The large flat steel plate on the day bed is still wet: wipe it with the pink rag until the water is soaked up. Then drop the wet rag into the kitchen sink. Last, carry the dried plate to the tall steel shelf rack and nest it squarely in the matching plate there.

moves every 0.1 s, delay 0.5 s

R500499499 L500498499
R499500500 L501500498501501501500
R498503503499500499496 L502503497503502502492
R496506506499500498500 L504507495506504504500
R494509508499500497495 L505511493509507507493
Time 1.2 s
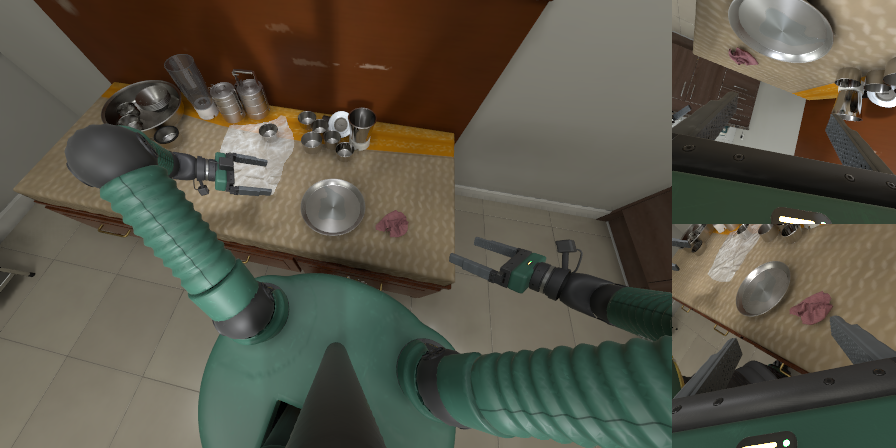C566 R584646297444559558582530548110e576545238 L443653360585548520476503597110e419564304 E518566

R493513511498500495500 L507514492512508508500
R492516514497500494495 L508516491513509509493
R489518517497501494500 L507517490513510510500
R488519518496501493494 L507517490513510510494
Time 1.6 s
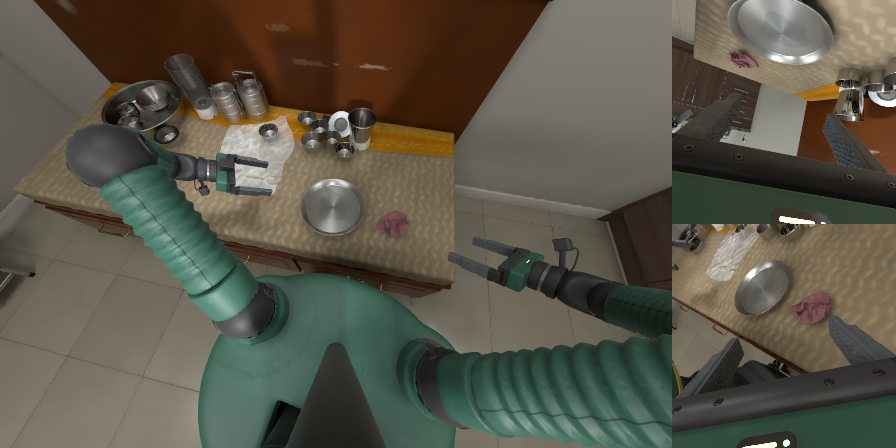C566 R583647298445561557583529548106e576545239 L444655360584550519479498598102e420564304 E518566

R489520519496500493500 L507517490513510510500
R489521519496500493495 L507517491513509510493
R488521519497501493500 L508517491513509510500
R488520519497501492495 L507517491513510510493
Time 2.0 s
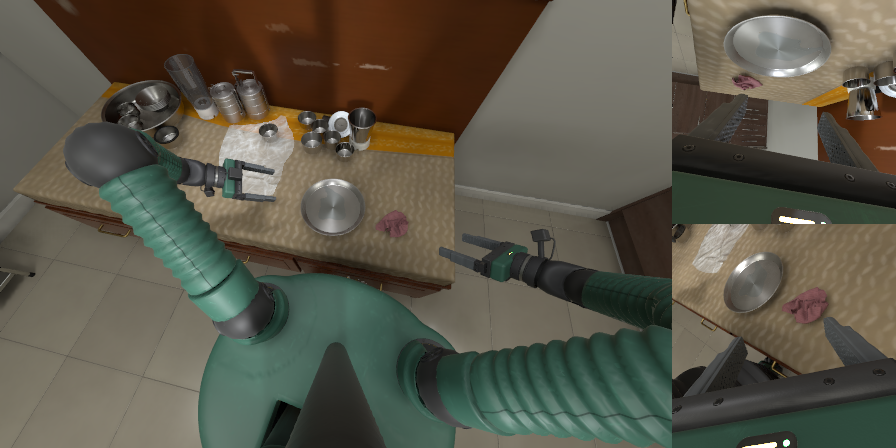C566 R580654305450567555585525547096e575546242 L447662356580557518493478597088e421562303 E518566

R488520519496501492500 L507516491513510510500
R489520519496501493494 L507516491513509509494
R489520519496500493500 L507517491512509509500
R488520519497500493495 L507517491513510510493
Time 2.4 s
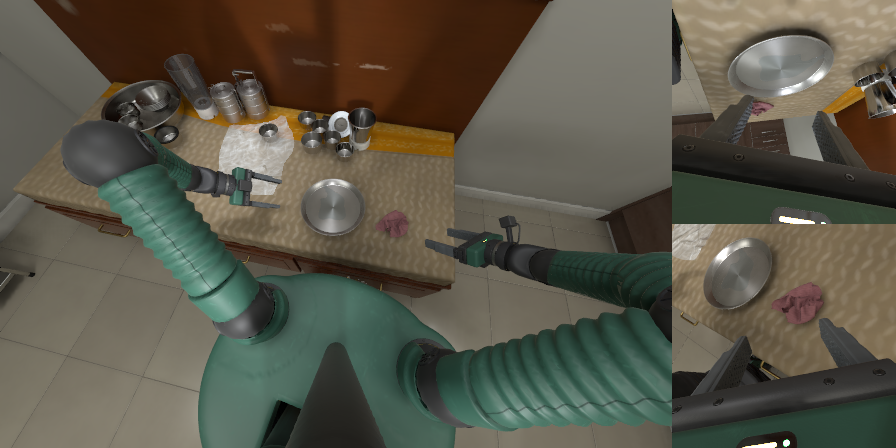C566 R574664313457574551587519545085e575547248 L450670353574564520511460591075e422561302 E518566

R488520519497501492500 L507516491513510510500
R488520519497501492495 L507516491513509510493
R489519518497501493500 L507516492513509510500
R490518517497500494500 L507516492513510510494
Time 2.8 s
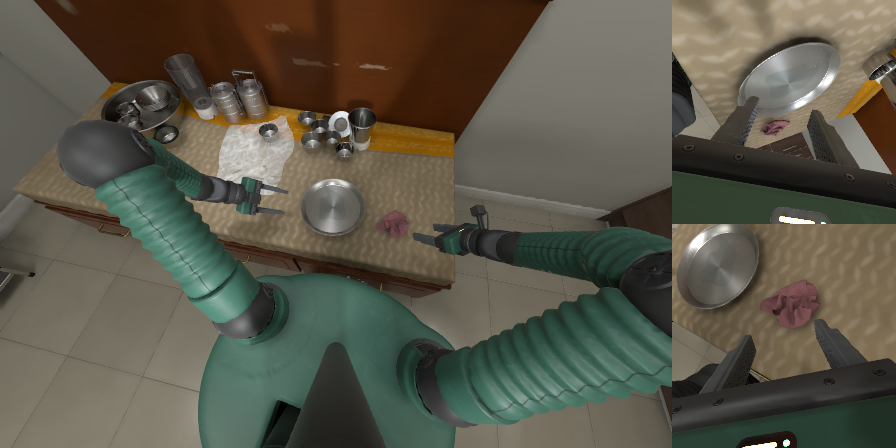C566 R569673322465581546589513544074e575550255 L453678349568570522529446579062e422560301 E518566

R492515515497500494500 L507515492513510509500
R493512513498500495496 L507514492512509508500
R494509509498500496500 L505511493510507507500
R496506506 L504507495507505505500
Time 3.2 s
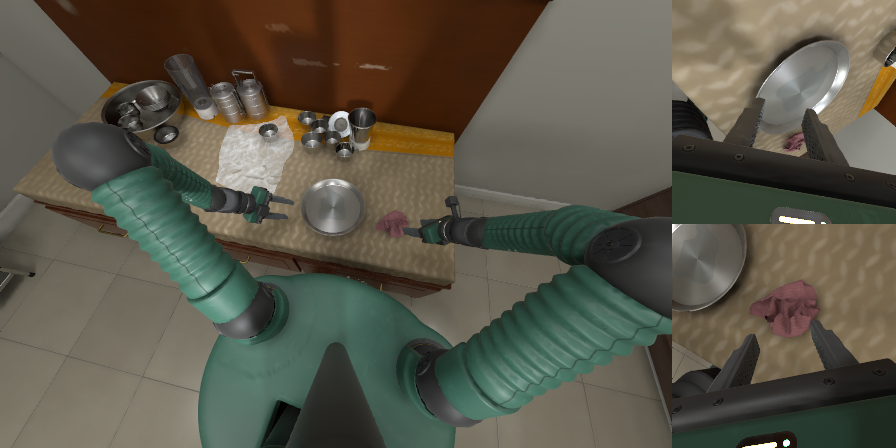C566 R565681329473586543590506543064e574553262 L456684346562574527545439565048e421561301 E518566

R498503504 L503503497504503503500
R500500501500501499500 L501501498502501502497
L501499499501500501497
hold
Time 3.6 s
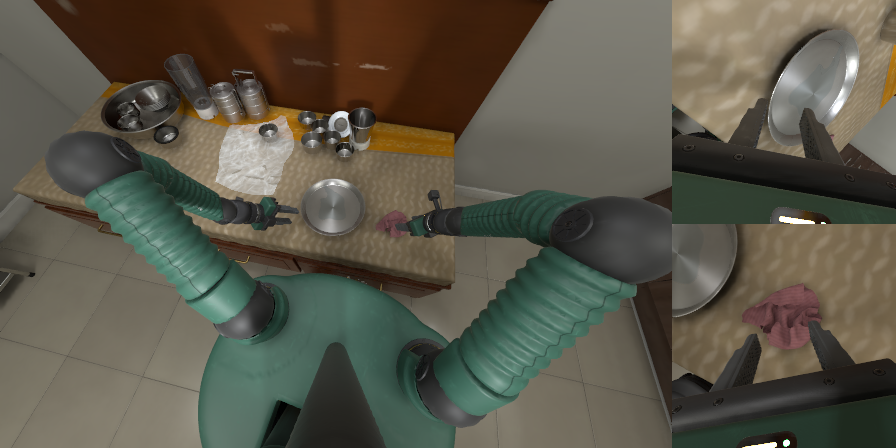C566 R561688336481590539590501543060e571558272 L459692343556576533562436545042e414565300 E518566

hold
hold
L500498499
hold
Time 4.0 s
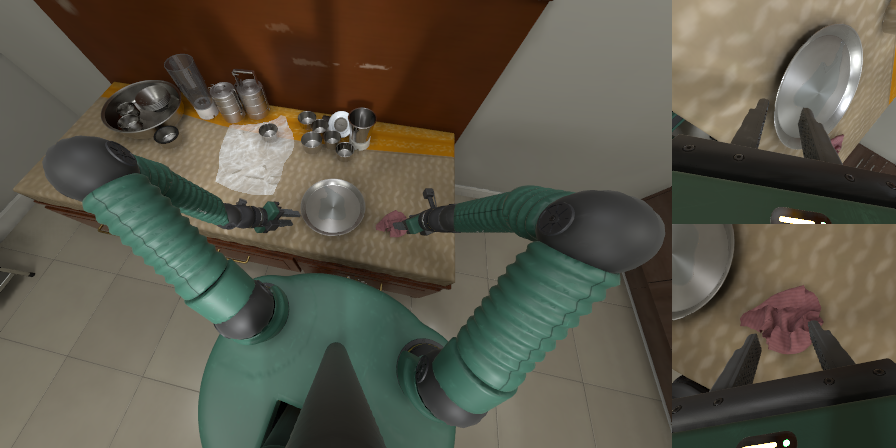C566 R560690337482591538591500542060e570559273 L459693342554577534565436541039e413566300 E518566

hold
hold
hold
L501498499
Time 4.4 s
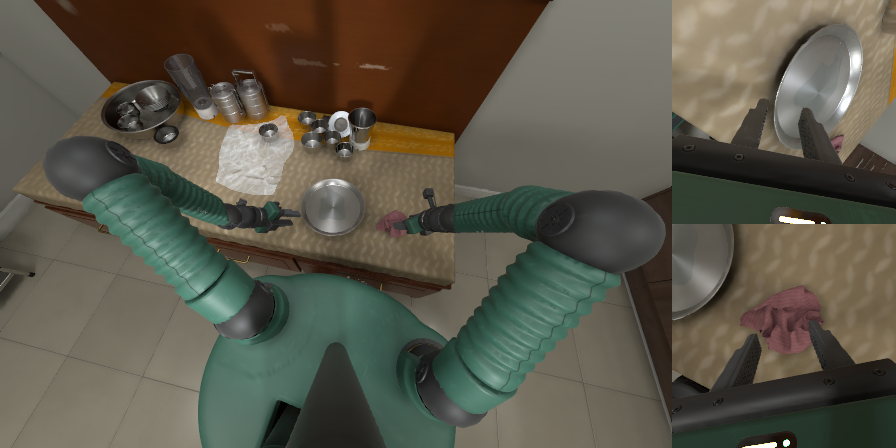C566 R560689337482591538591500542060e570559273 L459693342554577534565436541039e413565300 E518566

R501498498 L501497498
hold
hold
hold
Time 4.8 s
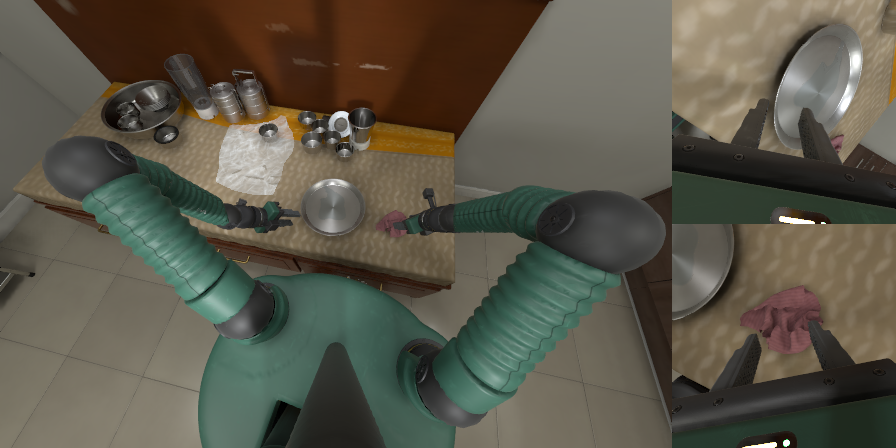C566 R560689337482591538591500542060e570559273 L459693342554577534565436541039e413565300 E518566

R499504501 L503504501500500500497
R498510504500500501495 L507509503
R497518507 L511516506500500500489
R496525508500499500491e540530508 L513520508500500500483
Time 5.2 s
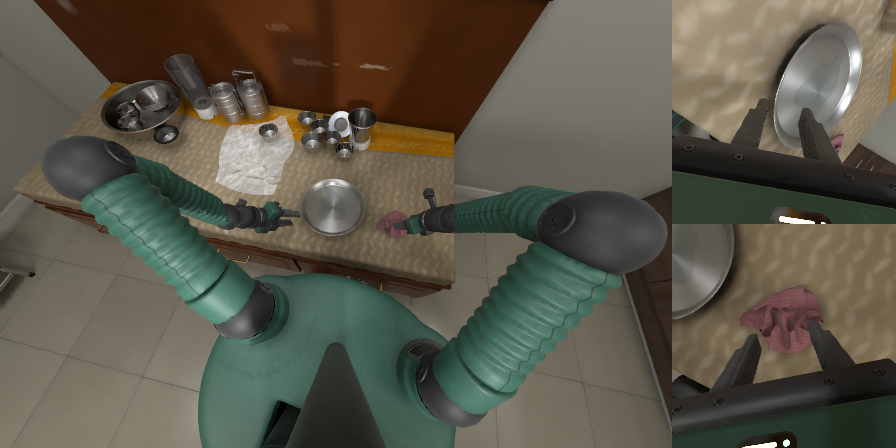C566 R561689337482591538591500542060e570559273 L459693342554577534565436541039e413565299 E518566

R496528510e553540504 L514522508
R497525512e545542504 L514521507500500500497
R497520509e528534505 L511516506
R497516507e515525506 L508511505
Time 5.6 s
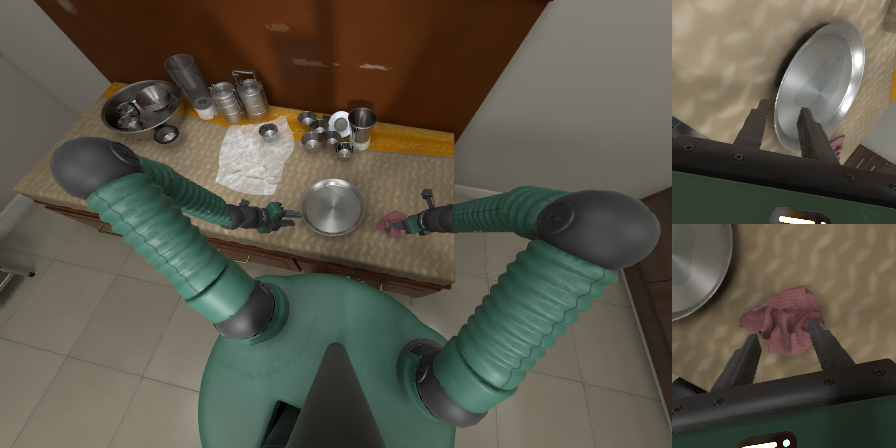C566 R560692338482591538591500542055e572561274 L461696343554577534565436541029e412567301 E518566

R497512505501501500497e508519506 L507509503
R498510504501501500496e505515505 L506507503
R499505502e503509503 L504503502
R500501500500500500503e501503501 L502501501
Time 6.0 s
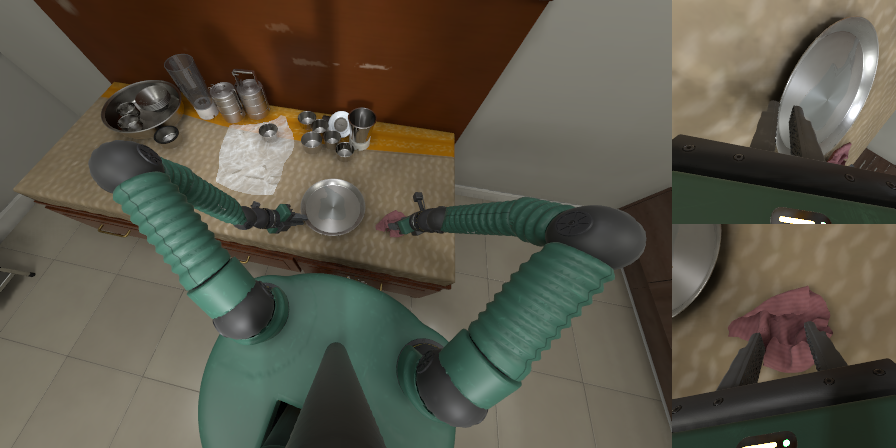C566 R558705342482591538590500543051e591578278 L467706347555577534565436541016e411579311 E518566

L502501501500500500497
R500499500500500501490
R500499500500500501490
R500499499500500500490
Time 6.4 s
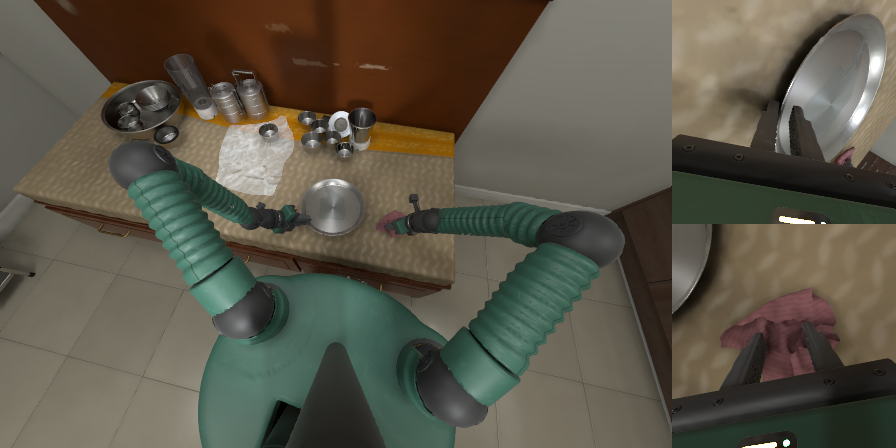C566 R557710345482591538591500542047e593584280 L469709348555577534565436541016e413582314 E518566

R500499499500500500493
hold
hold
R500499500500500500490 L501500500501501499487
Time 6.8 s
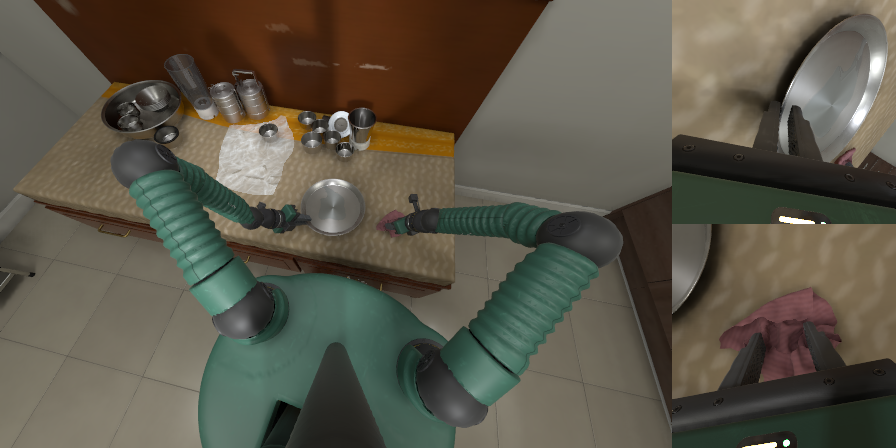C566 R557710345482591538591501542042e594585280 L469709348554577534565436541013e413582314 E518566

R500499500500499500490 L501501500
R500499499500499500490 L500500499500500500500
R500498499501500500490 L498501497
R500498499501500500493
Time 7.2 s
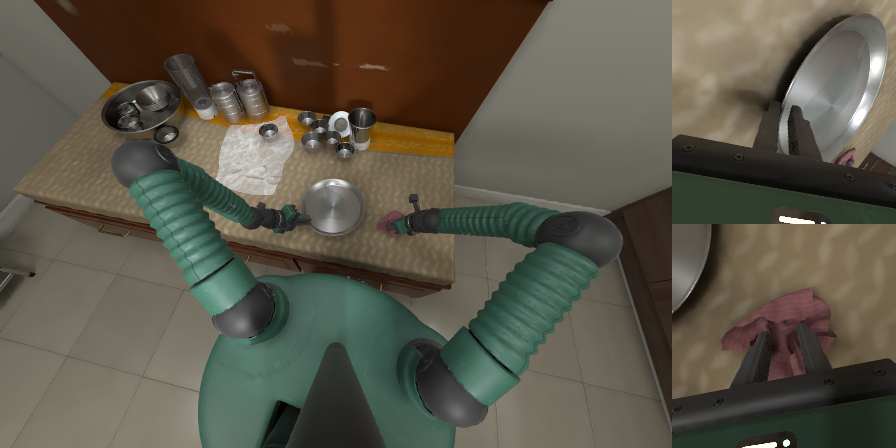C566 R557710345482591538591501542033e594585280 L470709349554577534565436541013e413582314 E518566

R500499499500500500493
R499498500
R496492501
R492485501
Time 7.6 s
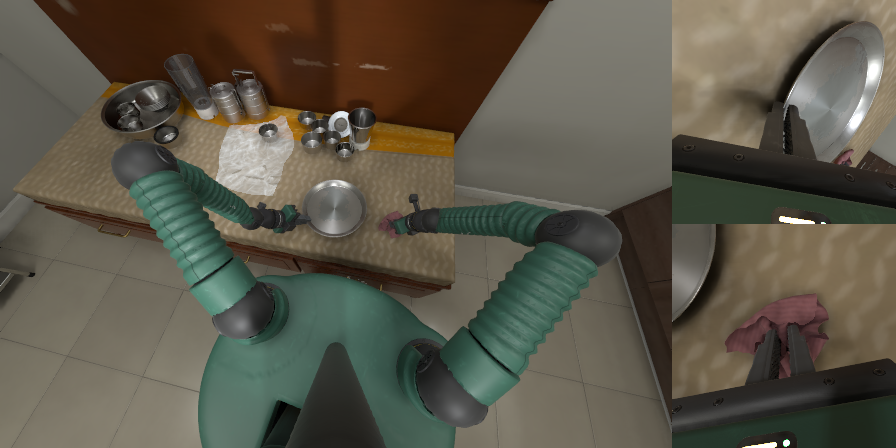C566 R557710345481591538590501543013e593584280 L470710349555576534564435541005e413583314 E518566

R485475503e479477501
R478467505e479474498
R470464507e481478497
R463467508e483484499
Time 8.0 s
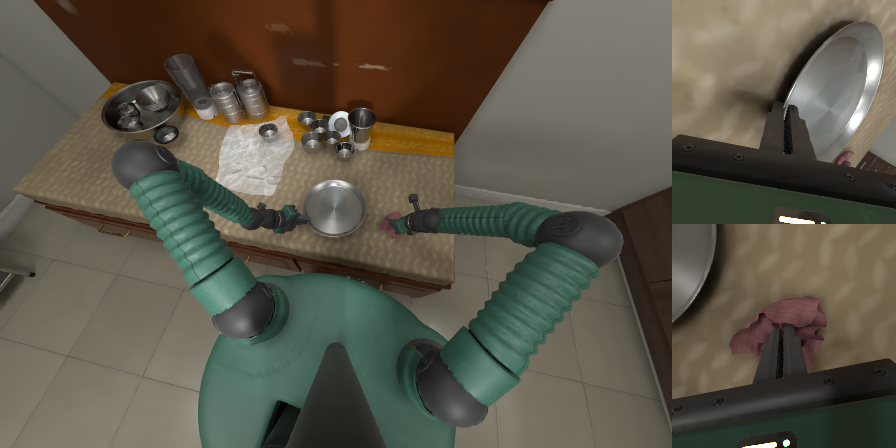C566 R557709345481590538590500543003e593584280 L470710349555576535564435541005e412583314 E518566

R456475510e480492505
R452483512e477498512
R450492512
R449497513
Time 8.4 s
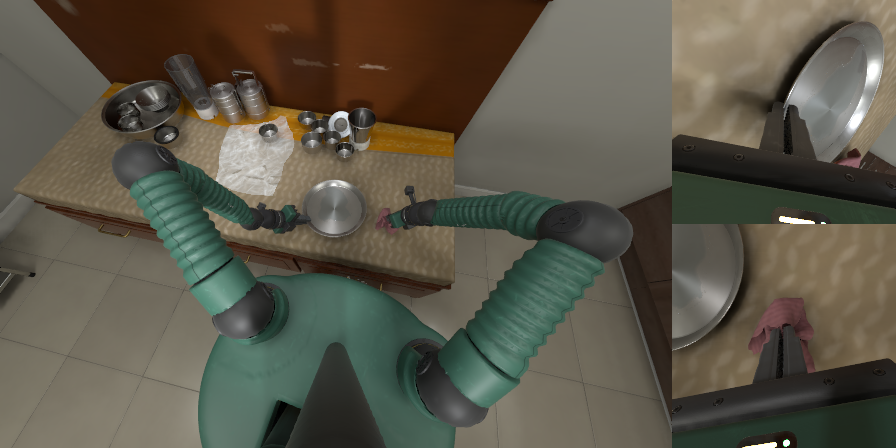C566 R548697348482590539590500543003e584573279 L470710349555576535564435541005e412583315 E518566

R450501513
R450503512501499500500
R453506511501494500500
R457508510502488501500
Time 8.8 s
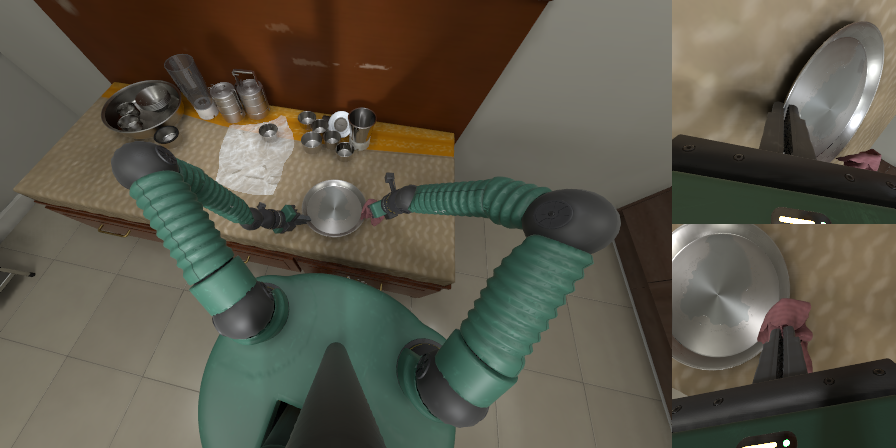C566 R528689352481591538590500543003e575572283 L470710349555576535564435541005e413583314 E518566

R462509509502485502500
R467509507502485502500
R475507505502489501500
R483505504502492501500
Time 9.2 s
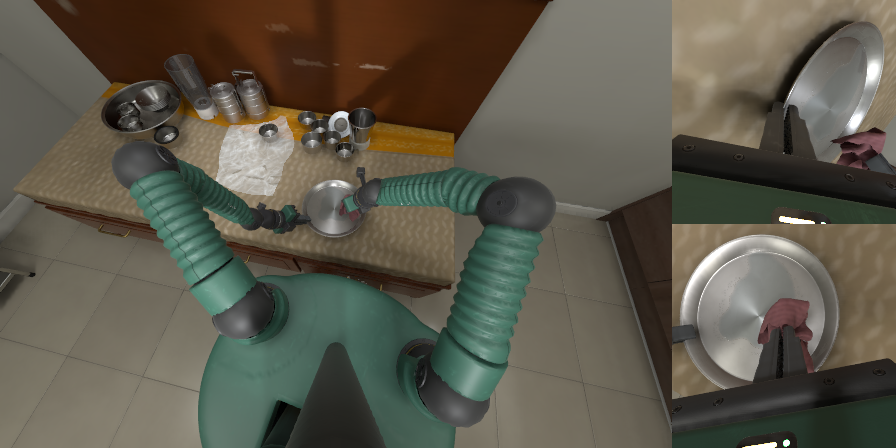C566 R507691358480591538589500546003e563578292 L470710349555576535564435541005e413583314 E518566

R492501502
R498499500
hold
hold
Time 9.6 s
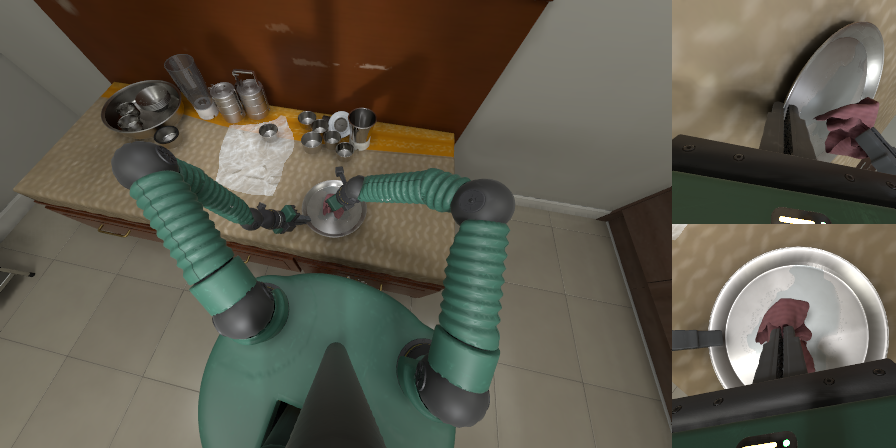C566 R493696361472590535578500562003e560588297 L470710348555576535564435541005e413583314 E518566

hold
hold
hold
hold
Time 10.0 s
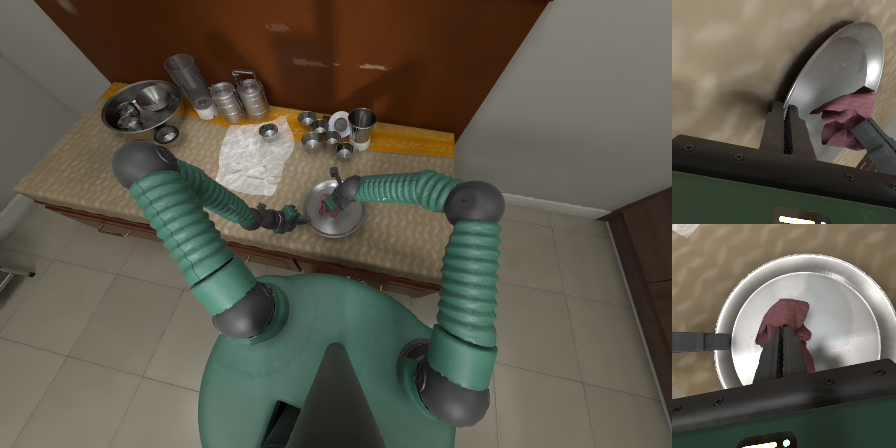C566 R491696362470589535576500565003e560589298 L470710349555576535564435541005e413583314 E518566

hold
hold
hold
hold
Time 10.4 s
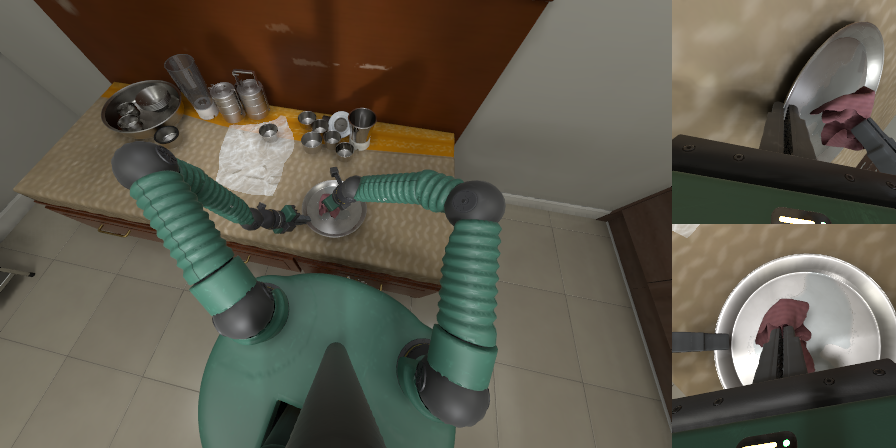C566 R491696362470589535576500565003e560589298 L470710349555576534564435541005e413583314 E518566

R500501497 L499500498
R501503493 L499498498
R504506485 L499496499
R508508478 L500493499
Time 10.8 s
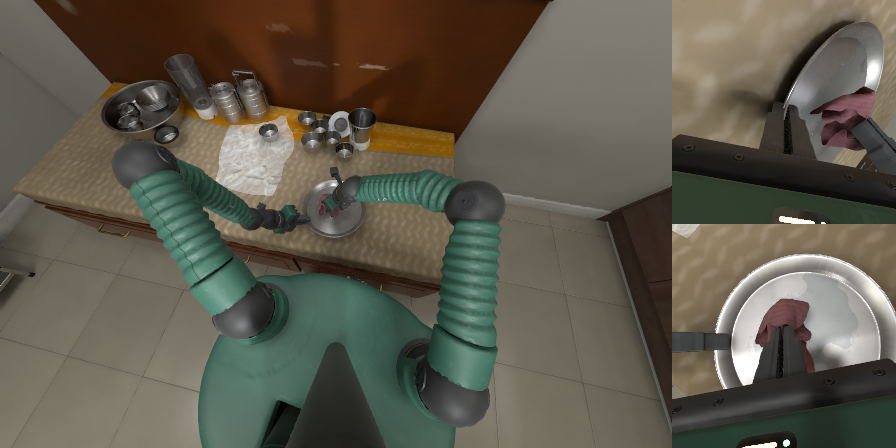C566 R491696362470589535576500565003e560589298 L470710349555576534564435541005e413583314 E518566

R510510472 L501490499
R510510471 L501489499
R506508479 L501489500
R500506490 L501489500
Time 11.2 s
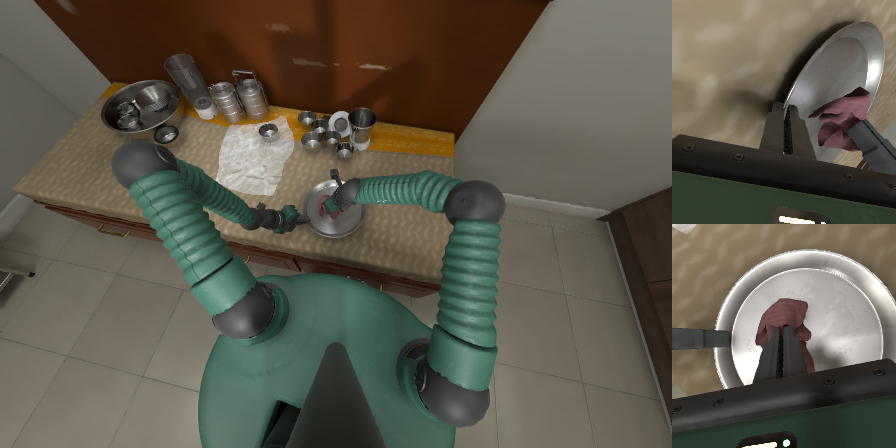C566 R491698360470589535576500565003e560589297 L470710348555576534564435541005e413583314 E518566

R494503504 L502490500
R489499515500500500495 L501492499
R485497522 L501493499
R483497526 L501494499
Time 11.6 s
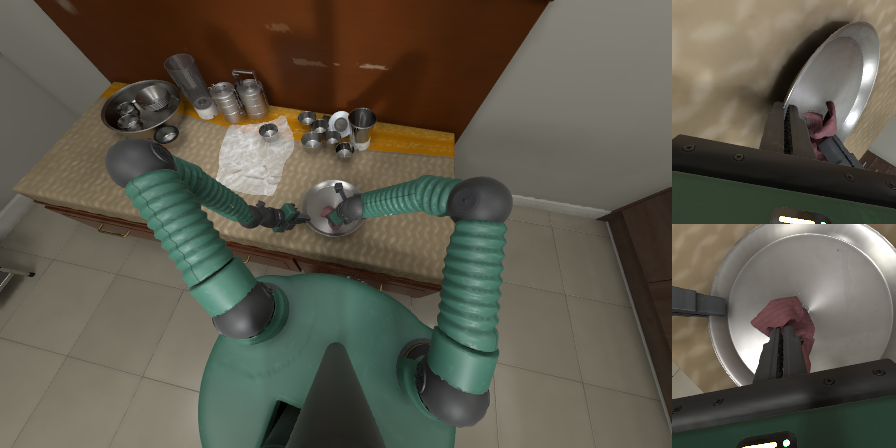C566 R495702349470589535576500565003e559584295 L470706348555577534565436541005e414579312 E518566

R483498528 L501496500
R484498529500500500500
R487498528 L501498499501500498500
R491498525
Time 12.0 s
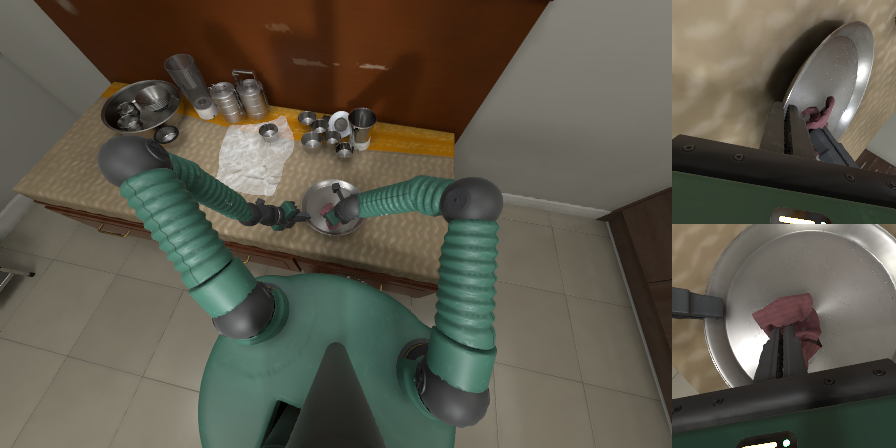C566 R491703354470589534576500565003e555586297 L470703348554577534565436541005e415576311 E518566

R497499519
R503499513
R509499506
R515500500
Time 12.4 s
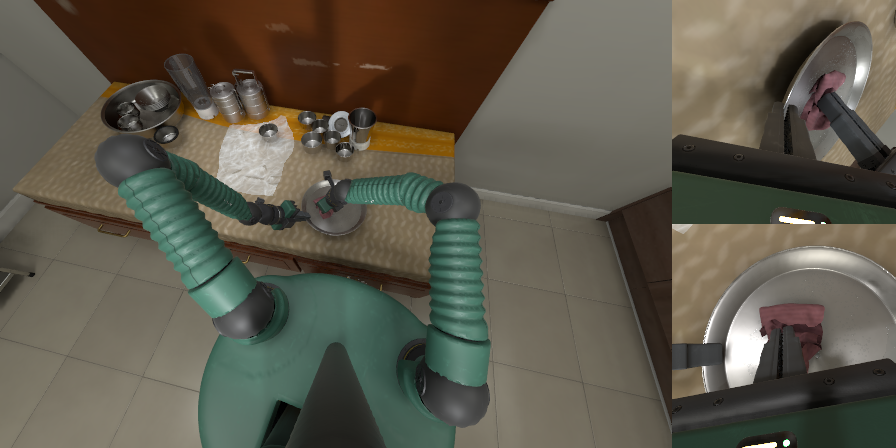C566 R484703364470589533576501565002e554595300 L470703348554577534565436541005e415575310 E518566

R520500493
R525500487
R529500483
R531500481
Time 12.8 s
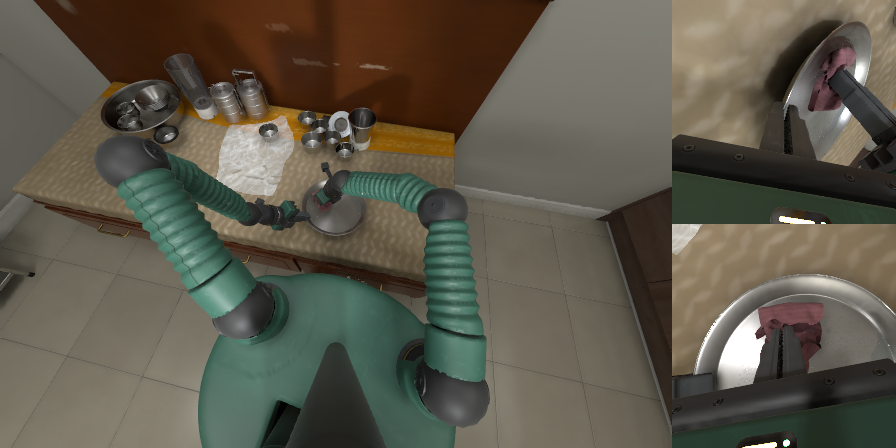C566 R484704372470589534576500565002e553602302 L470703348555577534565436541005e415576310 E518566

R532500480
R530500481
R527501485
R523501489
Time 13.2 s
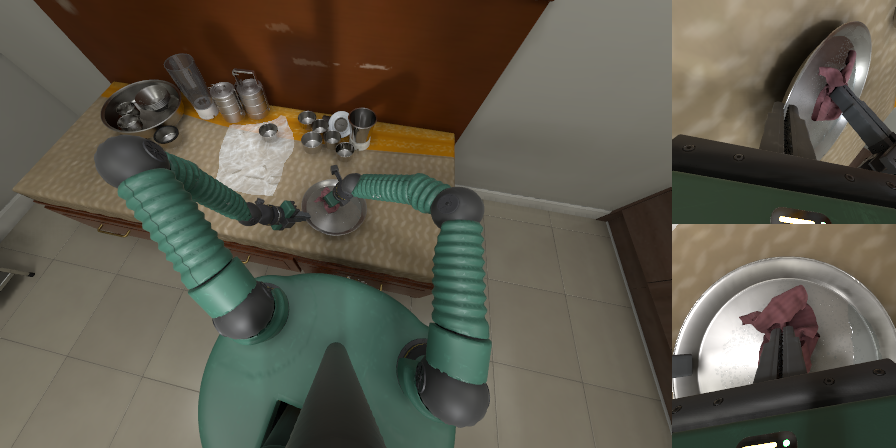C566 R494704368470589535576500565002e561598300 L470703348555577534565436541005e415576310 E518566

R520501495
R516501500
R512501508
R508500514
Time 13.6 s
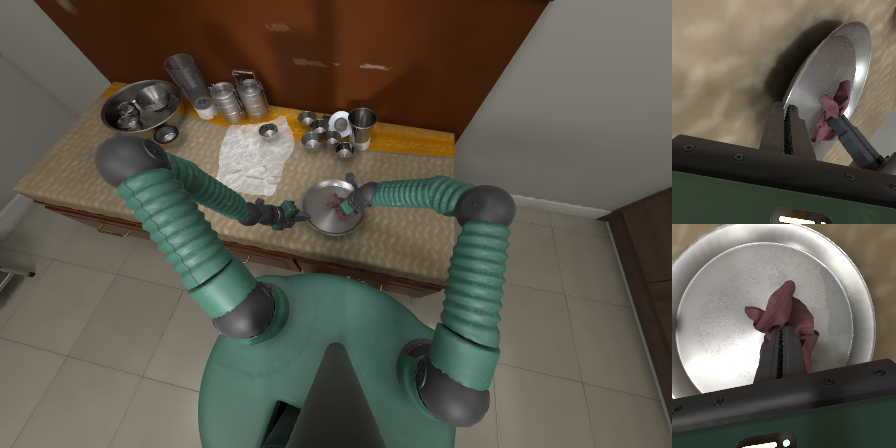C566 R505705361470589534576500565002e567592297 L470703348555577534565436541005e414576310 E518566

R505500520
R503500524501500500500
R501500525
R499500525
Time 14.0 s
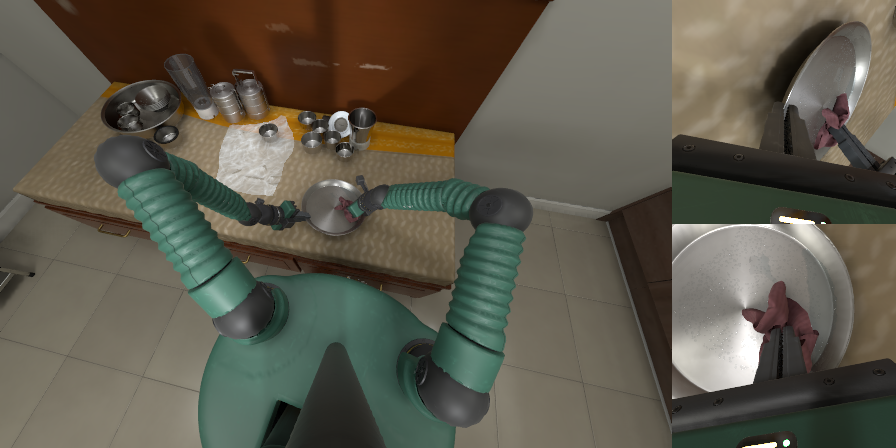C566 R513706360470589534576500565002e573592295 L470703348555577534565436541005e414576310 E518566

R496499523
R493498521
R491498516
R491498512
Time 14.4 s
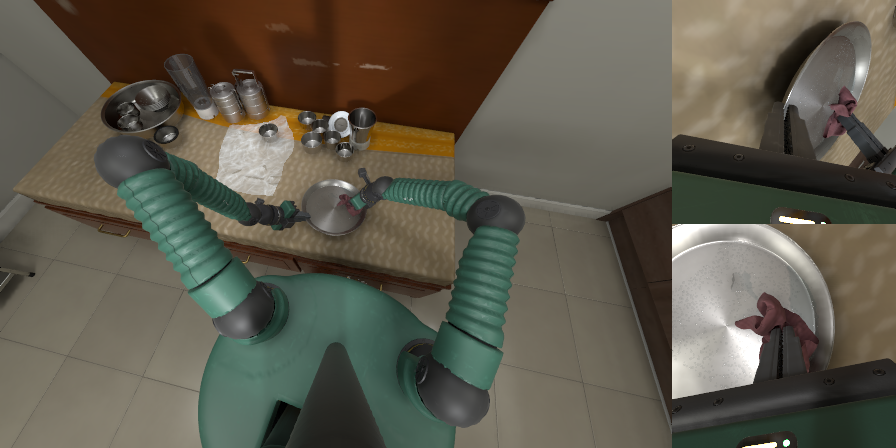C566 R515707369470589534576500565002e576599296 L470703348555577534565436541005e414576310 E518566

R493498507
R496497504
R500498500
R503498497
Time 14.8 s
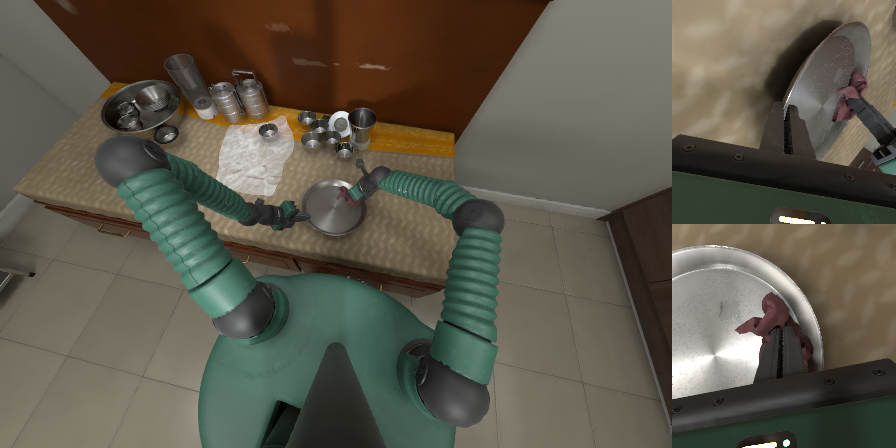C566 R512707380470589534576500565002e572609299 L470703348555577534565436541005e414576310 E518566

R508499493
R511499489
R512498485
R513498483
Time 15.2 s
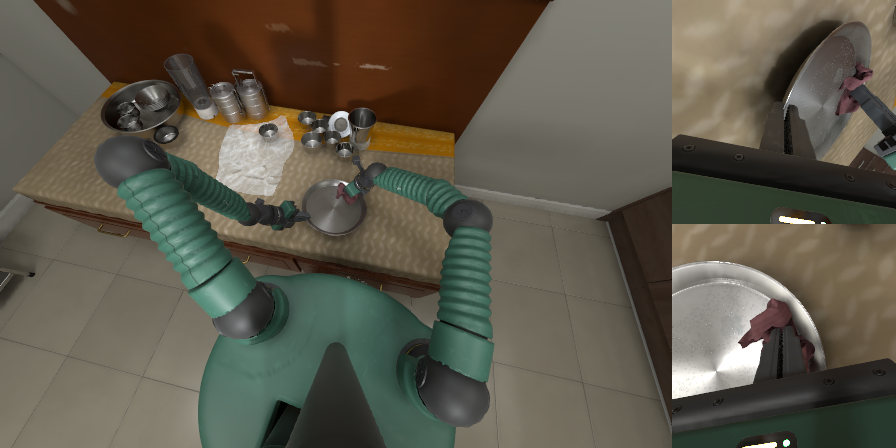C566 R510707382470589534576500565002e569610300 L470703348555577534565436541005e414576310 E518566

R512498482
R510499481
R508498481
R505498483
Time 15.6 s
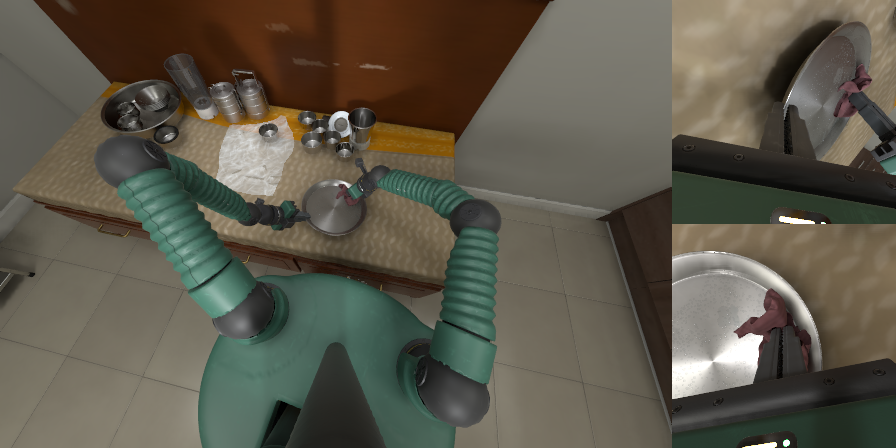C566 R514707379470589535576500565002e572609299 L470703348555577534565436541005e414576310 E518566

R504498488
R502498492
R501499498
R499499503
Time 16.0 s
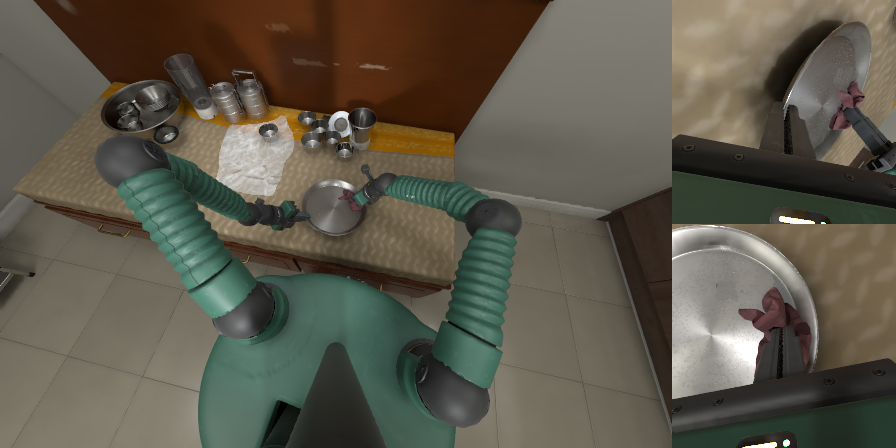C566 R518707371470589535576500565002e578602296 L470703348555577534565436541005e414576310 E518566

R497499508
R496498512
R494498515
R492499517
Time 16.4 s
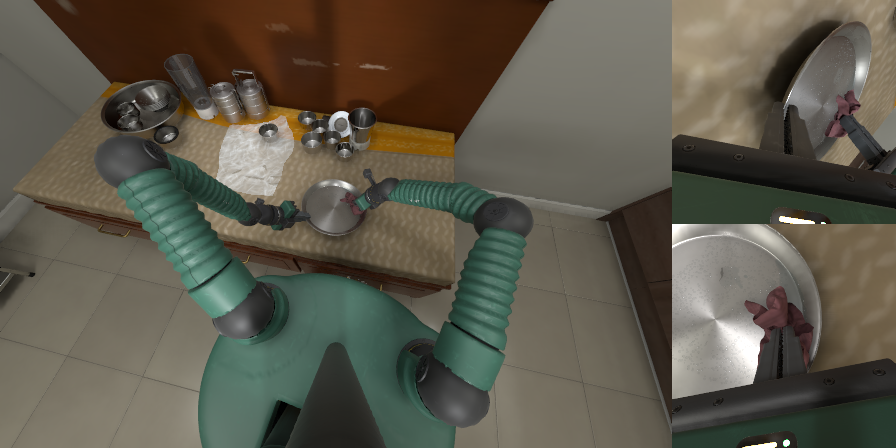C566 R519707368471589535576500565002e579599295 L470703348555577534565436541005e414576310 E518566

R489498518
R488498517
R488498513
R489498510
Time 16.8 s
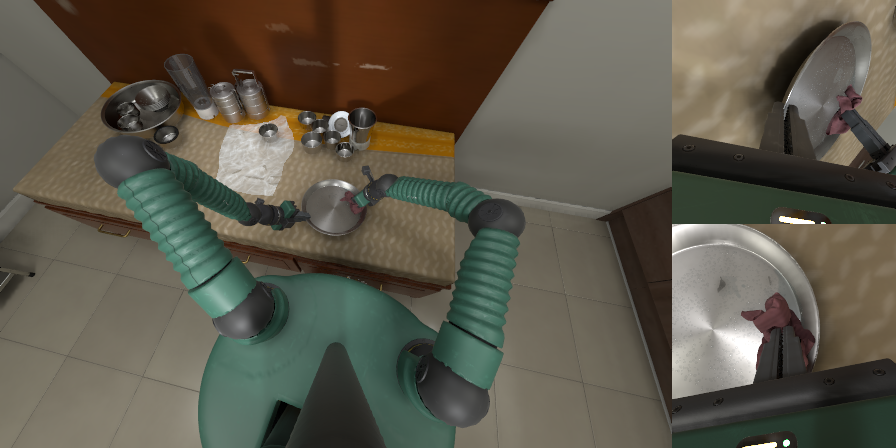C566 R518707373470589534576500565002e577604296 L470703348555577534565436541005e414576310 E518566

R491497507
R495497504
R500498500
R504499496
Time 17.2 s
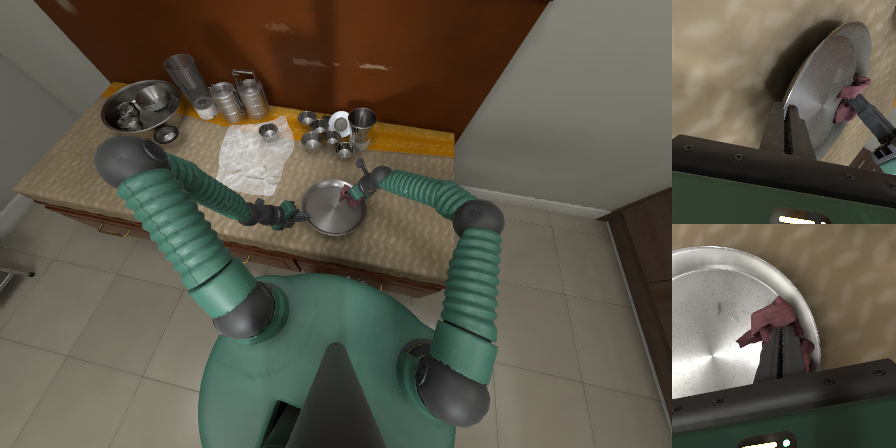C566 R513707379470589534576500565002e573608299 L470703348555577534565436541005e414576310 E518566

R508499492
R510498489
R512498486
R514499483e513490494
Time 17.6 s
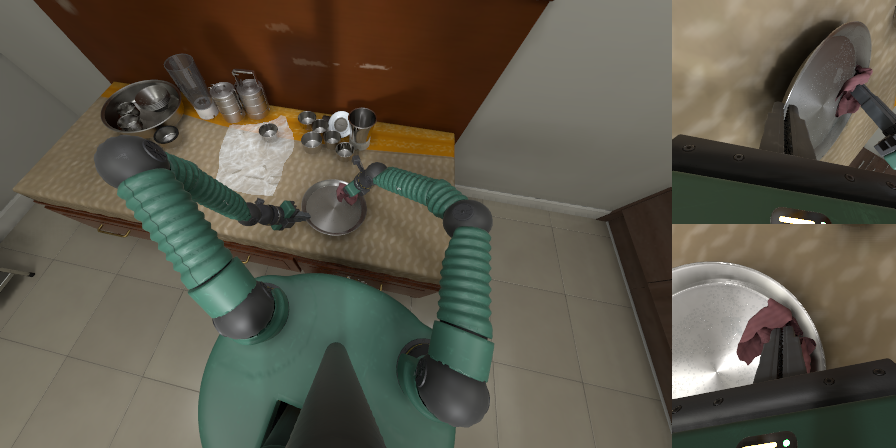C566 R510707382470589534576500565002e569611300 L470703348555577534565436541005e414576310 E518566

R512499481e510486494
R510498481
R508497482
R506498484
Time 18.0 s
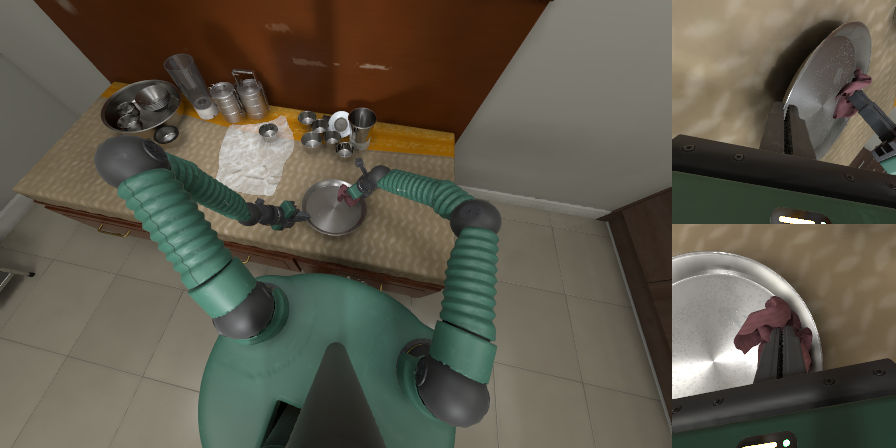C566 R513707379470589535576500565002e572609299 L470703348555577534565436541005e414576310 E518566

R503498487
R502498492
R501498496
R501499498
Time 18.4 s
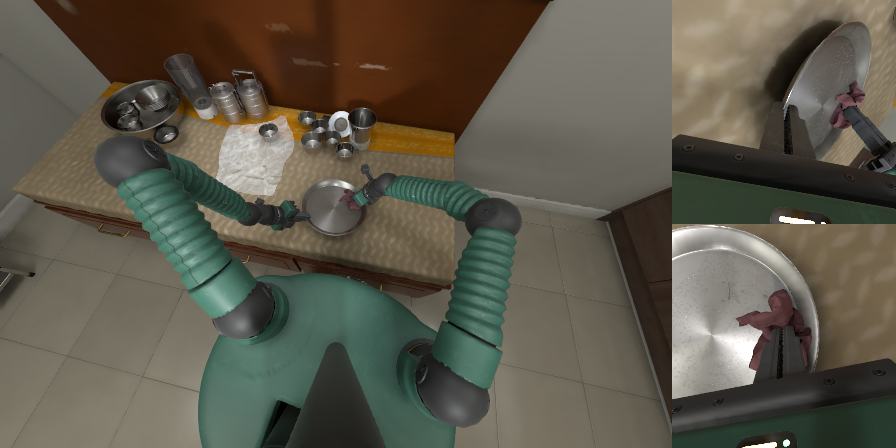C566 R518707372471589535576500565002e577602296 L470703348555577534565436541005e414576310 E518566

hold
hold
R500498499
hold
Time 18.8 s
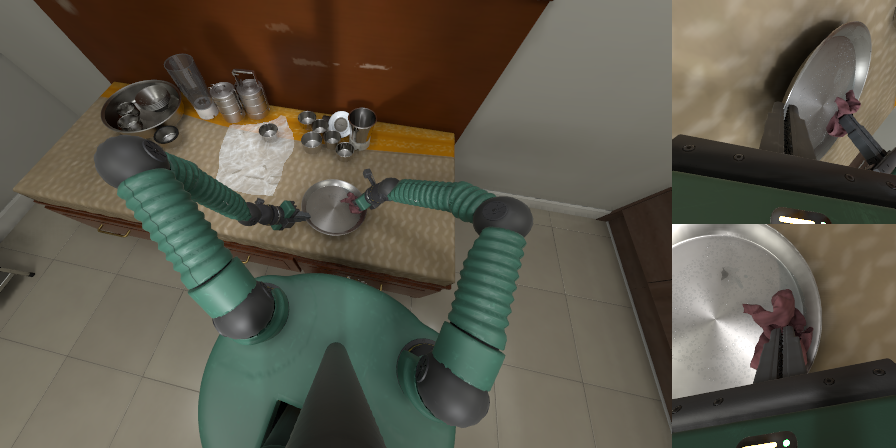C566 R519707368470589535576500565002e578599295 L470703348555577534565436541005e414576310 E518566

hold
R500497499
hold
R500498499
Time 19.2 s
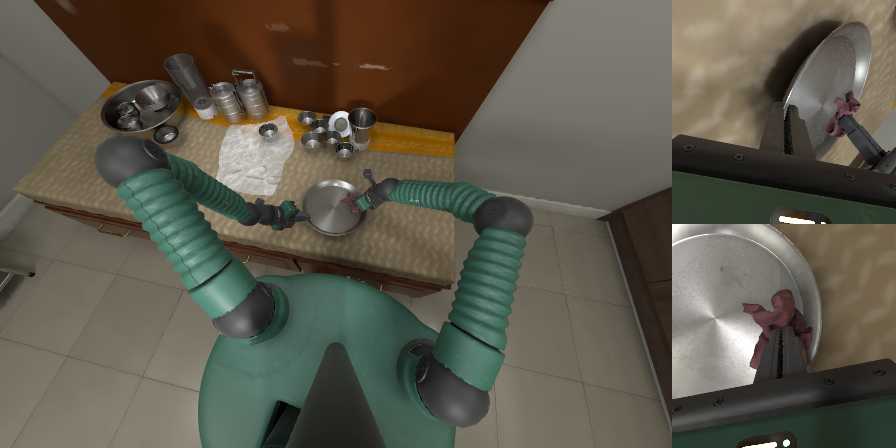C566 R519707367470589535576500565002e578599295 L470703348555577534565436541005e414576310 E518566

hold
hold
hold
hold
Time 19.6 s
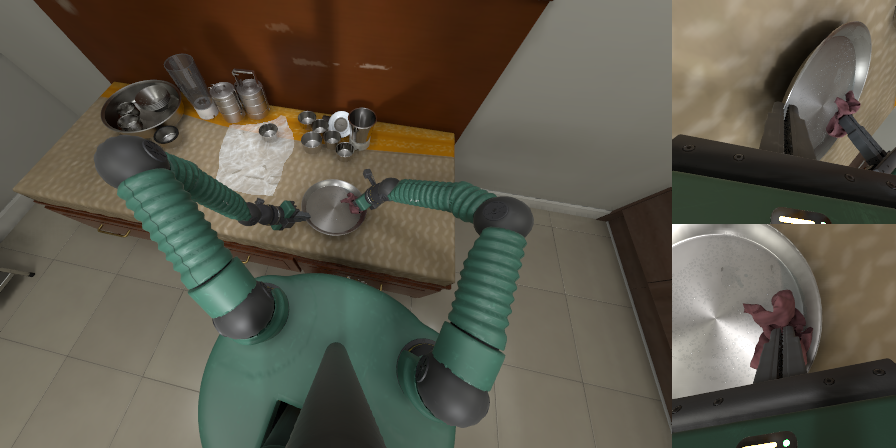C566 R519707367470589535576500565002e578598295 L470703348555577534565436541005e414576310 E518566

hold
hold
hold
R502497501
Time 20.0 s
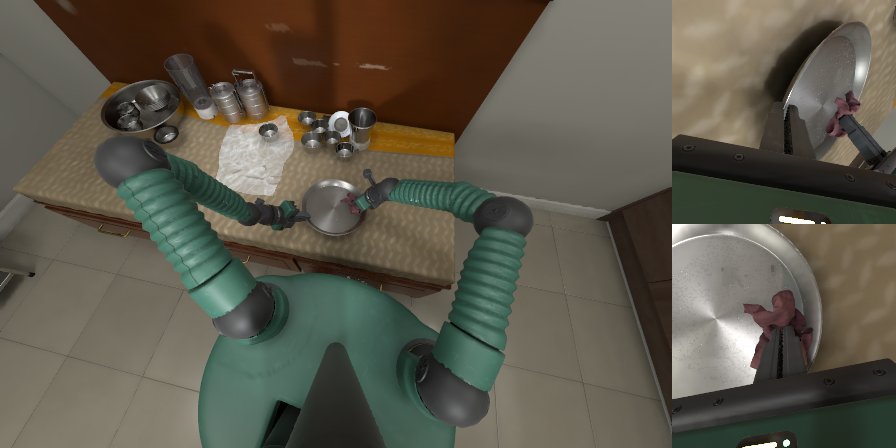C566 R519707367470589535576500565002e578598295 L470703348555577534565436541005e414576310 E518566

R504496504
R502497509
R497498513
R493498516
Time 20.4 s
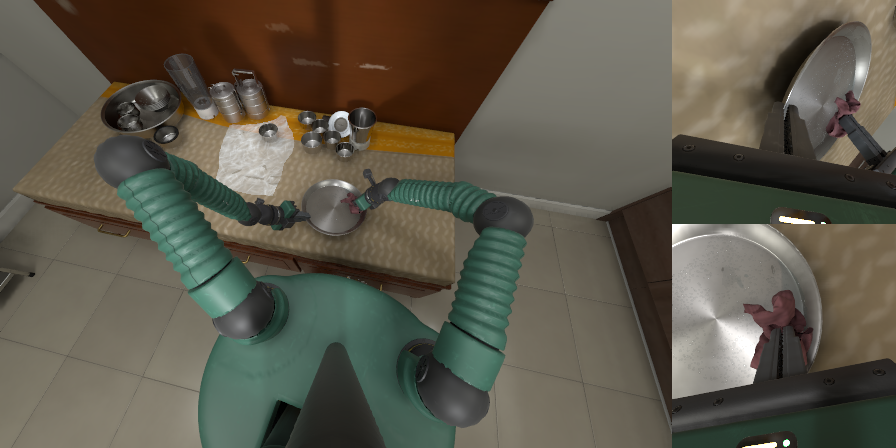C566 R519707367470589535576500565002e578599295 L470703348555577534565436541005e414576310 E518566

R491499518
R489498518
R487498517
R487497515
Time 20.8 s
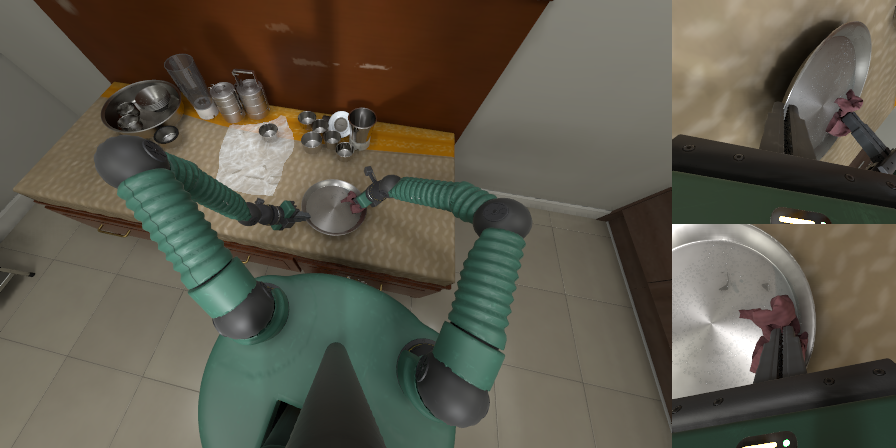C566 R519706371470589534576500565002e578602295 L470703348555577534565436541005e414576310 E518566

R489498511
R491498507
R495497504
R499498500
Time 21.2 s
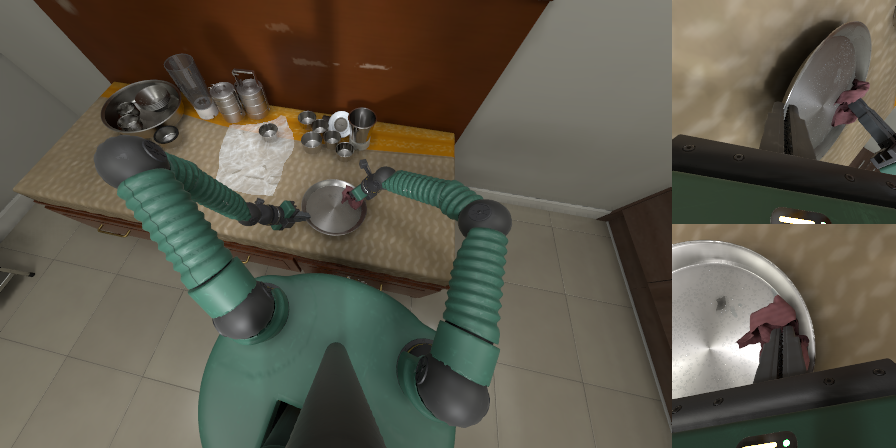C566 R515706379470589534576500565002e573608298 L470703348555577534565436541005e414576310 E518566

R504498496
R508498492
R511498489
R513499486
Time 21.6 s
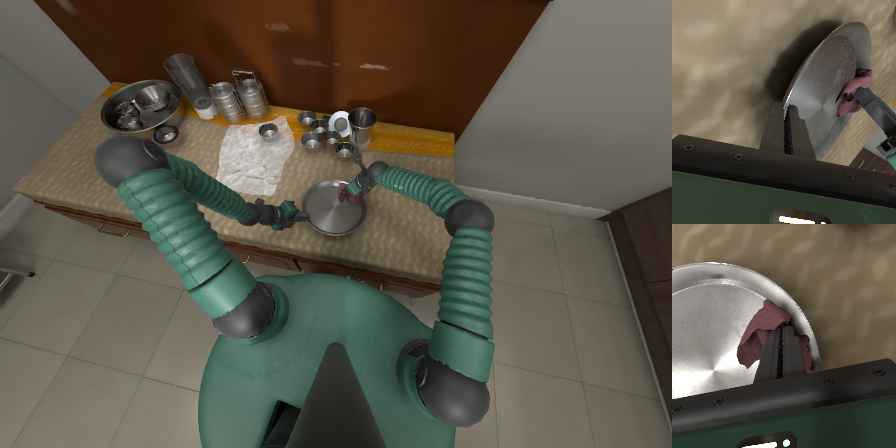C566 R511706383471589534576500565002e569610300 L470703348555577534565436541005e414576310 E518566

R514499482
R513498480
R511498479
R508498481
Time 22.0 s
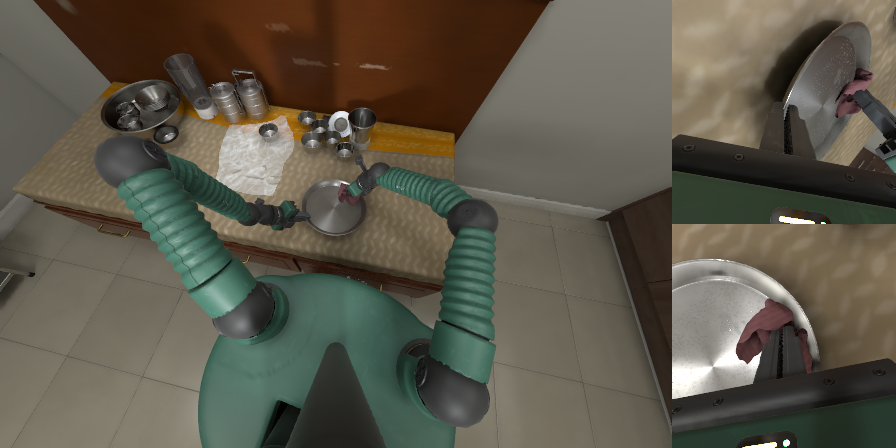C566 R513706381470589535576500565002e571609299 L470703348555577534565436541005e414576310 E518566

R506498483
R504499487
R502498492
R500498497
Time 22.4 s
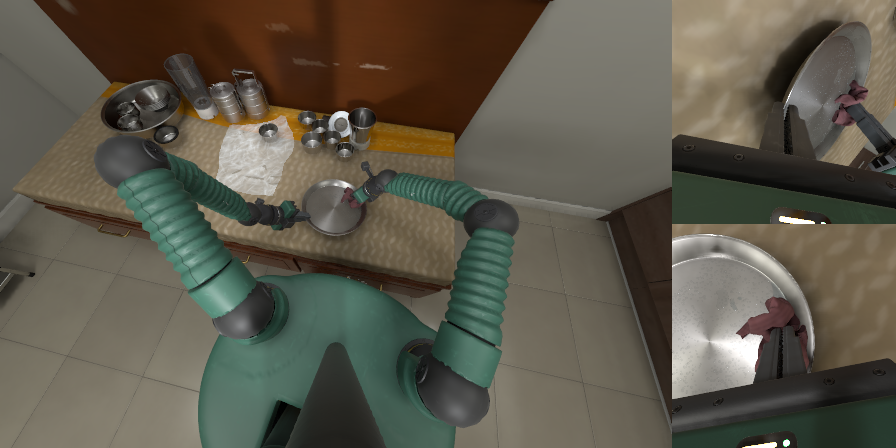C566 R519706373470589535576500565002e578603296 L470703348555577534565436541005e414576310 E518566

R499499503
R498499509
R496499513
R493498516
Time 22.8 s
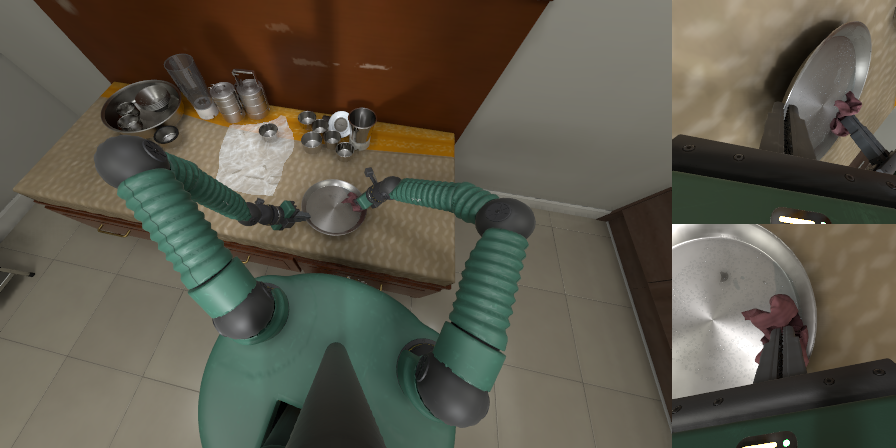C566 R521706368470589535576500565002e580599294 L470703348555577534565436541005e414576310 E518566

R490498518
R489498518
R487498517
R488498515
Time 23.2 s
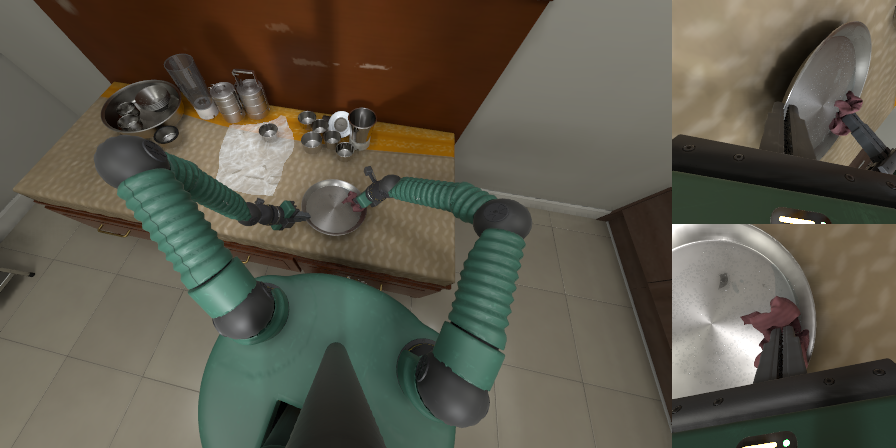C566 R520706371470589534576500565002e579602295 L470703348555577534565436541005e414576310 E518566

R489498511
R491498507
R495497504
R499498500
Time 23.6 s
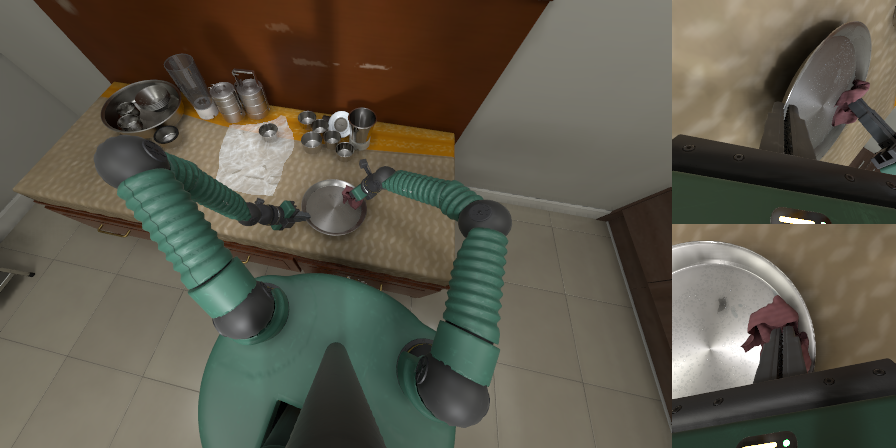C566 R516706378470589534576500565002e575607298 L470703348555577534565436541005e414576310 E518566

R504498496
R508498492
R511499489
R513499485
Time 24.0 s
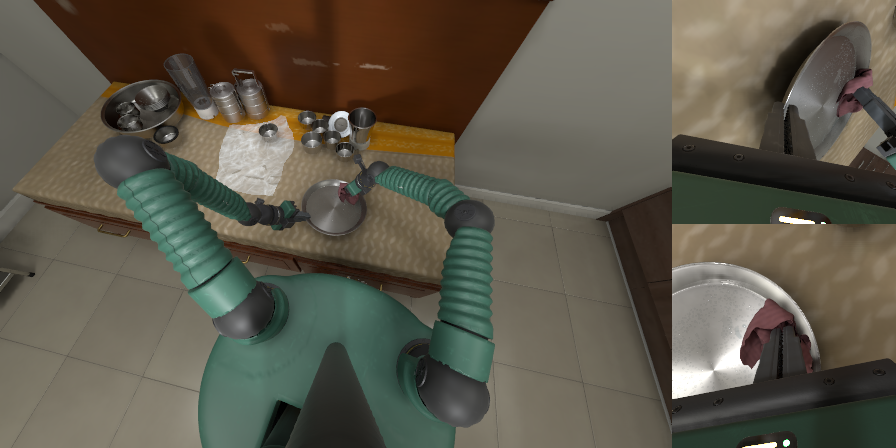C566 R511706383470589534576500565002e570611300 L470703348555577534565436541005e414576310 E518566

R514498482
R513498480
R511498480
R508498481e507486494
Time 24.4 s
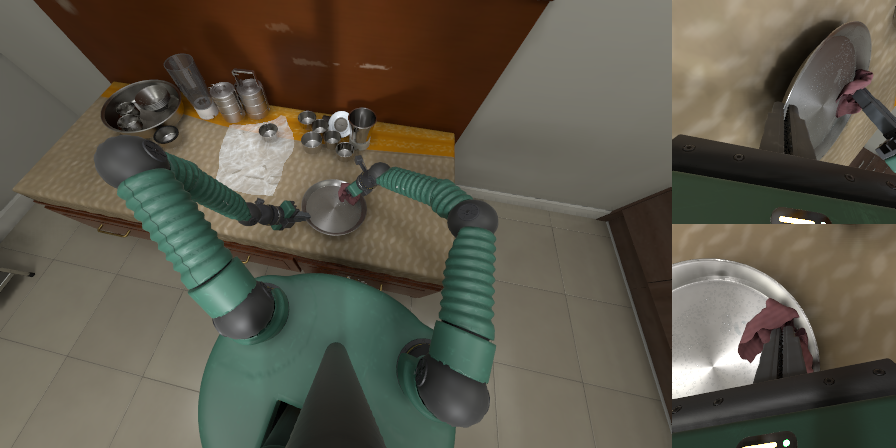C566 R513706381471589535576500565002e571609299 L470703348555577534565436541005e414576310 E518566

R506498483e505488495
R503498487e503493497
R502497491e502496498
R499491495e501494498
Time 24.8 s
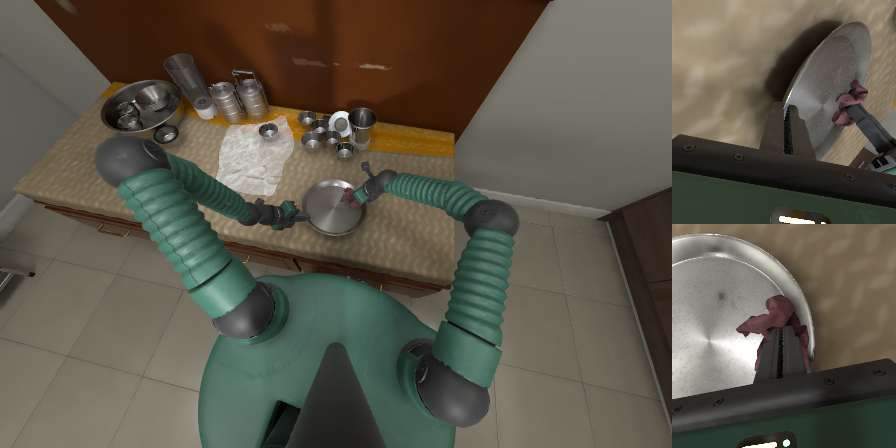C566 R519706373470589535576500565002e578603296 L470703348555577534565436541005e414576310 E518566

R496483497e500492498
R491476497e498487497
R488473496e496485497
R488476497e495487498
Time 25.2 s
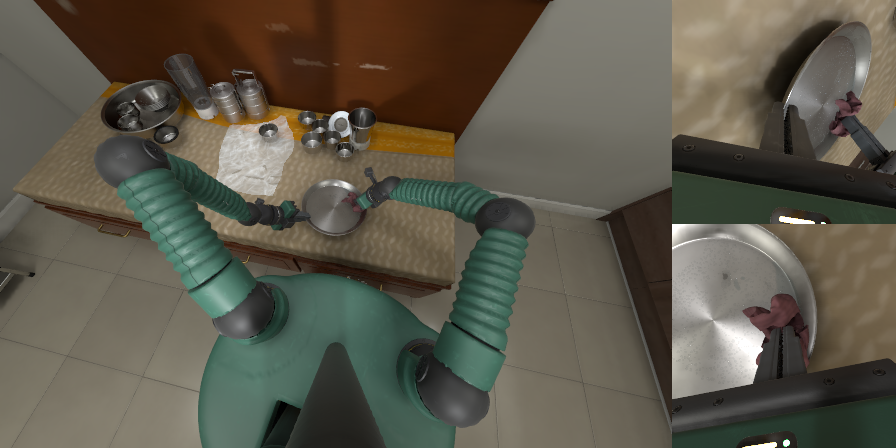C566 R520706368470589535576500565002e579599294 L470703348555577534565436541005e414576310 E518566

R491483498498503502500e496493499
R496491498493519508500
R499496499488537514500
R500498499485546518500
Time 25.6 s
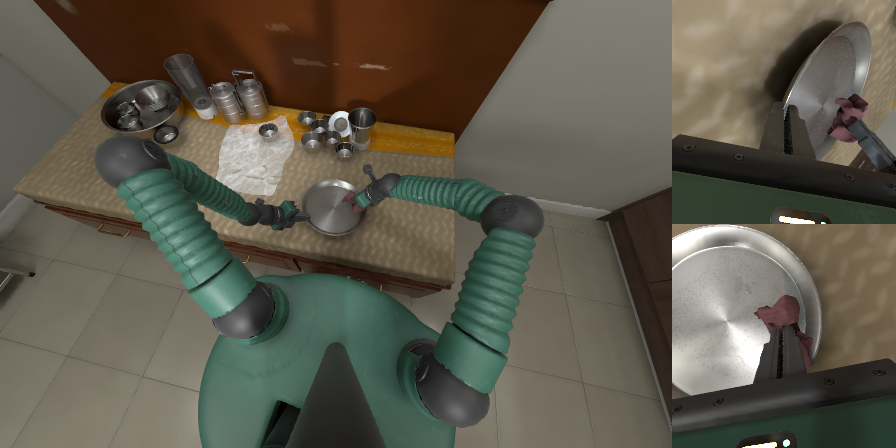C566 R517698367471589535576500565002e579593293 L470703348555577534565436541005e414576310 E518566

R500498499485548518500
R500499499484548518500
R501498499484548518500
R501498499484548518500
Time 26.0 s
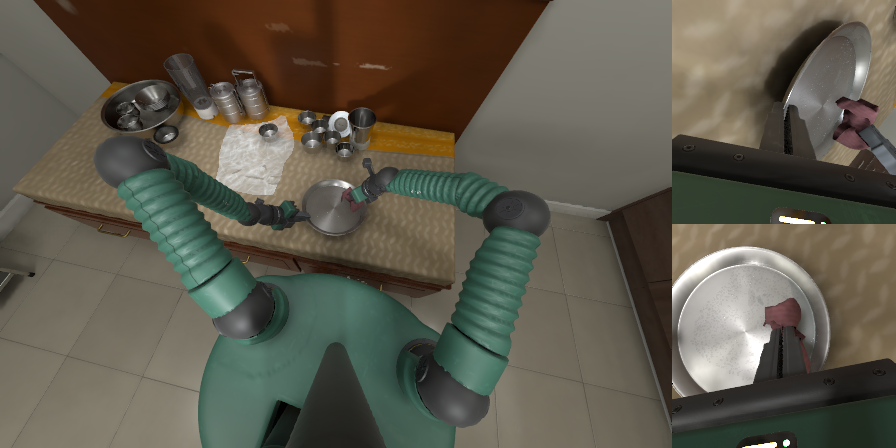C566 R515693366470589534590514542002e576588292 L470703348555577534565436541005e414576310 E518566

R500498499484548518500
R501498499484548518500
R501498499485548518500
R500499499485548518500e494498501
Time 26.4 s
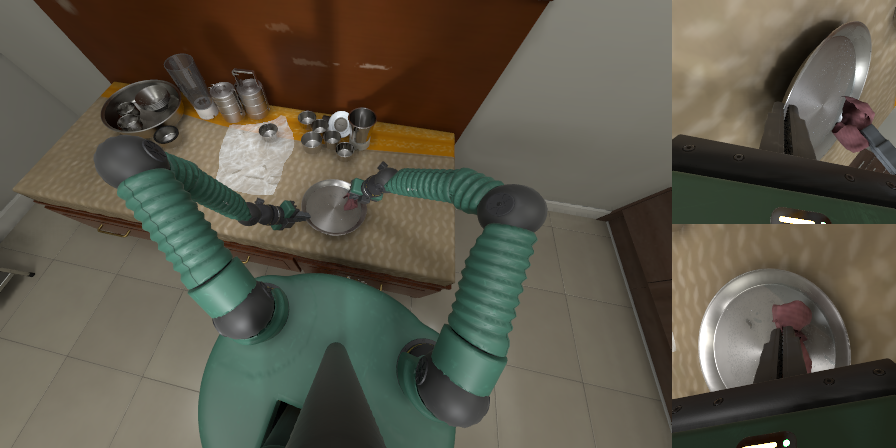C566 R515693367470589535587540470002e571584292 L470703348555577534565436541005e414576310 E518566

R500499499484548518500
R501499499484547519500e500502501
R500498499484547519500
R501498498484548518500
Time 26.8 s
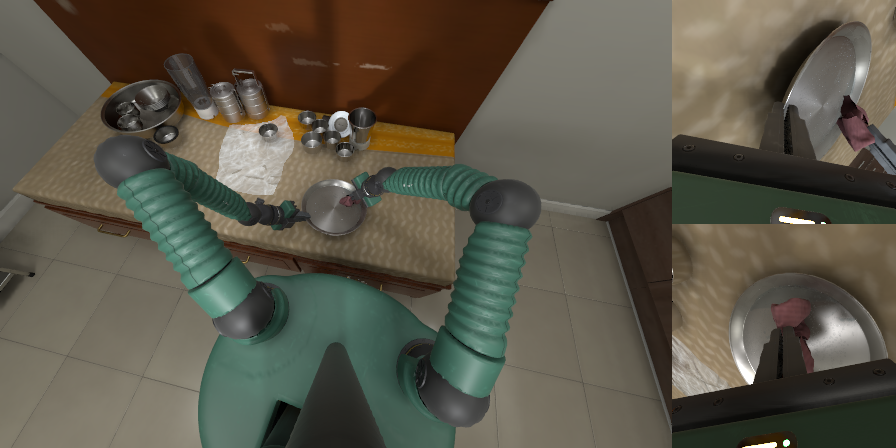C566 R515693366471589535533543416002e565580292 L470703348555577534565436541005e414576310 E518566

R501498499485545517500
R503503500491528511500
R506508502497511504500
R508513503
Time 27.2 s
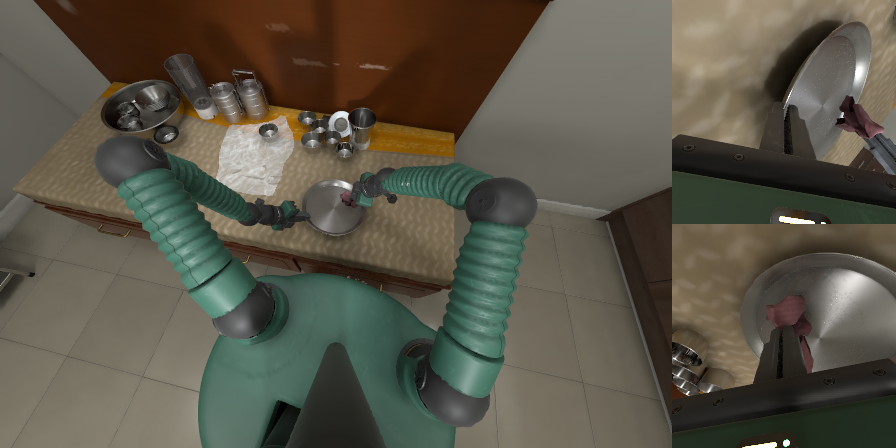C566 R515693366470589534460521411002e564580292 L470703348555576534565436541005e414576310 E518566

R510516504500500500500
R511518504
R510517504
R508512503
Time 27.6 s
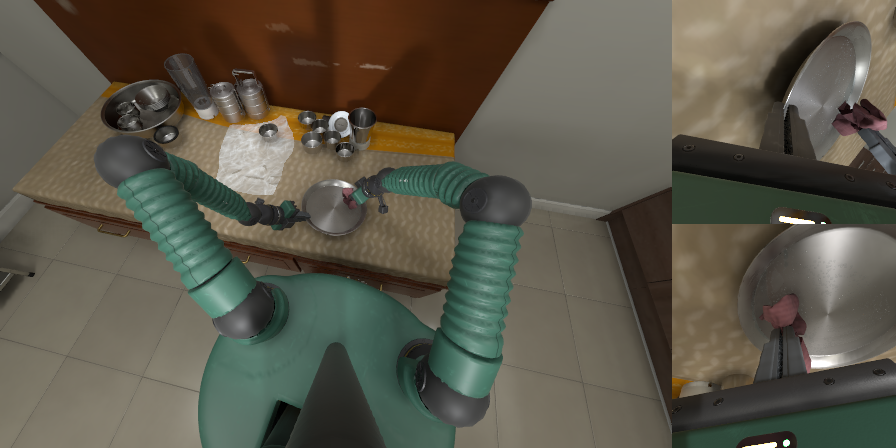C566 R516695367471589534424500435002e561580293 L470703348555577534565436541005e414576310 E518566

R505507502
R503503501
hold
hold
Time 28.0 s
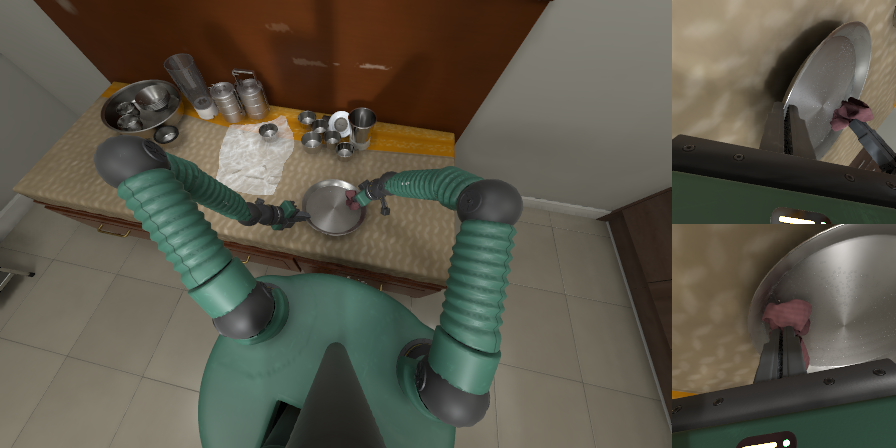C566 R519702369471589534424500435002e563585295 L470703348555577534565436541005e414576310 E518566

hold
hold
hold
hold
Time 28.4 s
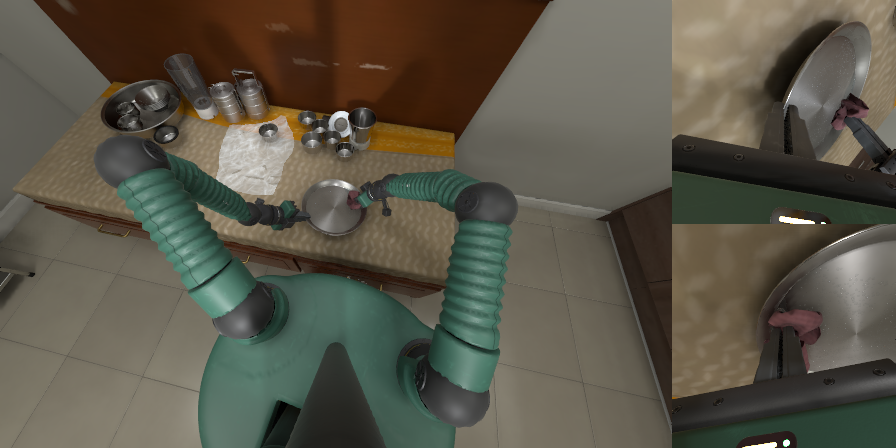C566 R521706370471589534424500435002e565589296 L470703348555577534565436541005e414576310 E518566

R500497500
R500497503500500501500
R498498507
R496499510
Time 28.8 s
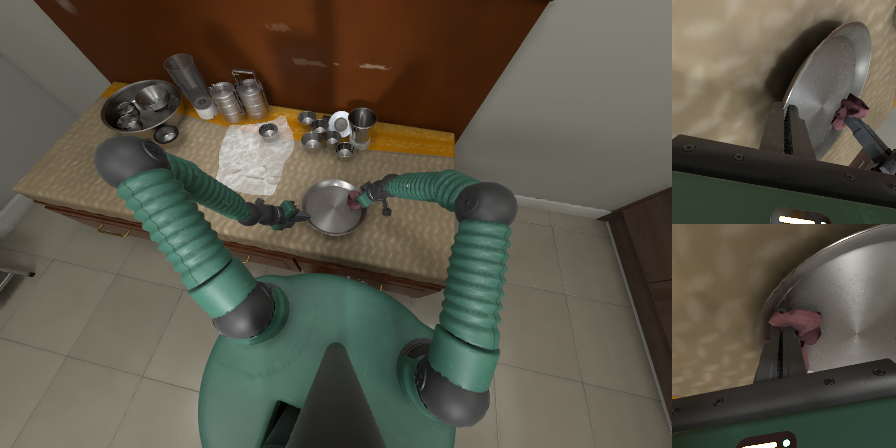C566 R521706370471589534424500435002e565589296 L470703348555577534565436541005e414576310 E518566

R494499513
R492498515501501500500
R491498514
R490498514
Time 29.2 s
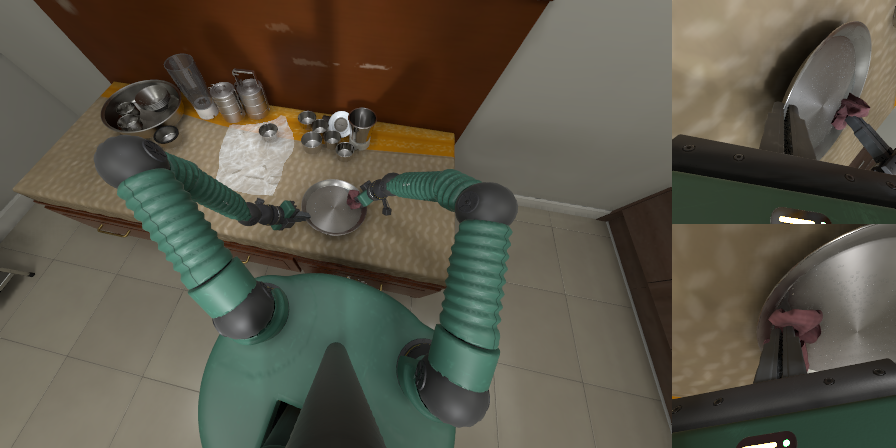C566 R521705372470589534424500435002e565590297 L470703348555577534565436541005e414576310 E518566

R490498512
R491497510e496512504
R493498506
R497498503
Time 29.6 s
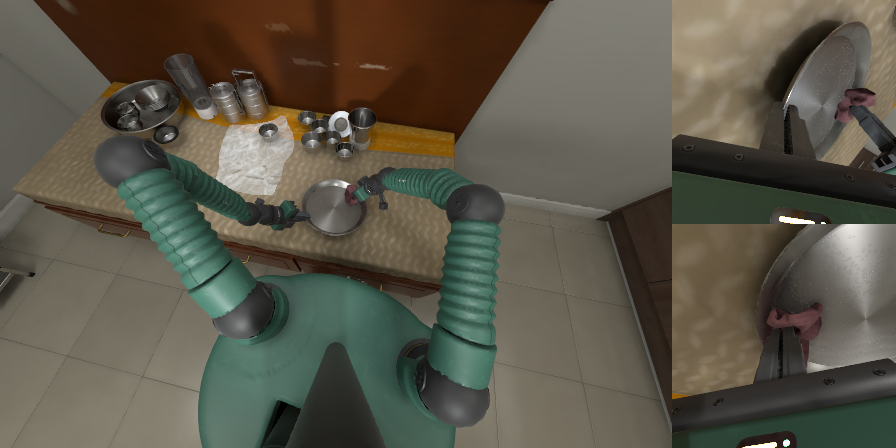C566 R518705378470589534424500435002e562594299 L470703348555577534565436541005e414576310 E518566

R500498499
R503498497
R507498493
R509498490
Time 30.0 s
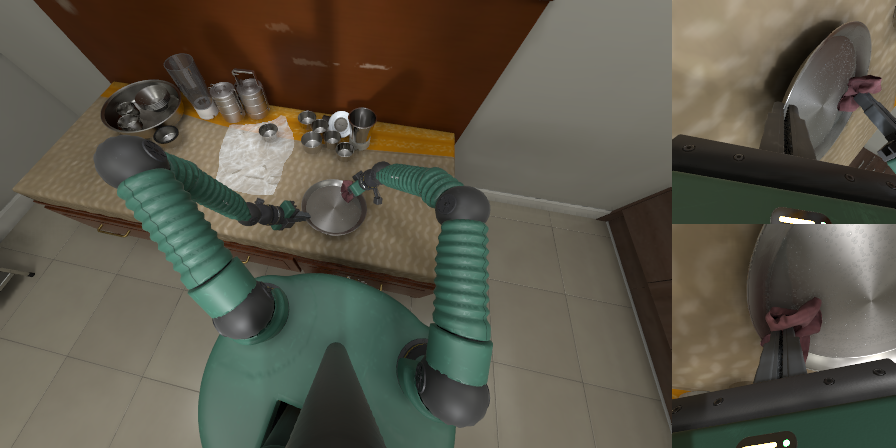C566 R514705382471589535424500435002e560598300 L470703348555576534565436541005e414576310 E518566

R510498488
R511499485
R510499484
R509498483
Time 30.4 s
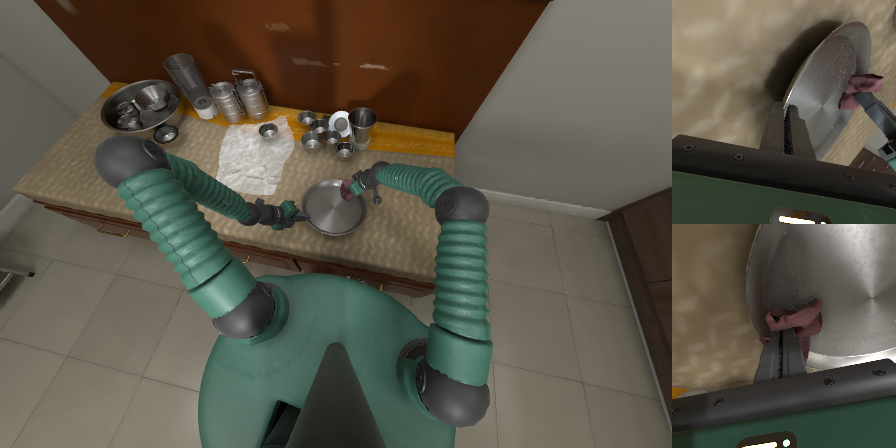C566 R514705382471589535424500435002e560598300 L470703348555577534565436541005e414576310 E518566

R507498484
R505498486
R504498490
R503498494
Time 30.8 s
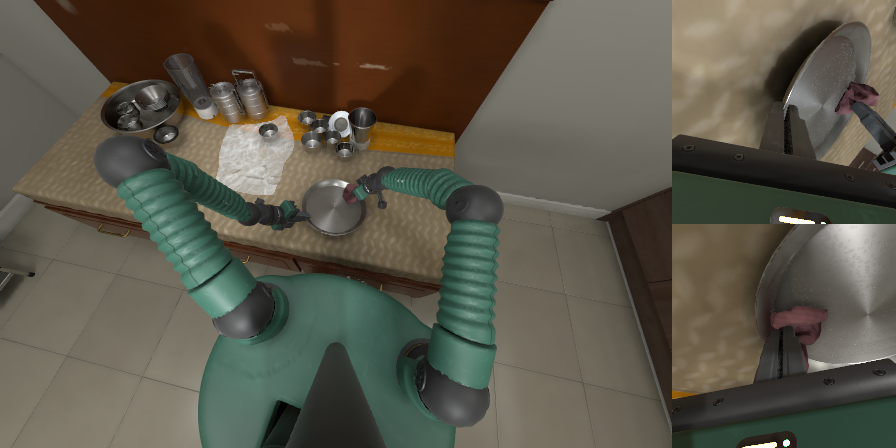C566 R519705376471589535424500435002e564593298 L470703348555577534565436541005e414576310 E518566

R501499498
R499499502
R497499506
R496498510
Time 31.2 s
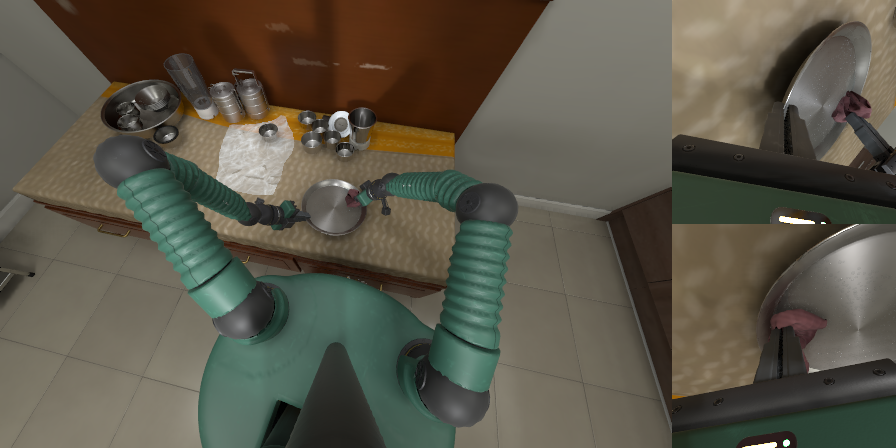C566 R521705371471589535424500435002e566589296 L470703348555577534565436541005e414576310 E518566

R494498513
R492498515
R491498515
R490498514
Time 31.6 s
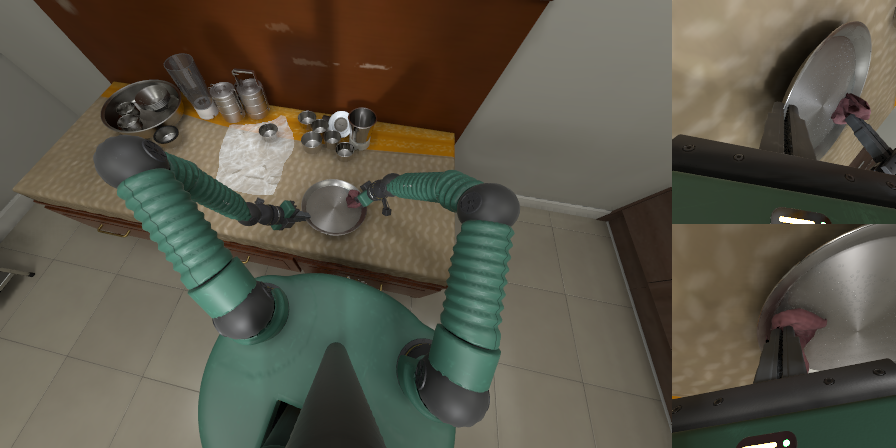C566 R521705371471589535424500435002e566590297 L470703348555577534565436541005e414576310 E518566

R490498512
R491498509
R494498506
R496498503
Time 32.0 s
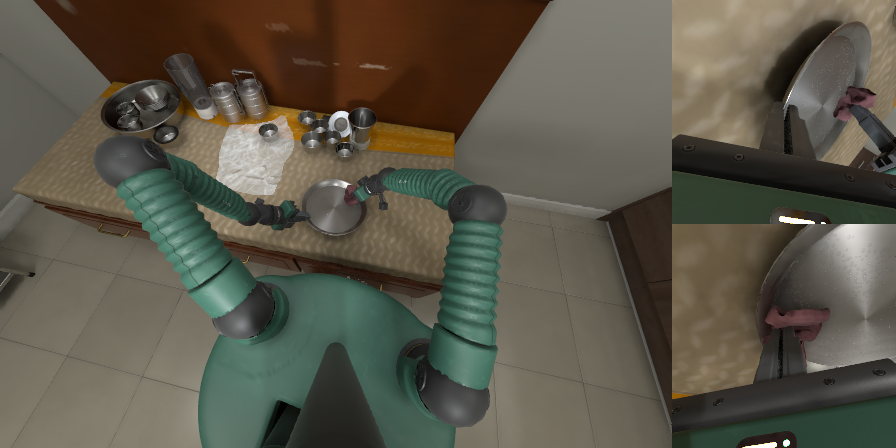C566 R518705377470589534424500435002e564594298 L470702348555577534565436541005e414576310 E518566

R499498500
R503498497
R507498493
R509498490
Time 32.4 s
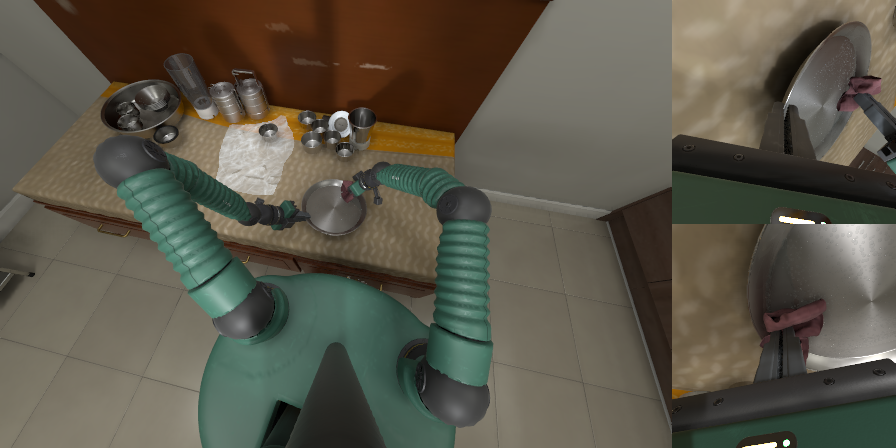C566 R514705382471589535424500435002e560598300 L470703348555576534565436541005e414576310 E518566

R510498488
R511499485
R511499484
R510498484
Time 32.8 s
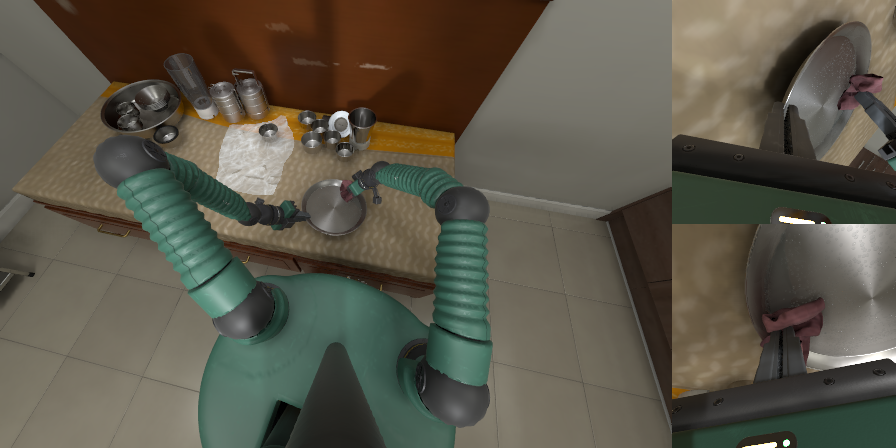C566 R515705381471589535424500435002e561597300 L470703348555577534565436541005e414576310 E518566

R507498484
R505498486
R504498489
R503498494
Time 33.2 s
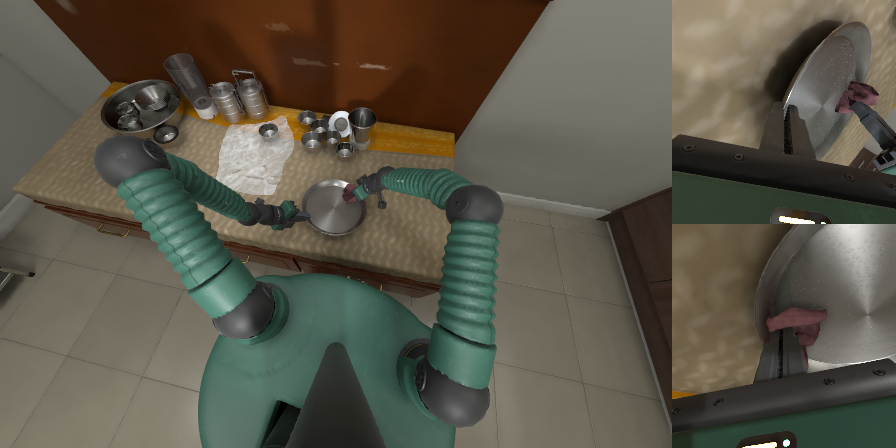C566 R519705376471589535424500435002e564593298 L470703348555577534565436541005e414576310 E518566

R501499498
R499499502
R497498506
R496498510
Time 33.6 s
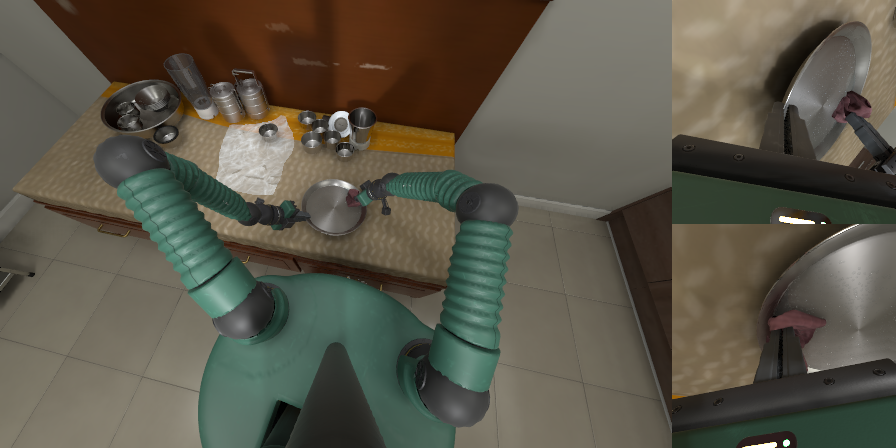C566 R521705371471589535424500435002e566589296 L470703348555577534565436541005e414576310 E518566

R494498513
R492498515
R490499515
R490498514
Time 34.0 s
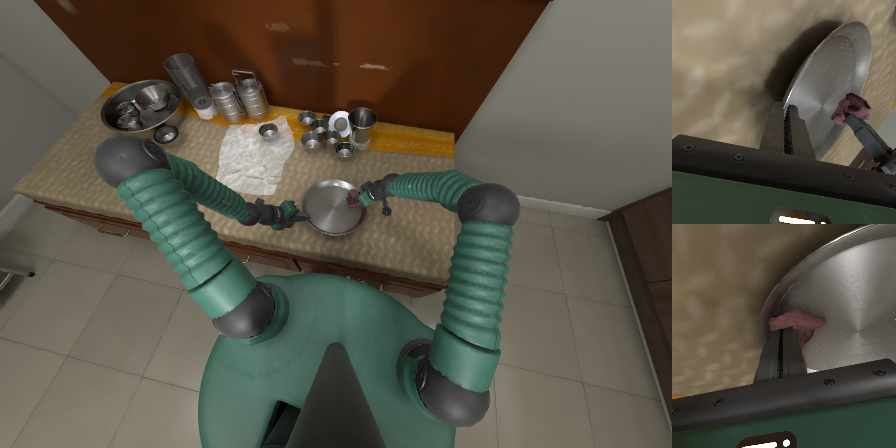C566 R521705371471589535424500435002e566590297 L470703348555577534565436541005e414576310 E518566

R491498512
R491498509
R493498506
R496497504
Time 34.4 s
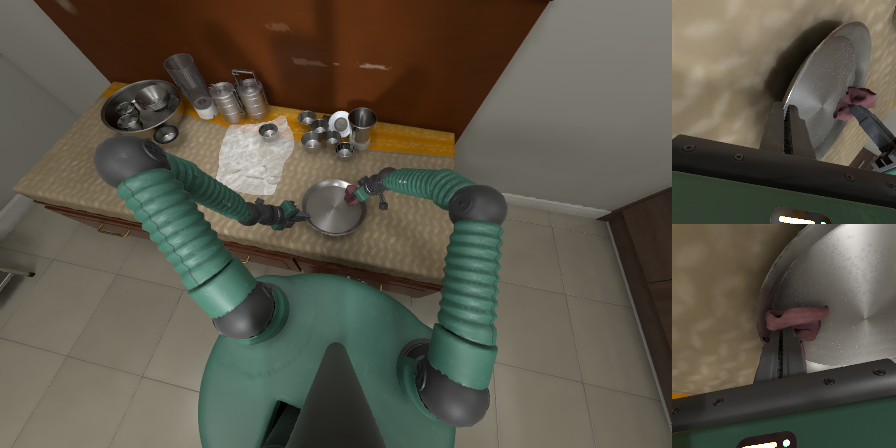C566 R517705378470589534424500435002e563595299 L470702348555577534565436541005e414576310 E518566

R500498500
R503498497
R507498493
R509499490
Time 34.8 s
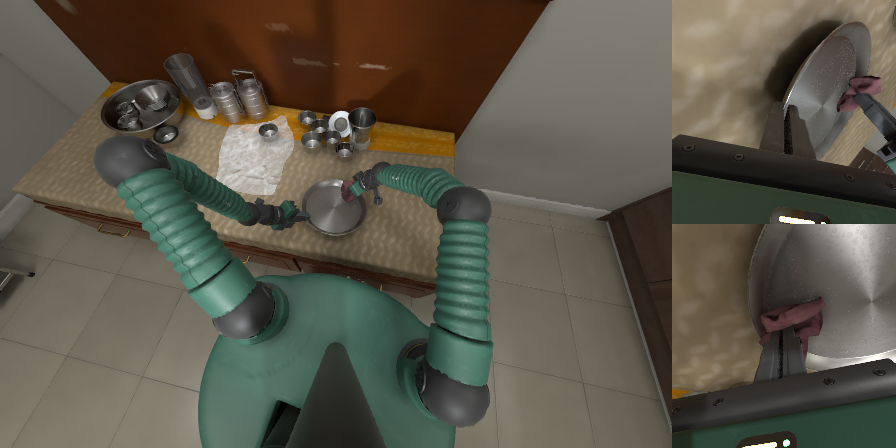C566 R514705382471589535424500435002e560598300 L470703348555577534565436541005e414576310 E518566

R510499487
R511498485
R510498484
R509498484
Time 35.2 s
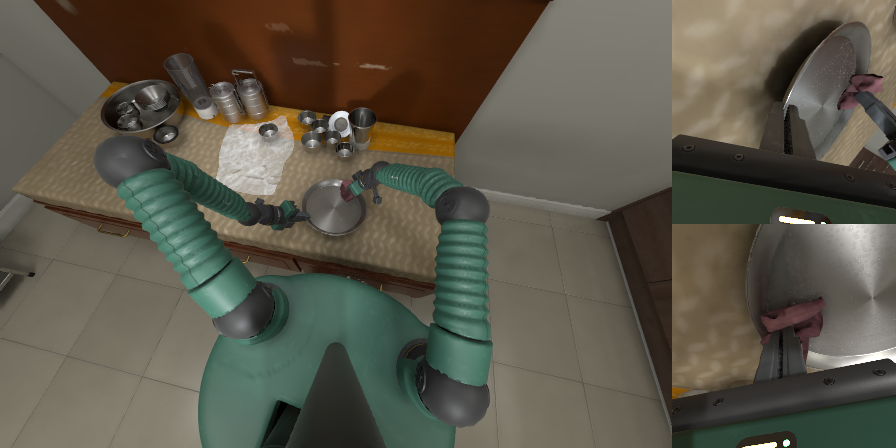C566 R515705381471589535424500435002e561597300 L470703348555577534565436541005e414576310 E518566

R508498484
R506498486
R504498489
R502498493
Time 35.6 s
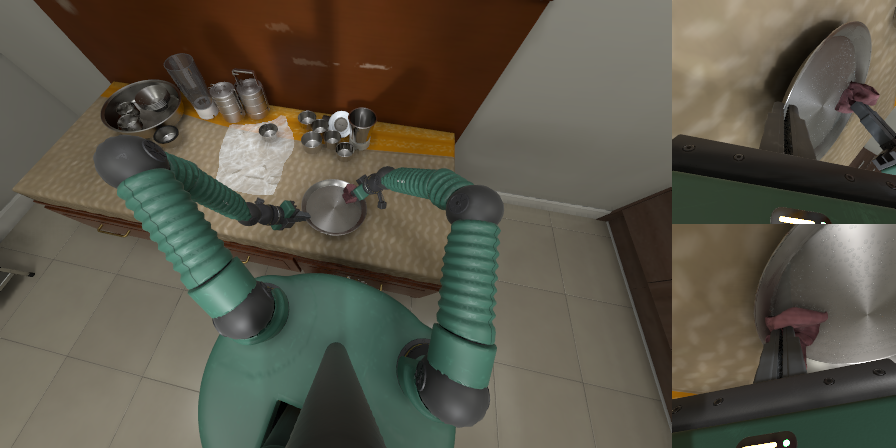C566 R519705376471589535424500435002e564593298 L470703348555577534565436541005e414576310 E518566

hold
hold
hold
hold
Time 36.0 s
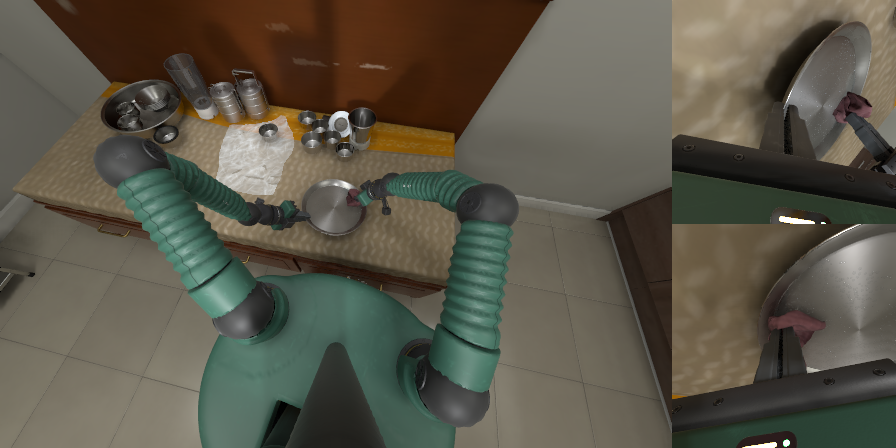C566 R521705371471589535424500435002e566589296 L470703348555577534565436541005e414576310 E518566

hold
hold
hold
hold
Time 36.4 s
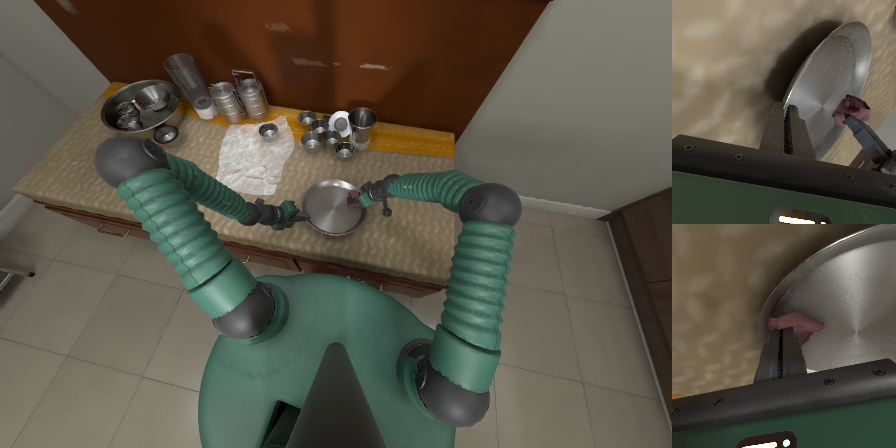C566 R521705370471589535424500435002e566589296 L470703348555577534565436541005e414576310 E518566

hold
hold
hold
hold
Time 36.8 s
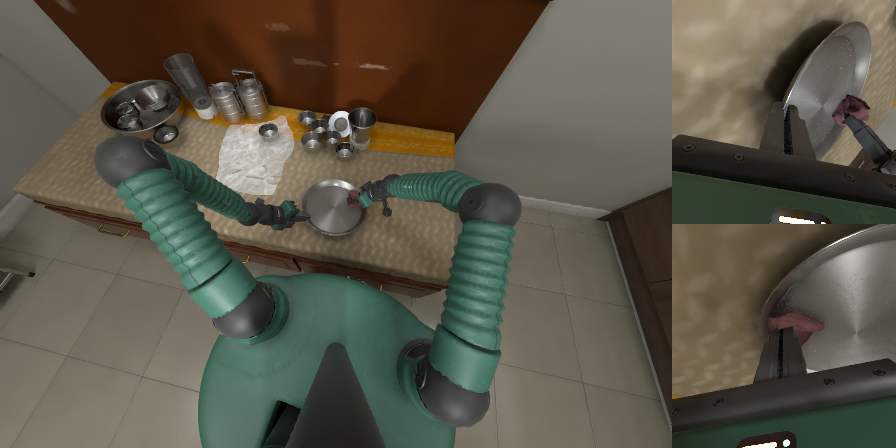C566 R521705370471589535424500435002e566589296 L470703348555577534565436541005e414576310 E518566

hold
hold
hold
hold
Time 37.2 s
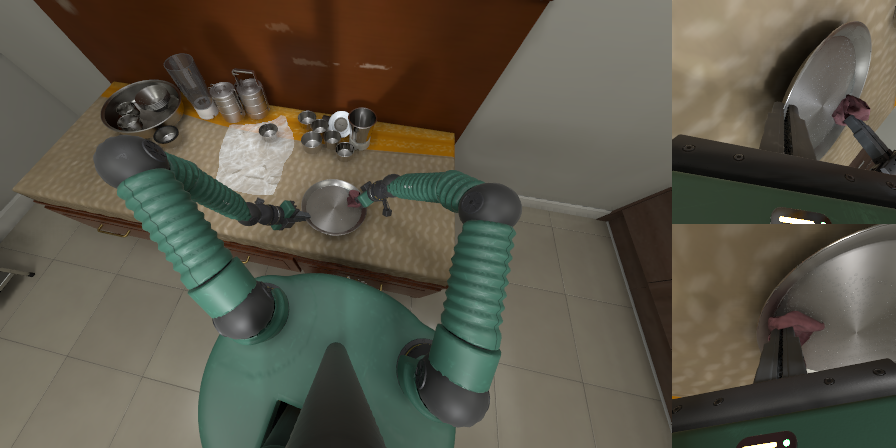C566 R521705370471589535424500435002e566589296 L470703348555577534565436541005e414576310 E518566

hold
hold
hold
hold
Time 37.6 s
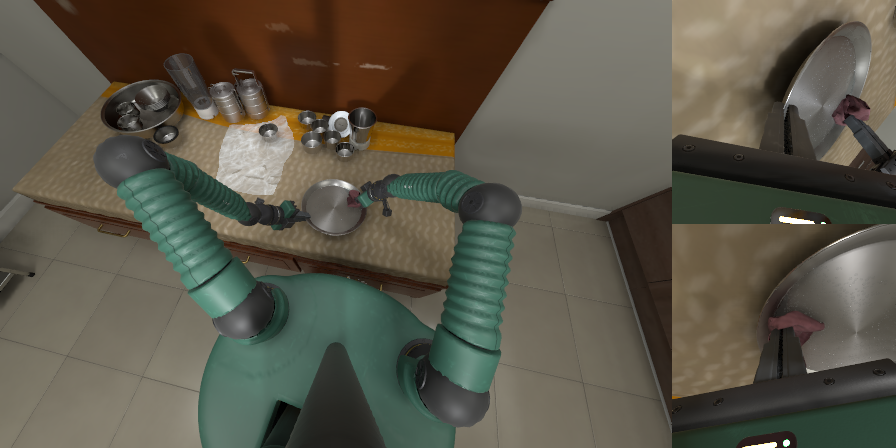C566 R521705370471589535424500435002e566589296 L470703348555577534565436541005e414576310 E518566

hold
hold
hold
hold
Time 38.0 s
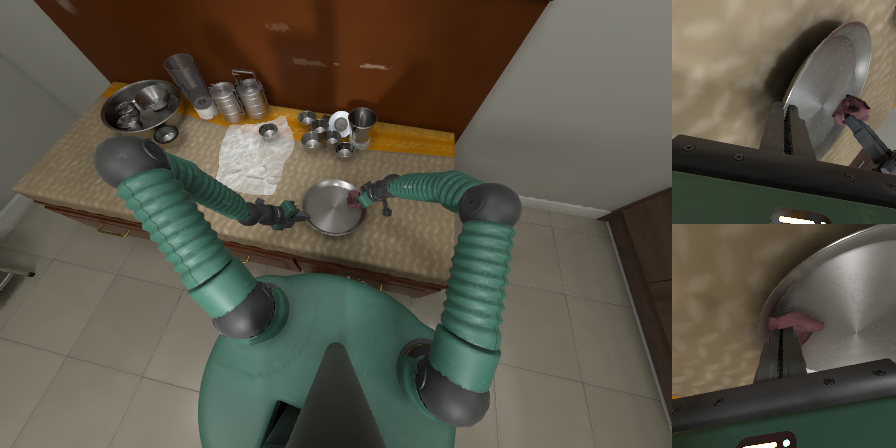C566 R521705370471589535424500435002e566589296 L470703348555577534565436541005e414576310 E518566

hold
hold
hold
hold
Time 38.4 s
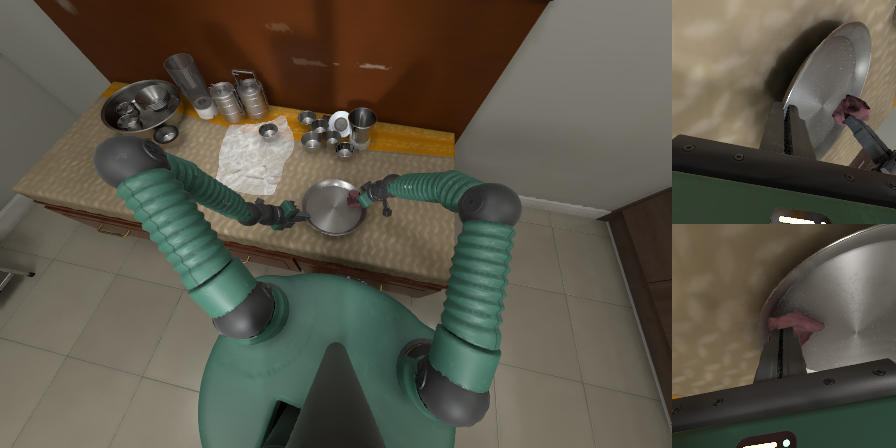C566 R521705370471589535424500435002e566589296 L470703348555577534565436541005e414576310 E518566

hold
hold
hold
hold
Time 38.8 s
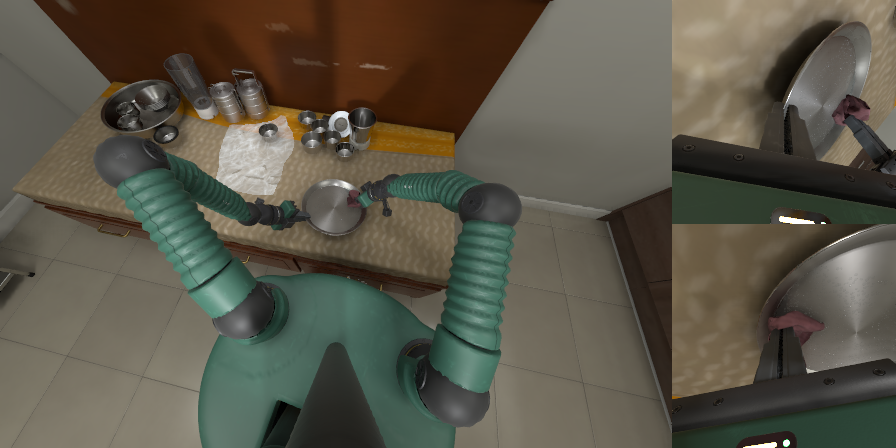C566 R521705370471589535424500435002e566589296 L470703348555577534565436541005e414576310 E518566

hold
hold
hold
hold
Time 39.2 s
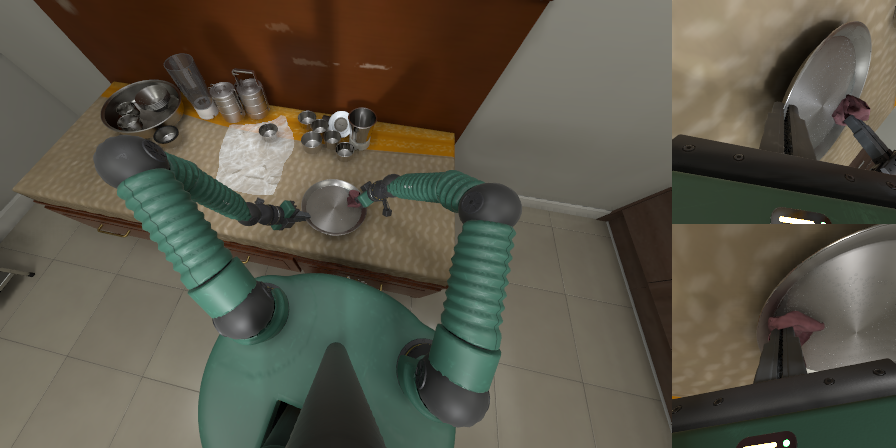C566 R521705370471589535424500435002e566589296 L470703348555577534565436541005e414576310 E518566

hold
hold
hold
hold
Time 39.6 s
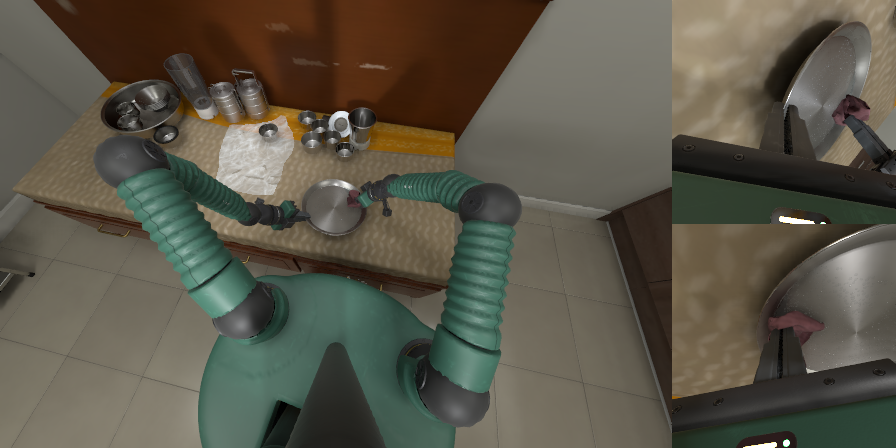C566 R521705370471589535424500435002e566589296 L470703348555577534565436541005e414576310 E518566

hold
hold
hold
hold
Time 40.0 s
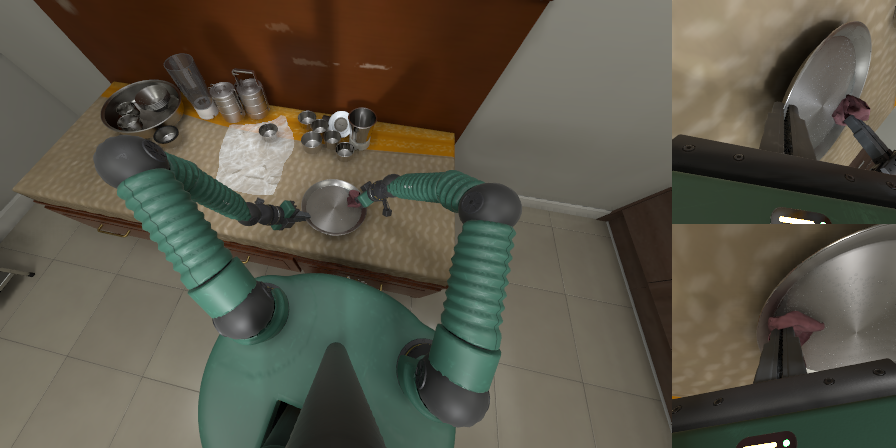C566 R521705370471589535424500435002e566589296 L470703348555577534565436541005e414576310 E518566

hold
hold
hold
hold
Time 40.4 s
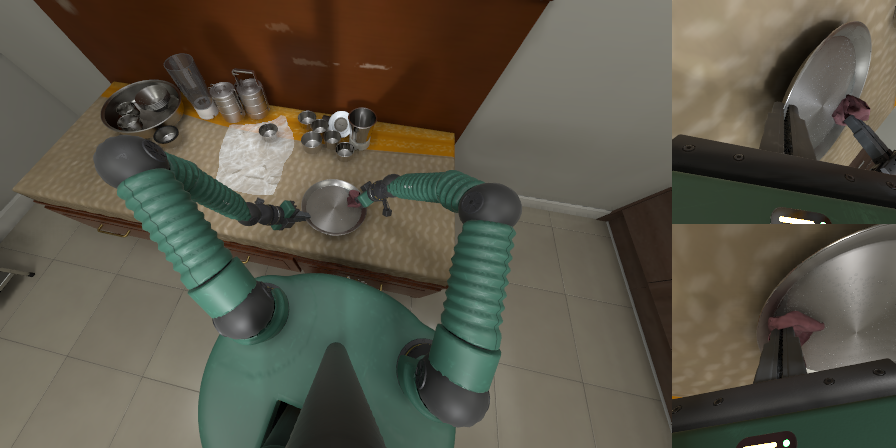C566 R521705370471589535424500435002e566589296 L470703348555577534565436541005e414576310 E518566

hold
hold
hold
hold
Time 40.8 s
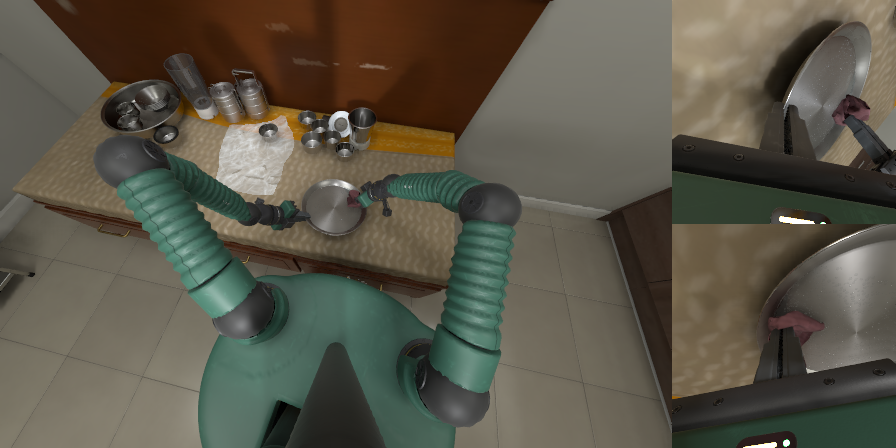C566 R521705370471589535424500435002e566589296 L470703348555577534565436541005e414576310 E518566

hold
hold
hold
hold
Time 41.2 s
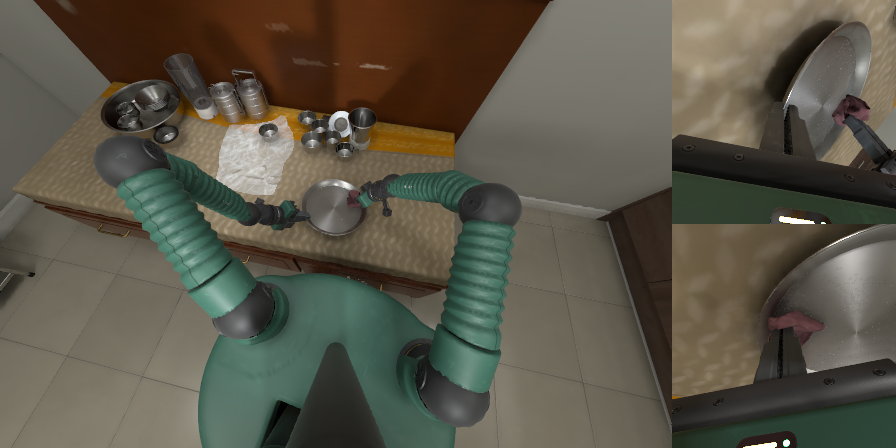C566 R521705370471589535424500435002e566589296 L470703348555577534565436541005e414576310 E518566

hold
hold
hold
hold
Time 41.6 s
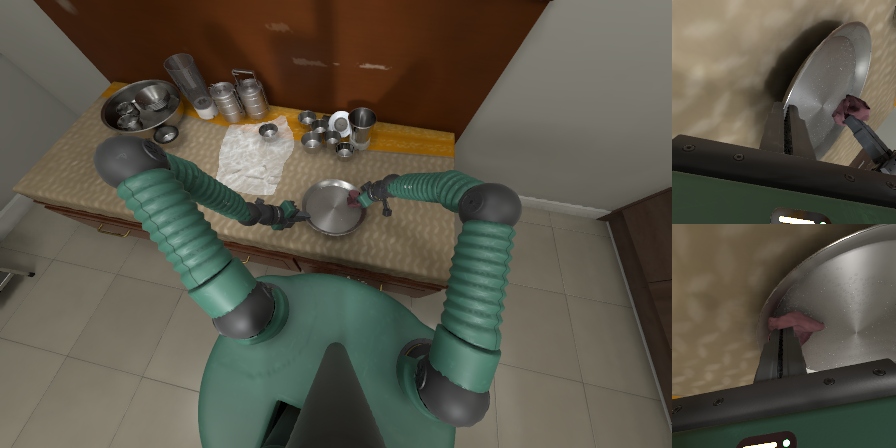C566 R521705370471589535424500435002e566589296 L470703348555577534565436541005e414576310 E518566

hold
hold
hold
hold
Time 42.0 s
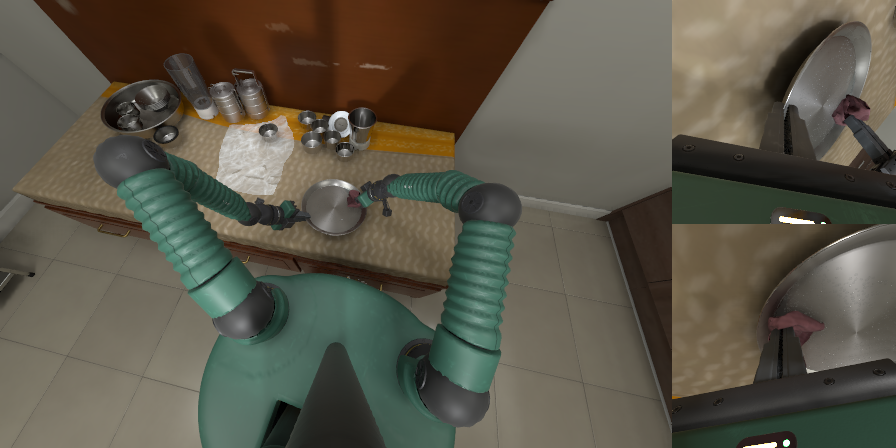C566 R521705370471589535424500435002e566589296 L470703348555577534565436541005e414576310 E518566

hold
hold
hold
hold
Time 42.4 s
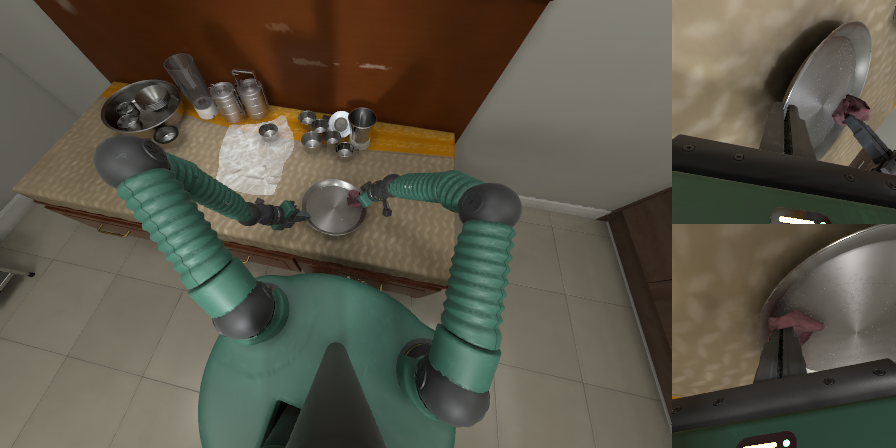C566 R521705370471589535424500435002e566589296 L470703348555577534565436541005e414576310 E518566

hold
hold
hold
hold
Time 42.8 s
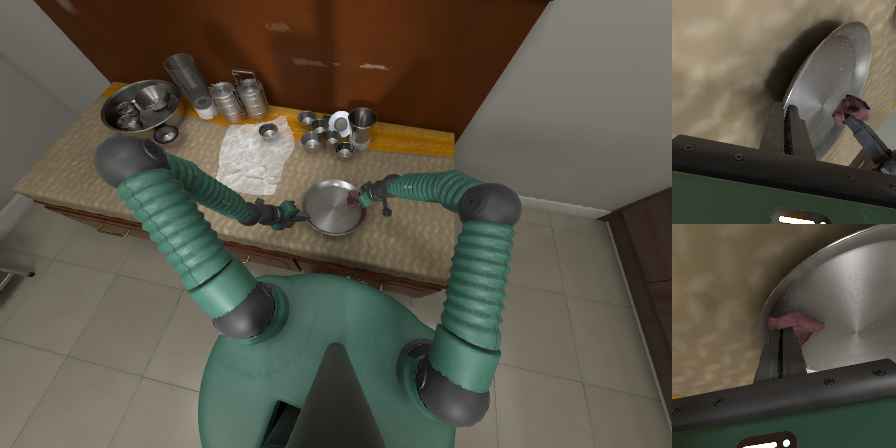C566 R521705370471589535424500435002e566589296 L470703348555577534565436541005e414576310 E518566

hold
hold
hold
hold
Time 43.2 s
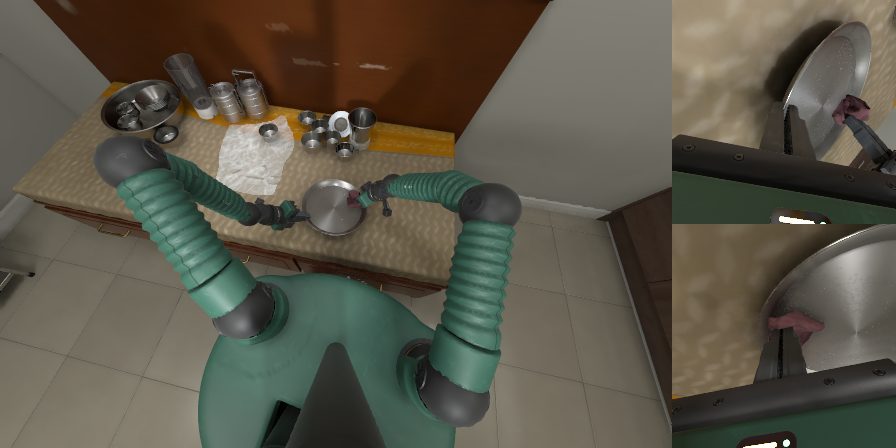C566 R521705370471589535424500435002e566589296 L470703348555577534565436541005e414576310 E518566

hold
hold
hold
hold
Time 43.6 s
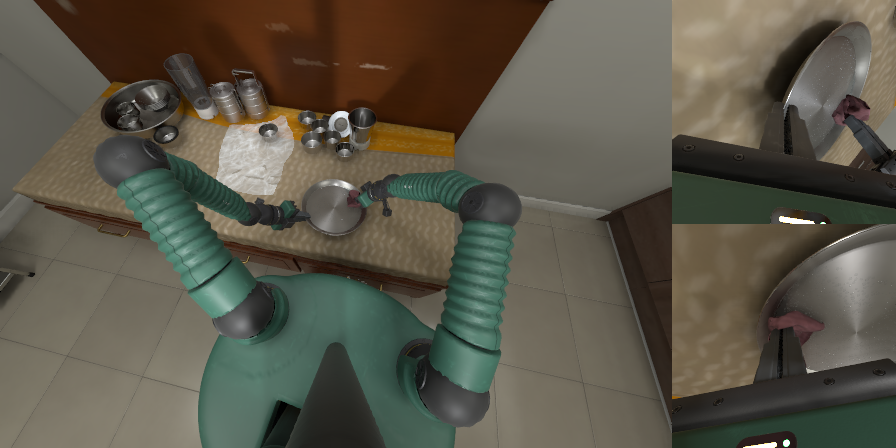C566 R521705370471589535424500435002e566589296 L470703348555577534565436541005e414576310 E518566

hold
R494499500500499500500
R488499502
R486499503
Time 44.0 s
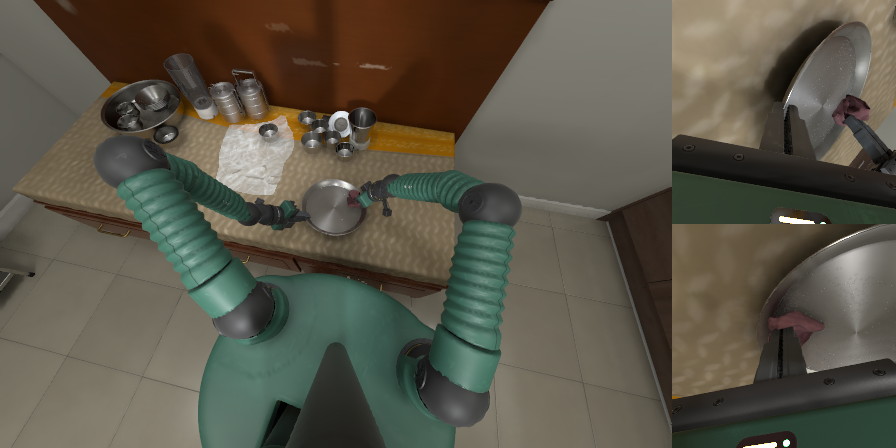C566 R521705370471589535424500435002e566589296 L470703348555577534565436541005e414576310 E518566

R488499503
R490499503
R493499503
R495500505
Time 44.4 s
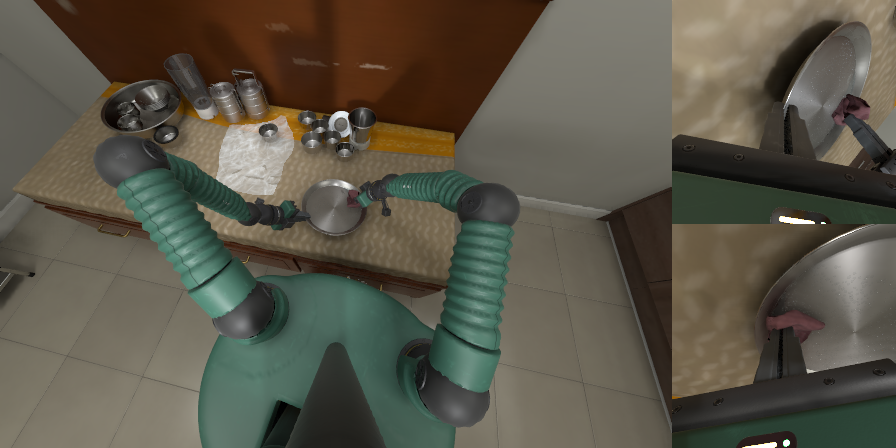C566 R520705370470589534424500434002e566589296 L470702348555577534565436541005e414576310 E518566

R496501506
R497501507
R497501507
R498500507
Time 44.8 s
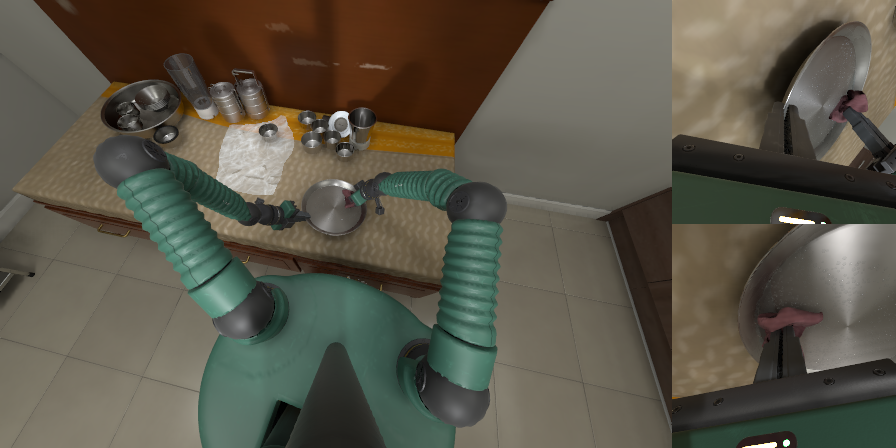C566 R514706372470589534424500434002e561591298 L470703348555577534565436541005e414576310 E518566

R499500505
R501499504
R503499505
R504499505
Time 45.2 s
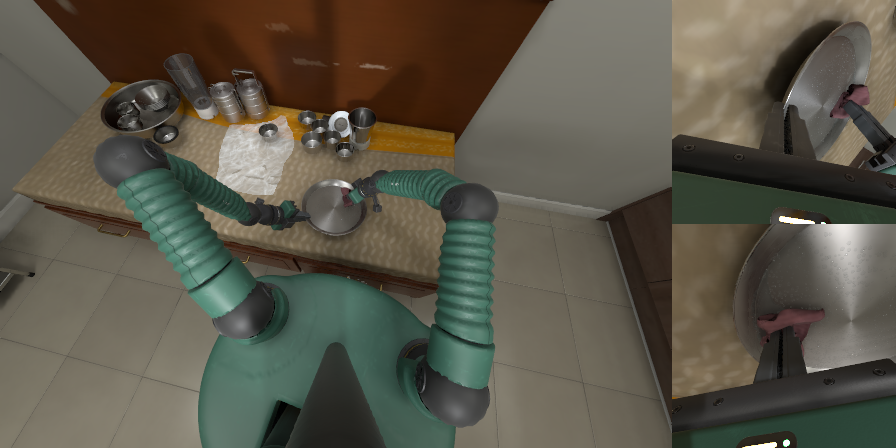C566 R513707375470589534424500434002e560594299 L470702348555577534565436541005e414576310 E518566

R505499504
R504499504
R503499502
R503499500
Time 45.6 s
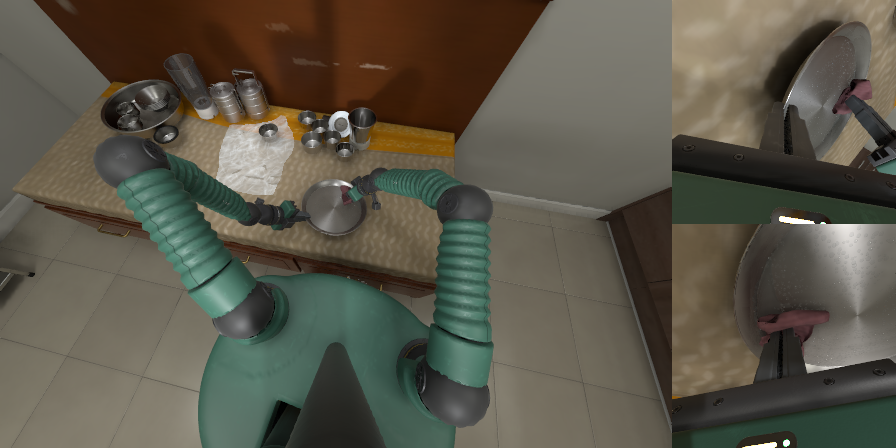C566 R513707378470589534424500434002e560596300 L470702348555577534565436541005e414576310 E518566

R504498497
R505498493
R507498491
R508499489
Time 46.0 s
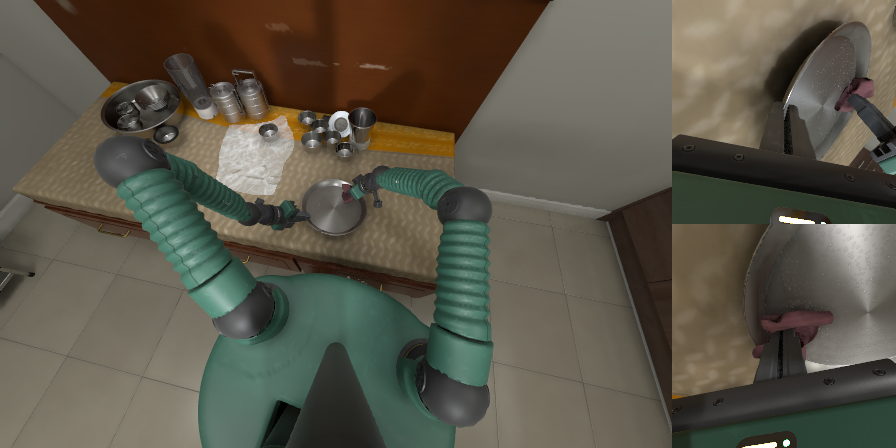C566 R514708379470589534424500434002e561598300 L470702348555577534565436541005e414576310 E518566

R507499488
R506498488
R505498489499500500500
R504498491
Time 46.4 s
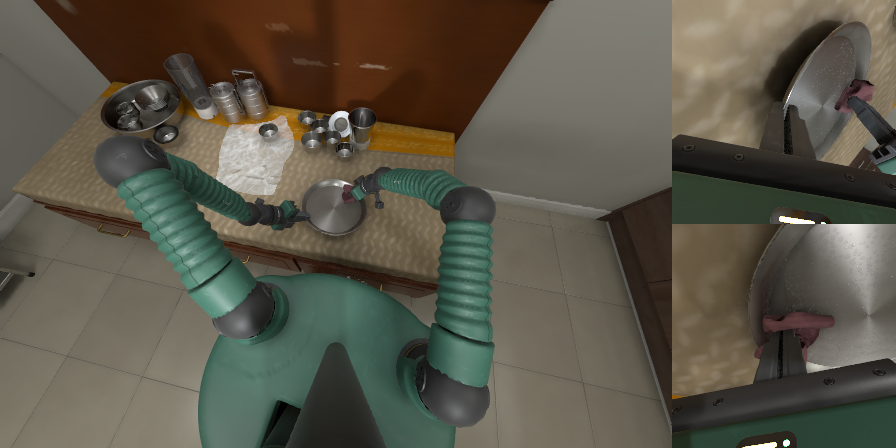C566 R516708378470589535424500435002e562597300 L470703348555577534565436541005e414576310 E518566

R502498494
R501498498
R499499502
R497499506
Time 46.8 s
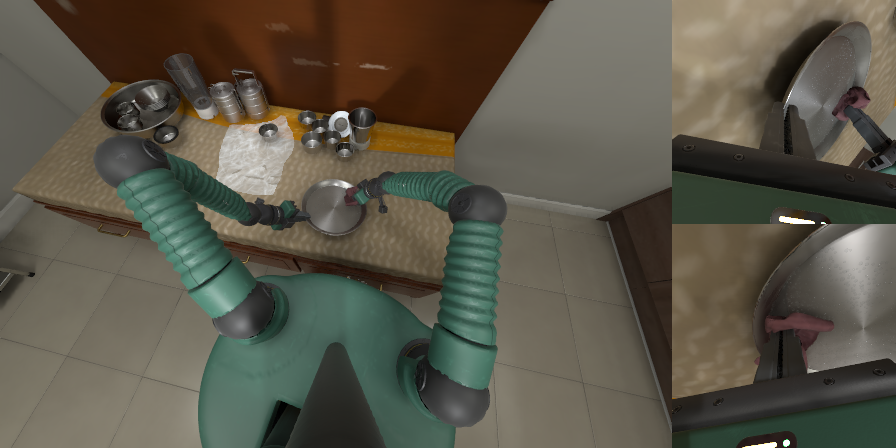C566 R519708373470589534424500435002e565593298 L470703348555577534565436541005e414576310 E518566

R496498508
R494498509
R494499510
R494498510
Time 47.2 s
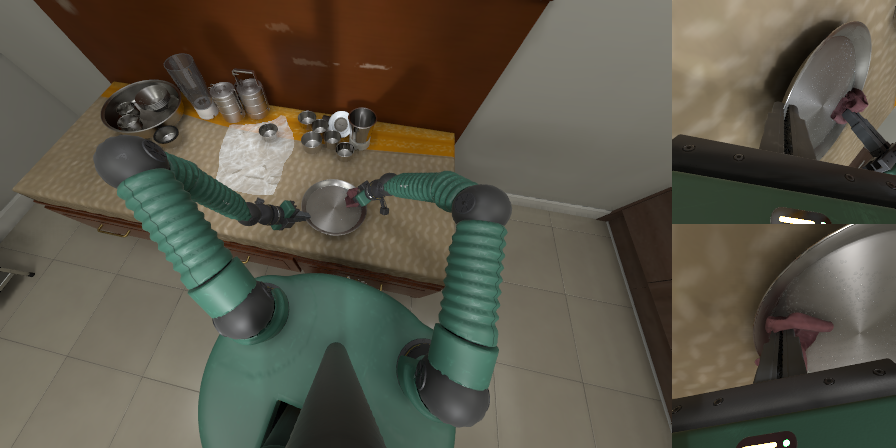C566 R520707372470589534424500434002e565592298 L470703348555577534565436541005e414576310 E518566

R494498508
R494498506
R497498504501500500500
R500498500
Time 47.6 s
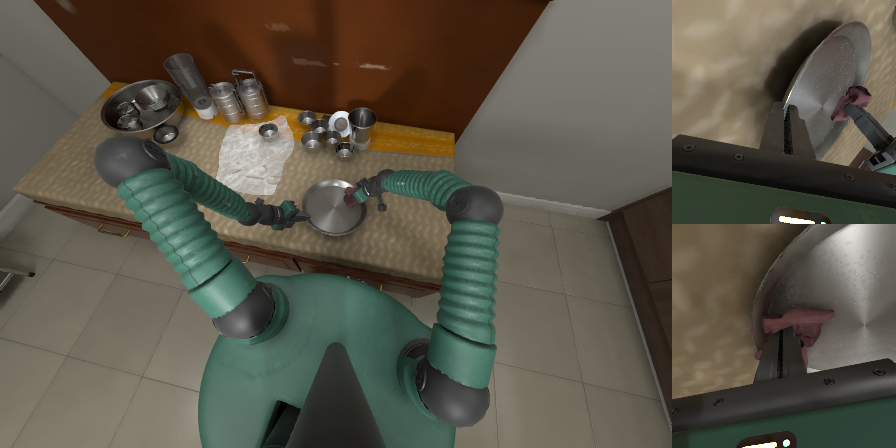C566 R517708376470589533425499434002e564595299 L470702348555577534565436541005e414576310 E518566

R503499496
R505499493
R507498492
R508498490
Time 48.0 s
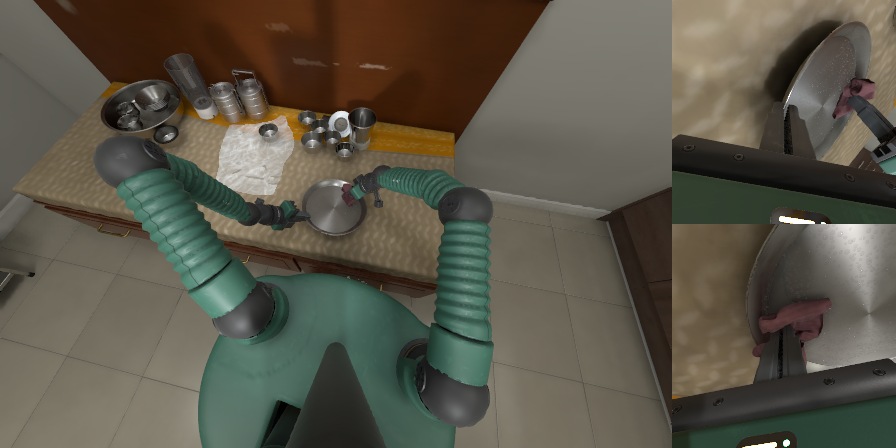C566 R515708379470589534425500434002e561598300 L470703348555577534565436541005e414576310 E518566

R507498488
R506498488
R505498489
R504499491
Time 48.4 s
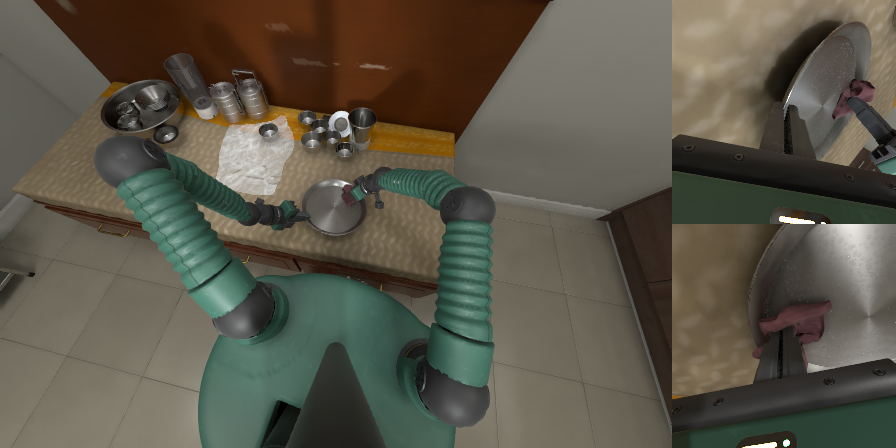C566 R516708378470589534424500434002e563596299 L470703348555577534565436541005e414576310 E518566

R502499494
R501498498
R499498502
R497498506
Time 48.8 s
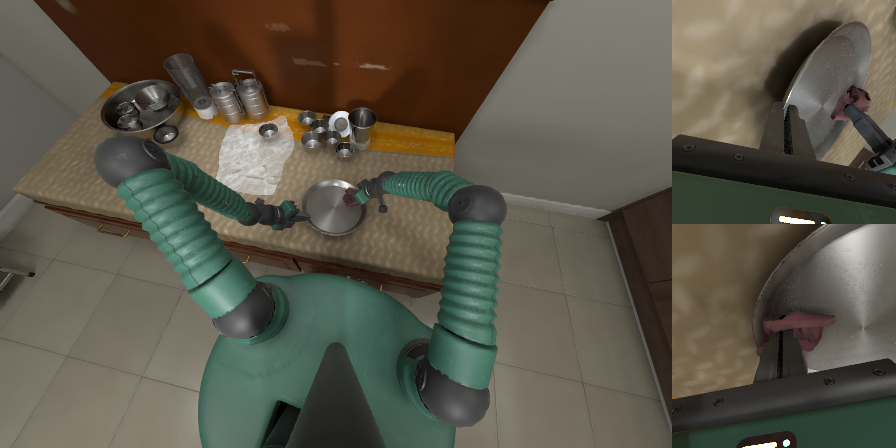C566 R519707373470589534425500434002e565593298 L470703348555577534565436541005e414576310 E518566

R496499508
R495498509
R494498510
R493498510
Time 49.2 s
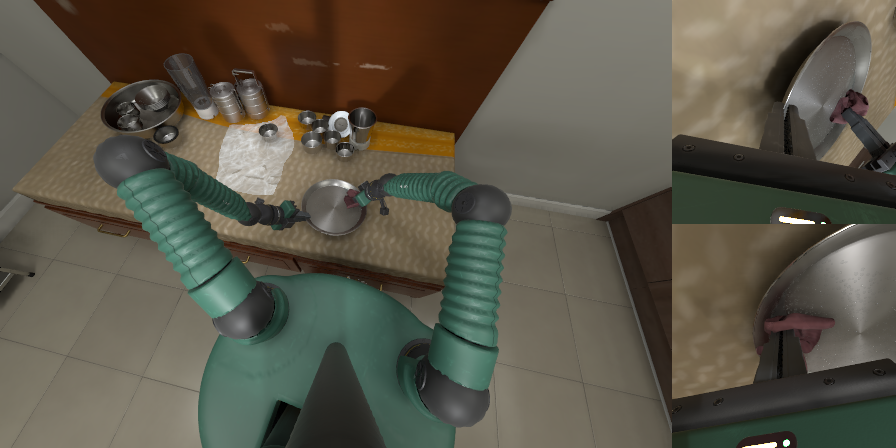C566 R519708372470589534425500434002e565592298 L470703348555577534565436541005e414576310 E518566

R493499508
R495499505
R497498504
hold
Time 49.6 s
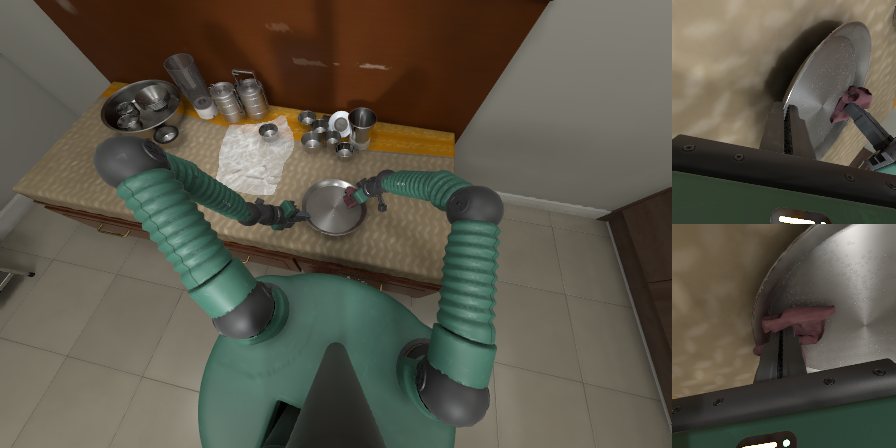C566 R517708376470589534425500434002e564595299 L470702348555577534565436541005e414576310 E518566

R501498499
R502498497
R503498496
R504498495
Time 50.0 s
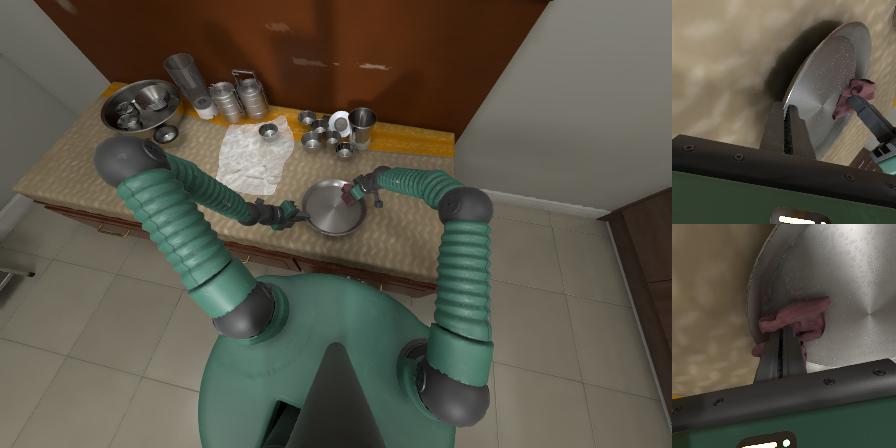C566 R515708379470589534425500434002e561598300 L470703348555577534565436541005e414576310 E518566

R505498493
R506499492
R506499490
R506498488
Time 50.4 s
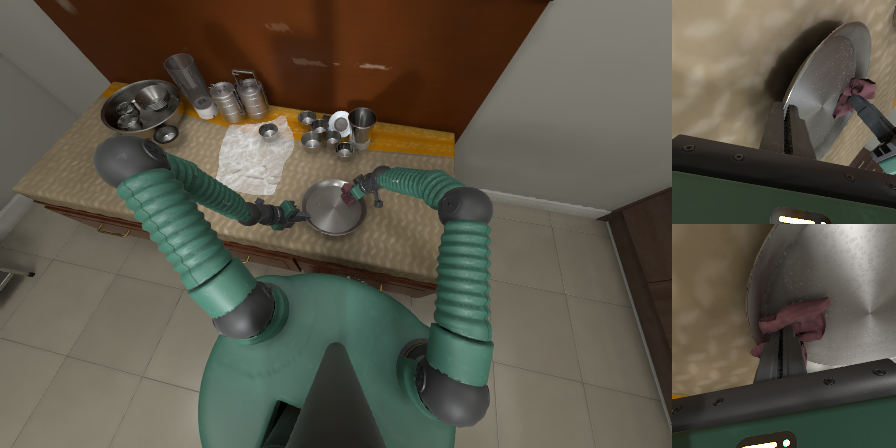C566 R515708379470589534425500434002e562598300 L470703348555577534565436541005e414576310 E518566

R507498487
R507498485
R506498485
R503498490
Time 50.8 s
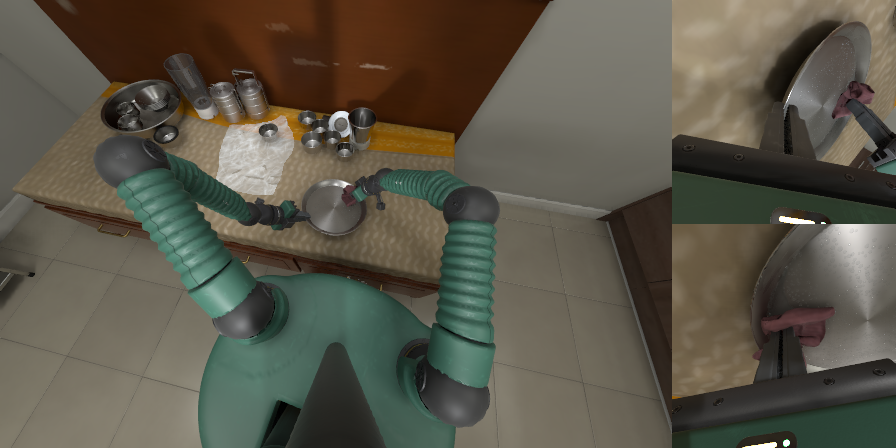C566 R517708377470589534425500434002e563596299 L470703348555577534565436541005e414576310 E518566

hold
hold
R501498499
hold
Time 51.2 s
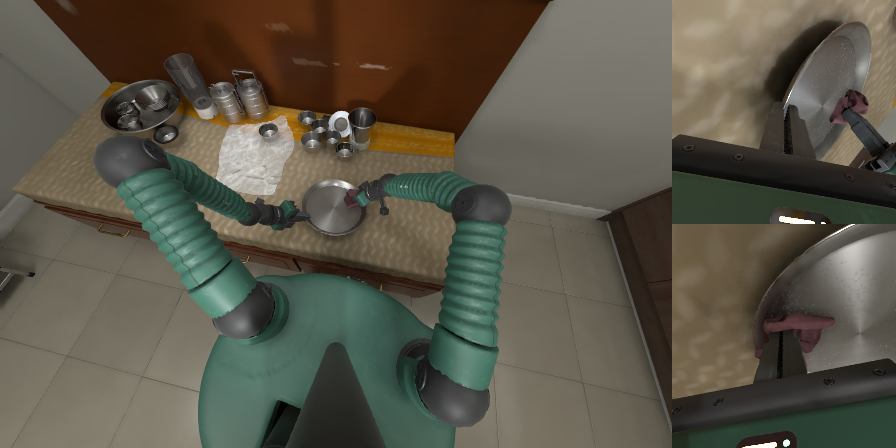C566 R520708371470589534425500434002e565592298 L470703348555577534565436541005e414576310 E518566

hold
hold
hold
hold
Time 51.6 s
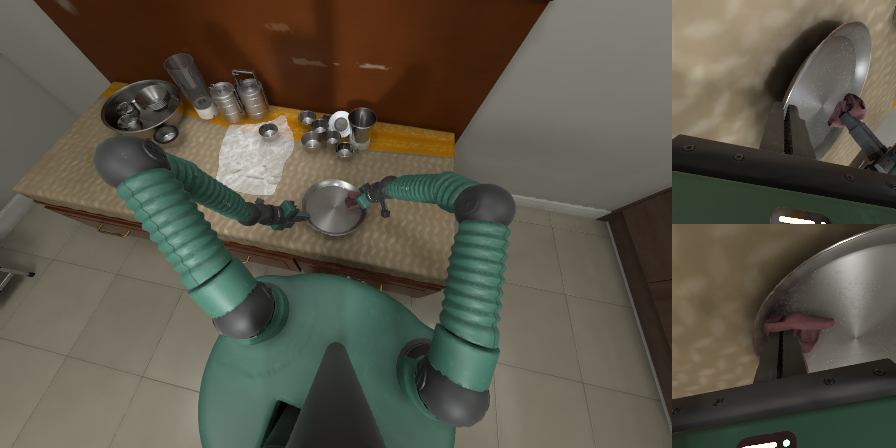C566 R520707370470589534425500434002e566591297 L470703348555577534565436541005e414576310 E518566

hold
hold
R498492500
R495485500500501500500
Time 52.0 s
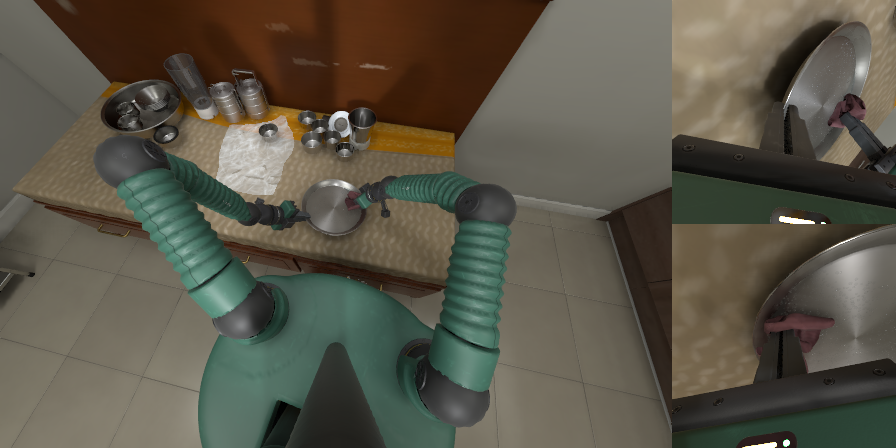C566 R520707370470589534425500434002e566591297 L470703348555577534565436541005e414576310 E518566

R493481500
R492482500
R491483502
R491484502
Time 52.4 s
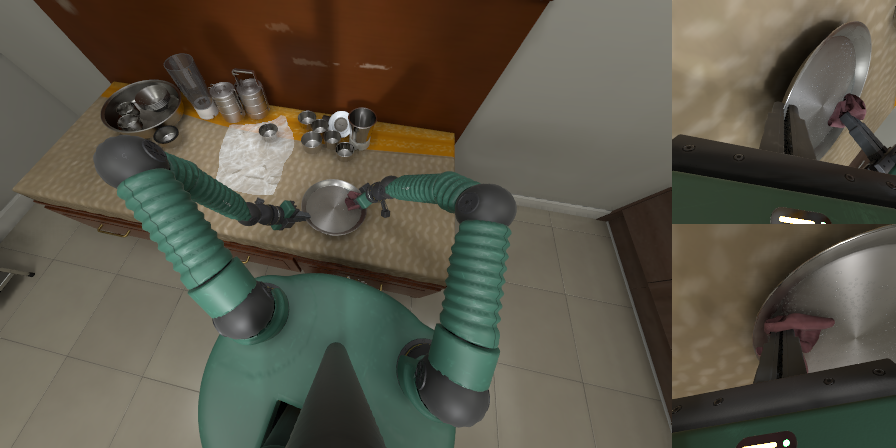C566 R520707370470589534425500434002e566591297 L470703348555577534565436541005e414576310 E518566

R490484502
R489485501
R488485501
R489486501
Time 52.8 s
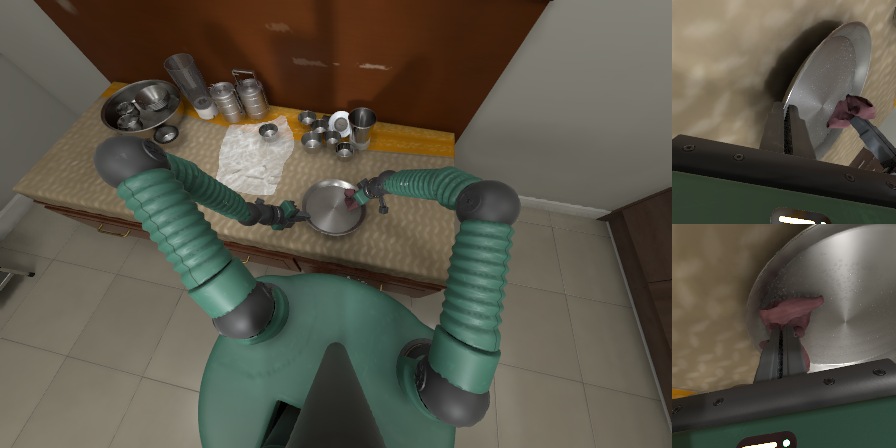C566 R517700370471589534424500435002e563586295 L470703348555577534565436541005e414576310 E518566

R493491500
hold
hold
R501498499
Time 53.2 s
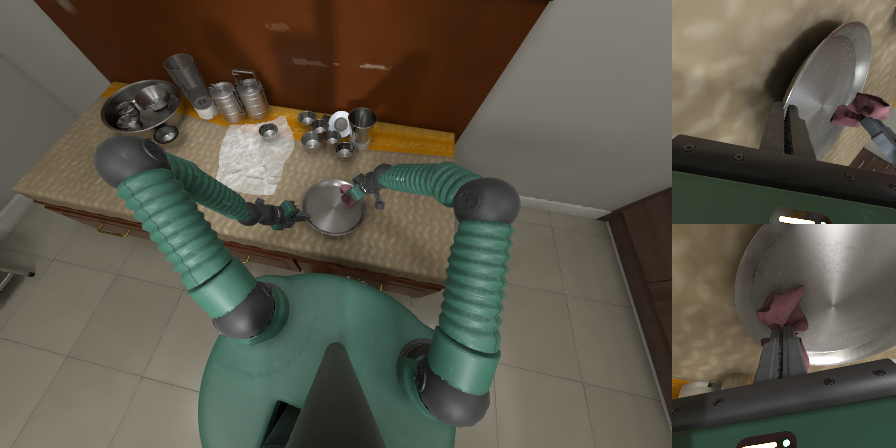C566 R512694371471589534424500435002e560583295 L470703348555577534565436541005e414576310 E518566

hold
hold
hold
hold
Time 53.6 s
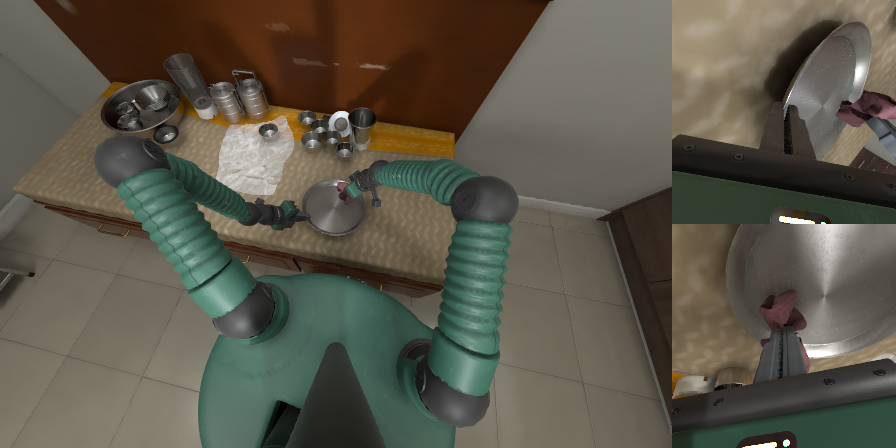C566 R510692372471589534424500435002e559582294 L470703348555577534565436541005e414576310 E518566

R500498499507481493500
R500498499513462486500
R501498499516453483500
R501498500516452482500
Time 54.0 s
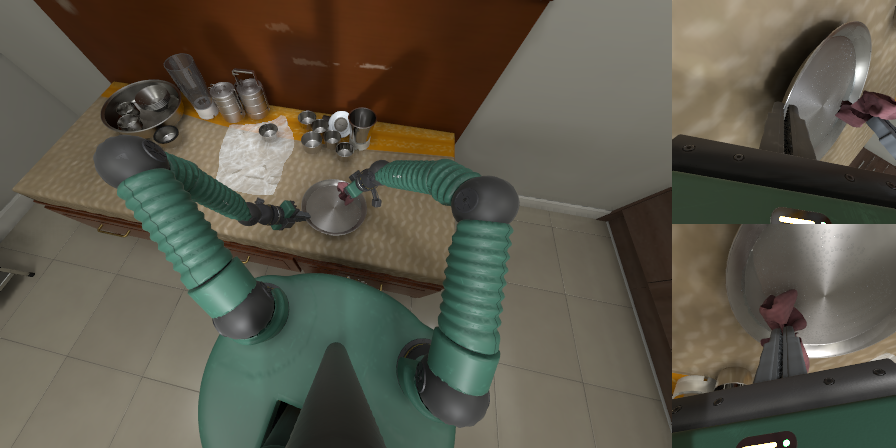C566 R510692372471589534424500435002e559582294 L470703348555577534565436541005e414576310 E518566

R501498499516452482500
R500499499516453482500
R500499499516453482500
R500498499516452482500
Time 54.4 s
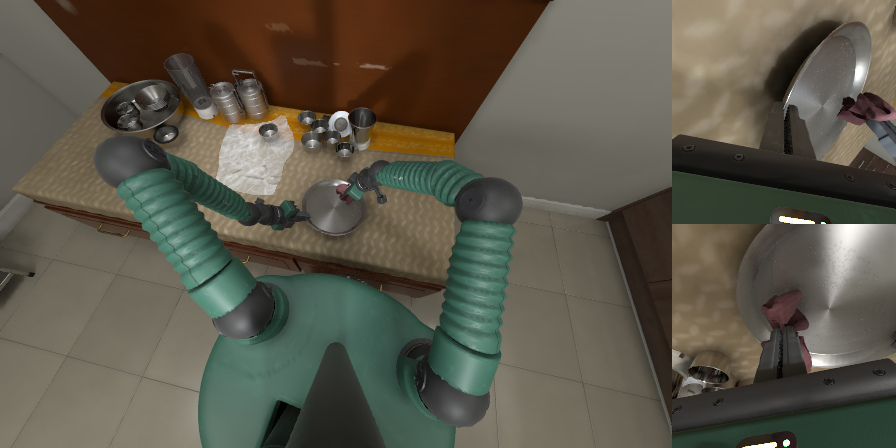C566 R510692372470589534452517414002e561583294 L470703348555577534565436541005e414576310 E518566

R501498499516452482500
R501498499517452482500
R500498499517452482500
R500498499516452482500
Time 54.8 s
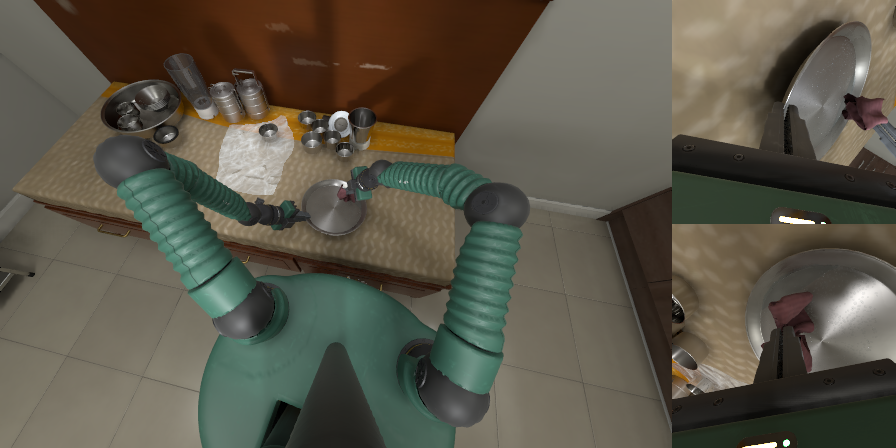C566 R510692372470589534533543416002e569588295 L470702348555577534565436541005e414576310 E518566

R500499499516452482500
R501499499516452482500
R500498499516452482500
R500498500516456483500
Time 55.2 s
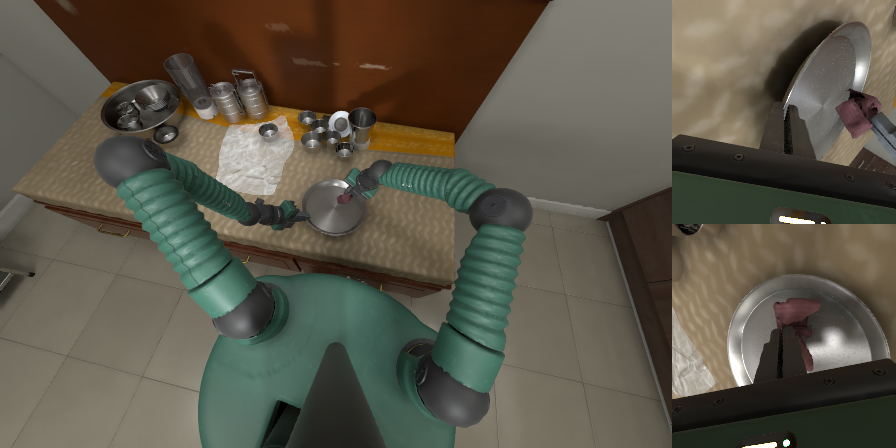C566 R510692372470589534587540471002e574593295 L470703348555577534565436541005e414576310 E518566

R503499505514472492500
R505501509511489502500e511506497
R507502511509498507500e512506496
R506502512509500507500e510508497
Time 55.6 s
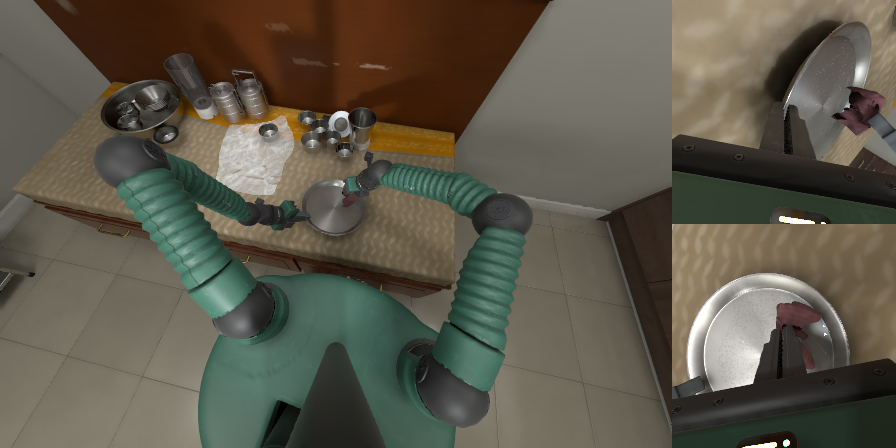C566 R510692372470589534589513543002e577597295 L470702348555577534565436541005e414576310 E518566

R504503511508500506500
R503503510507500506500
R502503508506500505500
R502504506505501504500
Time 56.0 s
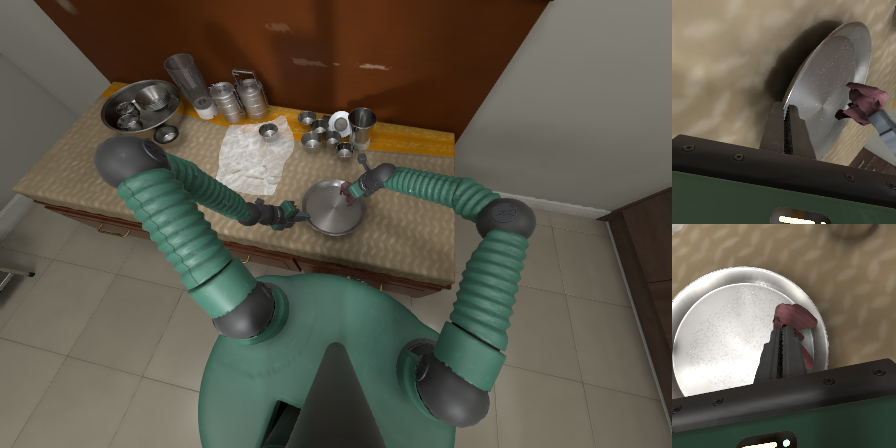C566 R512693375465584541576501565002e581600294 L470703348555577534565436541005e414576310 E518566

R501505505504501503500
R499506504503500502500
R499507503503499502500
R500507503
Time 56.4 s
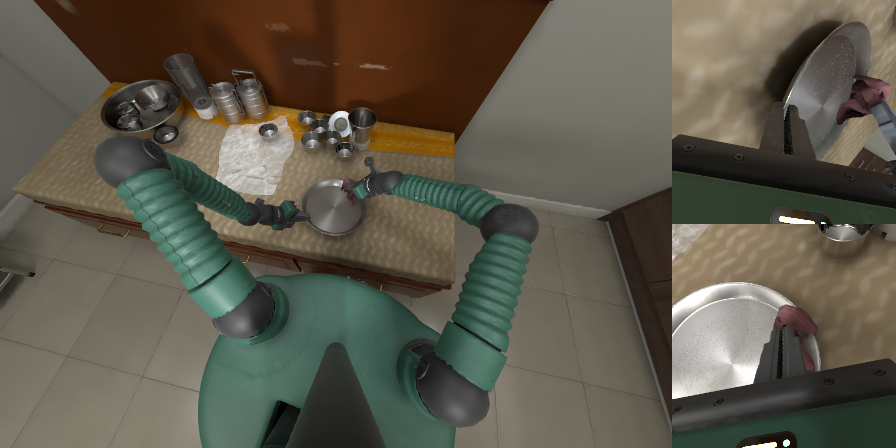C566 R513695380458576549576500565002e584604293 L470703348555577534565436541005e414576310 E518566

R500506502502500501500
R499504500
R500502498
R502500497
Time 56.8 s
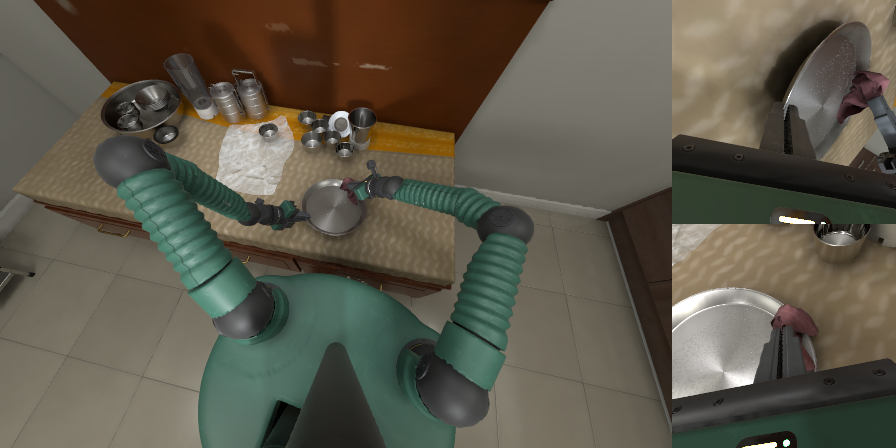C566 R513698382455572553576500565002e584606294 L470703348555576534565436541005e414576310 E518566

R504499496
R505499495
R505499494
R505499493
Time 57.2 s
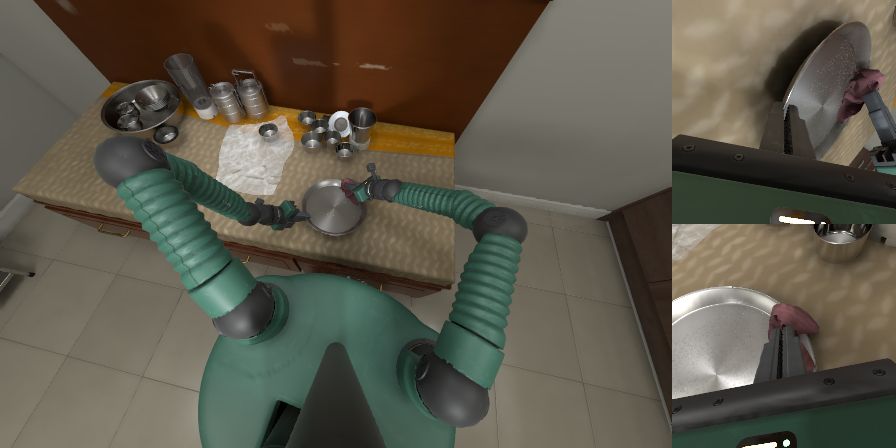C566 R513701383455571554576500565002e583608294 L470703348555576534565436541005e414576310 E518566

R505499493
R504499493
R503498495
R502498496
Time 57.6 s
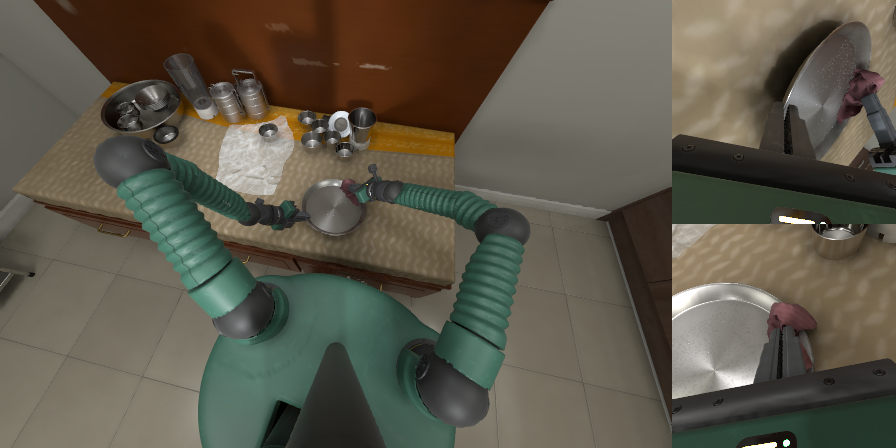C566 R515701382455571554576500565002e585608293 L470703348555577534565436541005e414576310 E518566

R500499498
R499499500
R497498501
R496498503
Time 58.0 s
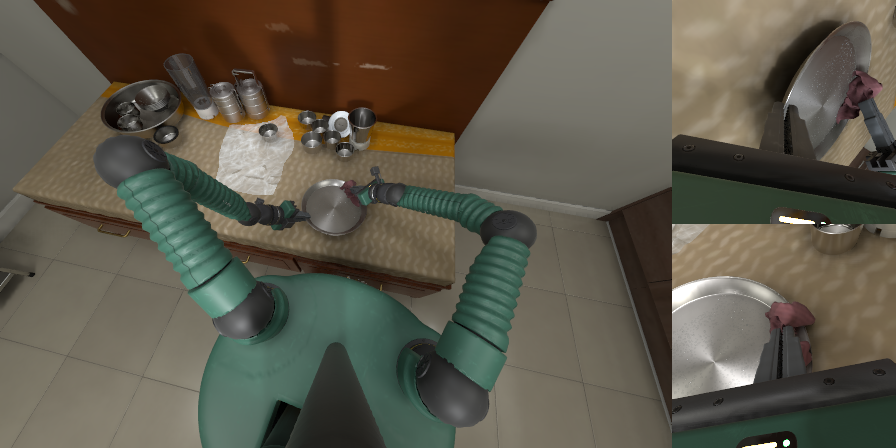C566 R516701380455571554576500565002e587608292 L470703348555577534565436541005e414576310 E518566

R496498504
R495498504
R495498504
R496498503
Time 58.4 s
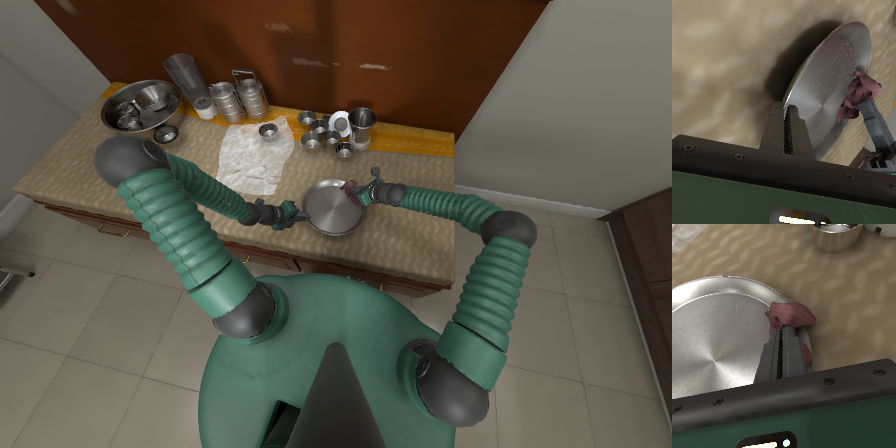C566 R516701380455571554576500565002e587608292 L470703348555577534565436541005e414576310 E518566

R497498502
R498498500
hold
R502498498
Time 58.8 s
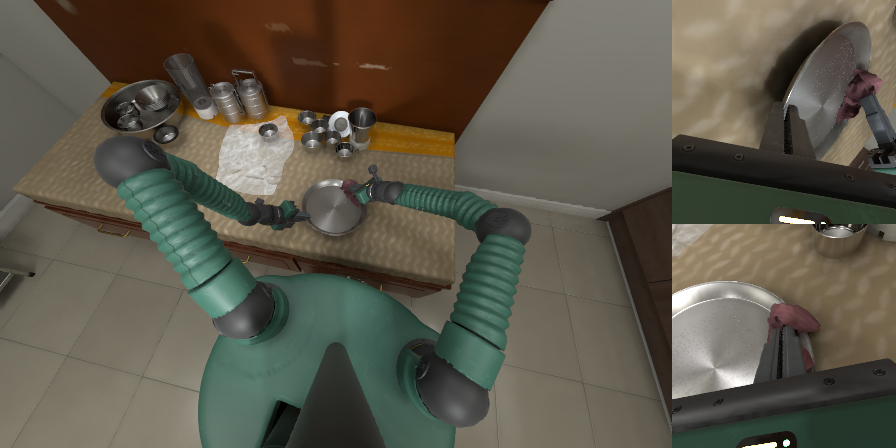C566 R514701382455571554576500565002e584608294 L470703348555577534565436541005e414576310 E518566

R504498496
R505499494
R505499493
R504498493
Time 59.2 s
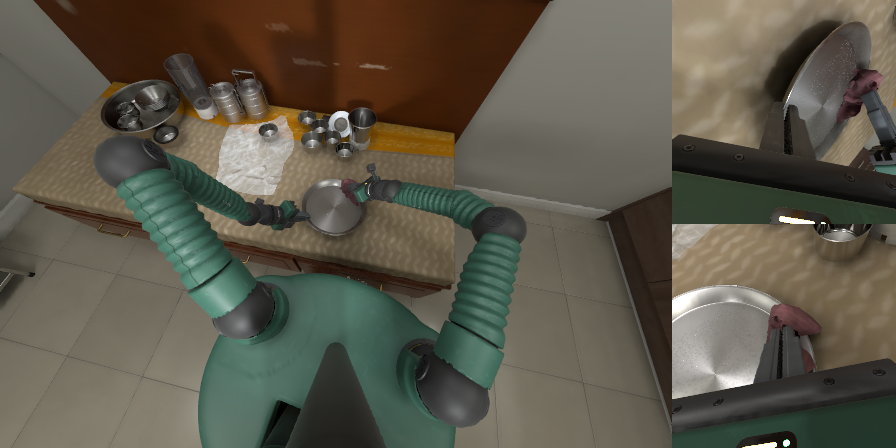C566 R513701383455571554576500565002e583608295 L470703348555577534565436541005e414576310 E518566

R504498494
R504499494
R503499494
R502498496
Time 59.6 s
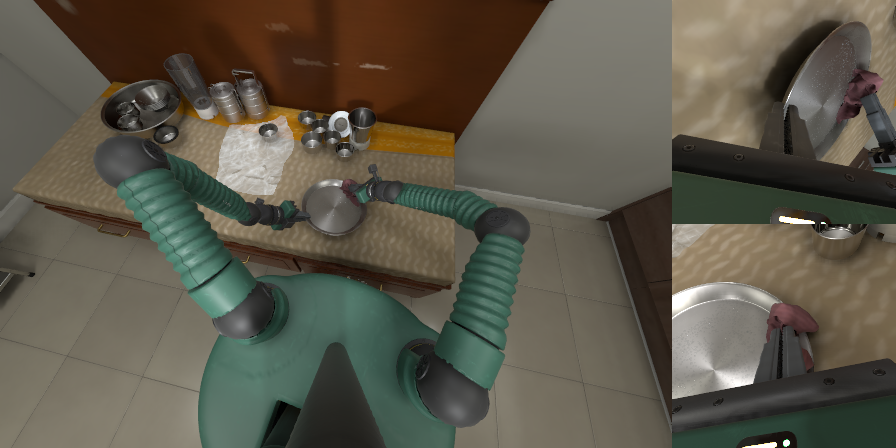C566 R515701381455571554576500565002e584608294 L470703348555577534565436541005e414576310 E518566

hold
R499498500
R497498502
R496498503
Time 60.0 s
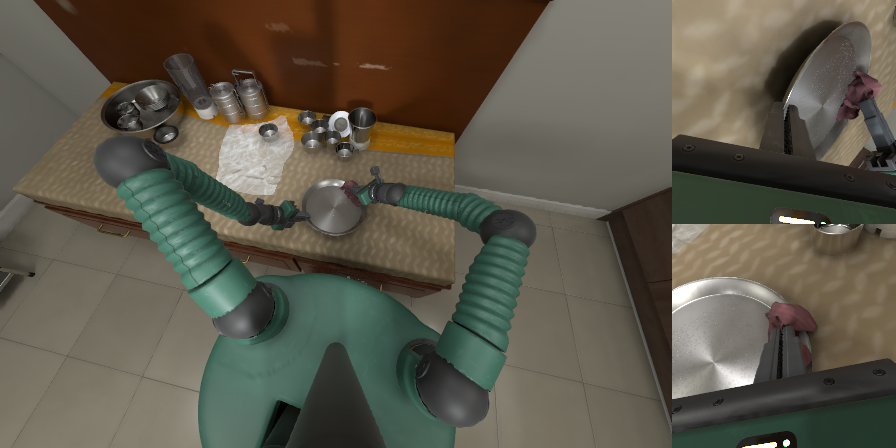C566 R516701380455571554576500565002e587608292 L470703348555577534565436541005e414576310 E518566

R496498503
R495498504
R495498504e497508503
R496498503e501511501
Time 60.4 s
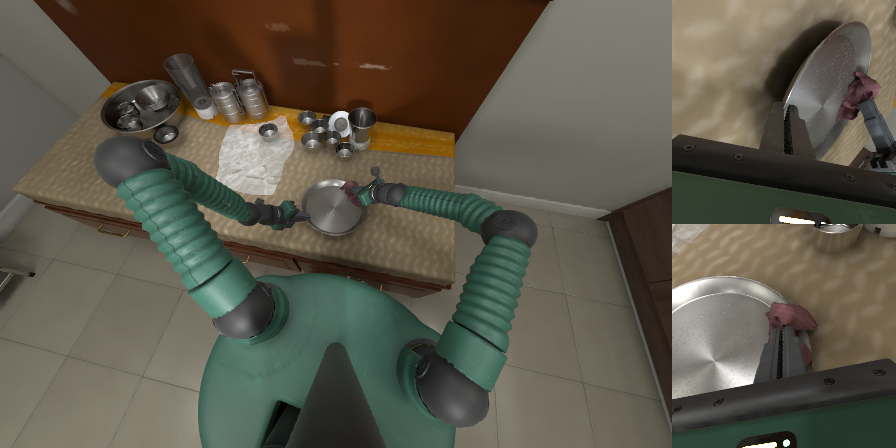C566 R516701380455571554576500565002e586607293 L470703348555577534565436541005e414576310 E518566

R497499502e501508500
Re498502501
R499498499
R501498498
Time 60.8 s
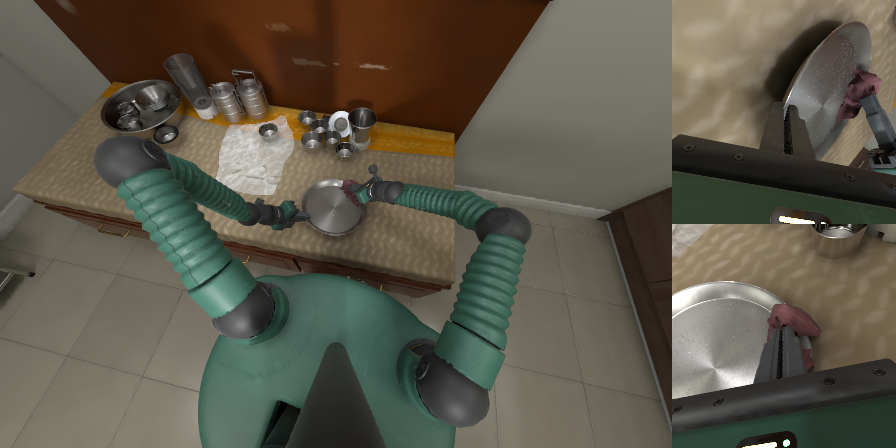C566 R514701382455571554576500565002e584608294 L470703348555577534565436541005e414576310 E518566

R502498497
R503498496
R504498495
R505499494
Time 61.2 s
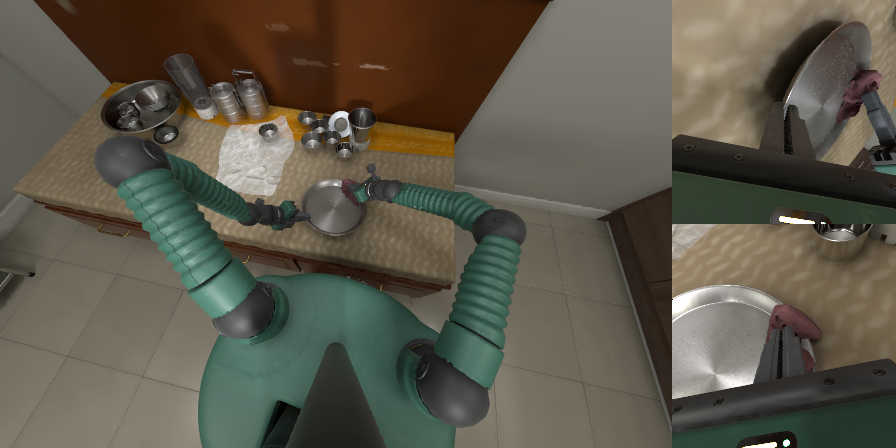C566 R513701383455571554576500565002e584610294 L470703348555576534565436541005e414576310 E518566

R505499493
R505499493
R503498494
hold
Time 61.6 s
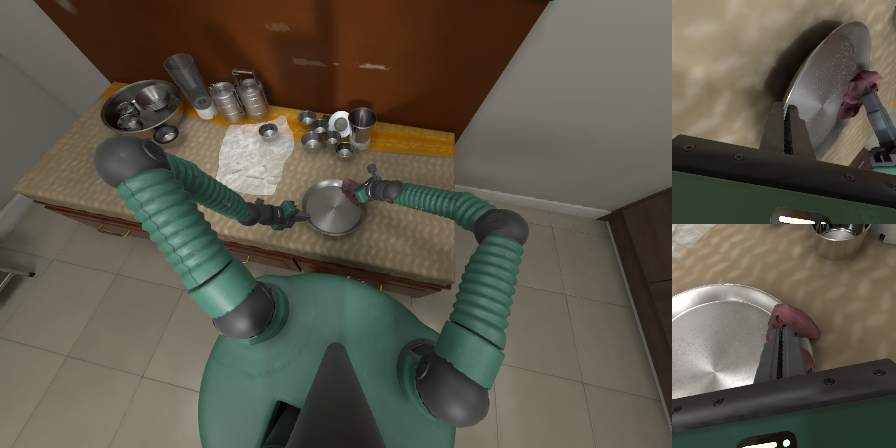C566 R514701382455571554576500565002e585609293 L470703348555577534565436541005e414576310 E518566

hold
hold
hold
hold
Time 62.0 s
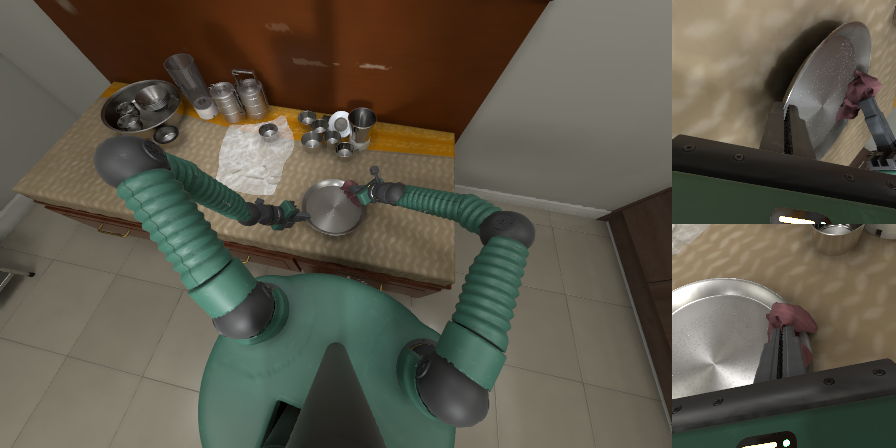C566 R516701380455571554576500565002e587609292 L470703348555577534565436541005e414576310 E518566

hold
hold
hold
hold
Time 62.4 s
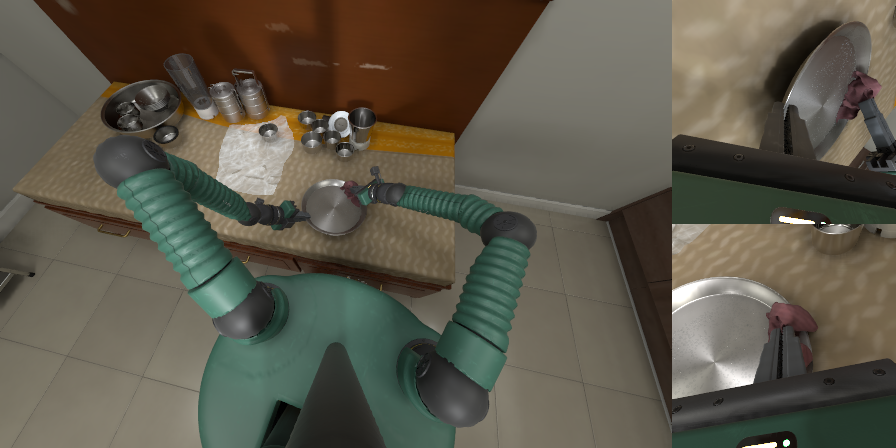C566 R516701380455571554576500565002e587609292 L470703348555577534565436541005e414576310 E518566

hold
hold
hold
hold
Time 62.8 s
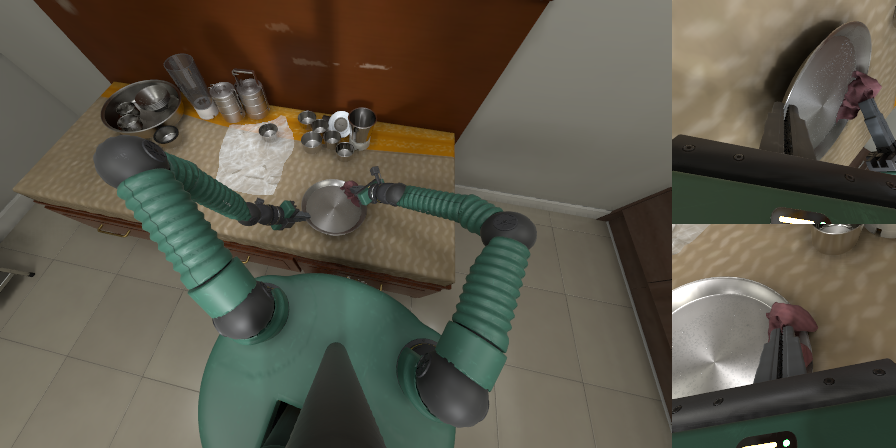C566 R516701380455571554576500565002e587609292 L470703348555577534565436541005e414576310 E518566

hold
R498499500500500501508
R495500502
R495501503501500501500
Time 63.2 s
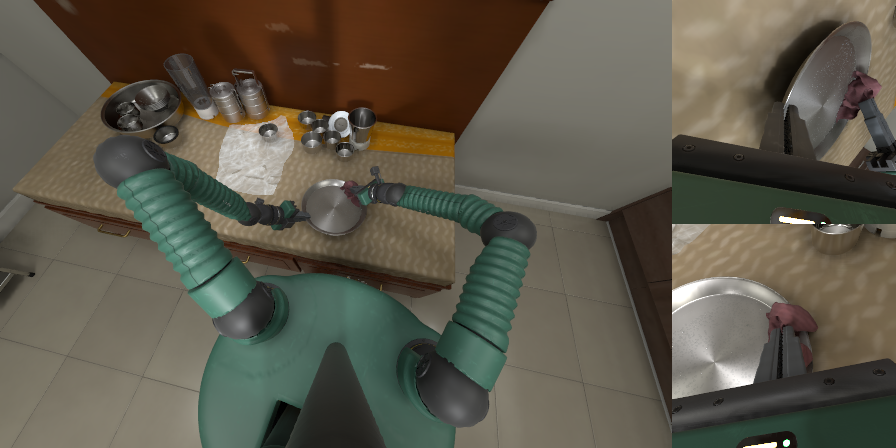C566 R516701380455571554576500565002e587609292 L470703348555577534565436541005e414576310 E518566

R495500503
R496499502
R497499501
R498499501
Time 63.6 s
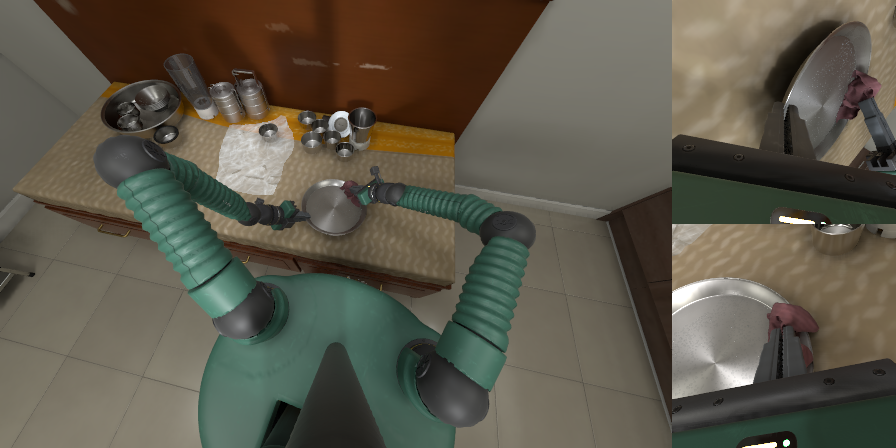C566 R515702381454571554576500565003e586609293 L470703348555577534565436541005e414576310 E518566

R498499500
hold
R499499499
R500499498
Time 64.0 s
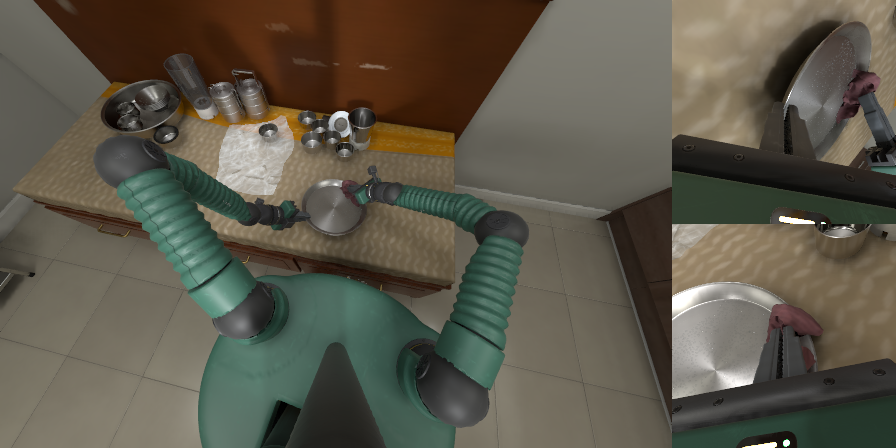C566 R513702382454570554576500565003e585610294 L470703348555577534565436541005e414576310 E518566

R502499497
R504499496
R504499495
R504499494
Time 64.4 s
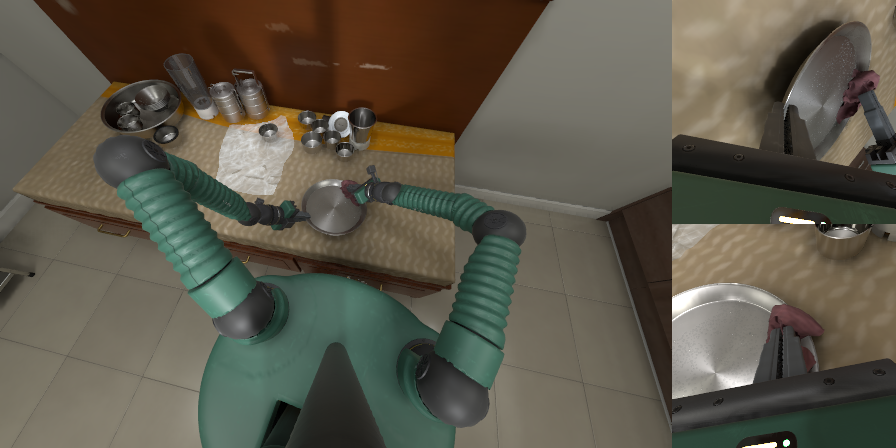C566 R513702383454570554576500565003e584611294 L470703348555577534565436541005e414576310 E518566

R505499493
R505499493
R504498494
R503498495
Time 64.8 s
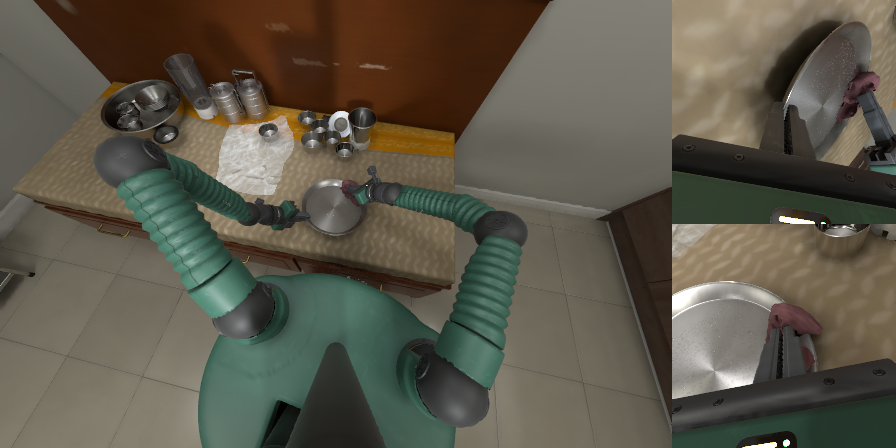C566 R514703382454570554576500565003e586611293 L470703348555577534565436541005e414576310 E518566

hold
hold
R499498500
R498498502
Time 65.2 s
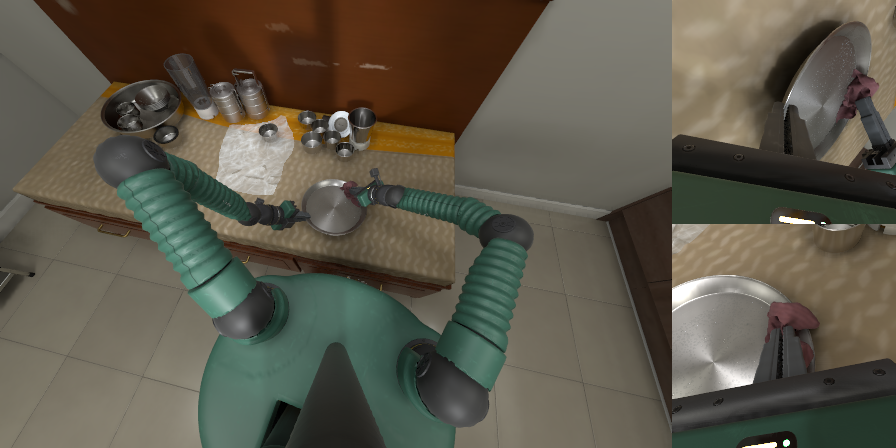C566 R515703380454570554576500565003e588612292 L470703348555577534565436541005e414576310 E518566

R496498503
R495498504
R495498504
R496498503
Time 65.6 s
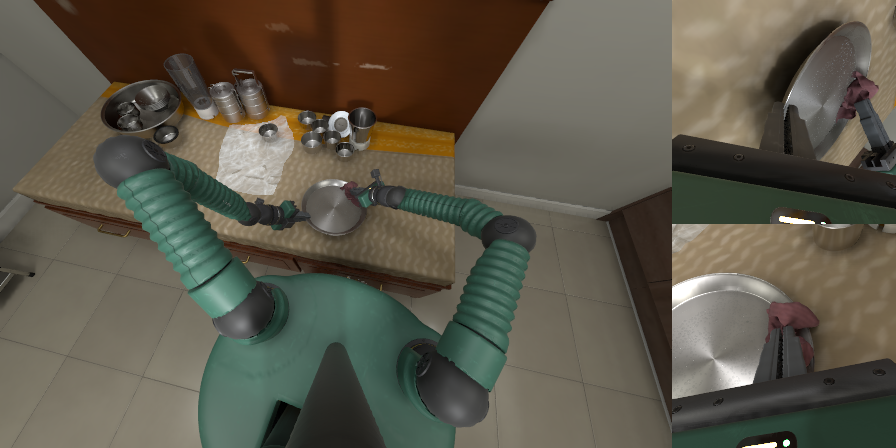C566 R516703379454570554576500565003e589612291 L470703348555577534565436541005e414576310 E518566

R496498503
R497498502
hold
hold
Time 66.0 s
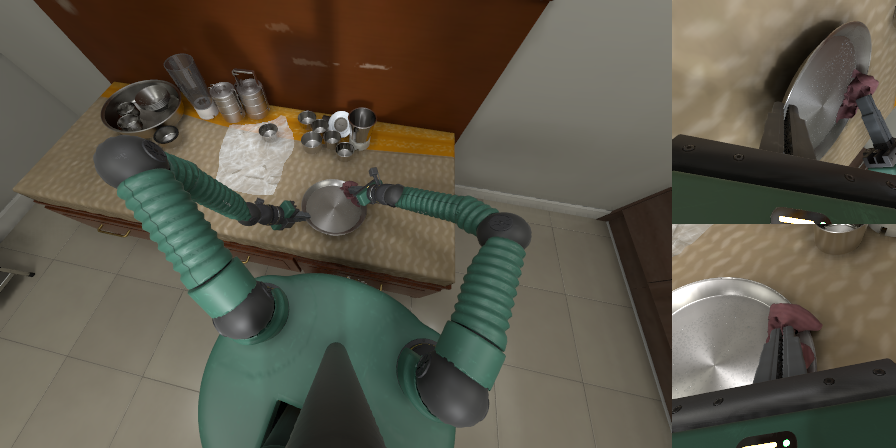C566 R514703381454570554576500565003e586611293 L470703348555577534565436541005e414576310 E518566

R501499498
R503499496
R504499494
R505498494
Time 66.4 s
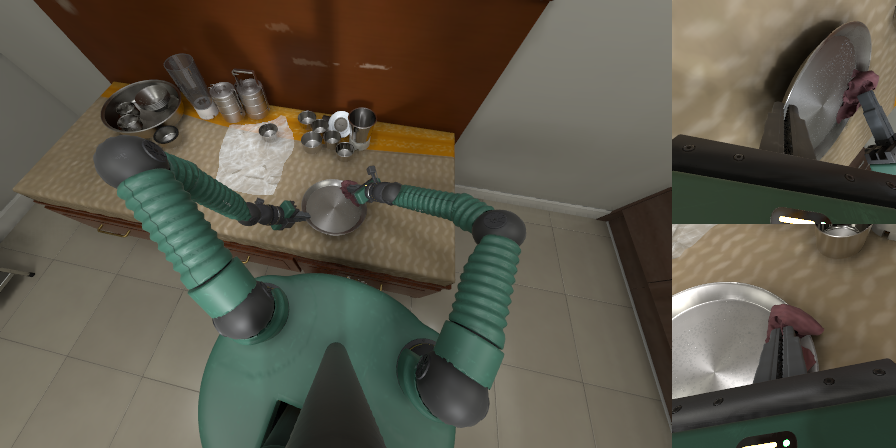C566 R513703382454570554576500565003e584611294 L470703348555577534565436541005e414576310 E518566

R505498494
R505499493
R504499493
R503498495
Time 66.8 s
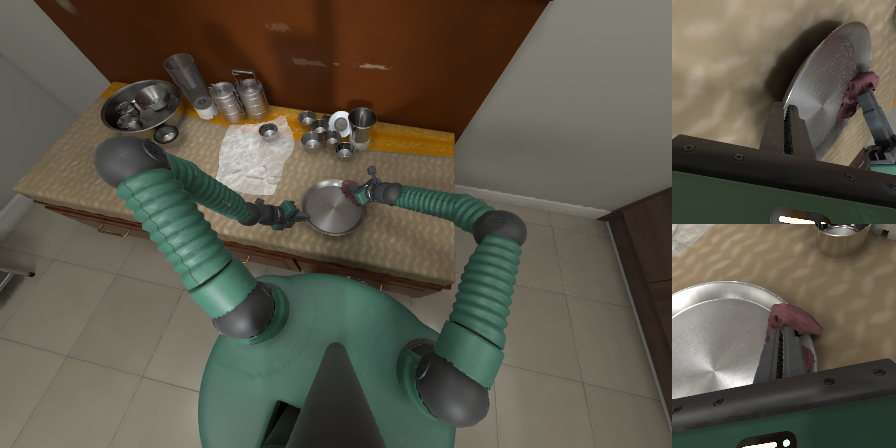C566 R513703382454570554576500565003e585611294 L470703348555577534565436541005e414576310 E518566

R502498496
hold
R500499499
R499498500
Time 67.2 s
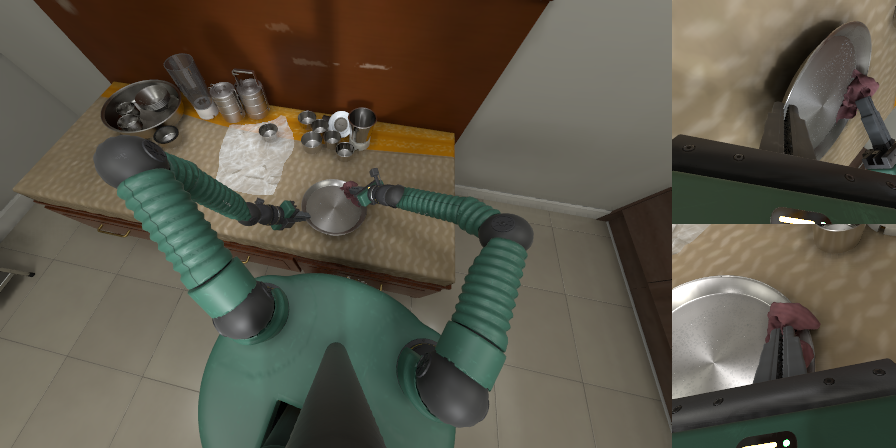C566 R516703380454570554576500565003e588611292 L470703348555577534565436541005e414576310 E518566

R498498501
R498498502
R497498503
R496498503
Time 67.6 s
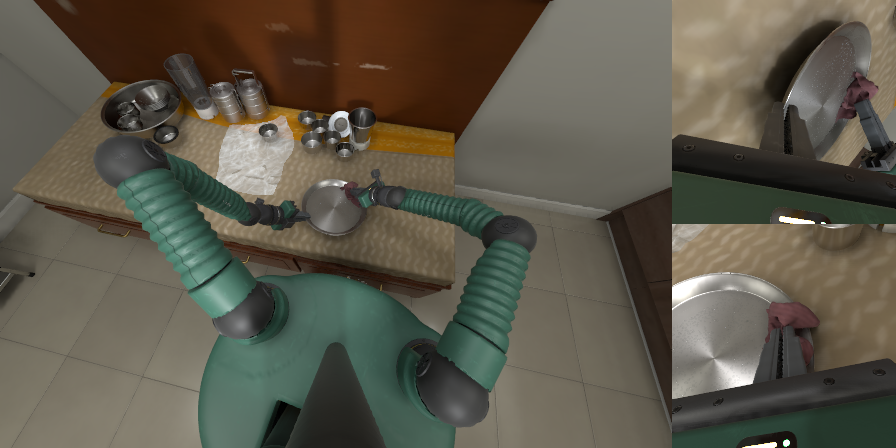C566 R516703379454570554576500565003e589611291 L470703348555577534565436541005e414576310 E518566

R496498503
R495498504
R494498504
R496498503
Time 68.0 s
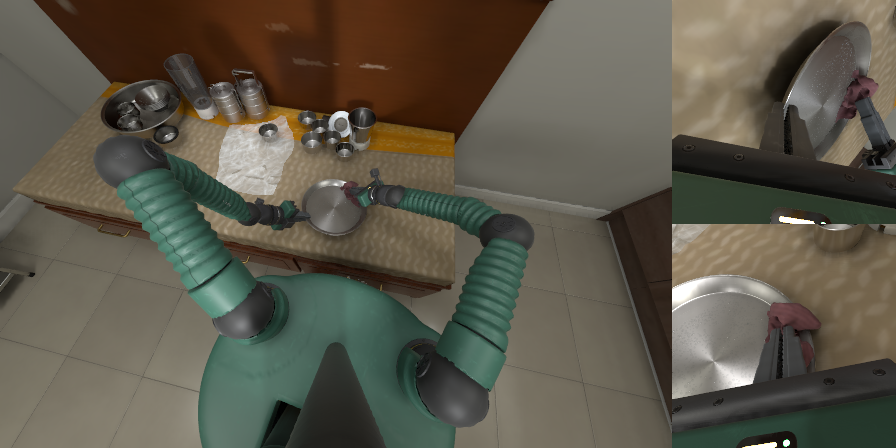C566 R515703380454570554576500565003e587611292 L470703348555577534565436541005e414576310 E518566

hold
hold
hold
hold
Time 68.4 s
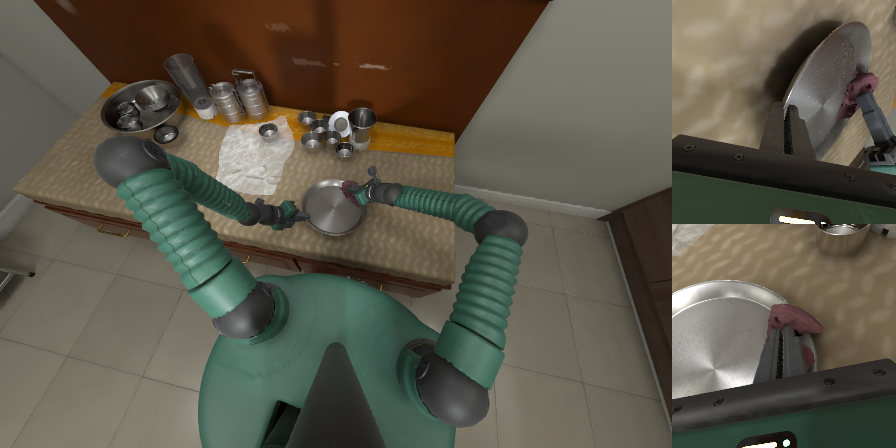C566 R513703382454570554576500565003e585610294 L470703348555577534565436541005e414576310 E518566

R500498498
hold
R500498498500500500505
R499500495498500498500
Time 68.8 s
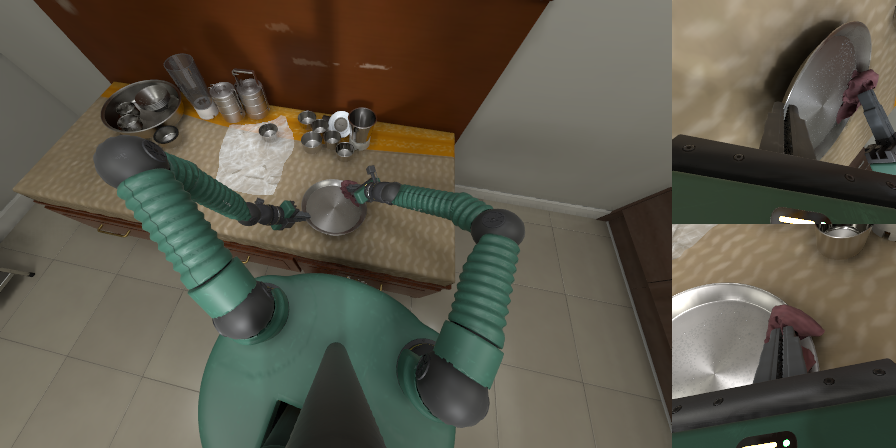C566 R512703383454570554576500565003e583610294 L470703348555577534565436541005e414576310 E518566

R497502491496500496500
R496503489495500495500
R496504489495499496500
R496503489495499496500
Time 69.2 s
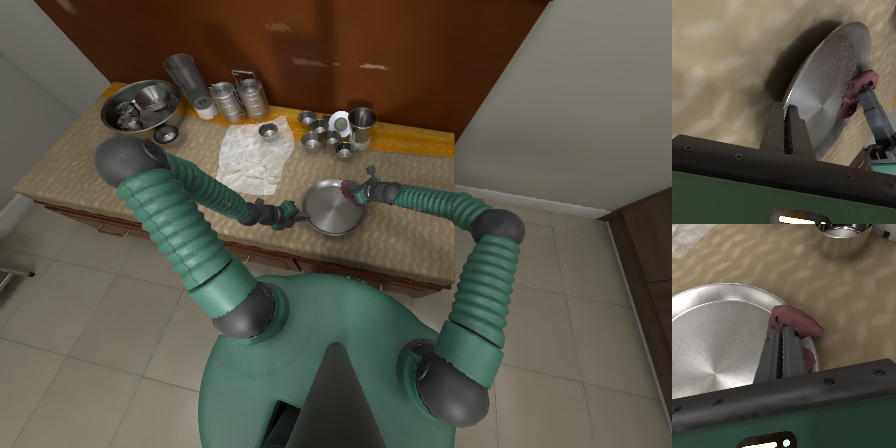C566 R512703383454570554576500565002e583610294 L470703348555577534565436541005e414576310 E518566

R497502490496500496500
R498502491496500496500
R498502492496500496500
R500502493496500497500
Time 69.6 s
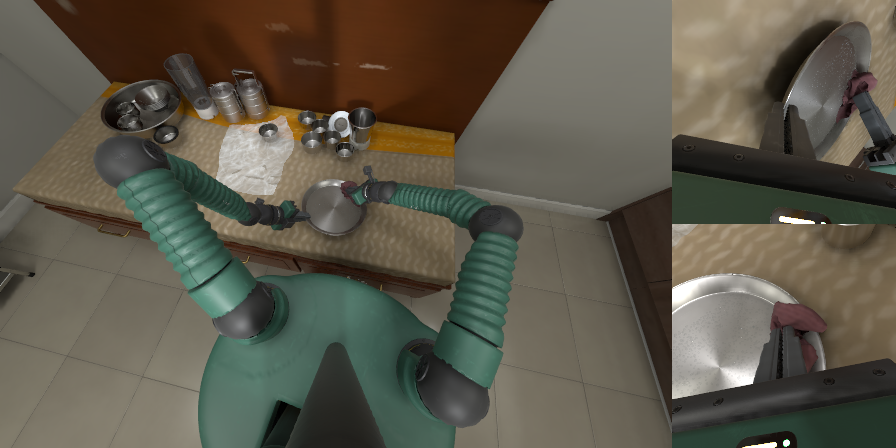C566 R511704380458576550576500565003e581608295 L470703348555577534565436541005e414576310 E518566

R501501494496500497500
R502501494496500497500
R503501495497500497500
R504500495497500497500
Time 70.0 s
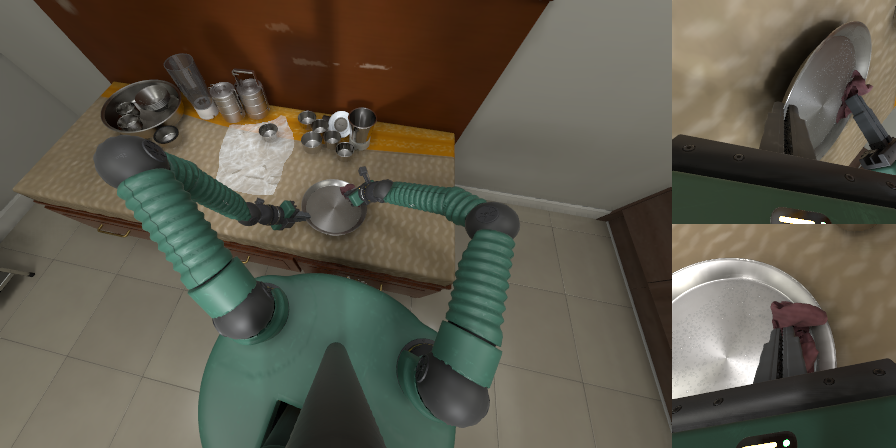C566 R510706376462581545576500565003e579606296 L470703348555577534565436541005e414576310 E518566

R504500494496500497500
R504500493496500497500
R503501493497500497500
R502501494498500498500
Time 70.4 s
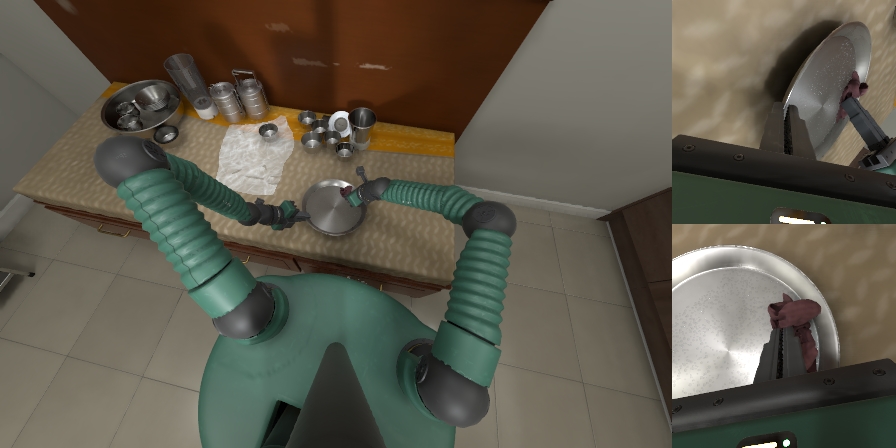C566 R511707374466585540576500565003e577606297 L470703348555577534565436541005e414576310 E518566

R502500496
R501500498499500499500
R500501501
R499501504
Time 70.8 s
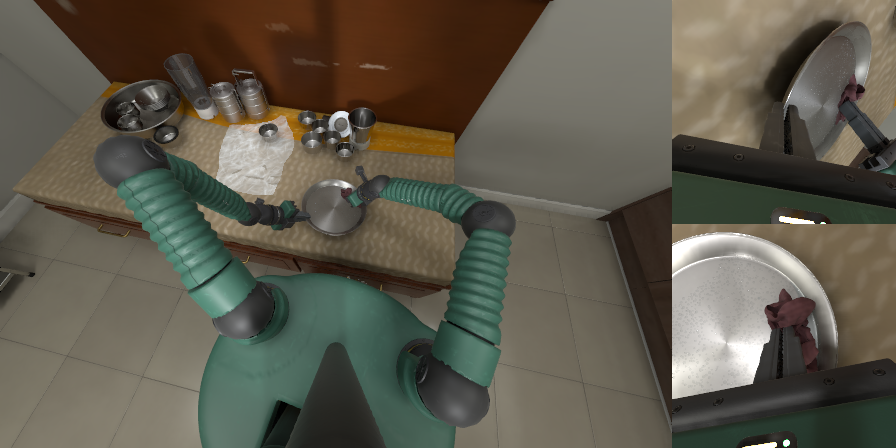C566 R512708372470588535576500565003e577606297 L470703348555577534565436541005e414576310 E518566

R498500506
R497501508
R495501509
R495500510
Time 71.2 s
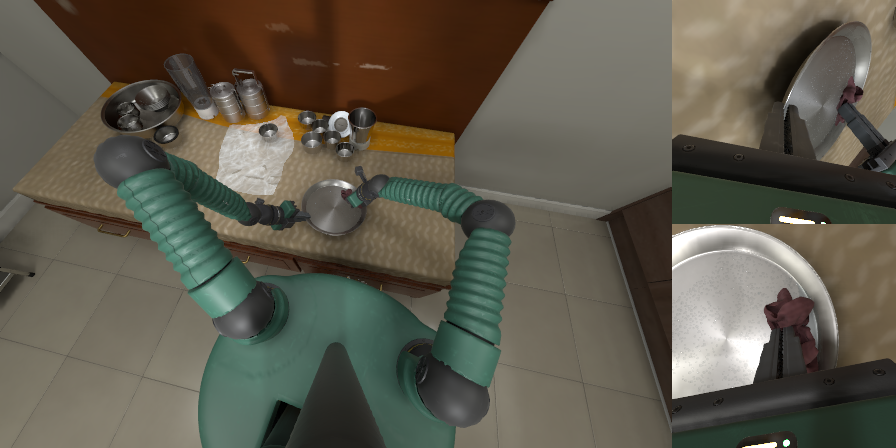C566 R512708372471589534576500565003e576606298 L470703348555577534565436541005e414576310 E518566

R495501509
R496501508
R497500505
R500501503
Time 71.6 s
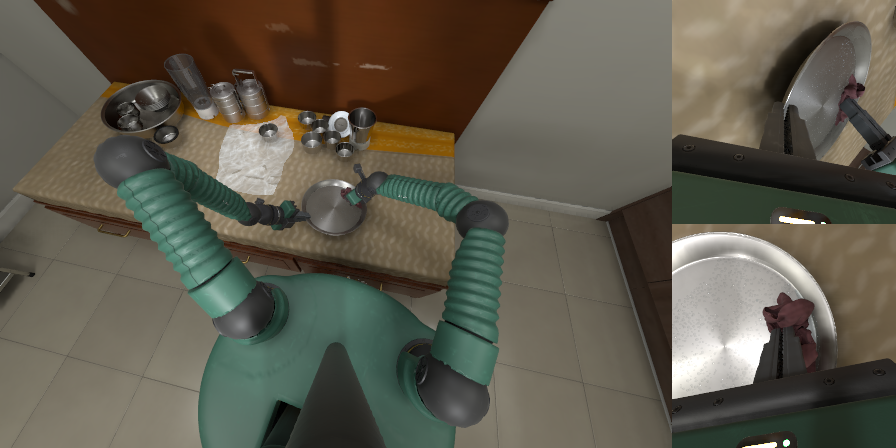C566 R511708374471590534576500565003e575608298 L470703349555577534565436541005e414576310 E518566

R503501500
R506501497
R509501495
R511501492
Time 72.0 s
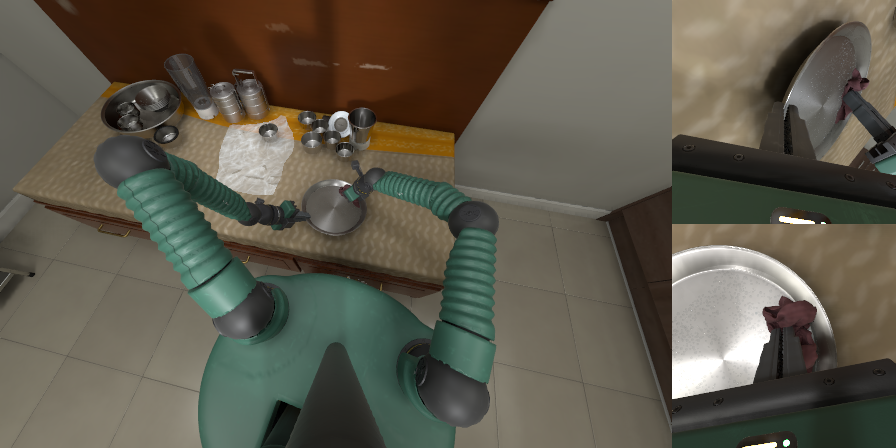C566 R509708378471590534576500565003e572611300 L470703349555577534565436541005e414576310 E518566

R512501490
R511501490
R510501490
R508501491
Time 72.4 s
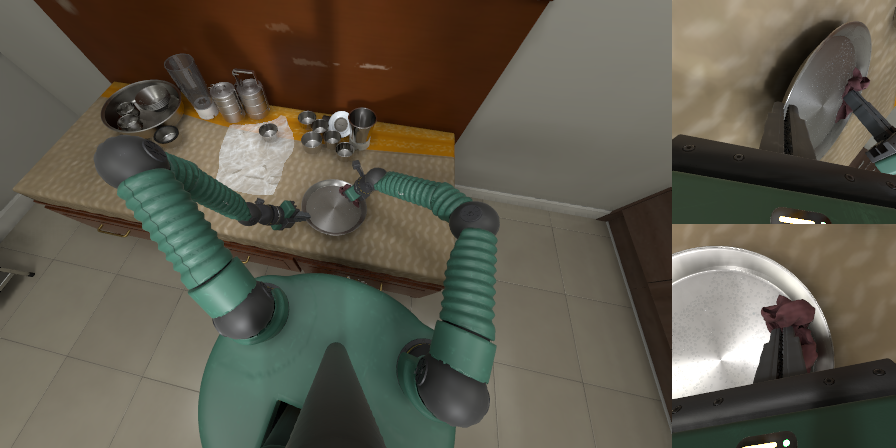C566 R511708377471589534576500565003e574610299 L470703348555577534565436541005e414576310 E518566

R506501493
R504501498
R502501502
R499501506
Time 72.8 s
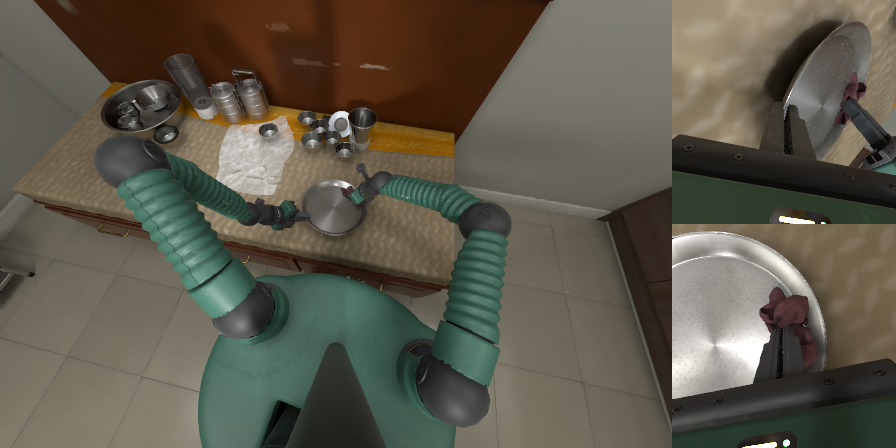C566 R515708374471589534576500565003e578608297 L470703348555577534565436541005e414576310 E518566

R496501510
R493501512
R492500513
R490500512
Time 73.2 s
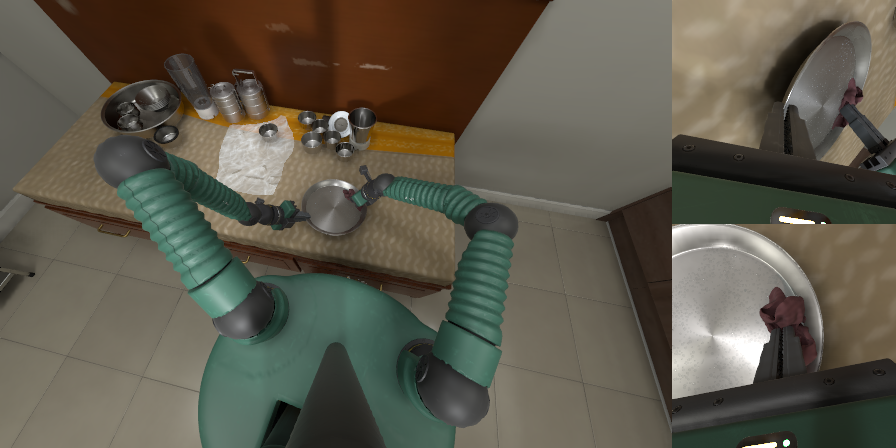C566 R517709373471589534576500565003e579608297 L470703349555577534565436541005e414576310 E518566

R491500511
R492500508
R495500505
R498500502
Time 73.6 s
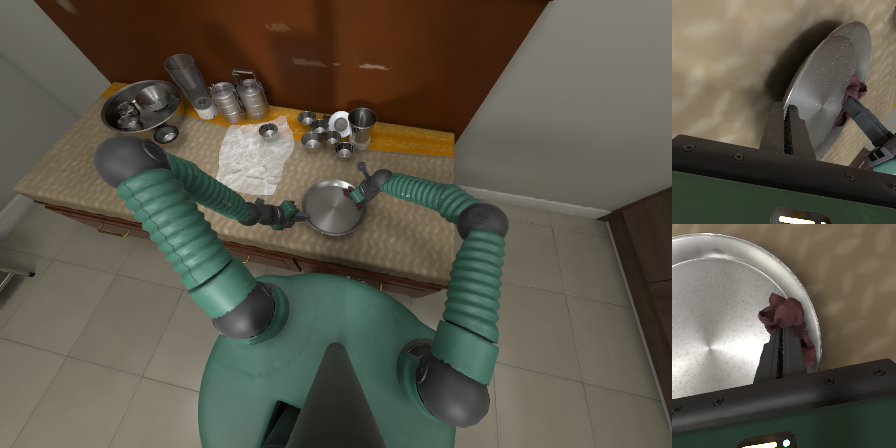C566 R515709377471590534576500565003e576610298 L470702349555577534565436541005e414576310 E518566

R502501499
R506501495
R509501492
R511501489
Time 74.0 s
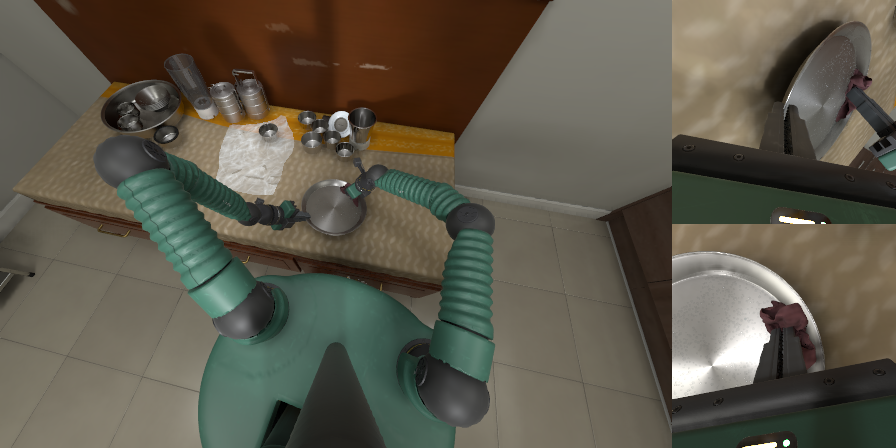C566 R512709381471590534576500565003e572613300 L470703348555577534565436541005e414576310 E518566

R512501487
R511501486
R510501487
R507500489
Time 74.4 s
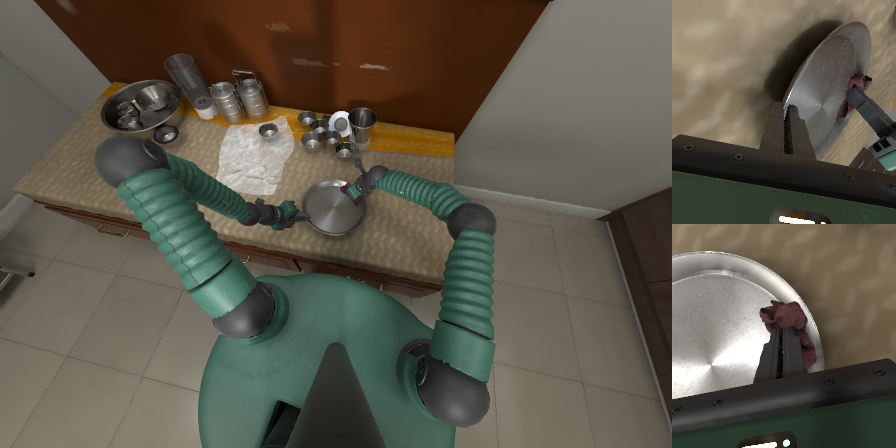C566 R513709380471589534576500565003e574612299 L470703348555577534565436541005e414576310 E518566

R506500491
R502501496
R499501501
R497500506
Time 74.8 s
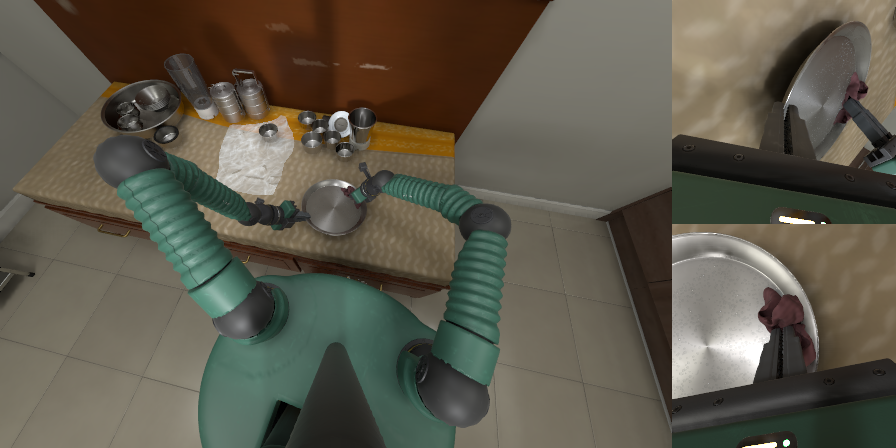C566 R517709375471589535576500565003e578609297 L470703348555577534565436541005e414576310 E518566

R494500510 L501498500
R492500512
R491500513
R490500512
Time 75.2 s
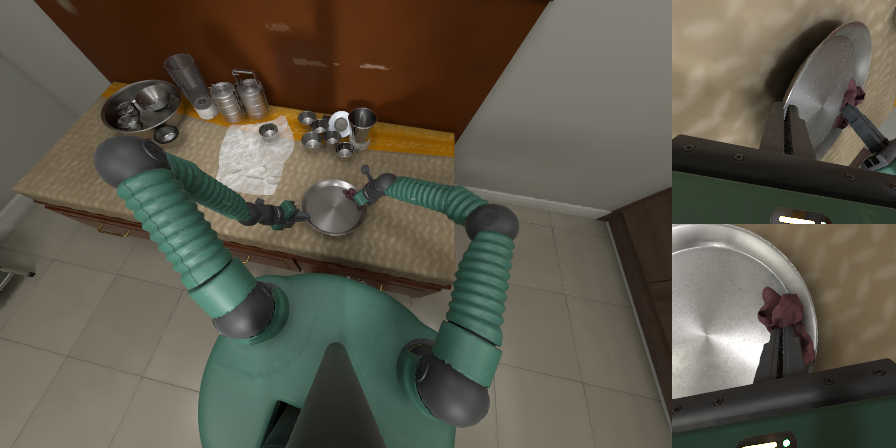C566 R518709374471589534576500565003e579608297 L470702349555577534565436541005e414576310 E518566

R490500510
R491500508
R494500505
hold
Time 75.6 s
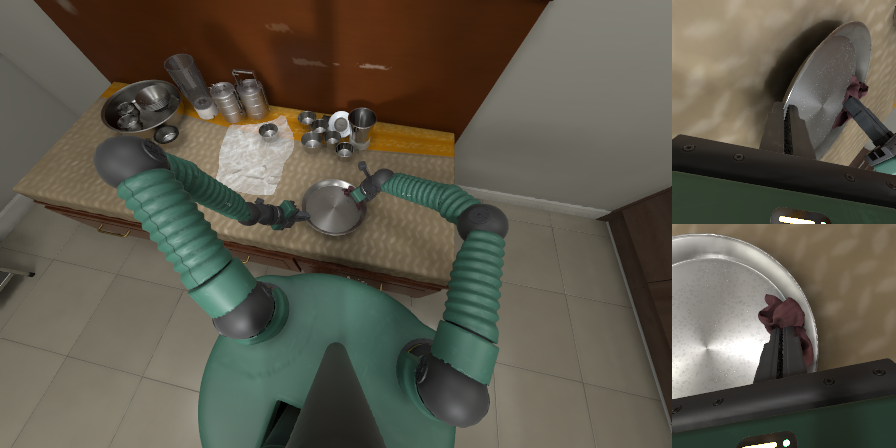C566 R515709378471590534576500565003e575612298 L470702349555577534565436541005e414576310 E518566

hold
R502500498
R504501496
R507501493
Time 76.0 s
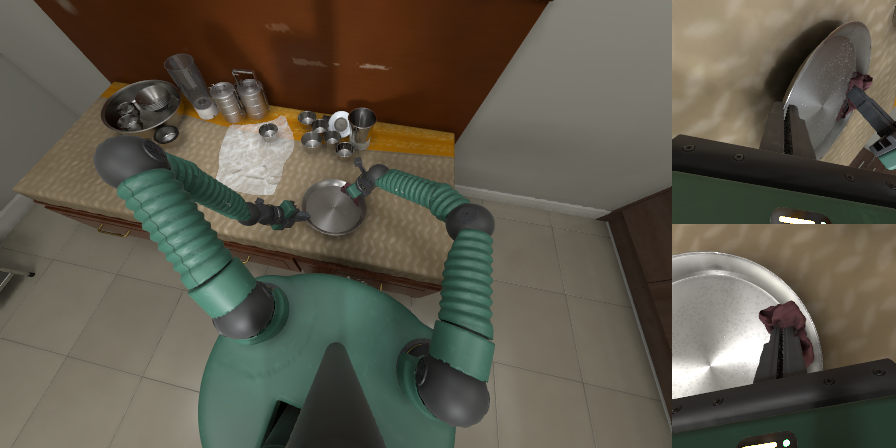C566 R512709381471590534576500565003e572614300 L470702349555577534565436541005e414576310 E518566

R509501491
R510501488
R511501486
R511501483
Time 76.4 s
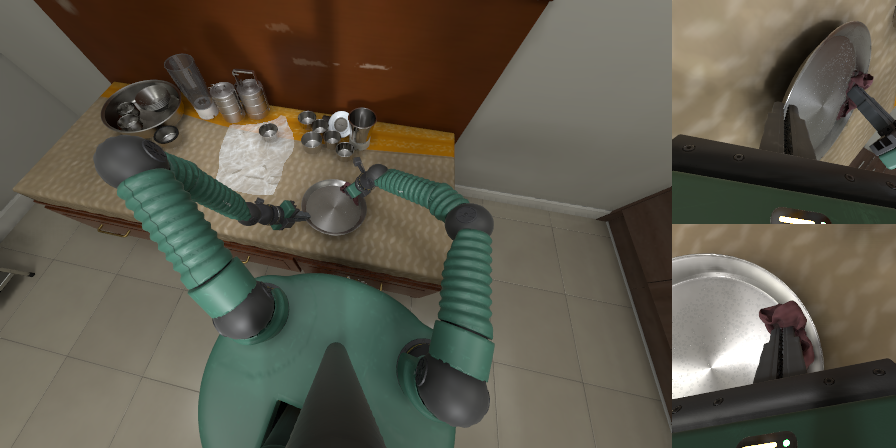C566 R512709381471589534576500565003e572614300 L470702349555577534565436541005e414576310 E518566

R511500482
R508500486
R504501493
hold
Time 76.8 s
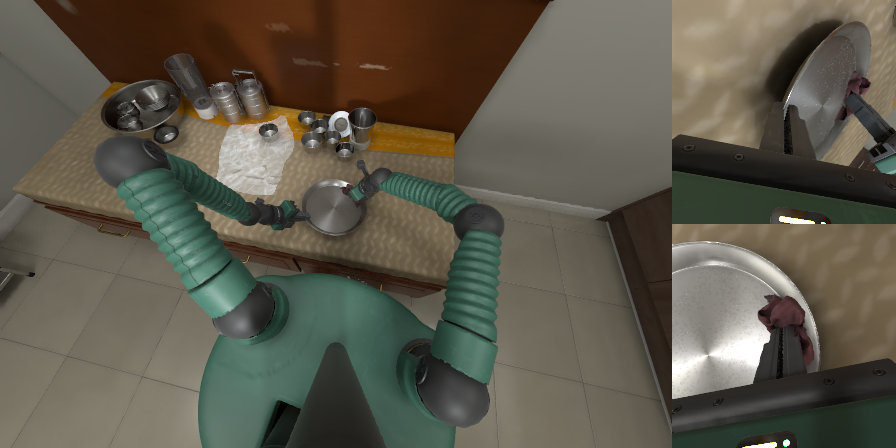C566 R515709378471589535576500565003e575612298 L470703349555577534565436541005e414576310 E518566

hold
hold
hold
hold
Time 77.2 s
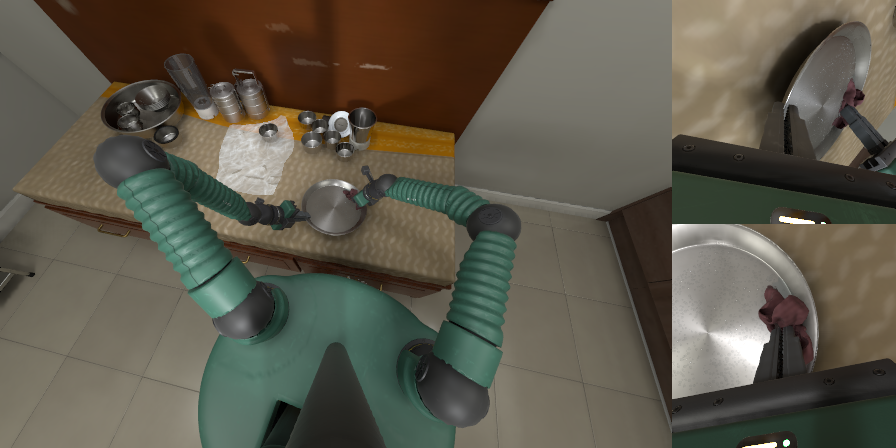C566 R518709372471589535576500565003e580607296 L470702349555577534565436541005e414576310 E518566

hold
hold
hold
hold
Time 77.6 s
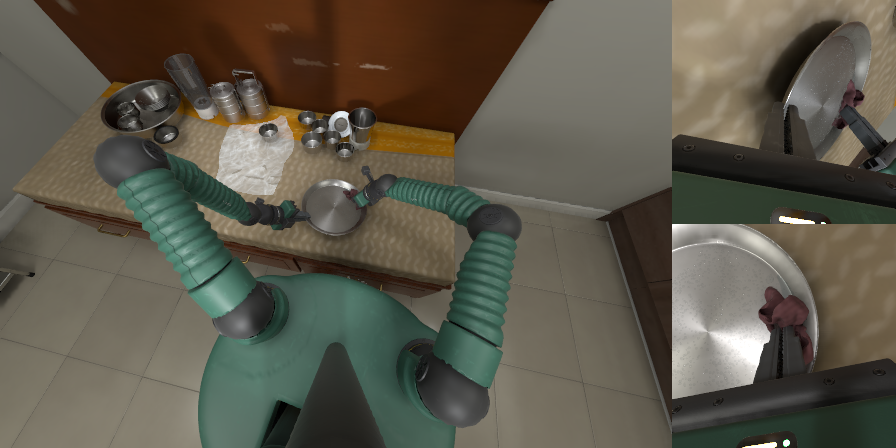C566 R518709372471589534576500565003e580607296 L470702349555577534565436541005e414576310 E518566

hold
hold
hold
hold
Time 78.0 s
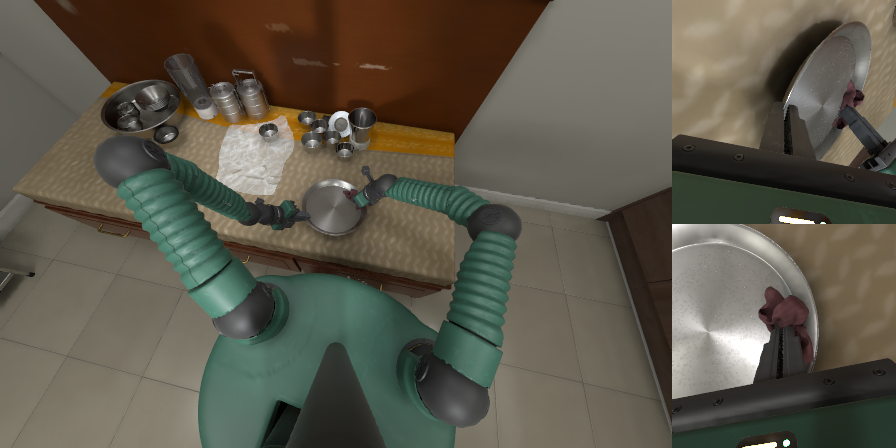C566 R518709372471589534576500565003e580607296 L470703349555577534565436541005e414576310 E518566

hold
hold
hold
hold
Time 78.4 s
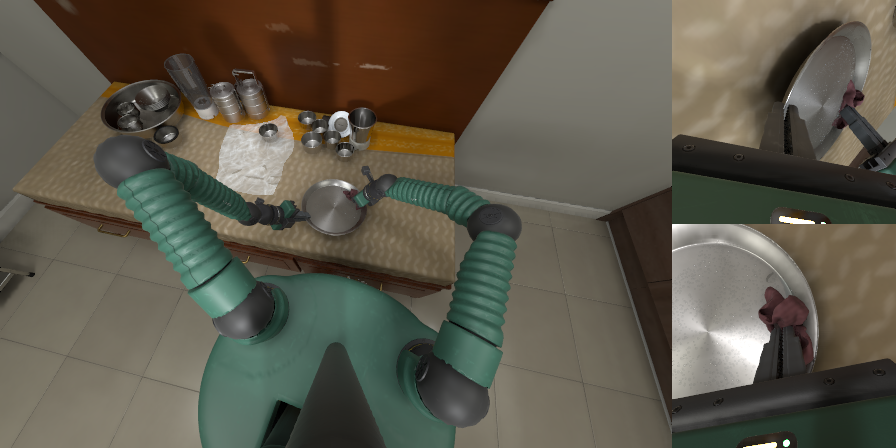C566 R518709372471589534576500565003e580607296 L470703349555577534565436541005e414576310 E518566

hold
hold
hold
hold
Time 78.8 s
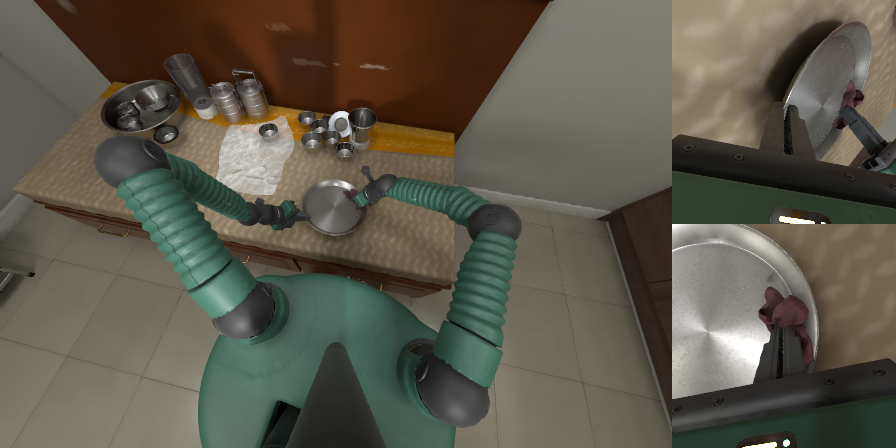C566 R518709372471589534576500565003e580607296 L470703349555577534565436541005e414576310 E518566

hold
hold
hold
hold
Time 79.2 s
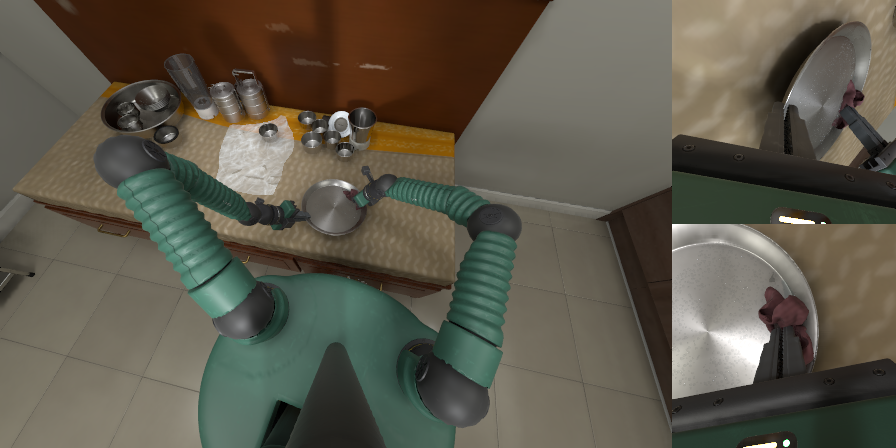C566 R518709372471589534576500565003e580607296 L470703349555577534565436541005e414576310 E518566

hold
hold
hold
hold
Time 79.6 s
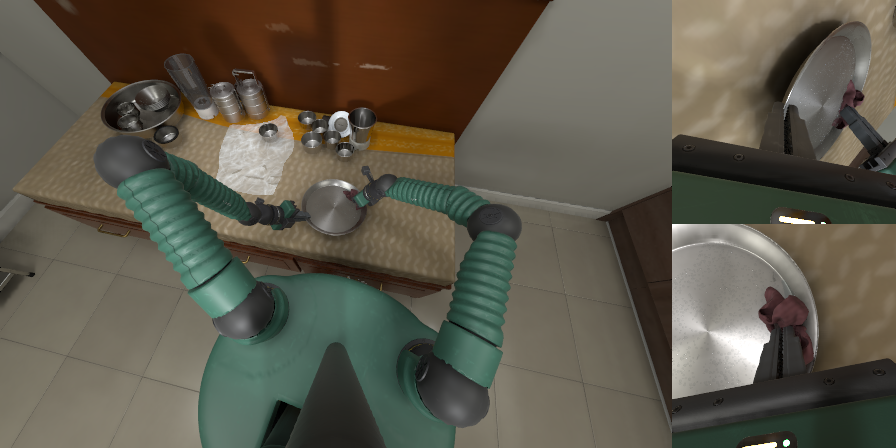C566 R518709372471589534576500565003e580607296 L470703349555577534565436541005e414576310 E518566

hold
hold
hold
hold
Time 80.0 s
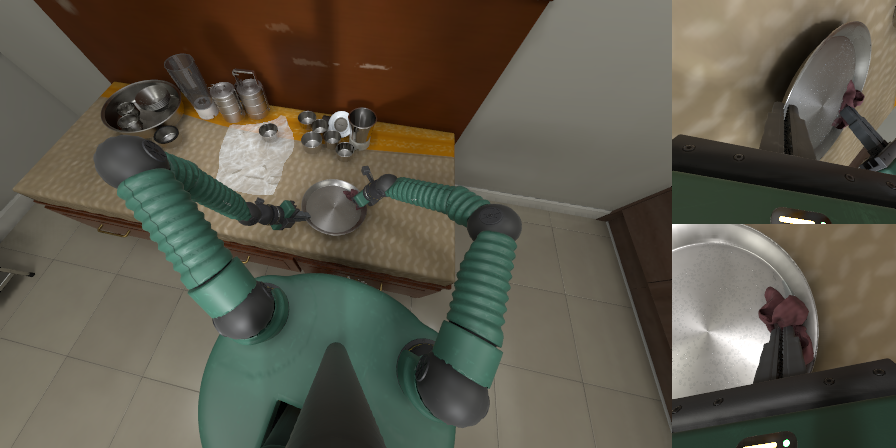C566 R518709372471589534576500565003e580607296 L470703349555577534565436541005e414576310 E518566

hold
R498501506500500501500
R494502514
R492502516
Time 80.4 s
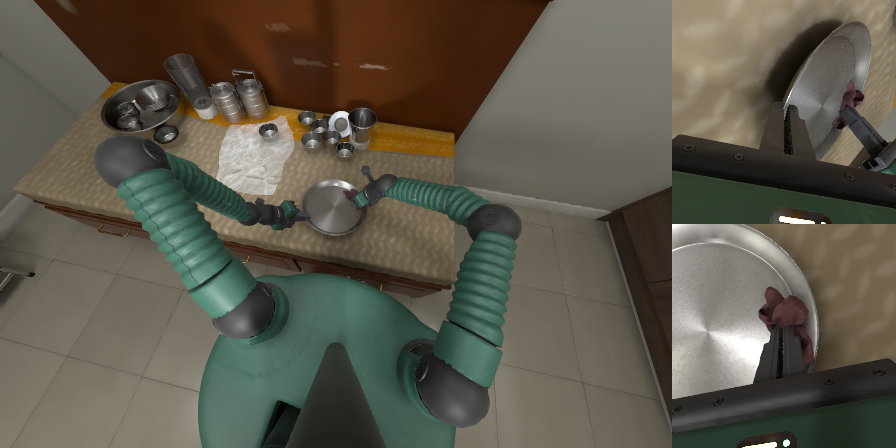C566 R518709372471589534576500565003e580607296 L470703349555577534565436541005e414576310 E518566

R491502514
R491501512
R492501509
R493501507
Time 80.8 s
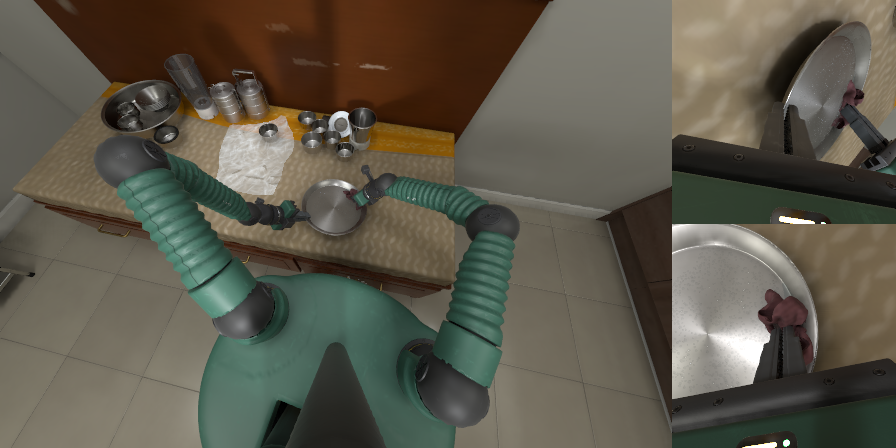C566 R517709375470589534576501565003e579610297 L470702349555577534565436541005e414576311 E518566

R494501505
R496501504
R498501502
R500501500
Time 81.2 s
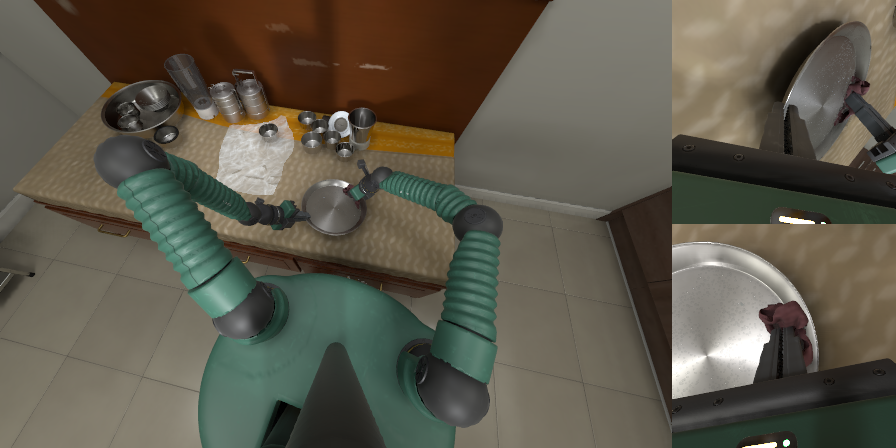C566 R514709380470589534576501565003e575613299 L470702349555577534565436541005e414576311 E518566

R502501498
R506502494
R509502491
R511502488
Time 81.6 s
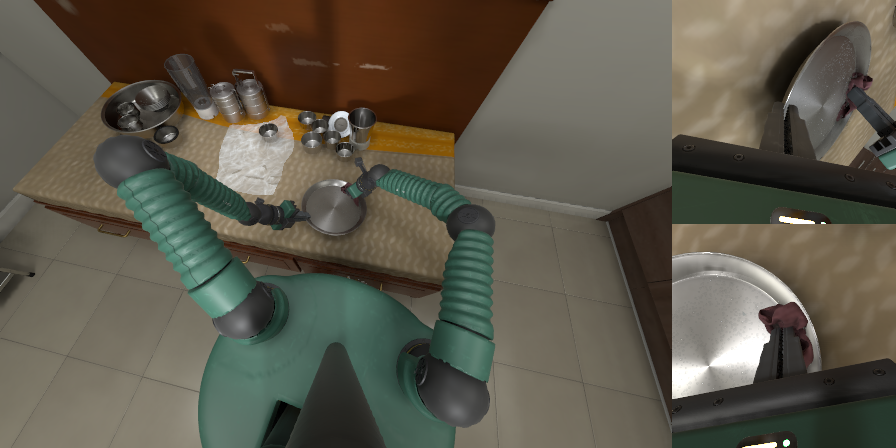C566 R513709382470589534576501565003e573614300 L470702349555577534565436541005e414576311 E518566

R511502487
R511502486
R509502487
R507501489
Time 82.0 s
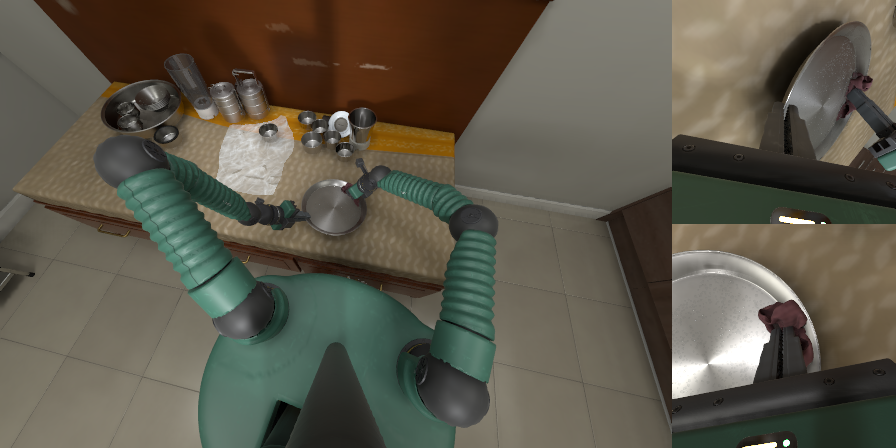C566 R514709380470589535576500565003e574614299 L470703349555577534565436541005e414576310 E518566

R504501492
R502501497
R499502502
R497502506
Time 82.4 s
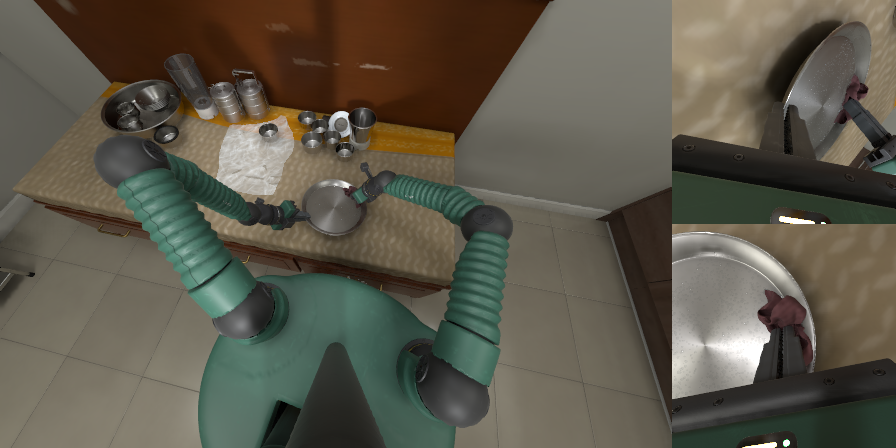C566 R518709376470589535576500565003e579611297 L470702349555577534565436541005e414576310 E518566

R495501510
R492501512
R490501512
R490501511
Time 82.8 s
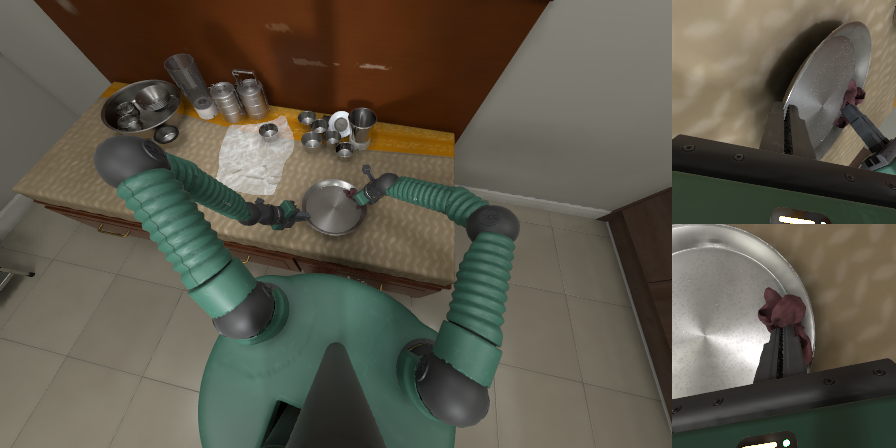C566 R519709374470589534576501565003e580609296 L470702349555577534565436541005e414576311 E518566

R490501510
R493501507
R495501504
R499501501
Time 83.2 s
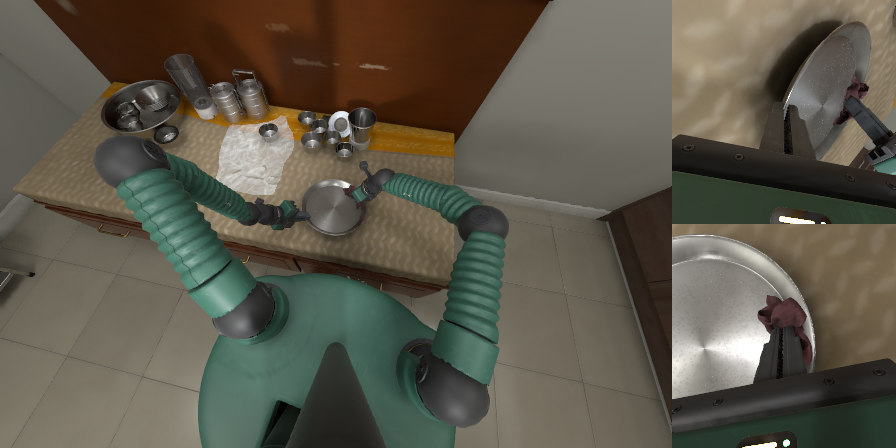C566 R516709379470589534576501565003e576613298 L470702349555577534565436541005e414576311 E518566

R502501498
R506502494
R509502491
R511502488
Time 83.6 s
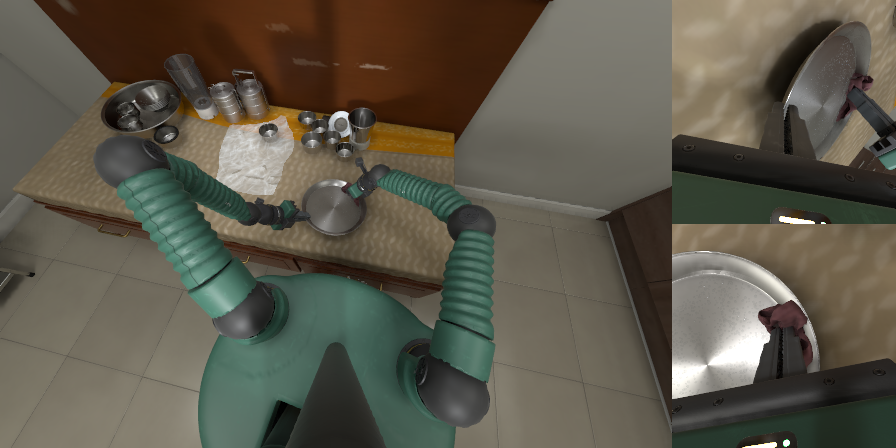C566 R513709382470589534576501565003e573614299 L470702349555577534565436541005e414576310 E518566

R511502487
R510502486
R509501487
R507501489
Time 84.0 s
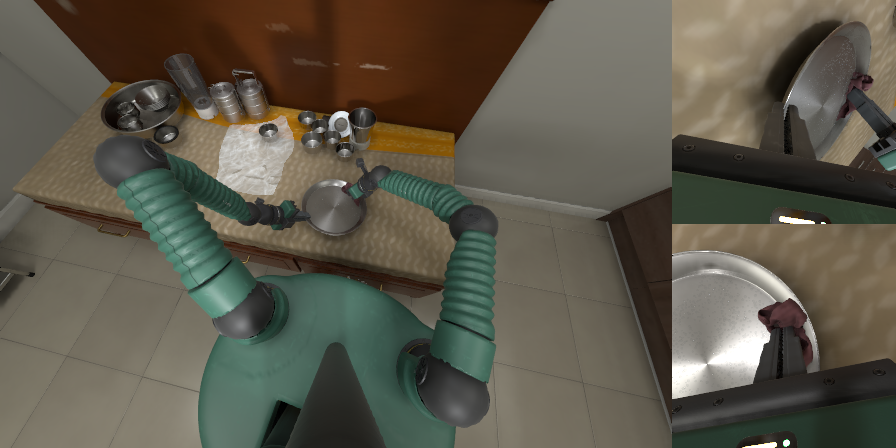C566 R514709380470589535576500565003e574614299 L470703349555577534565436541005e414576310 E518566

R505502493
R502501497
R500501501
R497502506
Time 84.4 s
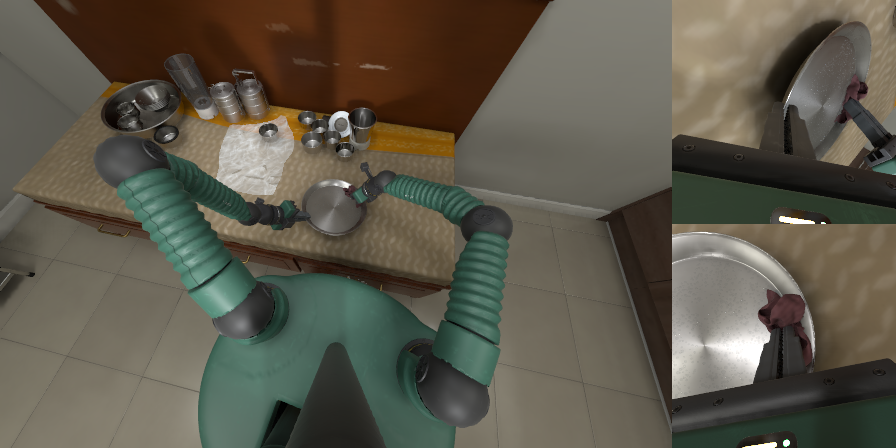C566 R518709375470589535576500565003e580610297 L470702349555577534565436541005e414576310 E518566

R495501510
R492501512
R491501513
R490501511
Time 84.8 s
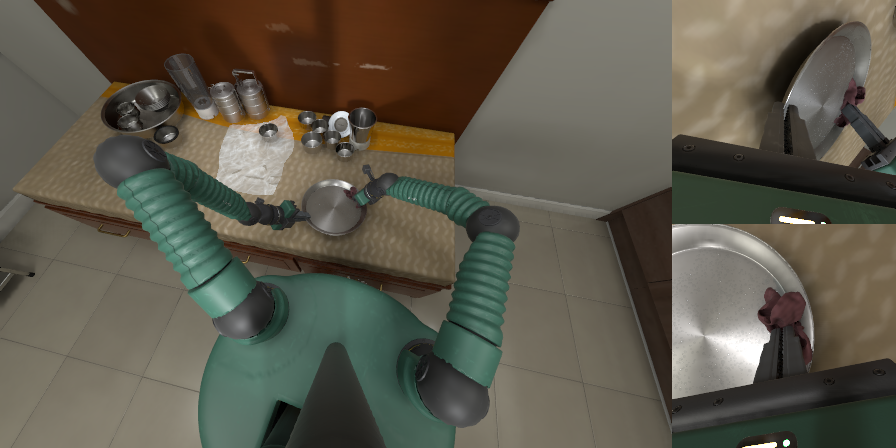C566 R519709374470589534576501565003e580610296 L470702349555577534565436541005e414576310 E518566

R490501510
R493501507
R495501505
R499501501
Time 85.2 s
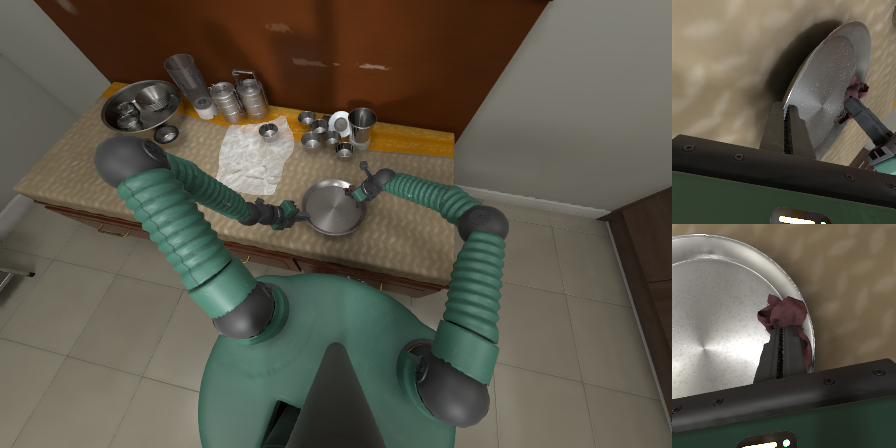C566 R516709378470589534576501565003e578612298 L470702349555577534565436541005e414576311 E518566

R502501498
R506502494
R509502490
R511502487
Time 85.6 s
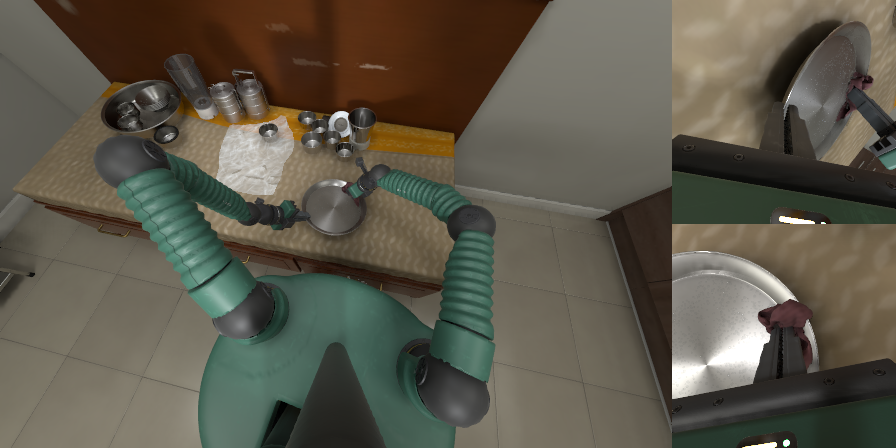C566 R513709382470589534576501565003e573615299 L470702349555577534565436541005e414576311 E518566

R511502487
R511502487e508492496
R509502487
R507502489
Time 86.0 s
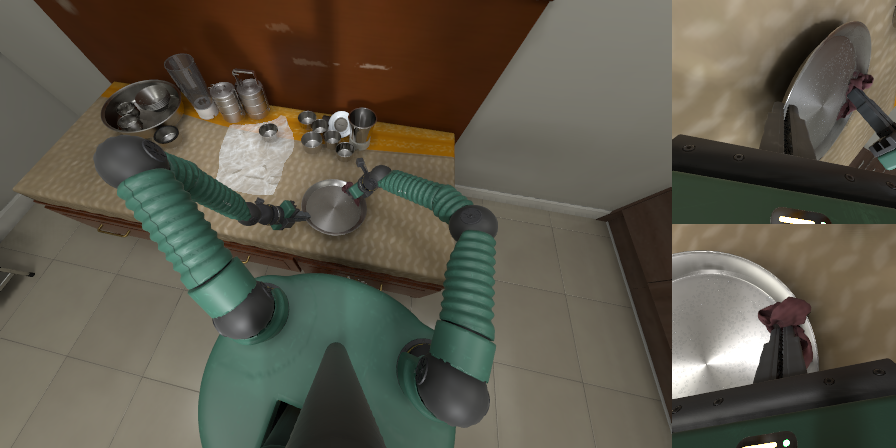C566 R514709381470589535576500565003e574614299 L470703349555577534565436541005e414576310 E518566

R505501492
R502502497
R500502502
R497501507
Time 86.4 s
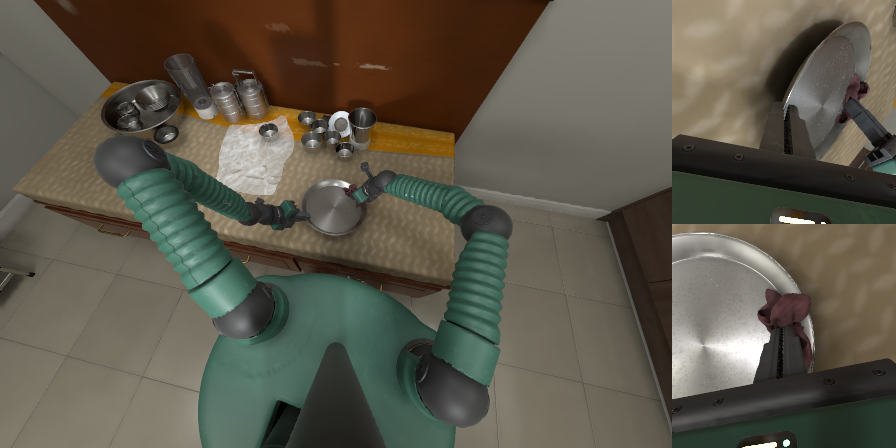C566 R518709375470589535576500565003e579609297 L470703349555577534565436541005e414576310 E518566

R494501511
R492501513
R492501512
R493501509
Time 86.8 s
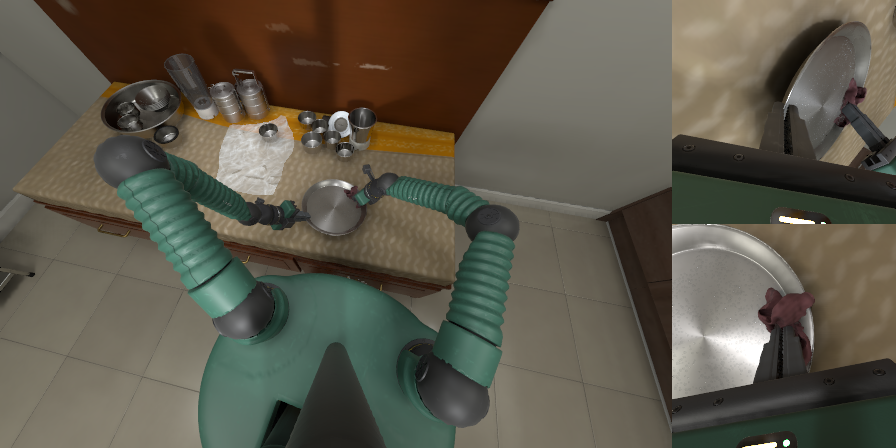C566 R519709374470589534576501565003e580609297 L470702349555577534565436541005e414576311 E518566

R495501506
hold
R500501500
R502501498
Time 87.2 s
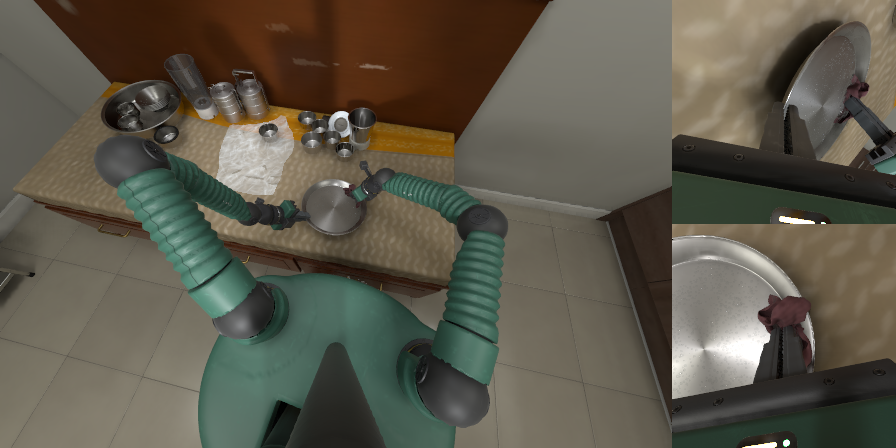C566 R516709378470589534576501565003e577611298 L470702349555577534565436541005e414576311 E518566

R503502496
R505502493
R507502491
R509502489
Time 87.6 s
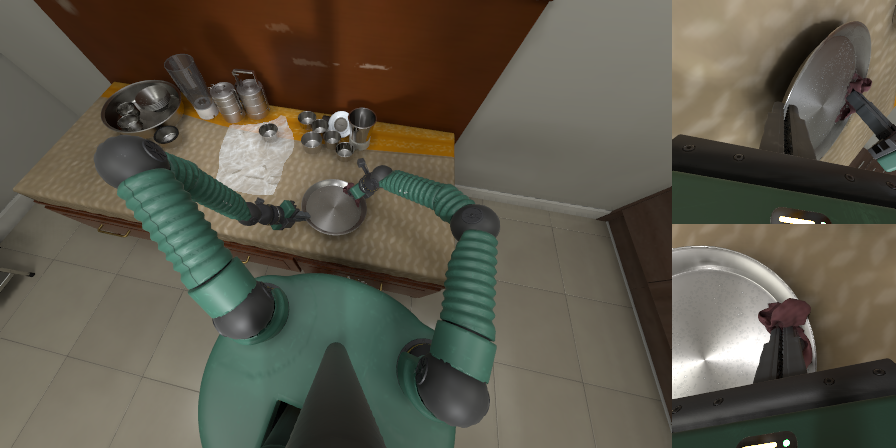C566 R515709380470589534576501565003e574613299 L470702349555577534565436541005e414576311 E518566

R509501487
R509501484
R509501483
R506501488
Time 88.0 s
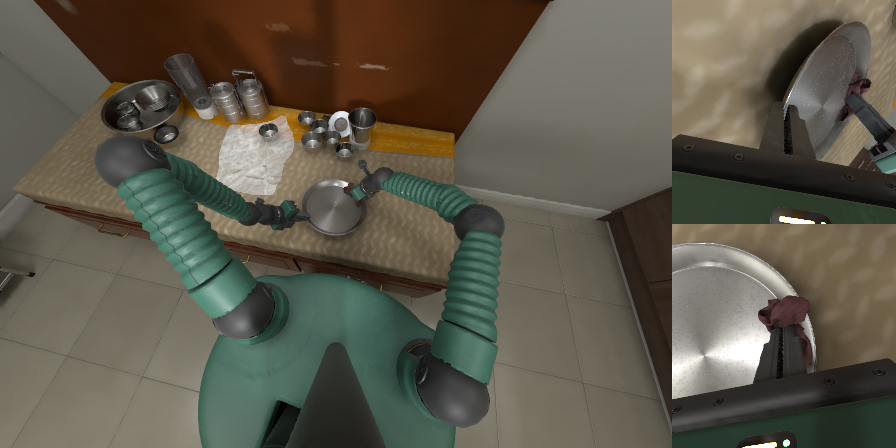C566 R516709379470589535576500565003e577612298 L470703349555576534565436541005e414576311 E518566

hold
hold
hold
hold
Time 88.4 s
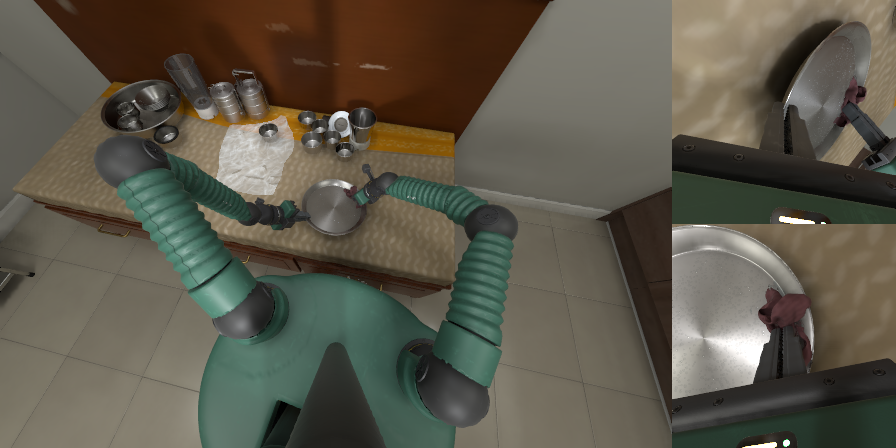C566 R519709373470589535576500565003e581608296 L470703349555577534565436541005e414576310 E518566

hold
hold
hold
hold
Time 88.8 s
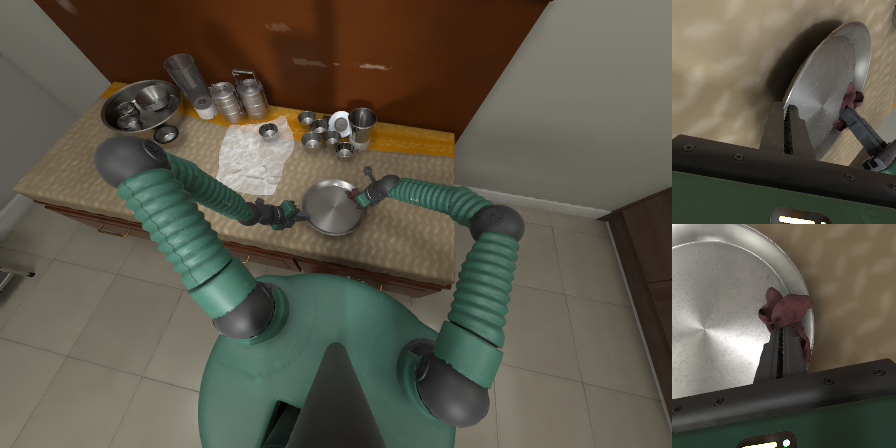C566 R520709372470589535576500565003e581607295 L470703349555577534565436541005e414576310 E518566

hold
hold
hold
hold
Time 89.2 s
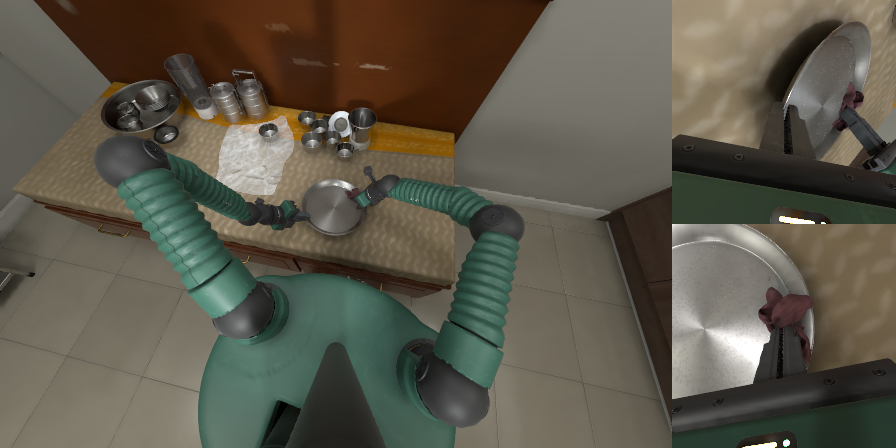C566 R520709372470589534576500565003e581607295 L470703349555577534565436541005e414576310 E518566

hold
hold
hold
hold
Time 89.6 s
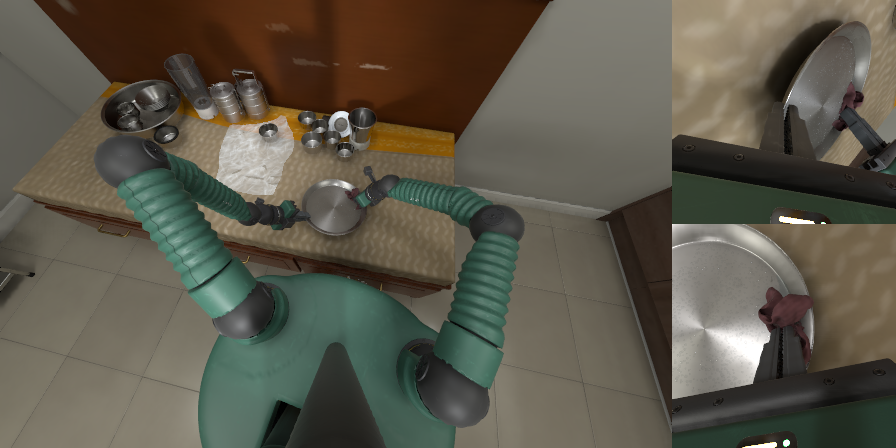C566 R520709372470589534576500565003e581607295 L470703349555577534565436541005e414576310 E518566

hold
hold
hold
hold
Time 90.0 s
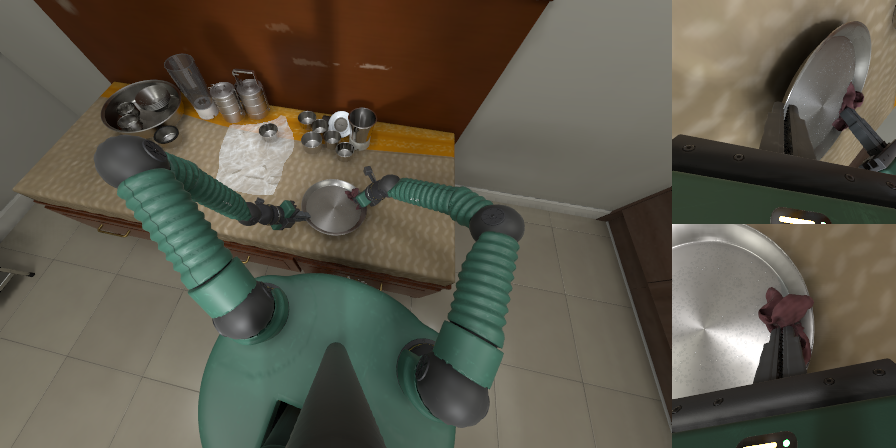C566 R520709372470589534576500565003e581607295 L470703349555577534565436541005e414576310 E518566

hold
hold
hold
hold
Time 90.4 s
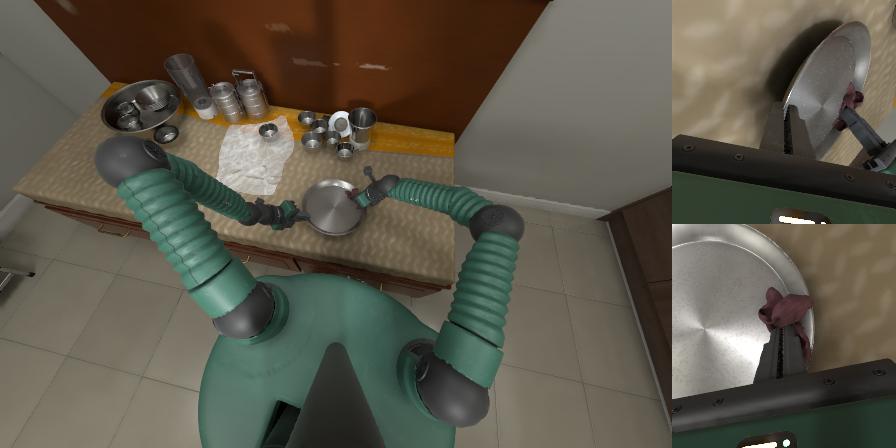C566 R520709372470589534576500565003e581607295 L470703349555577534565436541005e414576310 E518566

hold
hold
hold
hold
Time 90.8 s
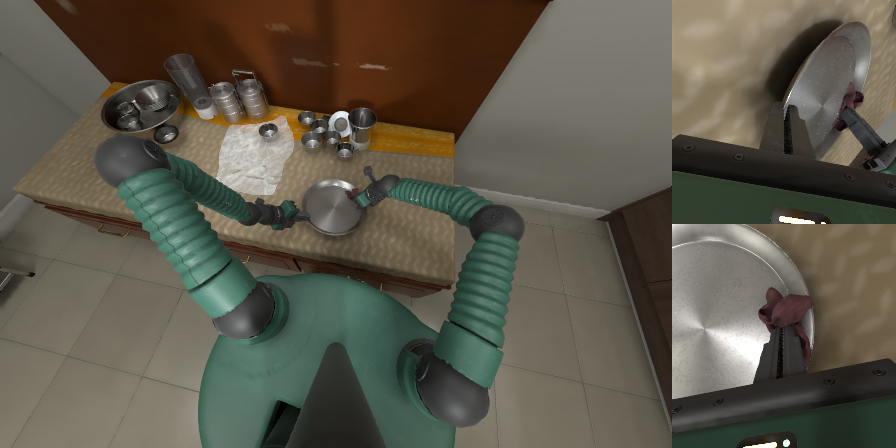C566 R520709372470589534576500565003e581607295 L470703349555577534565436541005e414576310 E518566

hold
hold
hold
hold
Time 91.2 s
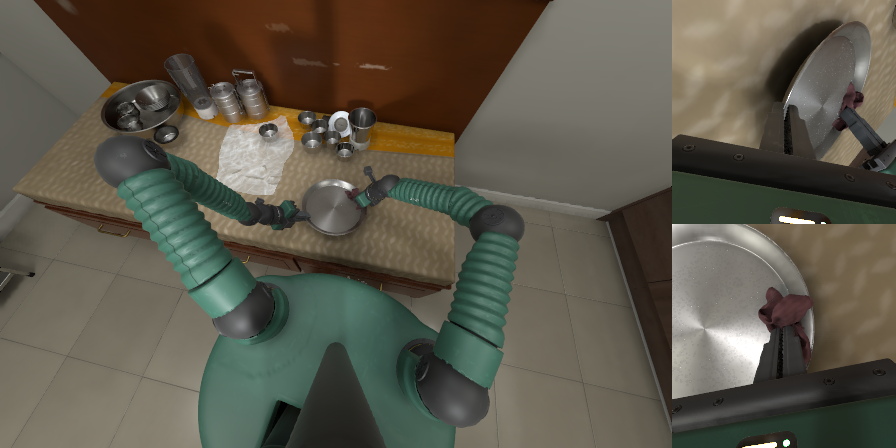C566 R520709372470589534576500565003e581607295 L470703349555577534565436541005e414576310 E518566

hold
hold
hold
hold
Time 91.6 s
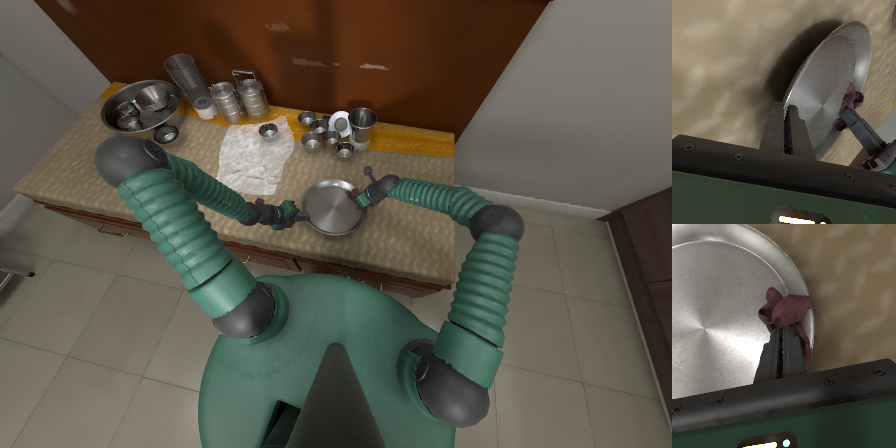C566 R520709372470589534576500565003e581607295 L470703349555577534565436541005e414576310 E518566

hold
hold
hold
hold
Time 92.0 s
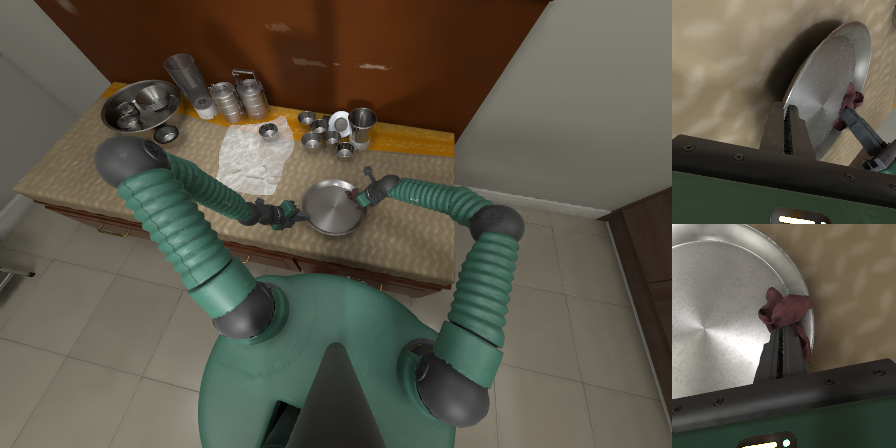C566 R520709372470589534576500565003e581607295 L470703349555577534565436541005e414576310 E518566

hold
R497502505
R494503512
R492503515
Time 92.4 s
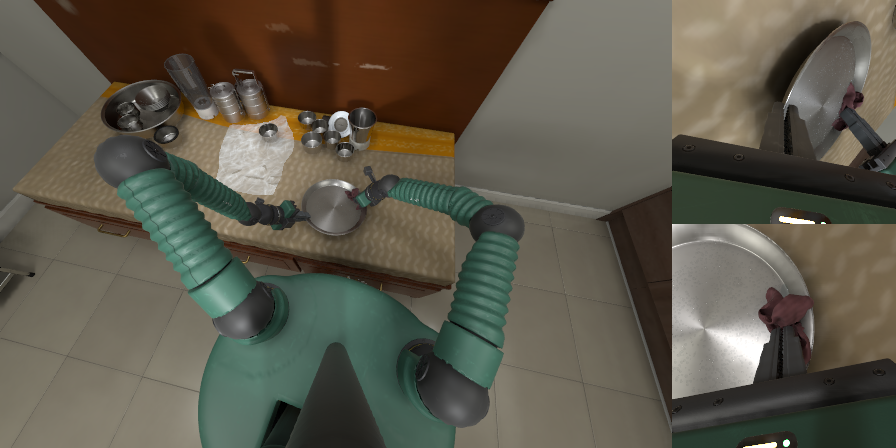C566 R520709372470589534576500565003e581607295 L470703349555577534565436541005e414576310 E518566

R492502514
R492502512
R493503510
R494502508
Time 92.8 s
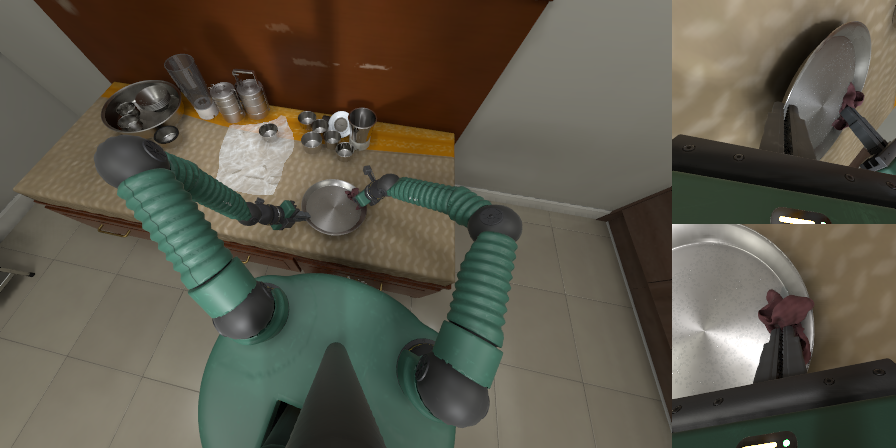C566 R519709374470589534576501565003e580609297 L470702349555577534565436541005e414576311 E518566

R495502506
R496502504
R498502502
R500502500
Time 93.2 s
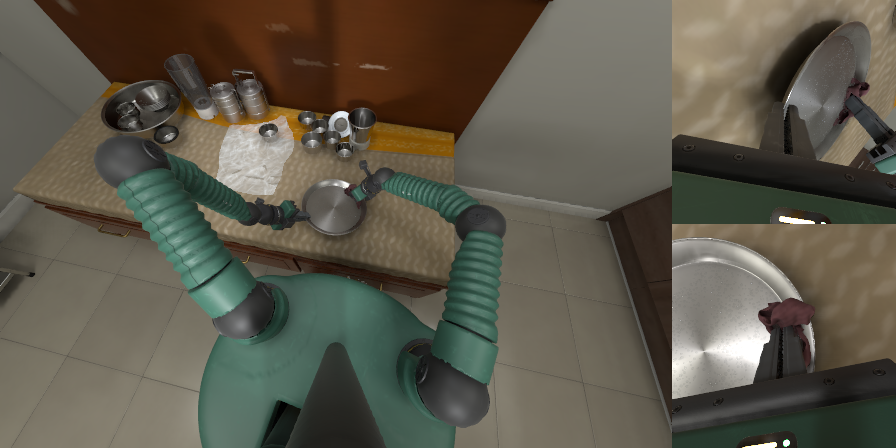C566 R516709379470589534576501565003e575613299 L470703349555577534565436541005e414576311 E518566

R502502498
R504503496
R507503493500500499500
R509503490
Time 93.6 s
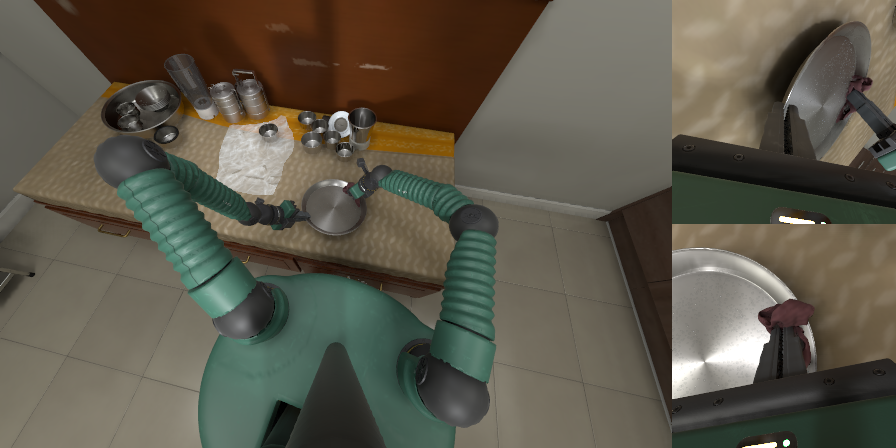C566 R514709381470589534576501565003e574614299 L470702349555577534565436541005e414576311 E518566

R510503488
R510503488
R509503489
R507503492
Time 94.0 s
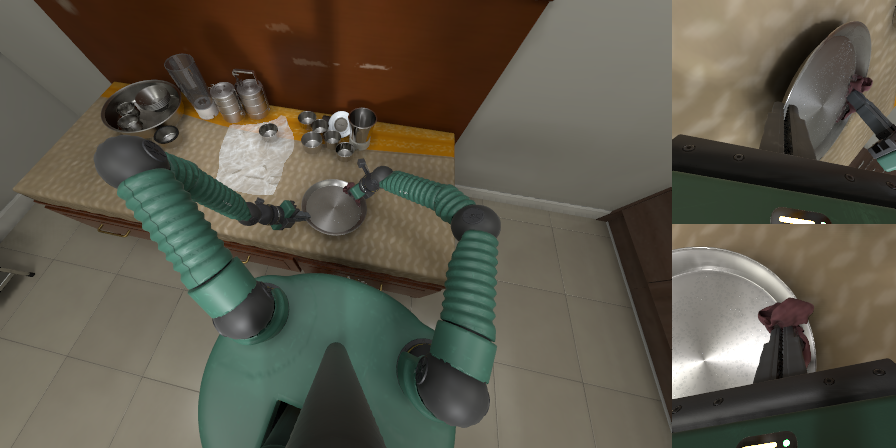C566 R515709380470589535576500565002e575613299 L470703349555576534565436541005e414576311 E518566

R506503494
R504503498
R502503501
R500503504
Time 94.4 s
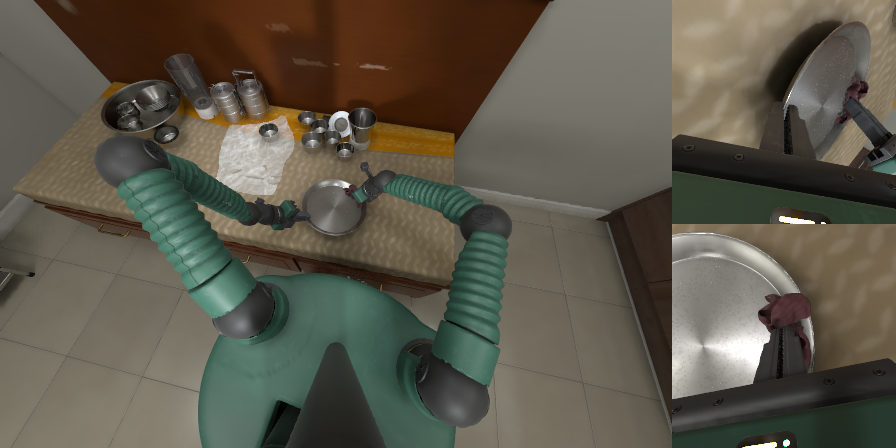C566 R518709376470589535576500565002e578610297 L470703349555576534565436541005e415576311 E518566

R498503508
R495503511
R494503511
R494503510
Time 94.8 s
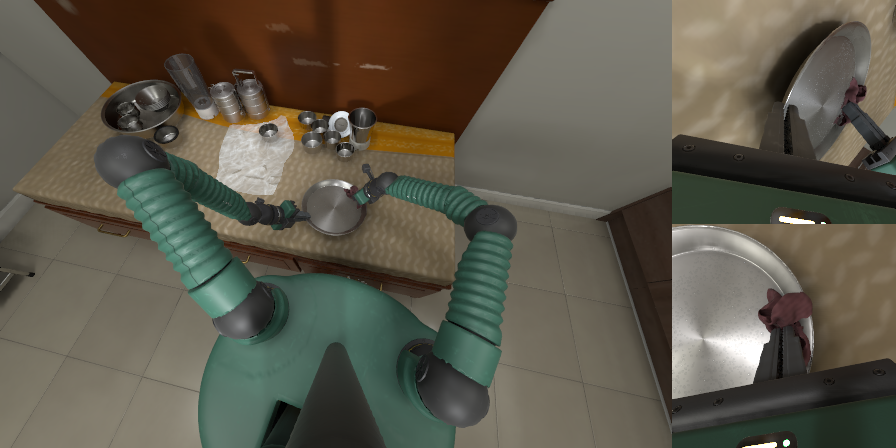C566 R519709375470589534576500565002e579610297 L470702349555576534565436541005e414576311 E518566

R494502509
R495502507
R496502505
R499502501
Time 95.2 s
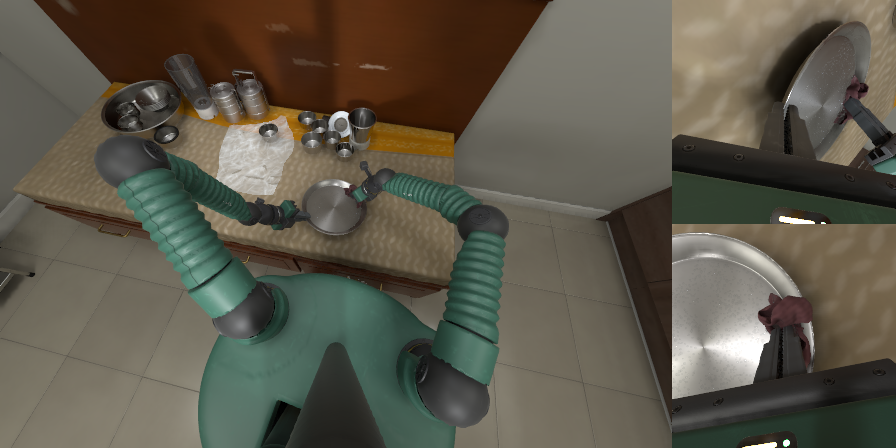C566 R517709379471589534576500565002e576612298 L470702349555576534565436541005e414576311 E518566

R502502498
R505503495
R507503492
R509503490
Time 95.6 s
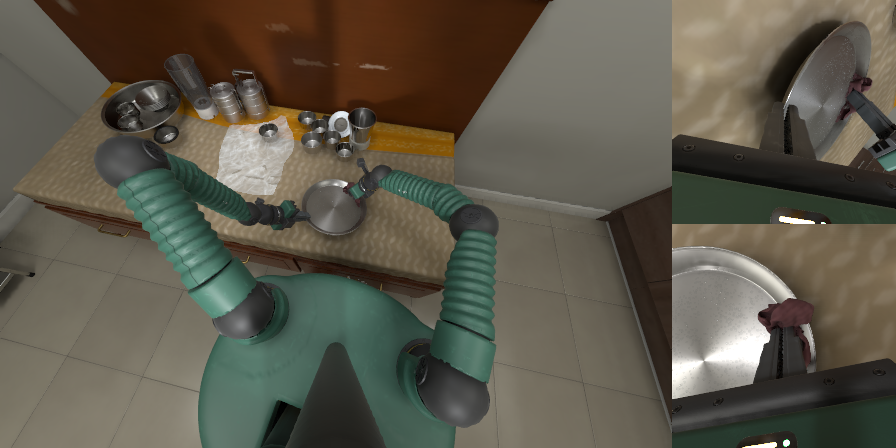C566 R514709381471589534576500565003e573614299 L470703349555576534565436541005e414576311 E518566

R510503488
R510503488
R509503489
R507503492
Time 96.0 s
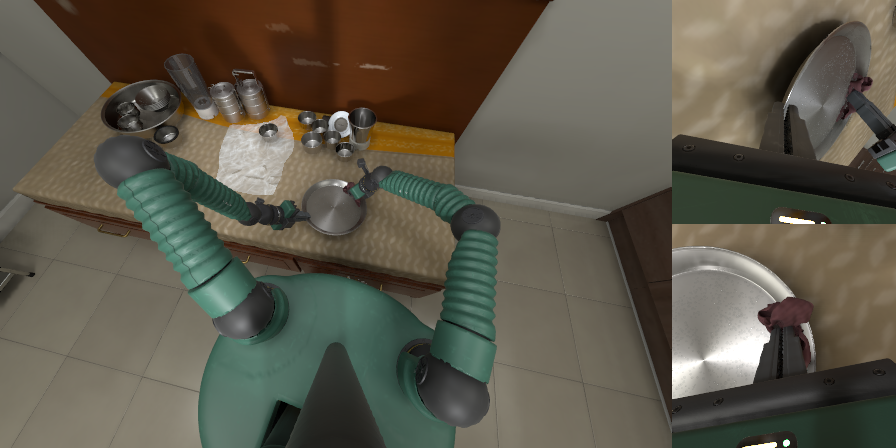C566 R516709380471589535576500565002e575612299 L470703349555576534565436541005e414576311 E518566

R505503494
R503503498
R502503501
R500503504
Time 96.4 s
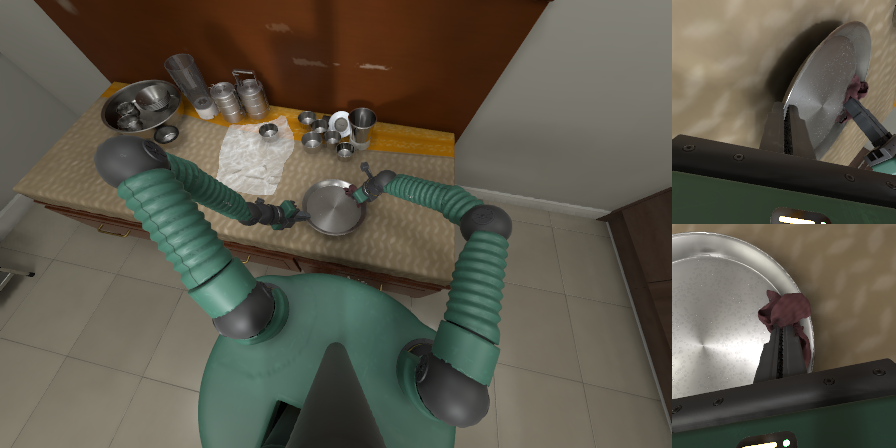C566 R518709376470589535576500565002e579610297 L470703349555576534565436541005e414576311 E518566

R498503507
R495503510
R494503512
R494503511
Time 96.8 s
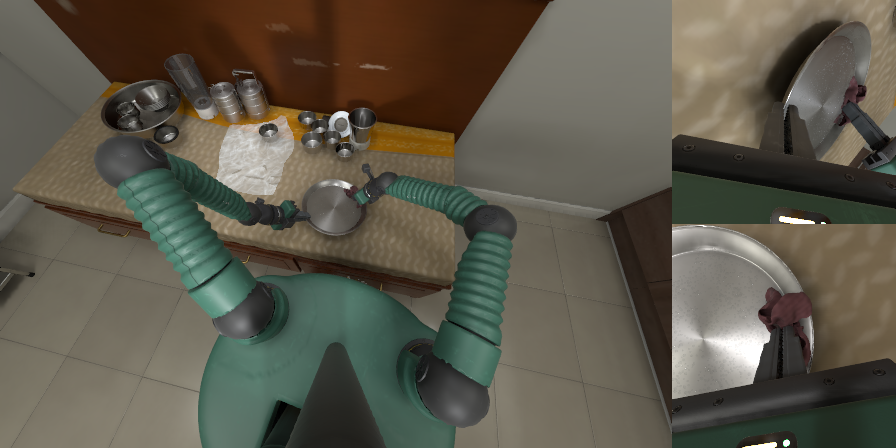C566 R519709375470589534576500565002e579610297 L470703349555576534565436541005e414576311 E518566

R494502509
R495502507
R496502505
R499502501
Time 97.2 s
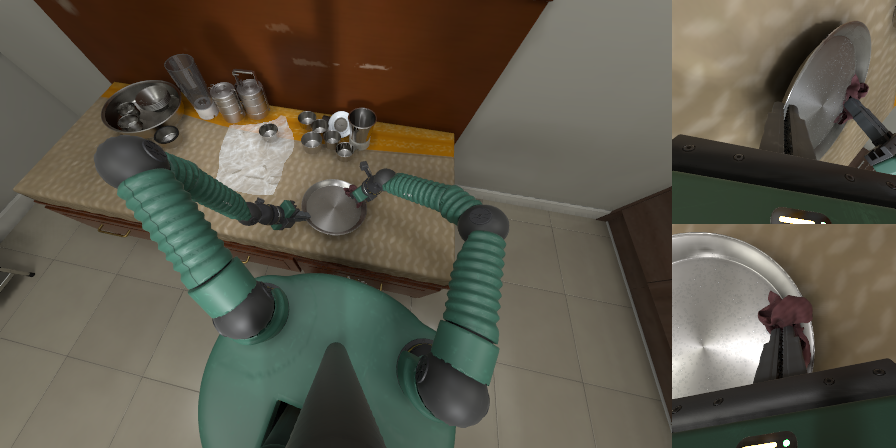C566 R517709379471589534576500565002e576612298 L470702349555576534565436541005e414576311 E518566

R502502498
R505503495
R507503492
R509503490
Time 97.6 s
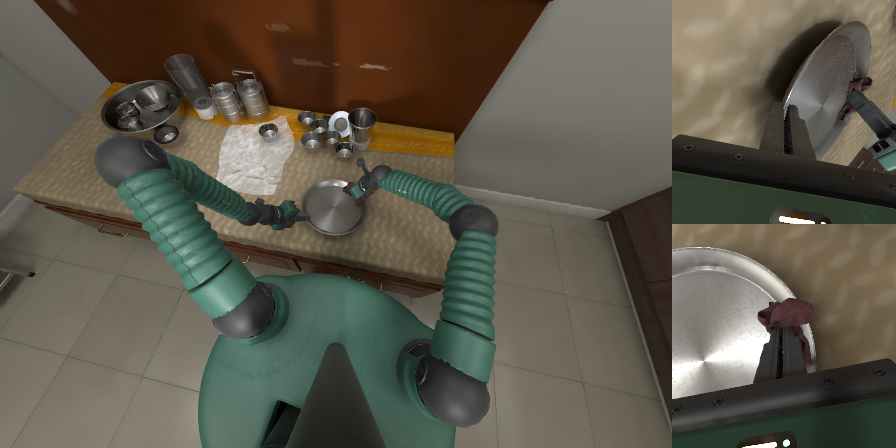C566 R514709381471589534576500565003e573614299 L470703349555576534565436541005e414576311 E518566

R510503488
R510503488
R509503489
R507503492
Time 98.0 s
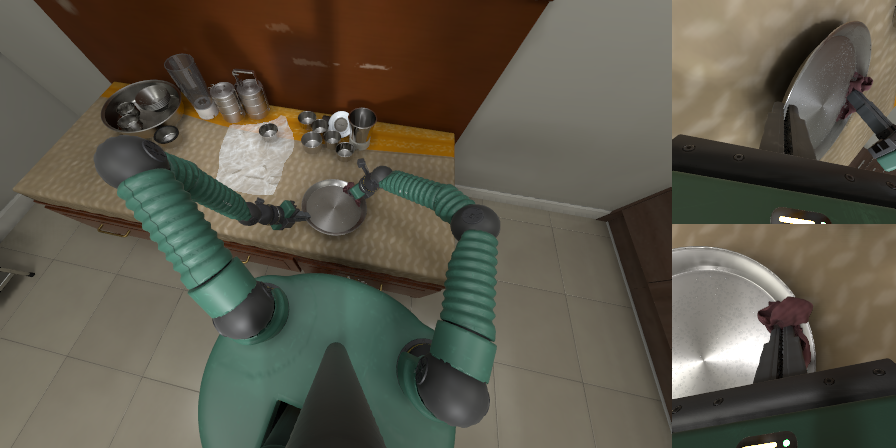C566 R516709380471589535576500565002e575613299 L470703349555576534565436541005e414576311 E518566

R505503494
R503503498
R502503501
R500503504
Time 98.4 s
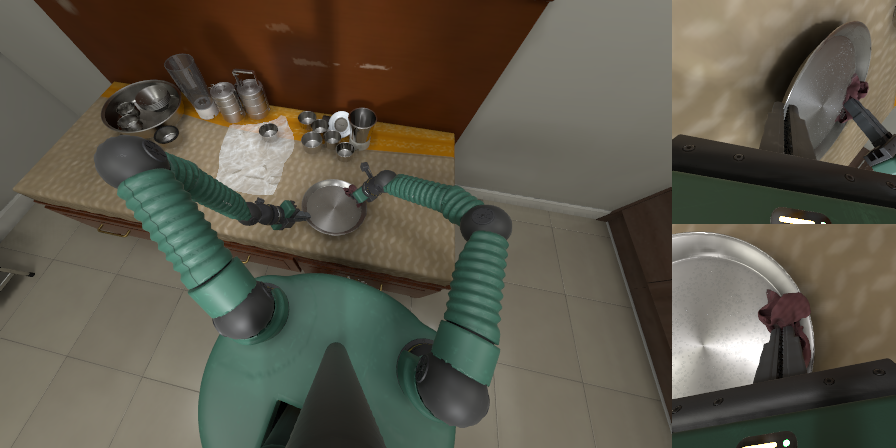C566 R518709376470589535576500565002e579610297 L470703349555576534565436541005e414576311 E518566

R498503507
R496503510
R495503510
R496503508
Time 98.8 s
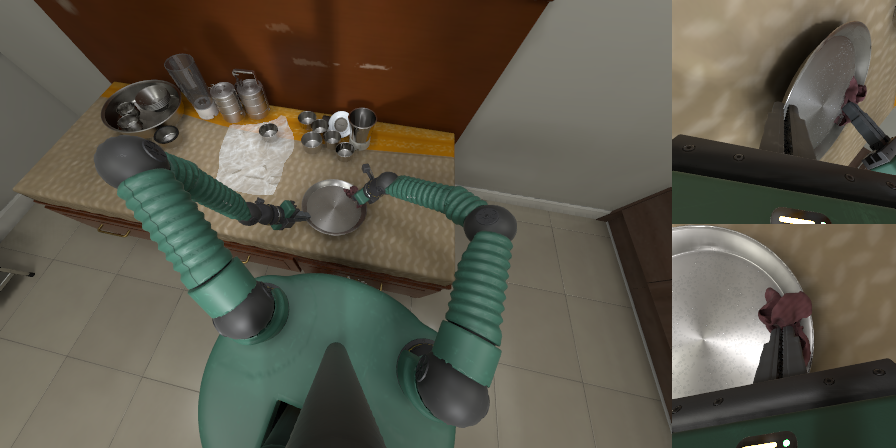C566 R519709375470589534576500565002e580609297 L470703349555576534565436541005e414576311 E518566

R498502505
hold
hold
R502502500
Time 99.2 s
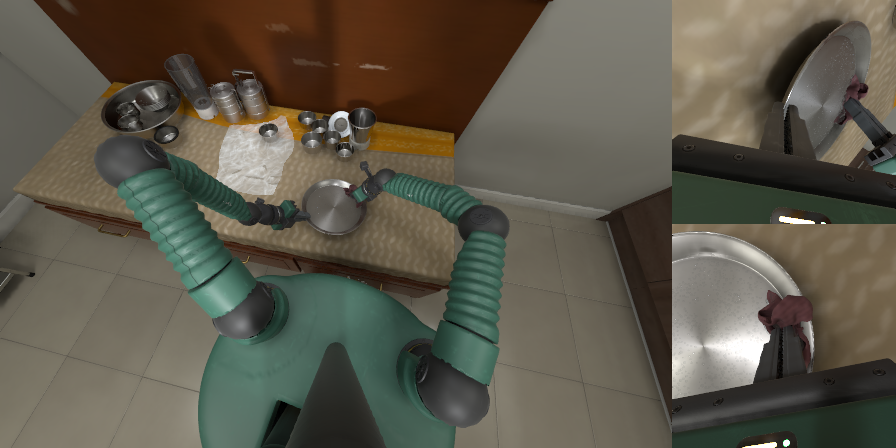C566 R517709378471589534576500565002e577611298 L470702349555576534564436541005e414576311 E518566

R503502498
R504503497
R505503495
R507503492
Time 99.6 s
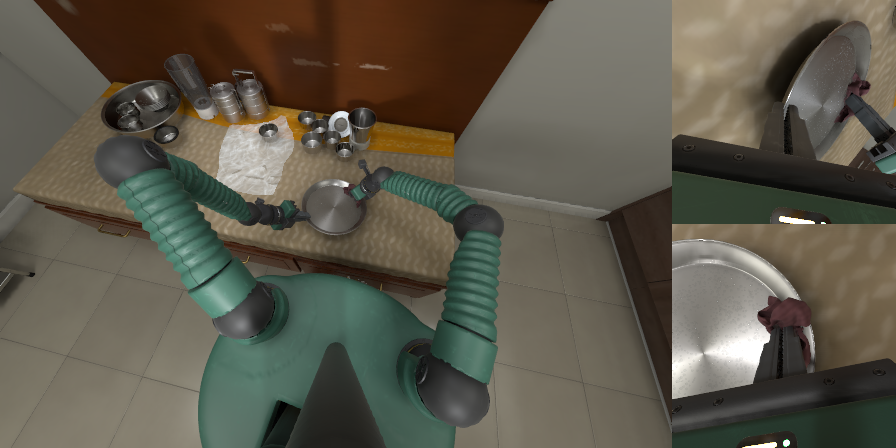C566 R516709379471589534576500565002e576612299 L470703349555576534564436541005e414576311 E518566

R508503490
R509503488
R509502488
R506502492
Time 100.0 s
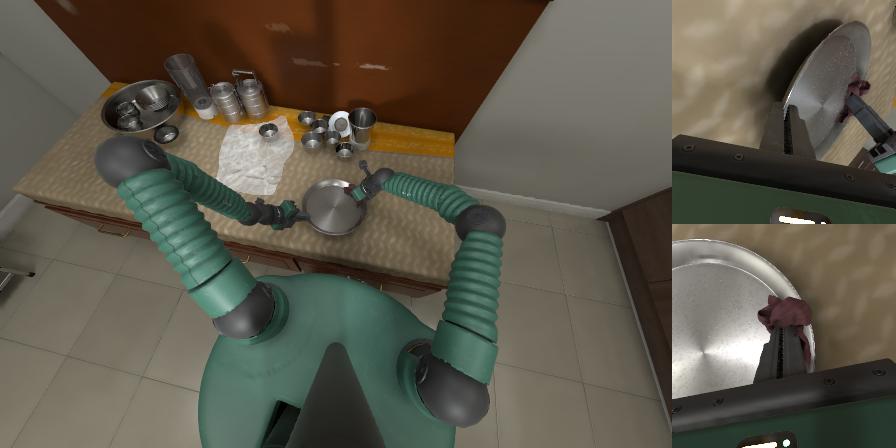C566 R517709378470589535576500565002e577612298 L470703349555576534564435541005e414576311 E518566

R504503496
hold
hold
hold
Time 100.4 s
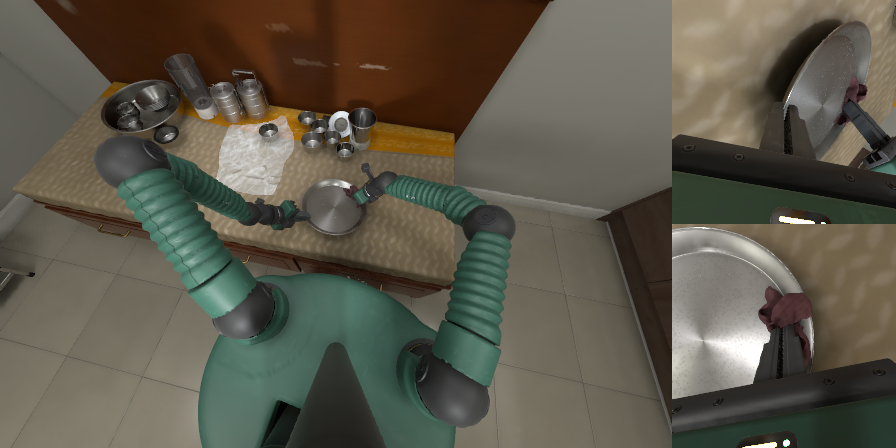C566 R519709374471589535576500565003e580609296 L470703349555576534564436541005e414576311 E518566

hold
hold
hold
hold
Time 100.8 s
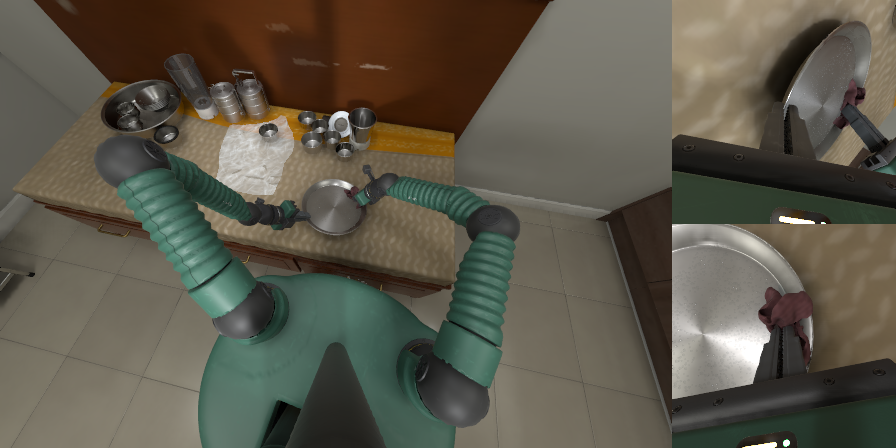C566 R519709374470589535576500565002e581609296 L470703349555576534565436541005e415576311 E518566

hold
R496503504
R489503511
R484503514
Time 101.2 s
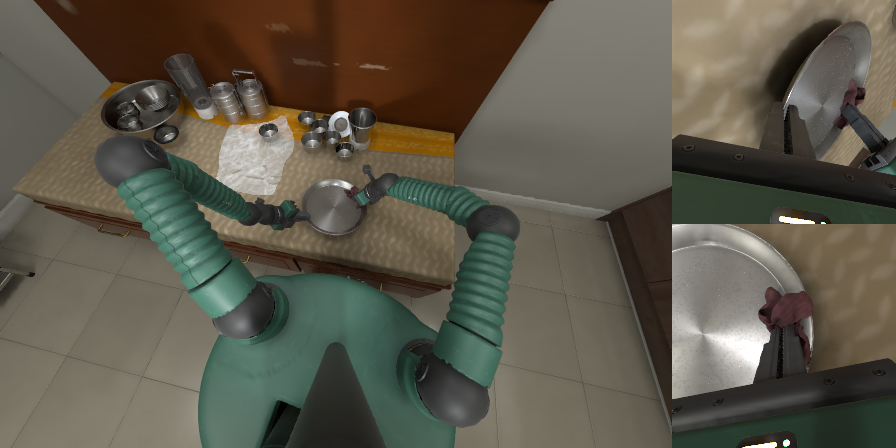C566 R519709374470589535576500565002e581609296 L470703349555576534565436541005e414576311 E518566

R483503513
R484503510
R486503508
R488503505
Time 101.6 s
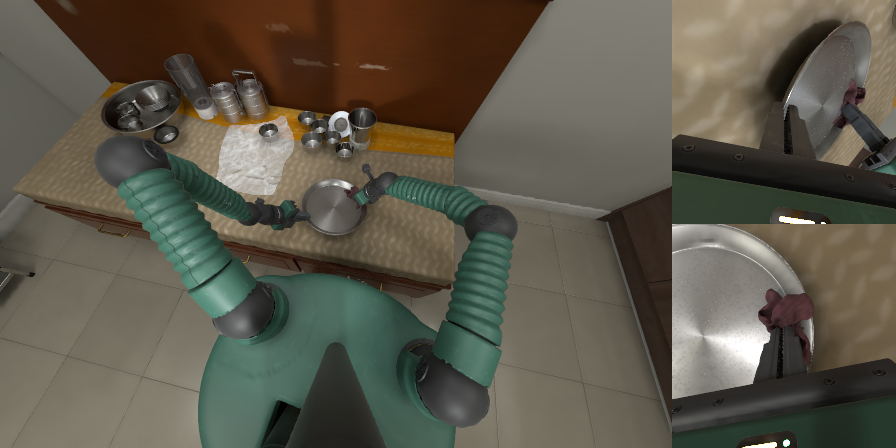C566 R518709375471589534576500565003e580609297 L470702349555577534565436541005e414576311 E518566

R488503503
R489503501
R491503498
R493503494
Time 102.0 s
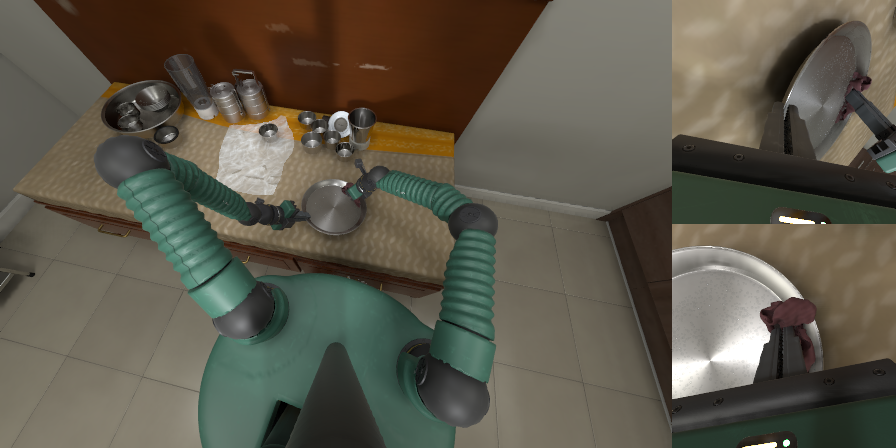C566 R512709381471589534576500565003e573613300 L470703349555577534564436541005e414576311 E518566

R496503490
R500503485499500501500
R503503480
R505503477
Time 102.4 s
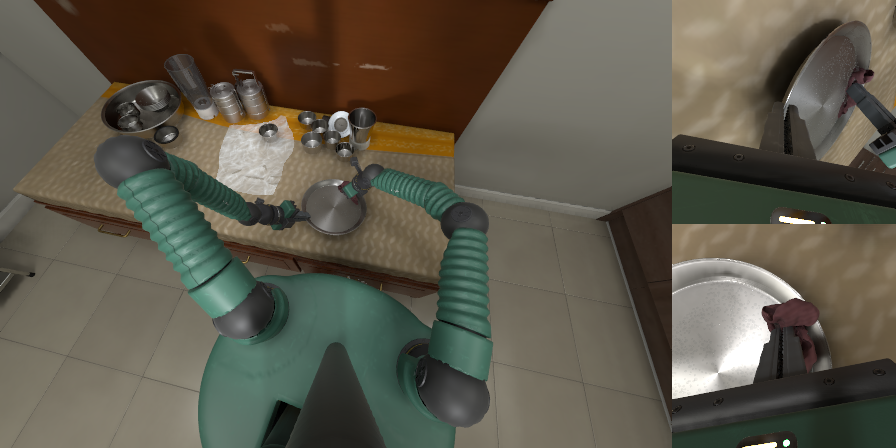C566 R509708382472589535576499565003e569614301 L470703349555577534564436541005e414576311 E518566

R507503475
R508503474
R508503474
R507503475e503485496
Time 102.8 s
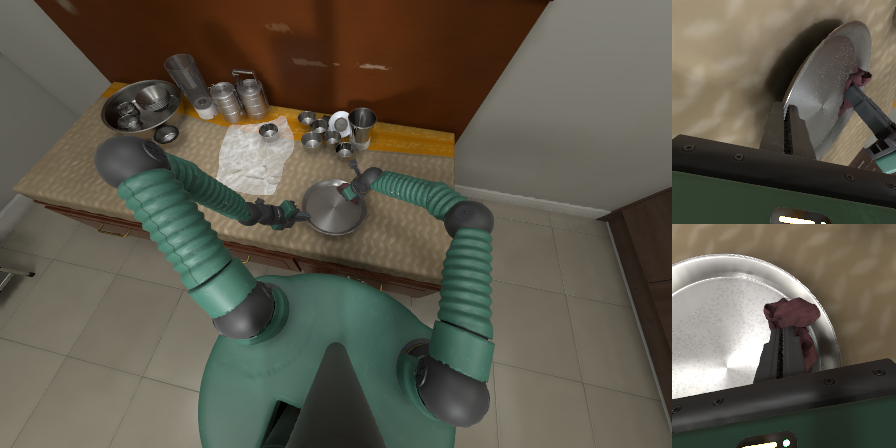C566 R508708377471589535576500565003e572610300 L470703349555576534564436541005e414576311 E518566

R505503478e501487497
R503503482e500492498
R500503486e499498500
R496503492 L501498499500500499500
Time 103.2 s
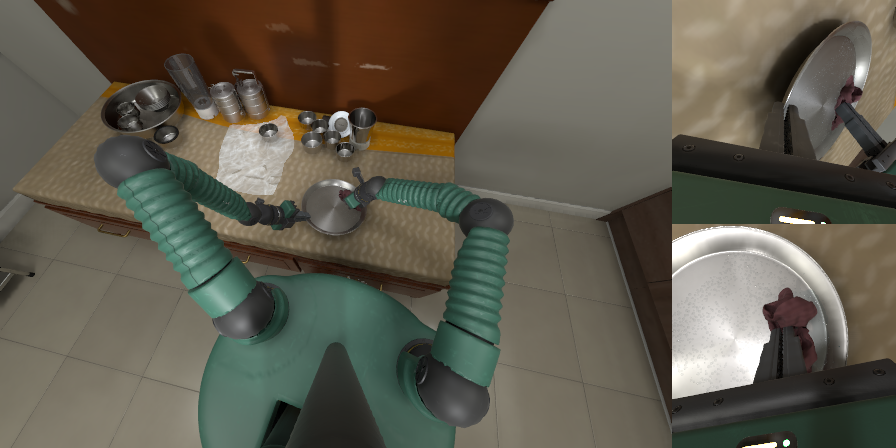C566 R510708369470589535576500565003e575605298 L470703349555577534565436541005e414576311 E518566

R492503498
R488503504
R484502509
R482502513
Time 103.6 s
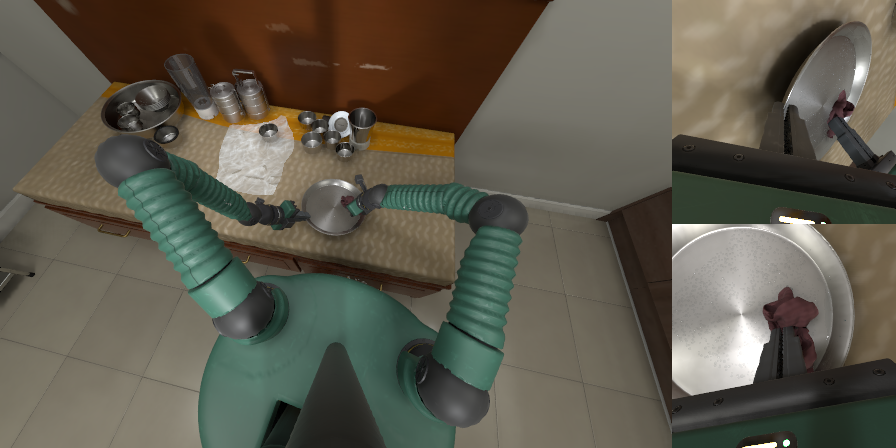C566 R512707362471589535576500565003e576597296 L470702349554576534565436540005e415575311 E518566

R480503516
R480503517
R480503517
R482503515
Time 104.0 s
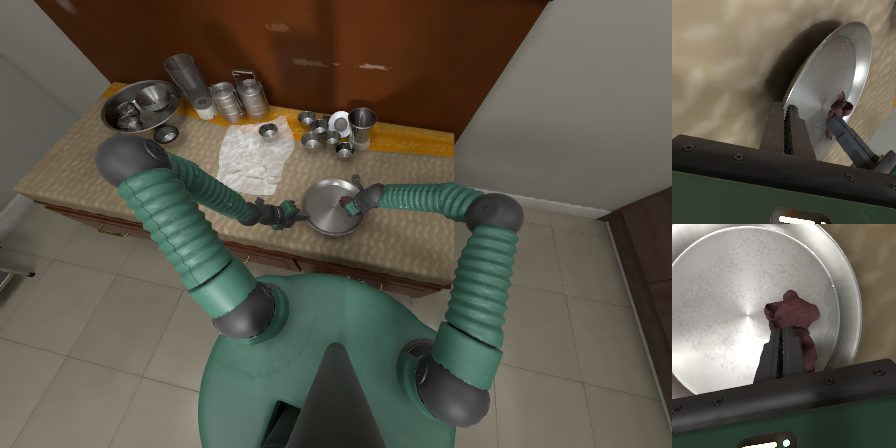C566 R508707364471589534576500565003e573599298 L470702349554577535565436540005e415576311 E518566

R483503513
R485503509
R489503504
R492503499
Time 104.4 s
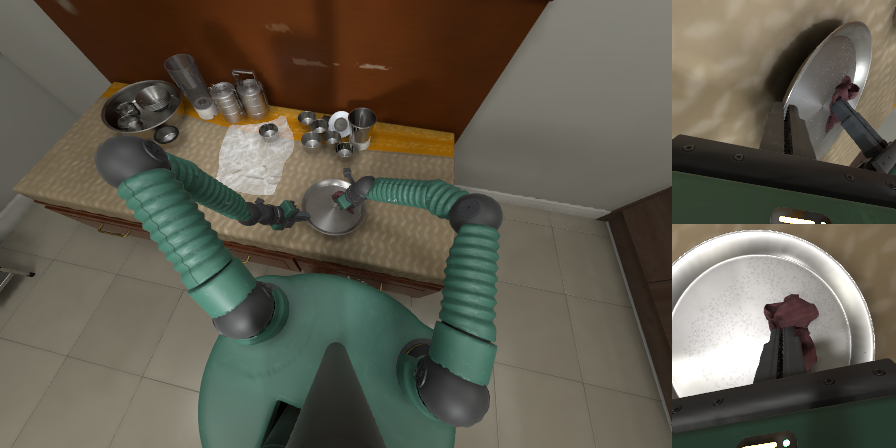C566 R500707370471590534576500565003e567604300 L470703349555577534565436541005e414576311 E518566

R493503495
R495502491
R497503488
R500503485
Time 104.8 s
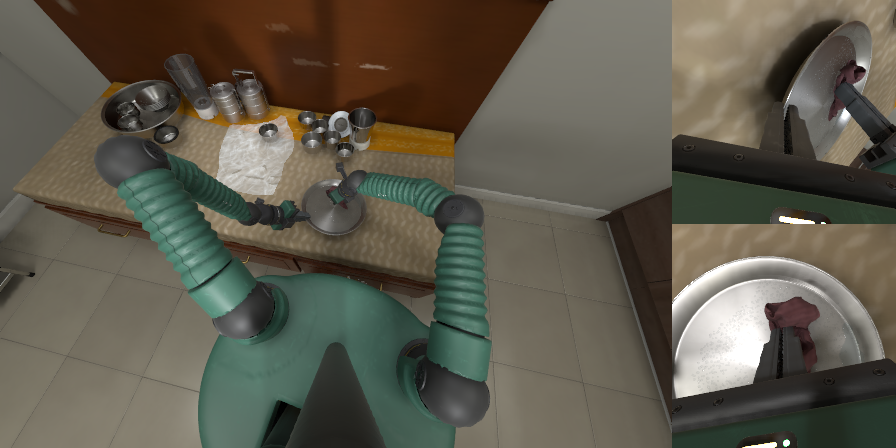C566 R496707374471590534576500565003e563607302 L470703349555577534565436541005e414576311 E518566

R502503482499500500500
R504503479
R506503477
R507503475
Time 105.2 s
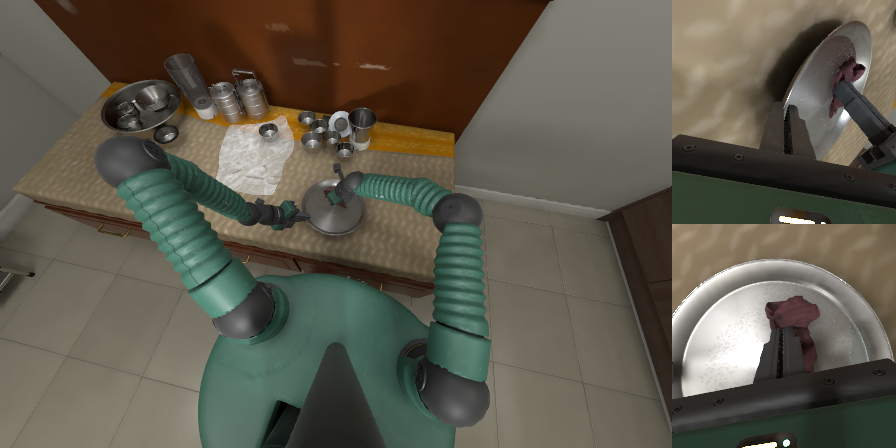C566 R494706372471589535576500565003e562606302 L470703349555577534565436541005e414576311 E518566

R509503473
R511503470
R511503470
R507503479
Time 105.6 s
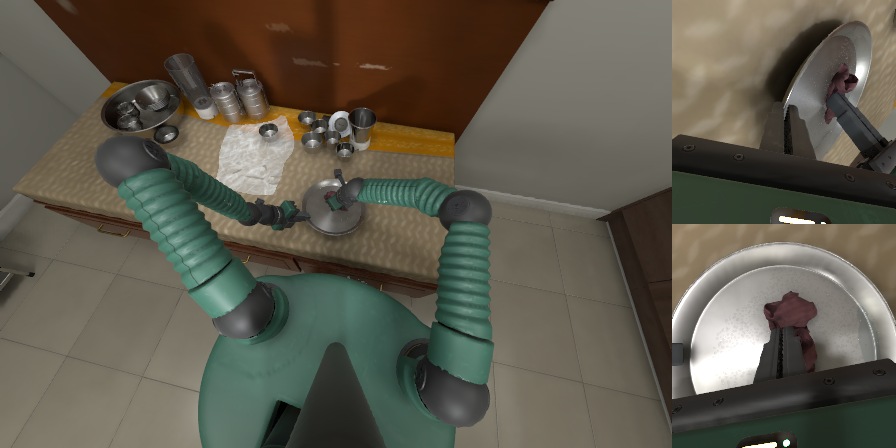C566 R495706365471589535576500564003e564600300 L470703349555577534565436541005e415576311 E518566

R504503490
hold
hold
hold
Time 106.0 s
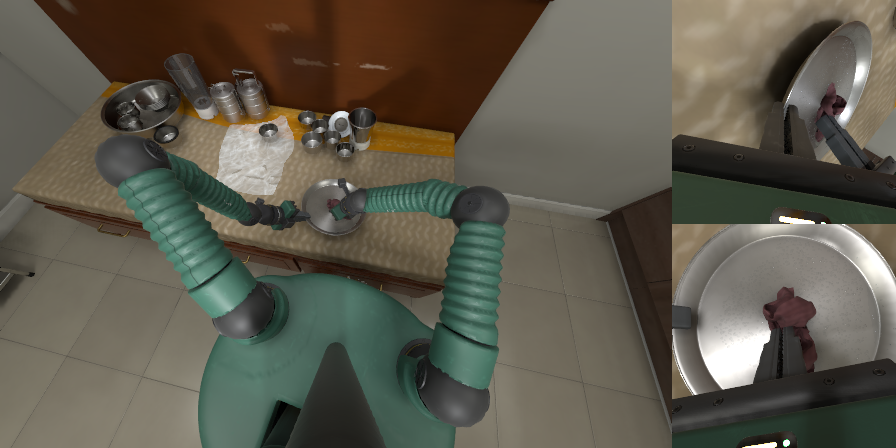C566 R498706355471589535576500565003e567593298 L470703349554577534565436540005e415576311 E518566

hold
hold
hold
hold
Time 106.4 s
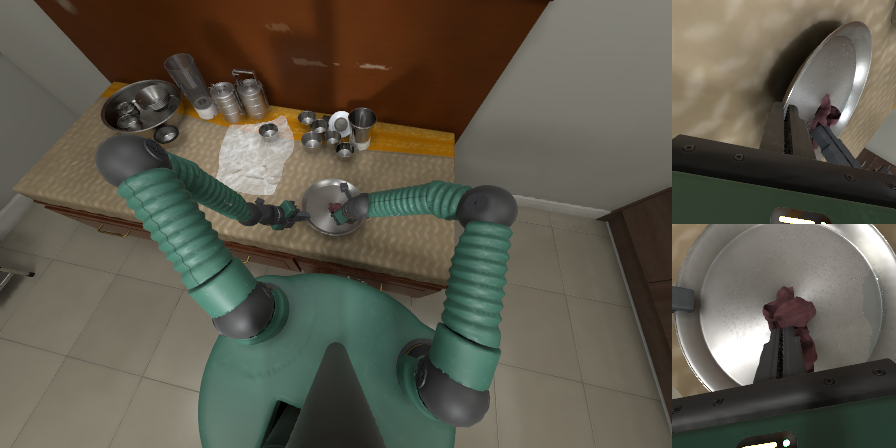C566 R499706353471589535576500565003e567592297 L470703349554577535565436540005e415575311 E518566

hold
hold
hold
hold
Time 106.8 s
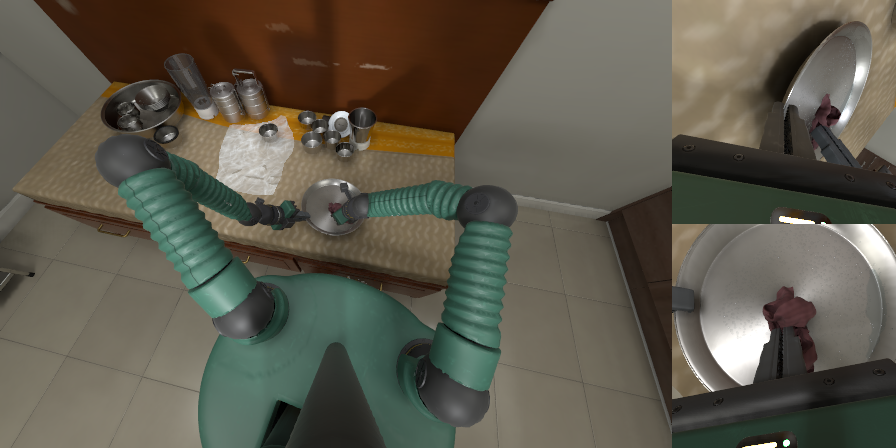C566 R499706353471589535576500565003e567592297 L470703349554577535565436540005e415575311 E518566

R502496500
R504490504
R505485509
R507484512
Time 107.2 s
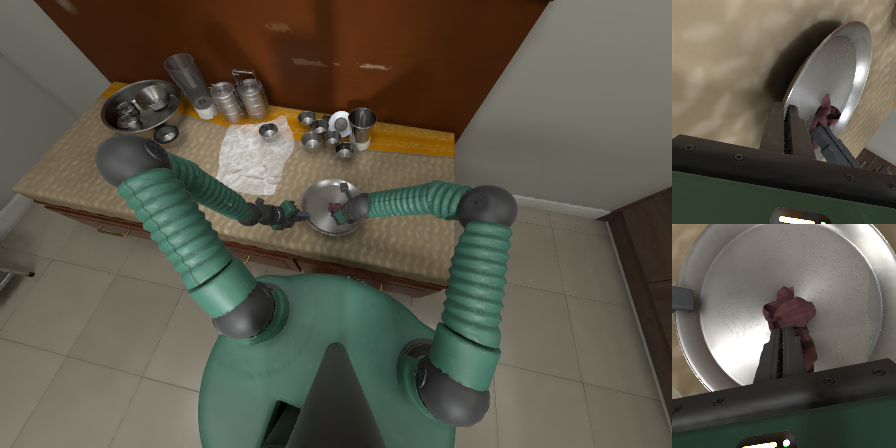C566 R499706353471589535576500565003e567592297 L470703349554577535565436540005e415576311 E518566

R509485515
R511486518
R513486521
R515487524
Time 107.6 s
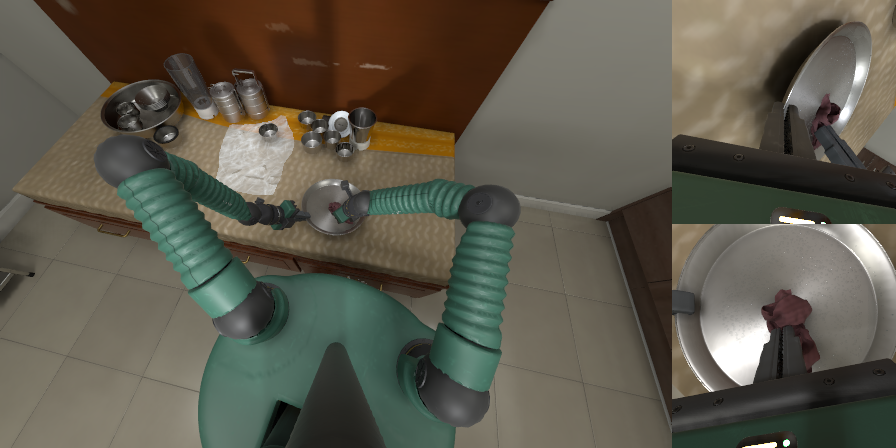C566 R500703355471589534576500565003e568590296 L470702349555577534565436541005e414576310 E518566

R516489527
R516490528500503501500
R511493518495519507500
R504496506489537514500
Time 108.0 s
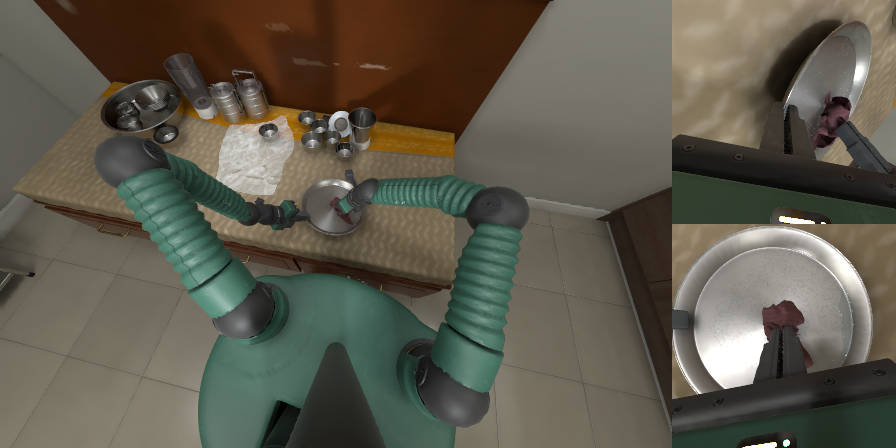C566 R504698361471589534576500565003e571591295 L470702349555576534565436541005e414576310 E518566

R500497500485546518500
R500498499484548519500
R500499499484548518500
R500499499484548518500
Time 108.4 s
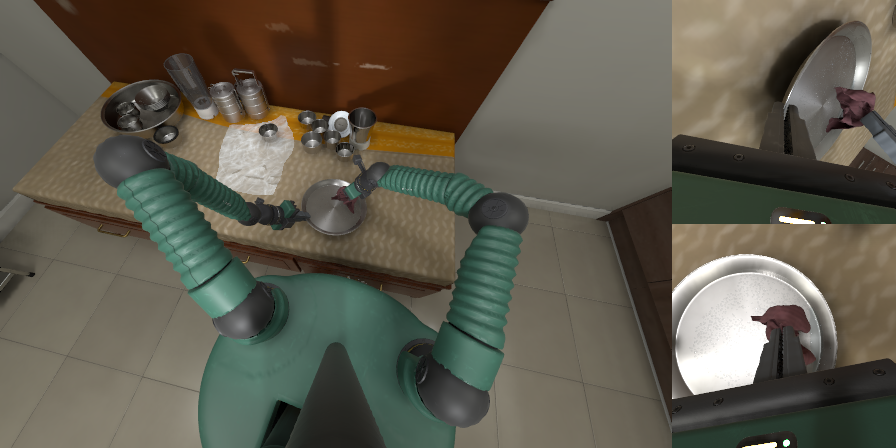C566 R510694372471589534579503561003e575597296 L470702348555576534565436541005e414576310 E518566

R501498499484548518500
R501498499485547518500e487488500
R501498499485547518500
R500498499484548518500
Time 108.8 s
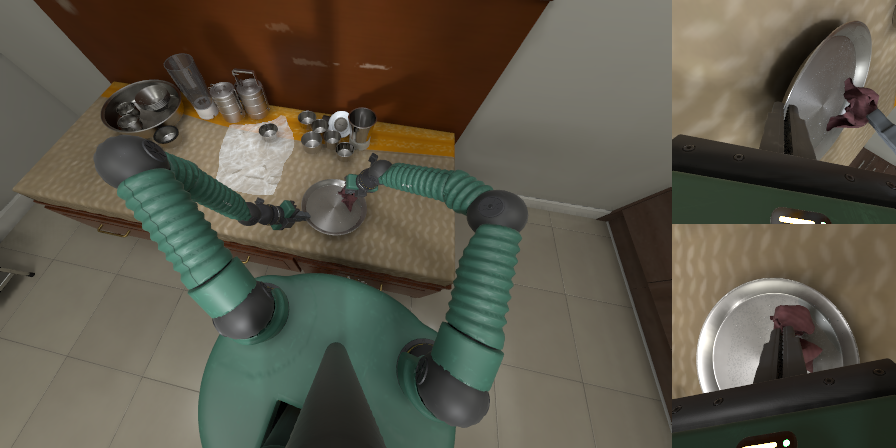C566 R510694373470589534593536488003e572593296 L470702348555576534565436541005e414576310 E518566

R500498499484548518500
R501498499484548518500
R500498498484548519500e492496500
R500499498484548519500
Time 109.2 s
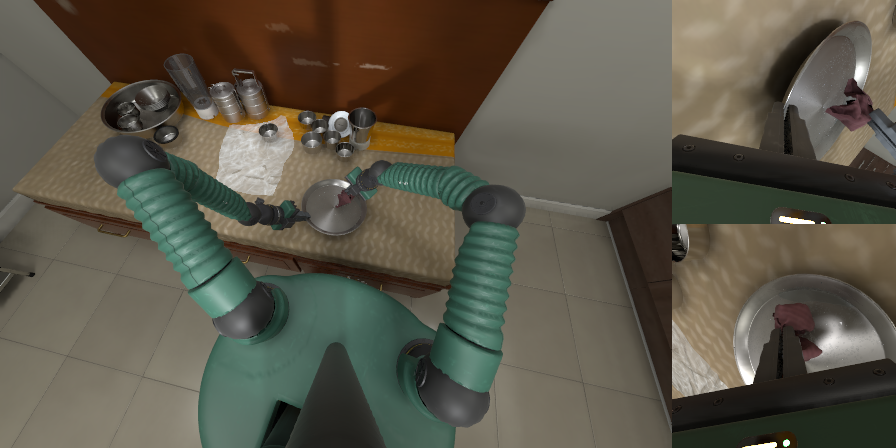C566 R511694373470589535550545426003e567589296 L470703349555577534565436541005e414576310 E518566

R501499499484548518500
R501499500485544517500
R505503504492528512500
R509508508
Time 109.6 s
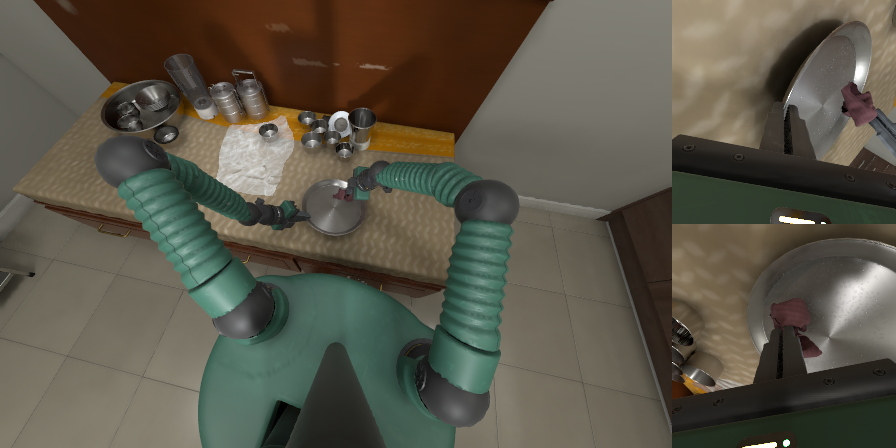C566 R510694373470589535477528407003e562585295 L470703349555576534565436541005e414576310 E518566

R511511509502502502500
R509511508502500502500
R507509507502500502500
R506508506
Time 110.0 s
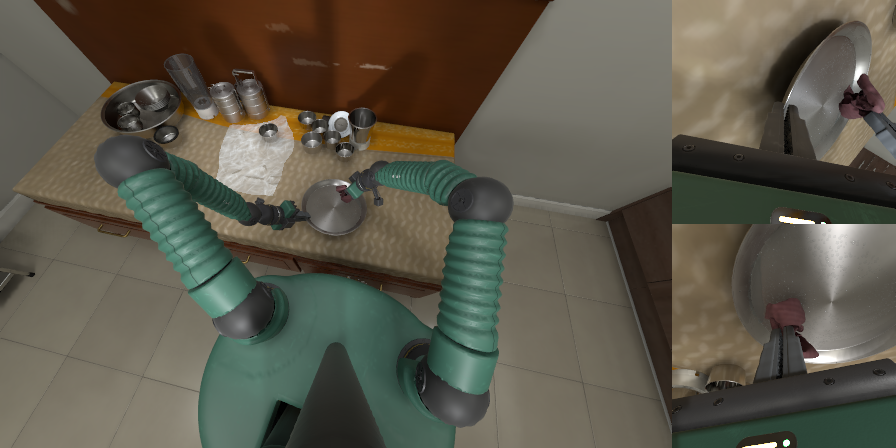C566 R511695374470589535425501434003e559584296 L470703349555576534565436541005e415576310 E518566

R504508504
R503508501501500500500
R501506499
R499506497
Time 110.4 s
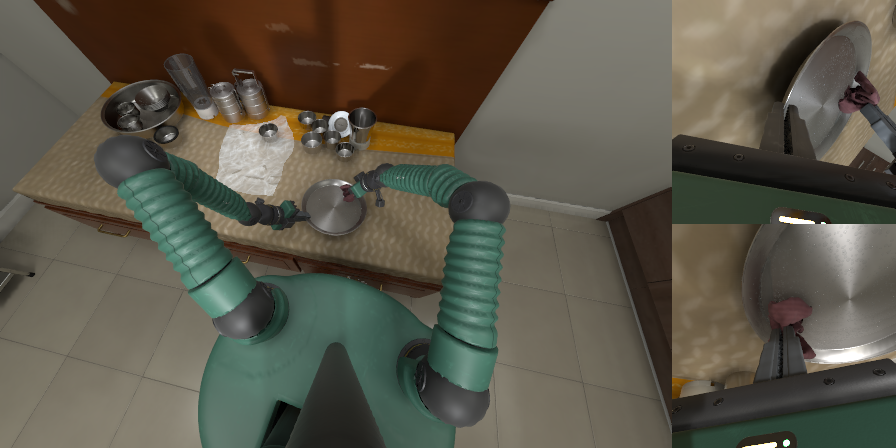C566 R515700378468587537424500435003e563591297 L470703348555576534565436541005e414576310 E518566

R497505495
R496505493
R495504492
R494504491
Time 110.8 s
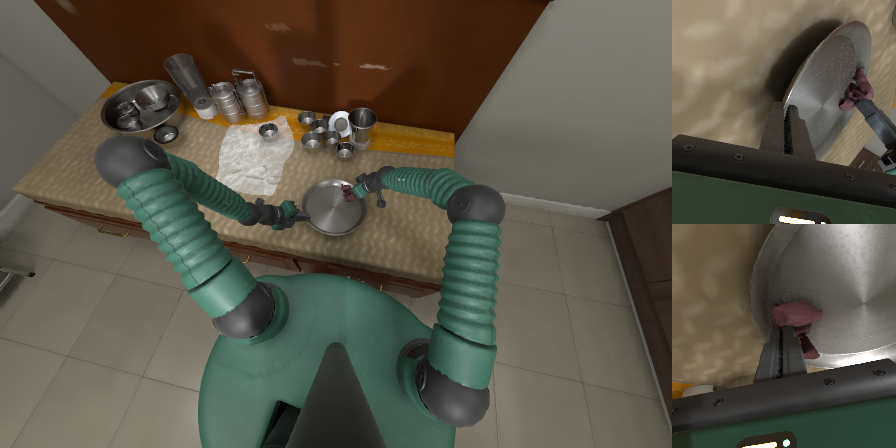C566 R516704379468587538424500435003e564594298 L470703348555576534565436541005e414576310 E518566

R494504491
R495503492
R497502493
R498502493
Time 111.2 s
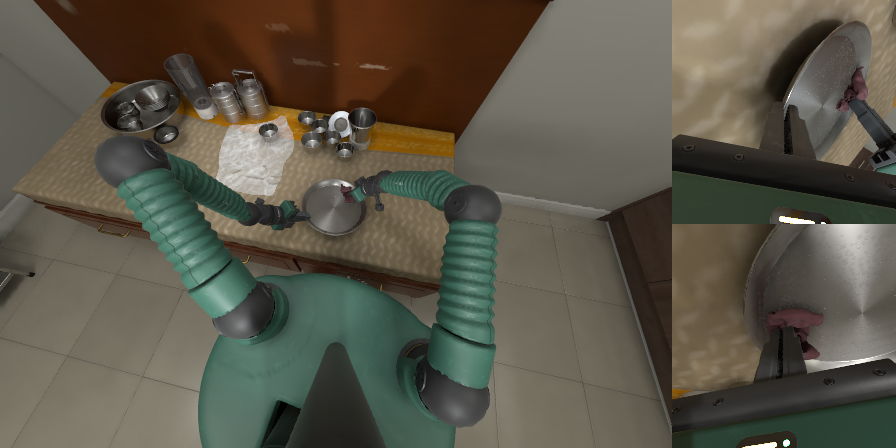C566 R514707377468587538424500435003e562594299 L470703349555576534565436541005e414576310 E518566

R500503494
R501503494
R503504493
R504504493
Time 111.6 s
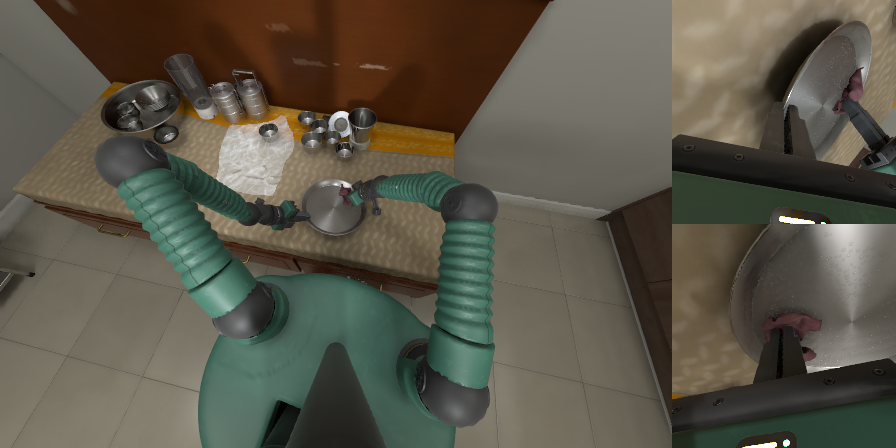C566 R512708374468586539424501435003e560593299 L470703349555576534565436541005e414576310 E518566

R504504492498500499500
R504504493
R504505494
hold
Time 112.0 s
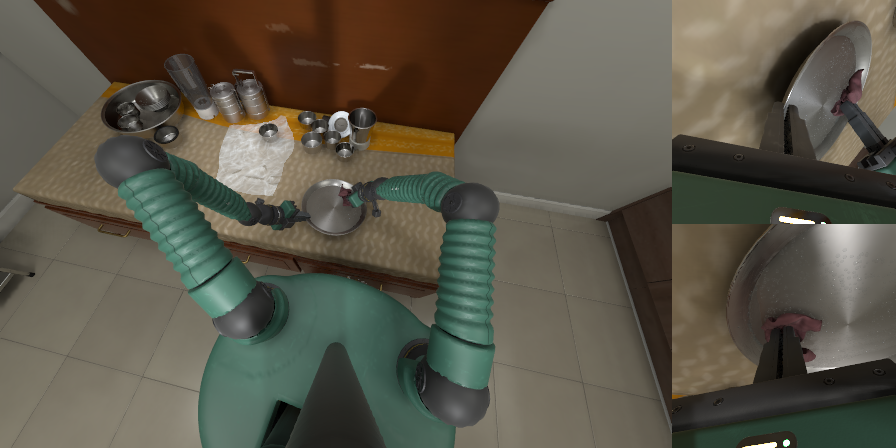C566 R513708373468586539424501435003e561592299 L470703349555576534565436541005e414576311 E518566

R502505497498500499500
R502505499
R501505502
R500505506
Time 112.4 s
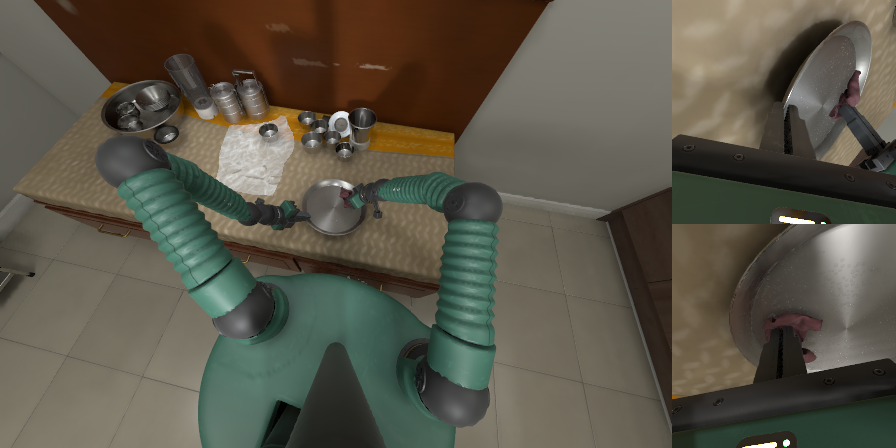C566 R514708372468586539424501435003e561592299 L470703349555576534565436541005e415576311 E518566

R498505509499500499500
R496505510
R495504509
R495504508
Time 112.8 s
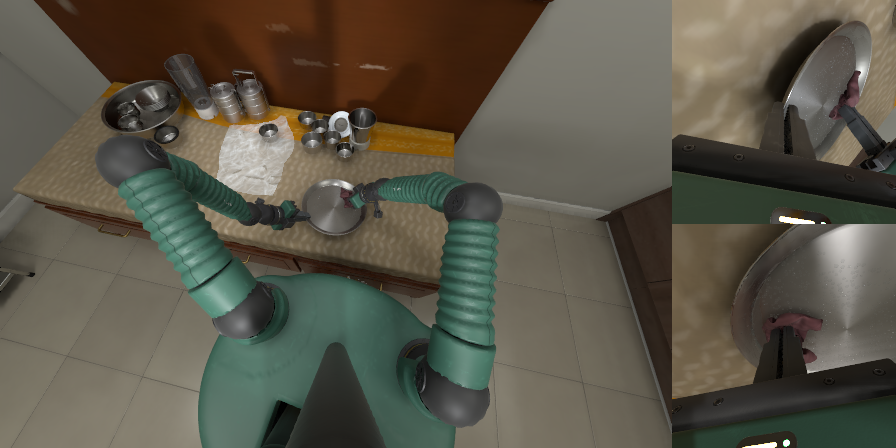C566 R514708372468587538424500435003e561592299 L470703349555576534565436541005e415576311 E518566

R496504506499500499500
R497504505
R500505501
R503505498
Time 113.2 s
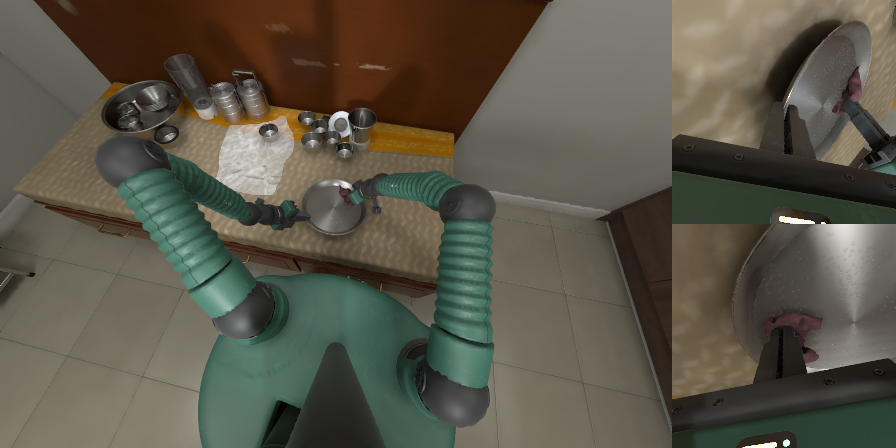C566 R513708376469588537424500435003e560595300 L470703349555576534565436541005e414576311 E518566

R507505494
R510505491499500499500
R512505488
R511505487
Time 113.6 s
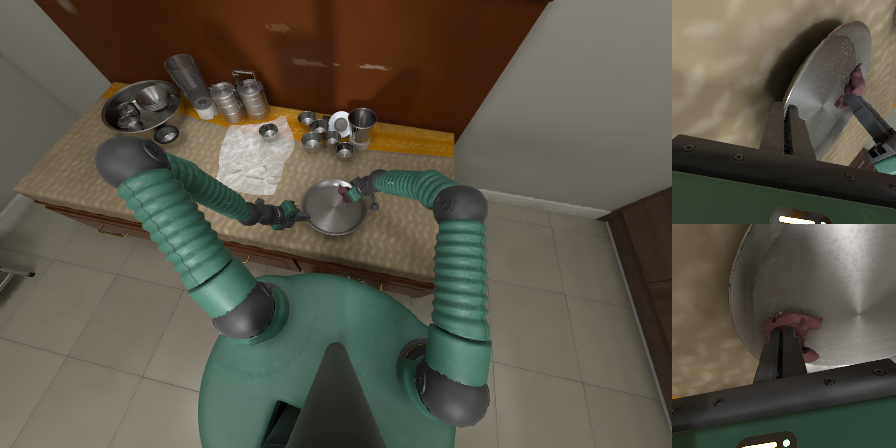C566 R512708378470588536424500435003e558597301 L470703349555577534565436541005e414576311 E518566

R509505489498500499500
R507505491
R505505495
hold
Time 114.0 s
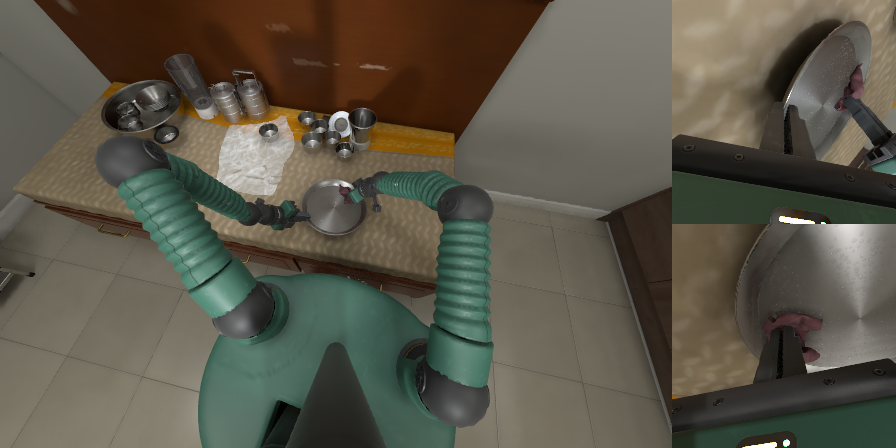C566 R514708377469588537424500436003e560596300 L470703349555576534565436541005e414576311 E518566

R502505500
R501505503
R499505505
R497505508
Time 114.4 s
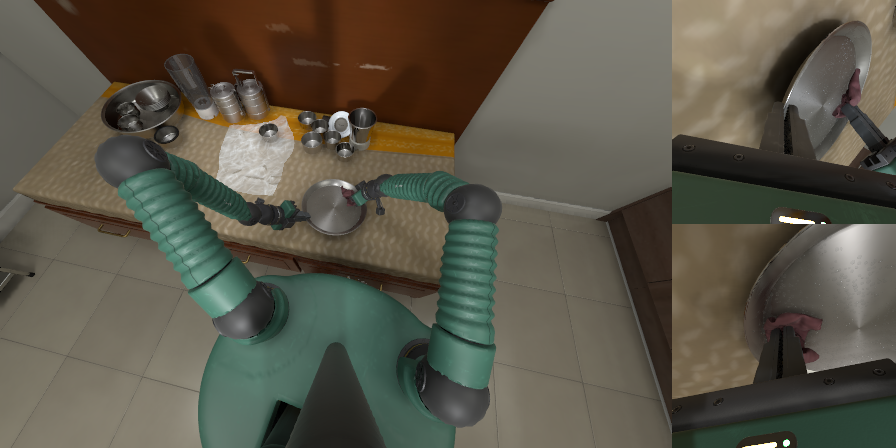C566 R517709374470588536423500436003e562594299 L470703349555577534565436541005e415576311 E518566

R494504510
R493504510
R494504506
R497504502
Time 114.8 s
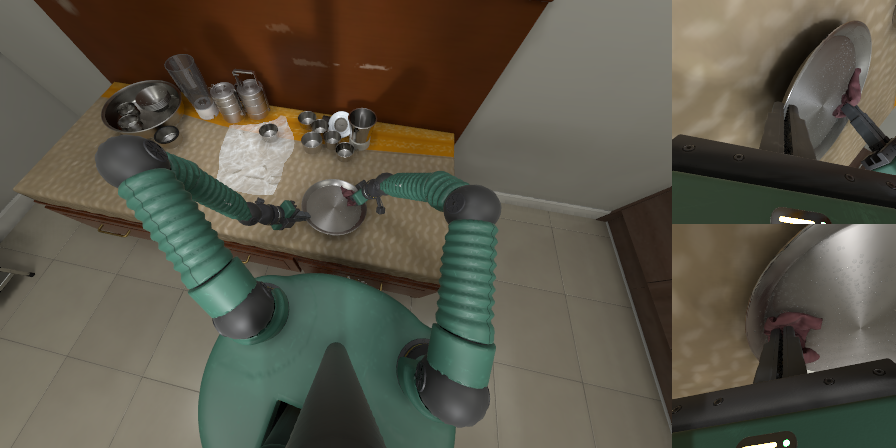C566 R517709375470589535423499436003e562595300 L470703349555577534565436541005e414576311 E518566

hold
hold
hold
hold
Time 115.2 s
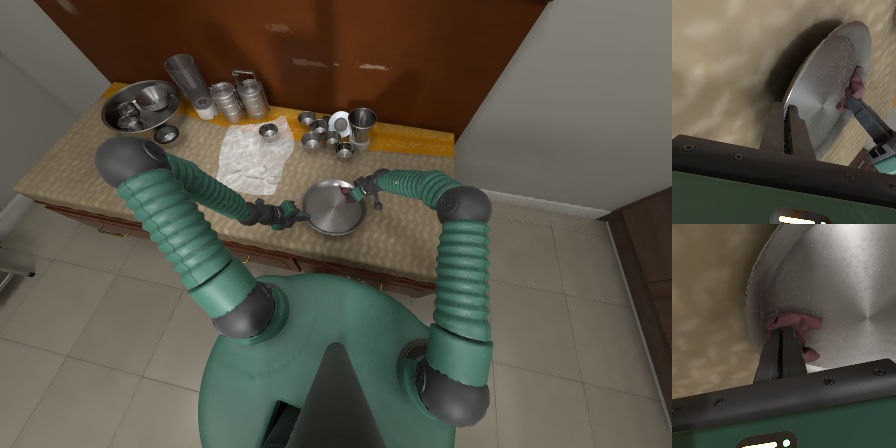C566 R515709379470589535423500436003e560597301 L470703349555577534564436541005e414576311 E518566

hold
hold
hold
hold
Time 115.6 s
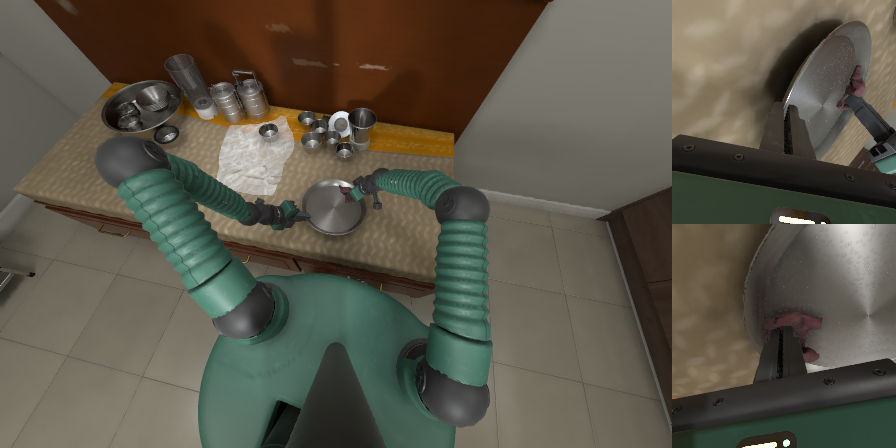C566 R514709379470589535423500436003e560598301 L470703349555577534565436541005e414576311 E518566

hold
hold
hold
hold
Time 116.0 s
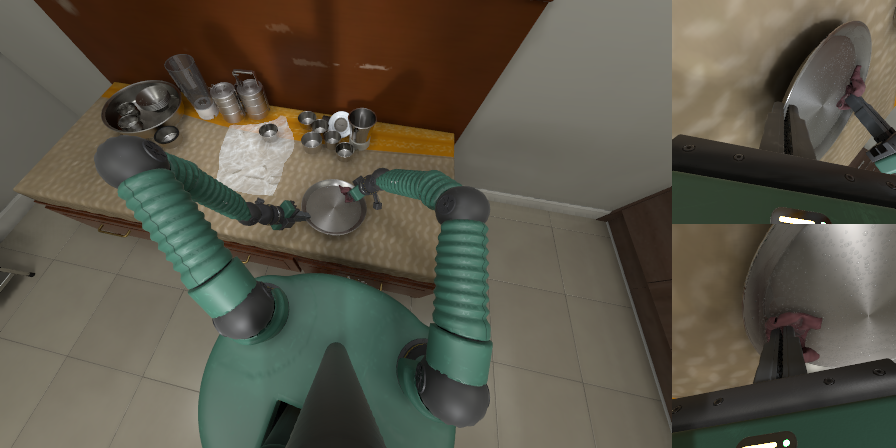C566 R514709379470589535423500436003e560598301 L470703349555577534565436541005e414576311 E518566

hold
hold
hold
hold
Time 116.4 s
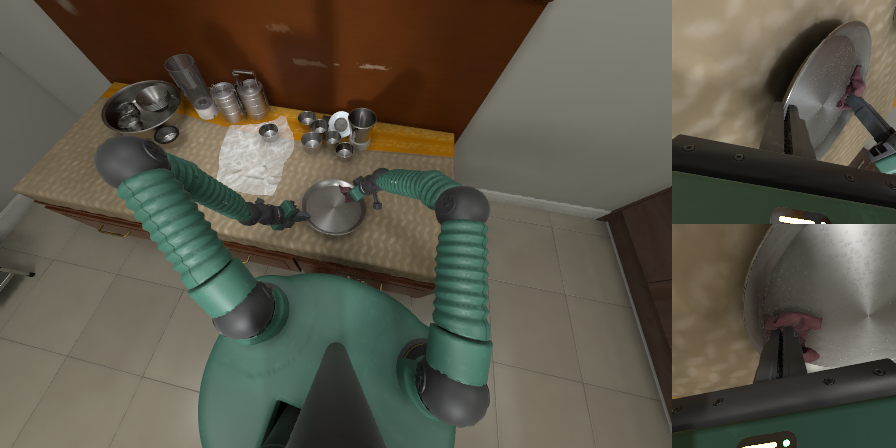C566 R514709379470589535423500436003e560598301 L470703349555577534565436541005e414576311 E518566

hold
hold
hold
hold
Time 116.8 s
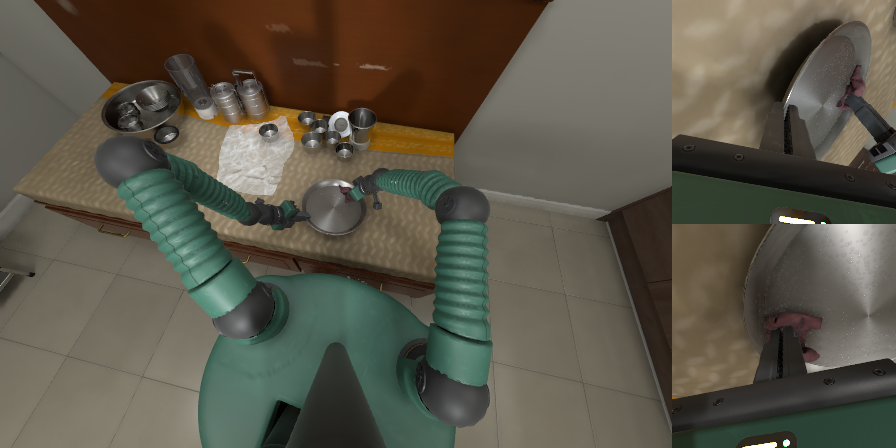C566 R514709379470589535423500436003e560598301 L470703349555577534565436541005e414576311 E518566

hold
hold
hold
hold
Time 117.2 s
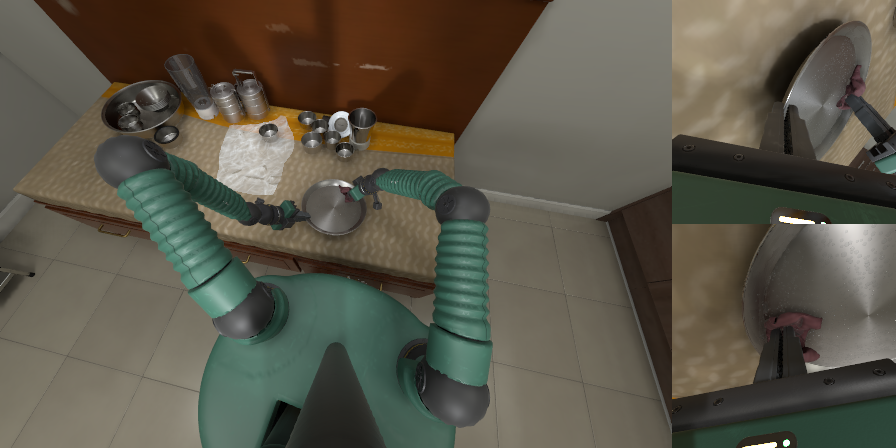C566 R514709379470589535423500436003e560598301 L470703349555577534565436541005e414576311 E518566

hold
hold
hold
hold
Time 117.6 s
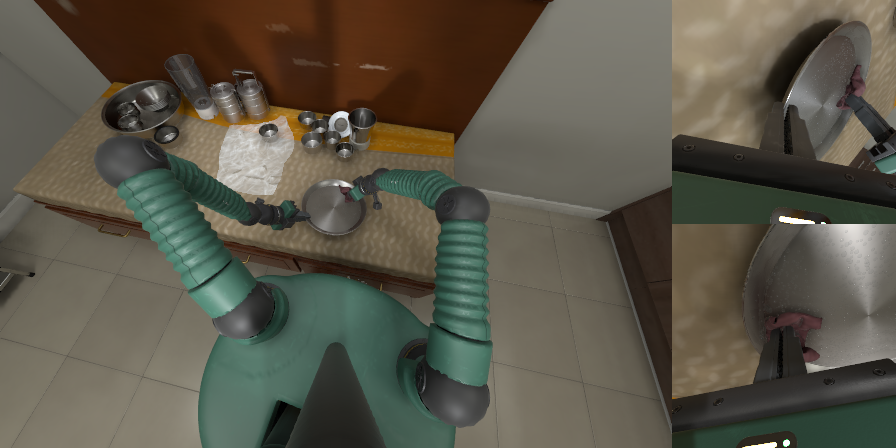C566 R514709379470589535423500436003e560598301 L470703349555577534565436541005e414576311 E518566

hold
hold
hold
hold
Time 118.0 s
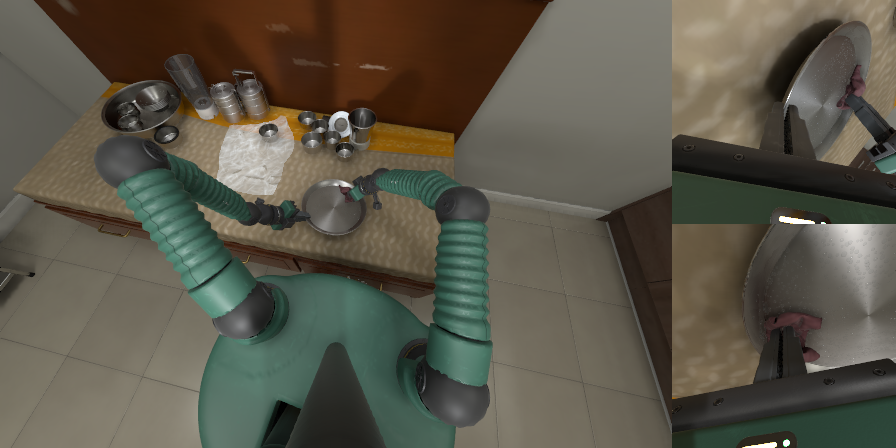C566 R514709379470589535423500436003e560598301 L470703349555577534565436541005e414576311 E518566

hold
hold
hold
hold
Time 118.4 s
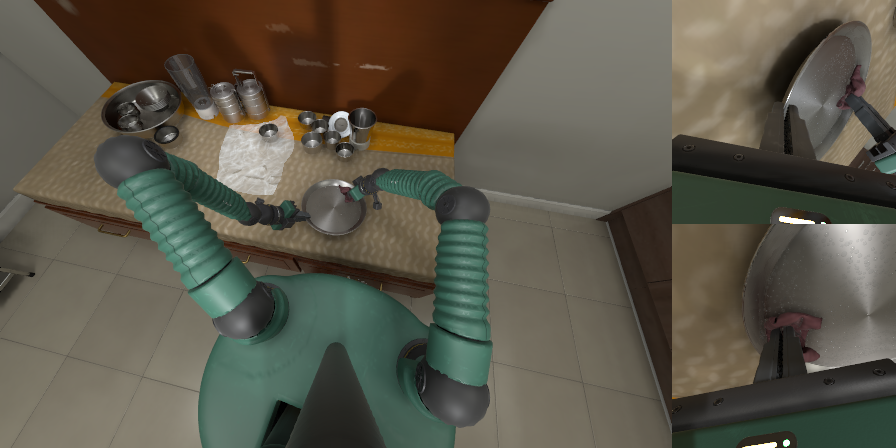C566 R514709379470589535423500436003e560598301 L470703349555577534565436541005e414576311 E518566

hold
hold
hold
hold
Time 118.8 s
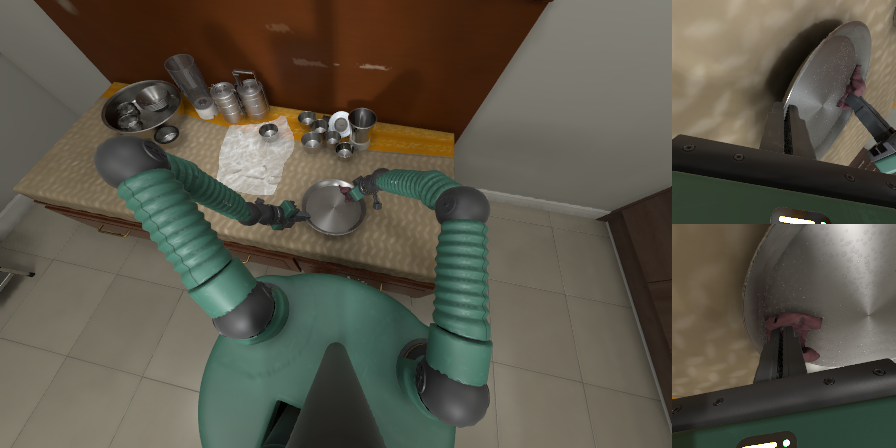C566 R514709379470589535423500436003e560598301 L470703349555577534565436541005e414576311 E518566

hold
hold
hold
hold
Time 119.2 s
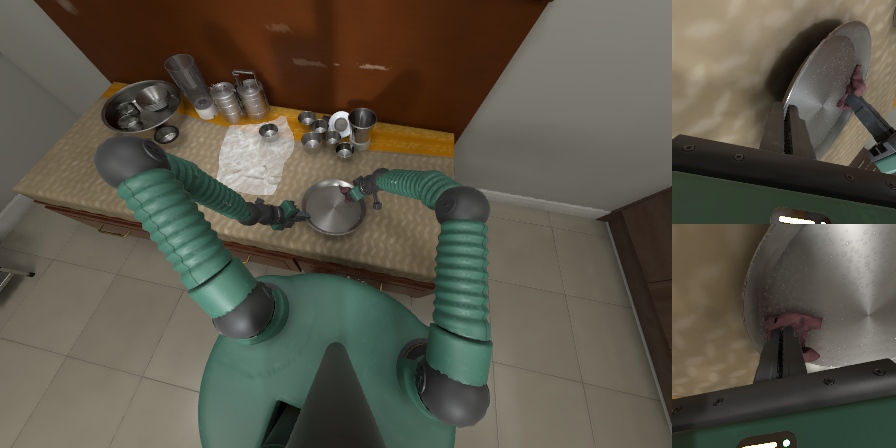C566 R514709379470589535423500436003e560598301 L470703349555577534565436541005e414576311 E518566

hold
hold
R504505496500499499500
R507505492
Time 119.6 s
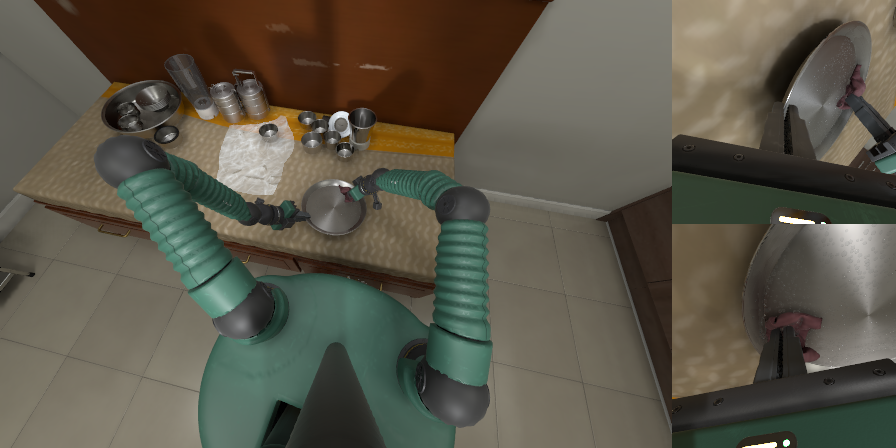C566 R514709379470589535423500436003e560598301 L470703349555577534565436541005e414576311 E518566

R509505488499499499500
R509505487
R508505487
R507505488
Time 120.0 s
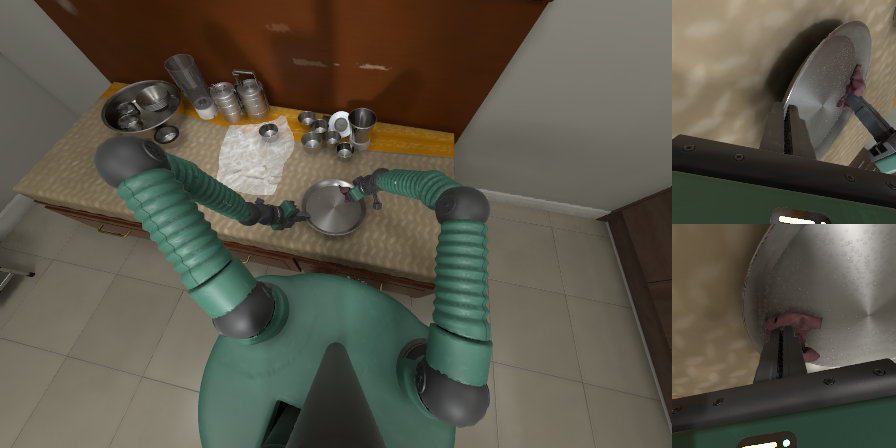C566 R514709379470589535424500436003e560598301 L470703349555577534565436541005e414576311 E518566

R506505489
R504505491
R503505493
R503505494
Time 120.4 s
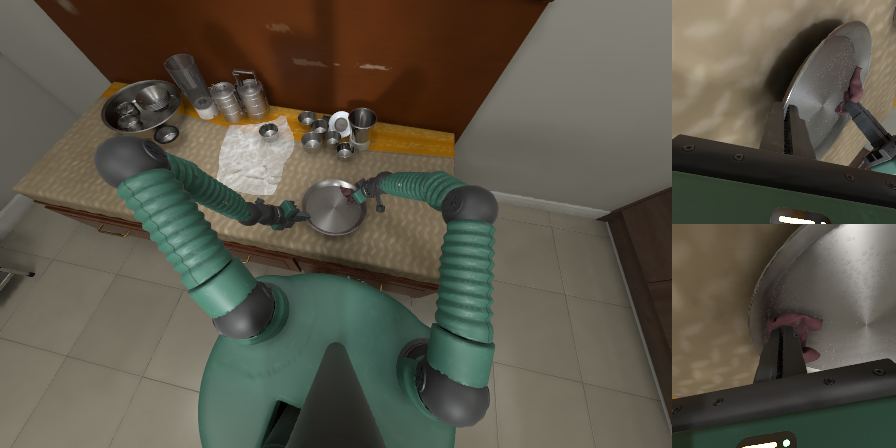C566 R518709376470588536424501435003e563595299 L470703349555577534565436541005e415576311 E518566

R502505496
R501505499
R499505503
R497505506
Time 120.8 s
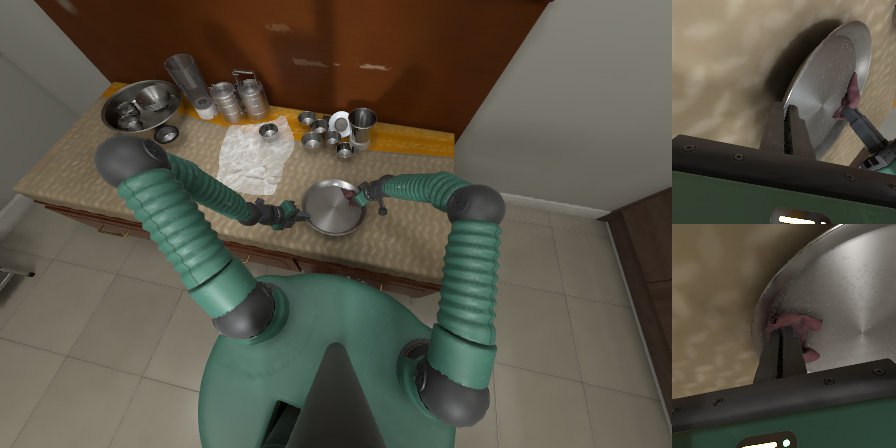C566 R519709373470588536424501435003e564594299 L470703349555577534565436541005e415576311 E518566

R495505509
R494505510
R493505510
R494505509
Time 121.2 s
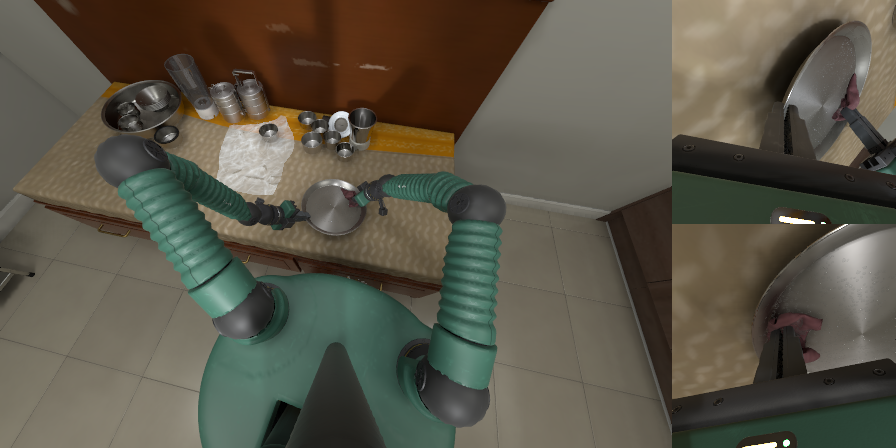C566 R519709373470589535424500435003e564594299 L470703349554577534565436541005e415576311 E518566

R495505507
R497505504
R499505501
R501505498
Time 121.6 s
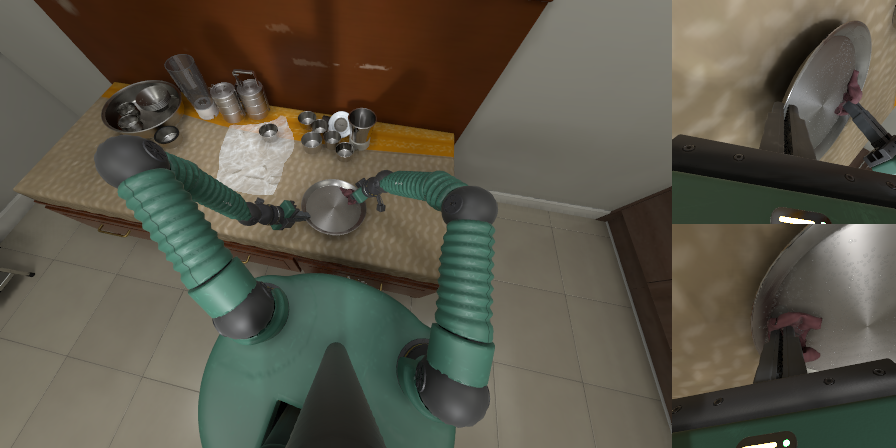C566 R517709378470589534424500435003e562597300 L470703349555577534565436541005e414576311 E518566

R504505495
R506505492
R508505488
R509505486
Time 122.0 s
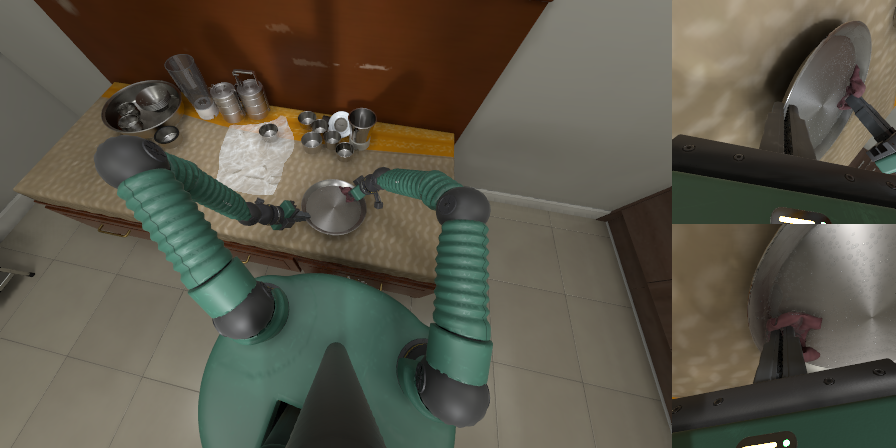C566 R515709380470589535424500435003e560599301 L470703349555577534565436541005e414576311 E518566

R509505486
R507505487
R505505489
R504505492
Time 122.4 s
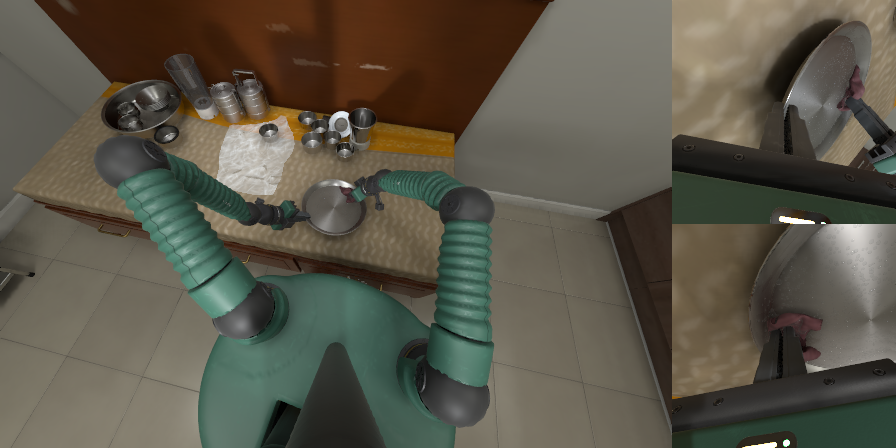C566 R517709377470588536424501435003e562597300 L470703349555576534565436541005e414576311 E518566

R502505495
R501505499
R499505502
R497505506
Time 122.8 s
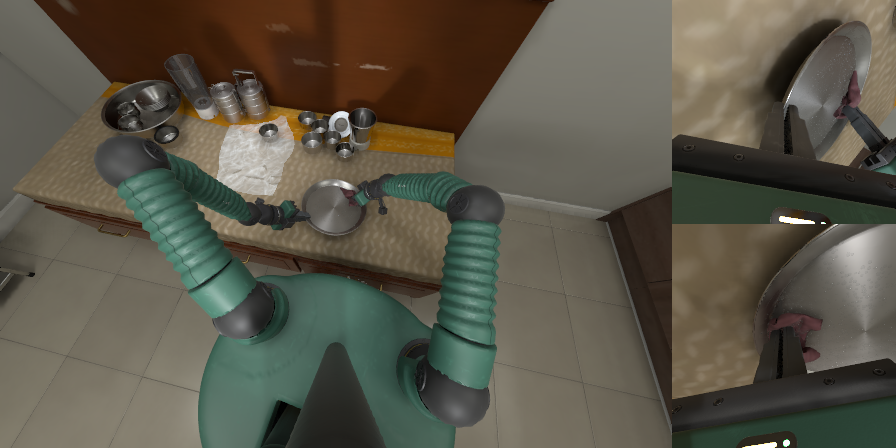C566 R519709374470588536424501435003e564594299 L470703349555577534565436541005e415576311 E518566

R495505509
R494505511
R494505511
R494505509
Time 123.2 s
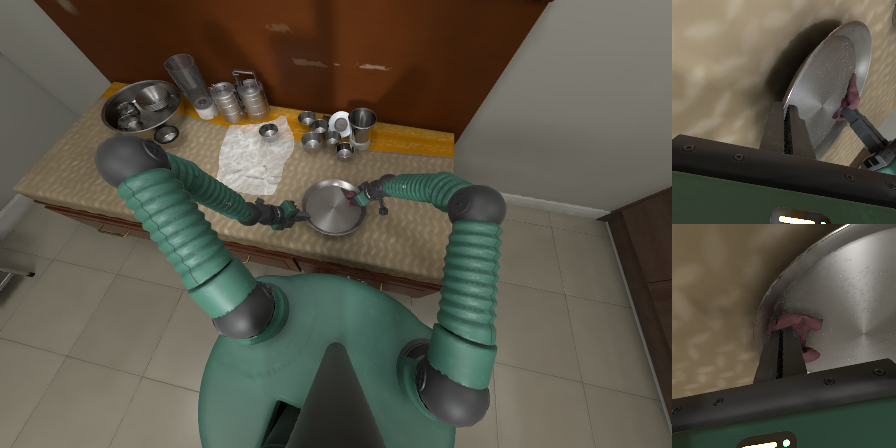C566 R519709374470589535424500435003e564594299 L470703349554577534565436541005e415576311 E518566

R495505507
R497505504
R499505501
R502505498
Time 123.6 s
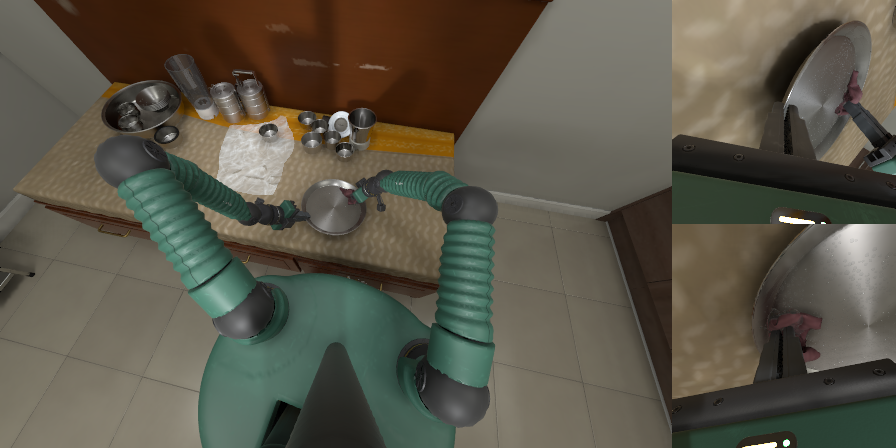C566 R517709378470589534424500435003e563597300 L470703349555577534565436541005e414576311 E518566

R504505495
R506505491
R508505488
R509505486
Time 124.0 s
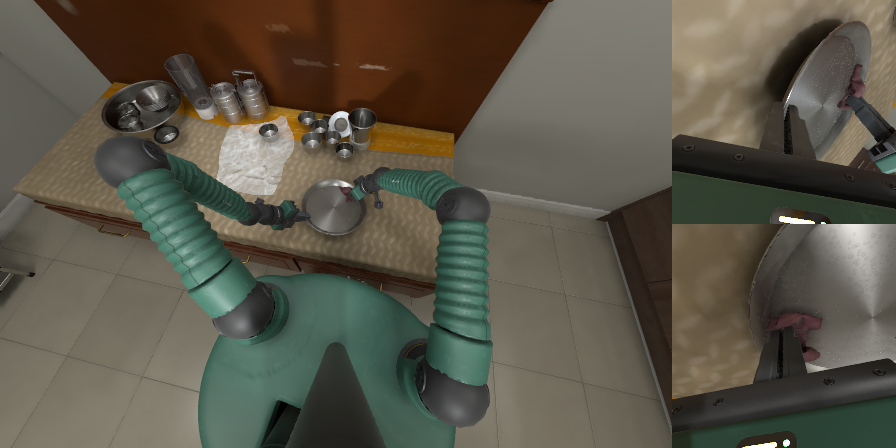C566 R516709380470589534424500435003e561599301 L470703349555577534565436541005e414576311 E518566

R508505486
R507505487
R505505489
R504505492
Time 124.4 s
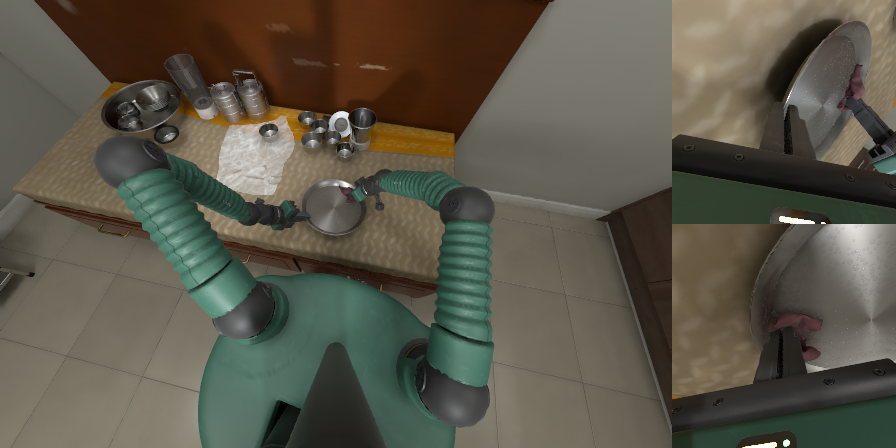C566 R517709378470588536424501435003e563597300 L470703349555577534565436541005e415576311 E518566

R502505495
R501505498
R499505502
R497505506
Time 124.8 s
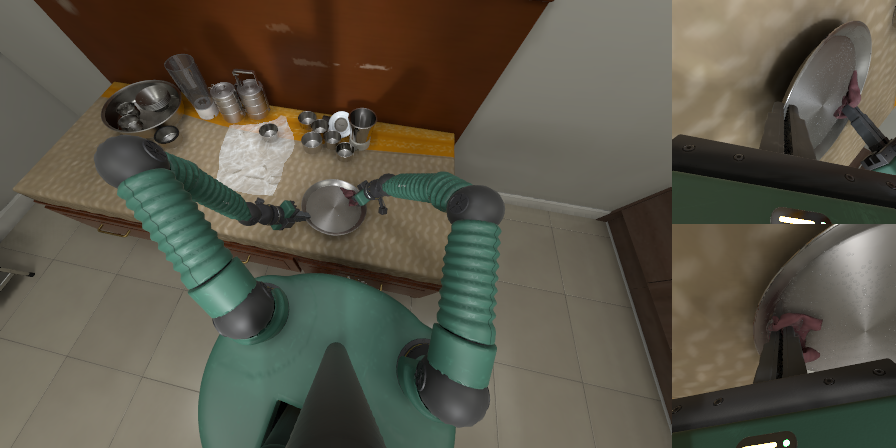C566 R519709374470588536424501435003e564594299 L470703349555577534565436541005e415576311 E518566

R495505509
R494505510
R493505510
R494505509
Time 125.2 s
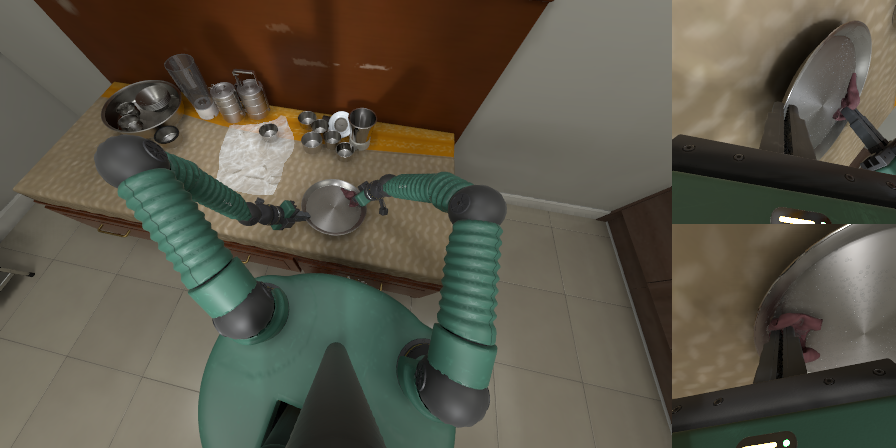C566 R519709374470589535424500435003e564594299 L470703349555577534565436541005e415576311 E518566

R495505507
R497504504
R499505501
R502505498
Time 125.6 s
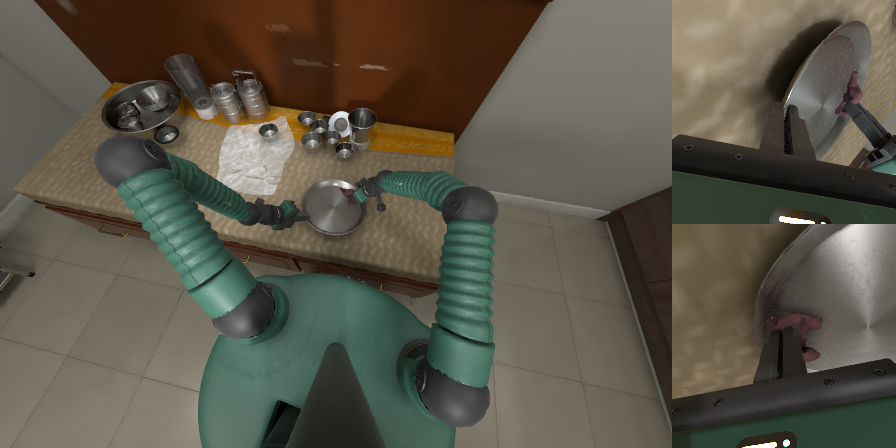C566 R517709378470589534424500435003e562597300 L470703349555577534565436541005e414576311 E518566

R504505494
R506505490
R508505487
R509505486
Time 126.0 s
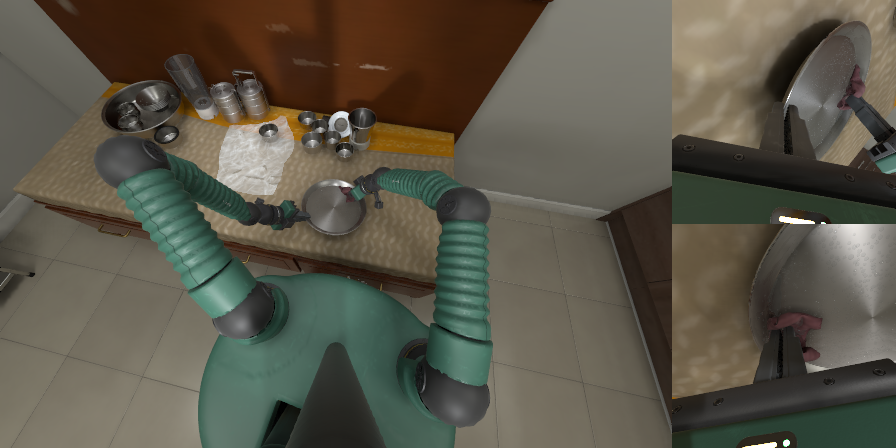C566 R516709380470589535424500435003e561599301 L470703349555577534565436541005e414576311 E518566

R507505488
R505505491
hold
R502505497
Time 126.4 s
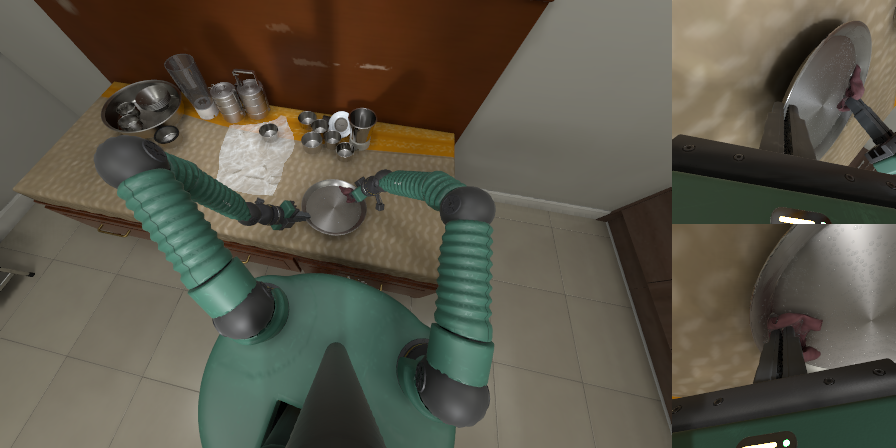C566 R517709378470588536424501435003e562597300 L470703349555576534565436541005e414576311 E518566

R501505498
R500505500
R499505502
R497504505
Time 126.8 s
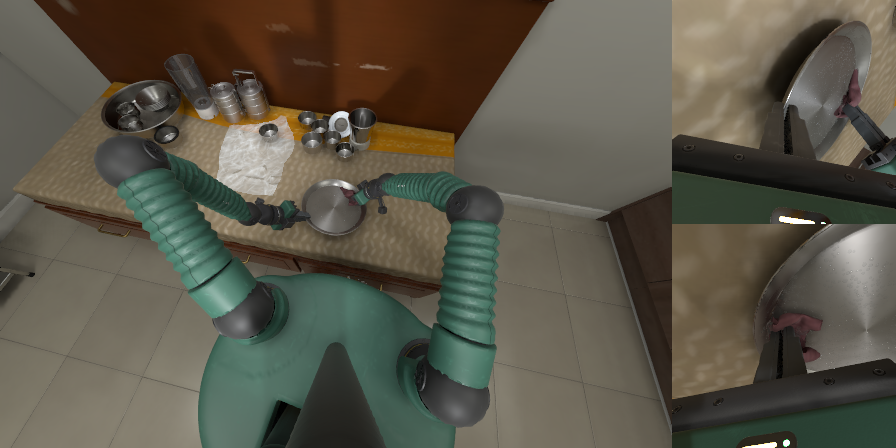C566 R519709375470588536424501435003e564595299 L470703349555577534565436541005e415576311 E518566

R496504507
R494505509
R493504510
R492504510
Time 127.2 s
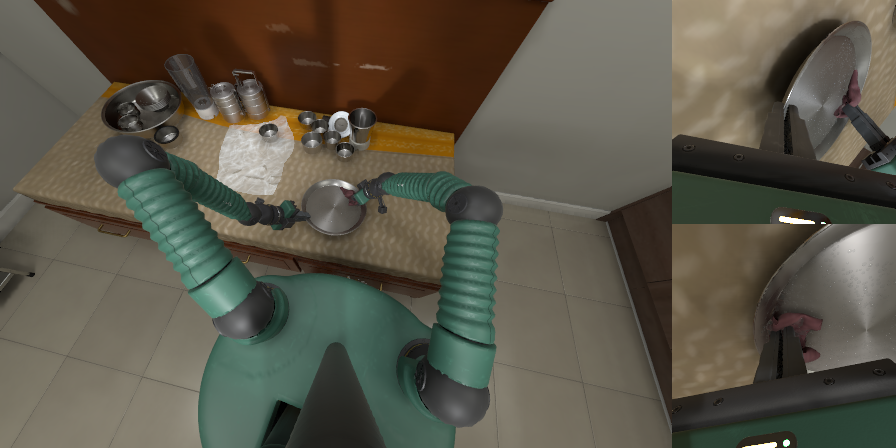C566 R518709376470589535424500435003e564596300 L470703349555577534565436541005e415576311 E518566

R494504506
hold
hold
hold
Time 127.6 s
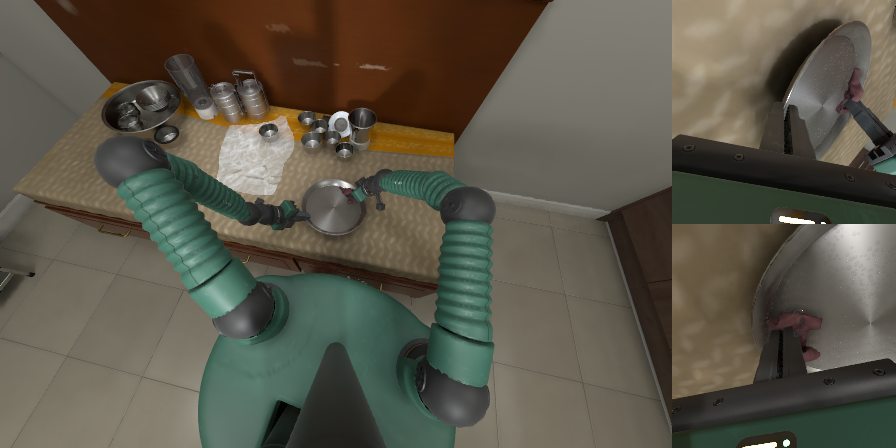C566 R516709379470589534424500435003e561598301 L470703349555577534565436541005e414576311 E518566

hold
hold
hold
hold
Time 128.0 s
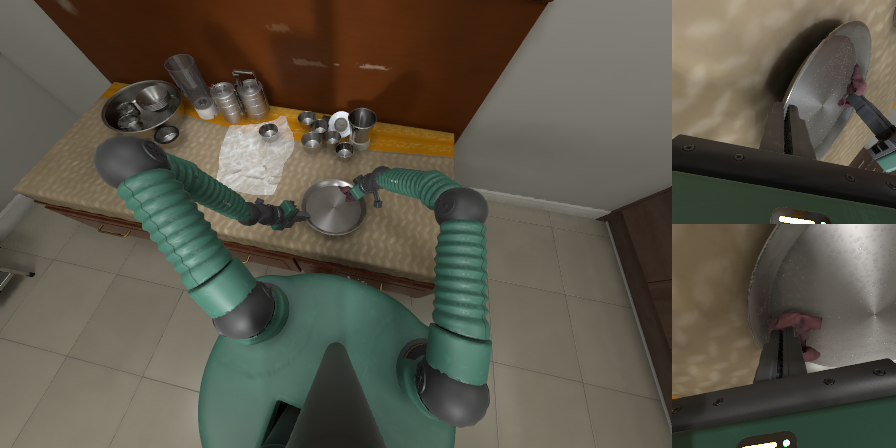C566 R515709381471589535424500435003e560599301 L470703349555577534565436541005e414576311 E518566

hold
hold
hold
hold
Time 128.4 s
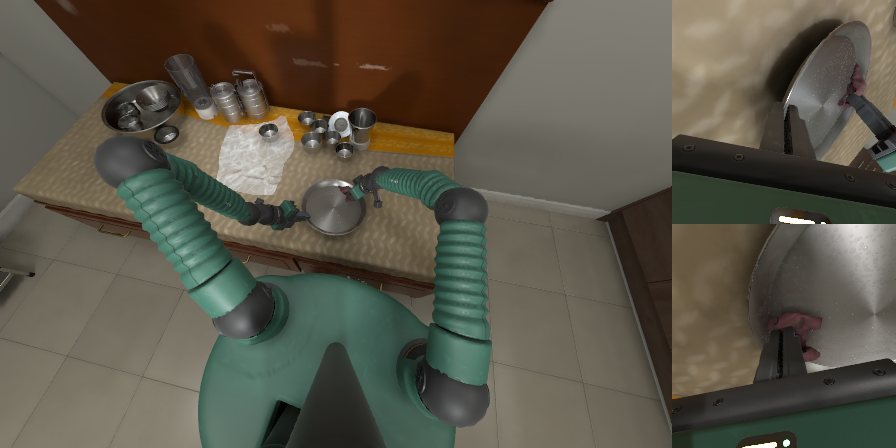C566 R515709381471589535424500435003e560599301 L470703349555577534565436541005e414576311 E518566

hold
hold
hold
hold
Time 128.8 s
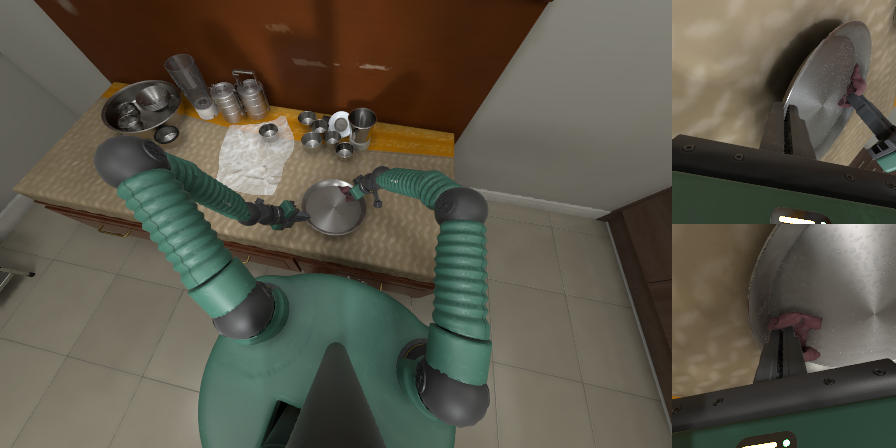C566 R515709381471589535424500435003e560599301 L470703349555577534565436541005e414576311 E518566

hold
hold
hold
hold
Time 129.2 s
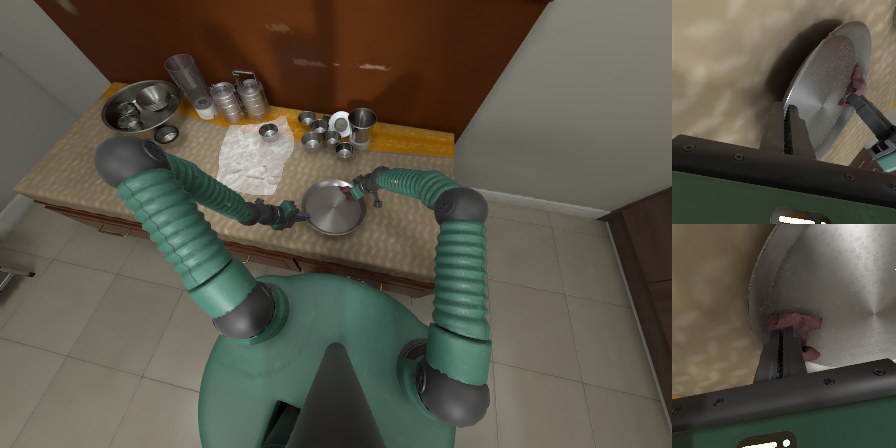C566 R515709381470589535424500435003e560599301 L470703349555577534565436541005e414576311 E518566

hold
hold
hold
hold
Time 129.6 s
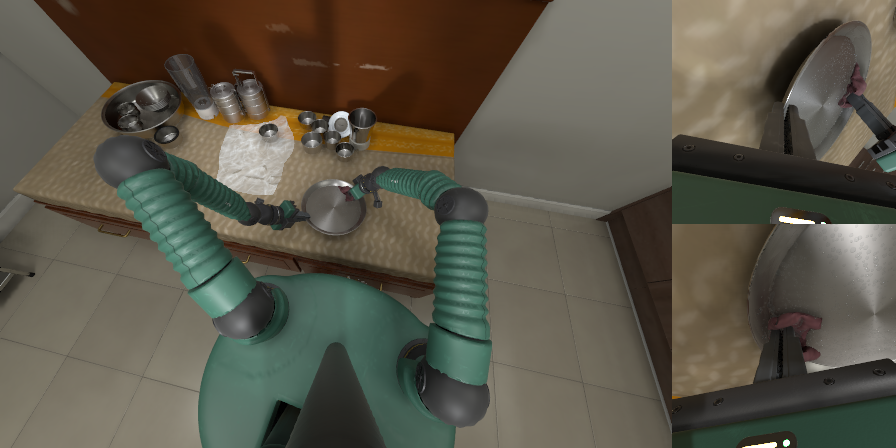C566 R515709381470589535424500435003e560599301 L470703349555577534565436541005e414576311 E518566

hold
hold
hold
hold
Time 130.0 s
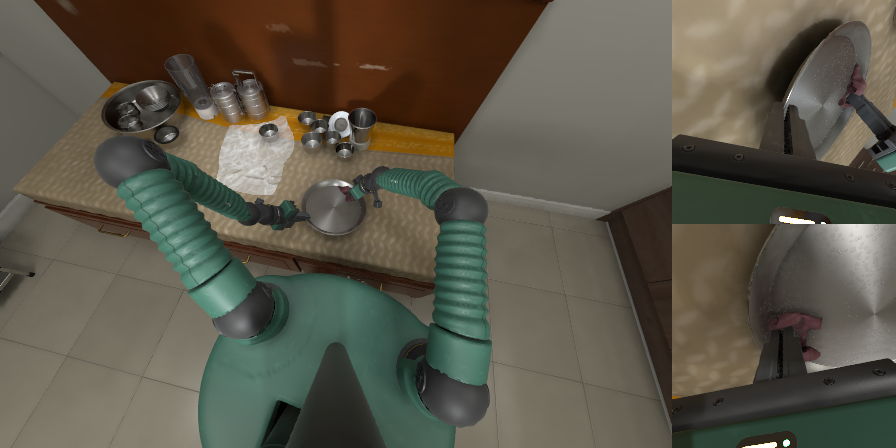C566 R515709381470589535424500435003e560599301 L470703349555577534565436541005e414576311 E518566

hold
hold
hold
hold
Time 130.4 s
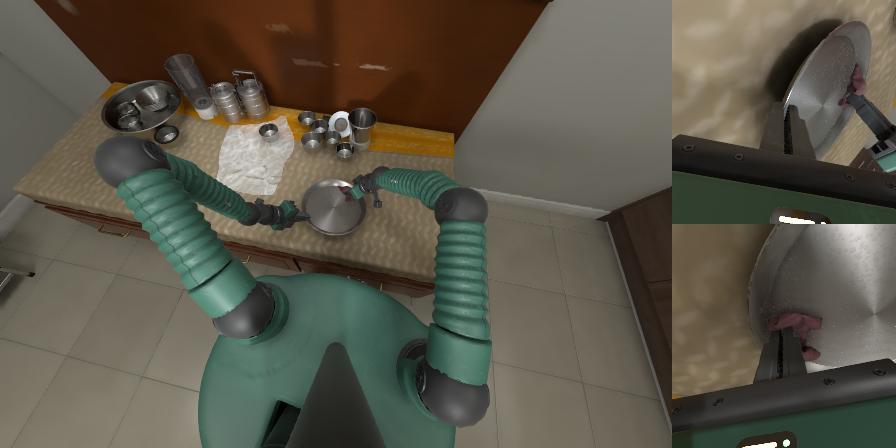C566 R515709381470589535424500435003e560599301 L470703349555577534565436541005e414576311 E518566

hold
hold
hold
hold
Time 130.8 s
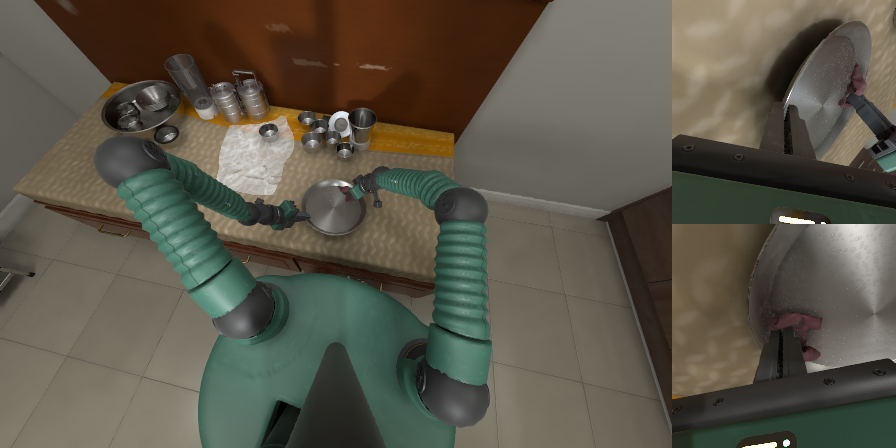C566 R515709381470589535424500435003e560599301 L470703349555577534565436541005e414576311 E518566

hold
hold
hold
hold
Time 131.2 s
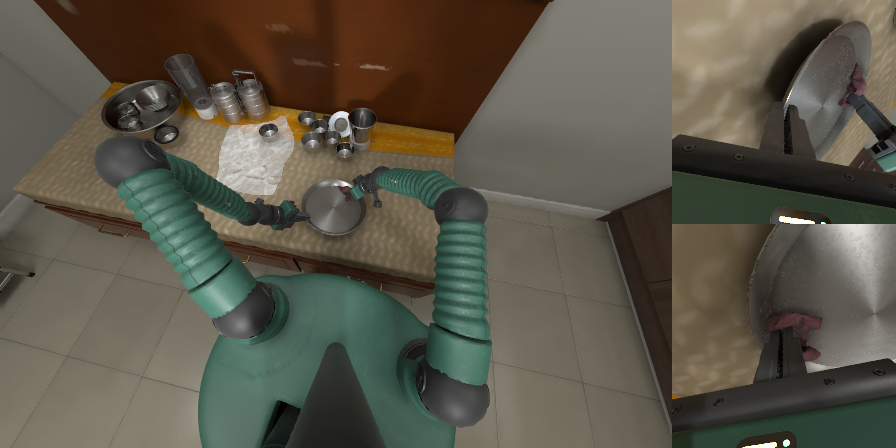C566 R515709381470589535424500435003e560599301 L470703349555577534565436541005e414576311 E518566

hold
hold
hold
hold
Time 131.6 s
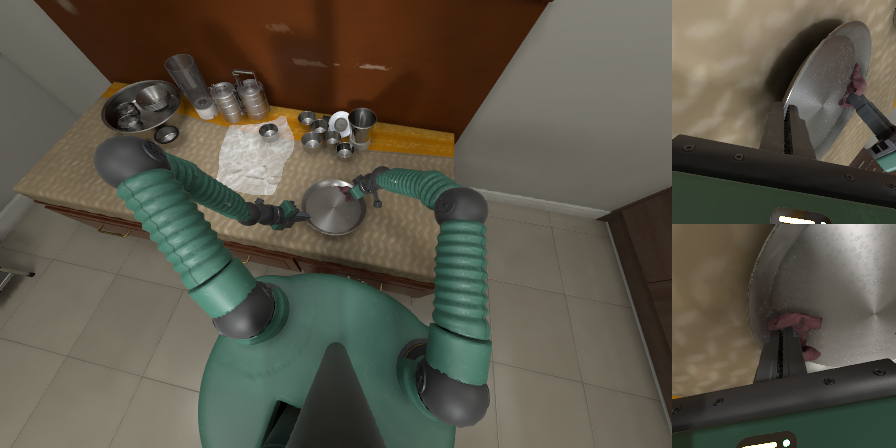C566 R515709381470589535424500435003e560599301 L470703349555577534565436541005e414576311 E518566

hold
hold
hold
hold
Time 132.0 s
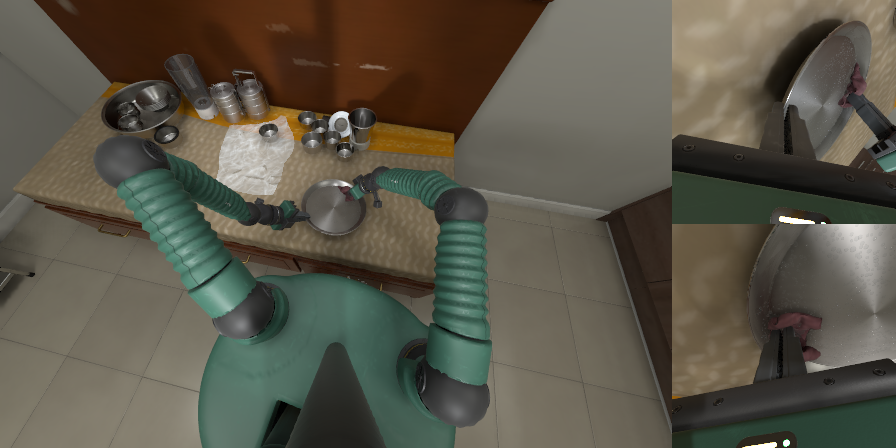C566 R515709381470589535424500435003e560599301 L470703349555577534565436541005e414576311 E518566

hold
hold
hold
hold
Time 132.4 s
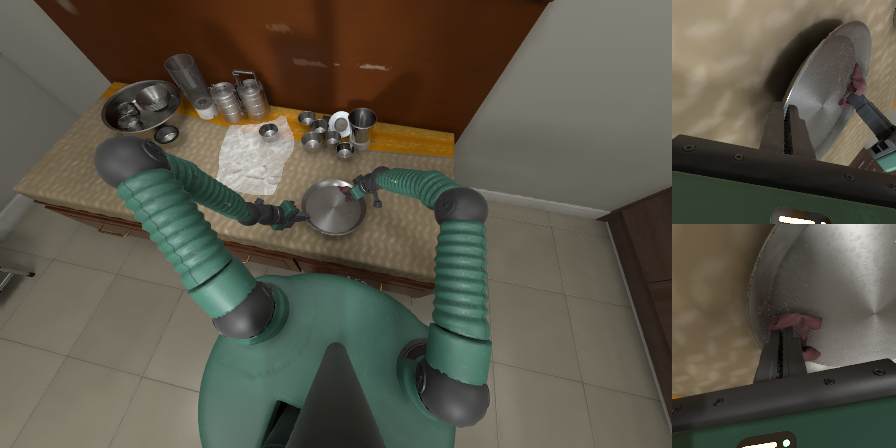C566 R515709381470589535424500435003e560599301 L470703349555577534565436541005e414576311 E518566

hold
hold
hold
hold
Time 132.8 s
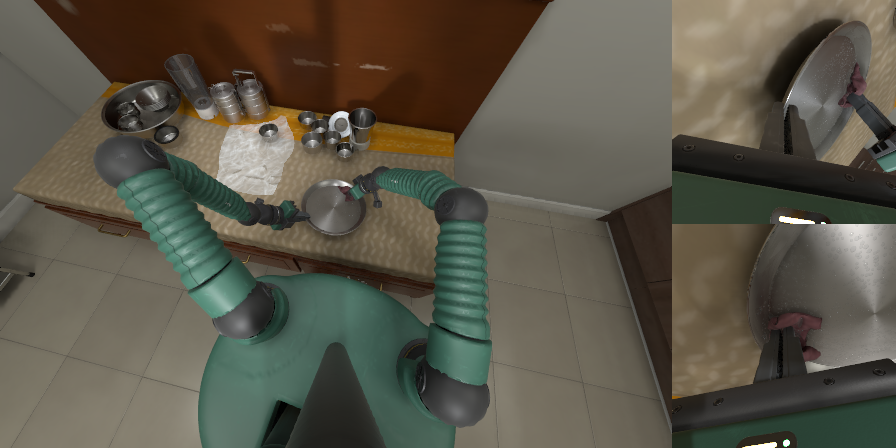C566 R515709381470589535424500435003e560599301 L470703349555577534565436541005e414576311 E518566

hold
hold
hold
hold
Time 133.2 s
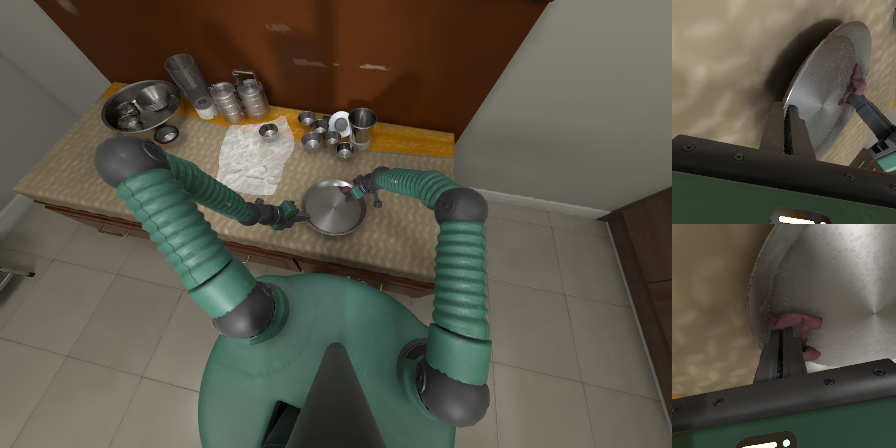C566 R515709381470589535424500435003e560599301 L470703349555577534565436541005e414576311 E518566

hold
hold
hold
hold
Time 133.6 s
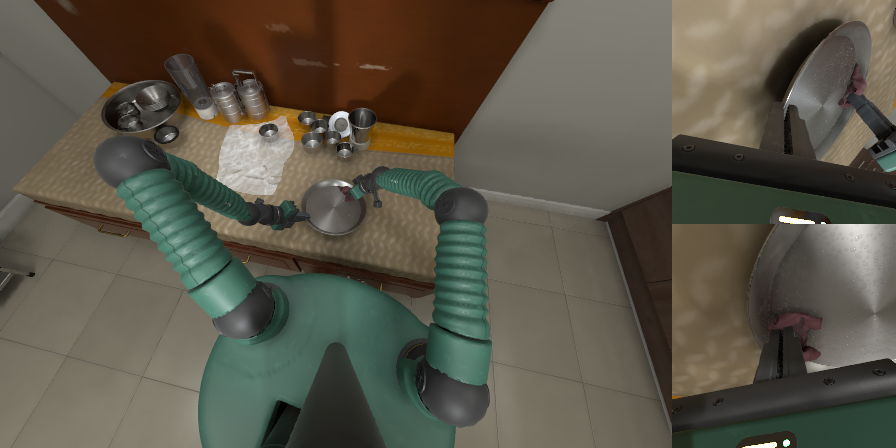C566 R515709381470589535424500435003e560599301 L470703349555577534565436541005e414576311 E518566

hold
hold
hold
hold
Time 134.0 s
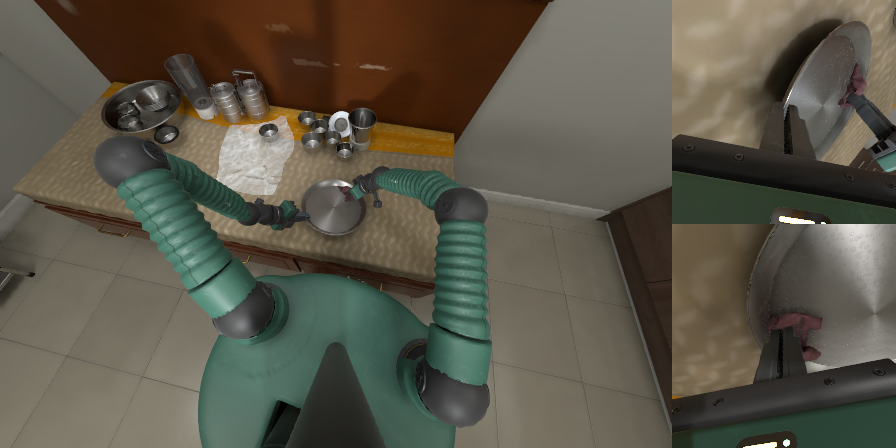C566 R515709381470589535424500435003e560599301 L470703349555577534565436541005e414576311 E518566

hold
hold
hold
hold
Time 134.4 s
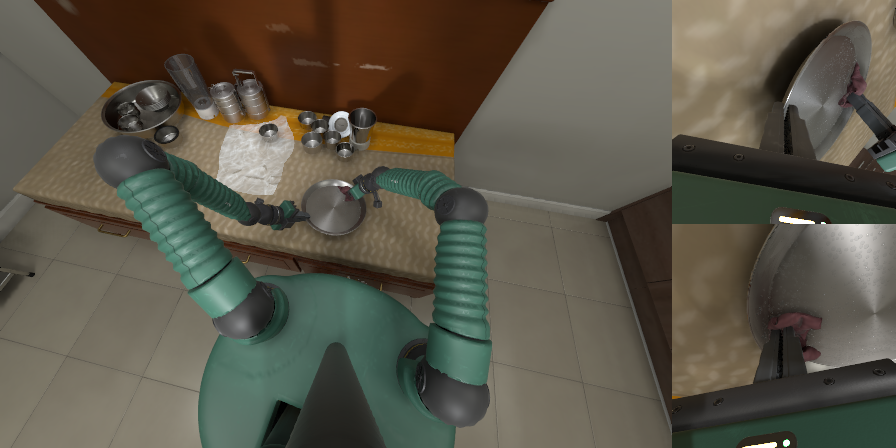C566 R515709381470589535424500435003e560599301 L470703349555577534565436541005e414576311 E518566

hold
hold
hold
hold
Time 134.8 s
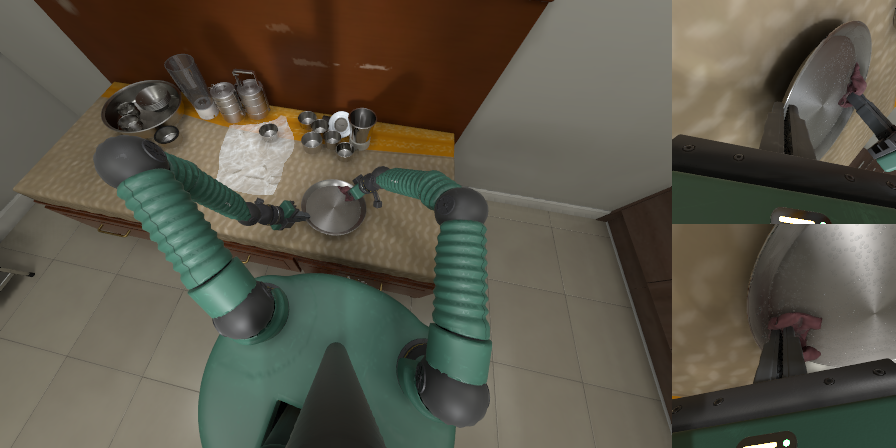C566 R515709381470589535424500435003e560599301 L470703349555577534565436541005e414576311 E518566

hold
hold
hold
hold
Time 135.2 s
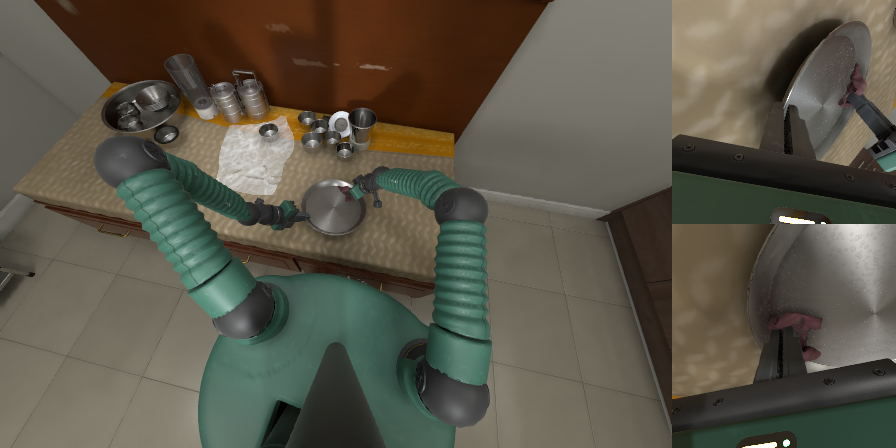C566 R515709381470589535424500435003e560599301 L470703349555577534565436541005e414576311 E518566

hold
hold
R502504497499500500507
R504504495499501500500
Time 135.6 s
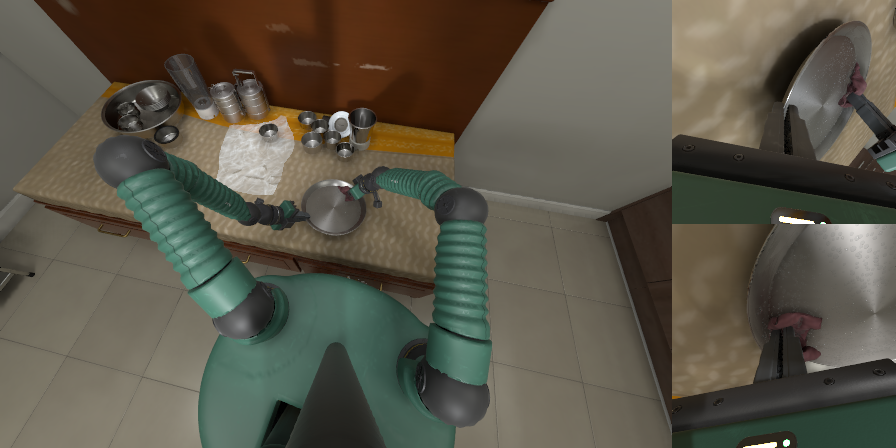C566 R515709381470589535424500435003e560599301 L470703349555577534565436541005e414576311 E518566

R505504494
R505504493
R505503493
R504503494
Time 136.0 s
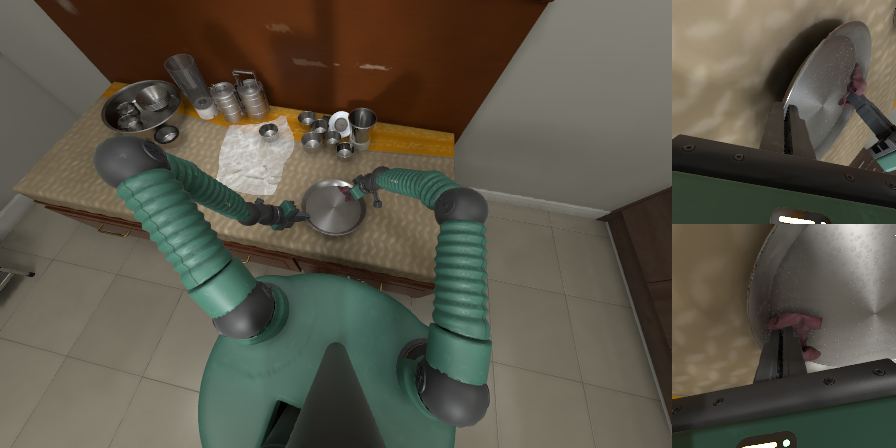C566 R515709381470589535424500435003e560599301 L470703349555577534565436541005e415576311 E518566

R504503495
R504503495
R504502495
hold
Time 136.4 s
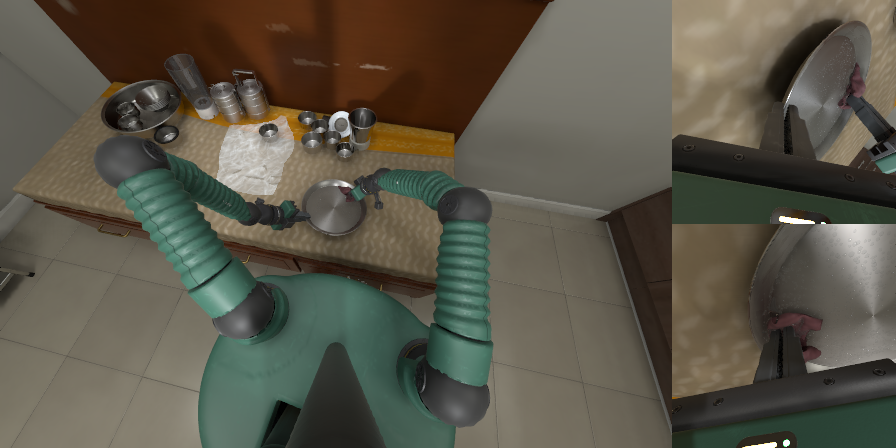C566 R516709379470589535424500436003e562598300 L470703349555577534565436541005e415576311 E518566

R503502496
hold
hold
R501502499
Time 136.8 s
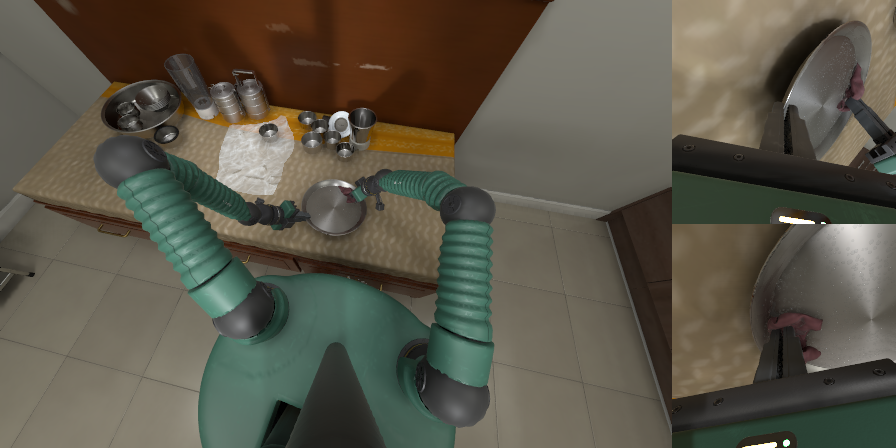C566 R517709378470589535424500436003e562597300 L470703349555577534565436541005e414576310 E518566

hold
R501502500
R500502501
R500501502
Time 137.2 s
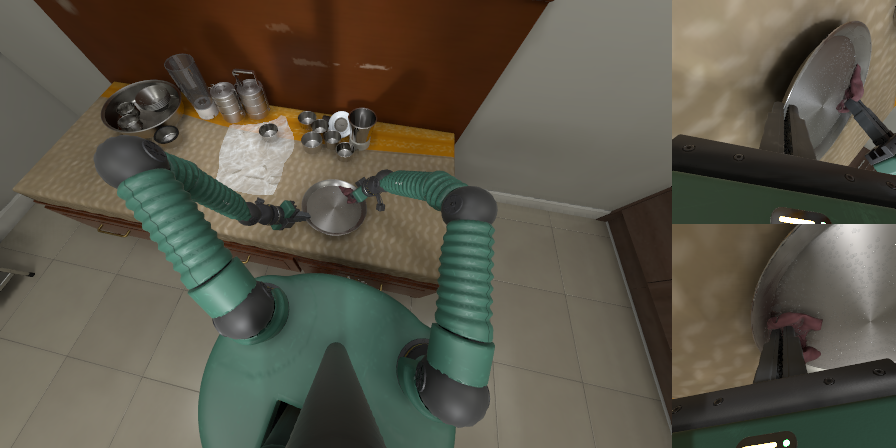C566 R517709377470589535424500435003e562597300 L470703349555577534565436541005e414576310 E518566

R499501502
R499501503
R499501502
R499501502
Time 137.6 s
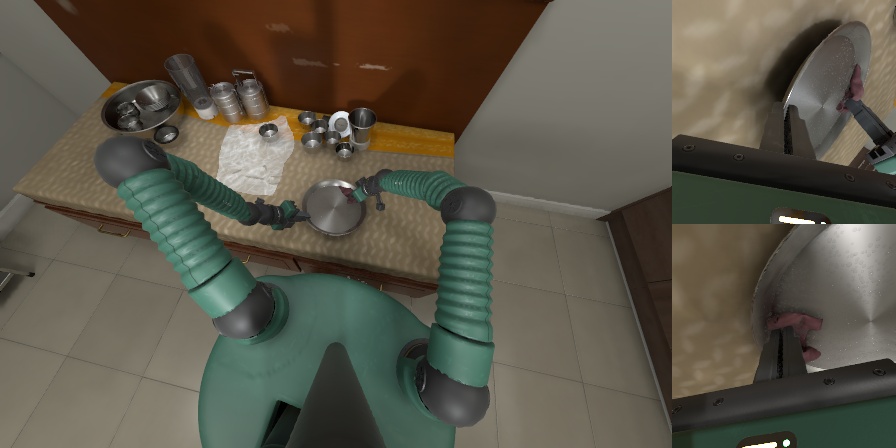C566 R517709378470589534424499435003e562597300 L470703349555577534565436541005e414576311 E518566

hold
R499501501
R500501500
hold
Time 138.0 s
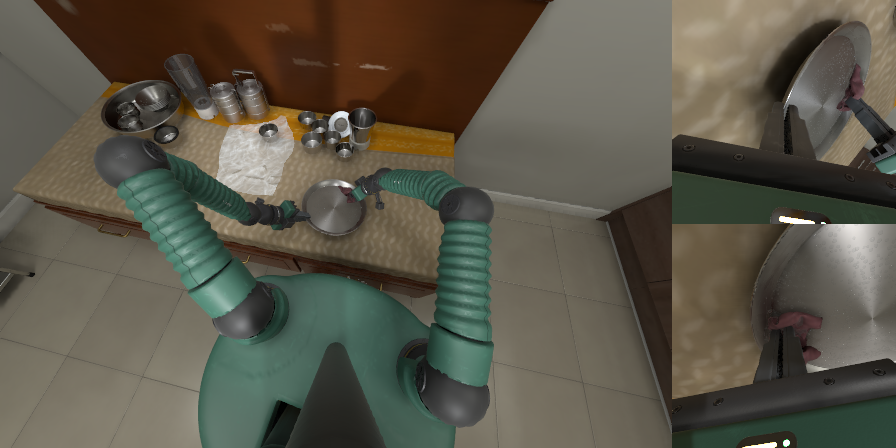C566 R517709379470589534424500435003e561598300 L470703349555576534565436541005e414576311 E518566

R501501499
R502501498
R502501497
R503501496
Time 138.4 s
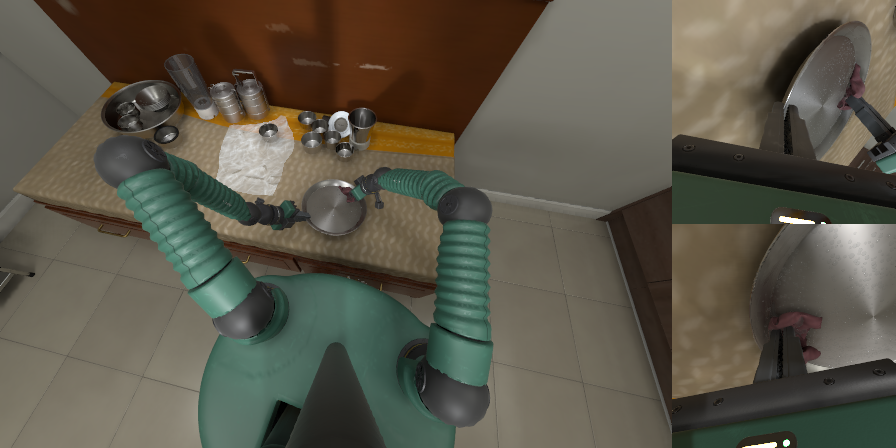C566 R516709379471589534424500435003e561598300 L470703349555576534565436541005e414576311 E518566

R503501495
R504501495
hold
R503501497
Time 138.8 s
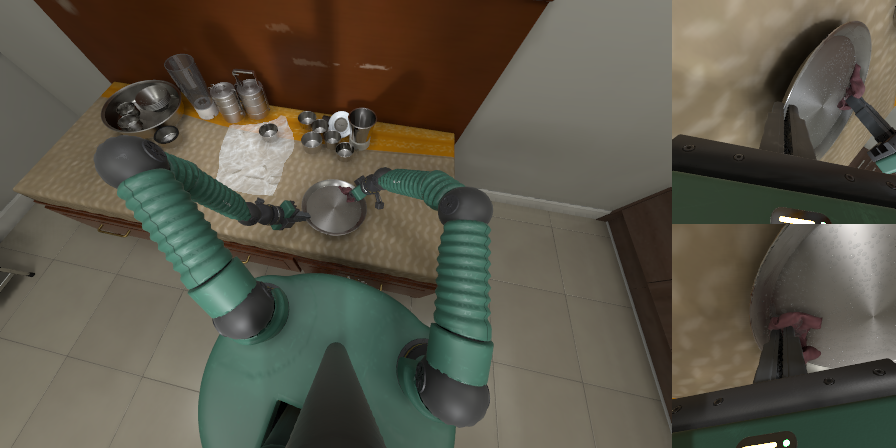C566 R516709379470589535424500435003e561598300 L470703349555576534565436541005e414576310 E518566

R503501497
hold
hold
R501501498
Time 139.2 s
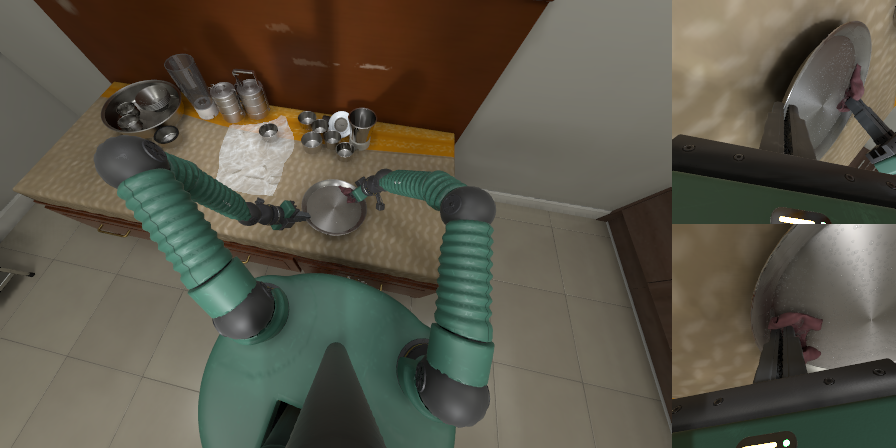C566 R517709378470589535424500435003e562597300 L470703349555576534565436541005e414576310 E518566

R500501499
R500501500
R500501501
R499501502
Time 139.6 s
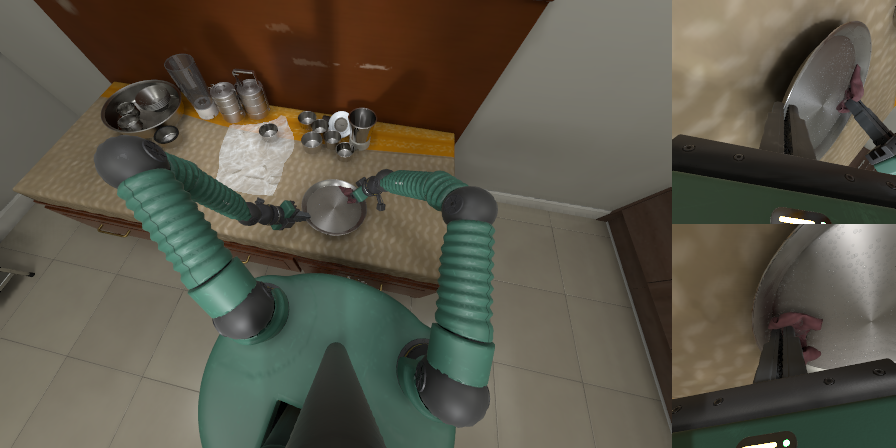C566 R517709377470589535424500435003e563597300 L470703349555576534565436541005e414576310 E518566

R498500502
R498500502
R499500502
R499500502
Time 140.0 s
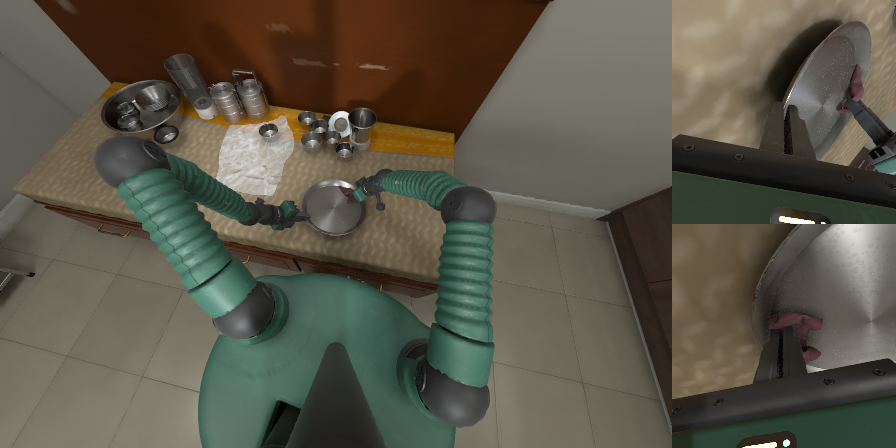C566 R517709378470589534424500435003e562597300 L470703349555577534565436541005e414576311 E518566

hold
hold
R500500500
hold
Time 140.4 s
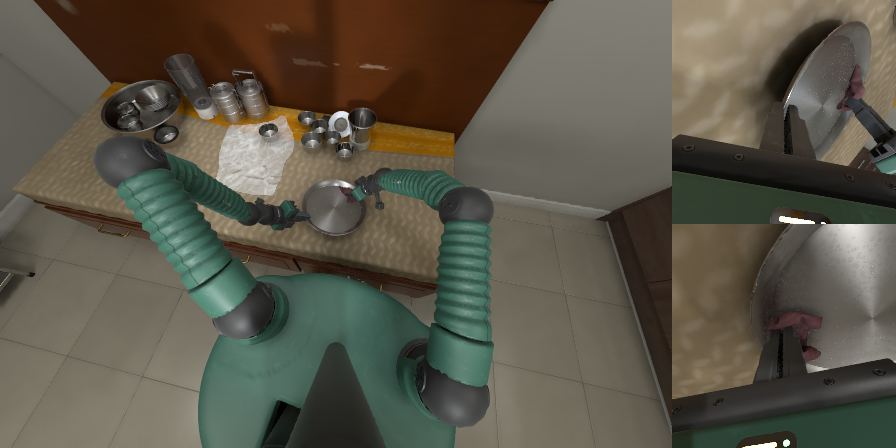C566 R516709379471589534424500435003e561598300 L470703349555576534565436541005e414576310 E518566

hold
hold
R501500499
hold
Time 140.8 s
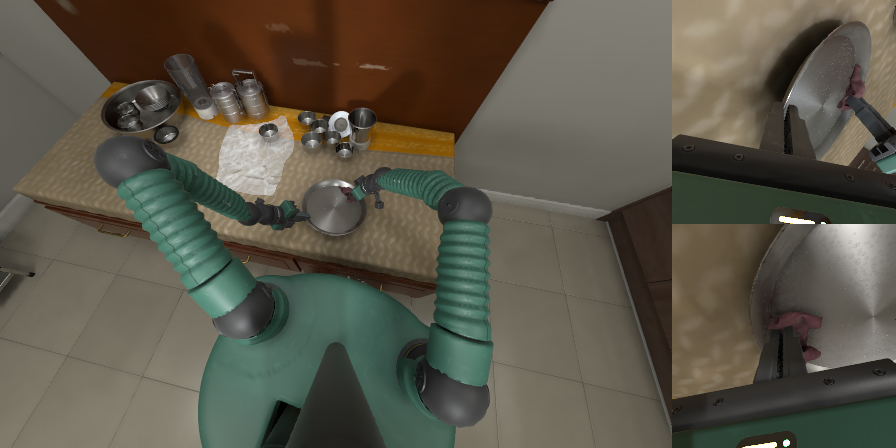C566 R516709379471589534424500435003e561598300 L470703349555576534565436541005e414576310 E518566

R501500498
hold
R502500497
hold
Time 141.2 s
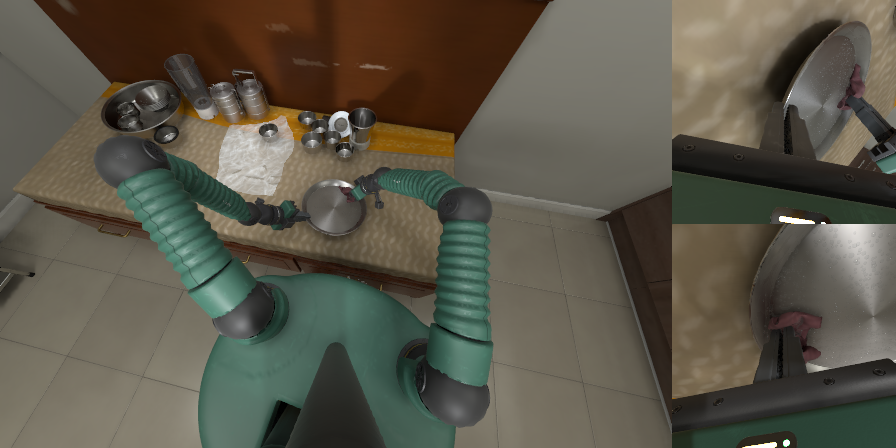C566 R516709379471589534424500435003e561598300 L470703349555576534565436541005e414576310 E518566

R503500496
hold
hold
R502500498
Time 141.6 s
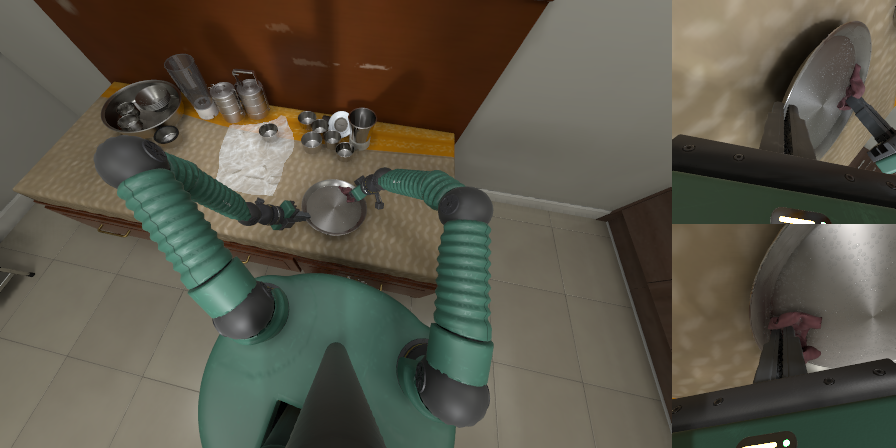C566 R516709379470589535424500435003e561598300 L470703348555576534565436541005e414576310 E518566

hold
hold
hold
hold
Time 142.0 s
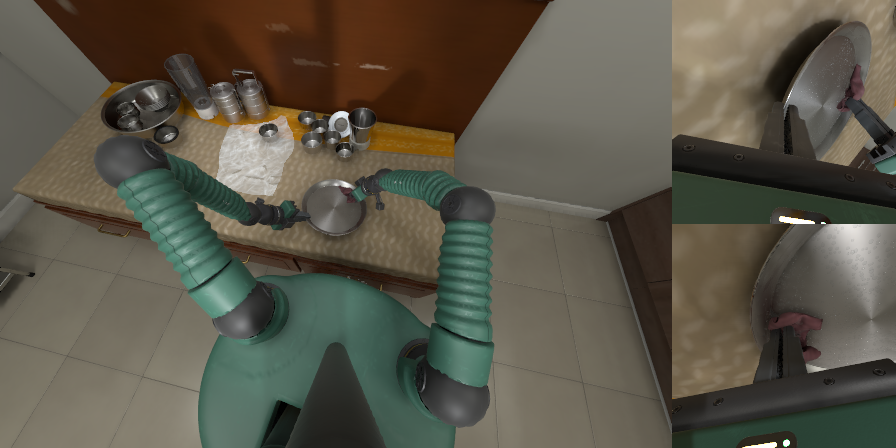C566 R517709378470589535424500435003e562597300 L470703348555576534565436541005e414576310 E518566

hold
hold
hold
hold
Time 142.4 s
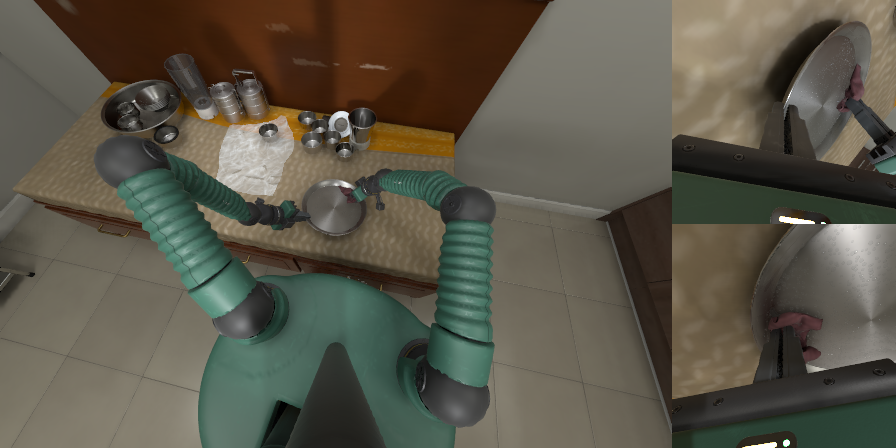C566 R517709378470589535424500435003e562597300 L470703348555576534565436541005e414576310 E518566

hold
hold
hold
hold
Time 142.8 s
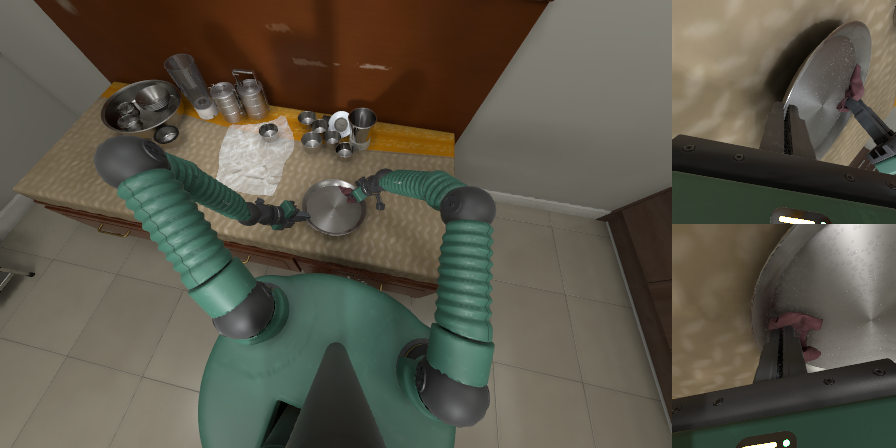C566 R517709378470589535424500435003e562597300 L470703348555576534565436541005e414576310 E518566

hold
hold
hold
hold
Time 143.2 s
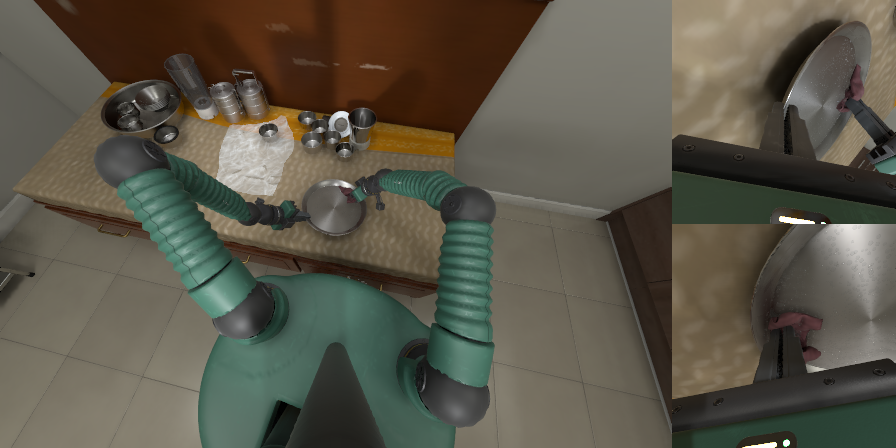C566 R517709378470589535424500435003e562597300 L470703348555576534565436541005e414576310 E518566

hold
hold
hold
hold
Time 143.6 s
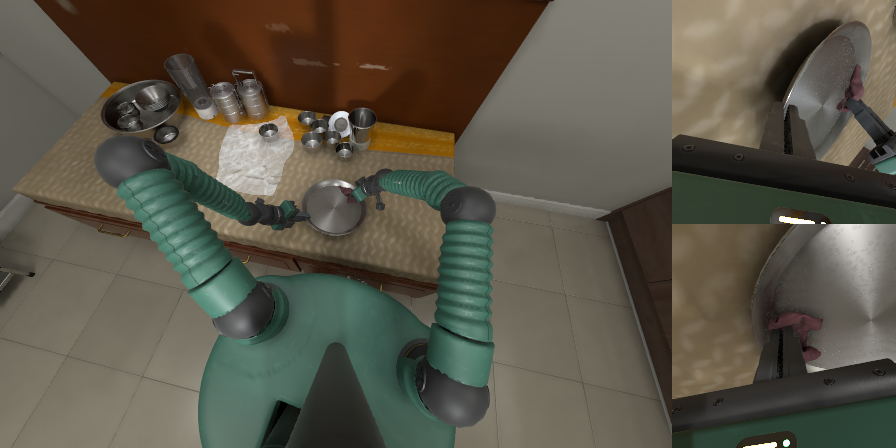C566 R517709378470589535424500435003e562597300 L470703348555576534565436541005e414576310 E518566

hold
hold
hold
hold
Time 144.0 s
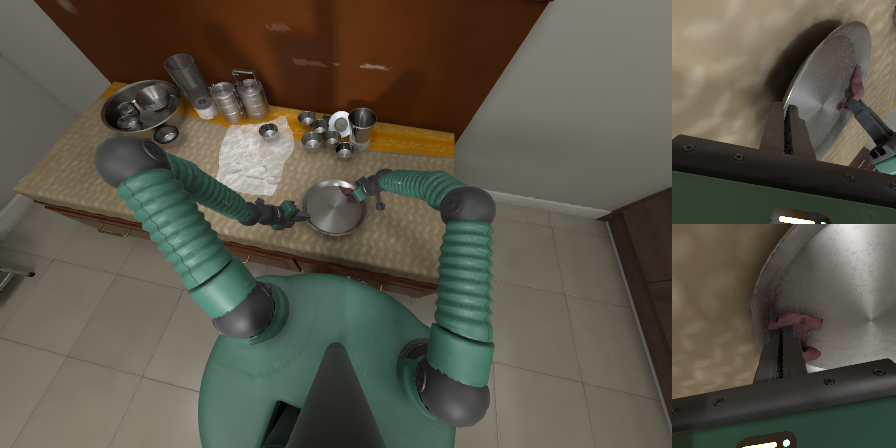C566 R517709378470589535424500435003e562597300 L470703348555576534565436541005e414576310 E518566

hold
hold
hold
hold
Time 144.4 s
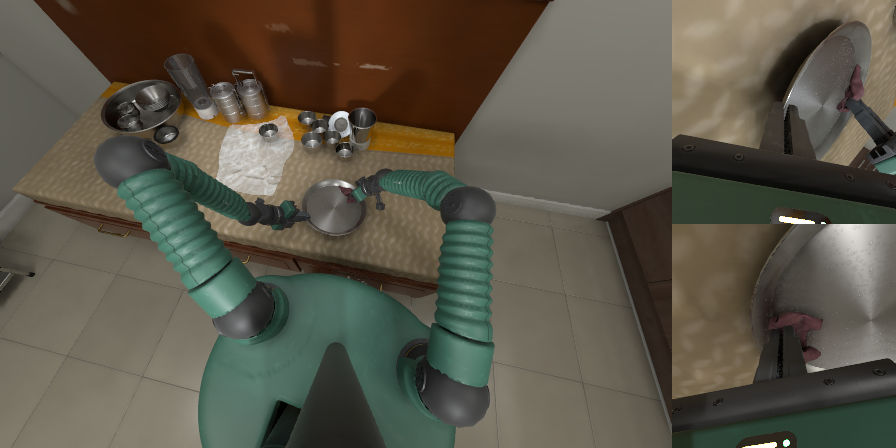C566 R517709378470589535424500435003e562597300 L470703349555576534565436541005e414576310 E518566

hold
hold
hold
hold
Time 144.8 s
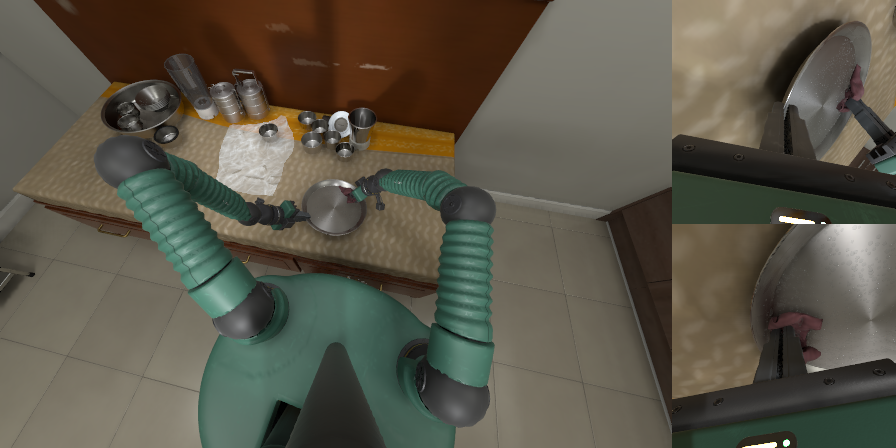C566 R517709378470589534424500435003e562597300 L470703349555576534565436541005e414576310 E518566

hold
hold
hold
hold
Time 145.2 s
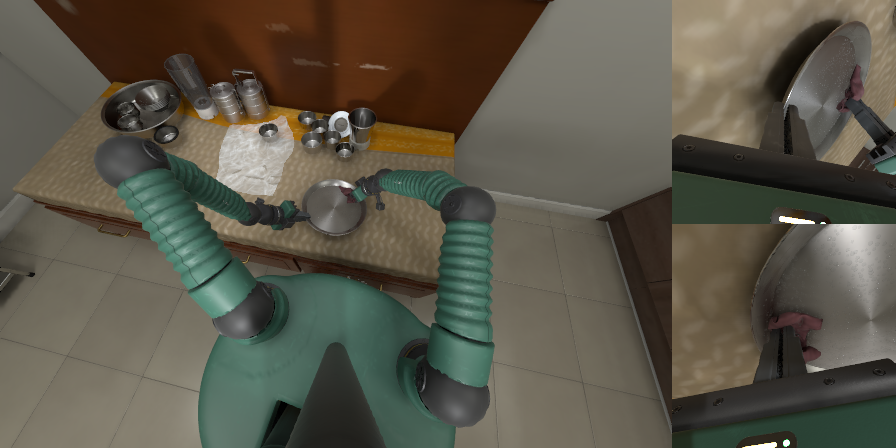C566 R517709378470589534424500435003e562597300 L470703349555576534565436541005e414576310 E518566

R503500497
R505500496500499499500
R505500495
R504499495
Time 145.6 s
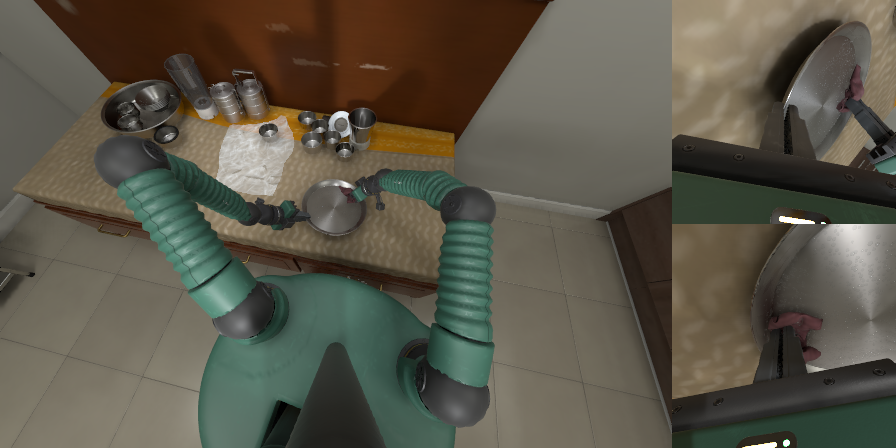C566 R517709378470589534424500435003e562597300 L470703349555576534565436541005e414576310 E518566

R504499495
R503499496
R503499497
R503499497
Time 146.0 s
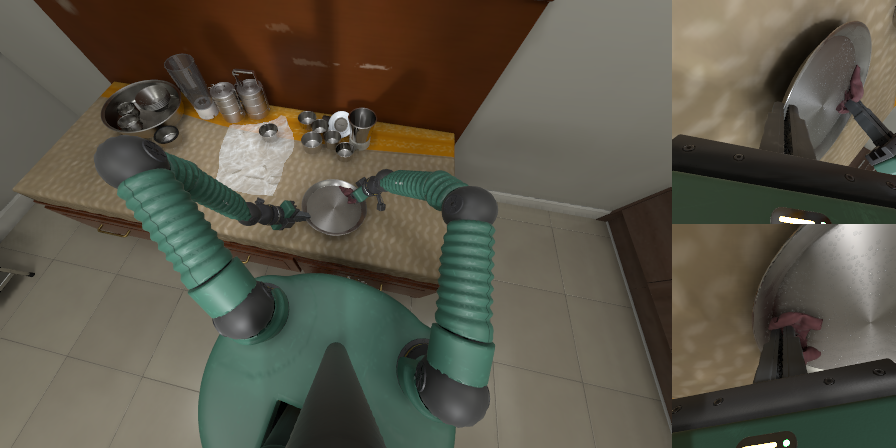C566 R518709377471589534424500435003e563596299 L470703349555576534565436541005e414576310 E518566

hold
R502499498
hold
hold
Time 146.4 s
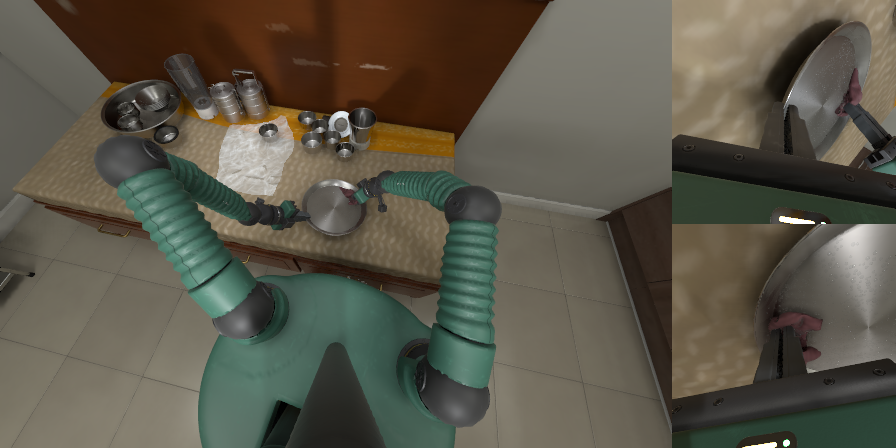C566 R519709375471589534424500435003e563595299 L470703349555576534565436541005e414576310 E518566

hold
R500499500
R500499501
R499499502
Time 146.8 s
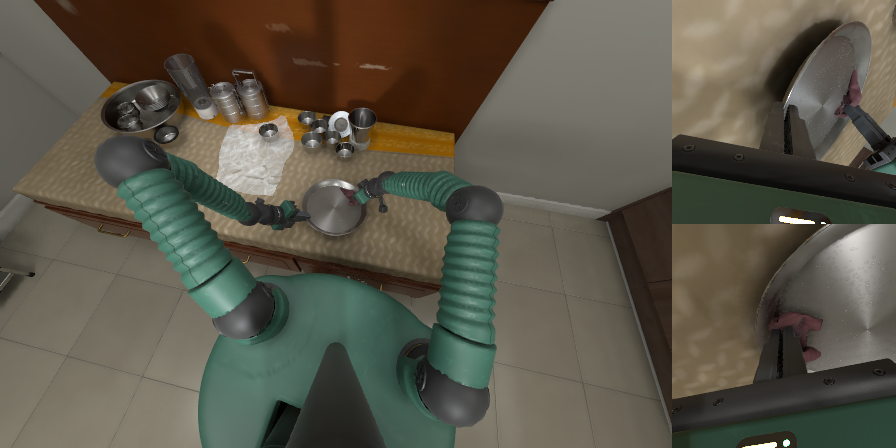C566 R519709375471589534424500435003e564595299 L470703349555576534565436541005e414576310 E518566

R498499504
R497499505
R497499504
R497499504
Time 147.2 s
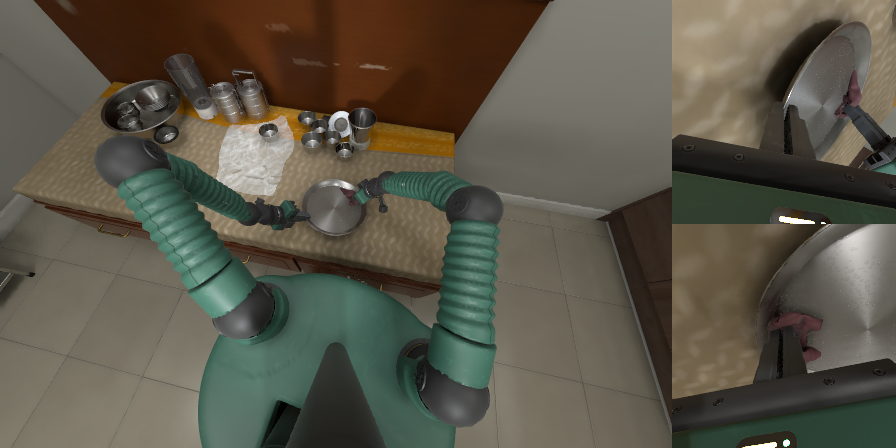C566 R519709375471589534424500435003e564595299 L470703349555576534565436541005e414576310 E518566

R497499504
R498499503
R498499502
hold
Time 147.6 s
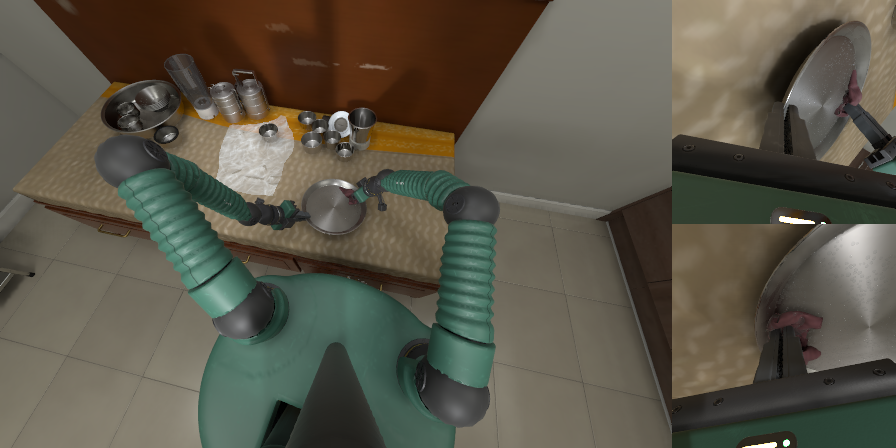C566 R518709377471590534424500435003e563596299 L470703349555576534564436541005e414576310 E518566

hold
R501499499
R502499498
R502499496
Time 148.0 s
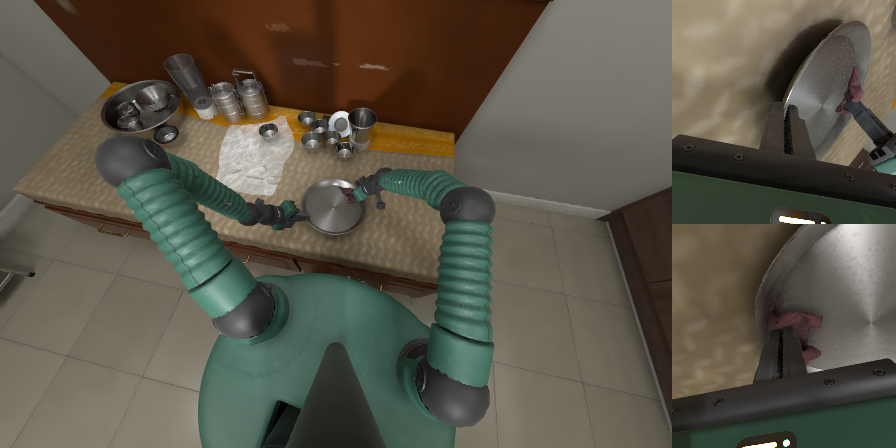C566 R517709378471589534424500435003e562597300 L470703349555576534564436541005e414576310 E518566

R503499495
R503499495
R503499495
R503499495
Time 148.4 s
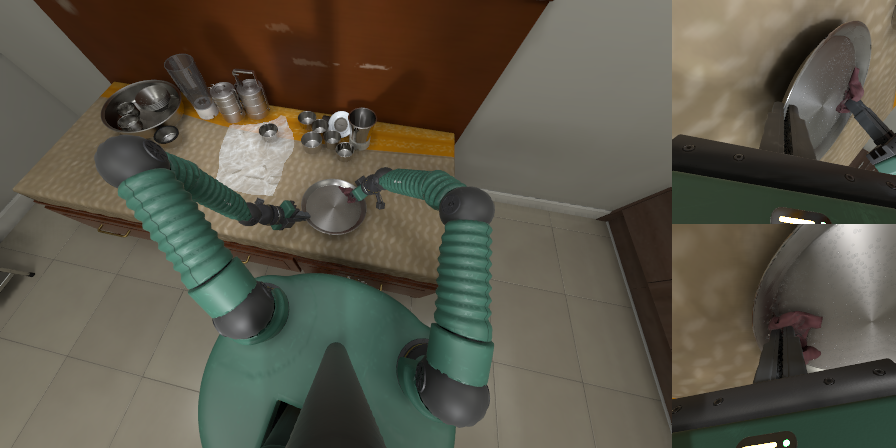C566 R517709378471589534424500435003e562597300 L470703349555576534564435541005e414576310 E518566

R503499496
R503499496
R502499496
hold
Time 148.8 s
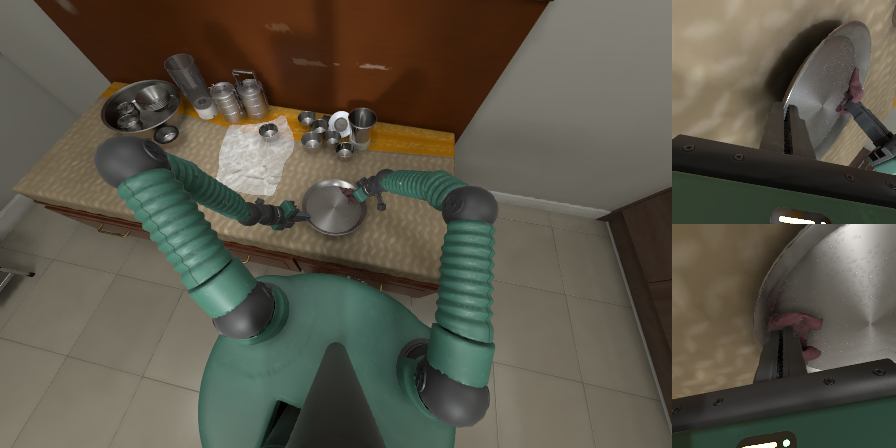C566 R518709377471589534424500435003e562596299 L470703349555576534565436541005e414576310 E518566

hold
hold
R500498501
R499498502
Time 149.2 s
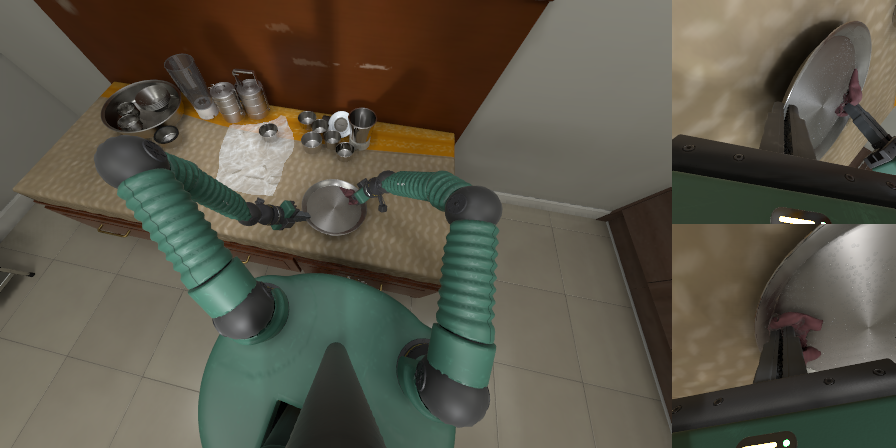C566 R519709375471589534424500435003e564595299 L470703348555576534565436541005e414576310 E518566

R499499502
R498499502
R498499502
R498498503
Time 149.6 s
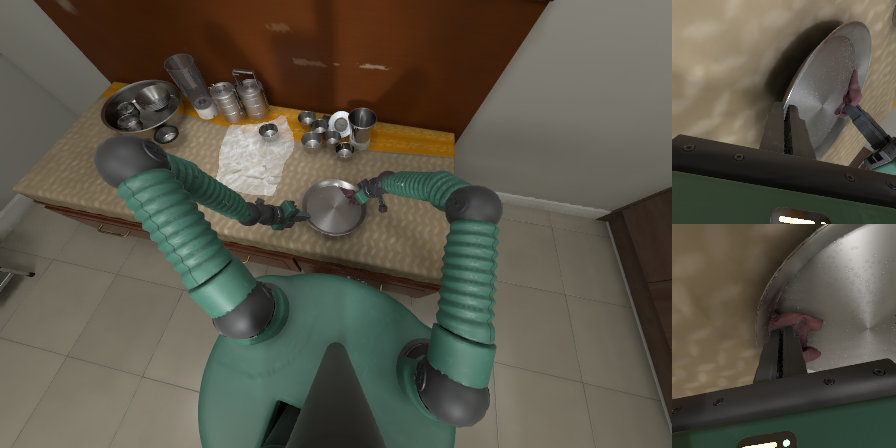C566 R519709375471589534424500435003e563595299 L470703348555576534565436541005e414576310 E518566

R499498503
R499498502
R499499501
hold
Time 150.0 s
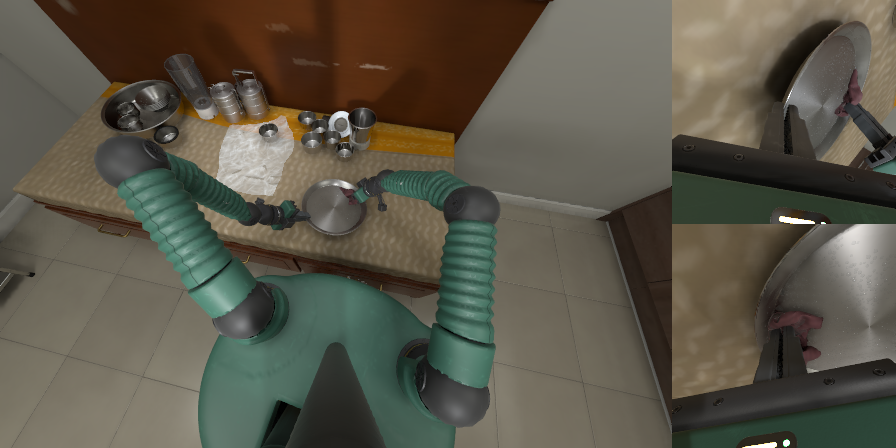C566 R518709376471589534424500435003e563596299 L470703349555576534565436541005e414576310 E518566

R500498499
R500497499
R501496499
R501495498
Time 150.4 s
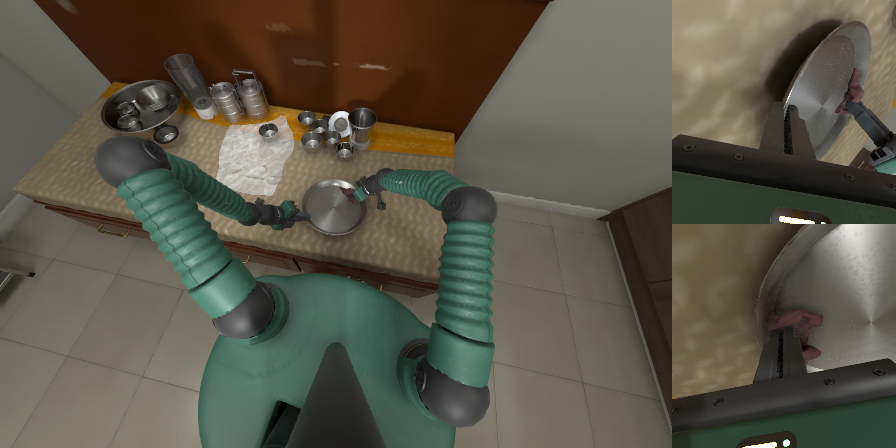C566 R518709378471589534424500435003e562597300 L470703349555576534565435541005e414576310 E518566

R501495498
R501495498
R502494497
R502492497
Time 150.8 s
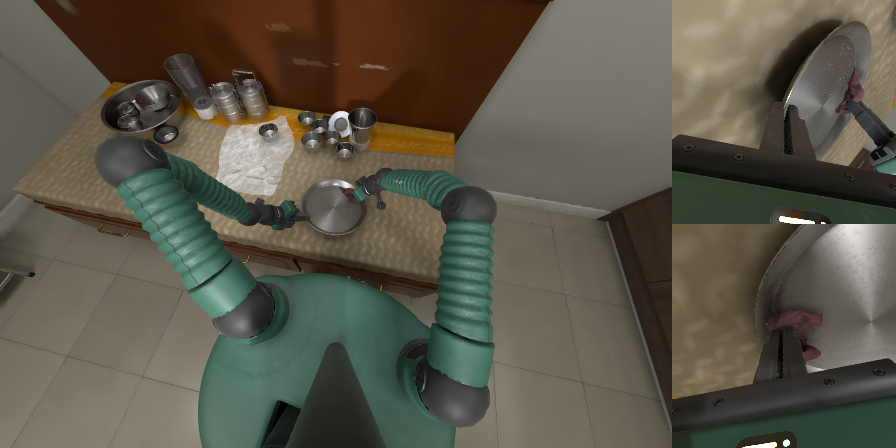C566 R518708378471589534424500435003e562596299 L470703349555576534565435541005e414576310 E518566

R501487497
R501482495
R503471492
R504463487
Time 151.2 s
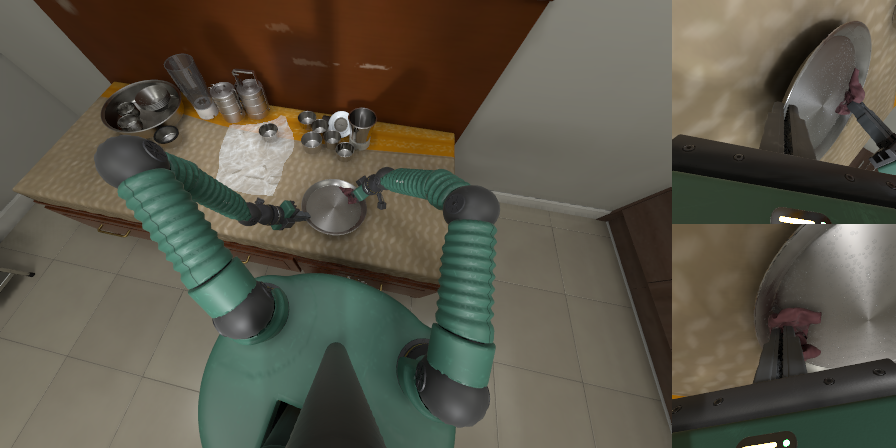C566 R518707377471589534424500435003e563595299 L470703349555576534565435541005e414576310 E518566

R506460482
R507464478
R506472480
R505481485
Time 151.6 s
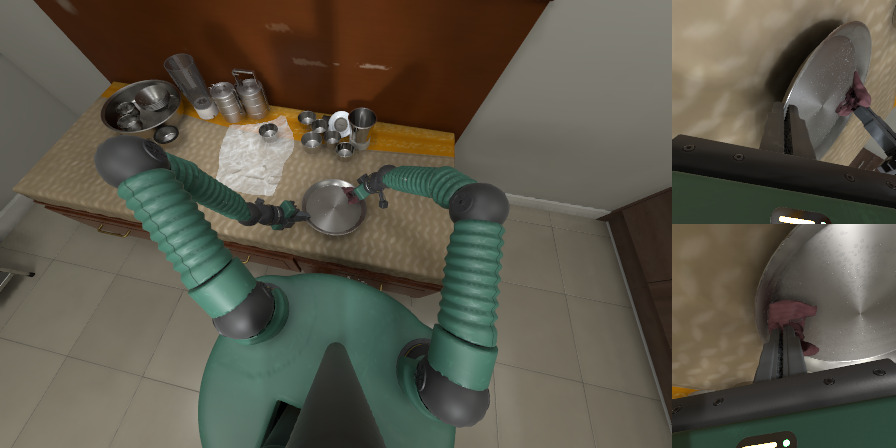C566 R519699375471589534424501435003e564588296 L470703348555576534565436541005e414576310 E518566

R503490492
hold
hold
hold
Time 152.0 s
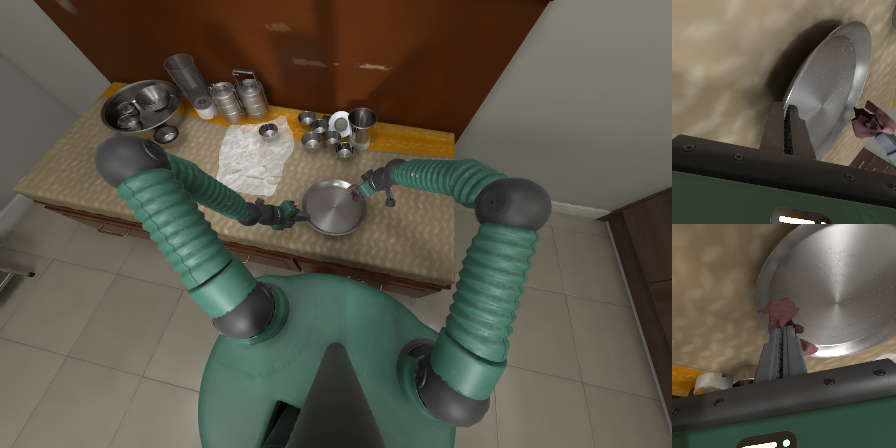C566 R521685368471589535424501435003e567575289 L470703349555576534565436541005e414576310 E518566

hold
hold
hold
hold
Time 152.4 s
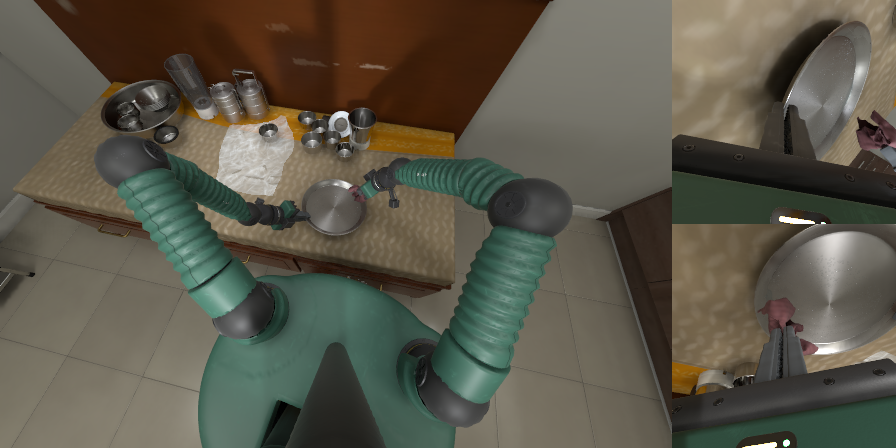C566 R522683366471589534424500435003e568573287 L470703349555576534565436541005e414576310 E518566

hold
hold
hold
hold
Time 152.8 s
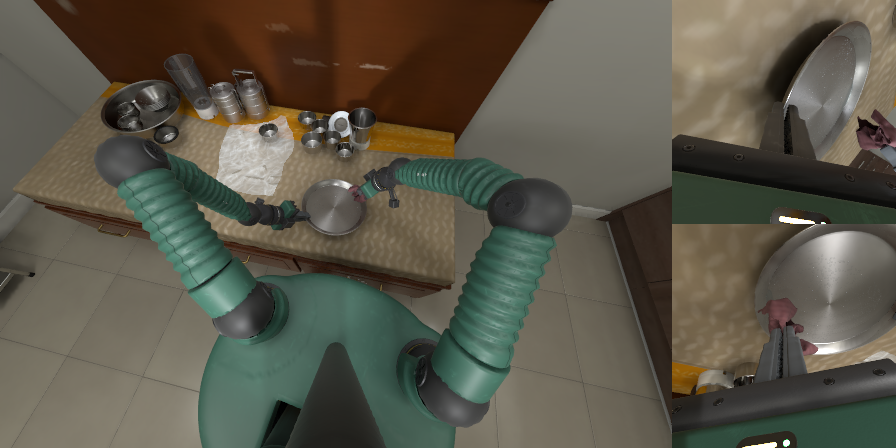C566 R522683366471589534424500435003e568573287 L470703349555576534565436541005e414576310 E518566

hold
hold
hold
hold
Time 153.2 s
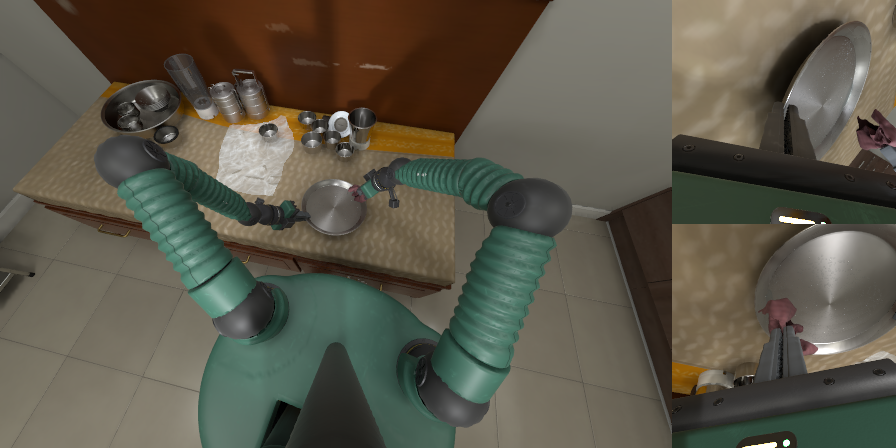C566 R522683366471589534424500435003e568573287 L470703349555576534565436541005e414576310 E518566

hold
hold
hold
R500498498507481493500
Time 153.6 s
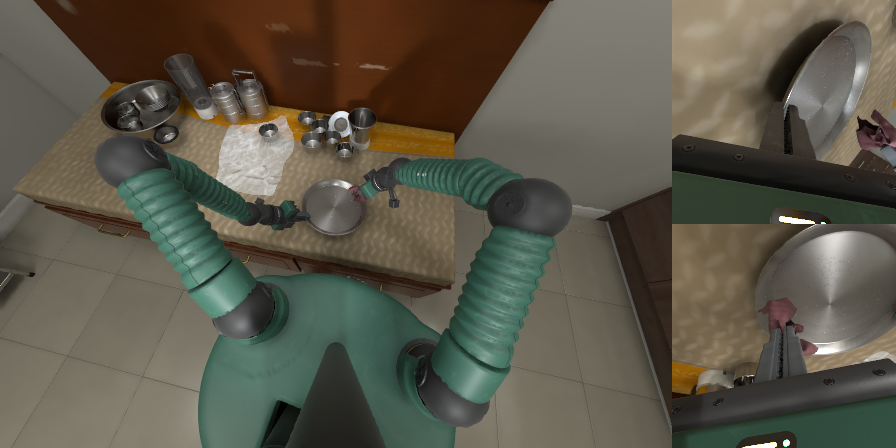C566 R522683366471589534424500435003e568573287 L470703349555576534565436541005e414576310 E518566

R500498499514462486500
R500498499516453483500
R500499499516452482500
R501499499516452482500
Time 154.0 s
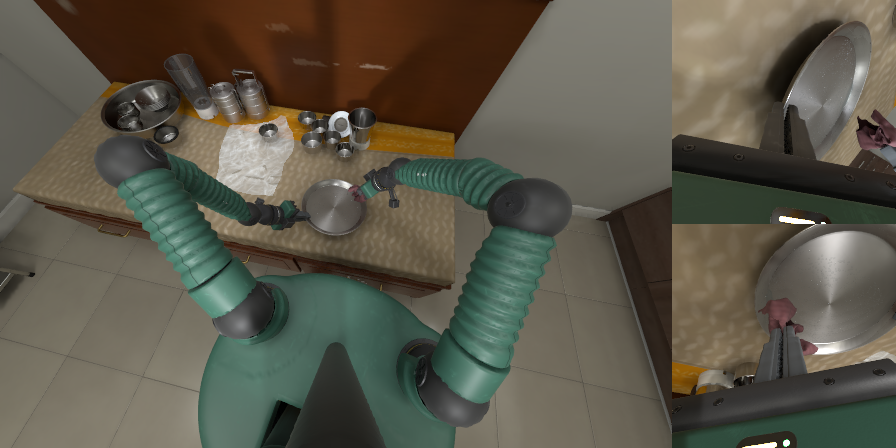C566 R522683366471589534424500435003e568573287 L470703349555576534565436541005e414576310 E518566

R501498499516453482500e513511501
R500498499516453482500
R500498499516452482500
R500499499516452482500
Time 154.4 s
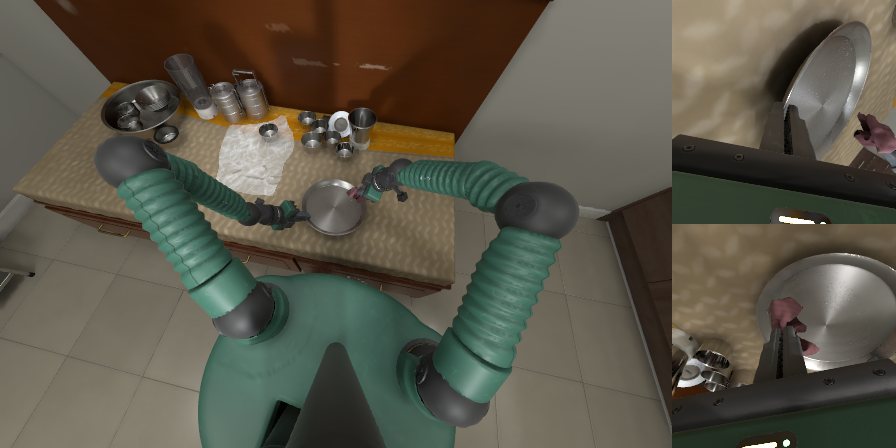C566 R521683366470589535470526408003e572575287 L470703349555576534565436541005e414576310 E518566

R501498499516452482500
R501498499516452482500
R500498499516452482500
R500499499516453482500
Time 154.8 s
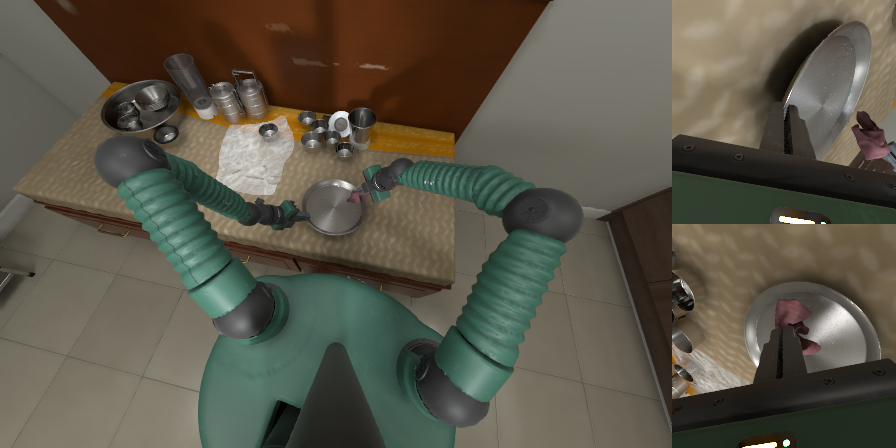C566 R521683366470589534543545421003e578579287 L470703349555576534565436541005e414576310 E518566

R500499499516453482500
R501499499516452482500
R500499499515455483500
R498501503512471491500
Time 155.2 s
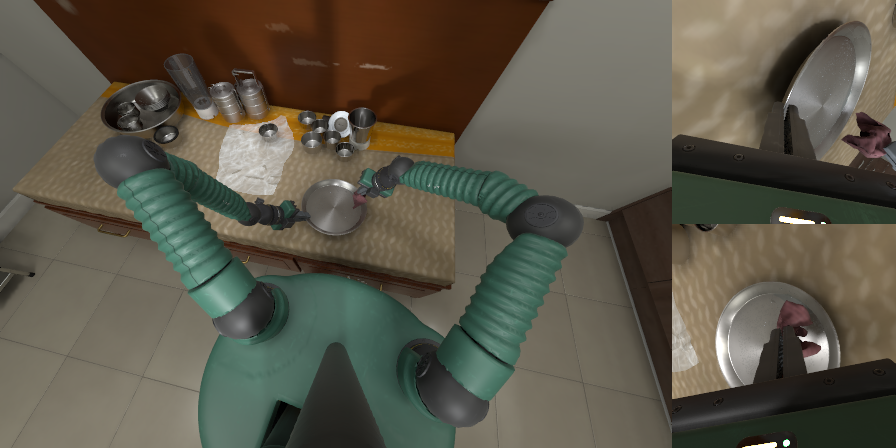C566 R522683366470589534593535490003e585586287 L470703349555576534565435541005e414576310 E518566

R495505508508489499500
R491510516507498505500
R487515523509500507500
R485518528511501509500
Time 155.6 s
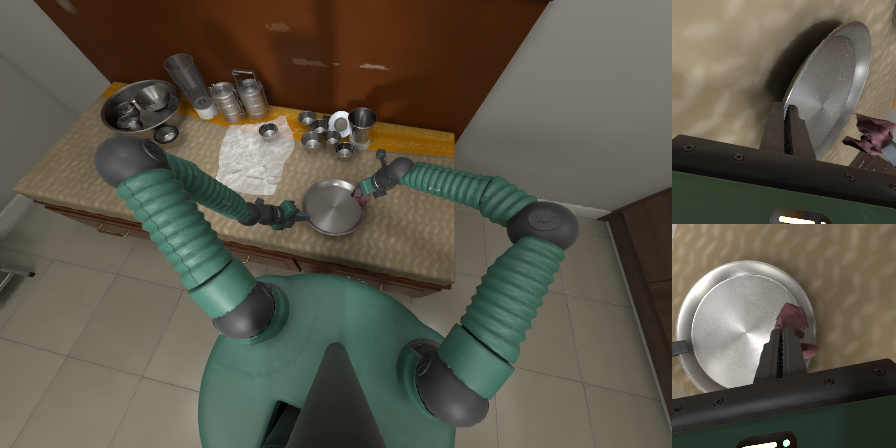C566 R522683366471589534582505557003e588591287 L470703349555576534565435541005e414576310 E518566

R484520529512501511500
R488521523512501510500
R492521516512501509500
R496517508510500508500
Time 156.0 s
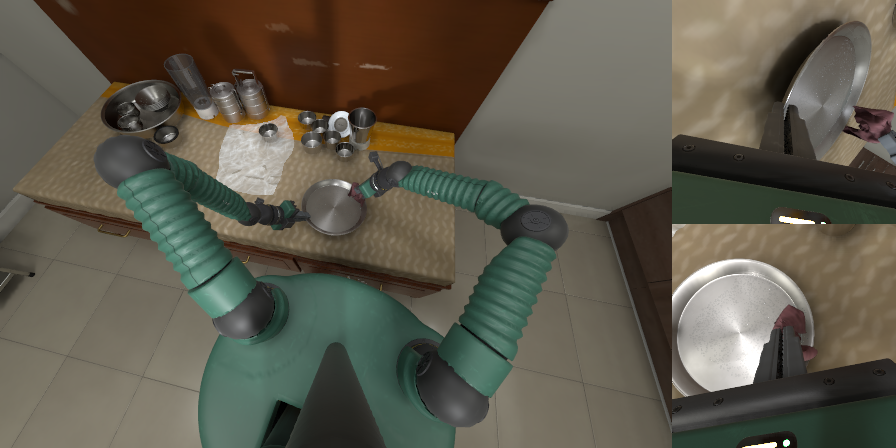C566 R518688373465584541576500565003e588598290 L470703349555576534565435541005e414576310 E518566

R498514502507500506500
R498510499504500504500
R497507496
R496506495
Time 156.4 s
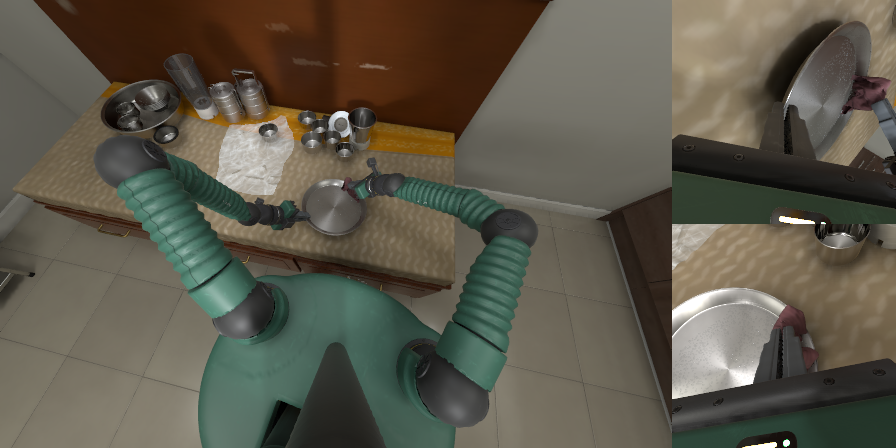C566 R513696382456573552576500565003e586607292 L470703348555576534565435541005e414576310 E518566

R495505495
R496505495
R497504495
R498503496
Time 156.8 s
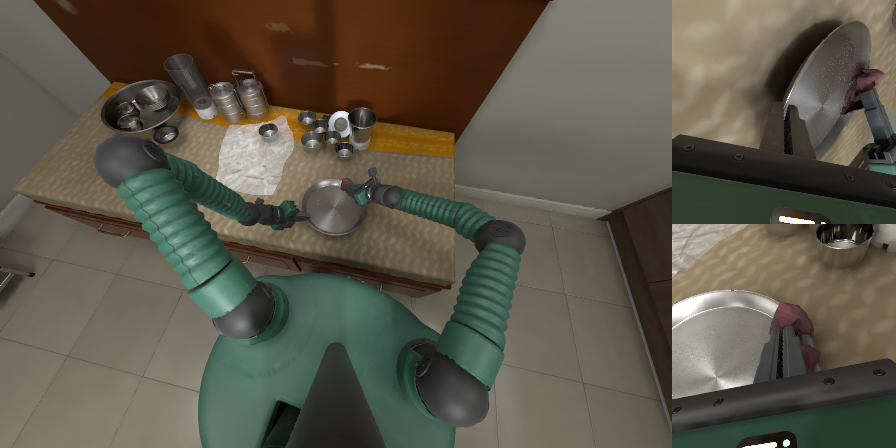C566 R511703383450564558576500565003e589620291 L470703349555576534565436541005e414576310 E518566

R498503496
R499502497
R499500497
R500500498
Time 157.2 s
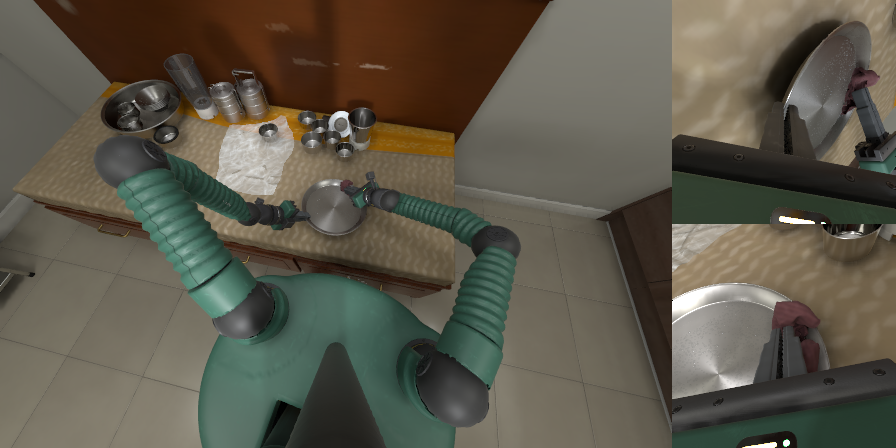C566 R510705381450565558576500565003e590624290 L470703349555576534565435541005e414576310 E518566

R501500498
R503499497
R504499496
R504499496
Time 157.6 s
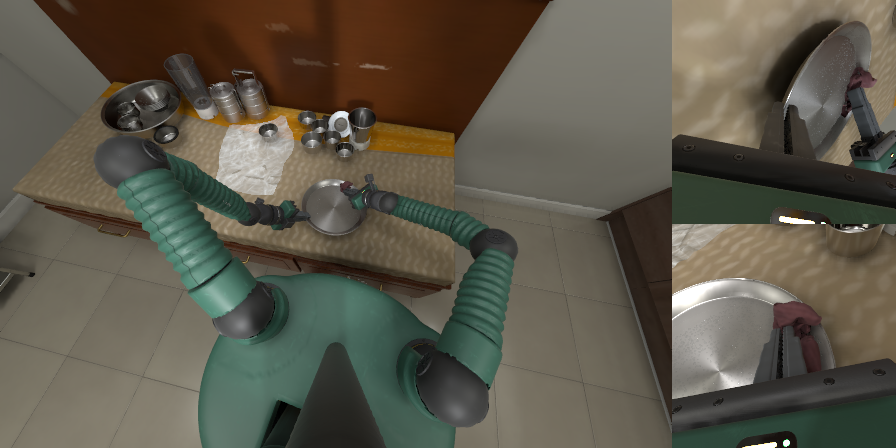C566 R509707381450564558576500565003e590626290 L470703349555576534565435541005e414576310 E518566

R504499497
R505499497
R505499496
R504499497
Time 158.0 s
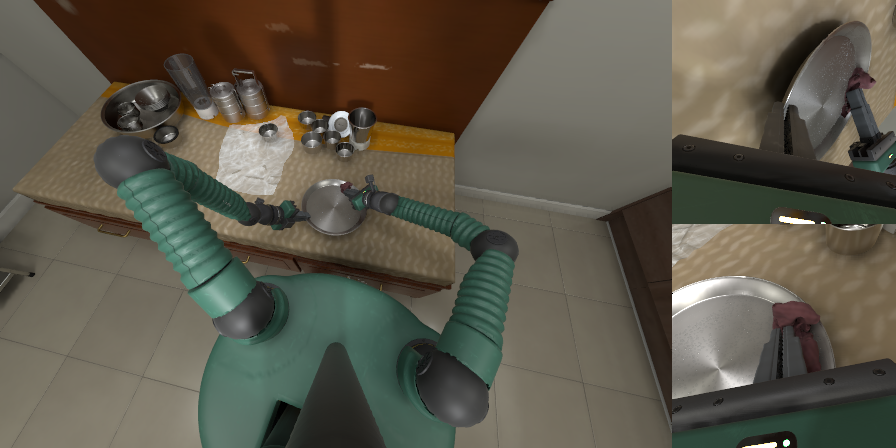C566 R510707380450564558576500565003e591627289 L470703349555576534565435541005e414576310 E518566

R502499498
R501499499
R500499500
R500499501
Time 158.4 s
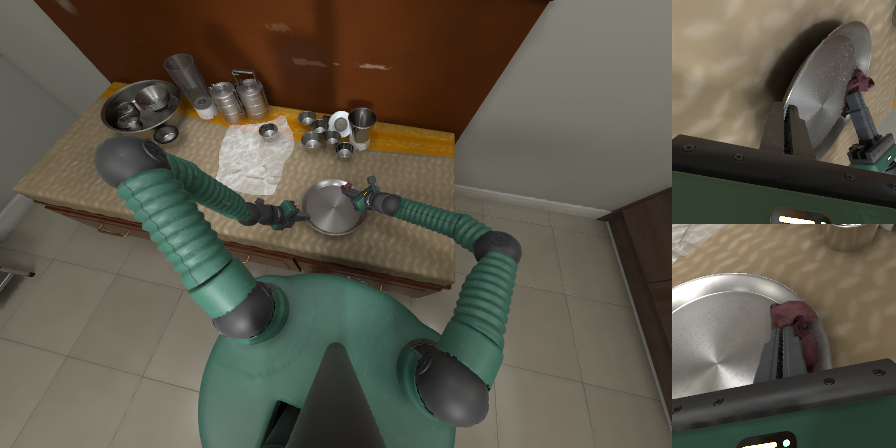C566 R511707379450564558576500565003e592627288 L470703349555576534565435541005e414576310 E518566

R499499502
R498499503
R498498503
R498498503
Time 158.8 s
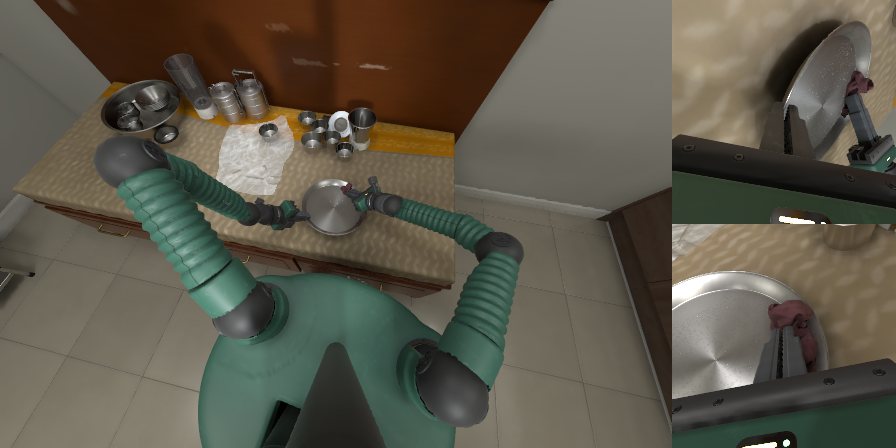C566 R512707379450564558576500565003e593627288 L470703349555576534565436541005e414576310 E518566

R497499503
R497499503
R498498502
R499498502
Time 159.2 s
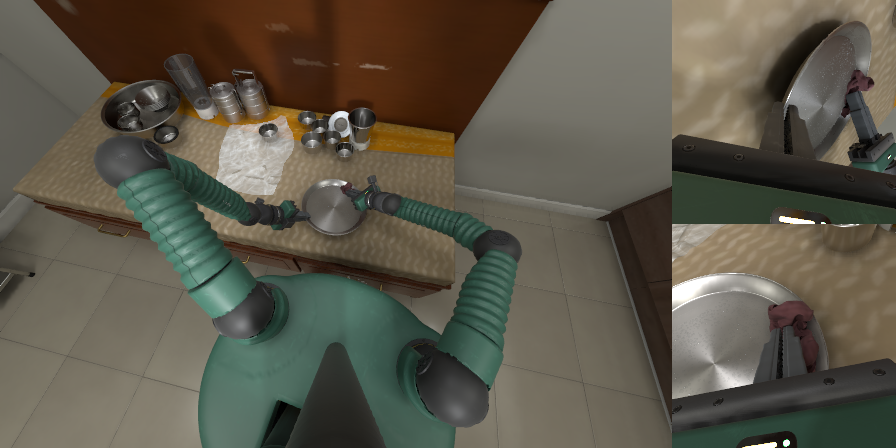C566 R512707380450565558576500565003e592626289 L470703349555576534565436541005e414576310 E518566

R499499501
hold
hold
R501499499
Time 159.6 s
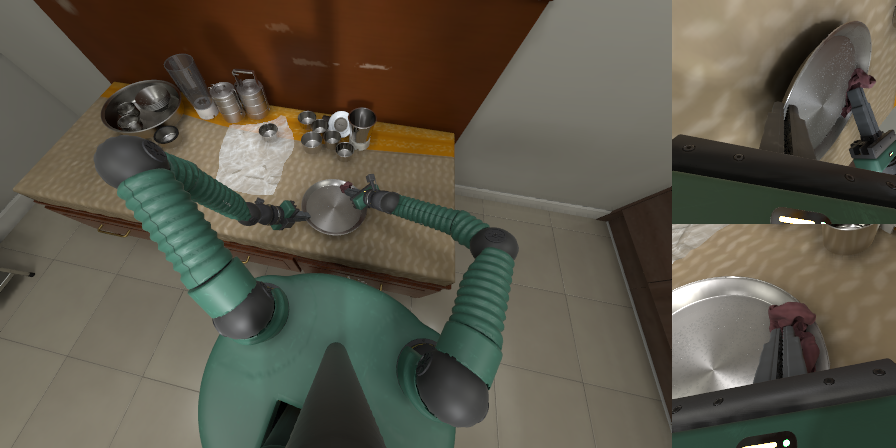C566 R510707382450565558576500565003e590625290 L470703349555576534565436541005e414576310 E518566

hold
R501499500
hold
R502499499
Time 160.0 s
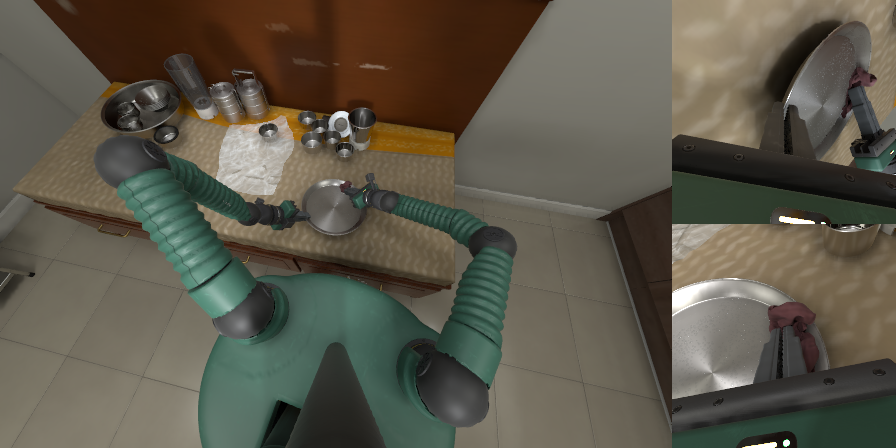C566 R510707382450565558576500565003e589625291 L470703349555576534565436541005e414576310 E518566

hold
R502499499
R502499498
R503499498
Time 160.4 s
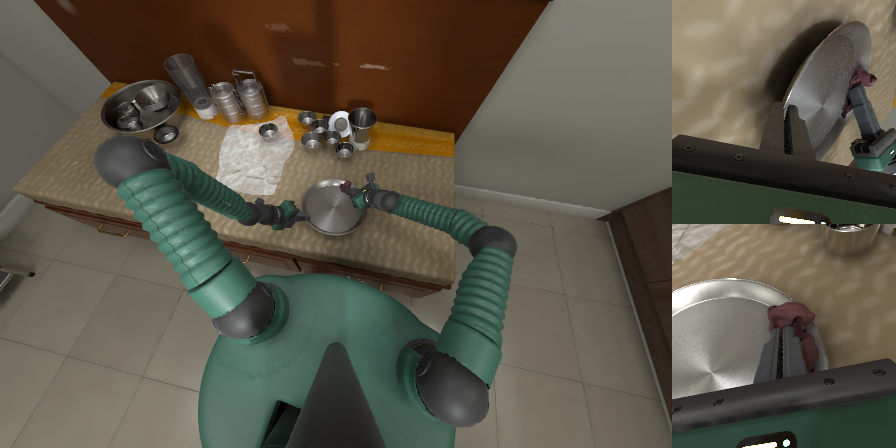C566 R510707382450564558576500565003e589625291 L470703349555576534565436541005e414576310 E518566

R503499498
R503499498
R503499497
R503499497
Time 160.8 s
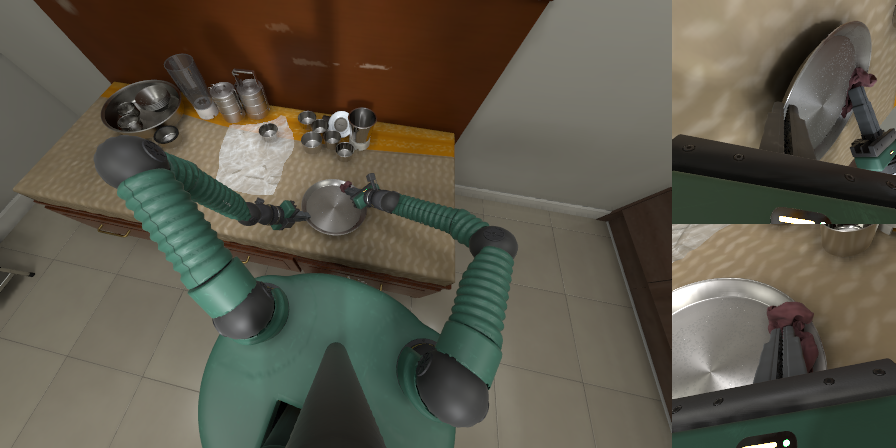C566 R511707382450564558576500565003e590625291 L470703349555576534565436541005e414576310 E518566

R503499496
R503499496
R504499496
R504499496
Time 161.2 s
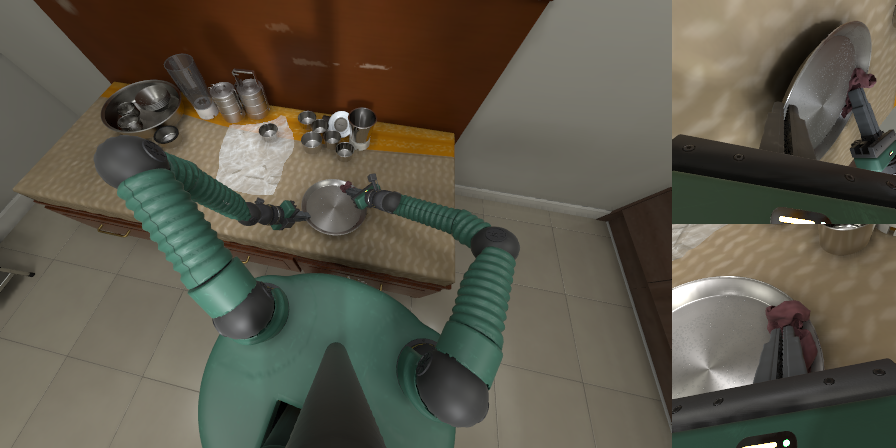C566 R512708382450564558576500565003e590625290 L470703349555576534565436541005e414576310 E518566

R504498495
hold
hold
R500499499
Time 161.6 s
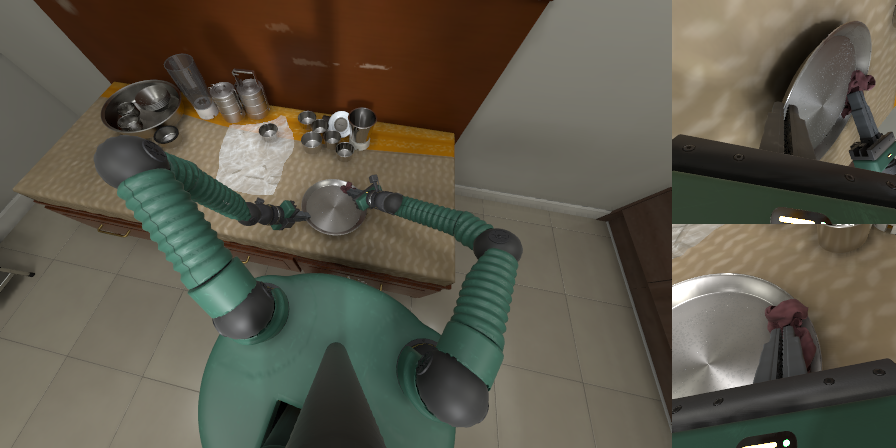C566 R513708381450564558576500565003e592625289 L470703349555576534565436541005e414576310 E518566

hold
hold
hold
hold
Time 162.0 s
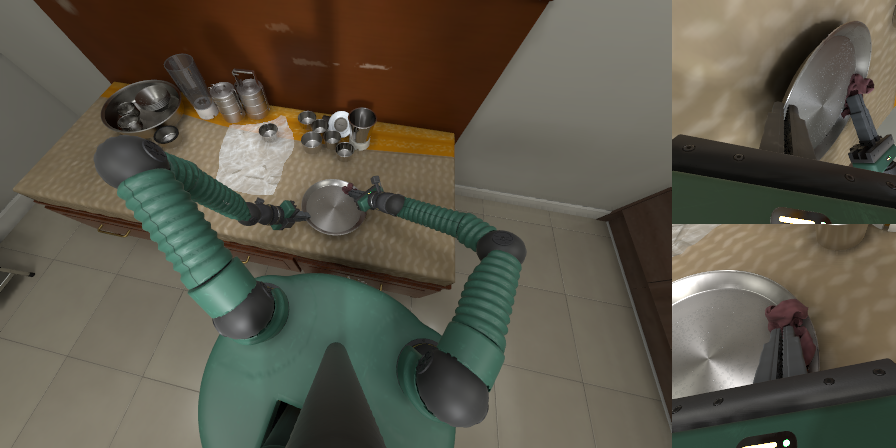C566 R514708379450564558576500565003e593625288 L470703349555576534565436541005e414576310 E518566

hold
hold
R503499496
R505499494500500499500
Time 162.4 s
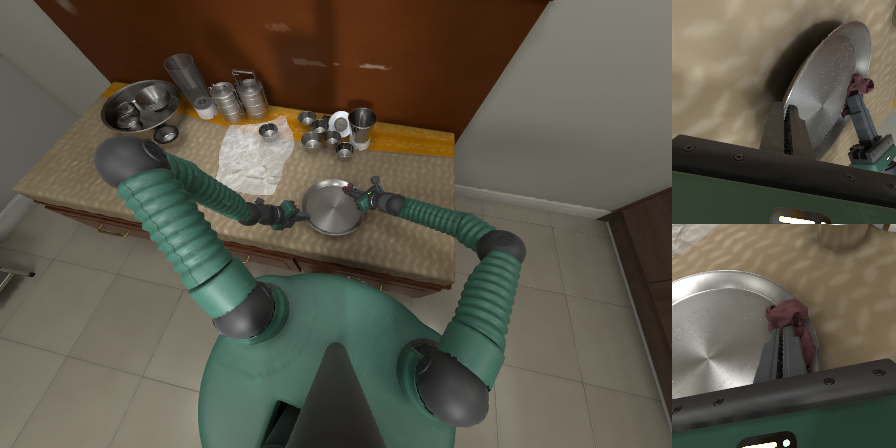C566 R514708380450564558576500565003e593625288 L470703349555576534565436541005e414576310 E518566

R506499492
R505499492499500499500
R505499493
R504499494
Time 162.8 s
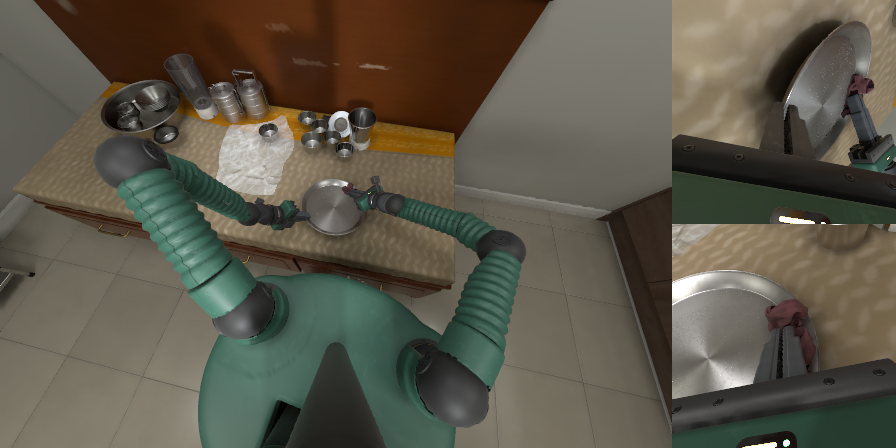C566 R515708379450564558576500565003e593625288 L470703349555576534565436541005e414576310 E518566

R503500494499500500500
R503500495
R503499495499500499500
R502499496
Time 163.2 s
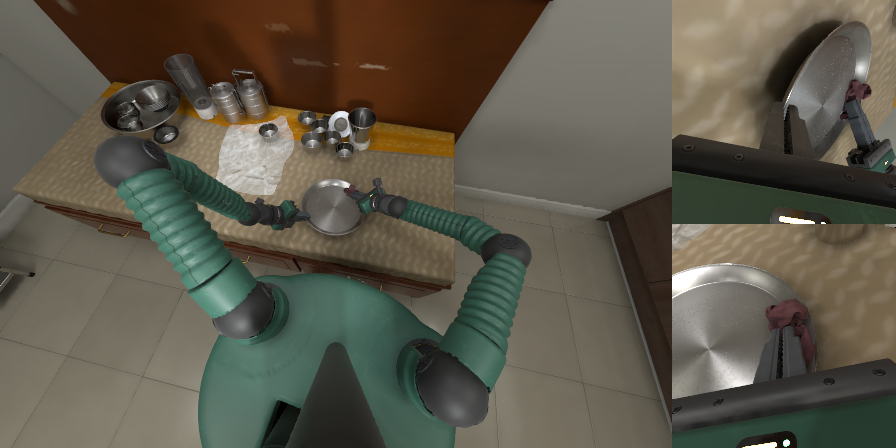C566 R517708377451565558576500565003e596625286 L470703349555576534565436541005e414576310 E518566

R501500497
hold
R500499499499500499500
R500499500
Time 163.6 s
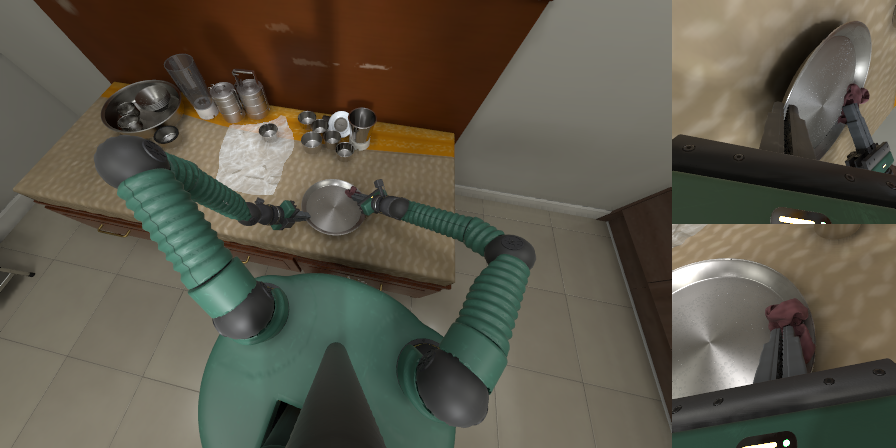C566 R518708375451566557576500565003e597624285 L470703349555576534565436541005e414576310 E518566

R499500502
R498499503
R497499505499500499500
R496500506
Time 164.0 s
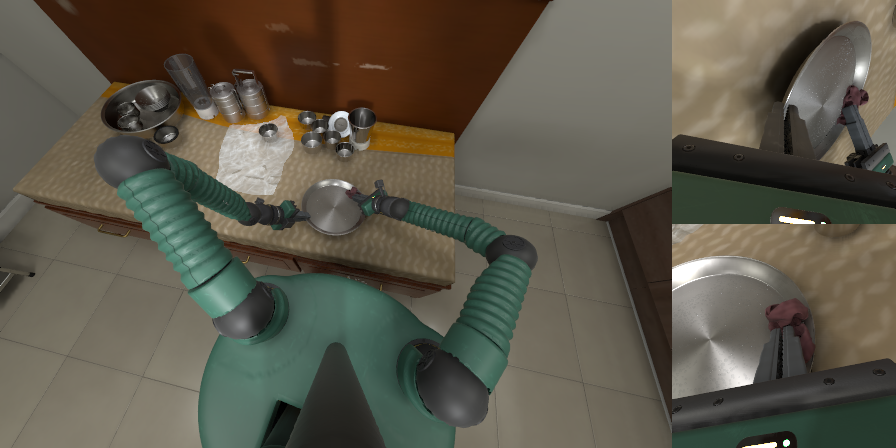C566 R518708374452567557576500565003e597623285 L470703349555576534565436541005e414576310 E518566

R496500506
R496500505
R496500505499500500500
R496499504
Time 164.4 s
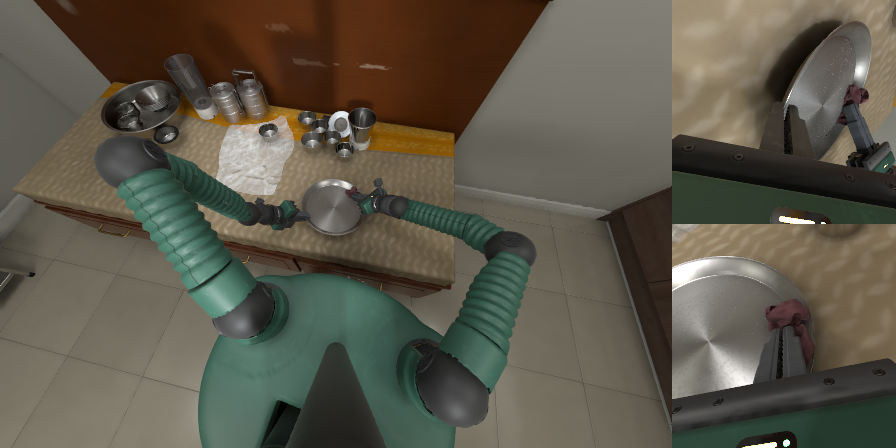C566 R518708376453568556576500565003e595621288 L470703349555576534565436541005e414576311 E518566

R497499503499500499500
R498500502
R499500500
R501500498
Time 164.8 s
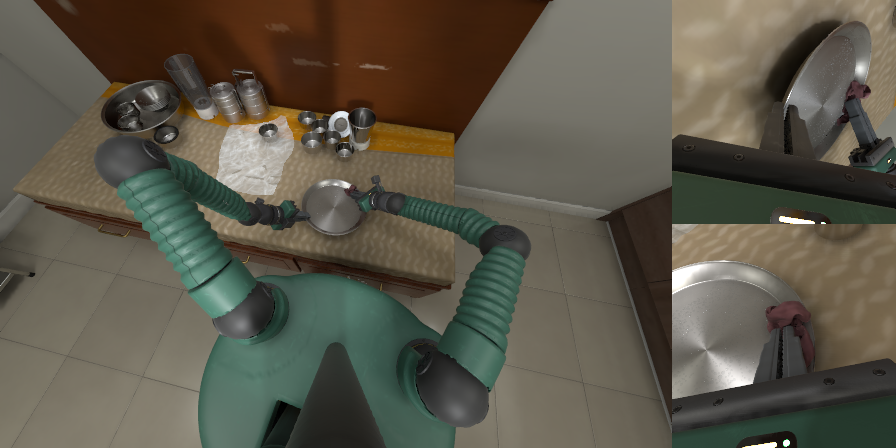C566 R516708378453569555576500565003e591619290 L470703349555576534565436541005e414576311 E518566

R502500497499500499500
R503500496
R504500495
R504500494
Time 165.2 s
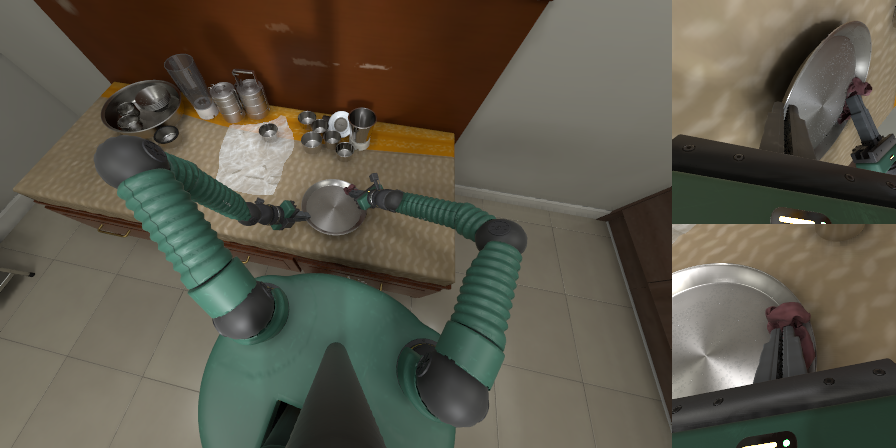C566 R515708379453570554576500565003e589617292 L470703349555576534565436541005e414576310 E518566

R504500493
R504500493499500499500
R504500494
R503500494499500499500
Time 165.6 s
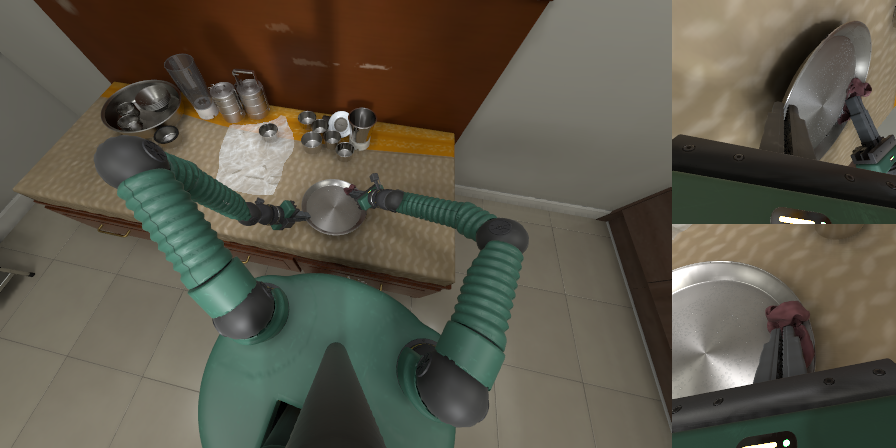C566 R517708378454571554576500565003e589616291 L470703349555576534565435541005e414576310 E518566

R503500495
R502500497499500499500
hold
R500500500
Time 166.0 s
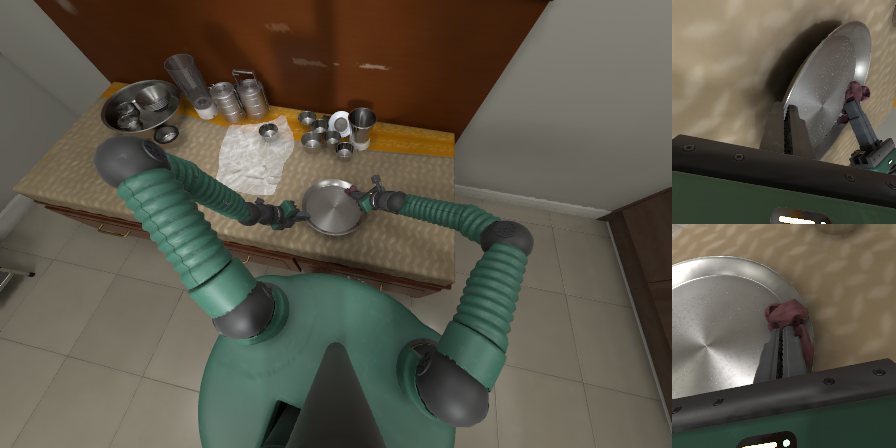C566 R518708376454571553576500565003e591616290 L470703349555576534565436541005e414576310 E518566

R499500501499501499500
R498500502
R497500504499500499500
R497500505
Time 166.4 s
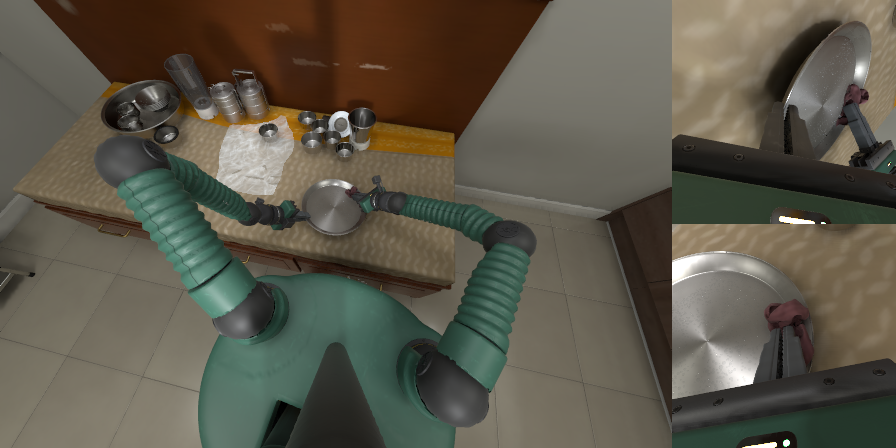C566 R518708375455572553576500565003e591615290 L470703349555576534565436541005e414576310 E518566

R497500505e490498506
R497499505e493500504
R497499504499500500500e491498505
R497500504
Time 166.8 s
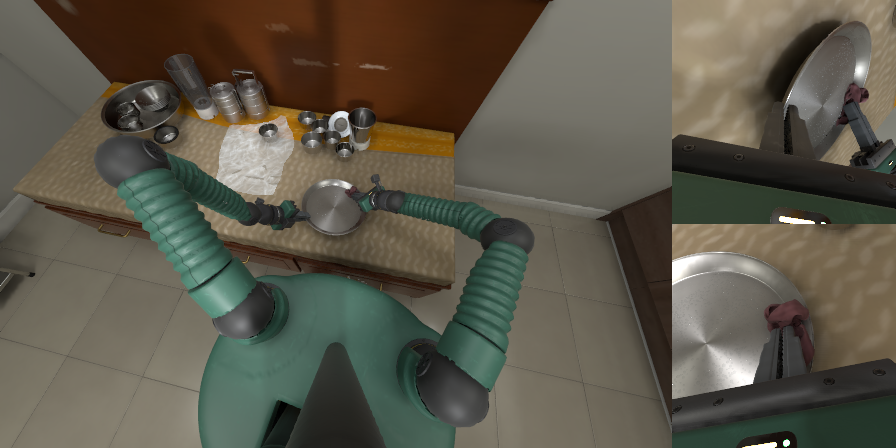C566 R518708376456573552576500565003e590614291 L470703349555576534565436541005e414576311 E518566

R497500503500500499500
R498500501500500499500
R500500499499500499500
hold
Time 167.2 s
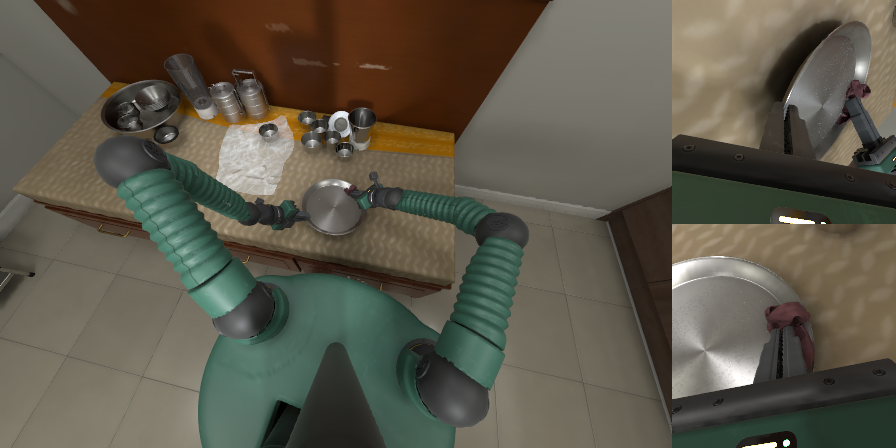C566 R516708379456574551576500565003e585611294 L470703349555576534565436541005e414576310 E518566

R501500498
R502500496
R503500495499500499500
R504500494
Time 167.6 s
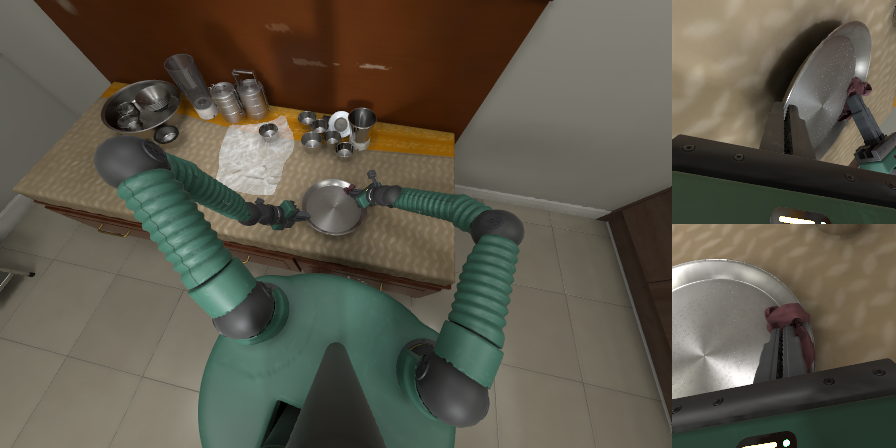C566 R516708379457575551576500565003e583611295 L470703349555576534565436541005e414576310 E518566

R504500494
R504500495
R504500495499500499500
R504500495
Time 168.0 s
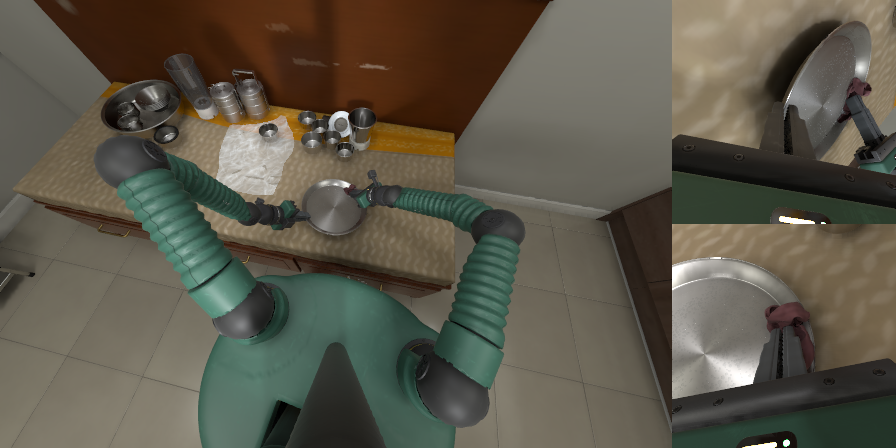C566 R516708379457575550576500565003e584611294 L470703349555576534565436541005e414576310 E518566

R503500496
R503500497499501499500 L500498499501500500500
hold
R502500498499500499500
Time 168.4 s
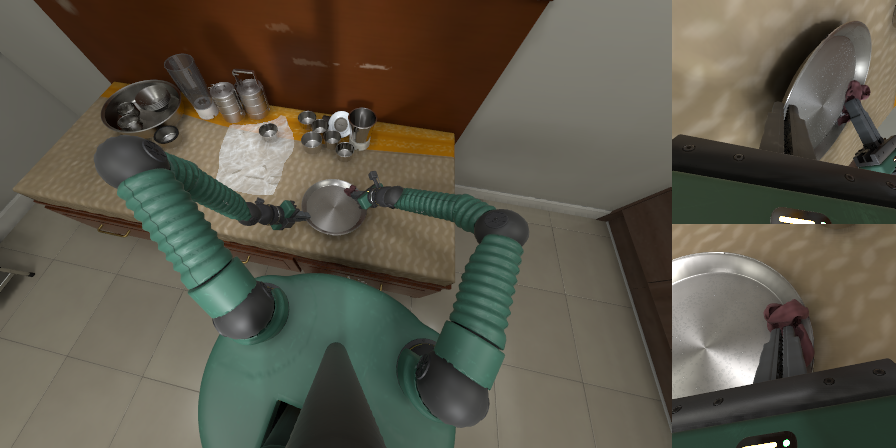C566 R517708377458576549576500565003e585609294 L470703349555576534565436541005e414576310 E518566

R501500499
R501500500499500499500
R500500500
R500500501
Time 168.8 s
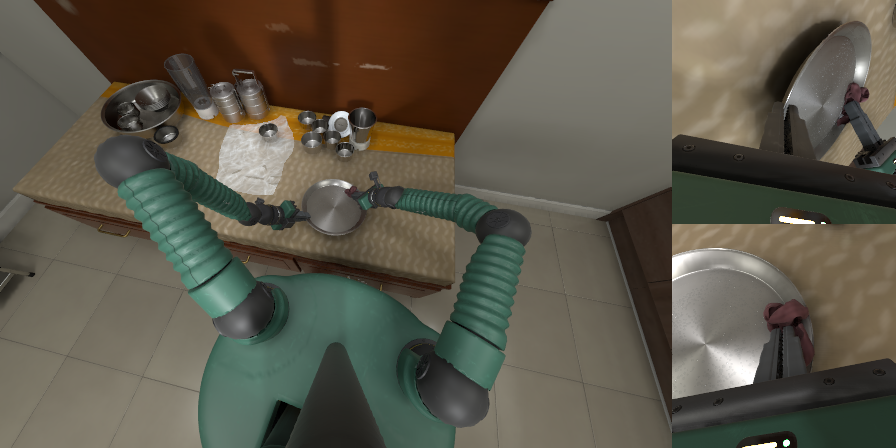C566 R518708376458577549576500565003e585608294 L470703349555576534565435540005e414576311 E518566

R500500502500500499500
R499500503499500499500
R498500503
R498500504
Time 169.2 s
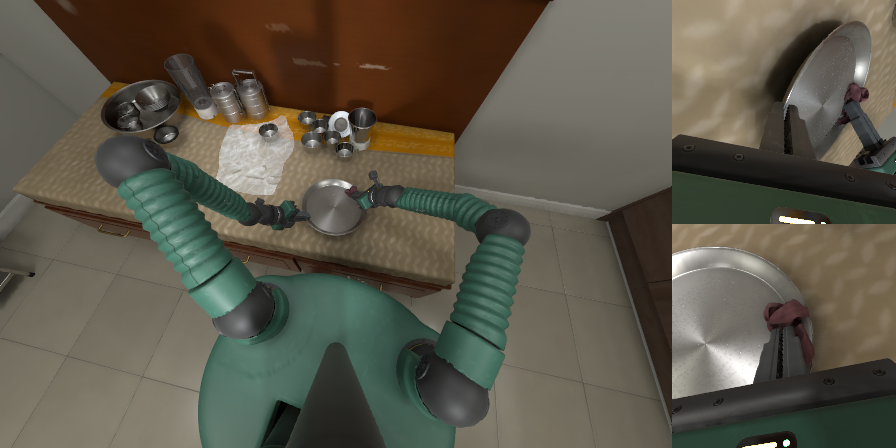C566 R518708376459578548576500565003e585608294 L470703349555576534565435541005e414576311 E518566

R498500504500500499500
R498500504
hold
hold
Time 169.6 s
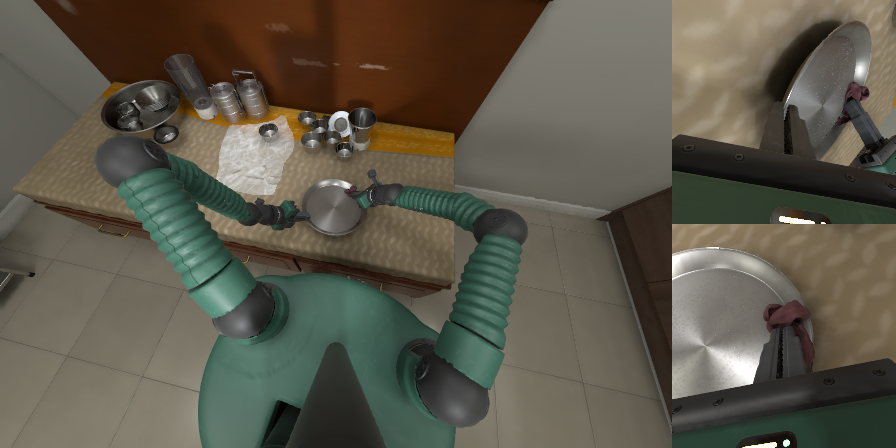C566 R517708377460579547576500565003e584610294 L470703349555576534565435541005e414576311 E518566

hold
hold
hold
hold
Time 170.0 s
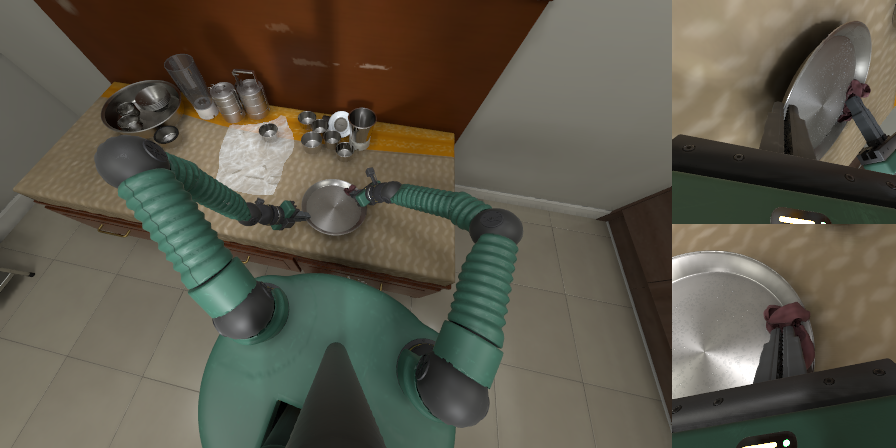C566 R516708379460579547576500565003e583610295 L470703349555576534565435541005e414576311 E518566

hold
hold
hold
hold
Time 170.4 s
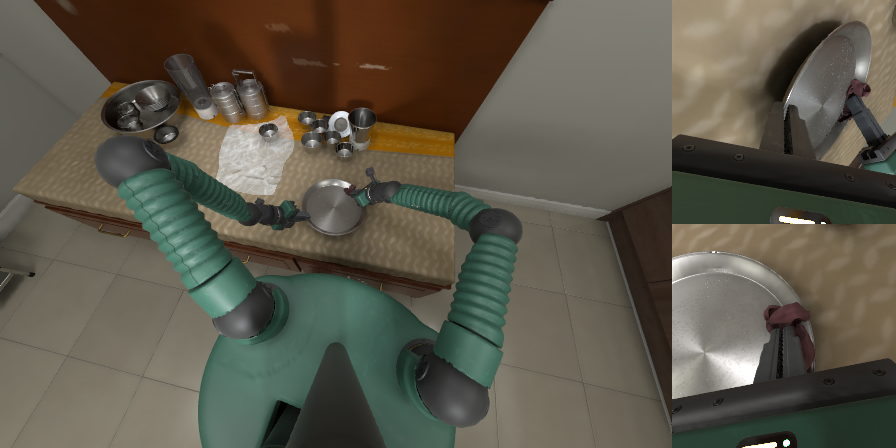C566 R516708379460579547576500565003e583611295 L470703349555576534565435541005e414576311 E518566

hold
hold
hold
hold
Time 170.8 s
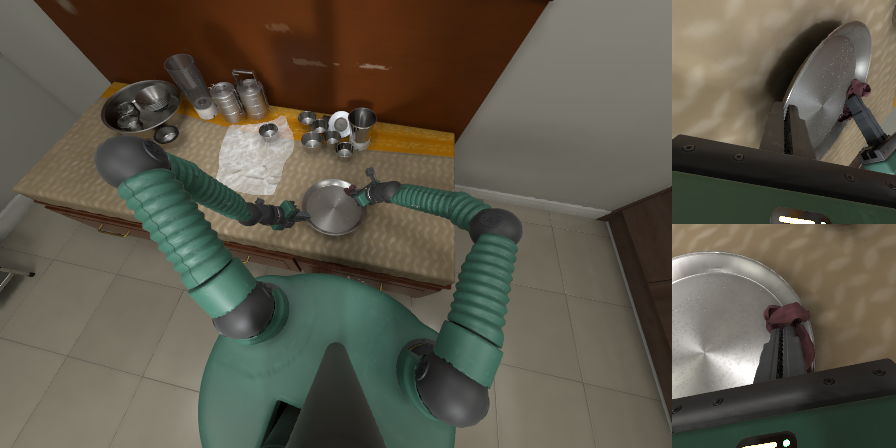C566 R516708379460579547576500565003e583611295 L470703349555576534565435541005e414576311 E518566

hold
hold
hold
hold
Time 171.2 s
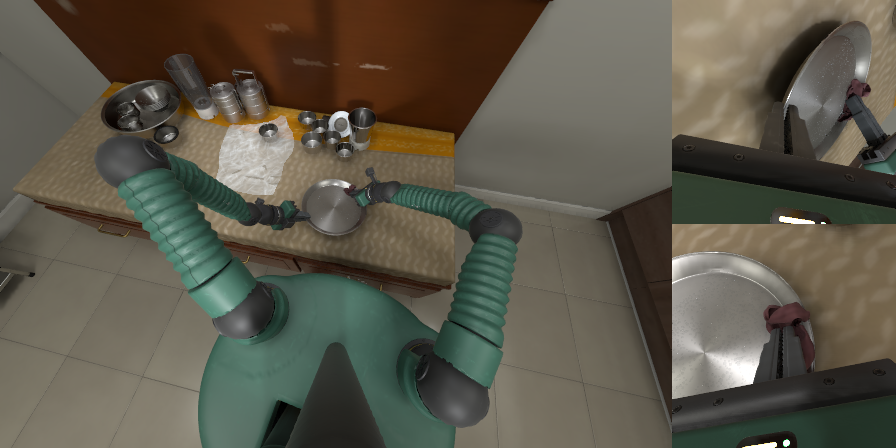C566 R516708379460579547576500565003e583611295 L470703349555576534565435541005e414576311 E518566

hold
hold
hold
hold
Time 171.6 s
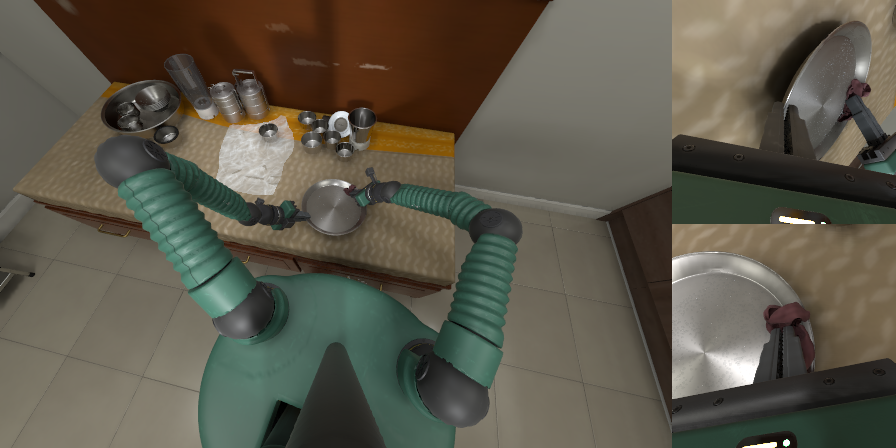C566 R516708379460579547576500565003e583611295 L470703349555576534565435541005e414576311 E518566

hold
hold
hold
hold
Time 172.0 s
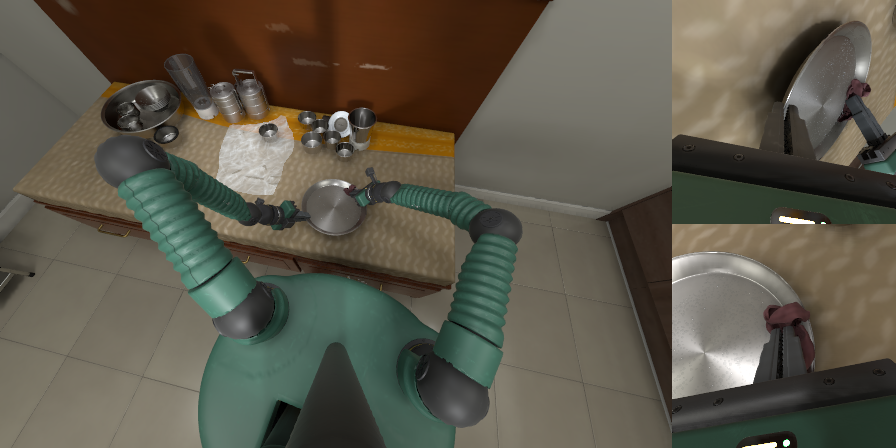C566 R516708379460579547576500565003e583611295 L470703349555576534565435541005e414576311 E518566

hold
hold
hold
R501499499500501500500
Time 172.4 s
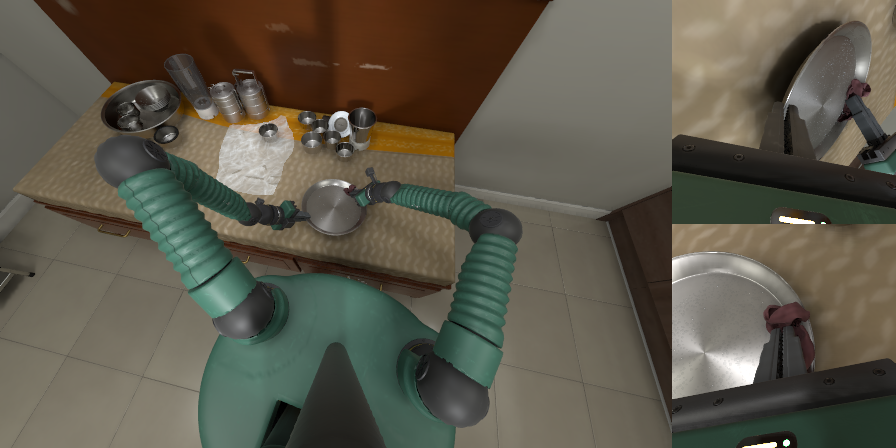C566 R516708379460579547576500565003e583611295 L470703349555576534565435541005e414576311 E518566

R502499498
R502499498
R503499497
R503499496
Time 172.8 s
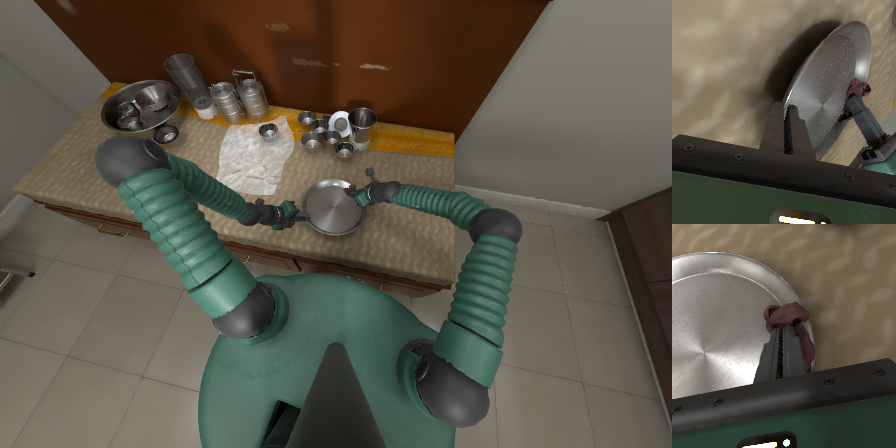C566 R516708379460579547576500565003e583611295 L470703349555576534565436541005e414576311 E518566

R503499496499500500500
hold
R502499498
R501498498500501499500
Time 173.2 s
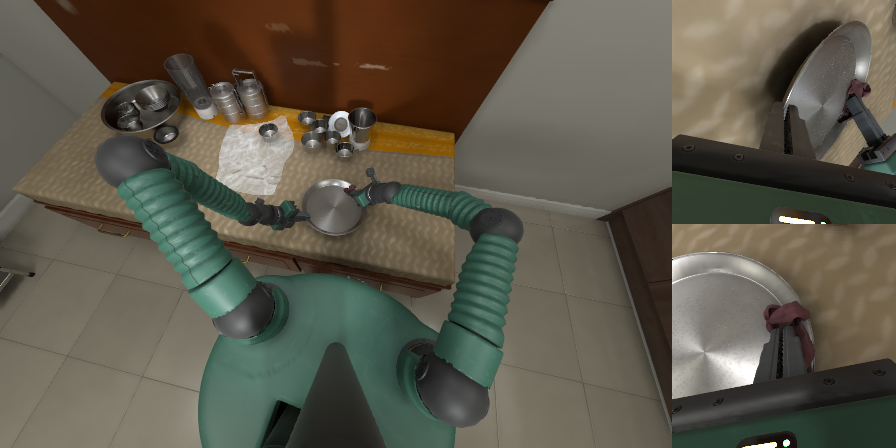C566 R517708378460579547576500565003e583610295 L470703349555576534565435541005e414576310 E518566

R501498498
R501499498500500499500
hold
R500498499
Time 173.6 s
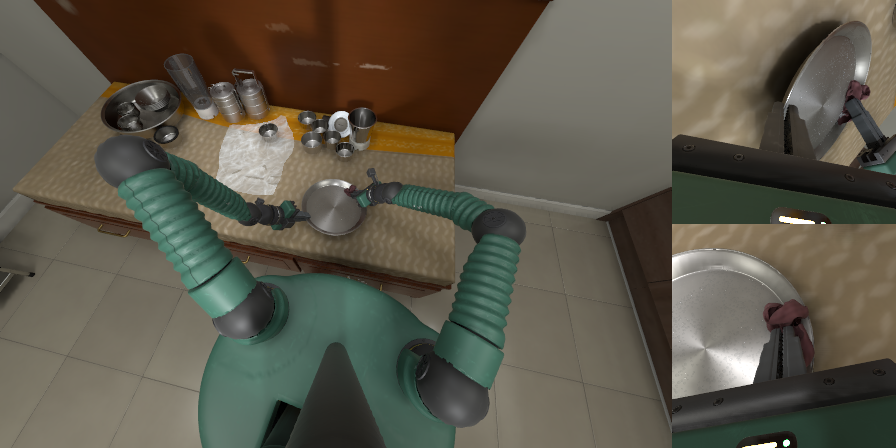C566 R517708377460579546576501565003e583610294 L470703349555576534565436540005e414576310 E518566

R500498499499500500500
R499498500
R499498501
R498498501
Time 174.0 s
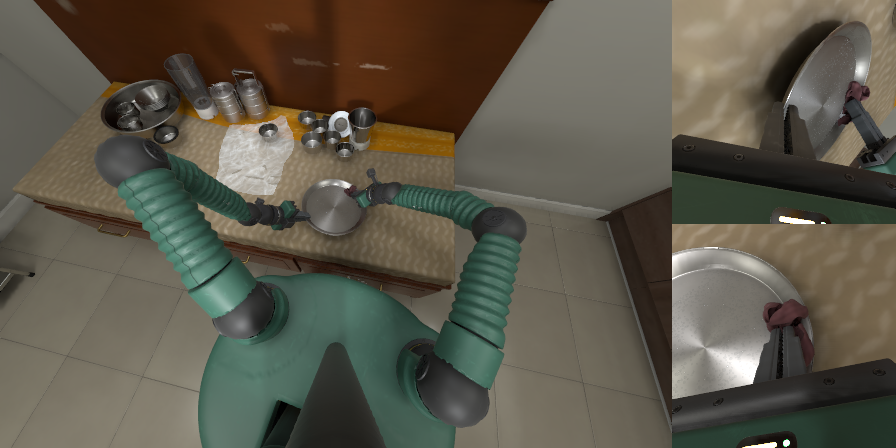C566 R517708377461580546577500564003e583608295 L470703349555576534565436540005e414576310 E518566

R498498501
R498499502500500499500
R498499502
R498498501
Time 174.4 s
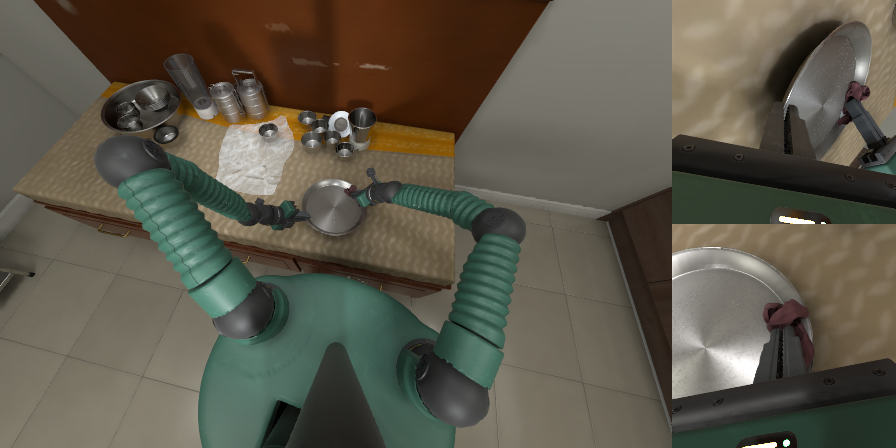C566 R517708377461580545576500564003e583609294 L470703348555576534565436540005e414576310 E518566

hold
R499498500500500500500
hold
hold
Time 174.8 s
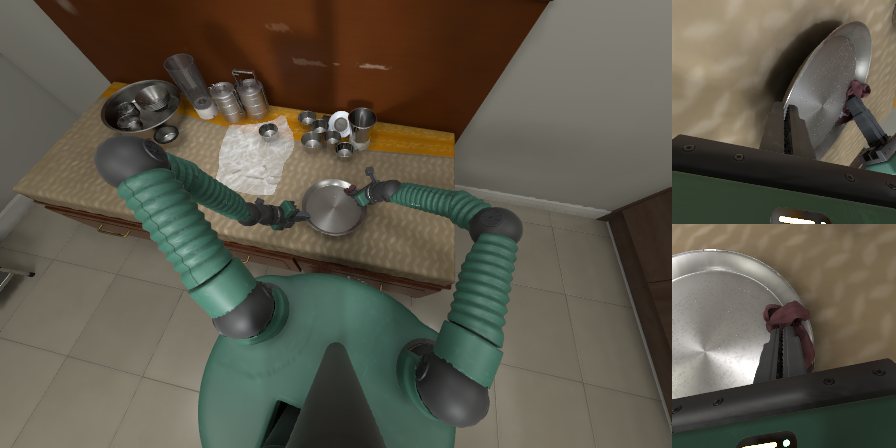C566 R516708378462581545577500564003e582610295 L470703349555576534565436540005e414576310 E518566

hold
R501498498
R501498497499500500500
R502498497
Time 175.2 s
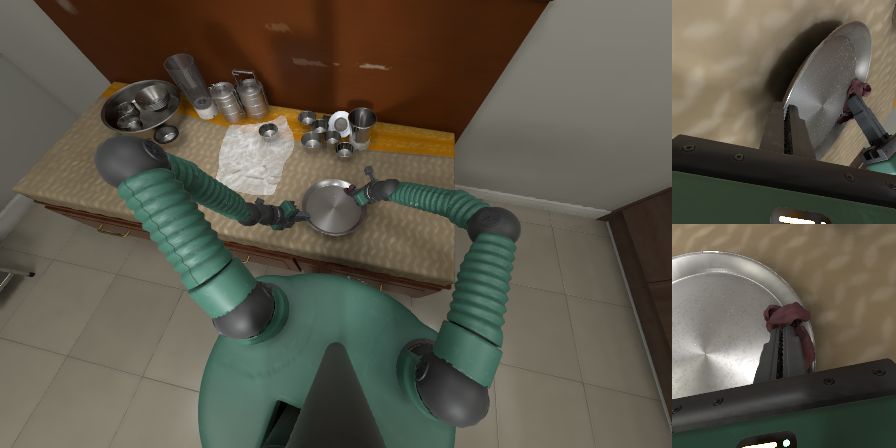C566 R516708379462581545577500564003e581610295 L470703348555576534565436540005e414576310 E518566

R502499497
R502499496500500499500
R502498496
R501498496
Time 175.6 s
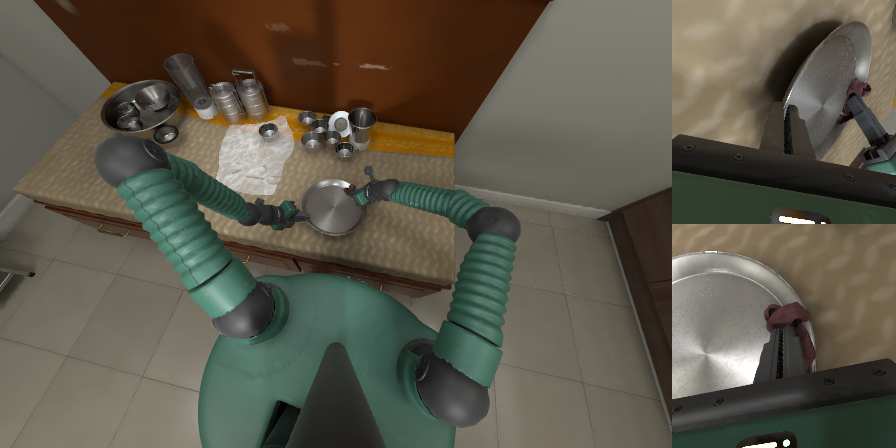C566 R516708378462581545577500564003e581610295 L470703348555576534565436540005e414576310 E518566

R501499497
hold
R501498498
R501498498499500500500
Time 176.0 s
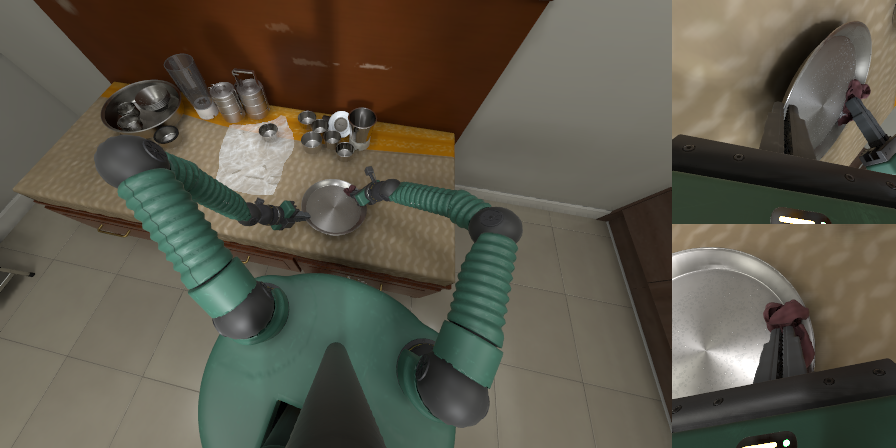C566 R517708378463582544577500564003e582609295 L470703348555576534565436540005e414576310 E518566

R500498499
hold
R499498500
R499498501500500499500
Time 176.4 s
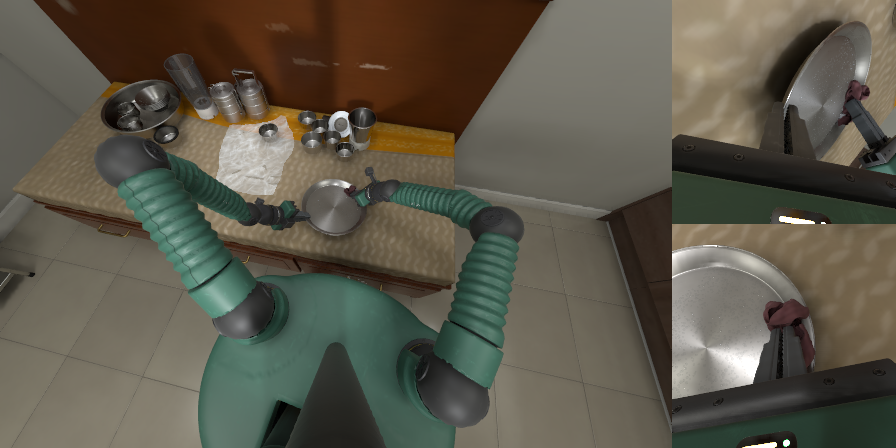C566 R517708377463582544577500564003e582609295 L470703348555576534565436540005e414576310 E518566

R499498501
R499498501
R499498501
R499498501
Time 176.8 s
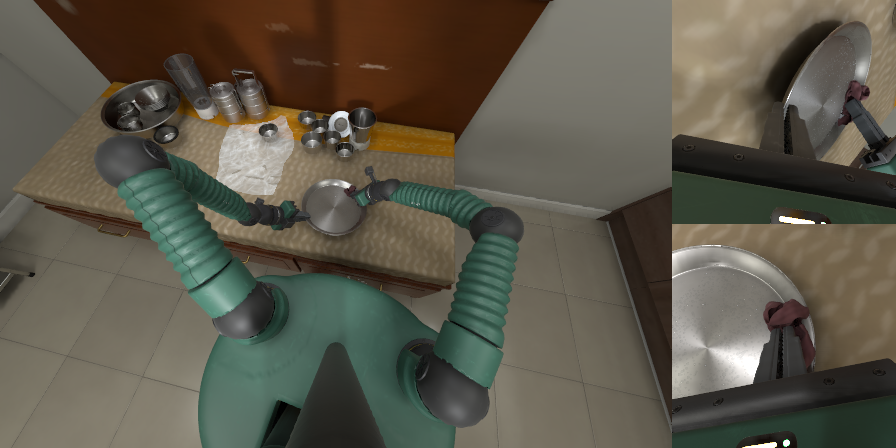C566 R517708377463582543577501564003e582609295 L470703348555576534565436540005e414576310 E518566

R499498501
R499498500500500500500
hold
hold
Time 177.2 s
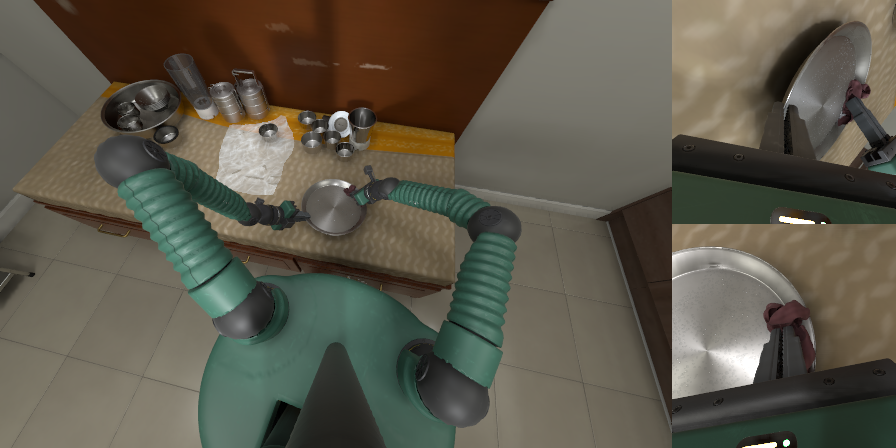C566 R516708378464583543577500564003e581609295 L470703348555576534565436540005e414576310 E518566

R501497499499500499500
R501496499
R500495499
R501495499
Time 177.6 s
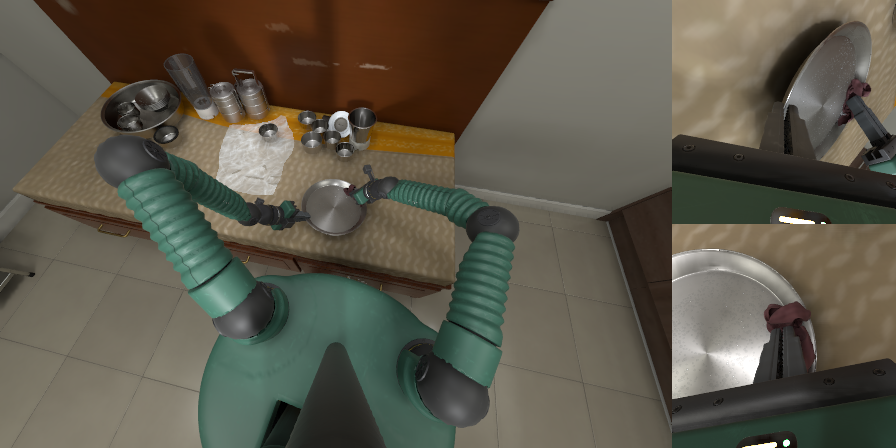C566 R516708378464583543577500564003e581610296 L470703348555576534565436540005e414576310 E518566

R501494498
R501494497
R501493497499500500500
R502488497
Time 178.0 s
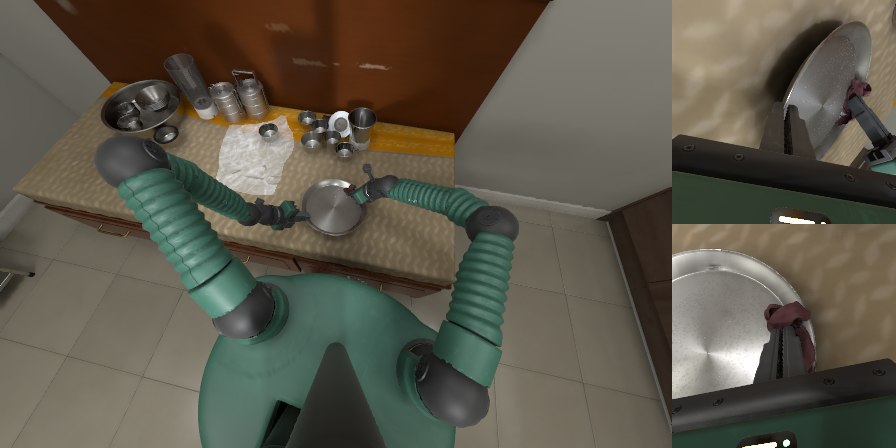C566 R516707378465584542577500564003e580609296 L470703348555576534565436540005e414576310 E518566

R502481496
R503471492 L501497499
R505463487500500499500
R508461481498499497500
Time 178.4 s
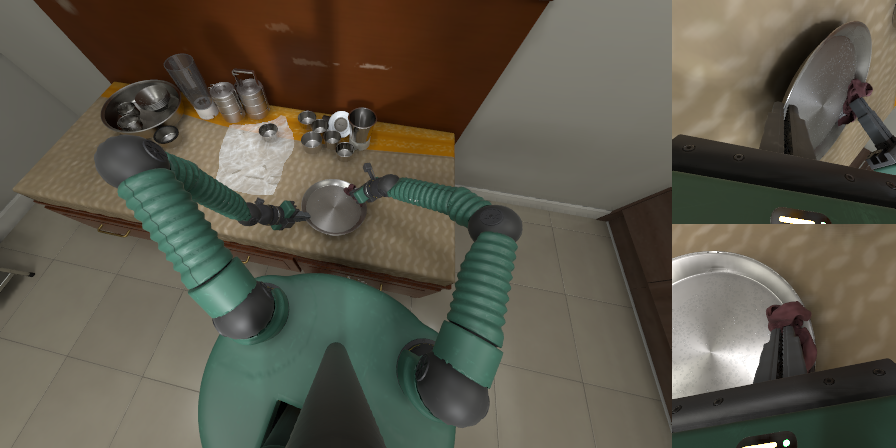C566 R516705378465584542577500564003e581608295 L470703348555576534565436540005e414576310 E518566

R510465477495499496500
R509473479494500497500
R507482483496500497500
R504491490
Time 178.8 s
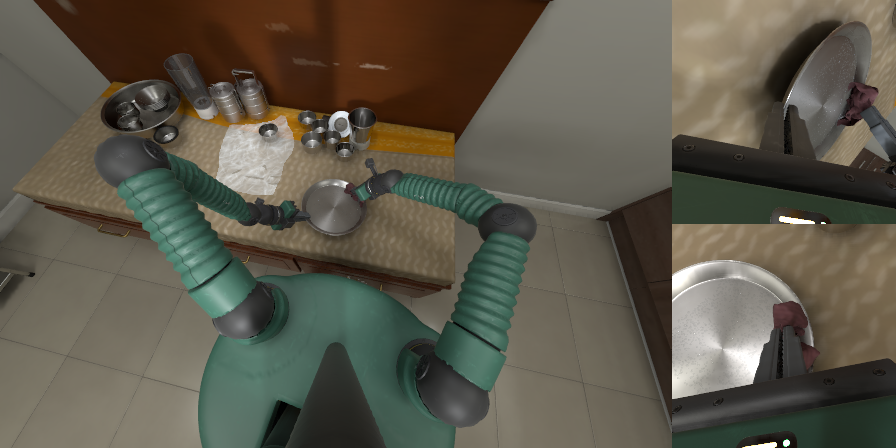C566 R517694375465584542577500564003e584599292 L470702348554577534565436541005e415575310 E518566

hold
R500499499499500500500
hold
hold
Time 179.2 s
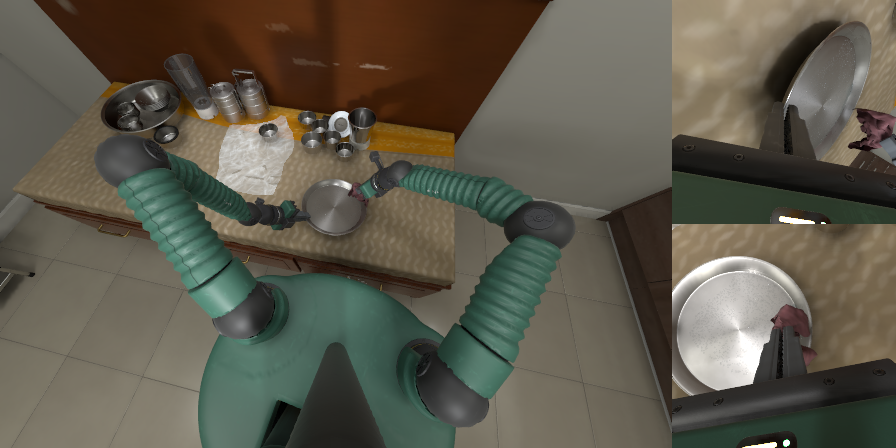C566 R521684368469588537577500564003e587591288 L470702349554577534565436540005e415575310 E518566

hold
hold
hold
hold
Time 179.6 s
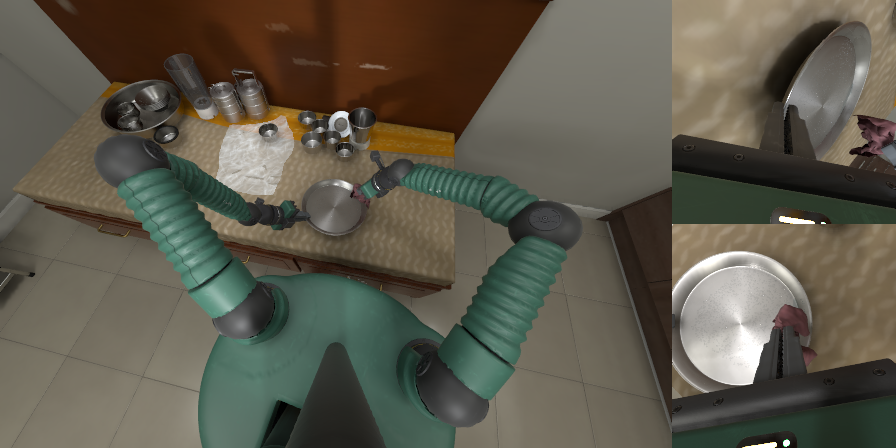C566 R521683366470589535577500564003e587589287 L470702348555577534565436540005e414575310 E518566

hold
hold
hold
hold
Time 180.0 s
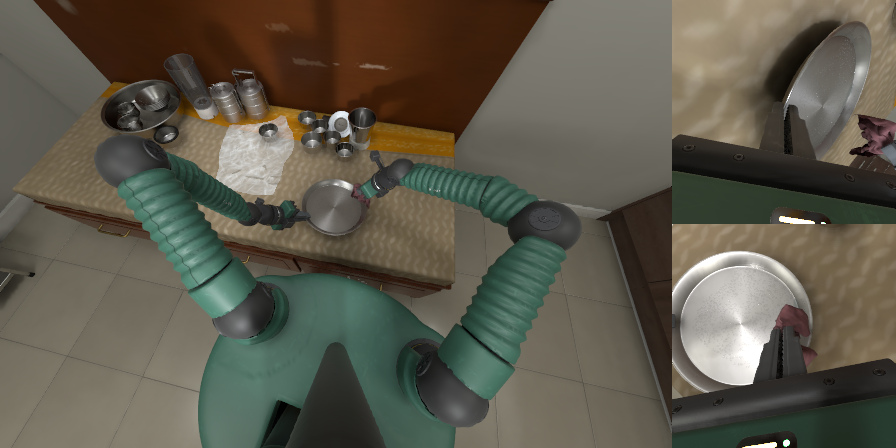C566 R521683366470589536577500564003e587589287 L470702349555577534565436540005e414575310 E518566

hold
hold
hold
hold
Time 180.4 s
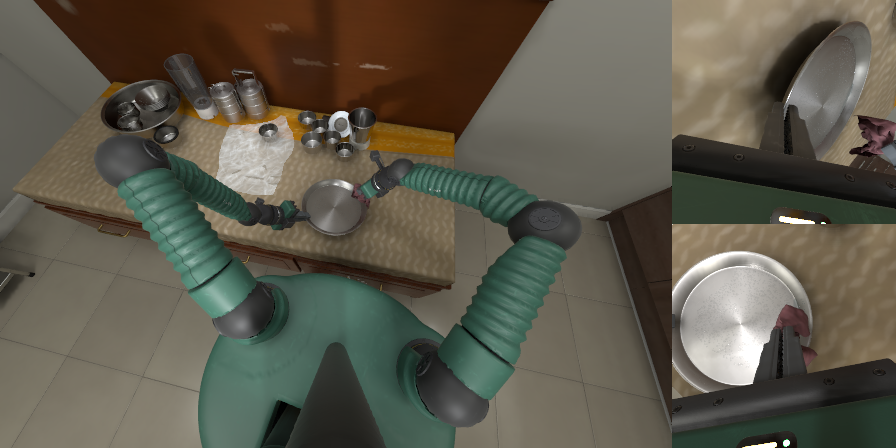C566 R521683366470589536577500564003e587589287 L470702349555577534565436540005e414575310 E518566

hold
hold
hold
hold
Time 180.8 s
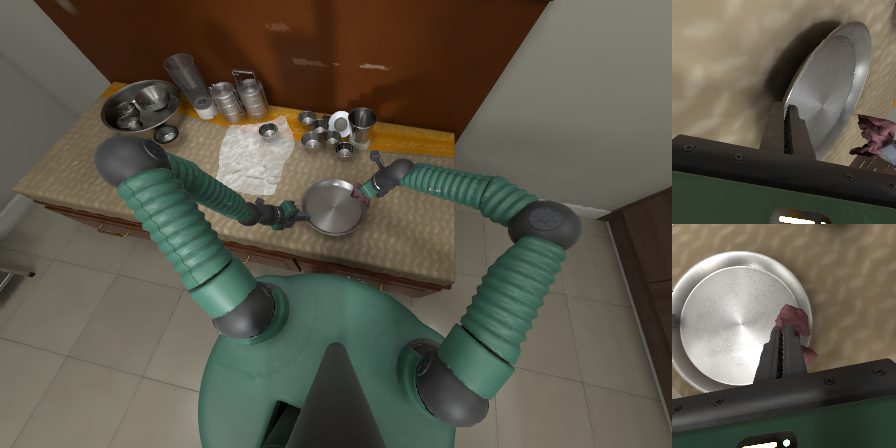C566 R521683366470589536577500564003e587589287 L470702349555577534565436540005e414575310 E518566

hold
hold
hold
hold
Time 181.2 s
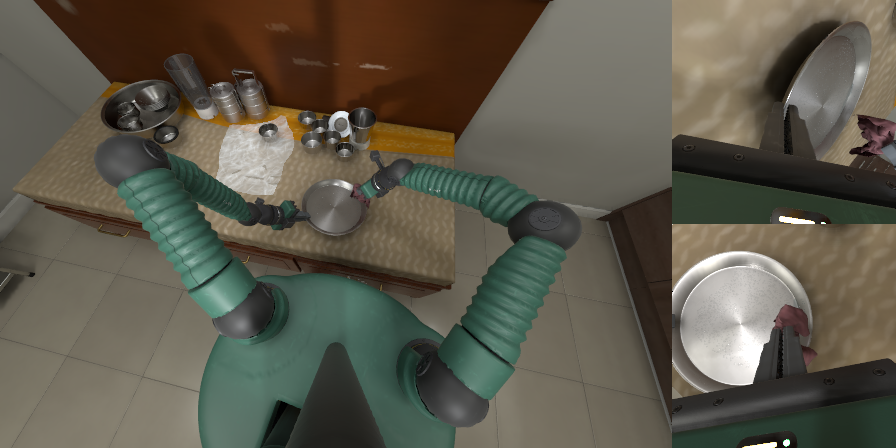C566 R521683366470589536577500564003e587589287 L470702349555577534565436540005e414575310 E518566

hold
hold
hold
hold
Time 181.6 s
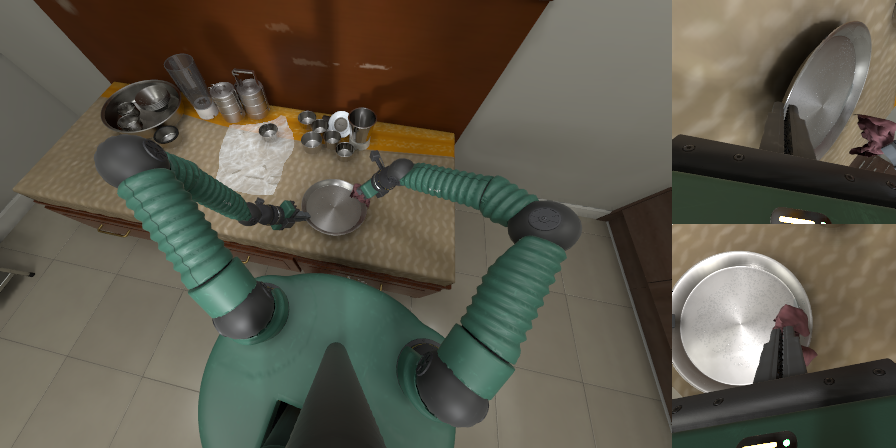C566 R521683366470589536577500564003e587589287 L470702349555577534565436540005e414575310 E518566

L501496499
hold
L501497499500500499500
hold
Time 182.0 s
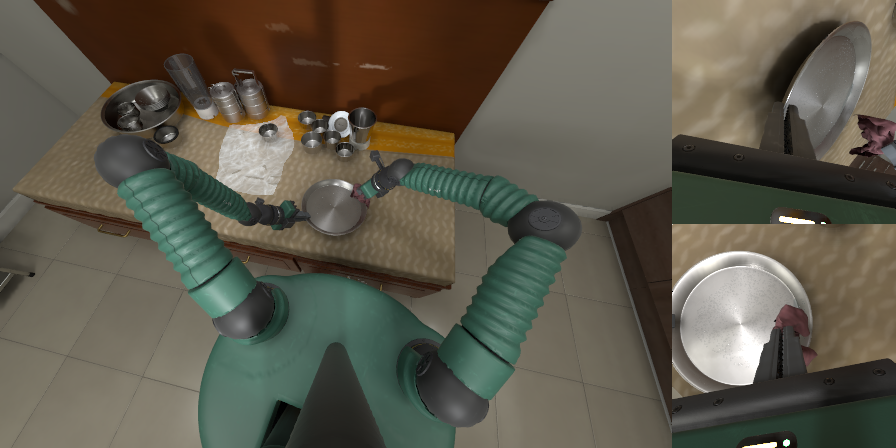C566 R521683366470589536577500564003e587589287 L470702349555577534565436540005e414575310 E518566

hold
hold
hold
hold
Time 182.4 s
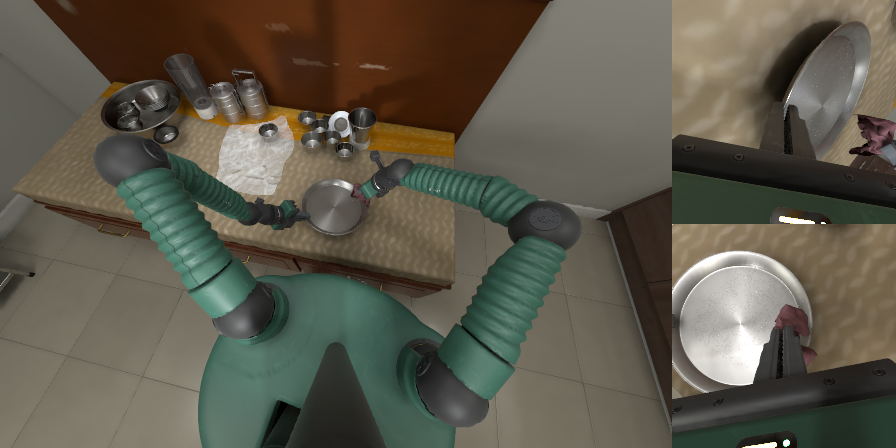C566 R521683366470589536577500564003e587589287 L470702349554577534565436541005e415575310 E518566

R506493495501502500500
R513488491501503500500
R521480485501506501500
R528474480500508501500 L500496499501500499500
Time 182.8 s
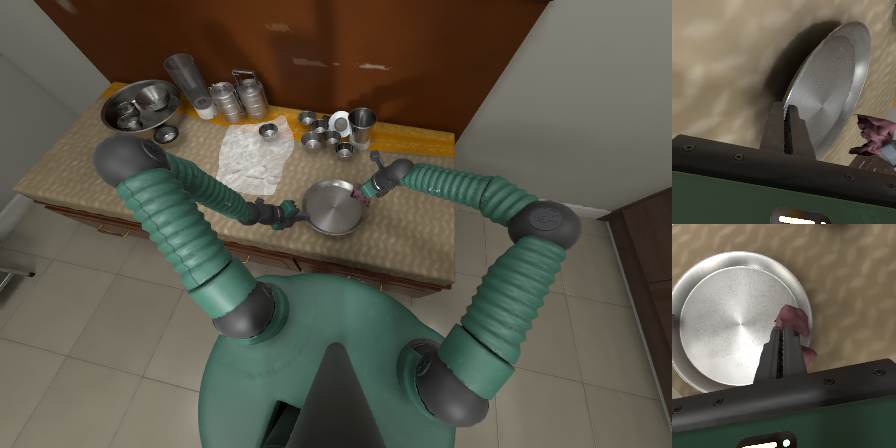C566 R521683366470589536577500564003e587589287 L470702348555577534565436541005e414575310 E518566

R533469476500508501500 L501492499502500498500e494500495
R536467474501508500500 L501487499503500496500e491498492
R537467474501508500500 L502482500504500494500e490497490
R537466474500508500500 L502480500505500493500e491496490
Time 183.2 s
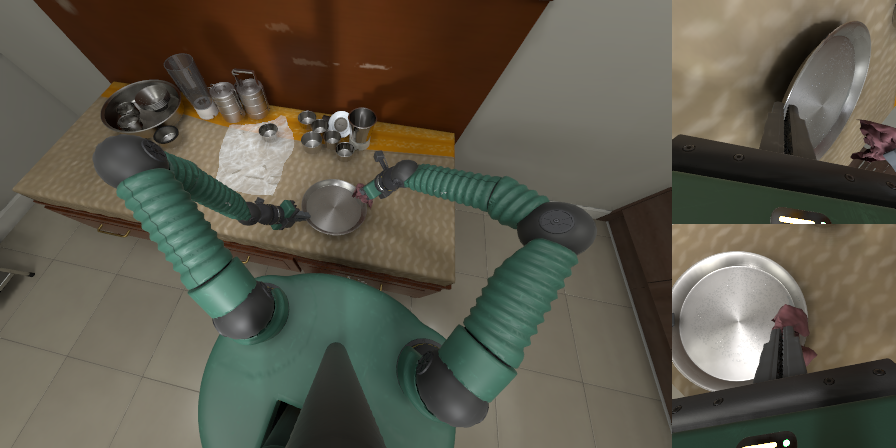C566 R525680364471588538579499562003e588586284 L470702348555577534565436541005e414575310 E518566

R537466475500508501500 L503479501505500494500e494494490
R537466475501508501500 L505478501504500495500e497492490
R537466474501508501500 L508475502e504486490
R537466474500508500500 L511472502501501498500e511480489
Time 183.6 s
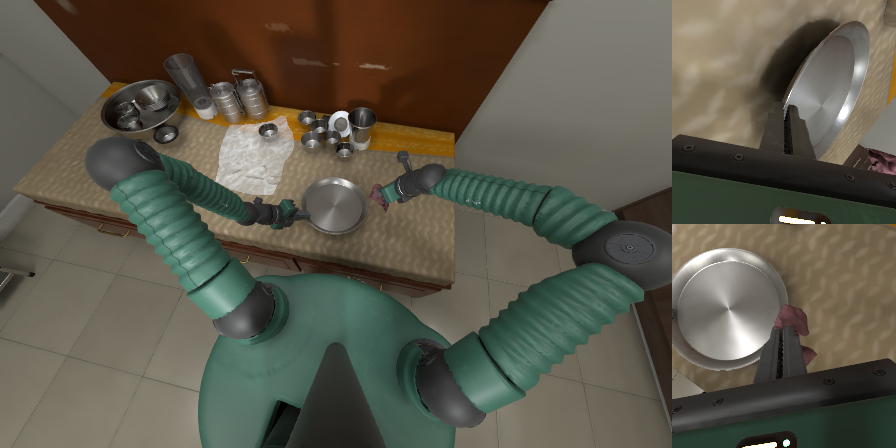C566 R539667354476587543586499551003e594574270 L470699349557574535563433539005e413574308 E518566

R538466474500508500500 L515468503501502499500e516477488
R538466474501508501500 L516466504501503499500e519475487
R538466474501508501500 L517464505e521475486
R537466474501508501500 L517464505501502498500e523477485
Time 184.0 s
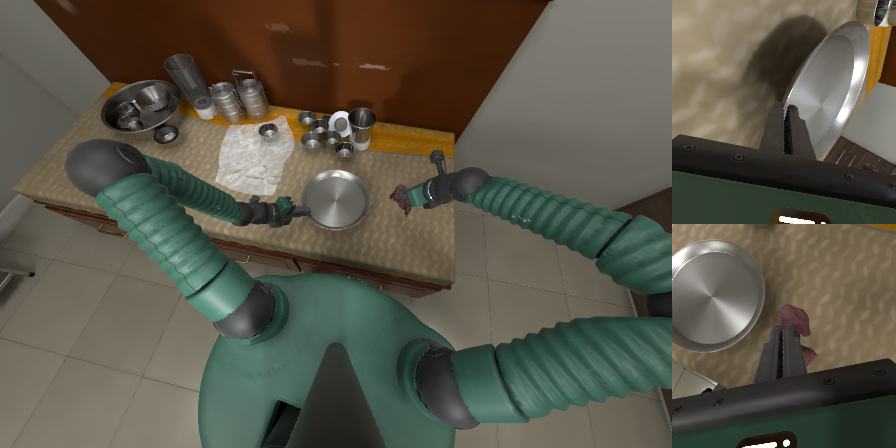C566 R556652343481586547592499539003e600563245 L472690350562568539558427536005e412569303 E518566

R537466474501508500500 L517464505501503498500e524478483
R537466474500508500500 L516464505501503499500e524480482
R537465475500508500500 L517464505501502499500e524481482
R538465475501508501500 L516464505501502498500e523483482
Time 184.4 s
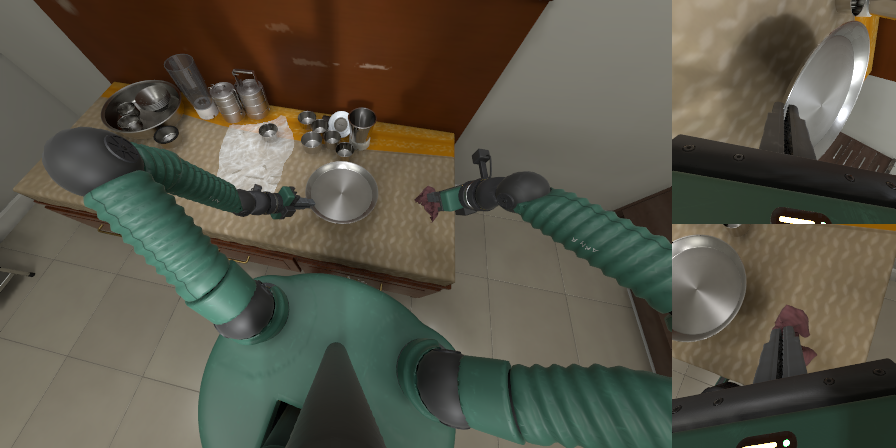C566 R572638332486586550596499528003e602561225 L478676352563568537559427534005e420559297 E518566

R537465474501508501500 L517464505501503498500e522486482
R537465473501508500500 L516463505e520488481
R537465474501508500500 L516464505500502498500
R537466474501508500500 L515465505500502498500
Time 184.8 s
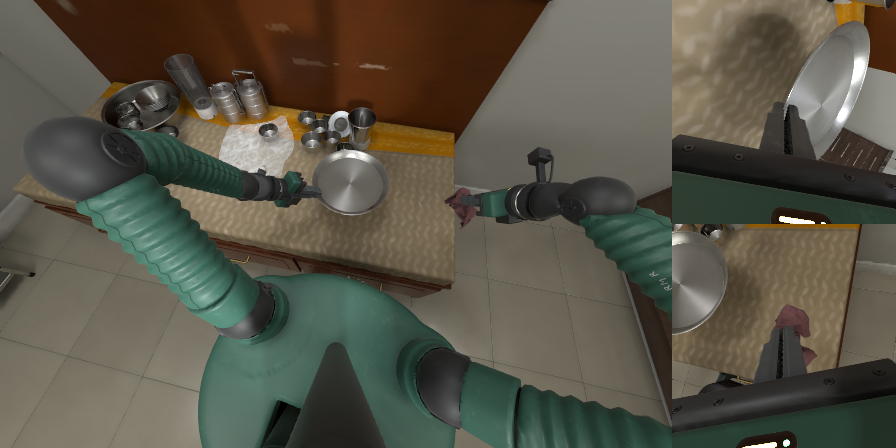C566 R587625322492585552599499517003e601563209 L485662354564569535561427532005e432549290 E518566

R535468476500508500500 L514468505501502498500
R531470478500507500500 L512472504501502499500
R524476483501505500500 L509478503
R516483488501504500500 L506484502
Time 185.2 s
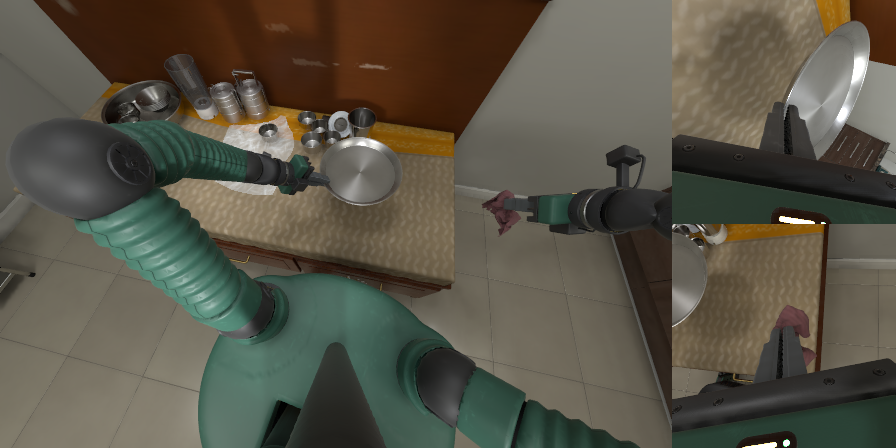C566 R602611311498584554600500505003e599566197 L492648356565568532562427530005e441543282 E518566

R508490493 L503491501501500498500
L500495500
hold
hold
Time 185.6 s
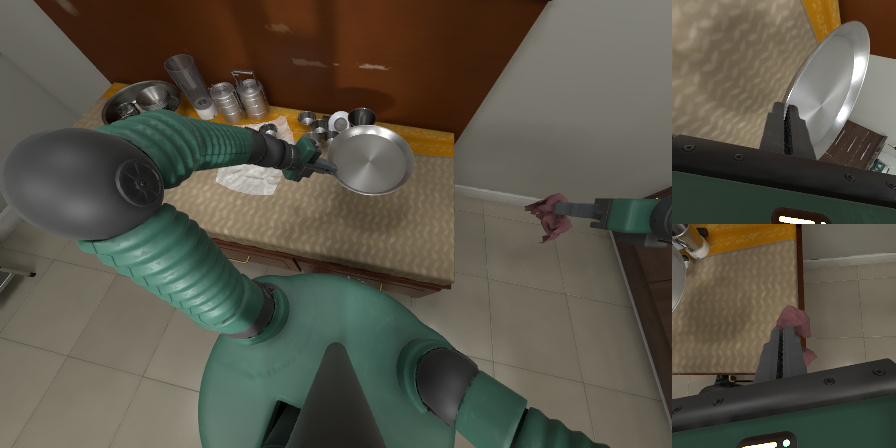C566 R615600303502584555600500495003e597567193 L498637358566569530563427528005e446541276 E518566

hold
hold
hold
R498498500 L498498500
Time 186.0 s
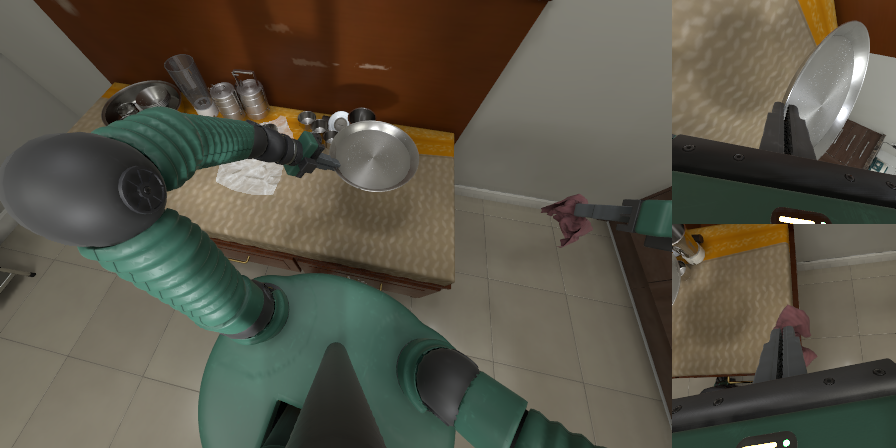C566 R618598301503584555600500493003e597567192 L499635358566568531562427528005e447541275 E518566

hold
L498498500
R498499499
L499497500
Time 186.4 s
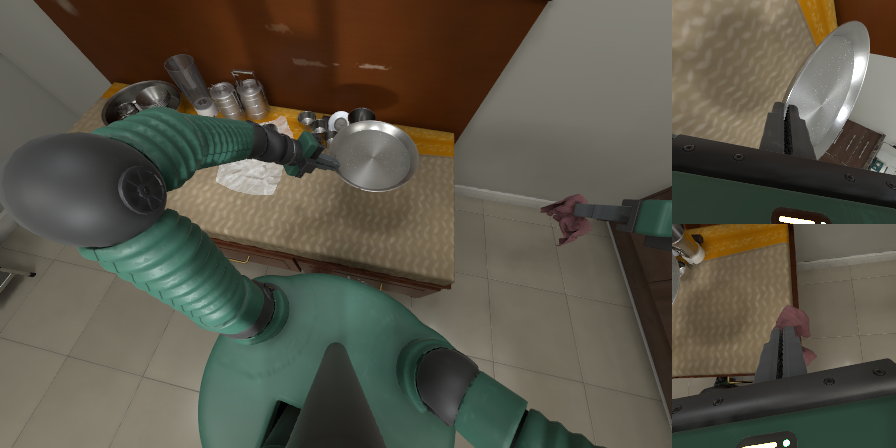C566 R618598301503584555600500494003e597567192 L498635358566568531562427528005e447541275 E518566

hold
hold
E495498
E477490
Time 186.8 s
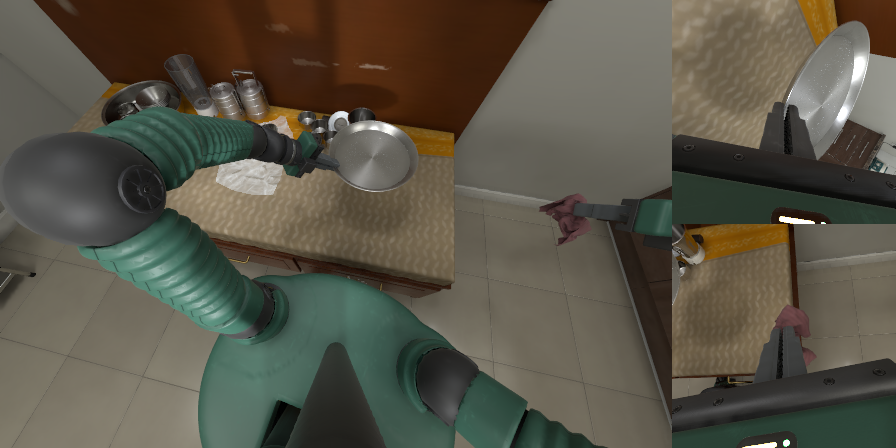C566 R617598301503584555600500494003e597567192 L498635358566568531562427528005e447541276 E518566

E448477
E415463
E386451
E364441
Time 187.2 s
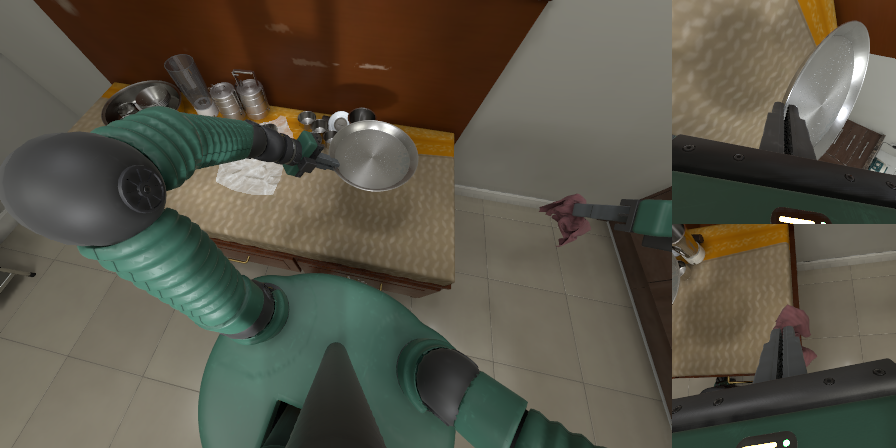C566 R617598302503584555600500494003e597567193 L498635359566568531562427528005e447541275 E518566

E350435
E346433
E353436
E369443
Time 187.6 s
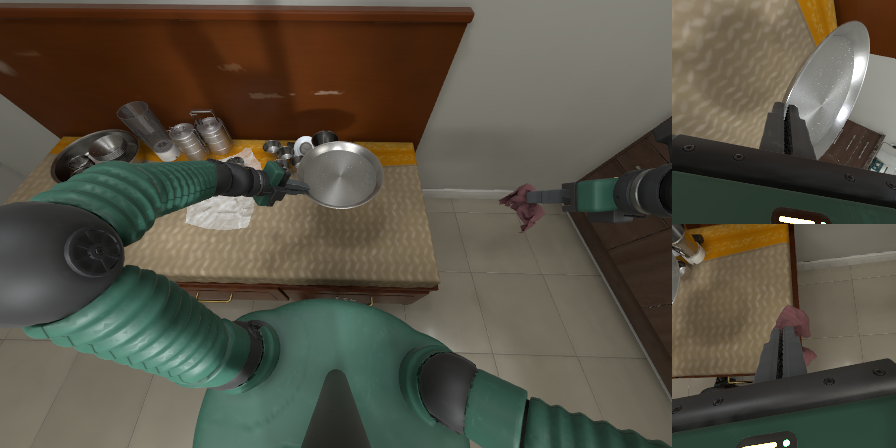C558 R591600332486584553597500524003e605570223 L460637350554568550551427546005e437543256 E500558

E394454
E427468
hold
hold
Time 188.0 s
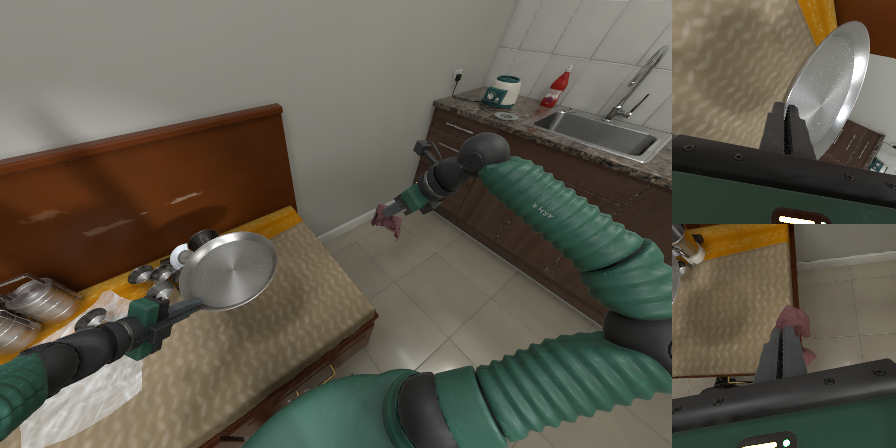C544 R522605364460584537568500573003e594574279 L402642308518568571518427566005e434548216 E467544

hold
hold
hold
hold
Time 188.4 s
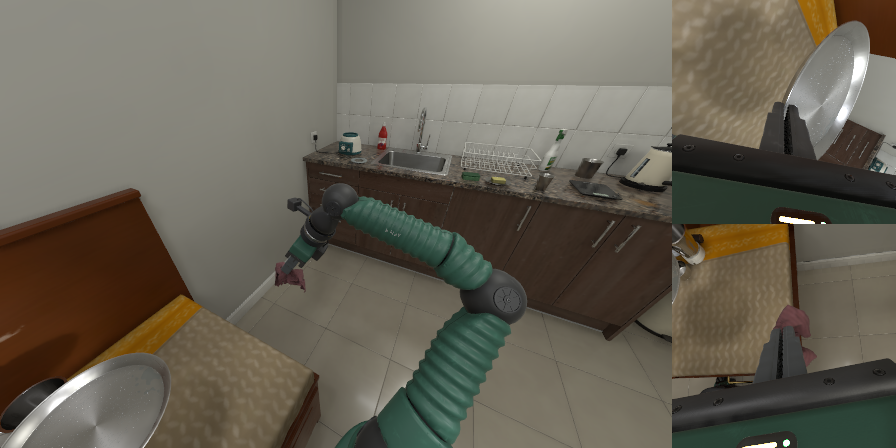C532 R460609359447584516529500596003e562579315 L377646256485568572487427567005e447552187 E441532

hold
hold
hold
B497495500
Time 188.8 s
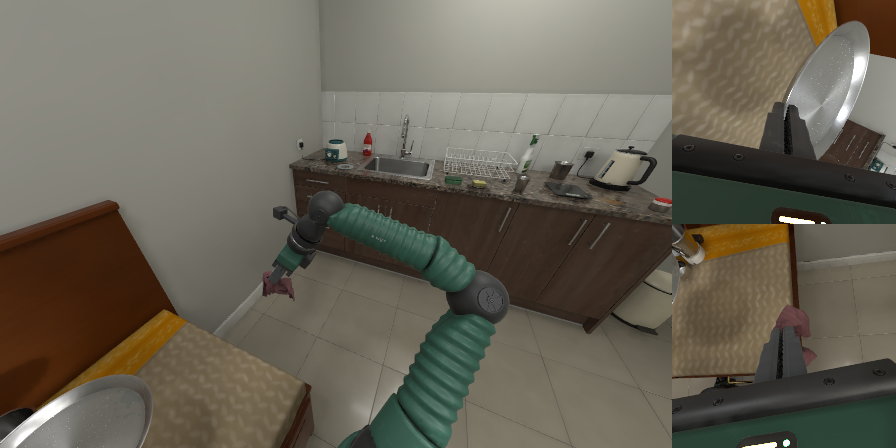C532 R458609358447584515527500596003e560579316 L377647254484568571486427567005e447552186 E440532

B490484500
R503498500 B481471500
B474461500
B470455500
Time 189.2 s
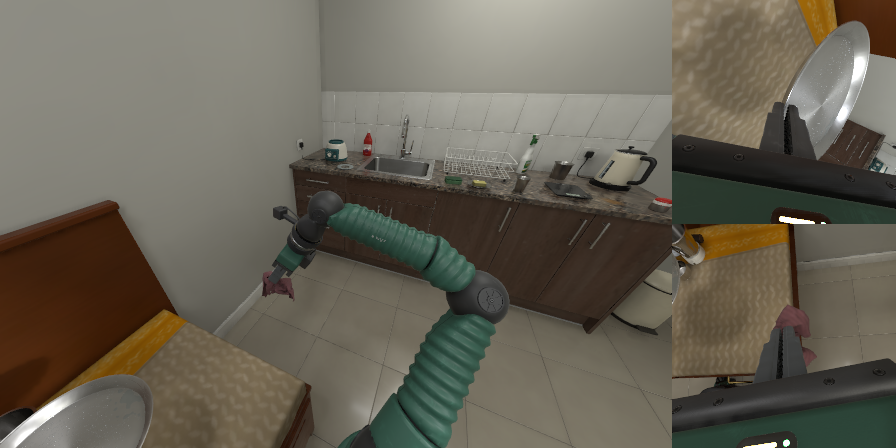C532 R458609358447584515527500596003e560579316 L377647254484568571486427567005e447552186 E440532

B469452500
B471454500
B474461500
B480471499
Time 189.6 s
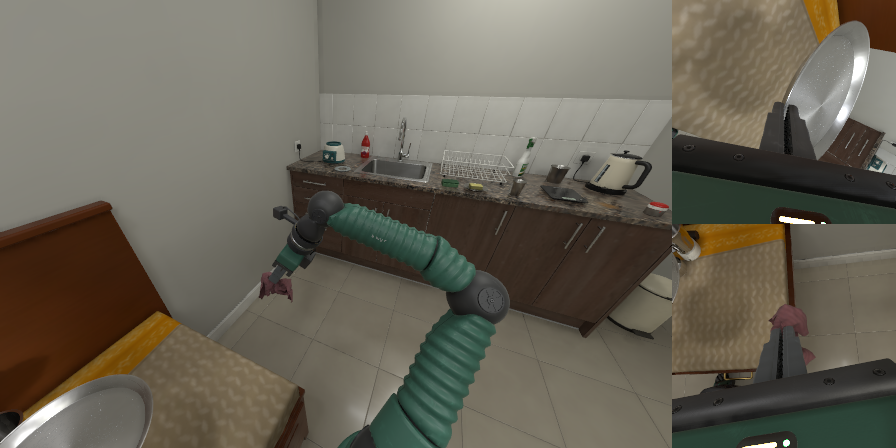C531 R459609359448584515527500596003e562579318 L378647255484568572485427566005e450552189 E440532

B488482499
B496492500
B500493498
B503484495
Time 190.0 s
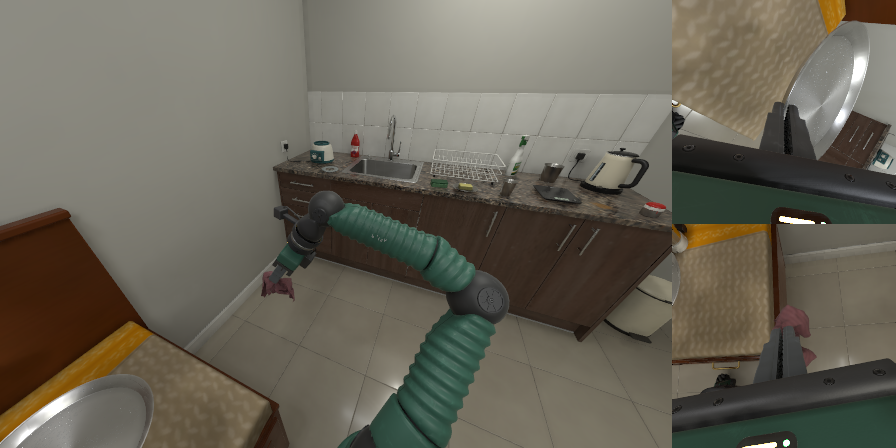C532 R457609358447583514527501596003e559579315 L376646253483568571486427567005e446552185 E440532

B504471493
B505460491
B505451488
B506445486
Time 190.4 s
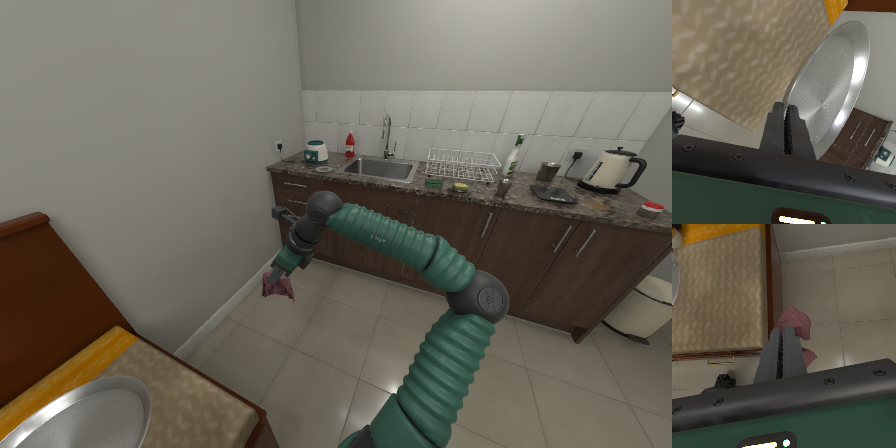C532 R457609357447584515527500596003e559578316 L376647253484568571485427567005e447553185 E440532

B507440484
B508438483
B508436483
B507436484
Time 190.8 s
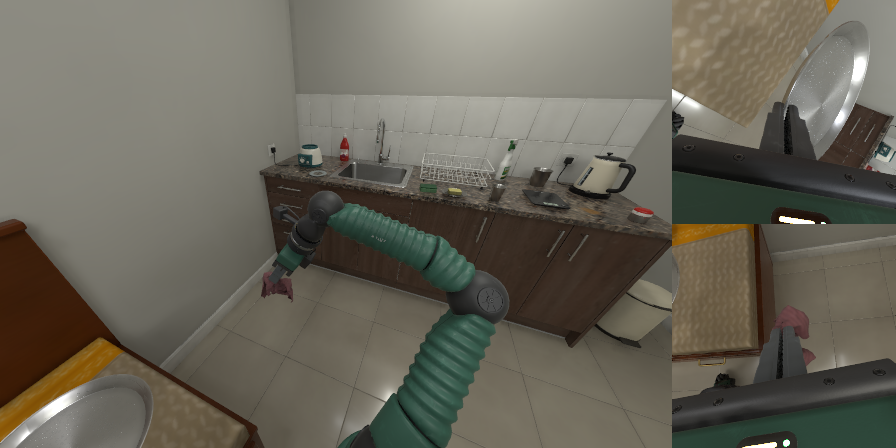C531 R458609359447584515527500596003e561579318 L378647255484568571486427567005e449552188 E440532

B507438484
B507442485
B506448486
B505456488
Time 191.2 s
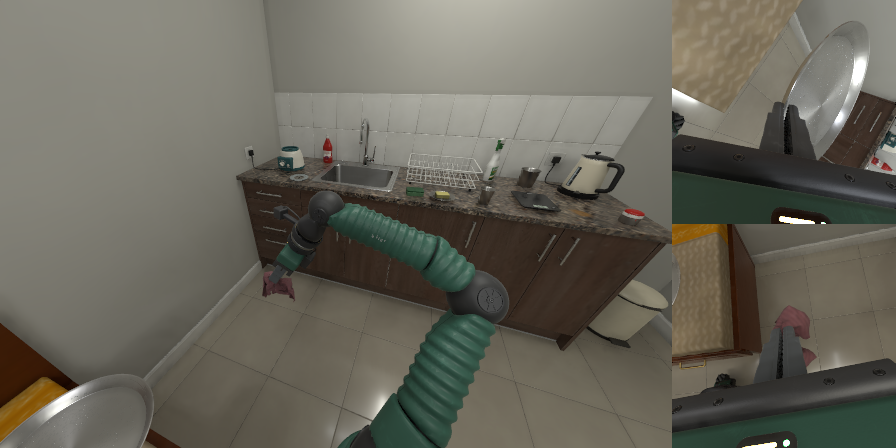C532 R458609359447584515527500596003e560579317 L377647254484568571486427567005e448552187 E440532

B504465491
B503475494
B502486496
B501495498
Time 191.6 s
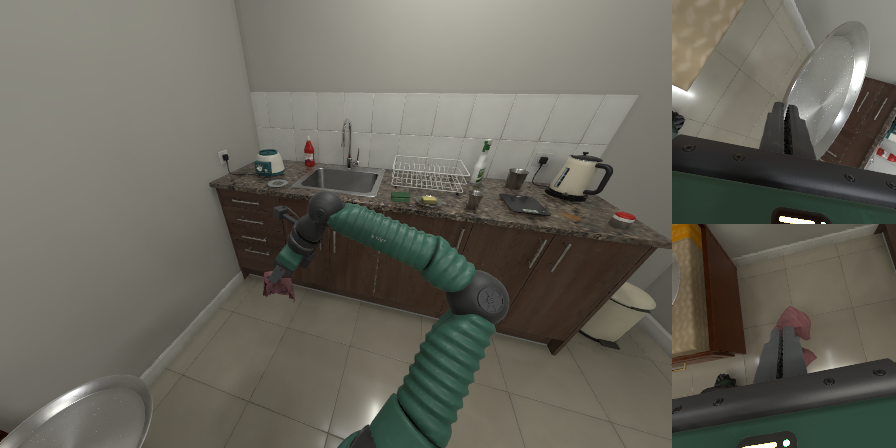C532 R458609358447584514527501596003e558579313 L377646253483568571486427567005e446552182 E440532

B503496498
B508491497
B513484494
B517478492
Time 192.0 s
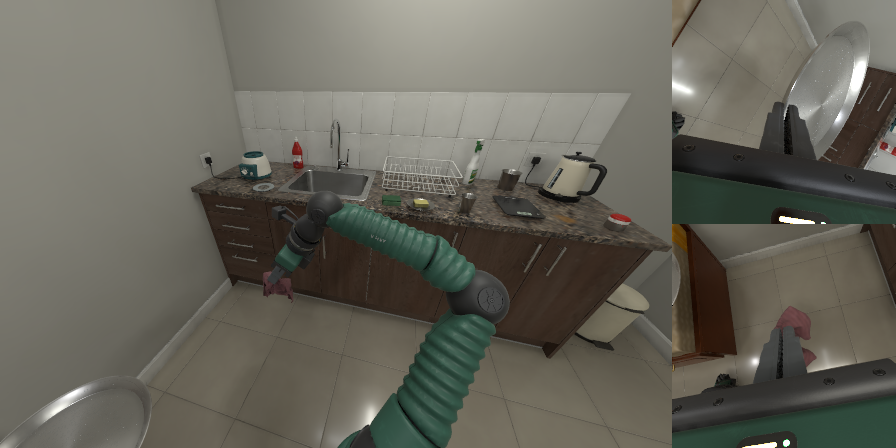C532 R457609357447584514527501596003e558578314 L376646252483568571486427567005e446552184 E440532

B521473490
B525469487
B528465485
B532461484
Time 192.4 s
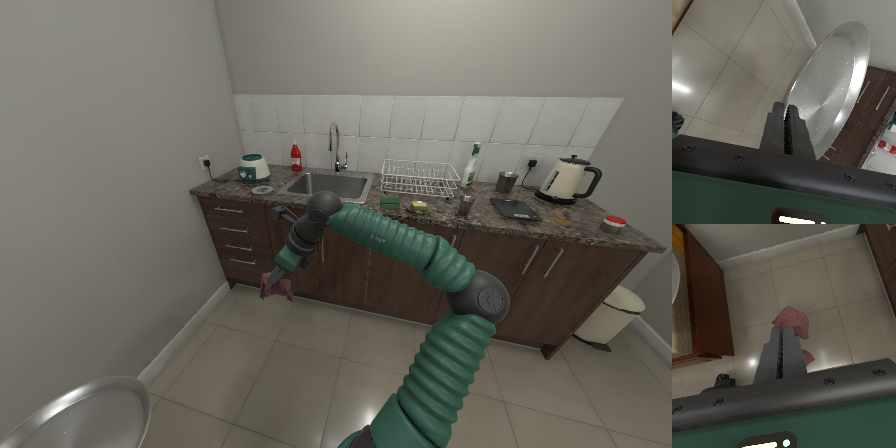C531 R458609359447584515527499596003e560579318 L377647254484568572485426566005e448553188 E440532

B535457483
B537453481
B539450480
B542448479
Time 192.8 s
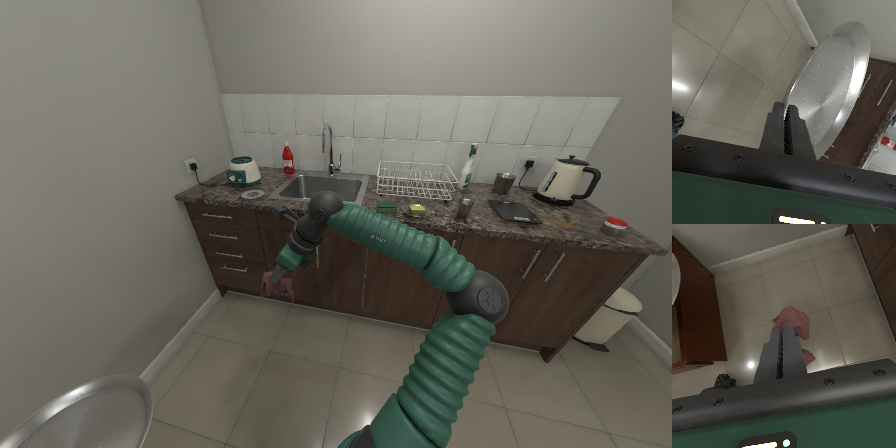C532 R458609359447584515527500596003e560579315 L377647254484568571486427567005e448552184 E440532

B543447478
B543445478
B544444478
B544444477
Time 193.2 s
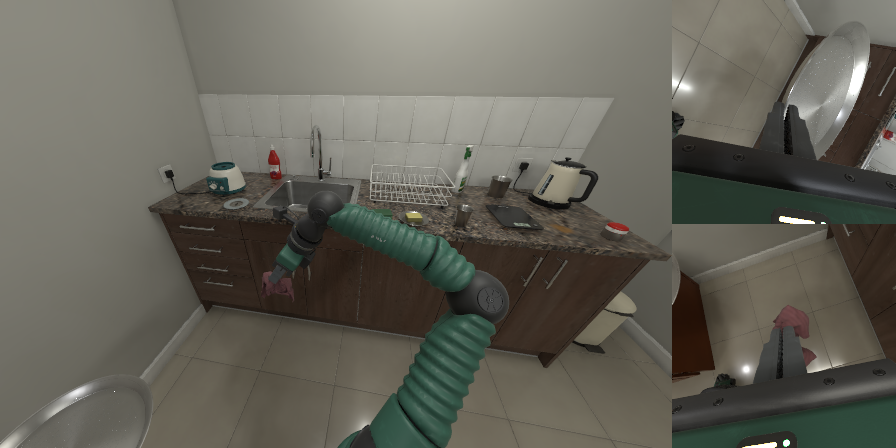C532 R458609359447584515527500596003e560579314 L377647254484568571486427567005e449552183 E440532

B544446477
B543447479
B541448480
B539450480
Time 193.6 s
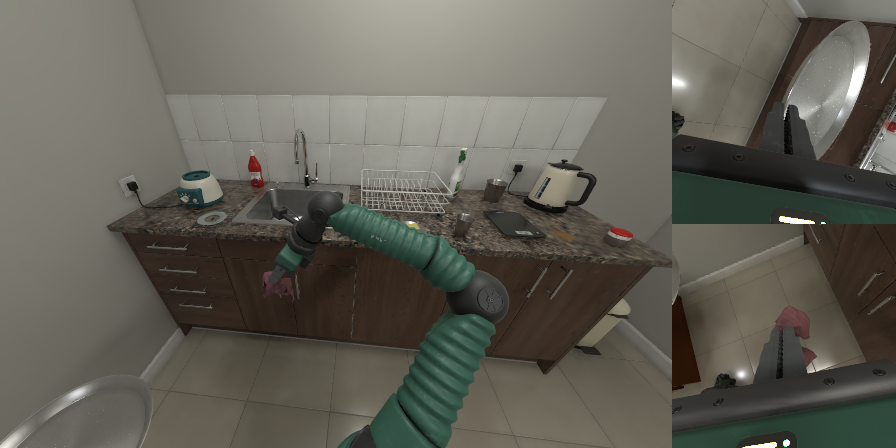C532 R458609358447584515527500596003e560579313 L377647254484568571486427567005e449552182 E440532

B537454481
B534457482
B531461484
B528465486
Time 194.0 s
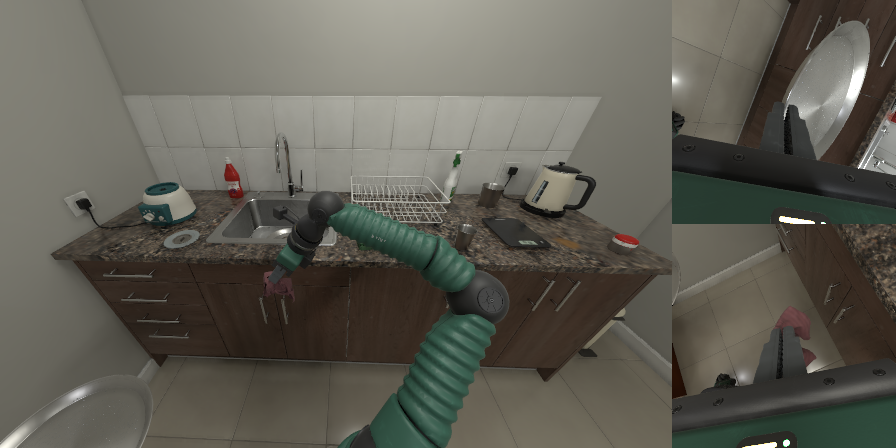C532 R458609358447584514527500596003e560579316 L377647254484568571486427567005e448552186 E440532

B524470488
L500498497502500500500 B520475490
B516480492
B512485494
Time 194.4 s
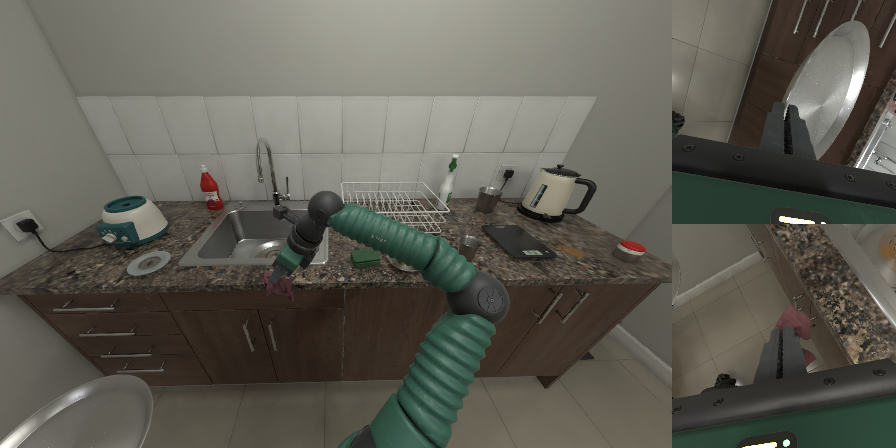C532 R458609358447584514527501596003e560579313 L377647253484568571486427567005e448552182 E440532

B508491496
hold
hold
hold
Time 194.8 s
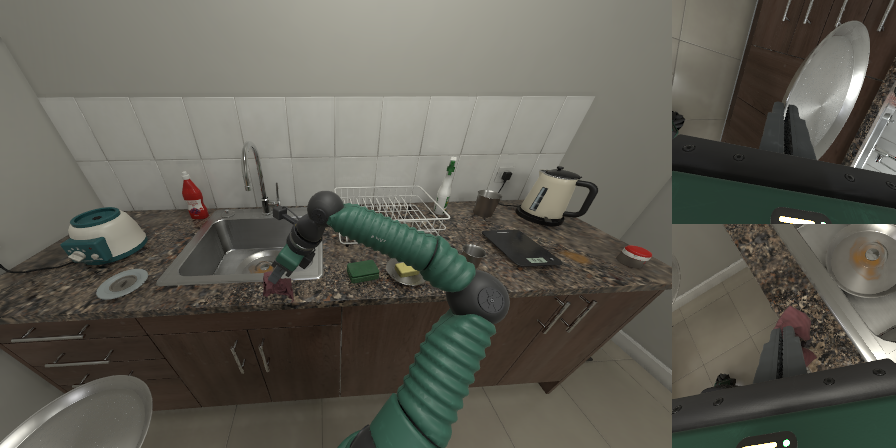C532 R458609358447584514527501596003e560579315 L377647253484568571486427567005e447552185 E440532

L501497499
hold
hold
hold
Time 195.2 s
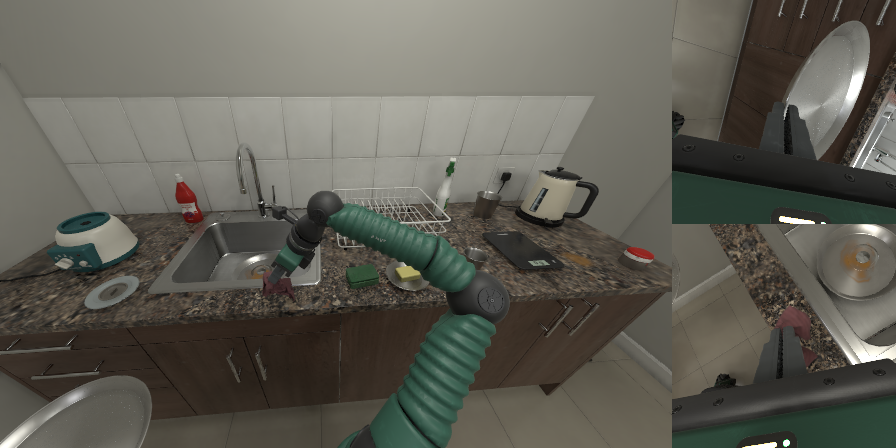C532 R457609357447584514527500596003e560578315 L377647253484568571485427567005e447552185 E440532

hold
hold
hold
hold
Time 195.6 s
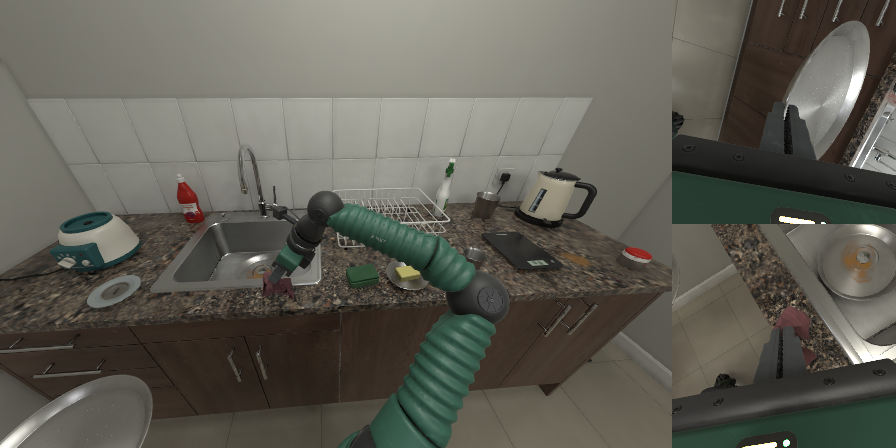C532 R458609358447584515527500596003e560579316 L377647253484568571485427567005e447552186 E440532

hold
hold
hold
hold
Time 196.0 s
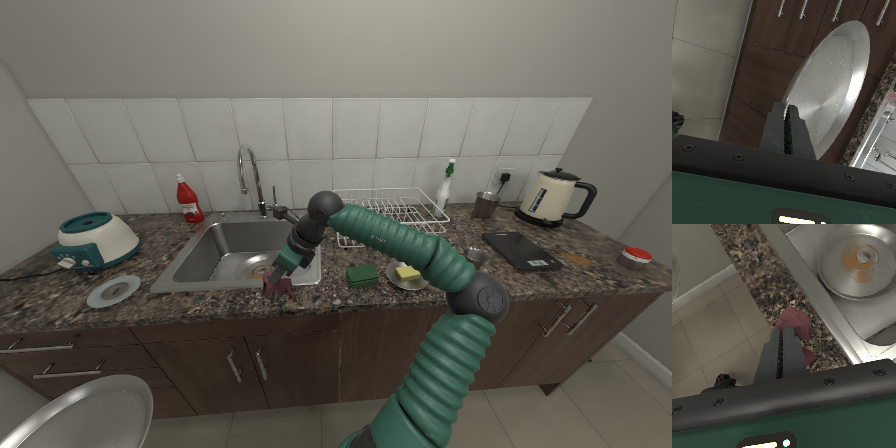C532 R458609358447584515527500596003e560579316 L377647254484568571486427567005e447552186 E440532

hold
hold
hold
hold
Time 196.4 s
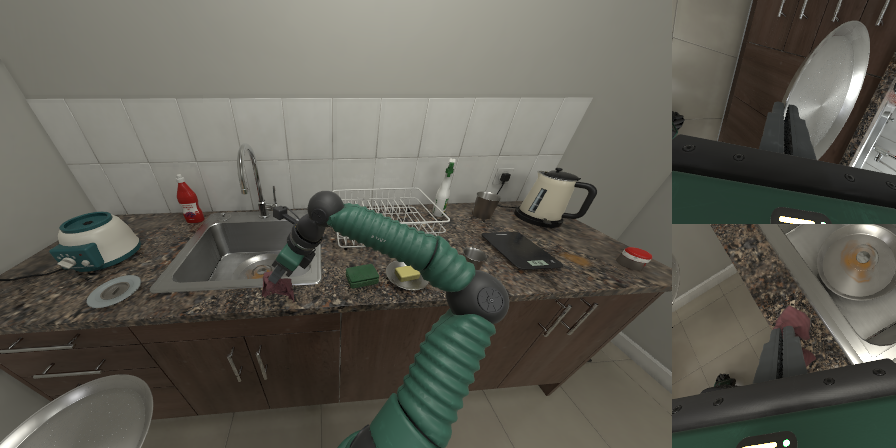C532 R458609358447584515527500596003e560579316 L377647254484568571486427567005e447552186 E440532

hold
hold
hold
hold
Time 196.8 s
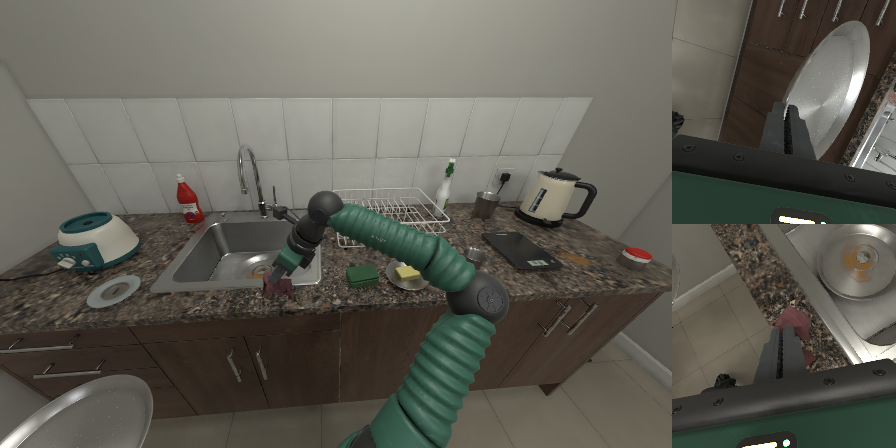C532 R458609358447584515527500596003e560579316 L377647254484568571486427567005e447552186 E440532

hold
hold
hold
hold
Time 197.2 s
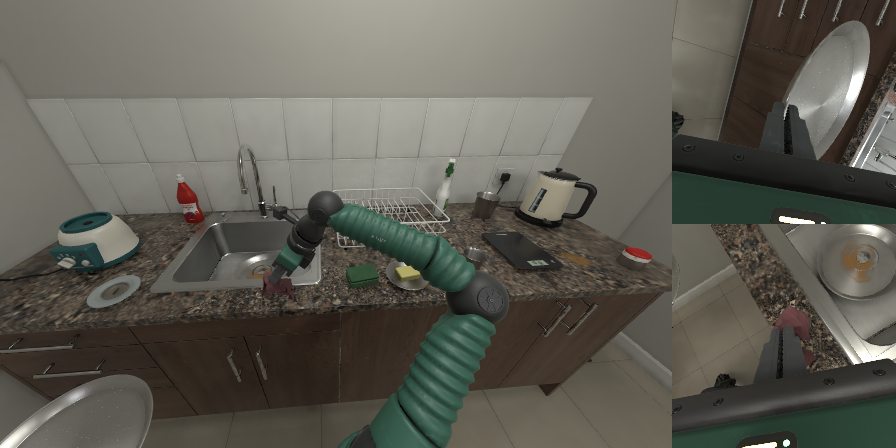C532 R458609358447584515527500596003e560579316 L377647254484568571486427567005e447552186 E440532

hold
hold
hold
R497498505500501500500
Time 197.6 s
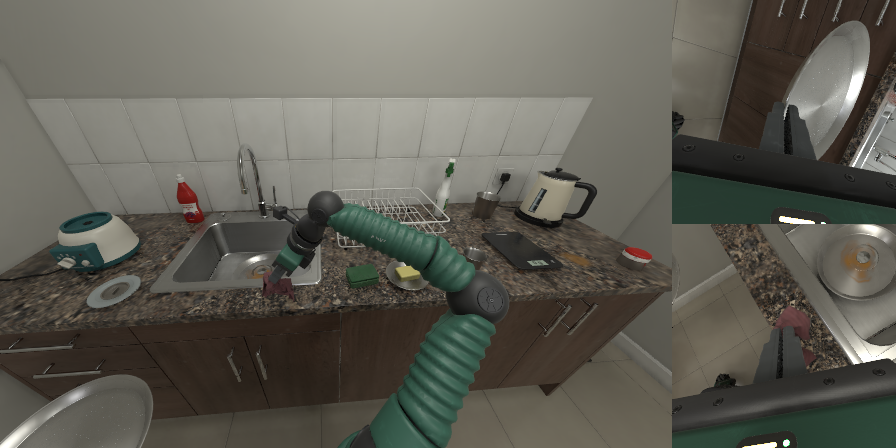C532 R458609358447584515527500596003e560579316 L377647254484568571486427567005e447552186 E440532

R493498514
R488498525500502500500
R484499533501504500500
R481498540501505500500
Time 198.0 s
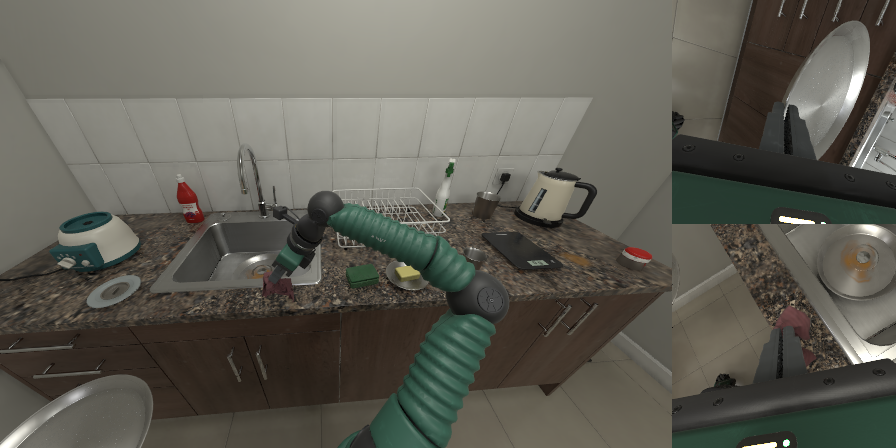C532 R458609358447584515527500596003e560579316 L377647254484568571486427567005e447552186 E440532

R479498544501505500500
R478498546501505501500
R477498547502506501500
R477498547502506500500 L501498499
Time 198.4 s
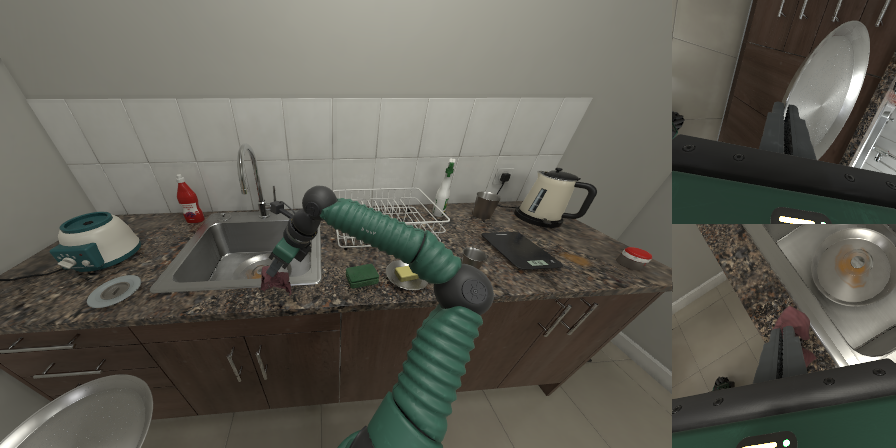C532 R454609366448584515529501596003e555578320 L377647254484568571486427566005e447552186 E440532

R478499546501506500500
R479505544501505500500
R480512541502505501500
R483520535502506501500
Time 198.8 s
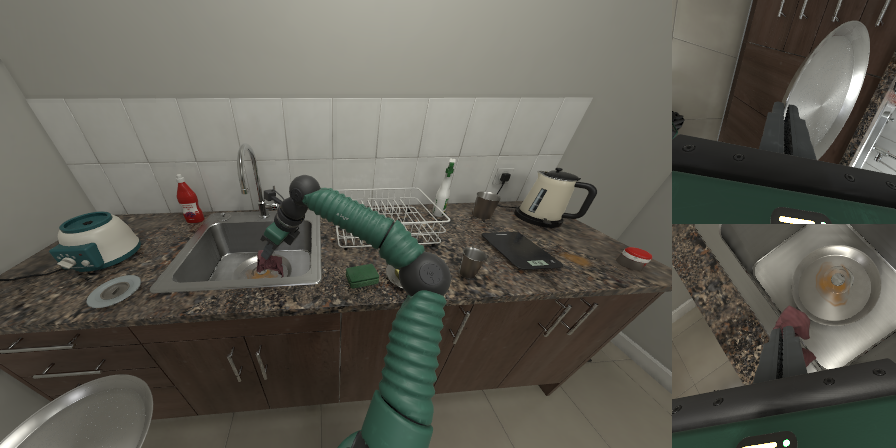C532 R444610387449584519536501593003e538579331 L377647253484568571486427567005e447552186 E440532

R487526529501505500500
R490530523501505500500
R491531518501504500500
R494525514501503500500
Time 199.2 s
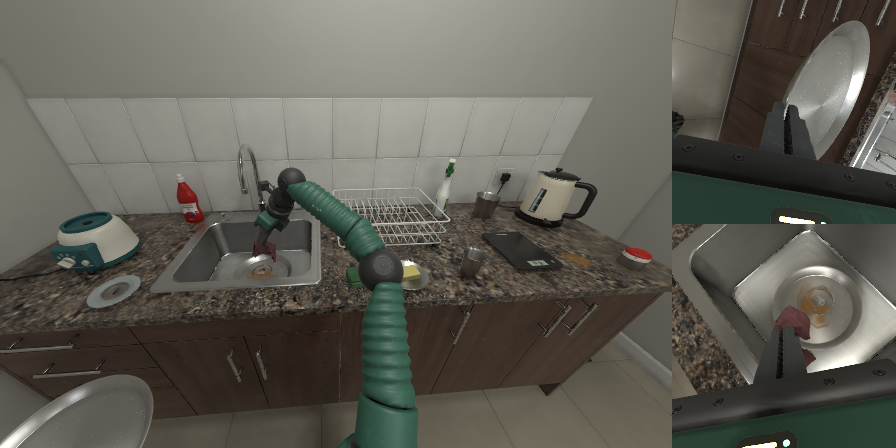C532 R435613406451584522542501591003e519585339 L377647253484568571486427567005e448552186 E440532

R496517509501502500540
R498507504501501500540
R500501500500501500540
R501498499500501501540
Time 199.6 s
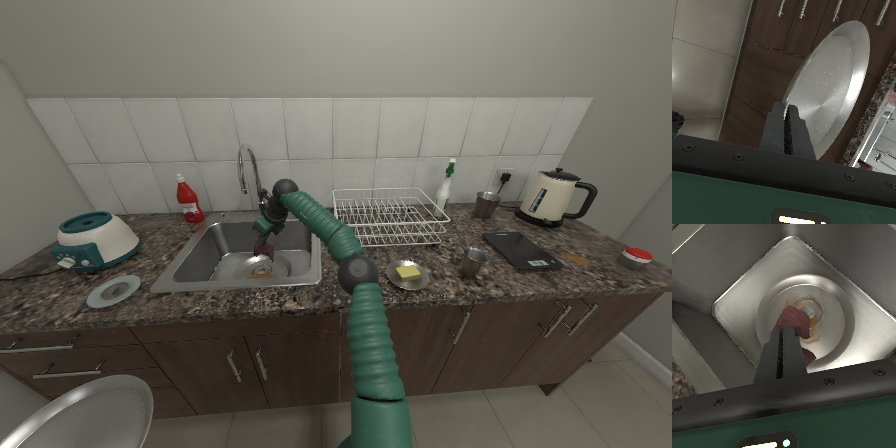C532 R431624416452584525547500588003e512590342 L377647253484568571486427567005e448552186 E440532

R501498498500500501540
R501498498500500500540
R501498498500500500540
R500497499500500500538
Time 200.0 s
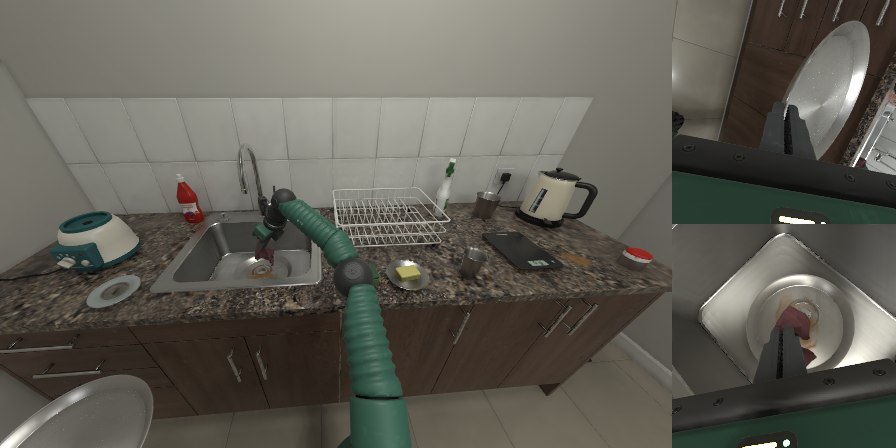C532 R429630420453584527550500587003e509595344 L377647253484568571486427567005e448552186 E440532

hold
R500498498
hold
hold
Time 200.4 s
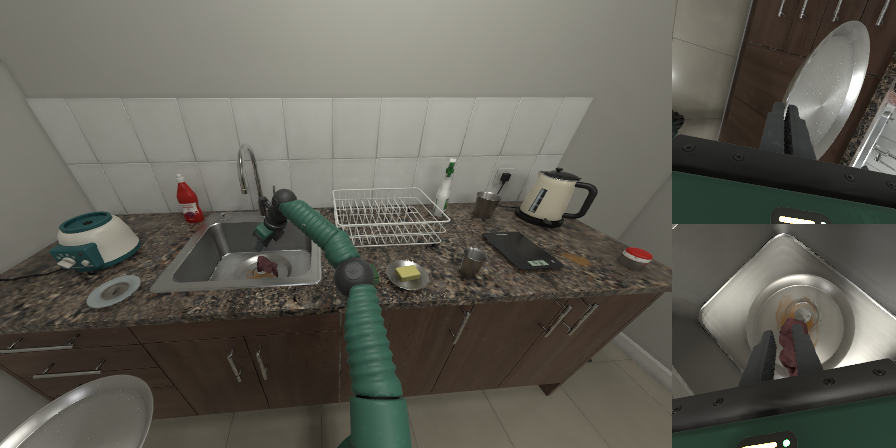C532 R429631420453584527550500587037e510595344 L377647253484568571486427567005e448552186 E440532

hold
hold
hold
R505494493
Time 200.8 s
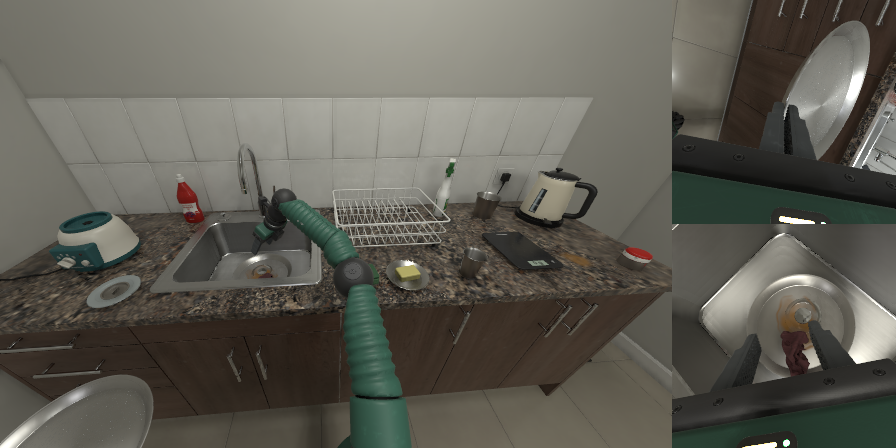C532 R429631420453584527550500587060e509595344 L377647253484568571486427567005e448552186 E440532

R509491485
R514485475
R518481467
R522479461
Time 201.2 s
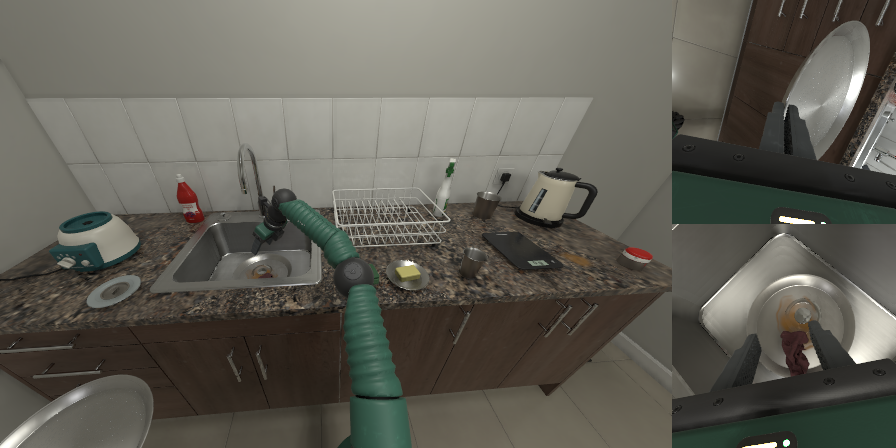C532 R429630420453584527550500587060e509595344 L377647253484568571486427567005e448552186 E440532

R524480456500499500500
R525483454500497499500
R526488452499494499500
R526493451499491499500
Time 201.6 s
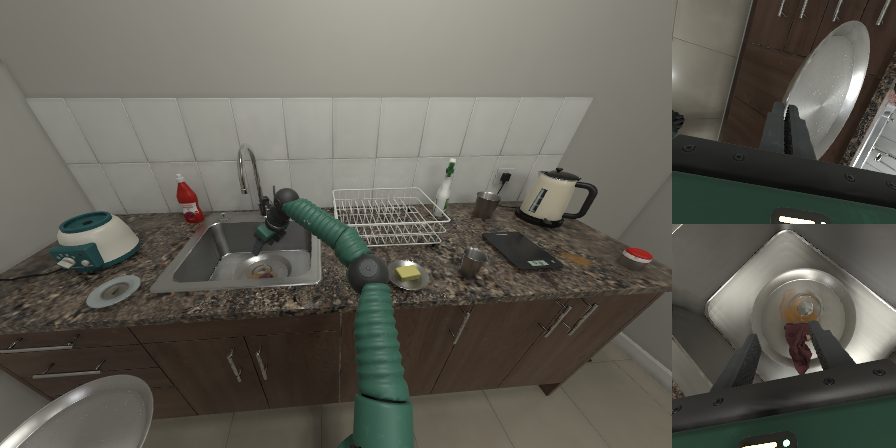C532 R434626411453584527550500587060e522589341 L377647253484568571485427567005e448552186 E440532

R526498451499489499500e536496479
R526501451498488499500
R526503451498488498500
R526503450499488498500
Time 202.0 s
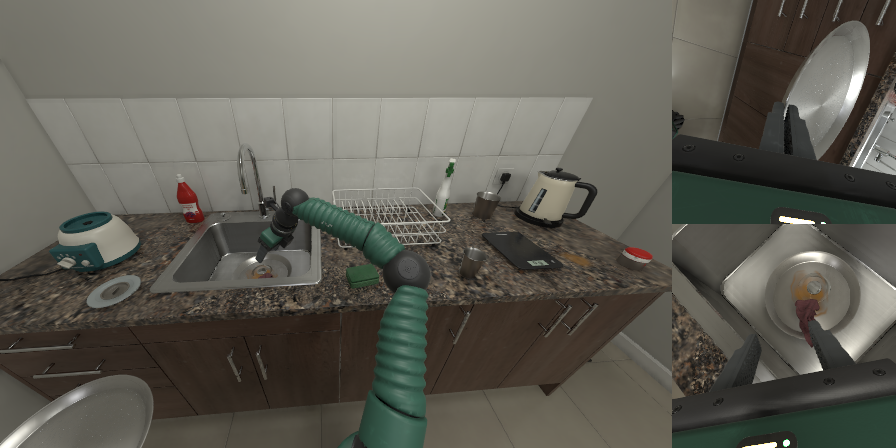C532 R444620393452584526547499588060e539580331 L377647253484568571485427567005e448552186 E440532

R526503450499488499500
R526503450498487499500
R526504451498488498500e528524494
R525504454499489498500e525529499
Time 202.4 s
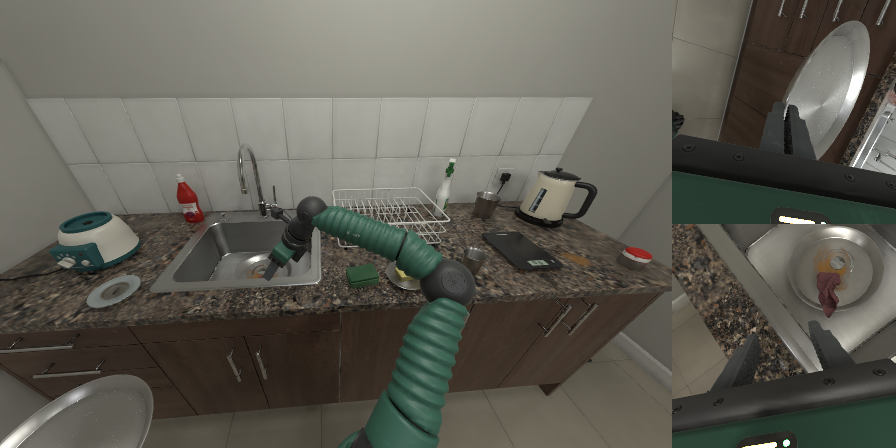C532 R453620375450584519535499594060e551579324 L377647254484568571485427567005e448552186 E440532

R522503459499490499500e520531503
R517501469499491499500e513523502
R512500479499494499500e507513500
R506499488
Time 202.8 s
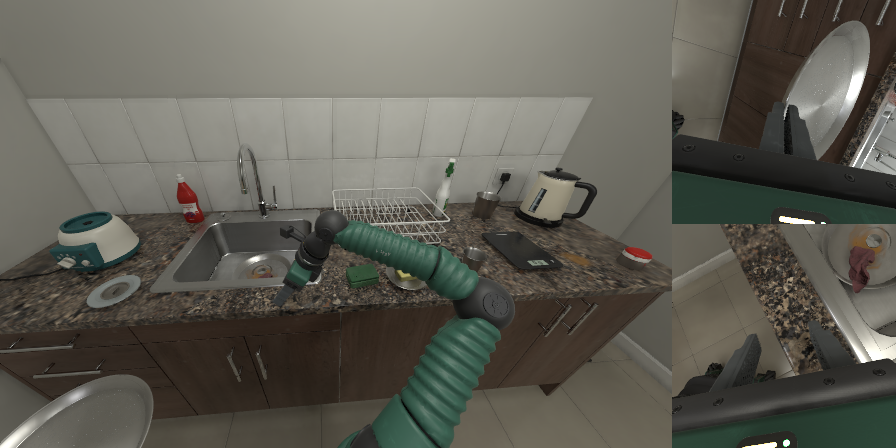C532 R464623353449586510517499599060e567587316 L377647254484568571486427567005e447552186 E440532

R502499494
hold
hold
hold
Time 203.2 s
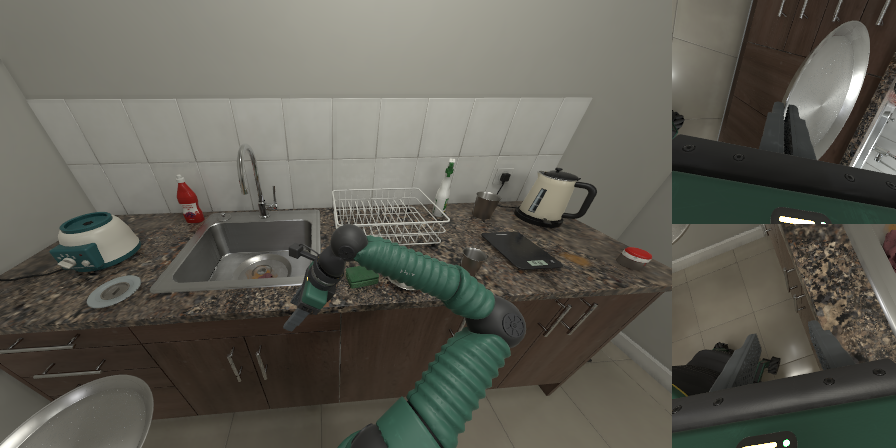C532 R471624341450586504506499600060e573595316 L377647254484568571485427567005e447552186 E440532

E506500
E527500
E558500
E591500
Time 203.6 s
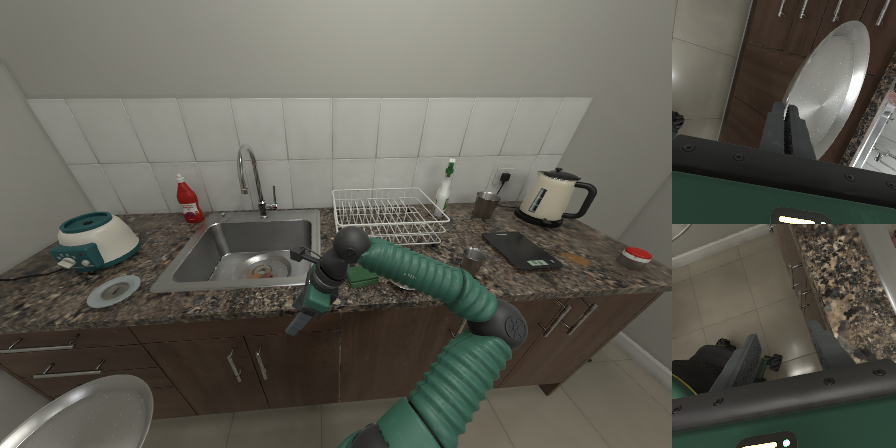C532 R472624339450586503505499600060e575596315 L377647254484568571486427567005e447552186 E440532

E619500
E637500
E644500
E639500
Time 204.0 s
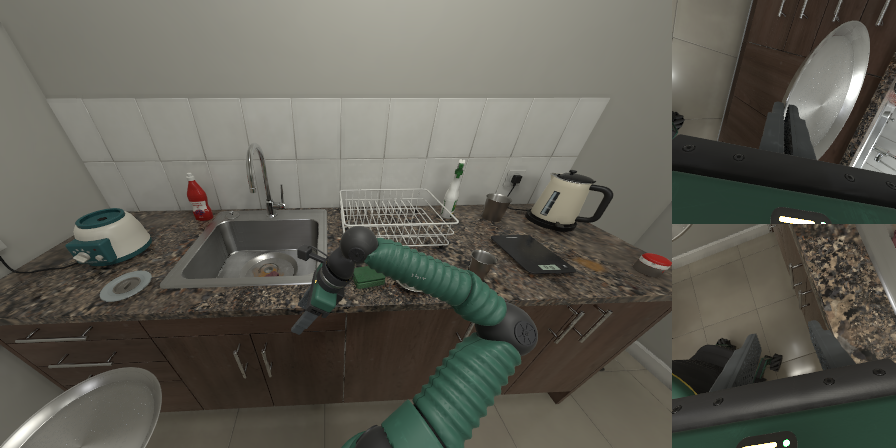C532 R479624340450587506511499599060e580596311 L379647261488568572490427567005e445552189 E443532

E622500
E594500
E558500
hold
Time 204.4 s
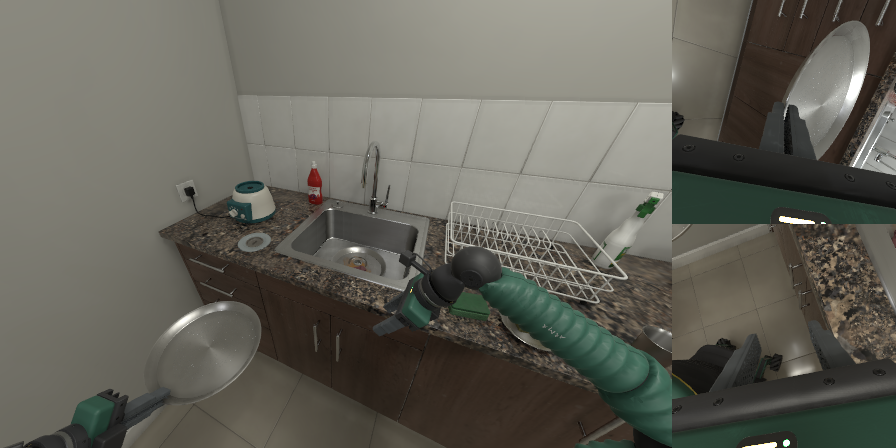C532 R545624331462587533564499577060e612596251 L418647322531568567529427562005e432552225 E477532

hold
hold
hold
hold
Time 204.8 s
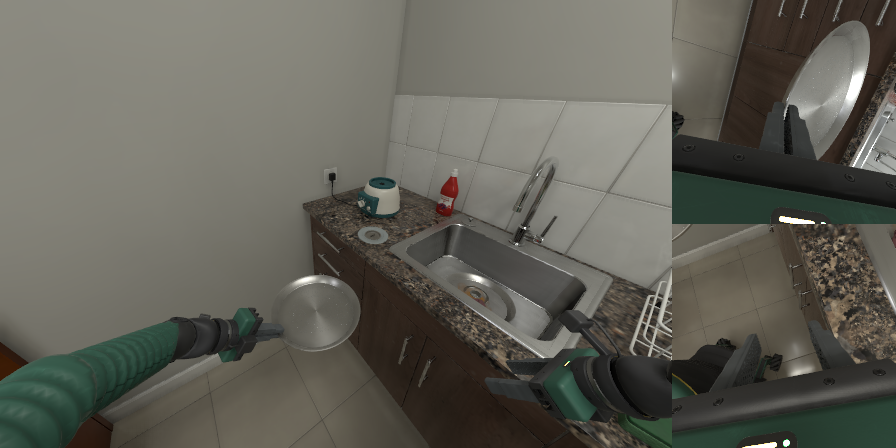C532 R585624300480587546592499540060e610596198 L467647347557568546553427543005e438552255 E504532

hold
hold
B494503506
B483509520
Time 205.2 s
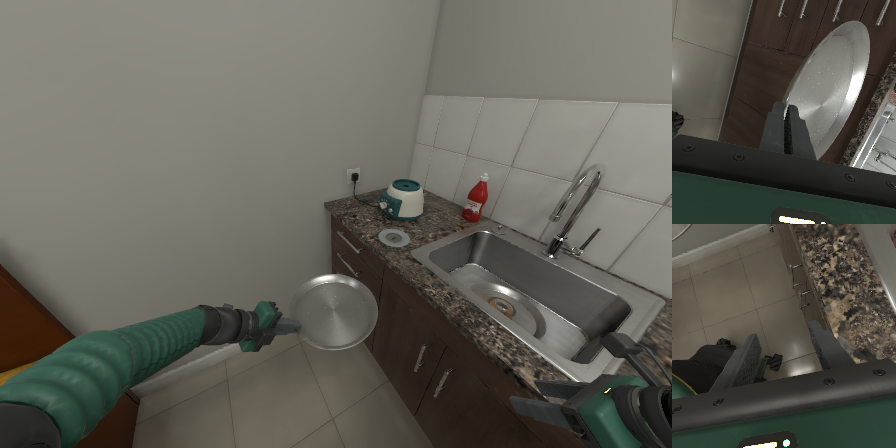C532 R588624297482587547593499537060e609596194 L471647348558568544555427541005e439552257 E506532

B469516534
B459522545
B453525552
B453524552
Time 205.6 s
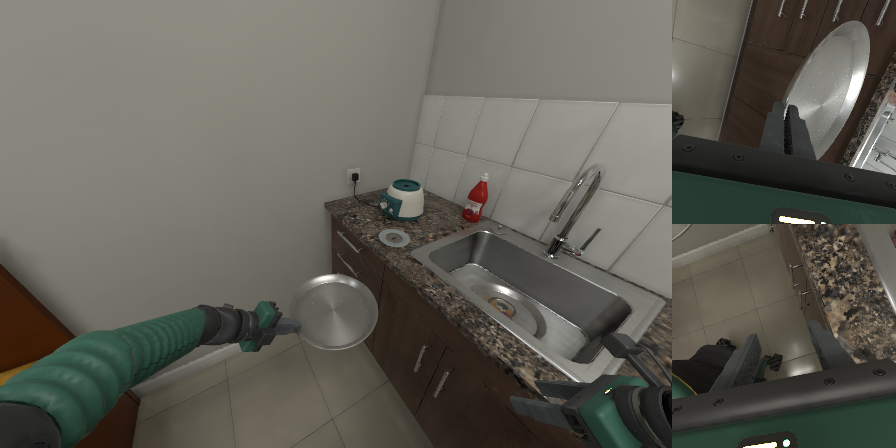C532 R588624297482587547593500537060e609596194 L471647348558568544555427541005e439552257 E506532

B458521547
B467516536
B480509522
B493504510
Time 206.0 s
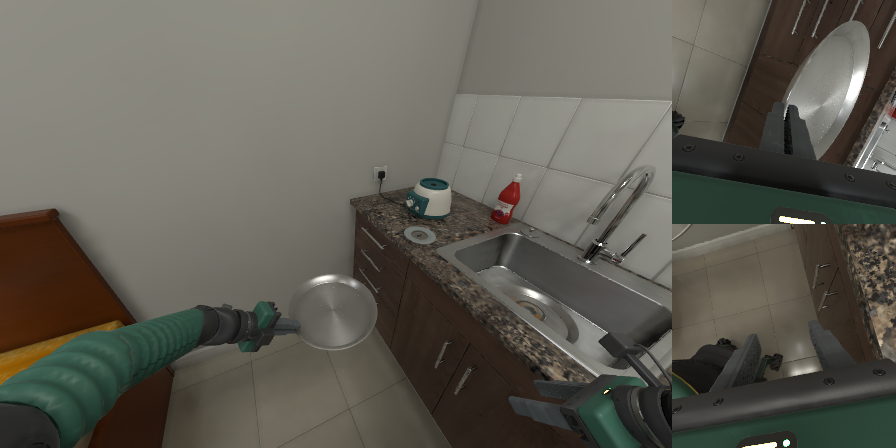C532 R587624297482587547593499537060e608596194 L471647348558568544555427540005e438552257 E506532

B497505509
B495512518
B490520531
B486527542
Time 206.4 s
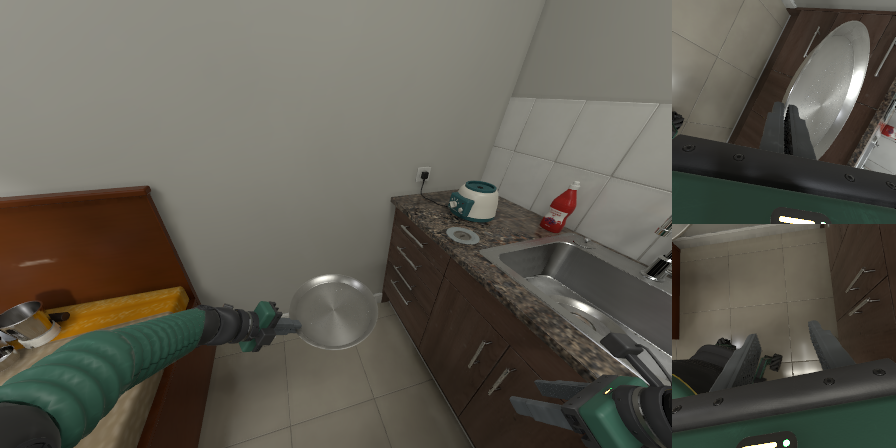C532 R589624297483587547593499537060e611596195 L473646349559567544554426540005e441553258 E506532

B482532552
B479537560
B476540567
B474542572
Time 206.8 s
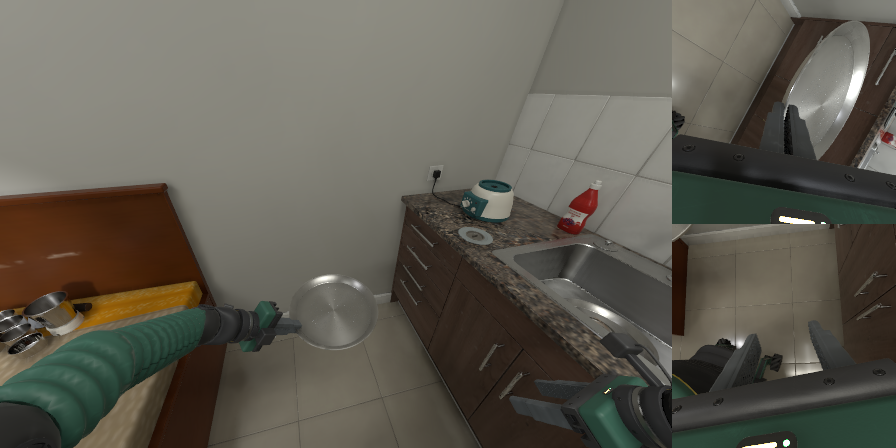C532 R587625297481586547593500537060e607596193 L471647348558569544555427541005e438552257 E506532

B473544575
B472545576
B472545576
R500498498 B473544574
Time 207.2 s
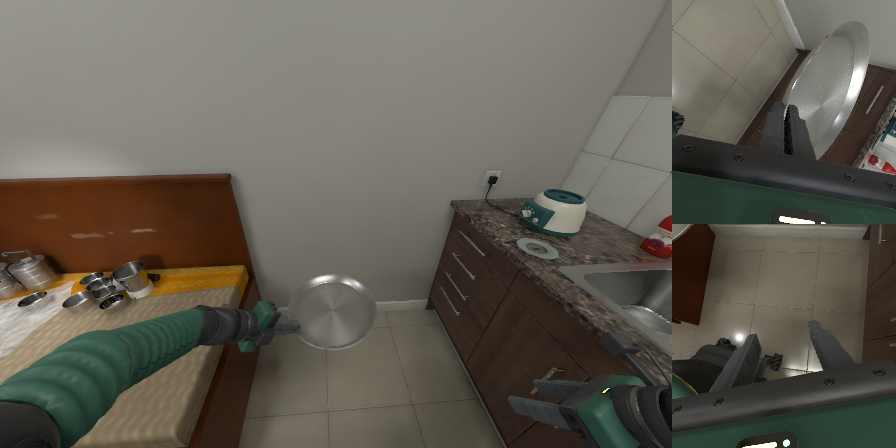C532 R587624297482587546593500537060e608596194 L471647348558568544555427541005e438552256 E506532

B475542569
B478538563
B481533556
B484528547
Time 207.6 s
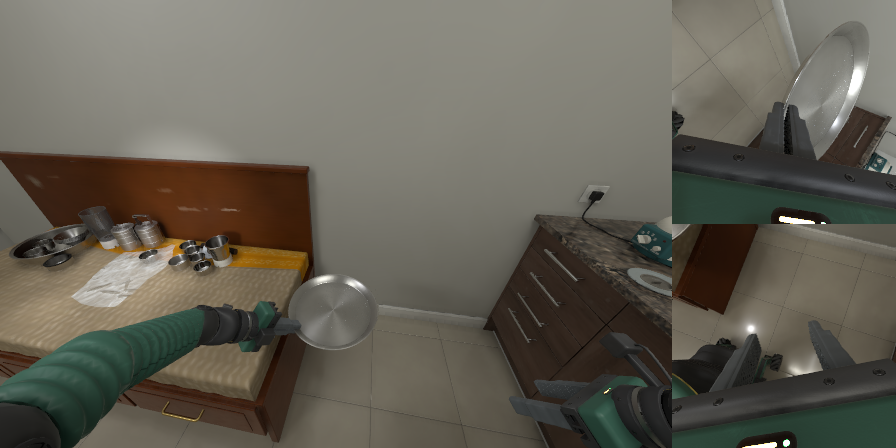C532 R588624297482587547593500537060e611596191 L471647348559568544555427541005e443552259 E506532

B487522537
B491516526
B495509515
B499504507
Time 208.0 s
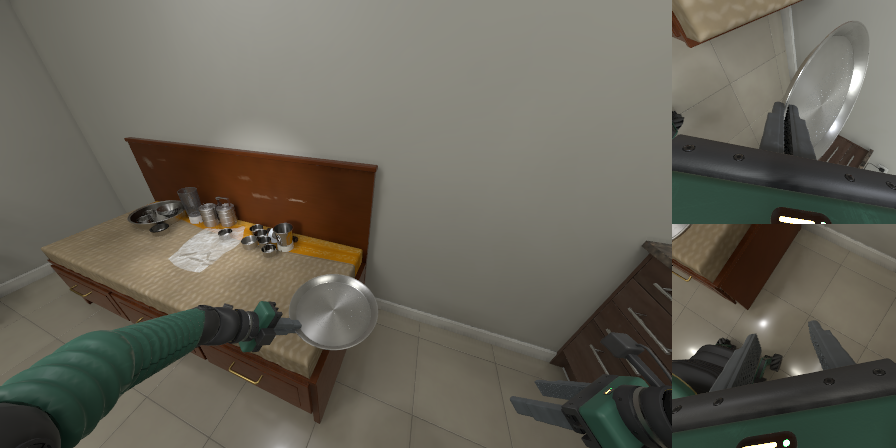C532 R589624297482587547593499537060e612596192 L472647348559568544554426541005e443552259 E506532

B504505508
B508511517
B511518528
B514524537
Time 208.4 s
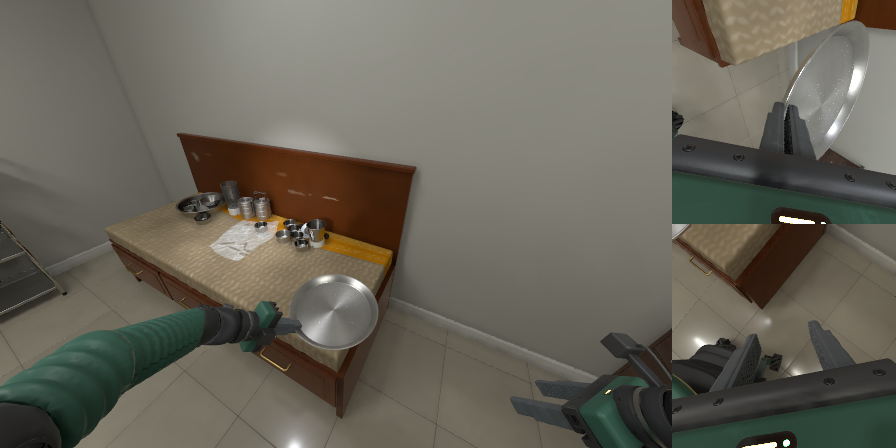C532 R589624297482587547593499537060e611596194 L472647349559568544554426540005e441552257 E506532

B517530546
B520535555
B522539562
B524542568
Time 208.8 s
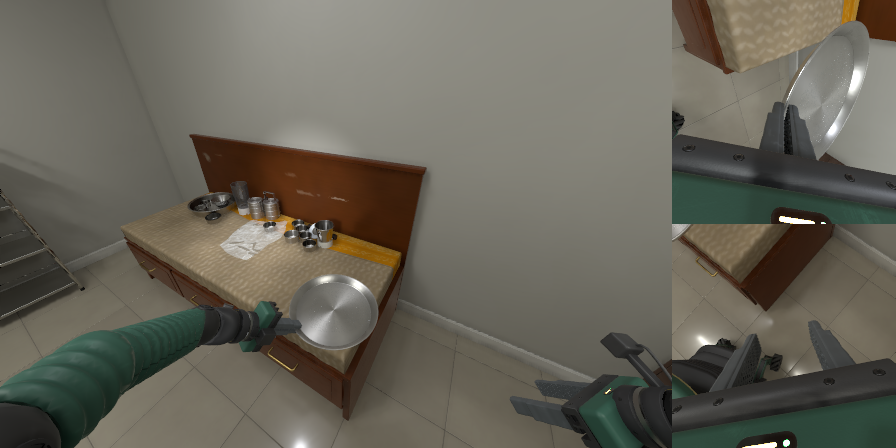C532 R587625297481586547593500537060e608596193 L471646349558568544555427540005e438552257 E506532

B525546572
B527548576
B527550578
B527550579
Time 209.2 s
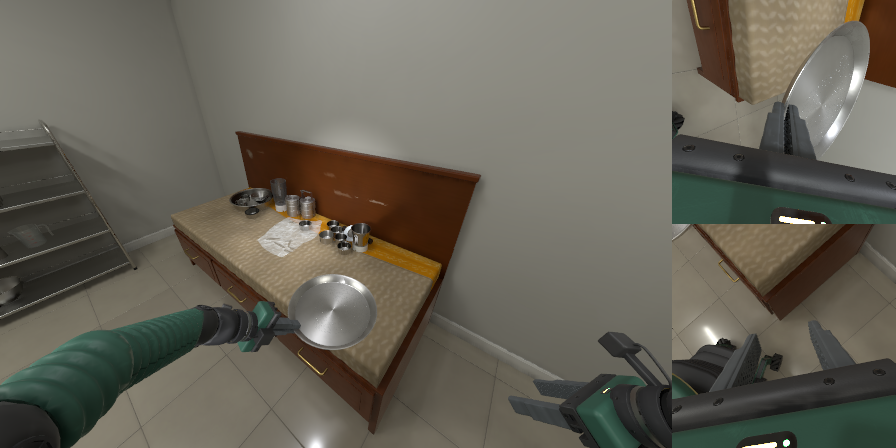C532 R587624297482587547593500537060e608596194 L470647349558568544555427541005e437553257 E506532

B527550579
B527549577
B526547574
B524544569
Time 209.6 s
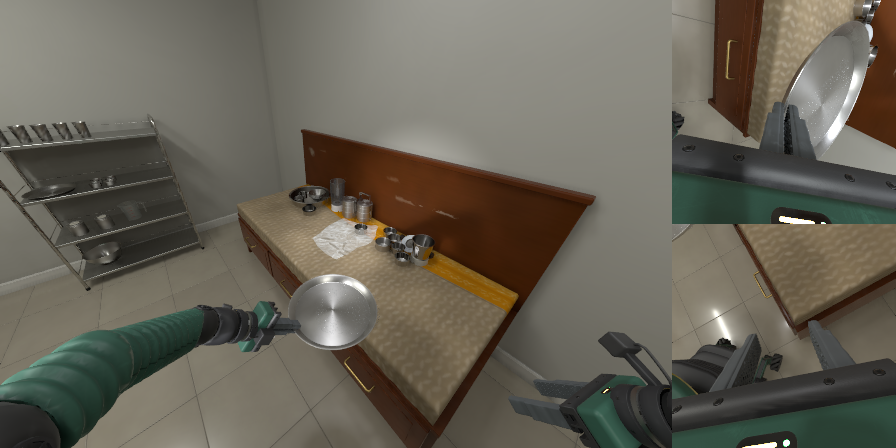C532 R587624297482587547593500537060e608596194 L471647348558568544555427541005e438552257 E506532

B522540563
B520536557
B518531549
B515525540
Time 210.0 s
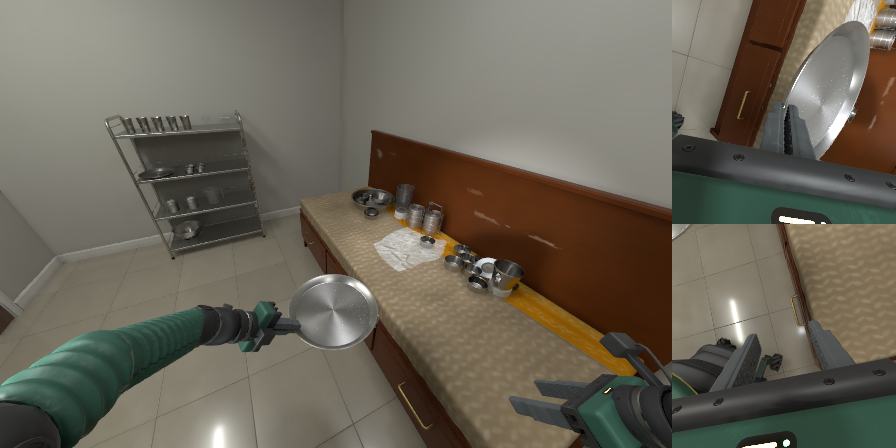C532 R588624297482587546593500537060e609596194 L471647348559568544555427541005e439552256 E506532

B511519531
B508513522
B504507512
hold
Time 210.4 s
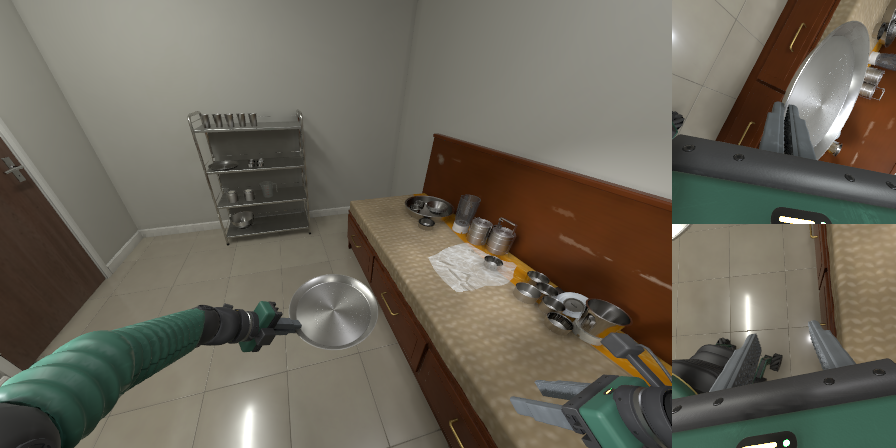C532 R588624297482587547593499537060e610596194 L472647348559568544554427541005e440552256 E506532

hold
hold
hold
hold
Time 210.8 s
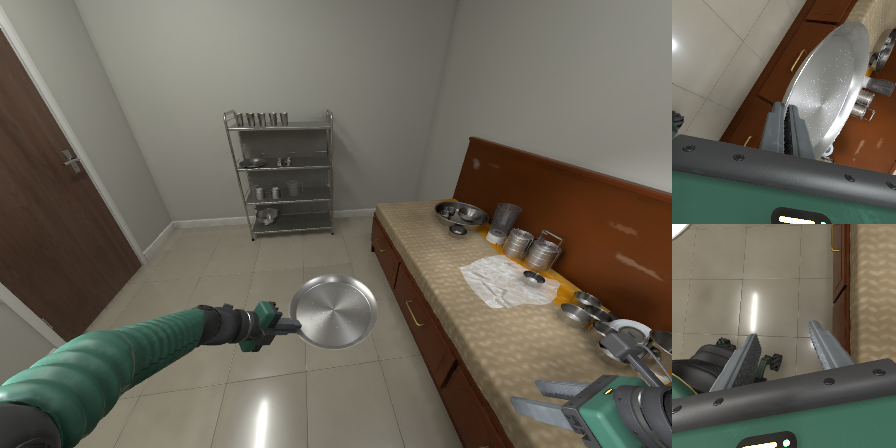C532 R589624297482587547593499537060e611596193 L472647348559568544554427541005e440552256 E506532

hold
hold
hold
L499498499 B501500500
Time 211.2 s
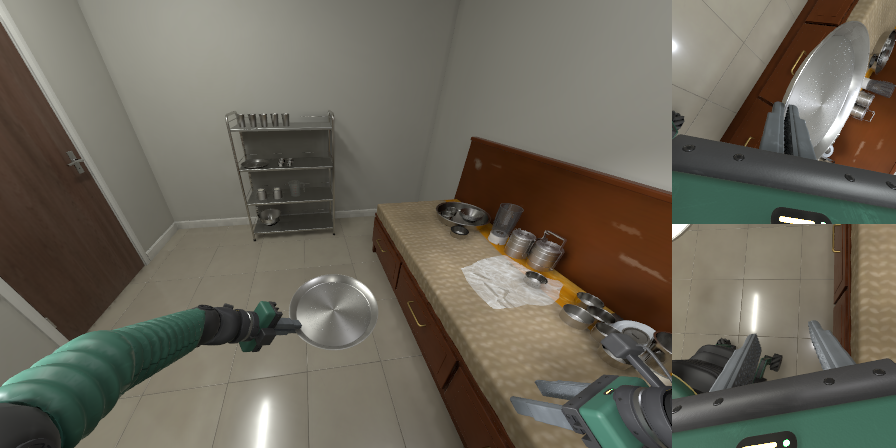C532 R588624297482587547593499537060e609596194 L471647348558568544555427541005e439552257 E506532

B505500501
B510501503
B516502504
B522502505
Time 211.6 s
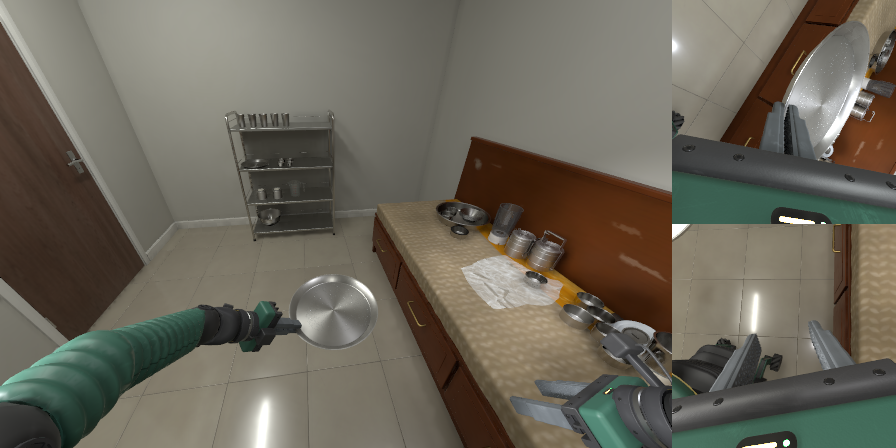C532 R588624297482587547593499537060e609596194 L472647349558568544555427541005e439552257 E506532

B527502506
B531503507
B536504508
B541505510
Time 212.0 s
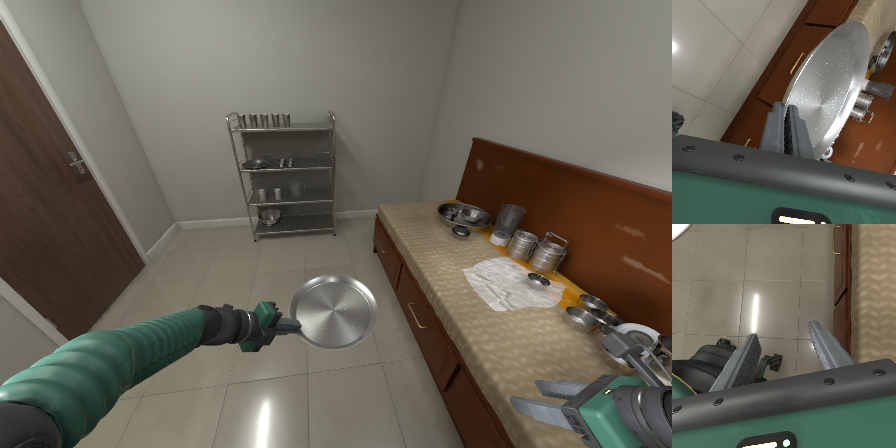C532 R588624297482586547593499537060e609596195 L471647349558568544555427540005e439552257 E506532

B546505511
B550505512
B554505512
B557506513
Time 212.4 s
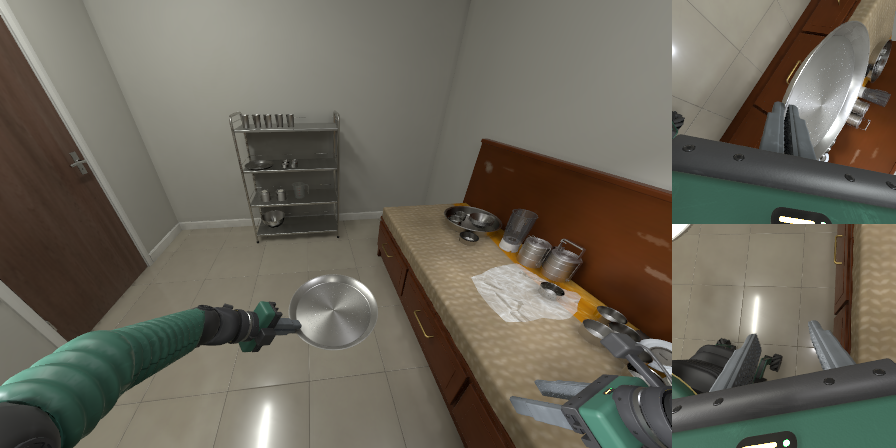C532 R588624297482586547593499537060e609596195 L471647349558568544555427540005e439552257 E506532

B560507514
B563507515
B566507516
B568507516
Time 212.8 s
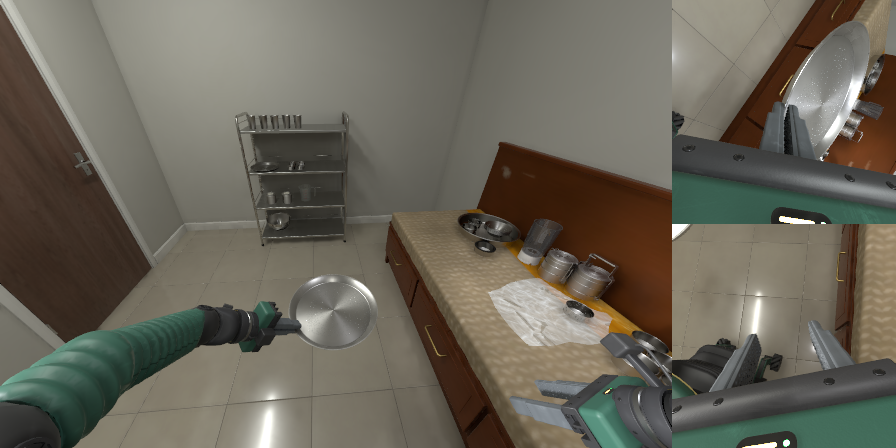C532 R588624297482586547593499537060e609596194 L471647349558568544555427540005e439552257 E506532

B570508516
B571508516
B572508517
B572508517
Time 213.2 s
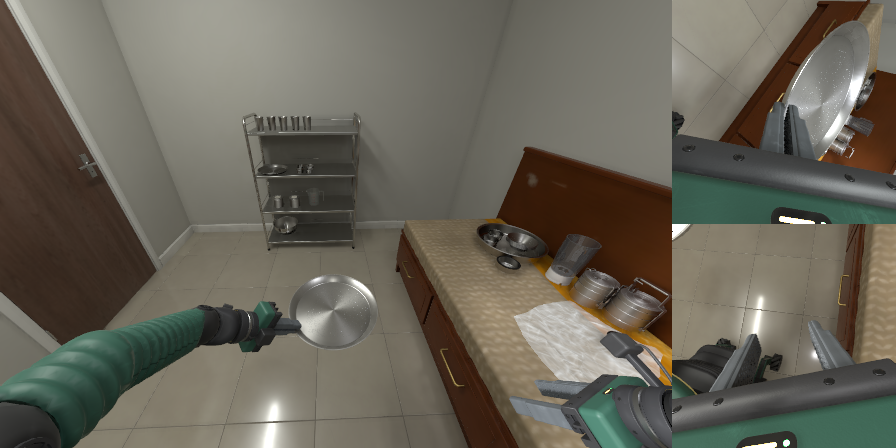C532 R588624297482586547593499537060e609596194 L471647349558568544555427540005e439552257 E506532

B573508517
B573508517
B572508517
B570508516
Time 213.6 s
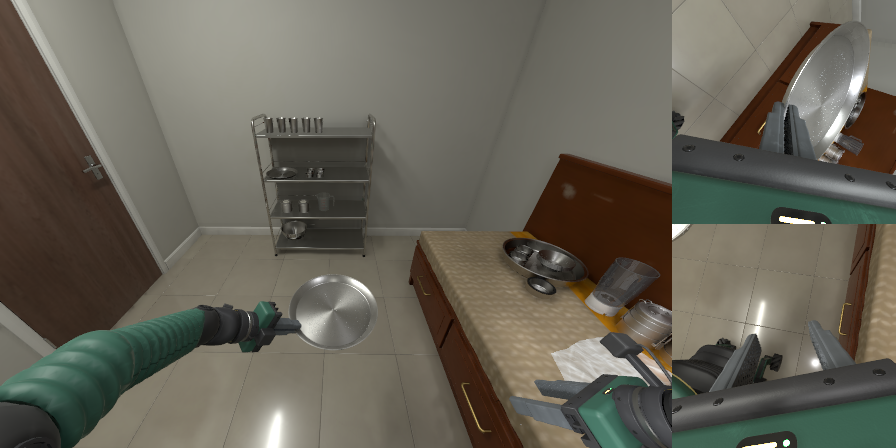C532 R588624297482587547593499537060e609596194 L471647348558568544555427541005e439552257 E506532

B568508516
B567507516
B565507515
B562507514
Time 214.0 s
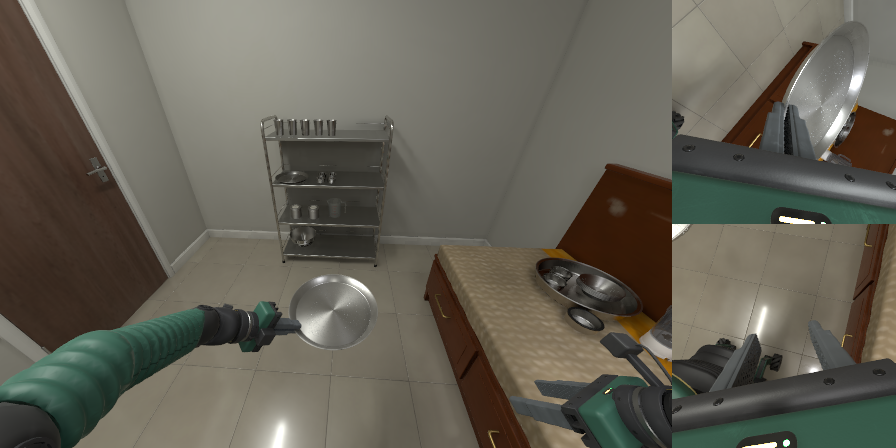C532 R588624297482587547593499537060e609596189 L471647348558568544555427541005e439552253 E506532

B559506514
B555506513
B552506512
B548505511
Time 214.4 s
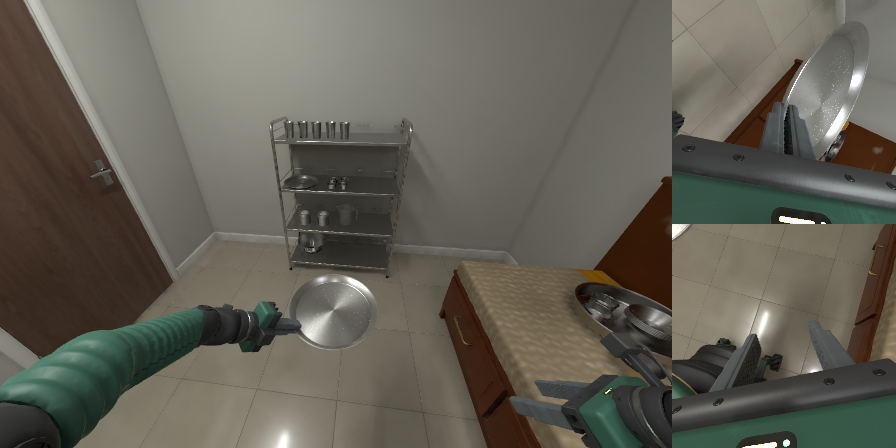C532 R588624297482587547593499537060e609596190 L471647348559568544555427541005e439552253 E506532

B544504511
B539504510
B534504508
B529503506
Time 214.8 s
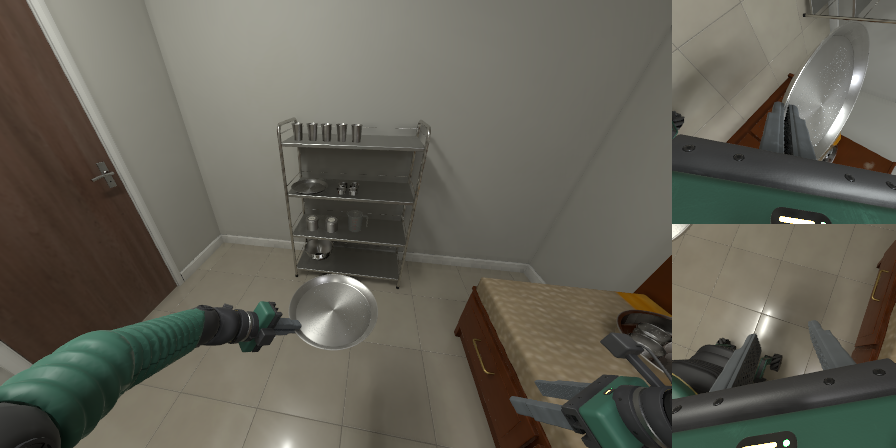C532 R588624297482587547593500537060e609596194 L471647348558568544555427541005e439552256 E506532

B524502505
B519502505
B514501504
B508501502
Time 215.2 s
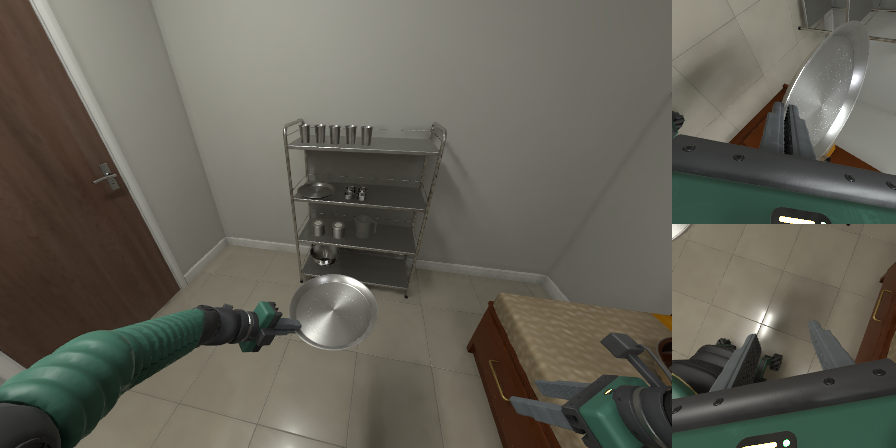C532 R588624297482587547593500537060e609596193 L471647348558568544555427541005e439552256 E506532

hold
B503499501
B508498502
B514497503
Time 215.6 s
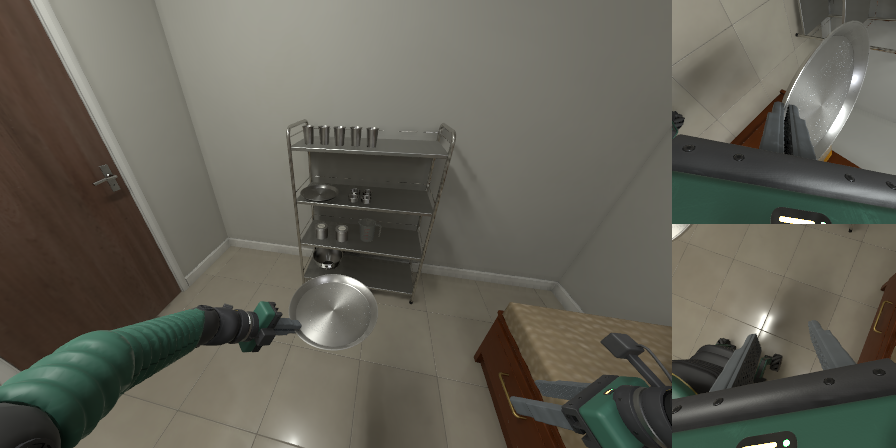C532 R588624297482587547593500537060e609596193 L471647348558568544555427541005e439552256 E506532

B519495504
B524494505
B529493507
B534492508
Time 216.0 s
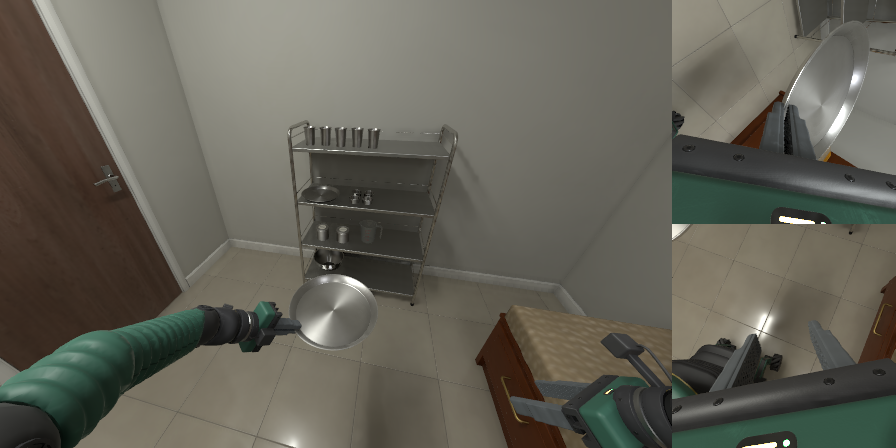C532 R588624297482586547593499537060e609597194 L472646349559568544555427540005e439553257 E506532

B539490509
B544489510
B548489511
B551488512
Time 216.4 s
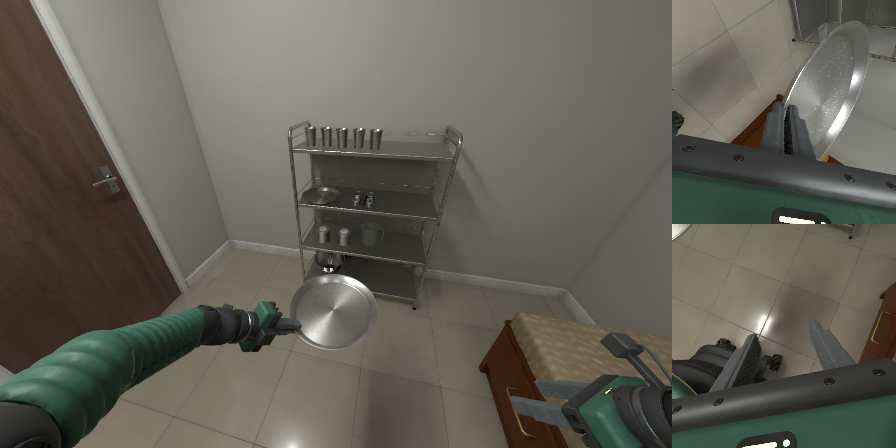C532 R588624297482586547593499537060e609596193 L472647349559568544555427540005e439553256 E506532

B555487513
B559486514
B561486514
B564485515
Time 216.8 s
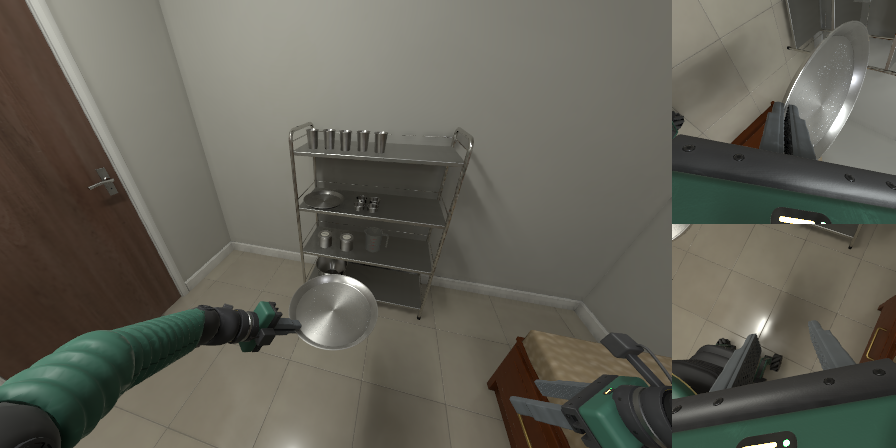C532 R588624297482586547593499537060e608596191 L472647349559568544555427540005e438552255 E506532

B566484515
B568484516
B569484516
B571484516
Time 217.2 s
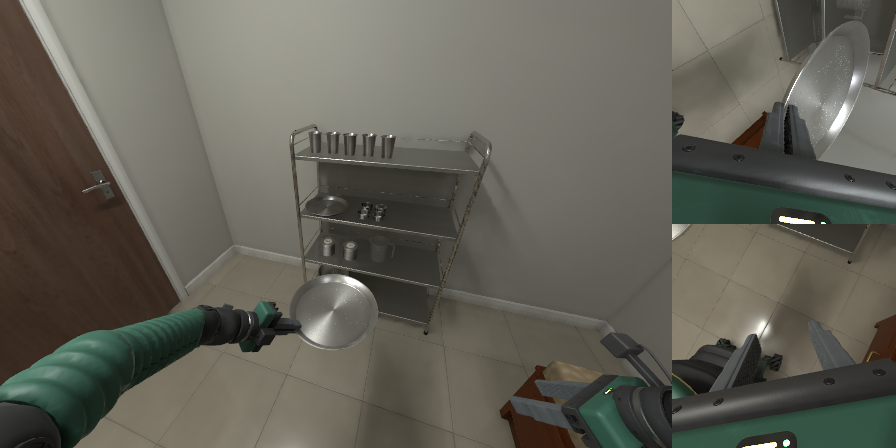C532 R588624297482587547593499537060e609596194 L471647348558568544555427541005e439552257 E506532

B571483516
B571483517
B571484517
B570484516
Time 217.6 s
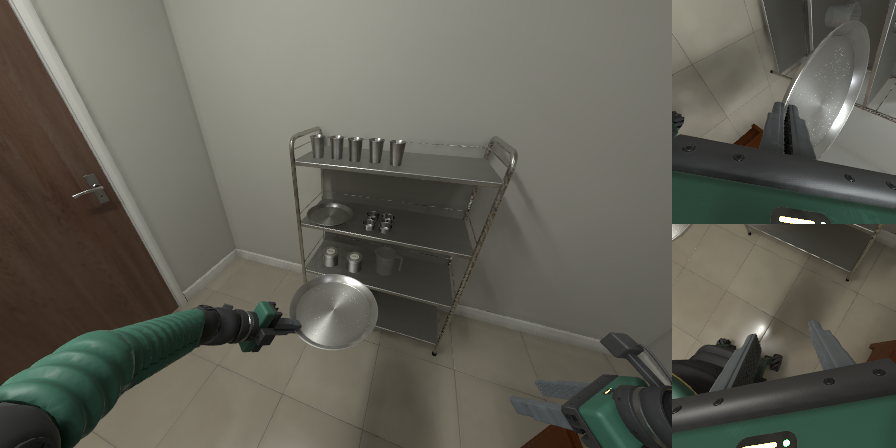C532 R588624297482587547593499537060e607596190 L471647349558568544555427541005e438552254 E506532

B569484516
B567484516
B566485515
B563485515
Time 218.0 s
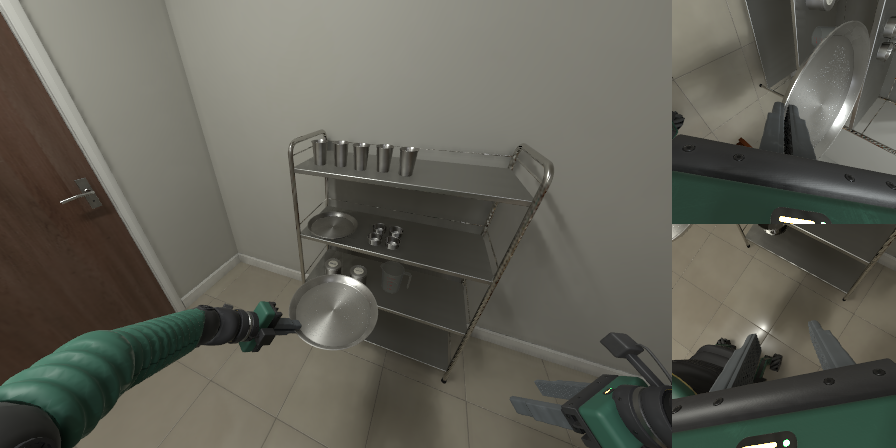C532 R588624297482587547593500537060e609596194 L471647348558568544555427541005e438552257 E506532

B561486514
B558486513
B554487513
B550488512
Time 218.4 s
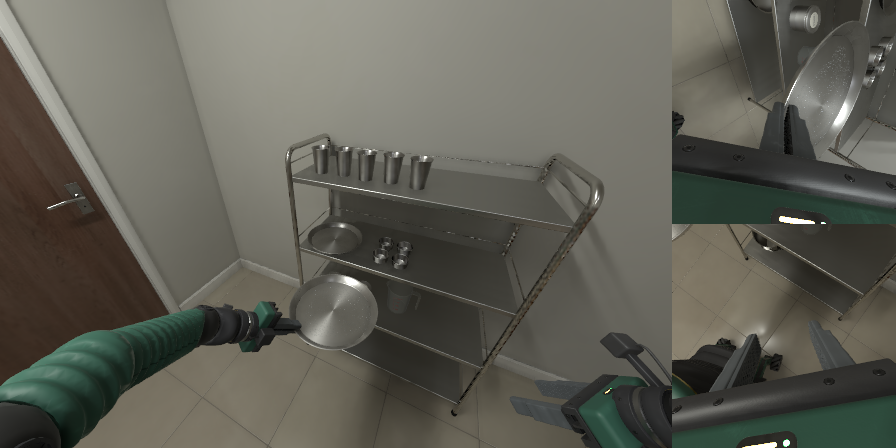C532 R588624297482587547593500537060e609596194 L471647348558568544555427541005e439552257 E506532

B546489511
B542490510
B538491509
B533492507
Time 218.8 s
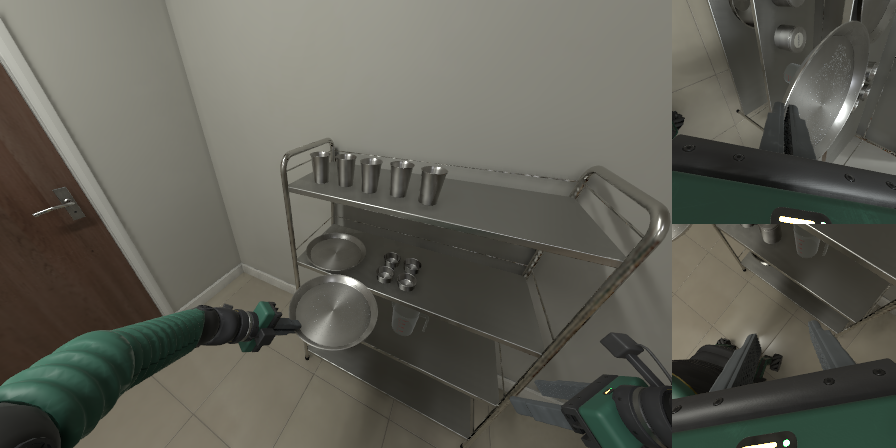C532 R588624297482587547593500537060e609596194 L471647348558568544555427541005e439552256 E506532

B528493506
B523494506
B518496505
B512497503
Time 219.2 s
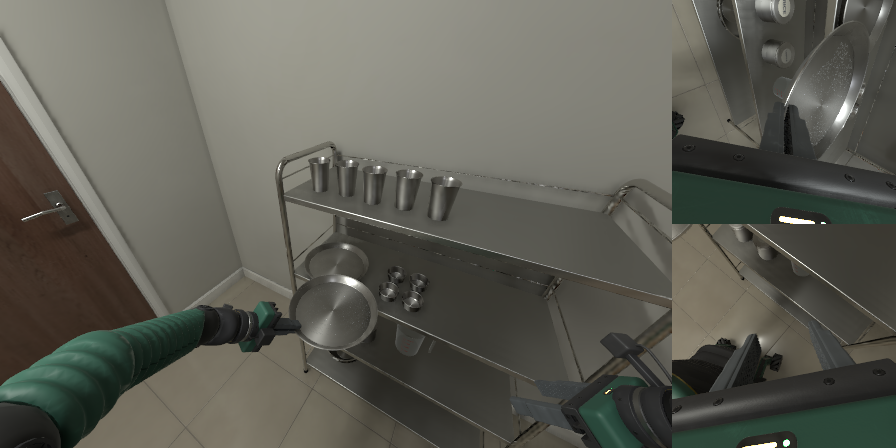C532 R588624297482587547593500537060e609596194 L471647348558568544555427541005e439552256 E506532

B507498501
hold
hold
hold
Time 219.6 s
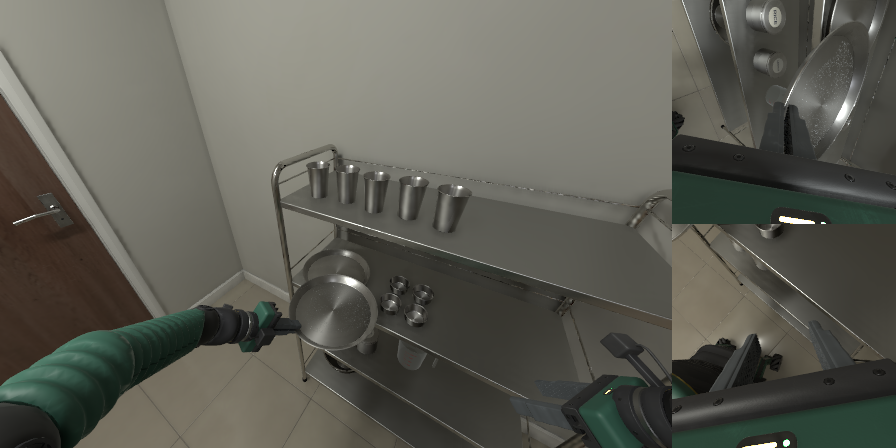C532 R588624297482587547593500537060e608596192 L471647348558568544555427541005e438552256 E506532

hold
hold
L503497502501498499500
L507496506501495499500
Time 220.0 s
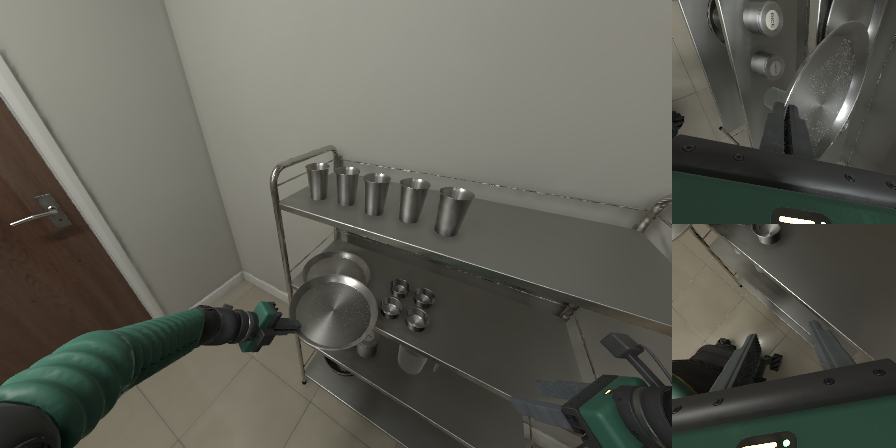C532 R588624297482587547593499537060e609596194 L471647348558568544555427541005e439552257 E506532

L511495511501492499500
L515495516500489498500
L516495522500486498500
L517495526501486498500
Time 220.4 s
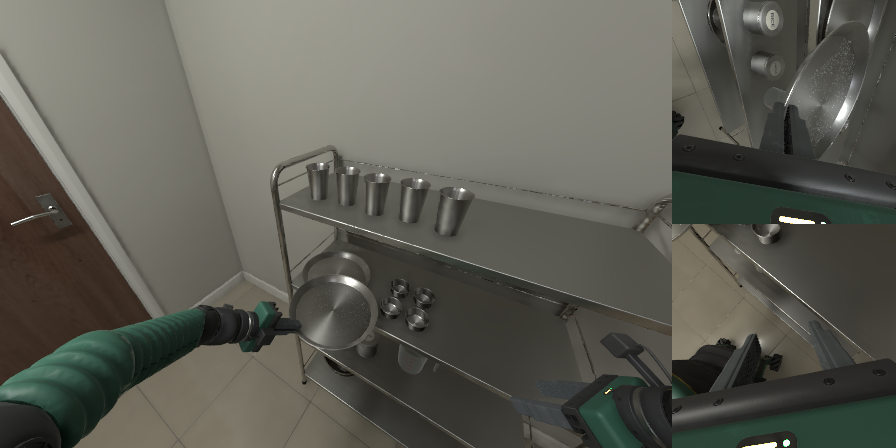C532 R588624297482587547593499537060e609596194 L472647349558568544555427541005e439552257 E506532

L517495530500488498500
L516496534499490498500
L513497538499492498500
L511498539499492498500
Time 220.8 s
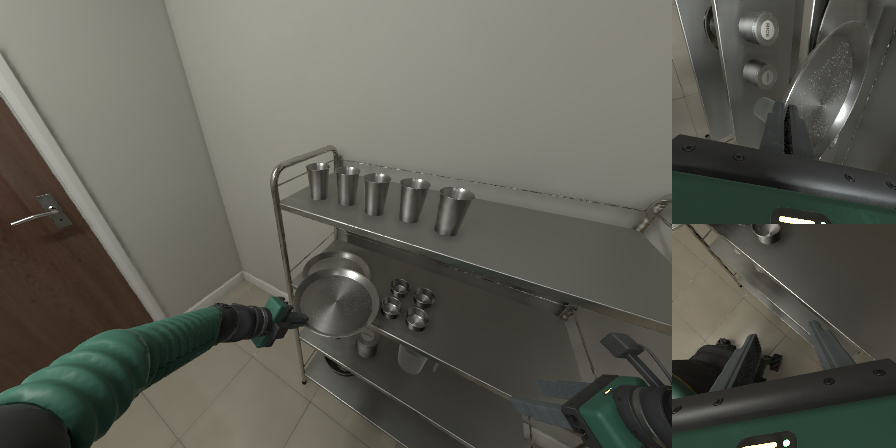C532 R588624297482587547593499537060e609596194 L477646355551568552548427549005e441552257 E506532

L509497538499492498500
L508497535499493498500
L506497528500495498500
L503497520501496499500
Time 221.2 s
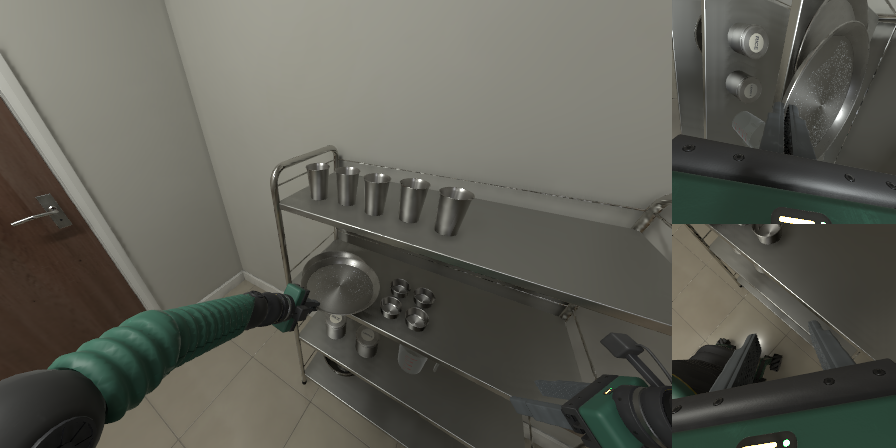C532 R588624297482587547593499537060e609596194 L484646368542569559538428558005e441554263 E506532

L500496511
hold
hold
hold
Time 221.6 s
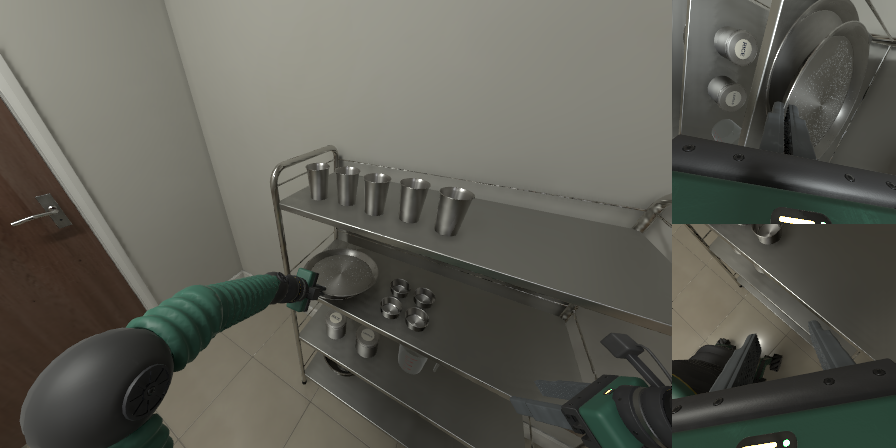C532 R588624297482587547593499537060e609596194 L488647383536571560530430564005e446558275 E506532

hold
hold
hold
L500496500
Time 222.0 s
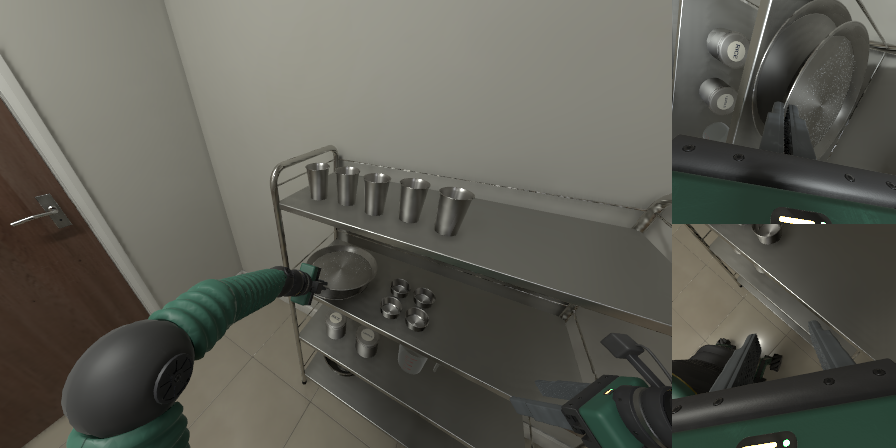C532 R588624297482587547593499537060e609596194 L489646387535571561528430565005e449560278 E506532

hold
hold
L500497499
hold
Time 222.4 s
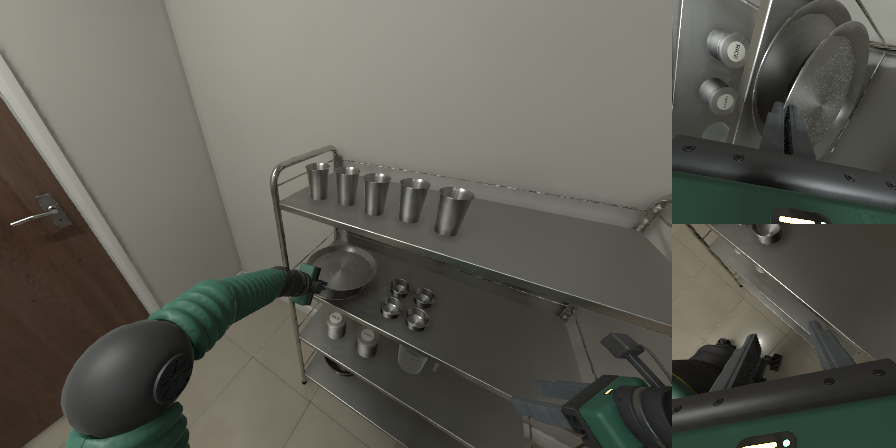C532 R588624297482587547593499537060e609596194 L489646387535571561528430565005e449560278 E506532

hold
L499502500
L499508501502500499500
L499512501
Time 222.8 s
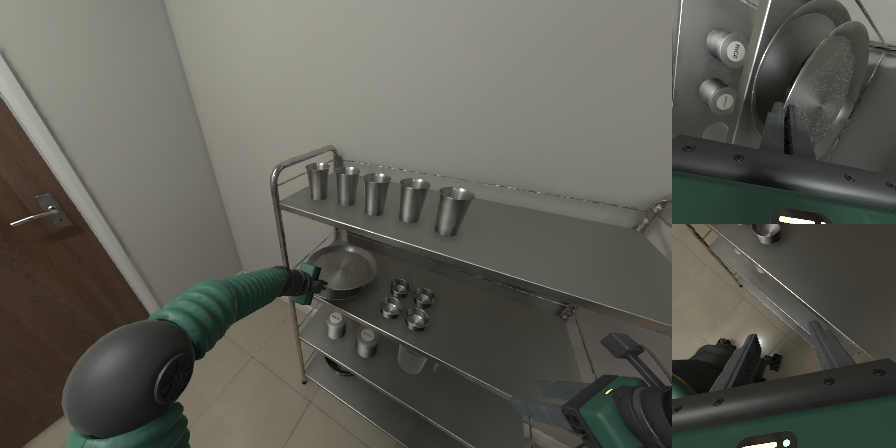C532 R588624297482587547593499537060e609596194 L489646387535571561529430565005e449560278 E506532

L498511501502500498500
L497508501
L495504502
L494502503502500500500
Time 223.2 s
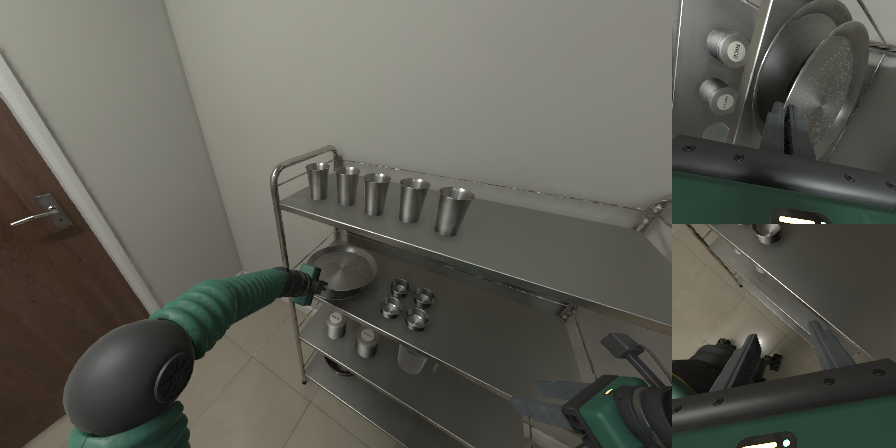C532 R588624297482587547593499537060e609596194 L489648387535570562528429565005e448561279 E506532

L493501503
L494500503502500501500
L493500504
L494500503502500502500
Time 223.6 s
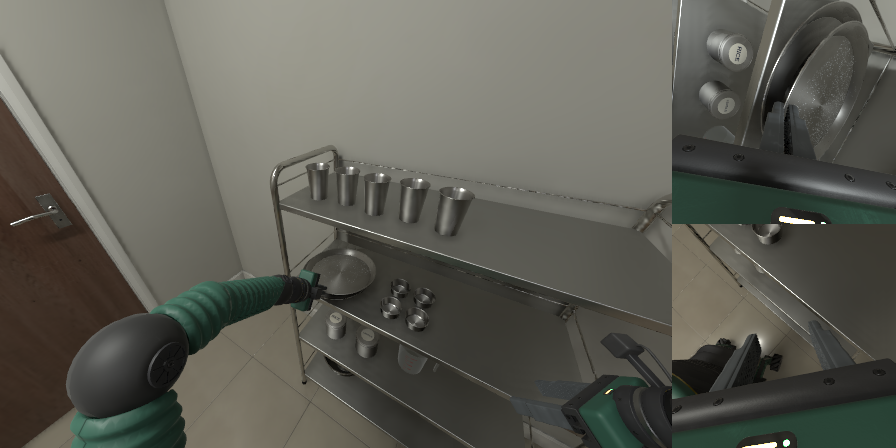C532 R588624297482587547593499537060e609596194 L488653388536570562528428564005e444563282 E506532

L495501503502500502500
L497501502501500502500
L498502502500500502500
hold
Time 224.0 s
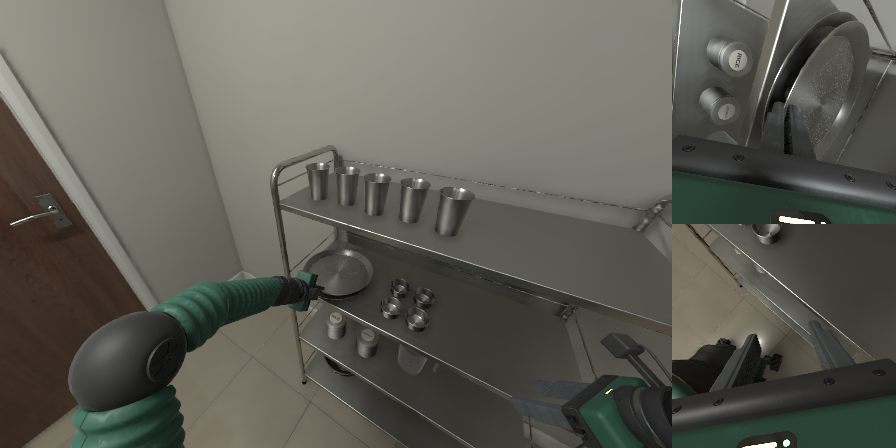C532 R588624297482587547593499537060e609596194 L485655389534569563529428563005e443564284 E506532

hold
hold
L500498501500499500510
L501496502500499500513
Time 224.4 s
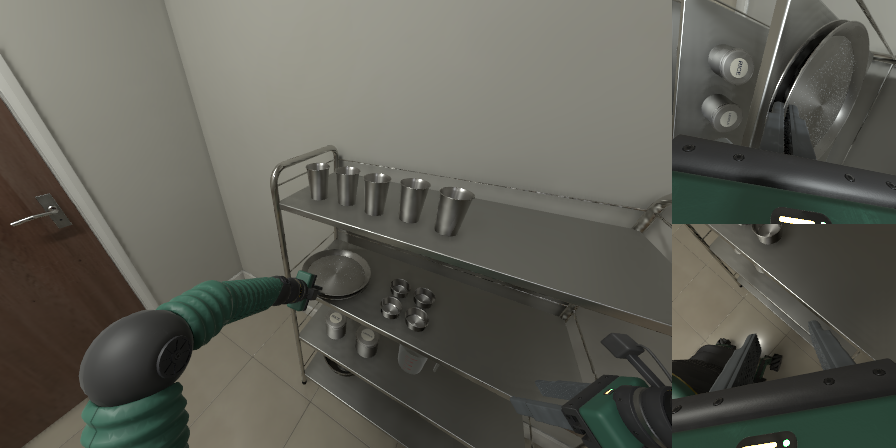C532 R588624297482586547593499537060e609596194 L484656390532571563532429563005e445564285 E506532

L501497501500500500500
L500499501
L500499501
L500499499500500500500
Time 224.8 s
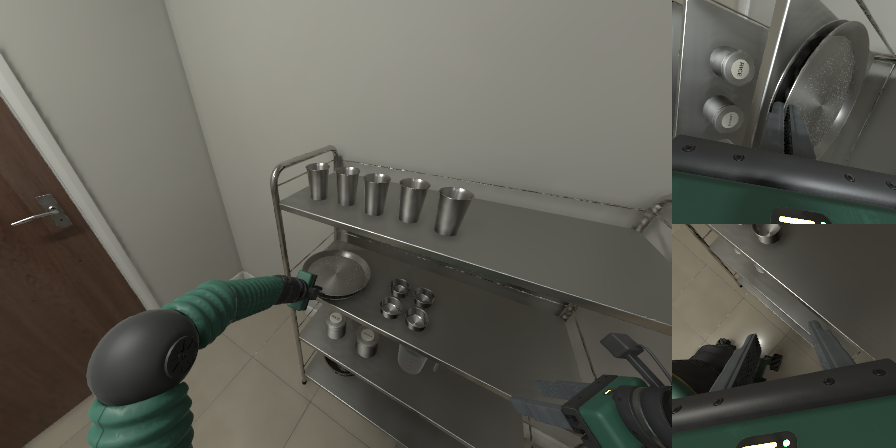C532 R588624297482586547593499537060e609596194 L484656391531571563532430563011e447564285 E506532

L498496496497500502500
L496493492493500503500
L496489489492500504500
L494487488492500504500
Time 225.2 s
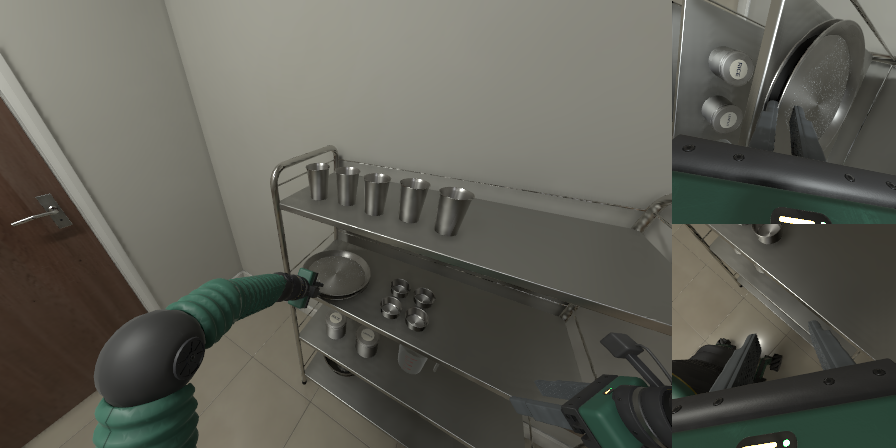C532 R588624297482586547593499537060e609596194 L484655391531571563532430564018e448564285 E506532

L492484486
L489481482498500501514
L485479471
L481478463500500500519
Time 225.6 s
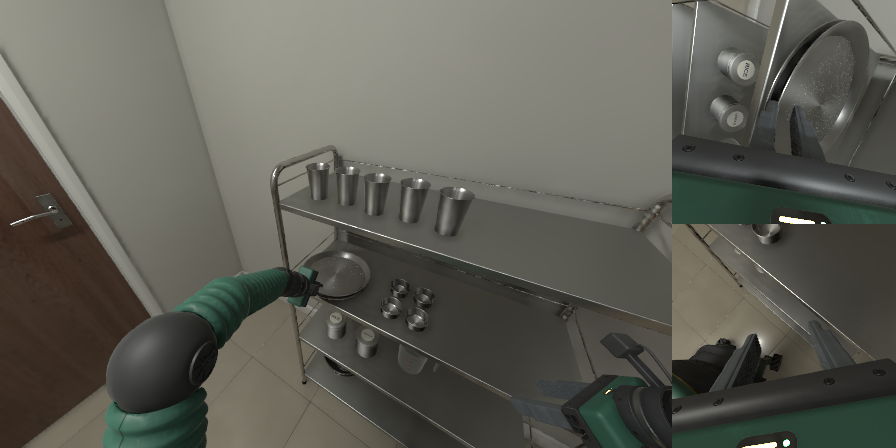C532 R588624297482587547593499537060e609596194 L483653389528577557535436569018e454562282 E506532

L479478459
L480480460500500500506
L484484468
L489489478
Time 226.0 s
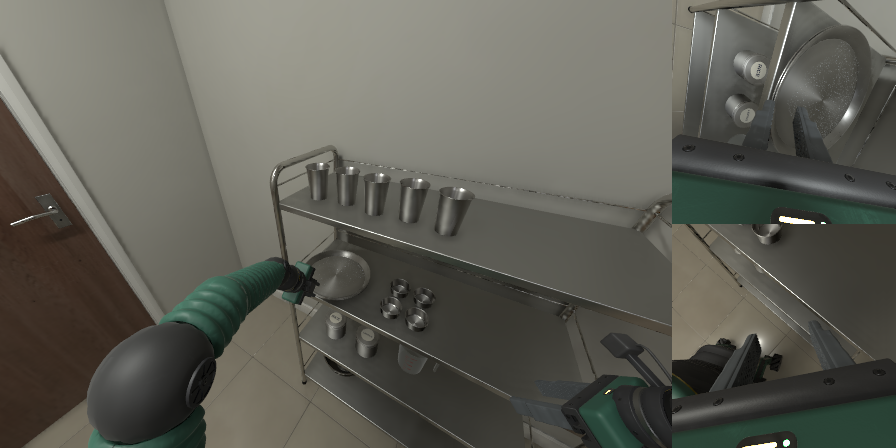C532 R588624297482587547593500537060e609596194 L479646381526580553536440572032e454558273 E506532

L494495489
L498498496
L499499499499500500500
hold
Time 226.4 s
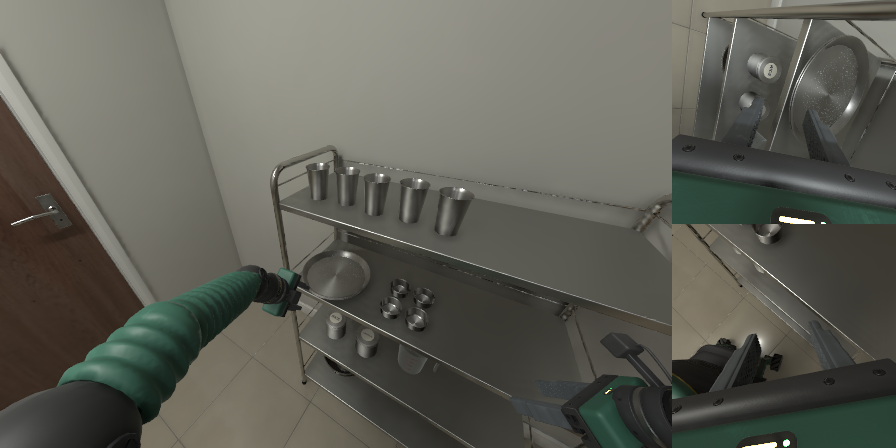C532 R588624297482587547593500537060e609596194 L472639367526580554536440571051e451553260 E506532

hold
hold
hold
hold
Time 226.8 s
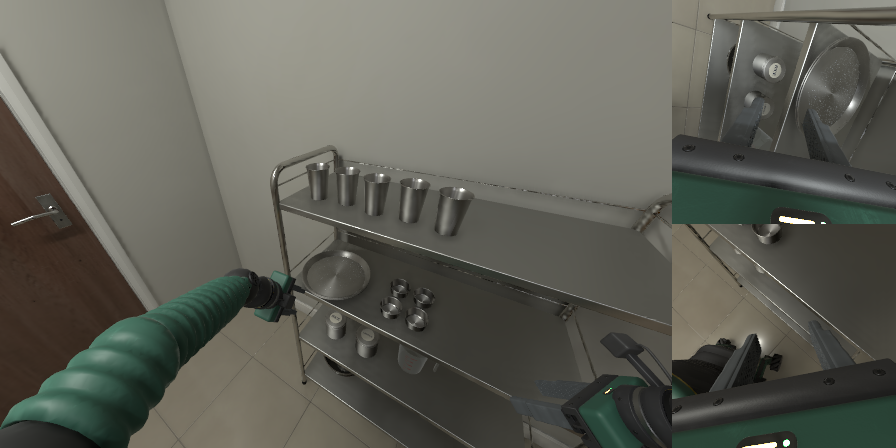C532 R588624297482587547593499537060e609596194 L470637363526580554536440572051e450551254 E506532

hold
hold
hold
hold
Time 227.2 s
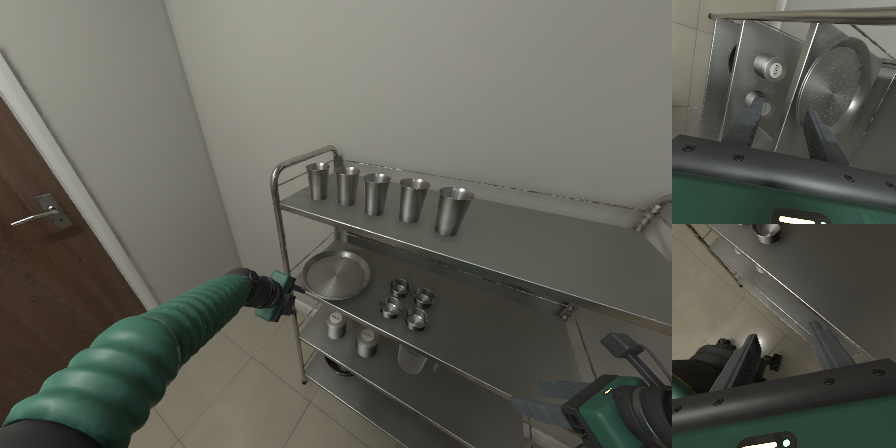C532 R588624297482587547593499537060e609596194 L470637363526580553536441572051e450551254 E506532

hold
hold
hold
hold
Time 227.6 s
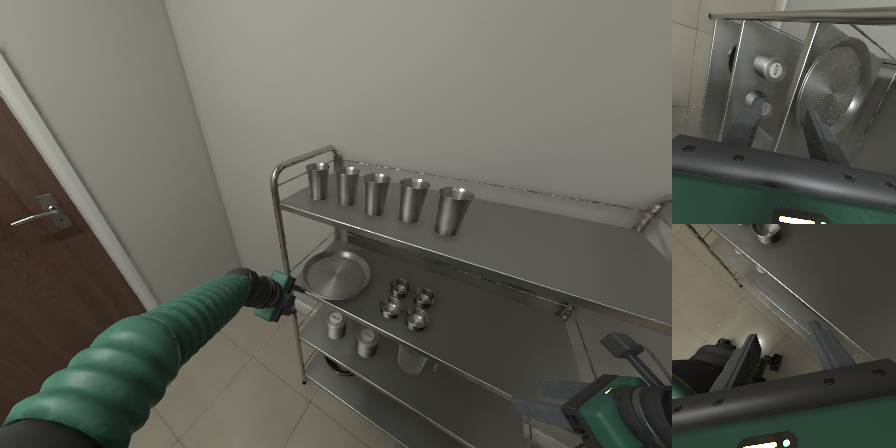C532 R588624297482587547593499537060e609596194 L470637363526580553536441572051e450551254 E506532

hold
hold
hold
hold
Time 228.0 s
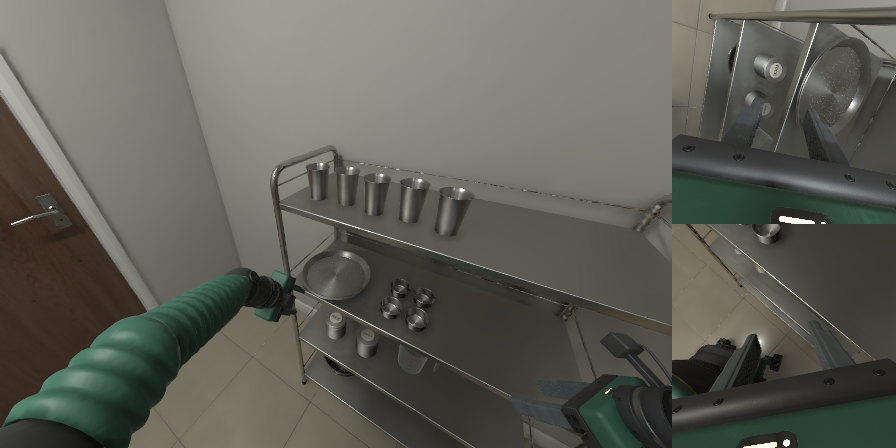C532 R588624297482587547593499537060e609596194 L470637363526580553536441572051e450551254 E506532

hold
hold
hold
hold
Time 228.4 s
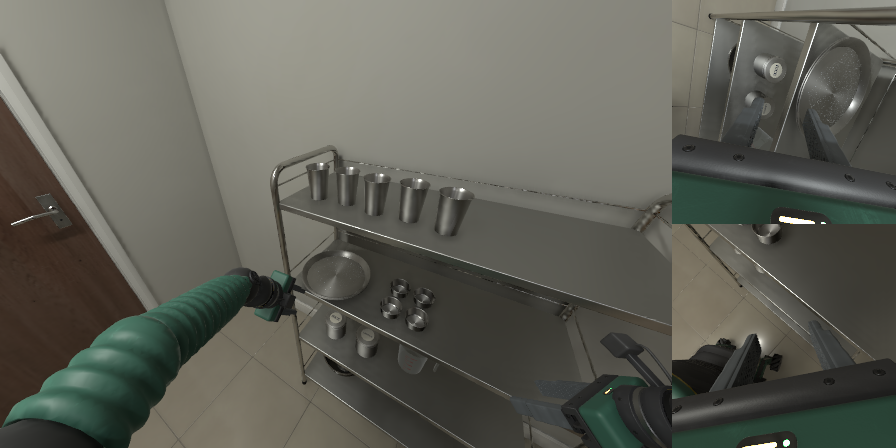C532 R588624297482587547593499537060e609596194 L470637363526580553536441572051e450551254 E506532

done
